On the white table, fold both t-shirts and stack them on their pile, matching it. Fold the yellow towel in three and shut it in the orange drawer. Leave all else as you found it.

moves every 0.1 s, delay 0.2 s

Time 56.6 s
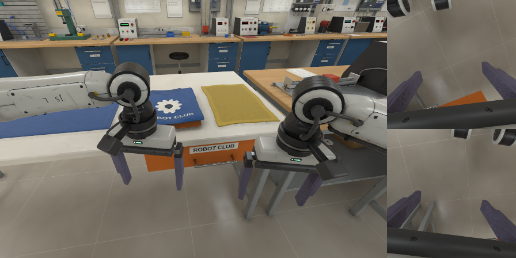C537 R548599309500600500401500512128e612547273 L474596318500600500401500512128e402532297 E507536

hold
E510499
E535496
E569492
E600489
E617487
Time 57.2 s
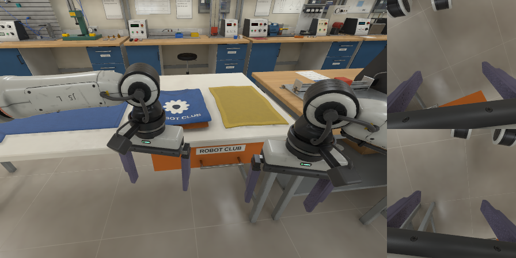C536 R557599303500600500403500524128e617548259 L486596320500600500403500524128e411533308 E514535

E617487
E598489
E565493
hold
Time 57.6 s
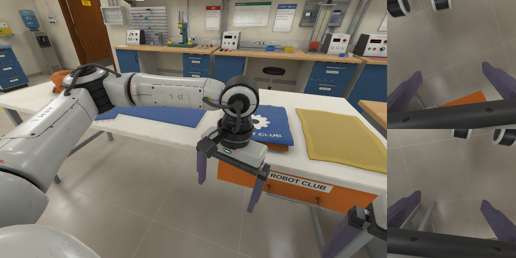C533 R586600267500600500425500567128e618549201 L531598316500600500425500566128e460534340 E542532

hold
hold
hold
hold
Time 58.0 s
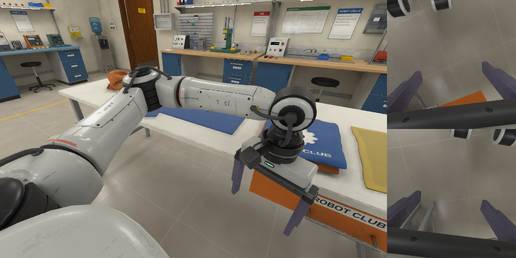C532 R590601257500600500433500575128e614549188 L541598312500600500433500575128e473534344 E549532

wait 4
R500501500e500497499 L500501500e500497500
Re500495499 Le500495501
Re500495498 Le500494501
Re500494498 Le500494501
Re500493498 Le500493501
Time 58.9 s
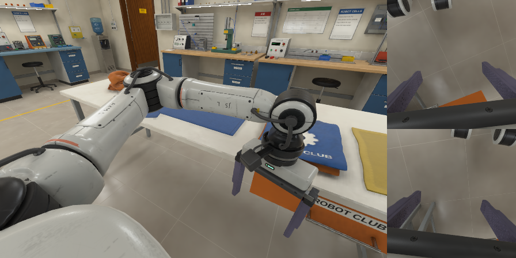C532 R590603257500600500434500575128e614550187 L541600312500600500434500575128e473535344 E549532

Re499492498 Le500492501
Re499491498 Le500491501
Re499490498 Le500490500
Re499490498 Le500489500
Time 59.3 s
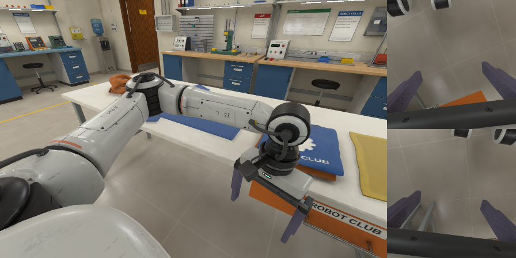C532 R590609257500600500434500575128e614553187 L541606312500600500434500575128e473538345 E549532

Re499489498 Le501489500
Re499489498 Le501490500
Re499490498 Le501491500
Re498490499 Le501491500
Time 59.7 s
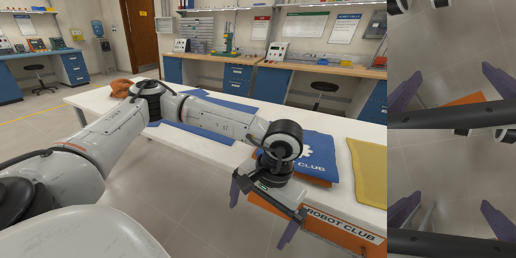C532 R590617257500600500434500575128e613557186 L541614312500600500434500575128e474541345 E549532

Re498489499 Le501489500
Re498489499 Le501489499
Re498489499 Le501489499
Re498488499 Le501489499
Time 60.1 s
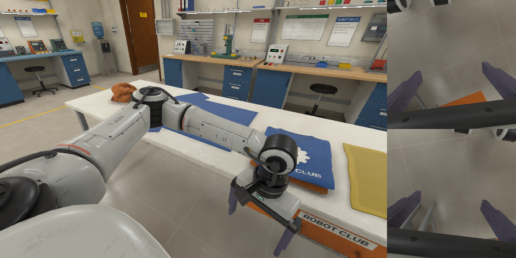C532 R590625257500600500434500575128e613560186 L541623312500600500434500575128e474545345 E549532

Re498488499 Le501489499
Re498488500 Le501489499
Re498489500 Le502489499
Re498490500 Le501490499
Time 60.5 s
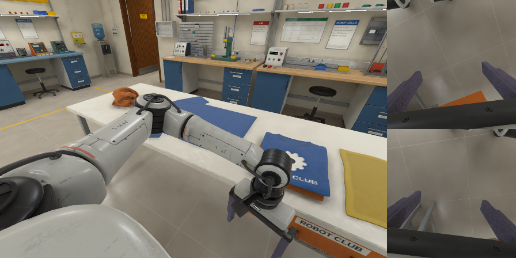C532 R590634257500600500434500575128e612564185 L541632312500600500434500575128e475550344 E549532

Re497490500 Le501491499
Re497490500 L500499500e501491498
R500499500 Le501493499
Re499495500 Le501496499
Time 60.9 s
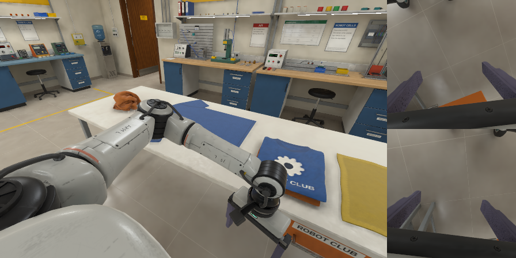C532 R590642257500600500434500575128e611567185 L541640312500600500434500575128e475553344 E549532

hold
hold
hold
hold
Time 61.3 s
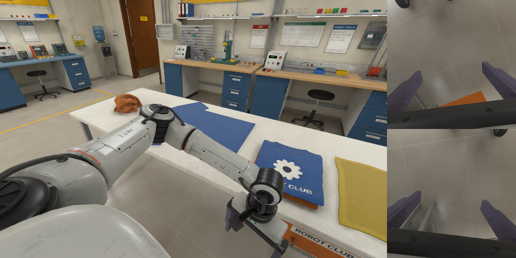C532 R590647257500600500434500575128e610569185 L541644312500600500434500575128e476556343 E549532

E497502
E479517
E449544
E415574
E390596
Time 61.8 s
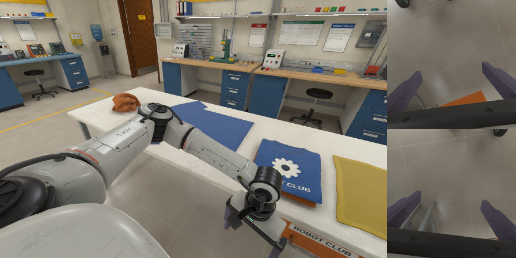C533 R589646259500600500432500573128e611569188 L539643313500600500432500573128e473555343 E547532

E379605
E387598
E411577
E446547
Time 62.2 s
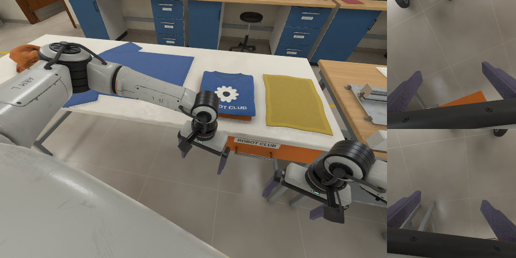C554 R569638295500600500408500539128e618561239 L501636324500600500408500539128e429547325 E524553

hold
hold
hold
hold
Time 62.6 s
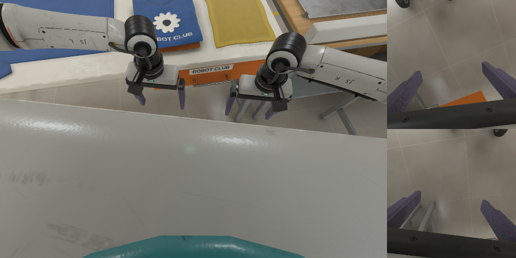C569 R546634317500600500400500510128e610557278 L473631324500600500400500510128e404543303 E506568

hold
hold
R510495497500500500493 L490496499500500500493
R520490494500500500480 L479491498500500500480
R531485491 L469486497
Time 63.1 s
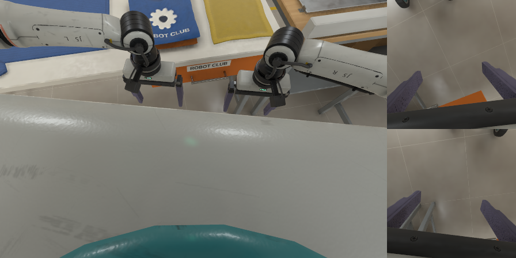C569 R547633317500600500400500509128e611556278 L470630324500600500400500509128e401542301 E506569

R537482489500500500478 L462484496500500500471
R541481488 L458484496
R541481488500500500487 L457484497500500500488
R541481488 L458483496e470487470
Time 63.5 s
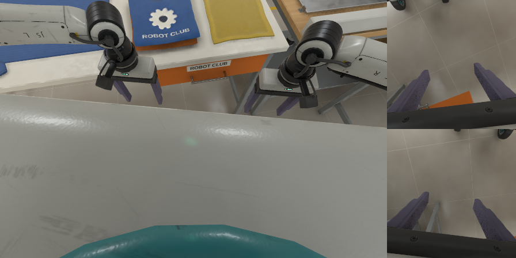C569 R560627313500600501400500509095e619552271 L457625322500600501400500509095e392539295 E506569

R541481488499500499487 L458483496499500500487e474488470
R541481487 L458484496e476489469
R539481488499500500495 L460484497500500501494e479493469
R531485491 L468487497500500501500
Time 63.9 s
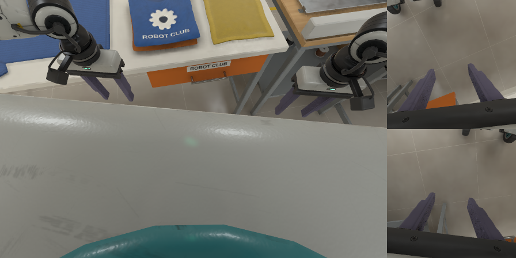C569 R578619308500600500400500509069e630545257 L438618321501600500400501509070e378534281 E506569

R522490494 L478492498
R511495497 L488496500
hold
L500500500
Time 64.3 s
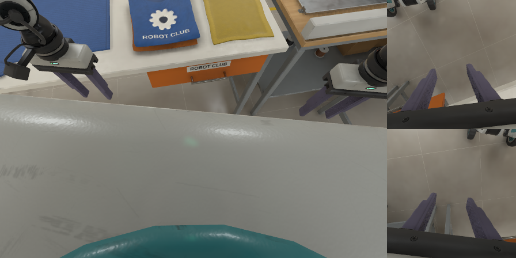C569 R590613305499600500400499509064e635539245 L426613319501600500400501509064e371532270 E506569

hold
E501497
E504481
E511453
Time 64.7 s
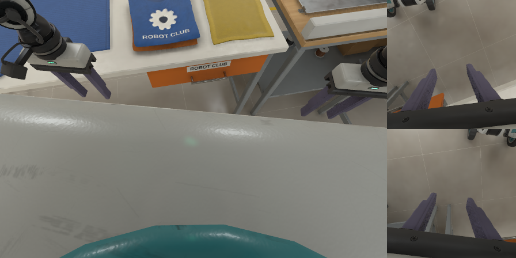C569 R590613304500600500400500509064e635539245 L426613319500600500400500509064e371532269 E506569

E517424
E520410
E518418
E512446
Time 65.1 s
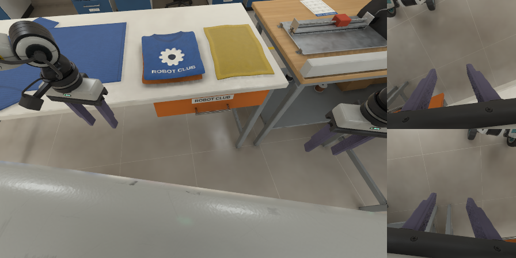C557 R593617297500600500401500514064e635543235 L430617320500600500401500514064e373536273 E508557

hold
hold
hold
hold
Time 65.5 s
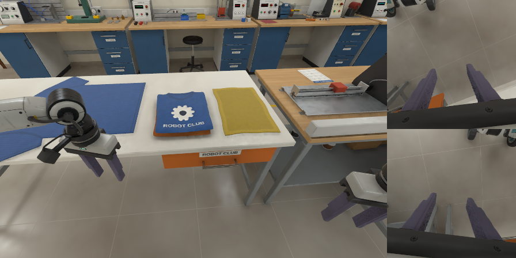C544 R597621289500600500402500519064e635547225 L435621320500600500402500519064e375541277 E511543

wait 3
B500500503
B501500509
B502500516
B502500523
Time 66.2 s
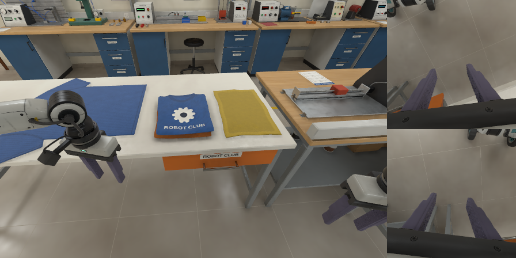C544 R597621289500600500402500519064e635548224 L435621321500600500402500519064e375541277 E511543

R500500501 L499500500 B503500529
B503500535
B504500541
B505500547
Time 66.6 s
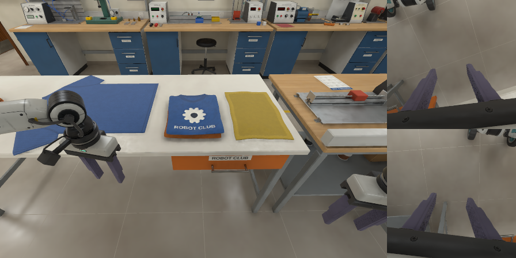C544 R597621289500600500402500519064e635548223 L435621321500600500402500519064e376541278 E511543

B505500552
B505501557
R499500500 L499500499 B506501562
B507500567
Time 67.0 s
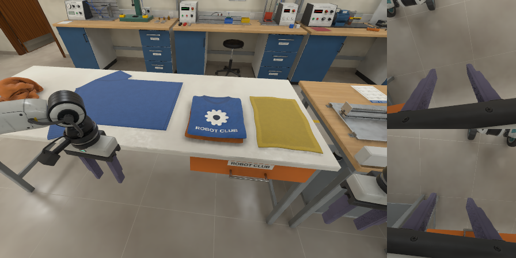C544 R597621289500600500402500519064e636548221 L435621320500600500402500519064e376541279 E511543

B507500570
B507501574
B507501577
B507500579
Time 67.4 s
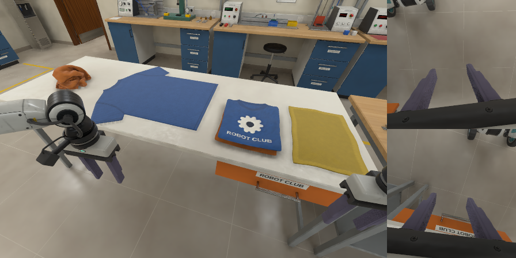C544 R596621289500600500402500519064e635548221 L435621320500600500402500519064e377541279 E511543

R500500501 B508500581
B508501583
B508501584
B508501584
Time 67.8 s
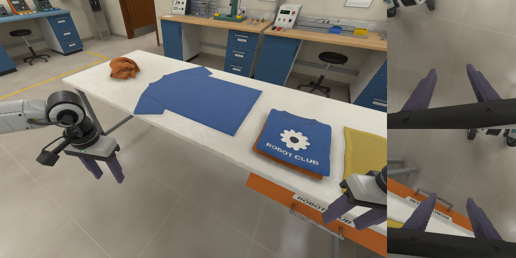C544 R596622289500600500402500519064e635548220 L435621320500600500402500519064e377541280 E511543

B508500584
B508500584
B508501583
B508501581
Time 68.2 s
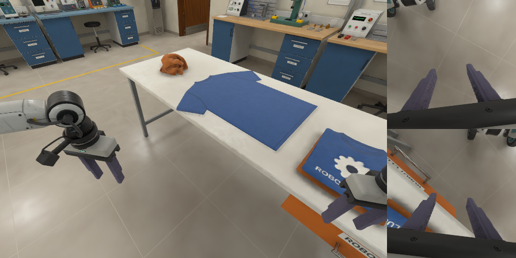C544 R597621289500600499402500519064e635548220 L435621320500600500402500519064e377541280 E511543

B508501579
B507500577
B507500574
B507500570
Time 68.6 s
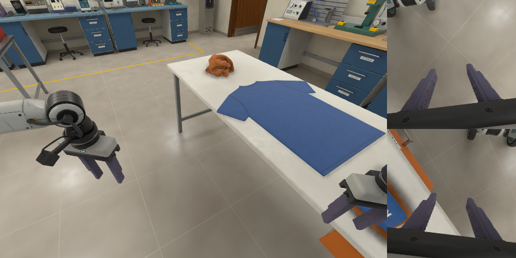C544 R597621289500600499402500519064e636548221 L435621320500600500402500519064e377541279 E511543

B507501565
B506501561
R500500499 B505500557
B505500552
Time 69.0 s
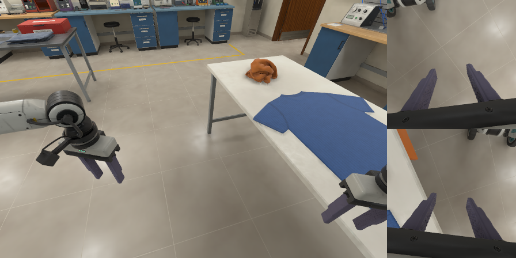C544 R597621289500600499402500519064e635548222 L435621320500600500402500519064e376541279 E511543

B504500546
R501500500 B504500540
B503500534
L501500500 B503500528
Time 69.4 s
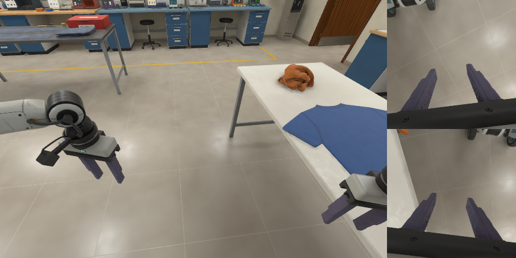C544 R597621289500600499402500519064e635548223 L435621320500600500402500519064e376541278 E511543

B502500522
B502500515
R500500499 L501500501 B501500509
B502500503
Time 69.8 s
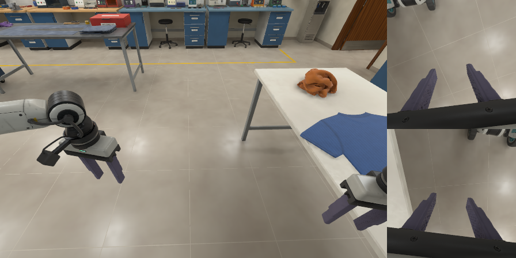C544 R597621289500600500402500519064e635548224 L435622320500600500402500519064e375541277 E511543

B508500500
L500500500 B518500499
B529500500
B539500500
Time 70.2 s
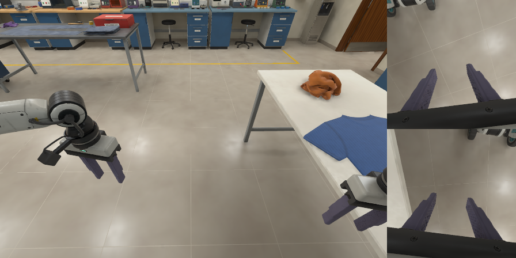C543 R597621289500600500402500519064e635548224 L435621321500600500402500519064e375541277 E511543

B548500500
B555500500
B561500500
B564500500
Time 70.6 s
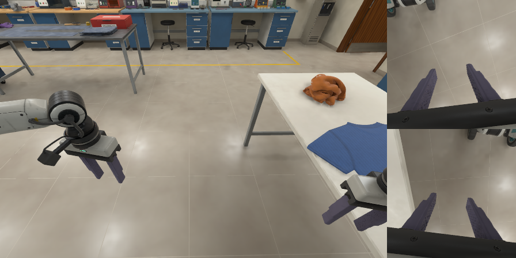C544 R597621289500600500402500519064e635548225 L435621321500600500402500519064e375541277 E511543

B566500500
B566500501
B565500501
B562500500
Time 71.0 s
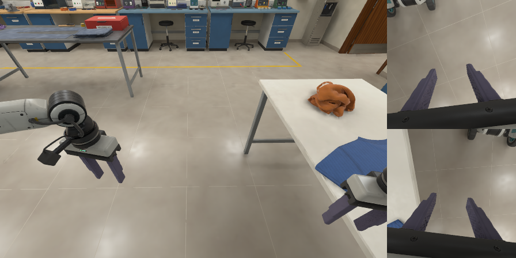C544 R597621289500600500402500519064e635548221 L435621321500600500402500519064e375541273 E511543

B556500500
B549500500
B541500500
B532500500
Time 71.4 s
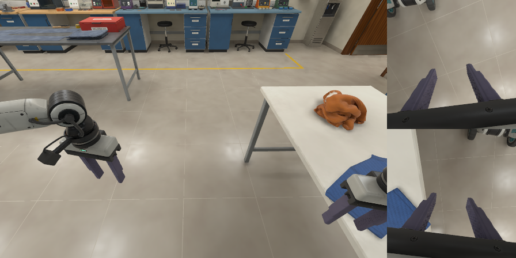C544 R597621288500600499402500519064e635547222 L435622320500600500402500519064e375541274 E511543

B521500500
B510500500
B503500498
B501500492
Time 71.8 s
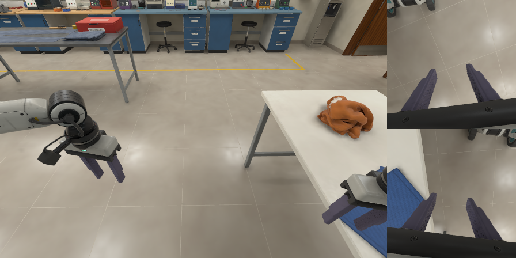C544 R597621288500600499402500519064e635547224 L435622320500600500402500519064e375541276 E511543

B501500484
B503500476
R501500500 B504500469
B505500462
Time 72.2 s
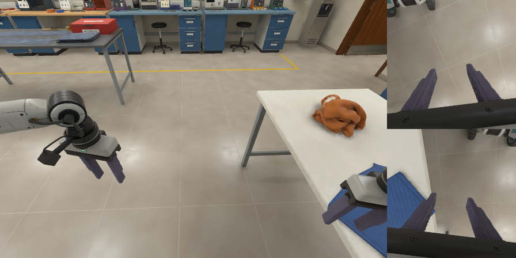C544 R597621289500600500402500519064e635548226 L435622321500600500402500519064e375541276 E511543

R501500499 L501500501 B506500455
B507500448
R500500500500501500500 B507500442
R500500500 B508499437
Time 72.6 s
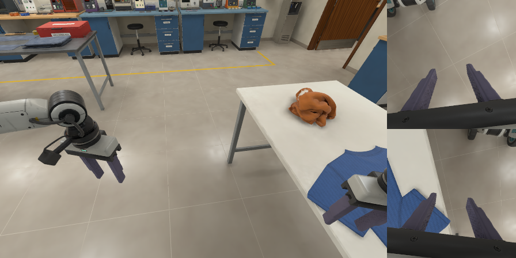C544 R597621288500600500402500519064e635547227 L435621321500600500402500519064e374541274 E511543

B508499432
L501500500 B509499427
B509500424
B510500422
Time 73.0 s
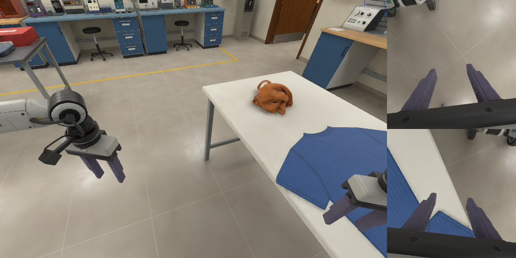C544 R597621288500600500402500520064e635547228 L435621321500600500402500519064e374541273 E511543

B510499419
B510499417
R501501499 B510499417
B510499418
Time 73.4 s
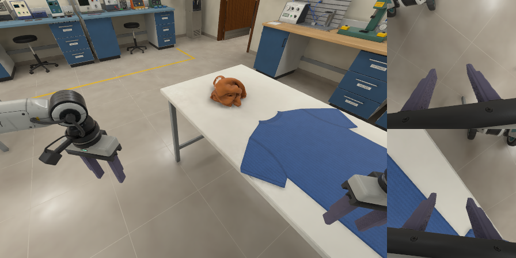C544 R597621288500600500402500520064e635547228 L436622321500600500402500519064e374541273 E511543

R500500500 B510499418
B509499420
B509500422
B509500425
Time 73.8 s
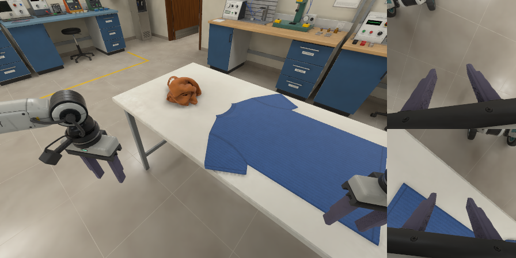C544 R597621288500600500402500520064e635547228 L435622321500600500402500519064e374541273 E511543

B509500429
B508499434
B507499439
B507499444
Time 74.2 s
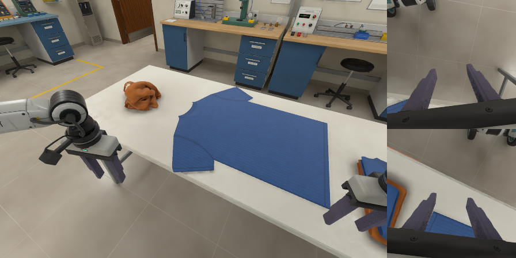C544 R597621288500600500402500520064e635547227 L435622321500600500402500519064e374541274 E511543

B506500450
L499500500 B505500457
R499500500 B504500464
B504500471
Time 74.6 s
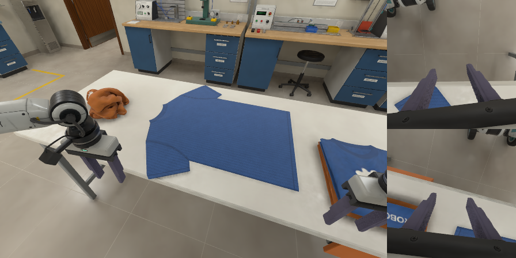C544 R597621288500600500402500520064e635547224 L435622321500600500402500519064e376541277 E511543

R500500501 B503500479
B502500487
R499499501500499500500 L499500499 B500500494
hold
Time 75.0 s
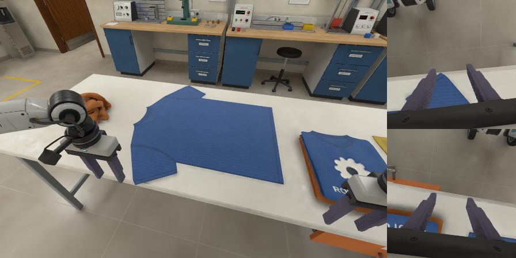C544 R597621289500600500402500520064e635547224 L435621321500600500402500519064e375541277 E511543

hold
hold
hold
E498502
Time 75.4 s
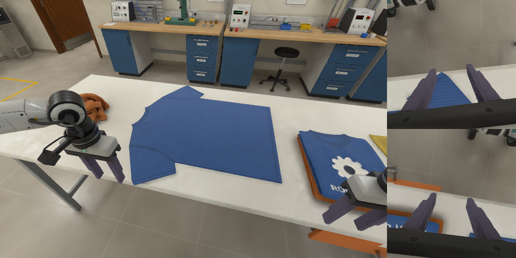C544 R597621289500600500402500519064e635548225 L435621320500600500402500519064e375541277 E511543

E491505
E487508
E489507
hold
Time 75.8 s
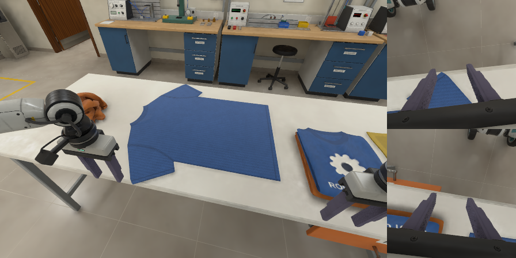C544 R596621291500600500402500517064e635547227 L433621319500600500402500517064e374540275 E510544

hold
hold
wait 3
R497500506500504500500 L501500502500496500500
R494500512500509500496 L502500505500492500496
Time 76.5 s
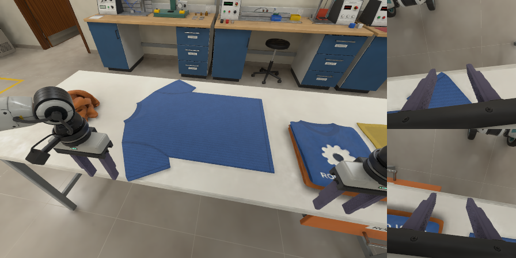C545 R594621294500600500401500514064e635547231 L431621317500600500401500514064e373540271 E509545

R492500518500513500500 L504501507500488500500
R490501522500516500493 L505501508500485500494
R489501523500517500500 L505501509500483500500
R490501522500517500500 L504501509500483500500
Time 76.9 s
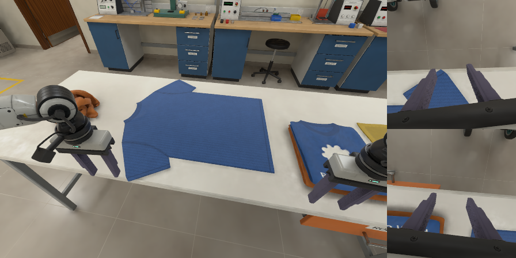C545 R592621298500600500403500526064e634548236 L432621319500600500400500504064e374540273 E509545

R490501522501517500500 L504502509500483500500
R490502522501518500496 L505502509500483500495
R490503521500518500500 L505502508500483500500
R491503521500517500497 L504502508500484500500
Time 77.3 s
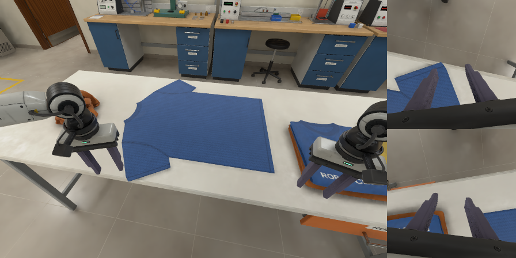C545 R587621308500600500413500550057e630551247 L433621323500600500402500478058e376541276 E509545

R491503520501517500500 L504503508500484500500
R491503520501517500500 L504504508501483500495
R492504519500517500500 L505504507501483500500
R492504519500517500495 L505504507500483500500
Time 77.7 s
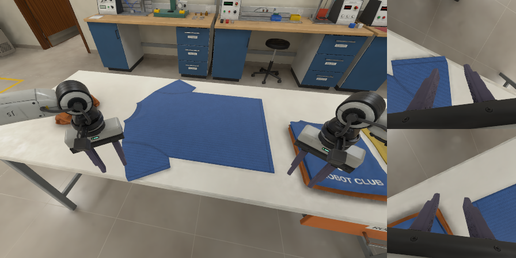C545 R583622317500600500430500571050e625553255 L435623327500600499411500454053e379542280 E509545

R492505518500517500500 L504504507500484500500e506500507
R492505518501517500500 L504505507500484500496e505499506
R492506518501517499500 L504505507500483500500e505500506
R492506518500518500497 L504506507500483500500
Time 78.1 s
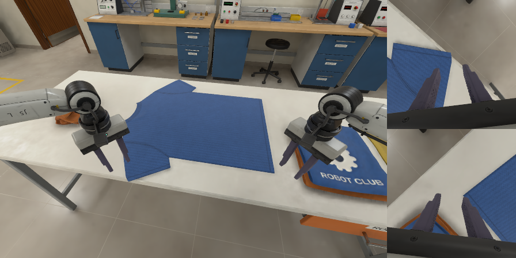C545 R579624325500600499451500587045e619555262 L437625330500600500426499433048e381543282 E509545

R492507517500518500500 L504506507501483500500
R493508516501517500500 L505508506501483500500
R493513516501517500500 L506513505500483500500
R494519516500517500500 L505519505500483500497
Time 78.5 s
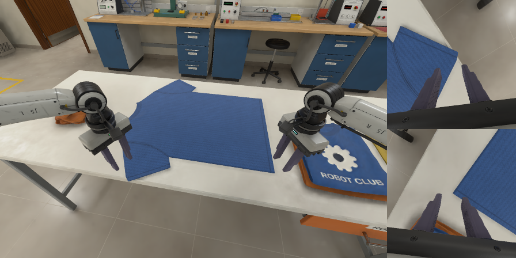C545 R576627333500600499476501597042e613557268 L439627333500600500446500416044e384543285 E509545

R494524515500517500500 L506524505500483500500
R494526514501517500500 L506526503500484499500
R496522511501513500500 L505522502501487499500
R497515507501509500500 L503515502501491500500
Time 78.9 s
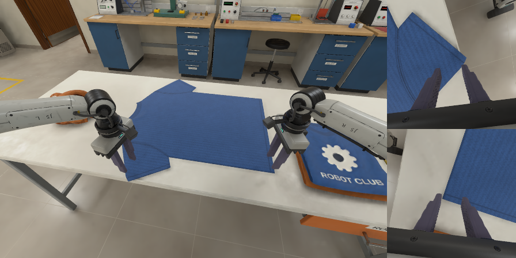C545 R573635340500600499502501600042e607560273 L442635335499600500469499405044e387546288 E509545

R499507504 L502508501
R500503501500501500500 L501502501500499500500
R500500500 L500500500
hold
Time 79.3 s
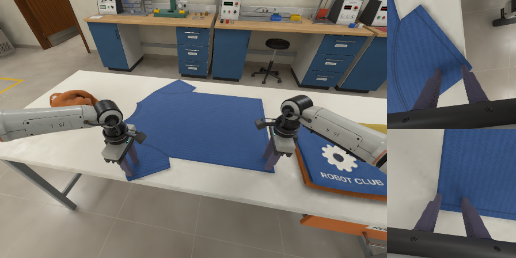C545 R572642343500600500516500599042e602564275 L443642336500600500483500401041e389550290 E509545

hold
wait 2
R500502500 L500502500
L500503500
R500502500 L500504500
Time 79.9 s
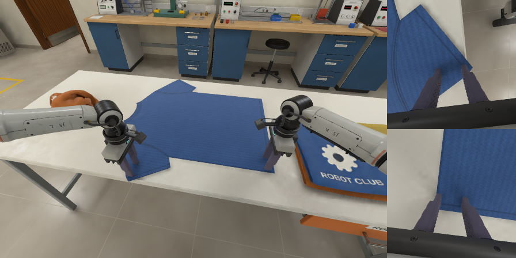C545 R571642343500600500516500599042e602564275 L443642336500600500483500401041e389550290 E509545

R500501500 L500504500
R500502500 L500504500
L500504500
R500501500 L500504500
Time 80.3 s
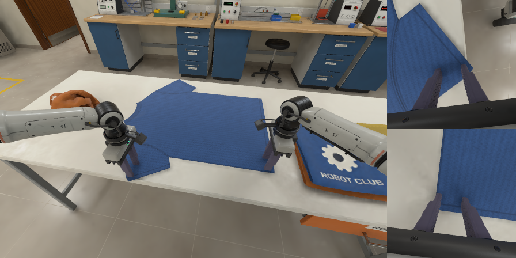C545 R572642343500600500516500599042e602564275 L443643336500600500483500401041e390550290 E509545

R500502500 L500504500
hold
L500504500
hold
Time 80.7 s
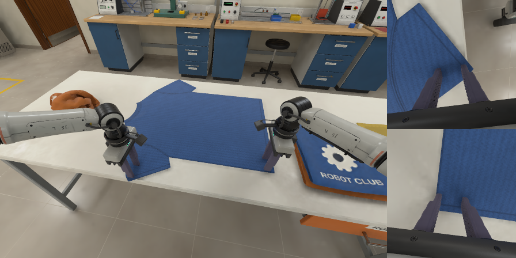C545 R572643343500600500516500599042e602564276 L443644336500600500483500401041e390551290 E509545

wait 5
R500502501
L500503500
R499502500
R500502500
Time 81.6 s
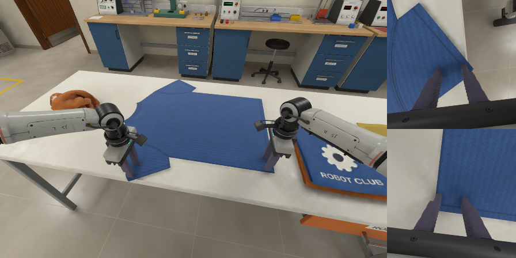C545 R572644344500600500516500599042e602564276 L443644336500600500483500401041e390551290 E509545

R500502500
hold
R500502500
R500503500500500500490 L500503500500500500493
R500502500500500500490
R500502500500500500490
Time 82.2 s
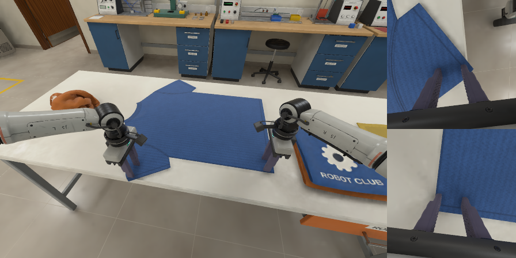C545 R571644344500600500516500599042e601565276 L443644336500600500483500401041e390551290 E509545

R500503500 L500504500500500500504
hold
R500503499499500500504 L500503499
R500503500499500500497 L500503499499500500495
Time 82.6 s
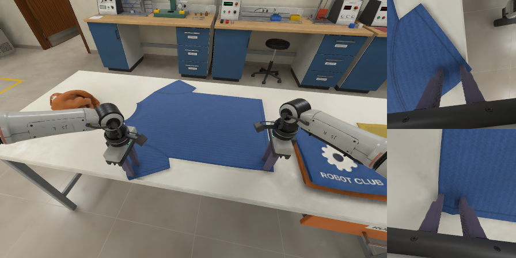C545 R571644344500600501516499599033e602565276 L443644336500600501483501401034e390551290 E509545

hold
L500504499
hold
hold
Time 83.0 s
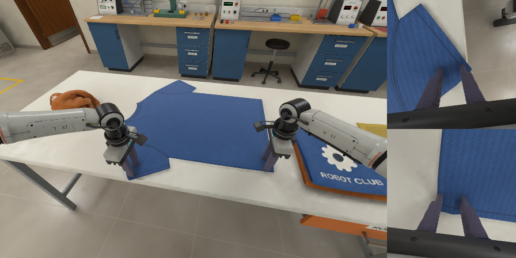C545 R571644344500600500516500599037e601565276 L443644336500600500483500401030e390551290 E509545

R500503499
R500503499500500500494 L499503499500500500494
hold
hold
hold
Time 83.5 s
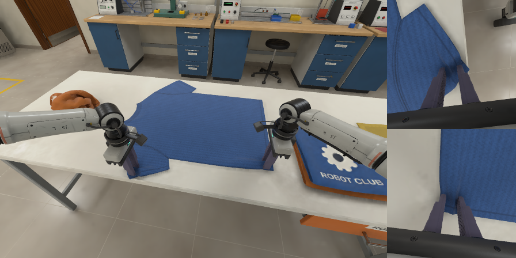C545 R571644344500600501516499599024e602565276 L443644336500600500483501401024e390551290 E509545

R500504499499500500496 L499504499499499501496
hold
R500503499499500500493 L499504500500500500493
hold
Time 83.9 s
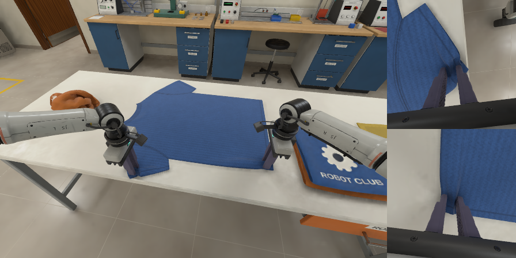C545 R571644344500600501516499599020e602565276 L443644336500600500484500401020e390551290 E509545

L499504499
hold
R500504500499500500496 L499504499499500501496
hold
R500503499500500500497 L499505499499500500497
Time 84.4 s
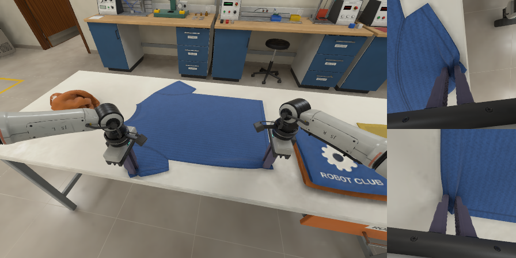C545 R571644344500600500516500599013e602565276 L443644336500600501483501401014e390551290 E509545

hold
L499504499
hold
R500504500
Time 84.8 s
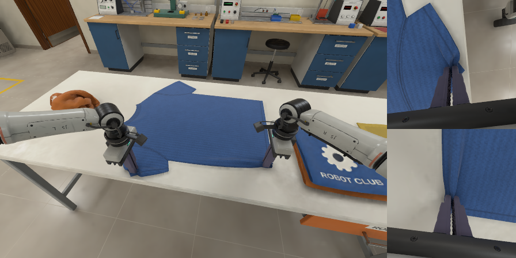C545 R571644344500600501516499599005e602565276 L443644336500600500483500401005e390551290 E509545

hold
hold
R500503499
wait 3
R500504500
hold
hold
R500503500
hold
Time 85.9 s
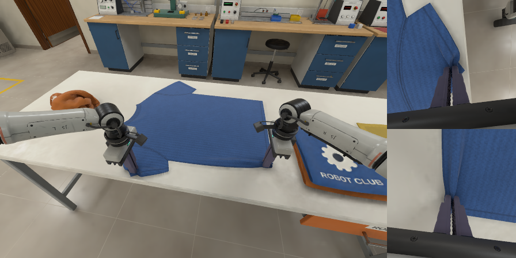C545 R571644344500600501516499599005e602565276 L443644336500600500483500401005e390551290 E509545

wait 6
R500504499
L499505499
R500503500
L499504499
R500504500
hold
hold
R500503499
hold
hold
hold
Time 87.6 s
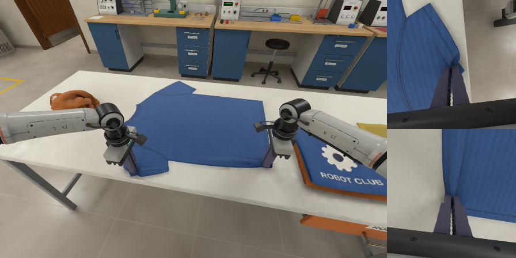C545 R571644344500600501516499599005e602565276 L443644336500600500483500401005e390551290 E509545

R500504500
hold
hold
L499505499
R500503500
hold
L499504499
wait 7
R500504500
hold
R500503500 L499505499
hold
hold
L499504499
hold
R500504500
hold
R500503500
hold
hold
R500497494499501500500 L498499494
R499492488 L497494487
R497491481 L496492480
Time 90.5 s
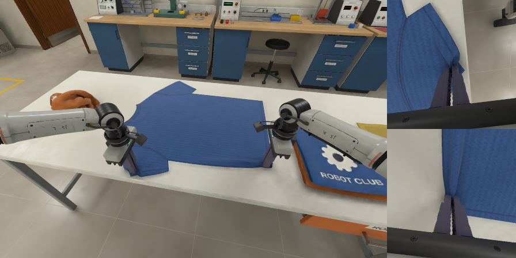C545 R571644344500600501516500599005e601565276 L443644336500600500483500401005e390551290 E509545

R496494475 L496494475
R496498472 L495498473
R495500471 L494500471
R495500469 L494500470
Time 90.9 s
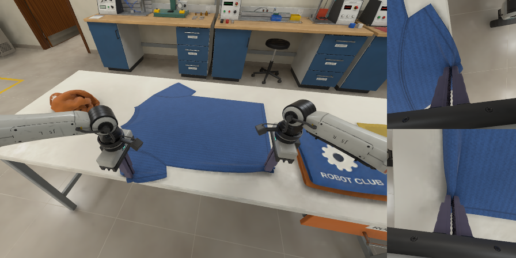C545 R570641336500600500517500599005e608564271 L442641328500600500483500401005e385549286 E509545

R495499468 L494499468
R495500467499500499500 L494499467
R494500466 L494500466499500501500
R493500465 L494501464
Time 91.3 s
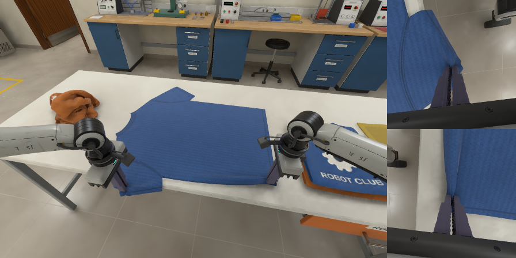C545 R568641322500600500517500599005e615564264 L440641315500600500483500401005e379549278 E509545

R493501464 L494500464
R494500470 L495500470
R496500480 L496500479
R498501490 L498501490
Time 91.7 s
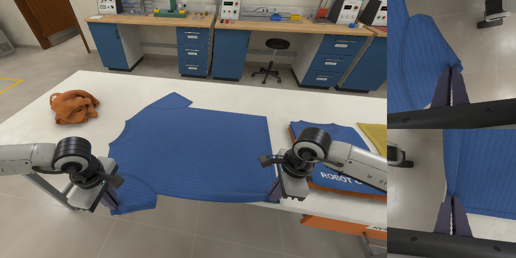C545 R565641307501600500517500599005e620565257 L437641300499600500483500401005e373548270 E509545

hold
R500500500 L500500500
hold
hold
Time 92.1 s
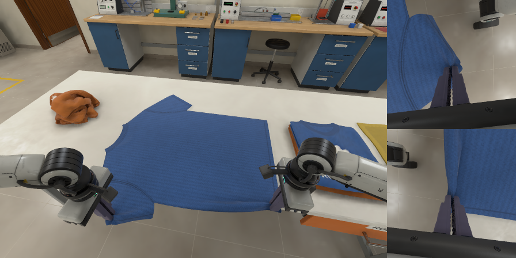C545 R564641302501600500517500599005e622565254 L436641294499600500483500401005e372548267 E509545

L500500500
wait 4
R500498501 L501493503
R501495502499500501500 L502484507501500499500
R501493504498500501500 L502476512e499490500
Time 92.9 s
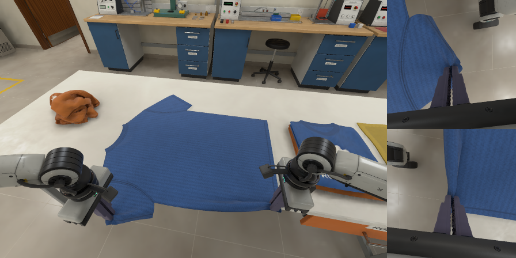C545 R564641302501600499517500599005e622565255 L436641294499600499483499401005e372548267 E509545

R501492505497500501500 L503472516
R501492506497500501500 L503471519
R501493506497499501500 L504472521500500500500
R502493507497500501500 L504474523501500500500
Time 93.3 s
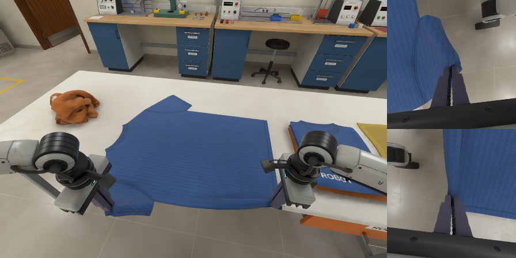C545 R565638303499600497517503598005e621564256 L437632299500600501483501401005e372545268 E509545

R502493508497500500500 L505475524
R501493508497500500500 L505477526
R501494509497500500500 L505479527
R502495509497500501500 L505481529
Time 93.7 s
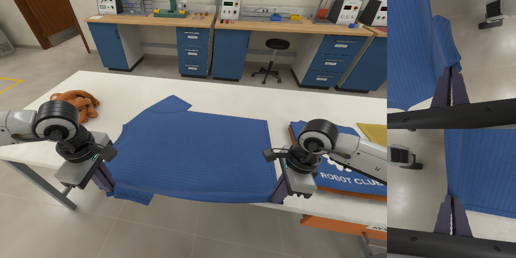C545 R565635306498600492517508598004e620563259 L439620309500600501483501401005e374542272 E509545

R502495509497500501500 L505483531501500500500
R502496510497500500500 L506486532e512493517
R502497511497500500500 L506490532501500500500e514494519
R502498510497500500500 L506493534e516496518
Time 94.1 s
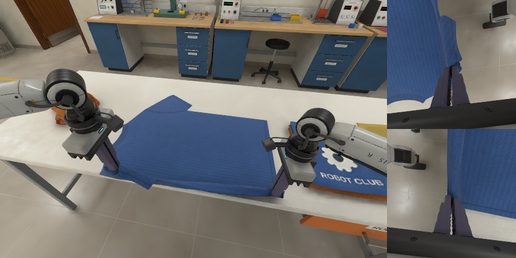C545 R566633310497599487516513598004e617562262 L441612322500600501483501401005e378540279 E509545

R502498510497500501500 L506495534501500500500
R501499511497500501500 L507498535
R502500511497500500500 L507502535
R502501511497500500500 L506506534501500500500
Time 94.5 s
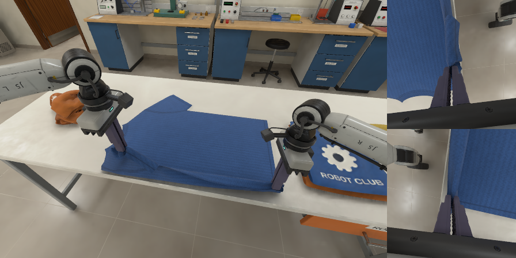C545 R567631315496598482516518597004e613561267 L444608338501600502483502401005e387538289 E509545

R502502511498500500500 L506508533502500500500
R502503510498500501500 L506511533
R502504510497500501500 L506514532
R502505509497500500500 L506517530
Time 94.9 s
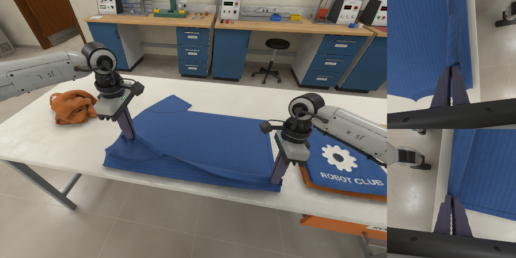C545 R568632320496598478516522596004e610561270 L446610351501600503483503401005e394539295 E509545

R501505509497500500500 L505519529
R501506508497500500500 L504522527502500500500
R502507508497500500500 L505524525
R501507508498500501500 L505526524
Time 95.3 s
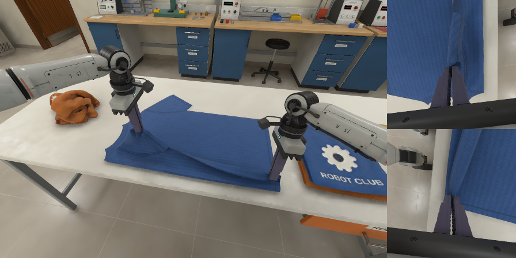C545 R568634324495596474516527595004e605562274 L449617364501600503483503401005e405543301 E509545

R501507507498500501500 L504527522
R501508506497500500500 L503528520
R501508505497500500500 L503528518
R501506504498500500500 L502524514502500500500
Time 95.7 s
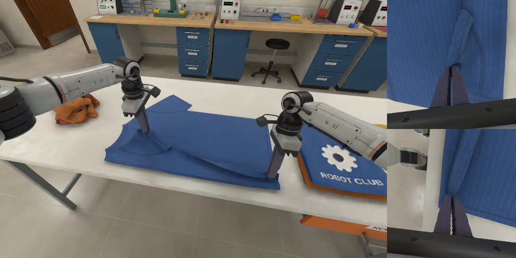C545 R569637327494595470516531594004e599562278 L451628375501600504483504402005e417549306 E509545

R501504502499500500500 L501517509
R500502501 L500508505
hold
hold
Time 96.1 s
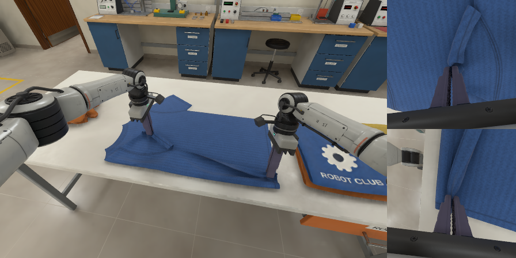C545 R569640328494594466516534593004e594563280 L452638380501600505483505402005e428554307 E509545

hold
hold
hold
R500500500500500500534 L500500500500500500534
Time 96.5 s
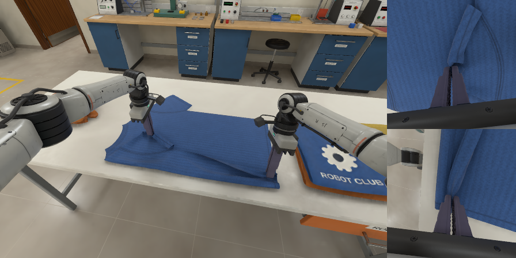C545 R569640329494594466516534593004e594563281 L452639381501600505483505402005e429555308 E509545

hold
hold
hold
hold
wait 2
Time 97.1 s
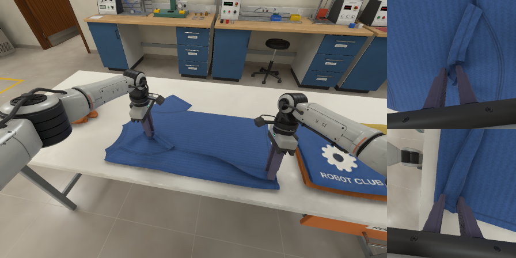C545 R569640329494594466516534593037e594563281 L452639381501600505483506402031e428555308 E509545

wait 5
R501501506503500499500 L501500505503500499500
R502501512508500499500 L502501511506500499500
R503501519512500498500 L503501516509500498500
R505501524514500497500 L504500520511500498500
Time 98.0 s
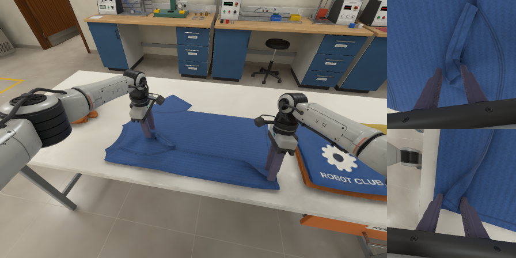C545 R569640330494595468516533593038e594563281 L452639382501600507483507402039e428555307 E509545

R505500529515500497500 L504499523512499498500
R505498530514500498500 L504497523511500498500
R504493526511500498500 L503493517508500498500
R503488519508500499500 L502488511504500499500
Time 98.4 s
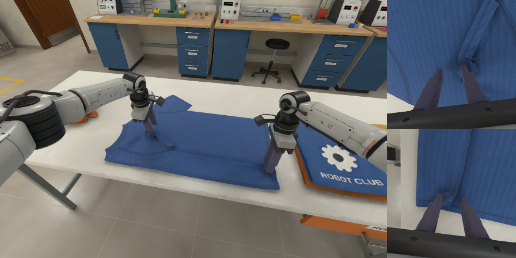C545 R571640340498599487517513598038e598562279 L453639390504597522484522404039e425555307 E509545

R502482511 L501483504500500500500
R502477505502500500500 L500478497496500501500
R501471502 L498473492494500501500
R500468501 L497470489494500501500
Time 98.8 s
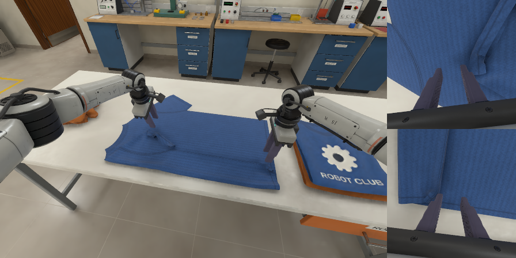C545 R572635348500600499517501599038e599559279 L454634395505596529484529406039e425554307 E509545

R499472501 L497473488495500501500
R500480500 L497480490
R500490500 L498490494498500500500
R500496500
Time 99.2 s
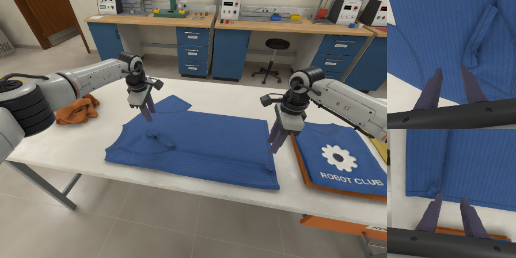C545 R572622349500600500517500599038e601553279 L453621390504598521484521404039e421546308 E509545

R500500500 L501500500
hold
hold
B507500500
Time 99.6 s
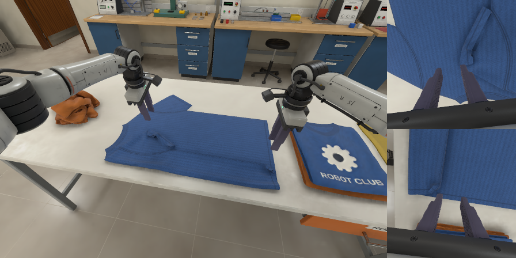C545 R572620349500600500517500599038e601553279 L453620389504598519484519403039e421546307 E509545

B519500499
B533500498
B544500498
B553500498
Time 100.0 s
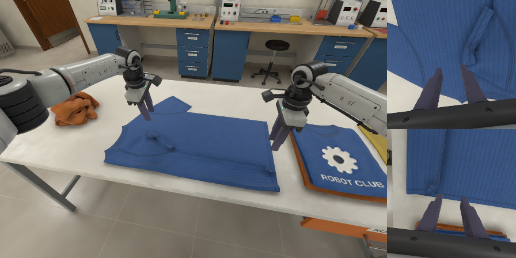C545 R572620349500600500517500599038e601553280 L453619390504598520484520403039e421546308 E509545

B559500497
B562500497
B561500497
B557500497
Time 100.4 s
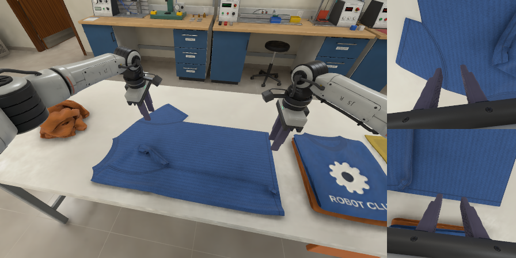C545 R572620349500600500517500599038e601553280 L453620389504598519484520403039e421546308 E509545

B550500497
B541499498
B529499499
B516500499
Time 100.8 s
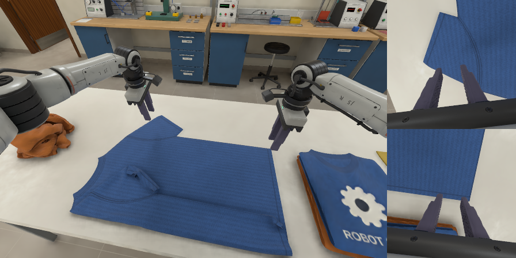C546 R572620349500600500517500599038e601553279 L453620389504598519484519403039e421546307 E509545

hold
hold
hold
hold
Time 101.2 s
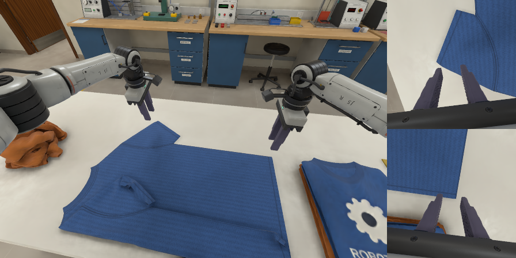C546 R572620349500600500517501599038e601553279 L453620389503598519484519403039e421546307 E509545

hold
hold
hold
E498505
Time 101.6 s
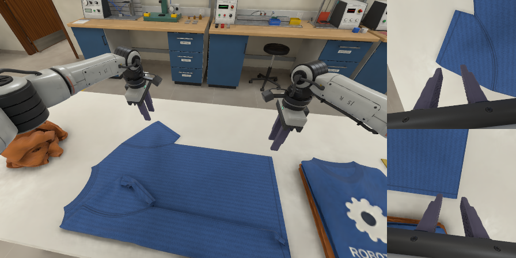C545 R572620349500600500517500599038e601553279 L453620389504598519484519403039e421546307 E509545

E493521
E488537
E488541
hold
hold
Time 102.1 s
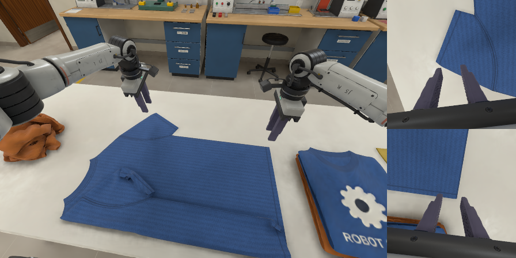C549 R570619351500600500514500599038e600551283 L449618389503598519486520403039e420544306 E507549

hold
hold
hold
hold
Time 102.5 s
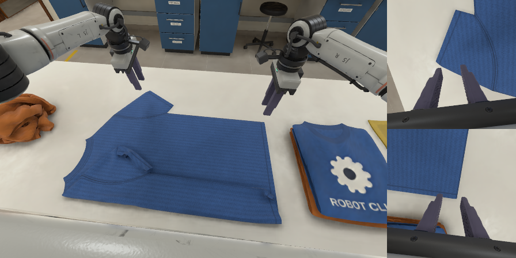C555 R566617354500600500512500599038e598549287 L444616389503598519489519403039e417542305 E506554

hold
L500501501500496499500
L501501502501492498500
R500502499 L502502503501488496500
R500503499 L501503504502485495500
R500504499 L501504505502483495500
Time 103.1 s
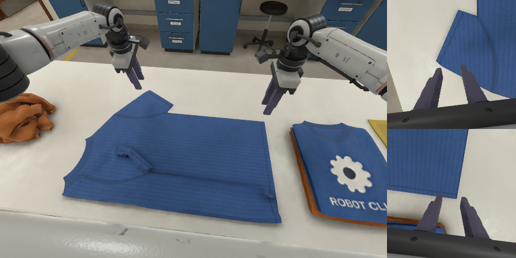C555 R566617354500600500512500599038e598549287 L445617389503598520495520402039e417543305 E506554

R500504499500499500497 L501505505501483496497
R500505499 L502506504501483495500
R500505499 L501506504502483495500
R500506499 L500506504502484495500
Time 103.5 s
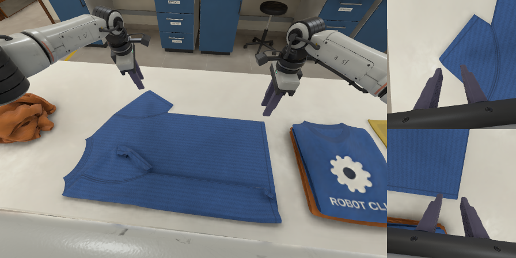C555 R566618354500600500511500599038e599550286 L445618391504597523520522404039e417544305 E506554

R500507499 L500506504502484495500
R500508499 L501507504502483496500
R500508499 L501508504501483496500
R500508499 L502508504501484495500
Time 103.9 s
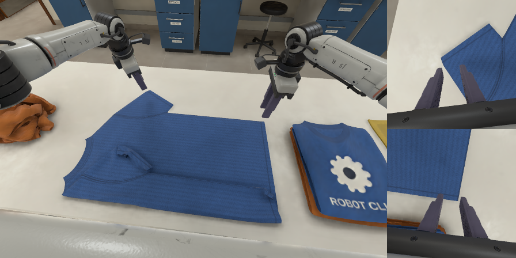C555 R566621354500600500511500599035e599551286 L445621393506596527545522413036e416546304 E506554

R500508500 L501508504502484495500
R500508500500499500500 L500508503502483495497
R500509499500499500497 L500509503502483495500
R499510499 L500509503502483495500
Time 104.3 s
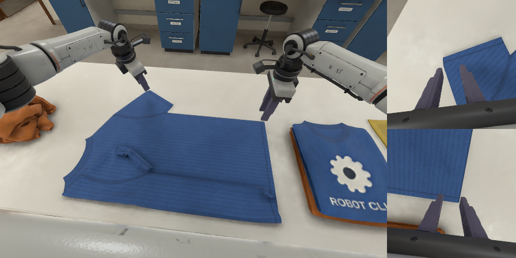C555 R566624353500600500511500599035e599553286 L446624394505595530567519428036e417548304 E506554

R499510499 L500509503501484495500
R499510499 L501510503501484495500
R500511499 L501511503501484495500
R500513499 L500512503501484494500
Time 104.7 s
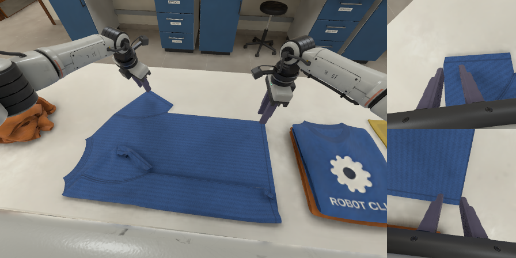C555 R566629353500600500510500600032e598555285 L446629396504594534586514451033e418551304 E506554

R499514499 L500512503501484494500
R499515499 L501514502500484494500
R500515499 L501514502500484494500
R500513499 L501511502501487495500
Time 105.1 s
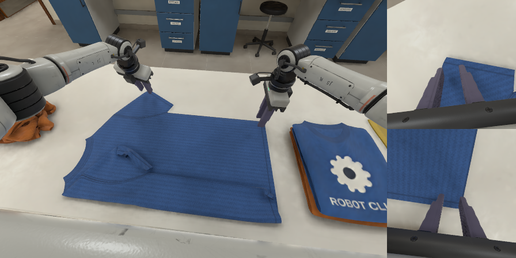C555 R566634352500600500510500600032e598557285 L446633397503593536595508470033e419553304 E506554

R500509499 L501508501501492496500
R500504500 L500504501500496498500
hold
hold
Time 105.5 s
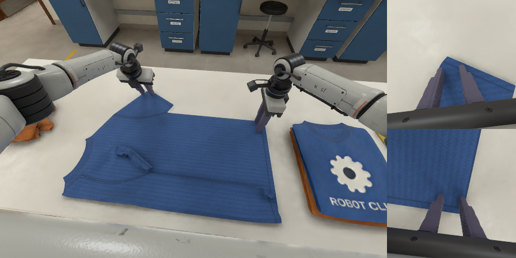C555 R565639352500600500510500600032e596559285 L446638398504593537599500489033e421556304 E506554

R500500500
hold
R500501500 L500501500
R500502500 L500503501
L500504501
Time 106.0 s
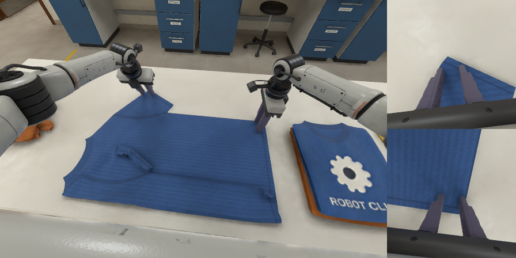C555 R565640352500600500510500600032e596559285 L446639398504593537600500490033e422556304 E506554

R500501500 L500503501
R500501500 L501503501
R500502500 L501504501
hold
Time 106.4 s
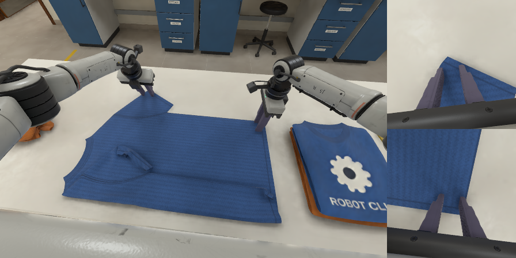C555 R565640352500600500510500600032e596560285 L446640398504593537600500490033e424557304 E506554

R500502500
L499504500
R500502500
hold
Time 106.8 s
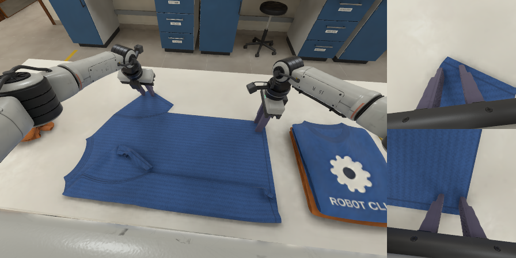C555 R565641352500600500510500600032e596560285 L446640399504593537600500490033e424557304 E506554

R500502500500500499490 L500504500500500500490
R500503500500500499490 L500504500500500500490
R500503500500500500490 L499505500500500500490
hold
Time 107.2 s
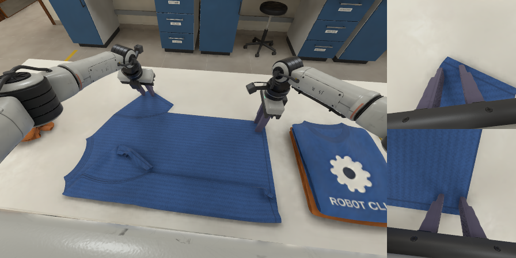C555 R565641352500600500510500600032e596560285 L447640399504593537600500490033e424557304 E506554

L499504499500500500495
hold
L500505500
hold
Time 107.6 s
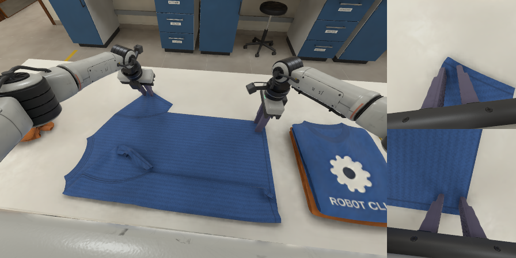C555 R565641352500600500510500600032e596560285 L447640399504593538600500490021e424557304 E506554

hold
R500502501500500500496
R500503501
hold
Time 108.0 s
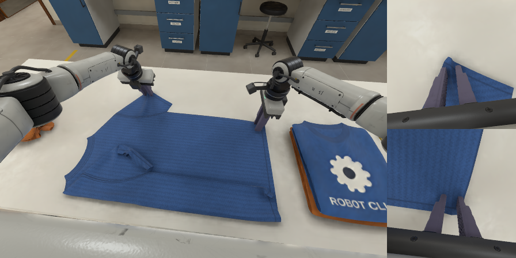C555 R565641352500600500510500600019e596560285 L447640399504593538600500490018e424557304 E506554

R500503500500500500491 L499504499499500500491
hold
R501503501500500500497
L500505500
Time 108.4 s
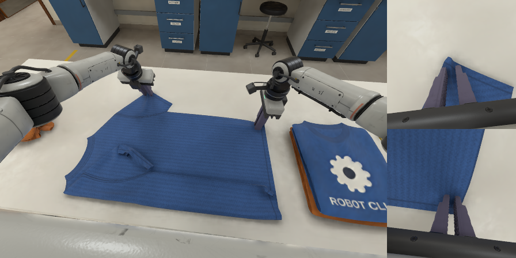C555 R565641352500600500510500600011e596560285 L446640399504593537600500490018e424557304 E506554

R500503500500500500503
L500505499500500501497
hold
L499504499499500500506
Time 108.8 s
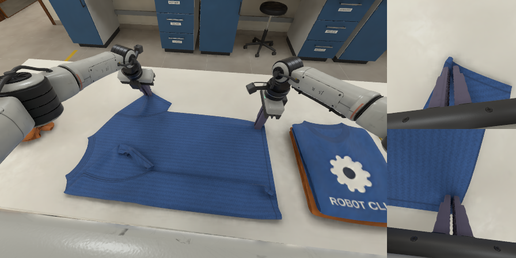C555 R565641352500600500510500600008e596560285 L447640399504593538600500490003e424557305 E506554

hold
L499505499
hold
L499505499500500500497
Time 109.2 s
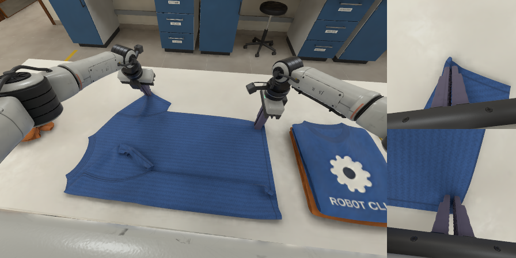C555 R565641352500600500510500600008e596560285 L447640399504593537600500490009e424557304 E506554

hold
hold
L499505500499500501509
R501504500
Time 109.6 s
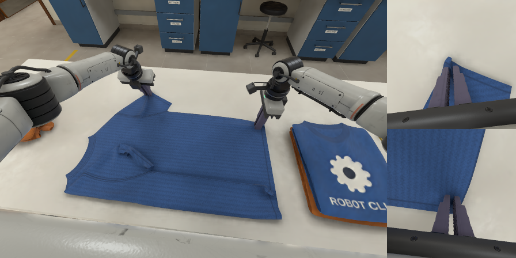C555 R565641352500600500510500600008e596560285 L447640399504592538600500490009e424557304 E506554

L499505499
hold
R500503500500500500495 L499505499499500500495
hold
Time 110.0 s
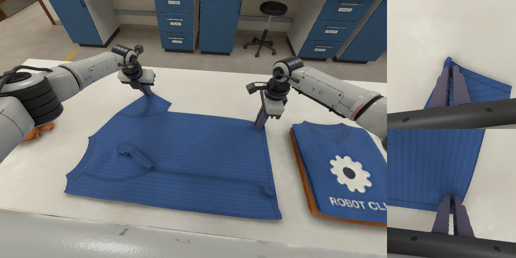C555 R565641352500600500510500600008e596560285 L447640399503593538600500490008e425557305 E506554

hold
R501504500
hold
hold
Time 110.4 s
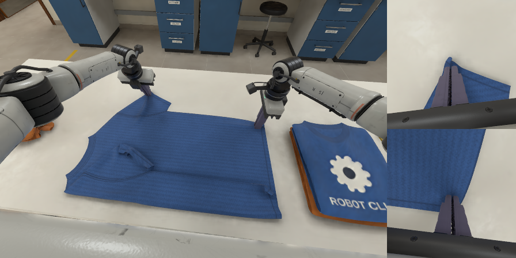C555 R565641352500600501510499600003e596560285 L447640399504593537600500490003e425557305 E506554

R501503500 L499506500
hold
hold
hold
L500505499
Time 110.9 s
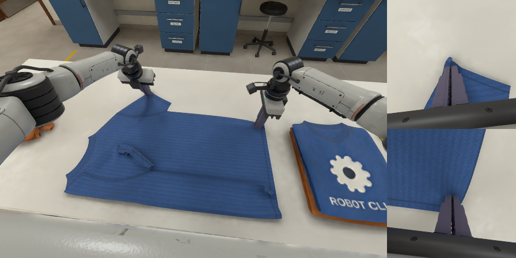C555 R565641352499600501510499600003e596560285 L447640399504593537600500490003e425557305 E506554

Le500508497
Le501513496
Le502513496
Le503512496
Le505512496
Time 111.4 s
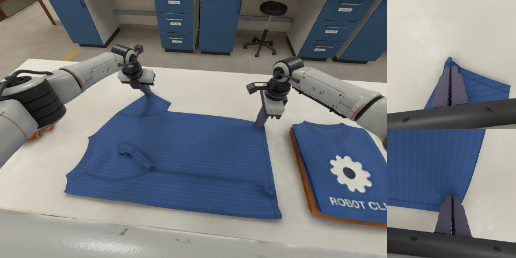C555 R565641352499600501510499600003e596560285 L447640399504593537600500490003e425559304 E506554

Le506512496
Le505511496
Le506511495
hold
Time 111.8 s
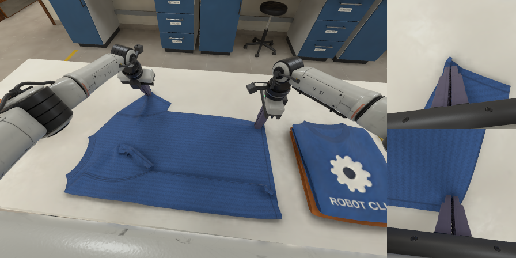C555 R565641352499600501510499600003e596560285 L447640399504593537600500490003e426564303 E506554

Le508509497
R500504500e499497503
Re500490504
Re501485505 L499505500
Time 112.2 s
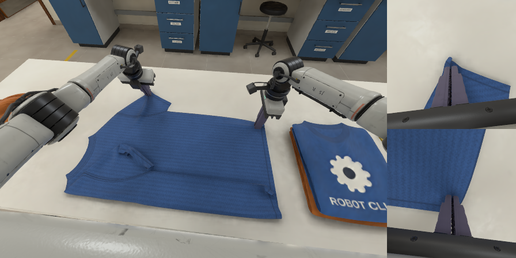C555 R565641352499600501510499600003e596559285 L447640399504593537600500490003e429568301 E506554

Re501483505
Re499484506
R500503500499500500500e498485504
Re496485506
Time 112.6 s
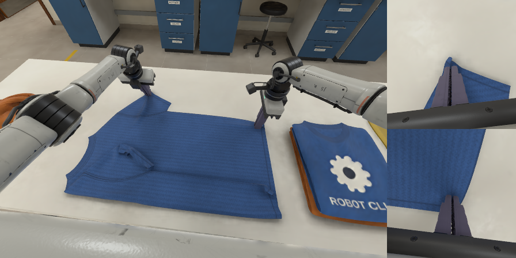C555 R565641352500600501510499600003e597554287 L447640399504593537600500490003e429568301 E506554

Re496484505
R501501500501500500500 L499500497
R500498499502500500500 L499492494500500500500e488509493
R500494497503500499500 L498481490501500500500
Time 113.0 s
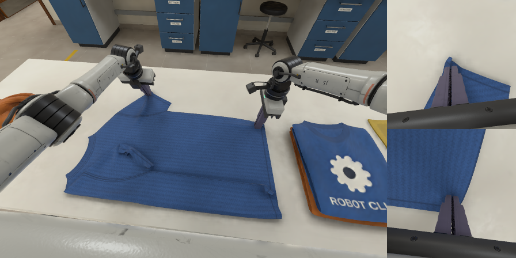C555 R565641352500600500510500600003e596547289 L447640399504593537600500490003e429568301 E506554

R501491496504500499500 L498472487
R500490495505500499500e512488495 L498470483501499500500
R500490495505500499500e512487494 L498471481501499500500
R499491494505500499500 L498472480501500500500
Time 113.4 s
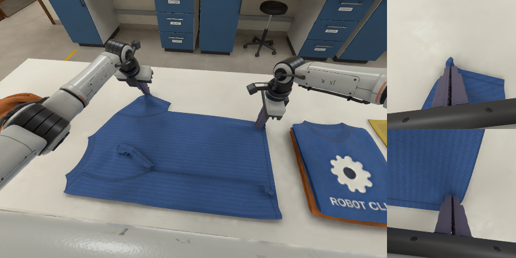C555 R565639351501600505510495599003e600544287 L446632395503592538600500490003e421571297 E506554

R500492493505500499500 L498473478
R500493493505500499500 L497475476501500500500
R499494493505500500500 L497477474
R499494493506500500500 L497479473501500499500
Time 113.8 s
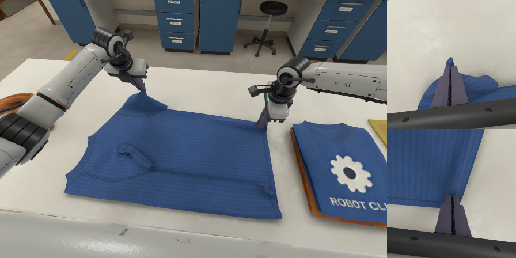C555 R565635348502599513510487599003e605539284 L445620386503592540600501491003e411573293 E506554

R499494492506500499500 L497480472
R499495491505500499500 L497483471500500500500
R499496491505500499500 L497485469501500500500
R499496490506500500500 L497488468
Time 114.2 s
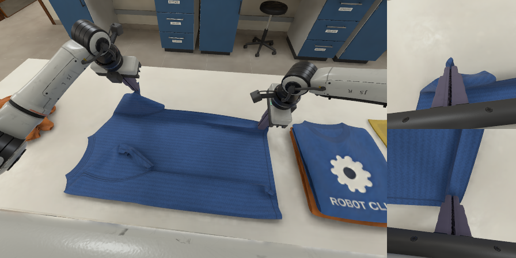C555 R565632345503598521510479597003e610536280 L444610374504590542600500491003e402573287 E506554

R499497490506500500500 L496490467
R499498490505500499500 L496493467500500500500e484503482
R499499490505500499500 L496496467501500500500
R499499490506500499500 L496500466501500500500
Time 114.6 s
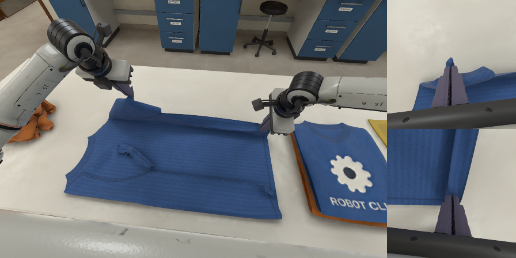C555 R564630341503595530509470595003e614535276 L443604360504590544600500491003e393573280 E506554

R499500490506500499500 L496503465501500500500
R499501490506500499500 L496505466501500500500
R499502490506500499500e505501494 L496507467
R499503490506500499500 L496510468501500500500
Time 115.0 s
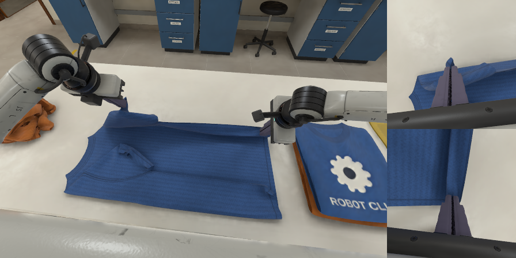C555 R564630336505593538509462592003e617535273 L441604345504589546600501491003e385574270 E506554

R499503491506500500500 L497514469
R499504491505500499500 L497517470501500499500
R499504492506500499500 L496519471
R499505492506500499500 L496521472501500500500
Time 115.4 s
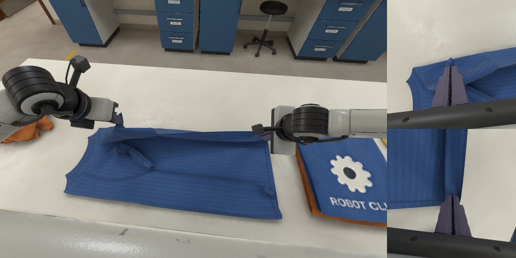C555 R563630332505589546509454588003e620537271 L440608331504588548600501490003e378572259 E506554

R499506492506500500500 L497523474
R499507493506500500500 L497525476501500500500
R500507494506500499500 L497527478501500500500
R500507494506500499500e501508498 L498528480501500500500
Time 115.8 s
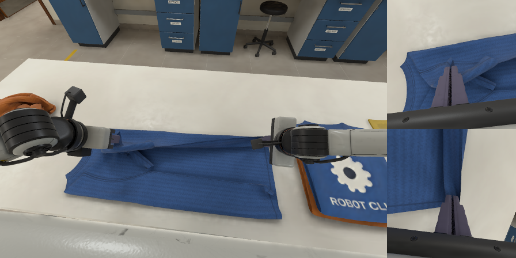C555 R563633328506584553508446584003e621541269 L438617319504587549600500491003e371567247 E506554

R499507494506500499500e498505502 L498529482501500500500
R489508495504499501500e484487521 L498525486501500500500
R490506496502499501500e464458542 L498518491e503511483
R504500501501501498500e461450538 L498511495e505516482
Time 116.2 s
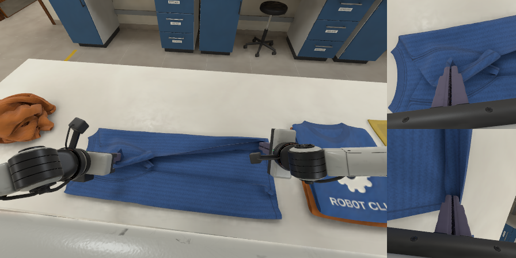C555 R562637325506579561508438578003e618543271 L437631309505586551600500490003e369564238 E506554

R510498502e478470518 L498505497
hold
hold
hold
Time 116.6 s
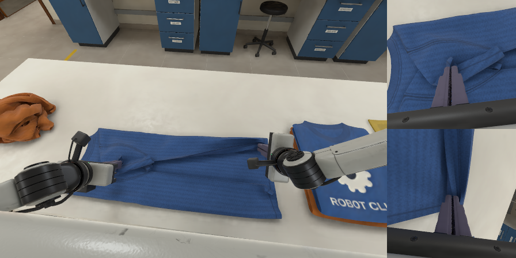C555 R562637325507578563507437577003e609529281 L437635307505586552600500490003e370568233 E506554

R500500500
hold
hold
hold
L500500500
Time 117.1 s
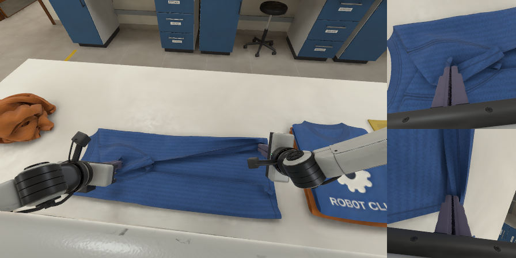C555 R562637325507578562507437578003e608529281 L437635307505586552600500490003e370568233 E506554

hold
hold
hold
R500500500500500500533 L500500500501500500533
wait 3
R500502498500500500500
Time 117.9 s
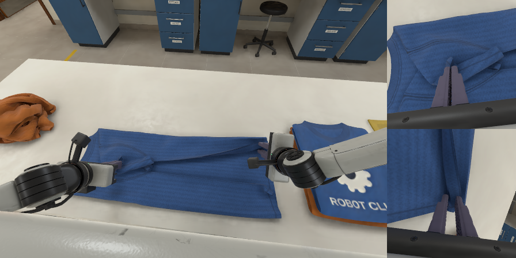C555 R562637325507578562507437578026e608529281 L437635307505585552600500490003e370568233 E506554

hold
hold
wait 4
R501503495496500501500 L500499500498500500500
R501505491492499501500e507496494 L500499499496500500500
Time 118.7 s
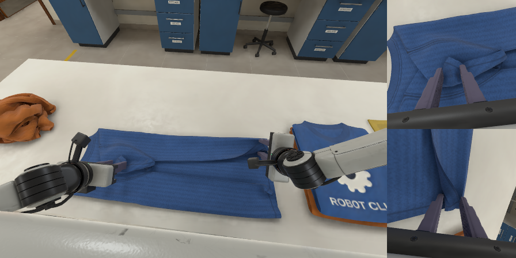C555 R562636326507577563507436577035e609529281 L437635307505585552600500490036e370568233 E506554

R501505486488499502500e509495491 L500497499494500501500
R500505483484500502500e508492492 L500494498493500501500
R499505482483500502500e507491493 L500492498493500501500
R498504481483500502500e506492494 L500490498493500501500
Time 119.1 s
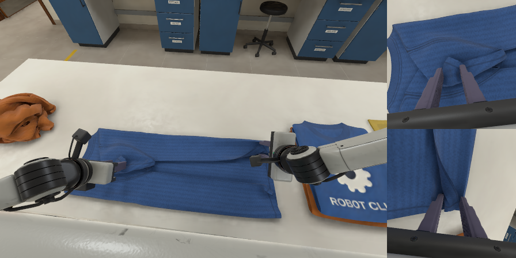C555 R563637323506583556507444583035e611527279 L437634307504588548600500491036e370568235 E506554

R497502479483500502500e505492495 L503486498490500501500
R497500478483500502500e502494497 L507483499488500501500
R497497479483500502500e505496495 L512481500487500501500
R498496481484501502500e504500496 L516480500487500501500
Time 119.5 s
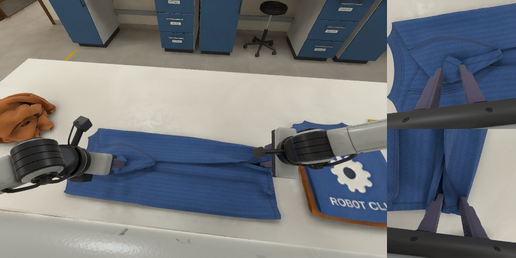C555 R562638314503594533509467594035e613524276 L437629306503593537600500491036e372570241 E506554

R499494489488505502500e506504495 L518482500490500501500e523514538
R500491497492511502500e507507494 L518486500492500501500e518504535
R502488504495514502500e508508493 L517488499493500501500e516500533
R504485509497516502500e507507493 L519489499494500501500e517498531
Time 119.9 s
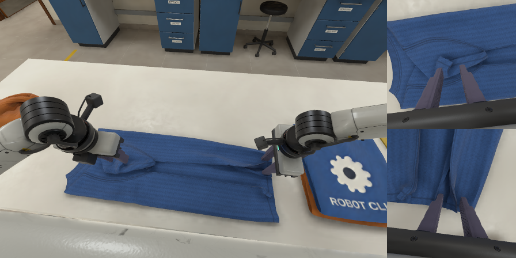C555 R561636307501599512512488598036e615524274 L444621306502598520600500490036e381579256 E506554

R505481514497516501500e506505495 L520491498494500501500e517497529
R507478520497516501500 L521492498494500500500e518495528
R508476525497516501500 L522493497493500500500e518495527
R509474529497516501500 L523495497494500500500e520494525
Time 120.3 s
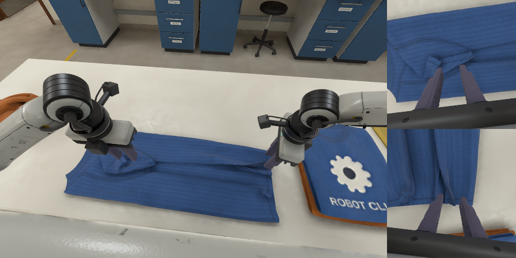C555 R563630311501600505535495594036e618527272 L452616306501599510600500490036e388578270 E506554

R508478526498513501500 L519497497495500500500e515495518
R505484520499508500500 L513499498497500500500e510496512
R502491511500504500500 L507500499
R501497504
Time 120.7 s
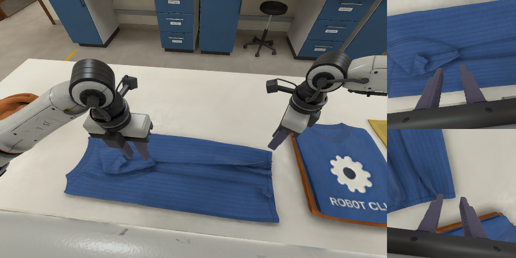C555 R566619322499600501555500583036e617524273 L461614304500600501600500490036e396576280 E506554

hold
hold
hold
hold
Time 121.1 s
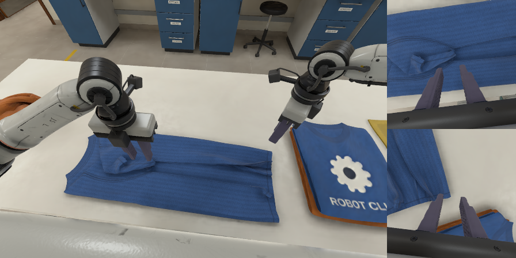C555 R567617325499600501558500581036e616523273 L463614304500600500600500490036e397575282 E506554

B498500496
B492500483
R501500499 B485500465
B479501449
L501499499 B475502440
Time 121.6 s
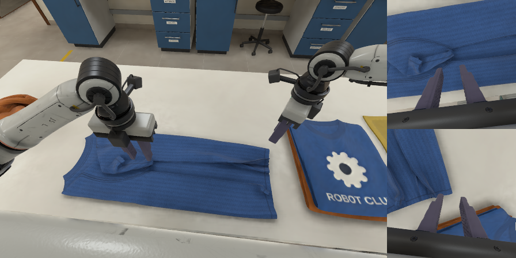C555 R567617324500600500558500581036e615523275 L463614304500600500600500490036e396575281 E506554

R500500499 L501500500 B474502438
B476501442
L500500500 B480501453
R500500501 B487500469
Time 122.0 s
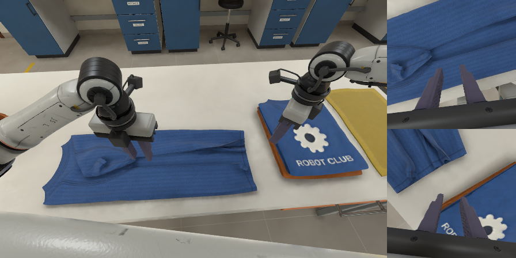C555 R567617324499600501558500581036e616523273 L463614304500600500600500490036e397576282 E506554

B495500487
R498500502 L498501501
hold
hold
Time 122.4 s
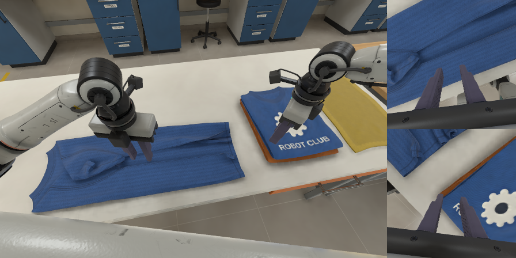C555 R567617325499600501558500581036e616523273 L463614304500600500600500490036e397575282 E506554

L501499499
hold
hold
hold
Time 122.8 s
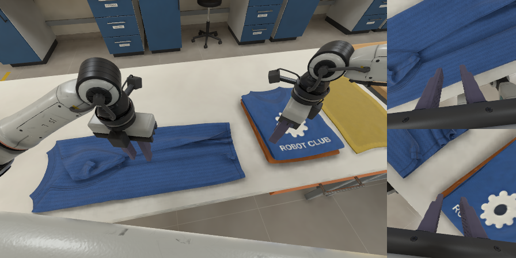C555 R567617325500600501558500581036e616523273 L463614304500600500600500490036e397575282 E506554

R491500507500503500500 L512500499500498500500e507495509
R482500516500506500500 L526500498500496500500e516490519
R474501523500509500500 L538502498500494500500e526487527
R469501526500511500503 L547503497500492500503e533484531
R467501526500512500500 L550504497500491500500e537481530
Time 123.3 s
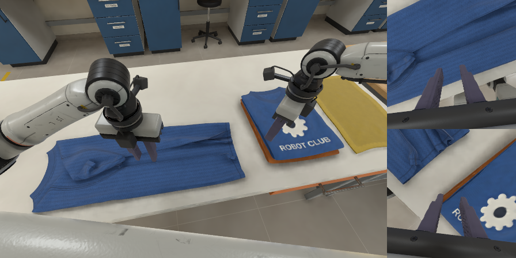C555 R563617328500600501562500579036e612523277 L468614304500600500600500493036e400574286 E506554

R469501525500513500500 L549505497500491499500e538479526
R471502521500513500500 L548506497499491499500e538478523
R474503518500512500504 L547506497499492499500e540479519
R476503514501512500500 L546507498500492499500e542489512
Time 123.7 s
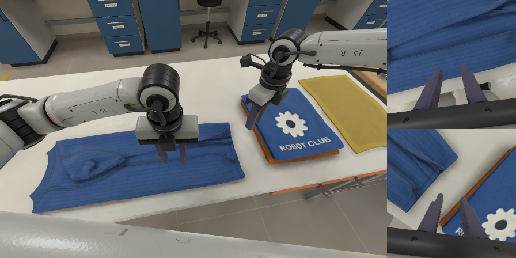C555 R549618339500600500575500566036e598525288 L489616303499600500600501506039e416566299 E506554

R478504512501513500500 L547508498500493499500e543499506
R478506509501515500500 L549510498500496499500
R479510507500516500500 L551512499
R482515505500516500500 L549515499
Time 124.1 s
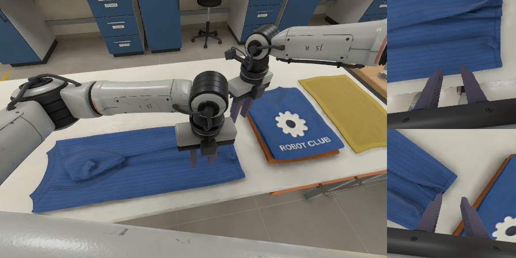C555 R538619345500600500586500551040e586527293 L509619302499600499598501518039e435560305 E506554

R485520504501516500500 L544518500
R490526503501514500500 L529525500
R495530502500510500500 L514530500501500499500
R498529501500505500500 L505530500
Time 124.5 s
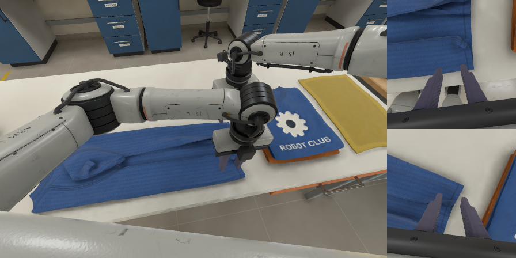C555 R530625348500600500596500528040e578532296 L530625302499600499598501519039e456562303 E506554

R500525500 L501525500
R501515500 L500515500
hold
hold
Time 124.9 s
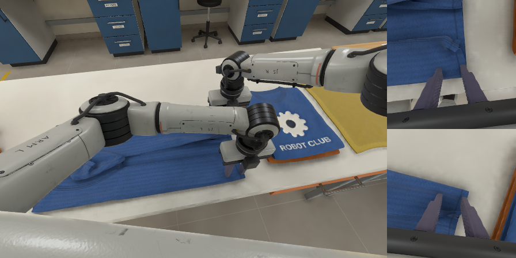C555 R529637348500600499598500519040e574539297 L534637301500600500598500519039e459567300 E506554

hold
hold
R500500500 L500501500
R500501500 L500502499
R500502500 L500503499
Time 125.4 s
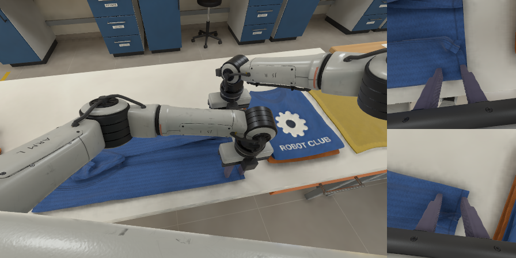C555 R529639348500600500598500519040e574540297 L534639302500600500598500519039e459567300 E506554

R500502500 L500504500
R500502500 L500504500
L499504500
R500502500 L499504500
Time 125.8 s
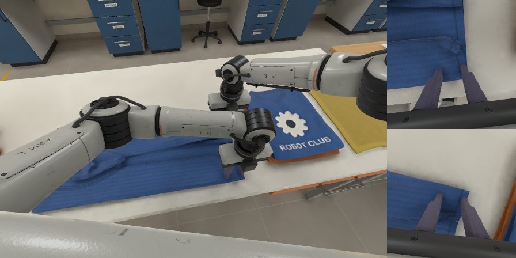C555 R529639348500600500598500519040e574541297 L534640302500600500598500519039e459568299 E506554

hold
R500502500
L499503500
R500502500 L499502500
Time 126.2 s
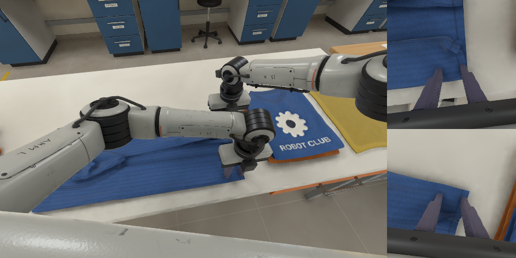C555 R529640348500600500598500519040e574541297 L534640302501600500598499519039e459568300 E506554

hold
R500502500500500500490 L499502500500500501490
R500502500500500500490 L500502500500500501490
R500502500500500500490 L500502500500500500490
L499502500500500500490
R500503500500500500490
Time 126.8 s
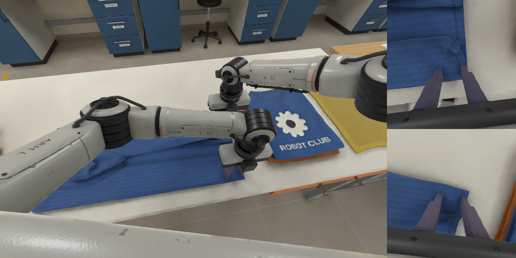C555 R529640348501600500598499519040e573541297 L534640302500600500598500519033e459568300 E506554

R500503500500500500490 L499503500
R500502499500500500496
R500502499500500501504 L499504501
R501503500499500501490 L499503501499500501490
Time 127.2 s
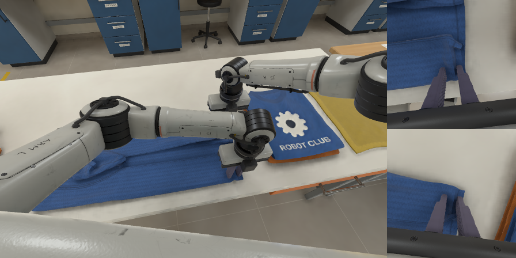C555 R529640348501600500598499519020e573541297 L534640302501600500598499519023e459568300 E506554

R501503500499500500500 L499503500499500501490
L500504500500500500496
hold
R500503499 L499503500
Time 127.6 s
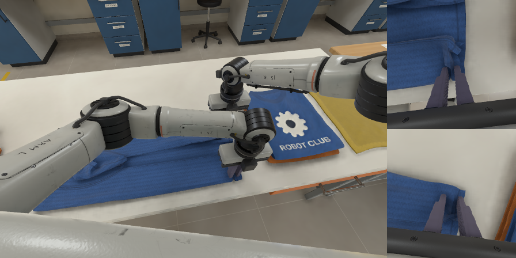C555 R529640348500600500598500519024e574542297 L534640302500600500598500519013e459568300 E506554

R500503499500500500497
hold
R500503500500500500504
R500503500500500500495 L499504500500500500495
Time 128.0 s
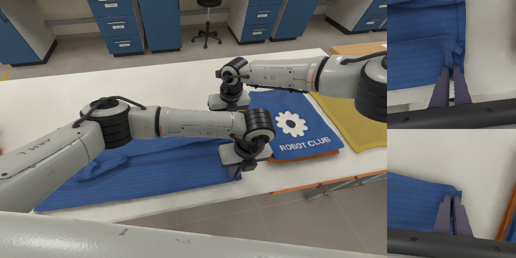C555 R529640348500600500598500519006e574541297 L534640302500600500598500519009e459568300 E506554

L499504500500500501495
L499503500499500501495
hold
R501504499 L500504501500499500500
hold
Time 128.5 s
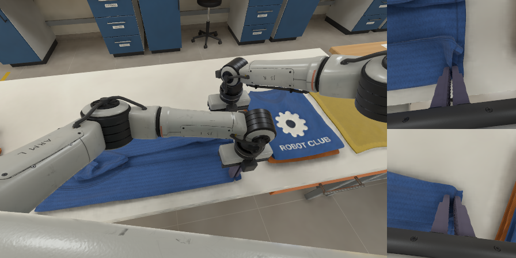C555 R529640348500600501598500519005e574541297 L534640302500600500598500518005e459568300 E506554

R501503499 L499503500500500500500
hold
R501503500499500500500
hold
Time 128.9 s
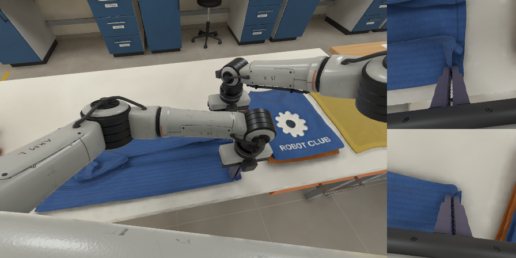C555 R529640348500600501598500519004e574541297 L534640302500600500598500519005e459568300 E506554

hold
R498496503 L498497500
R496488506 L496489500
R491480508500500501500 L493480501
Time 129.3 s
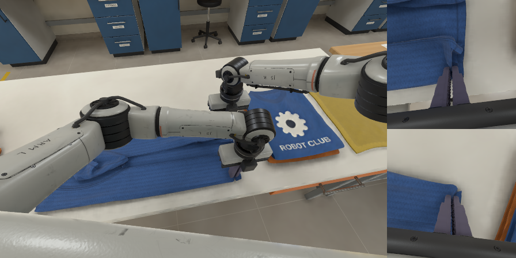C555 R529640348500600500598500519004e574541297 L534640302500600500598500519005e459568300 E506554

R486474509500499503500 L489474500500500499500
R481472508499499504500 L484472499500499497500
R478473507499500505500 L480474497500500496500
R475475505499500505500 L478475497501500496500
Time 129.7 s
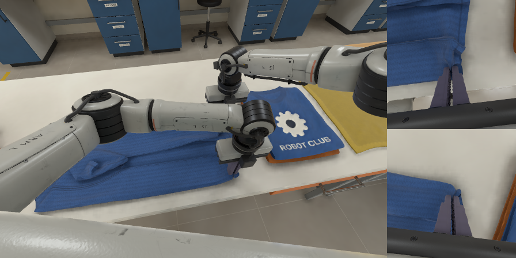C555 R525632351498600500598502520004e571538297 L531632302501600500598499519005e455565302 E506554

R474476504499500505500 L477476497501500496500
R473478502499500505500 L476478496500500496500
R473479500499500504500 L475479496500500496500
R472480497499500504500 L474480497500500497500
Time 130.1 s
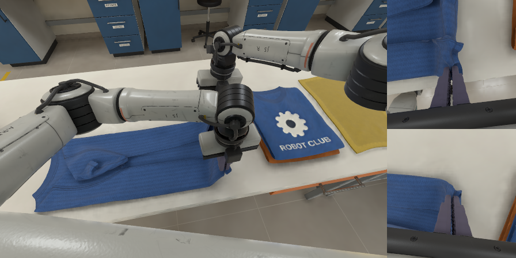C555 R515621354491600498598509520004e566535298 L522621300508600502598492519005e442562304 E506554

R471480495499500504500 L473481496500500497500
R470483494499500505500 L472483496501500496500
R470485494499501505500 L471485496501500496500
R470487495499501505500 L471487496500500496500
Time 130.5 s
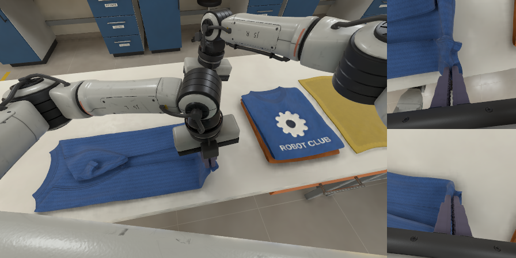C555 R503612352485599496597516520004e560533298 L511612298514599503597486519005e428560304 E506554

R469489495499500505500 L471489496500500495500
R468491495499500506500 L470491495501500495500
R467492495499500506500 L469492495501500495500
R468493495500500506500 L469493495500500495500
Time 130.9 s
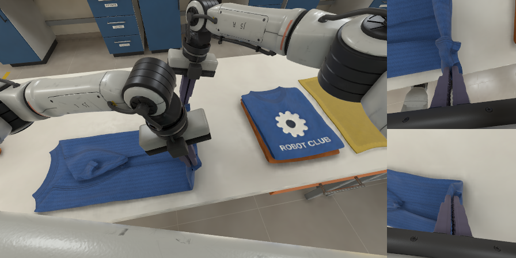C555 R489606350478597495596523519004e554532297 L498606297521598504596478519005e411558299 E506554

R468495495500500506500 L470495495500500495500
R474497496499500505500 L475497496501500496500
R482498498499500504500 L483499497501500497500
R491499499 L492499499
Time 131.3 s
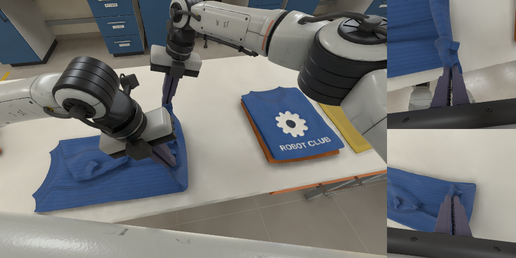C555 R475603348470595494593531518004e547533297 L484603294529596505594470519005e392556288 E506554

L498500500
hold
hold
hold
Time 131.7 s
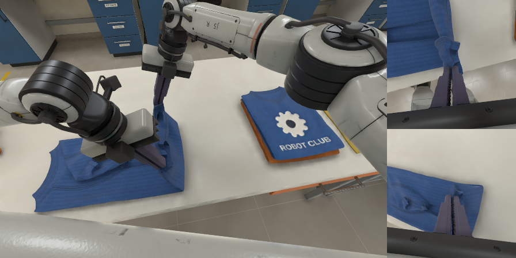C555 R470603347467594493592534518004e543534296 L480602294532595506593468519005e385555282 E506554

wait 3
R501500500
B500500501
R501500501 B500500502
R501500501 L501500500500501500500 B500500503
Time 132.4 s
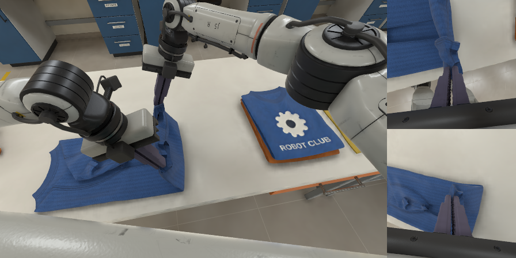C555 R471603347467594493592534518004e544534296 L480602294531595506593468519005e385555282 E506554

R501500500 B500500504
R503500500500501500500 L502500501 B500500505
R504500501 L502500501 B500500506
R504500501500501500500 L503500501500501500500 B500500507
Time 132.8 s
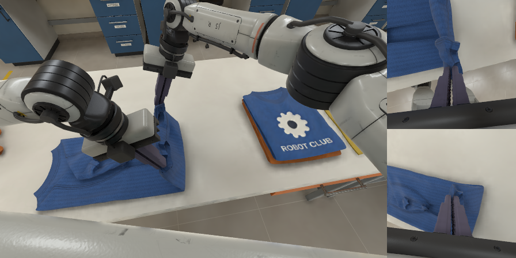C555 R471603347467594493592534518004e544534296 L480602294531595506593468518005e386555283 E506554

R505500501 L503500501 B500500508
R506500501500501501500 L504500500500501500500 B500500509
R508500501500502501500 L505500500500502500500 B500500509
R509500502500502500500 L505500501 B500500510
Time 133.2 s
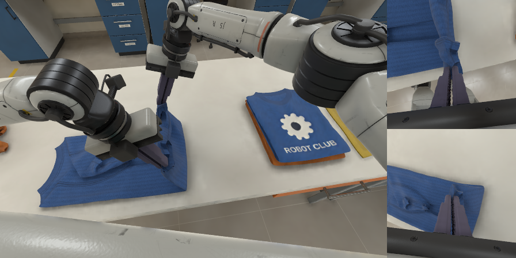C555 R473603347467594494593534517004e546533296 L481602294531595506593468517005e387555284 E506554

R509500502500502500500 L505500501500502500500 B500500511
R509500502500502500500 L506500501500502499500 B500500513
R510499502500502500500 L506500501500502499500 B500500514
R511499501500502500500 L507500501500502500500 B500500514
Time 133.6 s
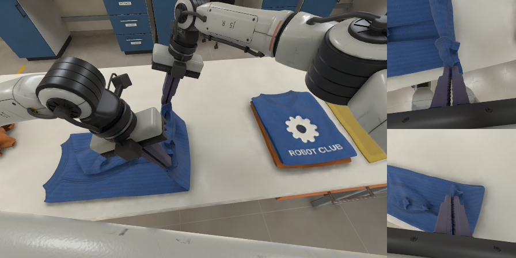C555 R478603348466594495593534513004e552533297 L484602294532595505594468513005e390556286 E506554

R512500501500503500500 L508500501500503500500 B500500514
R514500502500503500500 L508500502500503500500 B500500515
R514500502499503501500 L508499502500503500500 B500500517
R514500502499503501500 L509499501500503500500 B500500518
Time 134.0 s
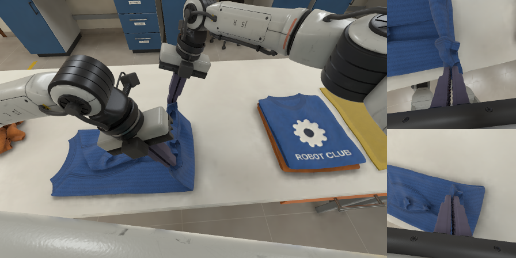C555 R482603349466594496594534510004e557532297 L487603295532595503594468510005e392557289 E506554

R515500501500503500500 L509500501500503500500 B500500518
R516500501500503500500 L510500501500503500500 B500500518
R517500501500504500500 L510500501500503500500 B500500519
R518500501500504500500e518495498 L510500501500504500500 B500500520
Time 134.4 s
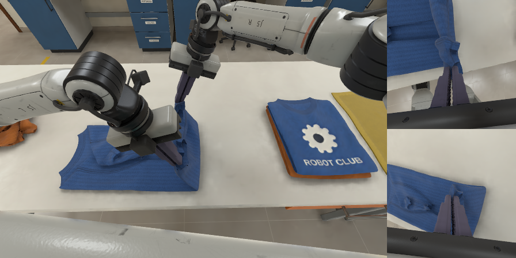C555 R489603350466594498594534506004e563531297 L491602296532595502595468506005e396557292 E506554

R518500500500503500500e516492498 L511500501500504499500 B500500520
R518500500500504500500e518496497 L512500500500504499500 B500500521
R519500500500504500500e518497497 L512500500500504500500 B500500522
R520500500500504500500e519498496 L512500500500504500500 B500500522
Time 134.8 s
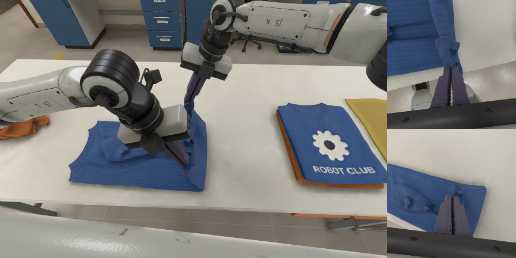C555 R496603350466594499594534500004e571529297 L495603296532595500595468500005e401558295 E506554

R521500500500504500500e520498495 L512500500500504500500 B500500522
R521500499500504501500 L513500500500504500500 B500500523
R521499499500504500500 L513500500500504500500 B500500524
R521500498500505500500 L513500499500504500500 B500500524
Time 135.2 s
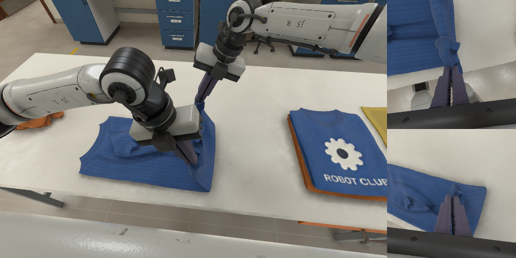C555 R505603350466594502594534494004e579528295 L501603296532595498595468494005e407559298 E506554

R522500498500505500500 L513499499500505499500 B500500524
R523500497499504500500 L513500499501505499500 B500500524
R523500497499504500500 L514500498500505500500 B500500524
R522500496500505500500 L514500498500505500500 B500500525
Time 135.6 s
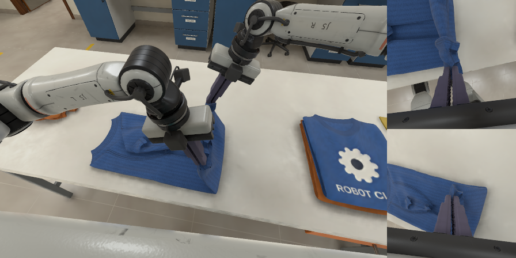C555 R515603349466594504593534488004e588527292 L506603296532595495594468488005e413559300 E506554

R523500496500505500500 L514500498500505500500 B500500525
R523500496500505500500 L514500498500504500500 B500500525
R523500496500505500500 L514500498500504500500 B500500525
R523500495500505500500 L514500498500505499500 B500500525
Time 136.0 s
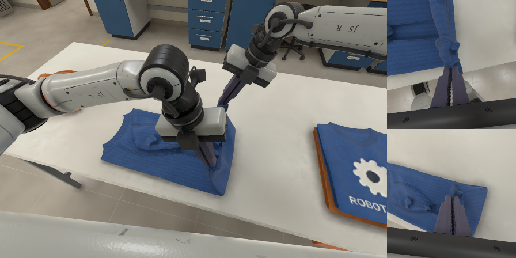C555 R526603347467594507592534480004e598526288 L513603295531595493593468480005e420559302 E506554

R523500494500505500500 L514499497500505499500 B500500525
R523500494500505500500 L514499496500505500500 B500500525
R523500493500505500500 L514500496500505500500 B500500525
R523500493500505501500 L514500496500505500500 B500500525
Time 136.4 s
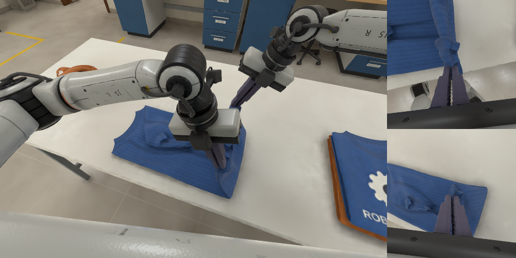C555 R535603345467594509590534474004e605525283 L519603294531595491591468474005e425559304 E506554

R522500493500505501500e516497486 L514500496500505500500 B500500525
R523500492500505500500 L513500496500505500500 B500500525
R522500491500505500500 L513500495500505499500 B500500524
R522500491500504500500 L513500495500505499500 B500500524
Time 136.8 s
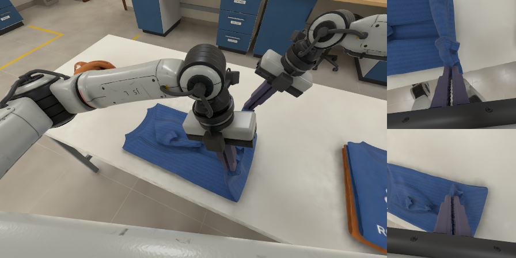C555 R546603342468594512588534466004e614524276 L525603292529595488588468466005e433558305 E506554

R522500491500504500500 L513500495500504500500 B500500524
R521500491499505500500 L513500495500504500500 B500500523
R520500491500505500500 L513500494500505500500 B500500523
R520500490500505500500 L512500495500505500500 B500500523
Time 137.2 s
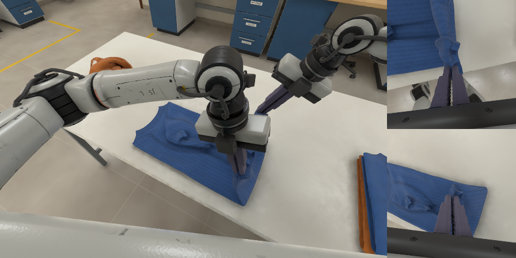C555 R555603338469594514585534461004e619524269 L530603290529595486586468461005e439558306 E506554

R520500490500505500500 L512499494500504500500 B500500522
R519500490500504500500 L512500494500504499500 B500500521
R518500490500504500500 L511500494501505499500 B500500521
R518500490500504500500 L511500494500504500500 B500500521
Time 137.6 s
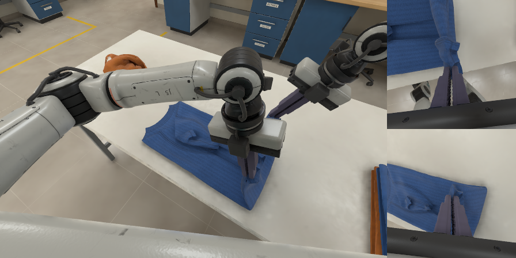C555 R563603334470594516582534454004e625525262 L536603287528595484583468455005e445558306 E506554

R517500490500504500500 L511500495500504500500 B500500520
R517500490500504500500 L510500494500504500500 B500500519
R516500490500504500500 L510499494500504500500 B500500519
R515500490500504500500e507500484 L510500494500504500500 B500500518
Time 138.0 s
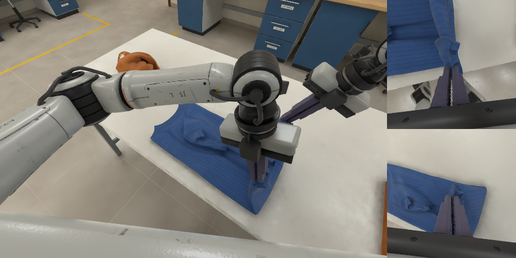C555 R571603330471594518579534450004e629526255 L541603285527595483580468449005e450557306 E506554

R514500490500504500500e506500485 L509500494500504500500 B500500517
R514500490500504500500e506501484 L508500495500503500500 B500500517
R514500490500503500500 L508500495500503500500 B500500516
R513500490500503500500 L508500494500503499500 B500500515
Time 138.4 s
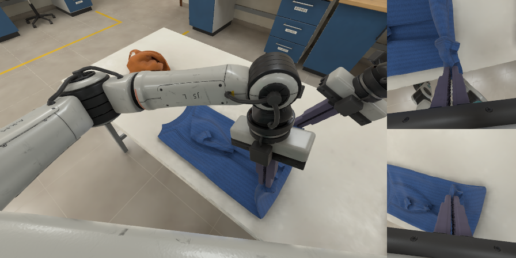C555 R578603326472594520576534445004e633526248 L545603282525595481577468444005e455557305 E506554

R512500491500503500500 L508500494500503499500 B500500514
R511500491500503500500 L507500495500503500500 B500500514
R511500492500503500500 L506500495500503500500 B500500513
R510500492500503500500 L506499495500503500500 B500500512
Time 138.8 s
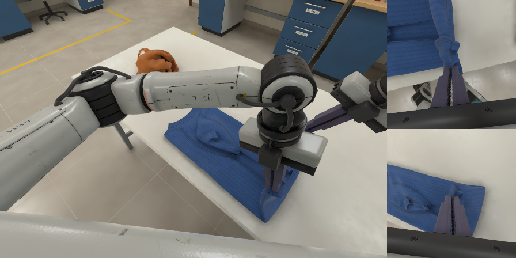C555 R583603321473594521573534441004e635527241 L548603280525595480574468441005e459556304 E506554

R509500492 L506500495500503500500 B500500511
R509500493500502501500 L506500496500502500500 B500500510
R508500493500503501500 L505500496500502500500 B500500509
R507500493 L505500496500502500500 B500500508
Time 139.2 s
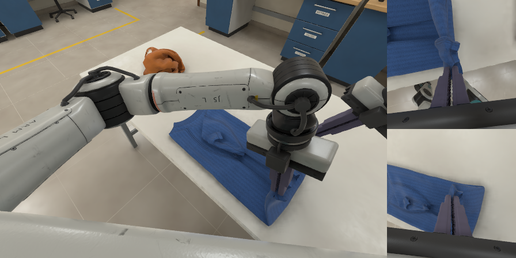C555 R588603318474594522571534439004e637529235 L551603278524595479571468437005e462556303 E506554

R506500494500502500500 L504500496500502500500 B500500507
R506500495 L504499497 B500500506
R505500496500501500500 L503500498500501500500 B500500505
R505500496500501500500 L502500498 B500500504
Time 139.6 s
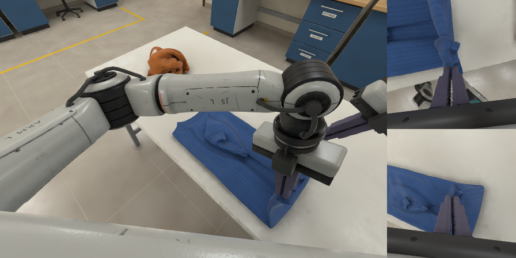C555 R591603315474594523569534436004e637531231 L553602276523595478569468435005e465555303 E506554

R504500497500501500500 L502500498500501500500 B500500503
R502499497500501500500 L502500498
R502500498 L502500499500501500500 B500500501
R502500498 L501500499
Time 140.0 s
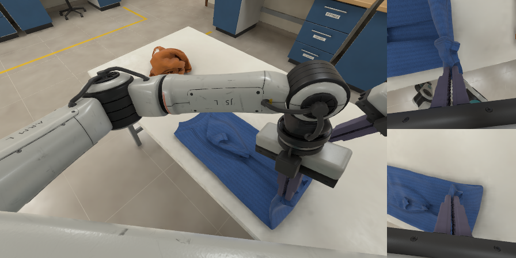C555 R592603314475594523568534435004e638532229 L554602276523595478569468434005e466555302 E506554

R501500499500501500500
R501500499 L500500499
hold
hold
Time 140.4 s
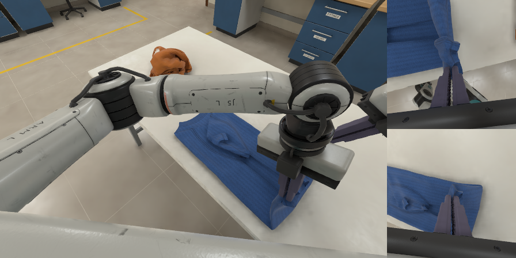C555 R593603313475594523567534434004e638532228 L554602275522595478568468434005e467555302 E506554

hold
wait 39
R494500506 L494500506
R488499512499500499500 L488500512
R482499518498500498500 L482500518499500499500
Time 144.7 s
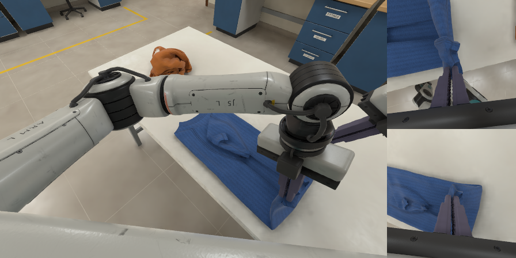C555 R593603313475594523567534434004e638532228 L554602275522595478568468434005e467555302 E506554

R478499522498500498500 L478500522
R476500524499500498500 L476500524
R475500524499500497500 L476500523499501500500
R476500523498500497500 L476500523
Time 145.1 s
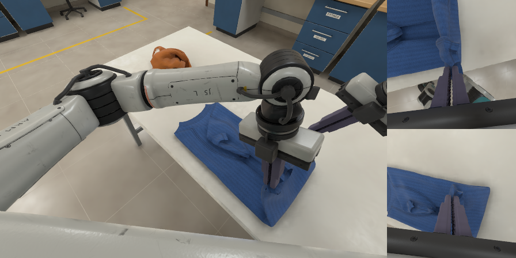C555 R585603321478595520568530433004e636528239 L546602283524594477568467434005e458556304 E506554

R476500523498501498500 L476500523499500499500
R477500523499501498500e481490533 L476501523
R477501523499500497500 L477502523499500499500
R477504523499500497500 L477504523
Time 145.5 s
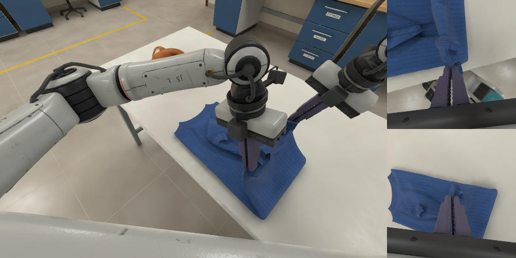C555 R574603331482597517569525432004e629524256 L535603293524594476567466434005e447556306 E506554

R477507523500500497500 L477507523499500499500
R477510523500500497500 L477510522
R477511523500500497500 L477512522499500499500
R477513522499501497500 L477513522499500499500
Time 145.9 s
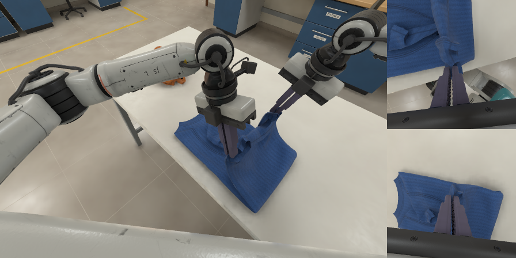C555 R564605341487598516570521432004e618522270 L525605303526593475566464435005e437557306 E506554

R478514522499501497500 L477514522499500499500
R478514521499500497500 L478514521499500499500
R479513522500500496500 L479514521498500499500
R479514521499500495500 L479514521498500498500
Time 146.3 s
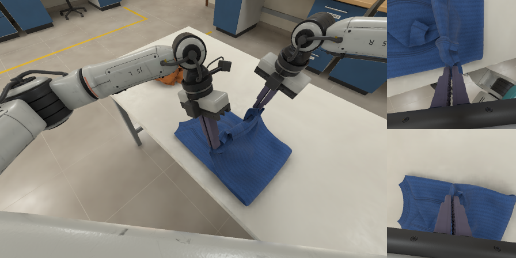C555 R554611351491599514570516431004e606524283 L515611313527592473566462435005e428559304 E506554

R479516521498500494500 L479515521498500497500
R479516521498501494500 L479517520498500497500
R479517520498501494500 L479518520497500497500
R481519518498500494500 L480519519497499498500
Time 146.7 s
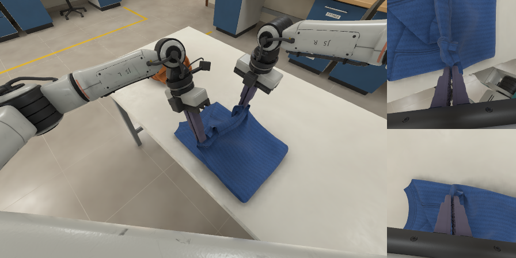C555 R545617360499599511571508430004e589529292 L506617322531590470564457436005e422562302 E506554

R482520517498500495500 L482520518498499498500
R483522517501500496500 L484521517498500497500
R485522516503500496500 L485523515497500497500
R490519513503500497500 L488520512498500498500
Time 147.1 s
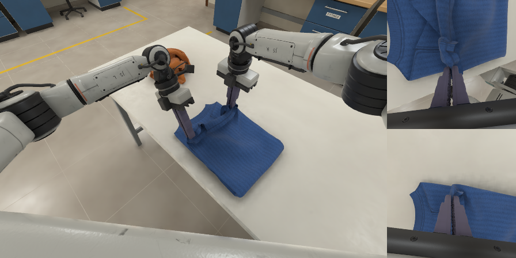C555 R536626367506600507571500430004e567538298 L497626330534588466563452439005e420564300 E506554

R494514509502500498500 L492514508499500499500
R498507505 L496507504500500499500
R499502501501500499500
hold
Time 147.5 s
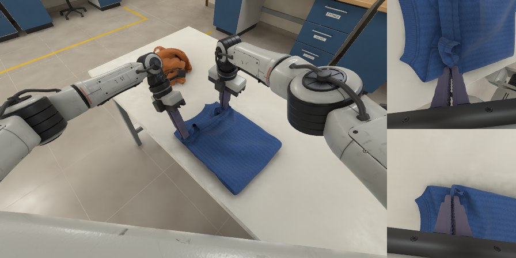C555 R532633372510599510571500430004e547549295 L493633334537585463561448440005e422567300 E506554

hold
hold
hold
hold
hold
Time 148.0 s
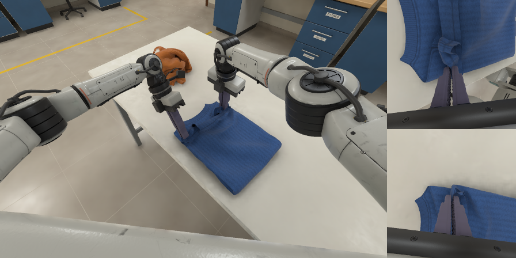C555 R532633372510599511571500430004e548549296 L492633335537585464561448440005e422567300 E506554

hold
hold
R500500500500500500535 L500500500500500500534
hold
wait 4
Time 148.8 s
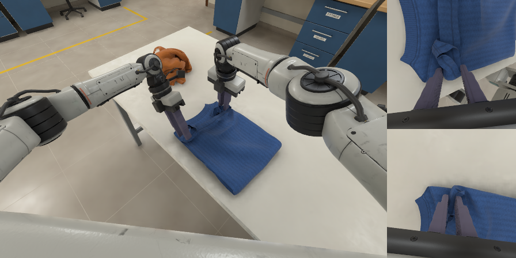C555 R532633372510599511571500430026e549549296 L492633335537585464561448440039e422567300 E506554

hold
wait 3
R498500502501500501500 L498500502502500503500
R496500505503500503500 L496500504506500506500
R493499508505501505500 L493500508509500509500
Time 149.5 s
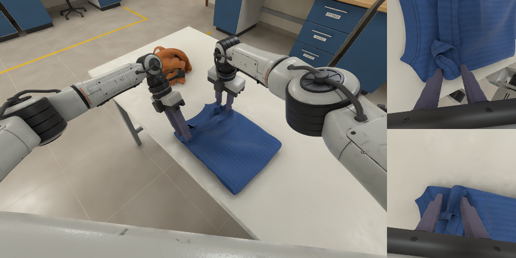C555 R532633372510599511571500430039e549549296 L492633335537586464561448440039e422567300 E506554

R490498511506501506500 L489499511511500511500
R486497514507500507500 L486496515512500512500
R484494516508500508500 L484493516512500512500
R488487513507500508500 L488487513510500510500
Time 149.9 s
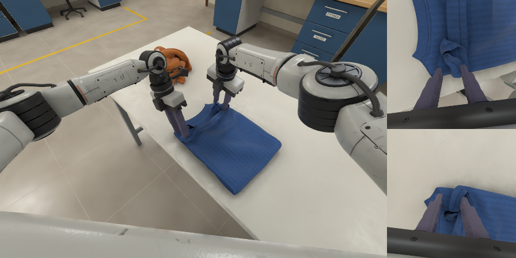C555 R528633376503598518570511430039e553547297 L488633338524594477567467434039e420564301 E506554

R494480507505500506500 L494480507508500509500
R503473497502500504500 L503473499505500506500
R510469489 L511469493503500504500
R515473485498499501500 L514474490502500502500
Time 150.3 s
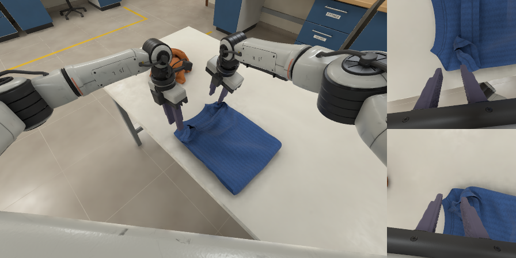C555 R523626380493596527569524431039e560543297 L485626343510599490571486431039e419558302 E506554

R517482483497499501500 L515482489
R519488482497499501500e528482494 L515488488
R521489480497499501500e528483493 L516489488
R524490478496500501500 L517490487
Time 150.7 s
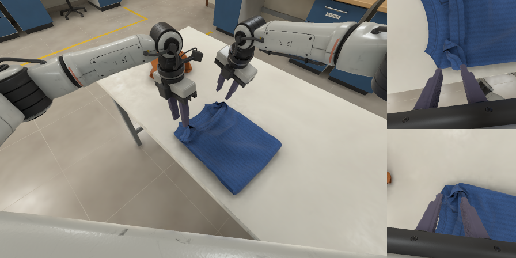C555 R530616374492596525569524431039e575533297 L490616339507599493571490430039e421553304 E506554

R527492476496500501500 L518491486
R529494475497499501500 L518494486
R530496474497499500500 L517496486
R525498478497499500500 L514498488
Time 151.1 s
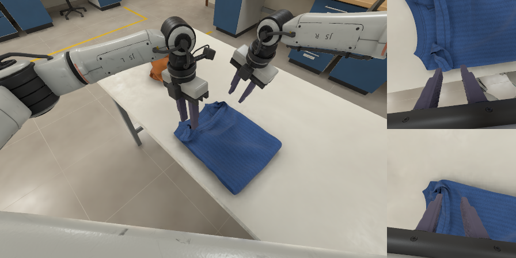C555 R541612364490597521569522431039e588526292 L498612333507599493571490430039e425552306 E506554

R517499484 L510499492
R509500492498500500500 L505500496
hold
hold
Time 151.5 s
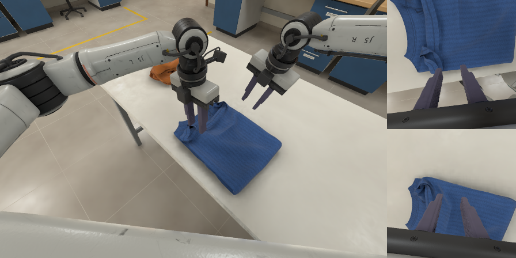C555 R551611356490598518570520431039e600524286 L504611329507599493571490430039e429552306 E506554

hold
B500500499
B500500493
B500500482
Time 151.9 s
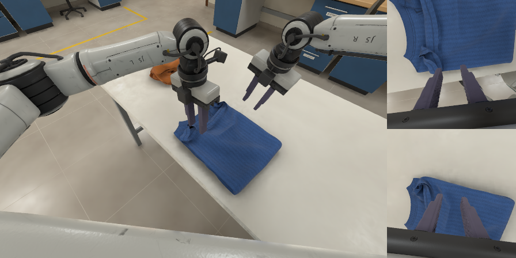C555 R551611355490598517570519431039e601524286 L504611329507599493571490430039e429552306 E506554

L501500500 B500500469
R502500499 L502500500 B500500457
B500500447
L501500500 B500500438
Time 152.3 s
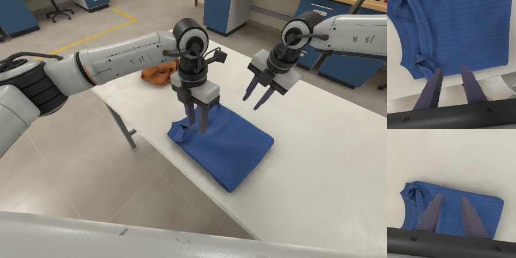C555 R551611355490598517570519431039e600524287 L504611329507599493571489430039e428552305 E506554

B500500431
R501500500 L501500500500501500500 B500500427
B500500425
B500500425
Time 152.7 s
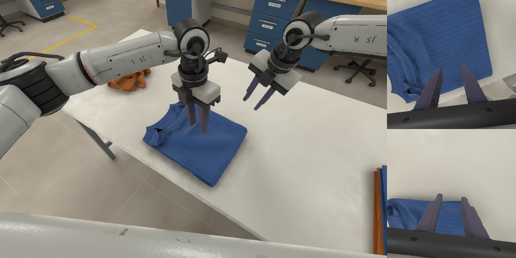C555 R551611355490598517570519431039e601524285 L504611329507599492571489430039e430552306 E506554

B500500427
B500500432
B500500440
B500500449
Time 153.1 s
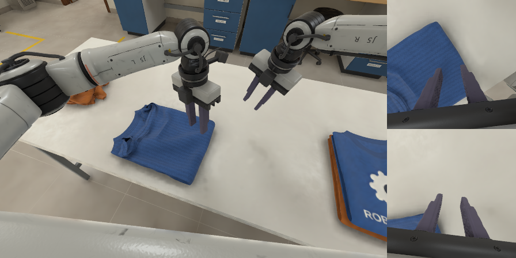C555 R551611355490598517570519431039e599524288 L504611329507599492570489430039e427552305 E506554

R499500500 L499500500 B500500460
B500500471
R498500500 L499500500 B500500484
L498500500500499500500
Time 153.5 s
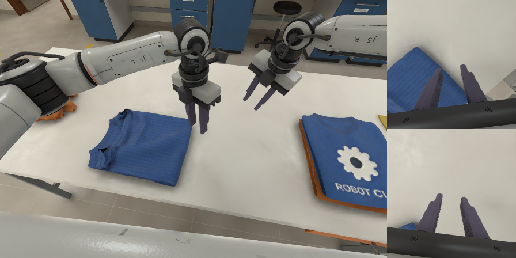C555 R551611355489598517570520431039e600524287 L504611329507599492570490430039e429552306 E506554

hold
hold
hold
hold
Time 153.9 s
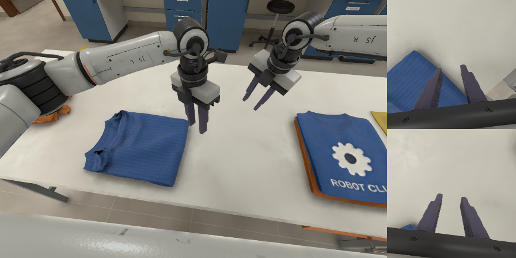C555 R551611355490598517570519431039e601524286 L504611329507599492571490430039e429552306 E506554

R496500489500498500500 L498500503500498501500
R491501476499496501500 L497501507501496502503
R488502465499493501500 L496502511502494503500
R485503458498492501503 L495502513502492504500
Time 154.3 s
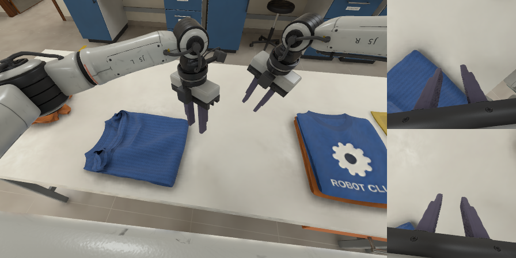C555 R549611350489598516571519433039e603523284 L503611330506600493573491432039e430552306 E506554

R483503456498491501500 L494502514502491504500
R483504457498491501505 L494503513502491504500
R484504459497491501500 L493504512502491504500
R484504460497491501500e505495495 L494504512502492504503
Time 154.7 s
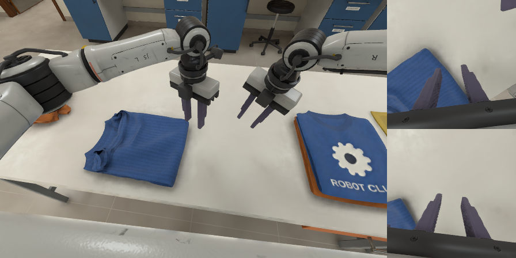C555 R543612334486598513578519441044e607522281 L501612335501600496581496441042e431551307 E506554

R484504462498491502500 L494504511503492504500
R485504465498491502500 L495504510503491504500
R486505467497491501500 L495505509502491503500
R486505469497491501503 L494505509502491503500
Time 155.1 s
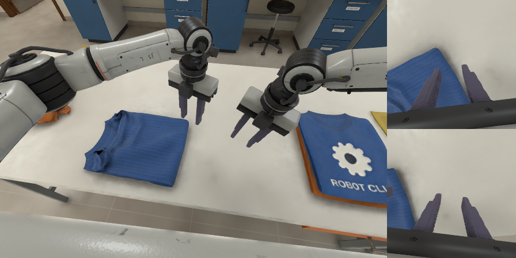C555 R536614315482598508586519453044e610521278 L498614340495600499588504453045e434550307 E506554

R486505471498492501500 L494505508502492504500
R485505474499492501500 L495505506502493504503
R477505479500493500500 L496505506502494503500
R468504484501494500500e473497519 L495505506502494502500
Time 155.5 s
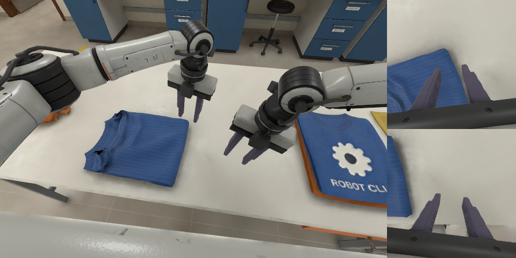C555 R530616303480598503591519464047e609522279 L495616344490599501593510465045e436550308 E506554

R459504489501494500500 L494506505501494502500
R453505493501494500500 L494506505501494502500
R449506496501494500500 L496507505501495502500
R448506498501494500500 L496508504501495502500
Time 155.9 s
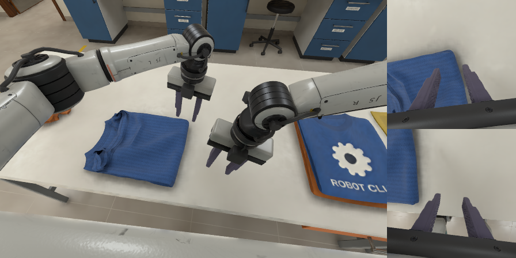C555 R516618297481598503594519472047e600521286 L493618346486599502595513473048e437551308 E506554

R450507500501494501500 L496509504501494502500
R454508502501494501500e455509512 L497509503502494502500
R462510502502494501500 L497511503502495502500
R471512502502495500500 L496514502501495502500
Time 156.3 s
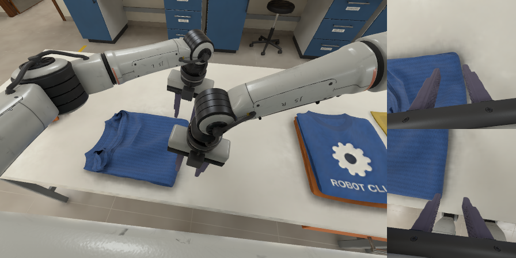C555 R494621296481598502596519481047e579526295 L492622348483599502597517481048e439552307 E506554

R481521502501496500500 L497521501501496502500
R489528502 L499526501
R495528501 L499525501
R498523501 L499520500
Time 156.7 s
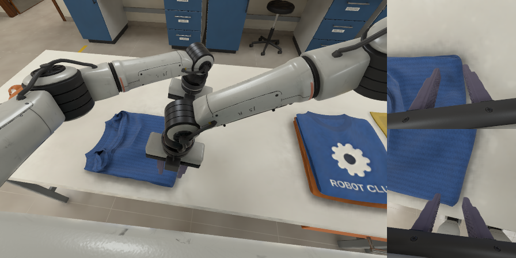C555 R482629297481598502597519488047e564531298 L490630348480598502597520488048e441555307 E506554

R499513500 L500511500
R500504500
hold
hold
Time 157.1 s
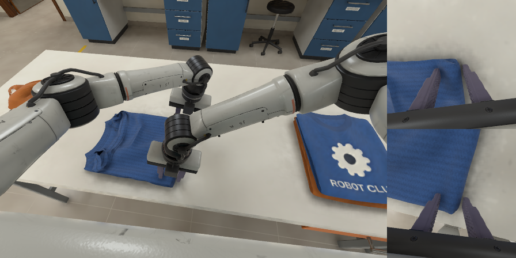C555 R481637297481598502597519488047e562538298 L490637349480598503597520488048e442559305 E506554

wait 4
L499501500
R500501500 L499502500
R500502500 L499503500
L499503500
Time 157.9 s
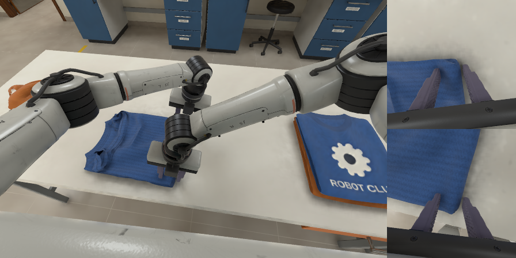C555 R481637297481598502597520488047e562538298 L490637349480598503597520488048e442559305 E506554

L500504500
R499501500 L499504500
L499503500
R500501500 L499503500
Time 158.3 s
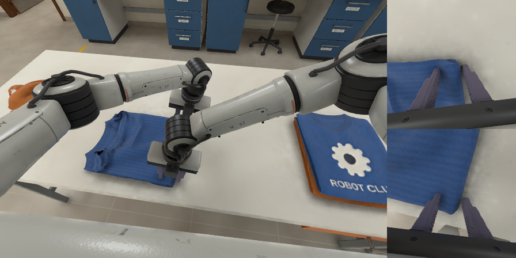C555 R481638297481598502597520488047e562538298 L490639349480598503597520488048e442559305 E506554

R500501500 L499503500
L500503500
R500501501 L500503500
R500502501 L499504500
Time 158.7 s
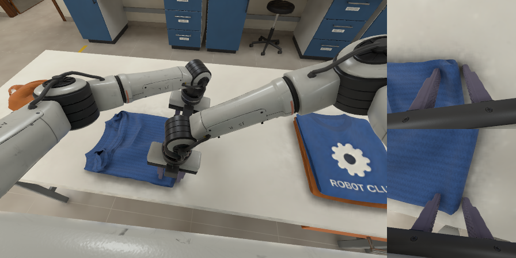C555 R481638297481598502597520488047e561538298 L489640349480598503597520488048e442560305 E506554

hold
hold
R499501500
R499501500500500500481 L499503500500500500481
hold
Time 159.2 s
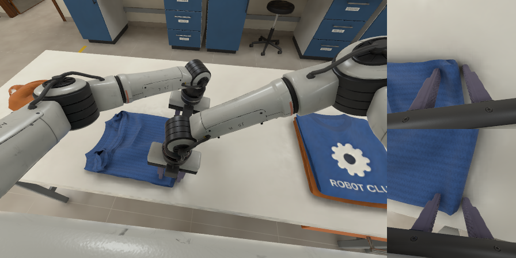C555 R481639298481598502597520488047e561539298 L489640349481598503597520487048e442560305 E506554

hold
hold
hold
R500501500
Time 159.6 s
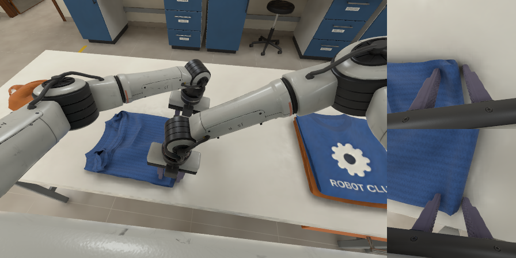C555 R481639298481598502597520488028e561539298 L489640349481598503597519487048e441560305 E506554

L500503500
R500501500 L502503500499500500497
R500502500 L501503500
hold
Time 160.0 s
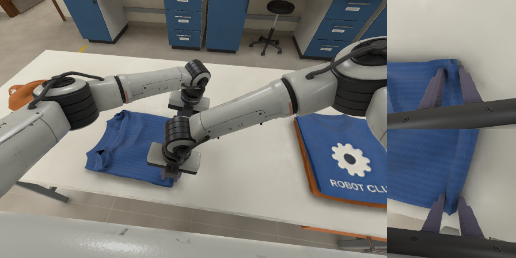C555 R481639298481598503597520488028e561539298 L489640349480598503597520488027e442560305 E506554

R500501501500500500490 L501504500500500499490
R500501501500500500490 L501504500500500499490
R500502500500500500490 L500504499500500499491
L500504499500500499491
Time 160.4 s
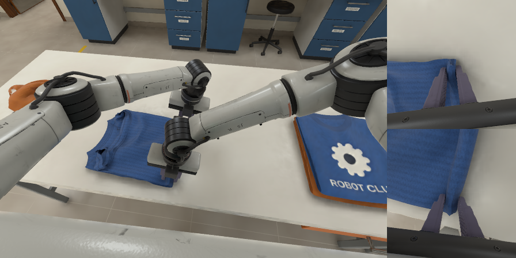C555 R481639298481598503597520488028e561539298 L489640349480598502597520488019e442560305 E506554

R500501500500500500491
R499501500500500500491
R499502500499500500491 L500505499499500500500
L500504500499500500508
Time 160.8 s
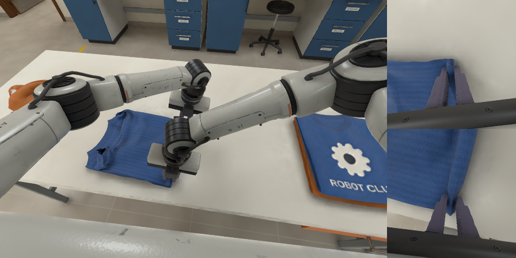C555 R481640298480598503597520488019e561539298 L489640349480598503597520488013e442560305 E506554

R500500501500500500500 L500501501500500500500
hold
hold
hold
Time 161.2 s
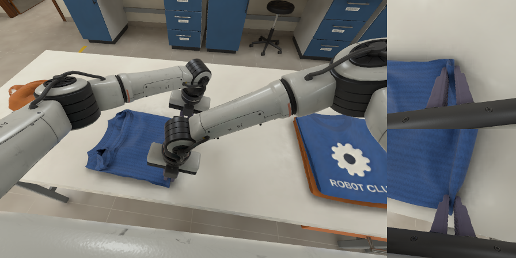C555 R480639298480598503597520488011e561539298 L489639349480598503597520488012e442560305 E506554

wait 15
R500502500500500500495 L499502500500500500490
R500502500500500500495
R500502500500500500495
hold
R500501501500500500495
R501503501
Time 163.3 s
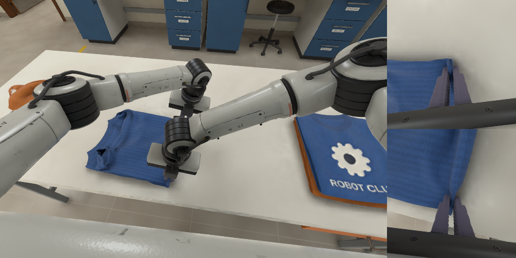C555 R480639298480598503597520488007e561539298 L489639349480598503597521488008e442559306 E506554

hold
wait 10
R501495501 L499497500499500499500
R501487501 L497489500
R499477500 L494479501499500499500
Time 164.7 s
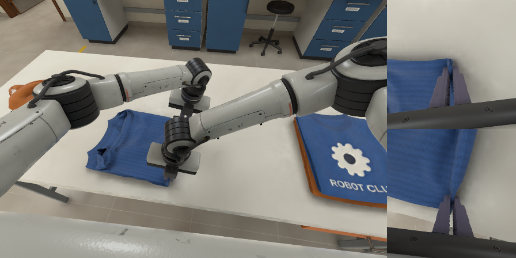C555 R480639298480598503597520488007e561539298 L489639349480598503597521488008e442559306 E506554

R498470499 L492471501
R496467500500500501500 L491467501500500501500
R494467501500500502500 L491467502500500503500
R491467502500500503500 L491467502500500503500
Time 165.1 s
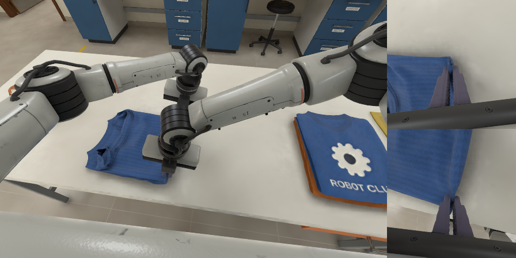C555 R480628297480598503597520488007e562534298 L486629349481598503597519487007e437555306 E506554

R490468502500500503500 L492468502500500503500
R489468502500500503500 L492468502500500503500
R490468502500500503500 L492467502500500504500
R491468502500500504500e503484497 L492467502500500504500e501476502
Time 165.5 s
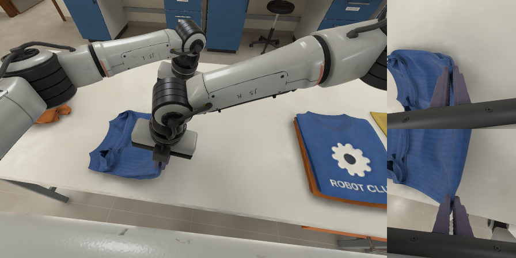C555 R476614298476597503596524488007e564527297 L482614350477597503596523487007e435548308 E506554

R493467502 L493467502500500503500e499469502
R495467501500499502500 L493467502500499502500e500466501
R498467500500498502500 L495467502500498502500e501466499
R500467500500498502500 L496467503500497501500e503466498
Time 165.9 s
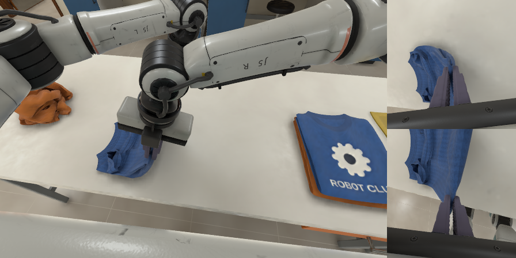C555 R472597299472596503595528488007e565518296 L479598351472596503595528488007e434534309 E506554

R501466501500497501500 L497466503500497500500e503464496
R502466502500497500500 L496466503500497500500e503469495
R502465502500497500500 L497465504500497500500e506473495
R503467502500497500500 L498466504500497501500e508475494
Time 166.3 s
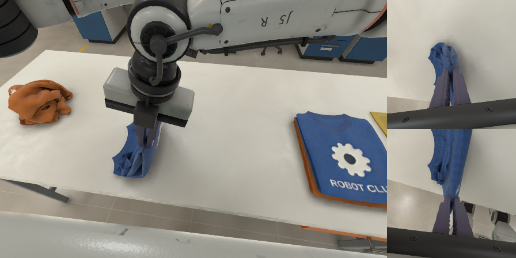C555 R473584299471596503595529492007e567514295 L477585352472596502595528491007e435523308 E506554

R504468503499497500500 L498467503500497501500e509475493
R505469503499496500500 L499469503500497500500e510477493
R506470503500495500500 L500470503501495499500e509482494
R510471503501493498500 L501471502501492497500e507482493
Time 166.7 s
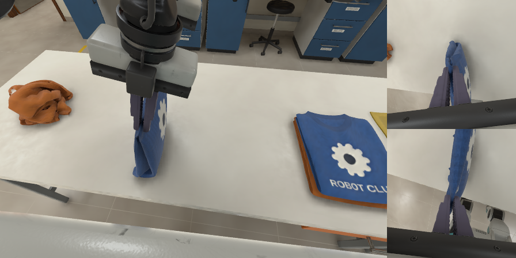C555 R474570301471596501596529496007e568508293 L476571353471596500596529495007e437511305 E506554

R516471502501490495500 L502472501500490496500e506484492
R522472502500488494500 L503472501501489495500
R526474502500488494500 L503473501501488495500
R528477503500488495500 L503477500501487495500
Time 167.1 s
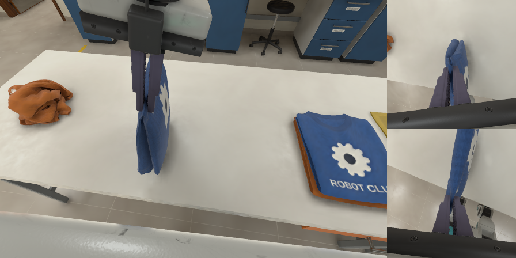C555 R480557302476597499597524508007e569504291 L477558354476597498597524507007e441504302 E506554

R529481503501488494500 L504481500501487494500
R528487504502487494500 L504487500502487494500
R526490505503486493500 L503491499503486494500
R526492506504485493500 L502493497503485494500
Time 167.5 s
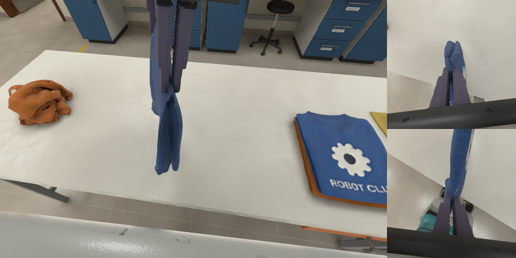C555 R492548303485599496595515526007e572500289 L478548354486599496595515526007e442500301 E506554

R526493506504485493500 L501493495504484493500
R527495507504485493500e509492493 L502494493504484493500
R527495507504485493500e510487490 L502494493504485493500
R527495507504484493500e510485489 L502495492504485493500
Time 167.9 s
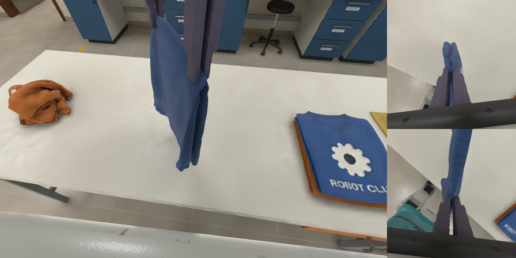C555 R503544306495600500588505547007e576499287 L479545352496600499588504547007e435498299 E506554

R526496508504484493500e510486488 L501496491504484493500
R524497509504484493500e509487488 L501497491504484493500
R523498509504485493500e509489488 L501497491504484494500
R522498510505485494500e511494491 L502498490504484494500
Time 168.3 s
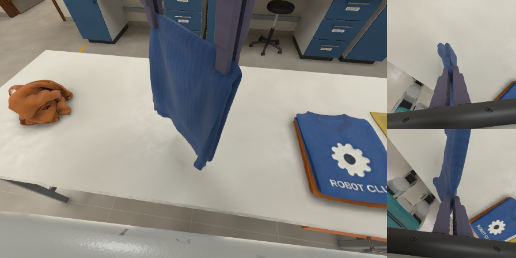C555 R515543310505600506575493566007e581493282 L480544349505600506575492566007e424496296 E506554

R520499510506484495500 L502499490505484495500
R519499511507484496500 L502500490506484496500
R518500511507485496500 L503499490507485497500
R518500511507485497500 L503499488507485497500
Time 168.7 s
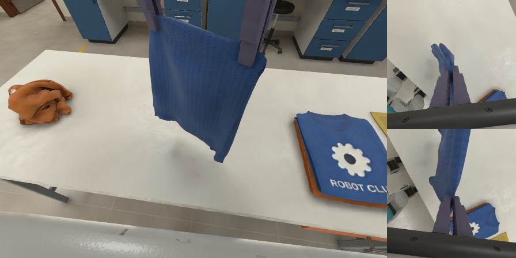C555 R524542314510598516557481580007e586490279 L481543345511598516556481580007e415494292 E506554

R517499511507484497500 L504499487507484497500
R516499511508484497500 L505500486507484497500e494488487
R515500511508485496500 L505500485507484497500
R514500512507485496500 L505499483507484497500
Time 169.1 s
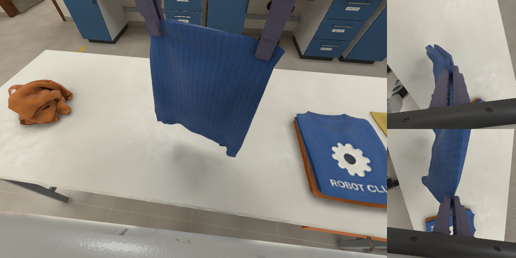C555 R532542319509595529536470588006e594493276 L483543339510595529536470588007e410491287 E506554

R512500512507485497500 L505500483506485497500
R509500509506488498500 L504501487505488497500
R507500506504492498500 L503500491503491498500
L501500495502495499500
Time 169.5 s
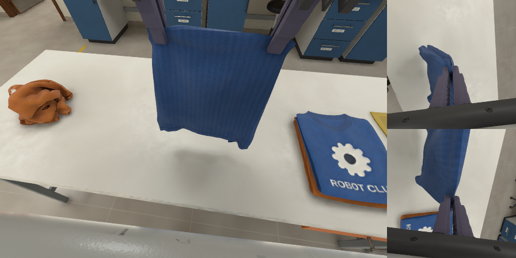C555 R537542324505591542512458590006e603497273 L485543332506591541513458590007e409485282 E506554

R501500501500499499500
hold
hold
hold
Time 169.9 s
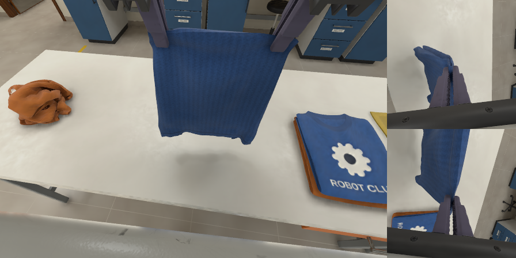C555 R538542325505590543509457590006e604498272 L486543331505590543509457590007e410484281 E506554

hold
hold
hold
hold
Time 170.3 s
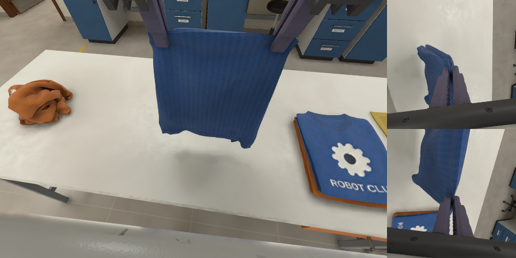C555 R538542325505590543509457590006e604498272 L486543331505590543509457590007e410484281 E506554

hold
hold
hold
hold
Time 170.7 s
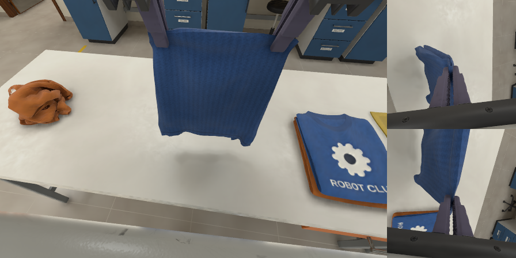C555 R538542325505590543509457590006e604498272 L486543331505590543509457590007e410484281 E506554

hold
hold
hold
hold
hold
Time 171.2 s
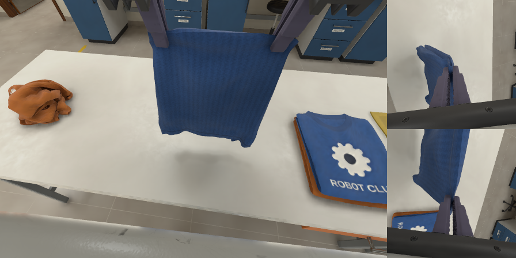C555 R538542325505590543509457590006e604498272 L486543331505590543509457590007e410484281 E506554

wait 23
B500500503
B500500509
B499500516
B498500523
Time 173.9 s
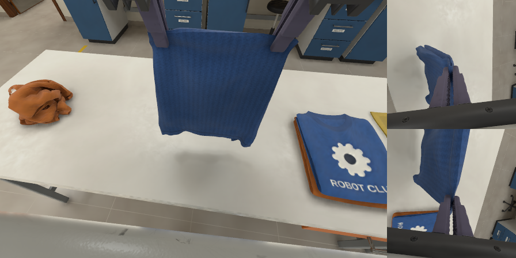C555 R538542325505590543509457590006e604498272 L486543331505590543509457590007e410484281 E506554

R499500500 B498500530
L499499500 B498500536
B498500542
L499500500 B497500548
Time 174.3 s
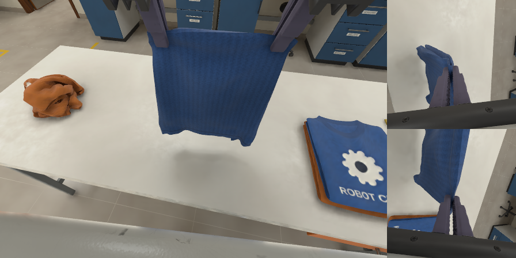C555 R538542325505590543509457590006e604498272 L486543331505590543509457590007e410484281 E506554

L499500499500499500500 B497500554
B496500560
R499499500 B496500564
B496499568
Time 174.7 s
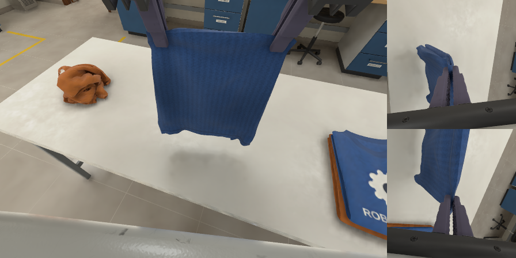C555 R538542325505590543509457590006e604498272 L485543331505590543508457590007e410484281 E506554

L499499500 B496499572
R500500500500499500500 B496500576
B496500579
B495500581
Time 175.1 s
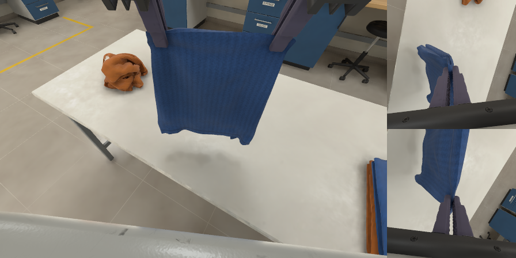C555 R538542325505590543509457590006e604497272 L485543331505590543508457590007e410484281 E506554

B495499582
B495499583
B495500584
B495500584
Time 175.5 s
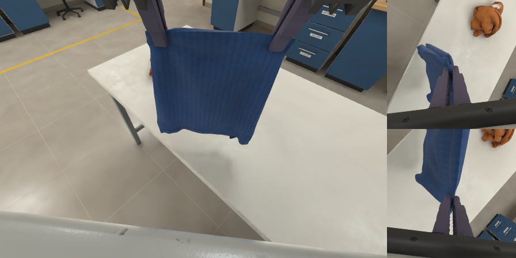C555 R538542325505590543509457590006e604498272 L485543331505590543508457590007e410484281 E506554

B495500583
L500500499500499500500 B495499582
B496499581
B496500578
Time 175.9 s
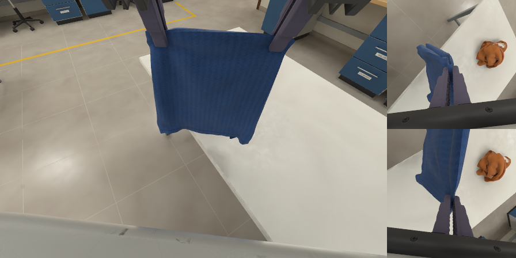C555 R538542325505590543508457590006e602498275 L485543331505590543508457590007e408484278 E506554

B496500575
B496500572
B496500568
R501500499 B496500563
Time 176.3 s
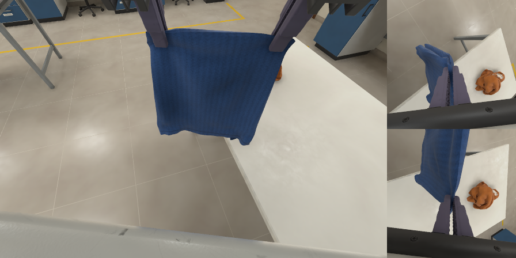C555 R538542325505590543509457590006e604498272 L485543330505590543508457590007e410484281 E506554

B496500558
B497500553
R501499500 B497499548
B498499542
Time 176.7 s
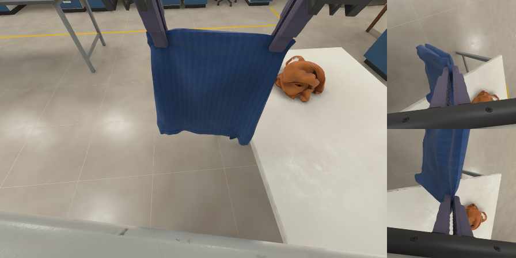C555 R538542325505590543508457590006e604498272 L485543330505590543508457590007e410484281 E506554

L501500500 B498500535
R501500499 B498500529
B499500522
L500499500 B499500515
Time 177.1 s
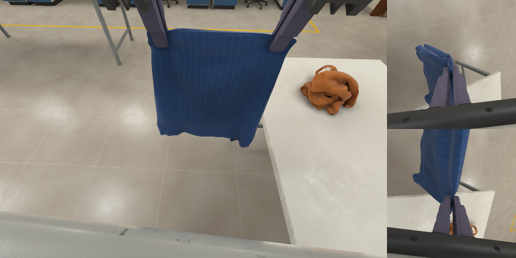C555 R538542325505590543509457590006e604498272 L485543331505590543508457590007e410484281 E506554

R502500500 L501499501500500500500 B500500508
R501500500 L501500500 B498500503
B492500500
B483500500
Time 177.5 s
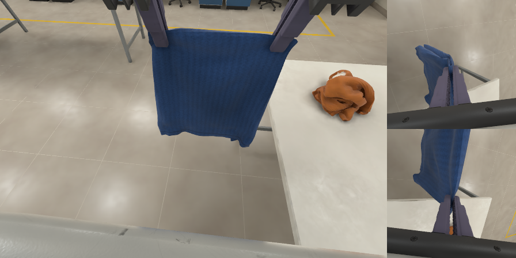C555 R538542325505590543508457590006e605498272 L486543331505590543508457590007e410484281 E506554

B473500500
B464500500
B456500500
B449500501
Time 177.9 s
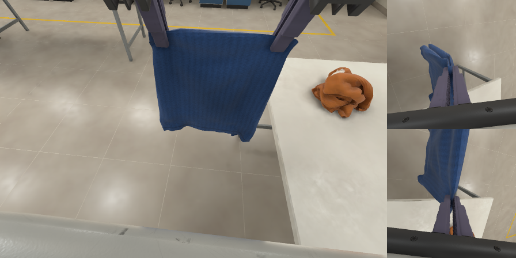C555 R538542325504590543509457590006e604498272 L486543331505590543508457590007e410484281 E506554

B443500501
B438500500
B434500500
B432500500
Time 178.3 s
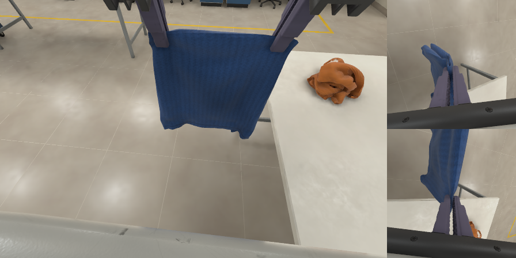C555 R538542325505590543508457590006e604498272 L486543331505590543508457590007e410484281 E506554

B432500501
B432500501
B434500500
B437500500
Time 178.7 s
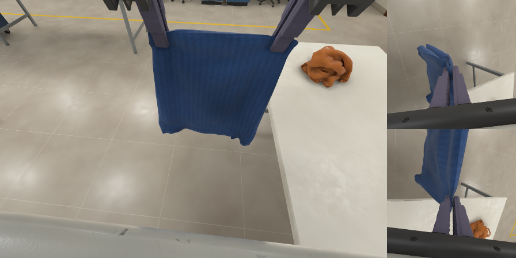C555 R538542325505590543508457590006e604498272 L486543331505590543508457590007e410484281 E506554

B441500500
R500500501500500500500 L500500501 B447500500
B454500500
B462500501
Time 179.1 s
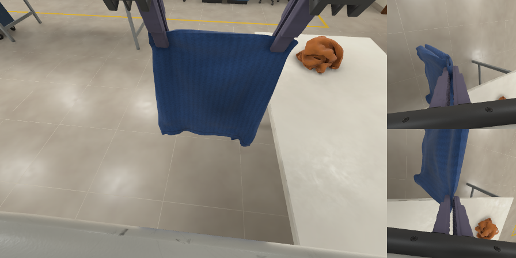C555 R538542325505590543508457590006e604498272 L486543331505590543508457590007e410484281 E506554

B470500501
B479500500
B488500500
B496500499
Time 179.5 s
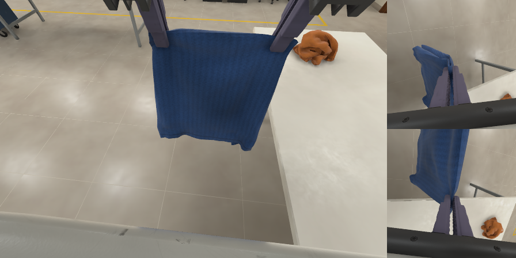C555 R538542325504590543509457590006e604498273 L486543331505590543508457590007e410484281 E506554

B500500494
B501500487
R501500500 B499500481
B498500474
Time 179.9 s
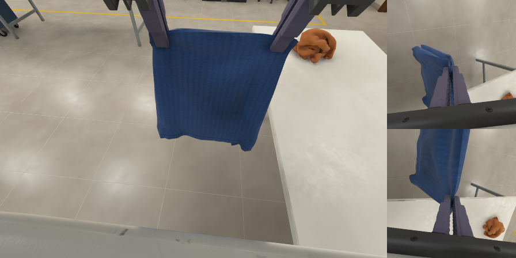C555 R538542325505590543509457590006e605498272 L486543331505590543508457590007e410484281 E506554

R501500499 B498500467
B498500461
R501500500 L501500501 B498500455
L501499500500500500500 B497500450
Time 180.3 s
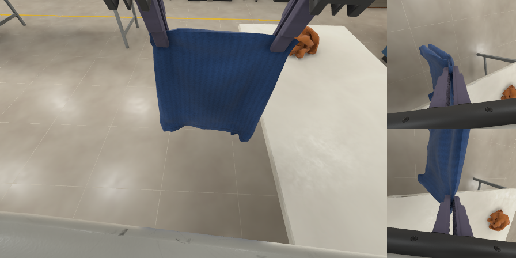C555 R538542325505590543509457590006e605498272 L486543331505590543508457590007e410484281 E506554

R501499499 B497500444
B497500439
L500500500 B497500434
B497501430
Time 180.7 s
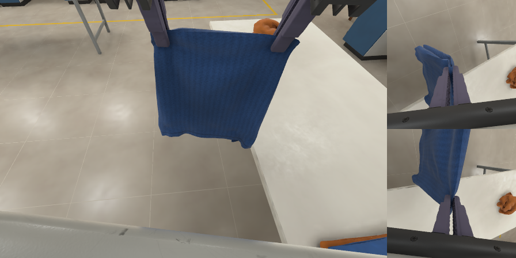C555 R539542325504590543509457590006e606498269 L486543331505590543508457590007e412484283 E506554

R501500500500501500500 B497501427
B497500424
B496500421
B496500419
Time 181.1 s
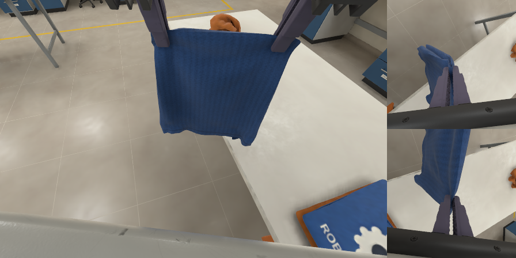C555 R539542325504590543509457590006e605498272 L486543331505590543508457590007e411484281 E506554

B496500417
B496500416
L501500500 B496501416
B497501416
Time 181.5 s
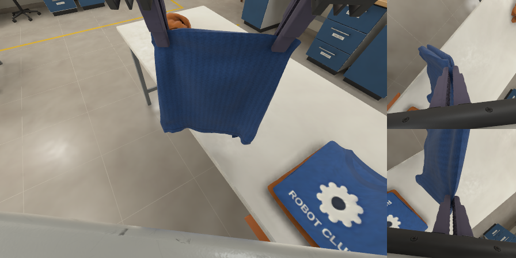C555 R539542325505590543509457590006e605498272 L486543331505590543508457590007e411484281 E506554

B497500417
B496500418
B496500420
L499499499 B496500423
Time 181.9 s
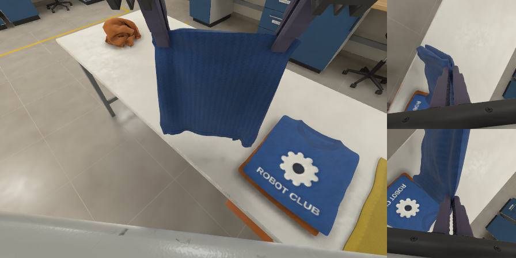C555 R539542325505590543509457590006e605498272 L486543331505590543508457590007e411484281 E506554

B497500426
B497501429
B497501432
B497500437
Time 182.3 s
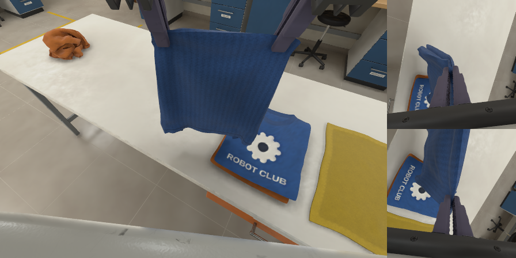C555 R539542325504590543509457590006e605498272 L486543331505590543508457590007e411484281 E506554

B497500442
R500500500 B498500448
B498500453
B498500459
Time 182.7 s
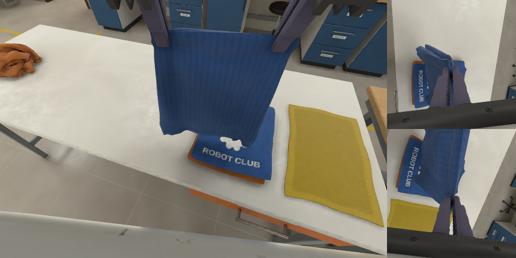C555 R539542325504590543509457590006e605498272 L486543331505590543508457590007e411484281 E506554

L499500500 B498500465
B499500471
R499500500 B499500478
L499500500 B499500485
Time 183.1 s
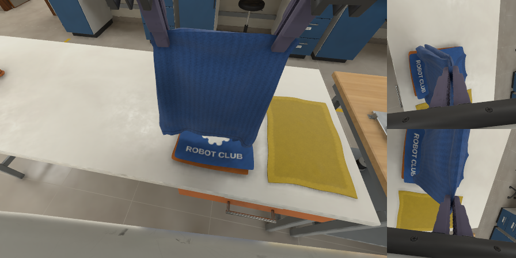C555 R539542325504590543509457590006e605498272 L486543331505590543508457590007e410484281 E506554

R499499500 B500500492
L499499499
hold
hold
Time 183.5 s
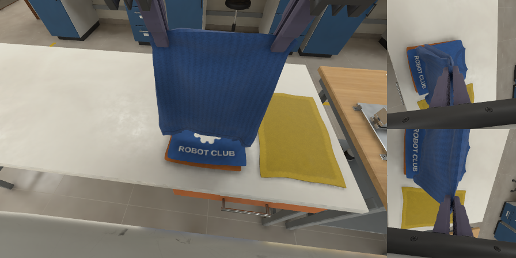C555 R538542325505590543509457590006e604498272 L486543331505590543508457590007e410484281 E506554

hold
hold
R500500500
hold
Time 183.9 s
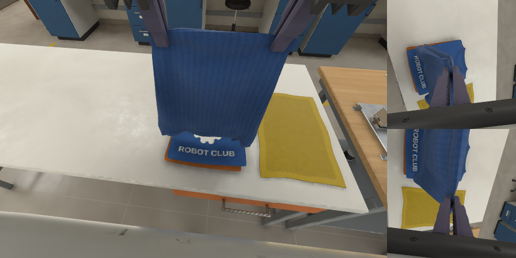C555 R538542325505590543509457590006e604498272 L486543331505590543508457590007e410484281 E506554

hold
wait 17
R501499507501500500500 L501499507501500500500
R502499514502500500500 L501498514503500500500
R503499521504501500500 L502498522504501500500
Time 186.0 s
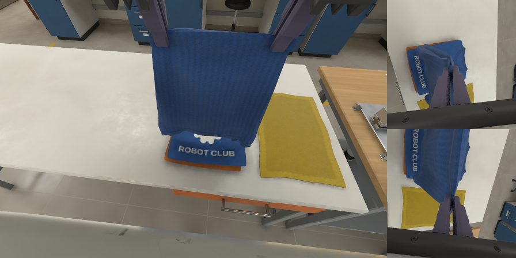C555 R538542326505590543509457590006e604498272 L486543331505590543508457590007e410484281 E506554

R503499526505501499500 L502498527505501500500
R503499529505500499500 L503498529505501500500
R503499529505501500500 L503498529506501500500
R503498529506501500500 L503497529506501500500
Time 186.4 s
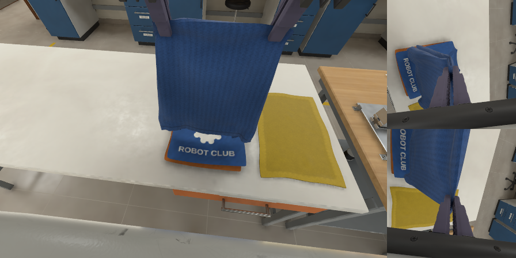C555 R539541335506588548509452587006e603499274 L487542341505588548508452587007e412485283 E506554

R503498528506500499500 L502497529506500499500
R503499528506500499500 L503498529506500499500
R503499529506501500500 L503499529506501500500
R504498529505501500500 L503499529506501500500
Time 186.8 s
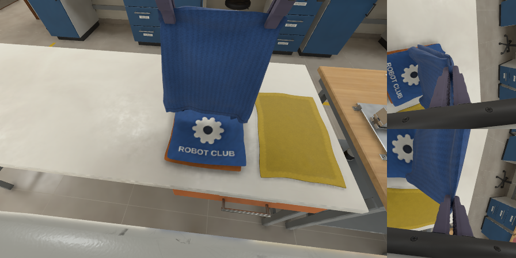C555 R541541348506584554508445583006e601501276 L488541354506584555508445583007e414487286 E506554

R504498528505500500500 L503498529506500500500e508502505
R503499528506500499500 L503498528506500500500e508502505
R503499528506501499500 L503498528506501499500e507504506
R503499528506500500500 L503499528506501499500
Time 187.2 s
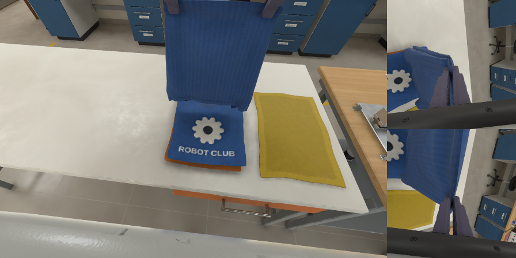C555 R542541360507580560509439579006e599503279 L489541366506579561508439579007e418489289 E506554

R503499528507500500500 L503499528506500499500
R504500528507500499500 L503500529507500500500
R504501528507500499500 L503501529507500500500
R504502529507500499500 L503502528507500499500
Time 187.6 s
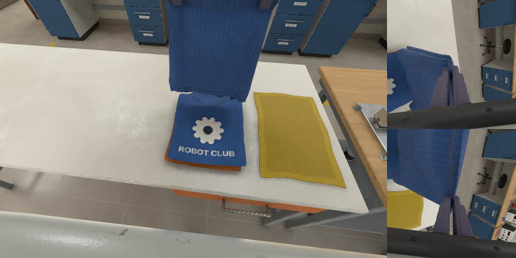C555 R543540373508574567508433573006e597505282 L490540379508574567508433574007e422491292 E506554

R504503528507500499500 L503502528507500499500
R503504528507501499500e493505505 L503503528507500499500
R504503528507501500500 L503504528507500499500
R503503528507500500500 L503504528507500499500
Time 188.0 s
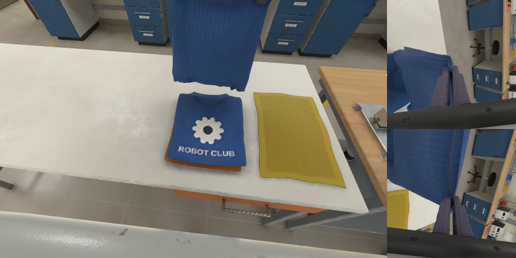C555 R545542385508567573507426567006e594508285 L492542391508568573507426567007e426495296 E506554

R504504527506500499500 L503504527507500499500
R503504522505500499500 L503503522506500500500e509506504
R502502514504500500500 L502502515504501500500
R502500506503500500500
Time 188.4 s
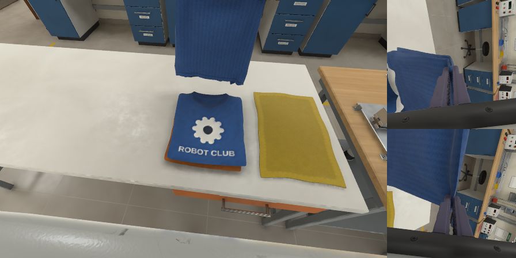C555 R546544398509560579507420560006e589511288 L493544404509560580506420560007e431500300 E506554

L500500501502500500500
R500500500
hold
L500499500500500500500
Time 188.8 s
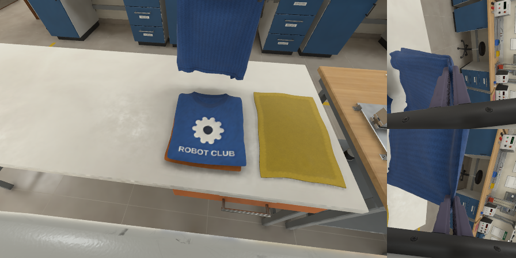C555 R546544400509558581507419558006e589512289 L493544406509558581507419558007e432501301 E506554

hold
L500499500
hold
hold
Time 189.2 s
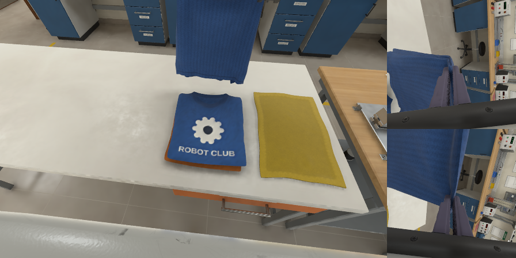C555 R546544400509558581507419558006e589512289 L493544406509558581507419558007e432501301 E506554

hold
hold
hold
hold
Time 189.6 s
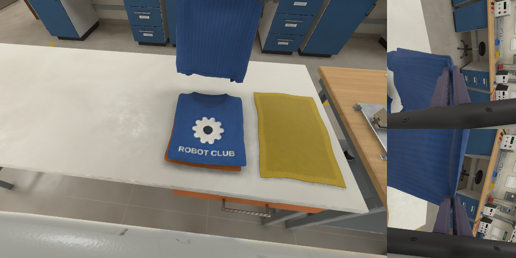C555 R546544400509558581507419558006e589512289 L493544406509558581507419558007e432501301 E506554

R500505498 L499505498
R499512494 L499512494
R499518490 L498518491
R499520487 L498521488
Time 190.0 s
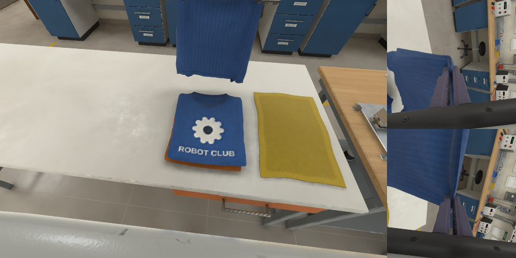C555 R546546399509558581507419558006e589512289 L493546405509558581507419558007e432501301 E506554

R498520485 L497520484500499500500
R499518483499500500500 L497518482e487508501
R498515480 L497515480499500500500e484513503
R497513478498500500500 L497514478e484513502
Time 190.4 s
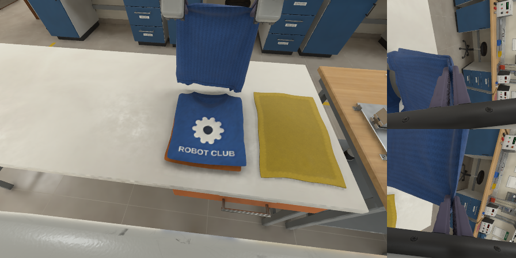C555 R545554393509558581507419558006e593515288 L493554399509558581506419558007e428502300 E506554

R497512476 L497512476499500500500e485511501
R498512475499501500500 L497512475498500501500e486512501
R498512475498501500500 L497512475e486514501
R498513475498500500500 L497513476499500500500e487515501
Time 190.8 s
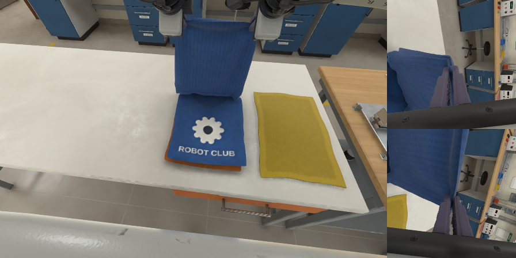C555 R544561382509560579507420560006e599516285 L491561388509560579507420560007e419509301 E506554

R497513476498500500500 L498513477498500500500e487520502
R498514477498500500500 L498514477e488525503
R497516478498500500500 L497516478498500501500e490526503
R497516478498500500500 L497516478498500501500e491526502
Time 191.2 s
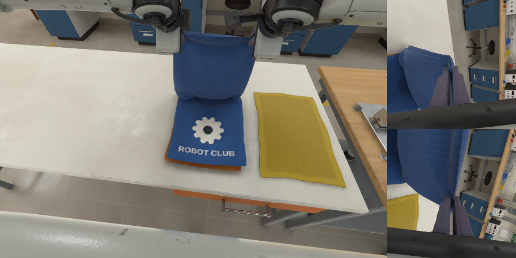C555 R543566373509562578507422562006e602517283 L491566379509562578507422562007e415514302 E506554

R498516478497500500500 L497516478498500500500e492527501
R498517478497501501500 L498517479498500500500e495527501
R498517479498501501500 L498517480498500501500e495524500
R498517479498500500500e503504499 L497517479498500501500e497525500
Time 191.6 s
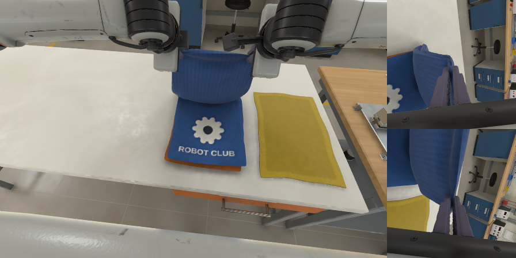C555 R542573363508565576507424565006e604518282 L489573369509565576507424564007e410526302 E506554

R498518479497500500500e502502500 L497517479498500500500e497526500
R497517480497500500500 L497517480498499500500e497526498
R498519480497500500500 L497519480498500500500e499526497
R498518480498500500500 L498519480498500501500e499523497
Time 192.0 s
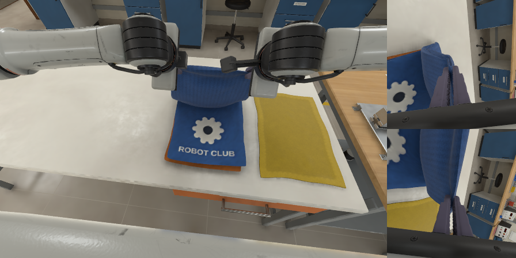C555 R541581354508568573508426567006e606520282 L488581360508567574507426567007e408537302 E506554

R498519480497500500500 L498519480496500501500e500520497
R498520480495500501500 L499519480495500501500e500518497
R498520480494501501500 L498520480494500501500e500516497
R498521480493501501500 L498521480494500501500e500517496
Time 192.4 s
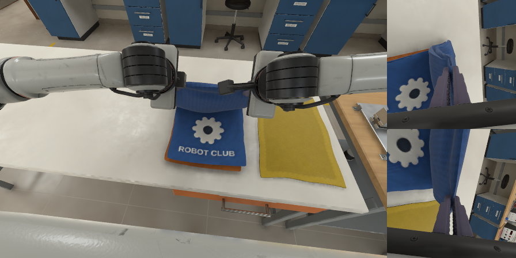C555 R540589345508571570507429570006e606523282 L487589351508571570507429571007e408547301 E506554

R497521481493500500500 L497521481494500501500e499518495
R497520481494500500500 L498521481494500501500e499517495
R498521480494500501500 L498522481494500501500e499516495
R498521481493500501500 L498521481493500501500e500514495
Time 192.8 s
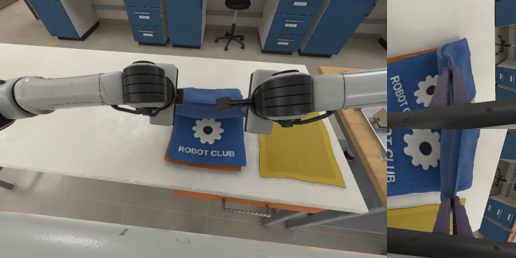C555 R539598337508577563508436577006e606526283 L487598343507577564508436576007e408555299 E506554

R498522481493500501500 L498521481493500501500e501514495
R498522482494500501500 L498521482494500501500e500515494
R498522482494500501500 L498522482494500501500e499516493
R498521482495500501500 L498522482495500501500e499516492
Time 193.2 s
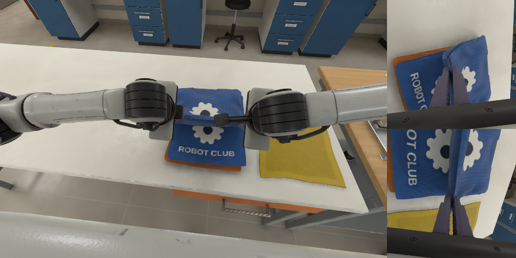C555 R538607328506583556509444582006e606530283 L486607334506583556509444582007e407561297 E506554

R498521483496500500500 L498522483496500500500e498518490
R498522483497500500500 L498522483497500500500e498519489
R498522484498500500500 L498522484e498518488
R499522484498500500500 L498522484498500501500e499517488
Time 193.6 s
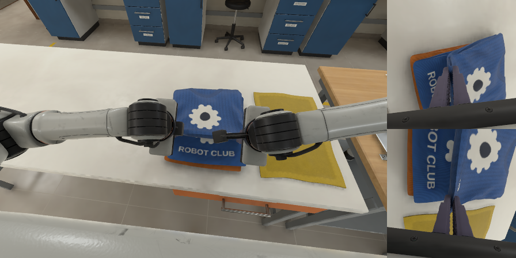C555 R537616321506586551509449585006e605534284 L485616327506586551509449585007e407569293 E506554

R498522483497500500500 L498522484497500501500e498517488
R498521484 L498521484e498516488
R499516488 L498516487499500500500e498513489
R500511490 L499511490e498509491
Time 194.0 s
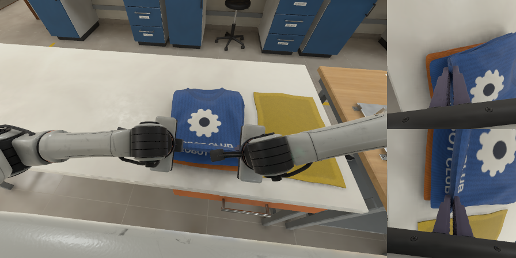C555 R536627313506587548509452587006e603542285 L484627319505587549509451587007e406578286 E506554

R500508492 L499508494
L499506496
hold
hold
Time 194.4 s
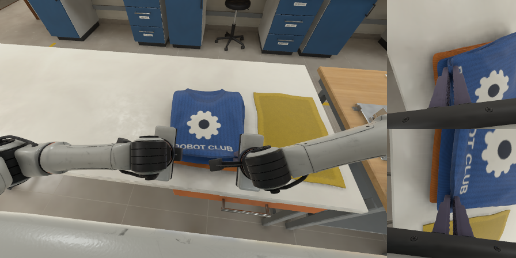C555 R536629312506586550510450586007e603544285 L484629318505586550509450586008e406581284 E506554

hold
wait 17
R500506492492500501500 L499504494493500501500
R500505489488500502500 L499502491489500501500
R501504490486499502500 L499501491488500501500
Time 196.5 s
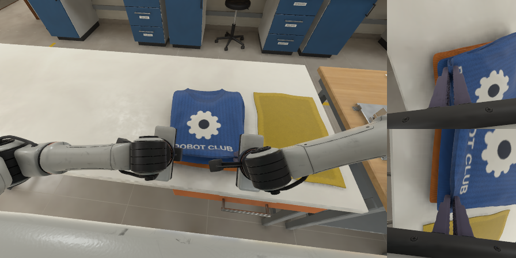C555 R536629312506586550510449586007e602544285 L484629317505586550509450586008e406581284 E506554

R501504490487499501500 L499501492488501502500
R501504492491500501500 L499502494
L500502497496500500500
L500503498
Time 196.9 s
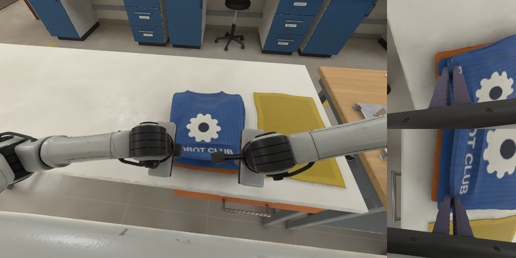C555 R536628309504592538510462592006e605541284 L484628314504592538510462592007e407580286 E506554

hold
hold
R500500500500500500500 L500500500499500500500
hold
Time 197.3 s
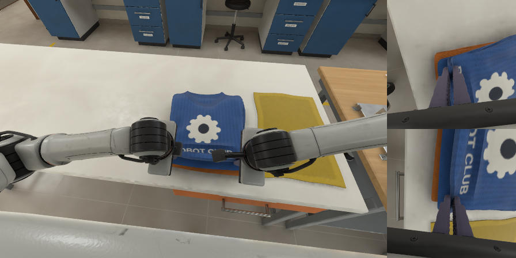C555 R536628308503593536510464593006e605541284 L484628314504593536510463592008e407580286 E506554

hold
hold
hold
R500500500500500500500 L500500500500500500500
hold
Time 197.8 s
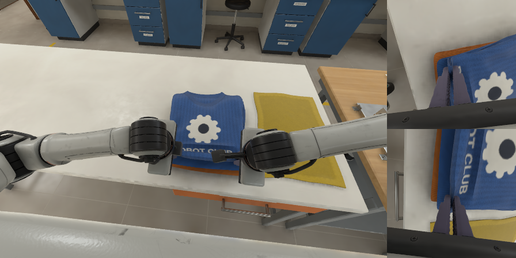C555 R536628308503593537510463592006e605541284 L484628314504593537510463592007e407580286 E506554

hold
hold
R500501500499500500526 L500502499499500500525
hold
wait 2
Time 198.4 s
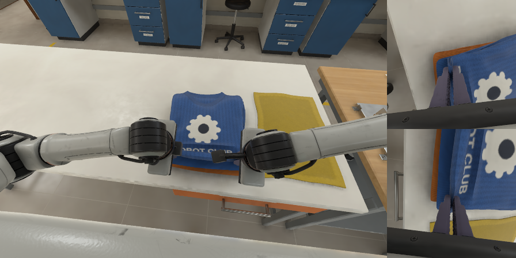C555 R536628308503593538510462592006e605541284 L484628314504593538510462592007e407580286 E506554

hold
L500499501
L500499501
hold
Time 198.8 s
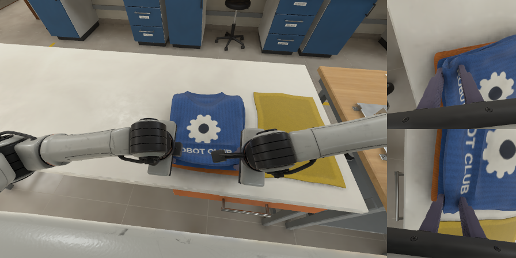C555 R536628308503593537510463592032e605541284 L484628314504593537510463592032e407580286 E506554

hold
R502493495494500500500 L498493496495500501500
R503485490490500500500 L497484492492501502500
R504477489490500500500 L496476491491502502500
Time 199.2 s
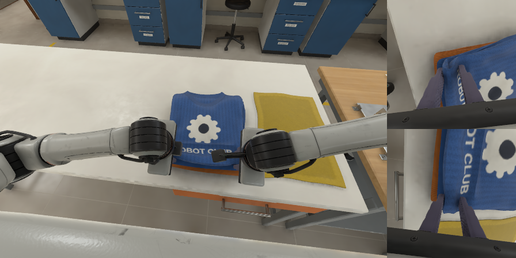C555 R536628308503593536510464593032e605541284 L484628314504593536510464593032e407580286 E506554

R505474489490500501500 L494474490490503502500
R508478492492501501500 L493478492492508502500
R510485494494500500500 L493485494495514503500
R511489495496500500500 L492489496497516503500
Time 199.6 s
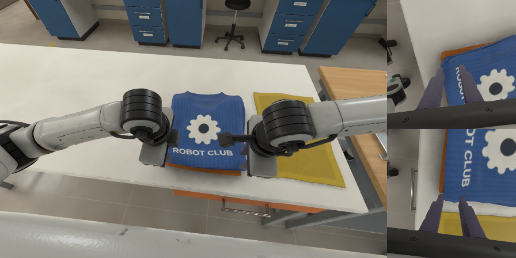C555 R538618304502598522510478597032e609534281 L481617310503597522515477596032e408576289 E506554

R512489495496500500503 L491489496497517502503e487482503
R513490495496500500500 L489490497496517502500e483475504
R514491495496500500500 L488491498496517502500e483475503
R515492494496500501500 L487492498497516502500e484480499
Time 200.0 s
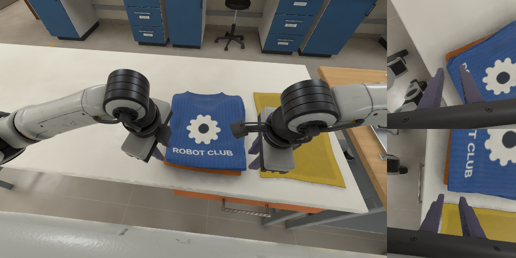C555 R543612301502599515511485598032e613531277 L478612308504599516539483591032e404570291 E506554

R516492495496500501500 L485492499497516502500e484482497
R517493495496500500500 L484493499496517502500e484485495
R519494496496500500500 L483494501496517502500e486488494
R521494497496500500500 L482494503497516502500
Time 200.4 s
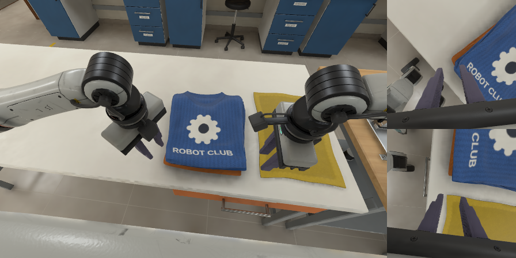C555 R550609299501600509511491599035e619529271 L472608307504599510561489579035e397560291 E506554

R522495497496500500503 L481495503497516502503
R523496497496500500500 L479496503497517503500
R525497498496501500500 L478497504497517503500
R527498499496501500500 L478498506497517502500
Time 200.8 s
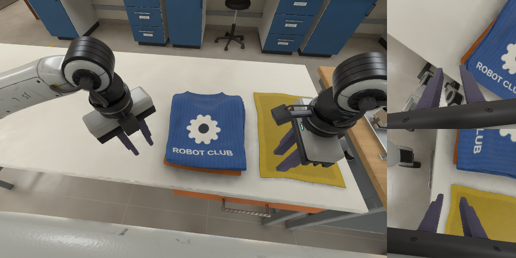C555 R559606298501600504510496599035e625529263 L464606308503600504579495561035e391556288 E506554

R526499500497500500500 L478499507497516502500
R522500501498500500500 L481499506497513502500
R516500500498500500500e504499491 L487500505498509502500
R508500500e501498497 L493500503
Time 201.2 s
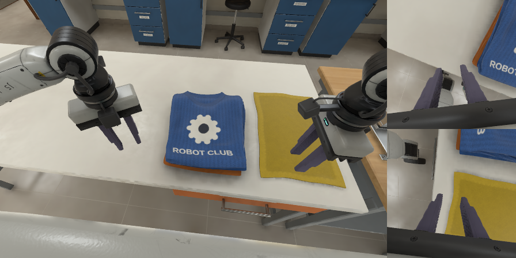C555 R570605297500600499511501599038e630530255 L454605310500600499591500540038e386553284 E506554

Re500497499 L498500500500501500500
hold
L500500500
hold
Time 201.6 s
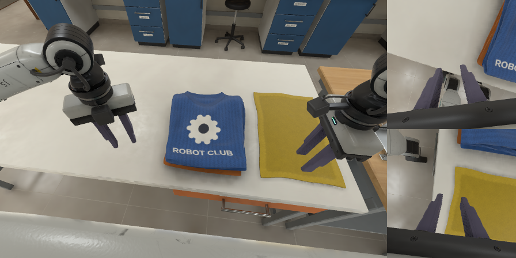C555 R574605297500600497511503599038e631528252 L452604311500600498594501535038e385552283 E506554

B500500503
B500500510
B501500517
R500500500 B501500524
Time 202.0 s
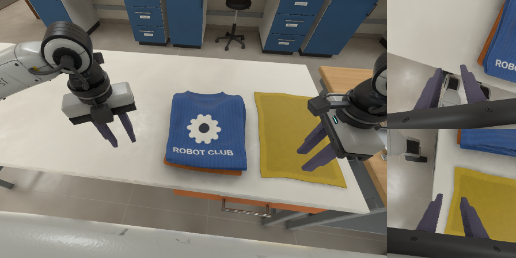C555 R573605298500600497511503599038e631528252 L451605311500600498594501535038e385552283 E506554

R500500501 B502500530
B502500537
L499500500 B502500543
B502500549
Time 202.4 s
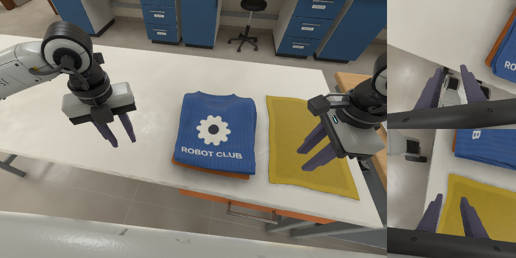C555 R573605298500600497511503599038e631528250 L451605311500600498594501535038e385552284 E506554

R499500500 B502500554
B503500559
B503500564
R500500500500499500500 B503500569
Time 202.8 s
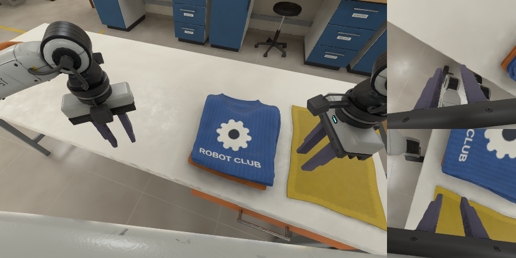C555 R573605298500600497511503599038e632528249 L451605311500600498594501535038e386552285 E506554

L499500499 B503501573
R500500500500500500500 B504501576
B504500578
B504500580
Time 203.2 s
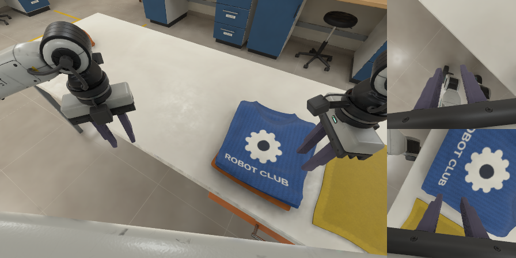C555 R573605298500600497510503599038e632528249 L451604311500600498594501535038e386552285 E506554

R500500500 B504500582
B504500584
B504500584
B504501584
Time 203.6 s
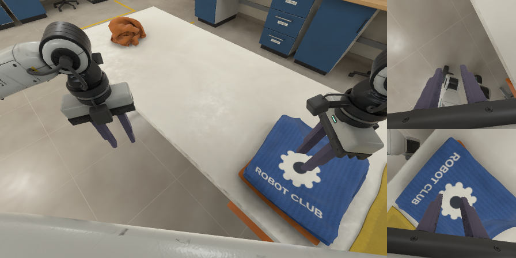C555 R573605298500600497511503599038e631528253 L451605311500600498594501535038e384552282 E506554

B504501583
B503500582
B503500580
B504500578
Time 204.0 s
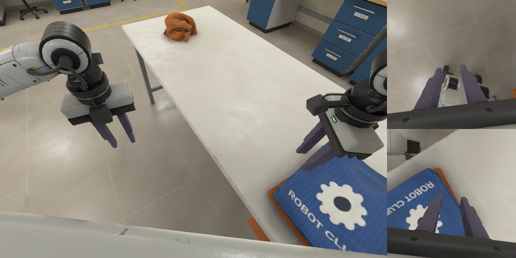C555 R573605298500600497511503599038e632528248 L451605311500600498594501535038e386552285 E506554

B504500575
B503500572
B503501568
B503501563
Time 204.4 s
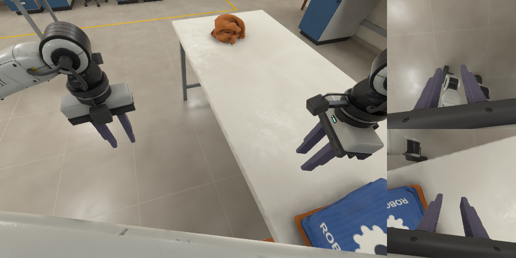C555 R573605298500600497511503599038e632528249 L451605311500600498594501535038e386552285 E506554

B503500558
B502500553
R501500499 L501500500 B502500548
B502500542
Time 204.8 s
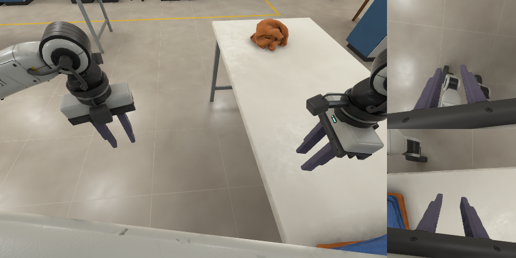C555 R573605298500600497511503599038e632528250 L451605311500600498594501535038e386552284 E506554

B502500535
B501500529
B501500522
B501500515
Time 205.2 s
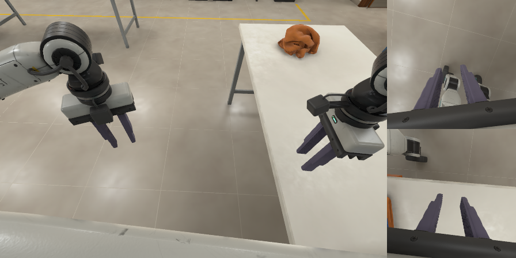C555 R573605298500600497511503599038e631528251 L451605311500600498594501535038e385552283 E506554

R501500499 L501500501 B501500508
hold
B504500500
B508500500
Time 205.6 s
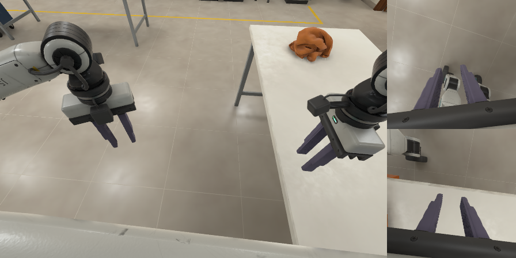C555 R574605297500600497511503599038e631528252 L451605311500600498594501535038e384552282 E506554

B514500500
B519500500
R500500501 B523500500
B527500500
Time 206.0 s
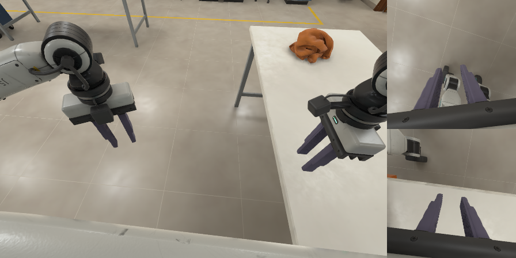C555 R574605298500600497511503599038e631528252 L451605311500600498594501535038e385552283 E506554

L500500500 B532500500
B537500500
B541500500
B544500500
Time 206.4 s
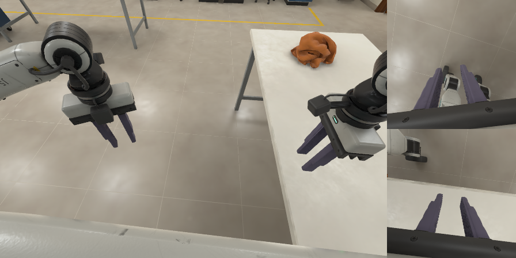C555 R574605298500600497511503599038e631528250 L451605311500600498594501535038e384552281 E506554

B548500500
B552500500
B555500500
B558500500
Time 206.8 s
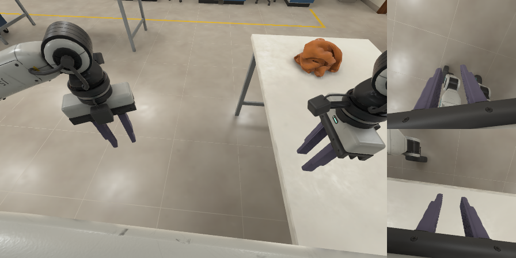C555 R574605298500600497511503599038e631528250 L451605311500600498594501535038e384552280 E506554

B561500500
B564500500
B566500500
B568500500
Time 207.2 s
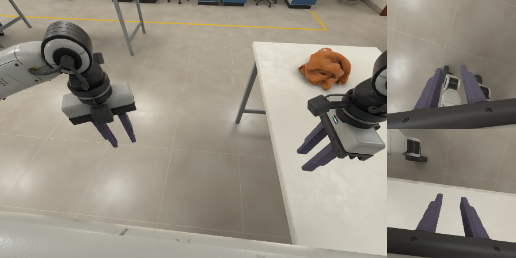C555 R574605298500600497511503599038e631528249 L451605311500600498594501535038e384552279 E506554

B570500500
B572500500
B573500500
B574500500
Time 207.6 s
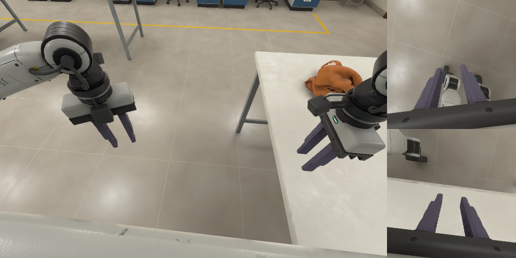C555 R574605298500600497511503599038e631528248 L451605311500600498594501535038e384552279 E506554

B575500500
B575500500
B574500500
B574500500
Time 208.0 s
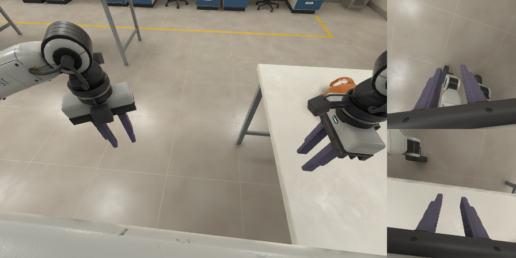C555 R574605298500600497511503599038e631528248 L451605311500600498594501535038e384552278 E506554

B574500500
B573500500
B571500500
B570500499
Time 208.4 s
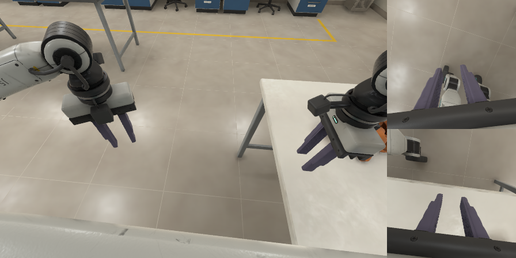C555 R574605298500600497511503599038e631528248 L451605311500600498594501535038e384552278 E506554

B568500499
B566500500
B564500501
B561500500
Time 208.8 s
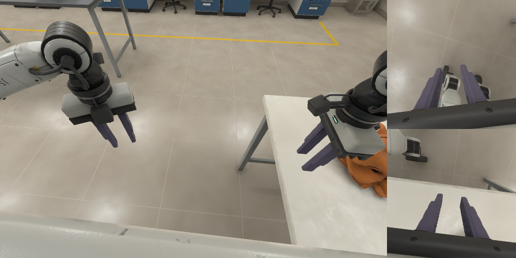C555 R574605298500600497511503599038e631528248 L451605311500600498594501535038e384552279 E506554

B558500500
B554500500
B551500500
B548500500
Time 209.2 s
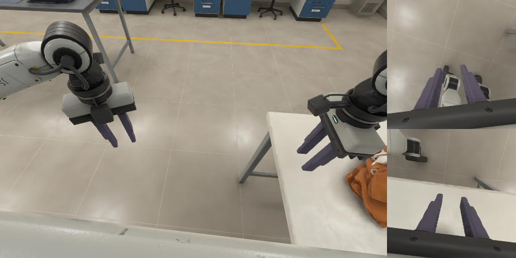C555 R574605298500600497511503599038e631528249 L451605311500600498594501535038e384552279 E506554

B544500500
B540500500
B536500500
B531500500
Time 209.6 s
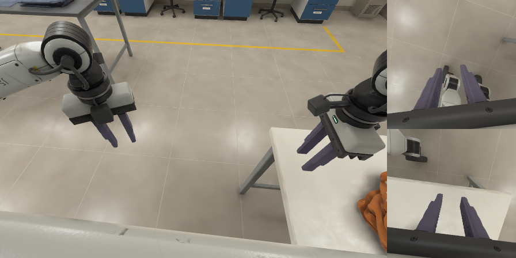C555 R574605297500600497511503599038e631528250 L451605311500600498594501535038e384552280 E506554

B527500500
B522500500
B518500500
B513500500
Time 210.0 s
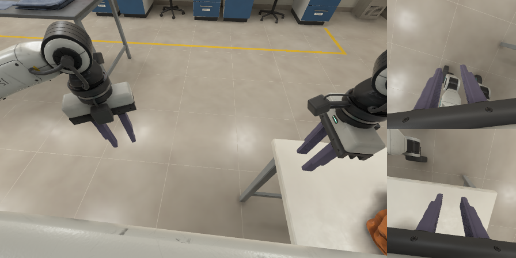C555 R574605298500600497511503599038e631528251 L451605311500600498594501535038e384552281 E506554

B508500500
hold
B501500497
B500500491
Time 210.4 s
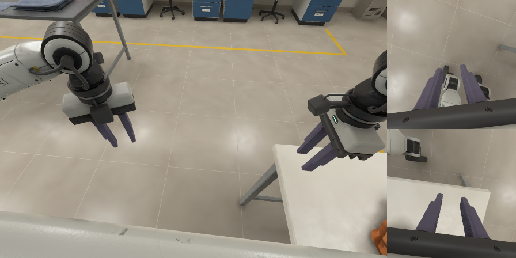C555 R574605298500600497511503599038e631528252 L451605311500600498594501535038e385552282 E506554

B501500484
B502500477
L501500500 B502500470
R501500499 B502499463
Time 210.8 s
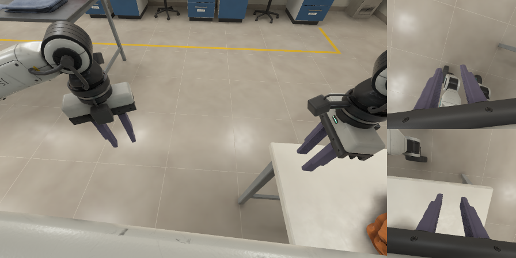C555 R574605298500600497511503599038e631528253 L451605311500600498594501535038e384552281 E506554

R501500499 B503499457
R501500500500501500500 B503500452
B503500447
L500500500 B503500441
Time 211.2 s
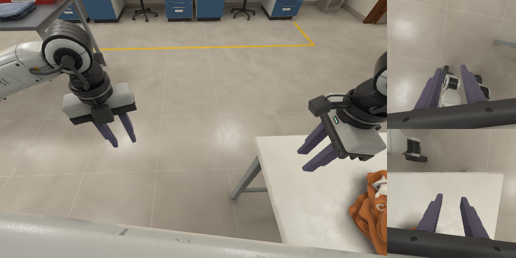C555 R574605297500600497511503599038e630528254 L452605311499600498594501535038e383552280 E506554

B504500436
B504500432
R500500499 B504500428
R500500499 B504500424
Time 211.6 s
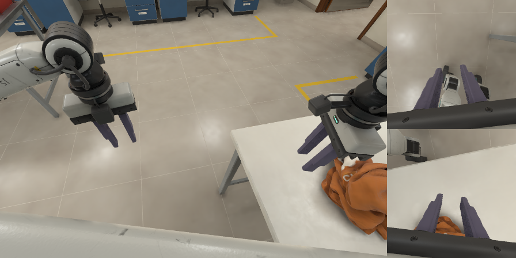C555 R574605297500600497512503599038e631528252 L452605311500600498594501535038e385552283 E506554

L501499500 B504499422
B505499420
B505500418
B505500416
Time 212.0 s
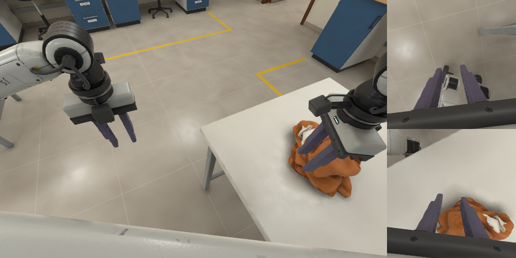C555 R574605297500600497511503599038e630528255 L452604311500600498594501535038e383552279 E506554

B504500416
B504499416
B505499416
B505500418
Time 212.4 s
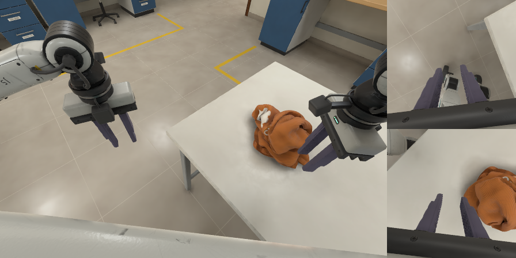C555 R574605297500600497511503599038e630528256 L452604311499600498594501535038e383552279 E506554

B505500420
B504500422
L500500500 B504500424
B504500428
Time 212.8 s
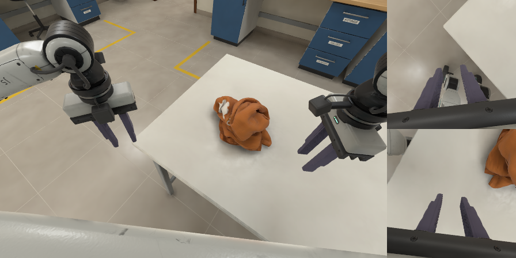C555 R574605297500600497511503599038e630528255 L452604311499600498594501535038e383552279 E506554

B504499432
B504499436
B504500441
B503500446
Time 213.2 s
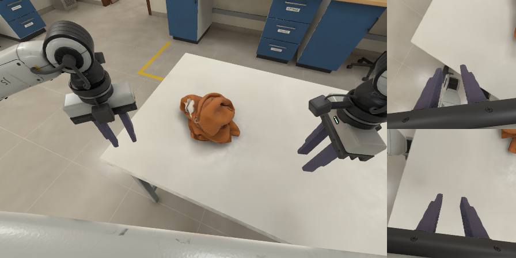C555 R574605297500600497511503599038e631528252 L452605311499600498594501535038e385552283 E506554

B502500452
L499500499 B502500458
R500500500 B502500464
B502500471
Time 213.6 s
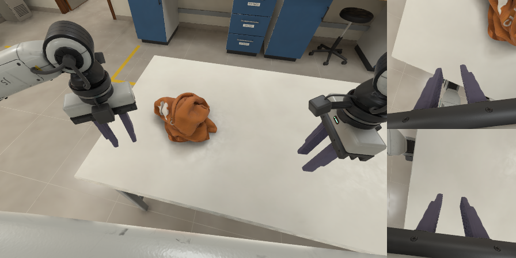C555 R574605297500600497511503599038e631528254 L452604311499600498594501535038e384552281 E506554

B501500477
B501500484
R499500501 L499500500 B501500491
R499500501 L499500500
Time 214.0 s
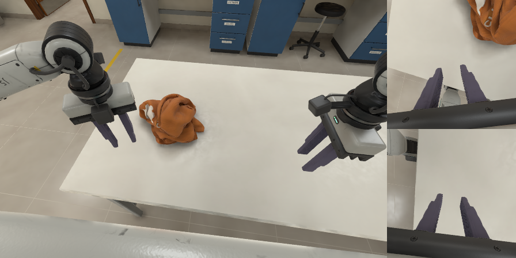C555 R574605297500600497511503599038e631528252 L452605311499600498594501535038e385552283 E506554

hold
hold
hold
hold
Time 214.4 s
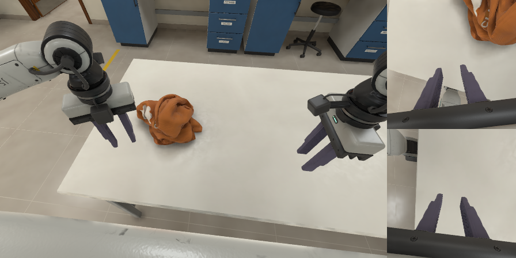C555 R574605298500600497511503599038e631528252 L451605311500600498594501535038e385552283 E506554

L496494509500499499504
L491487520500498498510
L488482531500497497500
L487480538500496496517
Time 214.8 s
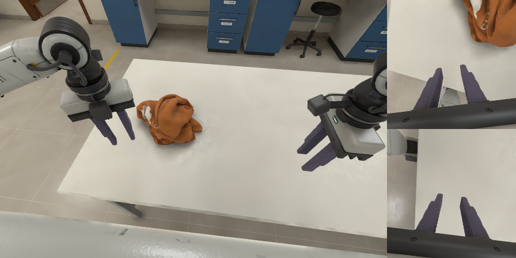C555 R574605298500600497511503599038e631528252 L450603314501600498593500536038e384551282 E506554

L488482542501495495500
L490486542501495495500
L494492543500496495500
L497497544500496495500
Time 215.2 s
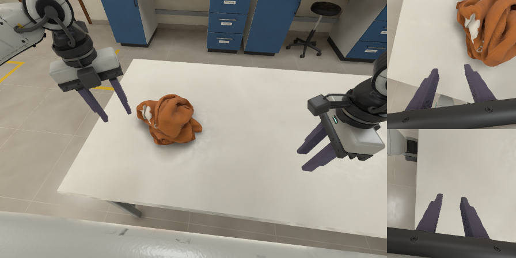C555 R574605298500600497511503599038e631528252 L444594333508600498590493543055e386548285 E506554

L500500545500495495500
L502501546500494494503
L504502547499494494500
L505503546499495494500
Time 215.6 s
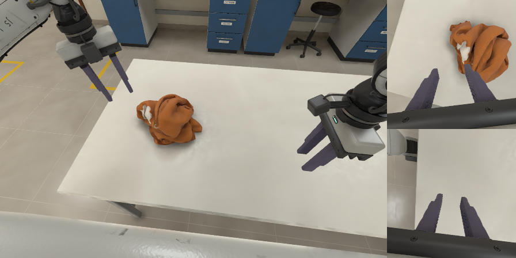C555 R574605298500600497511503599038e631528252 L444593349516599497587488548055e391547290 E506554

L506504537500496496500
L505503526501497498500
L503501514501498499500
hold
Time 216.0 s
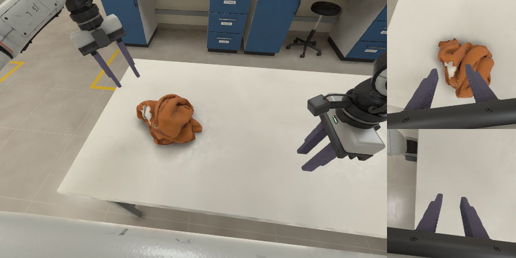C555 R574605297500600497511503599038e631528252 L445595367524597496582482554058e404545299 E506554

L500501501
hold
L500502500500500501507
L502509503500499503500
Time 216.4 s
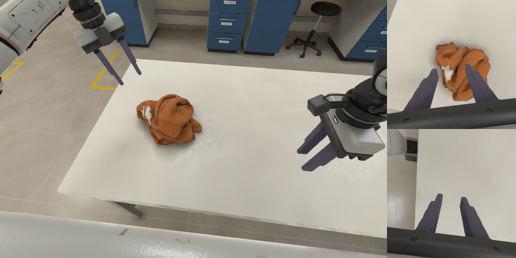C555 R574605298500600497511503599038e631528252 L446595369525597497581481555058e407545301 E506554

L504518506501497506520
L505528508501496509500
L505535509501495512514
L503538508501494513500
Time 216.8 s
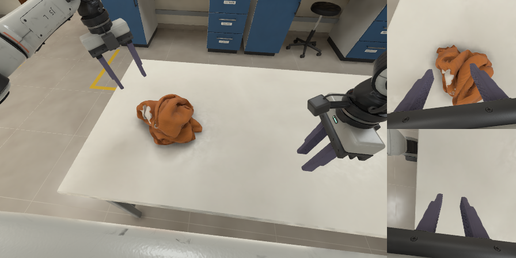C555 R574605298500600497511503599038e631528252 L447600371518598498581486557078e409546302 E506554

L501538505501495512500
L500539502501497508500
L500537500
L500530499
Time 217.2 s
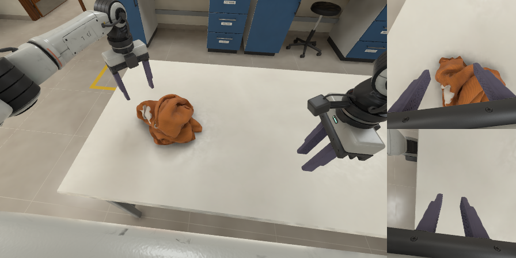C555 R574605298500600497511503599038e631528252 L448617373501600499578500563092e418550304 E506554

L500520500
L500510500
L501503500
hold
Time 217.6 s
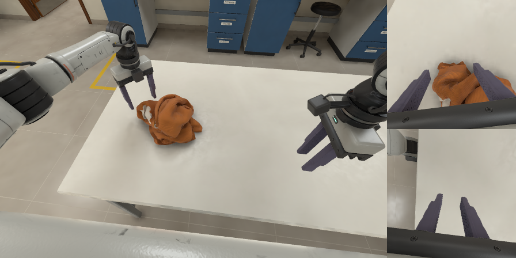C555 R574605298500600497511503599038e631528252 L448628373499600500577501564092e420555304 E506554

L500500500
hold
L500504500
L501508500
L501513499
L501516499
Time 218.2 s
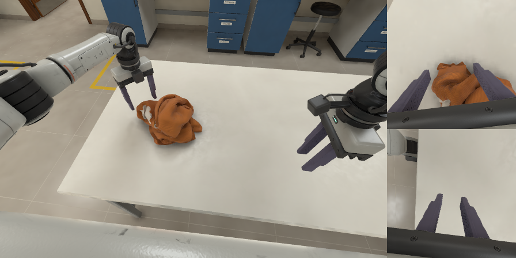C555 R574605298500600497511503599038e631528252 L448629373500600500577500564092e421556304 E506554

L500517499
L500516499
L500514499
L501509499
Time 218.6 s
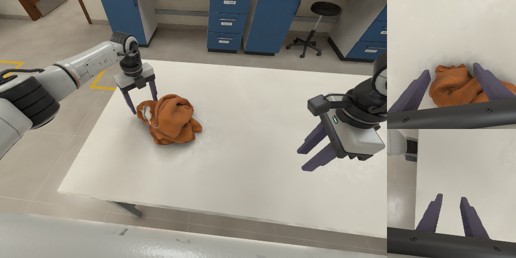C555 R574605298500600497511503599038e631528252 L448636373500600500577500564092e422558303 E506554

L501504500
hold
hold
hold
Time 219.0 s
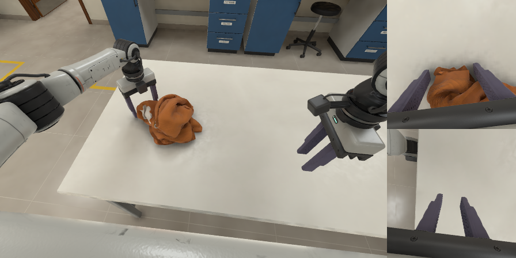C555 R574605298500600497511503599038e631528252 L449640373500600500577500563092e423560303 E506554

L500500500500500499460
L500500500500500499460
L500500500500500500460
L500500500
hold
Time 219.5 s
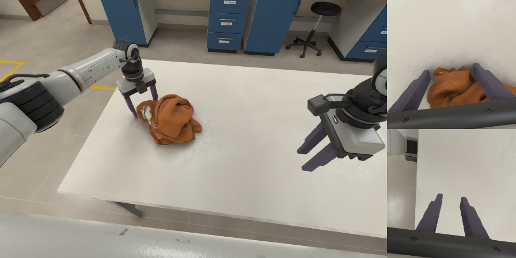C555 R574605298500600497511503599038e631528252 L448640373500600500577500563092e423560303 E506554

L500500500500500500474
hold
hold
hold
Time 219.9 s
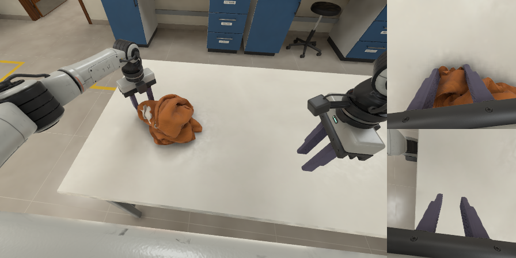C555 R574605298500600497511503599038e631528252 L448640373500600500577500563052e423560303 E506554

hold
L500500500500500500490
L500500500500500500490
L500500500500500500490
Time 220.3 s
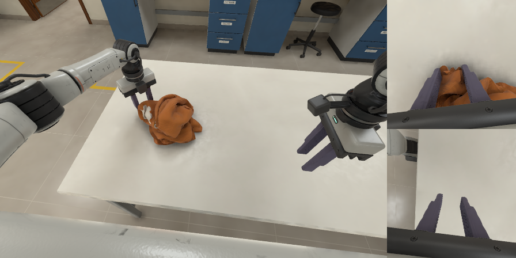C555 R574605298500600497511503599038e631528252 L449640373500600500577500563036e423560303 E506554

L500500500500500500490
L500500500500500500490
hold
L500501500500500500490
L500501500500500500490
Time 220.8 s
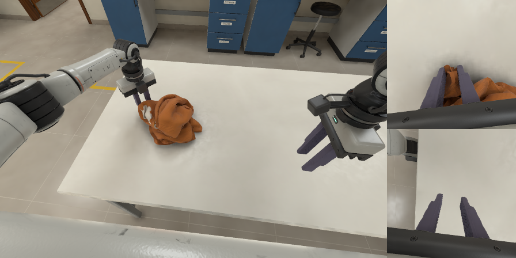C555 R574605298500600497511503599038e631528252 L449640373500600500577500563025e423560303 E506554

L500501500500500500492
L499501499500500500492
hold
L500501500
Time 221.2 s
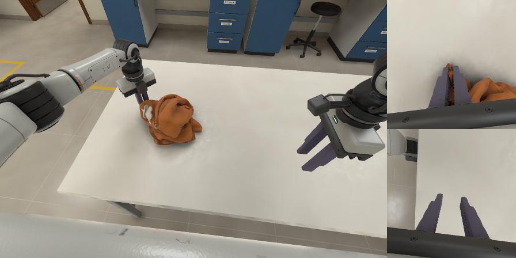C555 R574605298500600497511503599038e631528252 L448640373500600500577500563009e423560303 E506554

hold
hold
L500501500
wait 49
L501491499500499500500
L503479498500498500500
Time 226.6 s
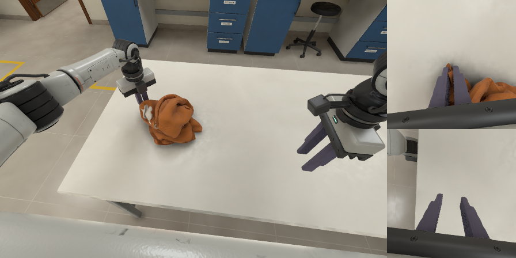C555 R574605298500600497511503599038e631528252 L448640373500600500577500563009e423560303 E506554

L504466498500498500500
L506458497500497500500
L507456496500495500500
L508457495501494500500
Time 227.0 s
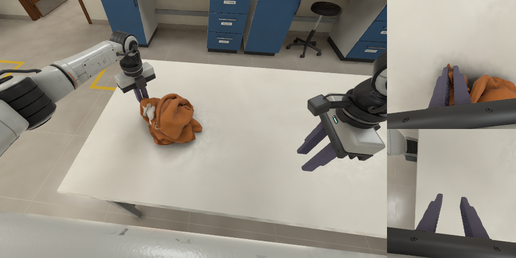C555 R574605298500600497511503599038e631528252 L450629372500600500576500565008e419555303 E506554

L509457493501493500500
L509457491501491499500
L510457490501491499500
L510458489502491499500
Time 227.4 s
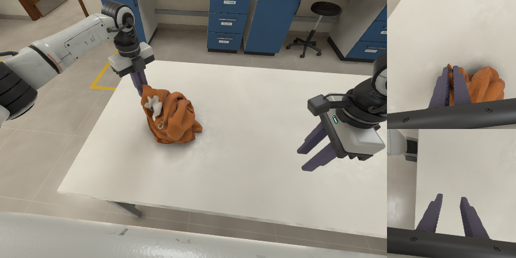C555 R574605298500600497511503599038e631528252 L453613370500600502570498571008e415550303 E506554

L511458488502491499500
L511459487501491499500
L512458486501491499500e499476502
Re500500500 L512459486501491500500e496467500
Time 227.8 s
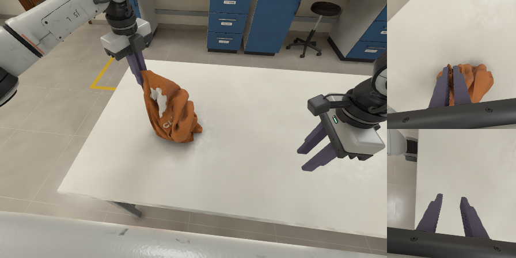C555 R574605298500600497511503599038e631528252 L457594365501600506559495580008e412544303 E506554

L512459485502491500500e496461498
L513460485502492499500e497461496
L513460486502492498500e499464495
L513460486502492498500e502468495
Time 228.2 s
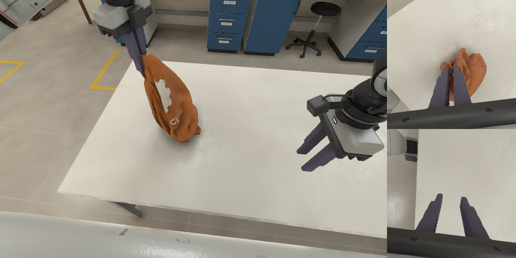C555 R574605298500600497511503599038e631529252 L463576359500600509548492587008e411531303 E506554

L515460485503493498500e503469494
L516461483503493498500e503470493
L517462482504493498500e504470492
L517462482504493498500e505470490
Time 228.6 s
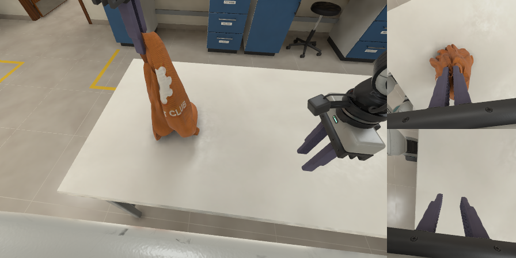C555 R574605297500600497511503599038e631529252 L469558353501599513537487592008e411516301 E506554

L517462482504493498500e507468488
L517462483504493498500e509469487
L518462483504494497500e511468486
L517462484503493497500e512469485
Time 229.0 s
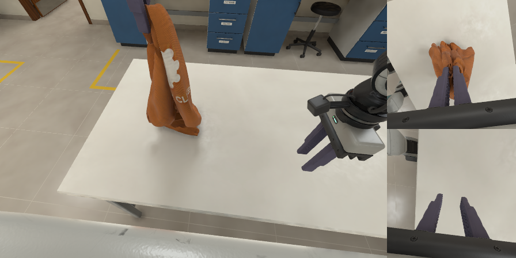C555 R574605297500600497511503599038e631529252 L476542345502598520526480594008e414502296 E506554

L515461485504493498500e514468483
L514460487504493498500e515469480
L513459490504493496500e514470477
L513458492505494495500e512475479
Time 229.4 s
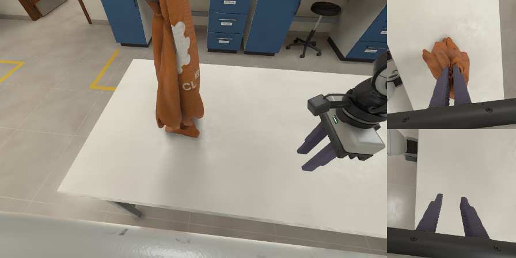C555 R574605298500600497511503599038e631529252 L484523337503596527515473595008e421485287 E506554

L512457493505494493500
L511457494505494492500
L510456495505493492500
L510457496505493493500
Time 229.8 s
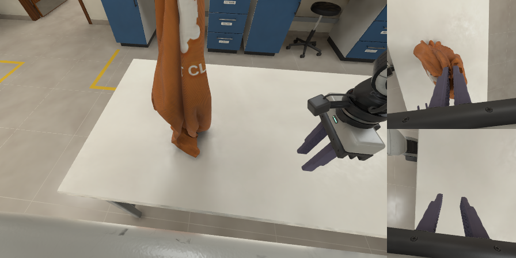C555 R574605298500600497511503599038e631529252 L489507334507594533504467594008e425478281 E506554

L508465497505495495500
L505476499504497496500
L502488500
L500496501
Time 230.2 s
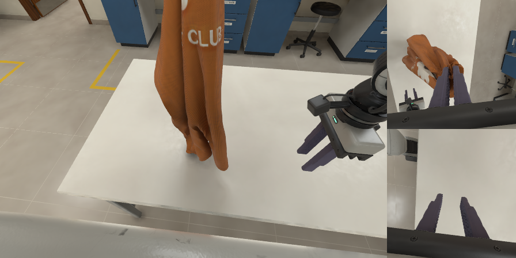C555 R574605298500600497511503599038e631529252 L493489332513591541492460591008e431472276 E506554

hold
hold
hold
hold
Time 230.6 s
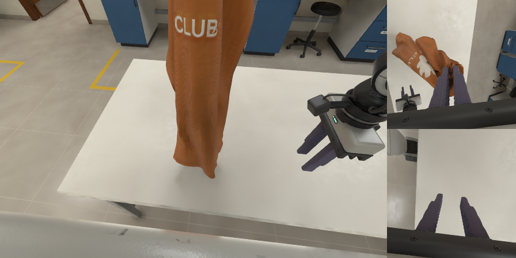C555 R574605297500600497511503599038e631529252 L494486332514590542490459591008e432472275 E506554

hold
E500496
E500476
E500445
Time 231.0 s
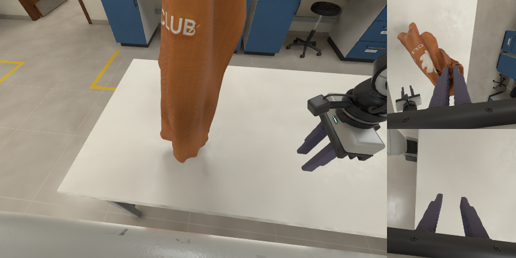C555 R574605298500600497511503599038e631529252 L494486332514590542490459591008e432472275 E506554

E500416
E500403
E500413
E500441
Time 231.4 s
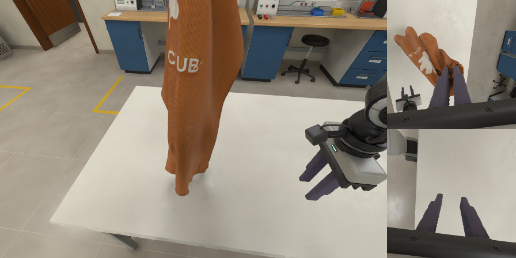C545 R574608295500600497512503599038e631532250 L494490330514590542491459591008e432475273 E506544

hold
hold
hold
hold
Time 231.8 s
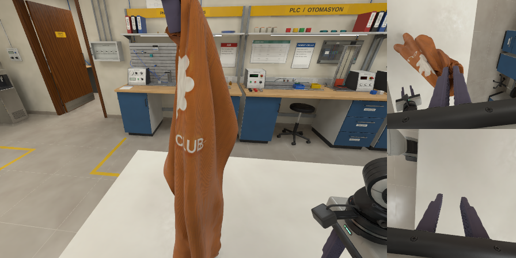C527 R574615293500600497512503599038e631539248 L494497328514590542491459591008e432482271 E506526

hold
hold
hold
hold
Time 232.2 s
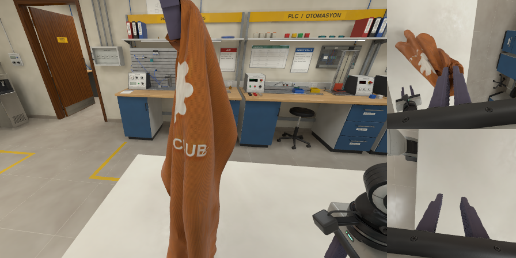C526 R574616293500600497512503599038e631539248 L494497328514590542491459591008e432482271 E506526

hold
hold
hold
hold
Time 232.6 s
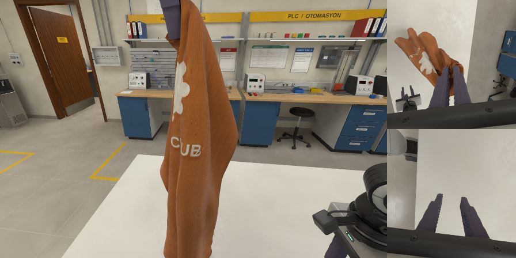C526 R574616293500600497512503599038e631539248 L494497328514590542491459591008e432482271 E506526

hold
hold
hold
hold
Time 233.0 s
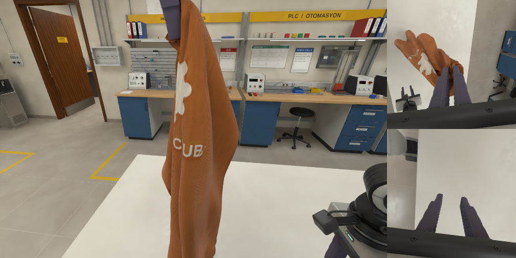C526 R574616293500600497512503599038e631539248 L494497328514590542491459591008e432482271 E506526

hold
hold
hold
hold
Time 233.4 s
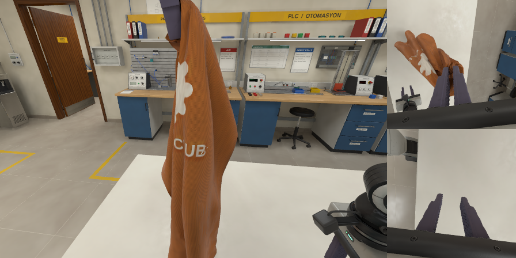C526 R574616293500600497512503599038e631539248 L494497328514590542491459591008e432482271 E506526

hold
hold
hold
hold
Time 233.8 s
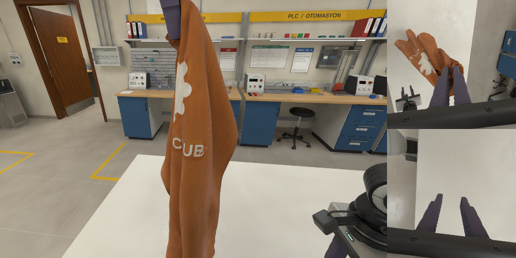C526 R574616293500600497512503599038e631539248 L494497328514590542491459591008e432482271 E506526

hold
hold
hold
hold
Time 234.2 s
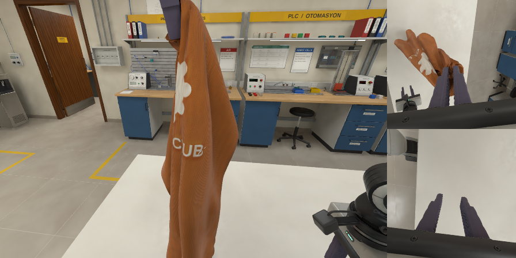C526 R574616293500600497512503599038e631539248 L494497328514590542491459591008e432482271 E506526

hold
hold
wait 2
R500491504501500504503
R500481508501500509506
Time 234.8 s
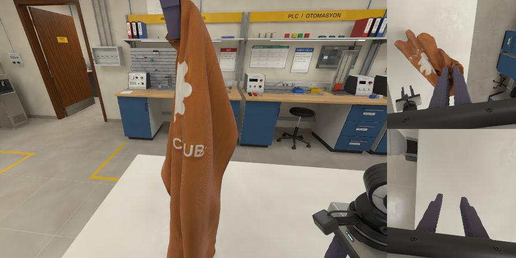C526 R574616293500600497512503599038e631539248 L494497328514590542491459591008e432482271 E506526

R500471513502500513500
R500465516503500516510
R498462517503500517500
R497462517503500517503
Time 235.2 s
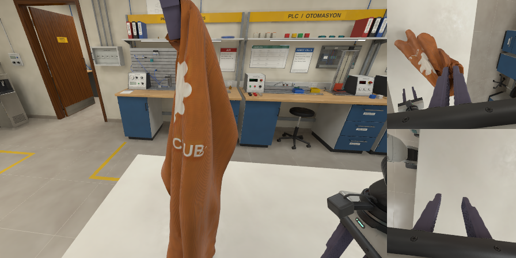C526 R574608297489599499512503599044e633539243 L494497328514590542491459591008e432482271 E506526

R496463517503500517500
R496463516503500517504
R495463515502500517500
R494464515502500517500e500496499
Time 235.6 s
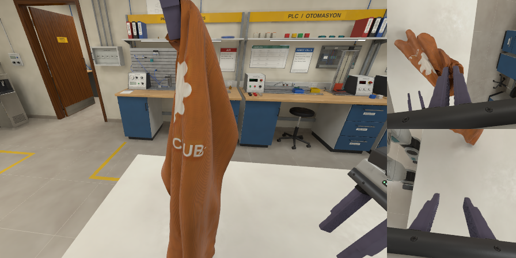C526 R573592304464593503511501599051e635539238 L494497328514590542491459591008e432482271 E506526

R494465515503500518500
R494464514503501518500
R493465513502501517500
R491464514502500517503
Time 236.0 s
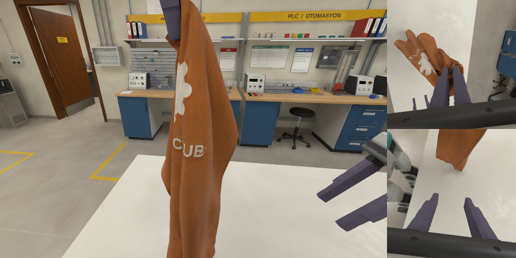C526 R570576311441580506511500599055e635538237 L494497328514590542491459591008e432483271 E506526

R490465514502500517500
R490465514503500517500
R488465514503500518500
R487466514502500518500
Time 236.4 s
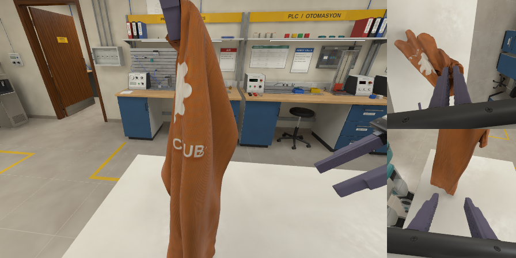C526 R566558317420560509511500599055e634539241 L494497328514590542491459591008e432483271 E506526

R486466514502500517500e496499510
R486466514502500517500
R485466513502500518500
R485469513502501517500
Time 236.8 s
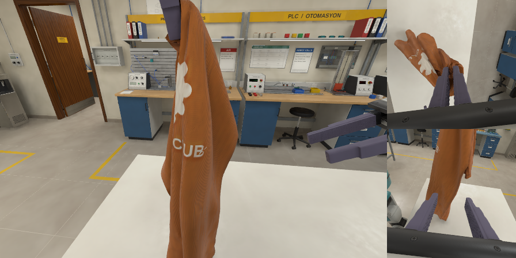C526 R561545323409539510511500599058e632539244 L494497328514590542491459591008e432482271 E506526

R488475510502501514500
R492483506501500510500
R496491503
R498497501
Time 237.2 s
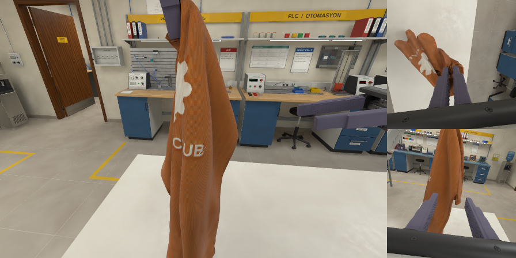C526 R555531328402516511512500599058e631540248 L494497328514590542491459591008e432482271 E506526

hold
hold
L500499500501503502500
L500499500501507504500
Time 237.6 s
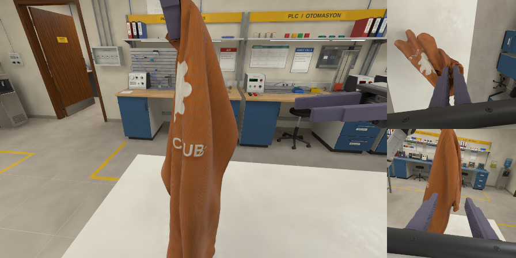C526 R554529329401512511511500599058e630541250 L494497328514590542491459591008e432482271 E506526

L500499499502512505500
L500500500502515506500
L499500500502515507500
L500499500503515508500
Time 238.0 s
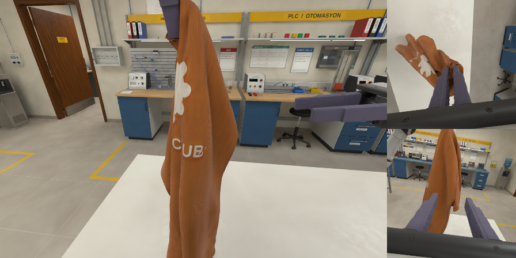C526 R554529329401512511511500599058e630541249 L494497328514590542506457590008e432483272 E506526

L500499500503516508500
L500499499502516507500
L499499500502516507500
L499499500503516507500
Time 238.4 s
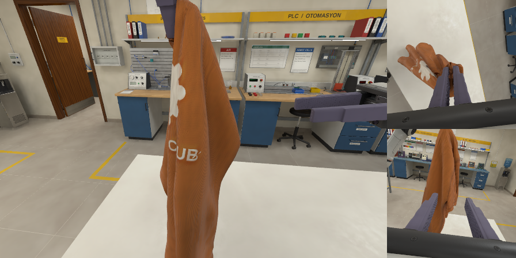C526 R554529329401512511511500599058e630541249 L494497328513590542529456585008e433483272 E506526

L500500500503516507500
L500500500502516507500
L500500500502516508500
L500499500503516508500
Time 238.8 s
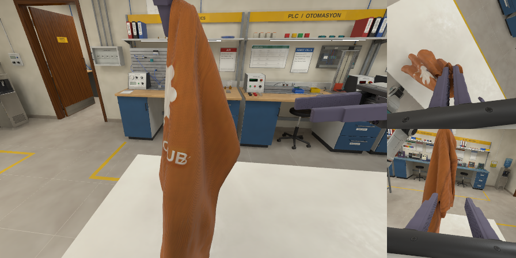C526 R554529329401512511511500599058e630541249 L494497328514589542553457573008e432484273 E506526

L500499499503515507500
L500499499502515507500
L500500500502516507500
L500500500502516508500
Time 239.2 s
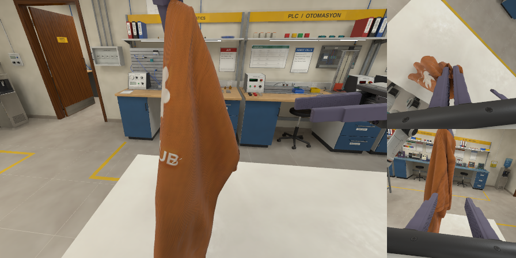C526 R554529329401512511511500599058e630541249 L494497328514589543573462557008e432484274 E506526

L500500500503516508500
L501500500503516507500
L500499500502516507500e499497497
L499499500502516507500e499495494
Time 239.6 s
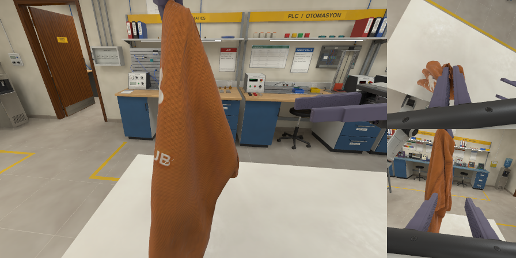C526 R554529329401512511511500599058e630541249 L494497328513590542588470536008e433485275 E506526

L500499499502516507500
L500500499503516507500
L500500500503515508500
L500500500502515508500
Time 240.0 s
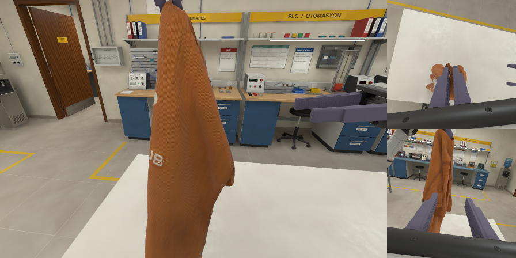C526 R554529329401512511511500599058e630541250 L494497328514590542597479512008e432484273 E506526

L501500500502516507500
L500500500502516507500
L499499500503516508500
L500499500503516508500
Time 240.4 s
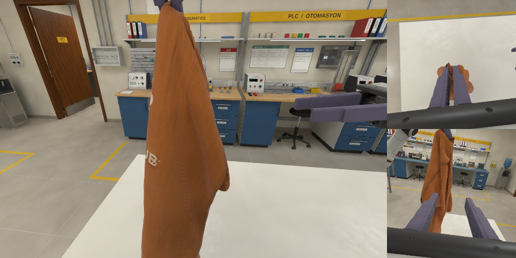C526 R554529329401512511511500599058e630541249 L494497328514590542599492485008e432485274 E506526

L501500499502516507500
L500500500502516507500e499498497
L499500500502515508500e500495493
L500499499502515507500
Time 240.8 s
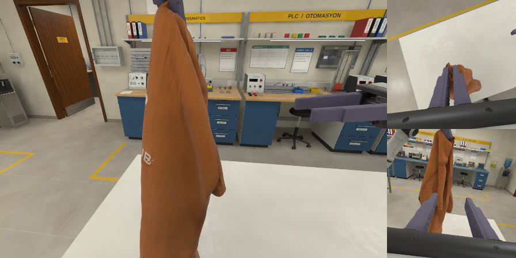C526 R554529329401512511511500599058e630541249 L494497328514590542592504461008e432484274 E506526

L501499499502512505500
L500500501502508504500
L500500500501505502500
hold
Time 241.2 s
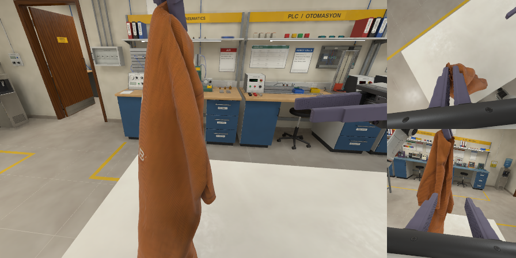C526 R554529329401512511511500599058e630541250 L494497328514590542583513446008e432484274 E506526

hold
hold
hold
hold
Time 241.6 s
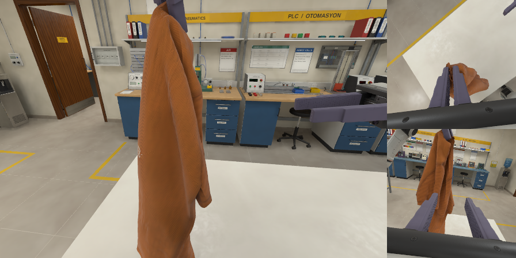C526 R554529329401512511511500599058e630541249 L494497328514589542580515442008e432484274 E506526

hold
hold
hold
hold
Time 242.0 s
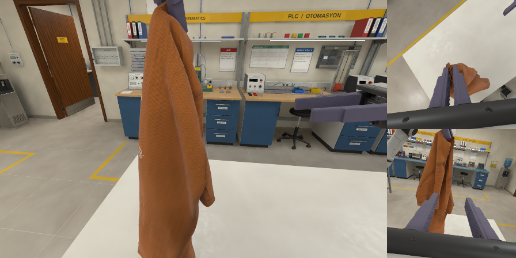C526 R554529329401512511511500599058e630541249 L494497328514589542580515442008e432484274 E506526

hold
hold
hold
hold
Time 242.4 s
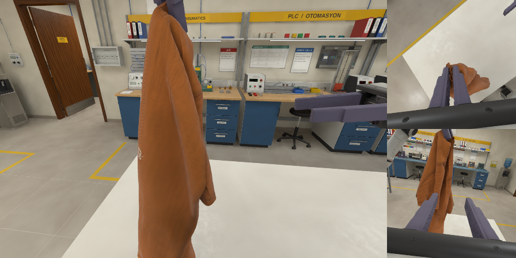C526 R554529329401512511511500599058e630541249 L494497328514589542580514442008e432484274 E506526

hold
hold
hold
hold
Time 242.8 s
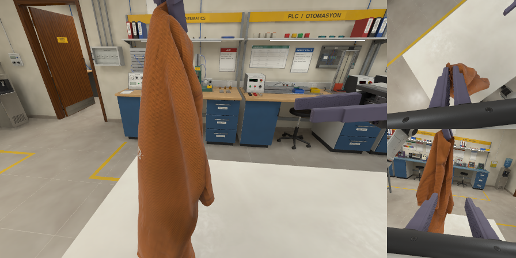C526 R554529329401512511511500599058e630541249 L494497328514589542580514442008e432484274 E506526

hold
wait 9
L499500500500503502500
L499500500501507504500
L500500500502511506500
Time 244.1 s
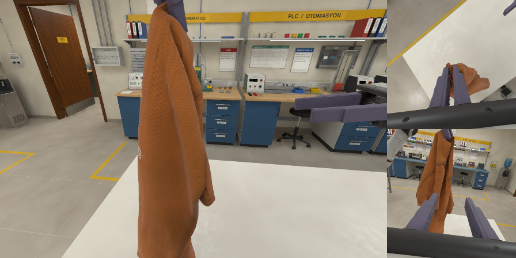C526 R554529329401512511511500599058e630541249 L494497328514590542580515442008e432484274 E506526

L500500500502514507500
L500499500502515507500
L500499500502515507500
L500500500502515507500
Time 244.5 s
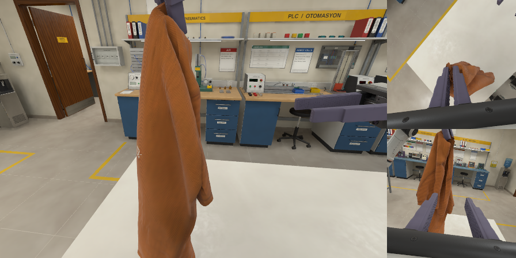C526 R554529329401512511511500599058e630541249 L494497328514590542567523429008e433484274 E506526

L500500500502515507500
L500500500503514507500e499497496
L500500500503514507500
L500499499502515507500e499497496
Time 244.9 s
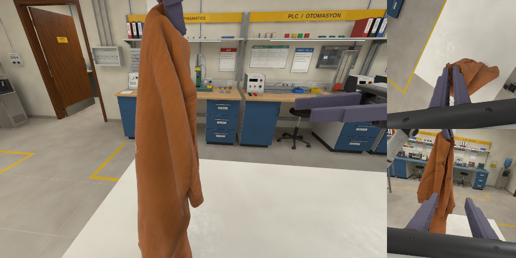C526 R554529329401512511511500599058e630541249 L494497328514590542547531417008e433485275 E506526

L500499500502515507500
L500499500502515507500
L500500500502515507500
L500500500502515507500
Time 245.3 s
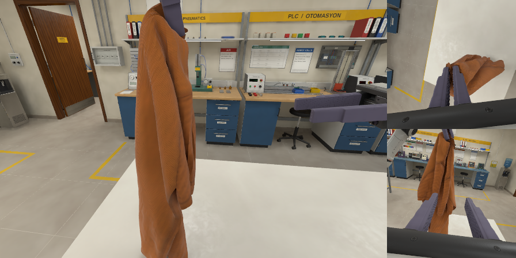C526 R554530329401512511511500599058e630541249 L494497328514590542524539411008e432484273 E506526

L499500500502514507500
L499500500502511506500
L500500500502507504500
L500499499501504502500
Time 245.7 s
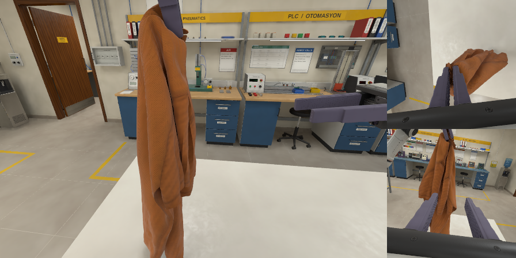C526 R554530329401512511511500599058e630541249 L493497329514590542500542409008e433484274 E506526

L500499499
hold
hold
hold
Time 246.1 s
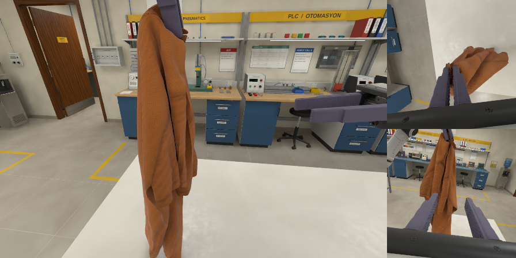C526 R554530329401512511511500599058e630541249 L493497328513590542494543410008e432484274 E506526

L500500500
hold
hold
hold
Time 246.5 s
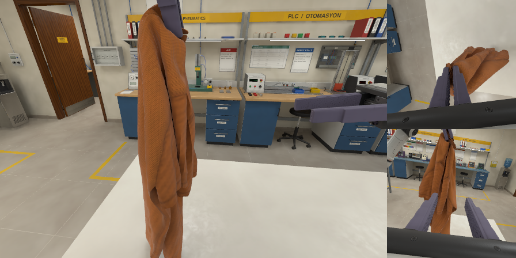C526 R554530329401512511511500599058e630541249 L494497328513590542494543410008e432484274 E506526

hold
hold
hold
hold
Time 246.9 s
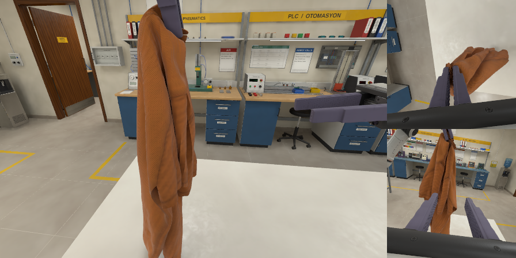C526 R554530329401512511511500599058e630541249 L494497328513590542494543410008e432485274 E506526

hold
hold
hold
hold
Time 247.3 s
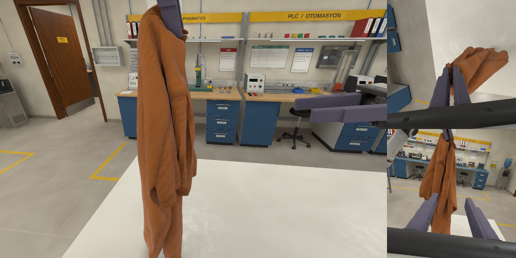C526 R554530329401512511511500599058e630541249 L493497328513590542494543410008e432485274 E506526

hold
hold
hold
hold
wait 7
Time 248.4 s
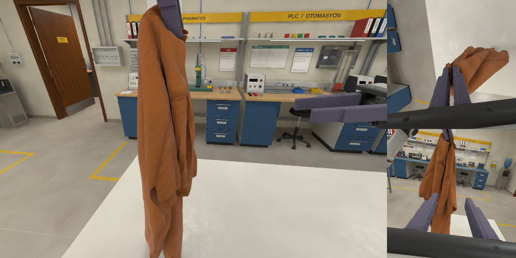C526 R554530329401512511511500599058e630541249 L493497328513590542494543410008e432485274 E506526

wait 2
R499501500500500501497
R494507500501500504500
R488514500501500508500
R480520499501500512500
R475523499502500515500
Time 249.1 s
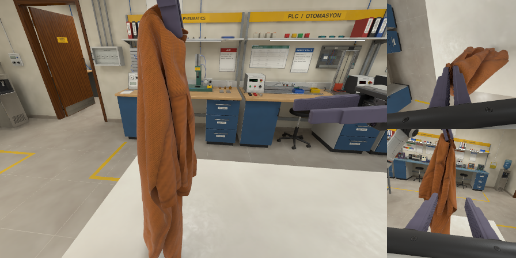C526 R553531329401510511511500599058e631542249 L494497328514590542494543410008e432485274 E506526

R472521500502500517491
R471517500502500517486e495522507
R470512500502500516500
R470506500502501516500
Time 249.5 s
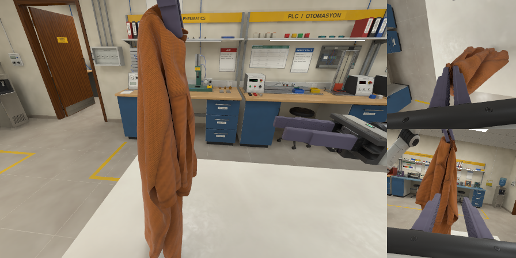C526 R543540329401489511511500599046e630552249 L493497328513590542494543410008e432485274 E506526

R469501500502501514500
R468498501502500512500
R466496501501500511500
R465495501501500510500
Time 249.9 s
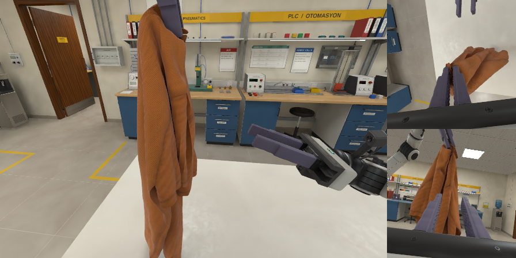C526 R530543329407466511512500599041e626562254 L493497328513590542494543410008e433484274 E506526

R464493501501500510500
R465492502501500510500e475520519
R472493502501500508500e479515515
R481494501501500506500e484510511
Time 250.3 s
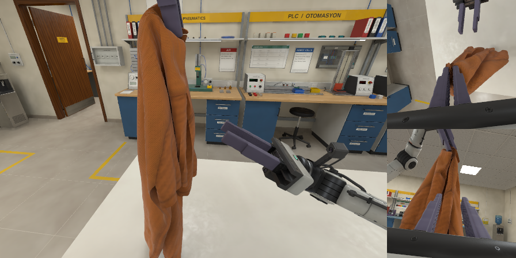C526 R514540329413451510512500599041e617572262 L494497328513590542494543410008e433484274 E506526

R491497500e492506505
R497499500
hold
hold
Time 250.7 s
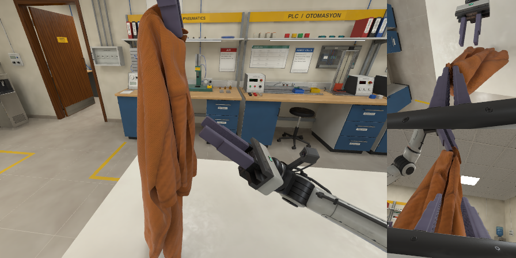C526 R505538330418443509511500599041e610577267 L493497328513590542494543410008e433484274 E506526

hold
R497498500
R493495500
R490493501
R487492501
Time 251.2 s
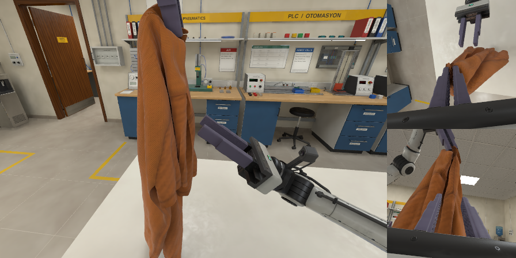C526 R504537330418443509512500599041e610577267 L494497328513590542494543410008e433484274 E506526

R487491501
R487490501
R486490501
R487491501499500499500
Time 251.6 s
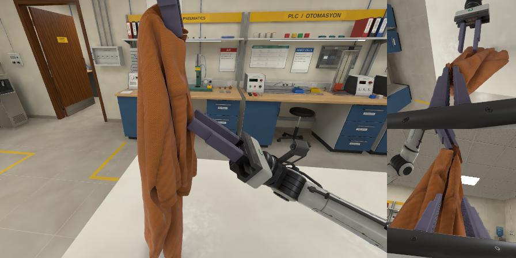C526 R499534330418443509511500599041e607577270 L493497328513590542494543410008e433484274 E506526

R490493501
R493496501
hold
R499499500
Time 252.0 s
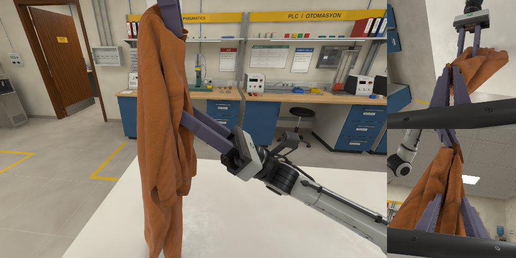C526 R494530331418444510511500599041e604576273 L494497328513590542494543410008e433484274 E506526

hold
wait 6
R500500500500500500460
hold
hold
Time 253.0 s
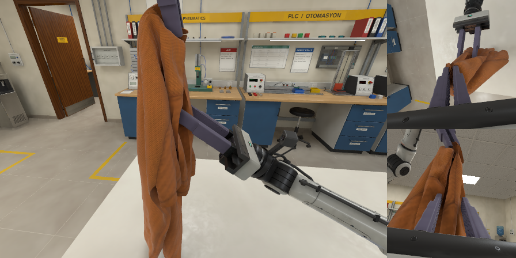C526 R493530331418444510511500599041e604576273 L493497328513590542494543410008e433484274 E506526

hold
hold
hold
hold
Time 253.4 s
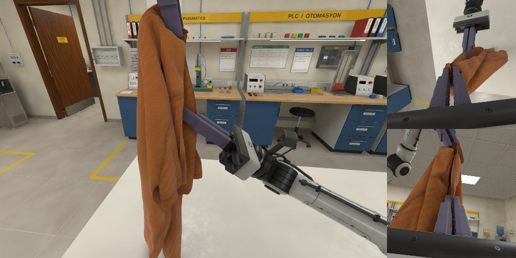C526 R493530331418444510511500599004e604576273 L493497328513590542494543410008e433484274 E506526

hold
hold
hold
hold
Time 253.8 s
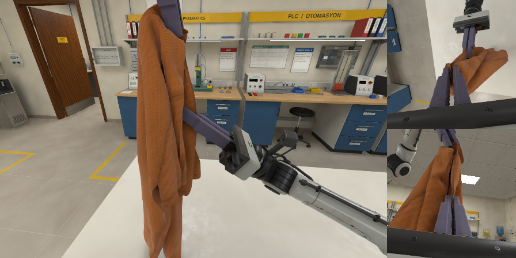C526 R493530331418444510511500599004e604576273 L493497328513590542494543410008e433484274 E506526

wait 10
L499500500
R503497499500500496500 L494500501499499498500
R506493499500500492500 L488500501499497495500
R509490498499500488500 L483502501498495492500
R511488498499500486500 L479504502498494490500
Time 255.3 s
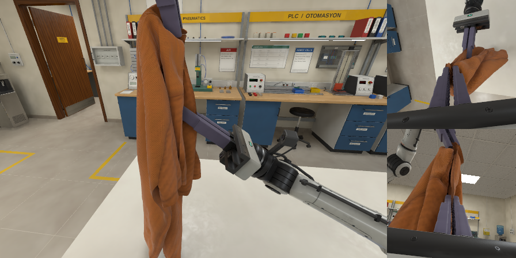C526 R494529331417445510512500599004e605575273 L493497329514590542495543410008e431485274 E506526

R512486498499500484500e523449493 L479504503497493489500
R510486498498500484500 L481505502497493490500
R509485499498500484500 L483506501497494491500
R509485499498500484500 L484507501497495491500
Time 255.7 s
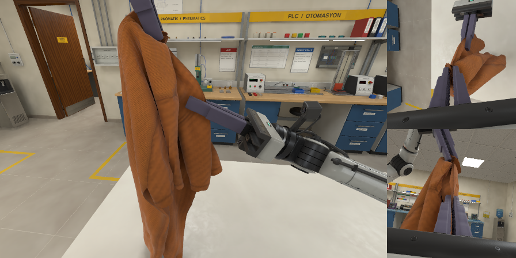C526 R498524330408463511512499599004e614557271 L484498330523588541509540409008e419488275 E506526

R508485499498500484500 L485509502497495491500
R508485499498500485500 L486511502497495492500
R507484499498500485500 L488513501497495492500
R506484499499500485500 L490513501497495493500
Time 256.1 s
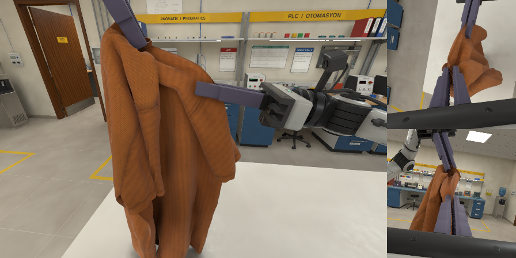C526 R502518329402487512512500599004e619537266 L477501330532586540522534409008e408494275 E506526

R504487499499500488500 L492511501498495494500
R504491500499500492500 L495508501498497496500e488506496
R503495500499500496500 L497504500
hold
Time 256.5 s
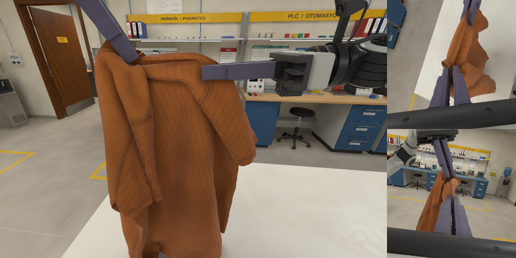C526 R505512329401508512512500599004e617521263 L473507331539583539533527410008e399500275 E506526

hold
hold
hold
L499500501500499501540
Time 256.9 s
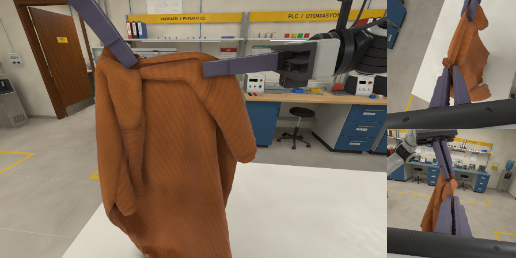C526 R505511329402513512512500599004e616518263 L473508331541583539534526409008e397501274 E506526

L499500501500499501540
L499500500500500501540
L499500500500500501540
L500500500501500500524
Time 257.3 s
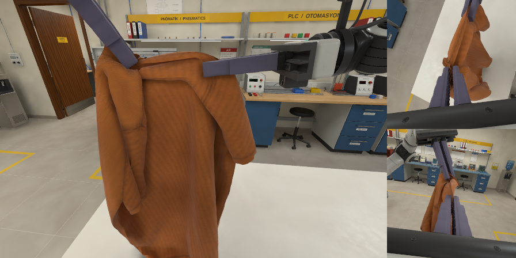C526 R505511329402513512512500599004e616518263 L473508331540583539534525410012e397501274 E506526

hold
hold
hold
hold
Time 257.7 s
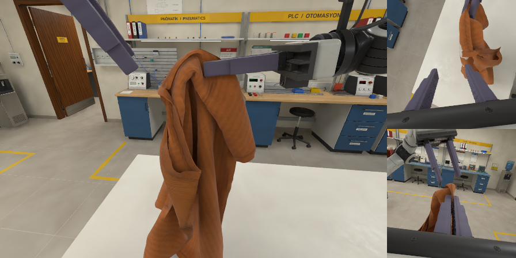C526 R505511329401512512512500599004e616518263 L472508331540583539534526410057e397501274 E506526

hold
R501495500498503499500 L495497498
R501489500495506497500 L489495497499500499500
R502483499492509495500e497473484 L483494495499500498500
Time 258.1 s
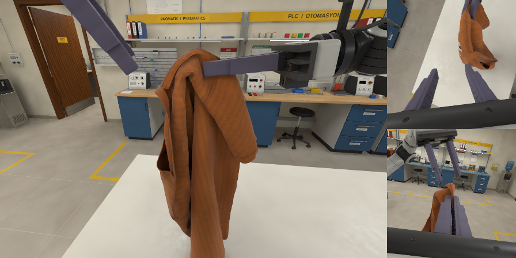C526 R505511329401512512512500599004e616518263 L473508331540583539534526410057e397501274 E506526

R502481499490510494500e494467480 L479494494500500497500
R503480500490511494500 L479495494500500497500
R504480500490512494500 L480496494499500498500
R504481500489513494500 L481497495499500498500
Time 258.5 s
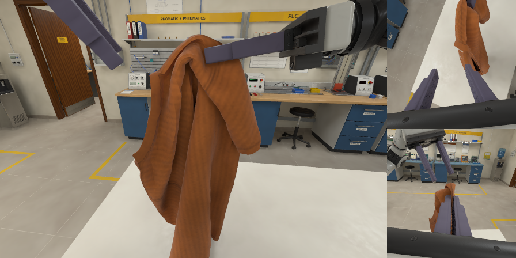C526 R506505329404520521523510597004e615508256 L466506329543582539535525410057e393503271 E506526

R504482500489512494500 L482497495500500498500
R503483500489512493500 L483499495500500498500
R503484500489512494500 L485499496500500497500
R503485500490513498500e487483487 L487500497499501496500
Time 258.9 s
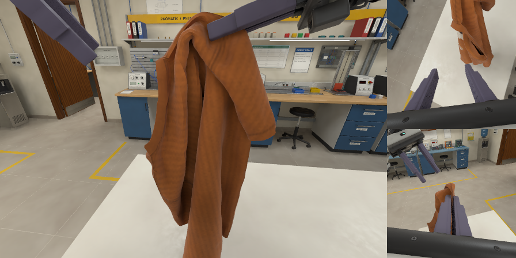C526 R508495329413535534544523587004e607492246 L457504326546580538536523410057e387507268 E506526

R503485501491514502500e494490489 L488502496499502496500
R503485501492515504500e496492489 L490504497499502496500
R502485501492515505500e495492488 L490506497500502496500
R501486500492514506500e494491488 L489508496500502496500
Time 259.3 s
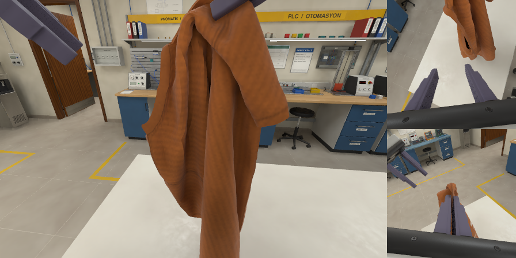C526 R509490329421542544558533575004e603487242 L452505325550578537536520409057e384510266 E506526

R502487500492514506500e493491488 L489510496500502496500
R503487501492515505500e491491488 L490513497499502496500
R503487501492515505500e489491489 L490515497499502495500
R502488500492515505500e489490490 L490516497500503495500
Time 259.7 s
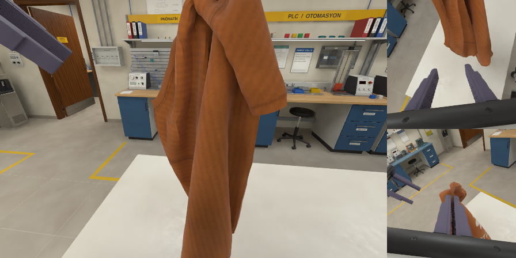C526 R510483329429542556570547553004e600482236 L447509323557574535534518408057e377517262 E506526

R502488500492515505500e488491491 L490517496500503496500
R502488500493515506500e487491492 L491518496499502496500
R503489500493515506500e486492493 L492520497499502496500
R503490500492514505500e485492495 L493521498500503496500
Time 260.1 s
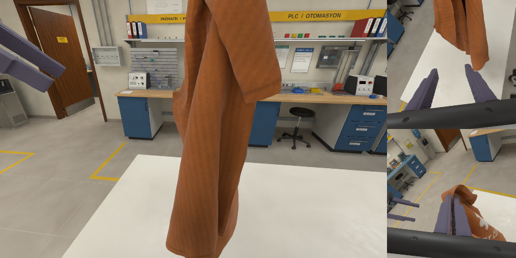C526 R511477330439545566576557531004e595478232 L442516322563570533532515406057e372526258 E506526

R502490500492514505500e484492497 L493521498500503495500
R502490500492515506500e484492499 L494521497499502495500
R502490500492515506500e483493500 L495522498499502496500
R502490500492514505500e482494502 L496521498499502496500
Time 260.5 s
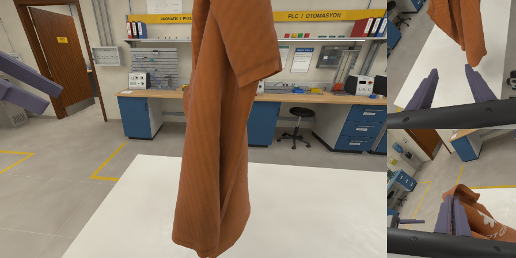C526 R512474330449548571576565510004e590476230 L440524321568566530529513405057e369532253 E506526

R503490500492514505500e482495504 L496521498500502496500
R503491500492515505500e481496506 L497521499500503495500
R502490500493515506500e481497507 L499521499500503495500
R502490500496514508500e487498504 L500520499500502495500
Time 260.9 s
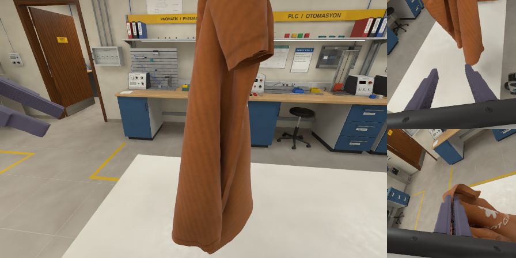C526 R513470330461553575570570486004e582473231 L438533320573562528527510404057e366538247 E506526

R501489500499512510500e495499500 L501520500500502495500
R501488500501512512500e499499499 L502519500500502495500
R501488500501512513500e500499498 L503520501501503495500
R501488501501512513500e499500498 L503521502501503495500
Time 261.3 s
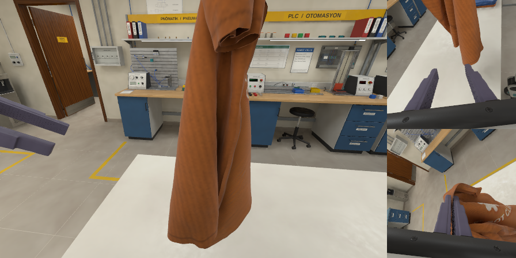C526 R514465330471554579556576468004e577472233 L438542320579556525524508403057e364542241 E506526

R501487501502512512500e498500499 L503522502500502494500
R501488501502512512500e498500500 L503522502500502494500
R501489500502511513500e497499500 L504522502501502494500
R502489501502512513500e496499500 L505523503501503495500
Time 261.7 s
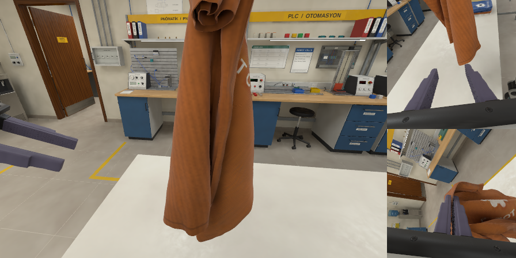C526 R515460330476548585535586462004e576472233 L439551320584549522521507403057e363545238 E506526

R502488500502512512500e494499501 L506524504501503495500
R502489500501512512500e493499502 L506524505501502494500
R502490501502512513500e492499503 L507525504501502494500
R502489501502512513500e491499503 L508525505501502495500
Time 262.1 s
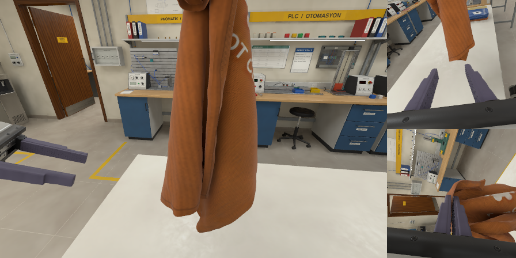C526 R515455330483541590511591460004e575472233 L441561322589541519518507402057e363546237 E506526

R502489500502512513500e490499504 L509525505500502495500
R501490500502512512500e489500505 L509526505500503494500
R501490500502511512500e488500505 L509526505501503494500
R501492500501509510500e490500505 L507520505501502496500
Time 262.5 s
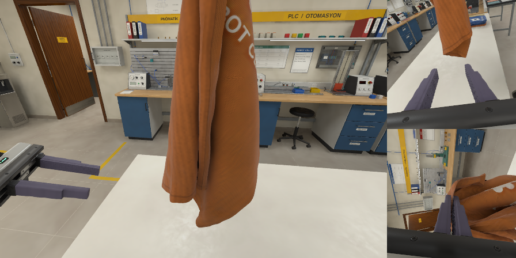C526 R516450330492537593487592462004e571471234 L444572324593533516515506401057e364546240 E506526

R502495500501506507500e493500504 L505514503
R501498500501503503500 L503507501500500499500
hold
L500500500
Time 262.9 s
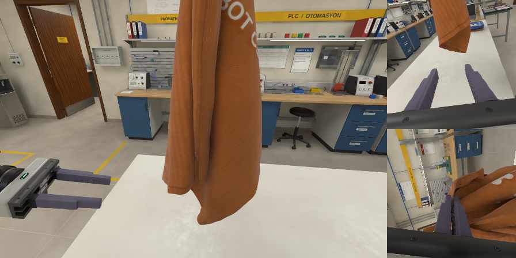C526 R517447330500535594469589467004e566471236 L448581326595527514512507401057e365547246 E506526

R500499500500500501500
hold
hold
hold
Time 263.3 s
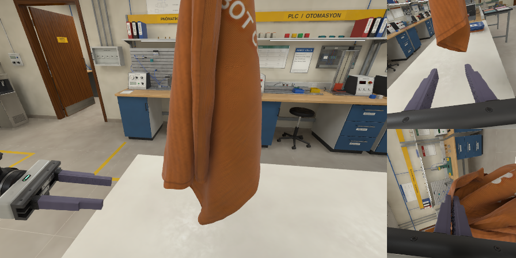C526 R517447331500534594468589468004e566471236 L448582326596526514512506401057e365547246 E506526

hold
hold
hold
E496506
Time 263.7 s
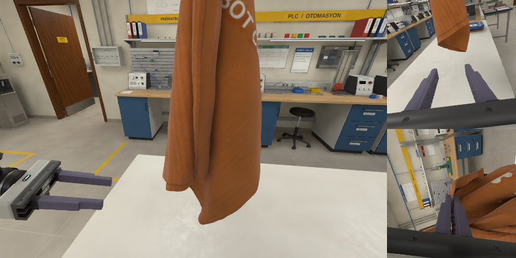C526 R517447331500534594468589468004e566471236 L448582326596526514512506401057e365547246 E506526

E487520
E477535
E476536
hold
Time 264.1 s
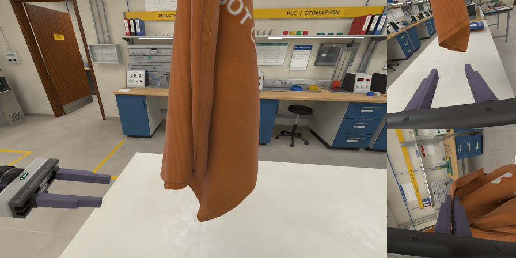C528 R515446331498534594469589467004e566471238 L446581325595526515514506401057e365546244 E505527

hold
hold
hold
hold
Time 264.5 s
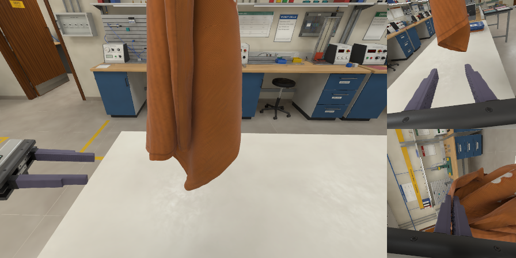C535 R506443332491534594472589465004e565468243 L438578321594526523522506403057e364543233 E500534

hold
hold
hold
hold
R501503506500501500500e500502507 L501500500500498500500
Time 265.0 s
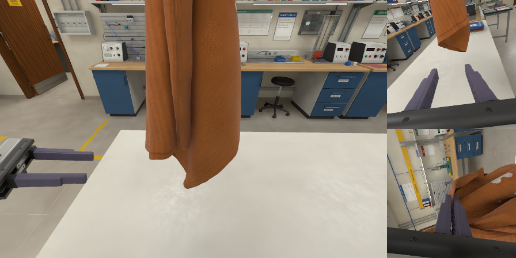C535 R506443332490534593472589465004e565468244 L438578321594526523522506403057e364543232 E500534

R503507514500502499500e499504514 L503501501499496500497
R504510522500503499500e498505516 L505503502499494500500
R505512527500504499500e496504514 L508504502499493499500
R505513528500504499500 L509504501498492499500
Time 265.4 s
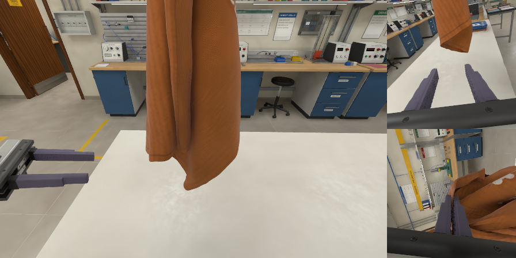C535 R507445336493534594472589465004e565469247 L439579321593527527526506404057e364543231 E500534

R505513527500504499500 L510504501498491499500
R505513526500504499500 L511504502499491500495
R505513526500504499500 L512504502499492500493
R505512525501504499500 L513505502498492499500
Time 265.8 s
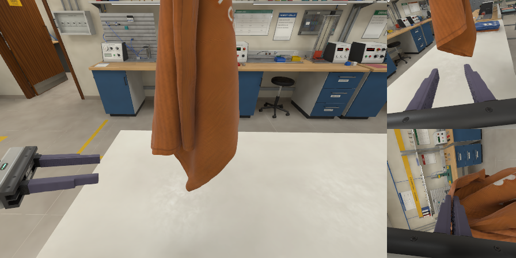C535 R509451348499535594472590466004e562471253 L443581322589526538538503408049e363544227 E500534

R504512523501504499500 L513505502498492499500
R503507514 L508503502499495500500
hold
hold
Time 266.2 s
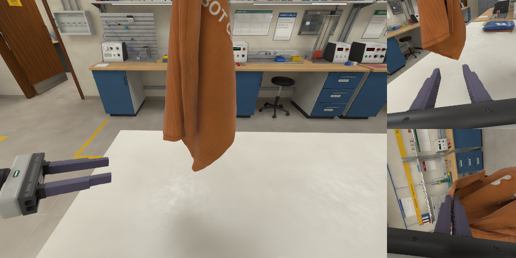C535 R511457359505535594472590468004e559473258 L449582323584526547549501413047e363544224 E500534

hold
hold
hold
hold
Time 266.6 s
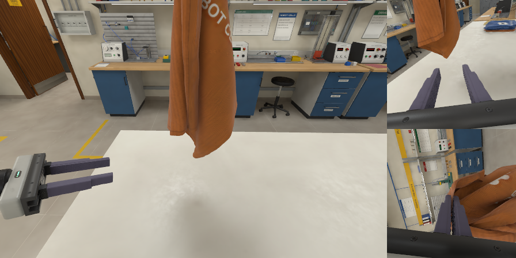C535 R511457359505535594472590468004e559474259 L449583323584527548549501413047e363544224 E500534

hold
Le499499500
Le499499500
Le499500499
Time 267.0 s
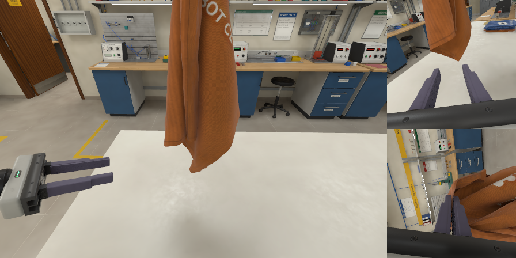C535 R511457359505535594472590468004e559474259 L449583323584527548549501413047e363544224 E500534

Le499500499
Le499500499
Le499499499
Le499500499
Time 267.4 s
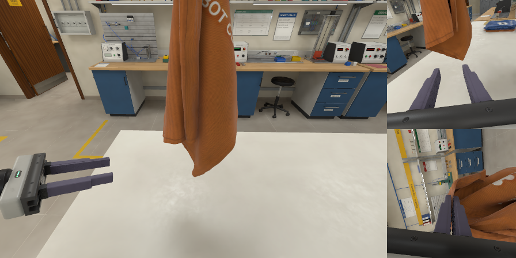C535 R511457359505535594471590468004e559474258 L449583323584527548549501413047e363544224 E500534

Le499500500
Le499500500
Le499499500
Le499500500
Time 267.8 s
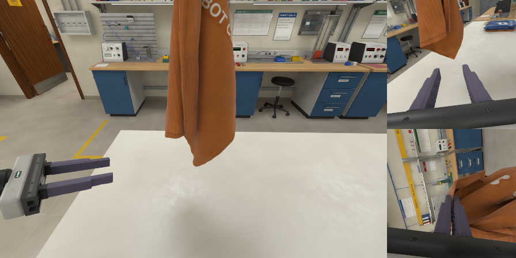C535 R511457359505535594472590468004e559474258 L449583323584527548549501413047e363544224 E500534

Le499500499
Le499500499
Le499499499
R501503507500501500500 L505501501500497499500e499500499
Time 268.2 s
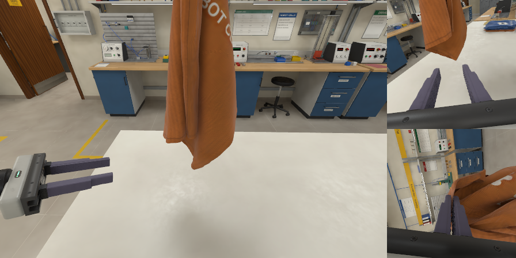C535 R511457359505535594471590468004e559474258 L449583323584527548549501413047e363544224 E500534

R504508517500503499500 L511503502500493499500e499500500
R505513523500504499500 L516505504501491498500e500501502
R505512523500504499500 L518505506502489498500e500500506
R504512521500503499500 L520506506502489498500e501504511
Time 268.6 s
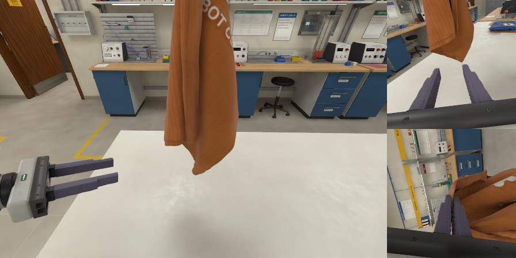C535 R512459364508535593472591468004e558475260 L452584324581526553555500416047e363544224 E500534

R504511520500503500500e494507507 L522506507502489498500e503533505
R505511521500504500500e488510511 L524508508502488498500e506555502
R504511520500504499500 L529508511503485497500e513578502
R504512519500503499500 L534509517504479494500e523605501
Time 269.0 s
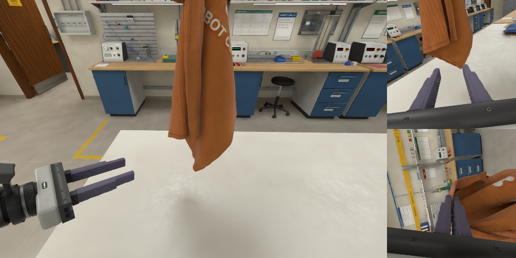C535 R514464373512535593471591469004e553478265 L459585326574523563564502423047e363545228 E500534

R505511519500503499500 L534508523505473492500e537626498
R505511518500504499500 L529506528505468491500e552638493
R503511517501504499500 L522506532505465490500
R502508514501503499500 L512506527503470492500
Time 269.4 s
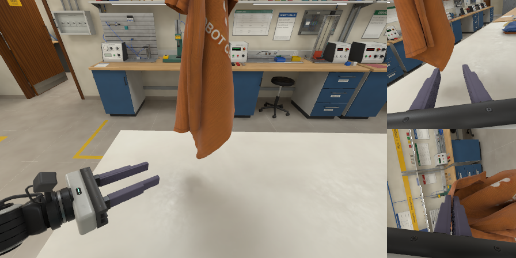C535 R516470381518536592471591470004e548483270 L476589326573521565566505425047e366559236 E500534

R503505510 L511505517501480495500
R503503505500501500500 L511502506
hold
L501501500500500500500
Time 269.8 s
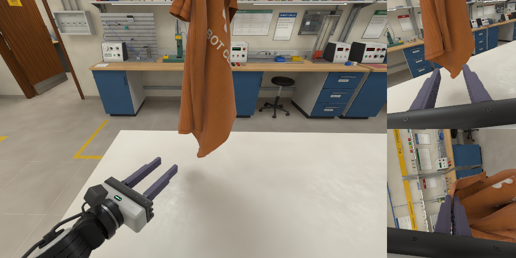C535 R517473387522535591471591471004e542488274 L483590335549512586587500450047e389600234 E500534

R499499499
hold
hold
L500499500
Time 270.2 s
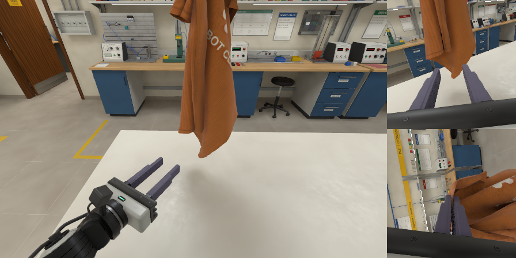C535 R517474387522535591472591471004e541488275 L484591335549512586587500451047e391601234 E500534

hold
hold
hold
hold
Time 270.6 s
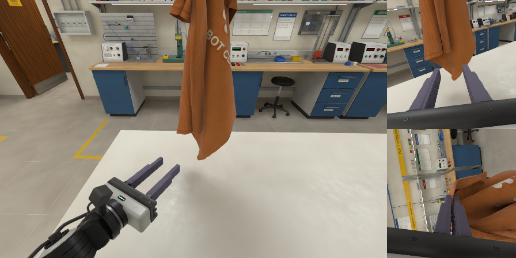C535 R517474387522535591472591471004e541488275 L484591335549512586587500451047e391601235 E500534

hold
hold
hold
hold
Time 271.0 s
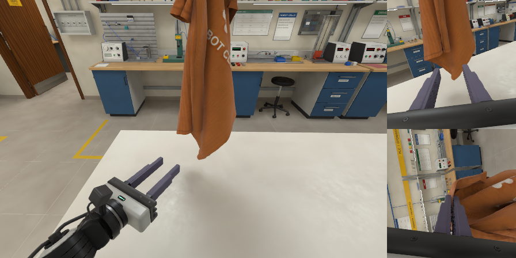C535 R517474387522535591472591471004e541488275 L484591335549512586587500451047e391601235 E500534

hold
hold
hold
hold
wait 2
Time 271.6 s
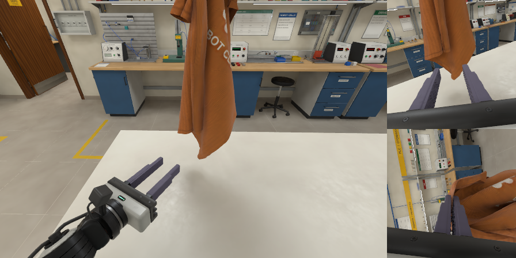C535 R517474387522535591472591471004e541488275 L484591335549512586587500451047e391601235 E500534

hold
hold
hold
L503500508501500500497
L507499516
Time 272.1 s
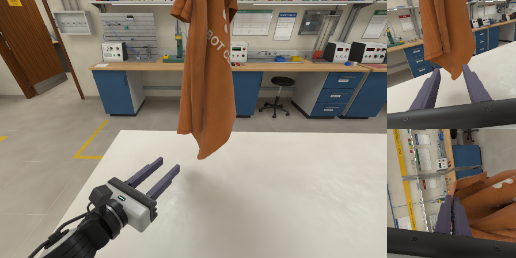C535 R517474387522535591472591471004e541488275 L484591335549512586587500451047e391601235 E500534

L511497524501501499500
L514497530
L514497533501501499497
L514497532501502499500
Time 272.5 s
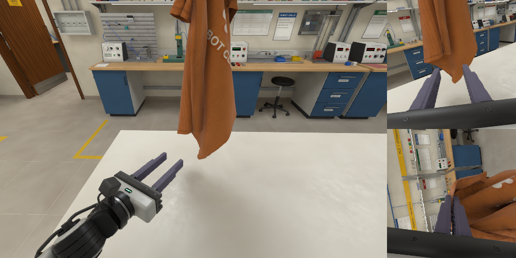C535 R517474387522535591472591471004e541488275 L486590342549511586587500450046e394602240 E500534

L514497532
L514497532501501500500e518498526
L515497532501501500500
L514497531501501499497
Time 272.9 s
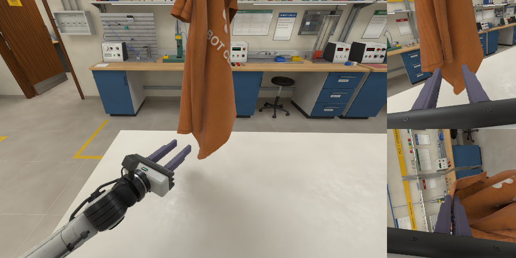C535 R517474387522535591472591471004e541488275 L492589356551509585586500449043e401601253 E500534

L511497525501501499500
L507498516501501500500
L503499508
hold
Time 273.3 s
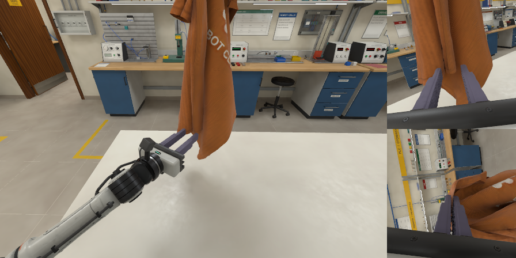C535 R517474387522535591471591471004e541488275 L498588369553507585585500447040e408600263 E500534

hold
hold
hold
L502500503
L504501507
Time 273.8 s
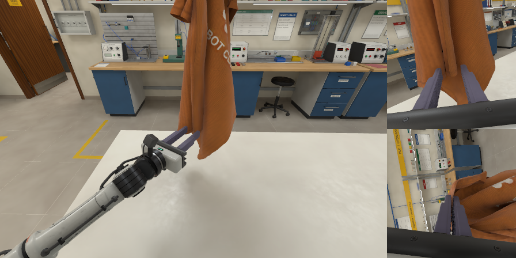C535 R517474387522535591472591471004e541488275 L499587371553507584585500447040e409599265 E500534

L507501511
L509501513
L510501514
L508501513
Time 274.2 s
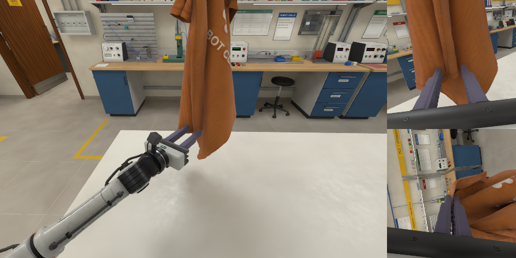C535 R517474387522535591472591471004e541488275 L502588376553507584585500447040e412598268 E500534

L506500510
L505501507499500500500
L503500504
hold
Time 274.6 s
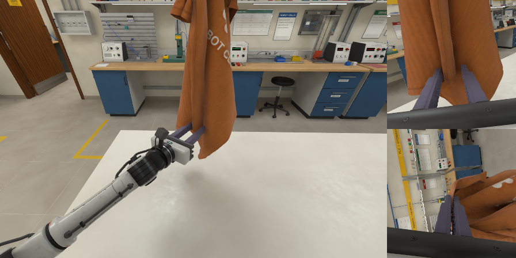C535 R517474387522535591472591471004e541488275 L505588380553507584585500447040e416597271 E500534

hold
hold
hold
hold
hold
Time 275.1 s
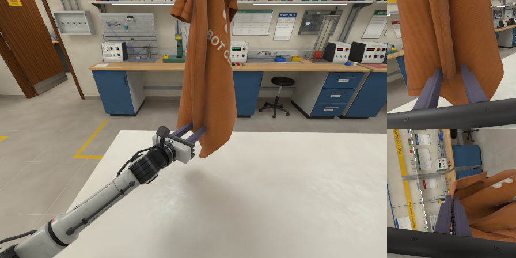C535 R517474387522535591472591471004e541488275 L505588381553507584585500447040e416597272 E500534

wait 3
L500500500500500500490
L500500500500500500490
L500500500500500500490
hold
L500500500500500500490
L500500500500500500490
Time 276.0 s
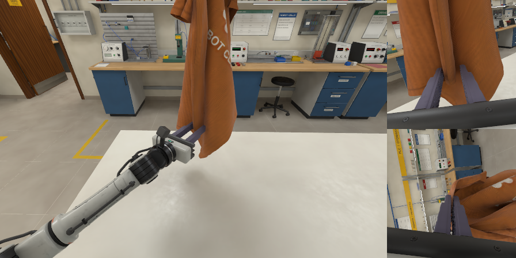C535 R517474387522535591472591471004e541488275 L505588381553507584585500447030e416597272 E500534

L500500500500500500490
L500500500500500500490
L500500500500500500495
L500499499500500500495
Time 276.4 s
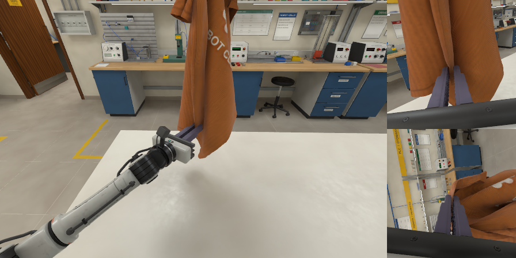C535 R517474387522535591472591471004e541488275 L505588381553507584585500447010e416597272 E500534

hold
L500500500
hold
hold
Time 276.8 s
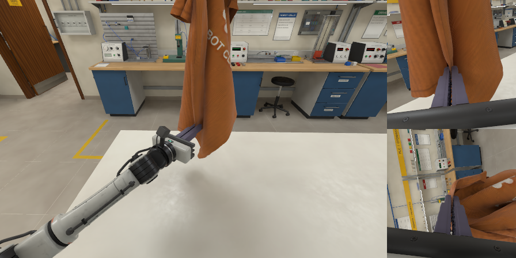C535 R517474387522535591472591471004e541488275 L505588381553508584585500447003e416597272 E500534

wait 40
R502500499500500501500 L496500497500504500500
R504501498500499501500 L490499494501509500500
R505502497499498501500 L485497491501513500500
R507503497498498502500 L482496489500516500500
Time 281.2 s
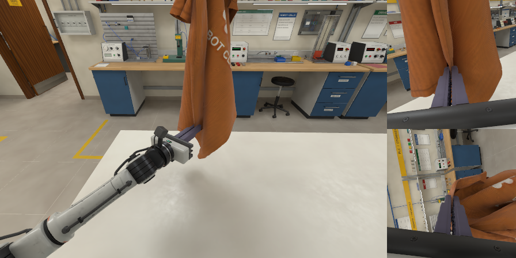C535 R518474387522536591471591471004e542488275 L504588380556507582582500443003e414595272 E500534

R509504497498498502500 L479494489500517500500
R510505496499498502500 L477493490500517500500
R510505495499498502500 L477492492500517500500
R511505495498497502500 L477491493499516501500
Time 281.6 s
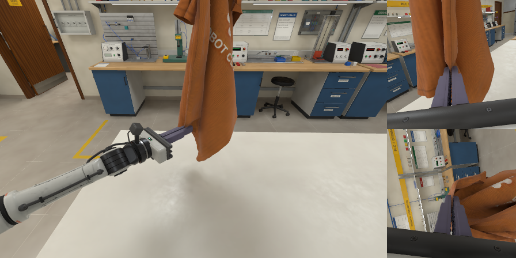C535 R521475386518538591470590468004e550485274 L496586375574506567567501426003e397578275 E500534

R512506496 L477490494499513506500e491446507
R513506496498498501500 L477488495499509512500e492444503
R514507495498498501500 L477483496499507515500e495445500
R515508494499498502500 L476480497499507516500
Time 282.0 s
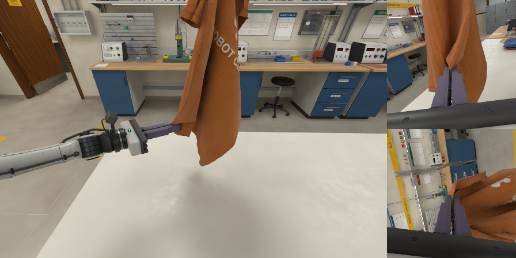C535 R526478384514540590470589465004e561483272 L486582372586511550550503414003e389554279 E500534

R516509494499499502500 L476476499499507516500
R516509495498499502500 L477474499499507515500
R516509495498498501500 L478472499500507515500
R516510495499498501500 L479472498500506515500e507470496
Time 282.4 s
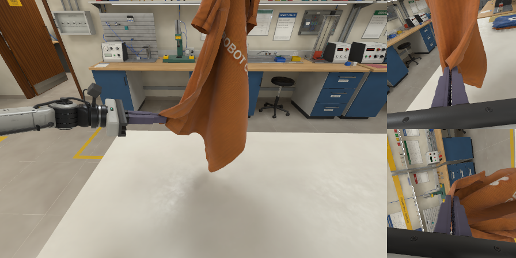C535 R532482382511542590469588463004e571482270 L475573371585532541540512409003e388532278 E500534

R516510495499498502500 L480473498500504516500e504479495
R515510495498497502500 L480474499501502516500e503481494
R514510495497497502500 L481473500503499515500e501480491
R514511495497497502500 L482473500504497515500e500480488
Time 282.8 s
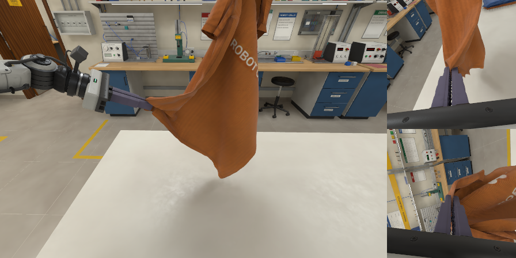C535 R539486380507544589469586460004e581483268 L466561370579551535529520406003e390518276 E500534

R514512495497496502500 L482472499505496516500e501479488
R514513495497496503500 L483472499505496516500e503479489
R514513496497496503500 L484472500505495516500e506479490
R513513496497496502500 L485473501505495516500e508480492
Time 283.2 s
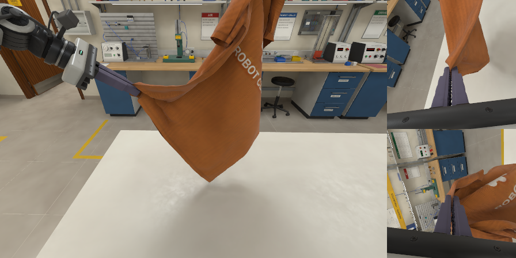C535 R545491377501548588469584455004e591485266 L458549370563565542527532409003e391510271 E500534

R512513496497496502500 L488474501506496515500e509482494
R511512496497496502500 L490474502507497515500e510481493
R511512497497496501500 L490474502508497514500
R511512497497496501500 L491474503509497514500e508484492
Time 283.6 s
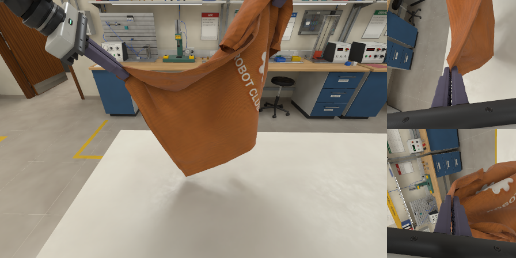C535 R551497376494552586469581449004e599489265 L452537371544574552524546414003e393501268 E500534

R511513496497497501500 L492475502509497514500e506488493
R510513497497497500500 L493475503510497514500
R509513497497496500500 L493476503510497513500
R509513497497496500500 L494477502510498513500e505492495
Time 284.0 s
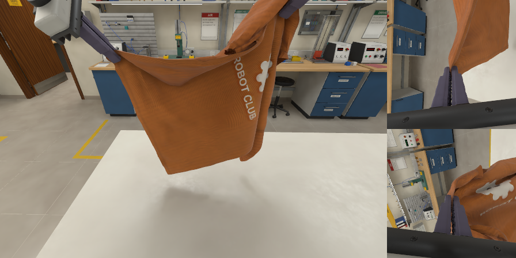C535 R556502374489555583471578445004e605493263 L448526372526573563516561422003e397494264 E500534

R508513498498497500500 L495476502510498514500e504496497
R507513498498497501500 L495478502509497513500e505495498
R506511498498497501500 L496482502508498510500
R504507499498498500500 L498488501506499507500
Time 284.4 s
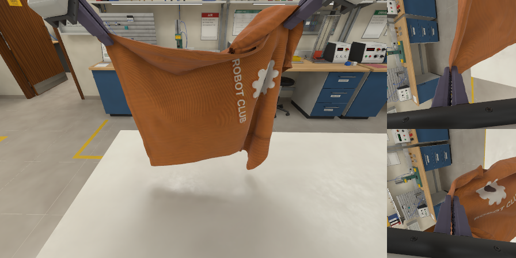C535 R559508373485558580475576440004e610497263 L445515373509567574505574433003e400490262 E500534

L499494500
R500500500
R500500500 L499500500500500500500
L500500500
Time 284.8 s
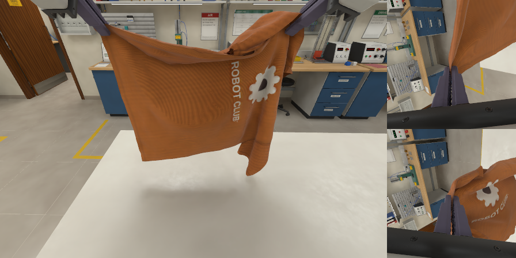C535 R561511373483559579476575438004e612499263 L445511373502562579499579438003e401488261 E500534

hold
hold
hold
hold
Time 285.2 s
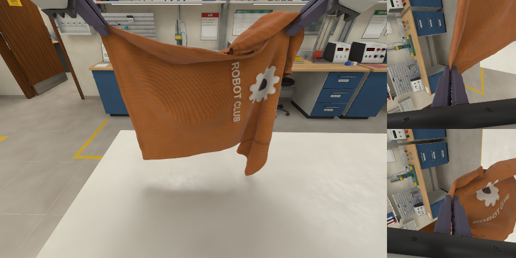C535 R561511373483559579476575438004e612499263 L444511373502562579499579438003e401488261 E500534

hold
hold
hold
hold
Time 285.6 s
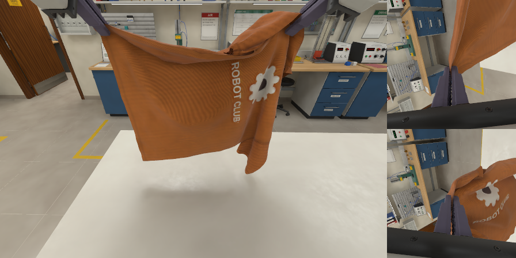C535 R561511373483559579476575438004e612499263 L445511373502562579499579438003e401488261 E500534

hold
hold
hold
hold
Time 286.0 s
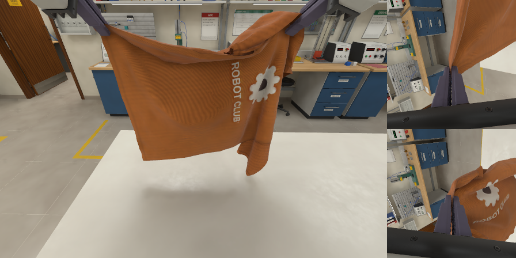C535 R561511373483559579476575438004e612499263 L445511373502562579499579438003e401488261 E500534

hold
hold
hold
hold
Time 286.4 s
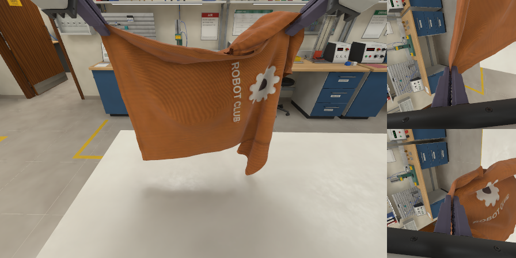C535 R561511373483559579476575438004e612499263 L445511373502562579499579438003e401488261 E500534

hold
R501500499500500502500 L499500500
R503500499500500504500 L498500500
R505500500500500505500 L496500500500499501500
R505500500500500506500 L495500501
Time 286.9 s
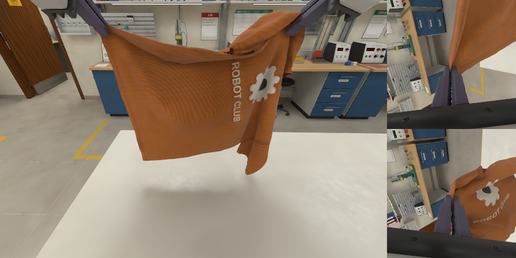C535 R562511373482559579474574438004e613500262 L444511373502562579499579438003e401488261 E500534

R506500500500500507500 L495499501
R505500499500499507500 L495500500
R504499499500499506500 L497500500
R503499500500500504500 L498499500
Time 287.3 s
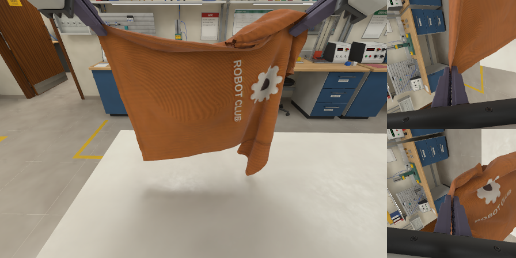C535 R563511373477557579468572438004e615502261 L442511373501562578499578438003e401488260 E500534

R501500500
L499500500
hold
hold
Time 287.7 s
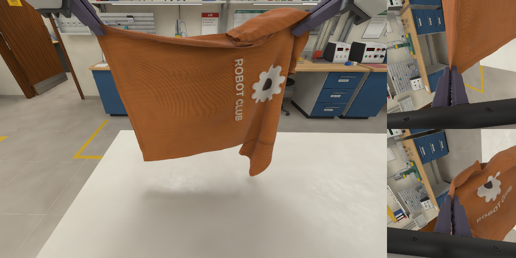C535 R564511373474556579465570438004e617504261 L442511373501562578499578438003e400489260 E500534

hold
hold
hold
hold
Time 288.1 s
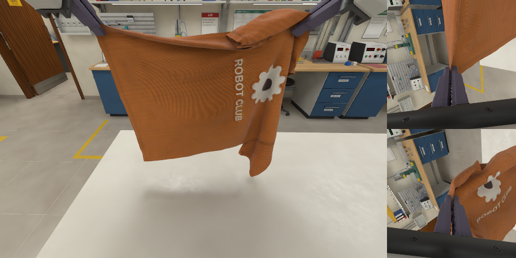C535 R564511373474556579465570438004e617504261 L441511373501562579499579438003e400489260 E500534

hold
hold
hold
hold
hold
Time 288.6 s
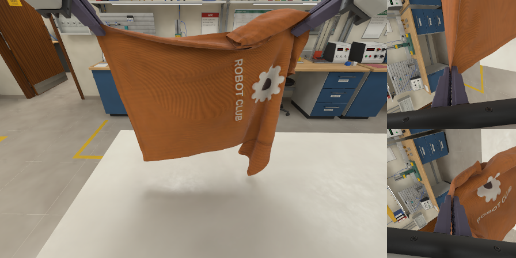C535 R564511373474556579465571438004e617504261 L441511373501562578499579438003e400489260 E500534

hold
hold
hold
hold
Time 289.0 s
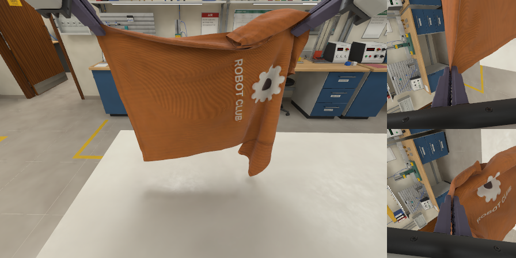C535 R564511373474556579465571438004e617504261 L441511373501562579499579438003e400489260 E500534

hold
hold
R500497505501501500500 L500494505501500500500
R500495511503502500500 L501488511503500500500
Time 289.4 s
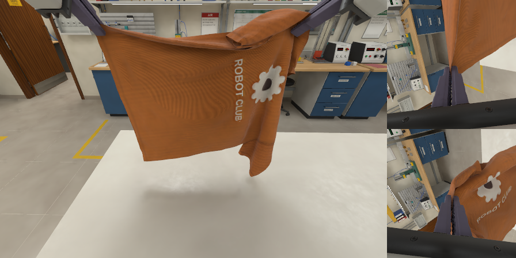C535 R564511373474556579465571438004e617504261 L441511373501562579499579438003e400489260 E500534

R500494517505502500500 L502484518505500500500
R500493521506503500500e492496506 L502481522507500500500
R500492524507503500500e491495507 L502479524508500500500
R500492524507503500500 L501480525508500500500
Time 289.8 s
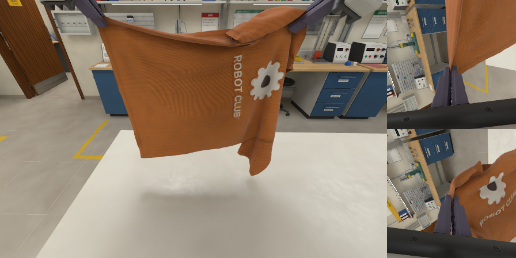C535 R564509378476552582464574443004e615504262 L442506379501558582499582442003e403488263 E500534

R500495525507504500500 L501482526508500500500
R501497526507504500500 L501485526508500500500
R501497526506503500500 L501487526507500500500
R500497526506503501500 L501488527507500500500
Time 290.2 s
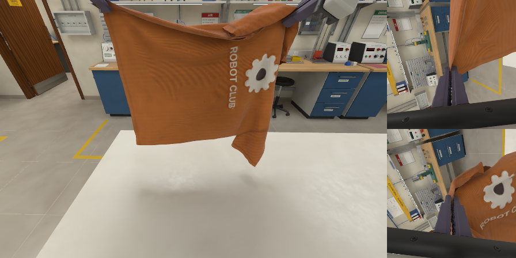C535 R564506389480544588462579452004e611502267 L443498390501549587499587451003e408489268 E500534

R500498527506503500500 L501488528507500500500
R501500528506503500500 L500490529506500500500
R501500528506503500500 L500491529506500500500
R501501528506503500500 L501492529507500500500
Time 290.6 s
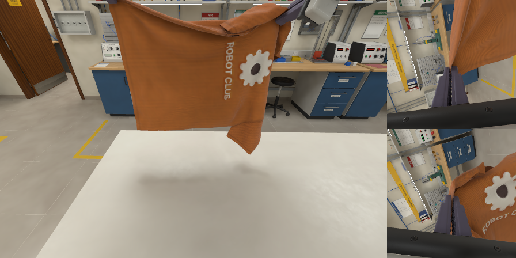C535 R564506401484536592460583460004e606503273 L443493402501540592499592460003e414492274 E500534

R501501523505502500500 L501494523506500500500
R501501515 L500497516504500500500
R501499507502501500500 L499497508
hold
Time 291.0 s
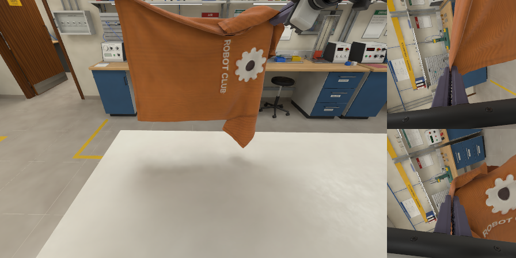C535 R564507412487530595459585467004e599505279 L443490413501533594499594467003e423497282 E500534

hold
hold
hold
hold
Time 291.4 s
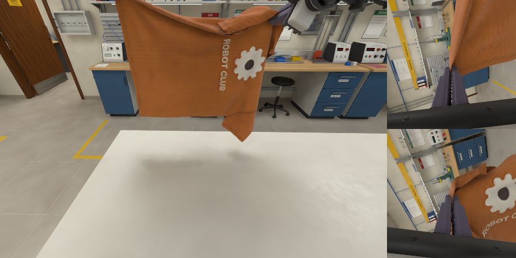C535 R564506413488529595459586469004e598506281 L443490415501532595499595468003e425498284 E500534

hold
hold
hold
hold
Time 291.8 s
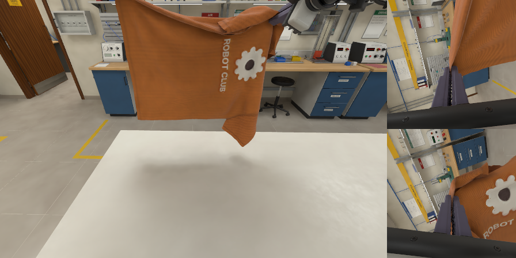C535 R565506413488529595459586469004e598506280 L443490415501532595499595468003e425498284 E500534

hold
hold
hold
hold
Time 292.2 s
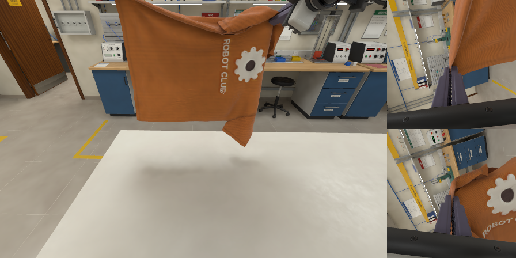C535 R565506413488529595459585469004e598506280 L443490414501532595499595468003e425498284 E500534

hold
hold
hold
hold
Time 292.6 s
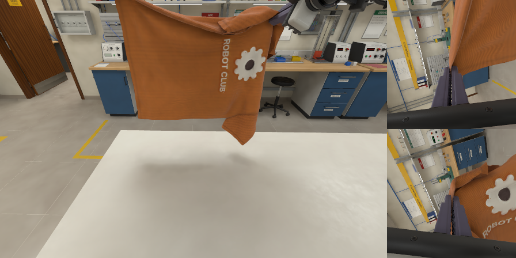C535 R565506413488529595459585469004e598506280 L443490414501532595499595468003e425498284 E500534

hold
hold
hold
hold
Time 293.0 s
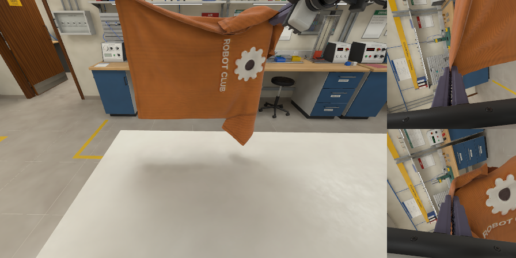C535 R565506413488529595459585469004e598506280 L443490414501532595499595468003e425498284 E500534

hold
hold
hold
hold
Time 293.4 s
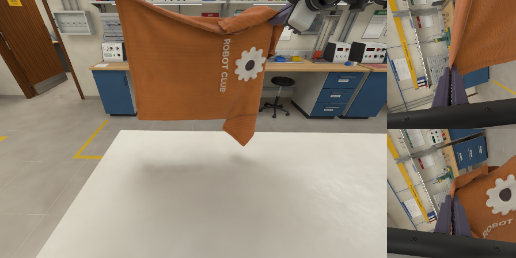C535 R565506413488529595459585469004e598506280 L443490414501532595499595468003e425498284 E500534

hold
hold
hold
hold
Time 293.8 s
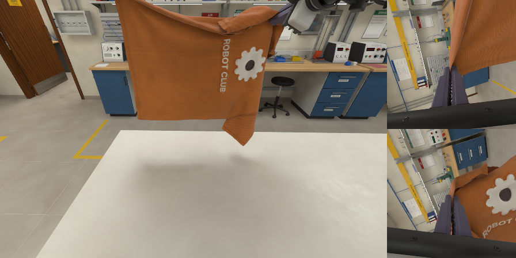C535 R565506413488529595459585469004e598506280 L443490414501532595499595468003e425498284 E500534

hold
hold
hold
hold
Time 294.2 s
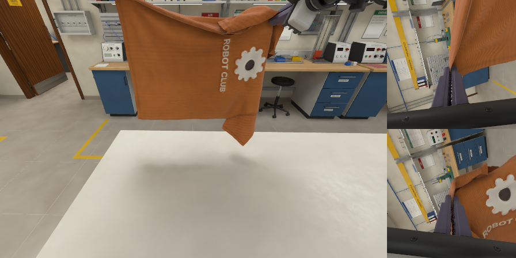C535 R565506413488529595459585469004e598506280 L443490414501532595499595468003e425498284 E500534

R500501499 L500501499
R500507498 L500507497
R500514495500500501500 L500515495
R500523492499500501500e511501493 L500523491499500500500
R500528490498499501500e513502491 L500529488498500500500e479494487
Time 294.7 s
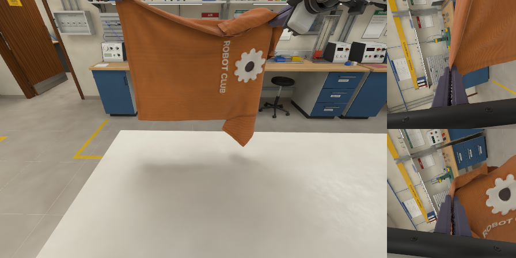C535 R564509412488529595459585469004e599506280 L443492414501532595499595468003e423498283 E500534

R499530487498499500500 L500530485497500499500e480493486
R499529486497499500500 L500531484496500499500e479499489
R500528485496498500500 L500530482496500500500e478504492
R500528484496498500500e518516494 L499529481496500500500e480503491
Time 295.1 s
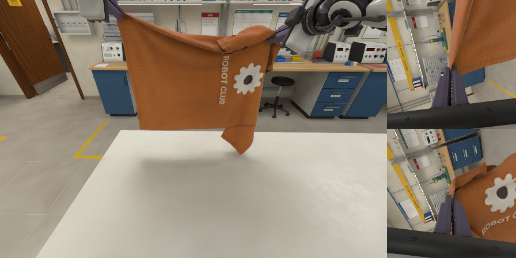C535 R564521407486531594458584466004e604507277 L443504408501535594500594465003e414496278 E500534

R500527483497498500500 L500527480496500500500
R500526482497498501500 L500527479496500500500e483504491
R499526481496498501500e515514492 L499527478495500500500e481509493
R499526481495498500500e514516493 L499527478495500500500
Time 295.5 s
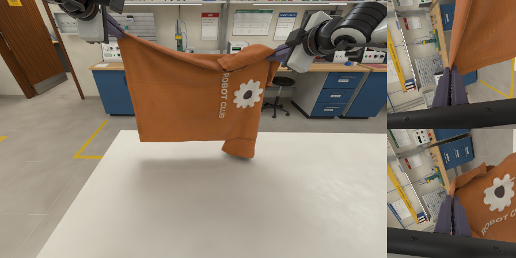C535 R564533400484536592460582460004e612513274 L443517400501540592500592460003e406496274 E500534

R499525482496498500500e512512493 L500526478495500500500
R500525481496498500500 L500526477495500501500
R500525480495498500500 L499525477495500500500
R499525480495498501500 L499526477495500500500
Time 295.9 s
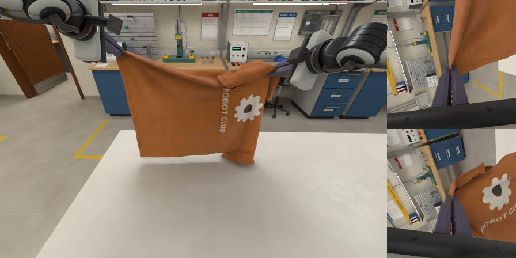C535 R564544392481542589461580454004e618518270 L443528390501546589500589454003e398499270 E500534

R499525480496498501500 L499527477494500500500
R499524479496498500500 L500526477494500500500
R499524479495498500500e508504490 L500525476495500500500e486512496
R500525479495497500500e508504489 L499525476495500500500
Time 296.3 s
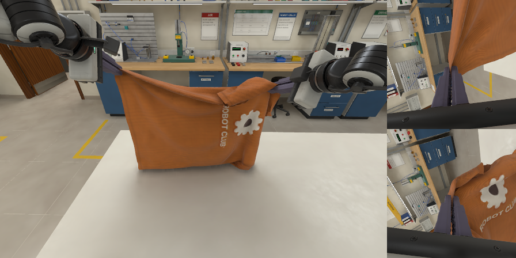C535 R564555383478547586462577448004e623522266 L443540380501553585500585447003e393501267 E500534

R499524480495497500500 L498527477494500500500
R499524479495498501500 L500526477495500500500
R500525478495498501500 L500525476495500500500
R499525478495498500500 L500526476494500500500
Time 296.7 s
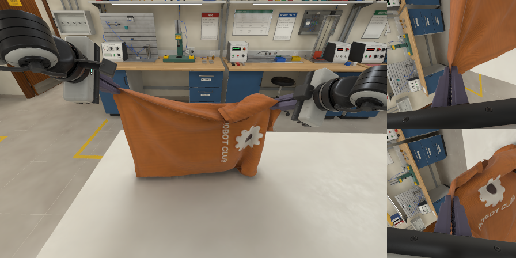C535 R563567373475553581464572441004e627526260 L442552369501559581500581441003e386506264 E500534

R499524479495498500500 L500525477494500501500
R500524479495497500500 L499526477494500501500
R500525478495497500500 L499526476495500500500e490512496
R499524478495498500500 L499526475495500500500e490514497
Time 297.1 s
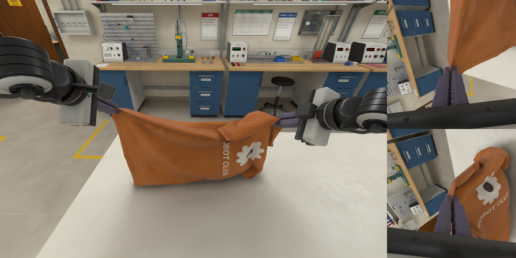C535 R563576365473558577466569436004e630529257 L442562360501565576499576435003e384508262 E500534

R499523478495498500500 L499525476494500500500
R499524478494498500500 L500525476494500500500
R499525478494497501500 L500525476494500500500
R500524478495497501500 L499525476493500500500
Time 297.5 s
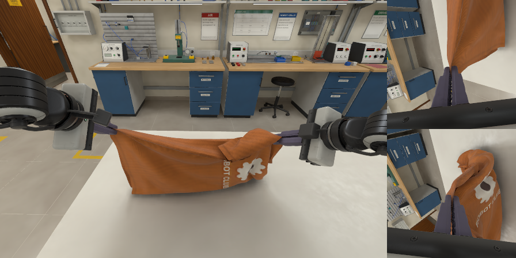C535 R563586355470563571468564430004e633533252 L442573349501571571499571429003e380513260 E500534

R499524478495497500500 L500526476493500500500
R499524478494497500500 L500526475493500500500
R499524478493497500500 L499526475492500500500e494514499
R500525478494498500500 L499526475492500500500
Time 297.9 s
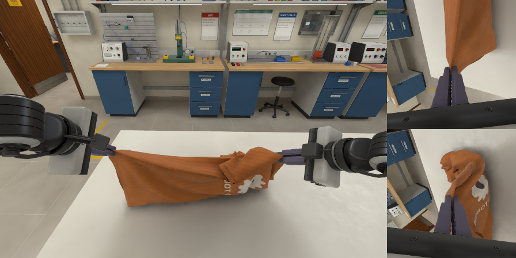C535 R563597346467568565471558424004e635536248 L442584338501577564499564423003e378516259 E500534

R499524478494497500500 L499525476492500500500
R499524477494497500500 L500525476493500500500
R499524477494497500500 L500525475493500500500
R500524477494497500500 L499525475492500500500e497513500
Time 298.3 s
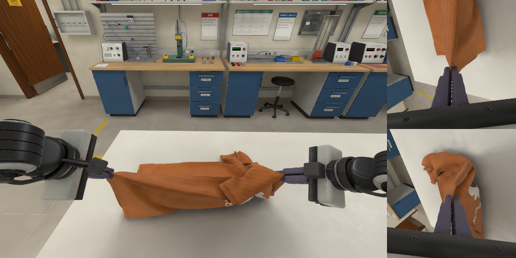C535 R563608336465574557474551418004e636539244 L442595328501584555499555416003e376521259 E500534

R500522478494497500500 L499525475492500501500e496515501
R499522477493497500500 L500525474492500501500e498510502
R499521476493497501500 L500524474492500500500e498506500
R500520476494497501500 L499524474492500500500e497507499
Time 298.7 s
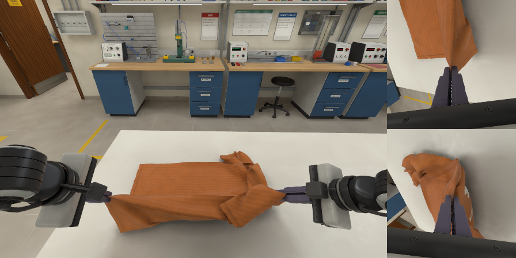C535 R563618326462579549478544413004e637541241 L442606317500589545499545411003e374527259 E500534

R499520476493497500500 L499524473491500500500e499513501
R499519476492497500500 L500523473490500500500e499514502
R499519475491496500500e501506496 L500523473489500500500e499507502
R500519474491496500500 L500523472489500500500e502508504
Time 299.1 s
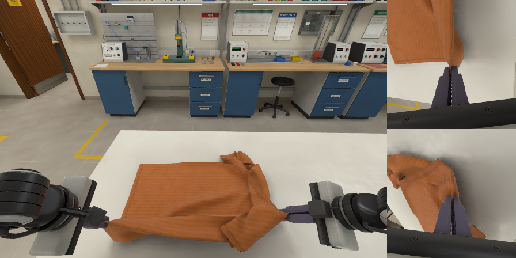C535 R562626316460583539482535408004e637543239 L441617305500594533499533406003e373531259 E500534

R500517474492496500500 L499522472490500500500
R499515475492496500500 L499522472490500500500
R499516473491496500500 L499522471489500500500e501515502
R499514473491496500500 L500521471489500501500
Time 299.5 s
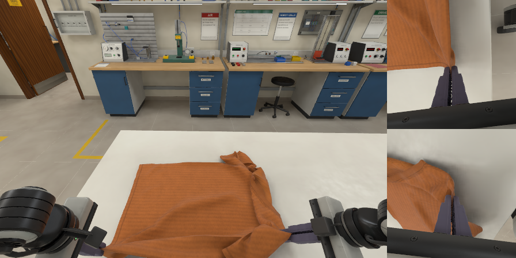C535 R562634304458587527487524404004e638544237 L441627293500598519499519402003e373535260 E500534

R499512473492496500500 L499520470489500500500
R499510473492496500500 L499519470489500500500
R499509472491496501500 L499519469488500500500
R500508473492496501500 L500518470488500500500e502515502
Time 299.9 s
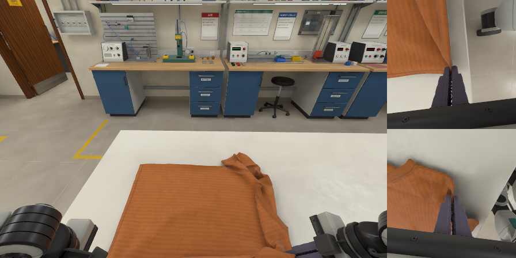C535 R562640293457589514493512401004e638545236 L441636280500600502499502400003e373540261 E500534

R500506478494497500500 L500513476491500500500e501514500
R500503485495498500500 L499508483494500500500
R500502492 L499504491497500500500
R500501498499499500500
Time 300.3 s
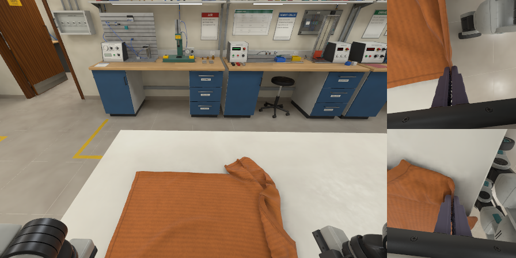C535 R562642283456590503497502400004e638545234 L441642269500599487499487401003e374545262 E500534

hold
hold
hold
E500507
E500529
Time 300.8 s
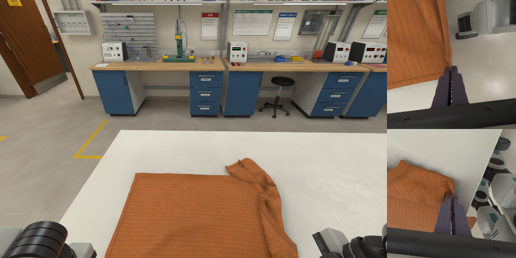C535 R562643281456590501499500400004e638545235 L441643267500599486499486401003e374546262 E500534

E500558
E500578
E500577
E500554
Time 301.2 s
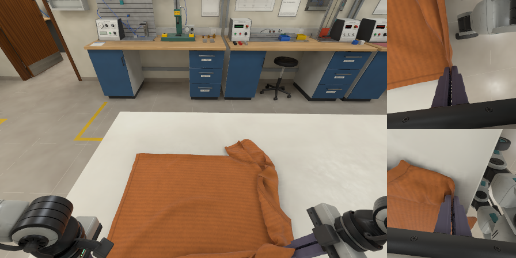C543 R562640283456590501499500400004e638542236 L441640268500599486499486401003e374543262 E500543

hold
hold
hold
hold
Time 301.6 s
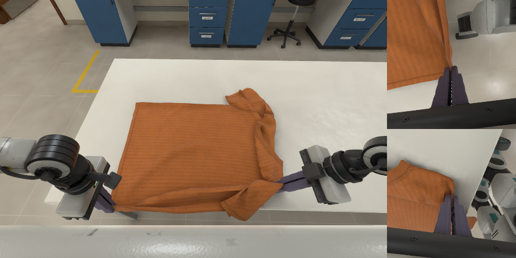C556 R562635285456590501499500400004e638538239 L441635271500599486499486401003e374538265 E500556

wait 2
R500501499500500500540
R500501499500500500540
R500500500500500500540
R500500500500500500540
R500500500499500500538
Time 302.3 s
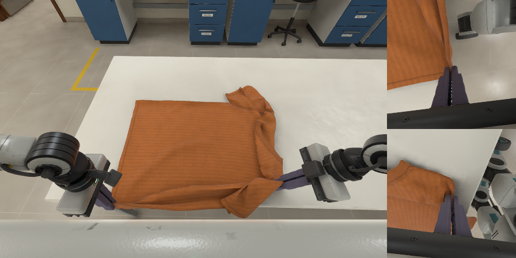C557 R562635285456590501499501400004e638538239 L441635271500599486499486401003e374538265 E500556

hold
R500500501500500500500
R500500500
hold
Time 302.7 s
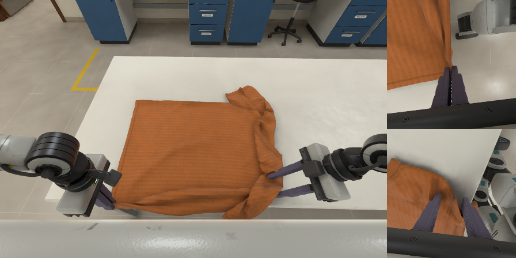C557 R562635285456590500499500400044e638538239 L441635271500599486499486401003e374538265 E500556

hold
hold
hold
hold
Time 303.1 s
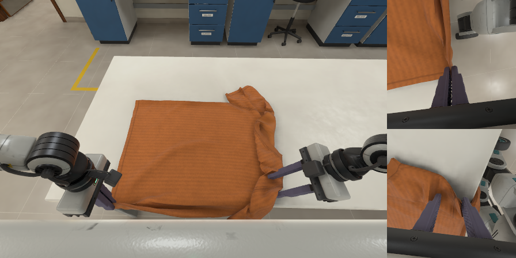C557 R562635285456590501499500400044e638538239 L441635271500599486499486401003e374538265 E500556

R507491498
R515481496
R519473496
R519470497500498499500
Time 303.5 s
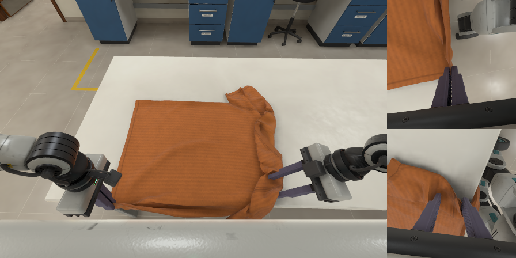C557 R563634285456590501499500400045e638537236 L441635271500599486499486401003e374538265 E500556

R513473502502493497500
R506477507503488495503
R503480513504486494500
R503482519505485493504
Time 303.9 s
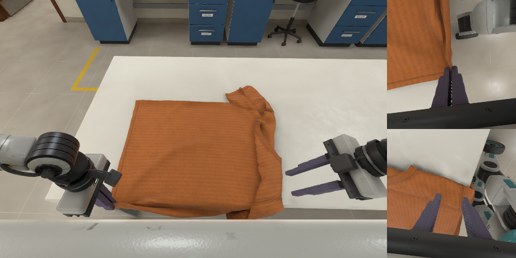C557 R570622284458591500503502400045e639537225 L441635271500599486499486401003e374538265 E500556

R503483523505484493500
R502484525505484494500
R502487527505485494500
R503489527505485494500
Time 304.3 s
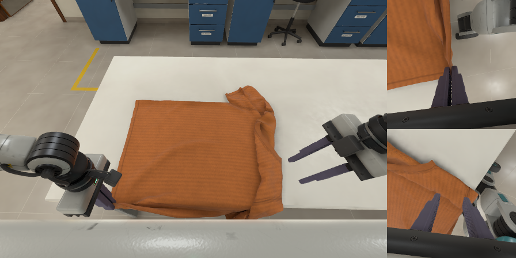C557 R572613292467594498526507404049e639535234 L441635271500599486499486401003e374538265 E500556

R502492527505485494500
R501495526505485494503
R500498524504484494500
R500499522503484495504
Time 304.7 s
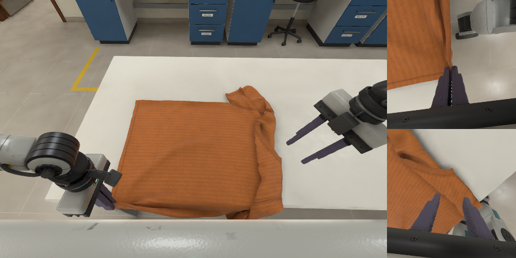C557 R572608303476597499548511413049e636532247 L441635271500599486499486401003e374538265 E500556

R499500522503484496500
R498501522503483497500
R498501521502483497500
R497501521502483497500
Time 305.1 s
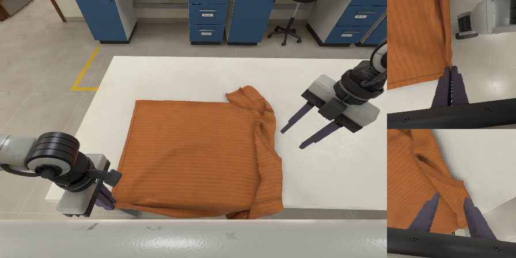C557 R572608313484599499569510428053e632530258 L441635271500599486499486401003e374538265 E500556

R496501522502483497500
R496502522502484496503
R495503522502484496500
R494503523502483497504
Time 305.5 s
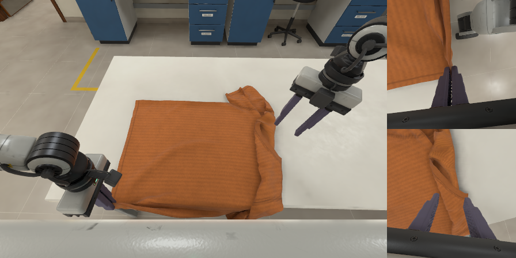C557 R571608323488599498585509449053e627530268 L441635271500599486499486401003e374538265 E500556

R494503523502483497500
R494505522502483496500
R493506522502483496500
R493506522502484497500
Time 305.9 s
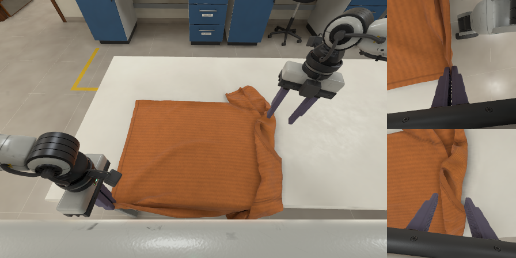C557 R568609333494600498596505472057e620529278 L441635271500599486499486401003e374538265 E500556

R494505518502488498500
R496504512502491498500
hold
R500501501
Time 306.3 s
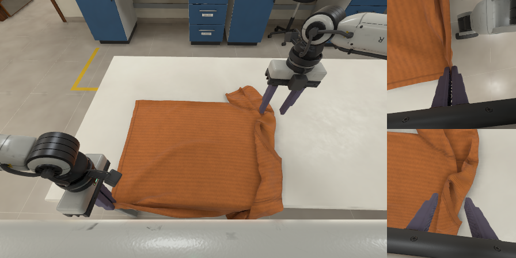C557 R565612342500600499600500496057e612531286 L441635271500599486499486401003e374538265 E500556

hold
hold
R499505501
R498511502500500500495
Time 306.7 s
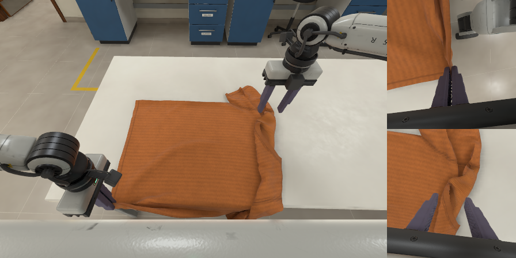C557 R565613343501600500600499499057e612531286 L441635271500599486499486401003e374538265 E500556

R497517503
R496521504500500501491
R496523503e495507505
R498523503
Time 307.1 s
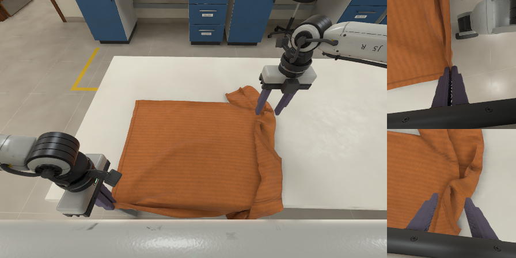C557 R564618344500600500600500499056e610533287 L441635271500599486499486401003e374538265 E500556

R499523501500500500500
R499523500
R499522500
R500522500
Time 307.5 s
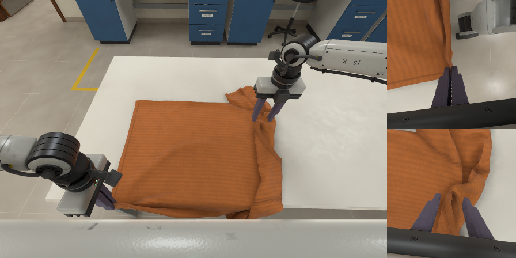C557 R563629345500600500600500499048e608537289 L441636271500599486499486401003e374538265 E500556

R500518500
R500512500
R500505501
hold
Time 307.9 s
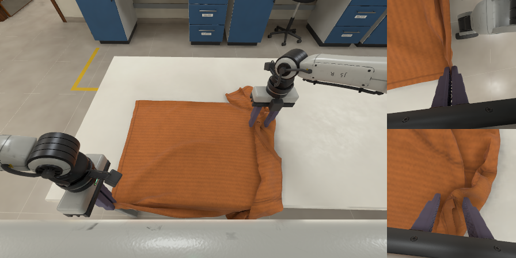C557 R563637345500600500600500499048e606541290 L441635271500599486499486401003e374538265 E500556

hold
R500500499500500500460
R501500499500500500460
R501500500500500500460
hold
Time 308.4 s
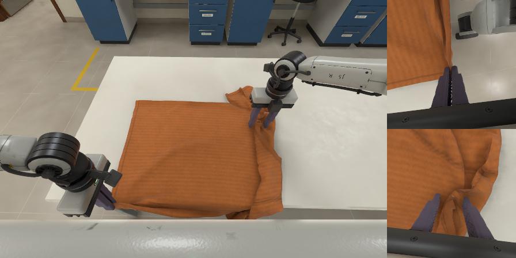C557 R563638345500600500600500499048e606542290 L441635271500599486499486401003e374538265 E500556

hold
R499500500500500500467
hold
hold
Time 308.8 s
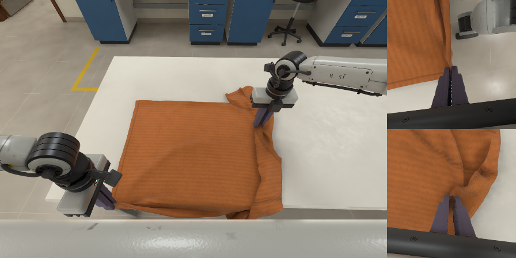C557 R563638345500600500600500499006e606542290 L441635271500599486499486401003e374538265 E500556

hold
hold
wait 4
R501494499
R502487499
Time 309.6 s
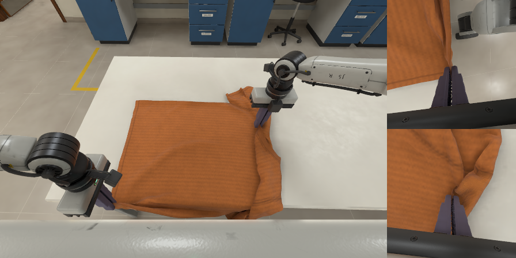C557 R563638345500600500600500499003e606542290 L441635271500599486499486401003e374538265 E500556

R504482498
R506481498
R508484497500500502500
R510488497500500505500
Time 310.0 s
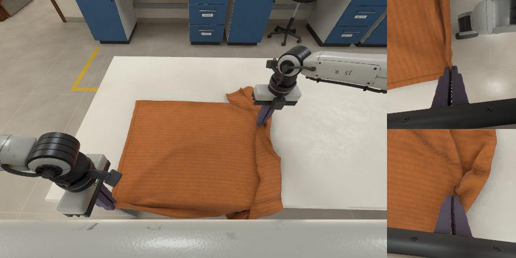C557 R564632344500600500600500499003e609539288 L441635271500599486499486401003e374538265 E500556

R515492496500500507500
R518494495500500508500
R520496494500500509500
R521496494500500509500
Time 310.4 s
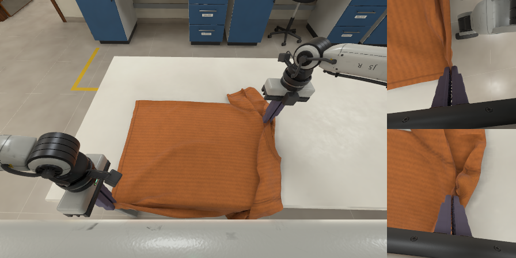C557 R569628343494600500600506499003e614538284 L441635271500599486499486401003e374538265 E500556

R520498494500500509500
R518500495500500510500
R518504495500500510500
R517506495500500511500
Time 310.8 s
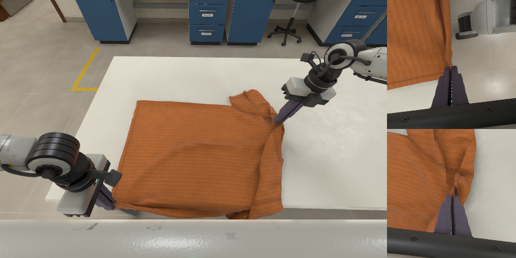C557 R577626341481598500598519499003e622539275 L441635271500599486499486401003e374538265 E500556

R516509494500500511500
R515510495501500511500
R512510496500500508500
R508507497500500505500
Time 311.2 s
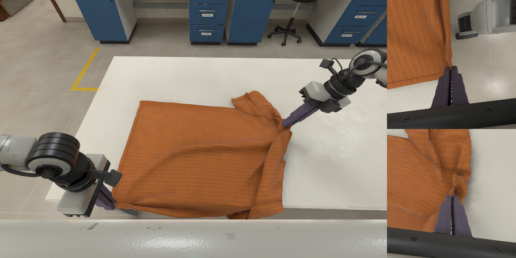C557 R585629338465594500594535499003e626542269 L441635271500599486499486401003e374538265 E500556

R504504498500500503500
hold
hold
hold
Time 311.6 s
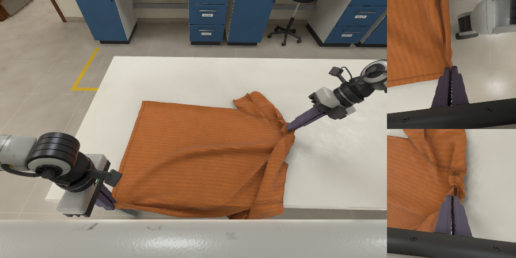C557 R589632337457590501590543499003e627545267 L441635271500599486499486401003e374538265 E500556

hold
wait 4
R502503500500499503500
R504506501500499505500
R506508501500499506500
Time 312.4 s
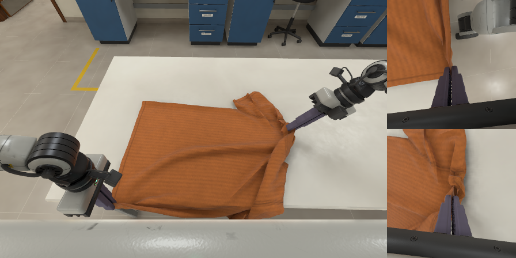C557 R589632337456590501590544499003e627545267 L441635271500599486499486401003e374538265 E500556

R505507501500500506500
R503504500500500504500
hold
hold
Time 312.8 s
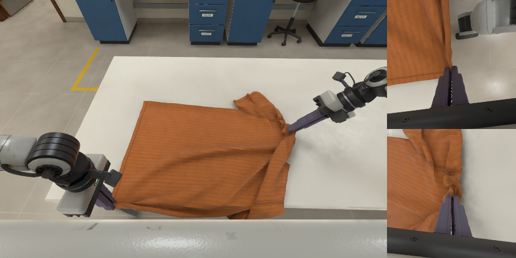C557 R591635337448586500586552499003e626548268 L441635271500599486499486401003e374538265 E500556

hold
hold
R501500500500500500538
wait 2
R500500500
hold
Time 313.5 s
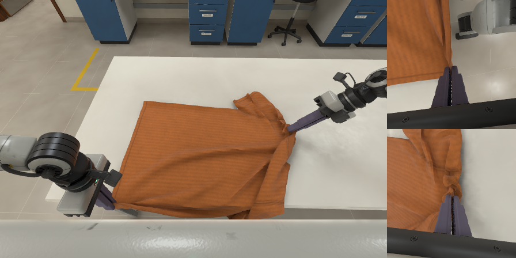C557 R591635337448586500586552499003e626548268 L441635271500599486499486401003e374538265 E500556

hold
hold
hold
hold
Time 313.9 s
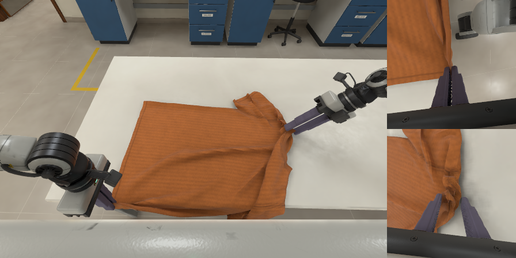C557 R591635337448586500586552500041e626548268 L441635271500599486499486401003e374538265 E500556

hold
hold
hold
R508493498500500499500
R516486497500500497500
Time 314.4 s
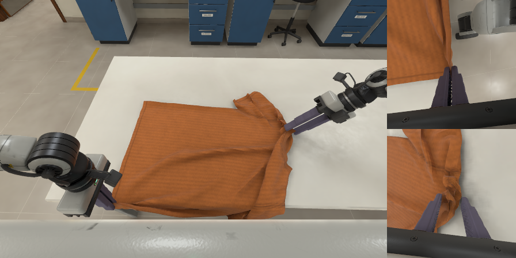C557 R591635337448585500585552500041e626548268 L441635271500599486499486401003e374538265 E500556

R517481496500501495500
R512479494500501494500
R501479488500500492500
R491481481499500490500e511481481
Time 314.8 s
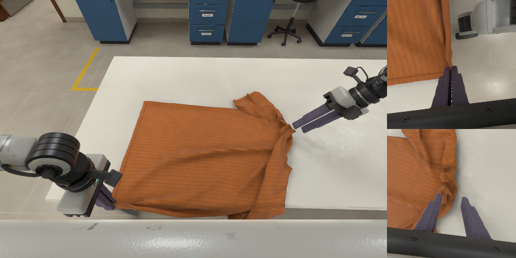C557 R597629336453588501588547499041e628545265 L441635271500599486499486401003e374538265 E500556

R483482473499500489500 L500500500
R478484468499500490500
R476487465499499490500
R475491464499499490500
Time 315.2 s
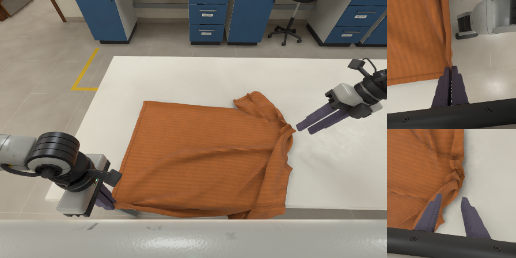C557 R592620327467594501594533499041e633538257 L441635271500599486499486401003e374538265 E500556

R475495467499500491500
R476499470499500491500
R477501471499500491500
R477503472499500492500
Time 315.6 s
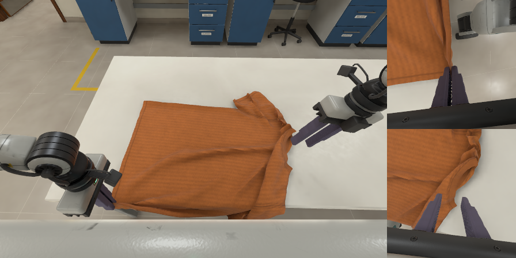C557 R582616312481598501598519499041e635536250 L441635271500599486499486401003e374538265 E500556

R476505472499500492500
R476507474499500492500
R481507479500500494500
R487506485500500496500
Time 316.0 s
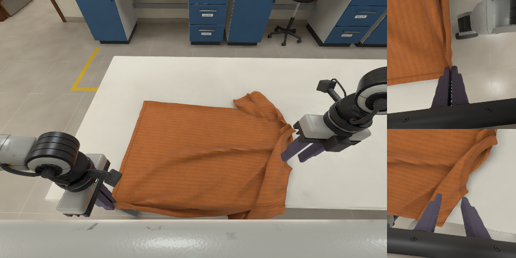C557 R572618300495600500600505499041e634536253 L441635271500599486499486401003e374538265 E500556

R494504492
R498501498
hold
hold
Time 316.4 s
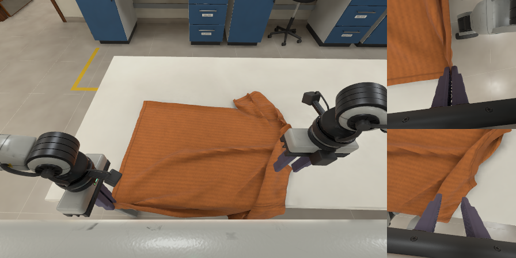C557 R567620294500600500600500499041e632537259 L441635271500599486499486401003e374538265 E500556

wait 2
R501501500500503500500
R503503500500507500497
R504506500499511500500
R505508500499513500500
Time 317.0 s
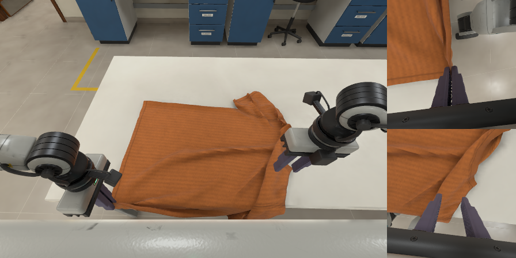C557 R567620294500600500600500496041e632537259 L441635271500599486499486401003e374538265 E500556

R504511499500514499500e500501500
R503514499500514499496e501502500
R503516500500514500500e499504501
R503518500500513500500e499505501
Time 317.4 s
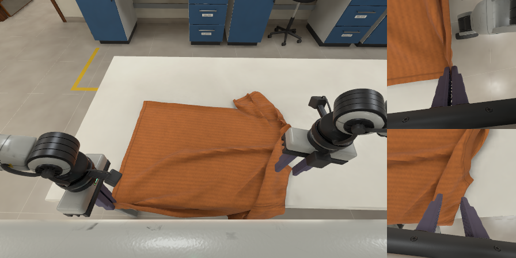C557 R569625294500600500597500476035e632538258 L441635271500599486499486401003e374538265 E500556

R502520500500509500500e498506503
R501522499500504500500e497508504
R501520500e499505503
R500515500501500500500e498504503
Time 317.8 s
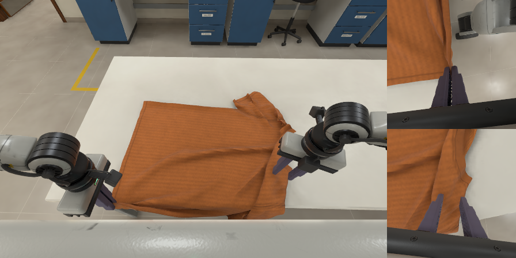C557 R570633294500600499592499461035e632540259 L441635271500599486499486401003e374538265 E500556

R500508500
hold
hold
hold
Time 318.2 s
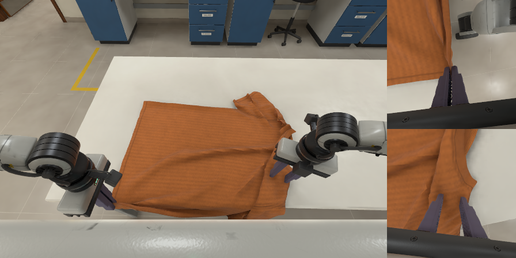C557 R570639294500600500592500460035e631543260 L441636271500599486499486401003e374538265 E500556

hold
R500501500
hold
R500501500
R500501500
hold
R500501500
R500502500
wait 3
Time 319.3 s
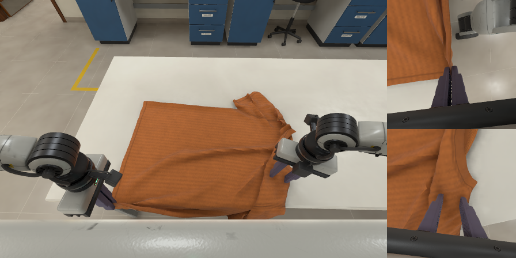C557 R570639294500600500592500460035e631543260 L441636271500599486499486401003e374538265 E500556

R500501500500500500490
R500501500500500500490
R500502500500500500490
R501502500499500500490
R501501500499500499490
hold
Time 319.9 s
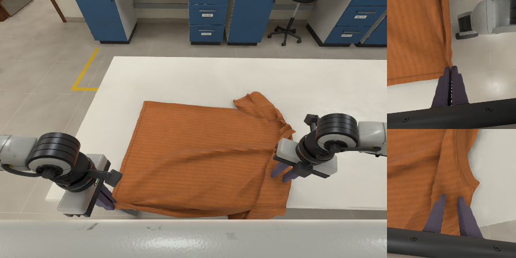C557 R570639294500600500592500460015e631543260 L441636271500599486499486401003e374538265 E500556

R500502500500500500492
R501502500500500500492
R501502499
hold
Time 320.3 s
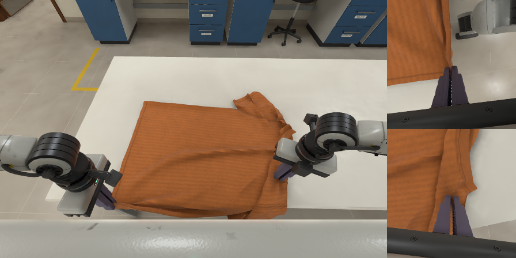C557 R570639294500600500592500461006e631543260 L441636271500599486499486401003e374538265 E500556

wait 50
R500498499
R501493499
R502488500500501500495
R504485500
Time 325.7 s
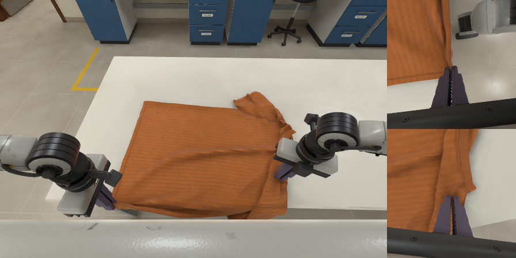C557 R570638294500600500592500461005e631543260 L441636271500599486499486401003e374538265 E500556

R504487500501500502500
R505491500501499504500
R506494500500498507500
R508496500500497509500
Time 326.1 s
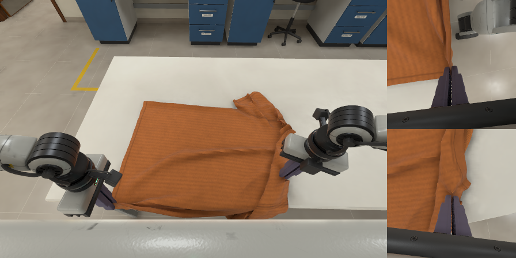C557 R572633294498600500592502460003e633541256 L441636271500599486499486401003e374538265 E500556

R510497499501496510500
R512497497501496510500
R515498497501497510500
R516498499501497510500
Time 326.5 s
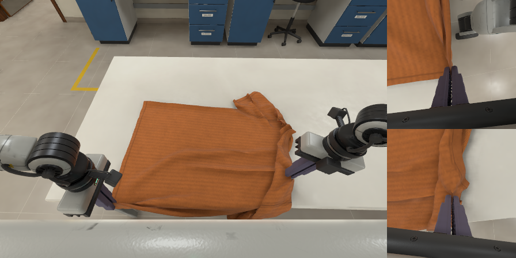C557 R576631294485599501593514465003e637539246 L441636271500599486499486401003e374538265 E500556

R514498499501497508500
R510499499500498506500
hold
hold
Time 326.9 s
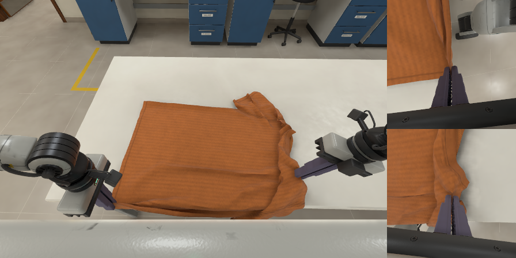C557 R582630293472596501591527469003e639537234 L441636271500599486499486401003e374538265 E500556

R500500500
R500500500501500500500
hold
R500500500
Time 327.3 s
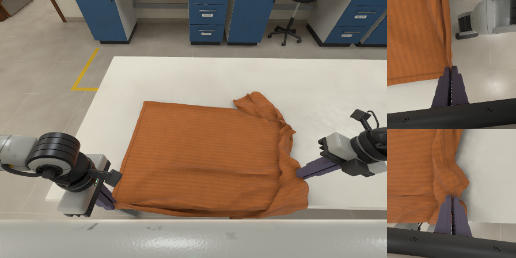C557 R583630293471596500591528469003e639537233 L441636271500599486499486401003e374538265 E500556

hold
hold
hold
hold
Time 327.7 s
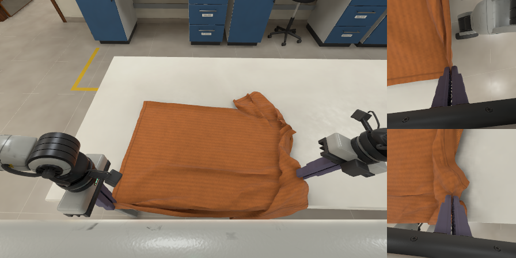C557 R583630293471596501591528469003e639537233 L441636271500599486499486401003e374538265 E500556

hold
hold
hold
hold
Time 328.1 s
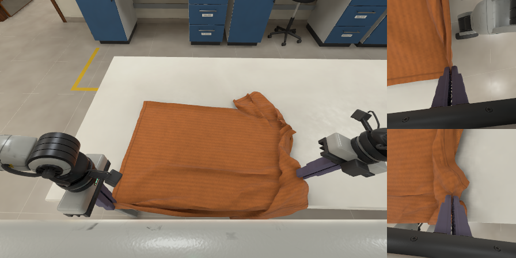C557 R583630293471596501591528469003e639537233 L441636271500599486499486401003e374538265 E500556

hold
hold
hold
hold
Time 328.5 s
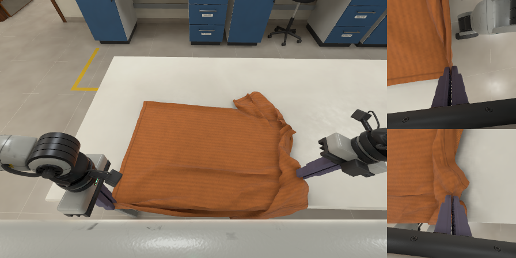C557 R583630293471596501591528469003e639537233 L441636271500599486499486401003e374538265 E500556

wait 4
R501500500500500501500
R503500499
R505500499499500501500
R505500500500499502500
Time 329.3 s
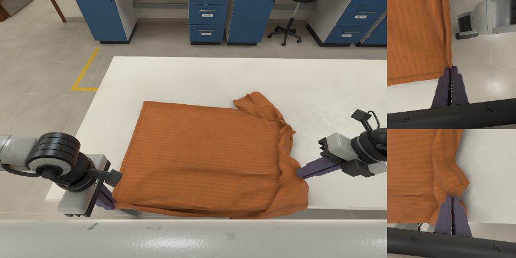C557 R583630293470595501591529469003e639537233 L441636271500599486499486401003e374538265 E500556

R505500500500500502500
R506500499500500501500
R505499499500500501500
R505499500500500502500
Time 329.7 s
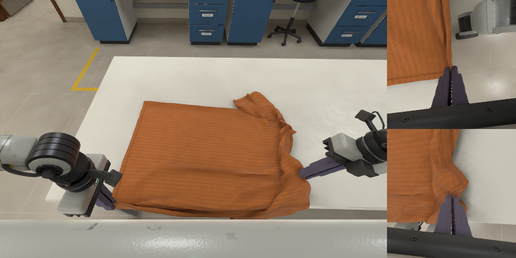C557 R585630293468595500590530469003e639537231 L441636271500599486499486401003e374538265 E500556

R505500500
R505500499500500502500
R505500499
R506500500500500501500
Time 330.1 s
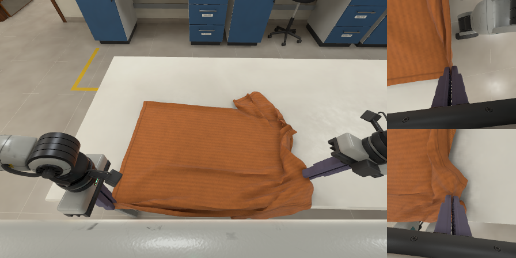C557 R587630293466594500590532469003e639536230 L441636271500599486499486401003e374538265 E500556

R506500500500500501500
R505500499500500502500
R505500499500500502500
R505500500
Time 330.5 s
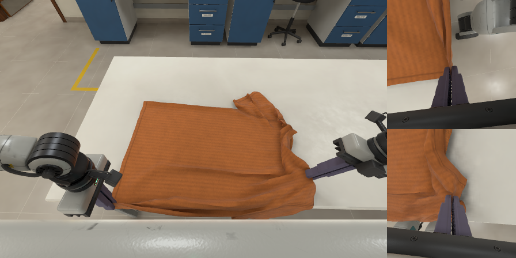C557 R590630292465594500589534469003e639536228 L441636271500599486499486401003e374538265 E500556

R506499500500500501500
R505499499500500502500
R505500499500500502500
R505500500
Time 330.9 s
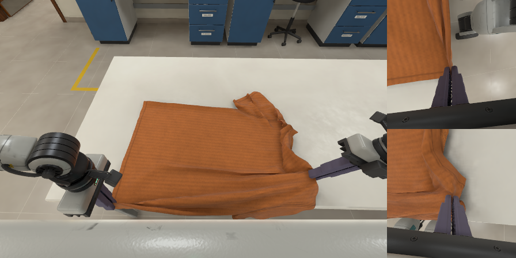C557 R592630292463593500588536469003e639536227 L441636271500599486499486401003e374538265 E500556

R506500500500500501500
R506500500500500502500
R506500499
R506499499500500501500
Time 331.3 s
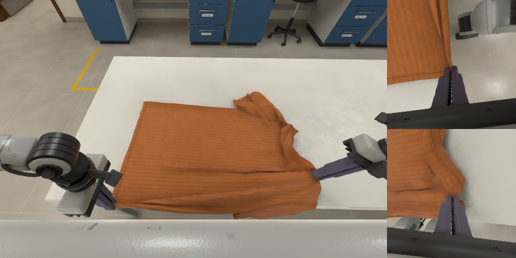C557 R594630292461592500587538469003e639536226 L441636271500599486499486401003e374538265 E500556

R505499500500500501500
R506500500500500502500
R506500500
R505500499500500501500
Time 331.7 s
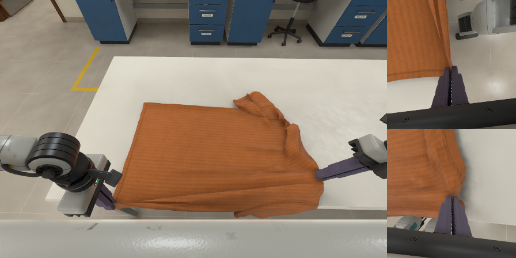C557 R596629292458591500586540469003e639536225 L441636271500599486499486401003e374538265 E500556

R505499500
hold
hold
R500500500
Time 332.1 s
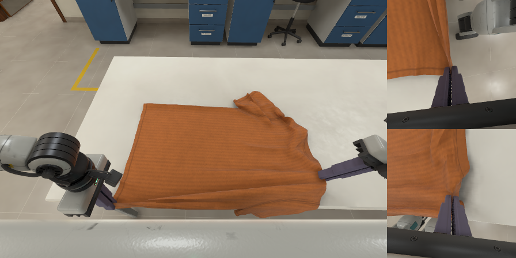C557 R599629291457590500586541469003e639535225 L441636271500599486499486401003e374538265 E500556

hold
R500500500500499501500
hold
R501500500500500500500
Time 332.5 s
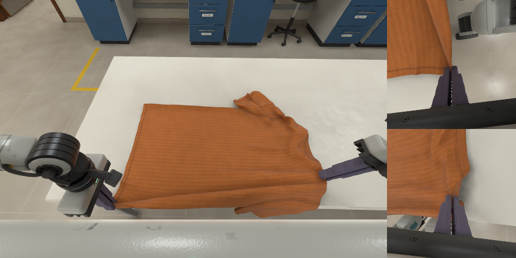C557 R599629291457590500586541469003e639535225 L441636271500599486499486401003e374538265 E500556

R501500500
hold
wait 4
R499506500500500501500
R498513500501500503500
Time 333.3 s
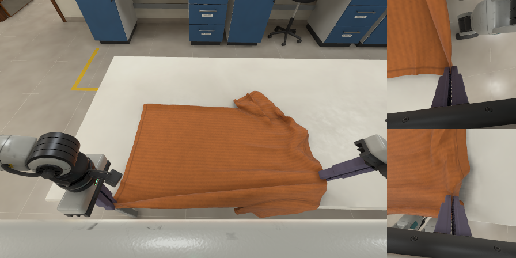C557 R599629291456590500586542469003e639536225 L441636271500599486499486401003e374538265 E500556

R498516500501499503500
R498515500501499503500 L500500500
R498509501500500502500
hold
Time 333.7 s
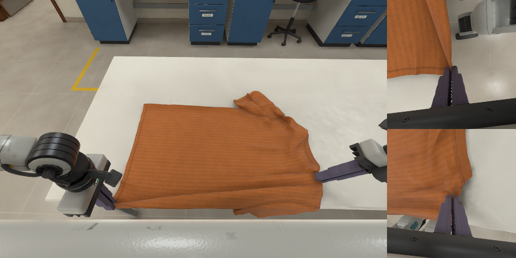C557 R598635291453588500584545470003e639536227 L441636271500599486499486401003e374538265 E500556

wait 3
R501500500500500500533 L500500500500500500529
hold
R500500500
hold
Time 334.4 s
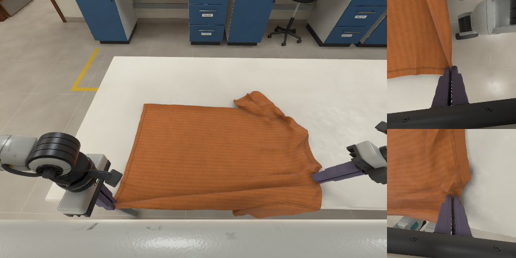C557 R598636291452588500584546470003e639537229 L441636271500599486499486401003e374538265 E500556

hold
hold
hold
hold
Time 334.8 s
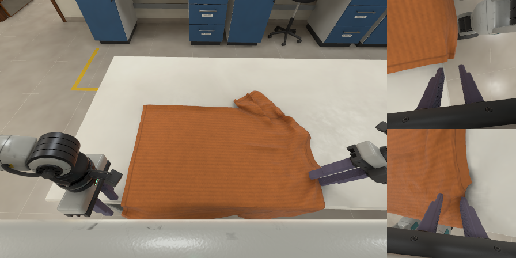C557 R598636292452588500584546470036e639537229 L441636271500599486499486401032e374538265 E500556

hold
hold
R507490498501499499500 L499488500
R513480497502498497500 L498476500
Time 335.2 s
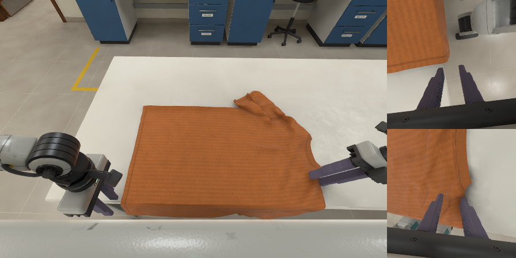C557 R598636291452588500584546470036e639537229 L441636271500599486499486401032e374538265 E500556

R515473497502497496500 L498469500
R512472499502497495500e499498483 L498469502
R505474508503497494500e499500492 L498474511501500501500
R499478518503497494500e500501505 L498479520503500501500
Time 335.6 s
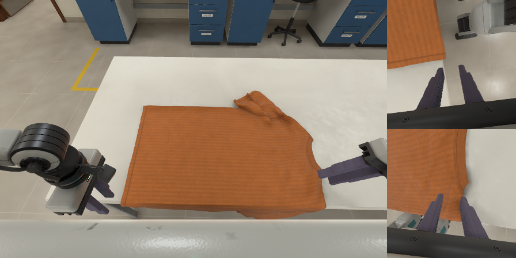C557 R602629291455589501586543473036e639535223 L440627271500599486499486401032e372535262 E500556

R494481529503497494500e501502520 L500483531503500500500
R490483537503497494500 L502486540503500500500
R487484544504497493500 L503488548504500500500
R486485548504497493500 L504489553504500500500
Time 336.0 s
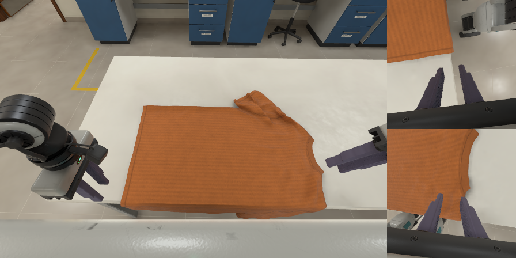C557 R602619298463593503591537479036e639535225 L440617279500599489499489401032e372530261 E500556

R485488550503497494500 L505491554504500500500e515490522
R484491551503498494500e491498549 L506493555504500500500
R484493550504498493500e487496546 L506495553505500500500
R485495546505497493500e485497542 L505497548504500500500
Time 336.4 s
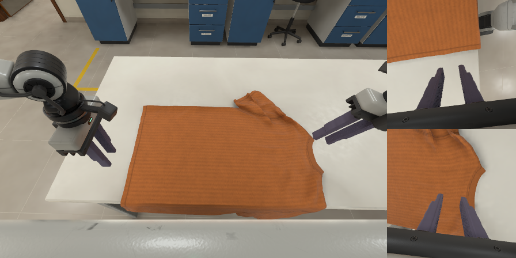C557 R596612318472596506595528485036e637536243 L441612301500600494499494400032e377527270 E500556

R485499543505498494500e484499537 L505500544503500500500
R485501541505498495500 L506501541
R485502540506498495500 L506502540
R485503540506498494500 L505503539
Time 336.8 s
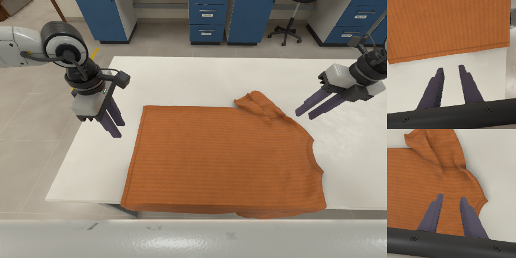C557 R589610338482598511598520490036e631535262 L443611322500600499499499400032e385525279 E500556

R484504540505499494500 L506505538
R483505540505499495500 L506507539
R483507540506498495500 L506508539
R483508540506498494500 L507509538
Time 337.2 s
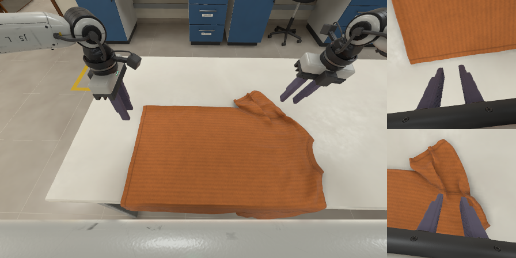C557 R582611356489598518599512494036e621536276 L446612340500600499499499400032e395528288 E500556

R482510540506498494500 L507510538
R482512538506498495500 L507512537
R486511530505499496500 L505511529
R491508521503499497500 L504508519
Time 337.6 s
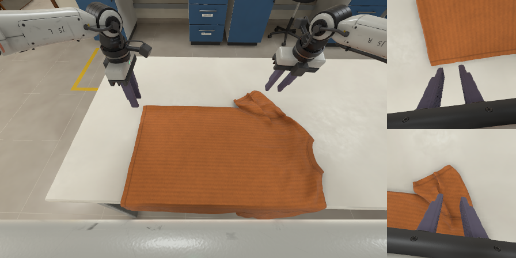C557 R575615373496597525600504497036e608538289 L449616356500600499499499400032e408532296 E500556

R495504510 L502504510
R498501503
hold
hold
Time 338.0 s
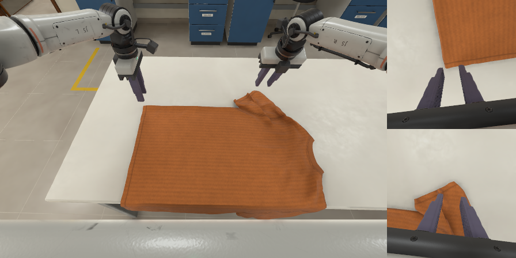C557 R570619383500596529600500499036e598540295 L451619365500600499499499400032e418537300 E500556

hold
hold
R501507502501500500500 L500506500
R501514503502500500500 L501514499
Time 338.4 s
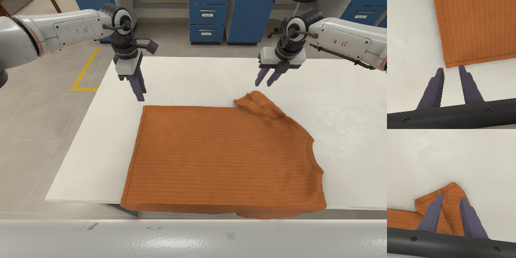C557 R570619383500596530600500499036e598540295 L451619365500600500499500400032e418536300 E500556

R500522504502500500500 L502522498
R500527505502500500500 L502527498
R501529506503500499500 L502529498
R501527506503500499500 L502528498
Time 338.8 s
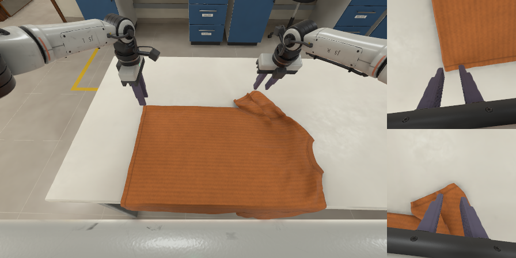C557 R570626384500595532600500499036e598543295 L451626365500600500499500400032e419539300 E500556

R500521505502500500500 L501522498
R501515504 L501515499
R501507502501500500500 L500508499
hold
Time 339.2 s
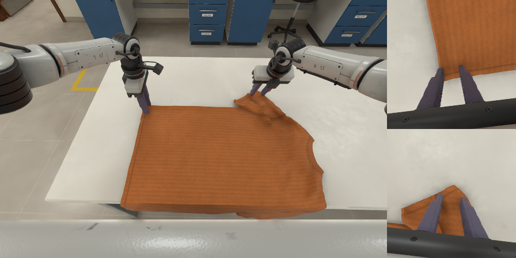C557 R570636387500594535600500499036e594549296 L452637364500600500499500400032e421546300 E500556

L500500500
R500500500
hold
R500501500 L500501500
R499502501 L500503500
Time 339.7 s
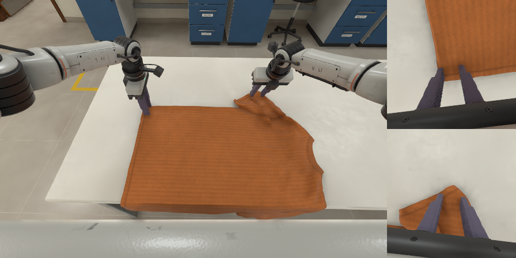C557 R570637387500594535600500499036e593551296 L452638364500600500499500400032e421547300 E500556

R499503501 L500504500
R500503501 L500504500
R501503501 L500504500
R500502501 L500504500
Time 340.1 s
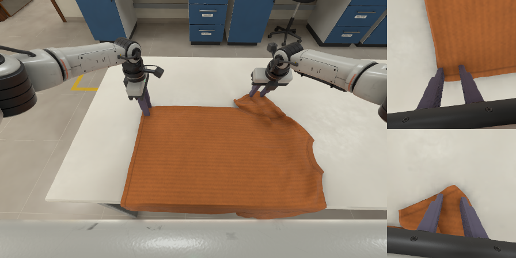C557 R570638387501594535600500499036e593551296 L452639364500600500499500400032e422547300 E500556

L500504500500500499500
R500502501
hold
R500502501
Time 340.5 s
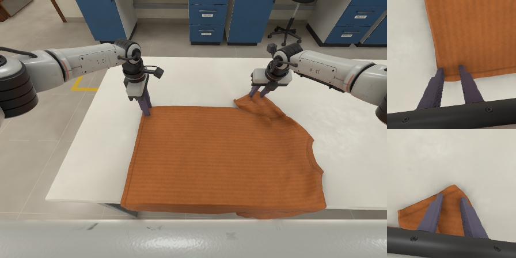C557 R570639388500594535600500499036e592552296 L452640364500600500499500400032e422548300 E500556

R500503501
R500503501500500500490 L500504500500500500490
R500503501500500500490 L500504500500500500490
R500503500500500500490 L500504500500500500490
R500503500500500500490 L500504500500500500490
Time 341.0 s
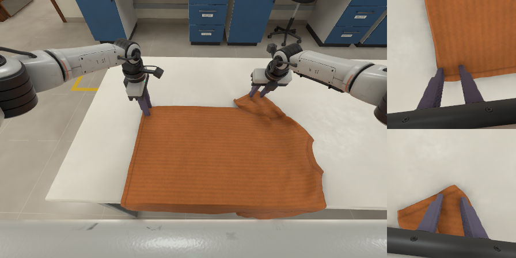C557 R570639388500593536600500499036e592552296 L452640365500600500499500400032e422548300 E500556

R500504500500500500490 L500504500500500500490
L500505500500500500490
L500504500500500500490
L499504499500500500503
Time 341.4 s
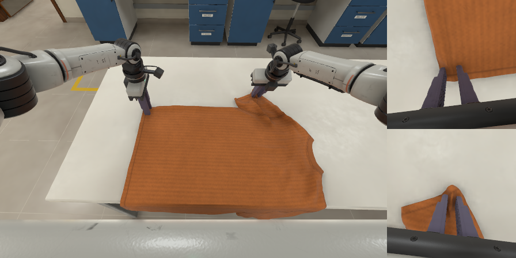C557 R570639388500593536600500499017e592552296 L452640365500600500499500400016e422548300 E500556

R501505500499500500492 L499505500500500500494
R501505500499500500492 L499505500499500500494
R500504500499500500495 L499504500499500500494
L499505499500500500492
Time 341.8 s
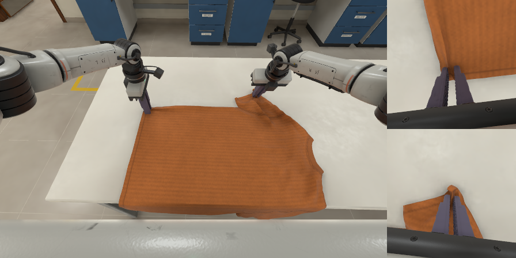C557 R570639388500593536600500499007e592552296 L452640365500600501499501400013e422548300 E500556

R500505500 L499505499500500500495
hold
L500504500
hold
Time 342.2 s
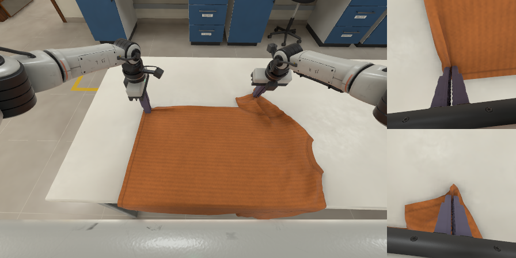C557 R570639389500593536600500499003e591552297 L452640365501600501499501400005e422548300 E500556

hold
R500504499 L499505499
hold
R500505500 L499504499
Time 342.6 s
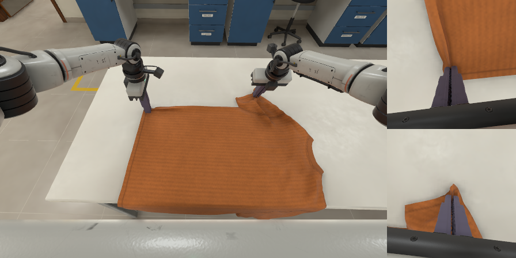C557 R570639389500593536600500499003e592552297 L452640365500600500499500400003e422548300 E500556

hold
hold
hold
hold
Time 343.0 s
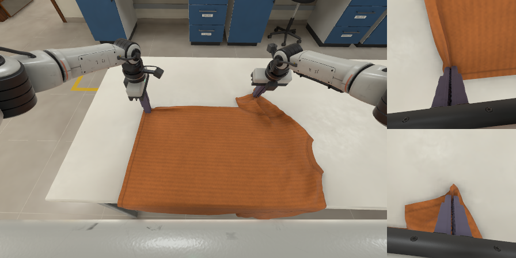C557 R570639389500593536600500499003e591552297 L452640365501600501499501400003e422548300 E500556

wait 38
R500501506504501499500 L499500503501500501500
R501497513508501499500 L499496507502500501500
R502494520511500499500 L500494514506500500500
R503492525512500500500 L500494519510500500500
R503493528511500500500 L499496521513500500500
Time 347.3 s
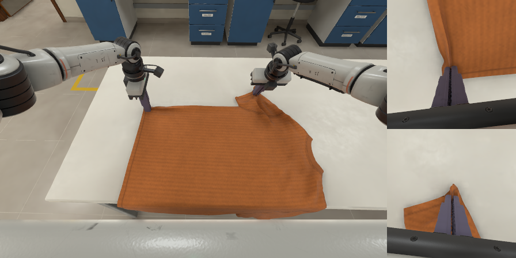C557 R570638392501590543600500498003e592552296 L452639366500600503499503400003e422547300 E500556

R503495529510500500500 L500498524515500500500
R502497530510500499500 L500499526515500500500
R503498530510500499500 L501499525515500500500
R503498524508500499500 L501499521512500500500
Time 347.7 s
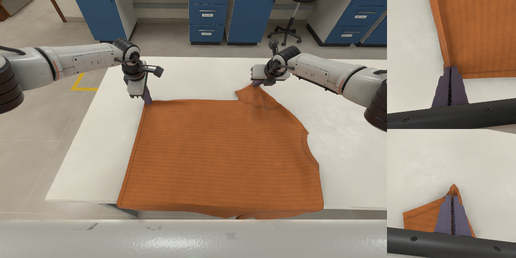C557 R572635404501583556600500499003e589554297 L452637376500597523499523403003e418545299 E500556

R502499516505500500500 L500499515509500499500
R501500509 L500500507
hold
R501500500501501499500
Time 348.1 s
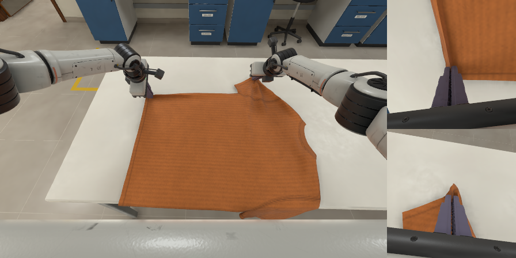C557 R572635413501577564600500499003e579558299 L452637384500593538499538407003e417546299 E500556

R501500500
R500500500500500500500
hold
hold
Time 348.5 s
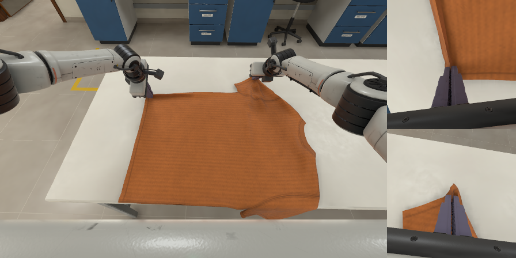C557 R572635413502576565600499498003e578558299 L452637384500592538499538408003e416546299 E500556

hold
hold
B507500500
B522500500
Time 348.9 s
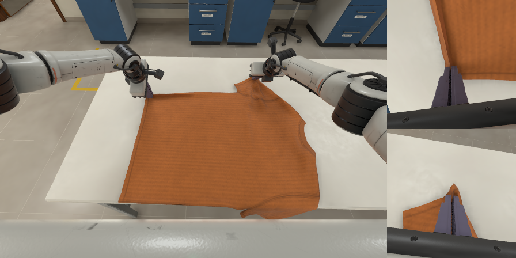C557 R572635413501577564600500498003e578558299 L452637384500592538499538408003e416546299 E500556

B536500500
B542500500
B538500500
B525500500
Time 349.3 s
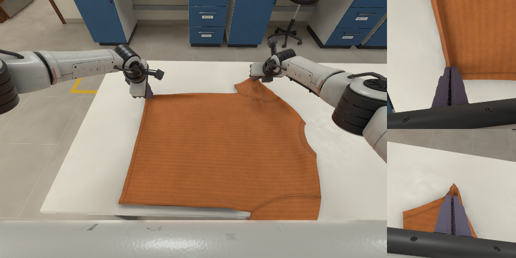C557 R572635413501577564600499499003e578558296 L452637384500592538499538408003e416546296 E500556

hold
hold
hold
hold
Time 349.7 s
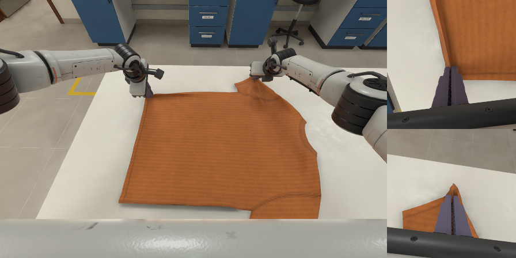C557 R572635413501577564600500498003e578558299 L452637384500593538499538407003e416546298 E500556

hold
hold
hold
hold
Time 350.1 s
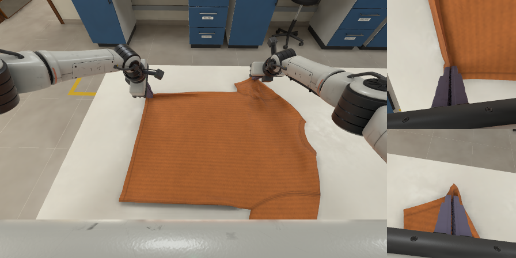C557 R572635413501577564600499499003e578558299 L452637384500593538499538408003e416546298 E500556

hold
R500499506504500500500 L500500506502500500500
R501498511509500500500 L500499512505500500500
R502498514513500500500 L501499514507500500500
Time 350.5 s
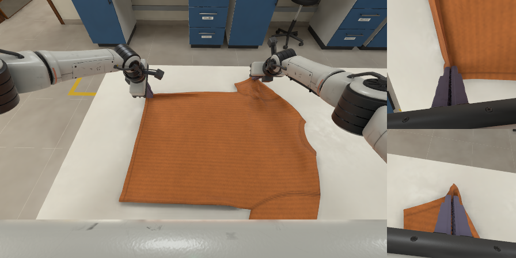C557 R572635413501576565600500498003e578558299 L452637384500592538499538408003e416546299 E500556

R501496512515500500500 L500499512508500500500
R499489503 L500496506507500500500
R499482493 L499493500504500500500
R500473486499500500500 L500490496503500500500
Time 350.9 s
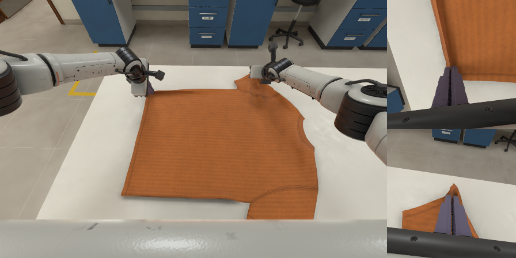C557 R573633418501563577600500499003e580560298 L452636389500588547499547412003e417546299 E500556

R500470481 L500490493503500500500
R500470480498500501500 L500491492503500500500
R500474480 L500492492502500500500
R500477479498500500500 L500493491502500500500
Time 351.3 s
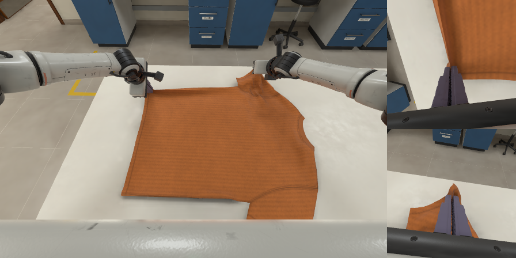C557 R572620411501564577600500499003e598551293 L452632387500585552499552415003e411543297 E500556

R500479478497500500500 L500493491502500500500
R500480476497500500500 L500493490503500500500
R500482475498500500500e519484488 L500494490503500500500
R500486473498500500500e518487487 L500495489502500500500
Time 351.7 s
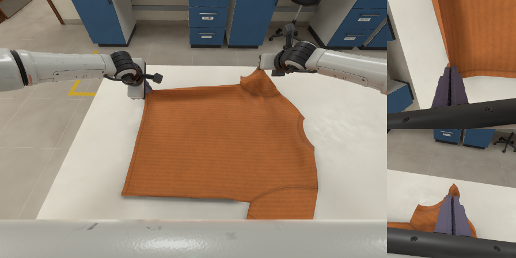C557 R572612402501566575600500499003e606546289 L452629384500584555499555416003e408541296 E500556

R500489472498500500500 L499496489502500500500
R500491471498500500500 L500497489503500500500
R499493470497500500500 L500498488503500500500
R499497469 L500499488503500500500
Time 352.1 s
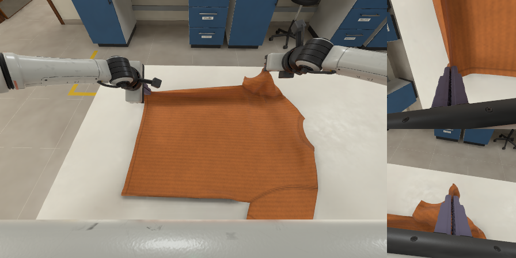C557 R573606390501568574600500499003e614541283 L452627379500581558499558419003e403539294 E500556

R499501469498500500500 L500500488503500500500
R500504469498500500500e512498485 L500502487502500500500
R500507470497500500500e512497485 L500502488502500500500
R500510471e510500487 L500503488503500500500e493502495
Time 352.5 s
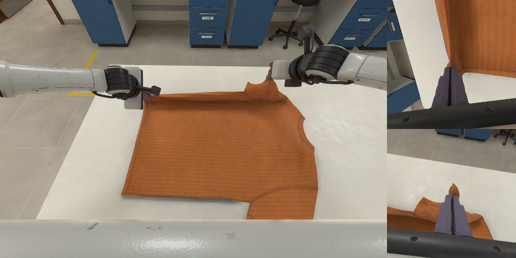C557 R572605377501570572600500499003e621540276 L452626374500578562499562422003e399540291 E500556

R500513472498500500500 L500505488503500500500
R500515473498500500500 L499504490503500500500
R500518474497500500500 L500506490503500500500
R499520476 L500507491503500500500
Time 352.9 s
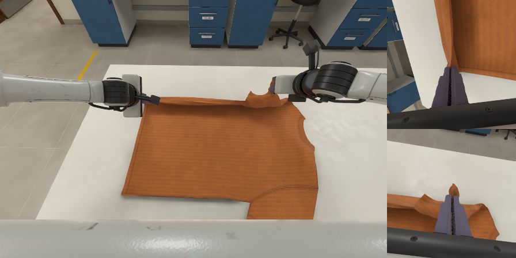C557 R572609364501572570600500499003e626540270 L452628368500576565499565424003e396541289 E500556

R500523477498500500500 L500507491502500500500
R500524479498500500500 L500507492502500500500
R500525481498500500500 L500508493503500500500
R500526483498500500500 L500509493503500500500
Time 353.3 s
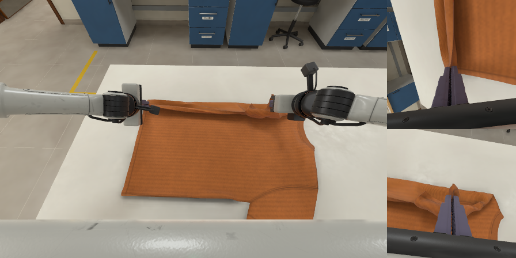C557 R572618353501574567600500499003e628543265 L452630364500573568499568427003e394544287 E500556

R499526485498500500500e499506500 L500509494503500500500
R500521489498500500500 L500507496
R500515493 L500505497501500500500
R500509496
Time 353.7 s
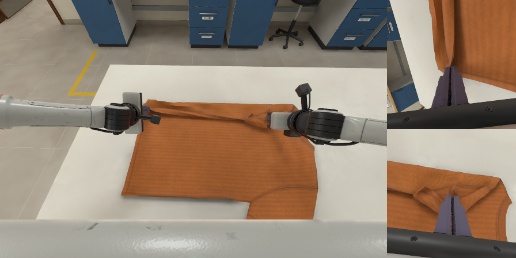C557 R572629346501576565600500499003e629547264 L452634362500570571499571430003e394548286 E500556

hold
L500500500
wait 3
R500500499499500500500 L500501497499500500500
R500501497 L500501494498500500500
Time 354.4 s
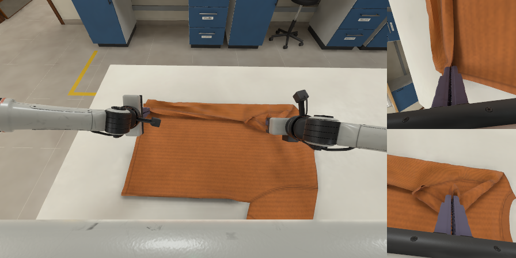C557 R572632345501576565600500499003e628548264 L452635361500570572499572430003e394549286 E500556

R500502496499500500500 L499501492497500500500
R500502494498500500500 L499501490496500500500
R500502494 L499502489496500500500
R500502494498500500500 L499502489496500500500
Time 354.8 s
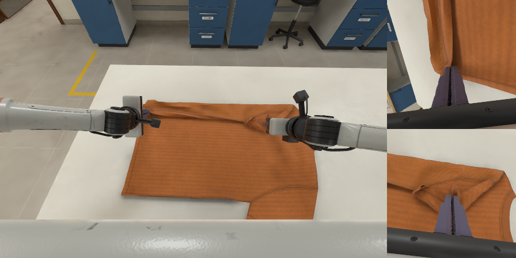C557 R572633344500577564600500499003e628548264 L452636359500572570499570428003e393549285 E500556

R501502495 L499502491497500500500
R501501497499501500500 L499501494498500500500
hold
L500500499499500500500
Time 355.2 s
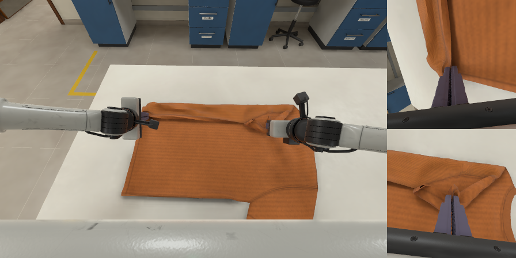C557 R572634342500579562600500499003e629548263 L452636354501575566499566425003e392548284 E500556

Le501495502
R500500500 L500500500
hold
hold
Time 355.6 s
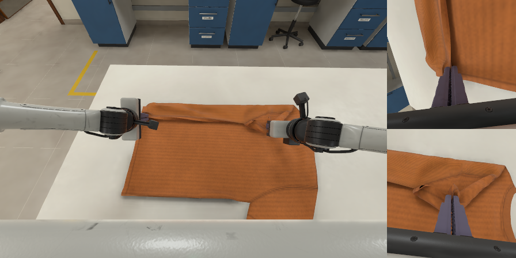C557 R572634341501579561600500499003e629548263 L452636354501576565499565424002e392546285 E500556

R500500500500500500532 L500500500500500500530
hold
hold
hold
hold
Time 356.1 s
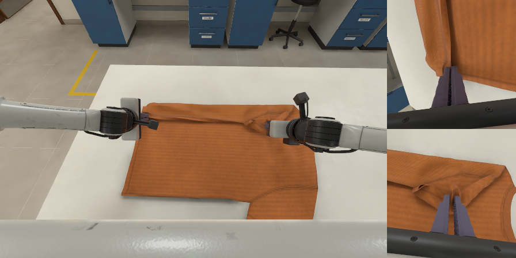C557 R572634341501579562600500499021e629548263 L452637354501576564499565424002e392546285 E500556

hold
hold
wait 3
R500496498497500500500 L499501495496500500500
R500491496494499500500 L499497492491500500500
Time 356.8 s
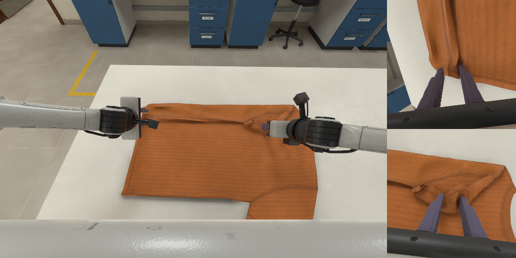C557 R572634341501579562600500499035e629548263 L452635354501576565499565424032e392546285 E500556

R499486492492499500500 L498490488488499500500
R499482487490500500500 L499482484486499500504
R499478480488500500500 L500477479485500500500
R498476474487500500503 L500475475485500500508
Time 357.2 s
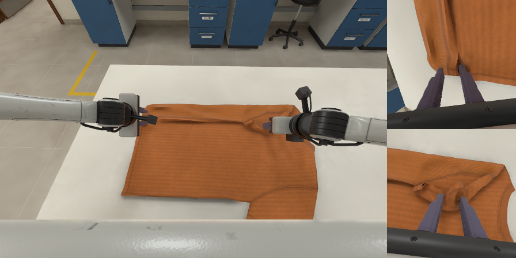C557 R572630339500583555600500499035e629545263 L451634351500582557499557418032e391542285 E500556

R497477468488500500500 L500475471485500500500
R498480465488500500500e504487493 L500478469485500500500
R498487465488500500500e503488495 L500485469486500500500
R498494465488500500500 L499493470487500500500e498490497
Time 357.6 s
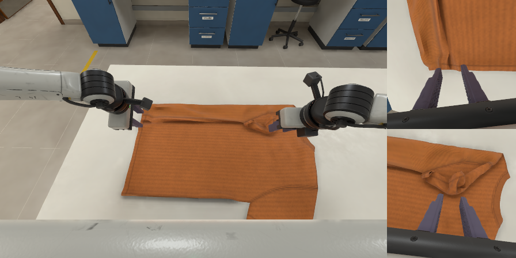C557 R572620328500592540600500499035e631539260 L451623340501593537500537407040e389532283 E500556

R498500464488500500500 L499499472489500501500
R499502464489500500500 L499501473491500501500
R499503464490500500500 L500501472491500500500
R498505463490500500500 L499501472491500500500
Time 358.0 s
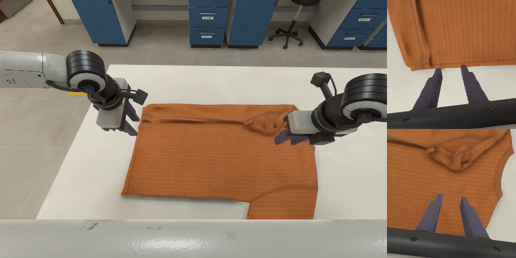C557 R571617313500597524600500500038e633536257 L451619327501598519500519402040e388527282 E500556

R498507462489500500500 L500502473491500500500
R498509462490500500500 L500502474492500500500
R499508469492500500500 L500502479494500500500
R499507478494500500500 L499502485495500500500
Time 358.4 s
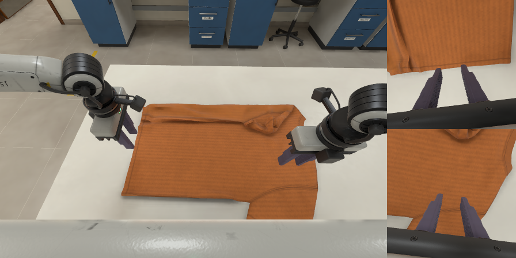C557 R570619297500600509600500500038e634536254 L451619315501600507499507400040e386528281 E500556

R500504489 L500501492
hold
hold
hold
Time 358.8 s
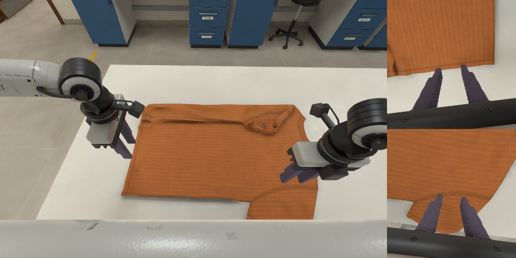C557 R570621287500600500600500500038e635538252 L451620308501600499499499400040e386528280 E500556

B495500500
B483500500
B468500501
B457500501
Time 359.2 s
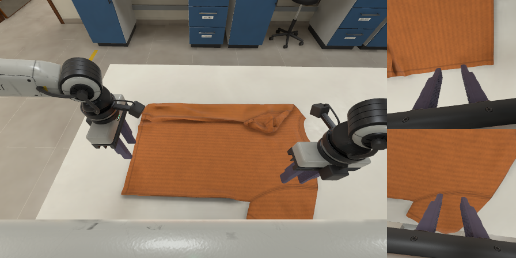C557 R570621286500600500600500500038e635537252 L451620308501600499499499400040e386528280 E500556

B455500501
B462500500
B477500500
hold
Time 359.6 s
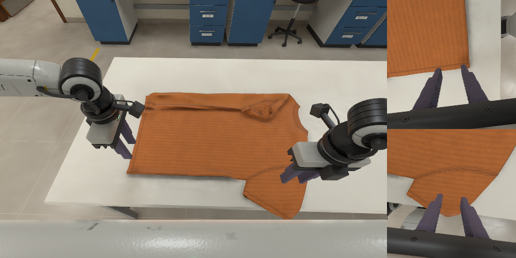C557 R570621287501600500600499500038e635538255 L451620309501600500499500400040e386528283 E500556

hold
hold
hold
hold
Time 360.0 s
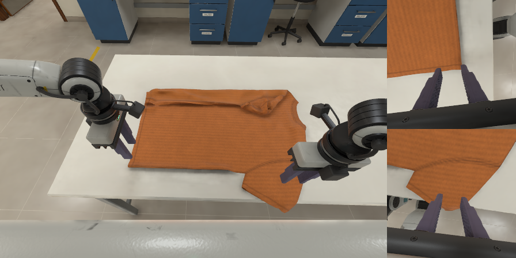C557 R570621286500600500600500500038e635537252 L451620308501600499499499400040e386528279 E500556

hold
hold
R499506498501500500500 L500506500
R498513495502500500500 L500514500
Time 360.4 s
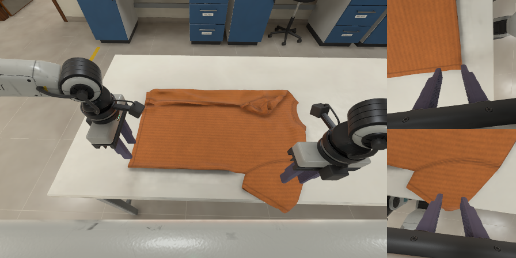C557 R570621287500600500600500500038e635538252 L451620308501600499499499400040e386528280 E500556

R498519493503500500500 L500521500
R497523491503500500500 L499526499
R497525491503501500500 L499528499501500501500
R497524491504501501500 L499527500
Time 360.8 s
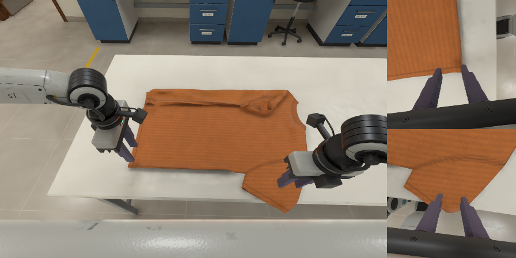C557 R569628284501600503600499500038e635539252 L451627308501600499499499400040e386531281 E500556

R498519493 L500521500
R498513494502500500500 L500514500
R499507498 L500507500
hold
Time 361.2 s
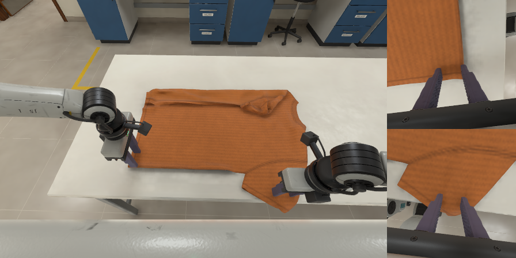C557 R568637281500600507600500499038e634543252 L451637308500600500499500400040e388536283 E500556

R500500500
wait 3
L500500501
hold
hold
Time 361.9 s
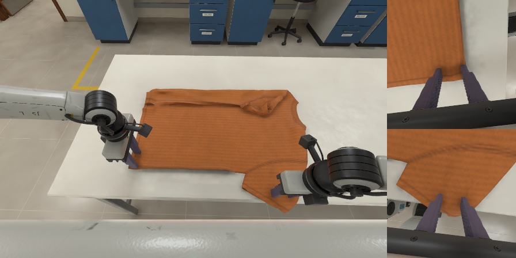C557 R568638280500600508600500499038e634544252 L451638308500600500499500400040e388537283 E500556

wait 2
R500501500 L500502500
R500502500 L500503500
L500503500
L500503500
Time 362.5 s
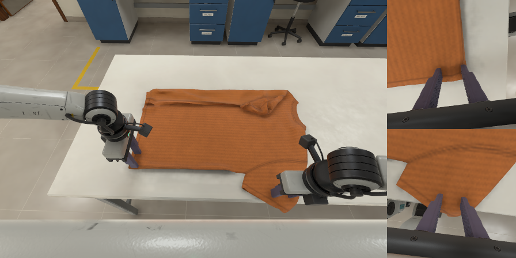C557 R568638281500600508600500499038e634544252 L451638308500600500499500400040e389538283 E500556

R500501500 L500503500
L500503500
R500501500 L500504500
R500501500 L500504500
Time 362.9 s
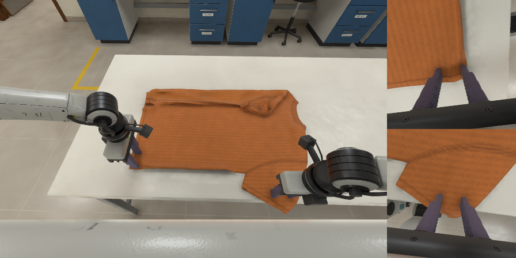C557 R568639280500600508600500499038e634544252 L451640309500600500499500400040e389538283 E500556

hold
R500501501
R500502501
R500501501500500500490 L500503500500500500490
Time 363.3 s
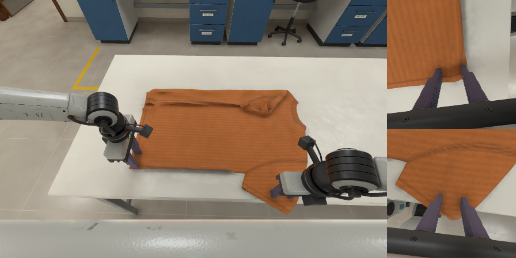C557 R568639280500600508600500499038e634544252 L451640309500600500499500400040e389538284 E500556

L500503500500500500490
R500501501 L500503500500500500490
R500502500500500500497 L500503499500500500493
hold
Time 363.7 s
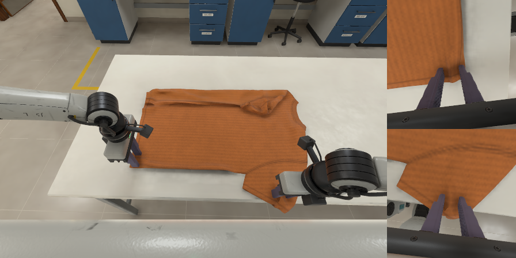C557 R568639281500600508600500499028e634544253 L451640309500600500499500400031e389538284 E500556

hold
hold
R500502500 L500504499499500500505
hold
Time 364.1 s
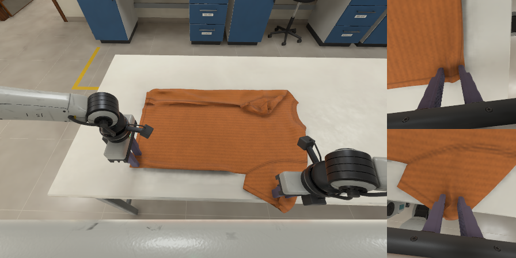C557 R568640281500600508600500499026e634544253 L451640309499600501499501400026e389538284 E500556

hold
R500502500500500500490 L499503499500500499490
hold
hold
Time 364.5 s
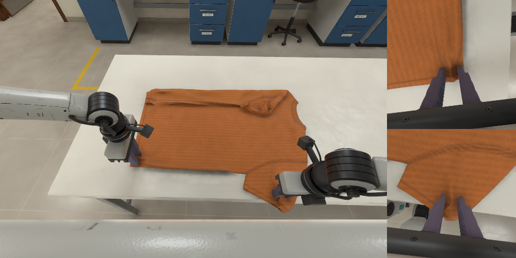C557 R568640281500600508600500499026e634544253 L451640309499600500499500400026e389538284 E500556

hold
R500502500500500500493 L500503499
hold
hold
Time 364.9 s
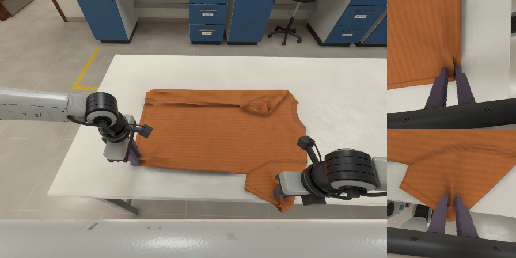C557 R568640281500600508600500499013e634544253 L451640309500600501499501400016e389538283 E500556

hold
R500502500499500500494 L500503499499500500492
hold
R501502500500500500503 L500504499
L499504499500500500497
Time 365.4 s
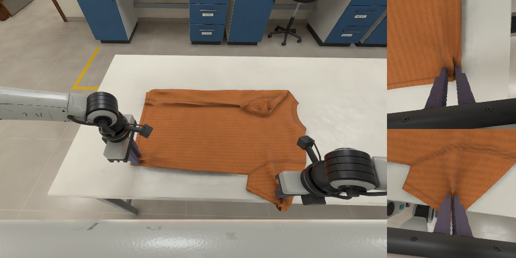C557 R568640281500600508600500499005e634544253 L451640309500600500499500400014e389538283 E500556

hold
L500504499499500500505
R500502500500500500495 L500504499499500500495
hold
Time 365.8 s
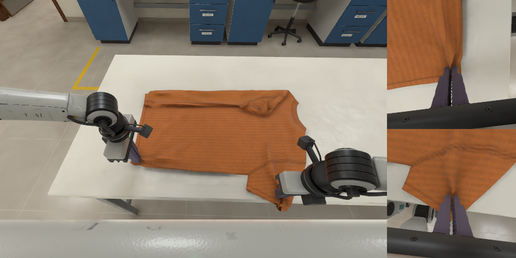C557 R568640281500600508600500499006e634544253 L451640309500600501499501400003e389538283 E500556

hold
hold
R500503500
hold
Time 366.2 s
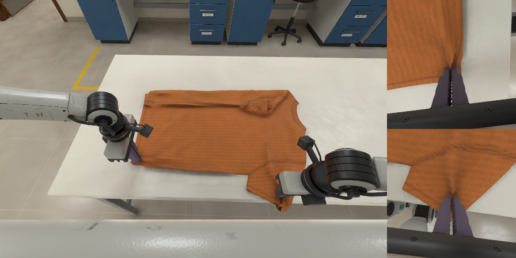C557 R568640281500600508600500499004e634544253 L451640309500600500499500400003e389538284 E500556

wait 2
R500495502499500500500 L499500499499500500500
R500487505498500500500 L499497500498500500500
R501479509498500500500 L500493503497500500500
R500474512498500500500 L500489505496501500500
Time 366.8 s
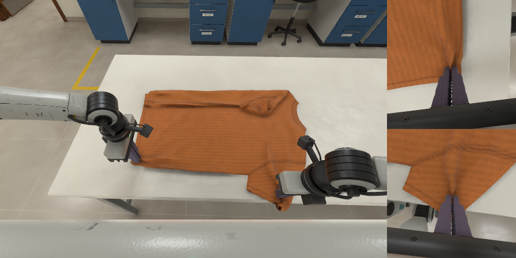C557 R568639281500600508600500499003e634544253 L451639309500600500499500400003e389538283 E500556

R500472514497500500500 L500489506496501501500
R500473516497500500500 L500490506496500501500
R501475518497500500500 L500491507496500500500
R501476519497500500500 L500491508496500500500
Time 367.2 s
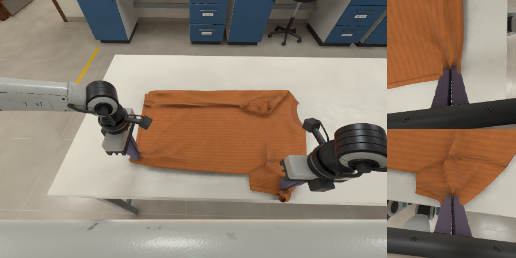C557 R568628286500600504600500499003e634541253 L451636311500600495498495400003e390537284 E500556

R500477521497500500500 L500492509496500500500
R500479523497500500500 L501492510496500500500
R501481524497500500500 L500493510496500500500
R501482525497500500500e493491516 L500494510497500500500
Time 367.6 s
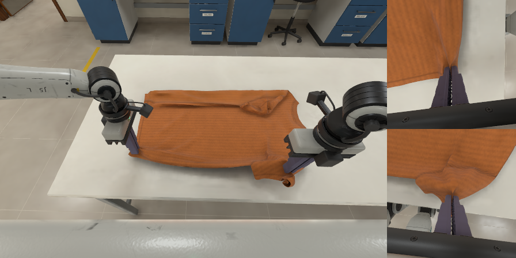C557 R568617294500600500600500499003e633538257 L451632314500599489498489401003e392535286 E500556

R501484527498500500500e492491518 L500495511497500500500
R501487528498500500500 L501496511496500500500
R502490529498500500500 L501497511495500500500
R502492531498500500500 L500497512496500500500
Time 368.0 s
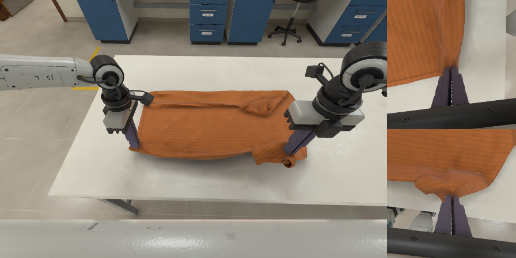C557 R569609307500600495600500499003e628535267 L451629319500598483498483402003e396536289 E500556

R501496531497500500500 L500498513496500501500
R501499531497500500500 L500499513496500501500
R501502531498500500500 L501501513496500500500
R501505530498500500500 L501502512496500500500
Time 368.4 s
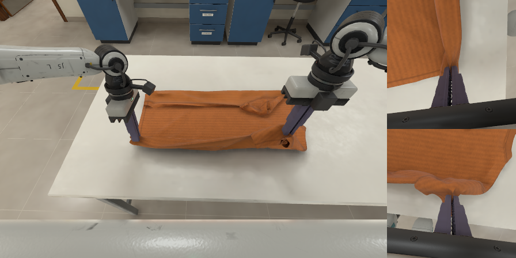C557 R569606318500600491600500499003e624534273 L451628324499597477499477403003e400536292 E500556

R501508529498500500500 L500503512496500500500
R501511529498500500500 L500504512496500500500
R501514528498500499500 L500505511496500500500
R501516527498500499500 L501506511496500500500
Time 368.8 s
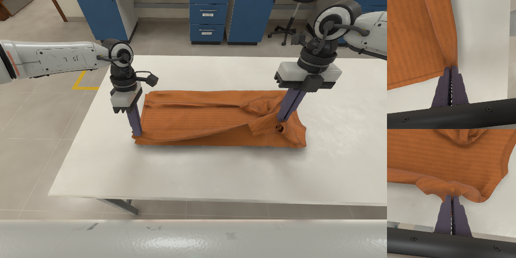C557 R569608332499599486600501499003e616535282 L451629329499596471499471404003e406539295 E500556

R501519525498500500500 L500507510496500501500
R501521523498500500500 L500507509497500501500
R502523521498500500500 L500508508497500500500
R501524520498500500500 L500509508496500500500
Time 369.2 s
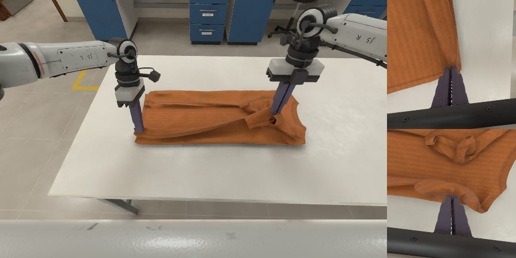C557 R570615343499598482600500499003e606539290 L451631334499594465499465406003e414543298 E500556

R501526518498500500500 L500510508496500500500
R501526516498500499500 L500510506496500501500
R501521512498500499500 L500508504497500501500
R501515508 L500505503498500500500
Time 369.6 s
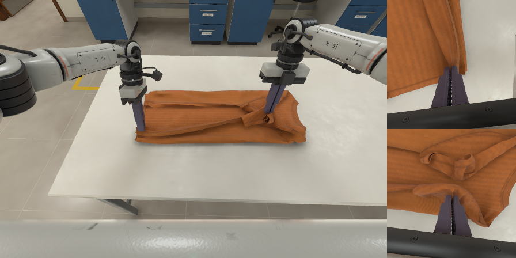C557 R570626352499597477600501499003e593545297 L451635338500591459499459409003e423548300 E500556

R501507504
hold
R500500500 L501500500
hold
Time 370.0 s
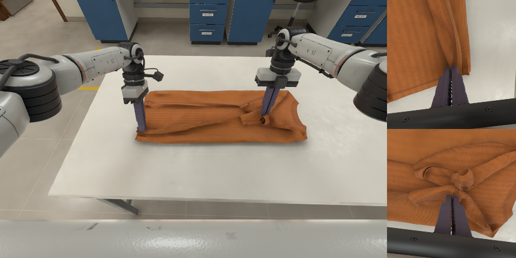C557 R570633355500597475600500499003e582549300 L451637339500590456499456410003e431551301 E500556

hold
hold
R500500501
hold
R500500501
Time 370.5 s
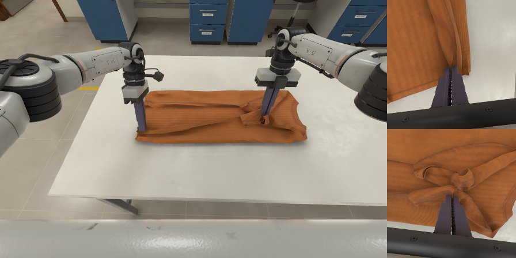C557 R570633355500597475600500499003e583549300 L452637339499590456499456410003e431551301 E500556

hold
hold
R500501500500500500533 L500500500500500500533
hold
R500500500
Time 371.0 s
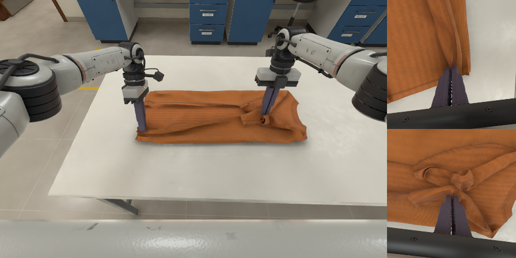C557 R570633356500597475600500499003e582549300 L452637339499590456499456410003e431551301 E500556

hold
hold
hold
hold
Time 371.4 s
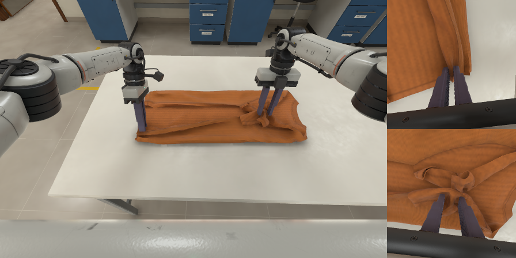C557 R570633356500597475600500499036e582549300 L452637339499590457499457410021e430551301 E500556

hold
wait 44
R500487499 L499491496
R500474498500500500503 L499480492502500500503
R499466497501500500500 L500471494505497501500
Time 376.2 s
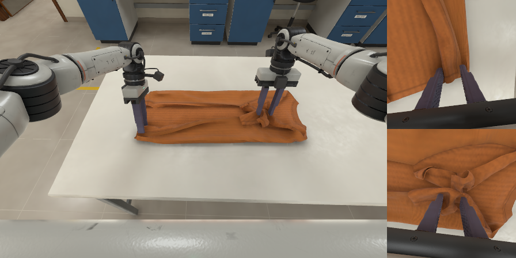C557 R570632355500597475600500499036e583548300 L452637339499590456499456410036e428550301 E500556

R498466496503500500500 L502469497507493502500
R496470497505500500500 L504470503508489502500
R494475497506500501500 L505473508508487503500
R491480497506500501500 L505478511509486504500
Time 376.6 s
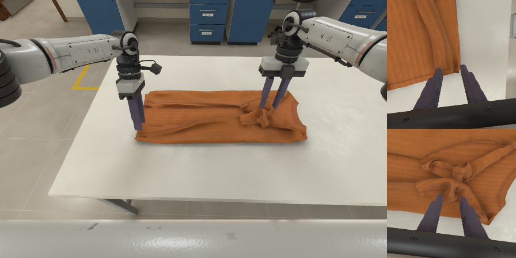C557 R570620355500597478600500499038e591542298 L452626337499593463504463407039e417541299 E500556

R490485497506500500500e514487494 L506483513509486504500e495481498
R488491497505500500500 L505488513508486503500
R488495497504500500500 L505493513508485502500
R487498496504500500500 L505496514508485502500
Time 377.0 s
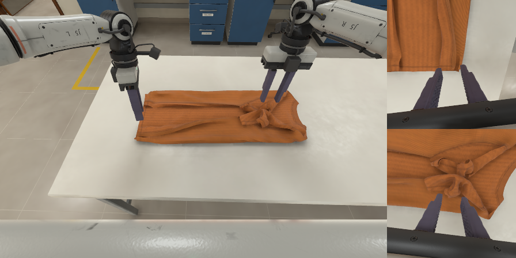C557 R566611353500599487600500499039e599536295 L454616341500597476525477406039e412533298 E500556

R485498495504500500500 L506496515508485501500
R484498495504500500500 L507497516508484501500
R482499495504500500500 L506498517508484500500
R480499495504500501500 L506498519508485500500
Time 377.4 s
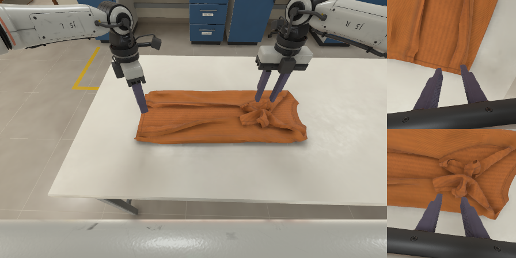C557 R560609351500600495600500499039e602534293 L457613348502599489549490413039e411529297 E500556

R479499495503500500500 L506498519507485501500
R478499495504500500500 L506499520507484501500
R477500494504500500500 L506499520508485501500
R482500495503500500500 L505499517507488500500
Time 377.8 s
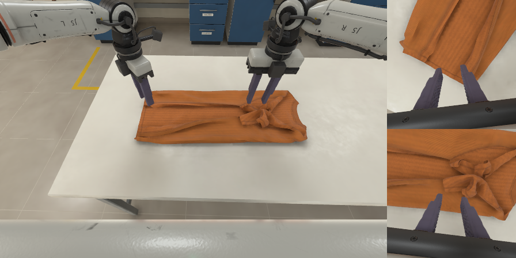C557 R551608349500600500600500499039e601534293 L459613356502600501568500427039e413528298 E500556

R487500497 L503499512504492500500
R493500498 L501500506502496500500
hold
R500500500 L500500500
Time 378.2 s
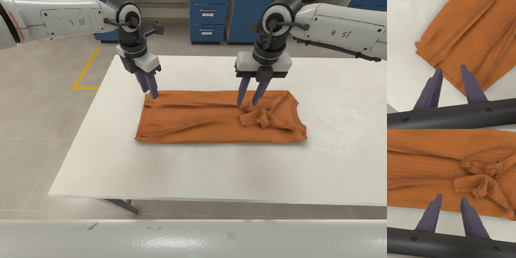C557 R544608347500600504600500499039e600534294 L461612362501600509579505439039e415528299 E500556

hold
B500500501
B500500511
B500500528
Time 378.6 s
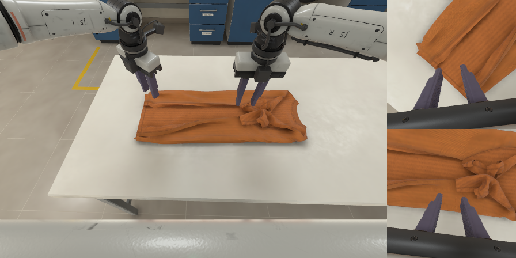C557 R543608347500600504600500499039e599534294 L461612363500600510579506439039e415528299 E500556

R498500500 B500500542
L498500500 B500500543
B500500532
B500500514
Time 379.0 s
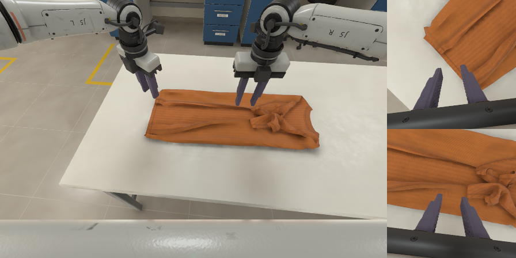C557 R543608347500600504600500499039e601534293 L461612363500600510579506439039e417528300 E500556

R503500500 L503500500
R502500500
hold
L499500500
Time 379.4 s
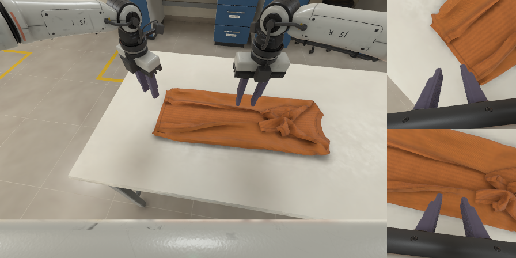C557 R544608347500600504600500499039e599534295 L461612363501600510579505439039e415528299 E500556

hold
hold
R489500497501501500500 L502500504501498499500
R477500493502502500500 L504500509502497499500
R465501490503502499500 L506501513504495498500
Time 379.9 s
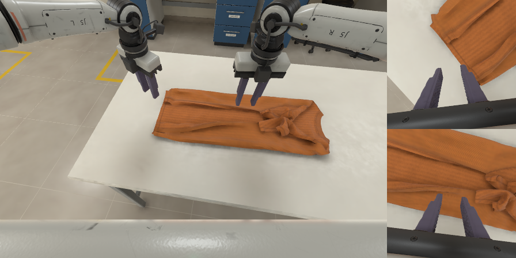C557 R543608347500600504600500498039e599534295 L461612363501600510579505439039e416528299 E500556

R457502488504503499500 L507502516505494498500
R454503489505503500500 L507503516505493498500
R455504490505503500500 L507504517505493498500
R456505491505503500500 L508505516505493497500
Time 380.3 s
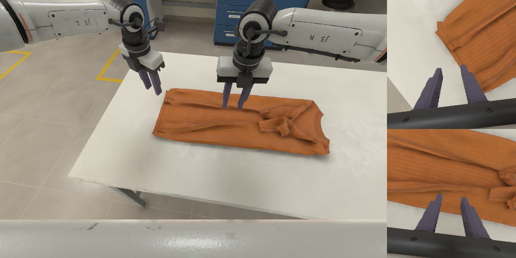C557 R530609343501600509600499495039e593534298 L463613368502599515583506445039e418529300 E500556

R456505492504504500500 L507505516506493497500
R456506494504504500500 L507505516506493498500
R457507495505503500500 L507506516505493498500
R458508497505502500500 L507507515505493497500
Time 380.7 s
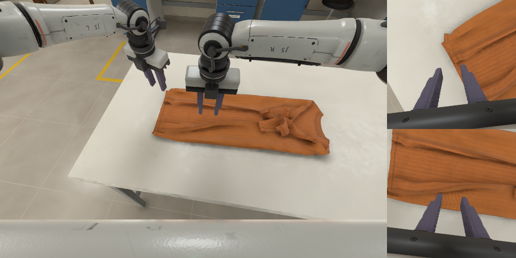C557 R510611339502599516599500490039e579535302 L467615375504597522589507455039e421531301 E500556

R457509498504502500500 L508507516505492497500
R454513499504501500500 L508510516504491497500
R451518501504500500500 L510514515504491496500
R453523502503500500500 L510517515504491496500
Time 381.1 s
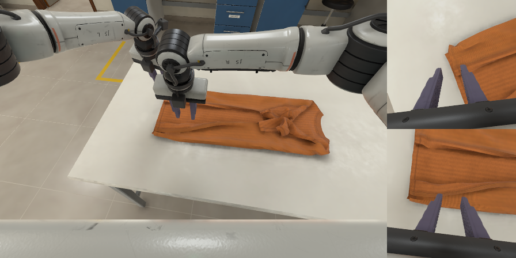C557 R491614337503598522599500486039e561537304 L470617382504595530594506466039e426534302 E500556

R459526502504500500500 L509520513504491496500
R472530502 L507524509504492496500
R485532502503499500500 L504527506503493497500
R494529502 L502527503502496499500
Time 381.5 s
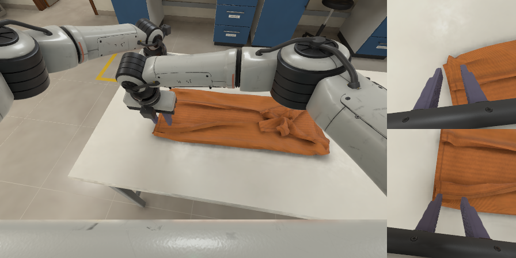C557 R470625337504596527599500485039e537546299 L474626389506593536598502481039e434542303 E500556

R499523501 L501523501
R500513501 L500513500
hold
hold
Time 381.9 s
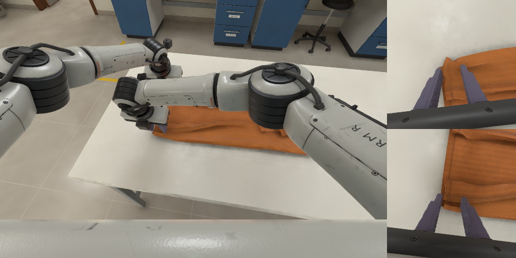C557 R467636338504596529599500486039e534551297 L475636390505592538599500486039e437548302 E500556

R501500499
R501500500
hold
hold
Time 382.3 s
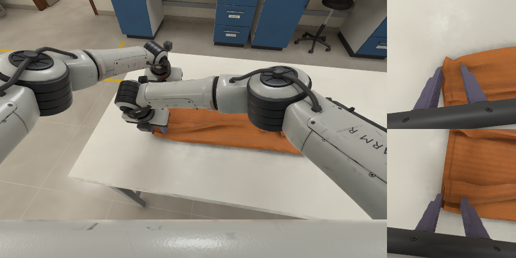C557 R467637338504596529599500486039e534551297 L475637390505592539599500486039e437548302 E500556

hold
R500501500 L500501500
L500502500
R500502500 L500503501
L500503501
R500501500 L500503501
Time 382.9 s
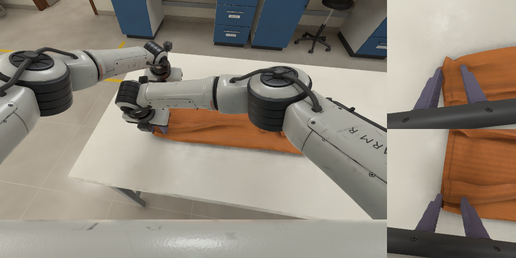C557 R467637338504596529599500486039e534551297 L475637390505592539599500486039e437549302 E500556

R500501501 L500502501
R500502501 L500502501
L500502501
hold
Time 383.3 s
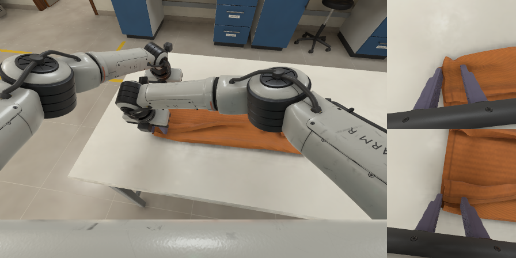C557 R467638338504596529599500486039e534552297 L475638390505592539599500486039e439550302 E500556

R500501500 L500502500
R500502501
L500502500
R500501500500500500490 L500503501500500500490
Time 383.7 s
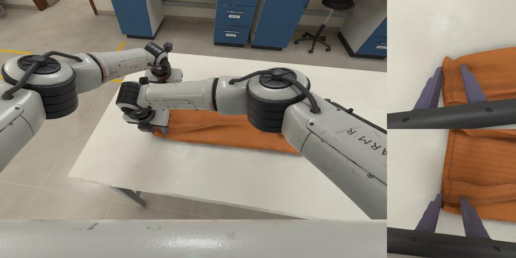C557 R467638338504596529599500486039e533552297 L475639391505592539599500486039e439550302 E500556

R500501500500500500490 L500502500500500500490
R500501501500500500490 L500502500500500500490
R500502501 L500503500500500500490
R500502500500500500490 L500502500500500500492
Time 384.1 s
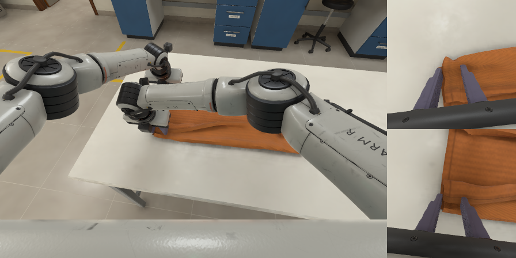C557 R467638338504596529599500486039e533552297 L475639391506592539599500486037e439550302 E500556

L499503500
R500501501
R500502501
hold
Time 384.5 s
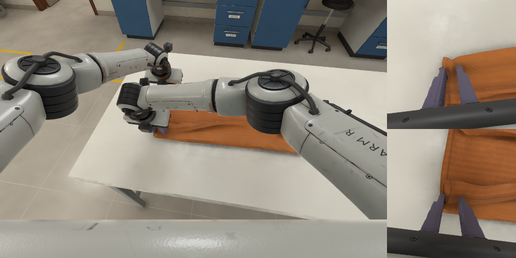C557 R468639338504596529599500486029e533553297 L475639391506592539599500486021e439550302 E500556

R499502501500500501504
L499504501
L499504501499500501503
L499504500
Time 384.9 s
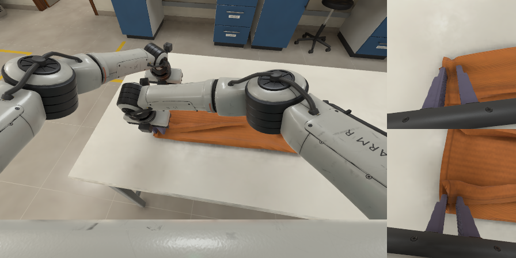C557 R467639339504596529599500486020e533553297 L475639391506592539599500486021e439550302 E500556

hold
L499504500500500500497
hold
R501503501
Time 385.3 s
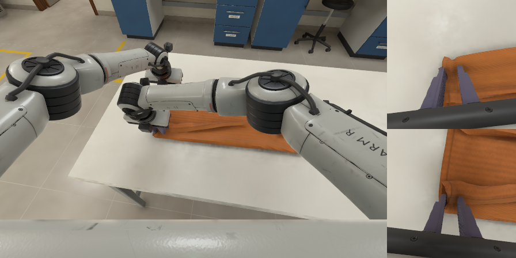C557 R467639339504596529599500486024e533553297 L475639391506592539599500486024e440551302 E500556

L499504500500500501509
hold
hold
R501503501500501499490 L500504500499500500490
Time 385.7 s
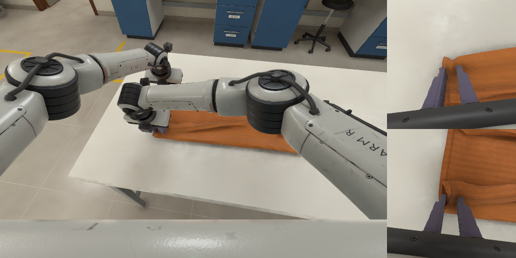C557 R467639339503596529599501486024e533553297 L475639391506592539599500486022e440551302 E500556

R501503501500501500490 L500504500499500500490
R500502500500500500490 L500504499500500500490
R500502500500500500495
R500503501 L500505500
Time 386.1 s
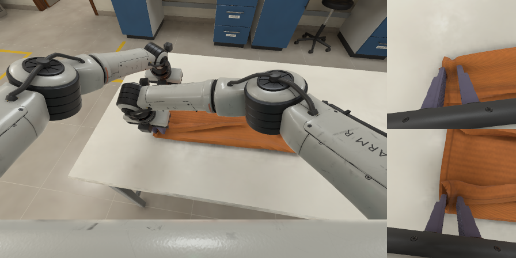C557 R468639339504595529599500485014e533553297 L475639391506592539599500486023e440551302 E500556

R500503501500500500495 L498505500499500501495
hold
hold
R499503500499500501495 L499504499500499500495
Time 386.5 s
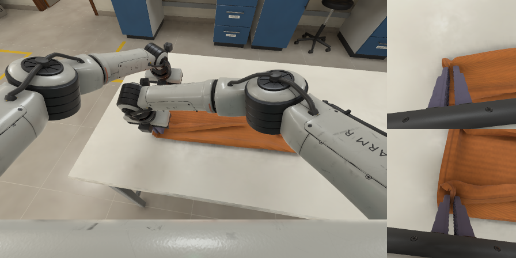C557 R468639339505595530599500485009e533553297 L475639391506592539599500485010e440551302 E500556

L499505499500499500495
R500503501500500500500
hold
hold
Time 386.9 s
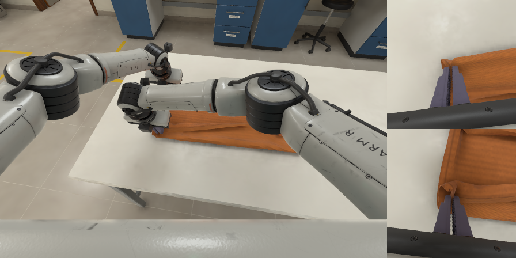C557 R467639339504596529599500485005e533553297 L475639391506592539599500486006e439551302 E500556

hold
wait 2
R502494500500500502500 L502497499499500499500
R506484499500500503500 L505488499499501498500
R511475500500500504500 L510477499500501496500
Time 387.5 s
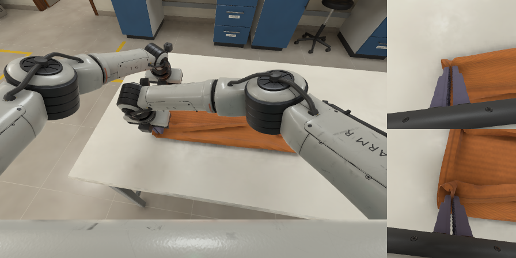C557 R468639339504595529599500486005e533553297 L475638391506592539599500486006e440551302 E500556

R516469498500500504500 L515469498500500494500
R521469497499500504500 L521468497500500493500
R525471497499500504500 L524471497500500493500
R527474497499500504500 L528473496500500492500
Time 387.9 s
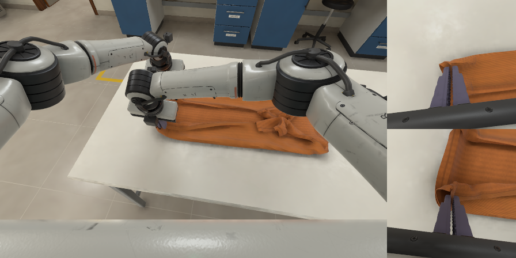C557 R473627338498595530599506486005e544547302 L480628390512591539599493486006e435545303 E500556

R529476496499500503500 L530475496500499492500
R530478496499500503500 L531478496500499492500
R532480496498500503500 L532481496501500492500
R533482496497500504500 L533482496501500492500
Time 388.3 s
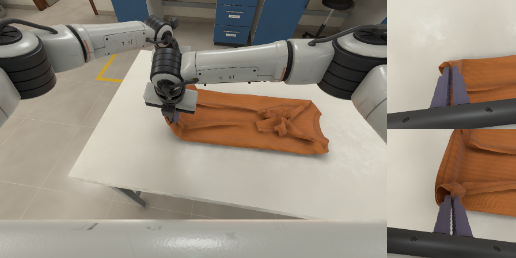C557 R485616336492595529598512486005e561540304 L493617389522589539597482486005e434540303 E500556

R534484496497500504500 L534483496501499492500
R534486496498499504500 L535485495501499492500
R535488496498499503500 L535487495501500493500
R535490495498500503500 L536490496501500494500
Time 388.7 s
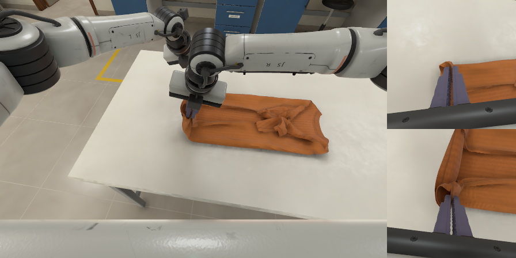C557 R500608335486596526597518486005e580537302 L507609387532585541595471487005e437537303 E500556

R536492496498500503500e538495483 L535492496500500494500
R537494496499500502500 L536494495500500495500
R537495495499500502500 L537494495500500496500
R537496494499500502500 L538496495500500496500
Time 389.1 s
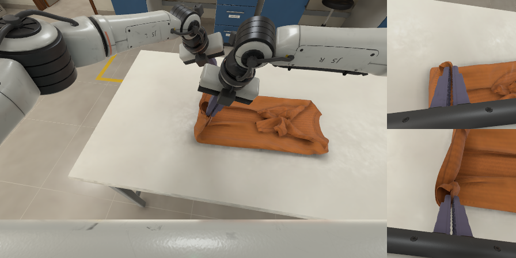C557 R515604333482595524597522486005e597535296 L522605385539582541592463487005e444537303 E500556

R536497495499500502500 L537497495500499496500
R529498496 L529498496500499497500
R520499498500500501500 L520498498500500498500
R510500499 L510499499
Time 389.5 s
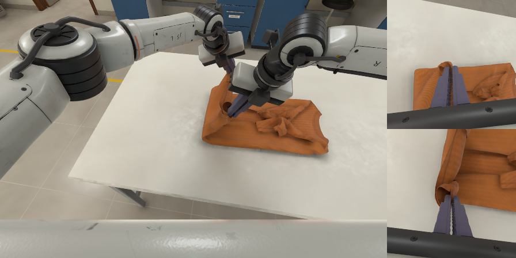C557 R532602331479595523596525486005e614535283 L540603383544580542590458488005e458539301 E500556

hold
hold
hold
hold
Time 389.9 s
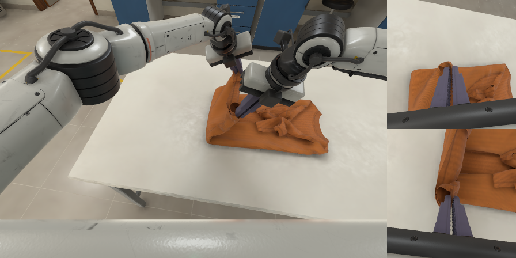C557 R535602330478595523596525486005e617535281 L543603382544579541589457487005e461540300 E500556

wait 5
R499500500 L499500501 B500500499
L498500501 B500500498
B500500497
R498500501500499500500 L498500500 B500500496
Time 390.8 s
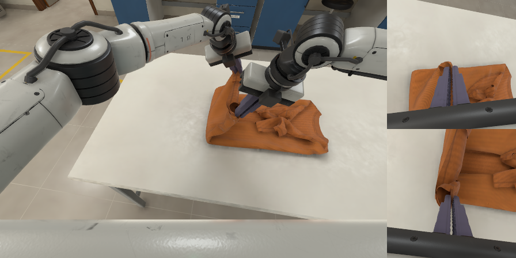C557 R535602330478595523596525486005e616535281 L542603383544579541589457487005e461540300 E500556

R497500501 L496500501500499500500 B500500494
R497500501 L495500502 B500500493
R496500501500499501500 L494500502499499500500 B500500492
R494500501 L492500502499499500500 B500500491
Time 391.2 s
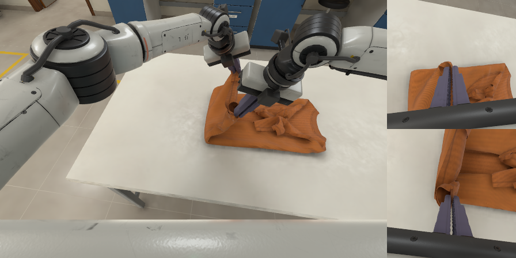C557 R534602331479595523596525487005e616535282 L541603383544580542589457488005e460539301 E500556

R493500502500498500500 L491500502500498500500 B500500490
R492500502500498500500 L490500502 B500500489
R492500502500498500500 L488500502500498499500 B500500488
R491500502500498500500 L487500502500498499500 B500500487
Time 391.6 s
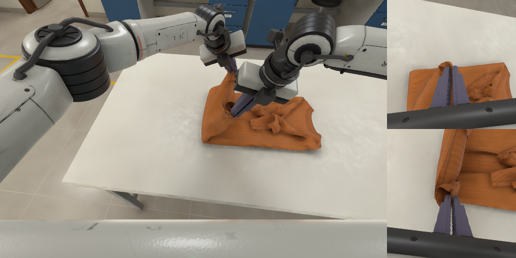C557 R531602331478595522596525490005e614535284 L537603384543580542590457490005e457539301 E500556

R490500503500498500500 L486499503500497500500 B500500486
R489500503500498500500e493497507 L485499504500497500500 B500500485
R489500503500497501500 L484500503500497500500 B500500484
R488500502500497501500 L482501503500497500500 B500500483
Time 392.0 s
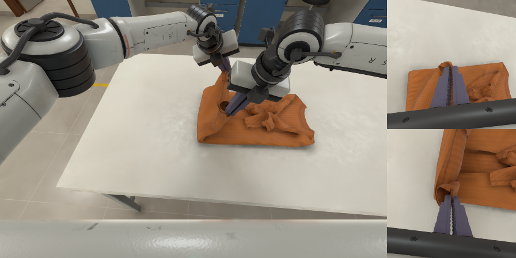C557 R527602332477595521597525492005e611535287 L531603385542580544590457493005e451538302 E500556

R487500502500497500500 L481500503500497500500 B500500482
R486500503500497500500 L480500503500497500500 B500500481
R485500503500496500500 L478500502500497500500 B500500481
R484500502500496501500 L477500502500497500500 B500500480
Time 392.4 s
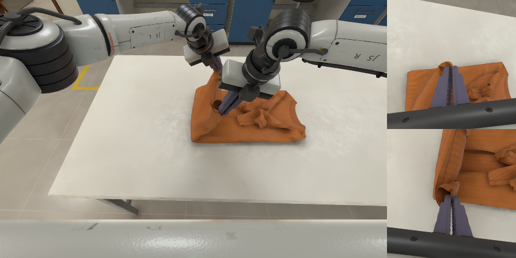C557 R522602333476595520597525497005e607535290 L523603386539580546590457497005e444536303 E500556

R484500502500496501500 L477500503499496500500 B500500479
R483500502501496500500 L477500502499496500500e483493499 B500500478
R483499502501496500500 L476500501500496500500e481492498 B500500478
R482500502500496500500 L473500501500496500500e480494498 B500500478
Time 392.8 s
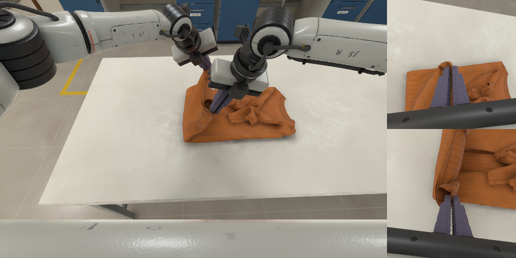C557 R515603335475595518597525503005e602536294 L513603387537580548590457503005e436535303 E500556

R481500501500496500500 L473501501500495500500 B500500477
R481499502500496501500 L473499501500495499500 B500500476
R481499501500496501500 L473499500500496500500 B500500476
R480500500500495500500 L472500499500496500500 B500500476
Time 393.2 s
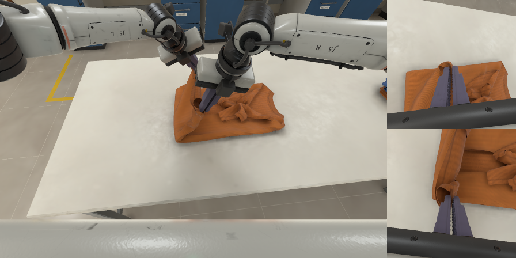C557 R506602335474595517596525510005e594535297 L500602388533580551590457509005e426531302 E500556

R479500500500495500500e483498507 L471500499500495500500 B500500476
R479500500500495500500e482496507 L470500499500495500500 B500500475
R480500500500495501500e483498506 L471500498500495500500 B500500475
R480500499500495501500e483500506 L471501497499495500500 B500500475
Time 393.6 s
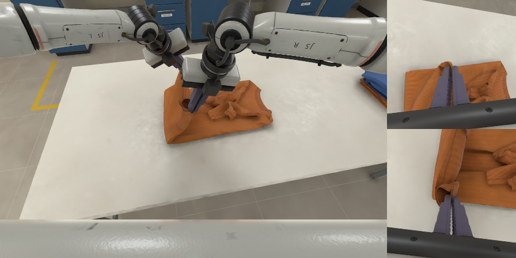C557 R498602335473595515596525516005e588536300 L490603387530579553589457515005e419530299 E500556

R479500498500496500500e481503505 L470500497499495500500 B500500475
R479500498500496500500e481502505 L470500496500495500500 B500500475
R479500497500495500500 L470500496500495500500 B500500475
R479499497501495501500 L471500495500495500500 B500500476
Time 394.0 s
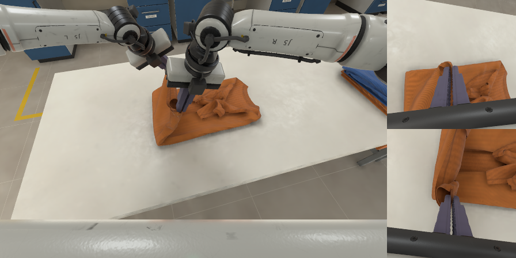C557 R489602335472595513594525523005e580535303 L476602386526580554588457522005e410528296 E500556

R479500497501495501500 L471500494500495500500 B500500476
R479500497500495500500 L470500494500495500500 B500500476
R480500497500495500500 L471500494500495500500e482495488 B500500476
R480500496500495500500 L472500493500496500500 B500500476
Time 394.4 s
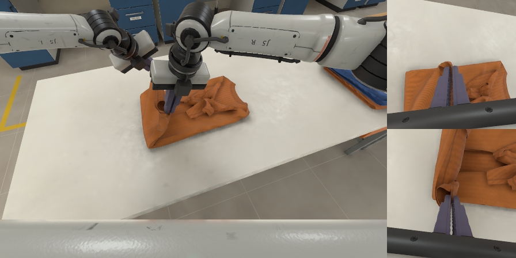C557 R480602333470595511592525530005e572536304 L464603383521580556586457528005e401527292 E500556

R480500496500496501500 L473499493500496500500 B500500477
R480500495500496501500 L472500492500495500500 B500500477
R481500495500495500500 L473500492500495500500 B500500478
R482499495500495500500 L474500492500495500500 B500500478
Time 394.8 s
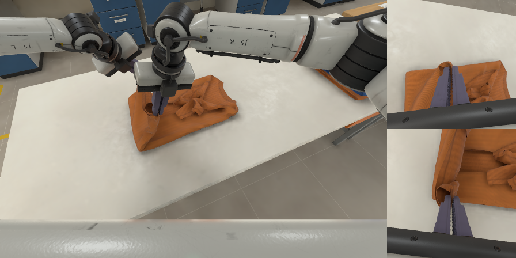C557 R471602332470595509590525537005e564536305 L451603380517580558584457534005e394526286 E500556

R482500495500496500500 L474500491500496500500 B500500479
R482500494500496501500 L475500491500496500500e486497486 B500500480
R483500494500496501500 L476500491500496500500 B500500481
R484500494500496500500 L477500491500496500500 B500500481
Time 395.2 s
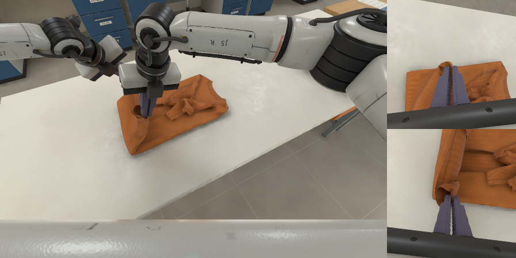C557 R463602329470595507587525543005e556536305 L440603376513580559581457540005e386526280 E500556

R485500495500496500500 L479500491500496500500 B500500481
R485500494500496500500 L480500491500496500500 B500500482
R485500494500497500500 L480500491500496500500 B500500484
R486500494500497500500 L480500491500496500500 B500500485
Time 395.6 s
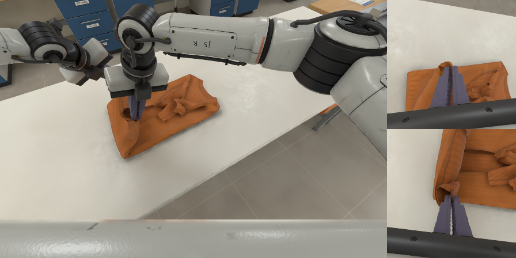C557 R456602327469595505584525548005e550537304 L430602372510580560578457545005e381526274 E500556

R487500494500497500500 L481500491500497499500 B500500486
R488500495500497501500 L483500492500497499500 B500500487
R489500495500497501500 L485500492500497500500e493498489 B500500487
R490500495500497500500 L486500493500497500500 B500500488
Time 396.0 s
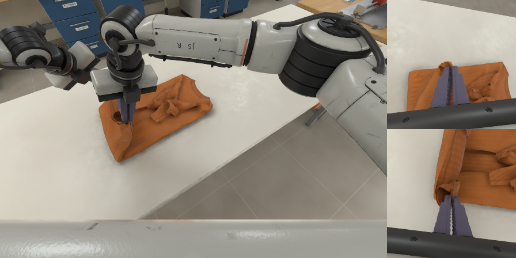C557 R450602324469595503582525552005e544537303 L422602368507579560576456549005e377527268 E500556

R491500495500498500500 L487500493500497500500 B500500490
R491500496500498500500 L487501493 B500500491
R491500496500498500500 L489500494500498500500 B500500492
R493500496500498500500 L491500495500498500500 B500500493
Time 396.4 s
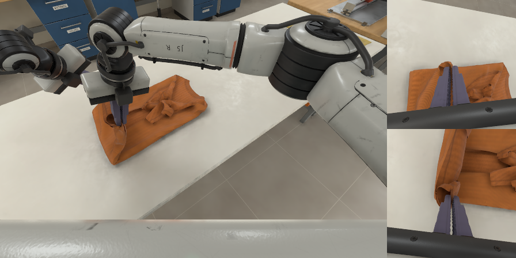C557 R446602322469595502579525556005e540537302 L416603365504580560574457552005e374527264 E500556

R494500497 L492500495500498500500 B500500494
R495499498500499501500 L492500496 B500500495
R495499498500498501500 L494499497500499500500 B500500497
R496500498 L495499497500499500500 B500500498
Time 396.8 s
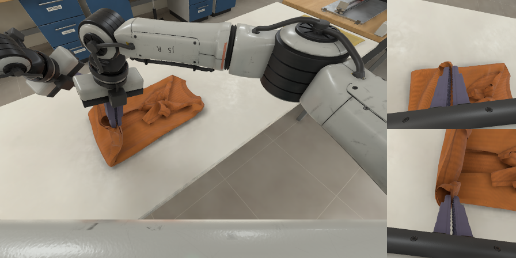C557 R443602320469595501578525558005e537537300 L412603362503580560572457554005e372527261 E500556

R497500498 L496500497500499500500
R498500498 L497500498
L498500499
R499500500500499500500 L498500499
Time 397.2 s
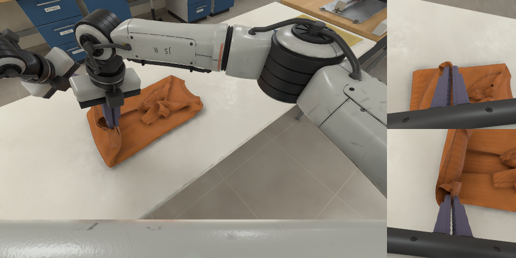C557 R441602319468595501577525559005e536537300 L409603361502580560571457555005e371528259 E500556

hold
hold
hold
hold
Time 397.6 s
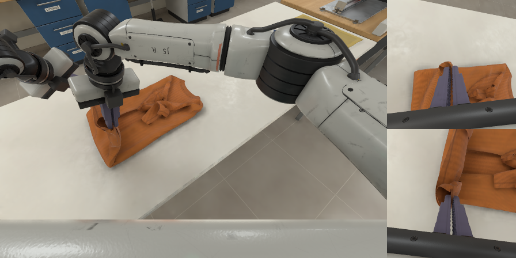C557 R441602319468595501576525560005e535537300 L409603361502580560572457555005e371528258 E500556

R507500505501500499500 L507500505
R514501511502500497500 L514500511500500499500
R521501516503500495500 L521501517500500498500
R526502519504500494500 L525502520500501498500
R528503521505500494500 L527502521501501498500
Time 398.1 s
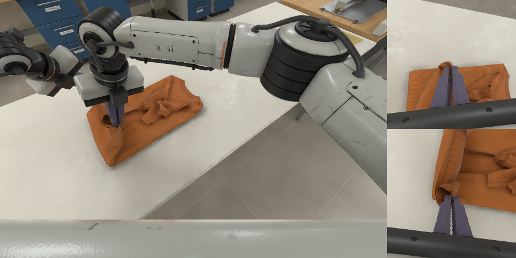C557 R445602322471596503577521560005e537537300 L413602364502580560571456555005e372528261 E500556

R528503522505501494500 L528502522
R527504521505501493500 L528503522501500498500e519498524
R526505520505500493500 L527504521501501497500
R526505520504500493500 L526504521
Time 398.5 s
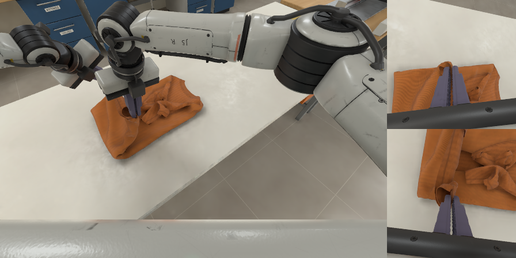C557 R457603332480597510579510561005e541535302 L424604374505579561571454554005e379528272 E500556

R526505521504500493500 L526505520500500498500
R526507521504501493500 L526506521
R526510521504501493500 L525509520500501499500
R525513520503500493500 L525512520
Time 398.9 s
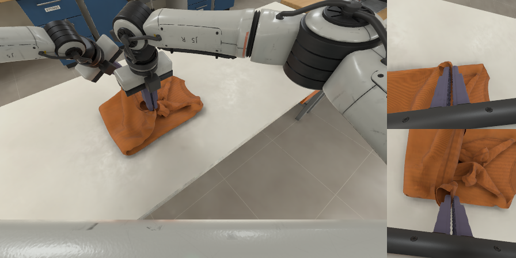C557 R468606341490598516579498561005e544533302 L436606383508579560569452554005e388528282 E500556

R525514520503500493500 L525514520500501499500
R524516520503500493500 L524516520e529509518
R523517519503500493500 L523517519499500499500
R522518517504500494500 L522517518
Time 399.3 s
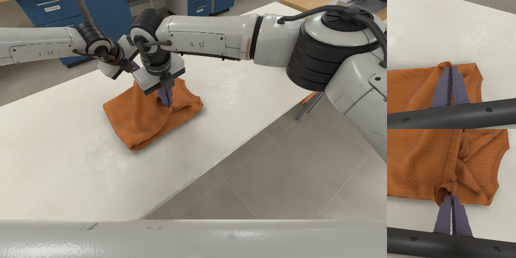C557 R479611350500598521579487560005e546534303 L447611392510580560570452553005e399532291 E500556

R522518517504500495500 L522518517
R521520517503500496500 L521520517500501500500
R520522516502500496500 L520522516
R519524515503500496500 L519524516
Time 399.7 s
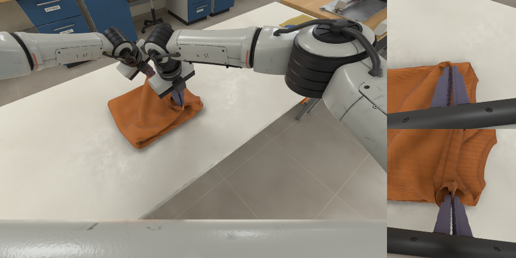C557 R490621358509596526577477560005e547539303 L458621400510581558570453554005e417541299 E500556

R517525514503500497500 L518524515501500499500
R514521511503500497500 L514520512
R509514508 L508514508500500500500
R504506504 L503507504
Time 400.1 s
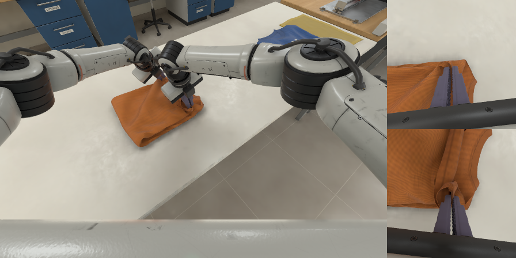C557 R497630364513595529576472559005e546544302 L465630406511581558570452553005e429549301 E500556

hold
hold
hold
hold
hold
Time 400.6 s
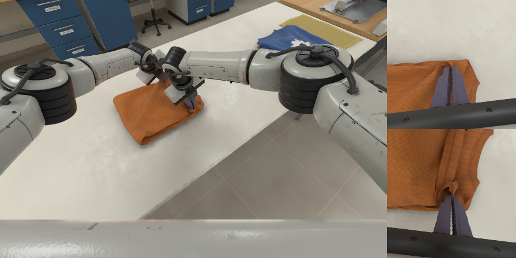C557 R498632365514594530576471558005e546546302 L466632407511581558570452554005e436553301 E500556

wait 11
R500501500500500500531 L501500500500500499531
hold
L500501500500500500500
hold
hold
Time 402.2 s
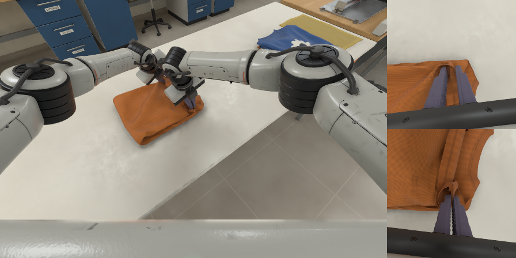C557 R498632365514595530576471558011e546546302 L466632407512581558569452554029e436553301 E500556

R500500500
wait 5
R499500499
hold
hold
R500498500 L500499499
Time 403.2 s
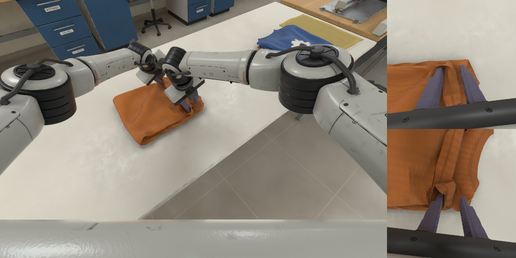C557 R498632365514594530576471558036e546546302 L466633407511581558569452554036e436553301 E500556

R498490499 L499490498
R497481497500501500503 L498480495500500500503
R498472496 L496472490
R500467497500502500505 L493468485499501500504
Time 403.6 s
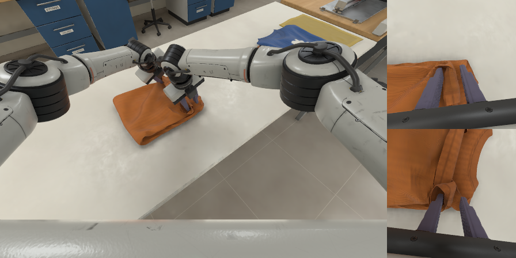C557 R498630365514594530576471558036e546545302 L466630407511581558570452554036e434552301 E500556

R504468499500505501500 L487468480498501500500
R507471501501507502500 L482471475497501501500
R511474504501509503500 L478474471497501501500
R514477505501509503503 L477477469496502500504e463476485
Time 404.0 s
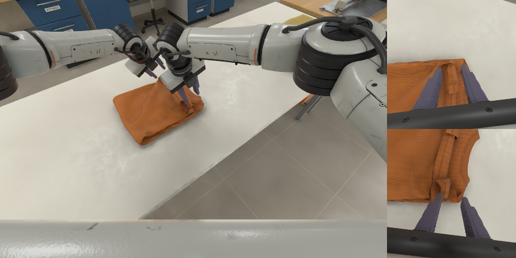C557 R498616364514594530579471554041e549537303 L462616399511582557570453554040e420540300 E500556

R515483505501508502500 L480483469496503501500
R515488505501508502500 L484488470496505503500
R516492505501508502500 L488492470496509504500
R517493505501508502500 L491494470495512506500
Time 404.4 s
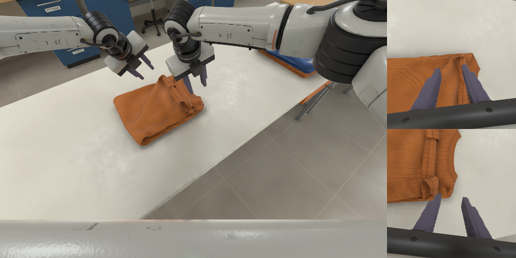C557 R504608366514594530586473543044e555532304 L453608386512584553573457553044e404530294 E500556

R518495505501508503500 L493495470495514507500
R518496505501508503503 L494495470496514507503
R519496506501508502500 L495496468496514507500
R520496506502508502500 L496497468496514507500e489491489
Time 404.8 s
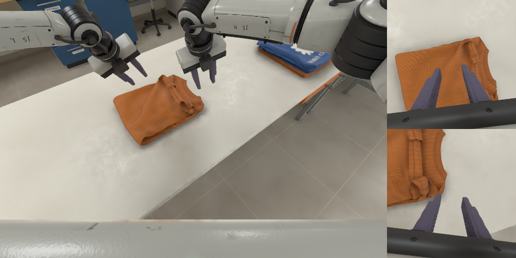C557 R512605368514595529592477531044e561530304 L449605373513588545585467541044e395526288 E500556

R522497506502508502500 L499499468495514507500e492491491
R522498507501507502500 L501499469495513507500e494493493
R518499506501506502500 L502499475496511505500e496495495
R512500503500504501500 L502501483497507503500
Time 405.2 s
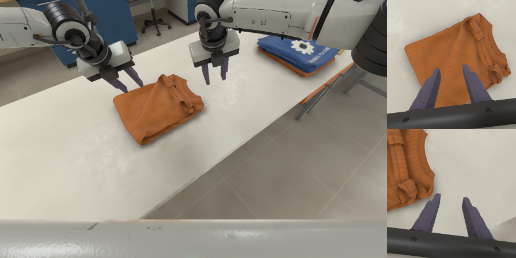C557 R522603371514594530596479519047e569529304 L448603357511592537595480522047e389521282 E500556

R506500502500502500500 L501500492499504502500
L500500497
hold
hold
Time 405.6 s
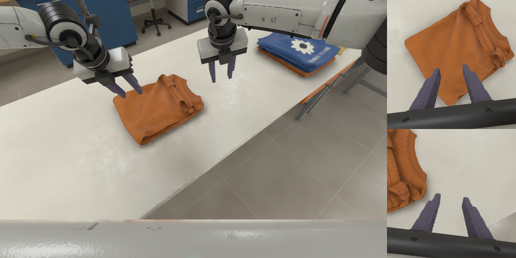C557 R525603372515594529597480515047e571529303 L449603353511593534597483515047e388520281 E500556

hold
B500500506
B500500517
B500500529
R498500500 L498500500 B500500540
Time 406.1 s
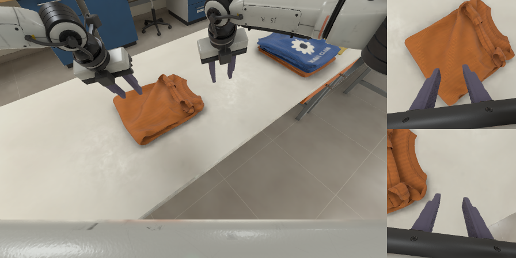C557 R525603372515594530597480515047e571529303 L449603353511594534597483515047e388520281 E500556

B500500551
B500500560
R499500500 B500500566
L499500499500499500500 B500500571
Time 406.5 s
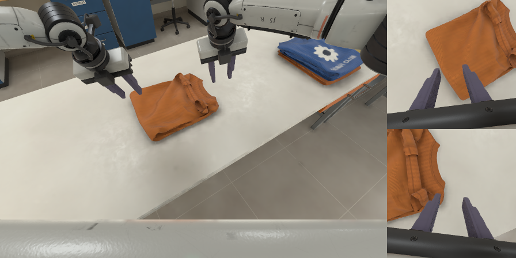C557 R525603372515594529597480515047e571529303 L448603353511594534597483515047e388520280 E500556

B500500575
B500500577
B500500577
B500500575
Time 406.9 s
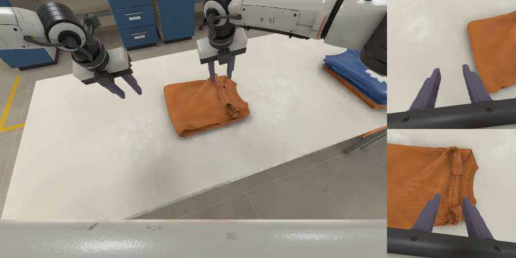C557 R525603372515594529597480515047e571529304 L448603352511593534597483516047e387520280 E500556

B500500570
B500500564
B500500556
B500500547
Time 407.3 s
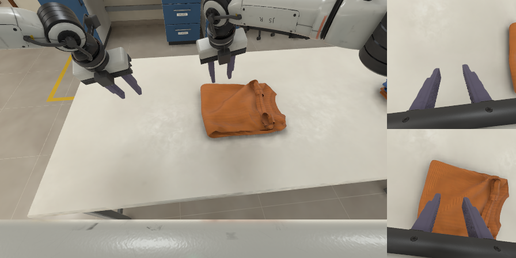C557 R525603372515594529597480515047e571529304 L448603352511593534597483516047e388520280 E500556

L501500501 B500500537
R501500500 B500500526
B500500514
R502500500 L502500500
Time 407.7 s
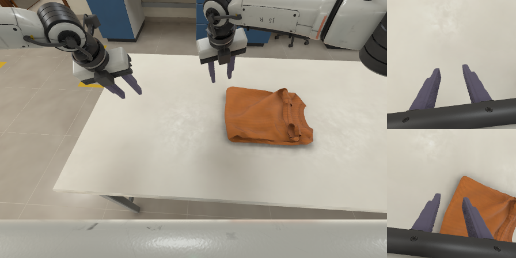C557 R525603372515594529597480515047e571529304 L448603353511593534597483516047e388520280 E500556

hold
hold
L499500500500501500500
hold
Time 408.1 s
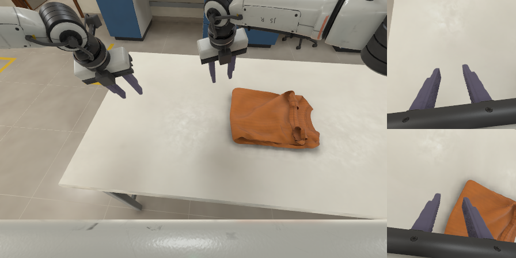C557 R525603372515594530597480515047e571529304 L449603353511593534597483516047e388520281 E500556

L500500500
hold
hold
R501500501500501500500 L510500498499501500500
R502500502501503500500 L523500496499503500500
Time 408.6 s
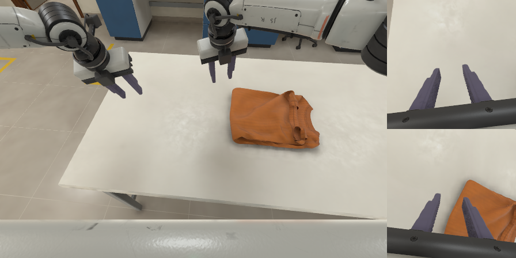C557 R525603372515594530597480515047e571529304 L449603353511593534597483515047e388520281 E500556

R504502503501504501500 L535501494498504500500
R505503504501504501500 L542503492497504499500
R506503505502505501500 L545503491497505499500
R506504505502505500500 L544504490497505499500e528498518
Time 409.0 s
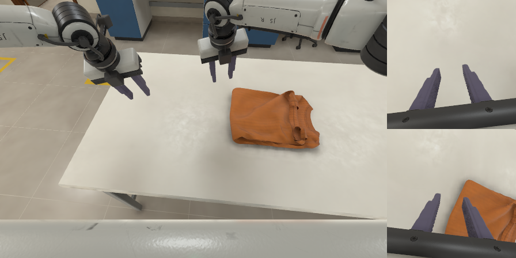C557 R526603373515594530598481510047e572530304 L460603351513594531598483511047e395520287 E500556

R506505504502505500500 L543505490497505499500
R506506504502505501500 L544505490497505499500
R507507504502505501500 L543506490497506499500
R507507504501505501500 L543507490498506499500
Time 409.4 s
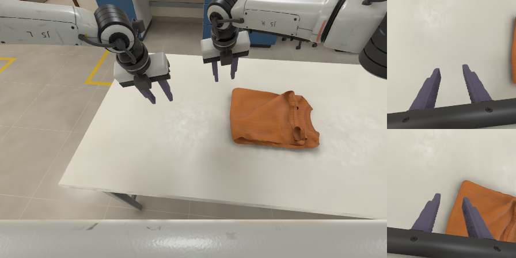C557 R529605375517593531598481503047e571530304 L477605347515595526598483505047e404520293 E500556

R507508504501506501500 L542508489498505499500
R507508504502505501500 L541508488497505499500
R507509504502505500500 L541509488497505499500
R508509504501505500500 L541509488497505499500e532505507
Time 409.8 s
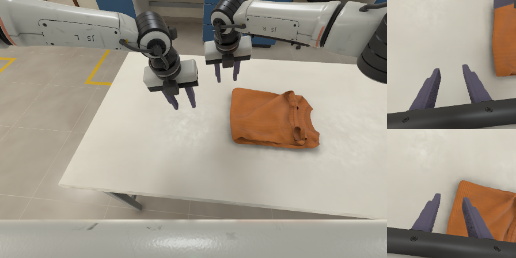C557 R532608377518593532598483495047e572532304 L496608343518596521598482498047e417523299 E500556

R508510504501503500500 L542510487498504499500
R509511504501500499500 L542510487499502499500
R509514503500499499500 L544513485
R509516503499498499500 L543516485499500500500
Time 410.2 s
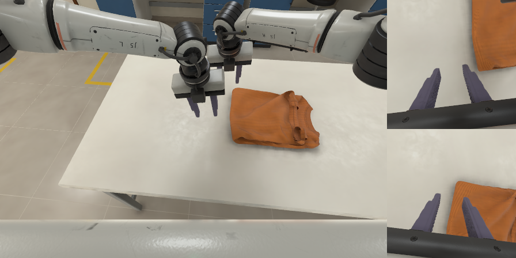C557 R535612379520593532598483488047e572535304 L514612338520597515598481492047e432526302 E500556

R510520503499498498500 L538520488
R510523505500498498500 L531523491
R510529505 L522529496
R510533506 L515533501500500499500
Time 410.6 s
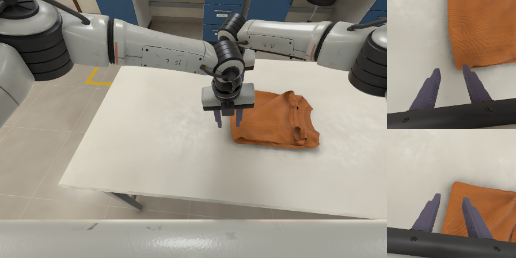C557 R539619380521592532598481490047e572538304 L532619332520597513598481492047e449531303 E500556

R509531506 L509530504
R506523505 L505523504
R503512502 L502513502
hold
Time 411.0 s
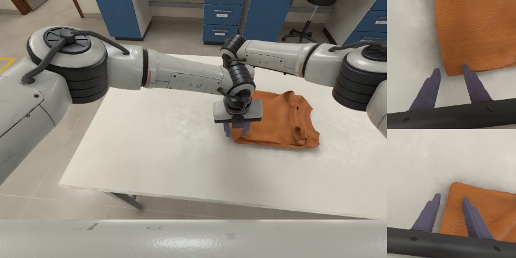C557 R543632383522592532598480491047e570546303 L539632331521597513598480492047e458541301 E500556

hold
hold
hold
hold
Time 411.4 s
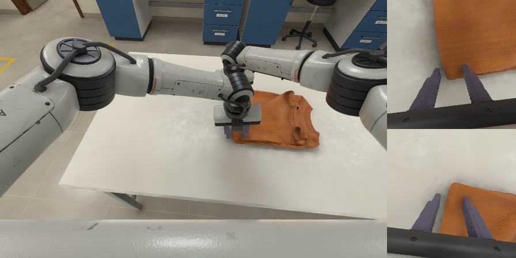C557 R544636383522592532598480491047e569548303 L540636332521597513598480492047e459543301 E500556

R500501501 L500501501
L500502501
L501503500
R500501500 L501503500
R501502500 L501503500
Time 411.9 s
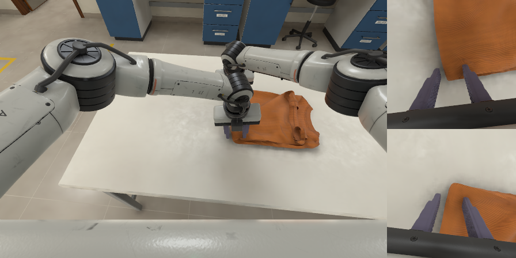C557 R544636383522592532598480491047e569548303 L540636332521597513598480492047e459543301 E500556

hold
L500501501
R500501501 L500502501
L500503500
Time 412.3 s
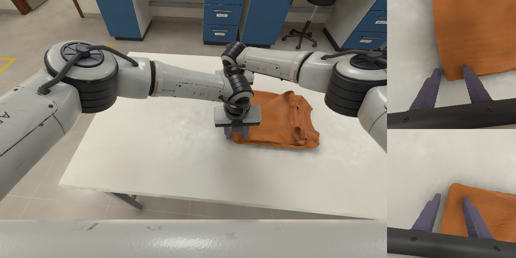C557 R544636383522592532598480491047e569549303 L540637332521597513598480492047e460544300 E500556

R500501501 L500503500
L500502501
R500501500 L500502500
R500502500
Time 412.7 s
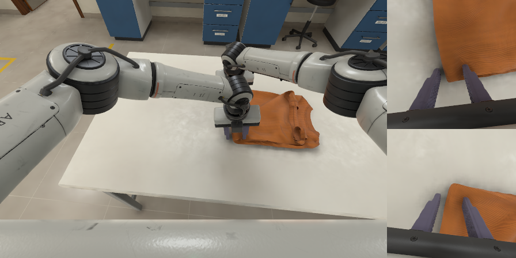C557 R545637384522592532598480491047e569549303 L540638332521597513598480492047e460545300 E500556

R500502500500499500482 L500501500500500500481
hold
hold
hold
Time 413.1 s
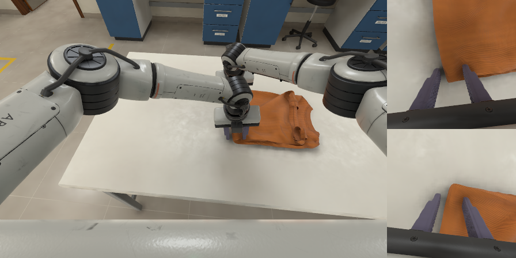C557 R545637384521592533598480492047e569549303 L540638332521597513598480492046e460545300 E500556

L500501500
R500500501 L500502500
L501503501
R500501501 L501504501
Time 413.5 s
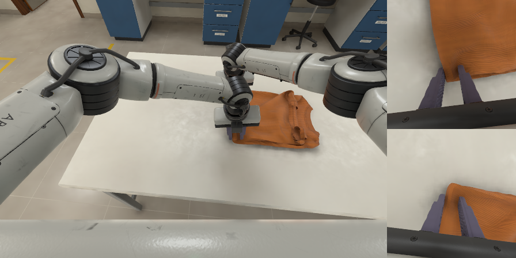C557 R545637384521592533598480492029e569549303 L540638332521597513598480492028e460545300 E500556

R500502500 L500504500
hold
R500502501
R501502501
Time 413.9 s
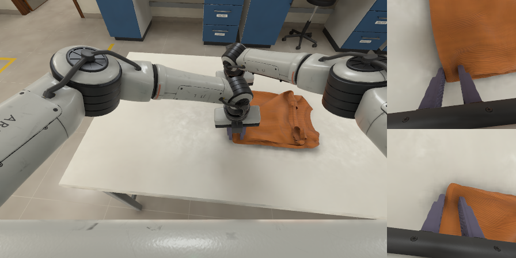C557 R545638384521592533598480492029e568550303 L541639333521597513598480492028e461546300 E500556

R500502501
hold
R500502501
hold
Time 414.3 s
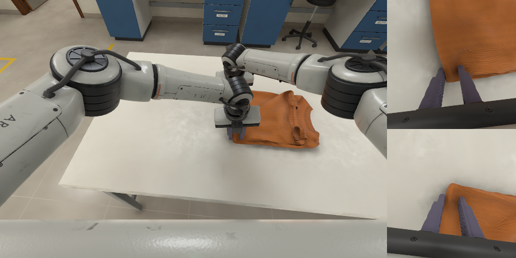C557 R545638384521592533598480492029e568550303 L541639333521597513598480492028e461546300 E500556

hold
R501502501
hold
hold
R500502500
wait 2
R500502501
R500503501 L501505500
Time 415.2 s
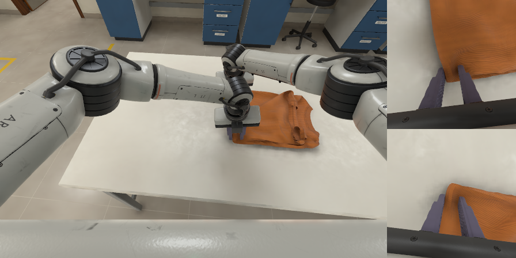C557 R545638385521592533598480492029e568550303 L541639333521597513598480492028e461546300 E500556

hold
L500504500
hold
hold
hold
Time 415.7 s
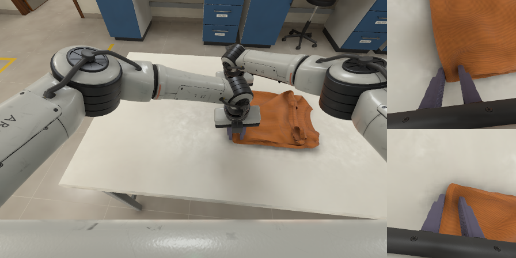C557 R545638385522592533598480492029e567551303 L541639333521597513598480492028e461546300 E500556

hold
hold
L501505500
hold
R501503501 L500504500
hold
hold
hold
L501505500
hold
L500504500
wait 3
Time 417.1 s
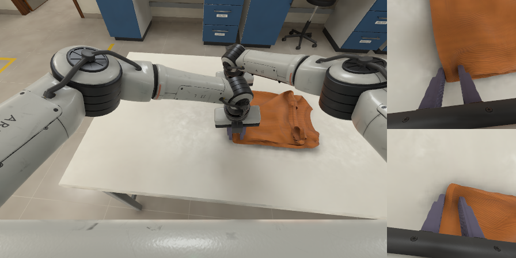C557 R545638385522592533598480492029e567551303 L541639333521597514598480492028e461546300 E500556

L501505500
hold
hold
L500504500
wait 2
R501503501500500500490 L501504500500500500490
R501503501500500500490 L501505500500500500490
R500502501500500500490 L501505500500500500490
L500504500
R500503500500500501490 L499504500499500501490
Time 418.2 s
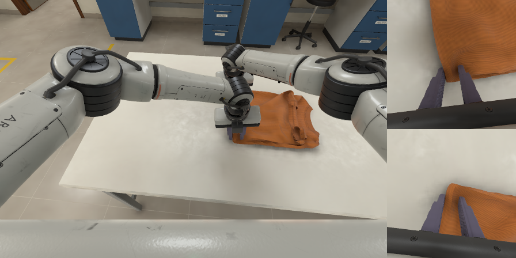C557 R545638385522592533598480492029e567551303 L541639333521597514598480492028e461546300 E500556

R500504500500500501490 L500505500499500501490
R500505500499500501494 L500504500500500500490
hold
R499505499499500500504
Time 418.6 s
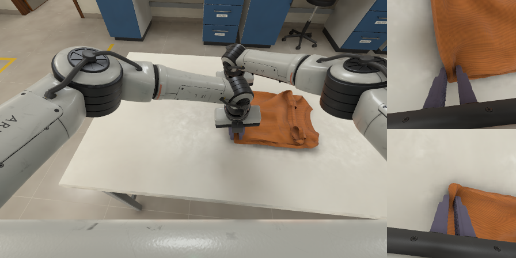C557 R545638385522592533598480492011e568550303 L541639333521597513598480492020e461546300 E500556

L499505500499500501494
R500505499499500501495 L499504500499500501494
L499504500499500501494
L499504500500500501495
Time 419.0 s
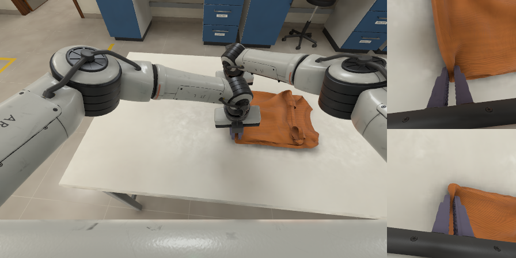C557 R545638385522592533597479492008e567550303 L541639333522597514598479492012e461546300 E500556

R501504500500501500494
hold
hold
hold
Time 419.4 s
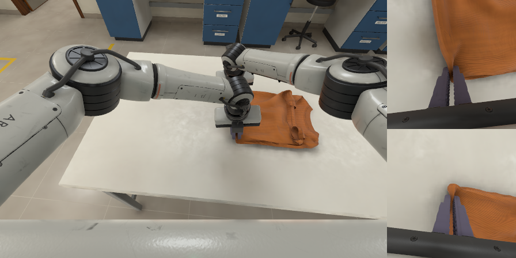C557 R545638385522592533597479491007e567550303 L541638333521597514598480492009e461545300 E500556

hold
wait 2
R501497499 L499497499499500501500
R502489499499500501500 L500488499
R504479500 L502478500499500501500
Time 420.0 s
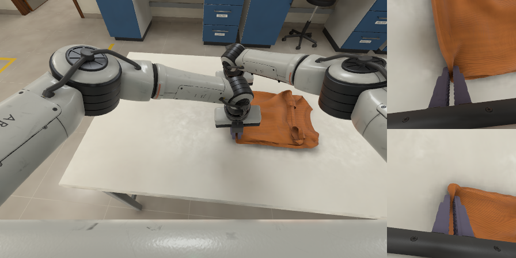C557 R545638385522592533597479491008e567550303 L541638333522597514598480492009e461545300 E500556

R505471500 L504470500499500501500
R506467499500500501500 L504467499500501501500
R506468498499501502500 L504467498501502501500
R507468498499502502500 L504467498501501502500
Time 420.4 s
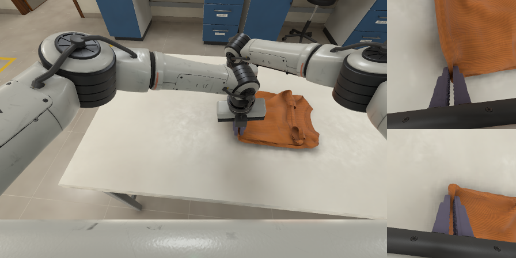C557 R547628384521592532598480492007e574543303 L542628332520597513598481492008e461538301 E500556

R507468498499502502500 L505468498501501502500
R508468497499502502500 L506468497502502502500
R508468497499502502500 L505469497502502501500
R508468497500502502500 L504469497502502501500
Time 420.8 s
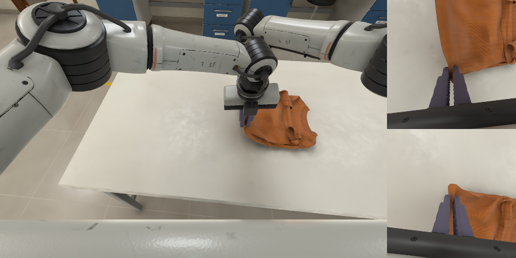C557 R549615384519593531598483490007e579537302 L544615332518597514598483490008e461532301 E500556

R508469497500502502500 L503468497502502502500
R508469496500503502500 L502468497502503503500
R507468496500504503500 L501468497502503503500
R506468495500504504500 L501468497502503503500
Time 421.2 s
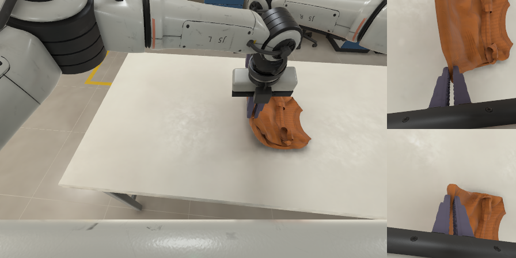C557 R553601382517594530598486487007e584530301 L545601330516597517598486486008e463524299 E500556

R507468494500504504500 L500468496503504503500
R506468494500504504500 L500468495503504503500
R505468494501504503500 L498468495502504504500
R505469493501506504500 L497469495502506505500
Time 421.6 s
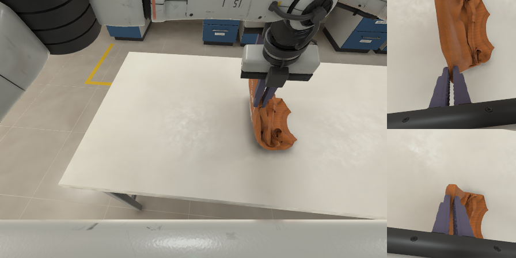C557 R556587380514594530598491482007e589524298 L546587329513597520598491481008e464516297 E500556

R505469492500508506500 L495469495502508506500
R506468491500509507500 L491469495501510506500
R505469489500510508500 L487468496501511507500
R503470488500511508500 L483469496501511508500
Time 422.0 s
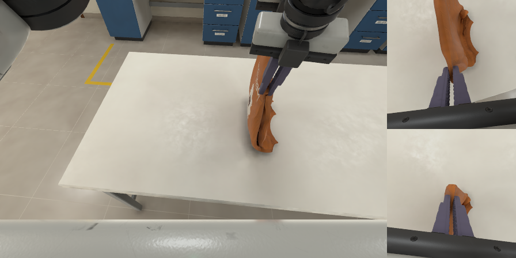C557 R558572377509595529596500471007e595517295 L544572326507597522596500471008e466506294 E500556

R503470488499512508500 L481470497501511508500
R501473488499512508500 L479473498501511508500
R498475488500512508500 L478475499502512508500
R495478488502512508500e509490491 L478478500502513508500
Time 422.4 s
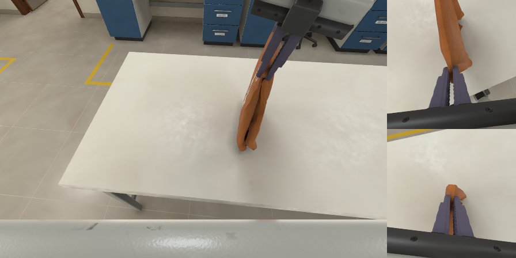C557 R560560372503596528590509458007e598514292 L538560325501597523590509457008e464501292 E500556

R493479488503513509500 L476480502503514509500
R492481487503514509500 L473481503503514509500
R492482485503515509500 L471482504503514509500
R491483484503515509500 L470483505503514509500
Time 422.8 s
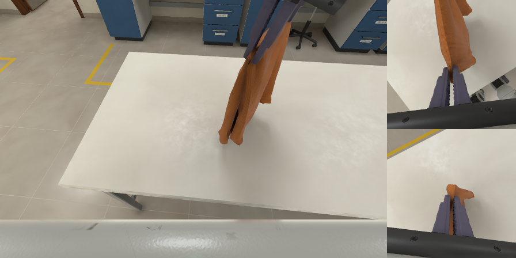C557 R558550367496595531579522442007e602510288 L528550325494596526578521441008e460495290 E500556

R490484483503514509500 L469484505504515510500
R489485482503514509500 L469485506504515509500
R488486481503514509500 L469486506503514509500
R488488482503515508500 L470487507504514508500
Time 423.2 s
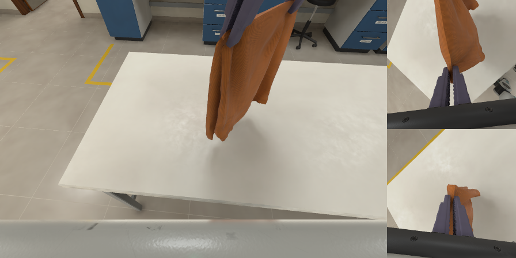C557 R554543360491592537561534428007e607508283 L515542327487593534560534428008e451491289 E500556

R489489482505515507500 L472488507505514507500
R487489481506514506500 L473490507506515506500
R485489481507514506500 L474490507507515504500
R482490481507514505500 L474490507508515503500
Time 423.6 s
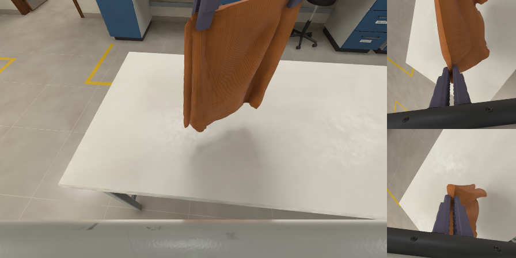C557 R549536351490588547536547420007e612506278 L500536330485589544536546419007e435488287 E500556

R480491480506514505500 L474490507508515504500
R479491478506514505500 L474491507507515504500e462502490
R480492479507514505500 L476493507507514503500
R483495483506511504500e488484500 L480495506506511503500
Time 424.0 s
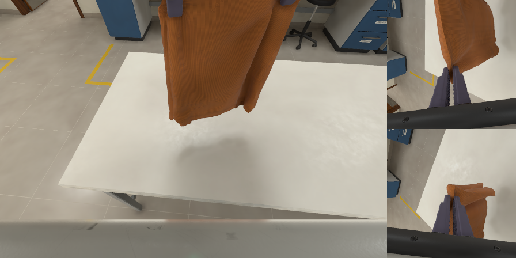C557 R542533343493582556518556419007e611503277 L490532333491583555517556419007e423488285 E500556

R488497488503508503500 L486497504504508502500
R494499494501504501500 L494499502
L499500501
R501500500
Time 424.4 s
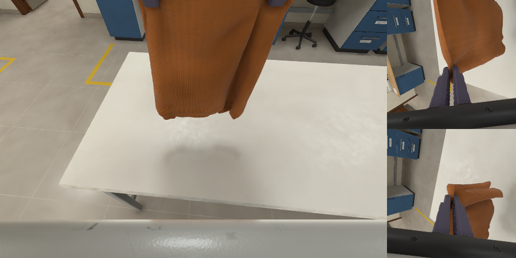C557 R535530336499577564501564423007e607497277 L482530335499577563501563423007e410491282 E500556

R501500500500500501500
hold
hold
hold
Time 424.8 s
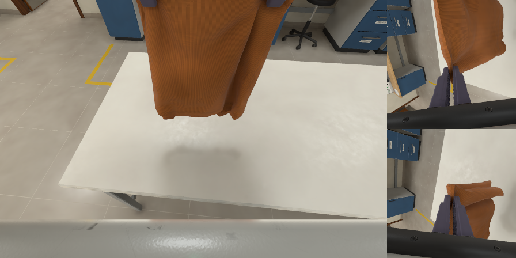C557 R534530335499577564500564423007e606497277 L481530335499577563500563423007e409491281 E500556

hold
hold
hold
hold
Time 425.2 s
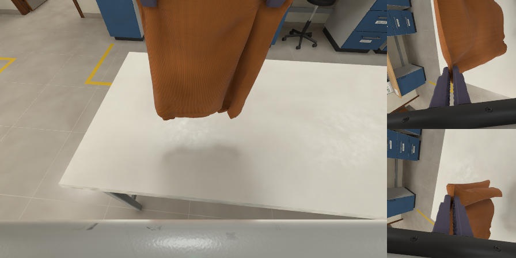C557 R534530335499577564500564423007e606497277 L481530335499577563500563423007e409491281 E500556

hold
hold
hold
hold
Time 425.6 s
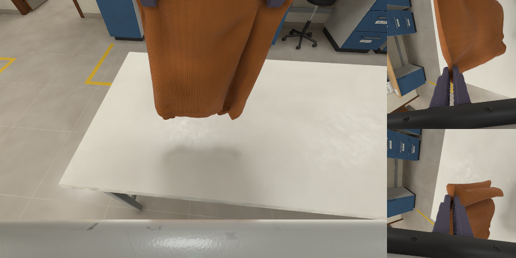C557 R534530335499577564500564423007e606497277 L481530335499577563500563423007e409491281 E500556

hold
hold
hold
hold
hold
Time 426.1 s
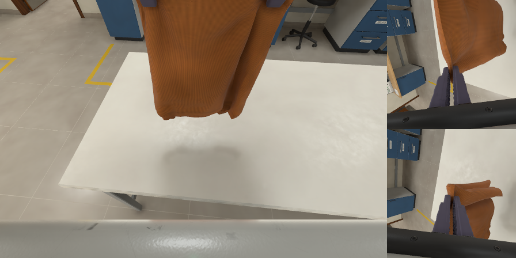C557 R534530335499577564500564423007e606497277 L481530335499577563500563423007e409491281 E500556

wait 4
B500500498
B500500494
B500500488
B500500482
B500500476
R501499499 L501500500501501500500 B500500470
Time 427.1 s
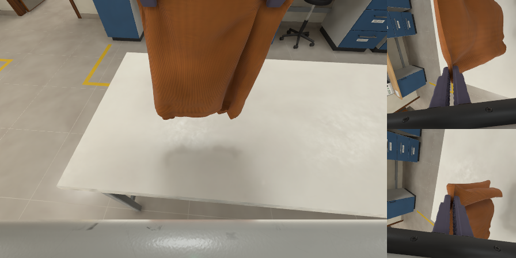C557 R534530335499577564500564423007e606497277 L481530335499577563500563423007e409491281 E500556

B500500464
B500500459
R501500500 B500500454
B500500449
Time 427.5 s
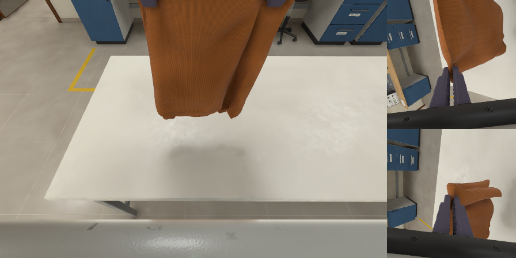C557 R534530335499577564500564423007e607497277 L482530335500577564500564423007e409491281 E500556

R501500500500501500500 B500500444
B500500440
B500500435
B500500431
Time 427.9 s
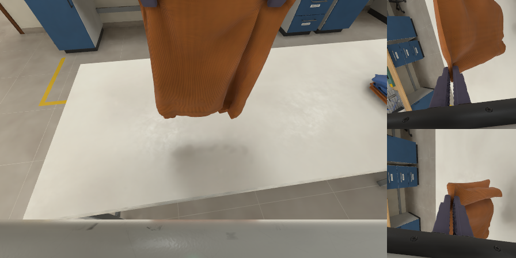C557 R535530335499577564500564423007e607497277 L482530335499577564500564423007e409491281 E500556

L501499500 B500500428
B500500426
B500500423
B500500420
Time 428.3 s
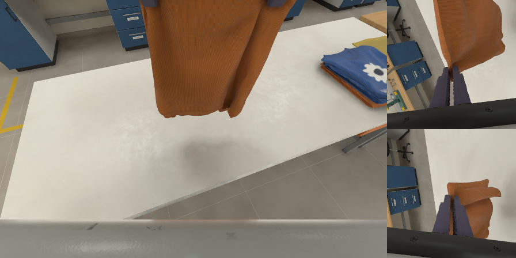C557 R535530335499577564500564423007e606497277 L482530335499577564500564423007e409491281 E500556

B500500418
B500500417
B500500416
B500500415
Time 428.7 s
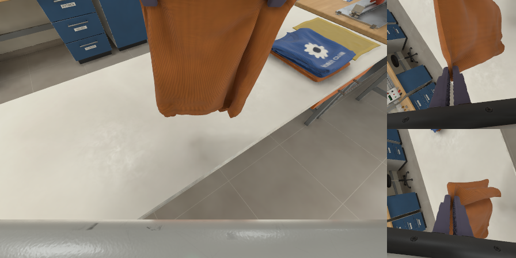C557 R535530335499577564500564423007e608497274 L482530335499577564500564423007e411491284 E500556

B500500414
B500500415
B500500416
B500500417
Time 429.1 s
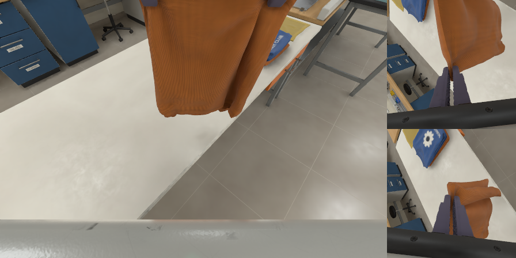C557 R535530335499577564500564423007e606497277 L482530335499577564500564423007e409491281 E500556

B500500418
B500500420
B500500423
B500500426
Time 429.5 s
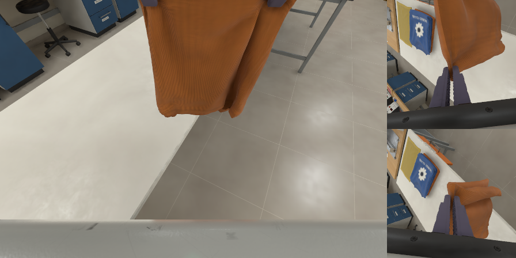C557 R535530335499577564500564423007e608497274 L482530335499577564500564423007e411491284 E500556

B500500429
B500500432
B500500436
B500500440
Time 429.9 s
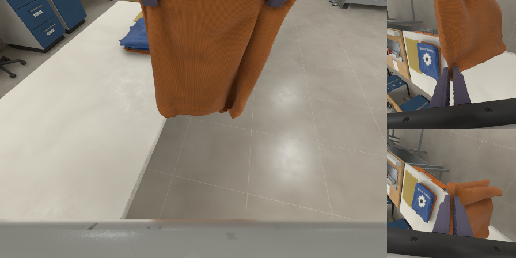C557 R535530335499577564500564423007e608497275 L482530335499577564500564423007e411491284 E500556

B500500444
B500500449
L499500500 B500500455
B500500460
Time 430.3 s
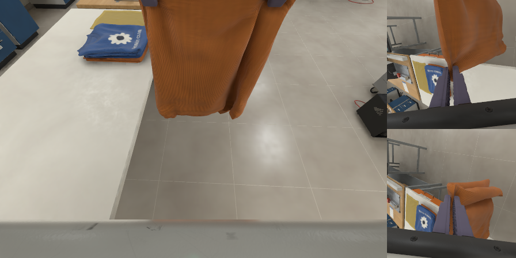C557 R535530335499577564500564423007e606497277 L482530335499577564500564423007e409491281 E500556

R499500500 B500500465
B500500471
B500500477
B500500482
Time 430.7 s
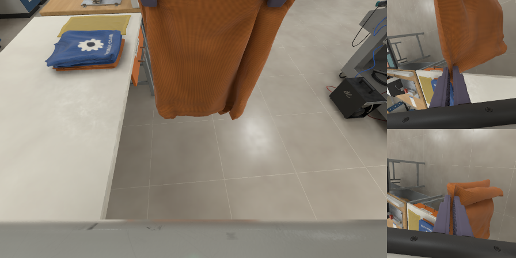C557 R534530335499577564500564423007e606497277 L482530335499577564500564423007e409491281 E500556

R499499500 L499500499 B500500488
B500500494
B502500499
B505500501
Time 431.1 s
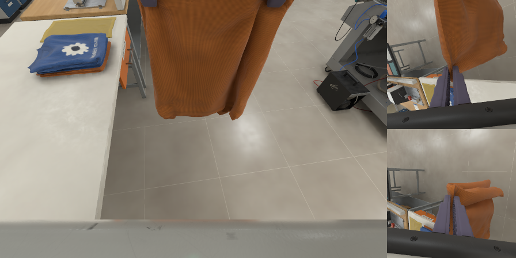C557 R534530335499577564500564423007e606497277 L482530335499577564500564423007e409491281 E500556

L499500501 B510500501
R500501501 B516500500
B521500500
B525500500
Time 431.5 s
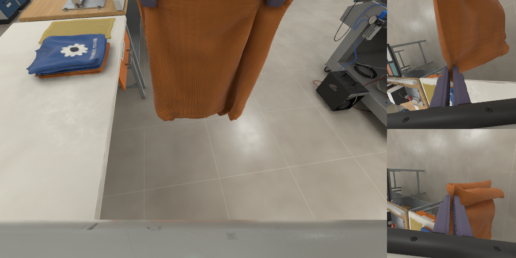C557 R534530335499577564500564423007e606497278 L481530335500577564500564423007e408491282 E500556

B530500501
B535500501
B539500501
B543500501
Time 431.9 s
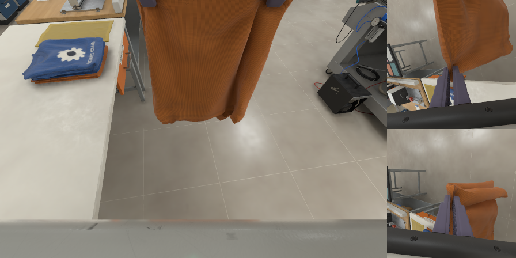C557 R534530335499577564500564423007e606497278 L481530335500577564500564423007e408491282 E500556

B547500501
B551500501
B554500501
B557500502
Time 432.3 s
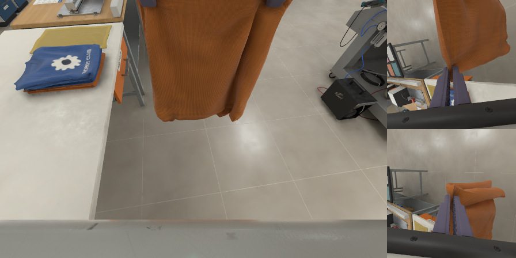C557 R534530335499577564500564423007e606497278 L481530335500577564500564423007e408491281 E500556

B561500502
B564500502
B566500501
B568500501
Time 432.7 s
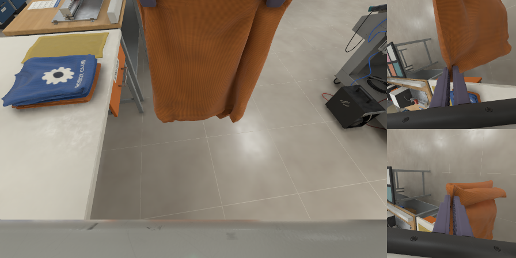C557 R534530335499577564500564423007e606497278 L481530335500577564500564423007e408491282 E500556

B570500502
B572500502
B573500502
B574501502
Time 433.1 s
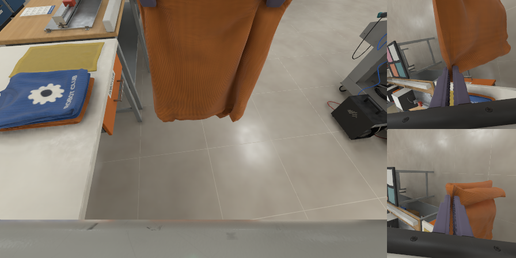C557 R534530335499577564500564423007e606497278 L481530335500577564500564423007e408491281 E500556

B574501502
B574500502
B574500502
B574500501
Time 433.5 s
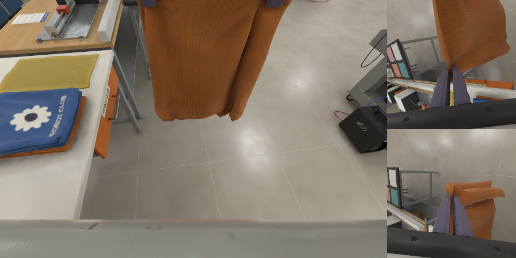C557 R534530335499577564500564423007e606497278 L481530335500577564500564423007e408491281 E500556

B573500501
B572500502
B571500502
B569500502
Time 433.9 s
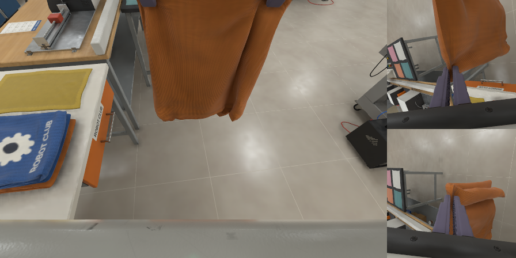C557 R534530335499577564500564423007e606497277 L481530335500577564500564423007e408491281 E500556

B567500502
B565500501
B562500501
B559500501
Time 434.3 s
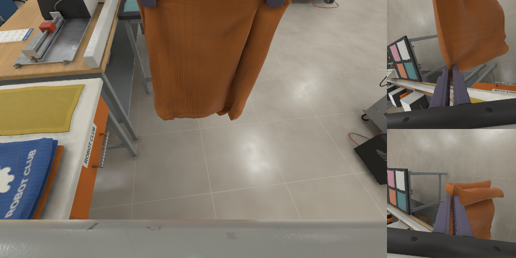C557 R534530335499577564500564423007e606497277 L481530335500577564500564423007e408491281 E500556

B555500502
B552500502
B548500501
B545500501
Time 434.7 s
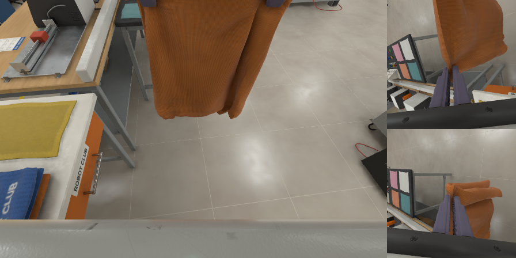C557 R534530335499577564500564423007e606497277 L481530335500577564500564423007e408491281 E500556

B540500501
B536500501
B532500501
B527500501
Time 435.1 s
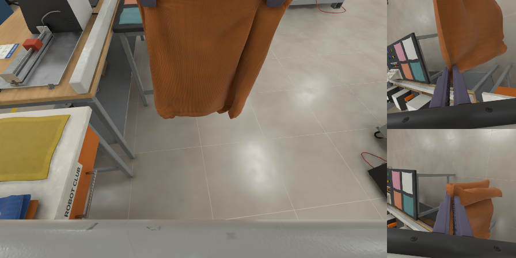C557 R534530335499577564500564423007e606496277 L481530335500577564500564423007e408491281 E500556

B522500500
B517500500
B512500500
B508500500
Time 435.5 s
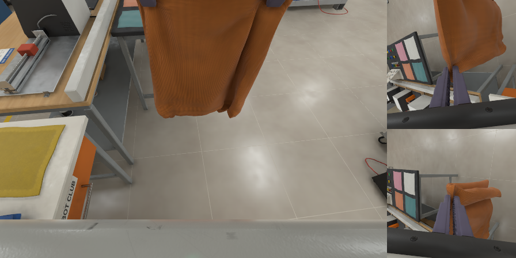C557 R534530335499577564500564423007e606496277 L481530335500577564500564423007e408491281 E500556

B503500501
B501500504
B501500509
B502500515
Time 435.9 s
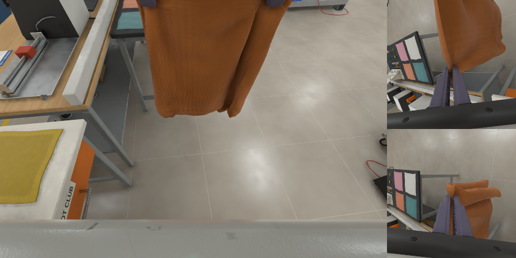C557 R534530335499577564500564423007e606496278 L481530335499577564500564423007e408491281 E500556

B503500522
R499500500500499500500 B504500528
B505500533
B505501539
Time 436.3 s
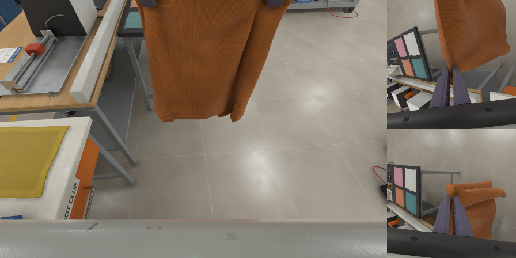C557 R534530335499577564500564423007e606497277 L481530335499577564500564423007e408491281 E500556

L499500500 B506501545
B507500550
L499500500500499500500 B508500555
R500500501 B508500559
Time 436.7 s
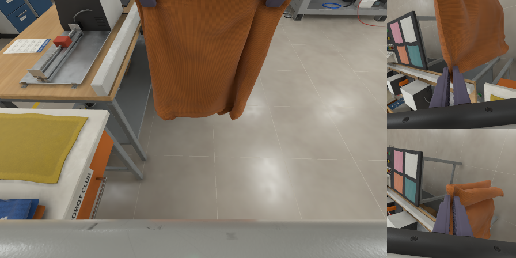C557 R534530335499577564501564423007e606497278 L481530335499577564500564423007e408491281 E500556

B508501563
B509501567
B510501571
B510500575
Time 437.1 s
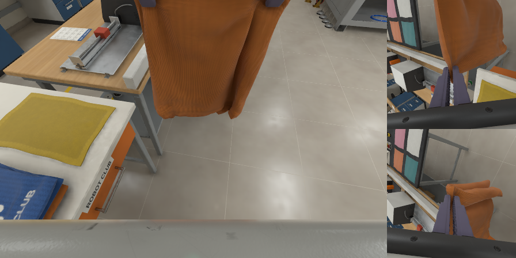C557 R534530336499577564501564423006e606497278 L481530335499577564500564423007e408491281 E500556

B510500578
R499499499 L499499499 B510501580
B511501581
B511501583
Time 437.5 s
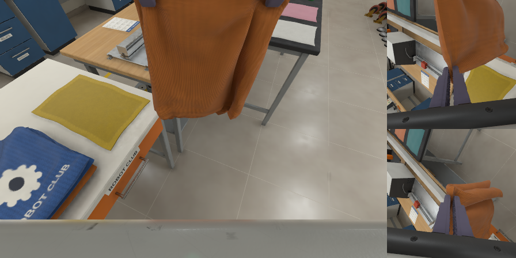C557 R534530336499577564500564423006e606497278 L481530335499577564500564423007e408491281 E500556

B511501584
B511501585
B512501585
B512501584
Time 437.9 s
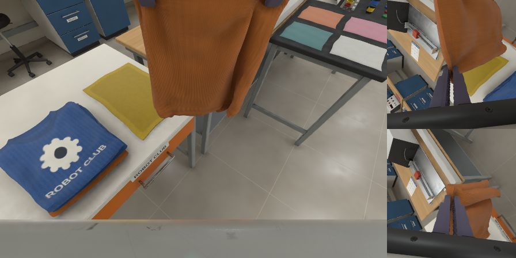C557 R534530335499577564500564423006e606496278 L481530335499577564500564423007e408491281 E500556

B511501583
B511501583
B511501581
B510500579
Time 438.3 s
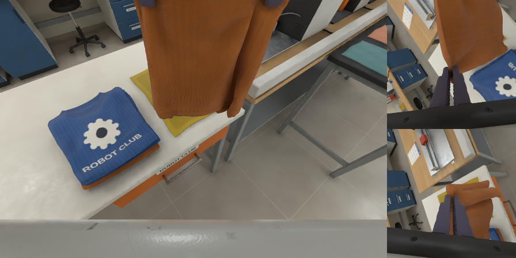C557 R534530335499577564500564423006e606496278 L481530335499577564500564423007e408491281 E500556

B510500576
B510501573
B510501570
R500500500 B509501567
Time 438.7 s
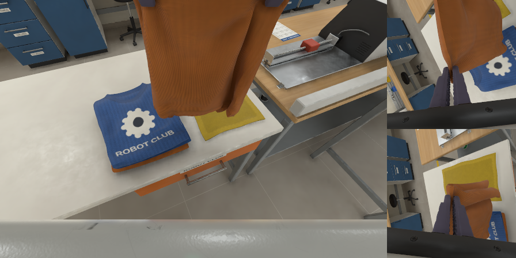C557 R534530335499577564500564423006e606496278 L481530335499577564500564423007e408491281 E500556

B508500563
B507500558
B507500553
L501500500 B507501548
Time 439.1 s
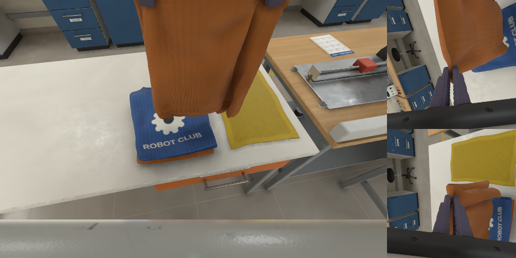C557 R534530335499577564500564423006e606497278 L481530335499577564500564423007e408491281 E500556

B506501542
R501499500 B505500537
R501499499 B504500532
B503500526
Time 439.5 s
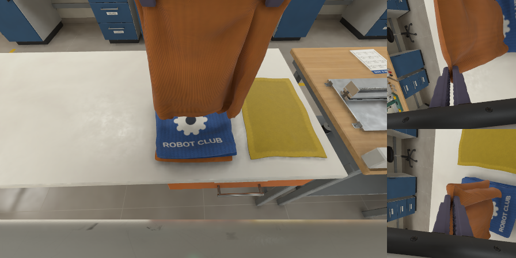C557 R534530335499577564500564423006e606497278 L481530335499577564500564423007e409491281 E500556

B503500520
B502500514
R502500500 L501500500 B501500507
hold
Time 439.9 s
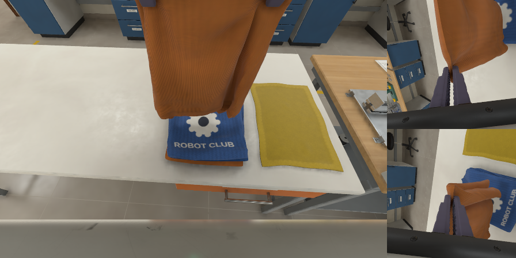C557 R534530335499577564500564423006e606497278 L481530335499577564500564423007e409491281 E500556

hold
hold
hold
hold
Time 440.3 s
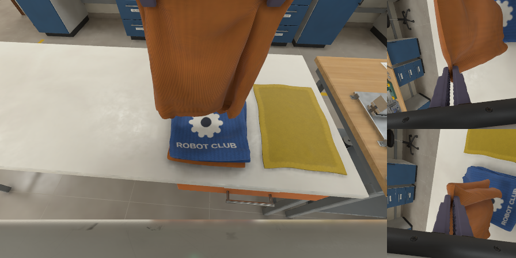C557 R534530335499577564500564423006e606497277 L481530335499577564500564423007e409491281 E500556

hold
hold
hold
hold
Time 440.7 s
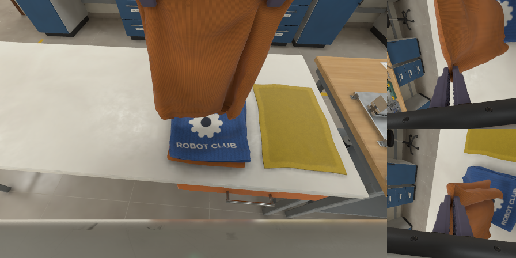C557 R534530335499577564500564423006e606497277 L481530335499577564500564423007e409491281 E500556

hold
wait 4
R500500501 L501500501
R503500507 L503500508
R506500514501501500500 L505500517501501500500
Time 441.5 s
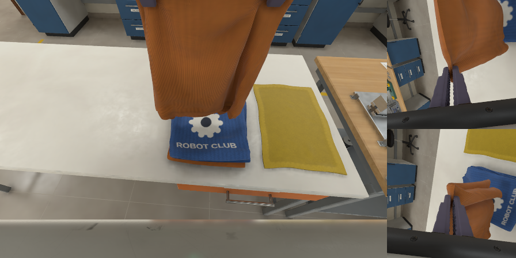C557 R534530335499577564500564423006e606497277 L481530335499577564500564423007e409491281 E500556

R508500522502502500500 L508500526502502500500
R509499527503502500500 L510500532503502499500
R509499530503502500500 L510500535503502499500
R509500531503503499500 L510499535503502500500
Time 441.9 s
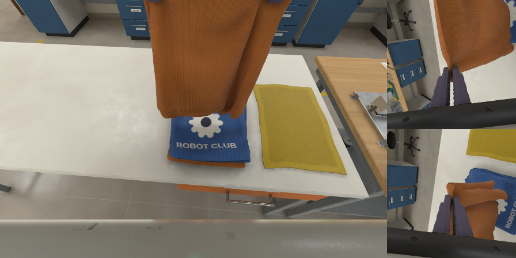C557 R536530341500576565499565424006e607498278 L483530342500576565499565424007e411492284 E500556

R508499531503503499500 L509499535503502500500
R508499531503502500500 L509499535503503499500
R508500532503502500500 L508500535503503499500
R508500532503502500500e493501506 L508500535503502499500
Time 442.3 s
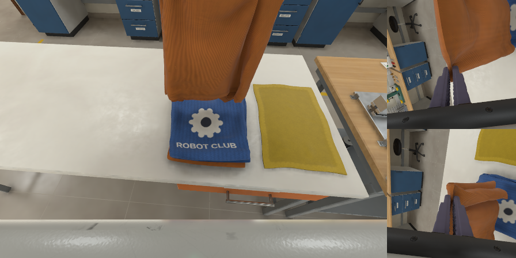C557 R540530354503574568497568426006e605500281 L488530357502574568497568426007e416495288 E500556

R507500533504502500500 L508500535504501499500
R507499533505501500500 L507500535505501500500
R506501534505500499500 L506501535505501500500
R506502535506500499500 L505501536506500499500
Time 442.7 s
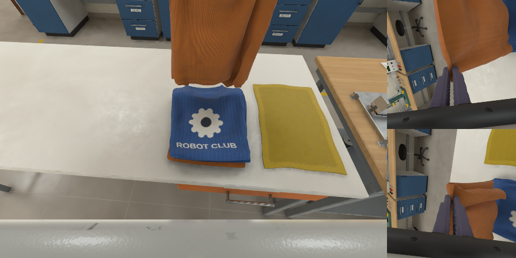C557 R543530369505571570495571429006e602502284 L491530373505571570495570429007e422499292 E500556

R504503535506500500500 L504503536506500499500
R503503536506500500500 L504504536506500499500
R503504537507500499500 L503504536507500499500
R502505535506500499500e488506509 L502504535507500499500
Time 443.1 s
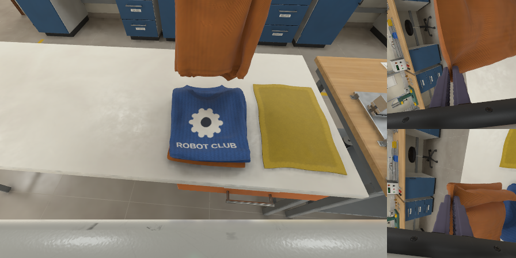C557 R546531384506566575495575434006e599505288 L493531389506566575495575434007e429503295 E500556

R502503528505500500500e490504507 L502504528505500499500
R501502520504500500500 L501502519504500499500
R500501509 L501500509
R500499502
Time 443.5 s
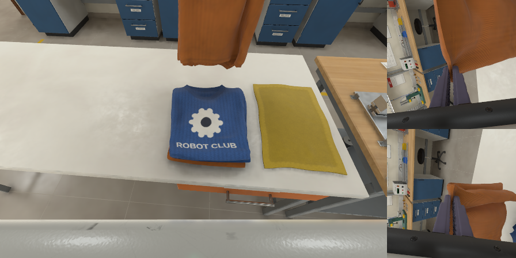C557 R547533400507559580495580441006e593508292 L494533404507559580495580441007e437508298 E500556

hold
hold
R500500500
hold
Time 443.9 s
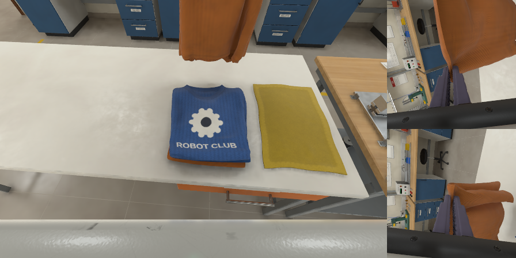C557 R547533401507558581496581442006e593509293 L494534406507558581495581442007e437508299 E500556

L500499500
hold
hold
hold
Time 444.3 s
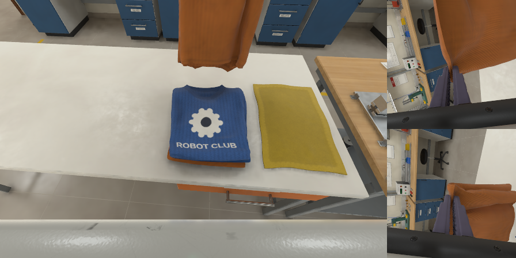C557 R547533401507558581495581442006e593509293 L494534406507558581496581442007e437508299 E500556

hold
hold
hold
hold
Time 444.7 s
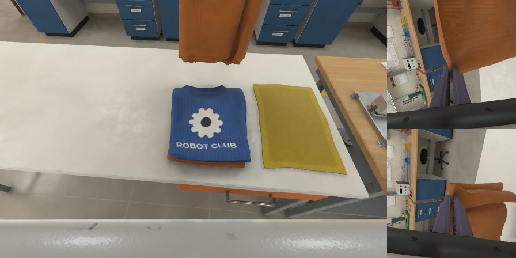C557 R547534401507558581495581442006e593509293 L494533406507558581496581442007e437508299 E500556

hold
hold
hold
L500499500
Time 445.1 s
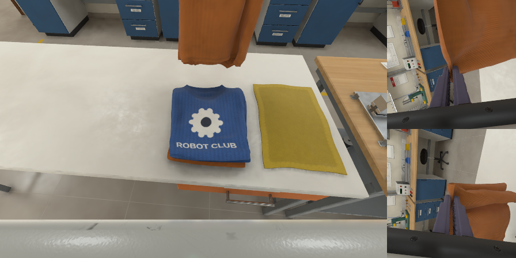C557 R547534401507558581495581442006e593509293 L494533406507558581496581442007e437508299 E500556

R500501499 L500501499
R499508497 L500508496
R499515494 L499516493
R498522489501500500500 L498522490
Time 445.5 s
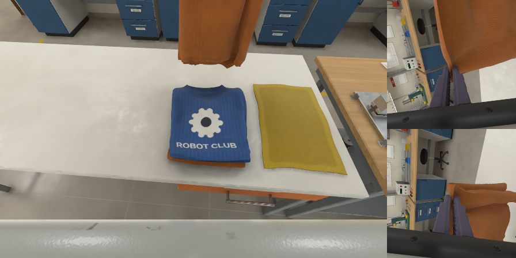C557 R547534401506558581495581442006e593509293 L494534405507558581496581442007e437508299 E500556

R497525485 L497524486
R497524481499500500500 L497523481499500501500e483500498
R497520477 L497521477
R497518473498500500500 L497518473498499500500
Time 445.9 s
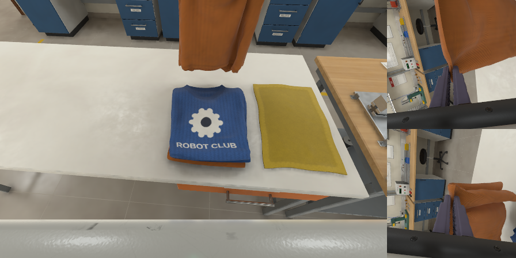C557 R546542397507558581495582443006e597512292 L494542401507558581496582442007e431511299 E500556

R498517471498500500500 L497517471
R497517471498500501500e511499492 L497516471498500500500
R498517471497500500500e510500493 L497517470497500500500
R498517471497500500500e508503495 L497517471497500500500
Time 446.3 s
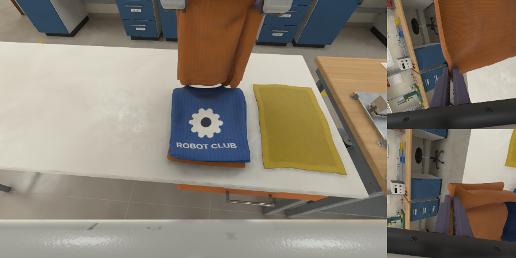C557 R545551386506560580495580441006e602515289 L493551390506560580495580441007e424510297 E500556

R497518472497500500500e509504495 L497518472497500501500
R497519473497500500500 L497519473497500501500
R497520473497500500500e507512498 L497519473497500500500
R498521473497500500500e506524501 L497520473497500500500
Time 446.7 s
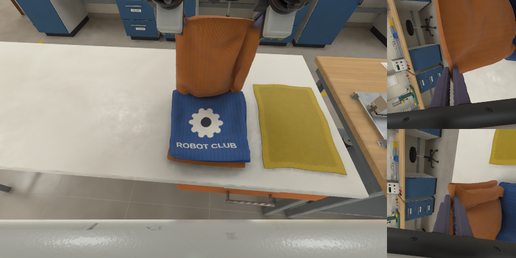C557 R543560372506563578495578437006e607516286 L491560376506563577495578437007e417511296 E500556

R497520473497500500500e506531502 L498520473497500500500
R498520474496500501500e505534501 L498521474497499500500
R498520474e504535500 L497521474496499500500
R498521475497500500500e501535500 L497521474496500501500e498502500
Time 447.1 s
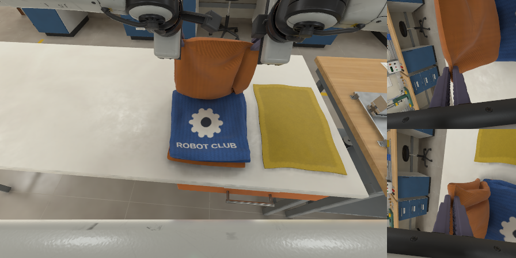C557 R542567361506566575495575435006e610524287 L490567365506566575494575435007e414513295 E500556

R497522475496500500500e499533500 L497521475497500501500e498505501
R498523476496500500500e498531499 L498523476496500500500e497506501
R497523476496500500500e498530497 L498524476495500500500e498507501
R497524476496500500500e496529497 L498524476495500500500
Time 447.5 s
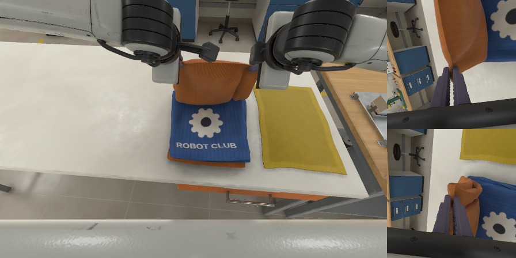C557 R542576350505569572494572431006e611539286 L489576354505569572494572431007e413515295 E500556

R498525477495500500500e498528495 L498524477495500501500
R498525477495500500500e498527494 L497525477495499501500
R498525477495500500500e497527493 L498525477495499501500
R498526478495500500500e497525492 L498525477495500500500
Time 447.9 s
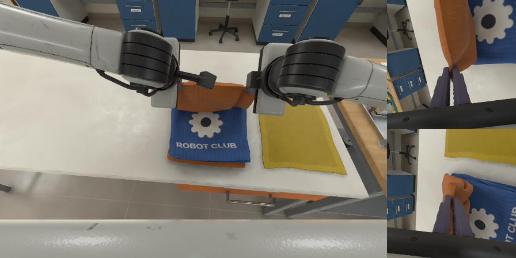C557 R541587339505574567494567426006e610552285 L488587344505574567494567426007e412518296 E500556

R498526478495500501500e498525489 L498526478495500500500
R498526479494500501500e498523489 L498527479494500500500
R498527479493500500500e499521490 L498527479493500501500
R498529479492500500500e498517491 L498528478492500501500
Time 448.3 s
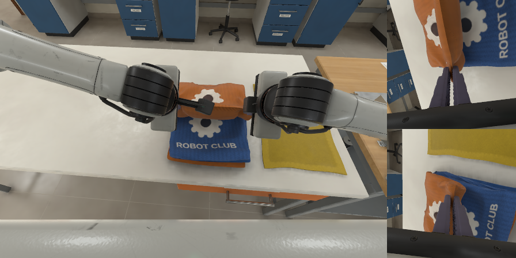C557 R540598330505579562494562422006e609563281 L488598334505579562494562422007e413523297 E500556

R498528478491500501500e499515490 L498528478491500501500
R498526477490500501500e499514491 L498526477490500501500
R498523476489500501500e498512492 L498522476489500501500
R498516479490500501500 L498516479489500501500
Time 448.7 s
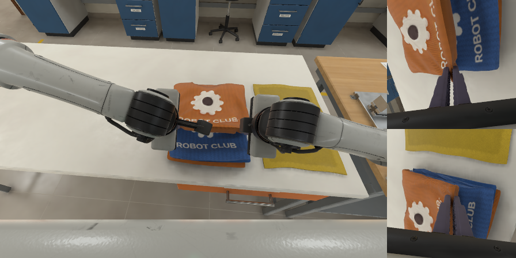C557 R539610320504585552493552415006e609571276 L487610324504585552493553415007e414529298 E500556

R498510484492500501500 L499510484492500500500
R499505491 L500505491495500500500
L500501497498500500500
hold
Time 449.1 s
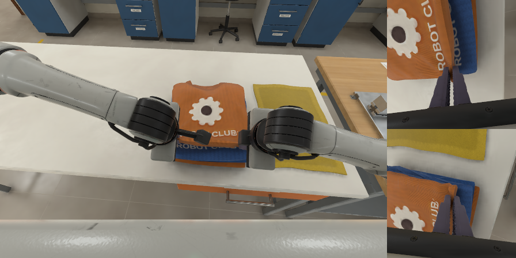C557 R538617312503592540493540409006e608575274 L486617316503592540493540409007e413532298 E500556

hold
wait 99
R500503499 L500504499
R500507499 L499508499
R500509499 L499510498
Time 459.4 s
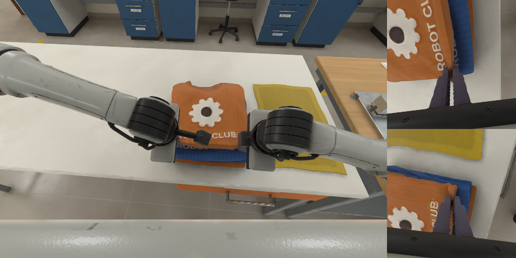C557 R538618311503592539493539408006e608575273 L486617315503592539493539408007e413532298 E500556

R500508498499500499500 L500509498
R500505498
L500502500
hold
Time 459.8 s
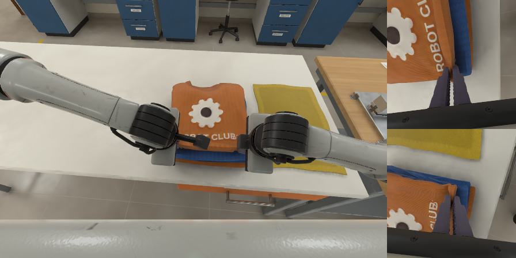C557 R538621310503592539493539408006e608576272 L486621314503592539493539408007e414535298 E500556

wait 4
R500500500500500500526 L499500500500500500525
hold
hold
hold
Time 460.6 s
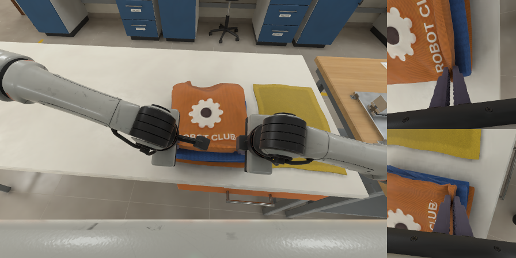C557 R538621310503592539493539408006e608577272 L486621315503592539493539408007e414535298 E500556

hold
L501500500
hold
hold
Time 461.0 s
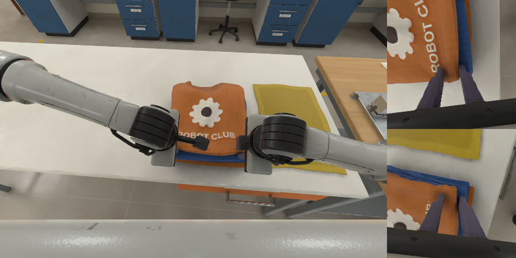C557 R538621310504592539493539408032e608577272 L486622314503592539493539408032e413535298 E500556

hold
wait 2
R500490496500499500500 L499489495
R500478491499497499500 L499478491499500500500
R501470489499494498500 L498470489
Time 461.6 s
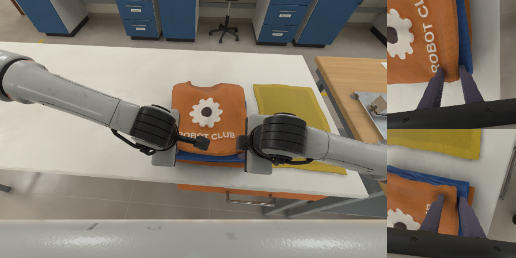C557 R538621310504592539493539408032e608577272 L486621314503592539493539408032e414535298 E500556

R502467490498491497500 L498467490498500500500
R504469495497488496500 L497469494497500501500
R505474499496486496500e506475511 L496474498496500501500
R506478502496485495500e512469510 L495477500496500500500
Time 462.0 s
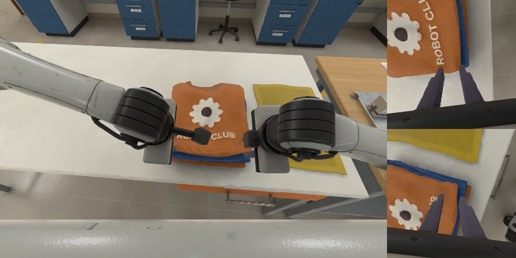C557 R539606306502593537507536407032e608571277 L485606310503593536493536407032e411526297 E500556

R507479504496484495500e511467508 L493479502496500500500
R508480505496484495500e511468505 L491481502496500501500e490487493
R508482506496484495500e511470502 L491483502497500501500e490488493
R508484506496484495500e509472500 L491484502497500500500e490491492
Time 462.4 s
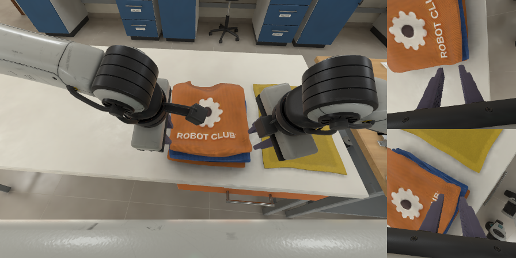C557 R542597307501595531532529410032e613557281 L482597310502595531492531405032e406520294 E500556

R508485506496484495500e509475499 L490485502496500500500
R507487505496484496500e507476498 L490486502496500501500
R507487503497484496500e507478497 L492487502497500501500
R507487502497484496500e506484497 L492488502498500500500
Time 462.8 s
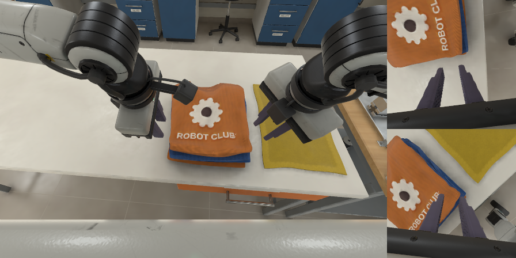C557 R546590310501597526555521419032e616546280 L478590311502597525492526404032e402517291 E500556

R507488502497484497500e504488496 L491488501498500500500
R506489502498484497500e506488495 L491489500497500500500
R507489502498483497500e507486494 L492489500497500501500
R507489502497483497500e506489495 L492489500498500501500
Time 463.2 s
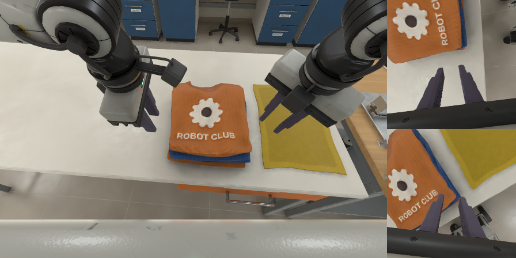C557 R548586310500597522572515432032e618541279 L475586311502597522492523403032e399516288 E500556

R507489502497484498497e505492495 L492489500498500500497
R507490501498484497500 L491490500497500500497
R507490501498483497500 L491490500497500501500
R507491501497483497500 L491491500498499501500
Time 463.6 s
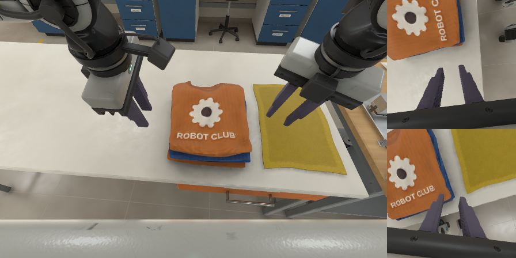C557 R551581311499598519587510451030e620536277 L471581311502598519492519402032e396514286 E500556

R507492501497484497500e502492497 L491492499498500500500e497499496
R506493500498484497500e503488496 L491493499497500500500e493498494
R506493500498483497500e503491496 L490494499497500500500e494498494
R507494500498483497500 L490494499497500500500e495500495
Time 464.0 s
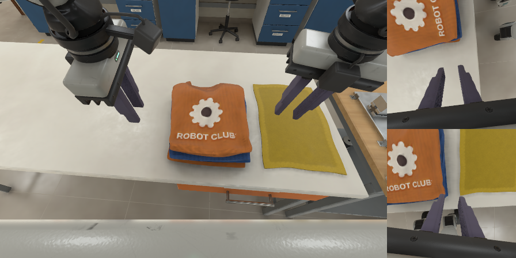C557 R554577311499599515597504475029e621534276 L467577311501599515492515401029e394514284 E500556

R507496500497484497500 L491495499498500501500
R506497500498488498500 L493497499498500501500
R503498499499491499500e501497498 L495498499
R502499499
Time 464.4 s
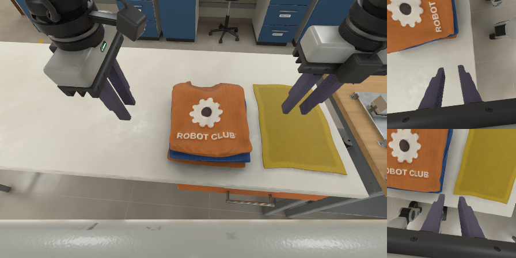C557 R557575312500599511600500501029e622531275 L463575310501599511492511401029e391513281 E500556

L499500500
R500500501500500500500
hold
hold
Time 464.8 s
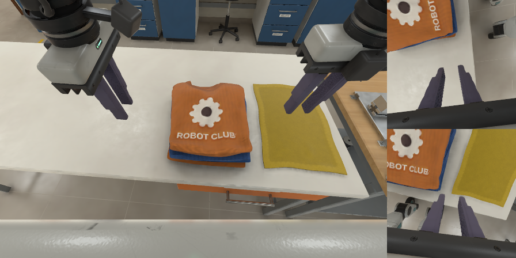C557 R558574311500599511600499505029e623530274 L462574310501599510492510401029e390513281 E500556

hold
B500500498
B500500494
B500500488
B500500481
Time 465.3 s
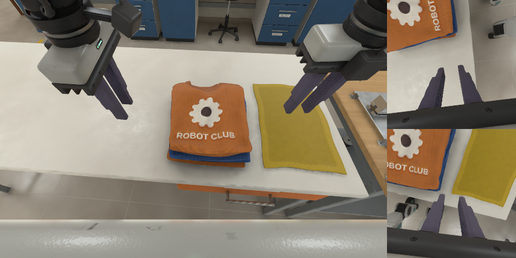C557 R558574311500599511600499505029e622530275 L462574310501599510492510401029e390513280 E500556

B500500474
R501500499 L501500500 B500500467
B500500461
B500500455
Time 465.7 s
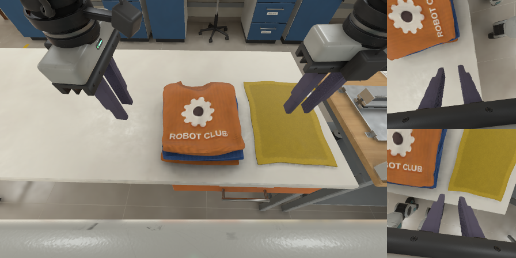C557 R558574311500599511600499505029e622530276 L462574310501599510492510401029e390513279 E500556

B500500450
B500500445
B500500440
B500500435
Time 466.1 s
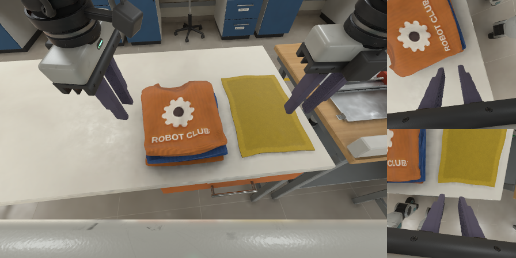C557 R558574311500599511600499505029e622530277 L462574310500599510492510401029e389513279 E500556

L501500500 B500500431
B500500427
B500500424
R501500500 B500500421
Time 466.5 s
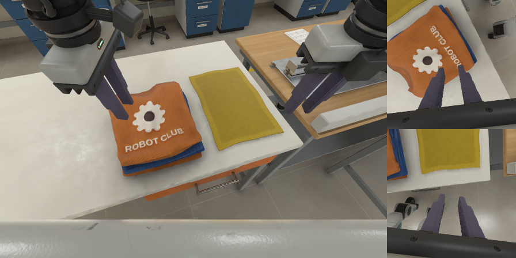C557 R558574311500599511600499505029e621530277 L463574310500599510492510401029e389513278 E500556

B500500419
B500500418
R500500499 B500500417
B500500416
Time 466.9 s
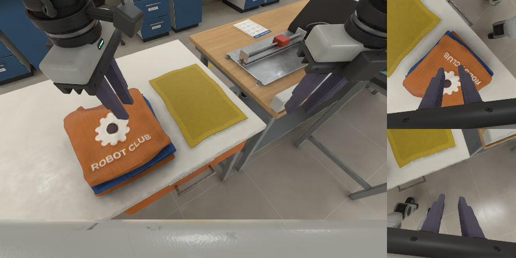C557 R558574311500599511600499505029e623530274 L463574310500599510492510401029e391513281 E500556

B500500415
B500500416
B500500417
B500500419
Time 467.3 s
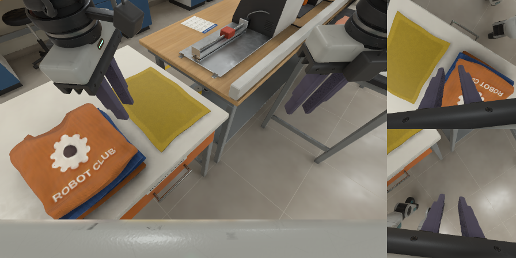C557 R558574311500599511600499505029e621530278 L463574310500599510492510401029e389513277 E500556

B500500421
B500500424
B500500427
B500500430
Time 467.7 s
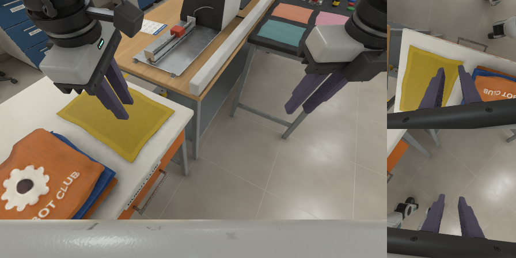C557 R558574311500599511600499505029e621530277 L463574310500599510492510401029e389513278 E500556

B500500434
B500500439
B500500444
R499500501 B500500449
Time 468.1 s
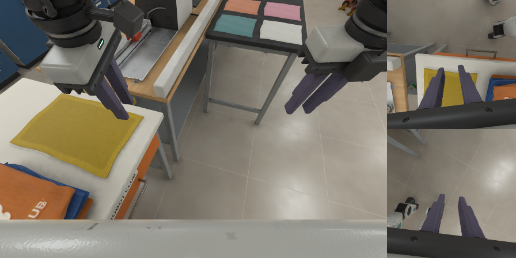C557 R558574311500599511600499505029e621530277 L463574310500599510492510401029e389513278 E500556

B500500455
L499500500 B500500460
B500500466
B500500473
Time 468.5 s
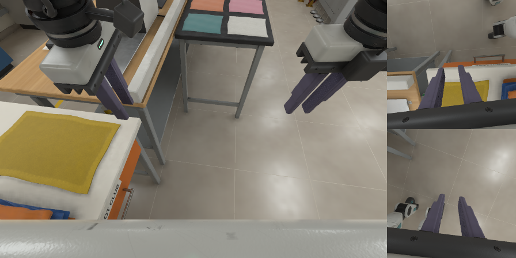C557 R558574311500599511600499505029e622530276 L463574310500599510492510401029e390513279 E500556

B500500480
R499500500 B500500486
L499500500 B500500492
B503500498
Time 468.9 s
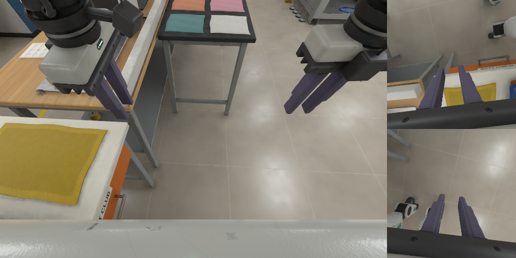C557 R558574311500599511600499505029e622530275 L462574310500599510492510401029e390513280 E500556

B511500500
B523500501
B535500500
B545500500
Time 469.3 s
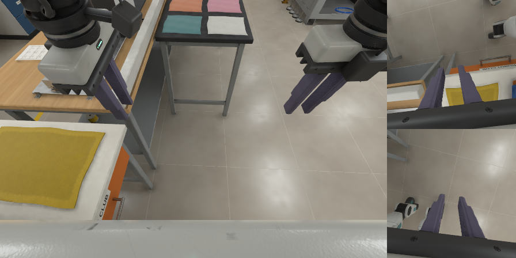C557 R558574311500599511600499505029e623530274 L462574310500599511492511401029e390513280 E500556

B553500501
B559500501
B563500501
B565500501
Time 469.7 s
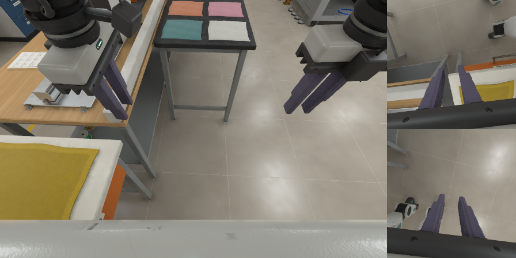C557 R558574311500599511600499505029e623530271 L462574310501599511492511401029e390513278 E500556

B564500501
B560500500
B554500500
B547500501
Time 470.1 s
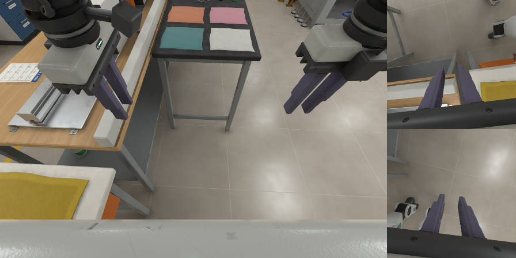C557 R558574311500599510600499505029e623530271 L462574310501599510492510401029e390513277 E500556

B538500501
B528500500
B516500500
B505500501
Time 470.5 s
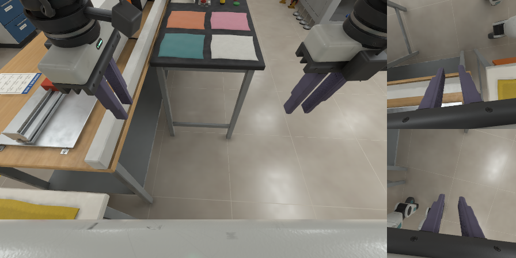C557 R558574311500599510600499505029e623530272 L462574310501599510492510401029e390513279 E500556

B500500505
B499500511
B501500519
B503500526
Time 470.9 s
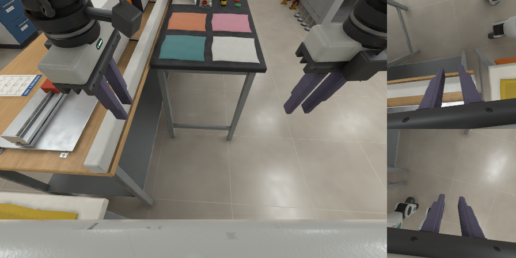C557 R558574311500599511600499505029e623530274 L462574310500599510492510401029e391513282 E500556

R499500501 L499500500 B503500532
B503500538
B504500545
B505500550
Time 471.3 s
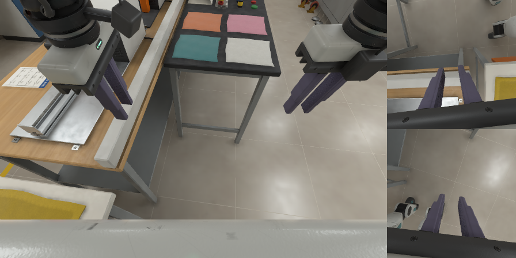C557 R558574311500599510600499505029e623530272 L462574310500599510492510401029e391513282 E500556

B505500556
R499500500 B505501561
B505501565
L499500500 B505500569
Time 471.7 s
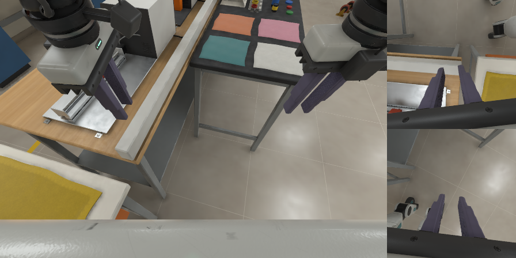C557 R558574311500599510600499505029e624530271 L462574310500599510492510401029e392513283 E500556

L499500500500499500500 B505500573
B506500576
B506501579
B506501581
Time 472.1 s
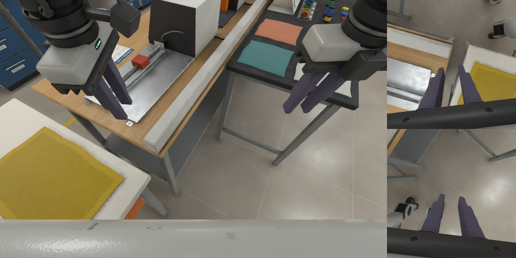C557 R557574311500599510600499505029e624530271 L462574310501599511492511401029e392513283 E500556

B506501583
B507500584
B507500584
R500500501 B506500584
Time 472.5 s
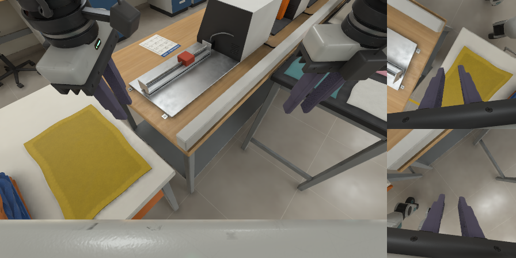C557 R557574311500599510600499505029e624530270 L462574310501599511493511401029e392513284 E500556

B506501583
B506501582
B506500580
B506500577
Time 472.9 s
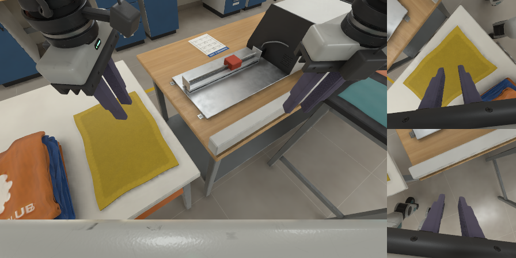C557 R557574312500599510600499505029e624530271 L462574310501599511493511401029e392513284 E500556

B506500574
B506501571
B505501567
B505500562
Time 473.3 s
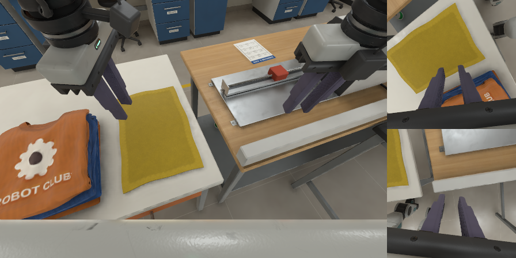C557 R557574312500599510600499505029e624530271 L462574310501599511493511401029e392513283 E500556

B504500558
R501500499 B504500553
B504500547
L500500500 B503500540
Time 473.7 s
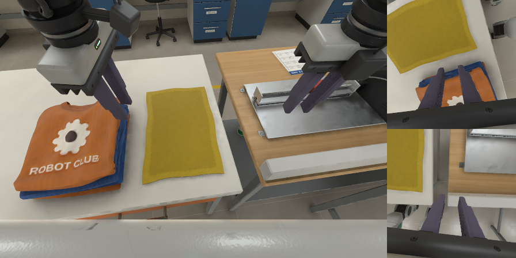C557 R557574312500599510600499505029e623530272 L462574310501599511493511401029e391513282 E500556

L501500500 B503500534
B502500528
L501500500 B502500522
R501500500 B501500515
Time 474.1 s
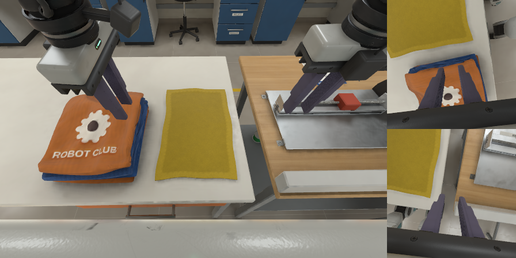C557 R558574311500599510600499505029e623530273 L462574310501599511493511401029e391513282 E500556

L501500500500501500500 B500500507
hold
hold
hold
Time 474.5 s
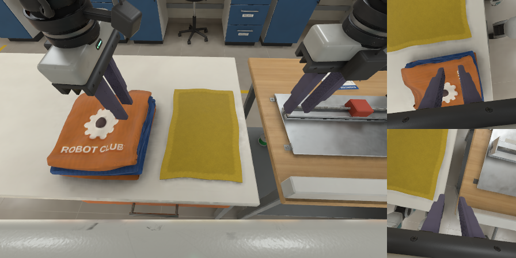C557 R558574311500599510600499505029e622530274 L462574310501599510492511401029e390513281 E500556

hold
hold
B502500499
B505500498
B507500498
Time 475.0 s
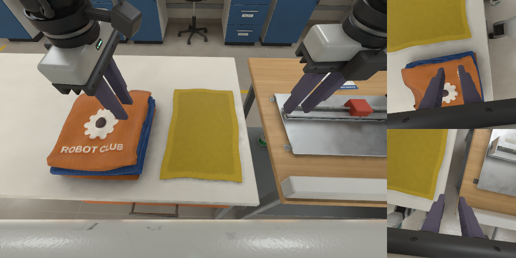C557 R558574311500599511600499505029e622530274 L462574310501599511492511401029e390513281 E500556

B508500498
B509500497
B509500497
B509500497
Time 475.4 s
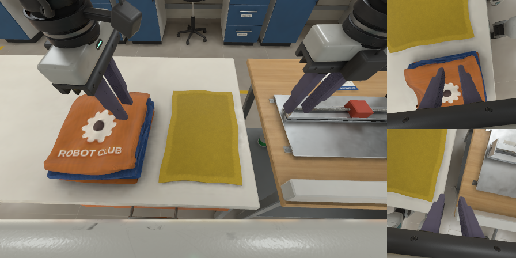C557 R558574311500599511600499505029e622530274 L462574310501599511492511401029e390513280 E500556

B508500497
B507500498
B504500499
hold
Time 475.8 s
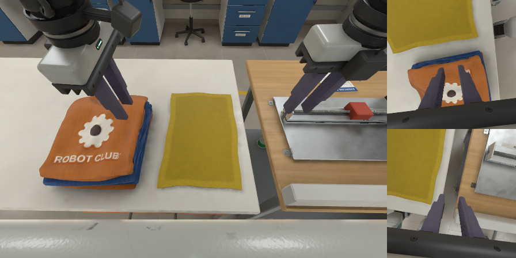C557 R558574311500599510600499505029e622530274 L462574310501599510492510401029e390513280 E500556

hold
hold
hold
hold
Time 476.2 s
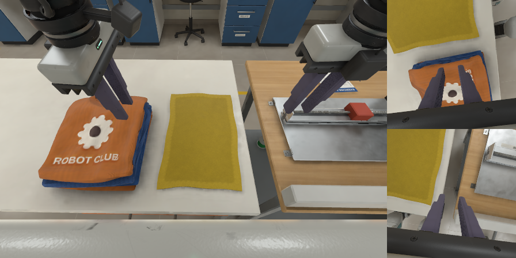C557 R558574311500599511600499505029e622530275 L462574310501599511492511401029e390513281 E500556

hold
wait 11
R498502500500496500500 L501502500
R496504501499492499500 L502504499
R494506501499488499500 L503506498499499500500
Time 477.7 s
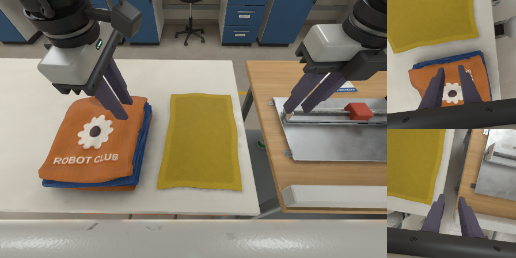C557 R558574311500599511600499505029e622530274 L462574310501599511492511401029e390513281 E500556

R493508500499485499500 L503508498498499500500
R492510499499484499500 L504511498498499500500
R492512498499483499500 L505512498499499500500
R492513497499483499500 L505513497499499500500
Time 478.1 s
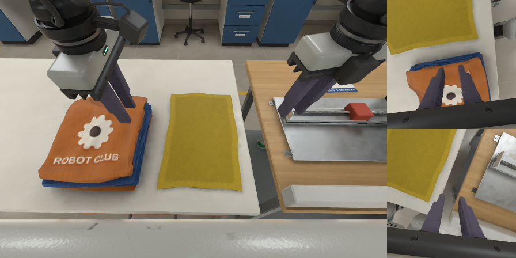C557 R555577312500600509597498525029e621531276 L463577309500600509493509401029e391514282 E500556

R492514497499484499500 L505514497499499500503
R491516496499484499500 L505516497499499500500
R491517496499484499500 L506516496499499500500
R492517495498483499500 L506517496498499500500
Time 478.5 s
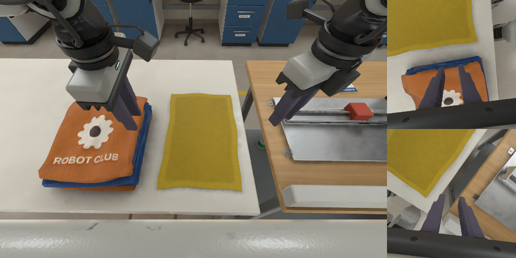C557 R551584310500600507586497551029e619535279 L466584308500600507495507400030e393517284 E500556

R492517494498483499503 L505518496
R491519494499484499500 L505519496499499500500
R491519493499484499500 L506519496499498500500
R491520493499484500500 L506519496
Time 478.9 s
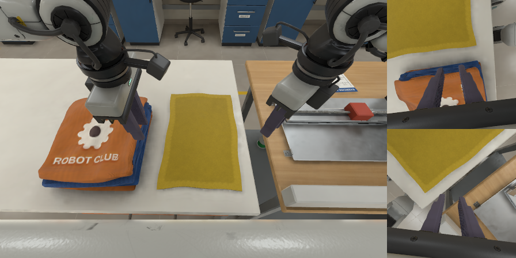C557 R547592308500600505571497571029e617538281 L468592306500600505496505400032e395521287 E500556

R492521493499484500500 L506520495499499500500e505506505
R492521491499484499500 L506522493
R490522490499483499500 L506522493499500499500
R489524488499483500500 L505524490499500499500
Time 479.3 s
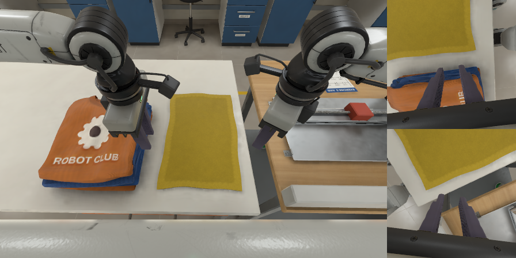C557 R544600305500600503554497584032e616542282 L471600305499600503498503400032e397523289 E500556

R489527485499484500500 L505527486499500500500
R489529482499484500500e494511503 L504529482499500500500
R489530480499484500500 L504530481499500500500
R488531479499484500500 L503532479499500500500
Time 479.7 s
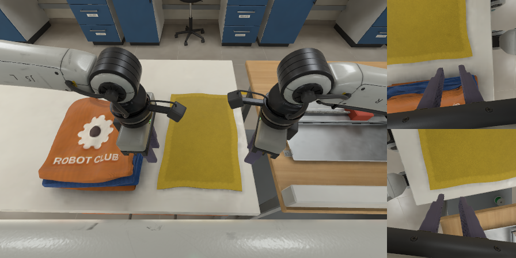C557 R539611299500600502531498595032e613547283 L473611299500600502498502400032e399529291 E500556

R487532478499484500500 L504532479499500500500
R490526483499487500500 L503525483
R493518488500492500500 L502517488e504509502
R497509494500496500500 L501509494e502504501
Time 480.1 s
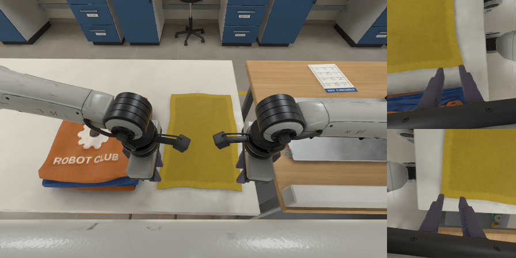C557 R534625290500600500507500600032e609554285 L475625291500600500498500400032e402537293 E500556

L500503498
hold
R500500500
hold
hold
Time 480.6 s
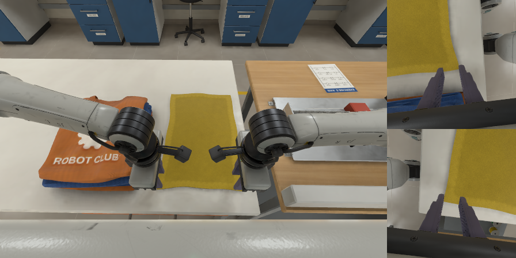C557 R533628287500600500502500600032e608556285 L475628288500600500498500400032e403540293 E500556

R503509500 L501509501
R505519500 L502518502499500500500
R506523501 L502522502
R506521501500500501500 L502521502
R504512500 L501513501
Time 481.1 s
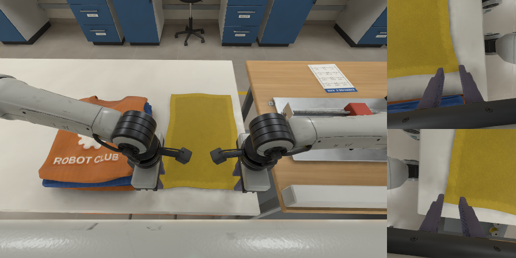C557 R534633287500600500502500600032e609559283 L475633289500600499498499400032e404543294 E500556

R501504500
hold
hold
L500500500
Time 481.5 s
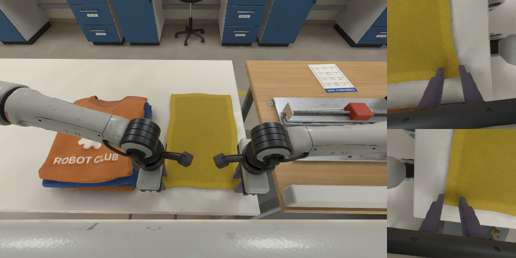C557 R536638288500600500502500600032e610560282 L476638289500600499498499400032e405545294 E500556

L500501500
R500501500 L500502500
R500502500 L500502500
hold
L500502500
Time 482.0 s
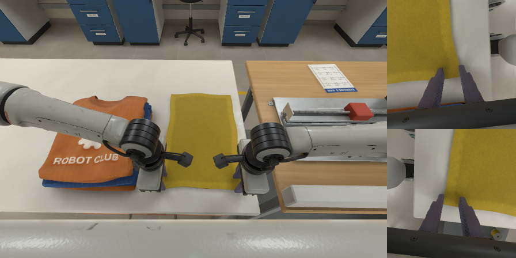C557 R535638288500600500502500600032e610560282 L476638289500600499498499400032e405546294 E500556

R500501500 L500502500
L500503500
R500501500500500500487 L500503500500499500487
hold
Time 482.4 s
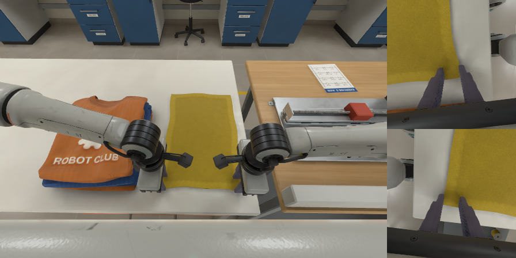C557 R536638288500600500502500600032e610561281 L476639289500600499498499400032e405546294 E500556

L500502500
hold
L500502500
L499503499
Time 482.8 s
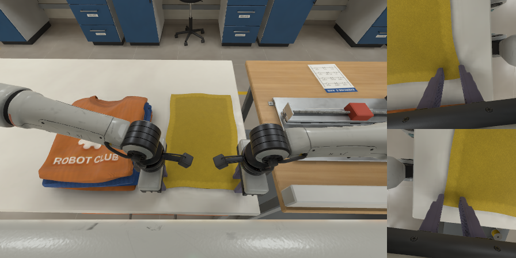C557 R536639288500600500502500600031e610561282 L476639289500600500499500400030e405547294 E500556

R500501500
hold
R500501500500500500490 L499503499500500500490
R500501500
hold
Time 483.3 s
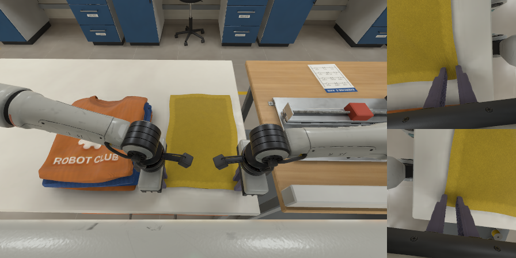C557 R535639288500600500502500600019e610561281 L476640290500600500499500400020e405547294 E500556

R500501500
R500501500500500500497
L499503499499500500497
R500501500500500500507
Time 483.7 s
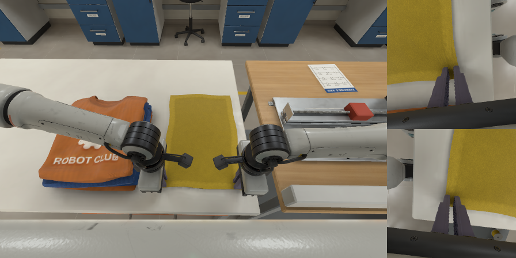C557 R535639288499600500502500600009e610561281 L476639289500600500499500400011e405547294 E500556

hold
hold
hold
hold
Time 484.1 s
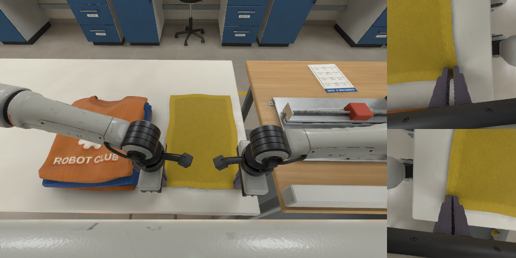C557 R535639288499600500502500600002e610561281 L476639289500600500499500400009e405547294 E500556

R500501501
R500502501500500500495
hold
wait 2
R500501500
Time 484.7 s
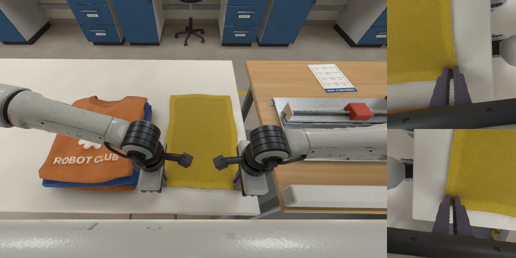C557 R535640288499600500502500600001e610561281 L476639289500600500499500400009e405547294 E500556

hold
hold
R500502500 L499502500
hold
L499503500
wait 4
L499504500
hold
L499503499
hold
L499503500
hold
hold
hold
L499502500
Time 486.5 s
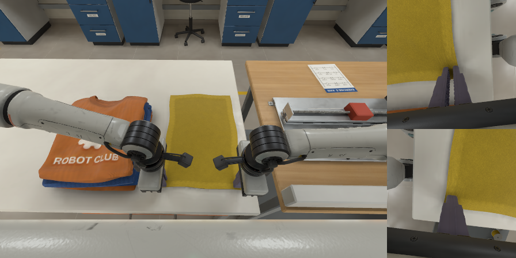C557 R535640288499600500502500600000e610561281 L476639289500600500499500400009e405547294 E500556

hold
hold
R500501500
L499503500
R500502500
hold
hold
hold
hold
hold
hold
L499502500
hold
hold
L499503500
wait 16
R500497501499500499509
R500494502499500499528
R500494505
R500496506500501500540
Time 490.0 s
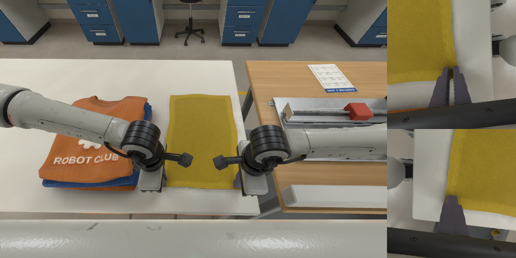C557 R535639288500600500502500600000e610561282 L476639289500600500499500400009e405547294 E500556

R500499506
R500501504500500500500
R500503502
R500504501
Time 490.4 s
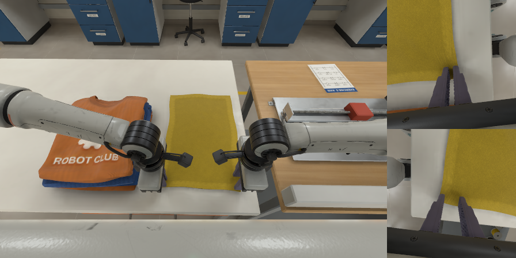C557 R535637290500600500503500600040e609560282 L476639289500600500499500400009e405547294 E500556

hold
hold
hold
R500501500
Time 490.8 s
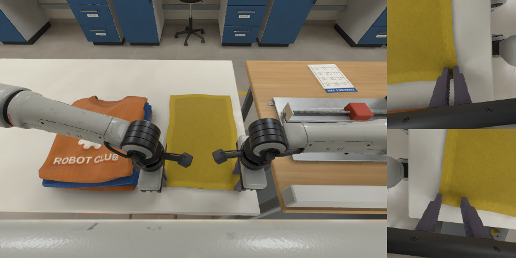C557 R535639290500600500502500600040e609560282 L476639289500600500499500400009e405547294 E500556

hold
R500501500
R500502500
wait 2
R500501500
R500502500
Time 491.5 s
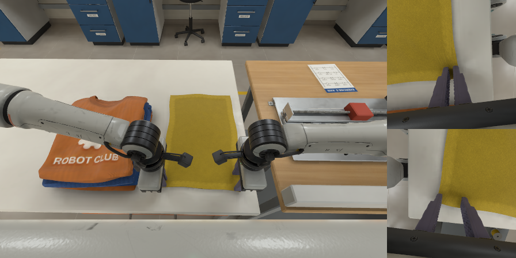C557 R536639290500600500502500600040e609561282 L476639289500600500499500400009e405547294 E500556

R500502500500500500490
R500501500500500500490
R500501500500500500490
R500502500
hold
R500502500500500500490
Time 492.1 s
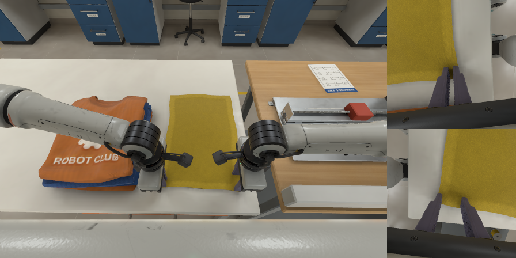C557 R536639290500600500502500600032e609561282 L476639289500600500499500400009e405547294 E500556

R500502500500500500490
R500502500499500500490
hold
hold
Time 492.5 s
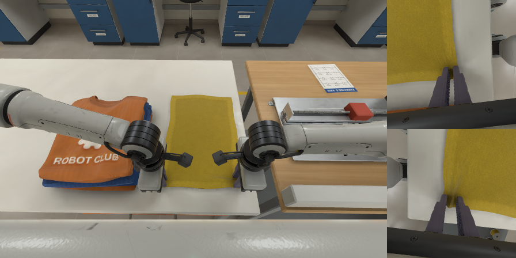C557 R535640290500600500502500600020e609561282 L476639289500600500499500400009e405547294 E500556

hold
R500502500500500499497
hold
R500502500500500500503
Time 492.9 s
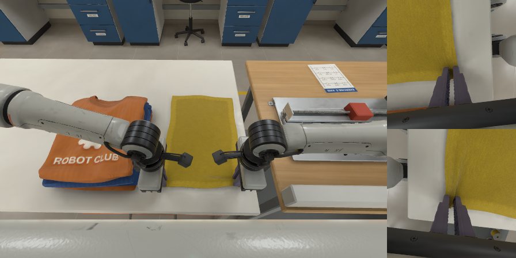C557 R535640290500600500502500600007e609561282 L476639289500600500499500400009e405547294 E500556

R500502500500500500497
hold
R500502500500500500495
hold
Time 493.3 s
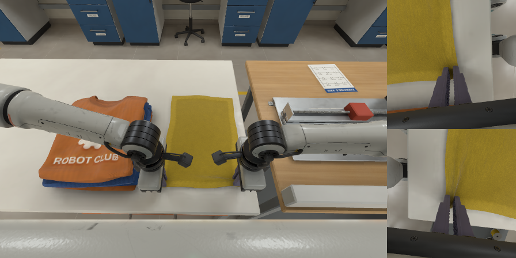C557 R535640290500600500502500600009e609561282 L476639290500600500499500400009e405547294 E500556

hold
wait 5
R501499496498500500500 L499500495499500500500
R501495491497500500500 L498497489498501500500
R500494486496500500500 L498495483497501501500
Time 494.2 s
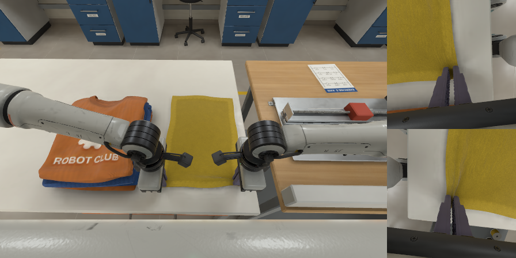C557 R535639290500600499502501600005e609561282 L476639289500600499499499400009e405547294 E500556

R500494482495500500500 L499495479496500501500
R500496479494500500500 L499496477495500500500
R500498478494500500500 L499498476494500500500
R500499477495500500500 L499499475495500500500
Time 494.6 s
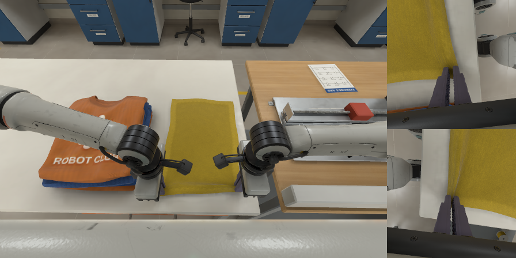C557 R536637284500600494502506600005e610561282 L475637281500600495498495400009e405547293 E500556

R500499476495500500500 L499499476495500501500
R499499480496500500500 L499499480496500501500
R499499486497500500500 L500500486497500500500
R500500493498500500500 L500501492
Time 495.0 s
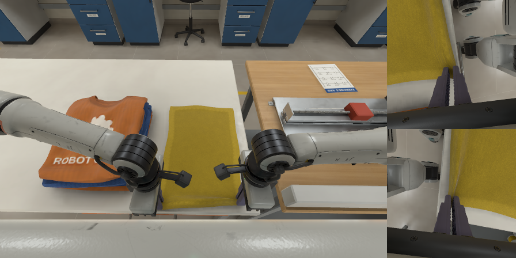C557 R535636274500599487502513599005e610562280 L475637271499599487498487401009e404548293 E500556

hold
hold
hold
R500500500
R500497501 L500496501
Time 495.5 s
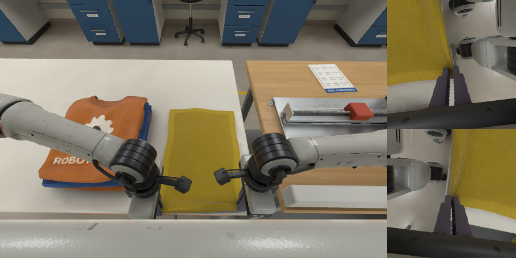C557 R535636271500599485502515599005e610563280 L475637268500599485498485401009e404550293 E500556

R500492502 L500489503
R500487504 L501483506
R500483506 L501478508
R500482509499499500500 L501476512499500501500e499480503
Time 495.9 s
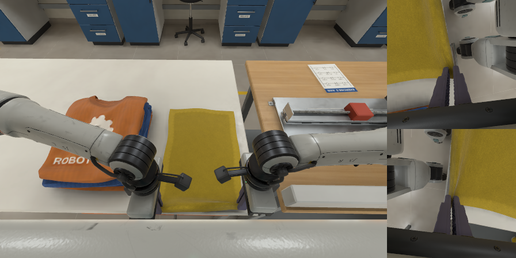C557 R535633272500599485502515599005e611561281 L475632270500599485498485401009e404547293 E500556

R501483511498499500500 L501477515498500501500
R501484514497500500500 L501480519498500500500
R500485517497500500500 L501482523497500500500
R500488519497500500500 L500486525496500500500
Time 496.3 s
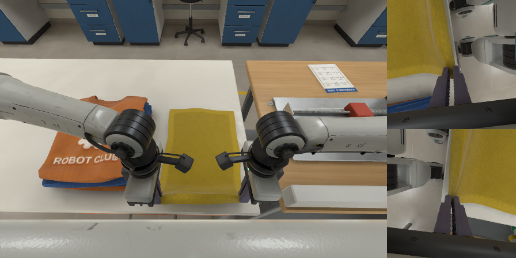C557 R535626276500599483501517599005e611558282 L476623275499599484498484401009e404541294 E500556

R500493520496500500500 L501491526496500500500
R500497521494500500500 L501496526494500500500
R501499521492500500500 L501499526492500501500
R501499522491500500500 L500501526491500501500
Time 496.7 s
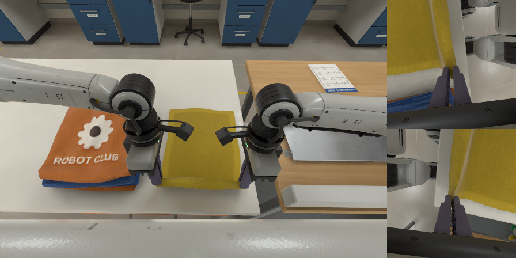C557 R535622284499597478501522597005e610555284 L476618286499597478498478403009e403537293 E500556

R500499522490500500500 L501500526491500500495
R500500520490500500500 L500501525491500500500
R500503519491500500500 L500505524490500501500
R501507518490500500500 L501510523490500501500
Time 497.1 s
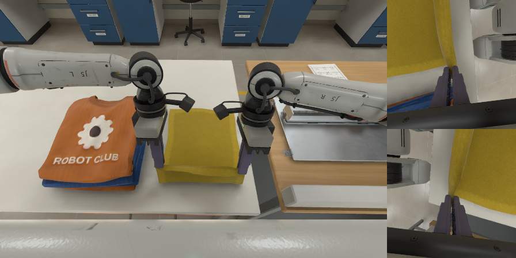C557 R536622295500592462502538592004e604555289 L476618298499593462498462407005e409540296 E500556

R501511517490500500500 L501514522490500500500
R501514516490500500500 L500517521490500500500
R501514515490500500500 L500518520490499501500
R500514514489500500500 L500518518490499501500
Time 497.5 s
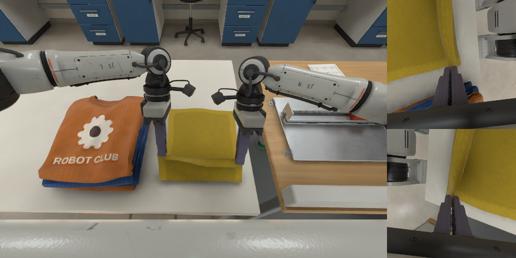C557 R536625301500587450501550586004e598557291 L476623307499586449498449414003e416545299 E500556

R500514513490500500500 L500518516491500500500
R500513511491500500500 L499517515492500500500
R501511508493500500500 L499514511493500501500
R501508505495500500500 L500510507495500501500
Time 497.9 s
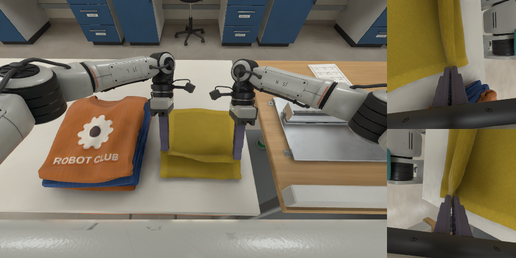C557 R536631307499577436501564577004e587561295 L476630314499577436498436423003e431553301 E500556

hold
hold
R500500500500500500500
R500500501
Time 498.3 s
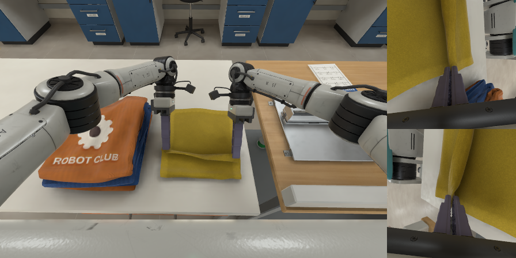C557 R536634309499573432501568573004e579563297 L477634316499573432499432427003e446558299 E500556

hold
hold
R500499500500500500517 L500500500500500500519
hold
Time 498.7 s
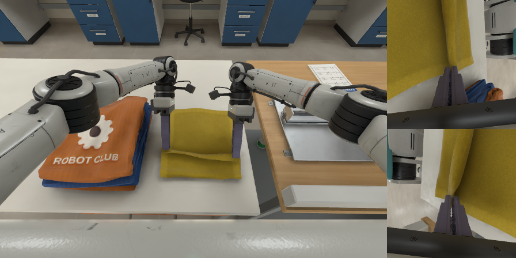C557 R536634309499573432501568573004e579563297 L476634317499573432499432427003e446558300 E500556

R500500500
hold
hold
hold
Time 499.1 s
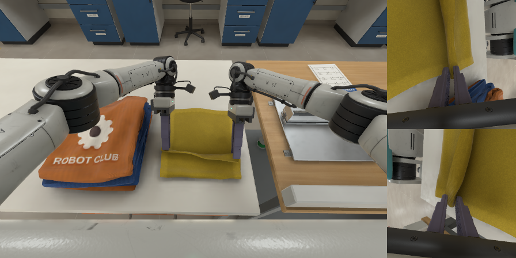C557 R536634309499573432501568573021e579563297 L476634317499573432499432427020e446558300 E500556

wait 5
L500501500
hold
hold
R501493507503500500503 L500493507503500500503
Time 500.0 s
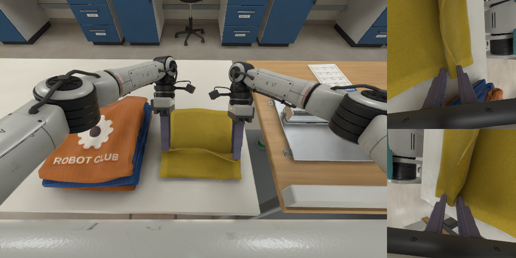C557 R536634309499573432501568573021e579563297 L476634317499573432499432427022e446558300 E500556

R501485515507500500505 L501485514508500500505
R501480524512501500500 L502479522513500499500
R501480530514501499509 L502479527516500499504
R502482534516500499500 L502481530517500499500
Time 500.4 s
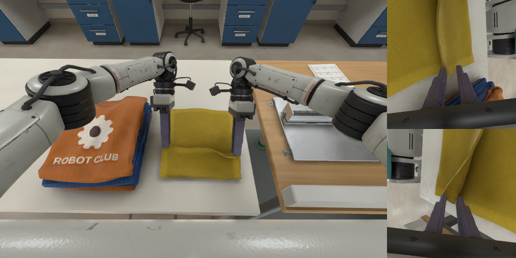C557 R536630312499576435501565576021e580560297 L477631320498577436499436423026e443555301 E500556

R501486536517500500504 L501485531516500499504
R501489538517500500500 L501489532516500500500
R501492539517500500500 L501492534517500500503
R500497539517500499500 L500497534517500499500
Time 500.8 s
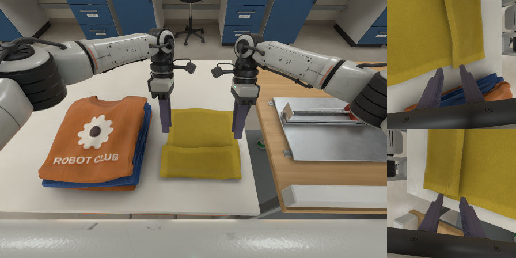C557 R537623327499589455502545589034e584553299 L477623332499590457498457410034e434545302 E500556

R501503538517500499504 L500503533516500499500
R501511537517500500500 L501511533516500500500
R502516535516500500500 L501516532515500500500
R501516527513500500500 L501516525512500499500
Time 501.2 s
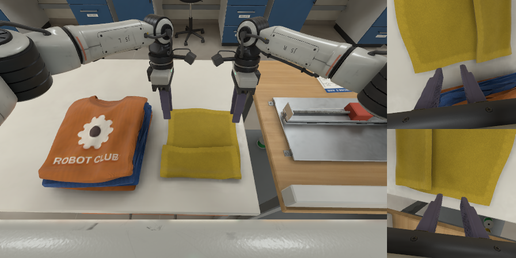C557 R537621344500598479502521598038e584548300 L477621347500598480498480402037e432540303 E500556

R500512519510500500500 L500512518509499499503
R500507509 L500507509505500500500
R500502503502500500500
hold
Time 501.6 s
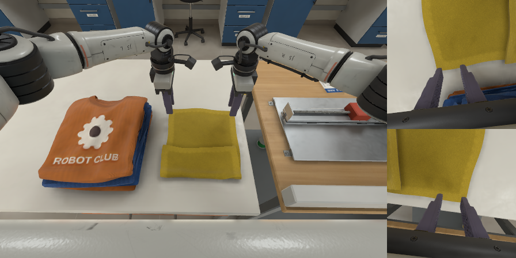C557 R537627356500600498502502600038e585550299 L478627358500600498498498400037e431542302 E500556

L499500500
hold
hold
hold
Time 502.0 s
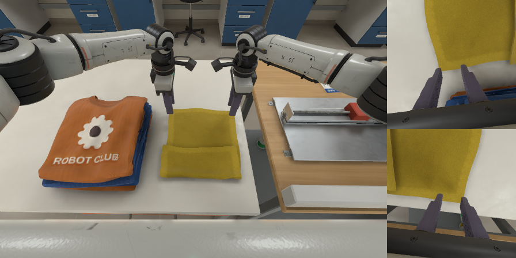C557 R537628356500600500502500600038e585550299 L478628359500600500498500400040e431542302 E500556

R502510499 L501510500
R503520499 L503520501500499500500
R504525499 L504524501
R503522500500500499500 L503521501
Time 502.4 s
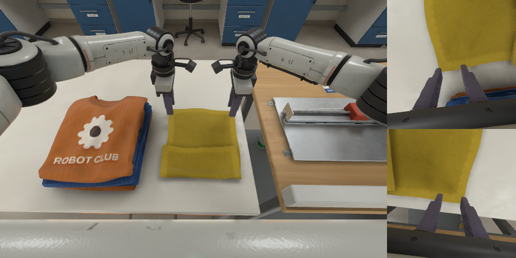C557 R538631356500600500502500600038e585551299 L478631359500600499498499400040e432543303 E500556

R502514499 L501513500501500500500
hold
hold
hold
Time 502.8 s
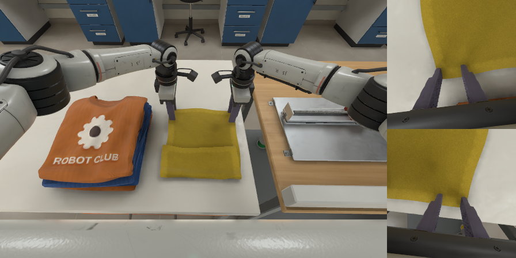C557 R538638356501600500502500600038e583555298 L479638359500600500499500400040e435548302 E500556

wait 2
R500501500 L500501500
hold
R500502500 L500502500
R500502500 L500502500
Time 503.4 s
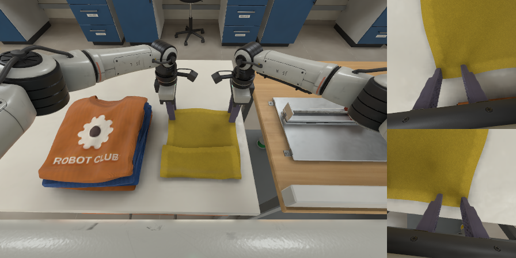C557 R539638356501600500502500600038e584555298 L479638359500600500499500400040e435548302 E500556

L500503500
R500501500 L500503500
R500502500 L500504500500500500497
L500504500500500500496
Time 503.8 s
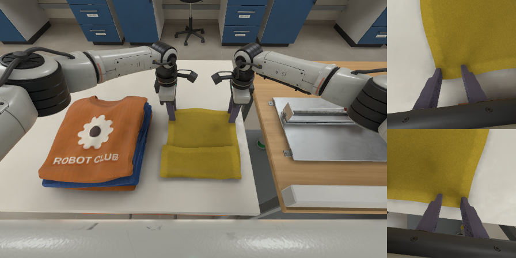C557 R539639356501600500502500600038e583555298 L479639359500600500499500400040e435549302 E500556

R500502500500500500490 L500503500500500500490
R500502500500500500490 L500504500
R500502500500500500490 L500504500500500500490
R500503500 L500504500500500500490
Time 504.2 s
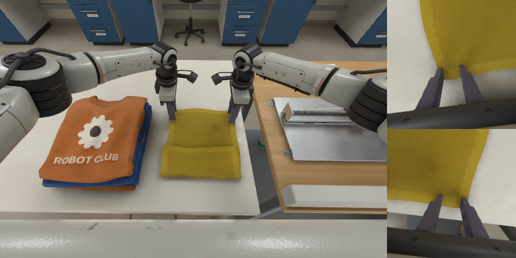C557 R539640356501600500502500600038e583556298 L479639359500600500499500400031e436549302 E500556

R500503500500500500490 L500504499500500500490
R500503500500500500490 L500505499500500500490
R501503500499500500490 L499505500499500500494
hold
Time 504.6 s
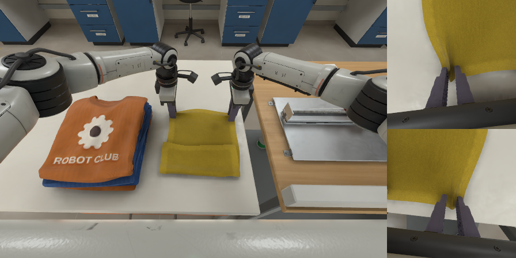C557 R538640356501600500502500600019e583556298 L479640359500600501499501400011e436549302 E500556

R501503500500500500497
L499505499500500500500
R501503500500500500504
hold
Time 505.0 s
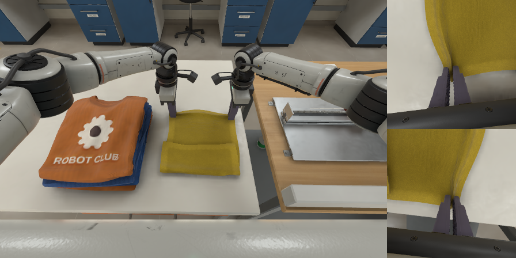C557 R538640356500600500502500600006e583556298 L479640359500600500499500400008e436550302 E500556

R501504500499500500495 L499505500500500500497
R501504500499500500497
hold
R500503500500500500504
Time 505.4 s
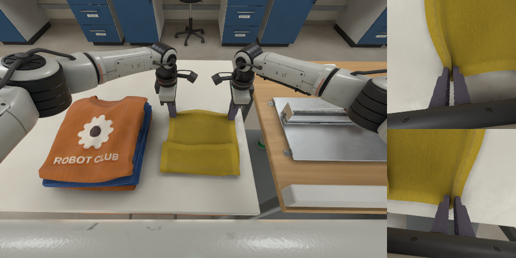C557 R538640356500600500502500600008e583556299 L479640359501600501499501400008e436549302 E500556

R500501501 L500501500
hold
hold
hold
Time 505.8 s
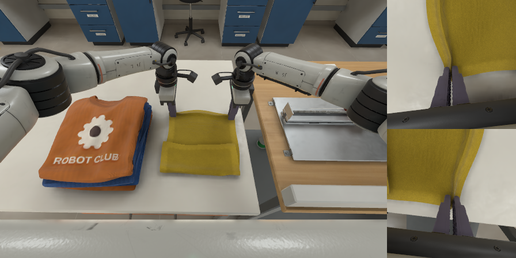C557 R538639356500600500502500600006e583556298 L479639359500600500499500400005e436549302 E500556

hold
R500502500500500500495 L500502500500500500490
hold
L500503500
hold
L500504500
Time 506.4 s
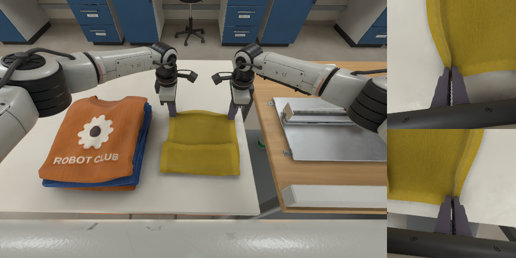C557 R538640356500600500502500600004e583556298 L479639359500600501499501400005e436549302 E500556

R500503501
hold
hold
hold
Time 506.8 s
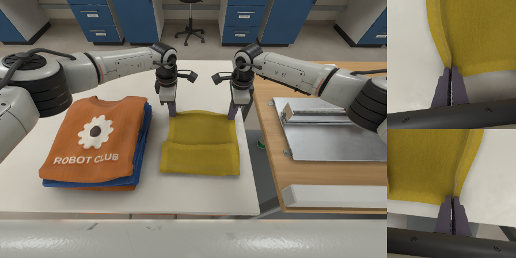C557 R538640356500600500502500600004e583556299 L479640360500600501499501400004e436549302 E500556

hold
R500496499 L500497499
R500488498501500500500 L500489497501500500500
R501480495503500500500 L499480494502500500500
R500475492503499500500 L499475491502500500500
R500475489504499500500 L499474488503500500500
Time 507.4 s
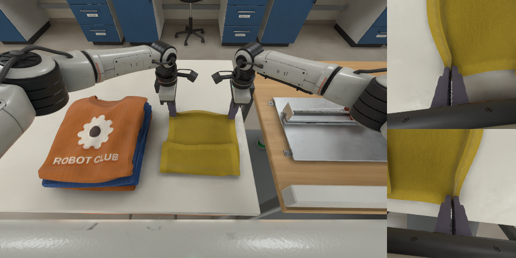C557 R538636355500600501502499600004e587553297 L479636358500600502498502400004e431546302 E500556

R500477487504500500500 L499476486504500500500
R499478484505500500500 L499478484505500500500
R499480482505500500500 L499480481505500500500
R499484480506500500500 L499483479506500500500
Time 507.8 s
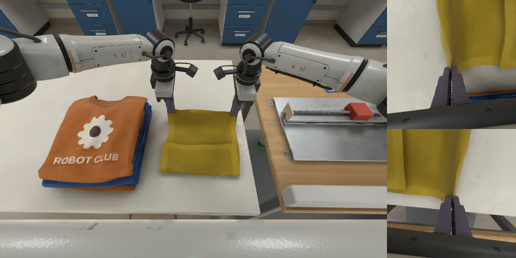C557 R538627351500600506502494600004e593550296 L479627354500600507498507400004e424540301 E500556

R499487479508500500500 L499486478508500500500
R499489478509500499500 L499488476509500500500
R499491477509500499500 L499490475509500500500
R499494476509500499500 L498494475509500500500
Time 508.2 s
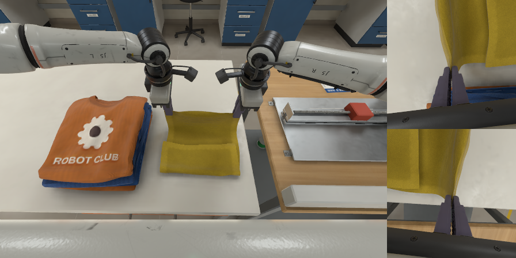C557 R538619342500599517502483599004e602547292 L478619345500599517498517401004e414533299 E500556

R499497475509500500500 L499497475509500500500
R499501475510500500500 L499500474510500500500
R500504475510500500500 L499504474510500500500
R500507476510500499500 L499507475510500500500
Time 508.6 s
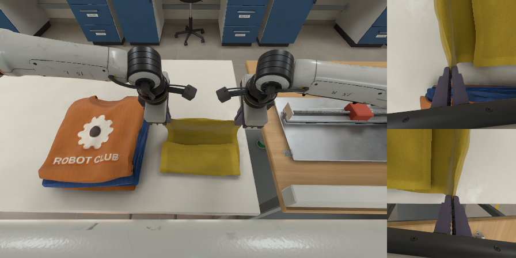C557 R538616332500595530501470595004e608547287 L478616334501595530498530405004e408530296 E500556

R499509476510500499500 L498510476510500500500
R499511478511500499500 L498512478510500500500e505511503
R499513479511500500500 L499513480511500500500
R499516481511500500500 L500516481511500500500
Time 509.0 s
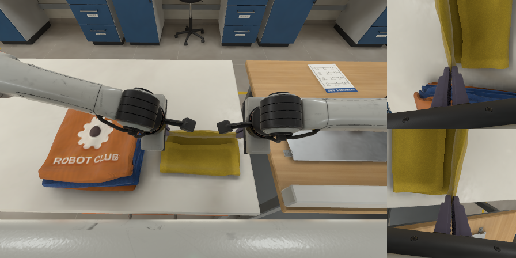C557 R537619320501589546501454589004e611552283 L477619322501589546498546411004e407534295 E500556

R498517482511500500500e493518499 L499518482511500500500
R496515485509500500500e483496516 L499516486509500500500
R494513488507500500500e469469536 L500513490507500500500
R497512491505500500500e446447547 L499513492506499500500
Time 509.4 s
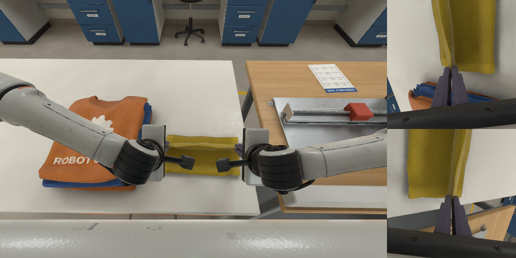C557 R537626312501581558501442581004e610559282 L477625314501581558498558419004e411542297 E500556

R503512493505501499500e435447542 L499512493506500499500e512515501
R507511495505501498500e437463528 L500511494506500499500e514508504
R505507497503501499500e456481515 L501507496504500500500e512504504
R503503500e481494504 L500503499
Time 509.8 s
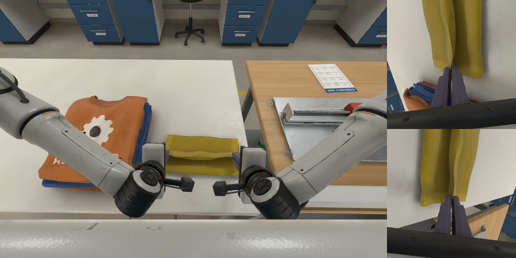C557 R536631308500575566501434575004e589541299 L477631310501575566499566425004e415549297 E500556

R501501500
L500500500
hold
R500500500501500500500
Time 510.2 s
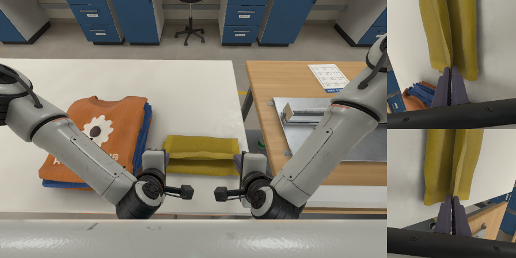C557 R537633307501573568501432573004e578536302 L477633309501573568499568427004e419551298 E500556

hold
R500500500500500500518 L500500500500500500518
hold
hold
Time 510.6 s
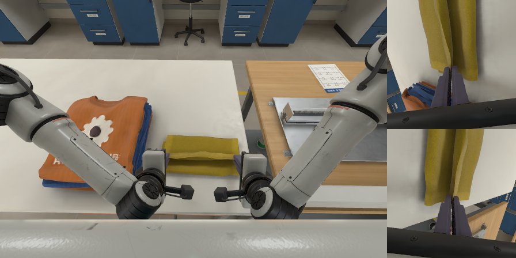C557 R537633307501573568501432573004e578537302 L477633309501573568499568427004e419551298 E500556

hold
hold
hold
hold
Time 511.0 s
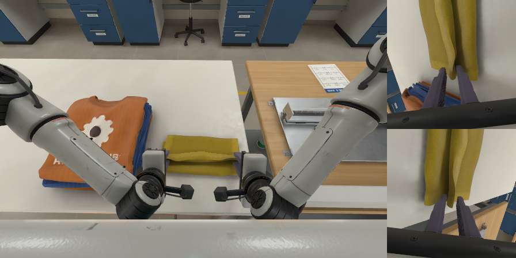C557 R537633307501573568501432573022e578536302 L477633309501573568499568427022e419550298 E500556

hold
R500497497497500500500 L500496497496500500500
R500493494492500500504 L500491494492500500504
R500487492488500500500e521474493 L499485492489500500500
R500481491485501500508e532471488 L499481490486501501505
R500476491484502501500e540476482 L499476490484500501500
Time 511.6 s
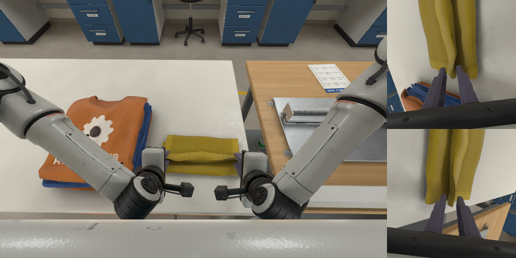C557 R537631306501577564501436577022e580533302 L477631308501577564499564423022e417548298 E500556

R501473492485503503505e541479478 L498473490484500500500
R502473494487506503500e534478480 L498473492486500500500
R503473496488508504500e522477480 L497473495489500500500
R505474499491511504500 L496474498491500501500
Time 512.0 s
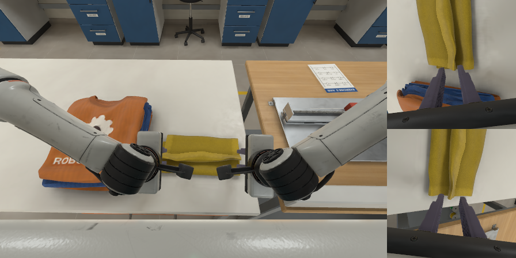C557 R537621302501589545505455589033e596522295 L476621304501589545498545411027e409535297 E500556

R506474502493514504503 L495475499493500501503
R508476505494515504500 L492476500494500500500
R509477508494514504500 L490477501495500500500
R510477510494514504500 L489478502495500501500
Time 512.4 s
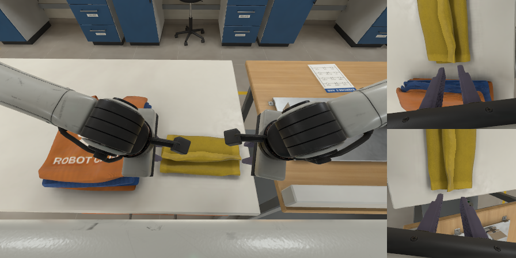C557 R539610302502595532521469593036e605513287 L475609302501595532498532405027e403525293 E500556

R511479511495514504500 L489479503495499501500
R509484510496511504500 L490483502496499500500
R507489508497508502503 L493489501497500500500
L496495501
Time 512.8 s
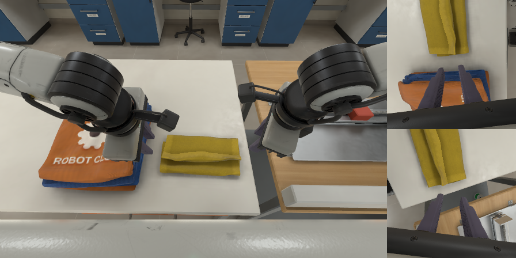C557 R543600306501597523543479588036e613510279 L470599303501597525498525403030e396519288 E500556

R501499502499501500500
hold
hold
L500500500
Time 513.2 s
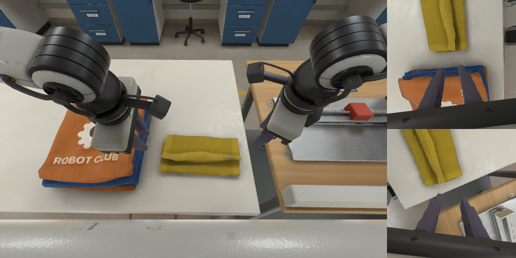C557 R545597308500598520549483585039e615510277 L468596303501598522498522402030e394518285 E500556

hold
hold
R497502504500504500505 L499500500
R494504509499508501516e489496509 L498500500
R489506513497512502500 L496500501
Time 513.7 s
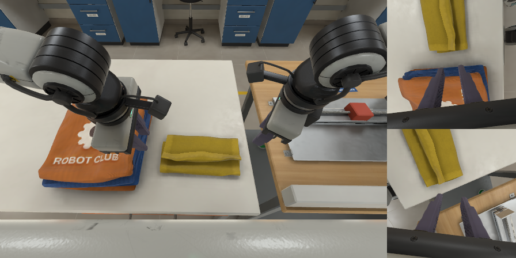C557 R545597308501598520550483585039e615510277 L468596303501598522498522402030e394518285 E500556

R486508515496516502526 L495500500
R484511514496517502500 L494500500
R483513513496517502520 L494499500
R482514511496517502500 L494499499
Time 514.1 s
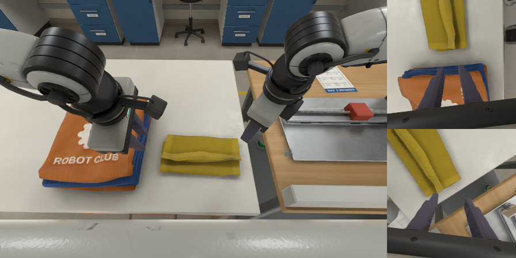C557 R540600314502599515566488574065e608509283 L467597303501598522498522402030e393519284 E500556

R481514510497517502510 L493499499
R480515509497516502500 L493499499
R480516508496516502511 L493499499e495498494
R479517508496517502500 L492499499e494497493
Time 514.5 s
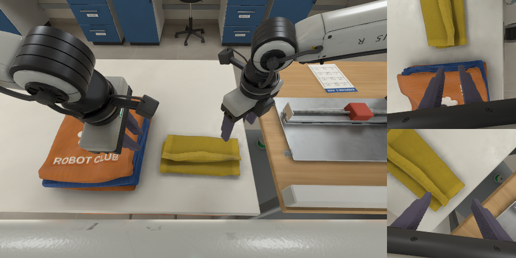C557 R532606319502600508583493555086e599512291 L464596303501598522498522402030e390519282 E500556

R478517508497517502507 L492499499
R477518506497517502500 L492498499
R475519505496516501505 L491498498
R472521502495516500500 L490498497
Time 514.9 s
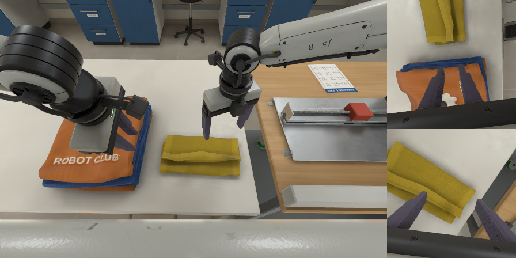C557 R522614322501600501595498532104e589518297 L460596303501598522498522402030e387518279 E500556

R470523500495516500503 L490498497
R475526497495515500500 L490497498
R483528495496513500500 L492498499
R492527495498508500500e487515503 L495499500
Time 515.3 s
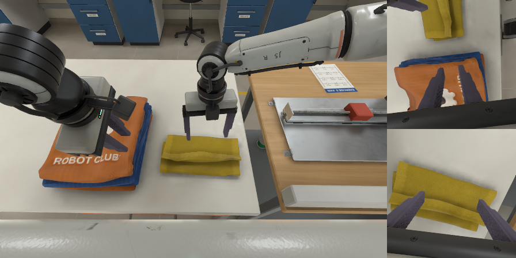C557 R510623322501600493600500508112e576525302 L456595301501598522498522402030e383519275 E500556

R498521497e494508501
R500511498 L499500500
R500504499
hold
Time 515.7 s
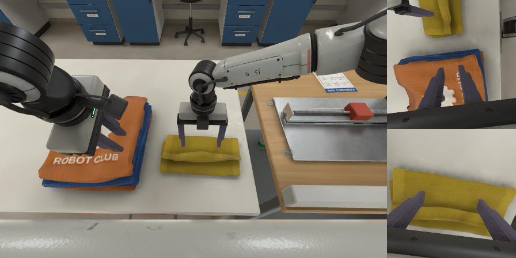C557 R507633321500600490600500498112e570532304 L454594301501598522498522402030e381519272 E500556

hold
R500500495
R500501488
R500501482
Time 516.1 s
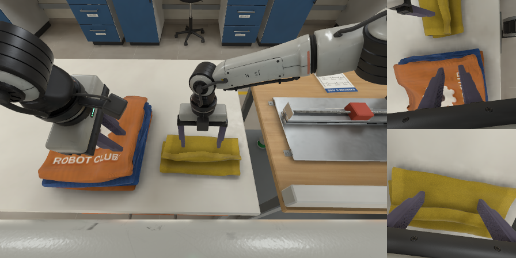C557 R507634320500600490600500498112e570532304 L454594301501598522498522402030e381519272 E500556

R500500478
R500500475
R499500475
R499499476
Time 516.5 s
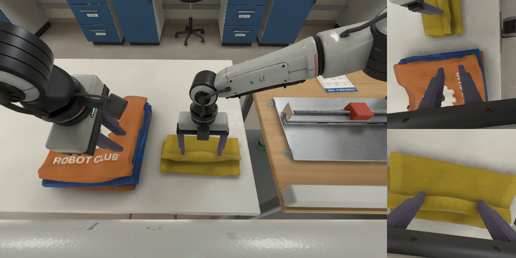C557 R507634310500600491600500498112e571530304 L454594301501598522498522402030e381519272 E500556

R499497476
R499496475
R499495475499500500497
R500493477
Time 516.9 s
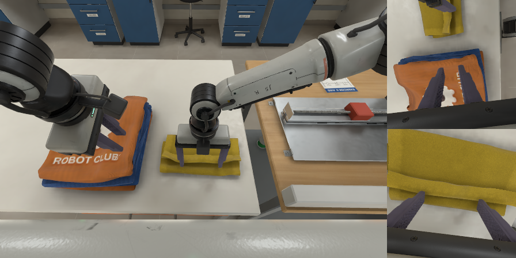C557 R507633301500600491600500498112e572529303 L454594301501598522498522402030e381519272 E500556

R501491480500500500491
R503487484501500500500
R504482487502500500484
R506479489502500500500
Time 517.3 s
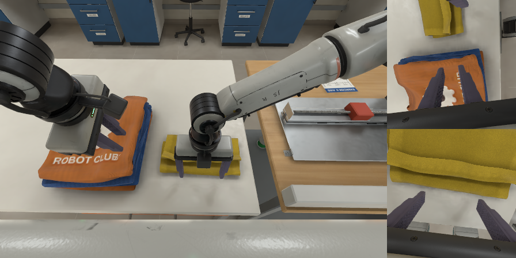C557 R507630291500600491600500498103e572526303 L454594301501598522498522402030e381519272 E500556

R508477491502500500492
R509477493502500500500
R510478495502500500492e510481493
R511480497502500500500
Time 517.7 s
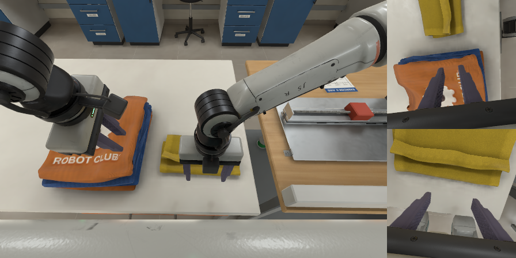C557 R510620287499600495600500498087e575519301 L454594301501598522498522402030e381519272 E500556

R512480498502500499492
R513481500502500499500
R514481501502500500492
R515481502503500500500
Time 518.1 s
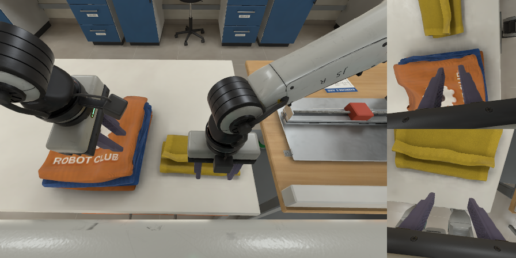C557 R515610286500600499600500498071e582510297 L454594301501598522498522402030e381520272 E500556

R517481504503500499492
R517482505502500499500
R517483506502500500497
R515487506502500500500
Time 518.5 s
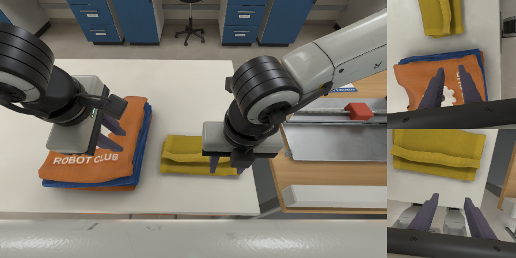C557 R522603287500600503600500498055e589506293 L454594301501598522498522402030e381520272 E500556

R511491505
R505496503
hold
R500500500
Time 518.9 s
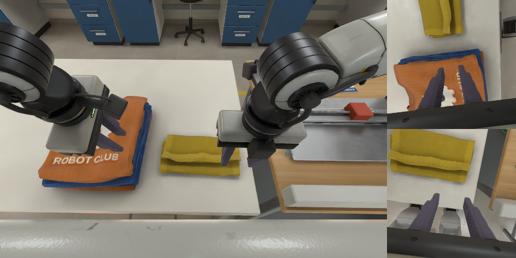C557 R527598290499600505600501498052e597504288 L454594301501598522498522402030e380520272 E500556

hold
R500500502501500500508
R496504510
R490509519500499500522e488503509
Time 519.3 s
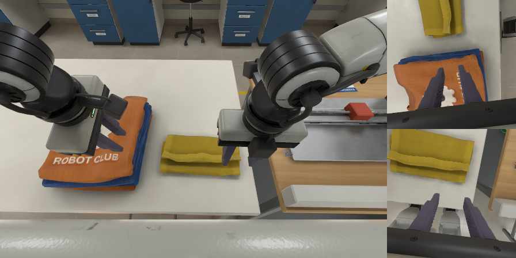C557 R527598290500600505600500498052e598504288 L454594301501598522498522402030e381519272 E500556

R485515527
R482519532499500500518
R482523532
R482525530500500500515
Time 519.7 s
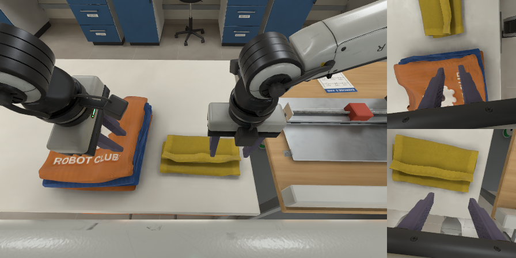C557 R522603299500600505600500499084e593506292 L454594301501598522498522402030e381520272 E500556

R482527527
R482528524500500500508
R481530522
R482533519501500500503
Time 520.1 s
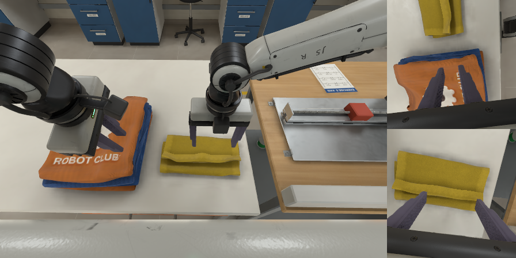C557 R514614311501600503600499499112e583514298 L454594301500598522498522402030e381520272 E500556

R486536513
R491537508
R496531504e490517503
R499522501e495509501
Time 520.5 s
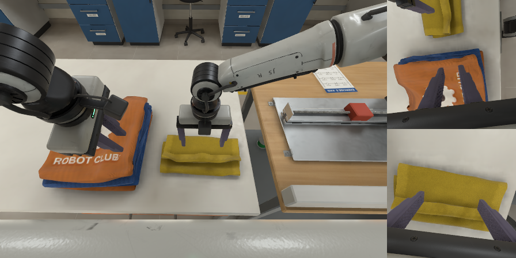C557 R507629318501600503600499499115e573525303 L454594301500598522498522402030e381520272 E500556

R499511499
hold
R500500500
hold
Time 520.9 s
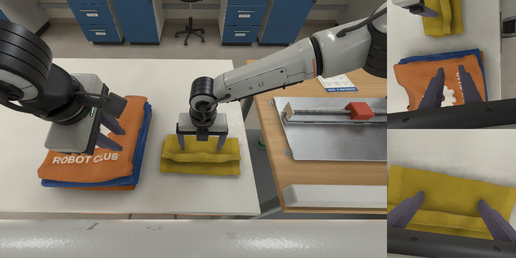C557 R507636319501600504600499499115e569529304 L454593301501598522498522402030e381519272 E500556

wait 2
R500501496
R500501493
R500501489499500501500
R500501486
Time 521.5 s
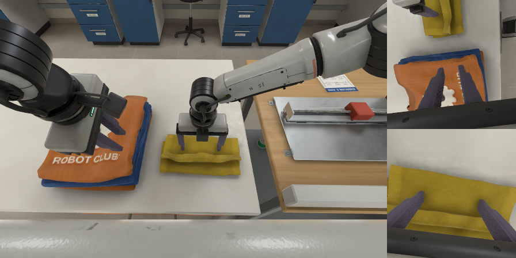C557 R507636318501600504600499499115e569529304 L454593301501598522498522402030e380519272 E500556

R500501485
R500501486
R500500486
R499499485
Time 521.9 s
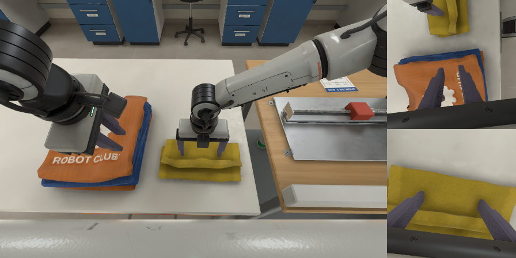C557 R507636312500600503600500499115e570529304 L454593301501598522498522402030e381519272 E500556

R499499485
R500498487
R500497490
R500497493
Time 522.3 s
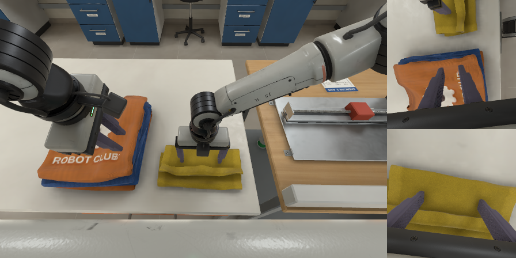C557 R507636307500600503600500499115e570528304 L454593301501598522498522402030e381519272 E500556

hold
hold
hold
R500500498
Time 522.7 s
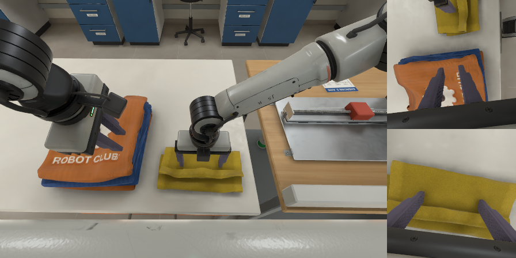C557 R507635303500600503600500499115e570527304 L454593301501598522498522402030e381519272 E500556

R500500496
R499500494
R499500492
R500500491500501500500
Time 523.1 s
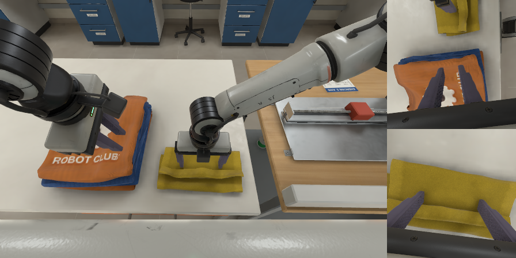C557 R507635302500600503600500498115e570527304 L454593301501598522498522402030e381519272 E500556

R500500491
R500500493
R500500496
R500500498
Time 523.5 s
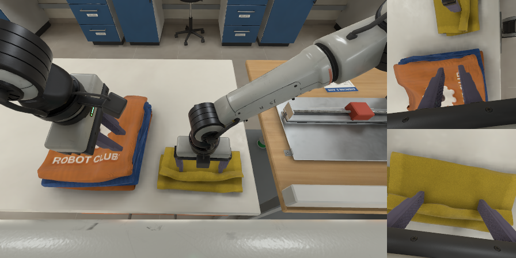C557 R506635298500600503600500498115e570527304 L454593301501598522498522402030e380519272 E500556

hold
hold
hold
R499500497
R499500494
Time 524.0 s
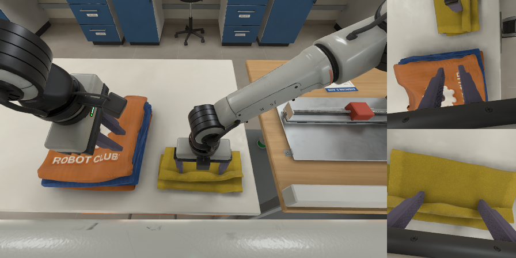C557 R506635298500600503600500498115e569527304 L454593301501598522498522402030e381519272 E500556

R500500491500499499500
R500501490
R499500489
R500500489
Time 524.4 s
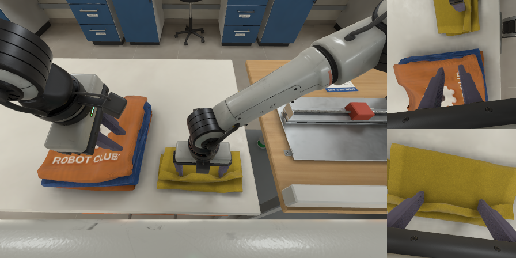C557 R506635295500600503600500498115e569527304 L454593301501598522498522402030e381519272 E500556

R500499489e495497500
R500498489
R499498491
R499499494
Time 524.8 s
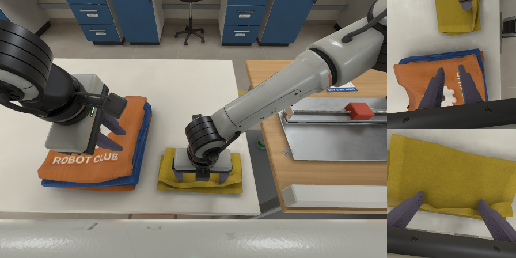C557 R506635290501600503600499498115e567527304 L454594301501598522498522402030e380519272 E500556

R500499497
hold
hold
hold
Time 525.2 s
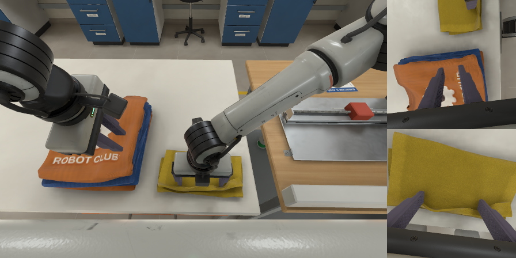C557 R506635288500600503600500498115e566526304 L454594301501598522498522402030e381519272 E500556

R503498497
R506497492
R510497488
R513497486
R515496485
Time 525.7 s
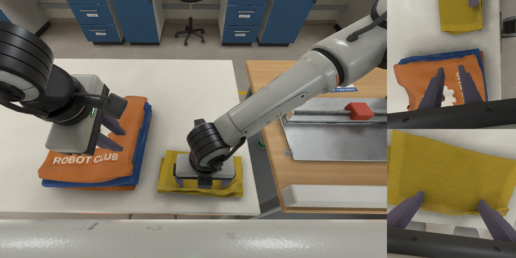C557 R509634285500600503600500498115e568525304 L454594301501598522498522402030e381519272 E500556

R515495484
R514493485
R512490487500500500489
R510487492e509487497
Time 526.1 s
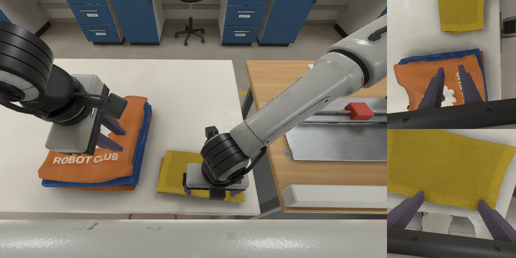C557 R514632279500600503600500498115e571524303 L454594301501598522498522402030e381519272 E500556

R509484496499500500477
R507481500498500500500
R506479501498500500481
R506479502
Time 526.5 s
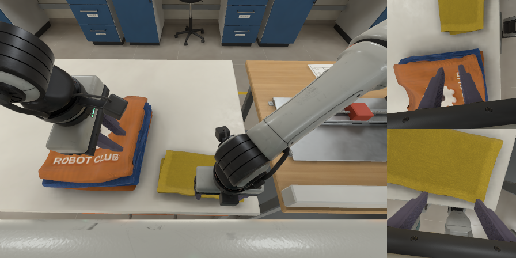C557 R519626276500600502600500498092e576520302 L454594301501598522498522402030e381520272 E500556

R507479503499500500493
R508480504
R509481504500500499495
R509482504e513485490
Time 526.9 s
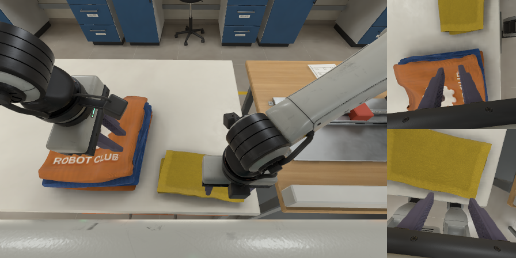C557 R522615277499600501600501498074e585512297 L454594301501598522498522402030e381520272 E500556

R509482505501500500495e514484488
R510483506e516488488
R511483507501500500495
R512484508
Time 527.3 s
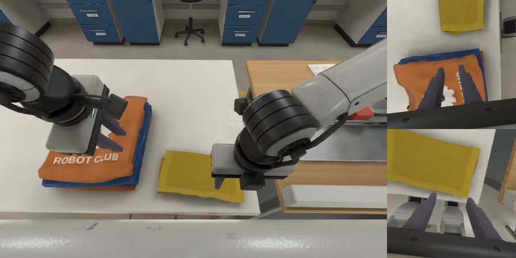C557 R525608279500600502600500498064e590507293 L454594301501598522498522402030e381520272 E500556

R512484508501500499495
R513484509502500499500
R512485509502500500497
R510488508
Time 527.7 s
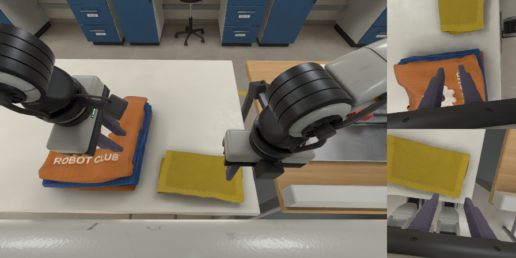C557 R530601283500600504600500498054e598504288 L454594301501598522498522402030e380520272 E500556

R507492506
hold
R501499501
hold
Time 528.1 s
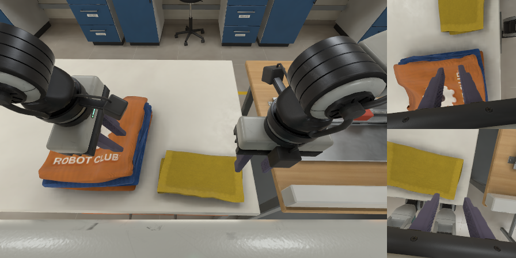C557 R534597286500600505600500498051e605503283 L454594301501598522498522402030e380520272 E500556

hold
B498500500
B490500500
B479500500
B468500499
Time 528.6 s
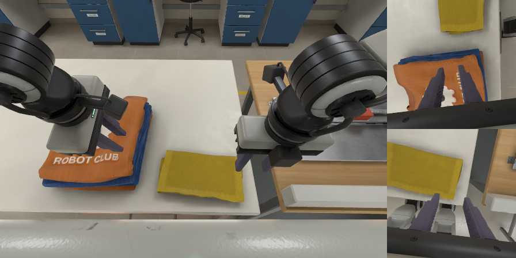C557 R534597286500600505600500498051e605502283 L454594301501598522498522402030e381520272 E500556

B459500499
B451500499
B444500499
B439500499
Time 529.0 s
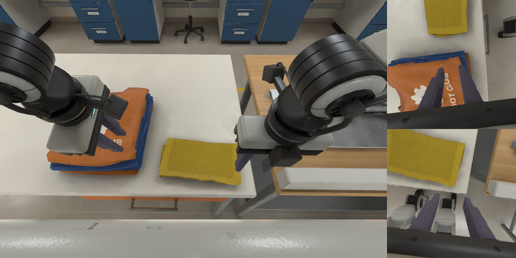C557 R534597286500600505600500498051e605503285 L454594301501598522498522402030e380520275 E500556

B435500499
B433500499
B433500499
B436500499
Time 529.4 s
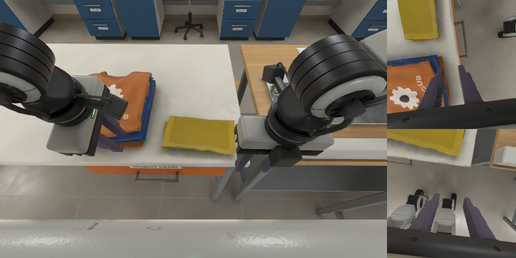C557 R534597286500600505600500498051e605503286 L454594301501598522498522402030e380520276 E500556

B439500499
B444500499
B451500499
B459500500
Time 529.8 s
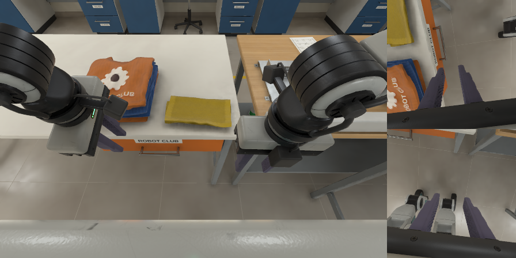C557 R534597286500600505600500498051e605503286 L454594301501598522498522402030e380520276 E500556

B469500500
B479500500
B489500499
hold
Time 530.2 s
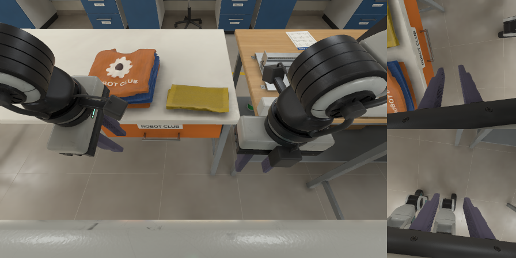C557 R534597286500600505600500498051e605503283 L454594301501597522498522403030e381520273 E500556

hold
hold
hold
hold
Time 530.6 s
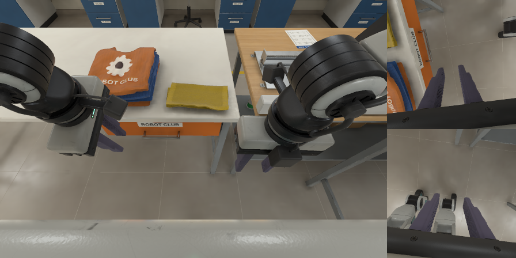C557 R534597286500600505600500498051e605502282 L454594301501598522498522402030e381520272 E500556

hold
L500501501
L502508508501500500500
L504517516502500500500
L506526523503500500500
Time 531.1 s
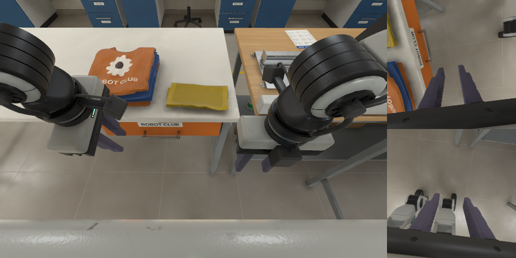C557 R534597286500600505600500498051e605503283 L454595302501597522498522403030e381520273 E500556

L507532529504500500503
L507535530505499500500
L507536530505499500500
L506537529505500499500e512517513
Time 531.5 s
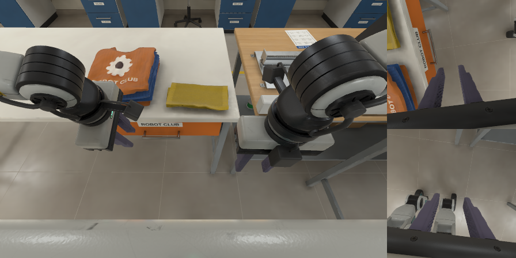C557 R534597286500600505600500498051e605503283 L456605311500597526498526403030e384525278 E500556

L506537528505500499500
L506538527505500500500
L506539526504500500500
L505539525504500499500
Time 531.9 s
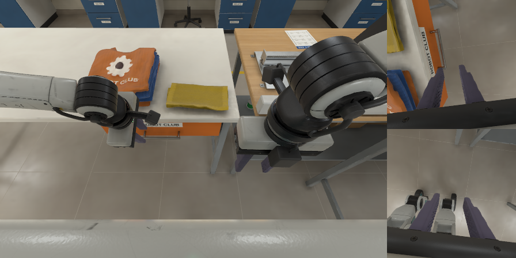C557 R534597286500600505600500498051e605503283 L459621323500595532499532405033e390533285 E500556

L504540524504500499500
L504541523504500500500e517522509
L504539521503500500500
L504531516502500499500
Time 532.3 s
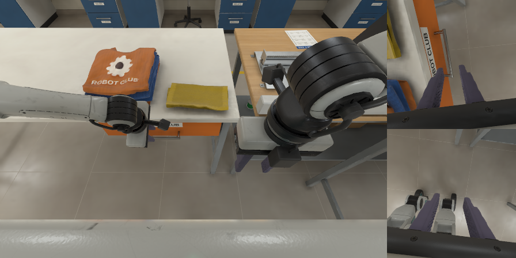C557 R534597286500600505600500498051e605503283 L461639334500593537499537407033e397543289 E500556

L502522511502500499500
L501511506
hold
L500500500
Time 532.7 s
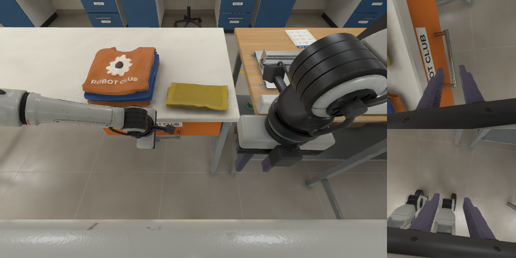C557 R534596286500600505600500498051e605502282 L463652342500592540499540408033e403551291 E500556

hold
L500501500
L500505502
L500510504
L500516507
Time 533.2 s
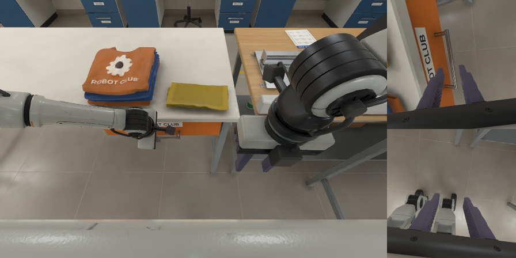C557 R534596286500600505600500498051e605502283 L463653342500591541499541409033e403551291 E500556

L500520509500500500497
L501522509
L501521509
L501521509
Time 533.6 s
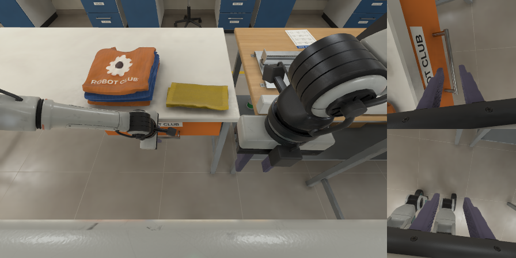C557 R534596286500600505600500498051e605502283 L463660345500592540499540409033e406555292 E500556

L500520509
L500516507
L500512504
L501506502501500500500
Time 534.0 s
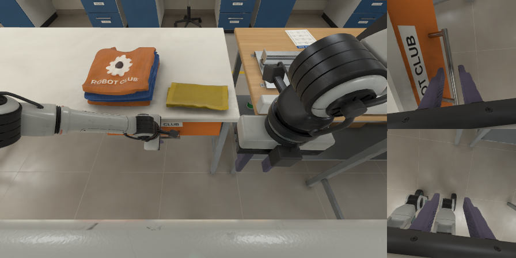C557 R534596286500600505600500498051e605502283 L463669349500591540499540409030e411561292 E500556

L500501501501500500497
hold
hold
L500500500500500500497
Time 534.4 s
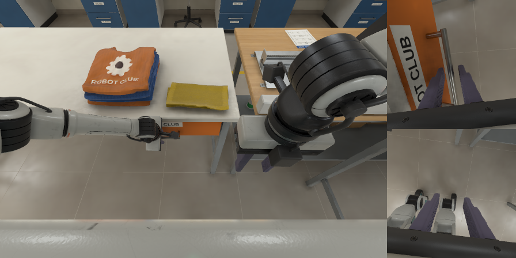C557 R534596286500600505600500498051e605502283 L463672350500591541499541409030e413563292 E500556

hold
hold
L500500500500500500473
hold
hold
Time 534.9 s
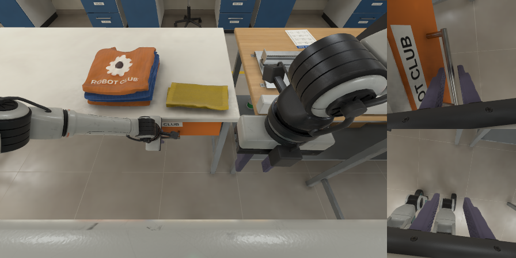C557 R534596286500600505600500498051e605502283 L463672350501591541499541409027e412563292 E500556

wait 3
L500500499
L500501498e501497501
L500501496
L500501493
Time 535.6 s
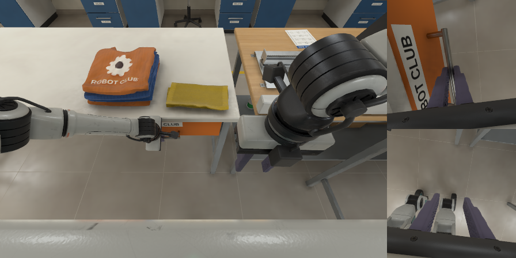C557 R534596286500600505600500498051e605502282 L463672350501591541500541409012e412563292 E500556

L500501491
L500501489
L500501488
L500501488498501501500
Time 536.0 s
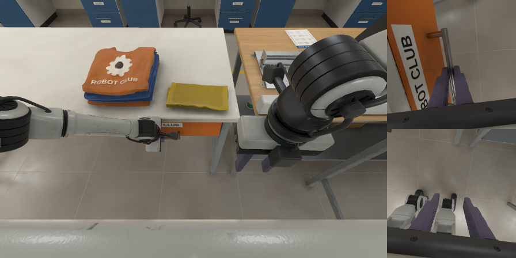C557 R534597286500600505600500498051e605503282 L463672349500591542500542409012e412563292 E500556

L500501489
L500501489
hold
hold
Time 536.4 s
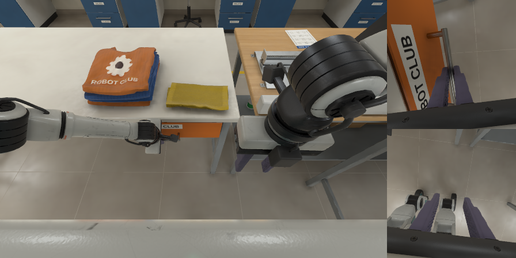C557 R534597286500600505600500498051e605503282 L463672347500591542500542409012e411563291 E500556

hold
L500501491
L500501486
L500501481
L499501476
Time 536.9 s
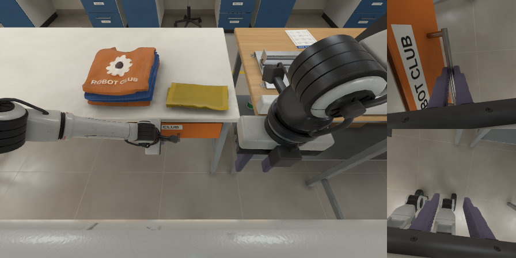C557 R534597286500600505600500498051e605503282 L463672346500591542500542409012e411563291 E500556

L499501474
L499501473
L499500473497502501500
L499500473
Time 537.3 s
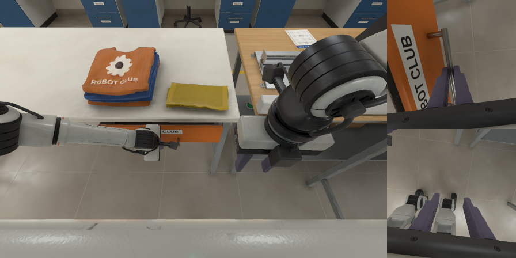C557 R534597286500600505600500498051e605503282 L463672339500591542500542409012e408564289 E500556

L499500473
L499500473
L499500473
L499500474
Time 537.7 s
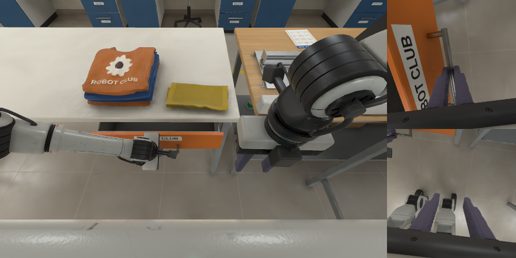C557 R534597286500600505600500498051e605503282 L463672331501591542500542409012e405565287 E500556

L498500473
L498500473
L498500473
L498500473
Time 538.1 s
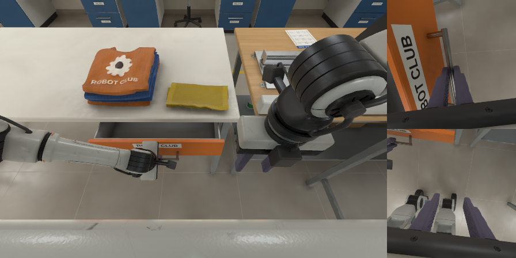C557 R534597286500600505600500498051e605503282 L463672322501591542500542409012e402567285 E500556

L498499475497502501500
L498499480
L498499486
L498499490
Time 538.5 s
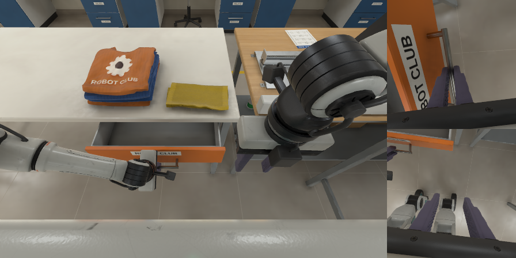C557 R534597286500600505600500498051e605503282 L463672313501591541500541409012e400568282 E500556

hold
hold
L498499492
L498499490
L498499488
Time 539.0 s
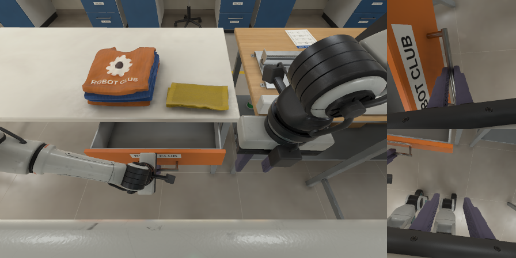C557 R534597286500600505600500498051e605503282 L463672312501591541500541409012e400569282 E500556

L498499488
L498499488
L498499487
L498499487
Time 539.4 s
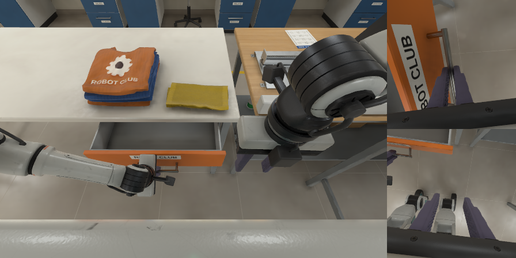C557 R534597286500600505600500498051e605503282 L463672310501591541500541409012e399569281 E500556

L498499487
L497499487
L497499487
L497499488
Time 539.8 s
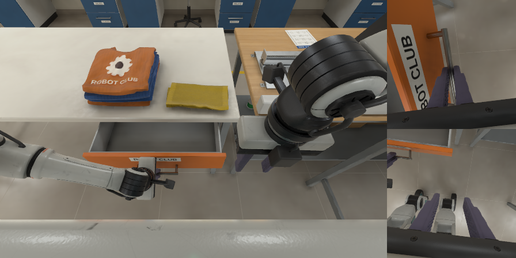C557 R534597286500600505600500498051e605503282 L463672307501591541500541409012e399570281 E500556

L497499488
L497499487
L497499487e501497503
L497499487498502502500e502496504
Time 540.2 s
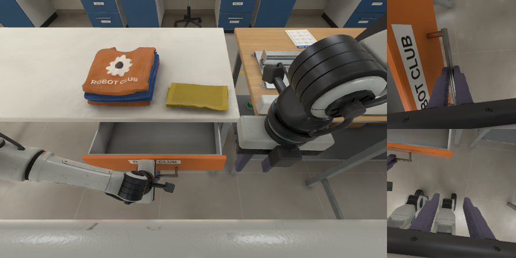C557 R534597286500600505600500498051e605503282 L463672305501591541500541409012e399571280 E500556

L497499488e502497503
L498499487e504496505
L498499487e507492510
L498499487e509490512
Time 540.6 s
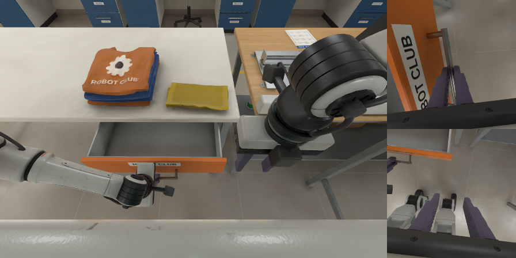C557 R534597286500600505600500498051e605502282 L463672302501591540500540409012e399570280 E500556

L498499488e510490512
L498499487e511490512
L498499486e513490513
L498499486e514490513
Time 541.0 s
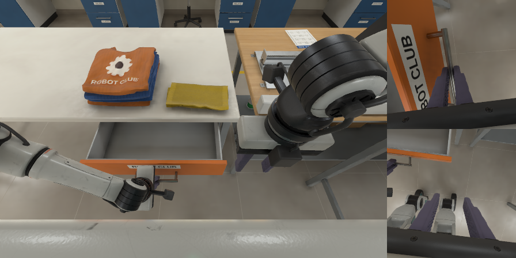C557 R534597286500600505600500498051e605502282 L463672300501591541500541409012e402567284 E500556

L498499487e514490512
L497499487e515489512
L498499487e517490512
L498499486e517491511
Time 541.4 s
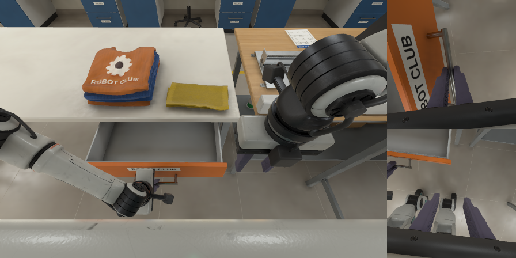C557 R534597286500600505600500498051e605502282 L463672297501591541500541409012e407563289 E500556

L498499487e518491511
L497499487498502503500e517491510
L497499487e513494507
L497499487e509497504
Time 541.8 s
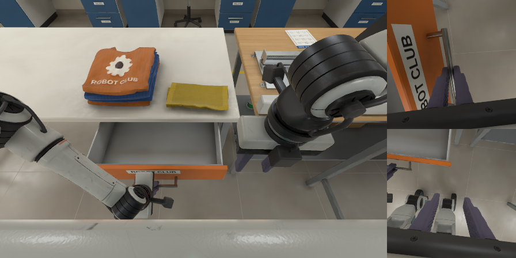C557 R534597286500600505600500498051e605502282 L463672295501591541500541409012e413560293 E500556

L497498487e507499503
L497498487e506499503
L497498487
L497498487
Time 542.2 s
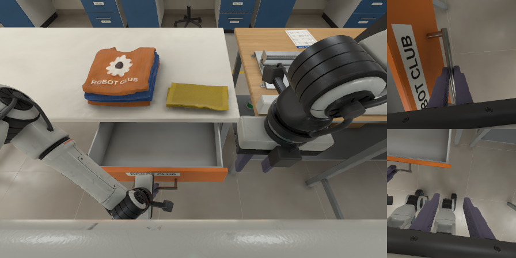C557 R534597286500600505600500498051e605503282 L463672293501591541500541409012e416559295 E500556

hold
L497498491
hold
hold
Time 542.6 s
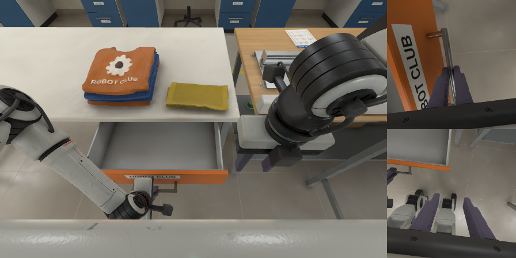C557 R534596286500600505600500498051e605502282 L463672290501592540500540408012e416560295 E500556

Re500501500 L500500500500500500500e500500500
Re500501500 Le500500500
Re500500500 Le501500501
Re500500500 Le501500501
Re499500500 L500500499500500500516e501500500
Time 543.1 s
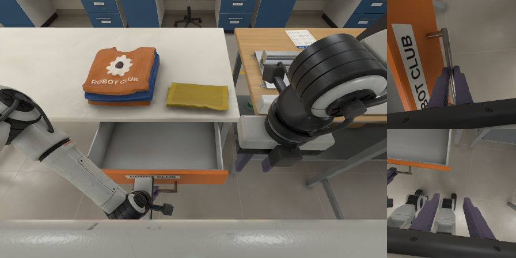C557 R534596286500600505600500498051e605503283 L464672291501592540500540408012e416560295 E500556

Re500501500 Le501500501
Re500501500 Le501500501
Re500500500 Le501500501
Re500501500 Le501500501
Re500501500 L499500501e500500500
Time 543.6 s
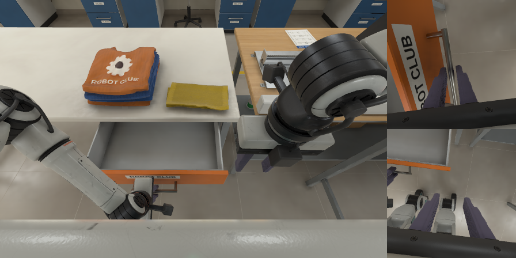C557 R534596286500600505600500498051e605503283 L464672290501592540500540408027e416560295 E500556

Re500501500 Le500500500
Re500501500 Le500500500
Re500501500 Le500500500
Re500500501 Le500500500
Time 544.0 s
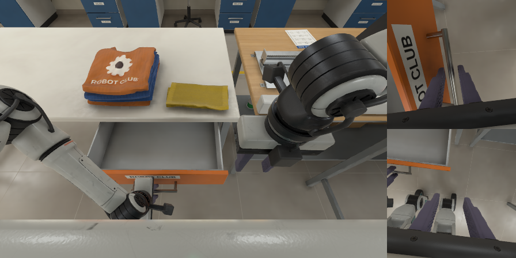C557 R534596286500600505600500498051e605503283 L463672290501592539500539408028e416560295 E500556

Re500500501 Le500500500
Re500500501 Le500500500
Re499497500 Le500499499
R500500501 L500499499500500500500
R500500504500496500500 L500493497499500500500
R500501508500492500500 L500486494497500500500
R500503512501488499500 L500478492496501501500e483489497
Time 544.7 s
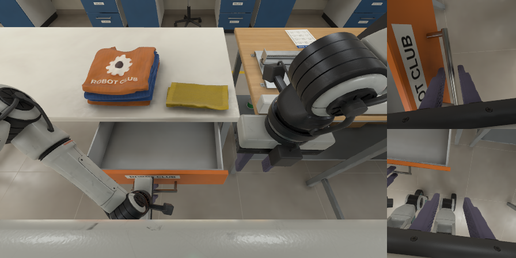C557 R534596286500600505600500498051e605502282 L463671290501592539500539408028e416560295 E500556

R500504517501485499500 L499471491495501501504e473490492
R500504520501484499500 L499465494494500500500e470486490
R501505521502484499500 L501461498494500500507e471485489
R501505523502484499500 L501458501494500500500e474482489
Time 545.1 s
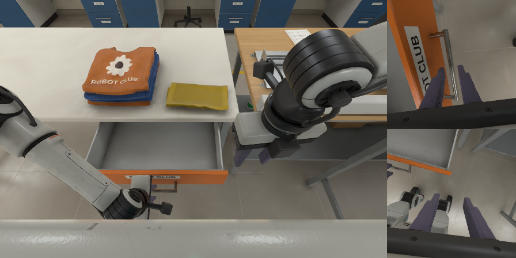C557 R534597291500600506599499515051e605504284 L463662287500594534499534406028e409555294 E500556

R500506524502484499500 L501458502494500500504e481477493
R499506525502484499500 L502460504494500500500
R500507525503484498500 L502465505494500501500
R500507527503484498500 L503470511496500501500
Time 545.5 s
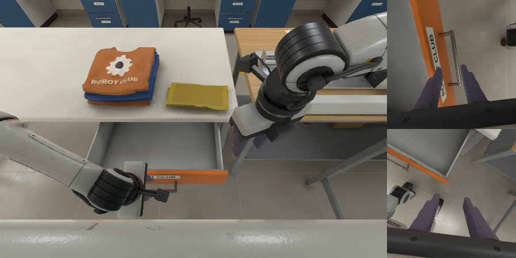C557 R534600301500600508592497539051e604507285 L464644287501597526499526403039e398547290 E500556

R500507528503485498500 L504474519499500500505
R500508529503485498500 L505476529
R500509529503485498500 L506478537500500500503
R500509530504485498500 L507480544e507480503
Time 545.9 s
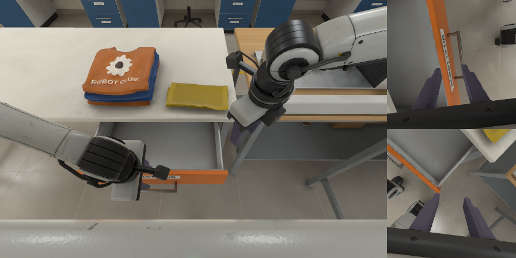C557 R534603313500599511580493559051e602510288 L465631292500598520499520402044e396536289 E500556

R499509530504485498500 L508483548
R499510530504485498500 L508486550
R499510529503485498500 L508491549500500500503
R499510529503486497500 L507495547501500500500
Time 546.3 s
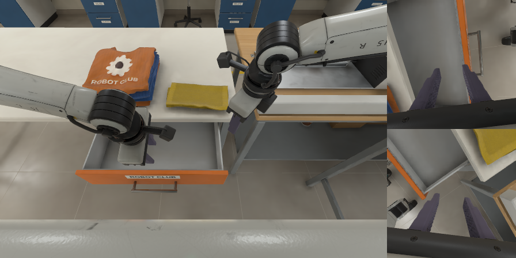C557 R534608327500599517562487577051e599515292 L468621313500598520499520402047e399527291 E500556

R498509529503486497500 L507498545502501500500
R498509529502487497500 L506500546502502500500
R497509529502487497500 L506501547502503500500
R497509529502487497500e484506508 L507502547502503500500e519504510
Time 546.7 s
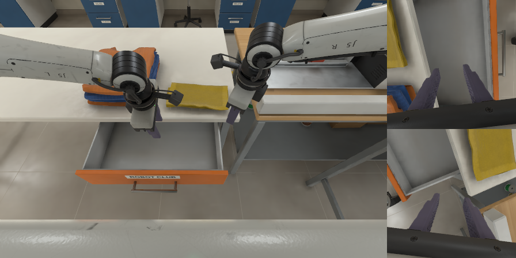C557 R533612338501598520546482587051e596518294 L471619331500598520498520402050e404528294 E500556

R497510528502487496500 L506503547502502499500e521505509
R498511528502487496500 L506503545503502499500
R498514528501488497500 L505504543503502500500
R498517528501489497500 L505508539502502500500
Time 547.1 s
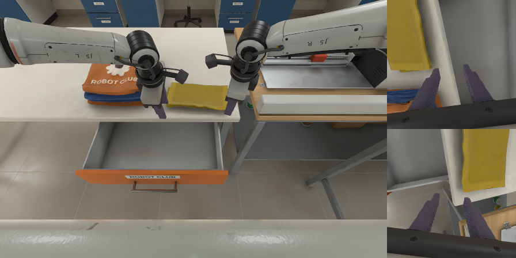C557 R532616352502597523524478594051e587522299 L474620354502598522494522403050e415531299 E500556

R499520526502491498500 L504512534502502500500
R500520521 L502516524
R500517514501499500500 L502516514
R500510507 L501511507
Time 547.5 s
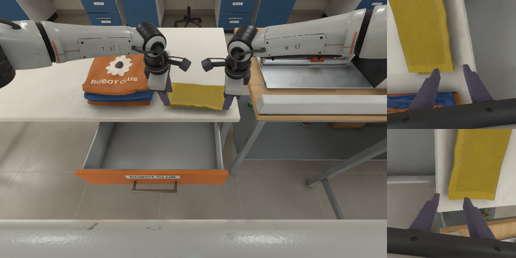C557 R531623363502597524510476597051e582528301 L475623368502597524491524403050e423536301 E500556

hold
hold
hold
hold
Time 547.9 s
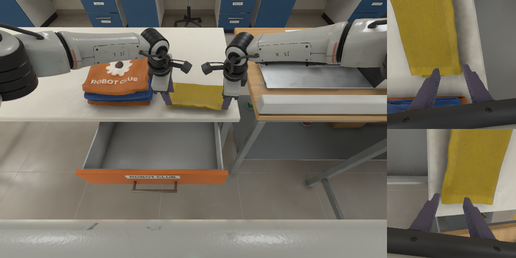C557 R531628367502597525509475597051e579532302 L476628372502597524491525403050e427540302 E500556

hold
R500507500499500500503 L500507500
R501514501498500500507 L501514501
R501518501498500499500 L501518501
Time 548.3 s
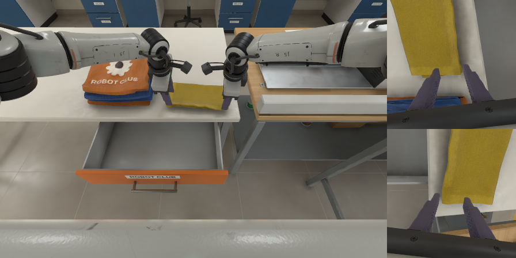C557 R531628367502597525509475596051e580532302 L476628372502597525491525404050e427539302 E500556

R501516501498500499500 L501516501
R500510500 L501510500
hold
hold
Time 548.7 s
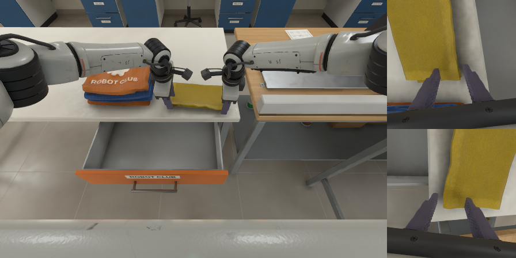C557 R532635367503598521509478597058e577537303 L476635373502597525491525403050e429543302 E500556

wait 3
L500500501
R500501501 L500502501
L500503500
L500503500
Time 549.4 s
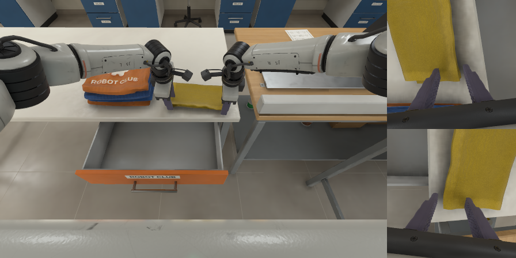C557 R532635367503598522509478597058e576538303 L476635373502597525491525404050e429544302 E500556

R500501500
hold
R500502500 L500501501
L500502501
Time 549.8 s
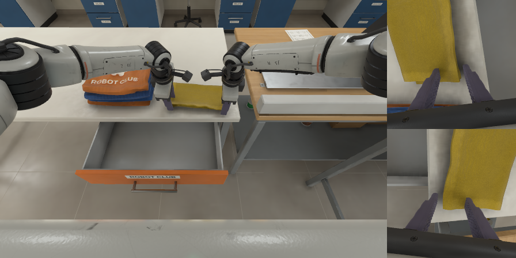C557 R532636367503598522509478597058e576538303 L476636373502597525491525404050e430545302 E500556

hold
R500501501 L501501500
L501501500
R500501500 L500502500
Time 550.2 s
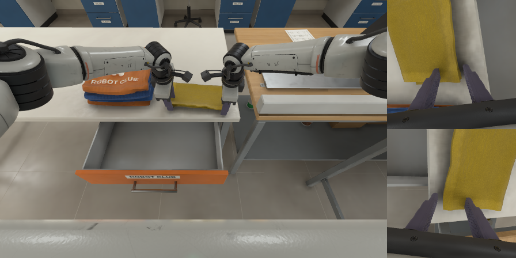C557 R532636367503598522509478597058e576538303 L476637373502597525491525404050e430545302 E500556

R500501500500500501460 L500501500500500500465
L500501500
R500500500500500500500
hold
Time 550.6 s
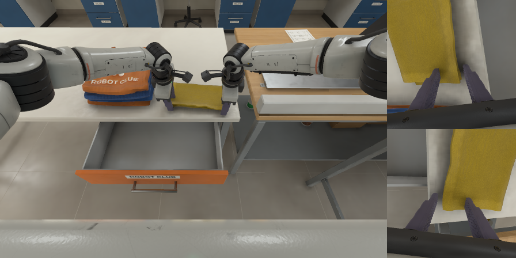C557 R532637368502598522509478597058e576539303 L476637373502597525491525404050e430545302 E500556

hold
L500501500
R500501500500500500497 L499502501
R500502500 L500503501
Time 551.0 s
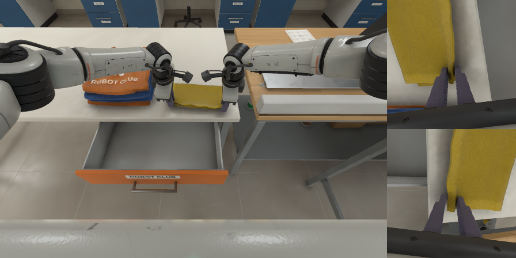C557 R532637368502598522509478597018e576539303 L477637373502597525491525404015e431546302 E500556

R500502500
R500502500 L500502500
R500502500500500500494 L499502500500500500492
L499503500500500500492
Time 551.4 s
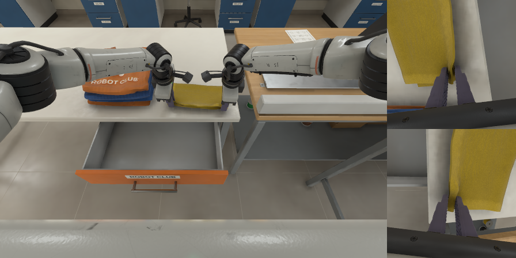C557 R532637368502598522509478597015e576539303 L477638373502597525491525404015e431546302 E500556

R500502501 L500503501500500500492
L500503501
L498504500
hold
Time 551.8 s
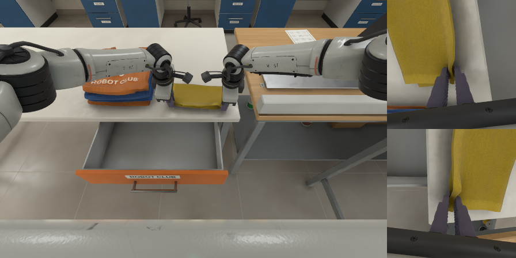C557 R532637368502598522509478597012e576539303 L477638374503597525491525404008e431546302 E500556

R500502501
hold
R500502500 L498504500499500501504
R500502500
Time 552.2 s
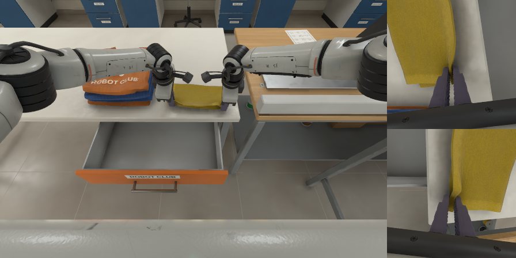C557 R532638368502598522509478597012e576540303 L477638374503597525491526404008e431546302 E500556

R500502501 L498503499
hold
L498503500500500500496
R500502500 L499502501
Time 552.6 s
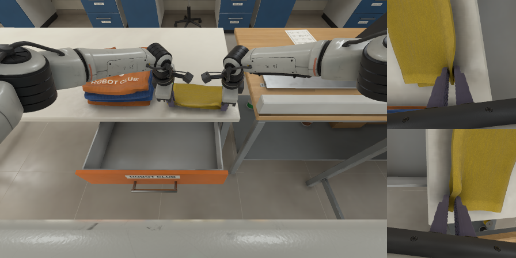C557 R532638368502598522509478597012e576540303 L477638374502597525491525404012e431546302 E500556

L499503501
hold
R500502501
R500503501
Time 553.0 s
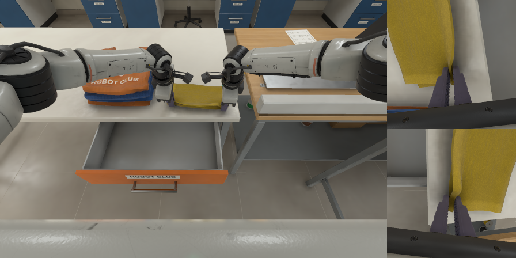C557 R532638368502598522509478597012e576540303 L477638374502597525491525404009e431546302 E500556

R500502501499500500494
R500502500500500500494 L499503500499500500495
R500503500500500500494
hold
hold
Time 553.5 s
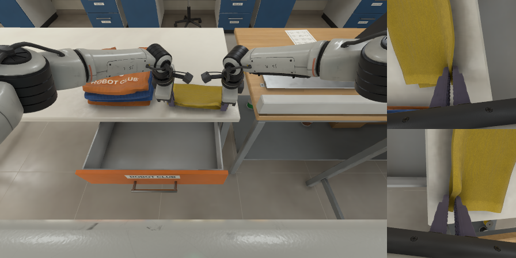C557 R532638368502598522509478597012e575540303 L477638374503597525491525404007e431546302 E500556

hold
hold
hold
hold
R500504500
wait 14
L498504500
hold
hold
hold
hold
hold
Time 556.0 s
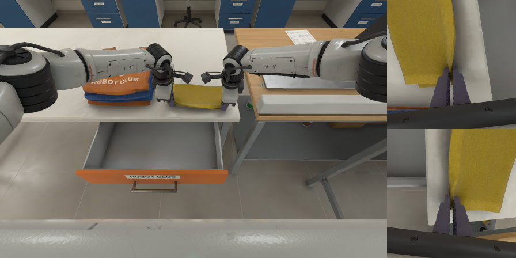C557 R532638368502597522509478597006e575540303 L477638374503597525491525404007e431547302 E500556

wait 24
R500499501500500500500 L498499500
R500493501501500500500 L498493500500500501500
R500487500503500500490 L498486500501500501500
R501481500504500500500 L498480500
R501477500503499500500 L499477499502499500500
R500477499502498500500 L499477497503499500500
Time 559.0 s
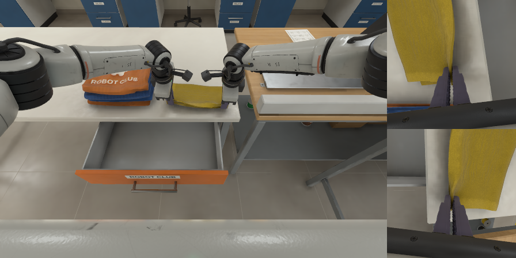C557 R532635368502597524509476597005e577537303 L476635373502597525491525404006e430544302 E500556

R500478498502498499500 L499478494503499500500
R500479497503499499500 L499479493502498500500
R500484496 L500484494502498500500
R500489497501499500500 L500489496
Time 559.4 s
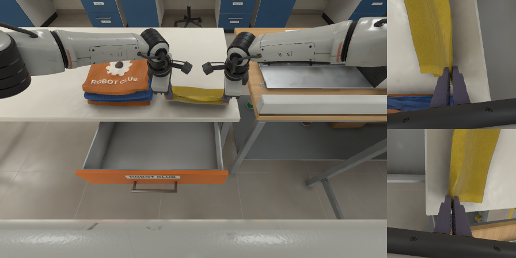C557 R532625368502596528507472596004e581531302 L476625372502596529493529405006e424537301 E500556

L500495497
hold
hold
R500500500
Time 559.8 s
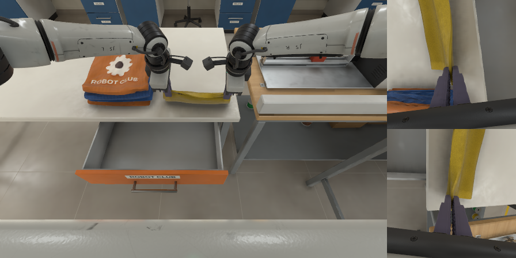C557 R532620367502595530506470595004e583527301 L476620370501595531494531405006e422534301 E500556

hold
L500500500501500500500
R500498500501500500500 L500498500
R500489500 L499489500
R499479498501499500500 L499479498
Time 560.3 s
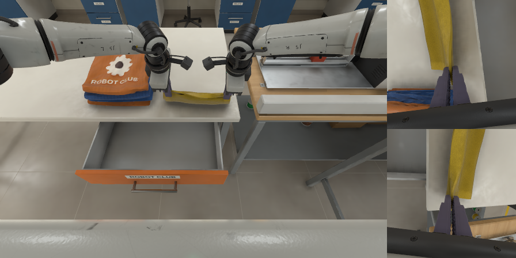C557 R532620367502595530506470595004e583527301 L476620370501595531494531405006e422534301 E500556

R499469496 L499470495501499500500
R498467493500499499500 L498468491
R496474491 L496474489501499499500
R495485489501499500500 L495485487
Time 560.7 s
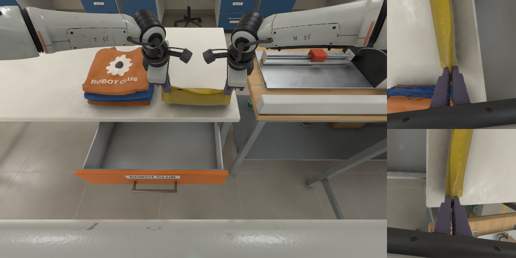C557 R531612366501595531505468595004e585523300 L476612369501595531495531405006e420529300 E500556

R491494484501498500500e502489497 L491494482500499500500
R487498480500498500500 L487498477500498500500
R481500476 L481500473500498500500
R479500474500499500500 L478501471
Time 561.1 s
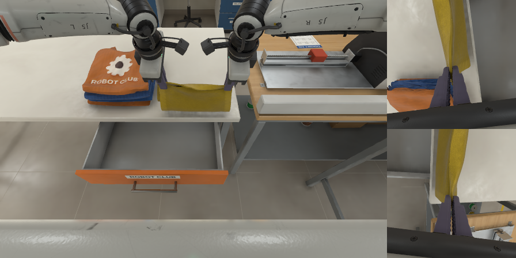C557 R529604360501595532503468595004e587517298 L473604363501595532496532405006e413524297 E500556

R478500477500498500500 L478500475500499500500
R478502481 L479502480500498500500e478495486
R478508487500499500500 L478508486
R478514491500499500500 L477514490
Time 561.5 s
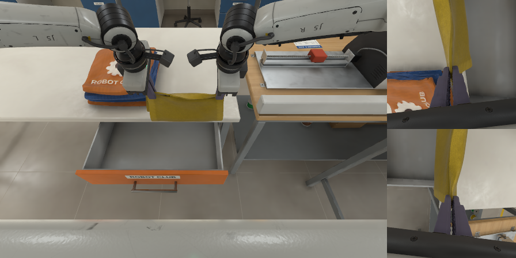C557 R520604350501595532501468595004e584515298 L465604351501595532498532405006e401523292 E500556

R477522495 L477523492
R478528496500499500500 L478528495
R483530498 L483529498500499500500
R489529500e484515505 L489529499
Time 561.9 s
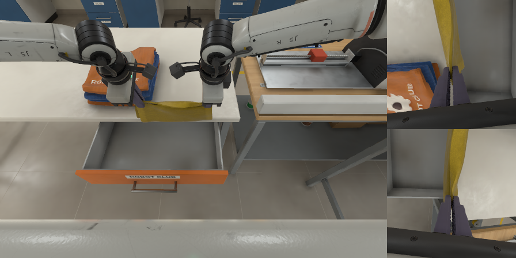C557 R511610345500595532501468595004e576518301 L455610346501595532499532405006e393524286 E500556

R494529501 L493529500500499500500
R496529501 L495530501
R498531501 L498531502
R499530501 L499530501
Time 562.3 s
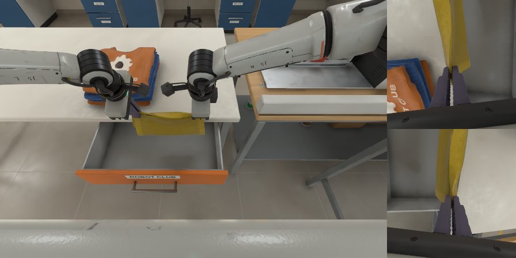C557 R505623345500595532500468595004e569525303 L449623345500595532500532405006e391530285 E500556

R499524501 L499524500e505509504
R500516501 L500516500
R500508500 L500507501
R500502500
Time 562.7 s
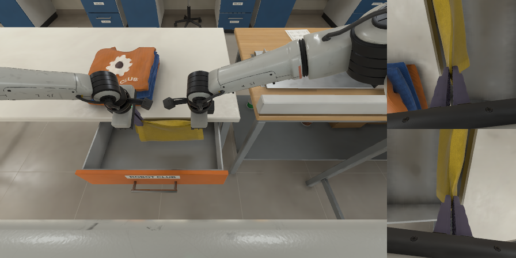C557 R504635345500595532500468595004e566533304 L448636345500595531500531405006e393536287 E500556

hold
hold
hold
hold
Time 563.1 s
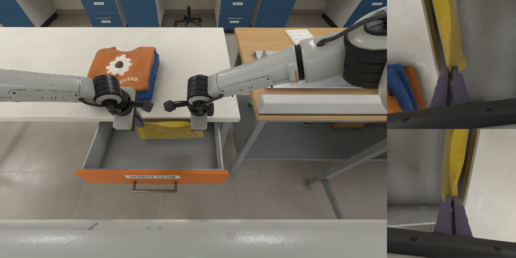C557 R504637345500595532500468595004e566534304 L448637345500595532500532405006e394537287 E500556

hold
hold
hold
hold
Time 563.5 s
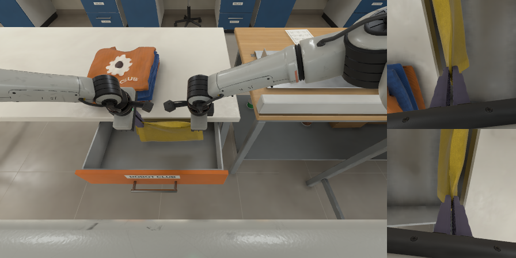C557 R504637345500595532500468595004e566534304 L448637345500595532500532405006e394537287 E500556

hold
hold
hold
hold
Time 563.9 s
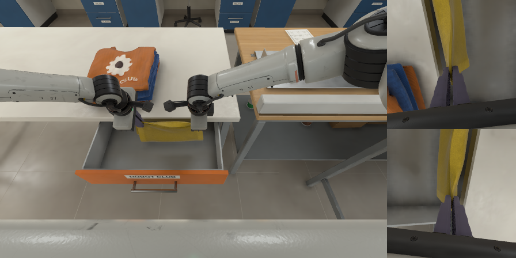C557 R504637345500595532500468595004e566534304 L448637345500595532500532405006e394537287 E500556

hold
hold
hold
hold
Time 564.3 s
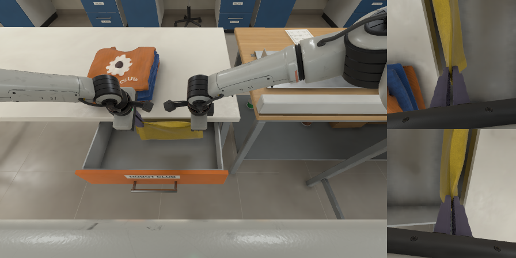C557 R504637345500595532500468595004e566534304 L448637345500595532500532405006e394537287 E500556

hold
hold
hold
hold
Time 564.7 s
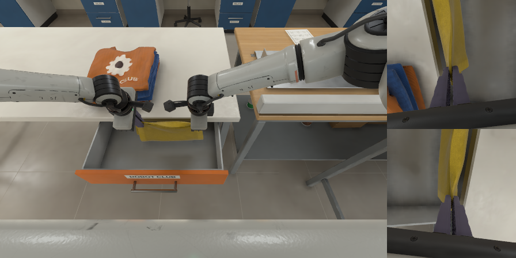C557 R504637345500595532500468595004e566534304 L448637345500595532500532405006e394537287 E500556

hold
hold
hold
hold
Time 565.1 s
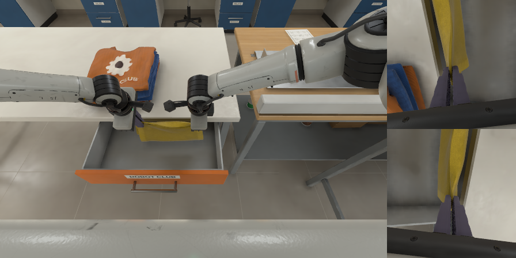C557 R504637345500595532500468595004e566534304 L448637345500595532500532405006e394537287 E500556

hold
hold
hold
hold
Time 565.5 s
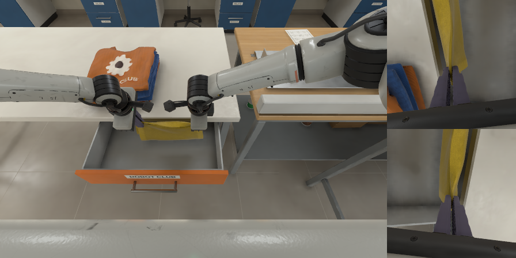C557 R504637345500595532500468595004e566534304 L448637345500595532500532405006e394537287 E500556

hold
hold
hold
hold
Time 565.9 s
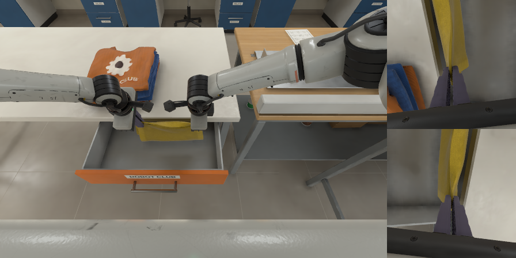C557 R504637345500595532500468595004e566534304 L448637345500595532500532405006e394537287 E500556

hold
hold
hold
hold
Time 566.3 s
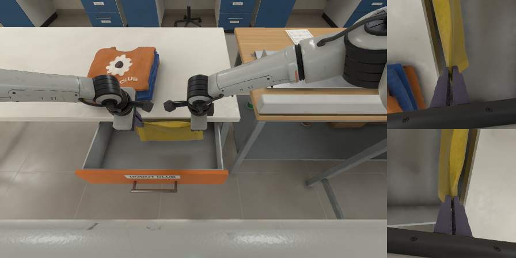C557 R504637345500595532500468595004e566534304 L448637345500595532500532405006e394537287 E500556

R500505500 L500505500
R500511499 L500510499
R500516497500499500500 L500515497500499500500
R501517496499499500500 L500517495499499500500
R500516491 L500517490
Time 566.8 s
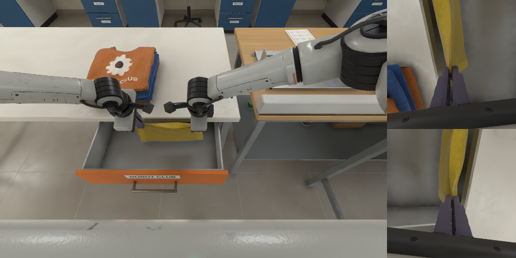C557 R504639345500595532500468595004e565536304 L448639345500595531500531405006e394538288 E500556

R499516485498500500500 L499515486498500500500
R499515482497500500500 L499515483497500500500
R500514483496499500500 L500514483497499500500
R500514483496499500500e496505500 L500514482496499500500
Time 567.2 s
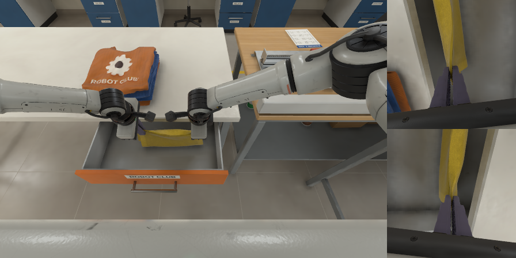C557 R504647340500596529500471596004e564541304 L448647340500596529500529404006e395542288 E500556

R500514482495500500500 L499514482495500500500
R500514482495500500500 L499514483495500500500
R500514483495500500500 L500515483495500500500
R500515484495500500500 L500515483495500500500
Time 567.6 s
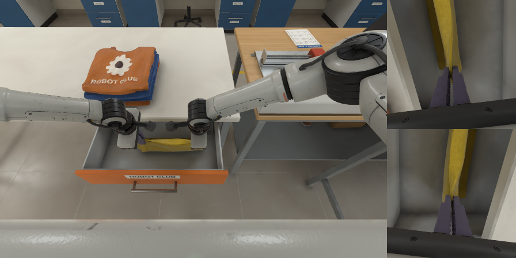C557 R504653334500597524499476597004e563543304 L448653334500597524500524403006e394545287 E500556

R500516484494500500500 L500515484494499500500
R500515484494500500500 L500515484494499500500
R500515484493500500500 L500515484494500500500e505505502
R500516484493500500500 L499516484493500500500
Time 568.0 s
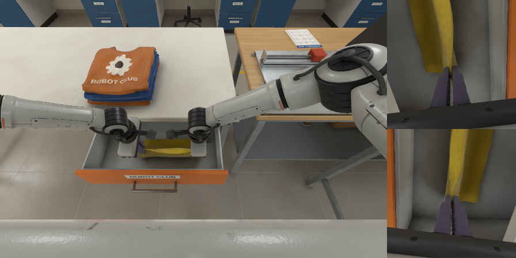C557 R504660326500599515500485599004e563548303 L448660325500599515501515401006e396549287 E500556

R499516484494500500500 L500515485493500500500
R499512487495500500500 L500512488495500500500
R500507492 L500508491497500500500
R500504496498500500500 L500504495498500500500
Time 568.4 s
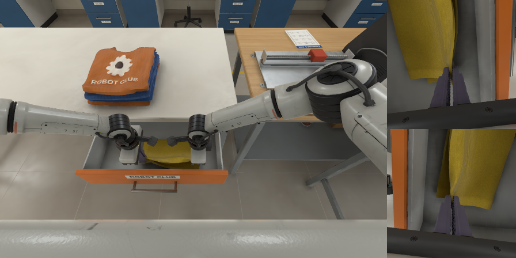C557 R504667320500600507500493600004e562553302 L448667319500600507501507400006e397551288 E500556

hold
L500500500
hold
R500499500500500500519 L500500500500500500517
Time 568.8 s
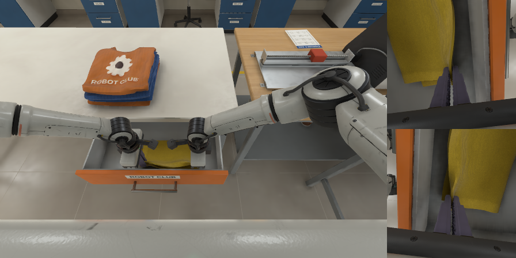C557 R504669317500600504500496600004e562555302 L448669317500600504501504400006e398553288 E500556

hold
hold
hold
hold
hold
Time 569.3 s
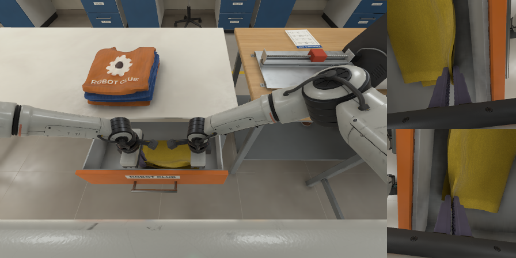C557 R504669317500600504500496600013e562555302 L448669317500600504501504400020e398553288 E500556

hold
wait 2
R500491500 L500489500
R500479500500500500503 L500478500500501500503
R500468500500501500500 L500468501
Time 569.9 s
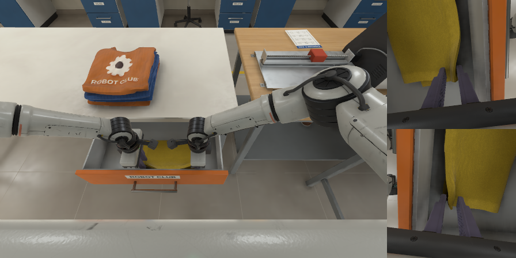C557 R504669317500600504500496600023e562555302 L448669317500600504501504400023e398553288 E500556

R501461500500501500505 L500462500500501500504
R502457499501500500500 L500459500501501500500e488475495
R503456499501500499503 L501459499e488475494
R505457499502500499500 L502462498502500500500e489479493
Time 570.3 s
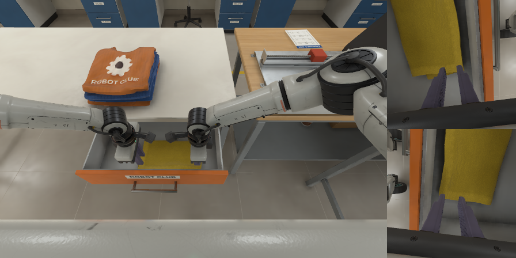C557 R504656317500600504501496600028e566546303 L448656317500600504499504400027e393545286 E500556

R507458498502500500500 L502467498502500500500e491482494
R510462496 L502474497502500500500
R513465496501500500503 L502481496
R517467494e520473493 L503485495502500500500
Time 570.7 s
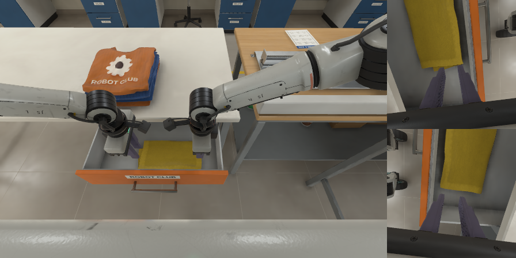C557 R507634317500600508501492600031e574530303 L449637317500600508499508400027e388534283 E500556

R521469492501500499500 L503487493502500500500
R527471489501500499500 L504488491502500500500
R531472488501500500504 L505489489502500500500
R536474486 L506492487502500500500
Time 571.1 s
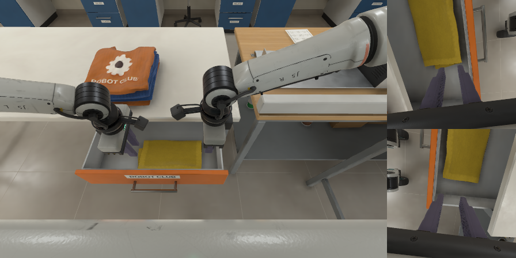C557 R515620314500599510500490599034e584519299 L450631314500599511499511401027e386531281 E500556

R538477485501500499500 L506495487502500500500
R531484487 L505497489
R522490491 L504499492501500500500
R512496496 L502500496
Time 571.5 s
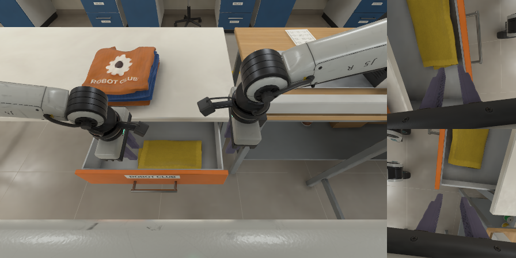C557 R528610308500599512501488599038e598514292 L452628309500599514499514401027e386531280 E500556

R504499499
hold
hold
R500500500 L503501492501500500500
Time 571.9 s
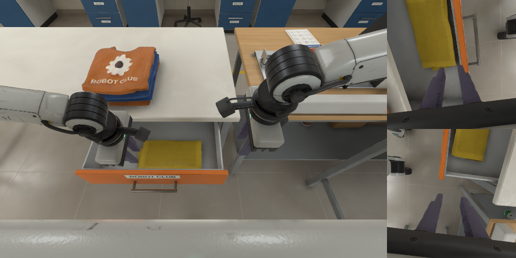C557 R535607306500599512500488599038e604513288 L454627307500599515499515401027e386531281 E500556

L507502482
L511505474502500500500
L513509471503500500500e510509510
L512512472503500500500
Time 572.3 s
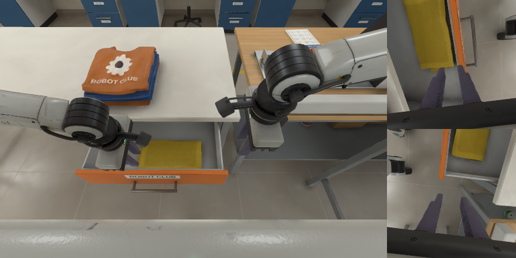C557 R535607306500599512500488599038e604513288 L455628303500599516499516401027e386532281 E500556

L510515475503500500500
L508520479503500500500
L508524482504500500500
L506529486504500500500
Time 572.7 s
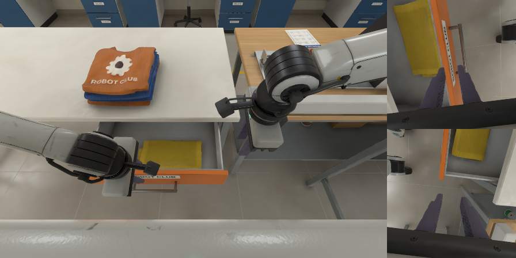C557 R535608306500599512500488599038e604513288 L460633292500598521499521402027e391538285 E500556

L504533489503500500500
L502534495504500500500e511526501
L501534500505500499500
L501534504505500499500
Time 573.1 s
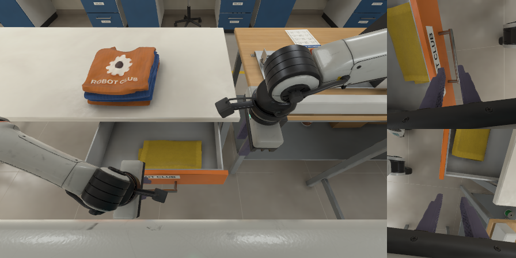C557 R535608306500599512500488599038e604513288 L463645285500597526499526403027e397551287 E500556

L500534506505500500500
L500532508504500500500
L500530510503500500500e511512501
L500524509502500500500e517501510
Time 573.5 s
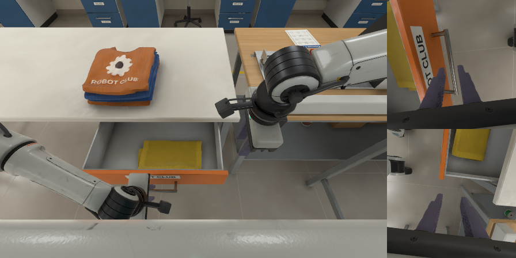C557 R535608306500599512500488599038e604513288 L463661286500594533499533406027e401562286 E500556

L501516508e521494515
L500508505e514493511
Le505496504
L500500499500500499500
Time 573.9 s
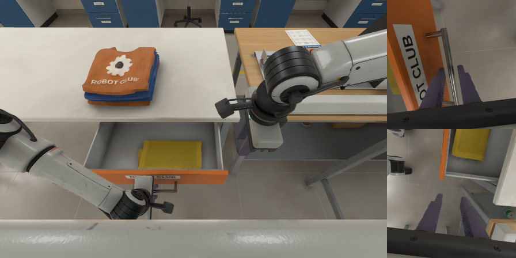C557 R535608306500599512500488599038e603513288 L463671290500593536499536407027e407564289 E500556

hold
hold
L500500500500500500473
hold
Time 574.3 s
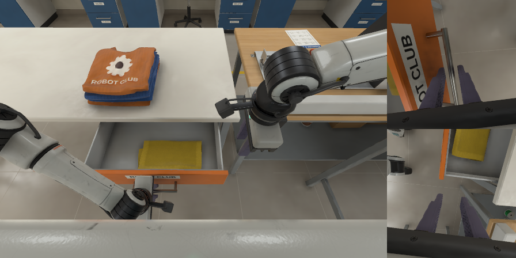C557 R535608306500599512500488599038e604513288 L463672290501593537499537407027e408563290 E500556

hold
hold
hold
hold
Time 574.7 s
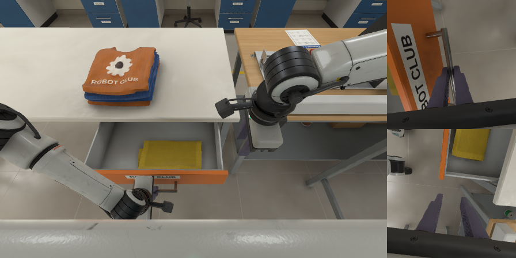C557 R535608306500599512500488599038e604513288 L463672290501593537500537407012e408563290 E500556

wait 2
L500500503
L500500508
L500499515
L500499525501501501500
L500499531
L500499532
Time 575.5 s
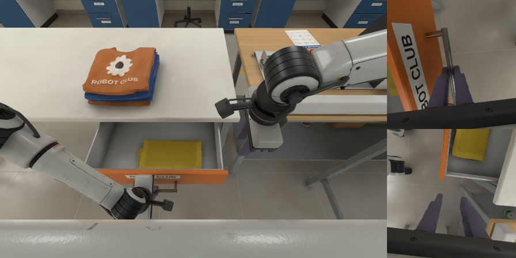C557 R535608306500599512500488599038e604513289 L463672291501594535500535406012e408563291 E500556

L500499530
L500499531
L500499531
L500499531
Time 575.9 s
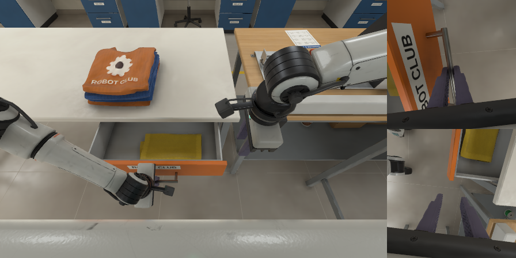C557 R535608306500599512500488599038e604513289 L463672301501594534500534406012e408559292 E500556

L501499531
L501499531
L501499531
L501499531
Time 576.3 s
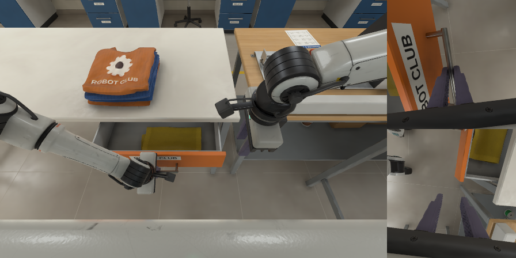C557 R535608306500599512500488599038e604513289 L463672311500594534500534406012e409557293 E500556

L501499530
L501499530
L501499530
L501499530
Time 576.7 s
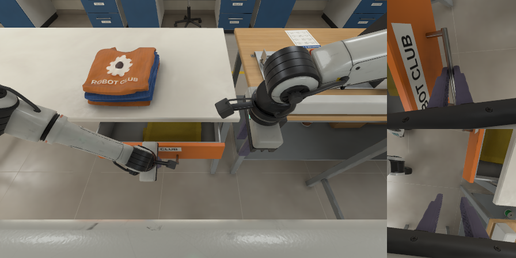C557 R535608306500599512500488599038e604513289 L463672320500594534500534406012e411555295 E500556

L501499530
L501499530
L502499530
L502499530
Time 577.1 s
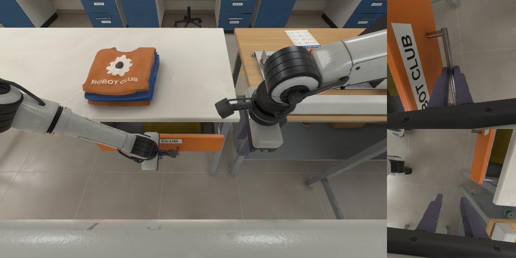C557 R535608306500599512500488599038e604513289 L463672331500594534500534406012e414553297 E500556

L502499527
L502498522
L502498516503502500500
hold
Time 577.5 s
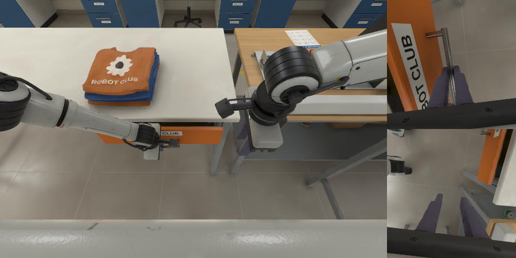C557 R535608306500599512500488599038e604513289 L463672339500594535500535406012e416553297 E500556

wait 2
L502498508503502500500
L502498510
L502498512e498505498
L502498513e496507497
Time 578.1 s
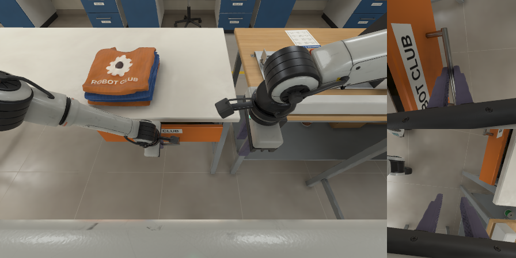C557 R535608306500599512500488599038e604513288 L463672341500594535500535406012e417553298 E500556

L502498513e498506498
L502498514e498504498
L502498514e499505498
L502498513e499505498
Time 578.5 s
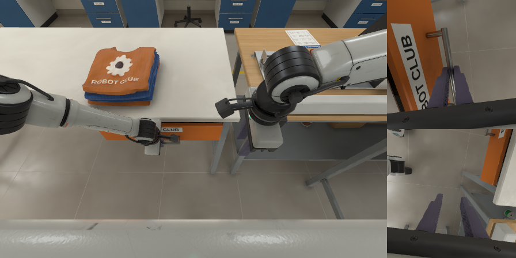C557 R535608306500599512500488599038e604513288 L463672343499594535500535406012e416555297 E500556

L502498513e499506498
L502498513
L502498513
L502498513
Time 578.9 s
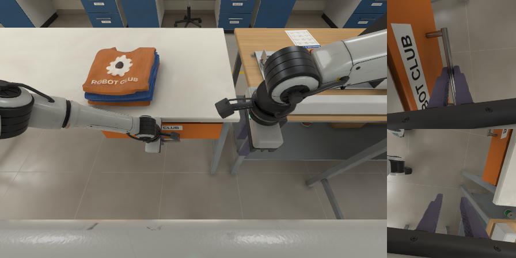C557 R535608306500599512500488599038e604513288 L463672346499594535500535406012e416557296 E500556

L503498513
L503498513
L503498514
L503497513
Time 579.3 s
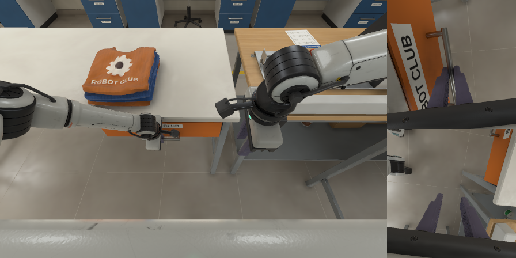C557 R535608306500599512500488599038e604513288 L463672349499594535500535406012e417558296 E500556

L503497513
L503497514
L503497515
L500501501500500500500
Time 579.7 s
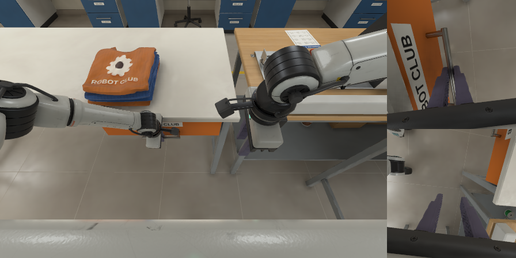C557 R535608306500599512500488599038e604513289 L463672350499594535500535406012e418558296 E500556

hold
hold
hold
hold
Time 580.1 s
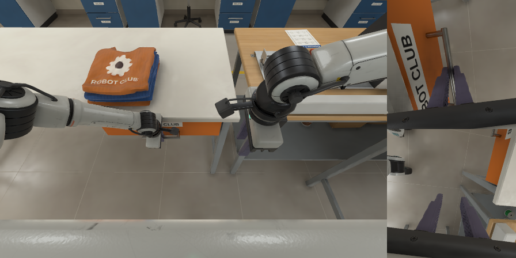C557 R535608306500599512500488599038e603513288 L463672350499594535500535406012e417558296 E500556

hold
L500500500500500500500
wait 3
L500500500500500500517
hold
hold
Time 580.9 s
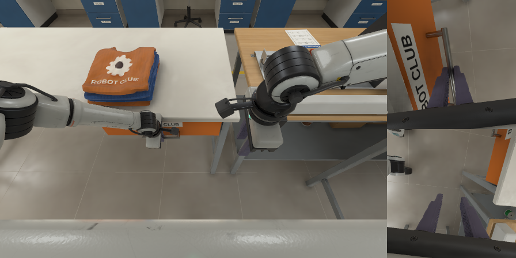C557 R535608306500599512500488599038e604513288 L463672350499594535500535406012e417558296 E500556

hold
hold
hold
L500491497
L501480493500501500500
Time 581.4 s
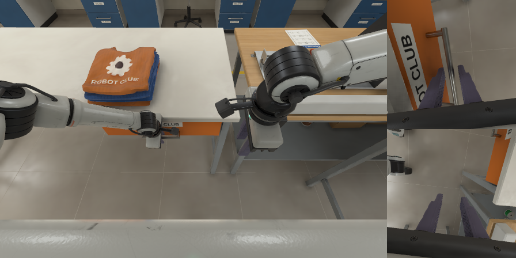C557 R535608306500599512500488599038e604513288 L463672350499594535500535406029e417558296 E500556

L500469489
L498464484499501500507
L496462480498501500500
L494463477497500500514
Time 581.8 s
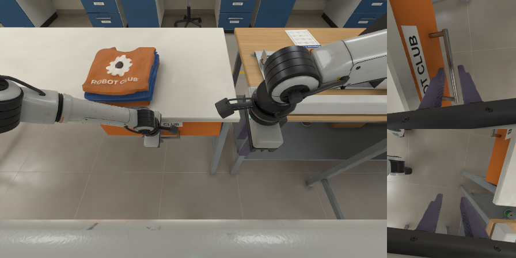C557 R535608306500599512500488599038e604513288 L463664347500594535499535406029e413552296 E500556

L492465474497500500500e480474493
L492467472497500500505e479473491
L491469470496500500500
L489471470495500500505
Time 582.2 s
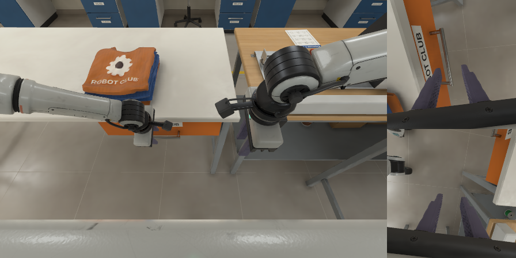C557 R535608306500599512500488599038e604513288 L460646336500595532498532405048e401538292 E500556

L487472470495500500500
L485473469494500501505
L483474469494500501500
L481475469495500500504
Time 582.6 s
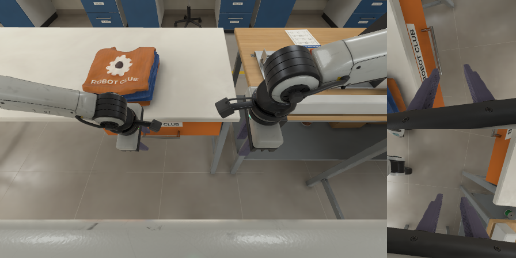C557 R535608306500599512500488599038e604513288 L456634324501596527499527404053e393532287 E500556

L478477467495499500500e476484473
L478479468494499501500e475492471
L482484475495500501500e479500474
L487490482e485501480
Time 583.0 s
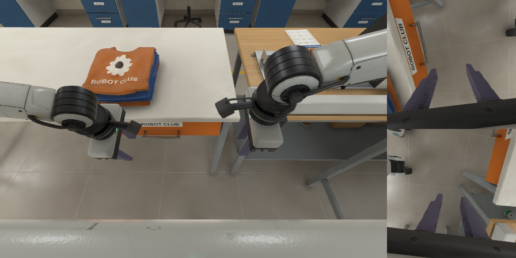C557 R535608306500599512500488599038e604513288 L448623310501598520499520402062e383525276 E500556

L493495491e494498491
L498499497499500500503
hold
hold
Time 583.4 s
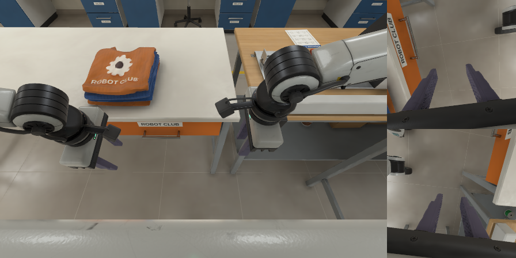C557 R535608306500599512500488599038e604513288 L442618302500599516499516401062e376525267 E500556

hold
hold
hold
hold
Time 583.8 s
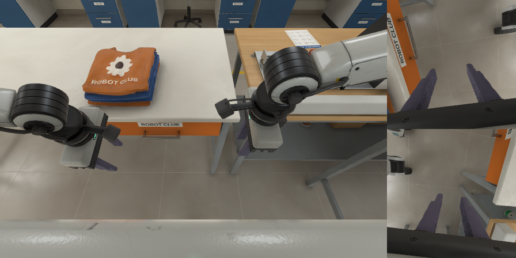C557 R535608306500599512500488599038e603513288 L442618302500599515499515401065e376525267 E500556

hold
hold
hold
hold
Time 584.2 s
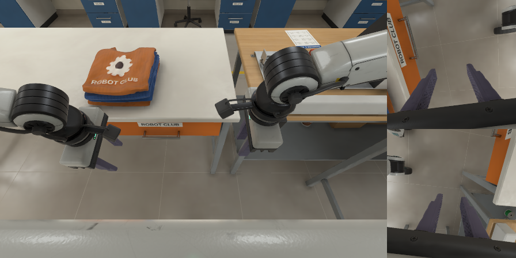C557 R535608306500599512500488599038e603513288 L442618302500599515499515401065e376525267 E500556

hold
hold
hold
hold
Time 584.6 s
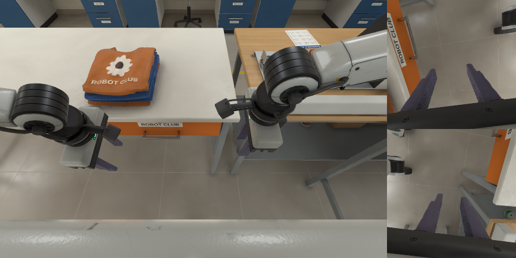C557 R535608306500599512500488599038e603513288 L442618302500599515499515401065e376525267 E500556

done
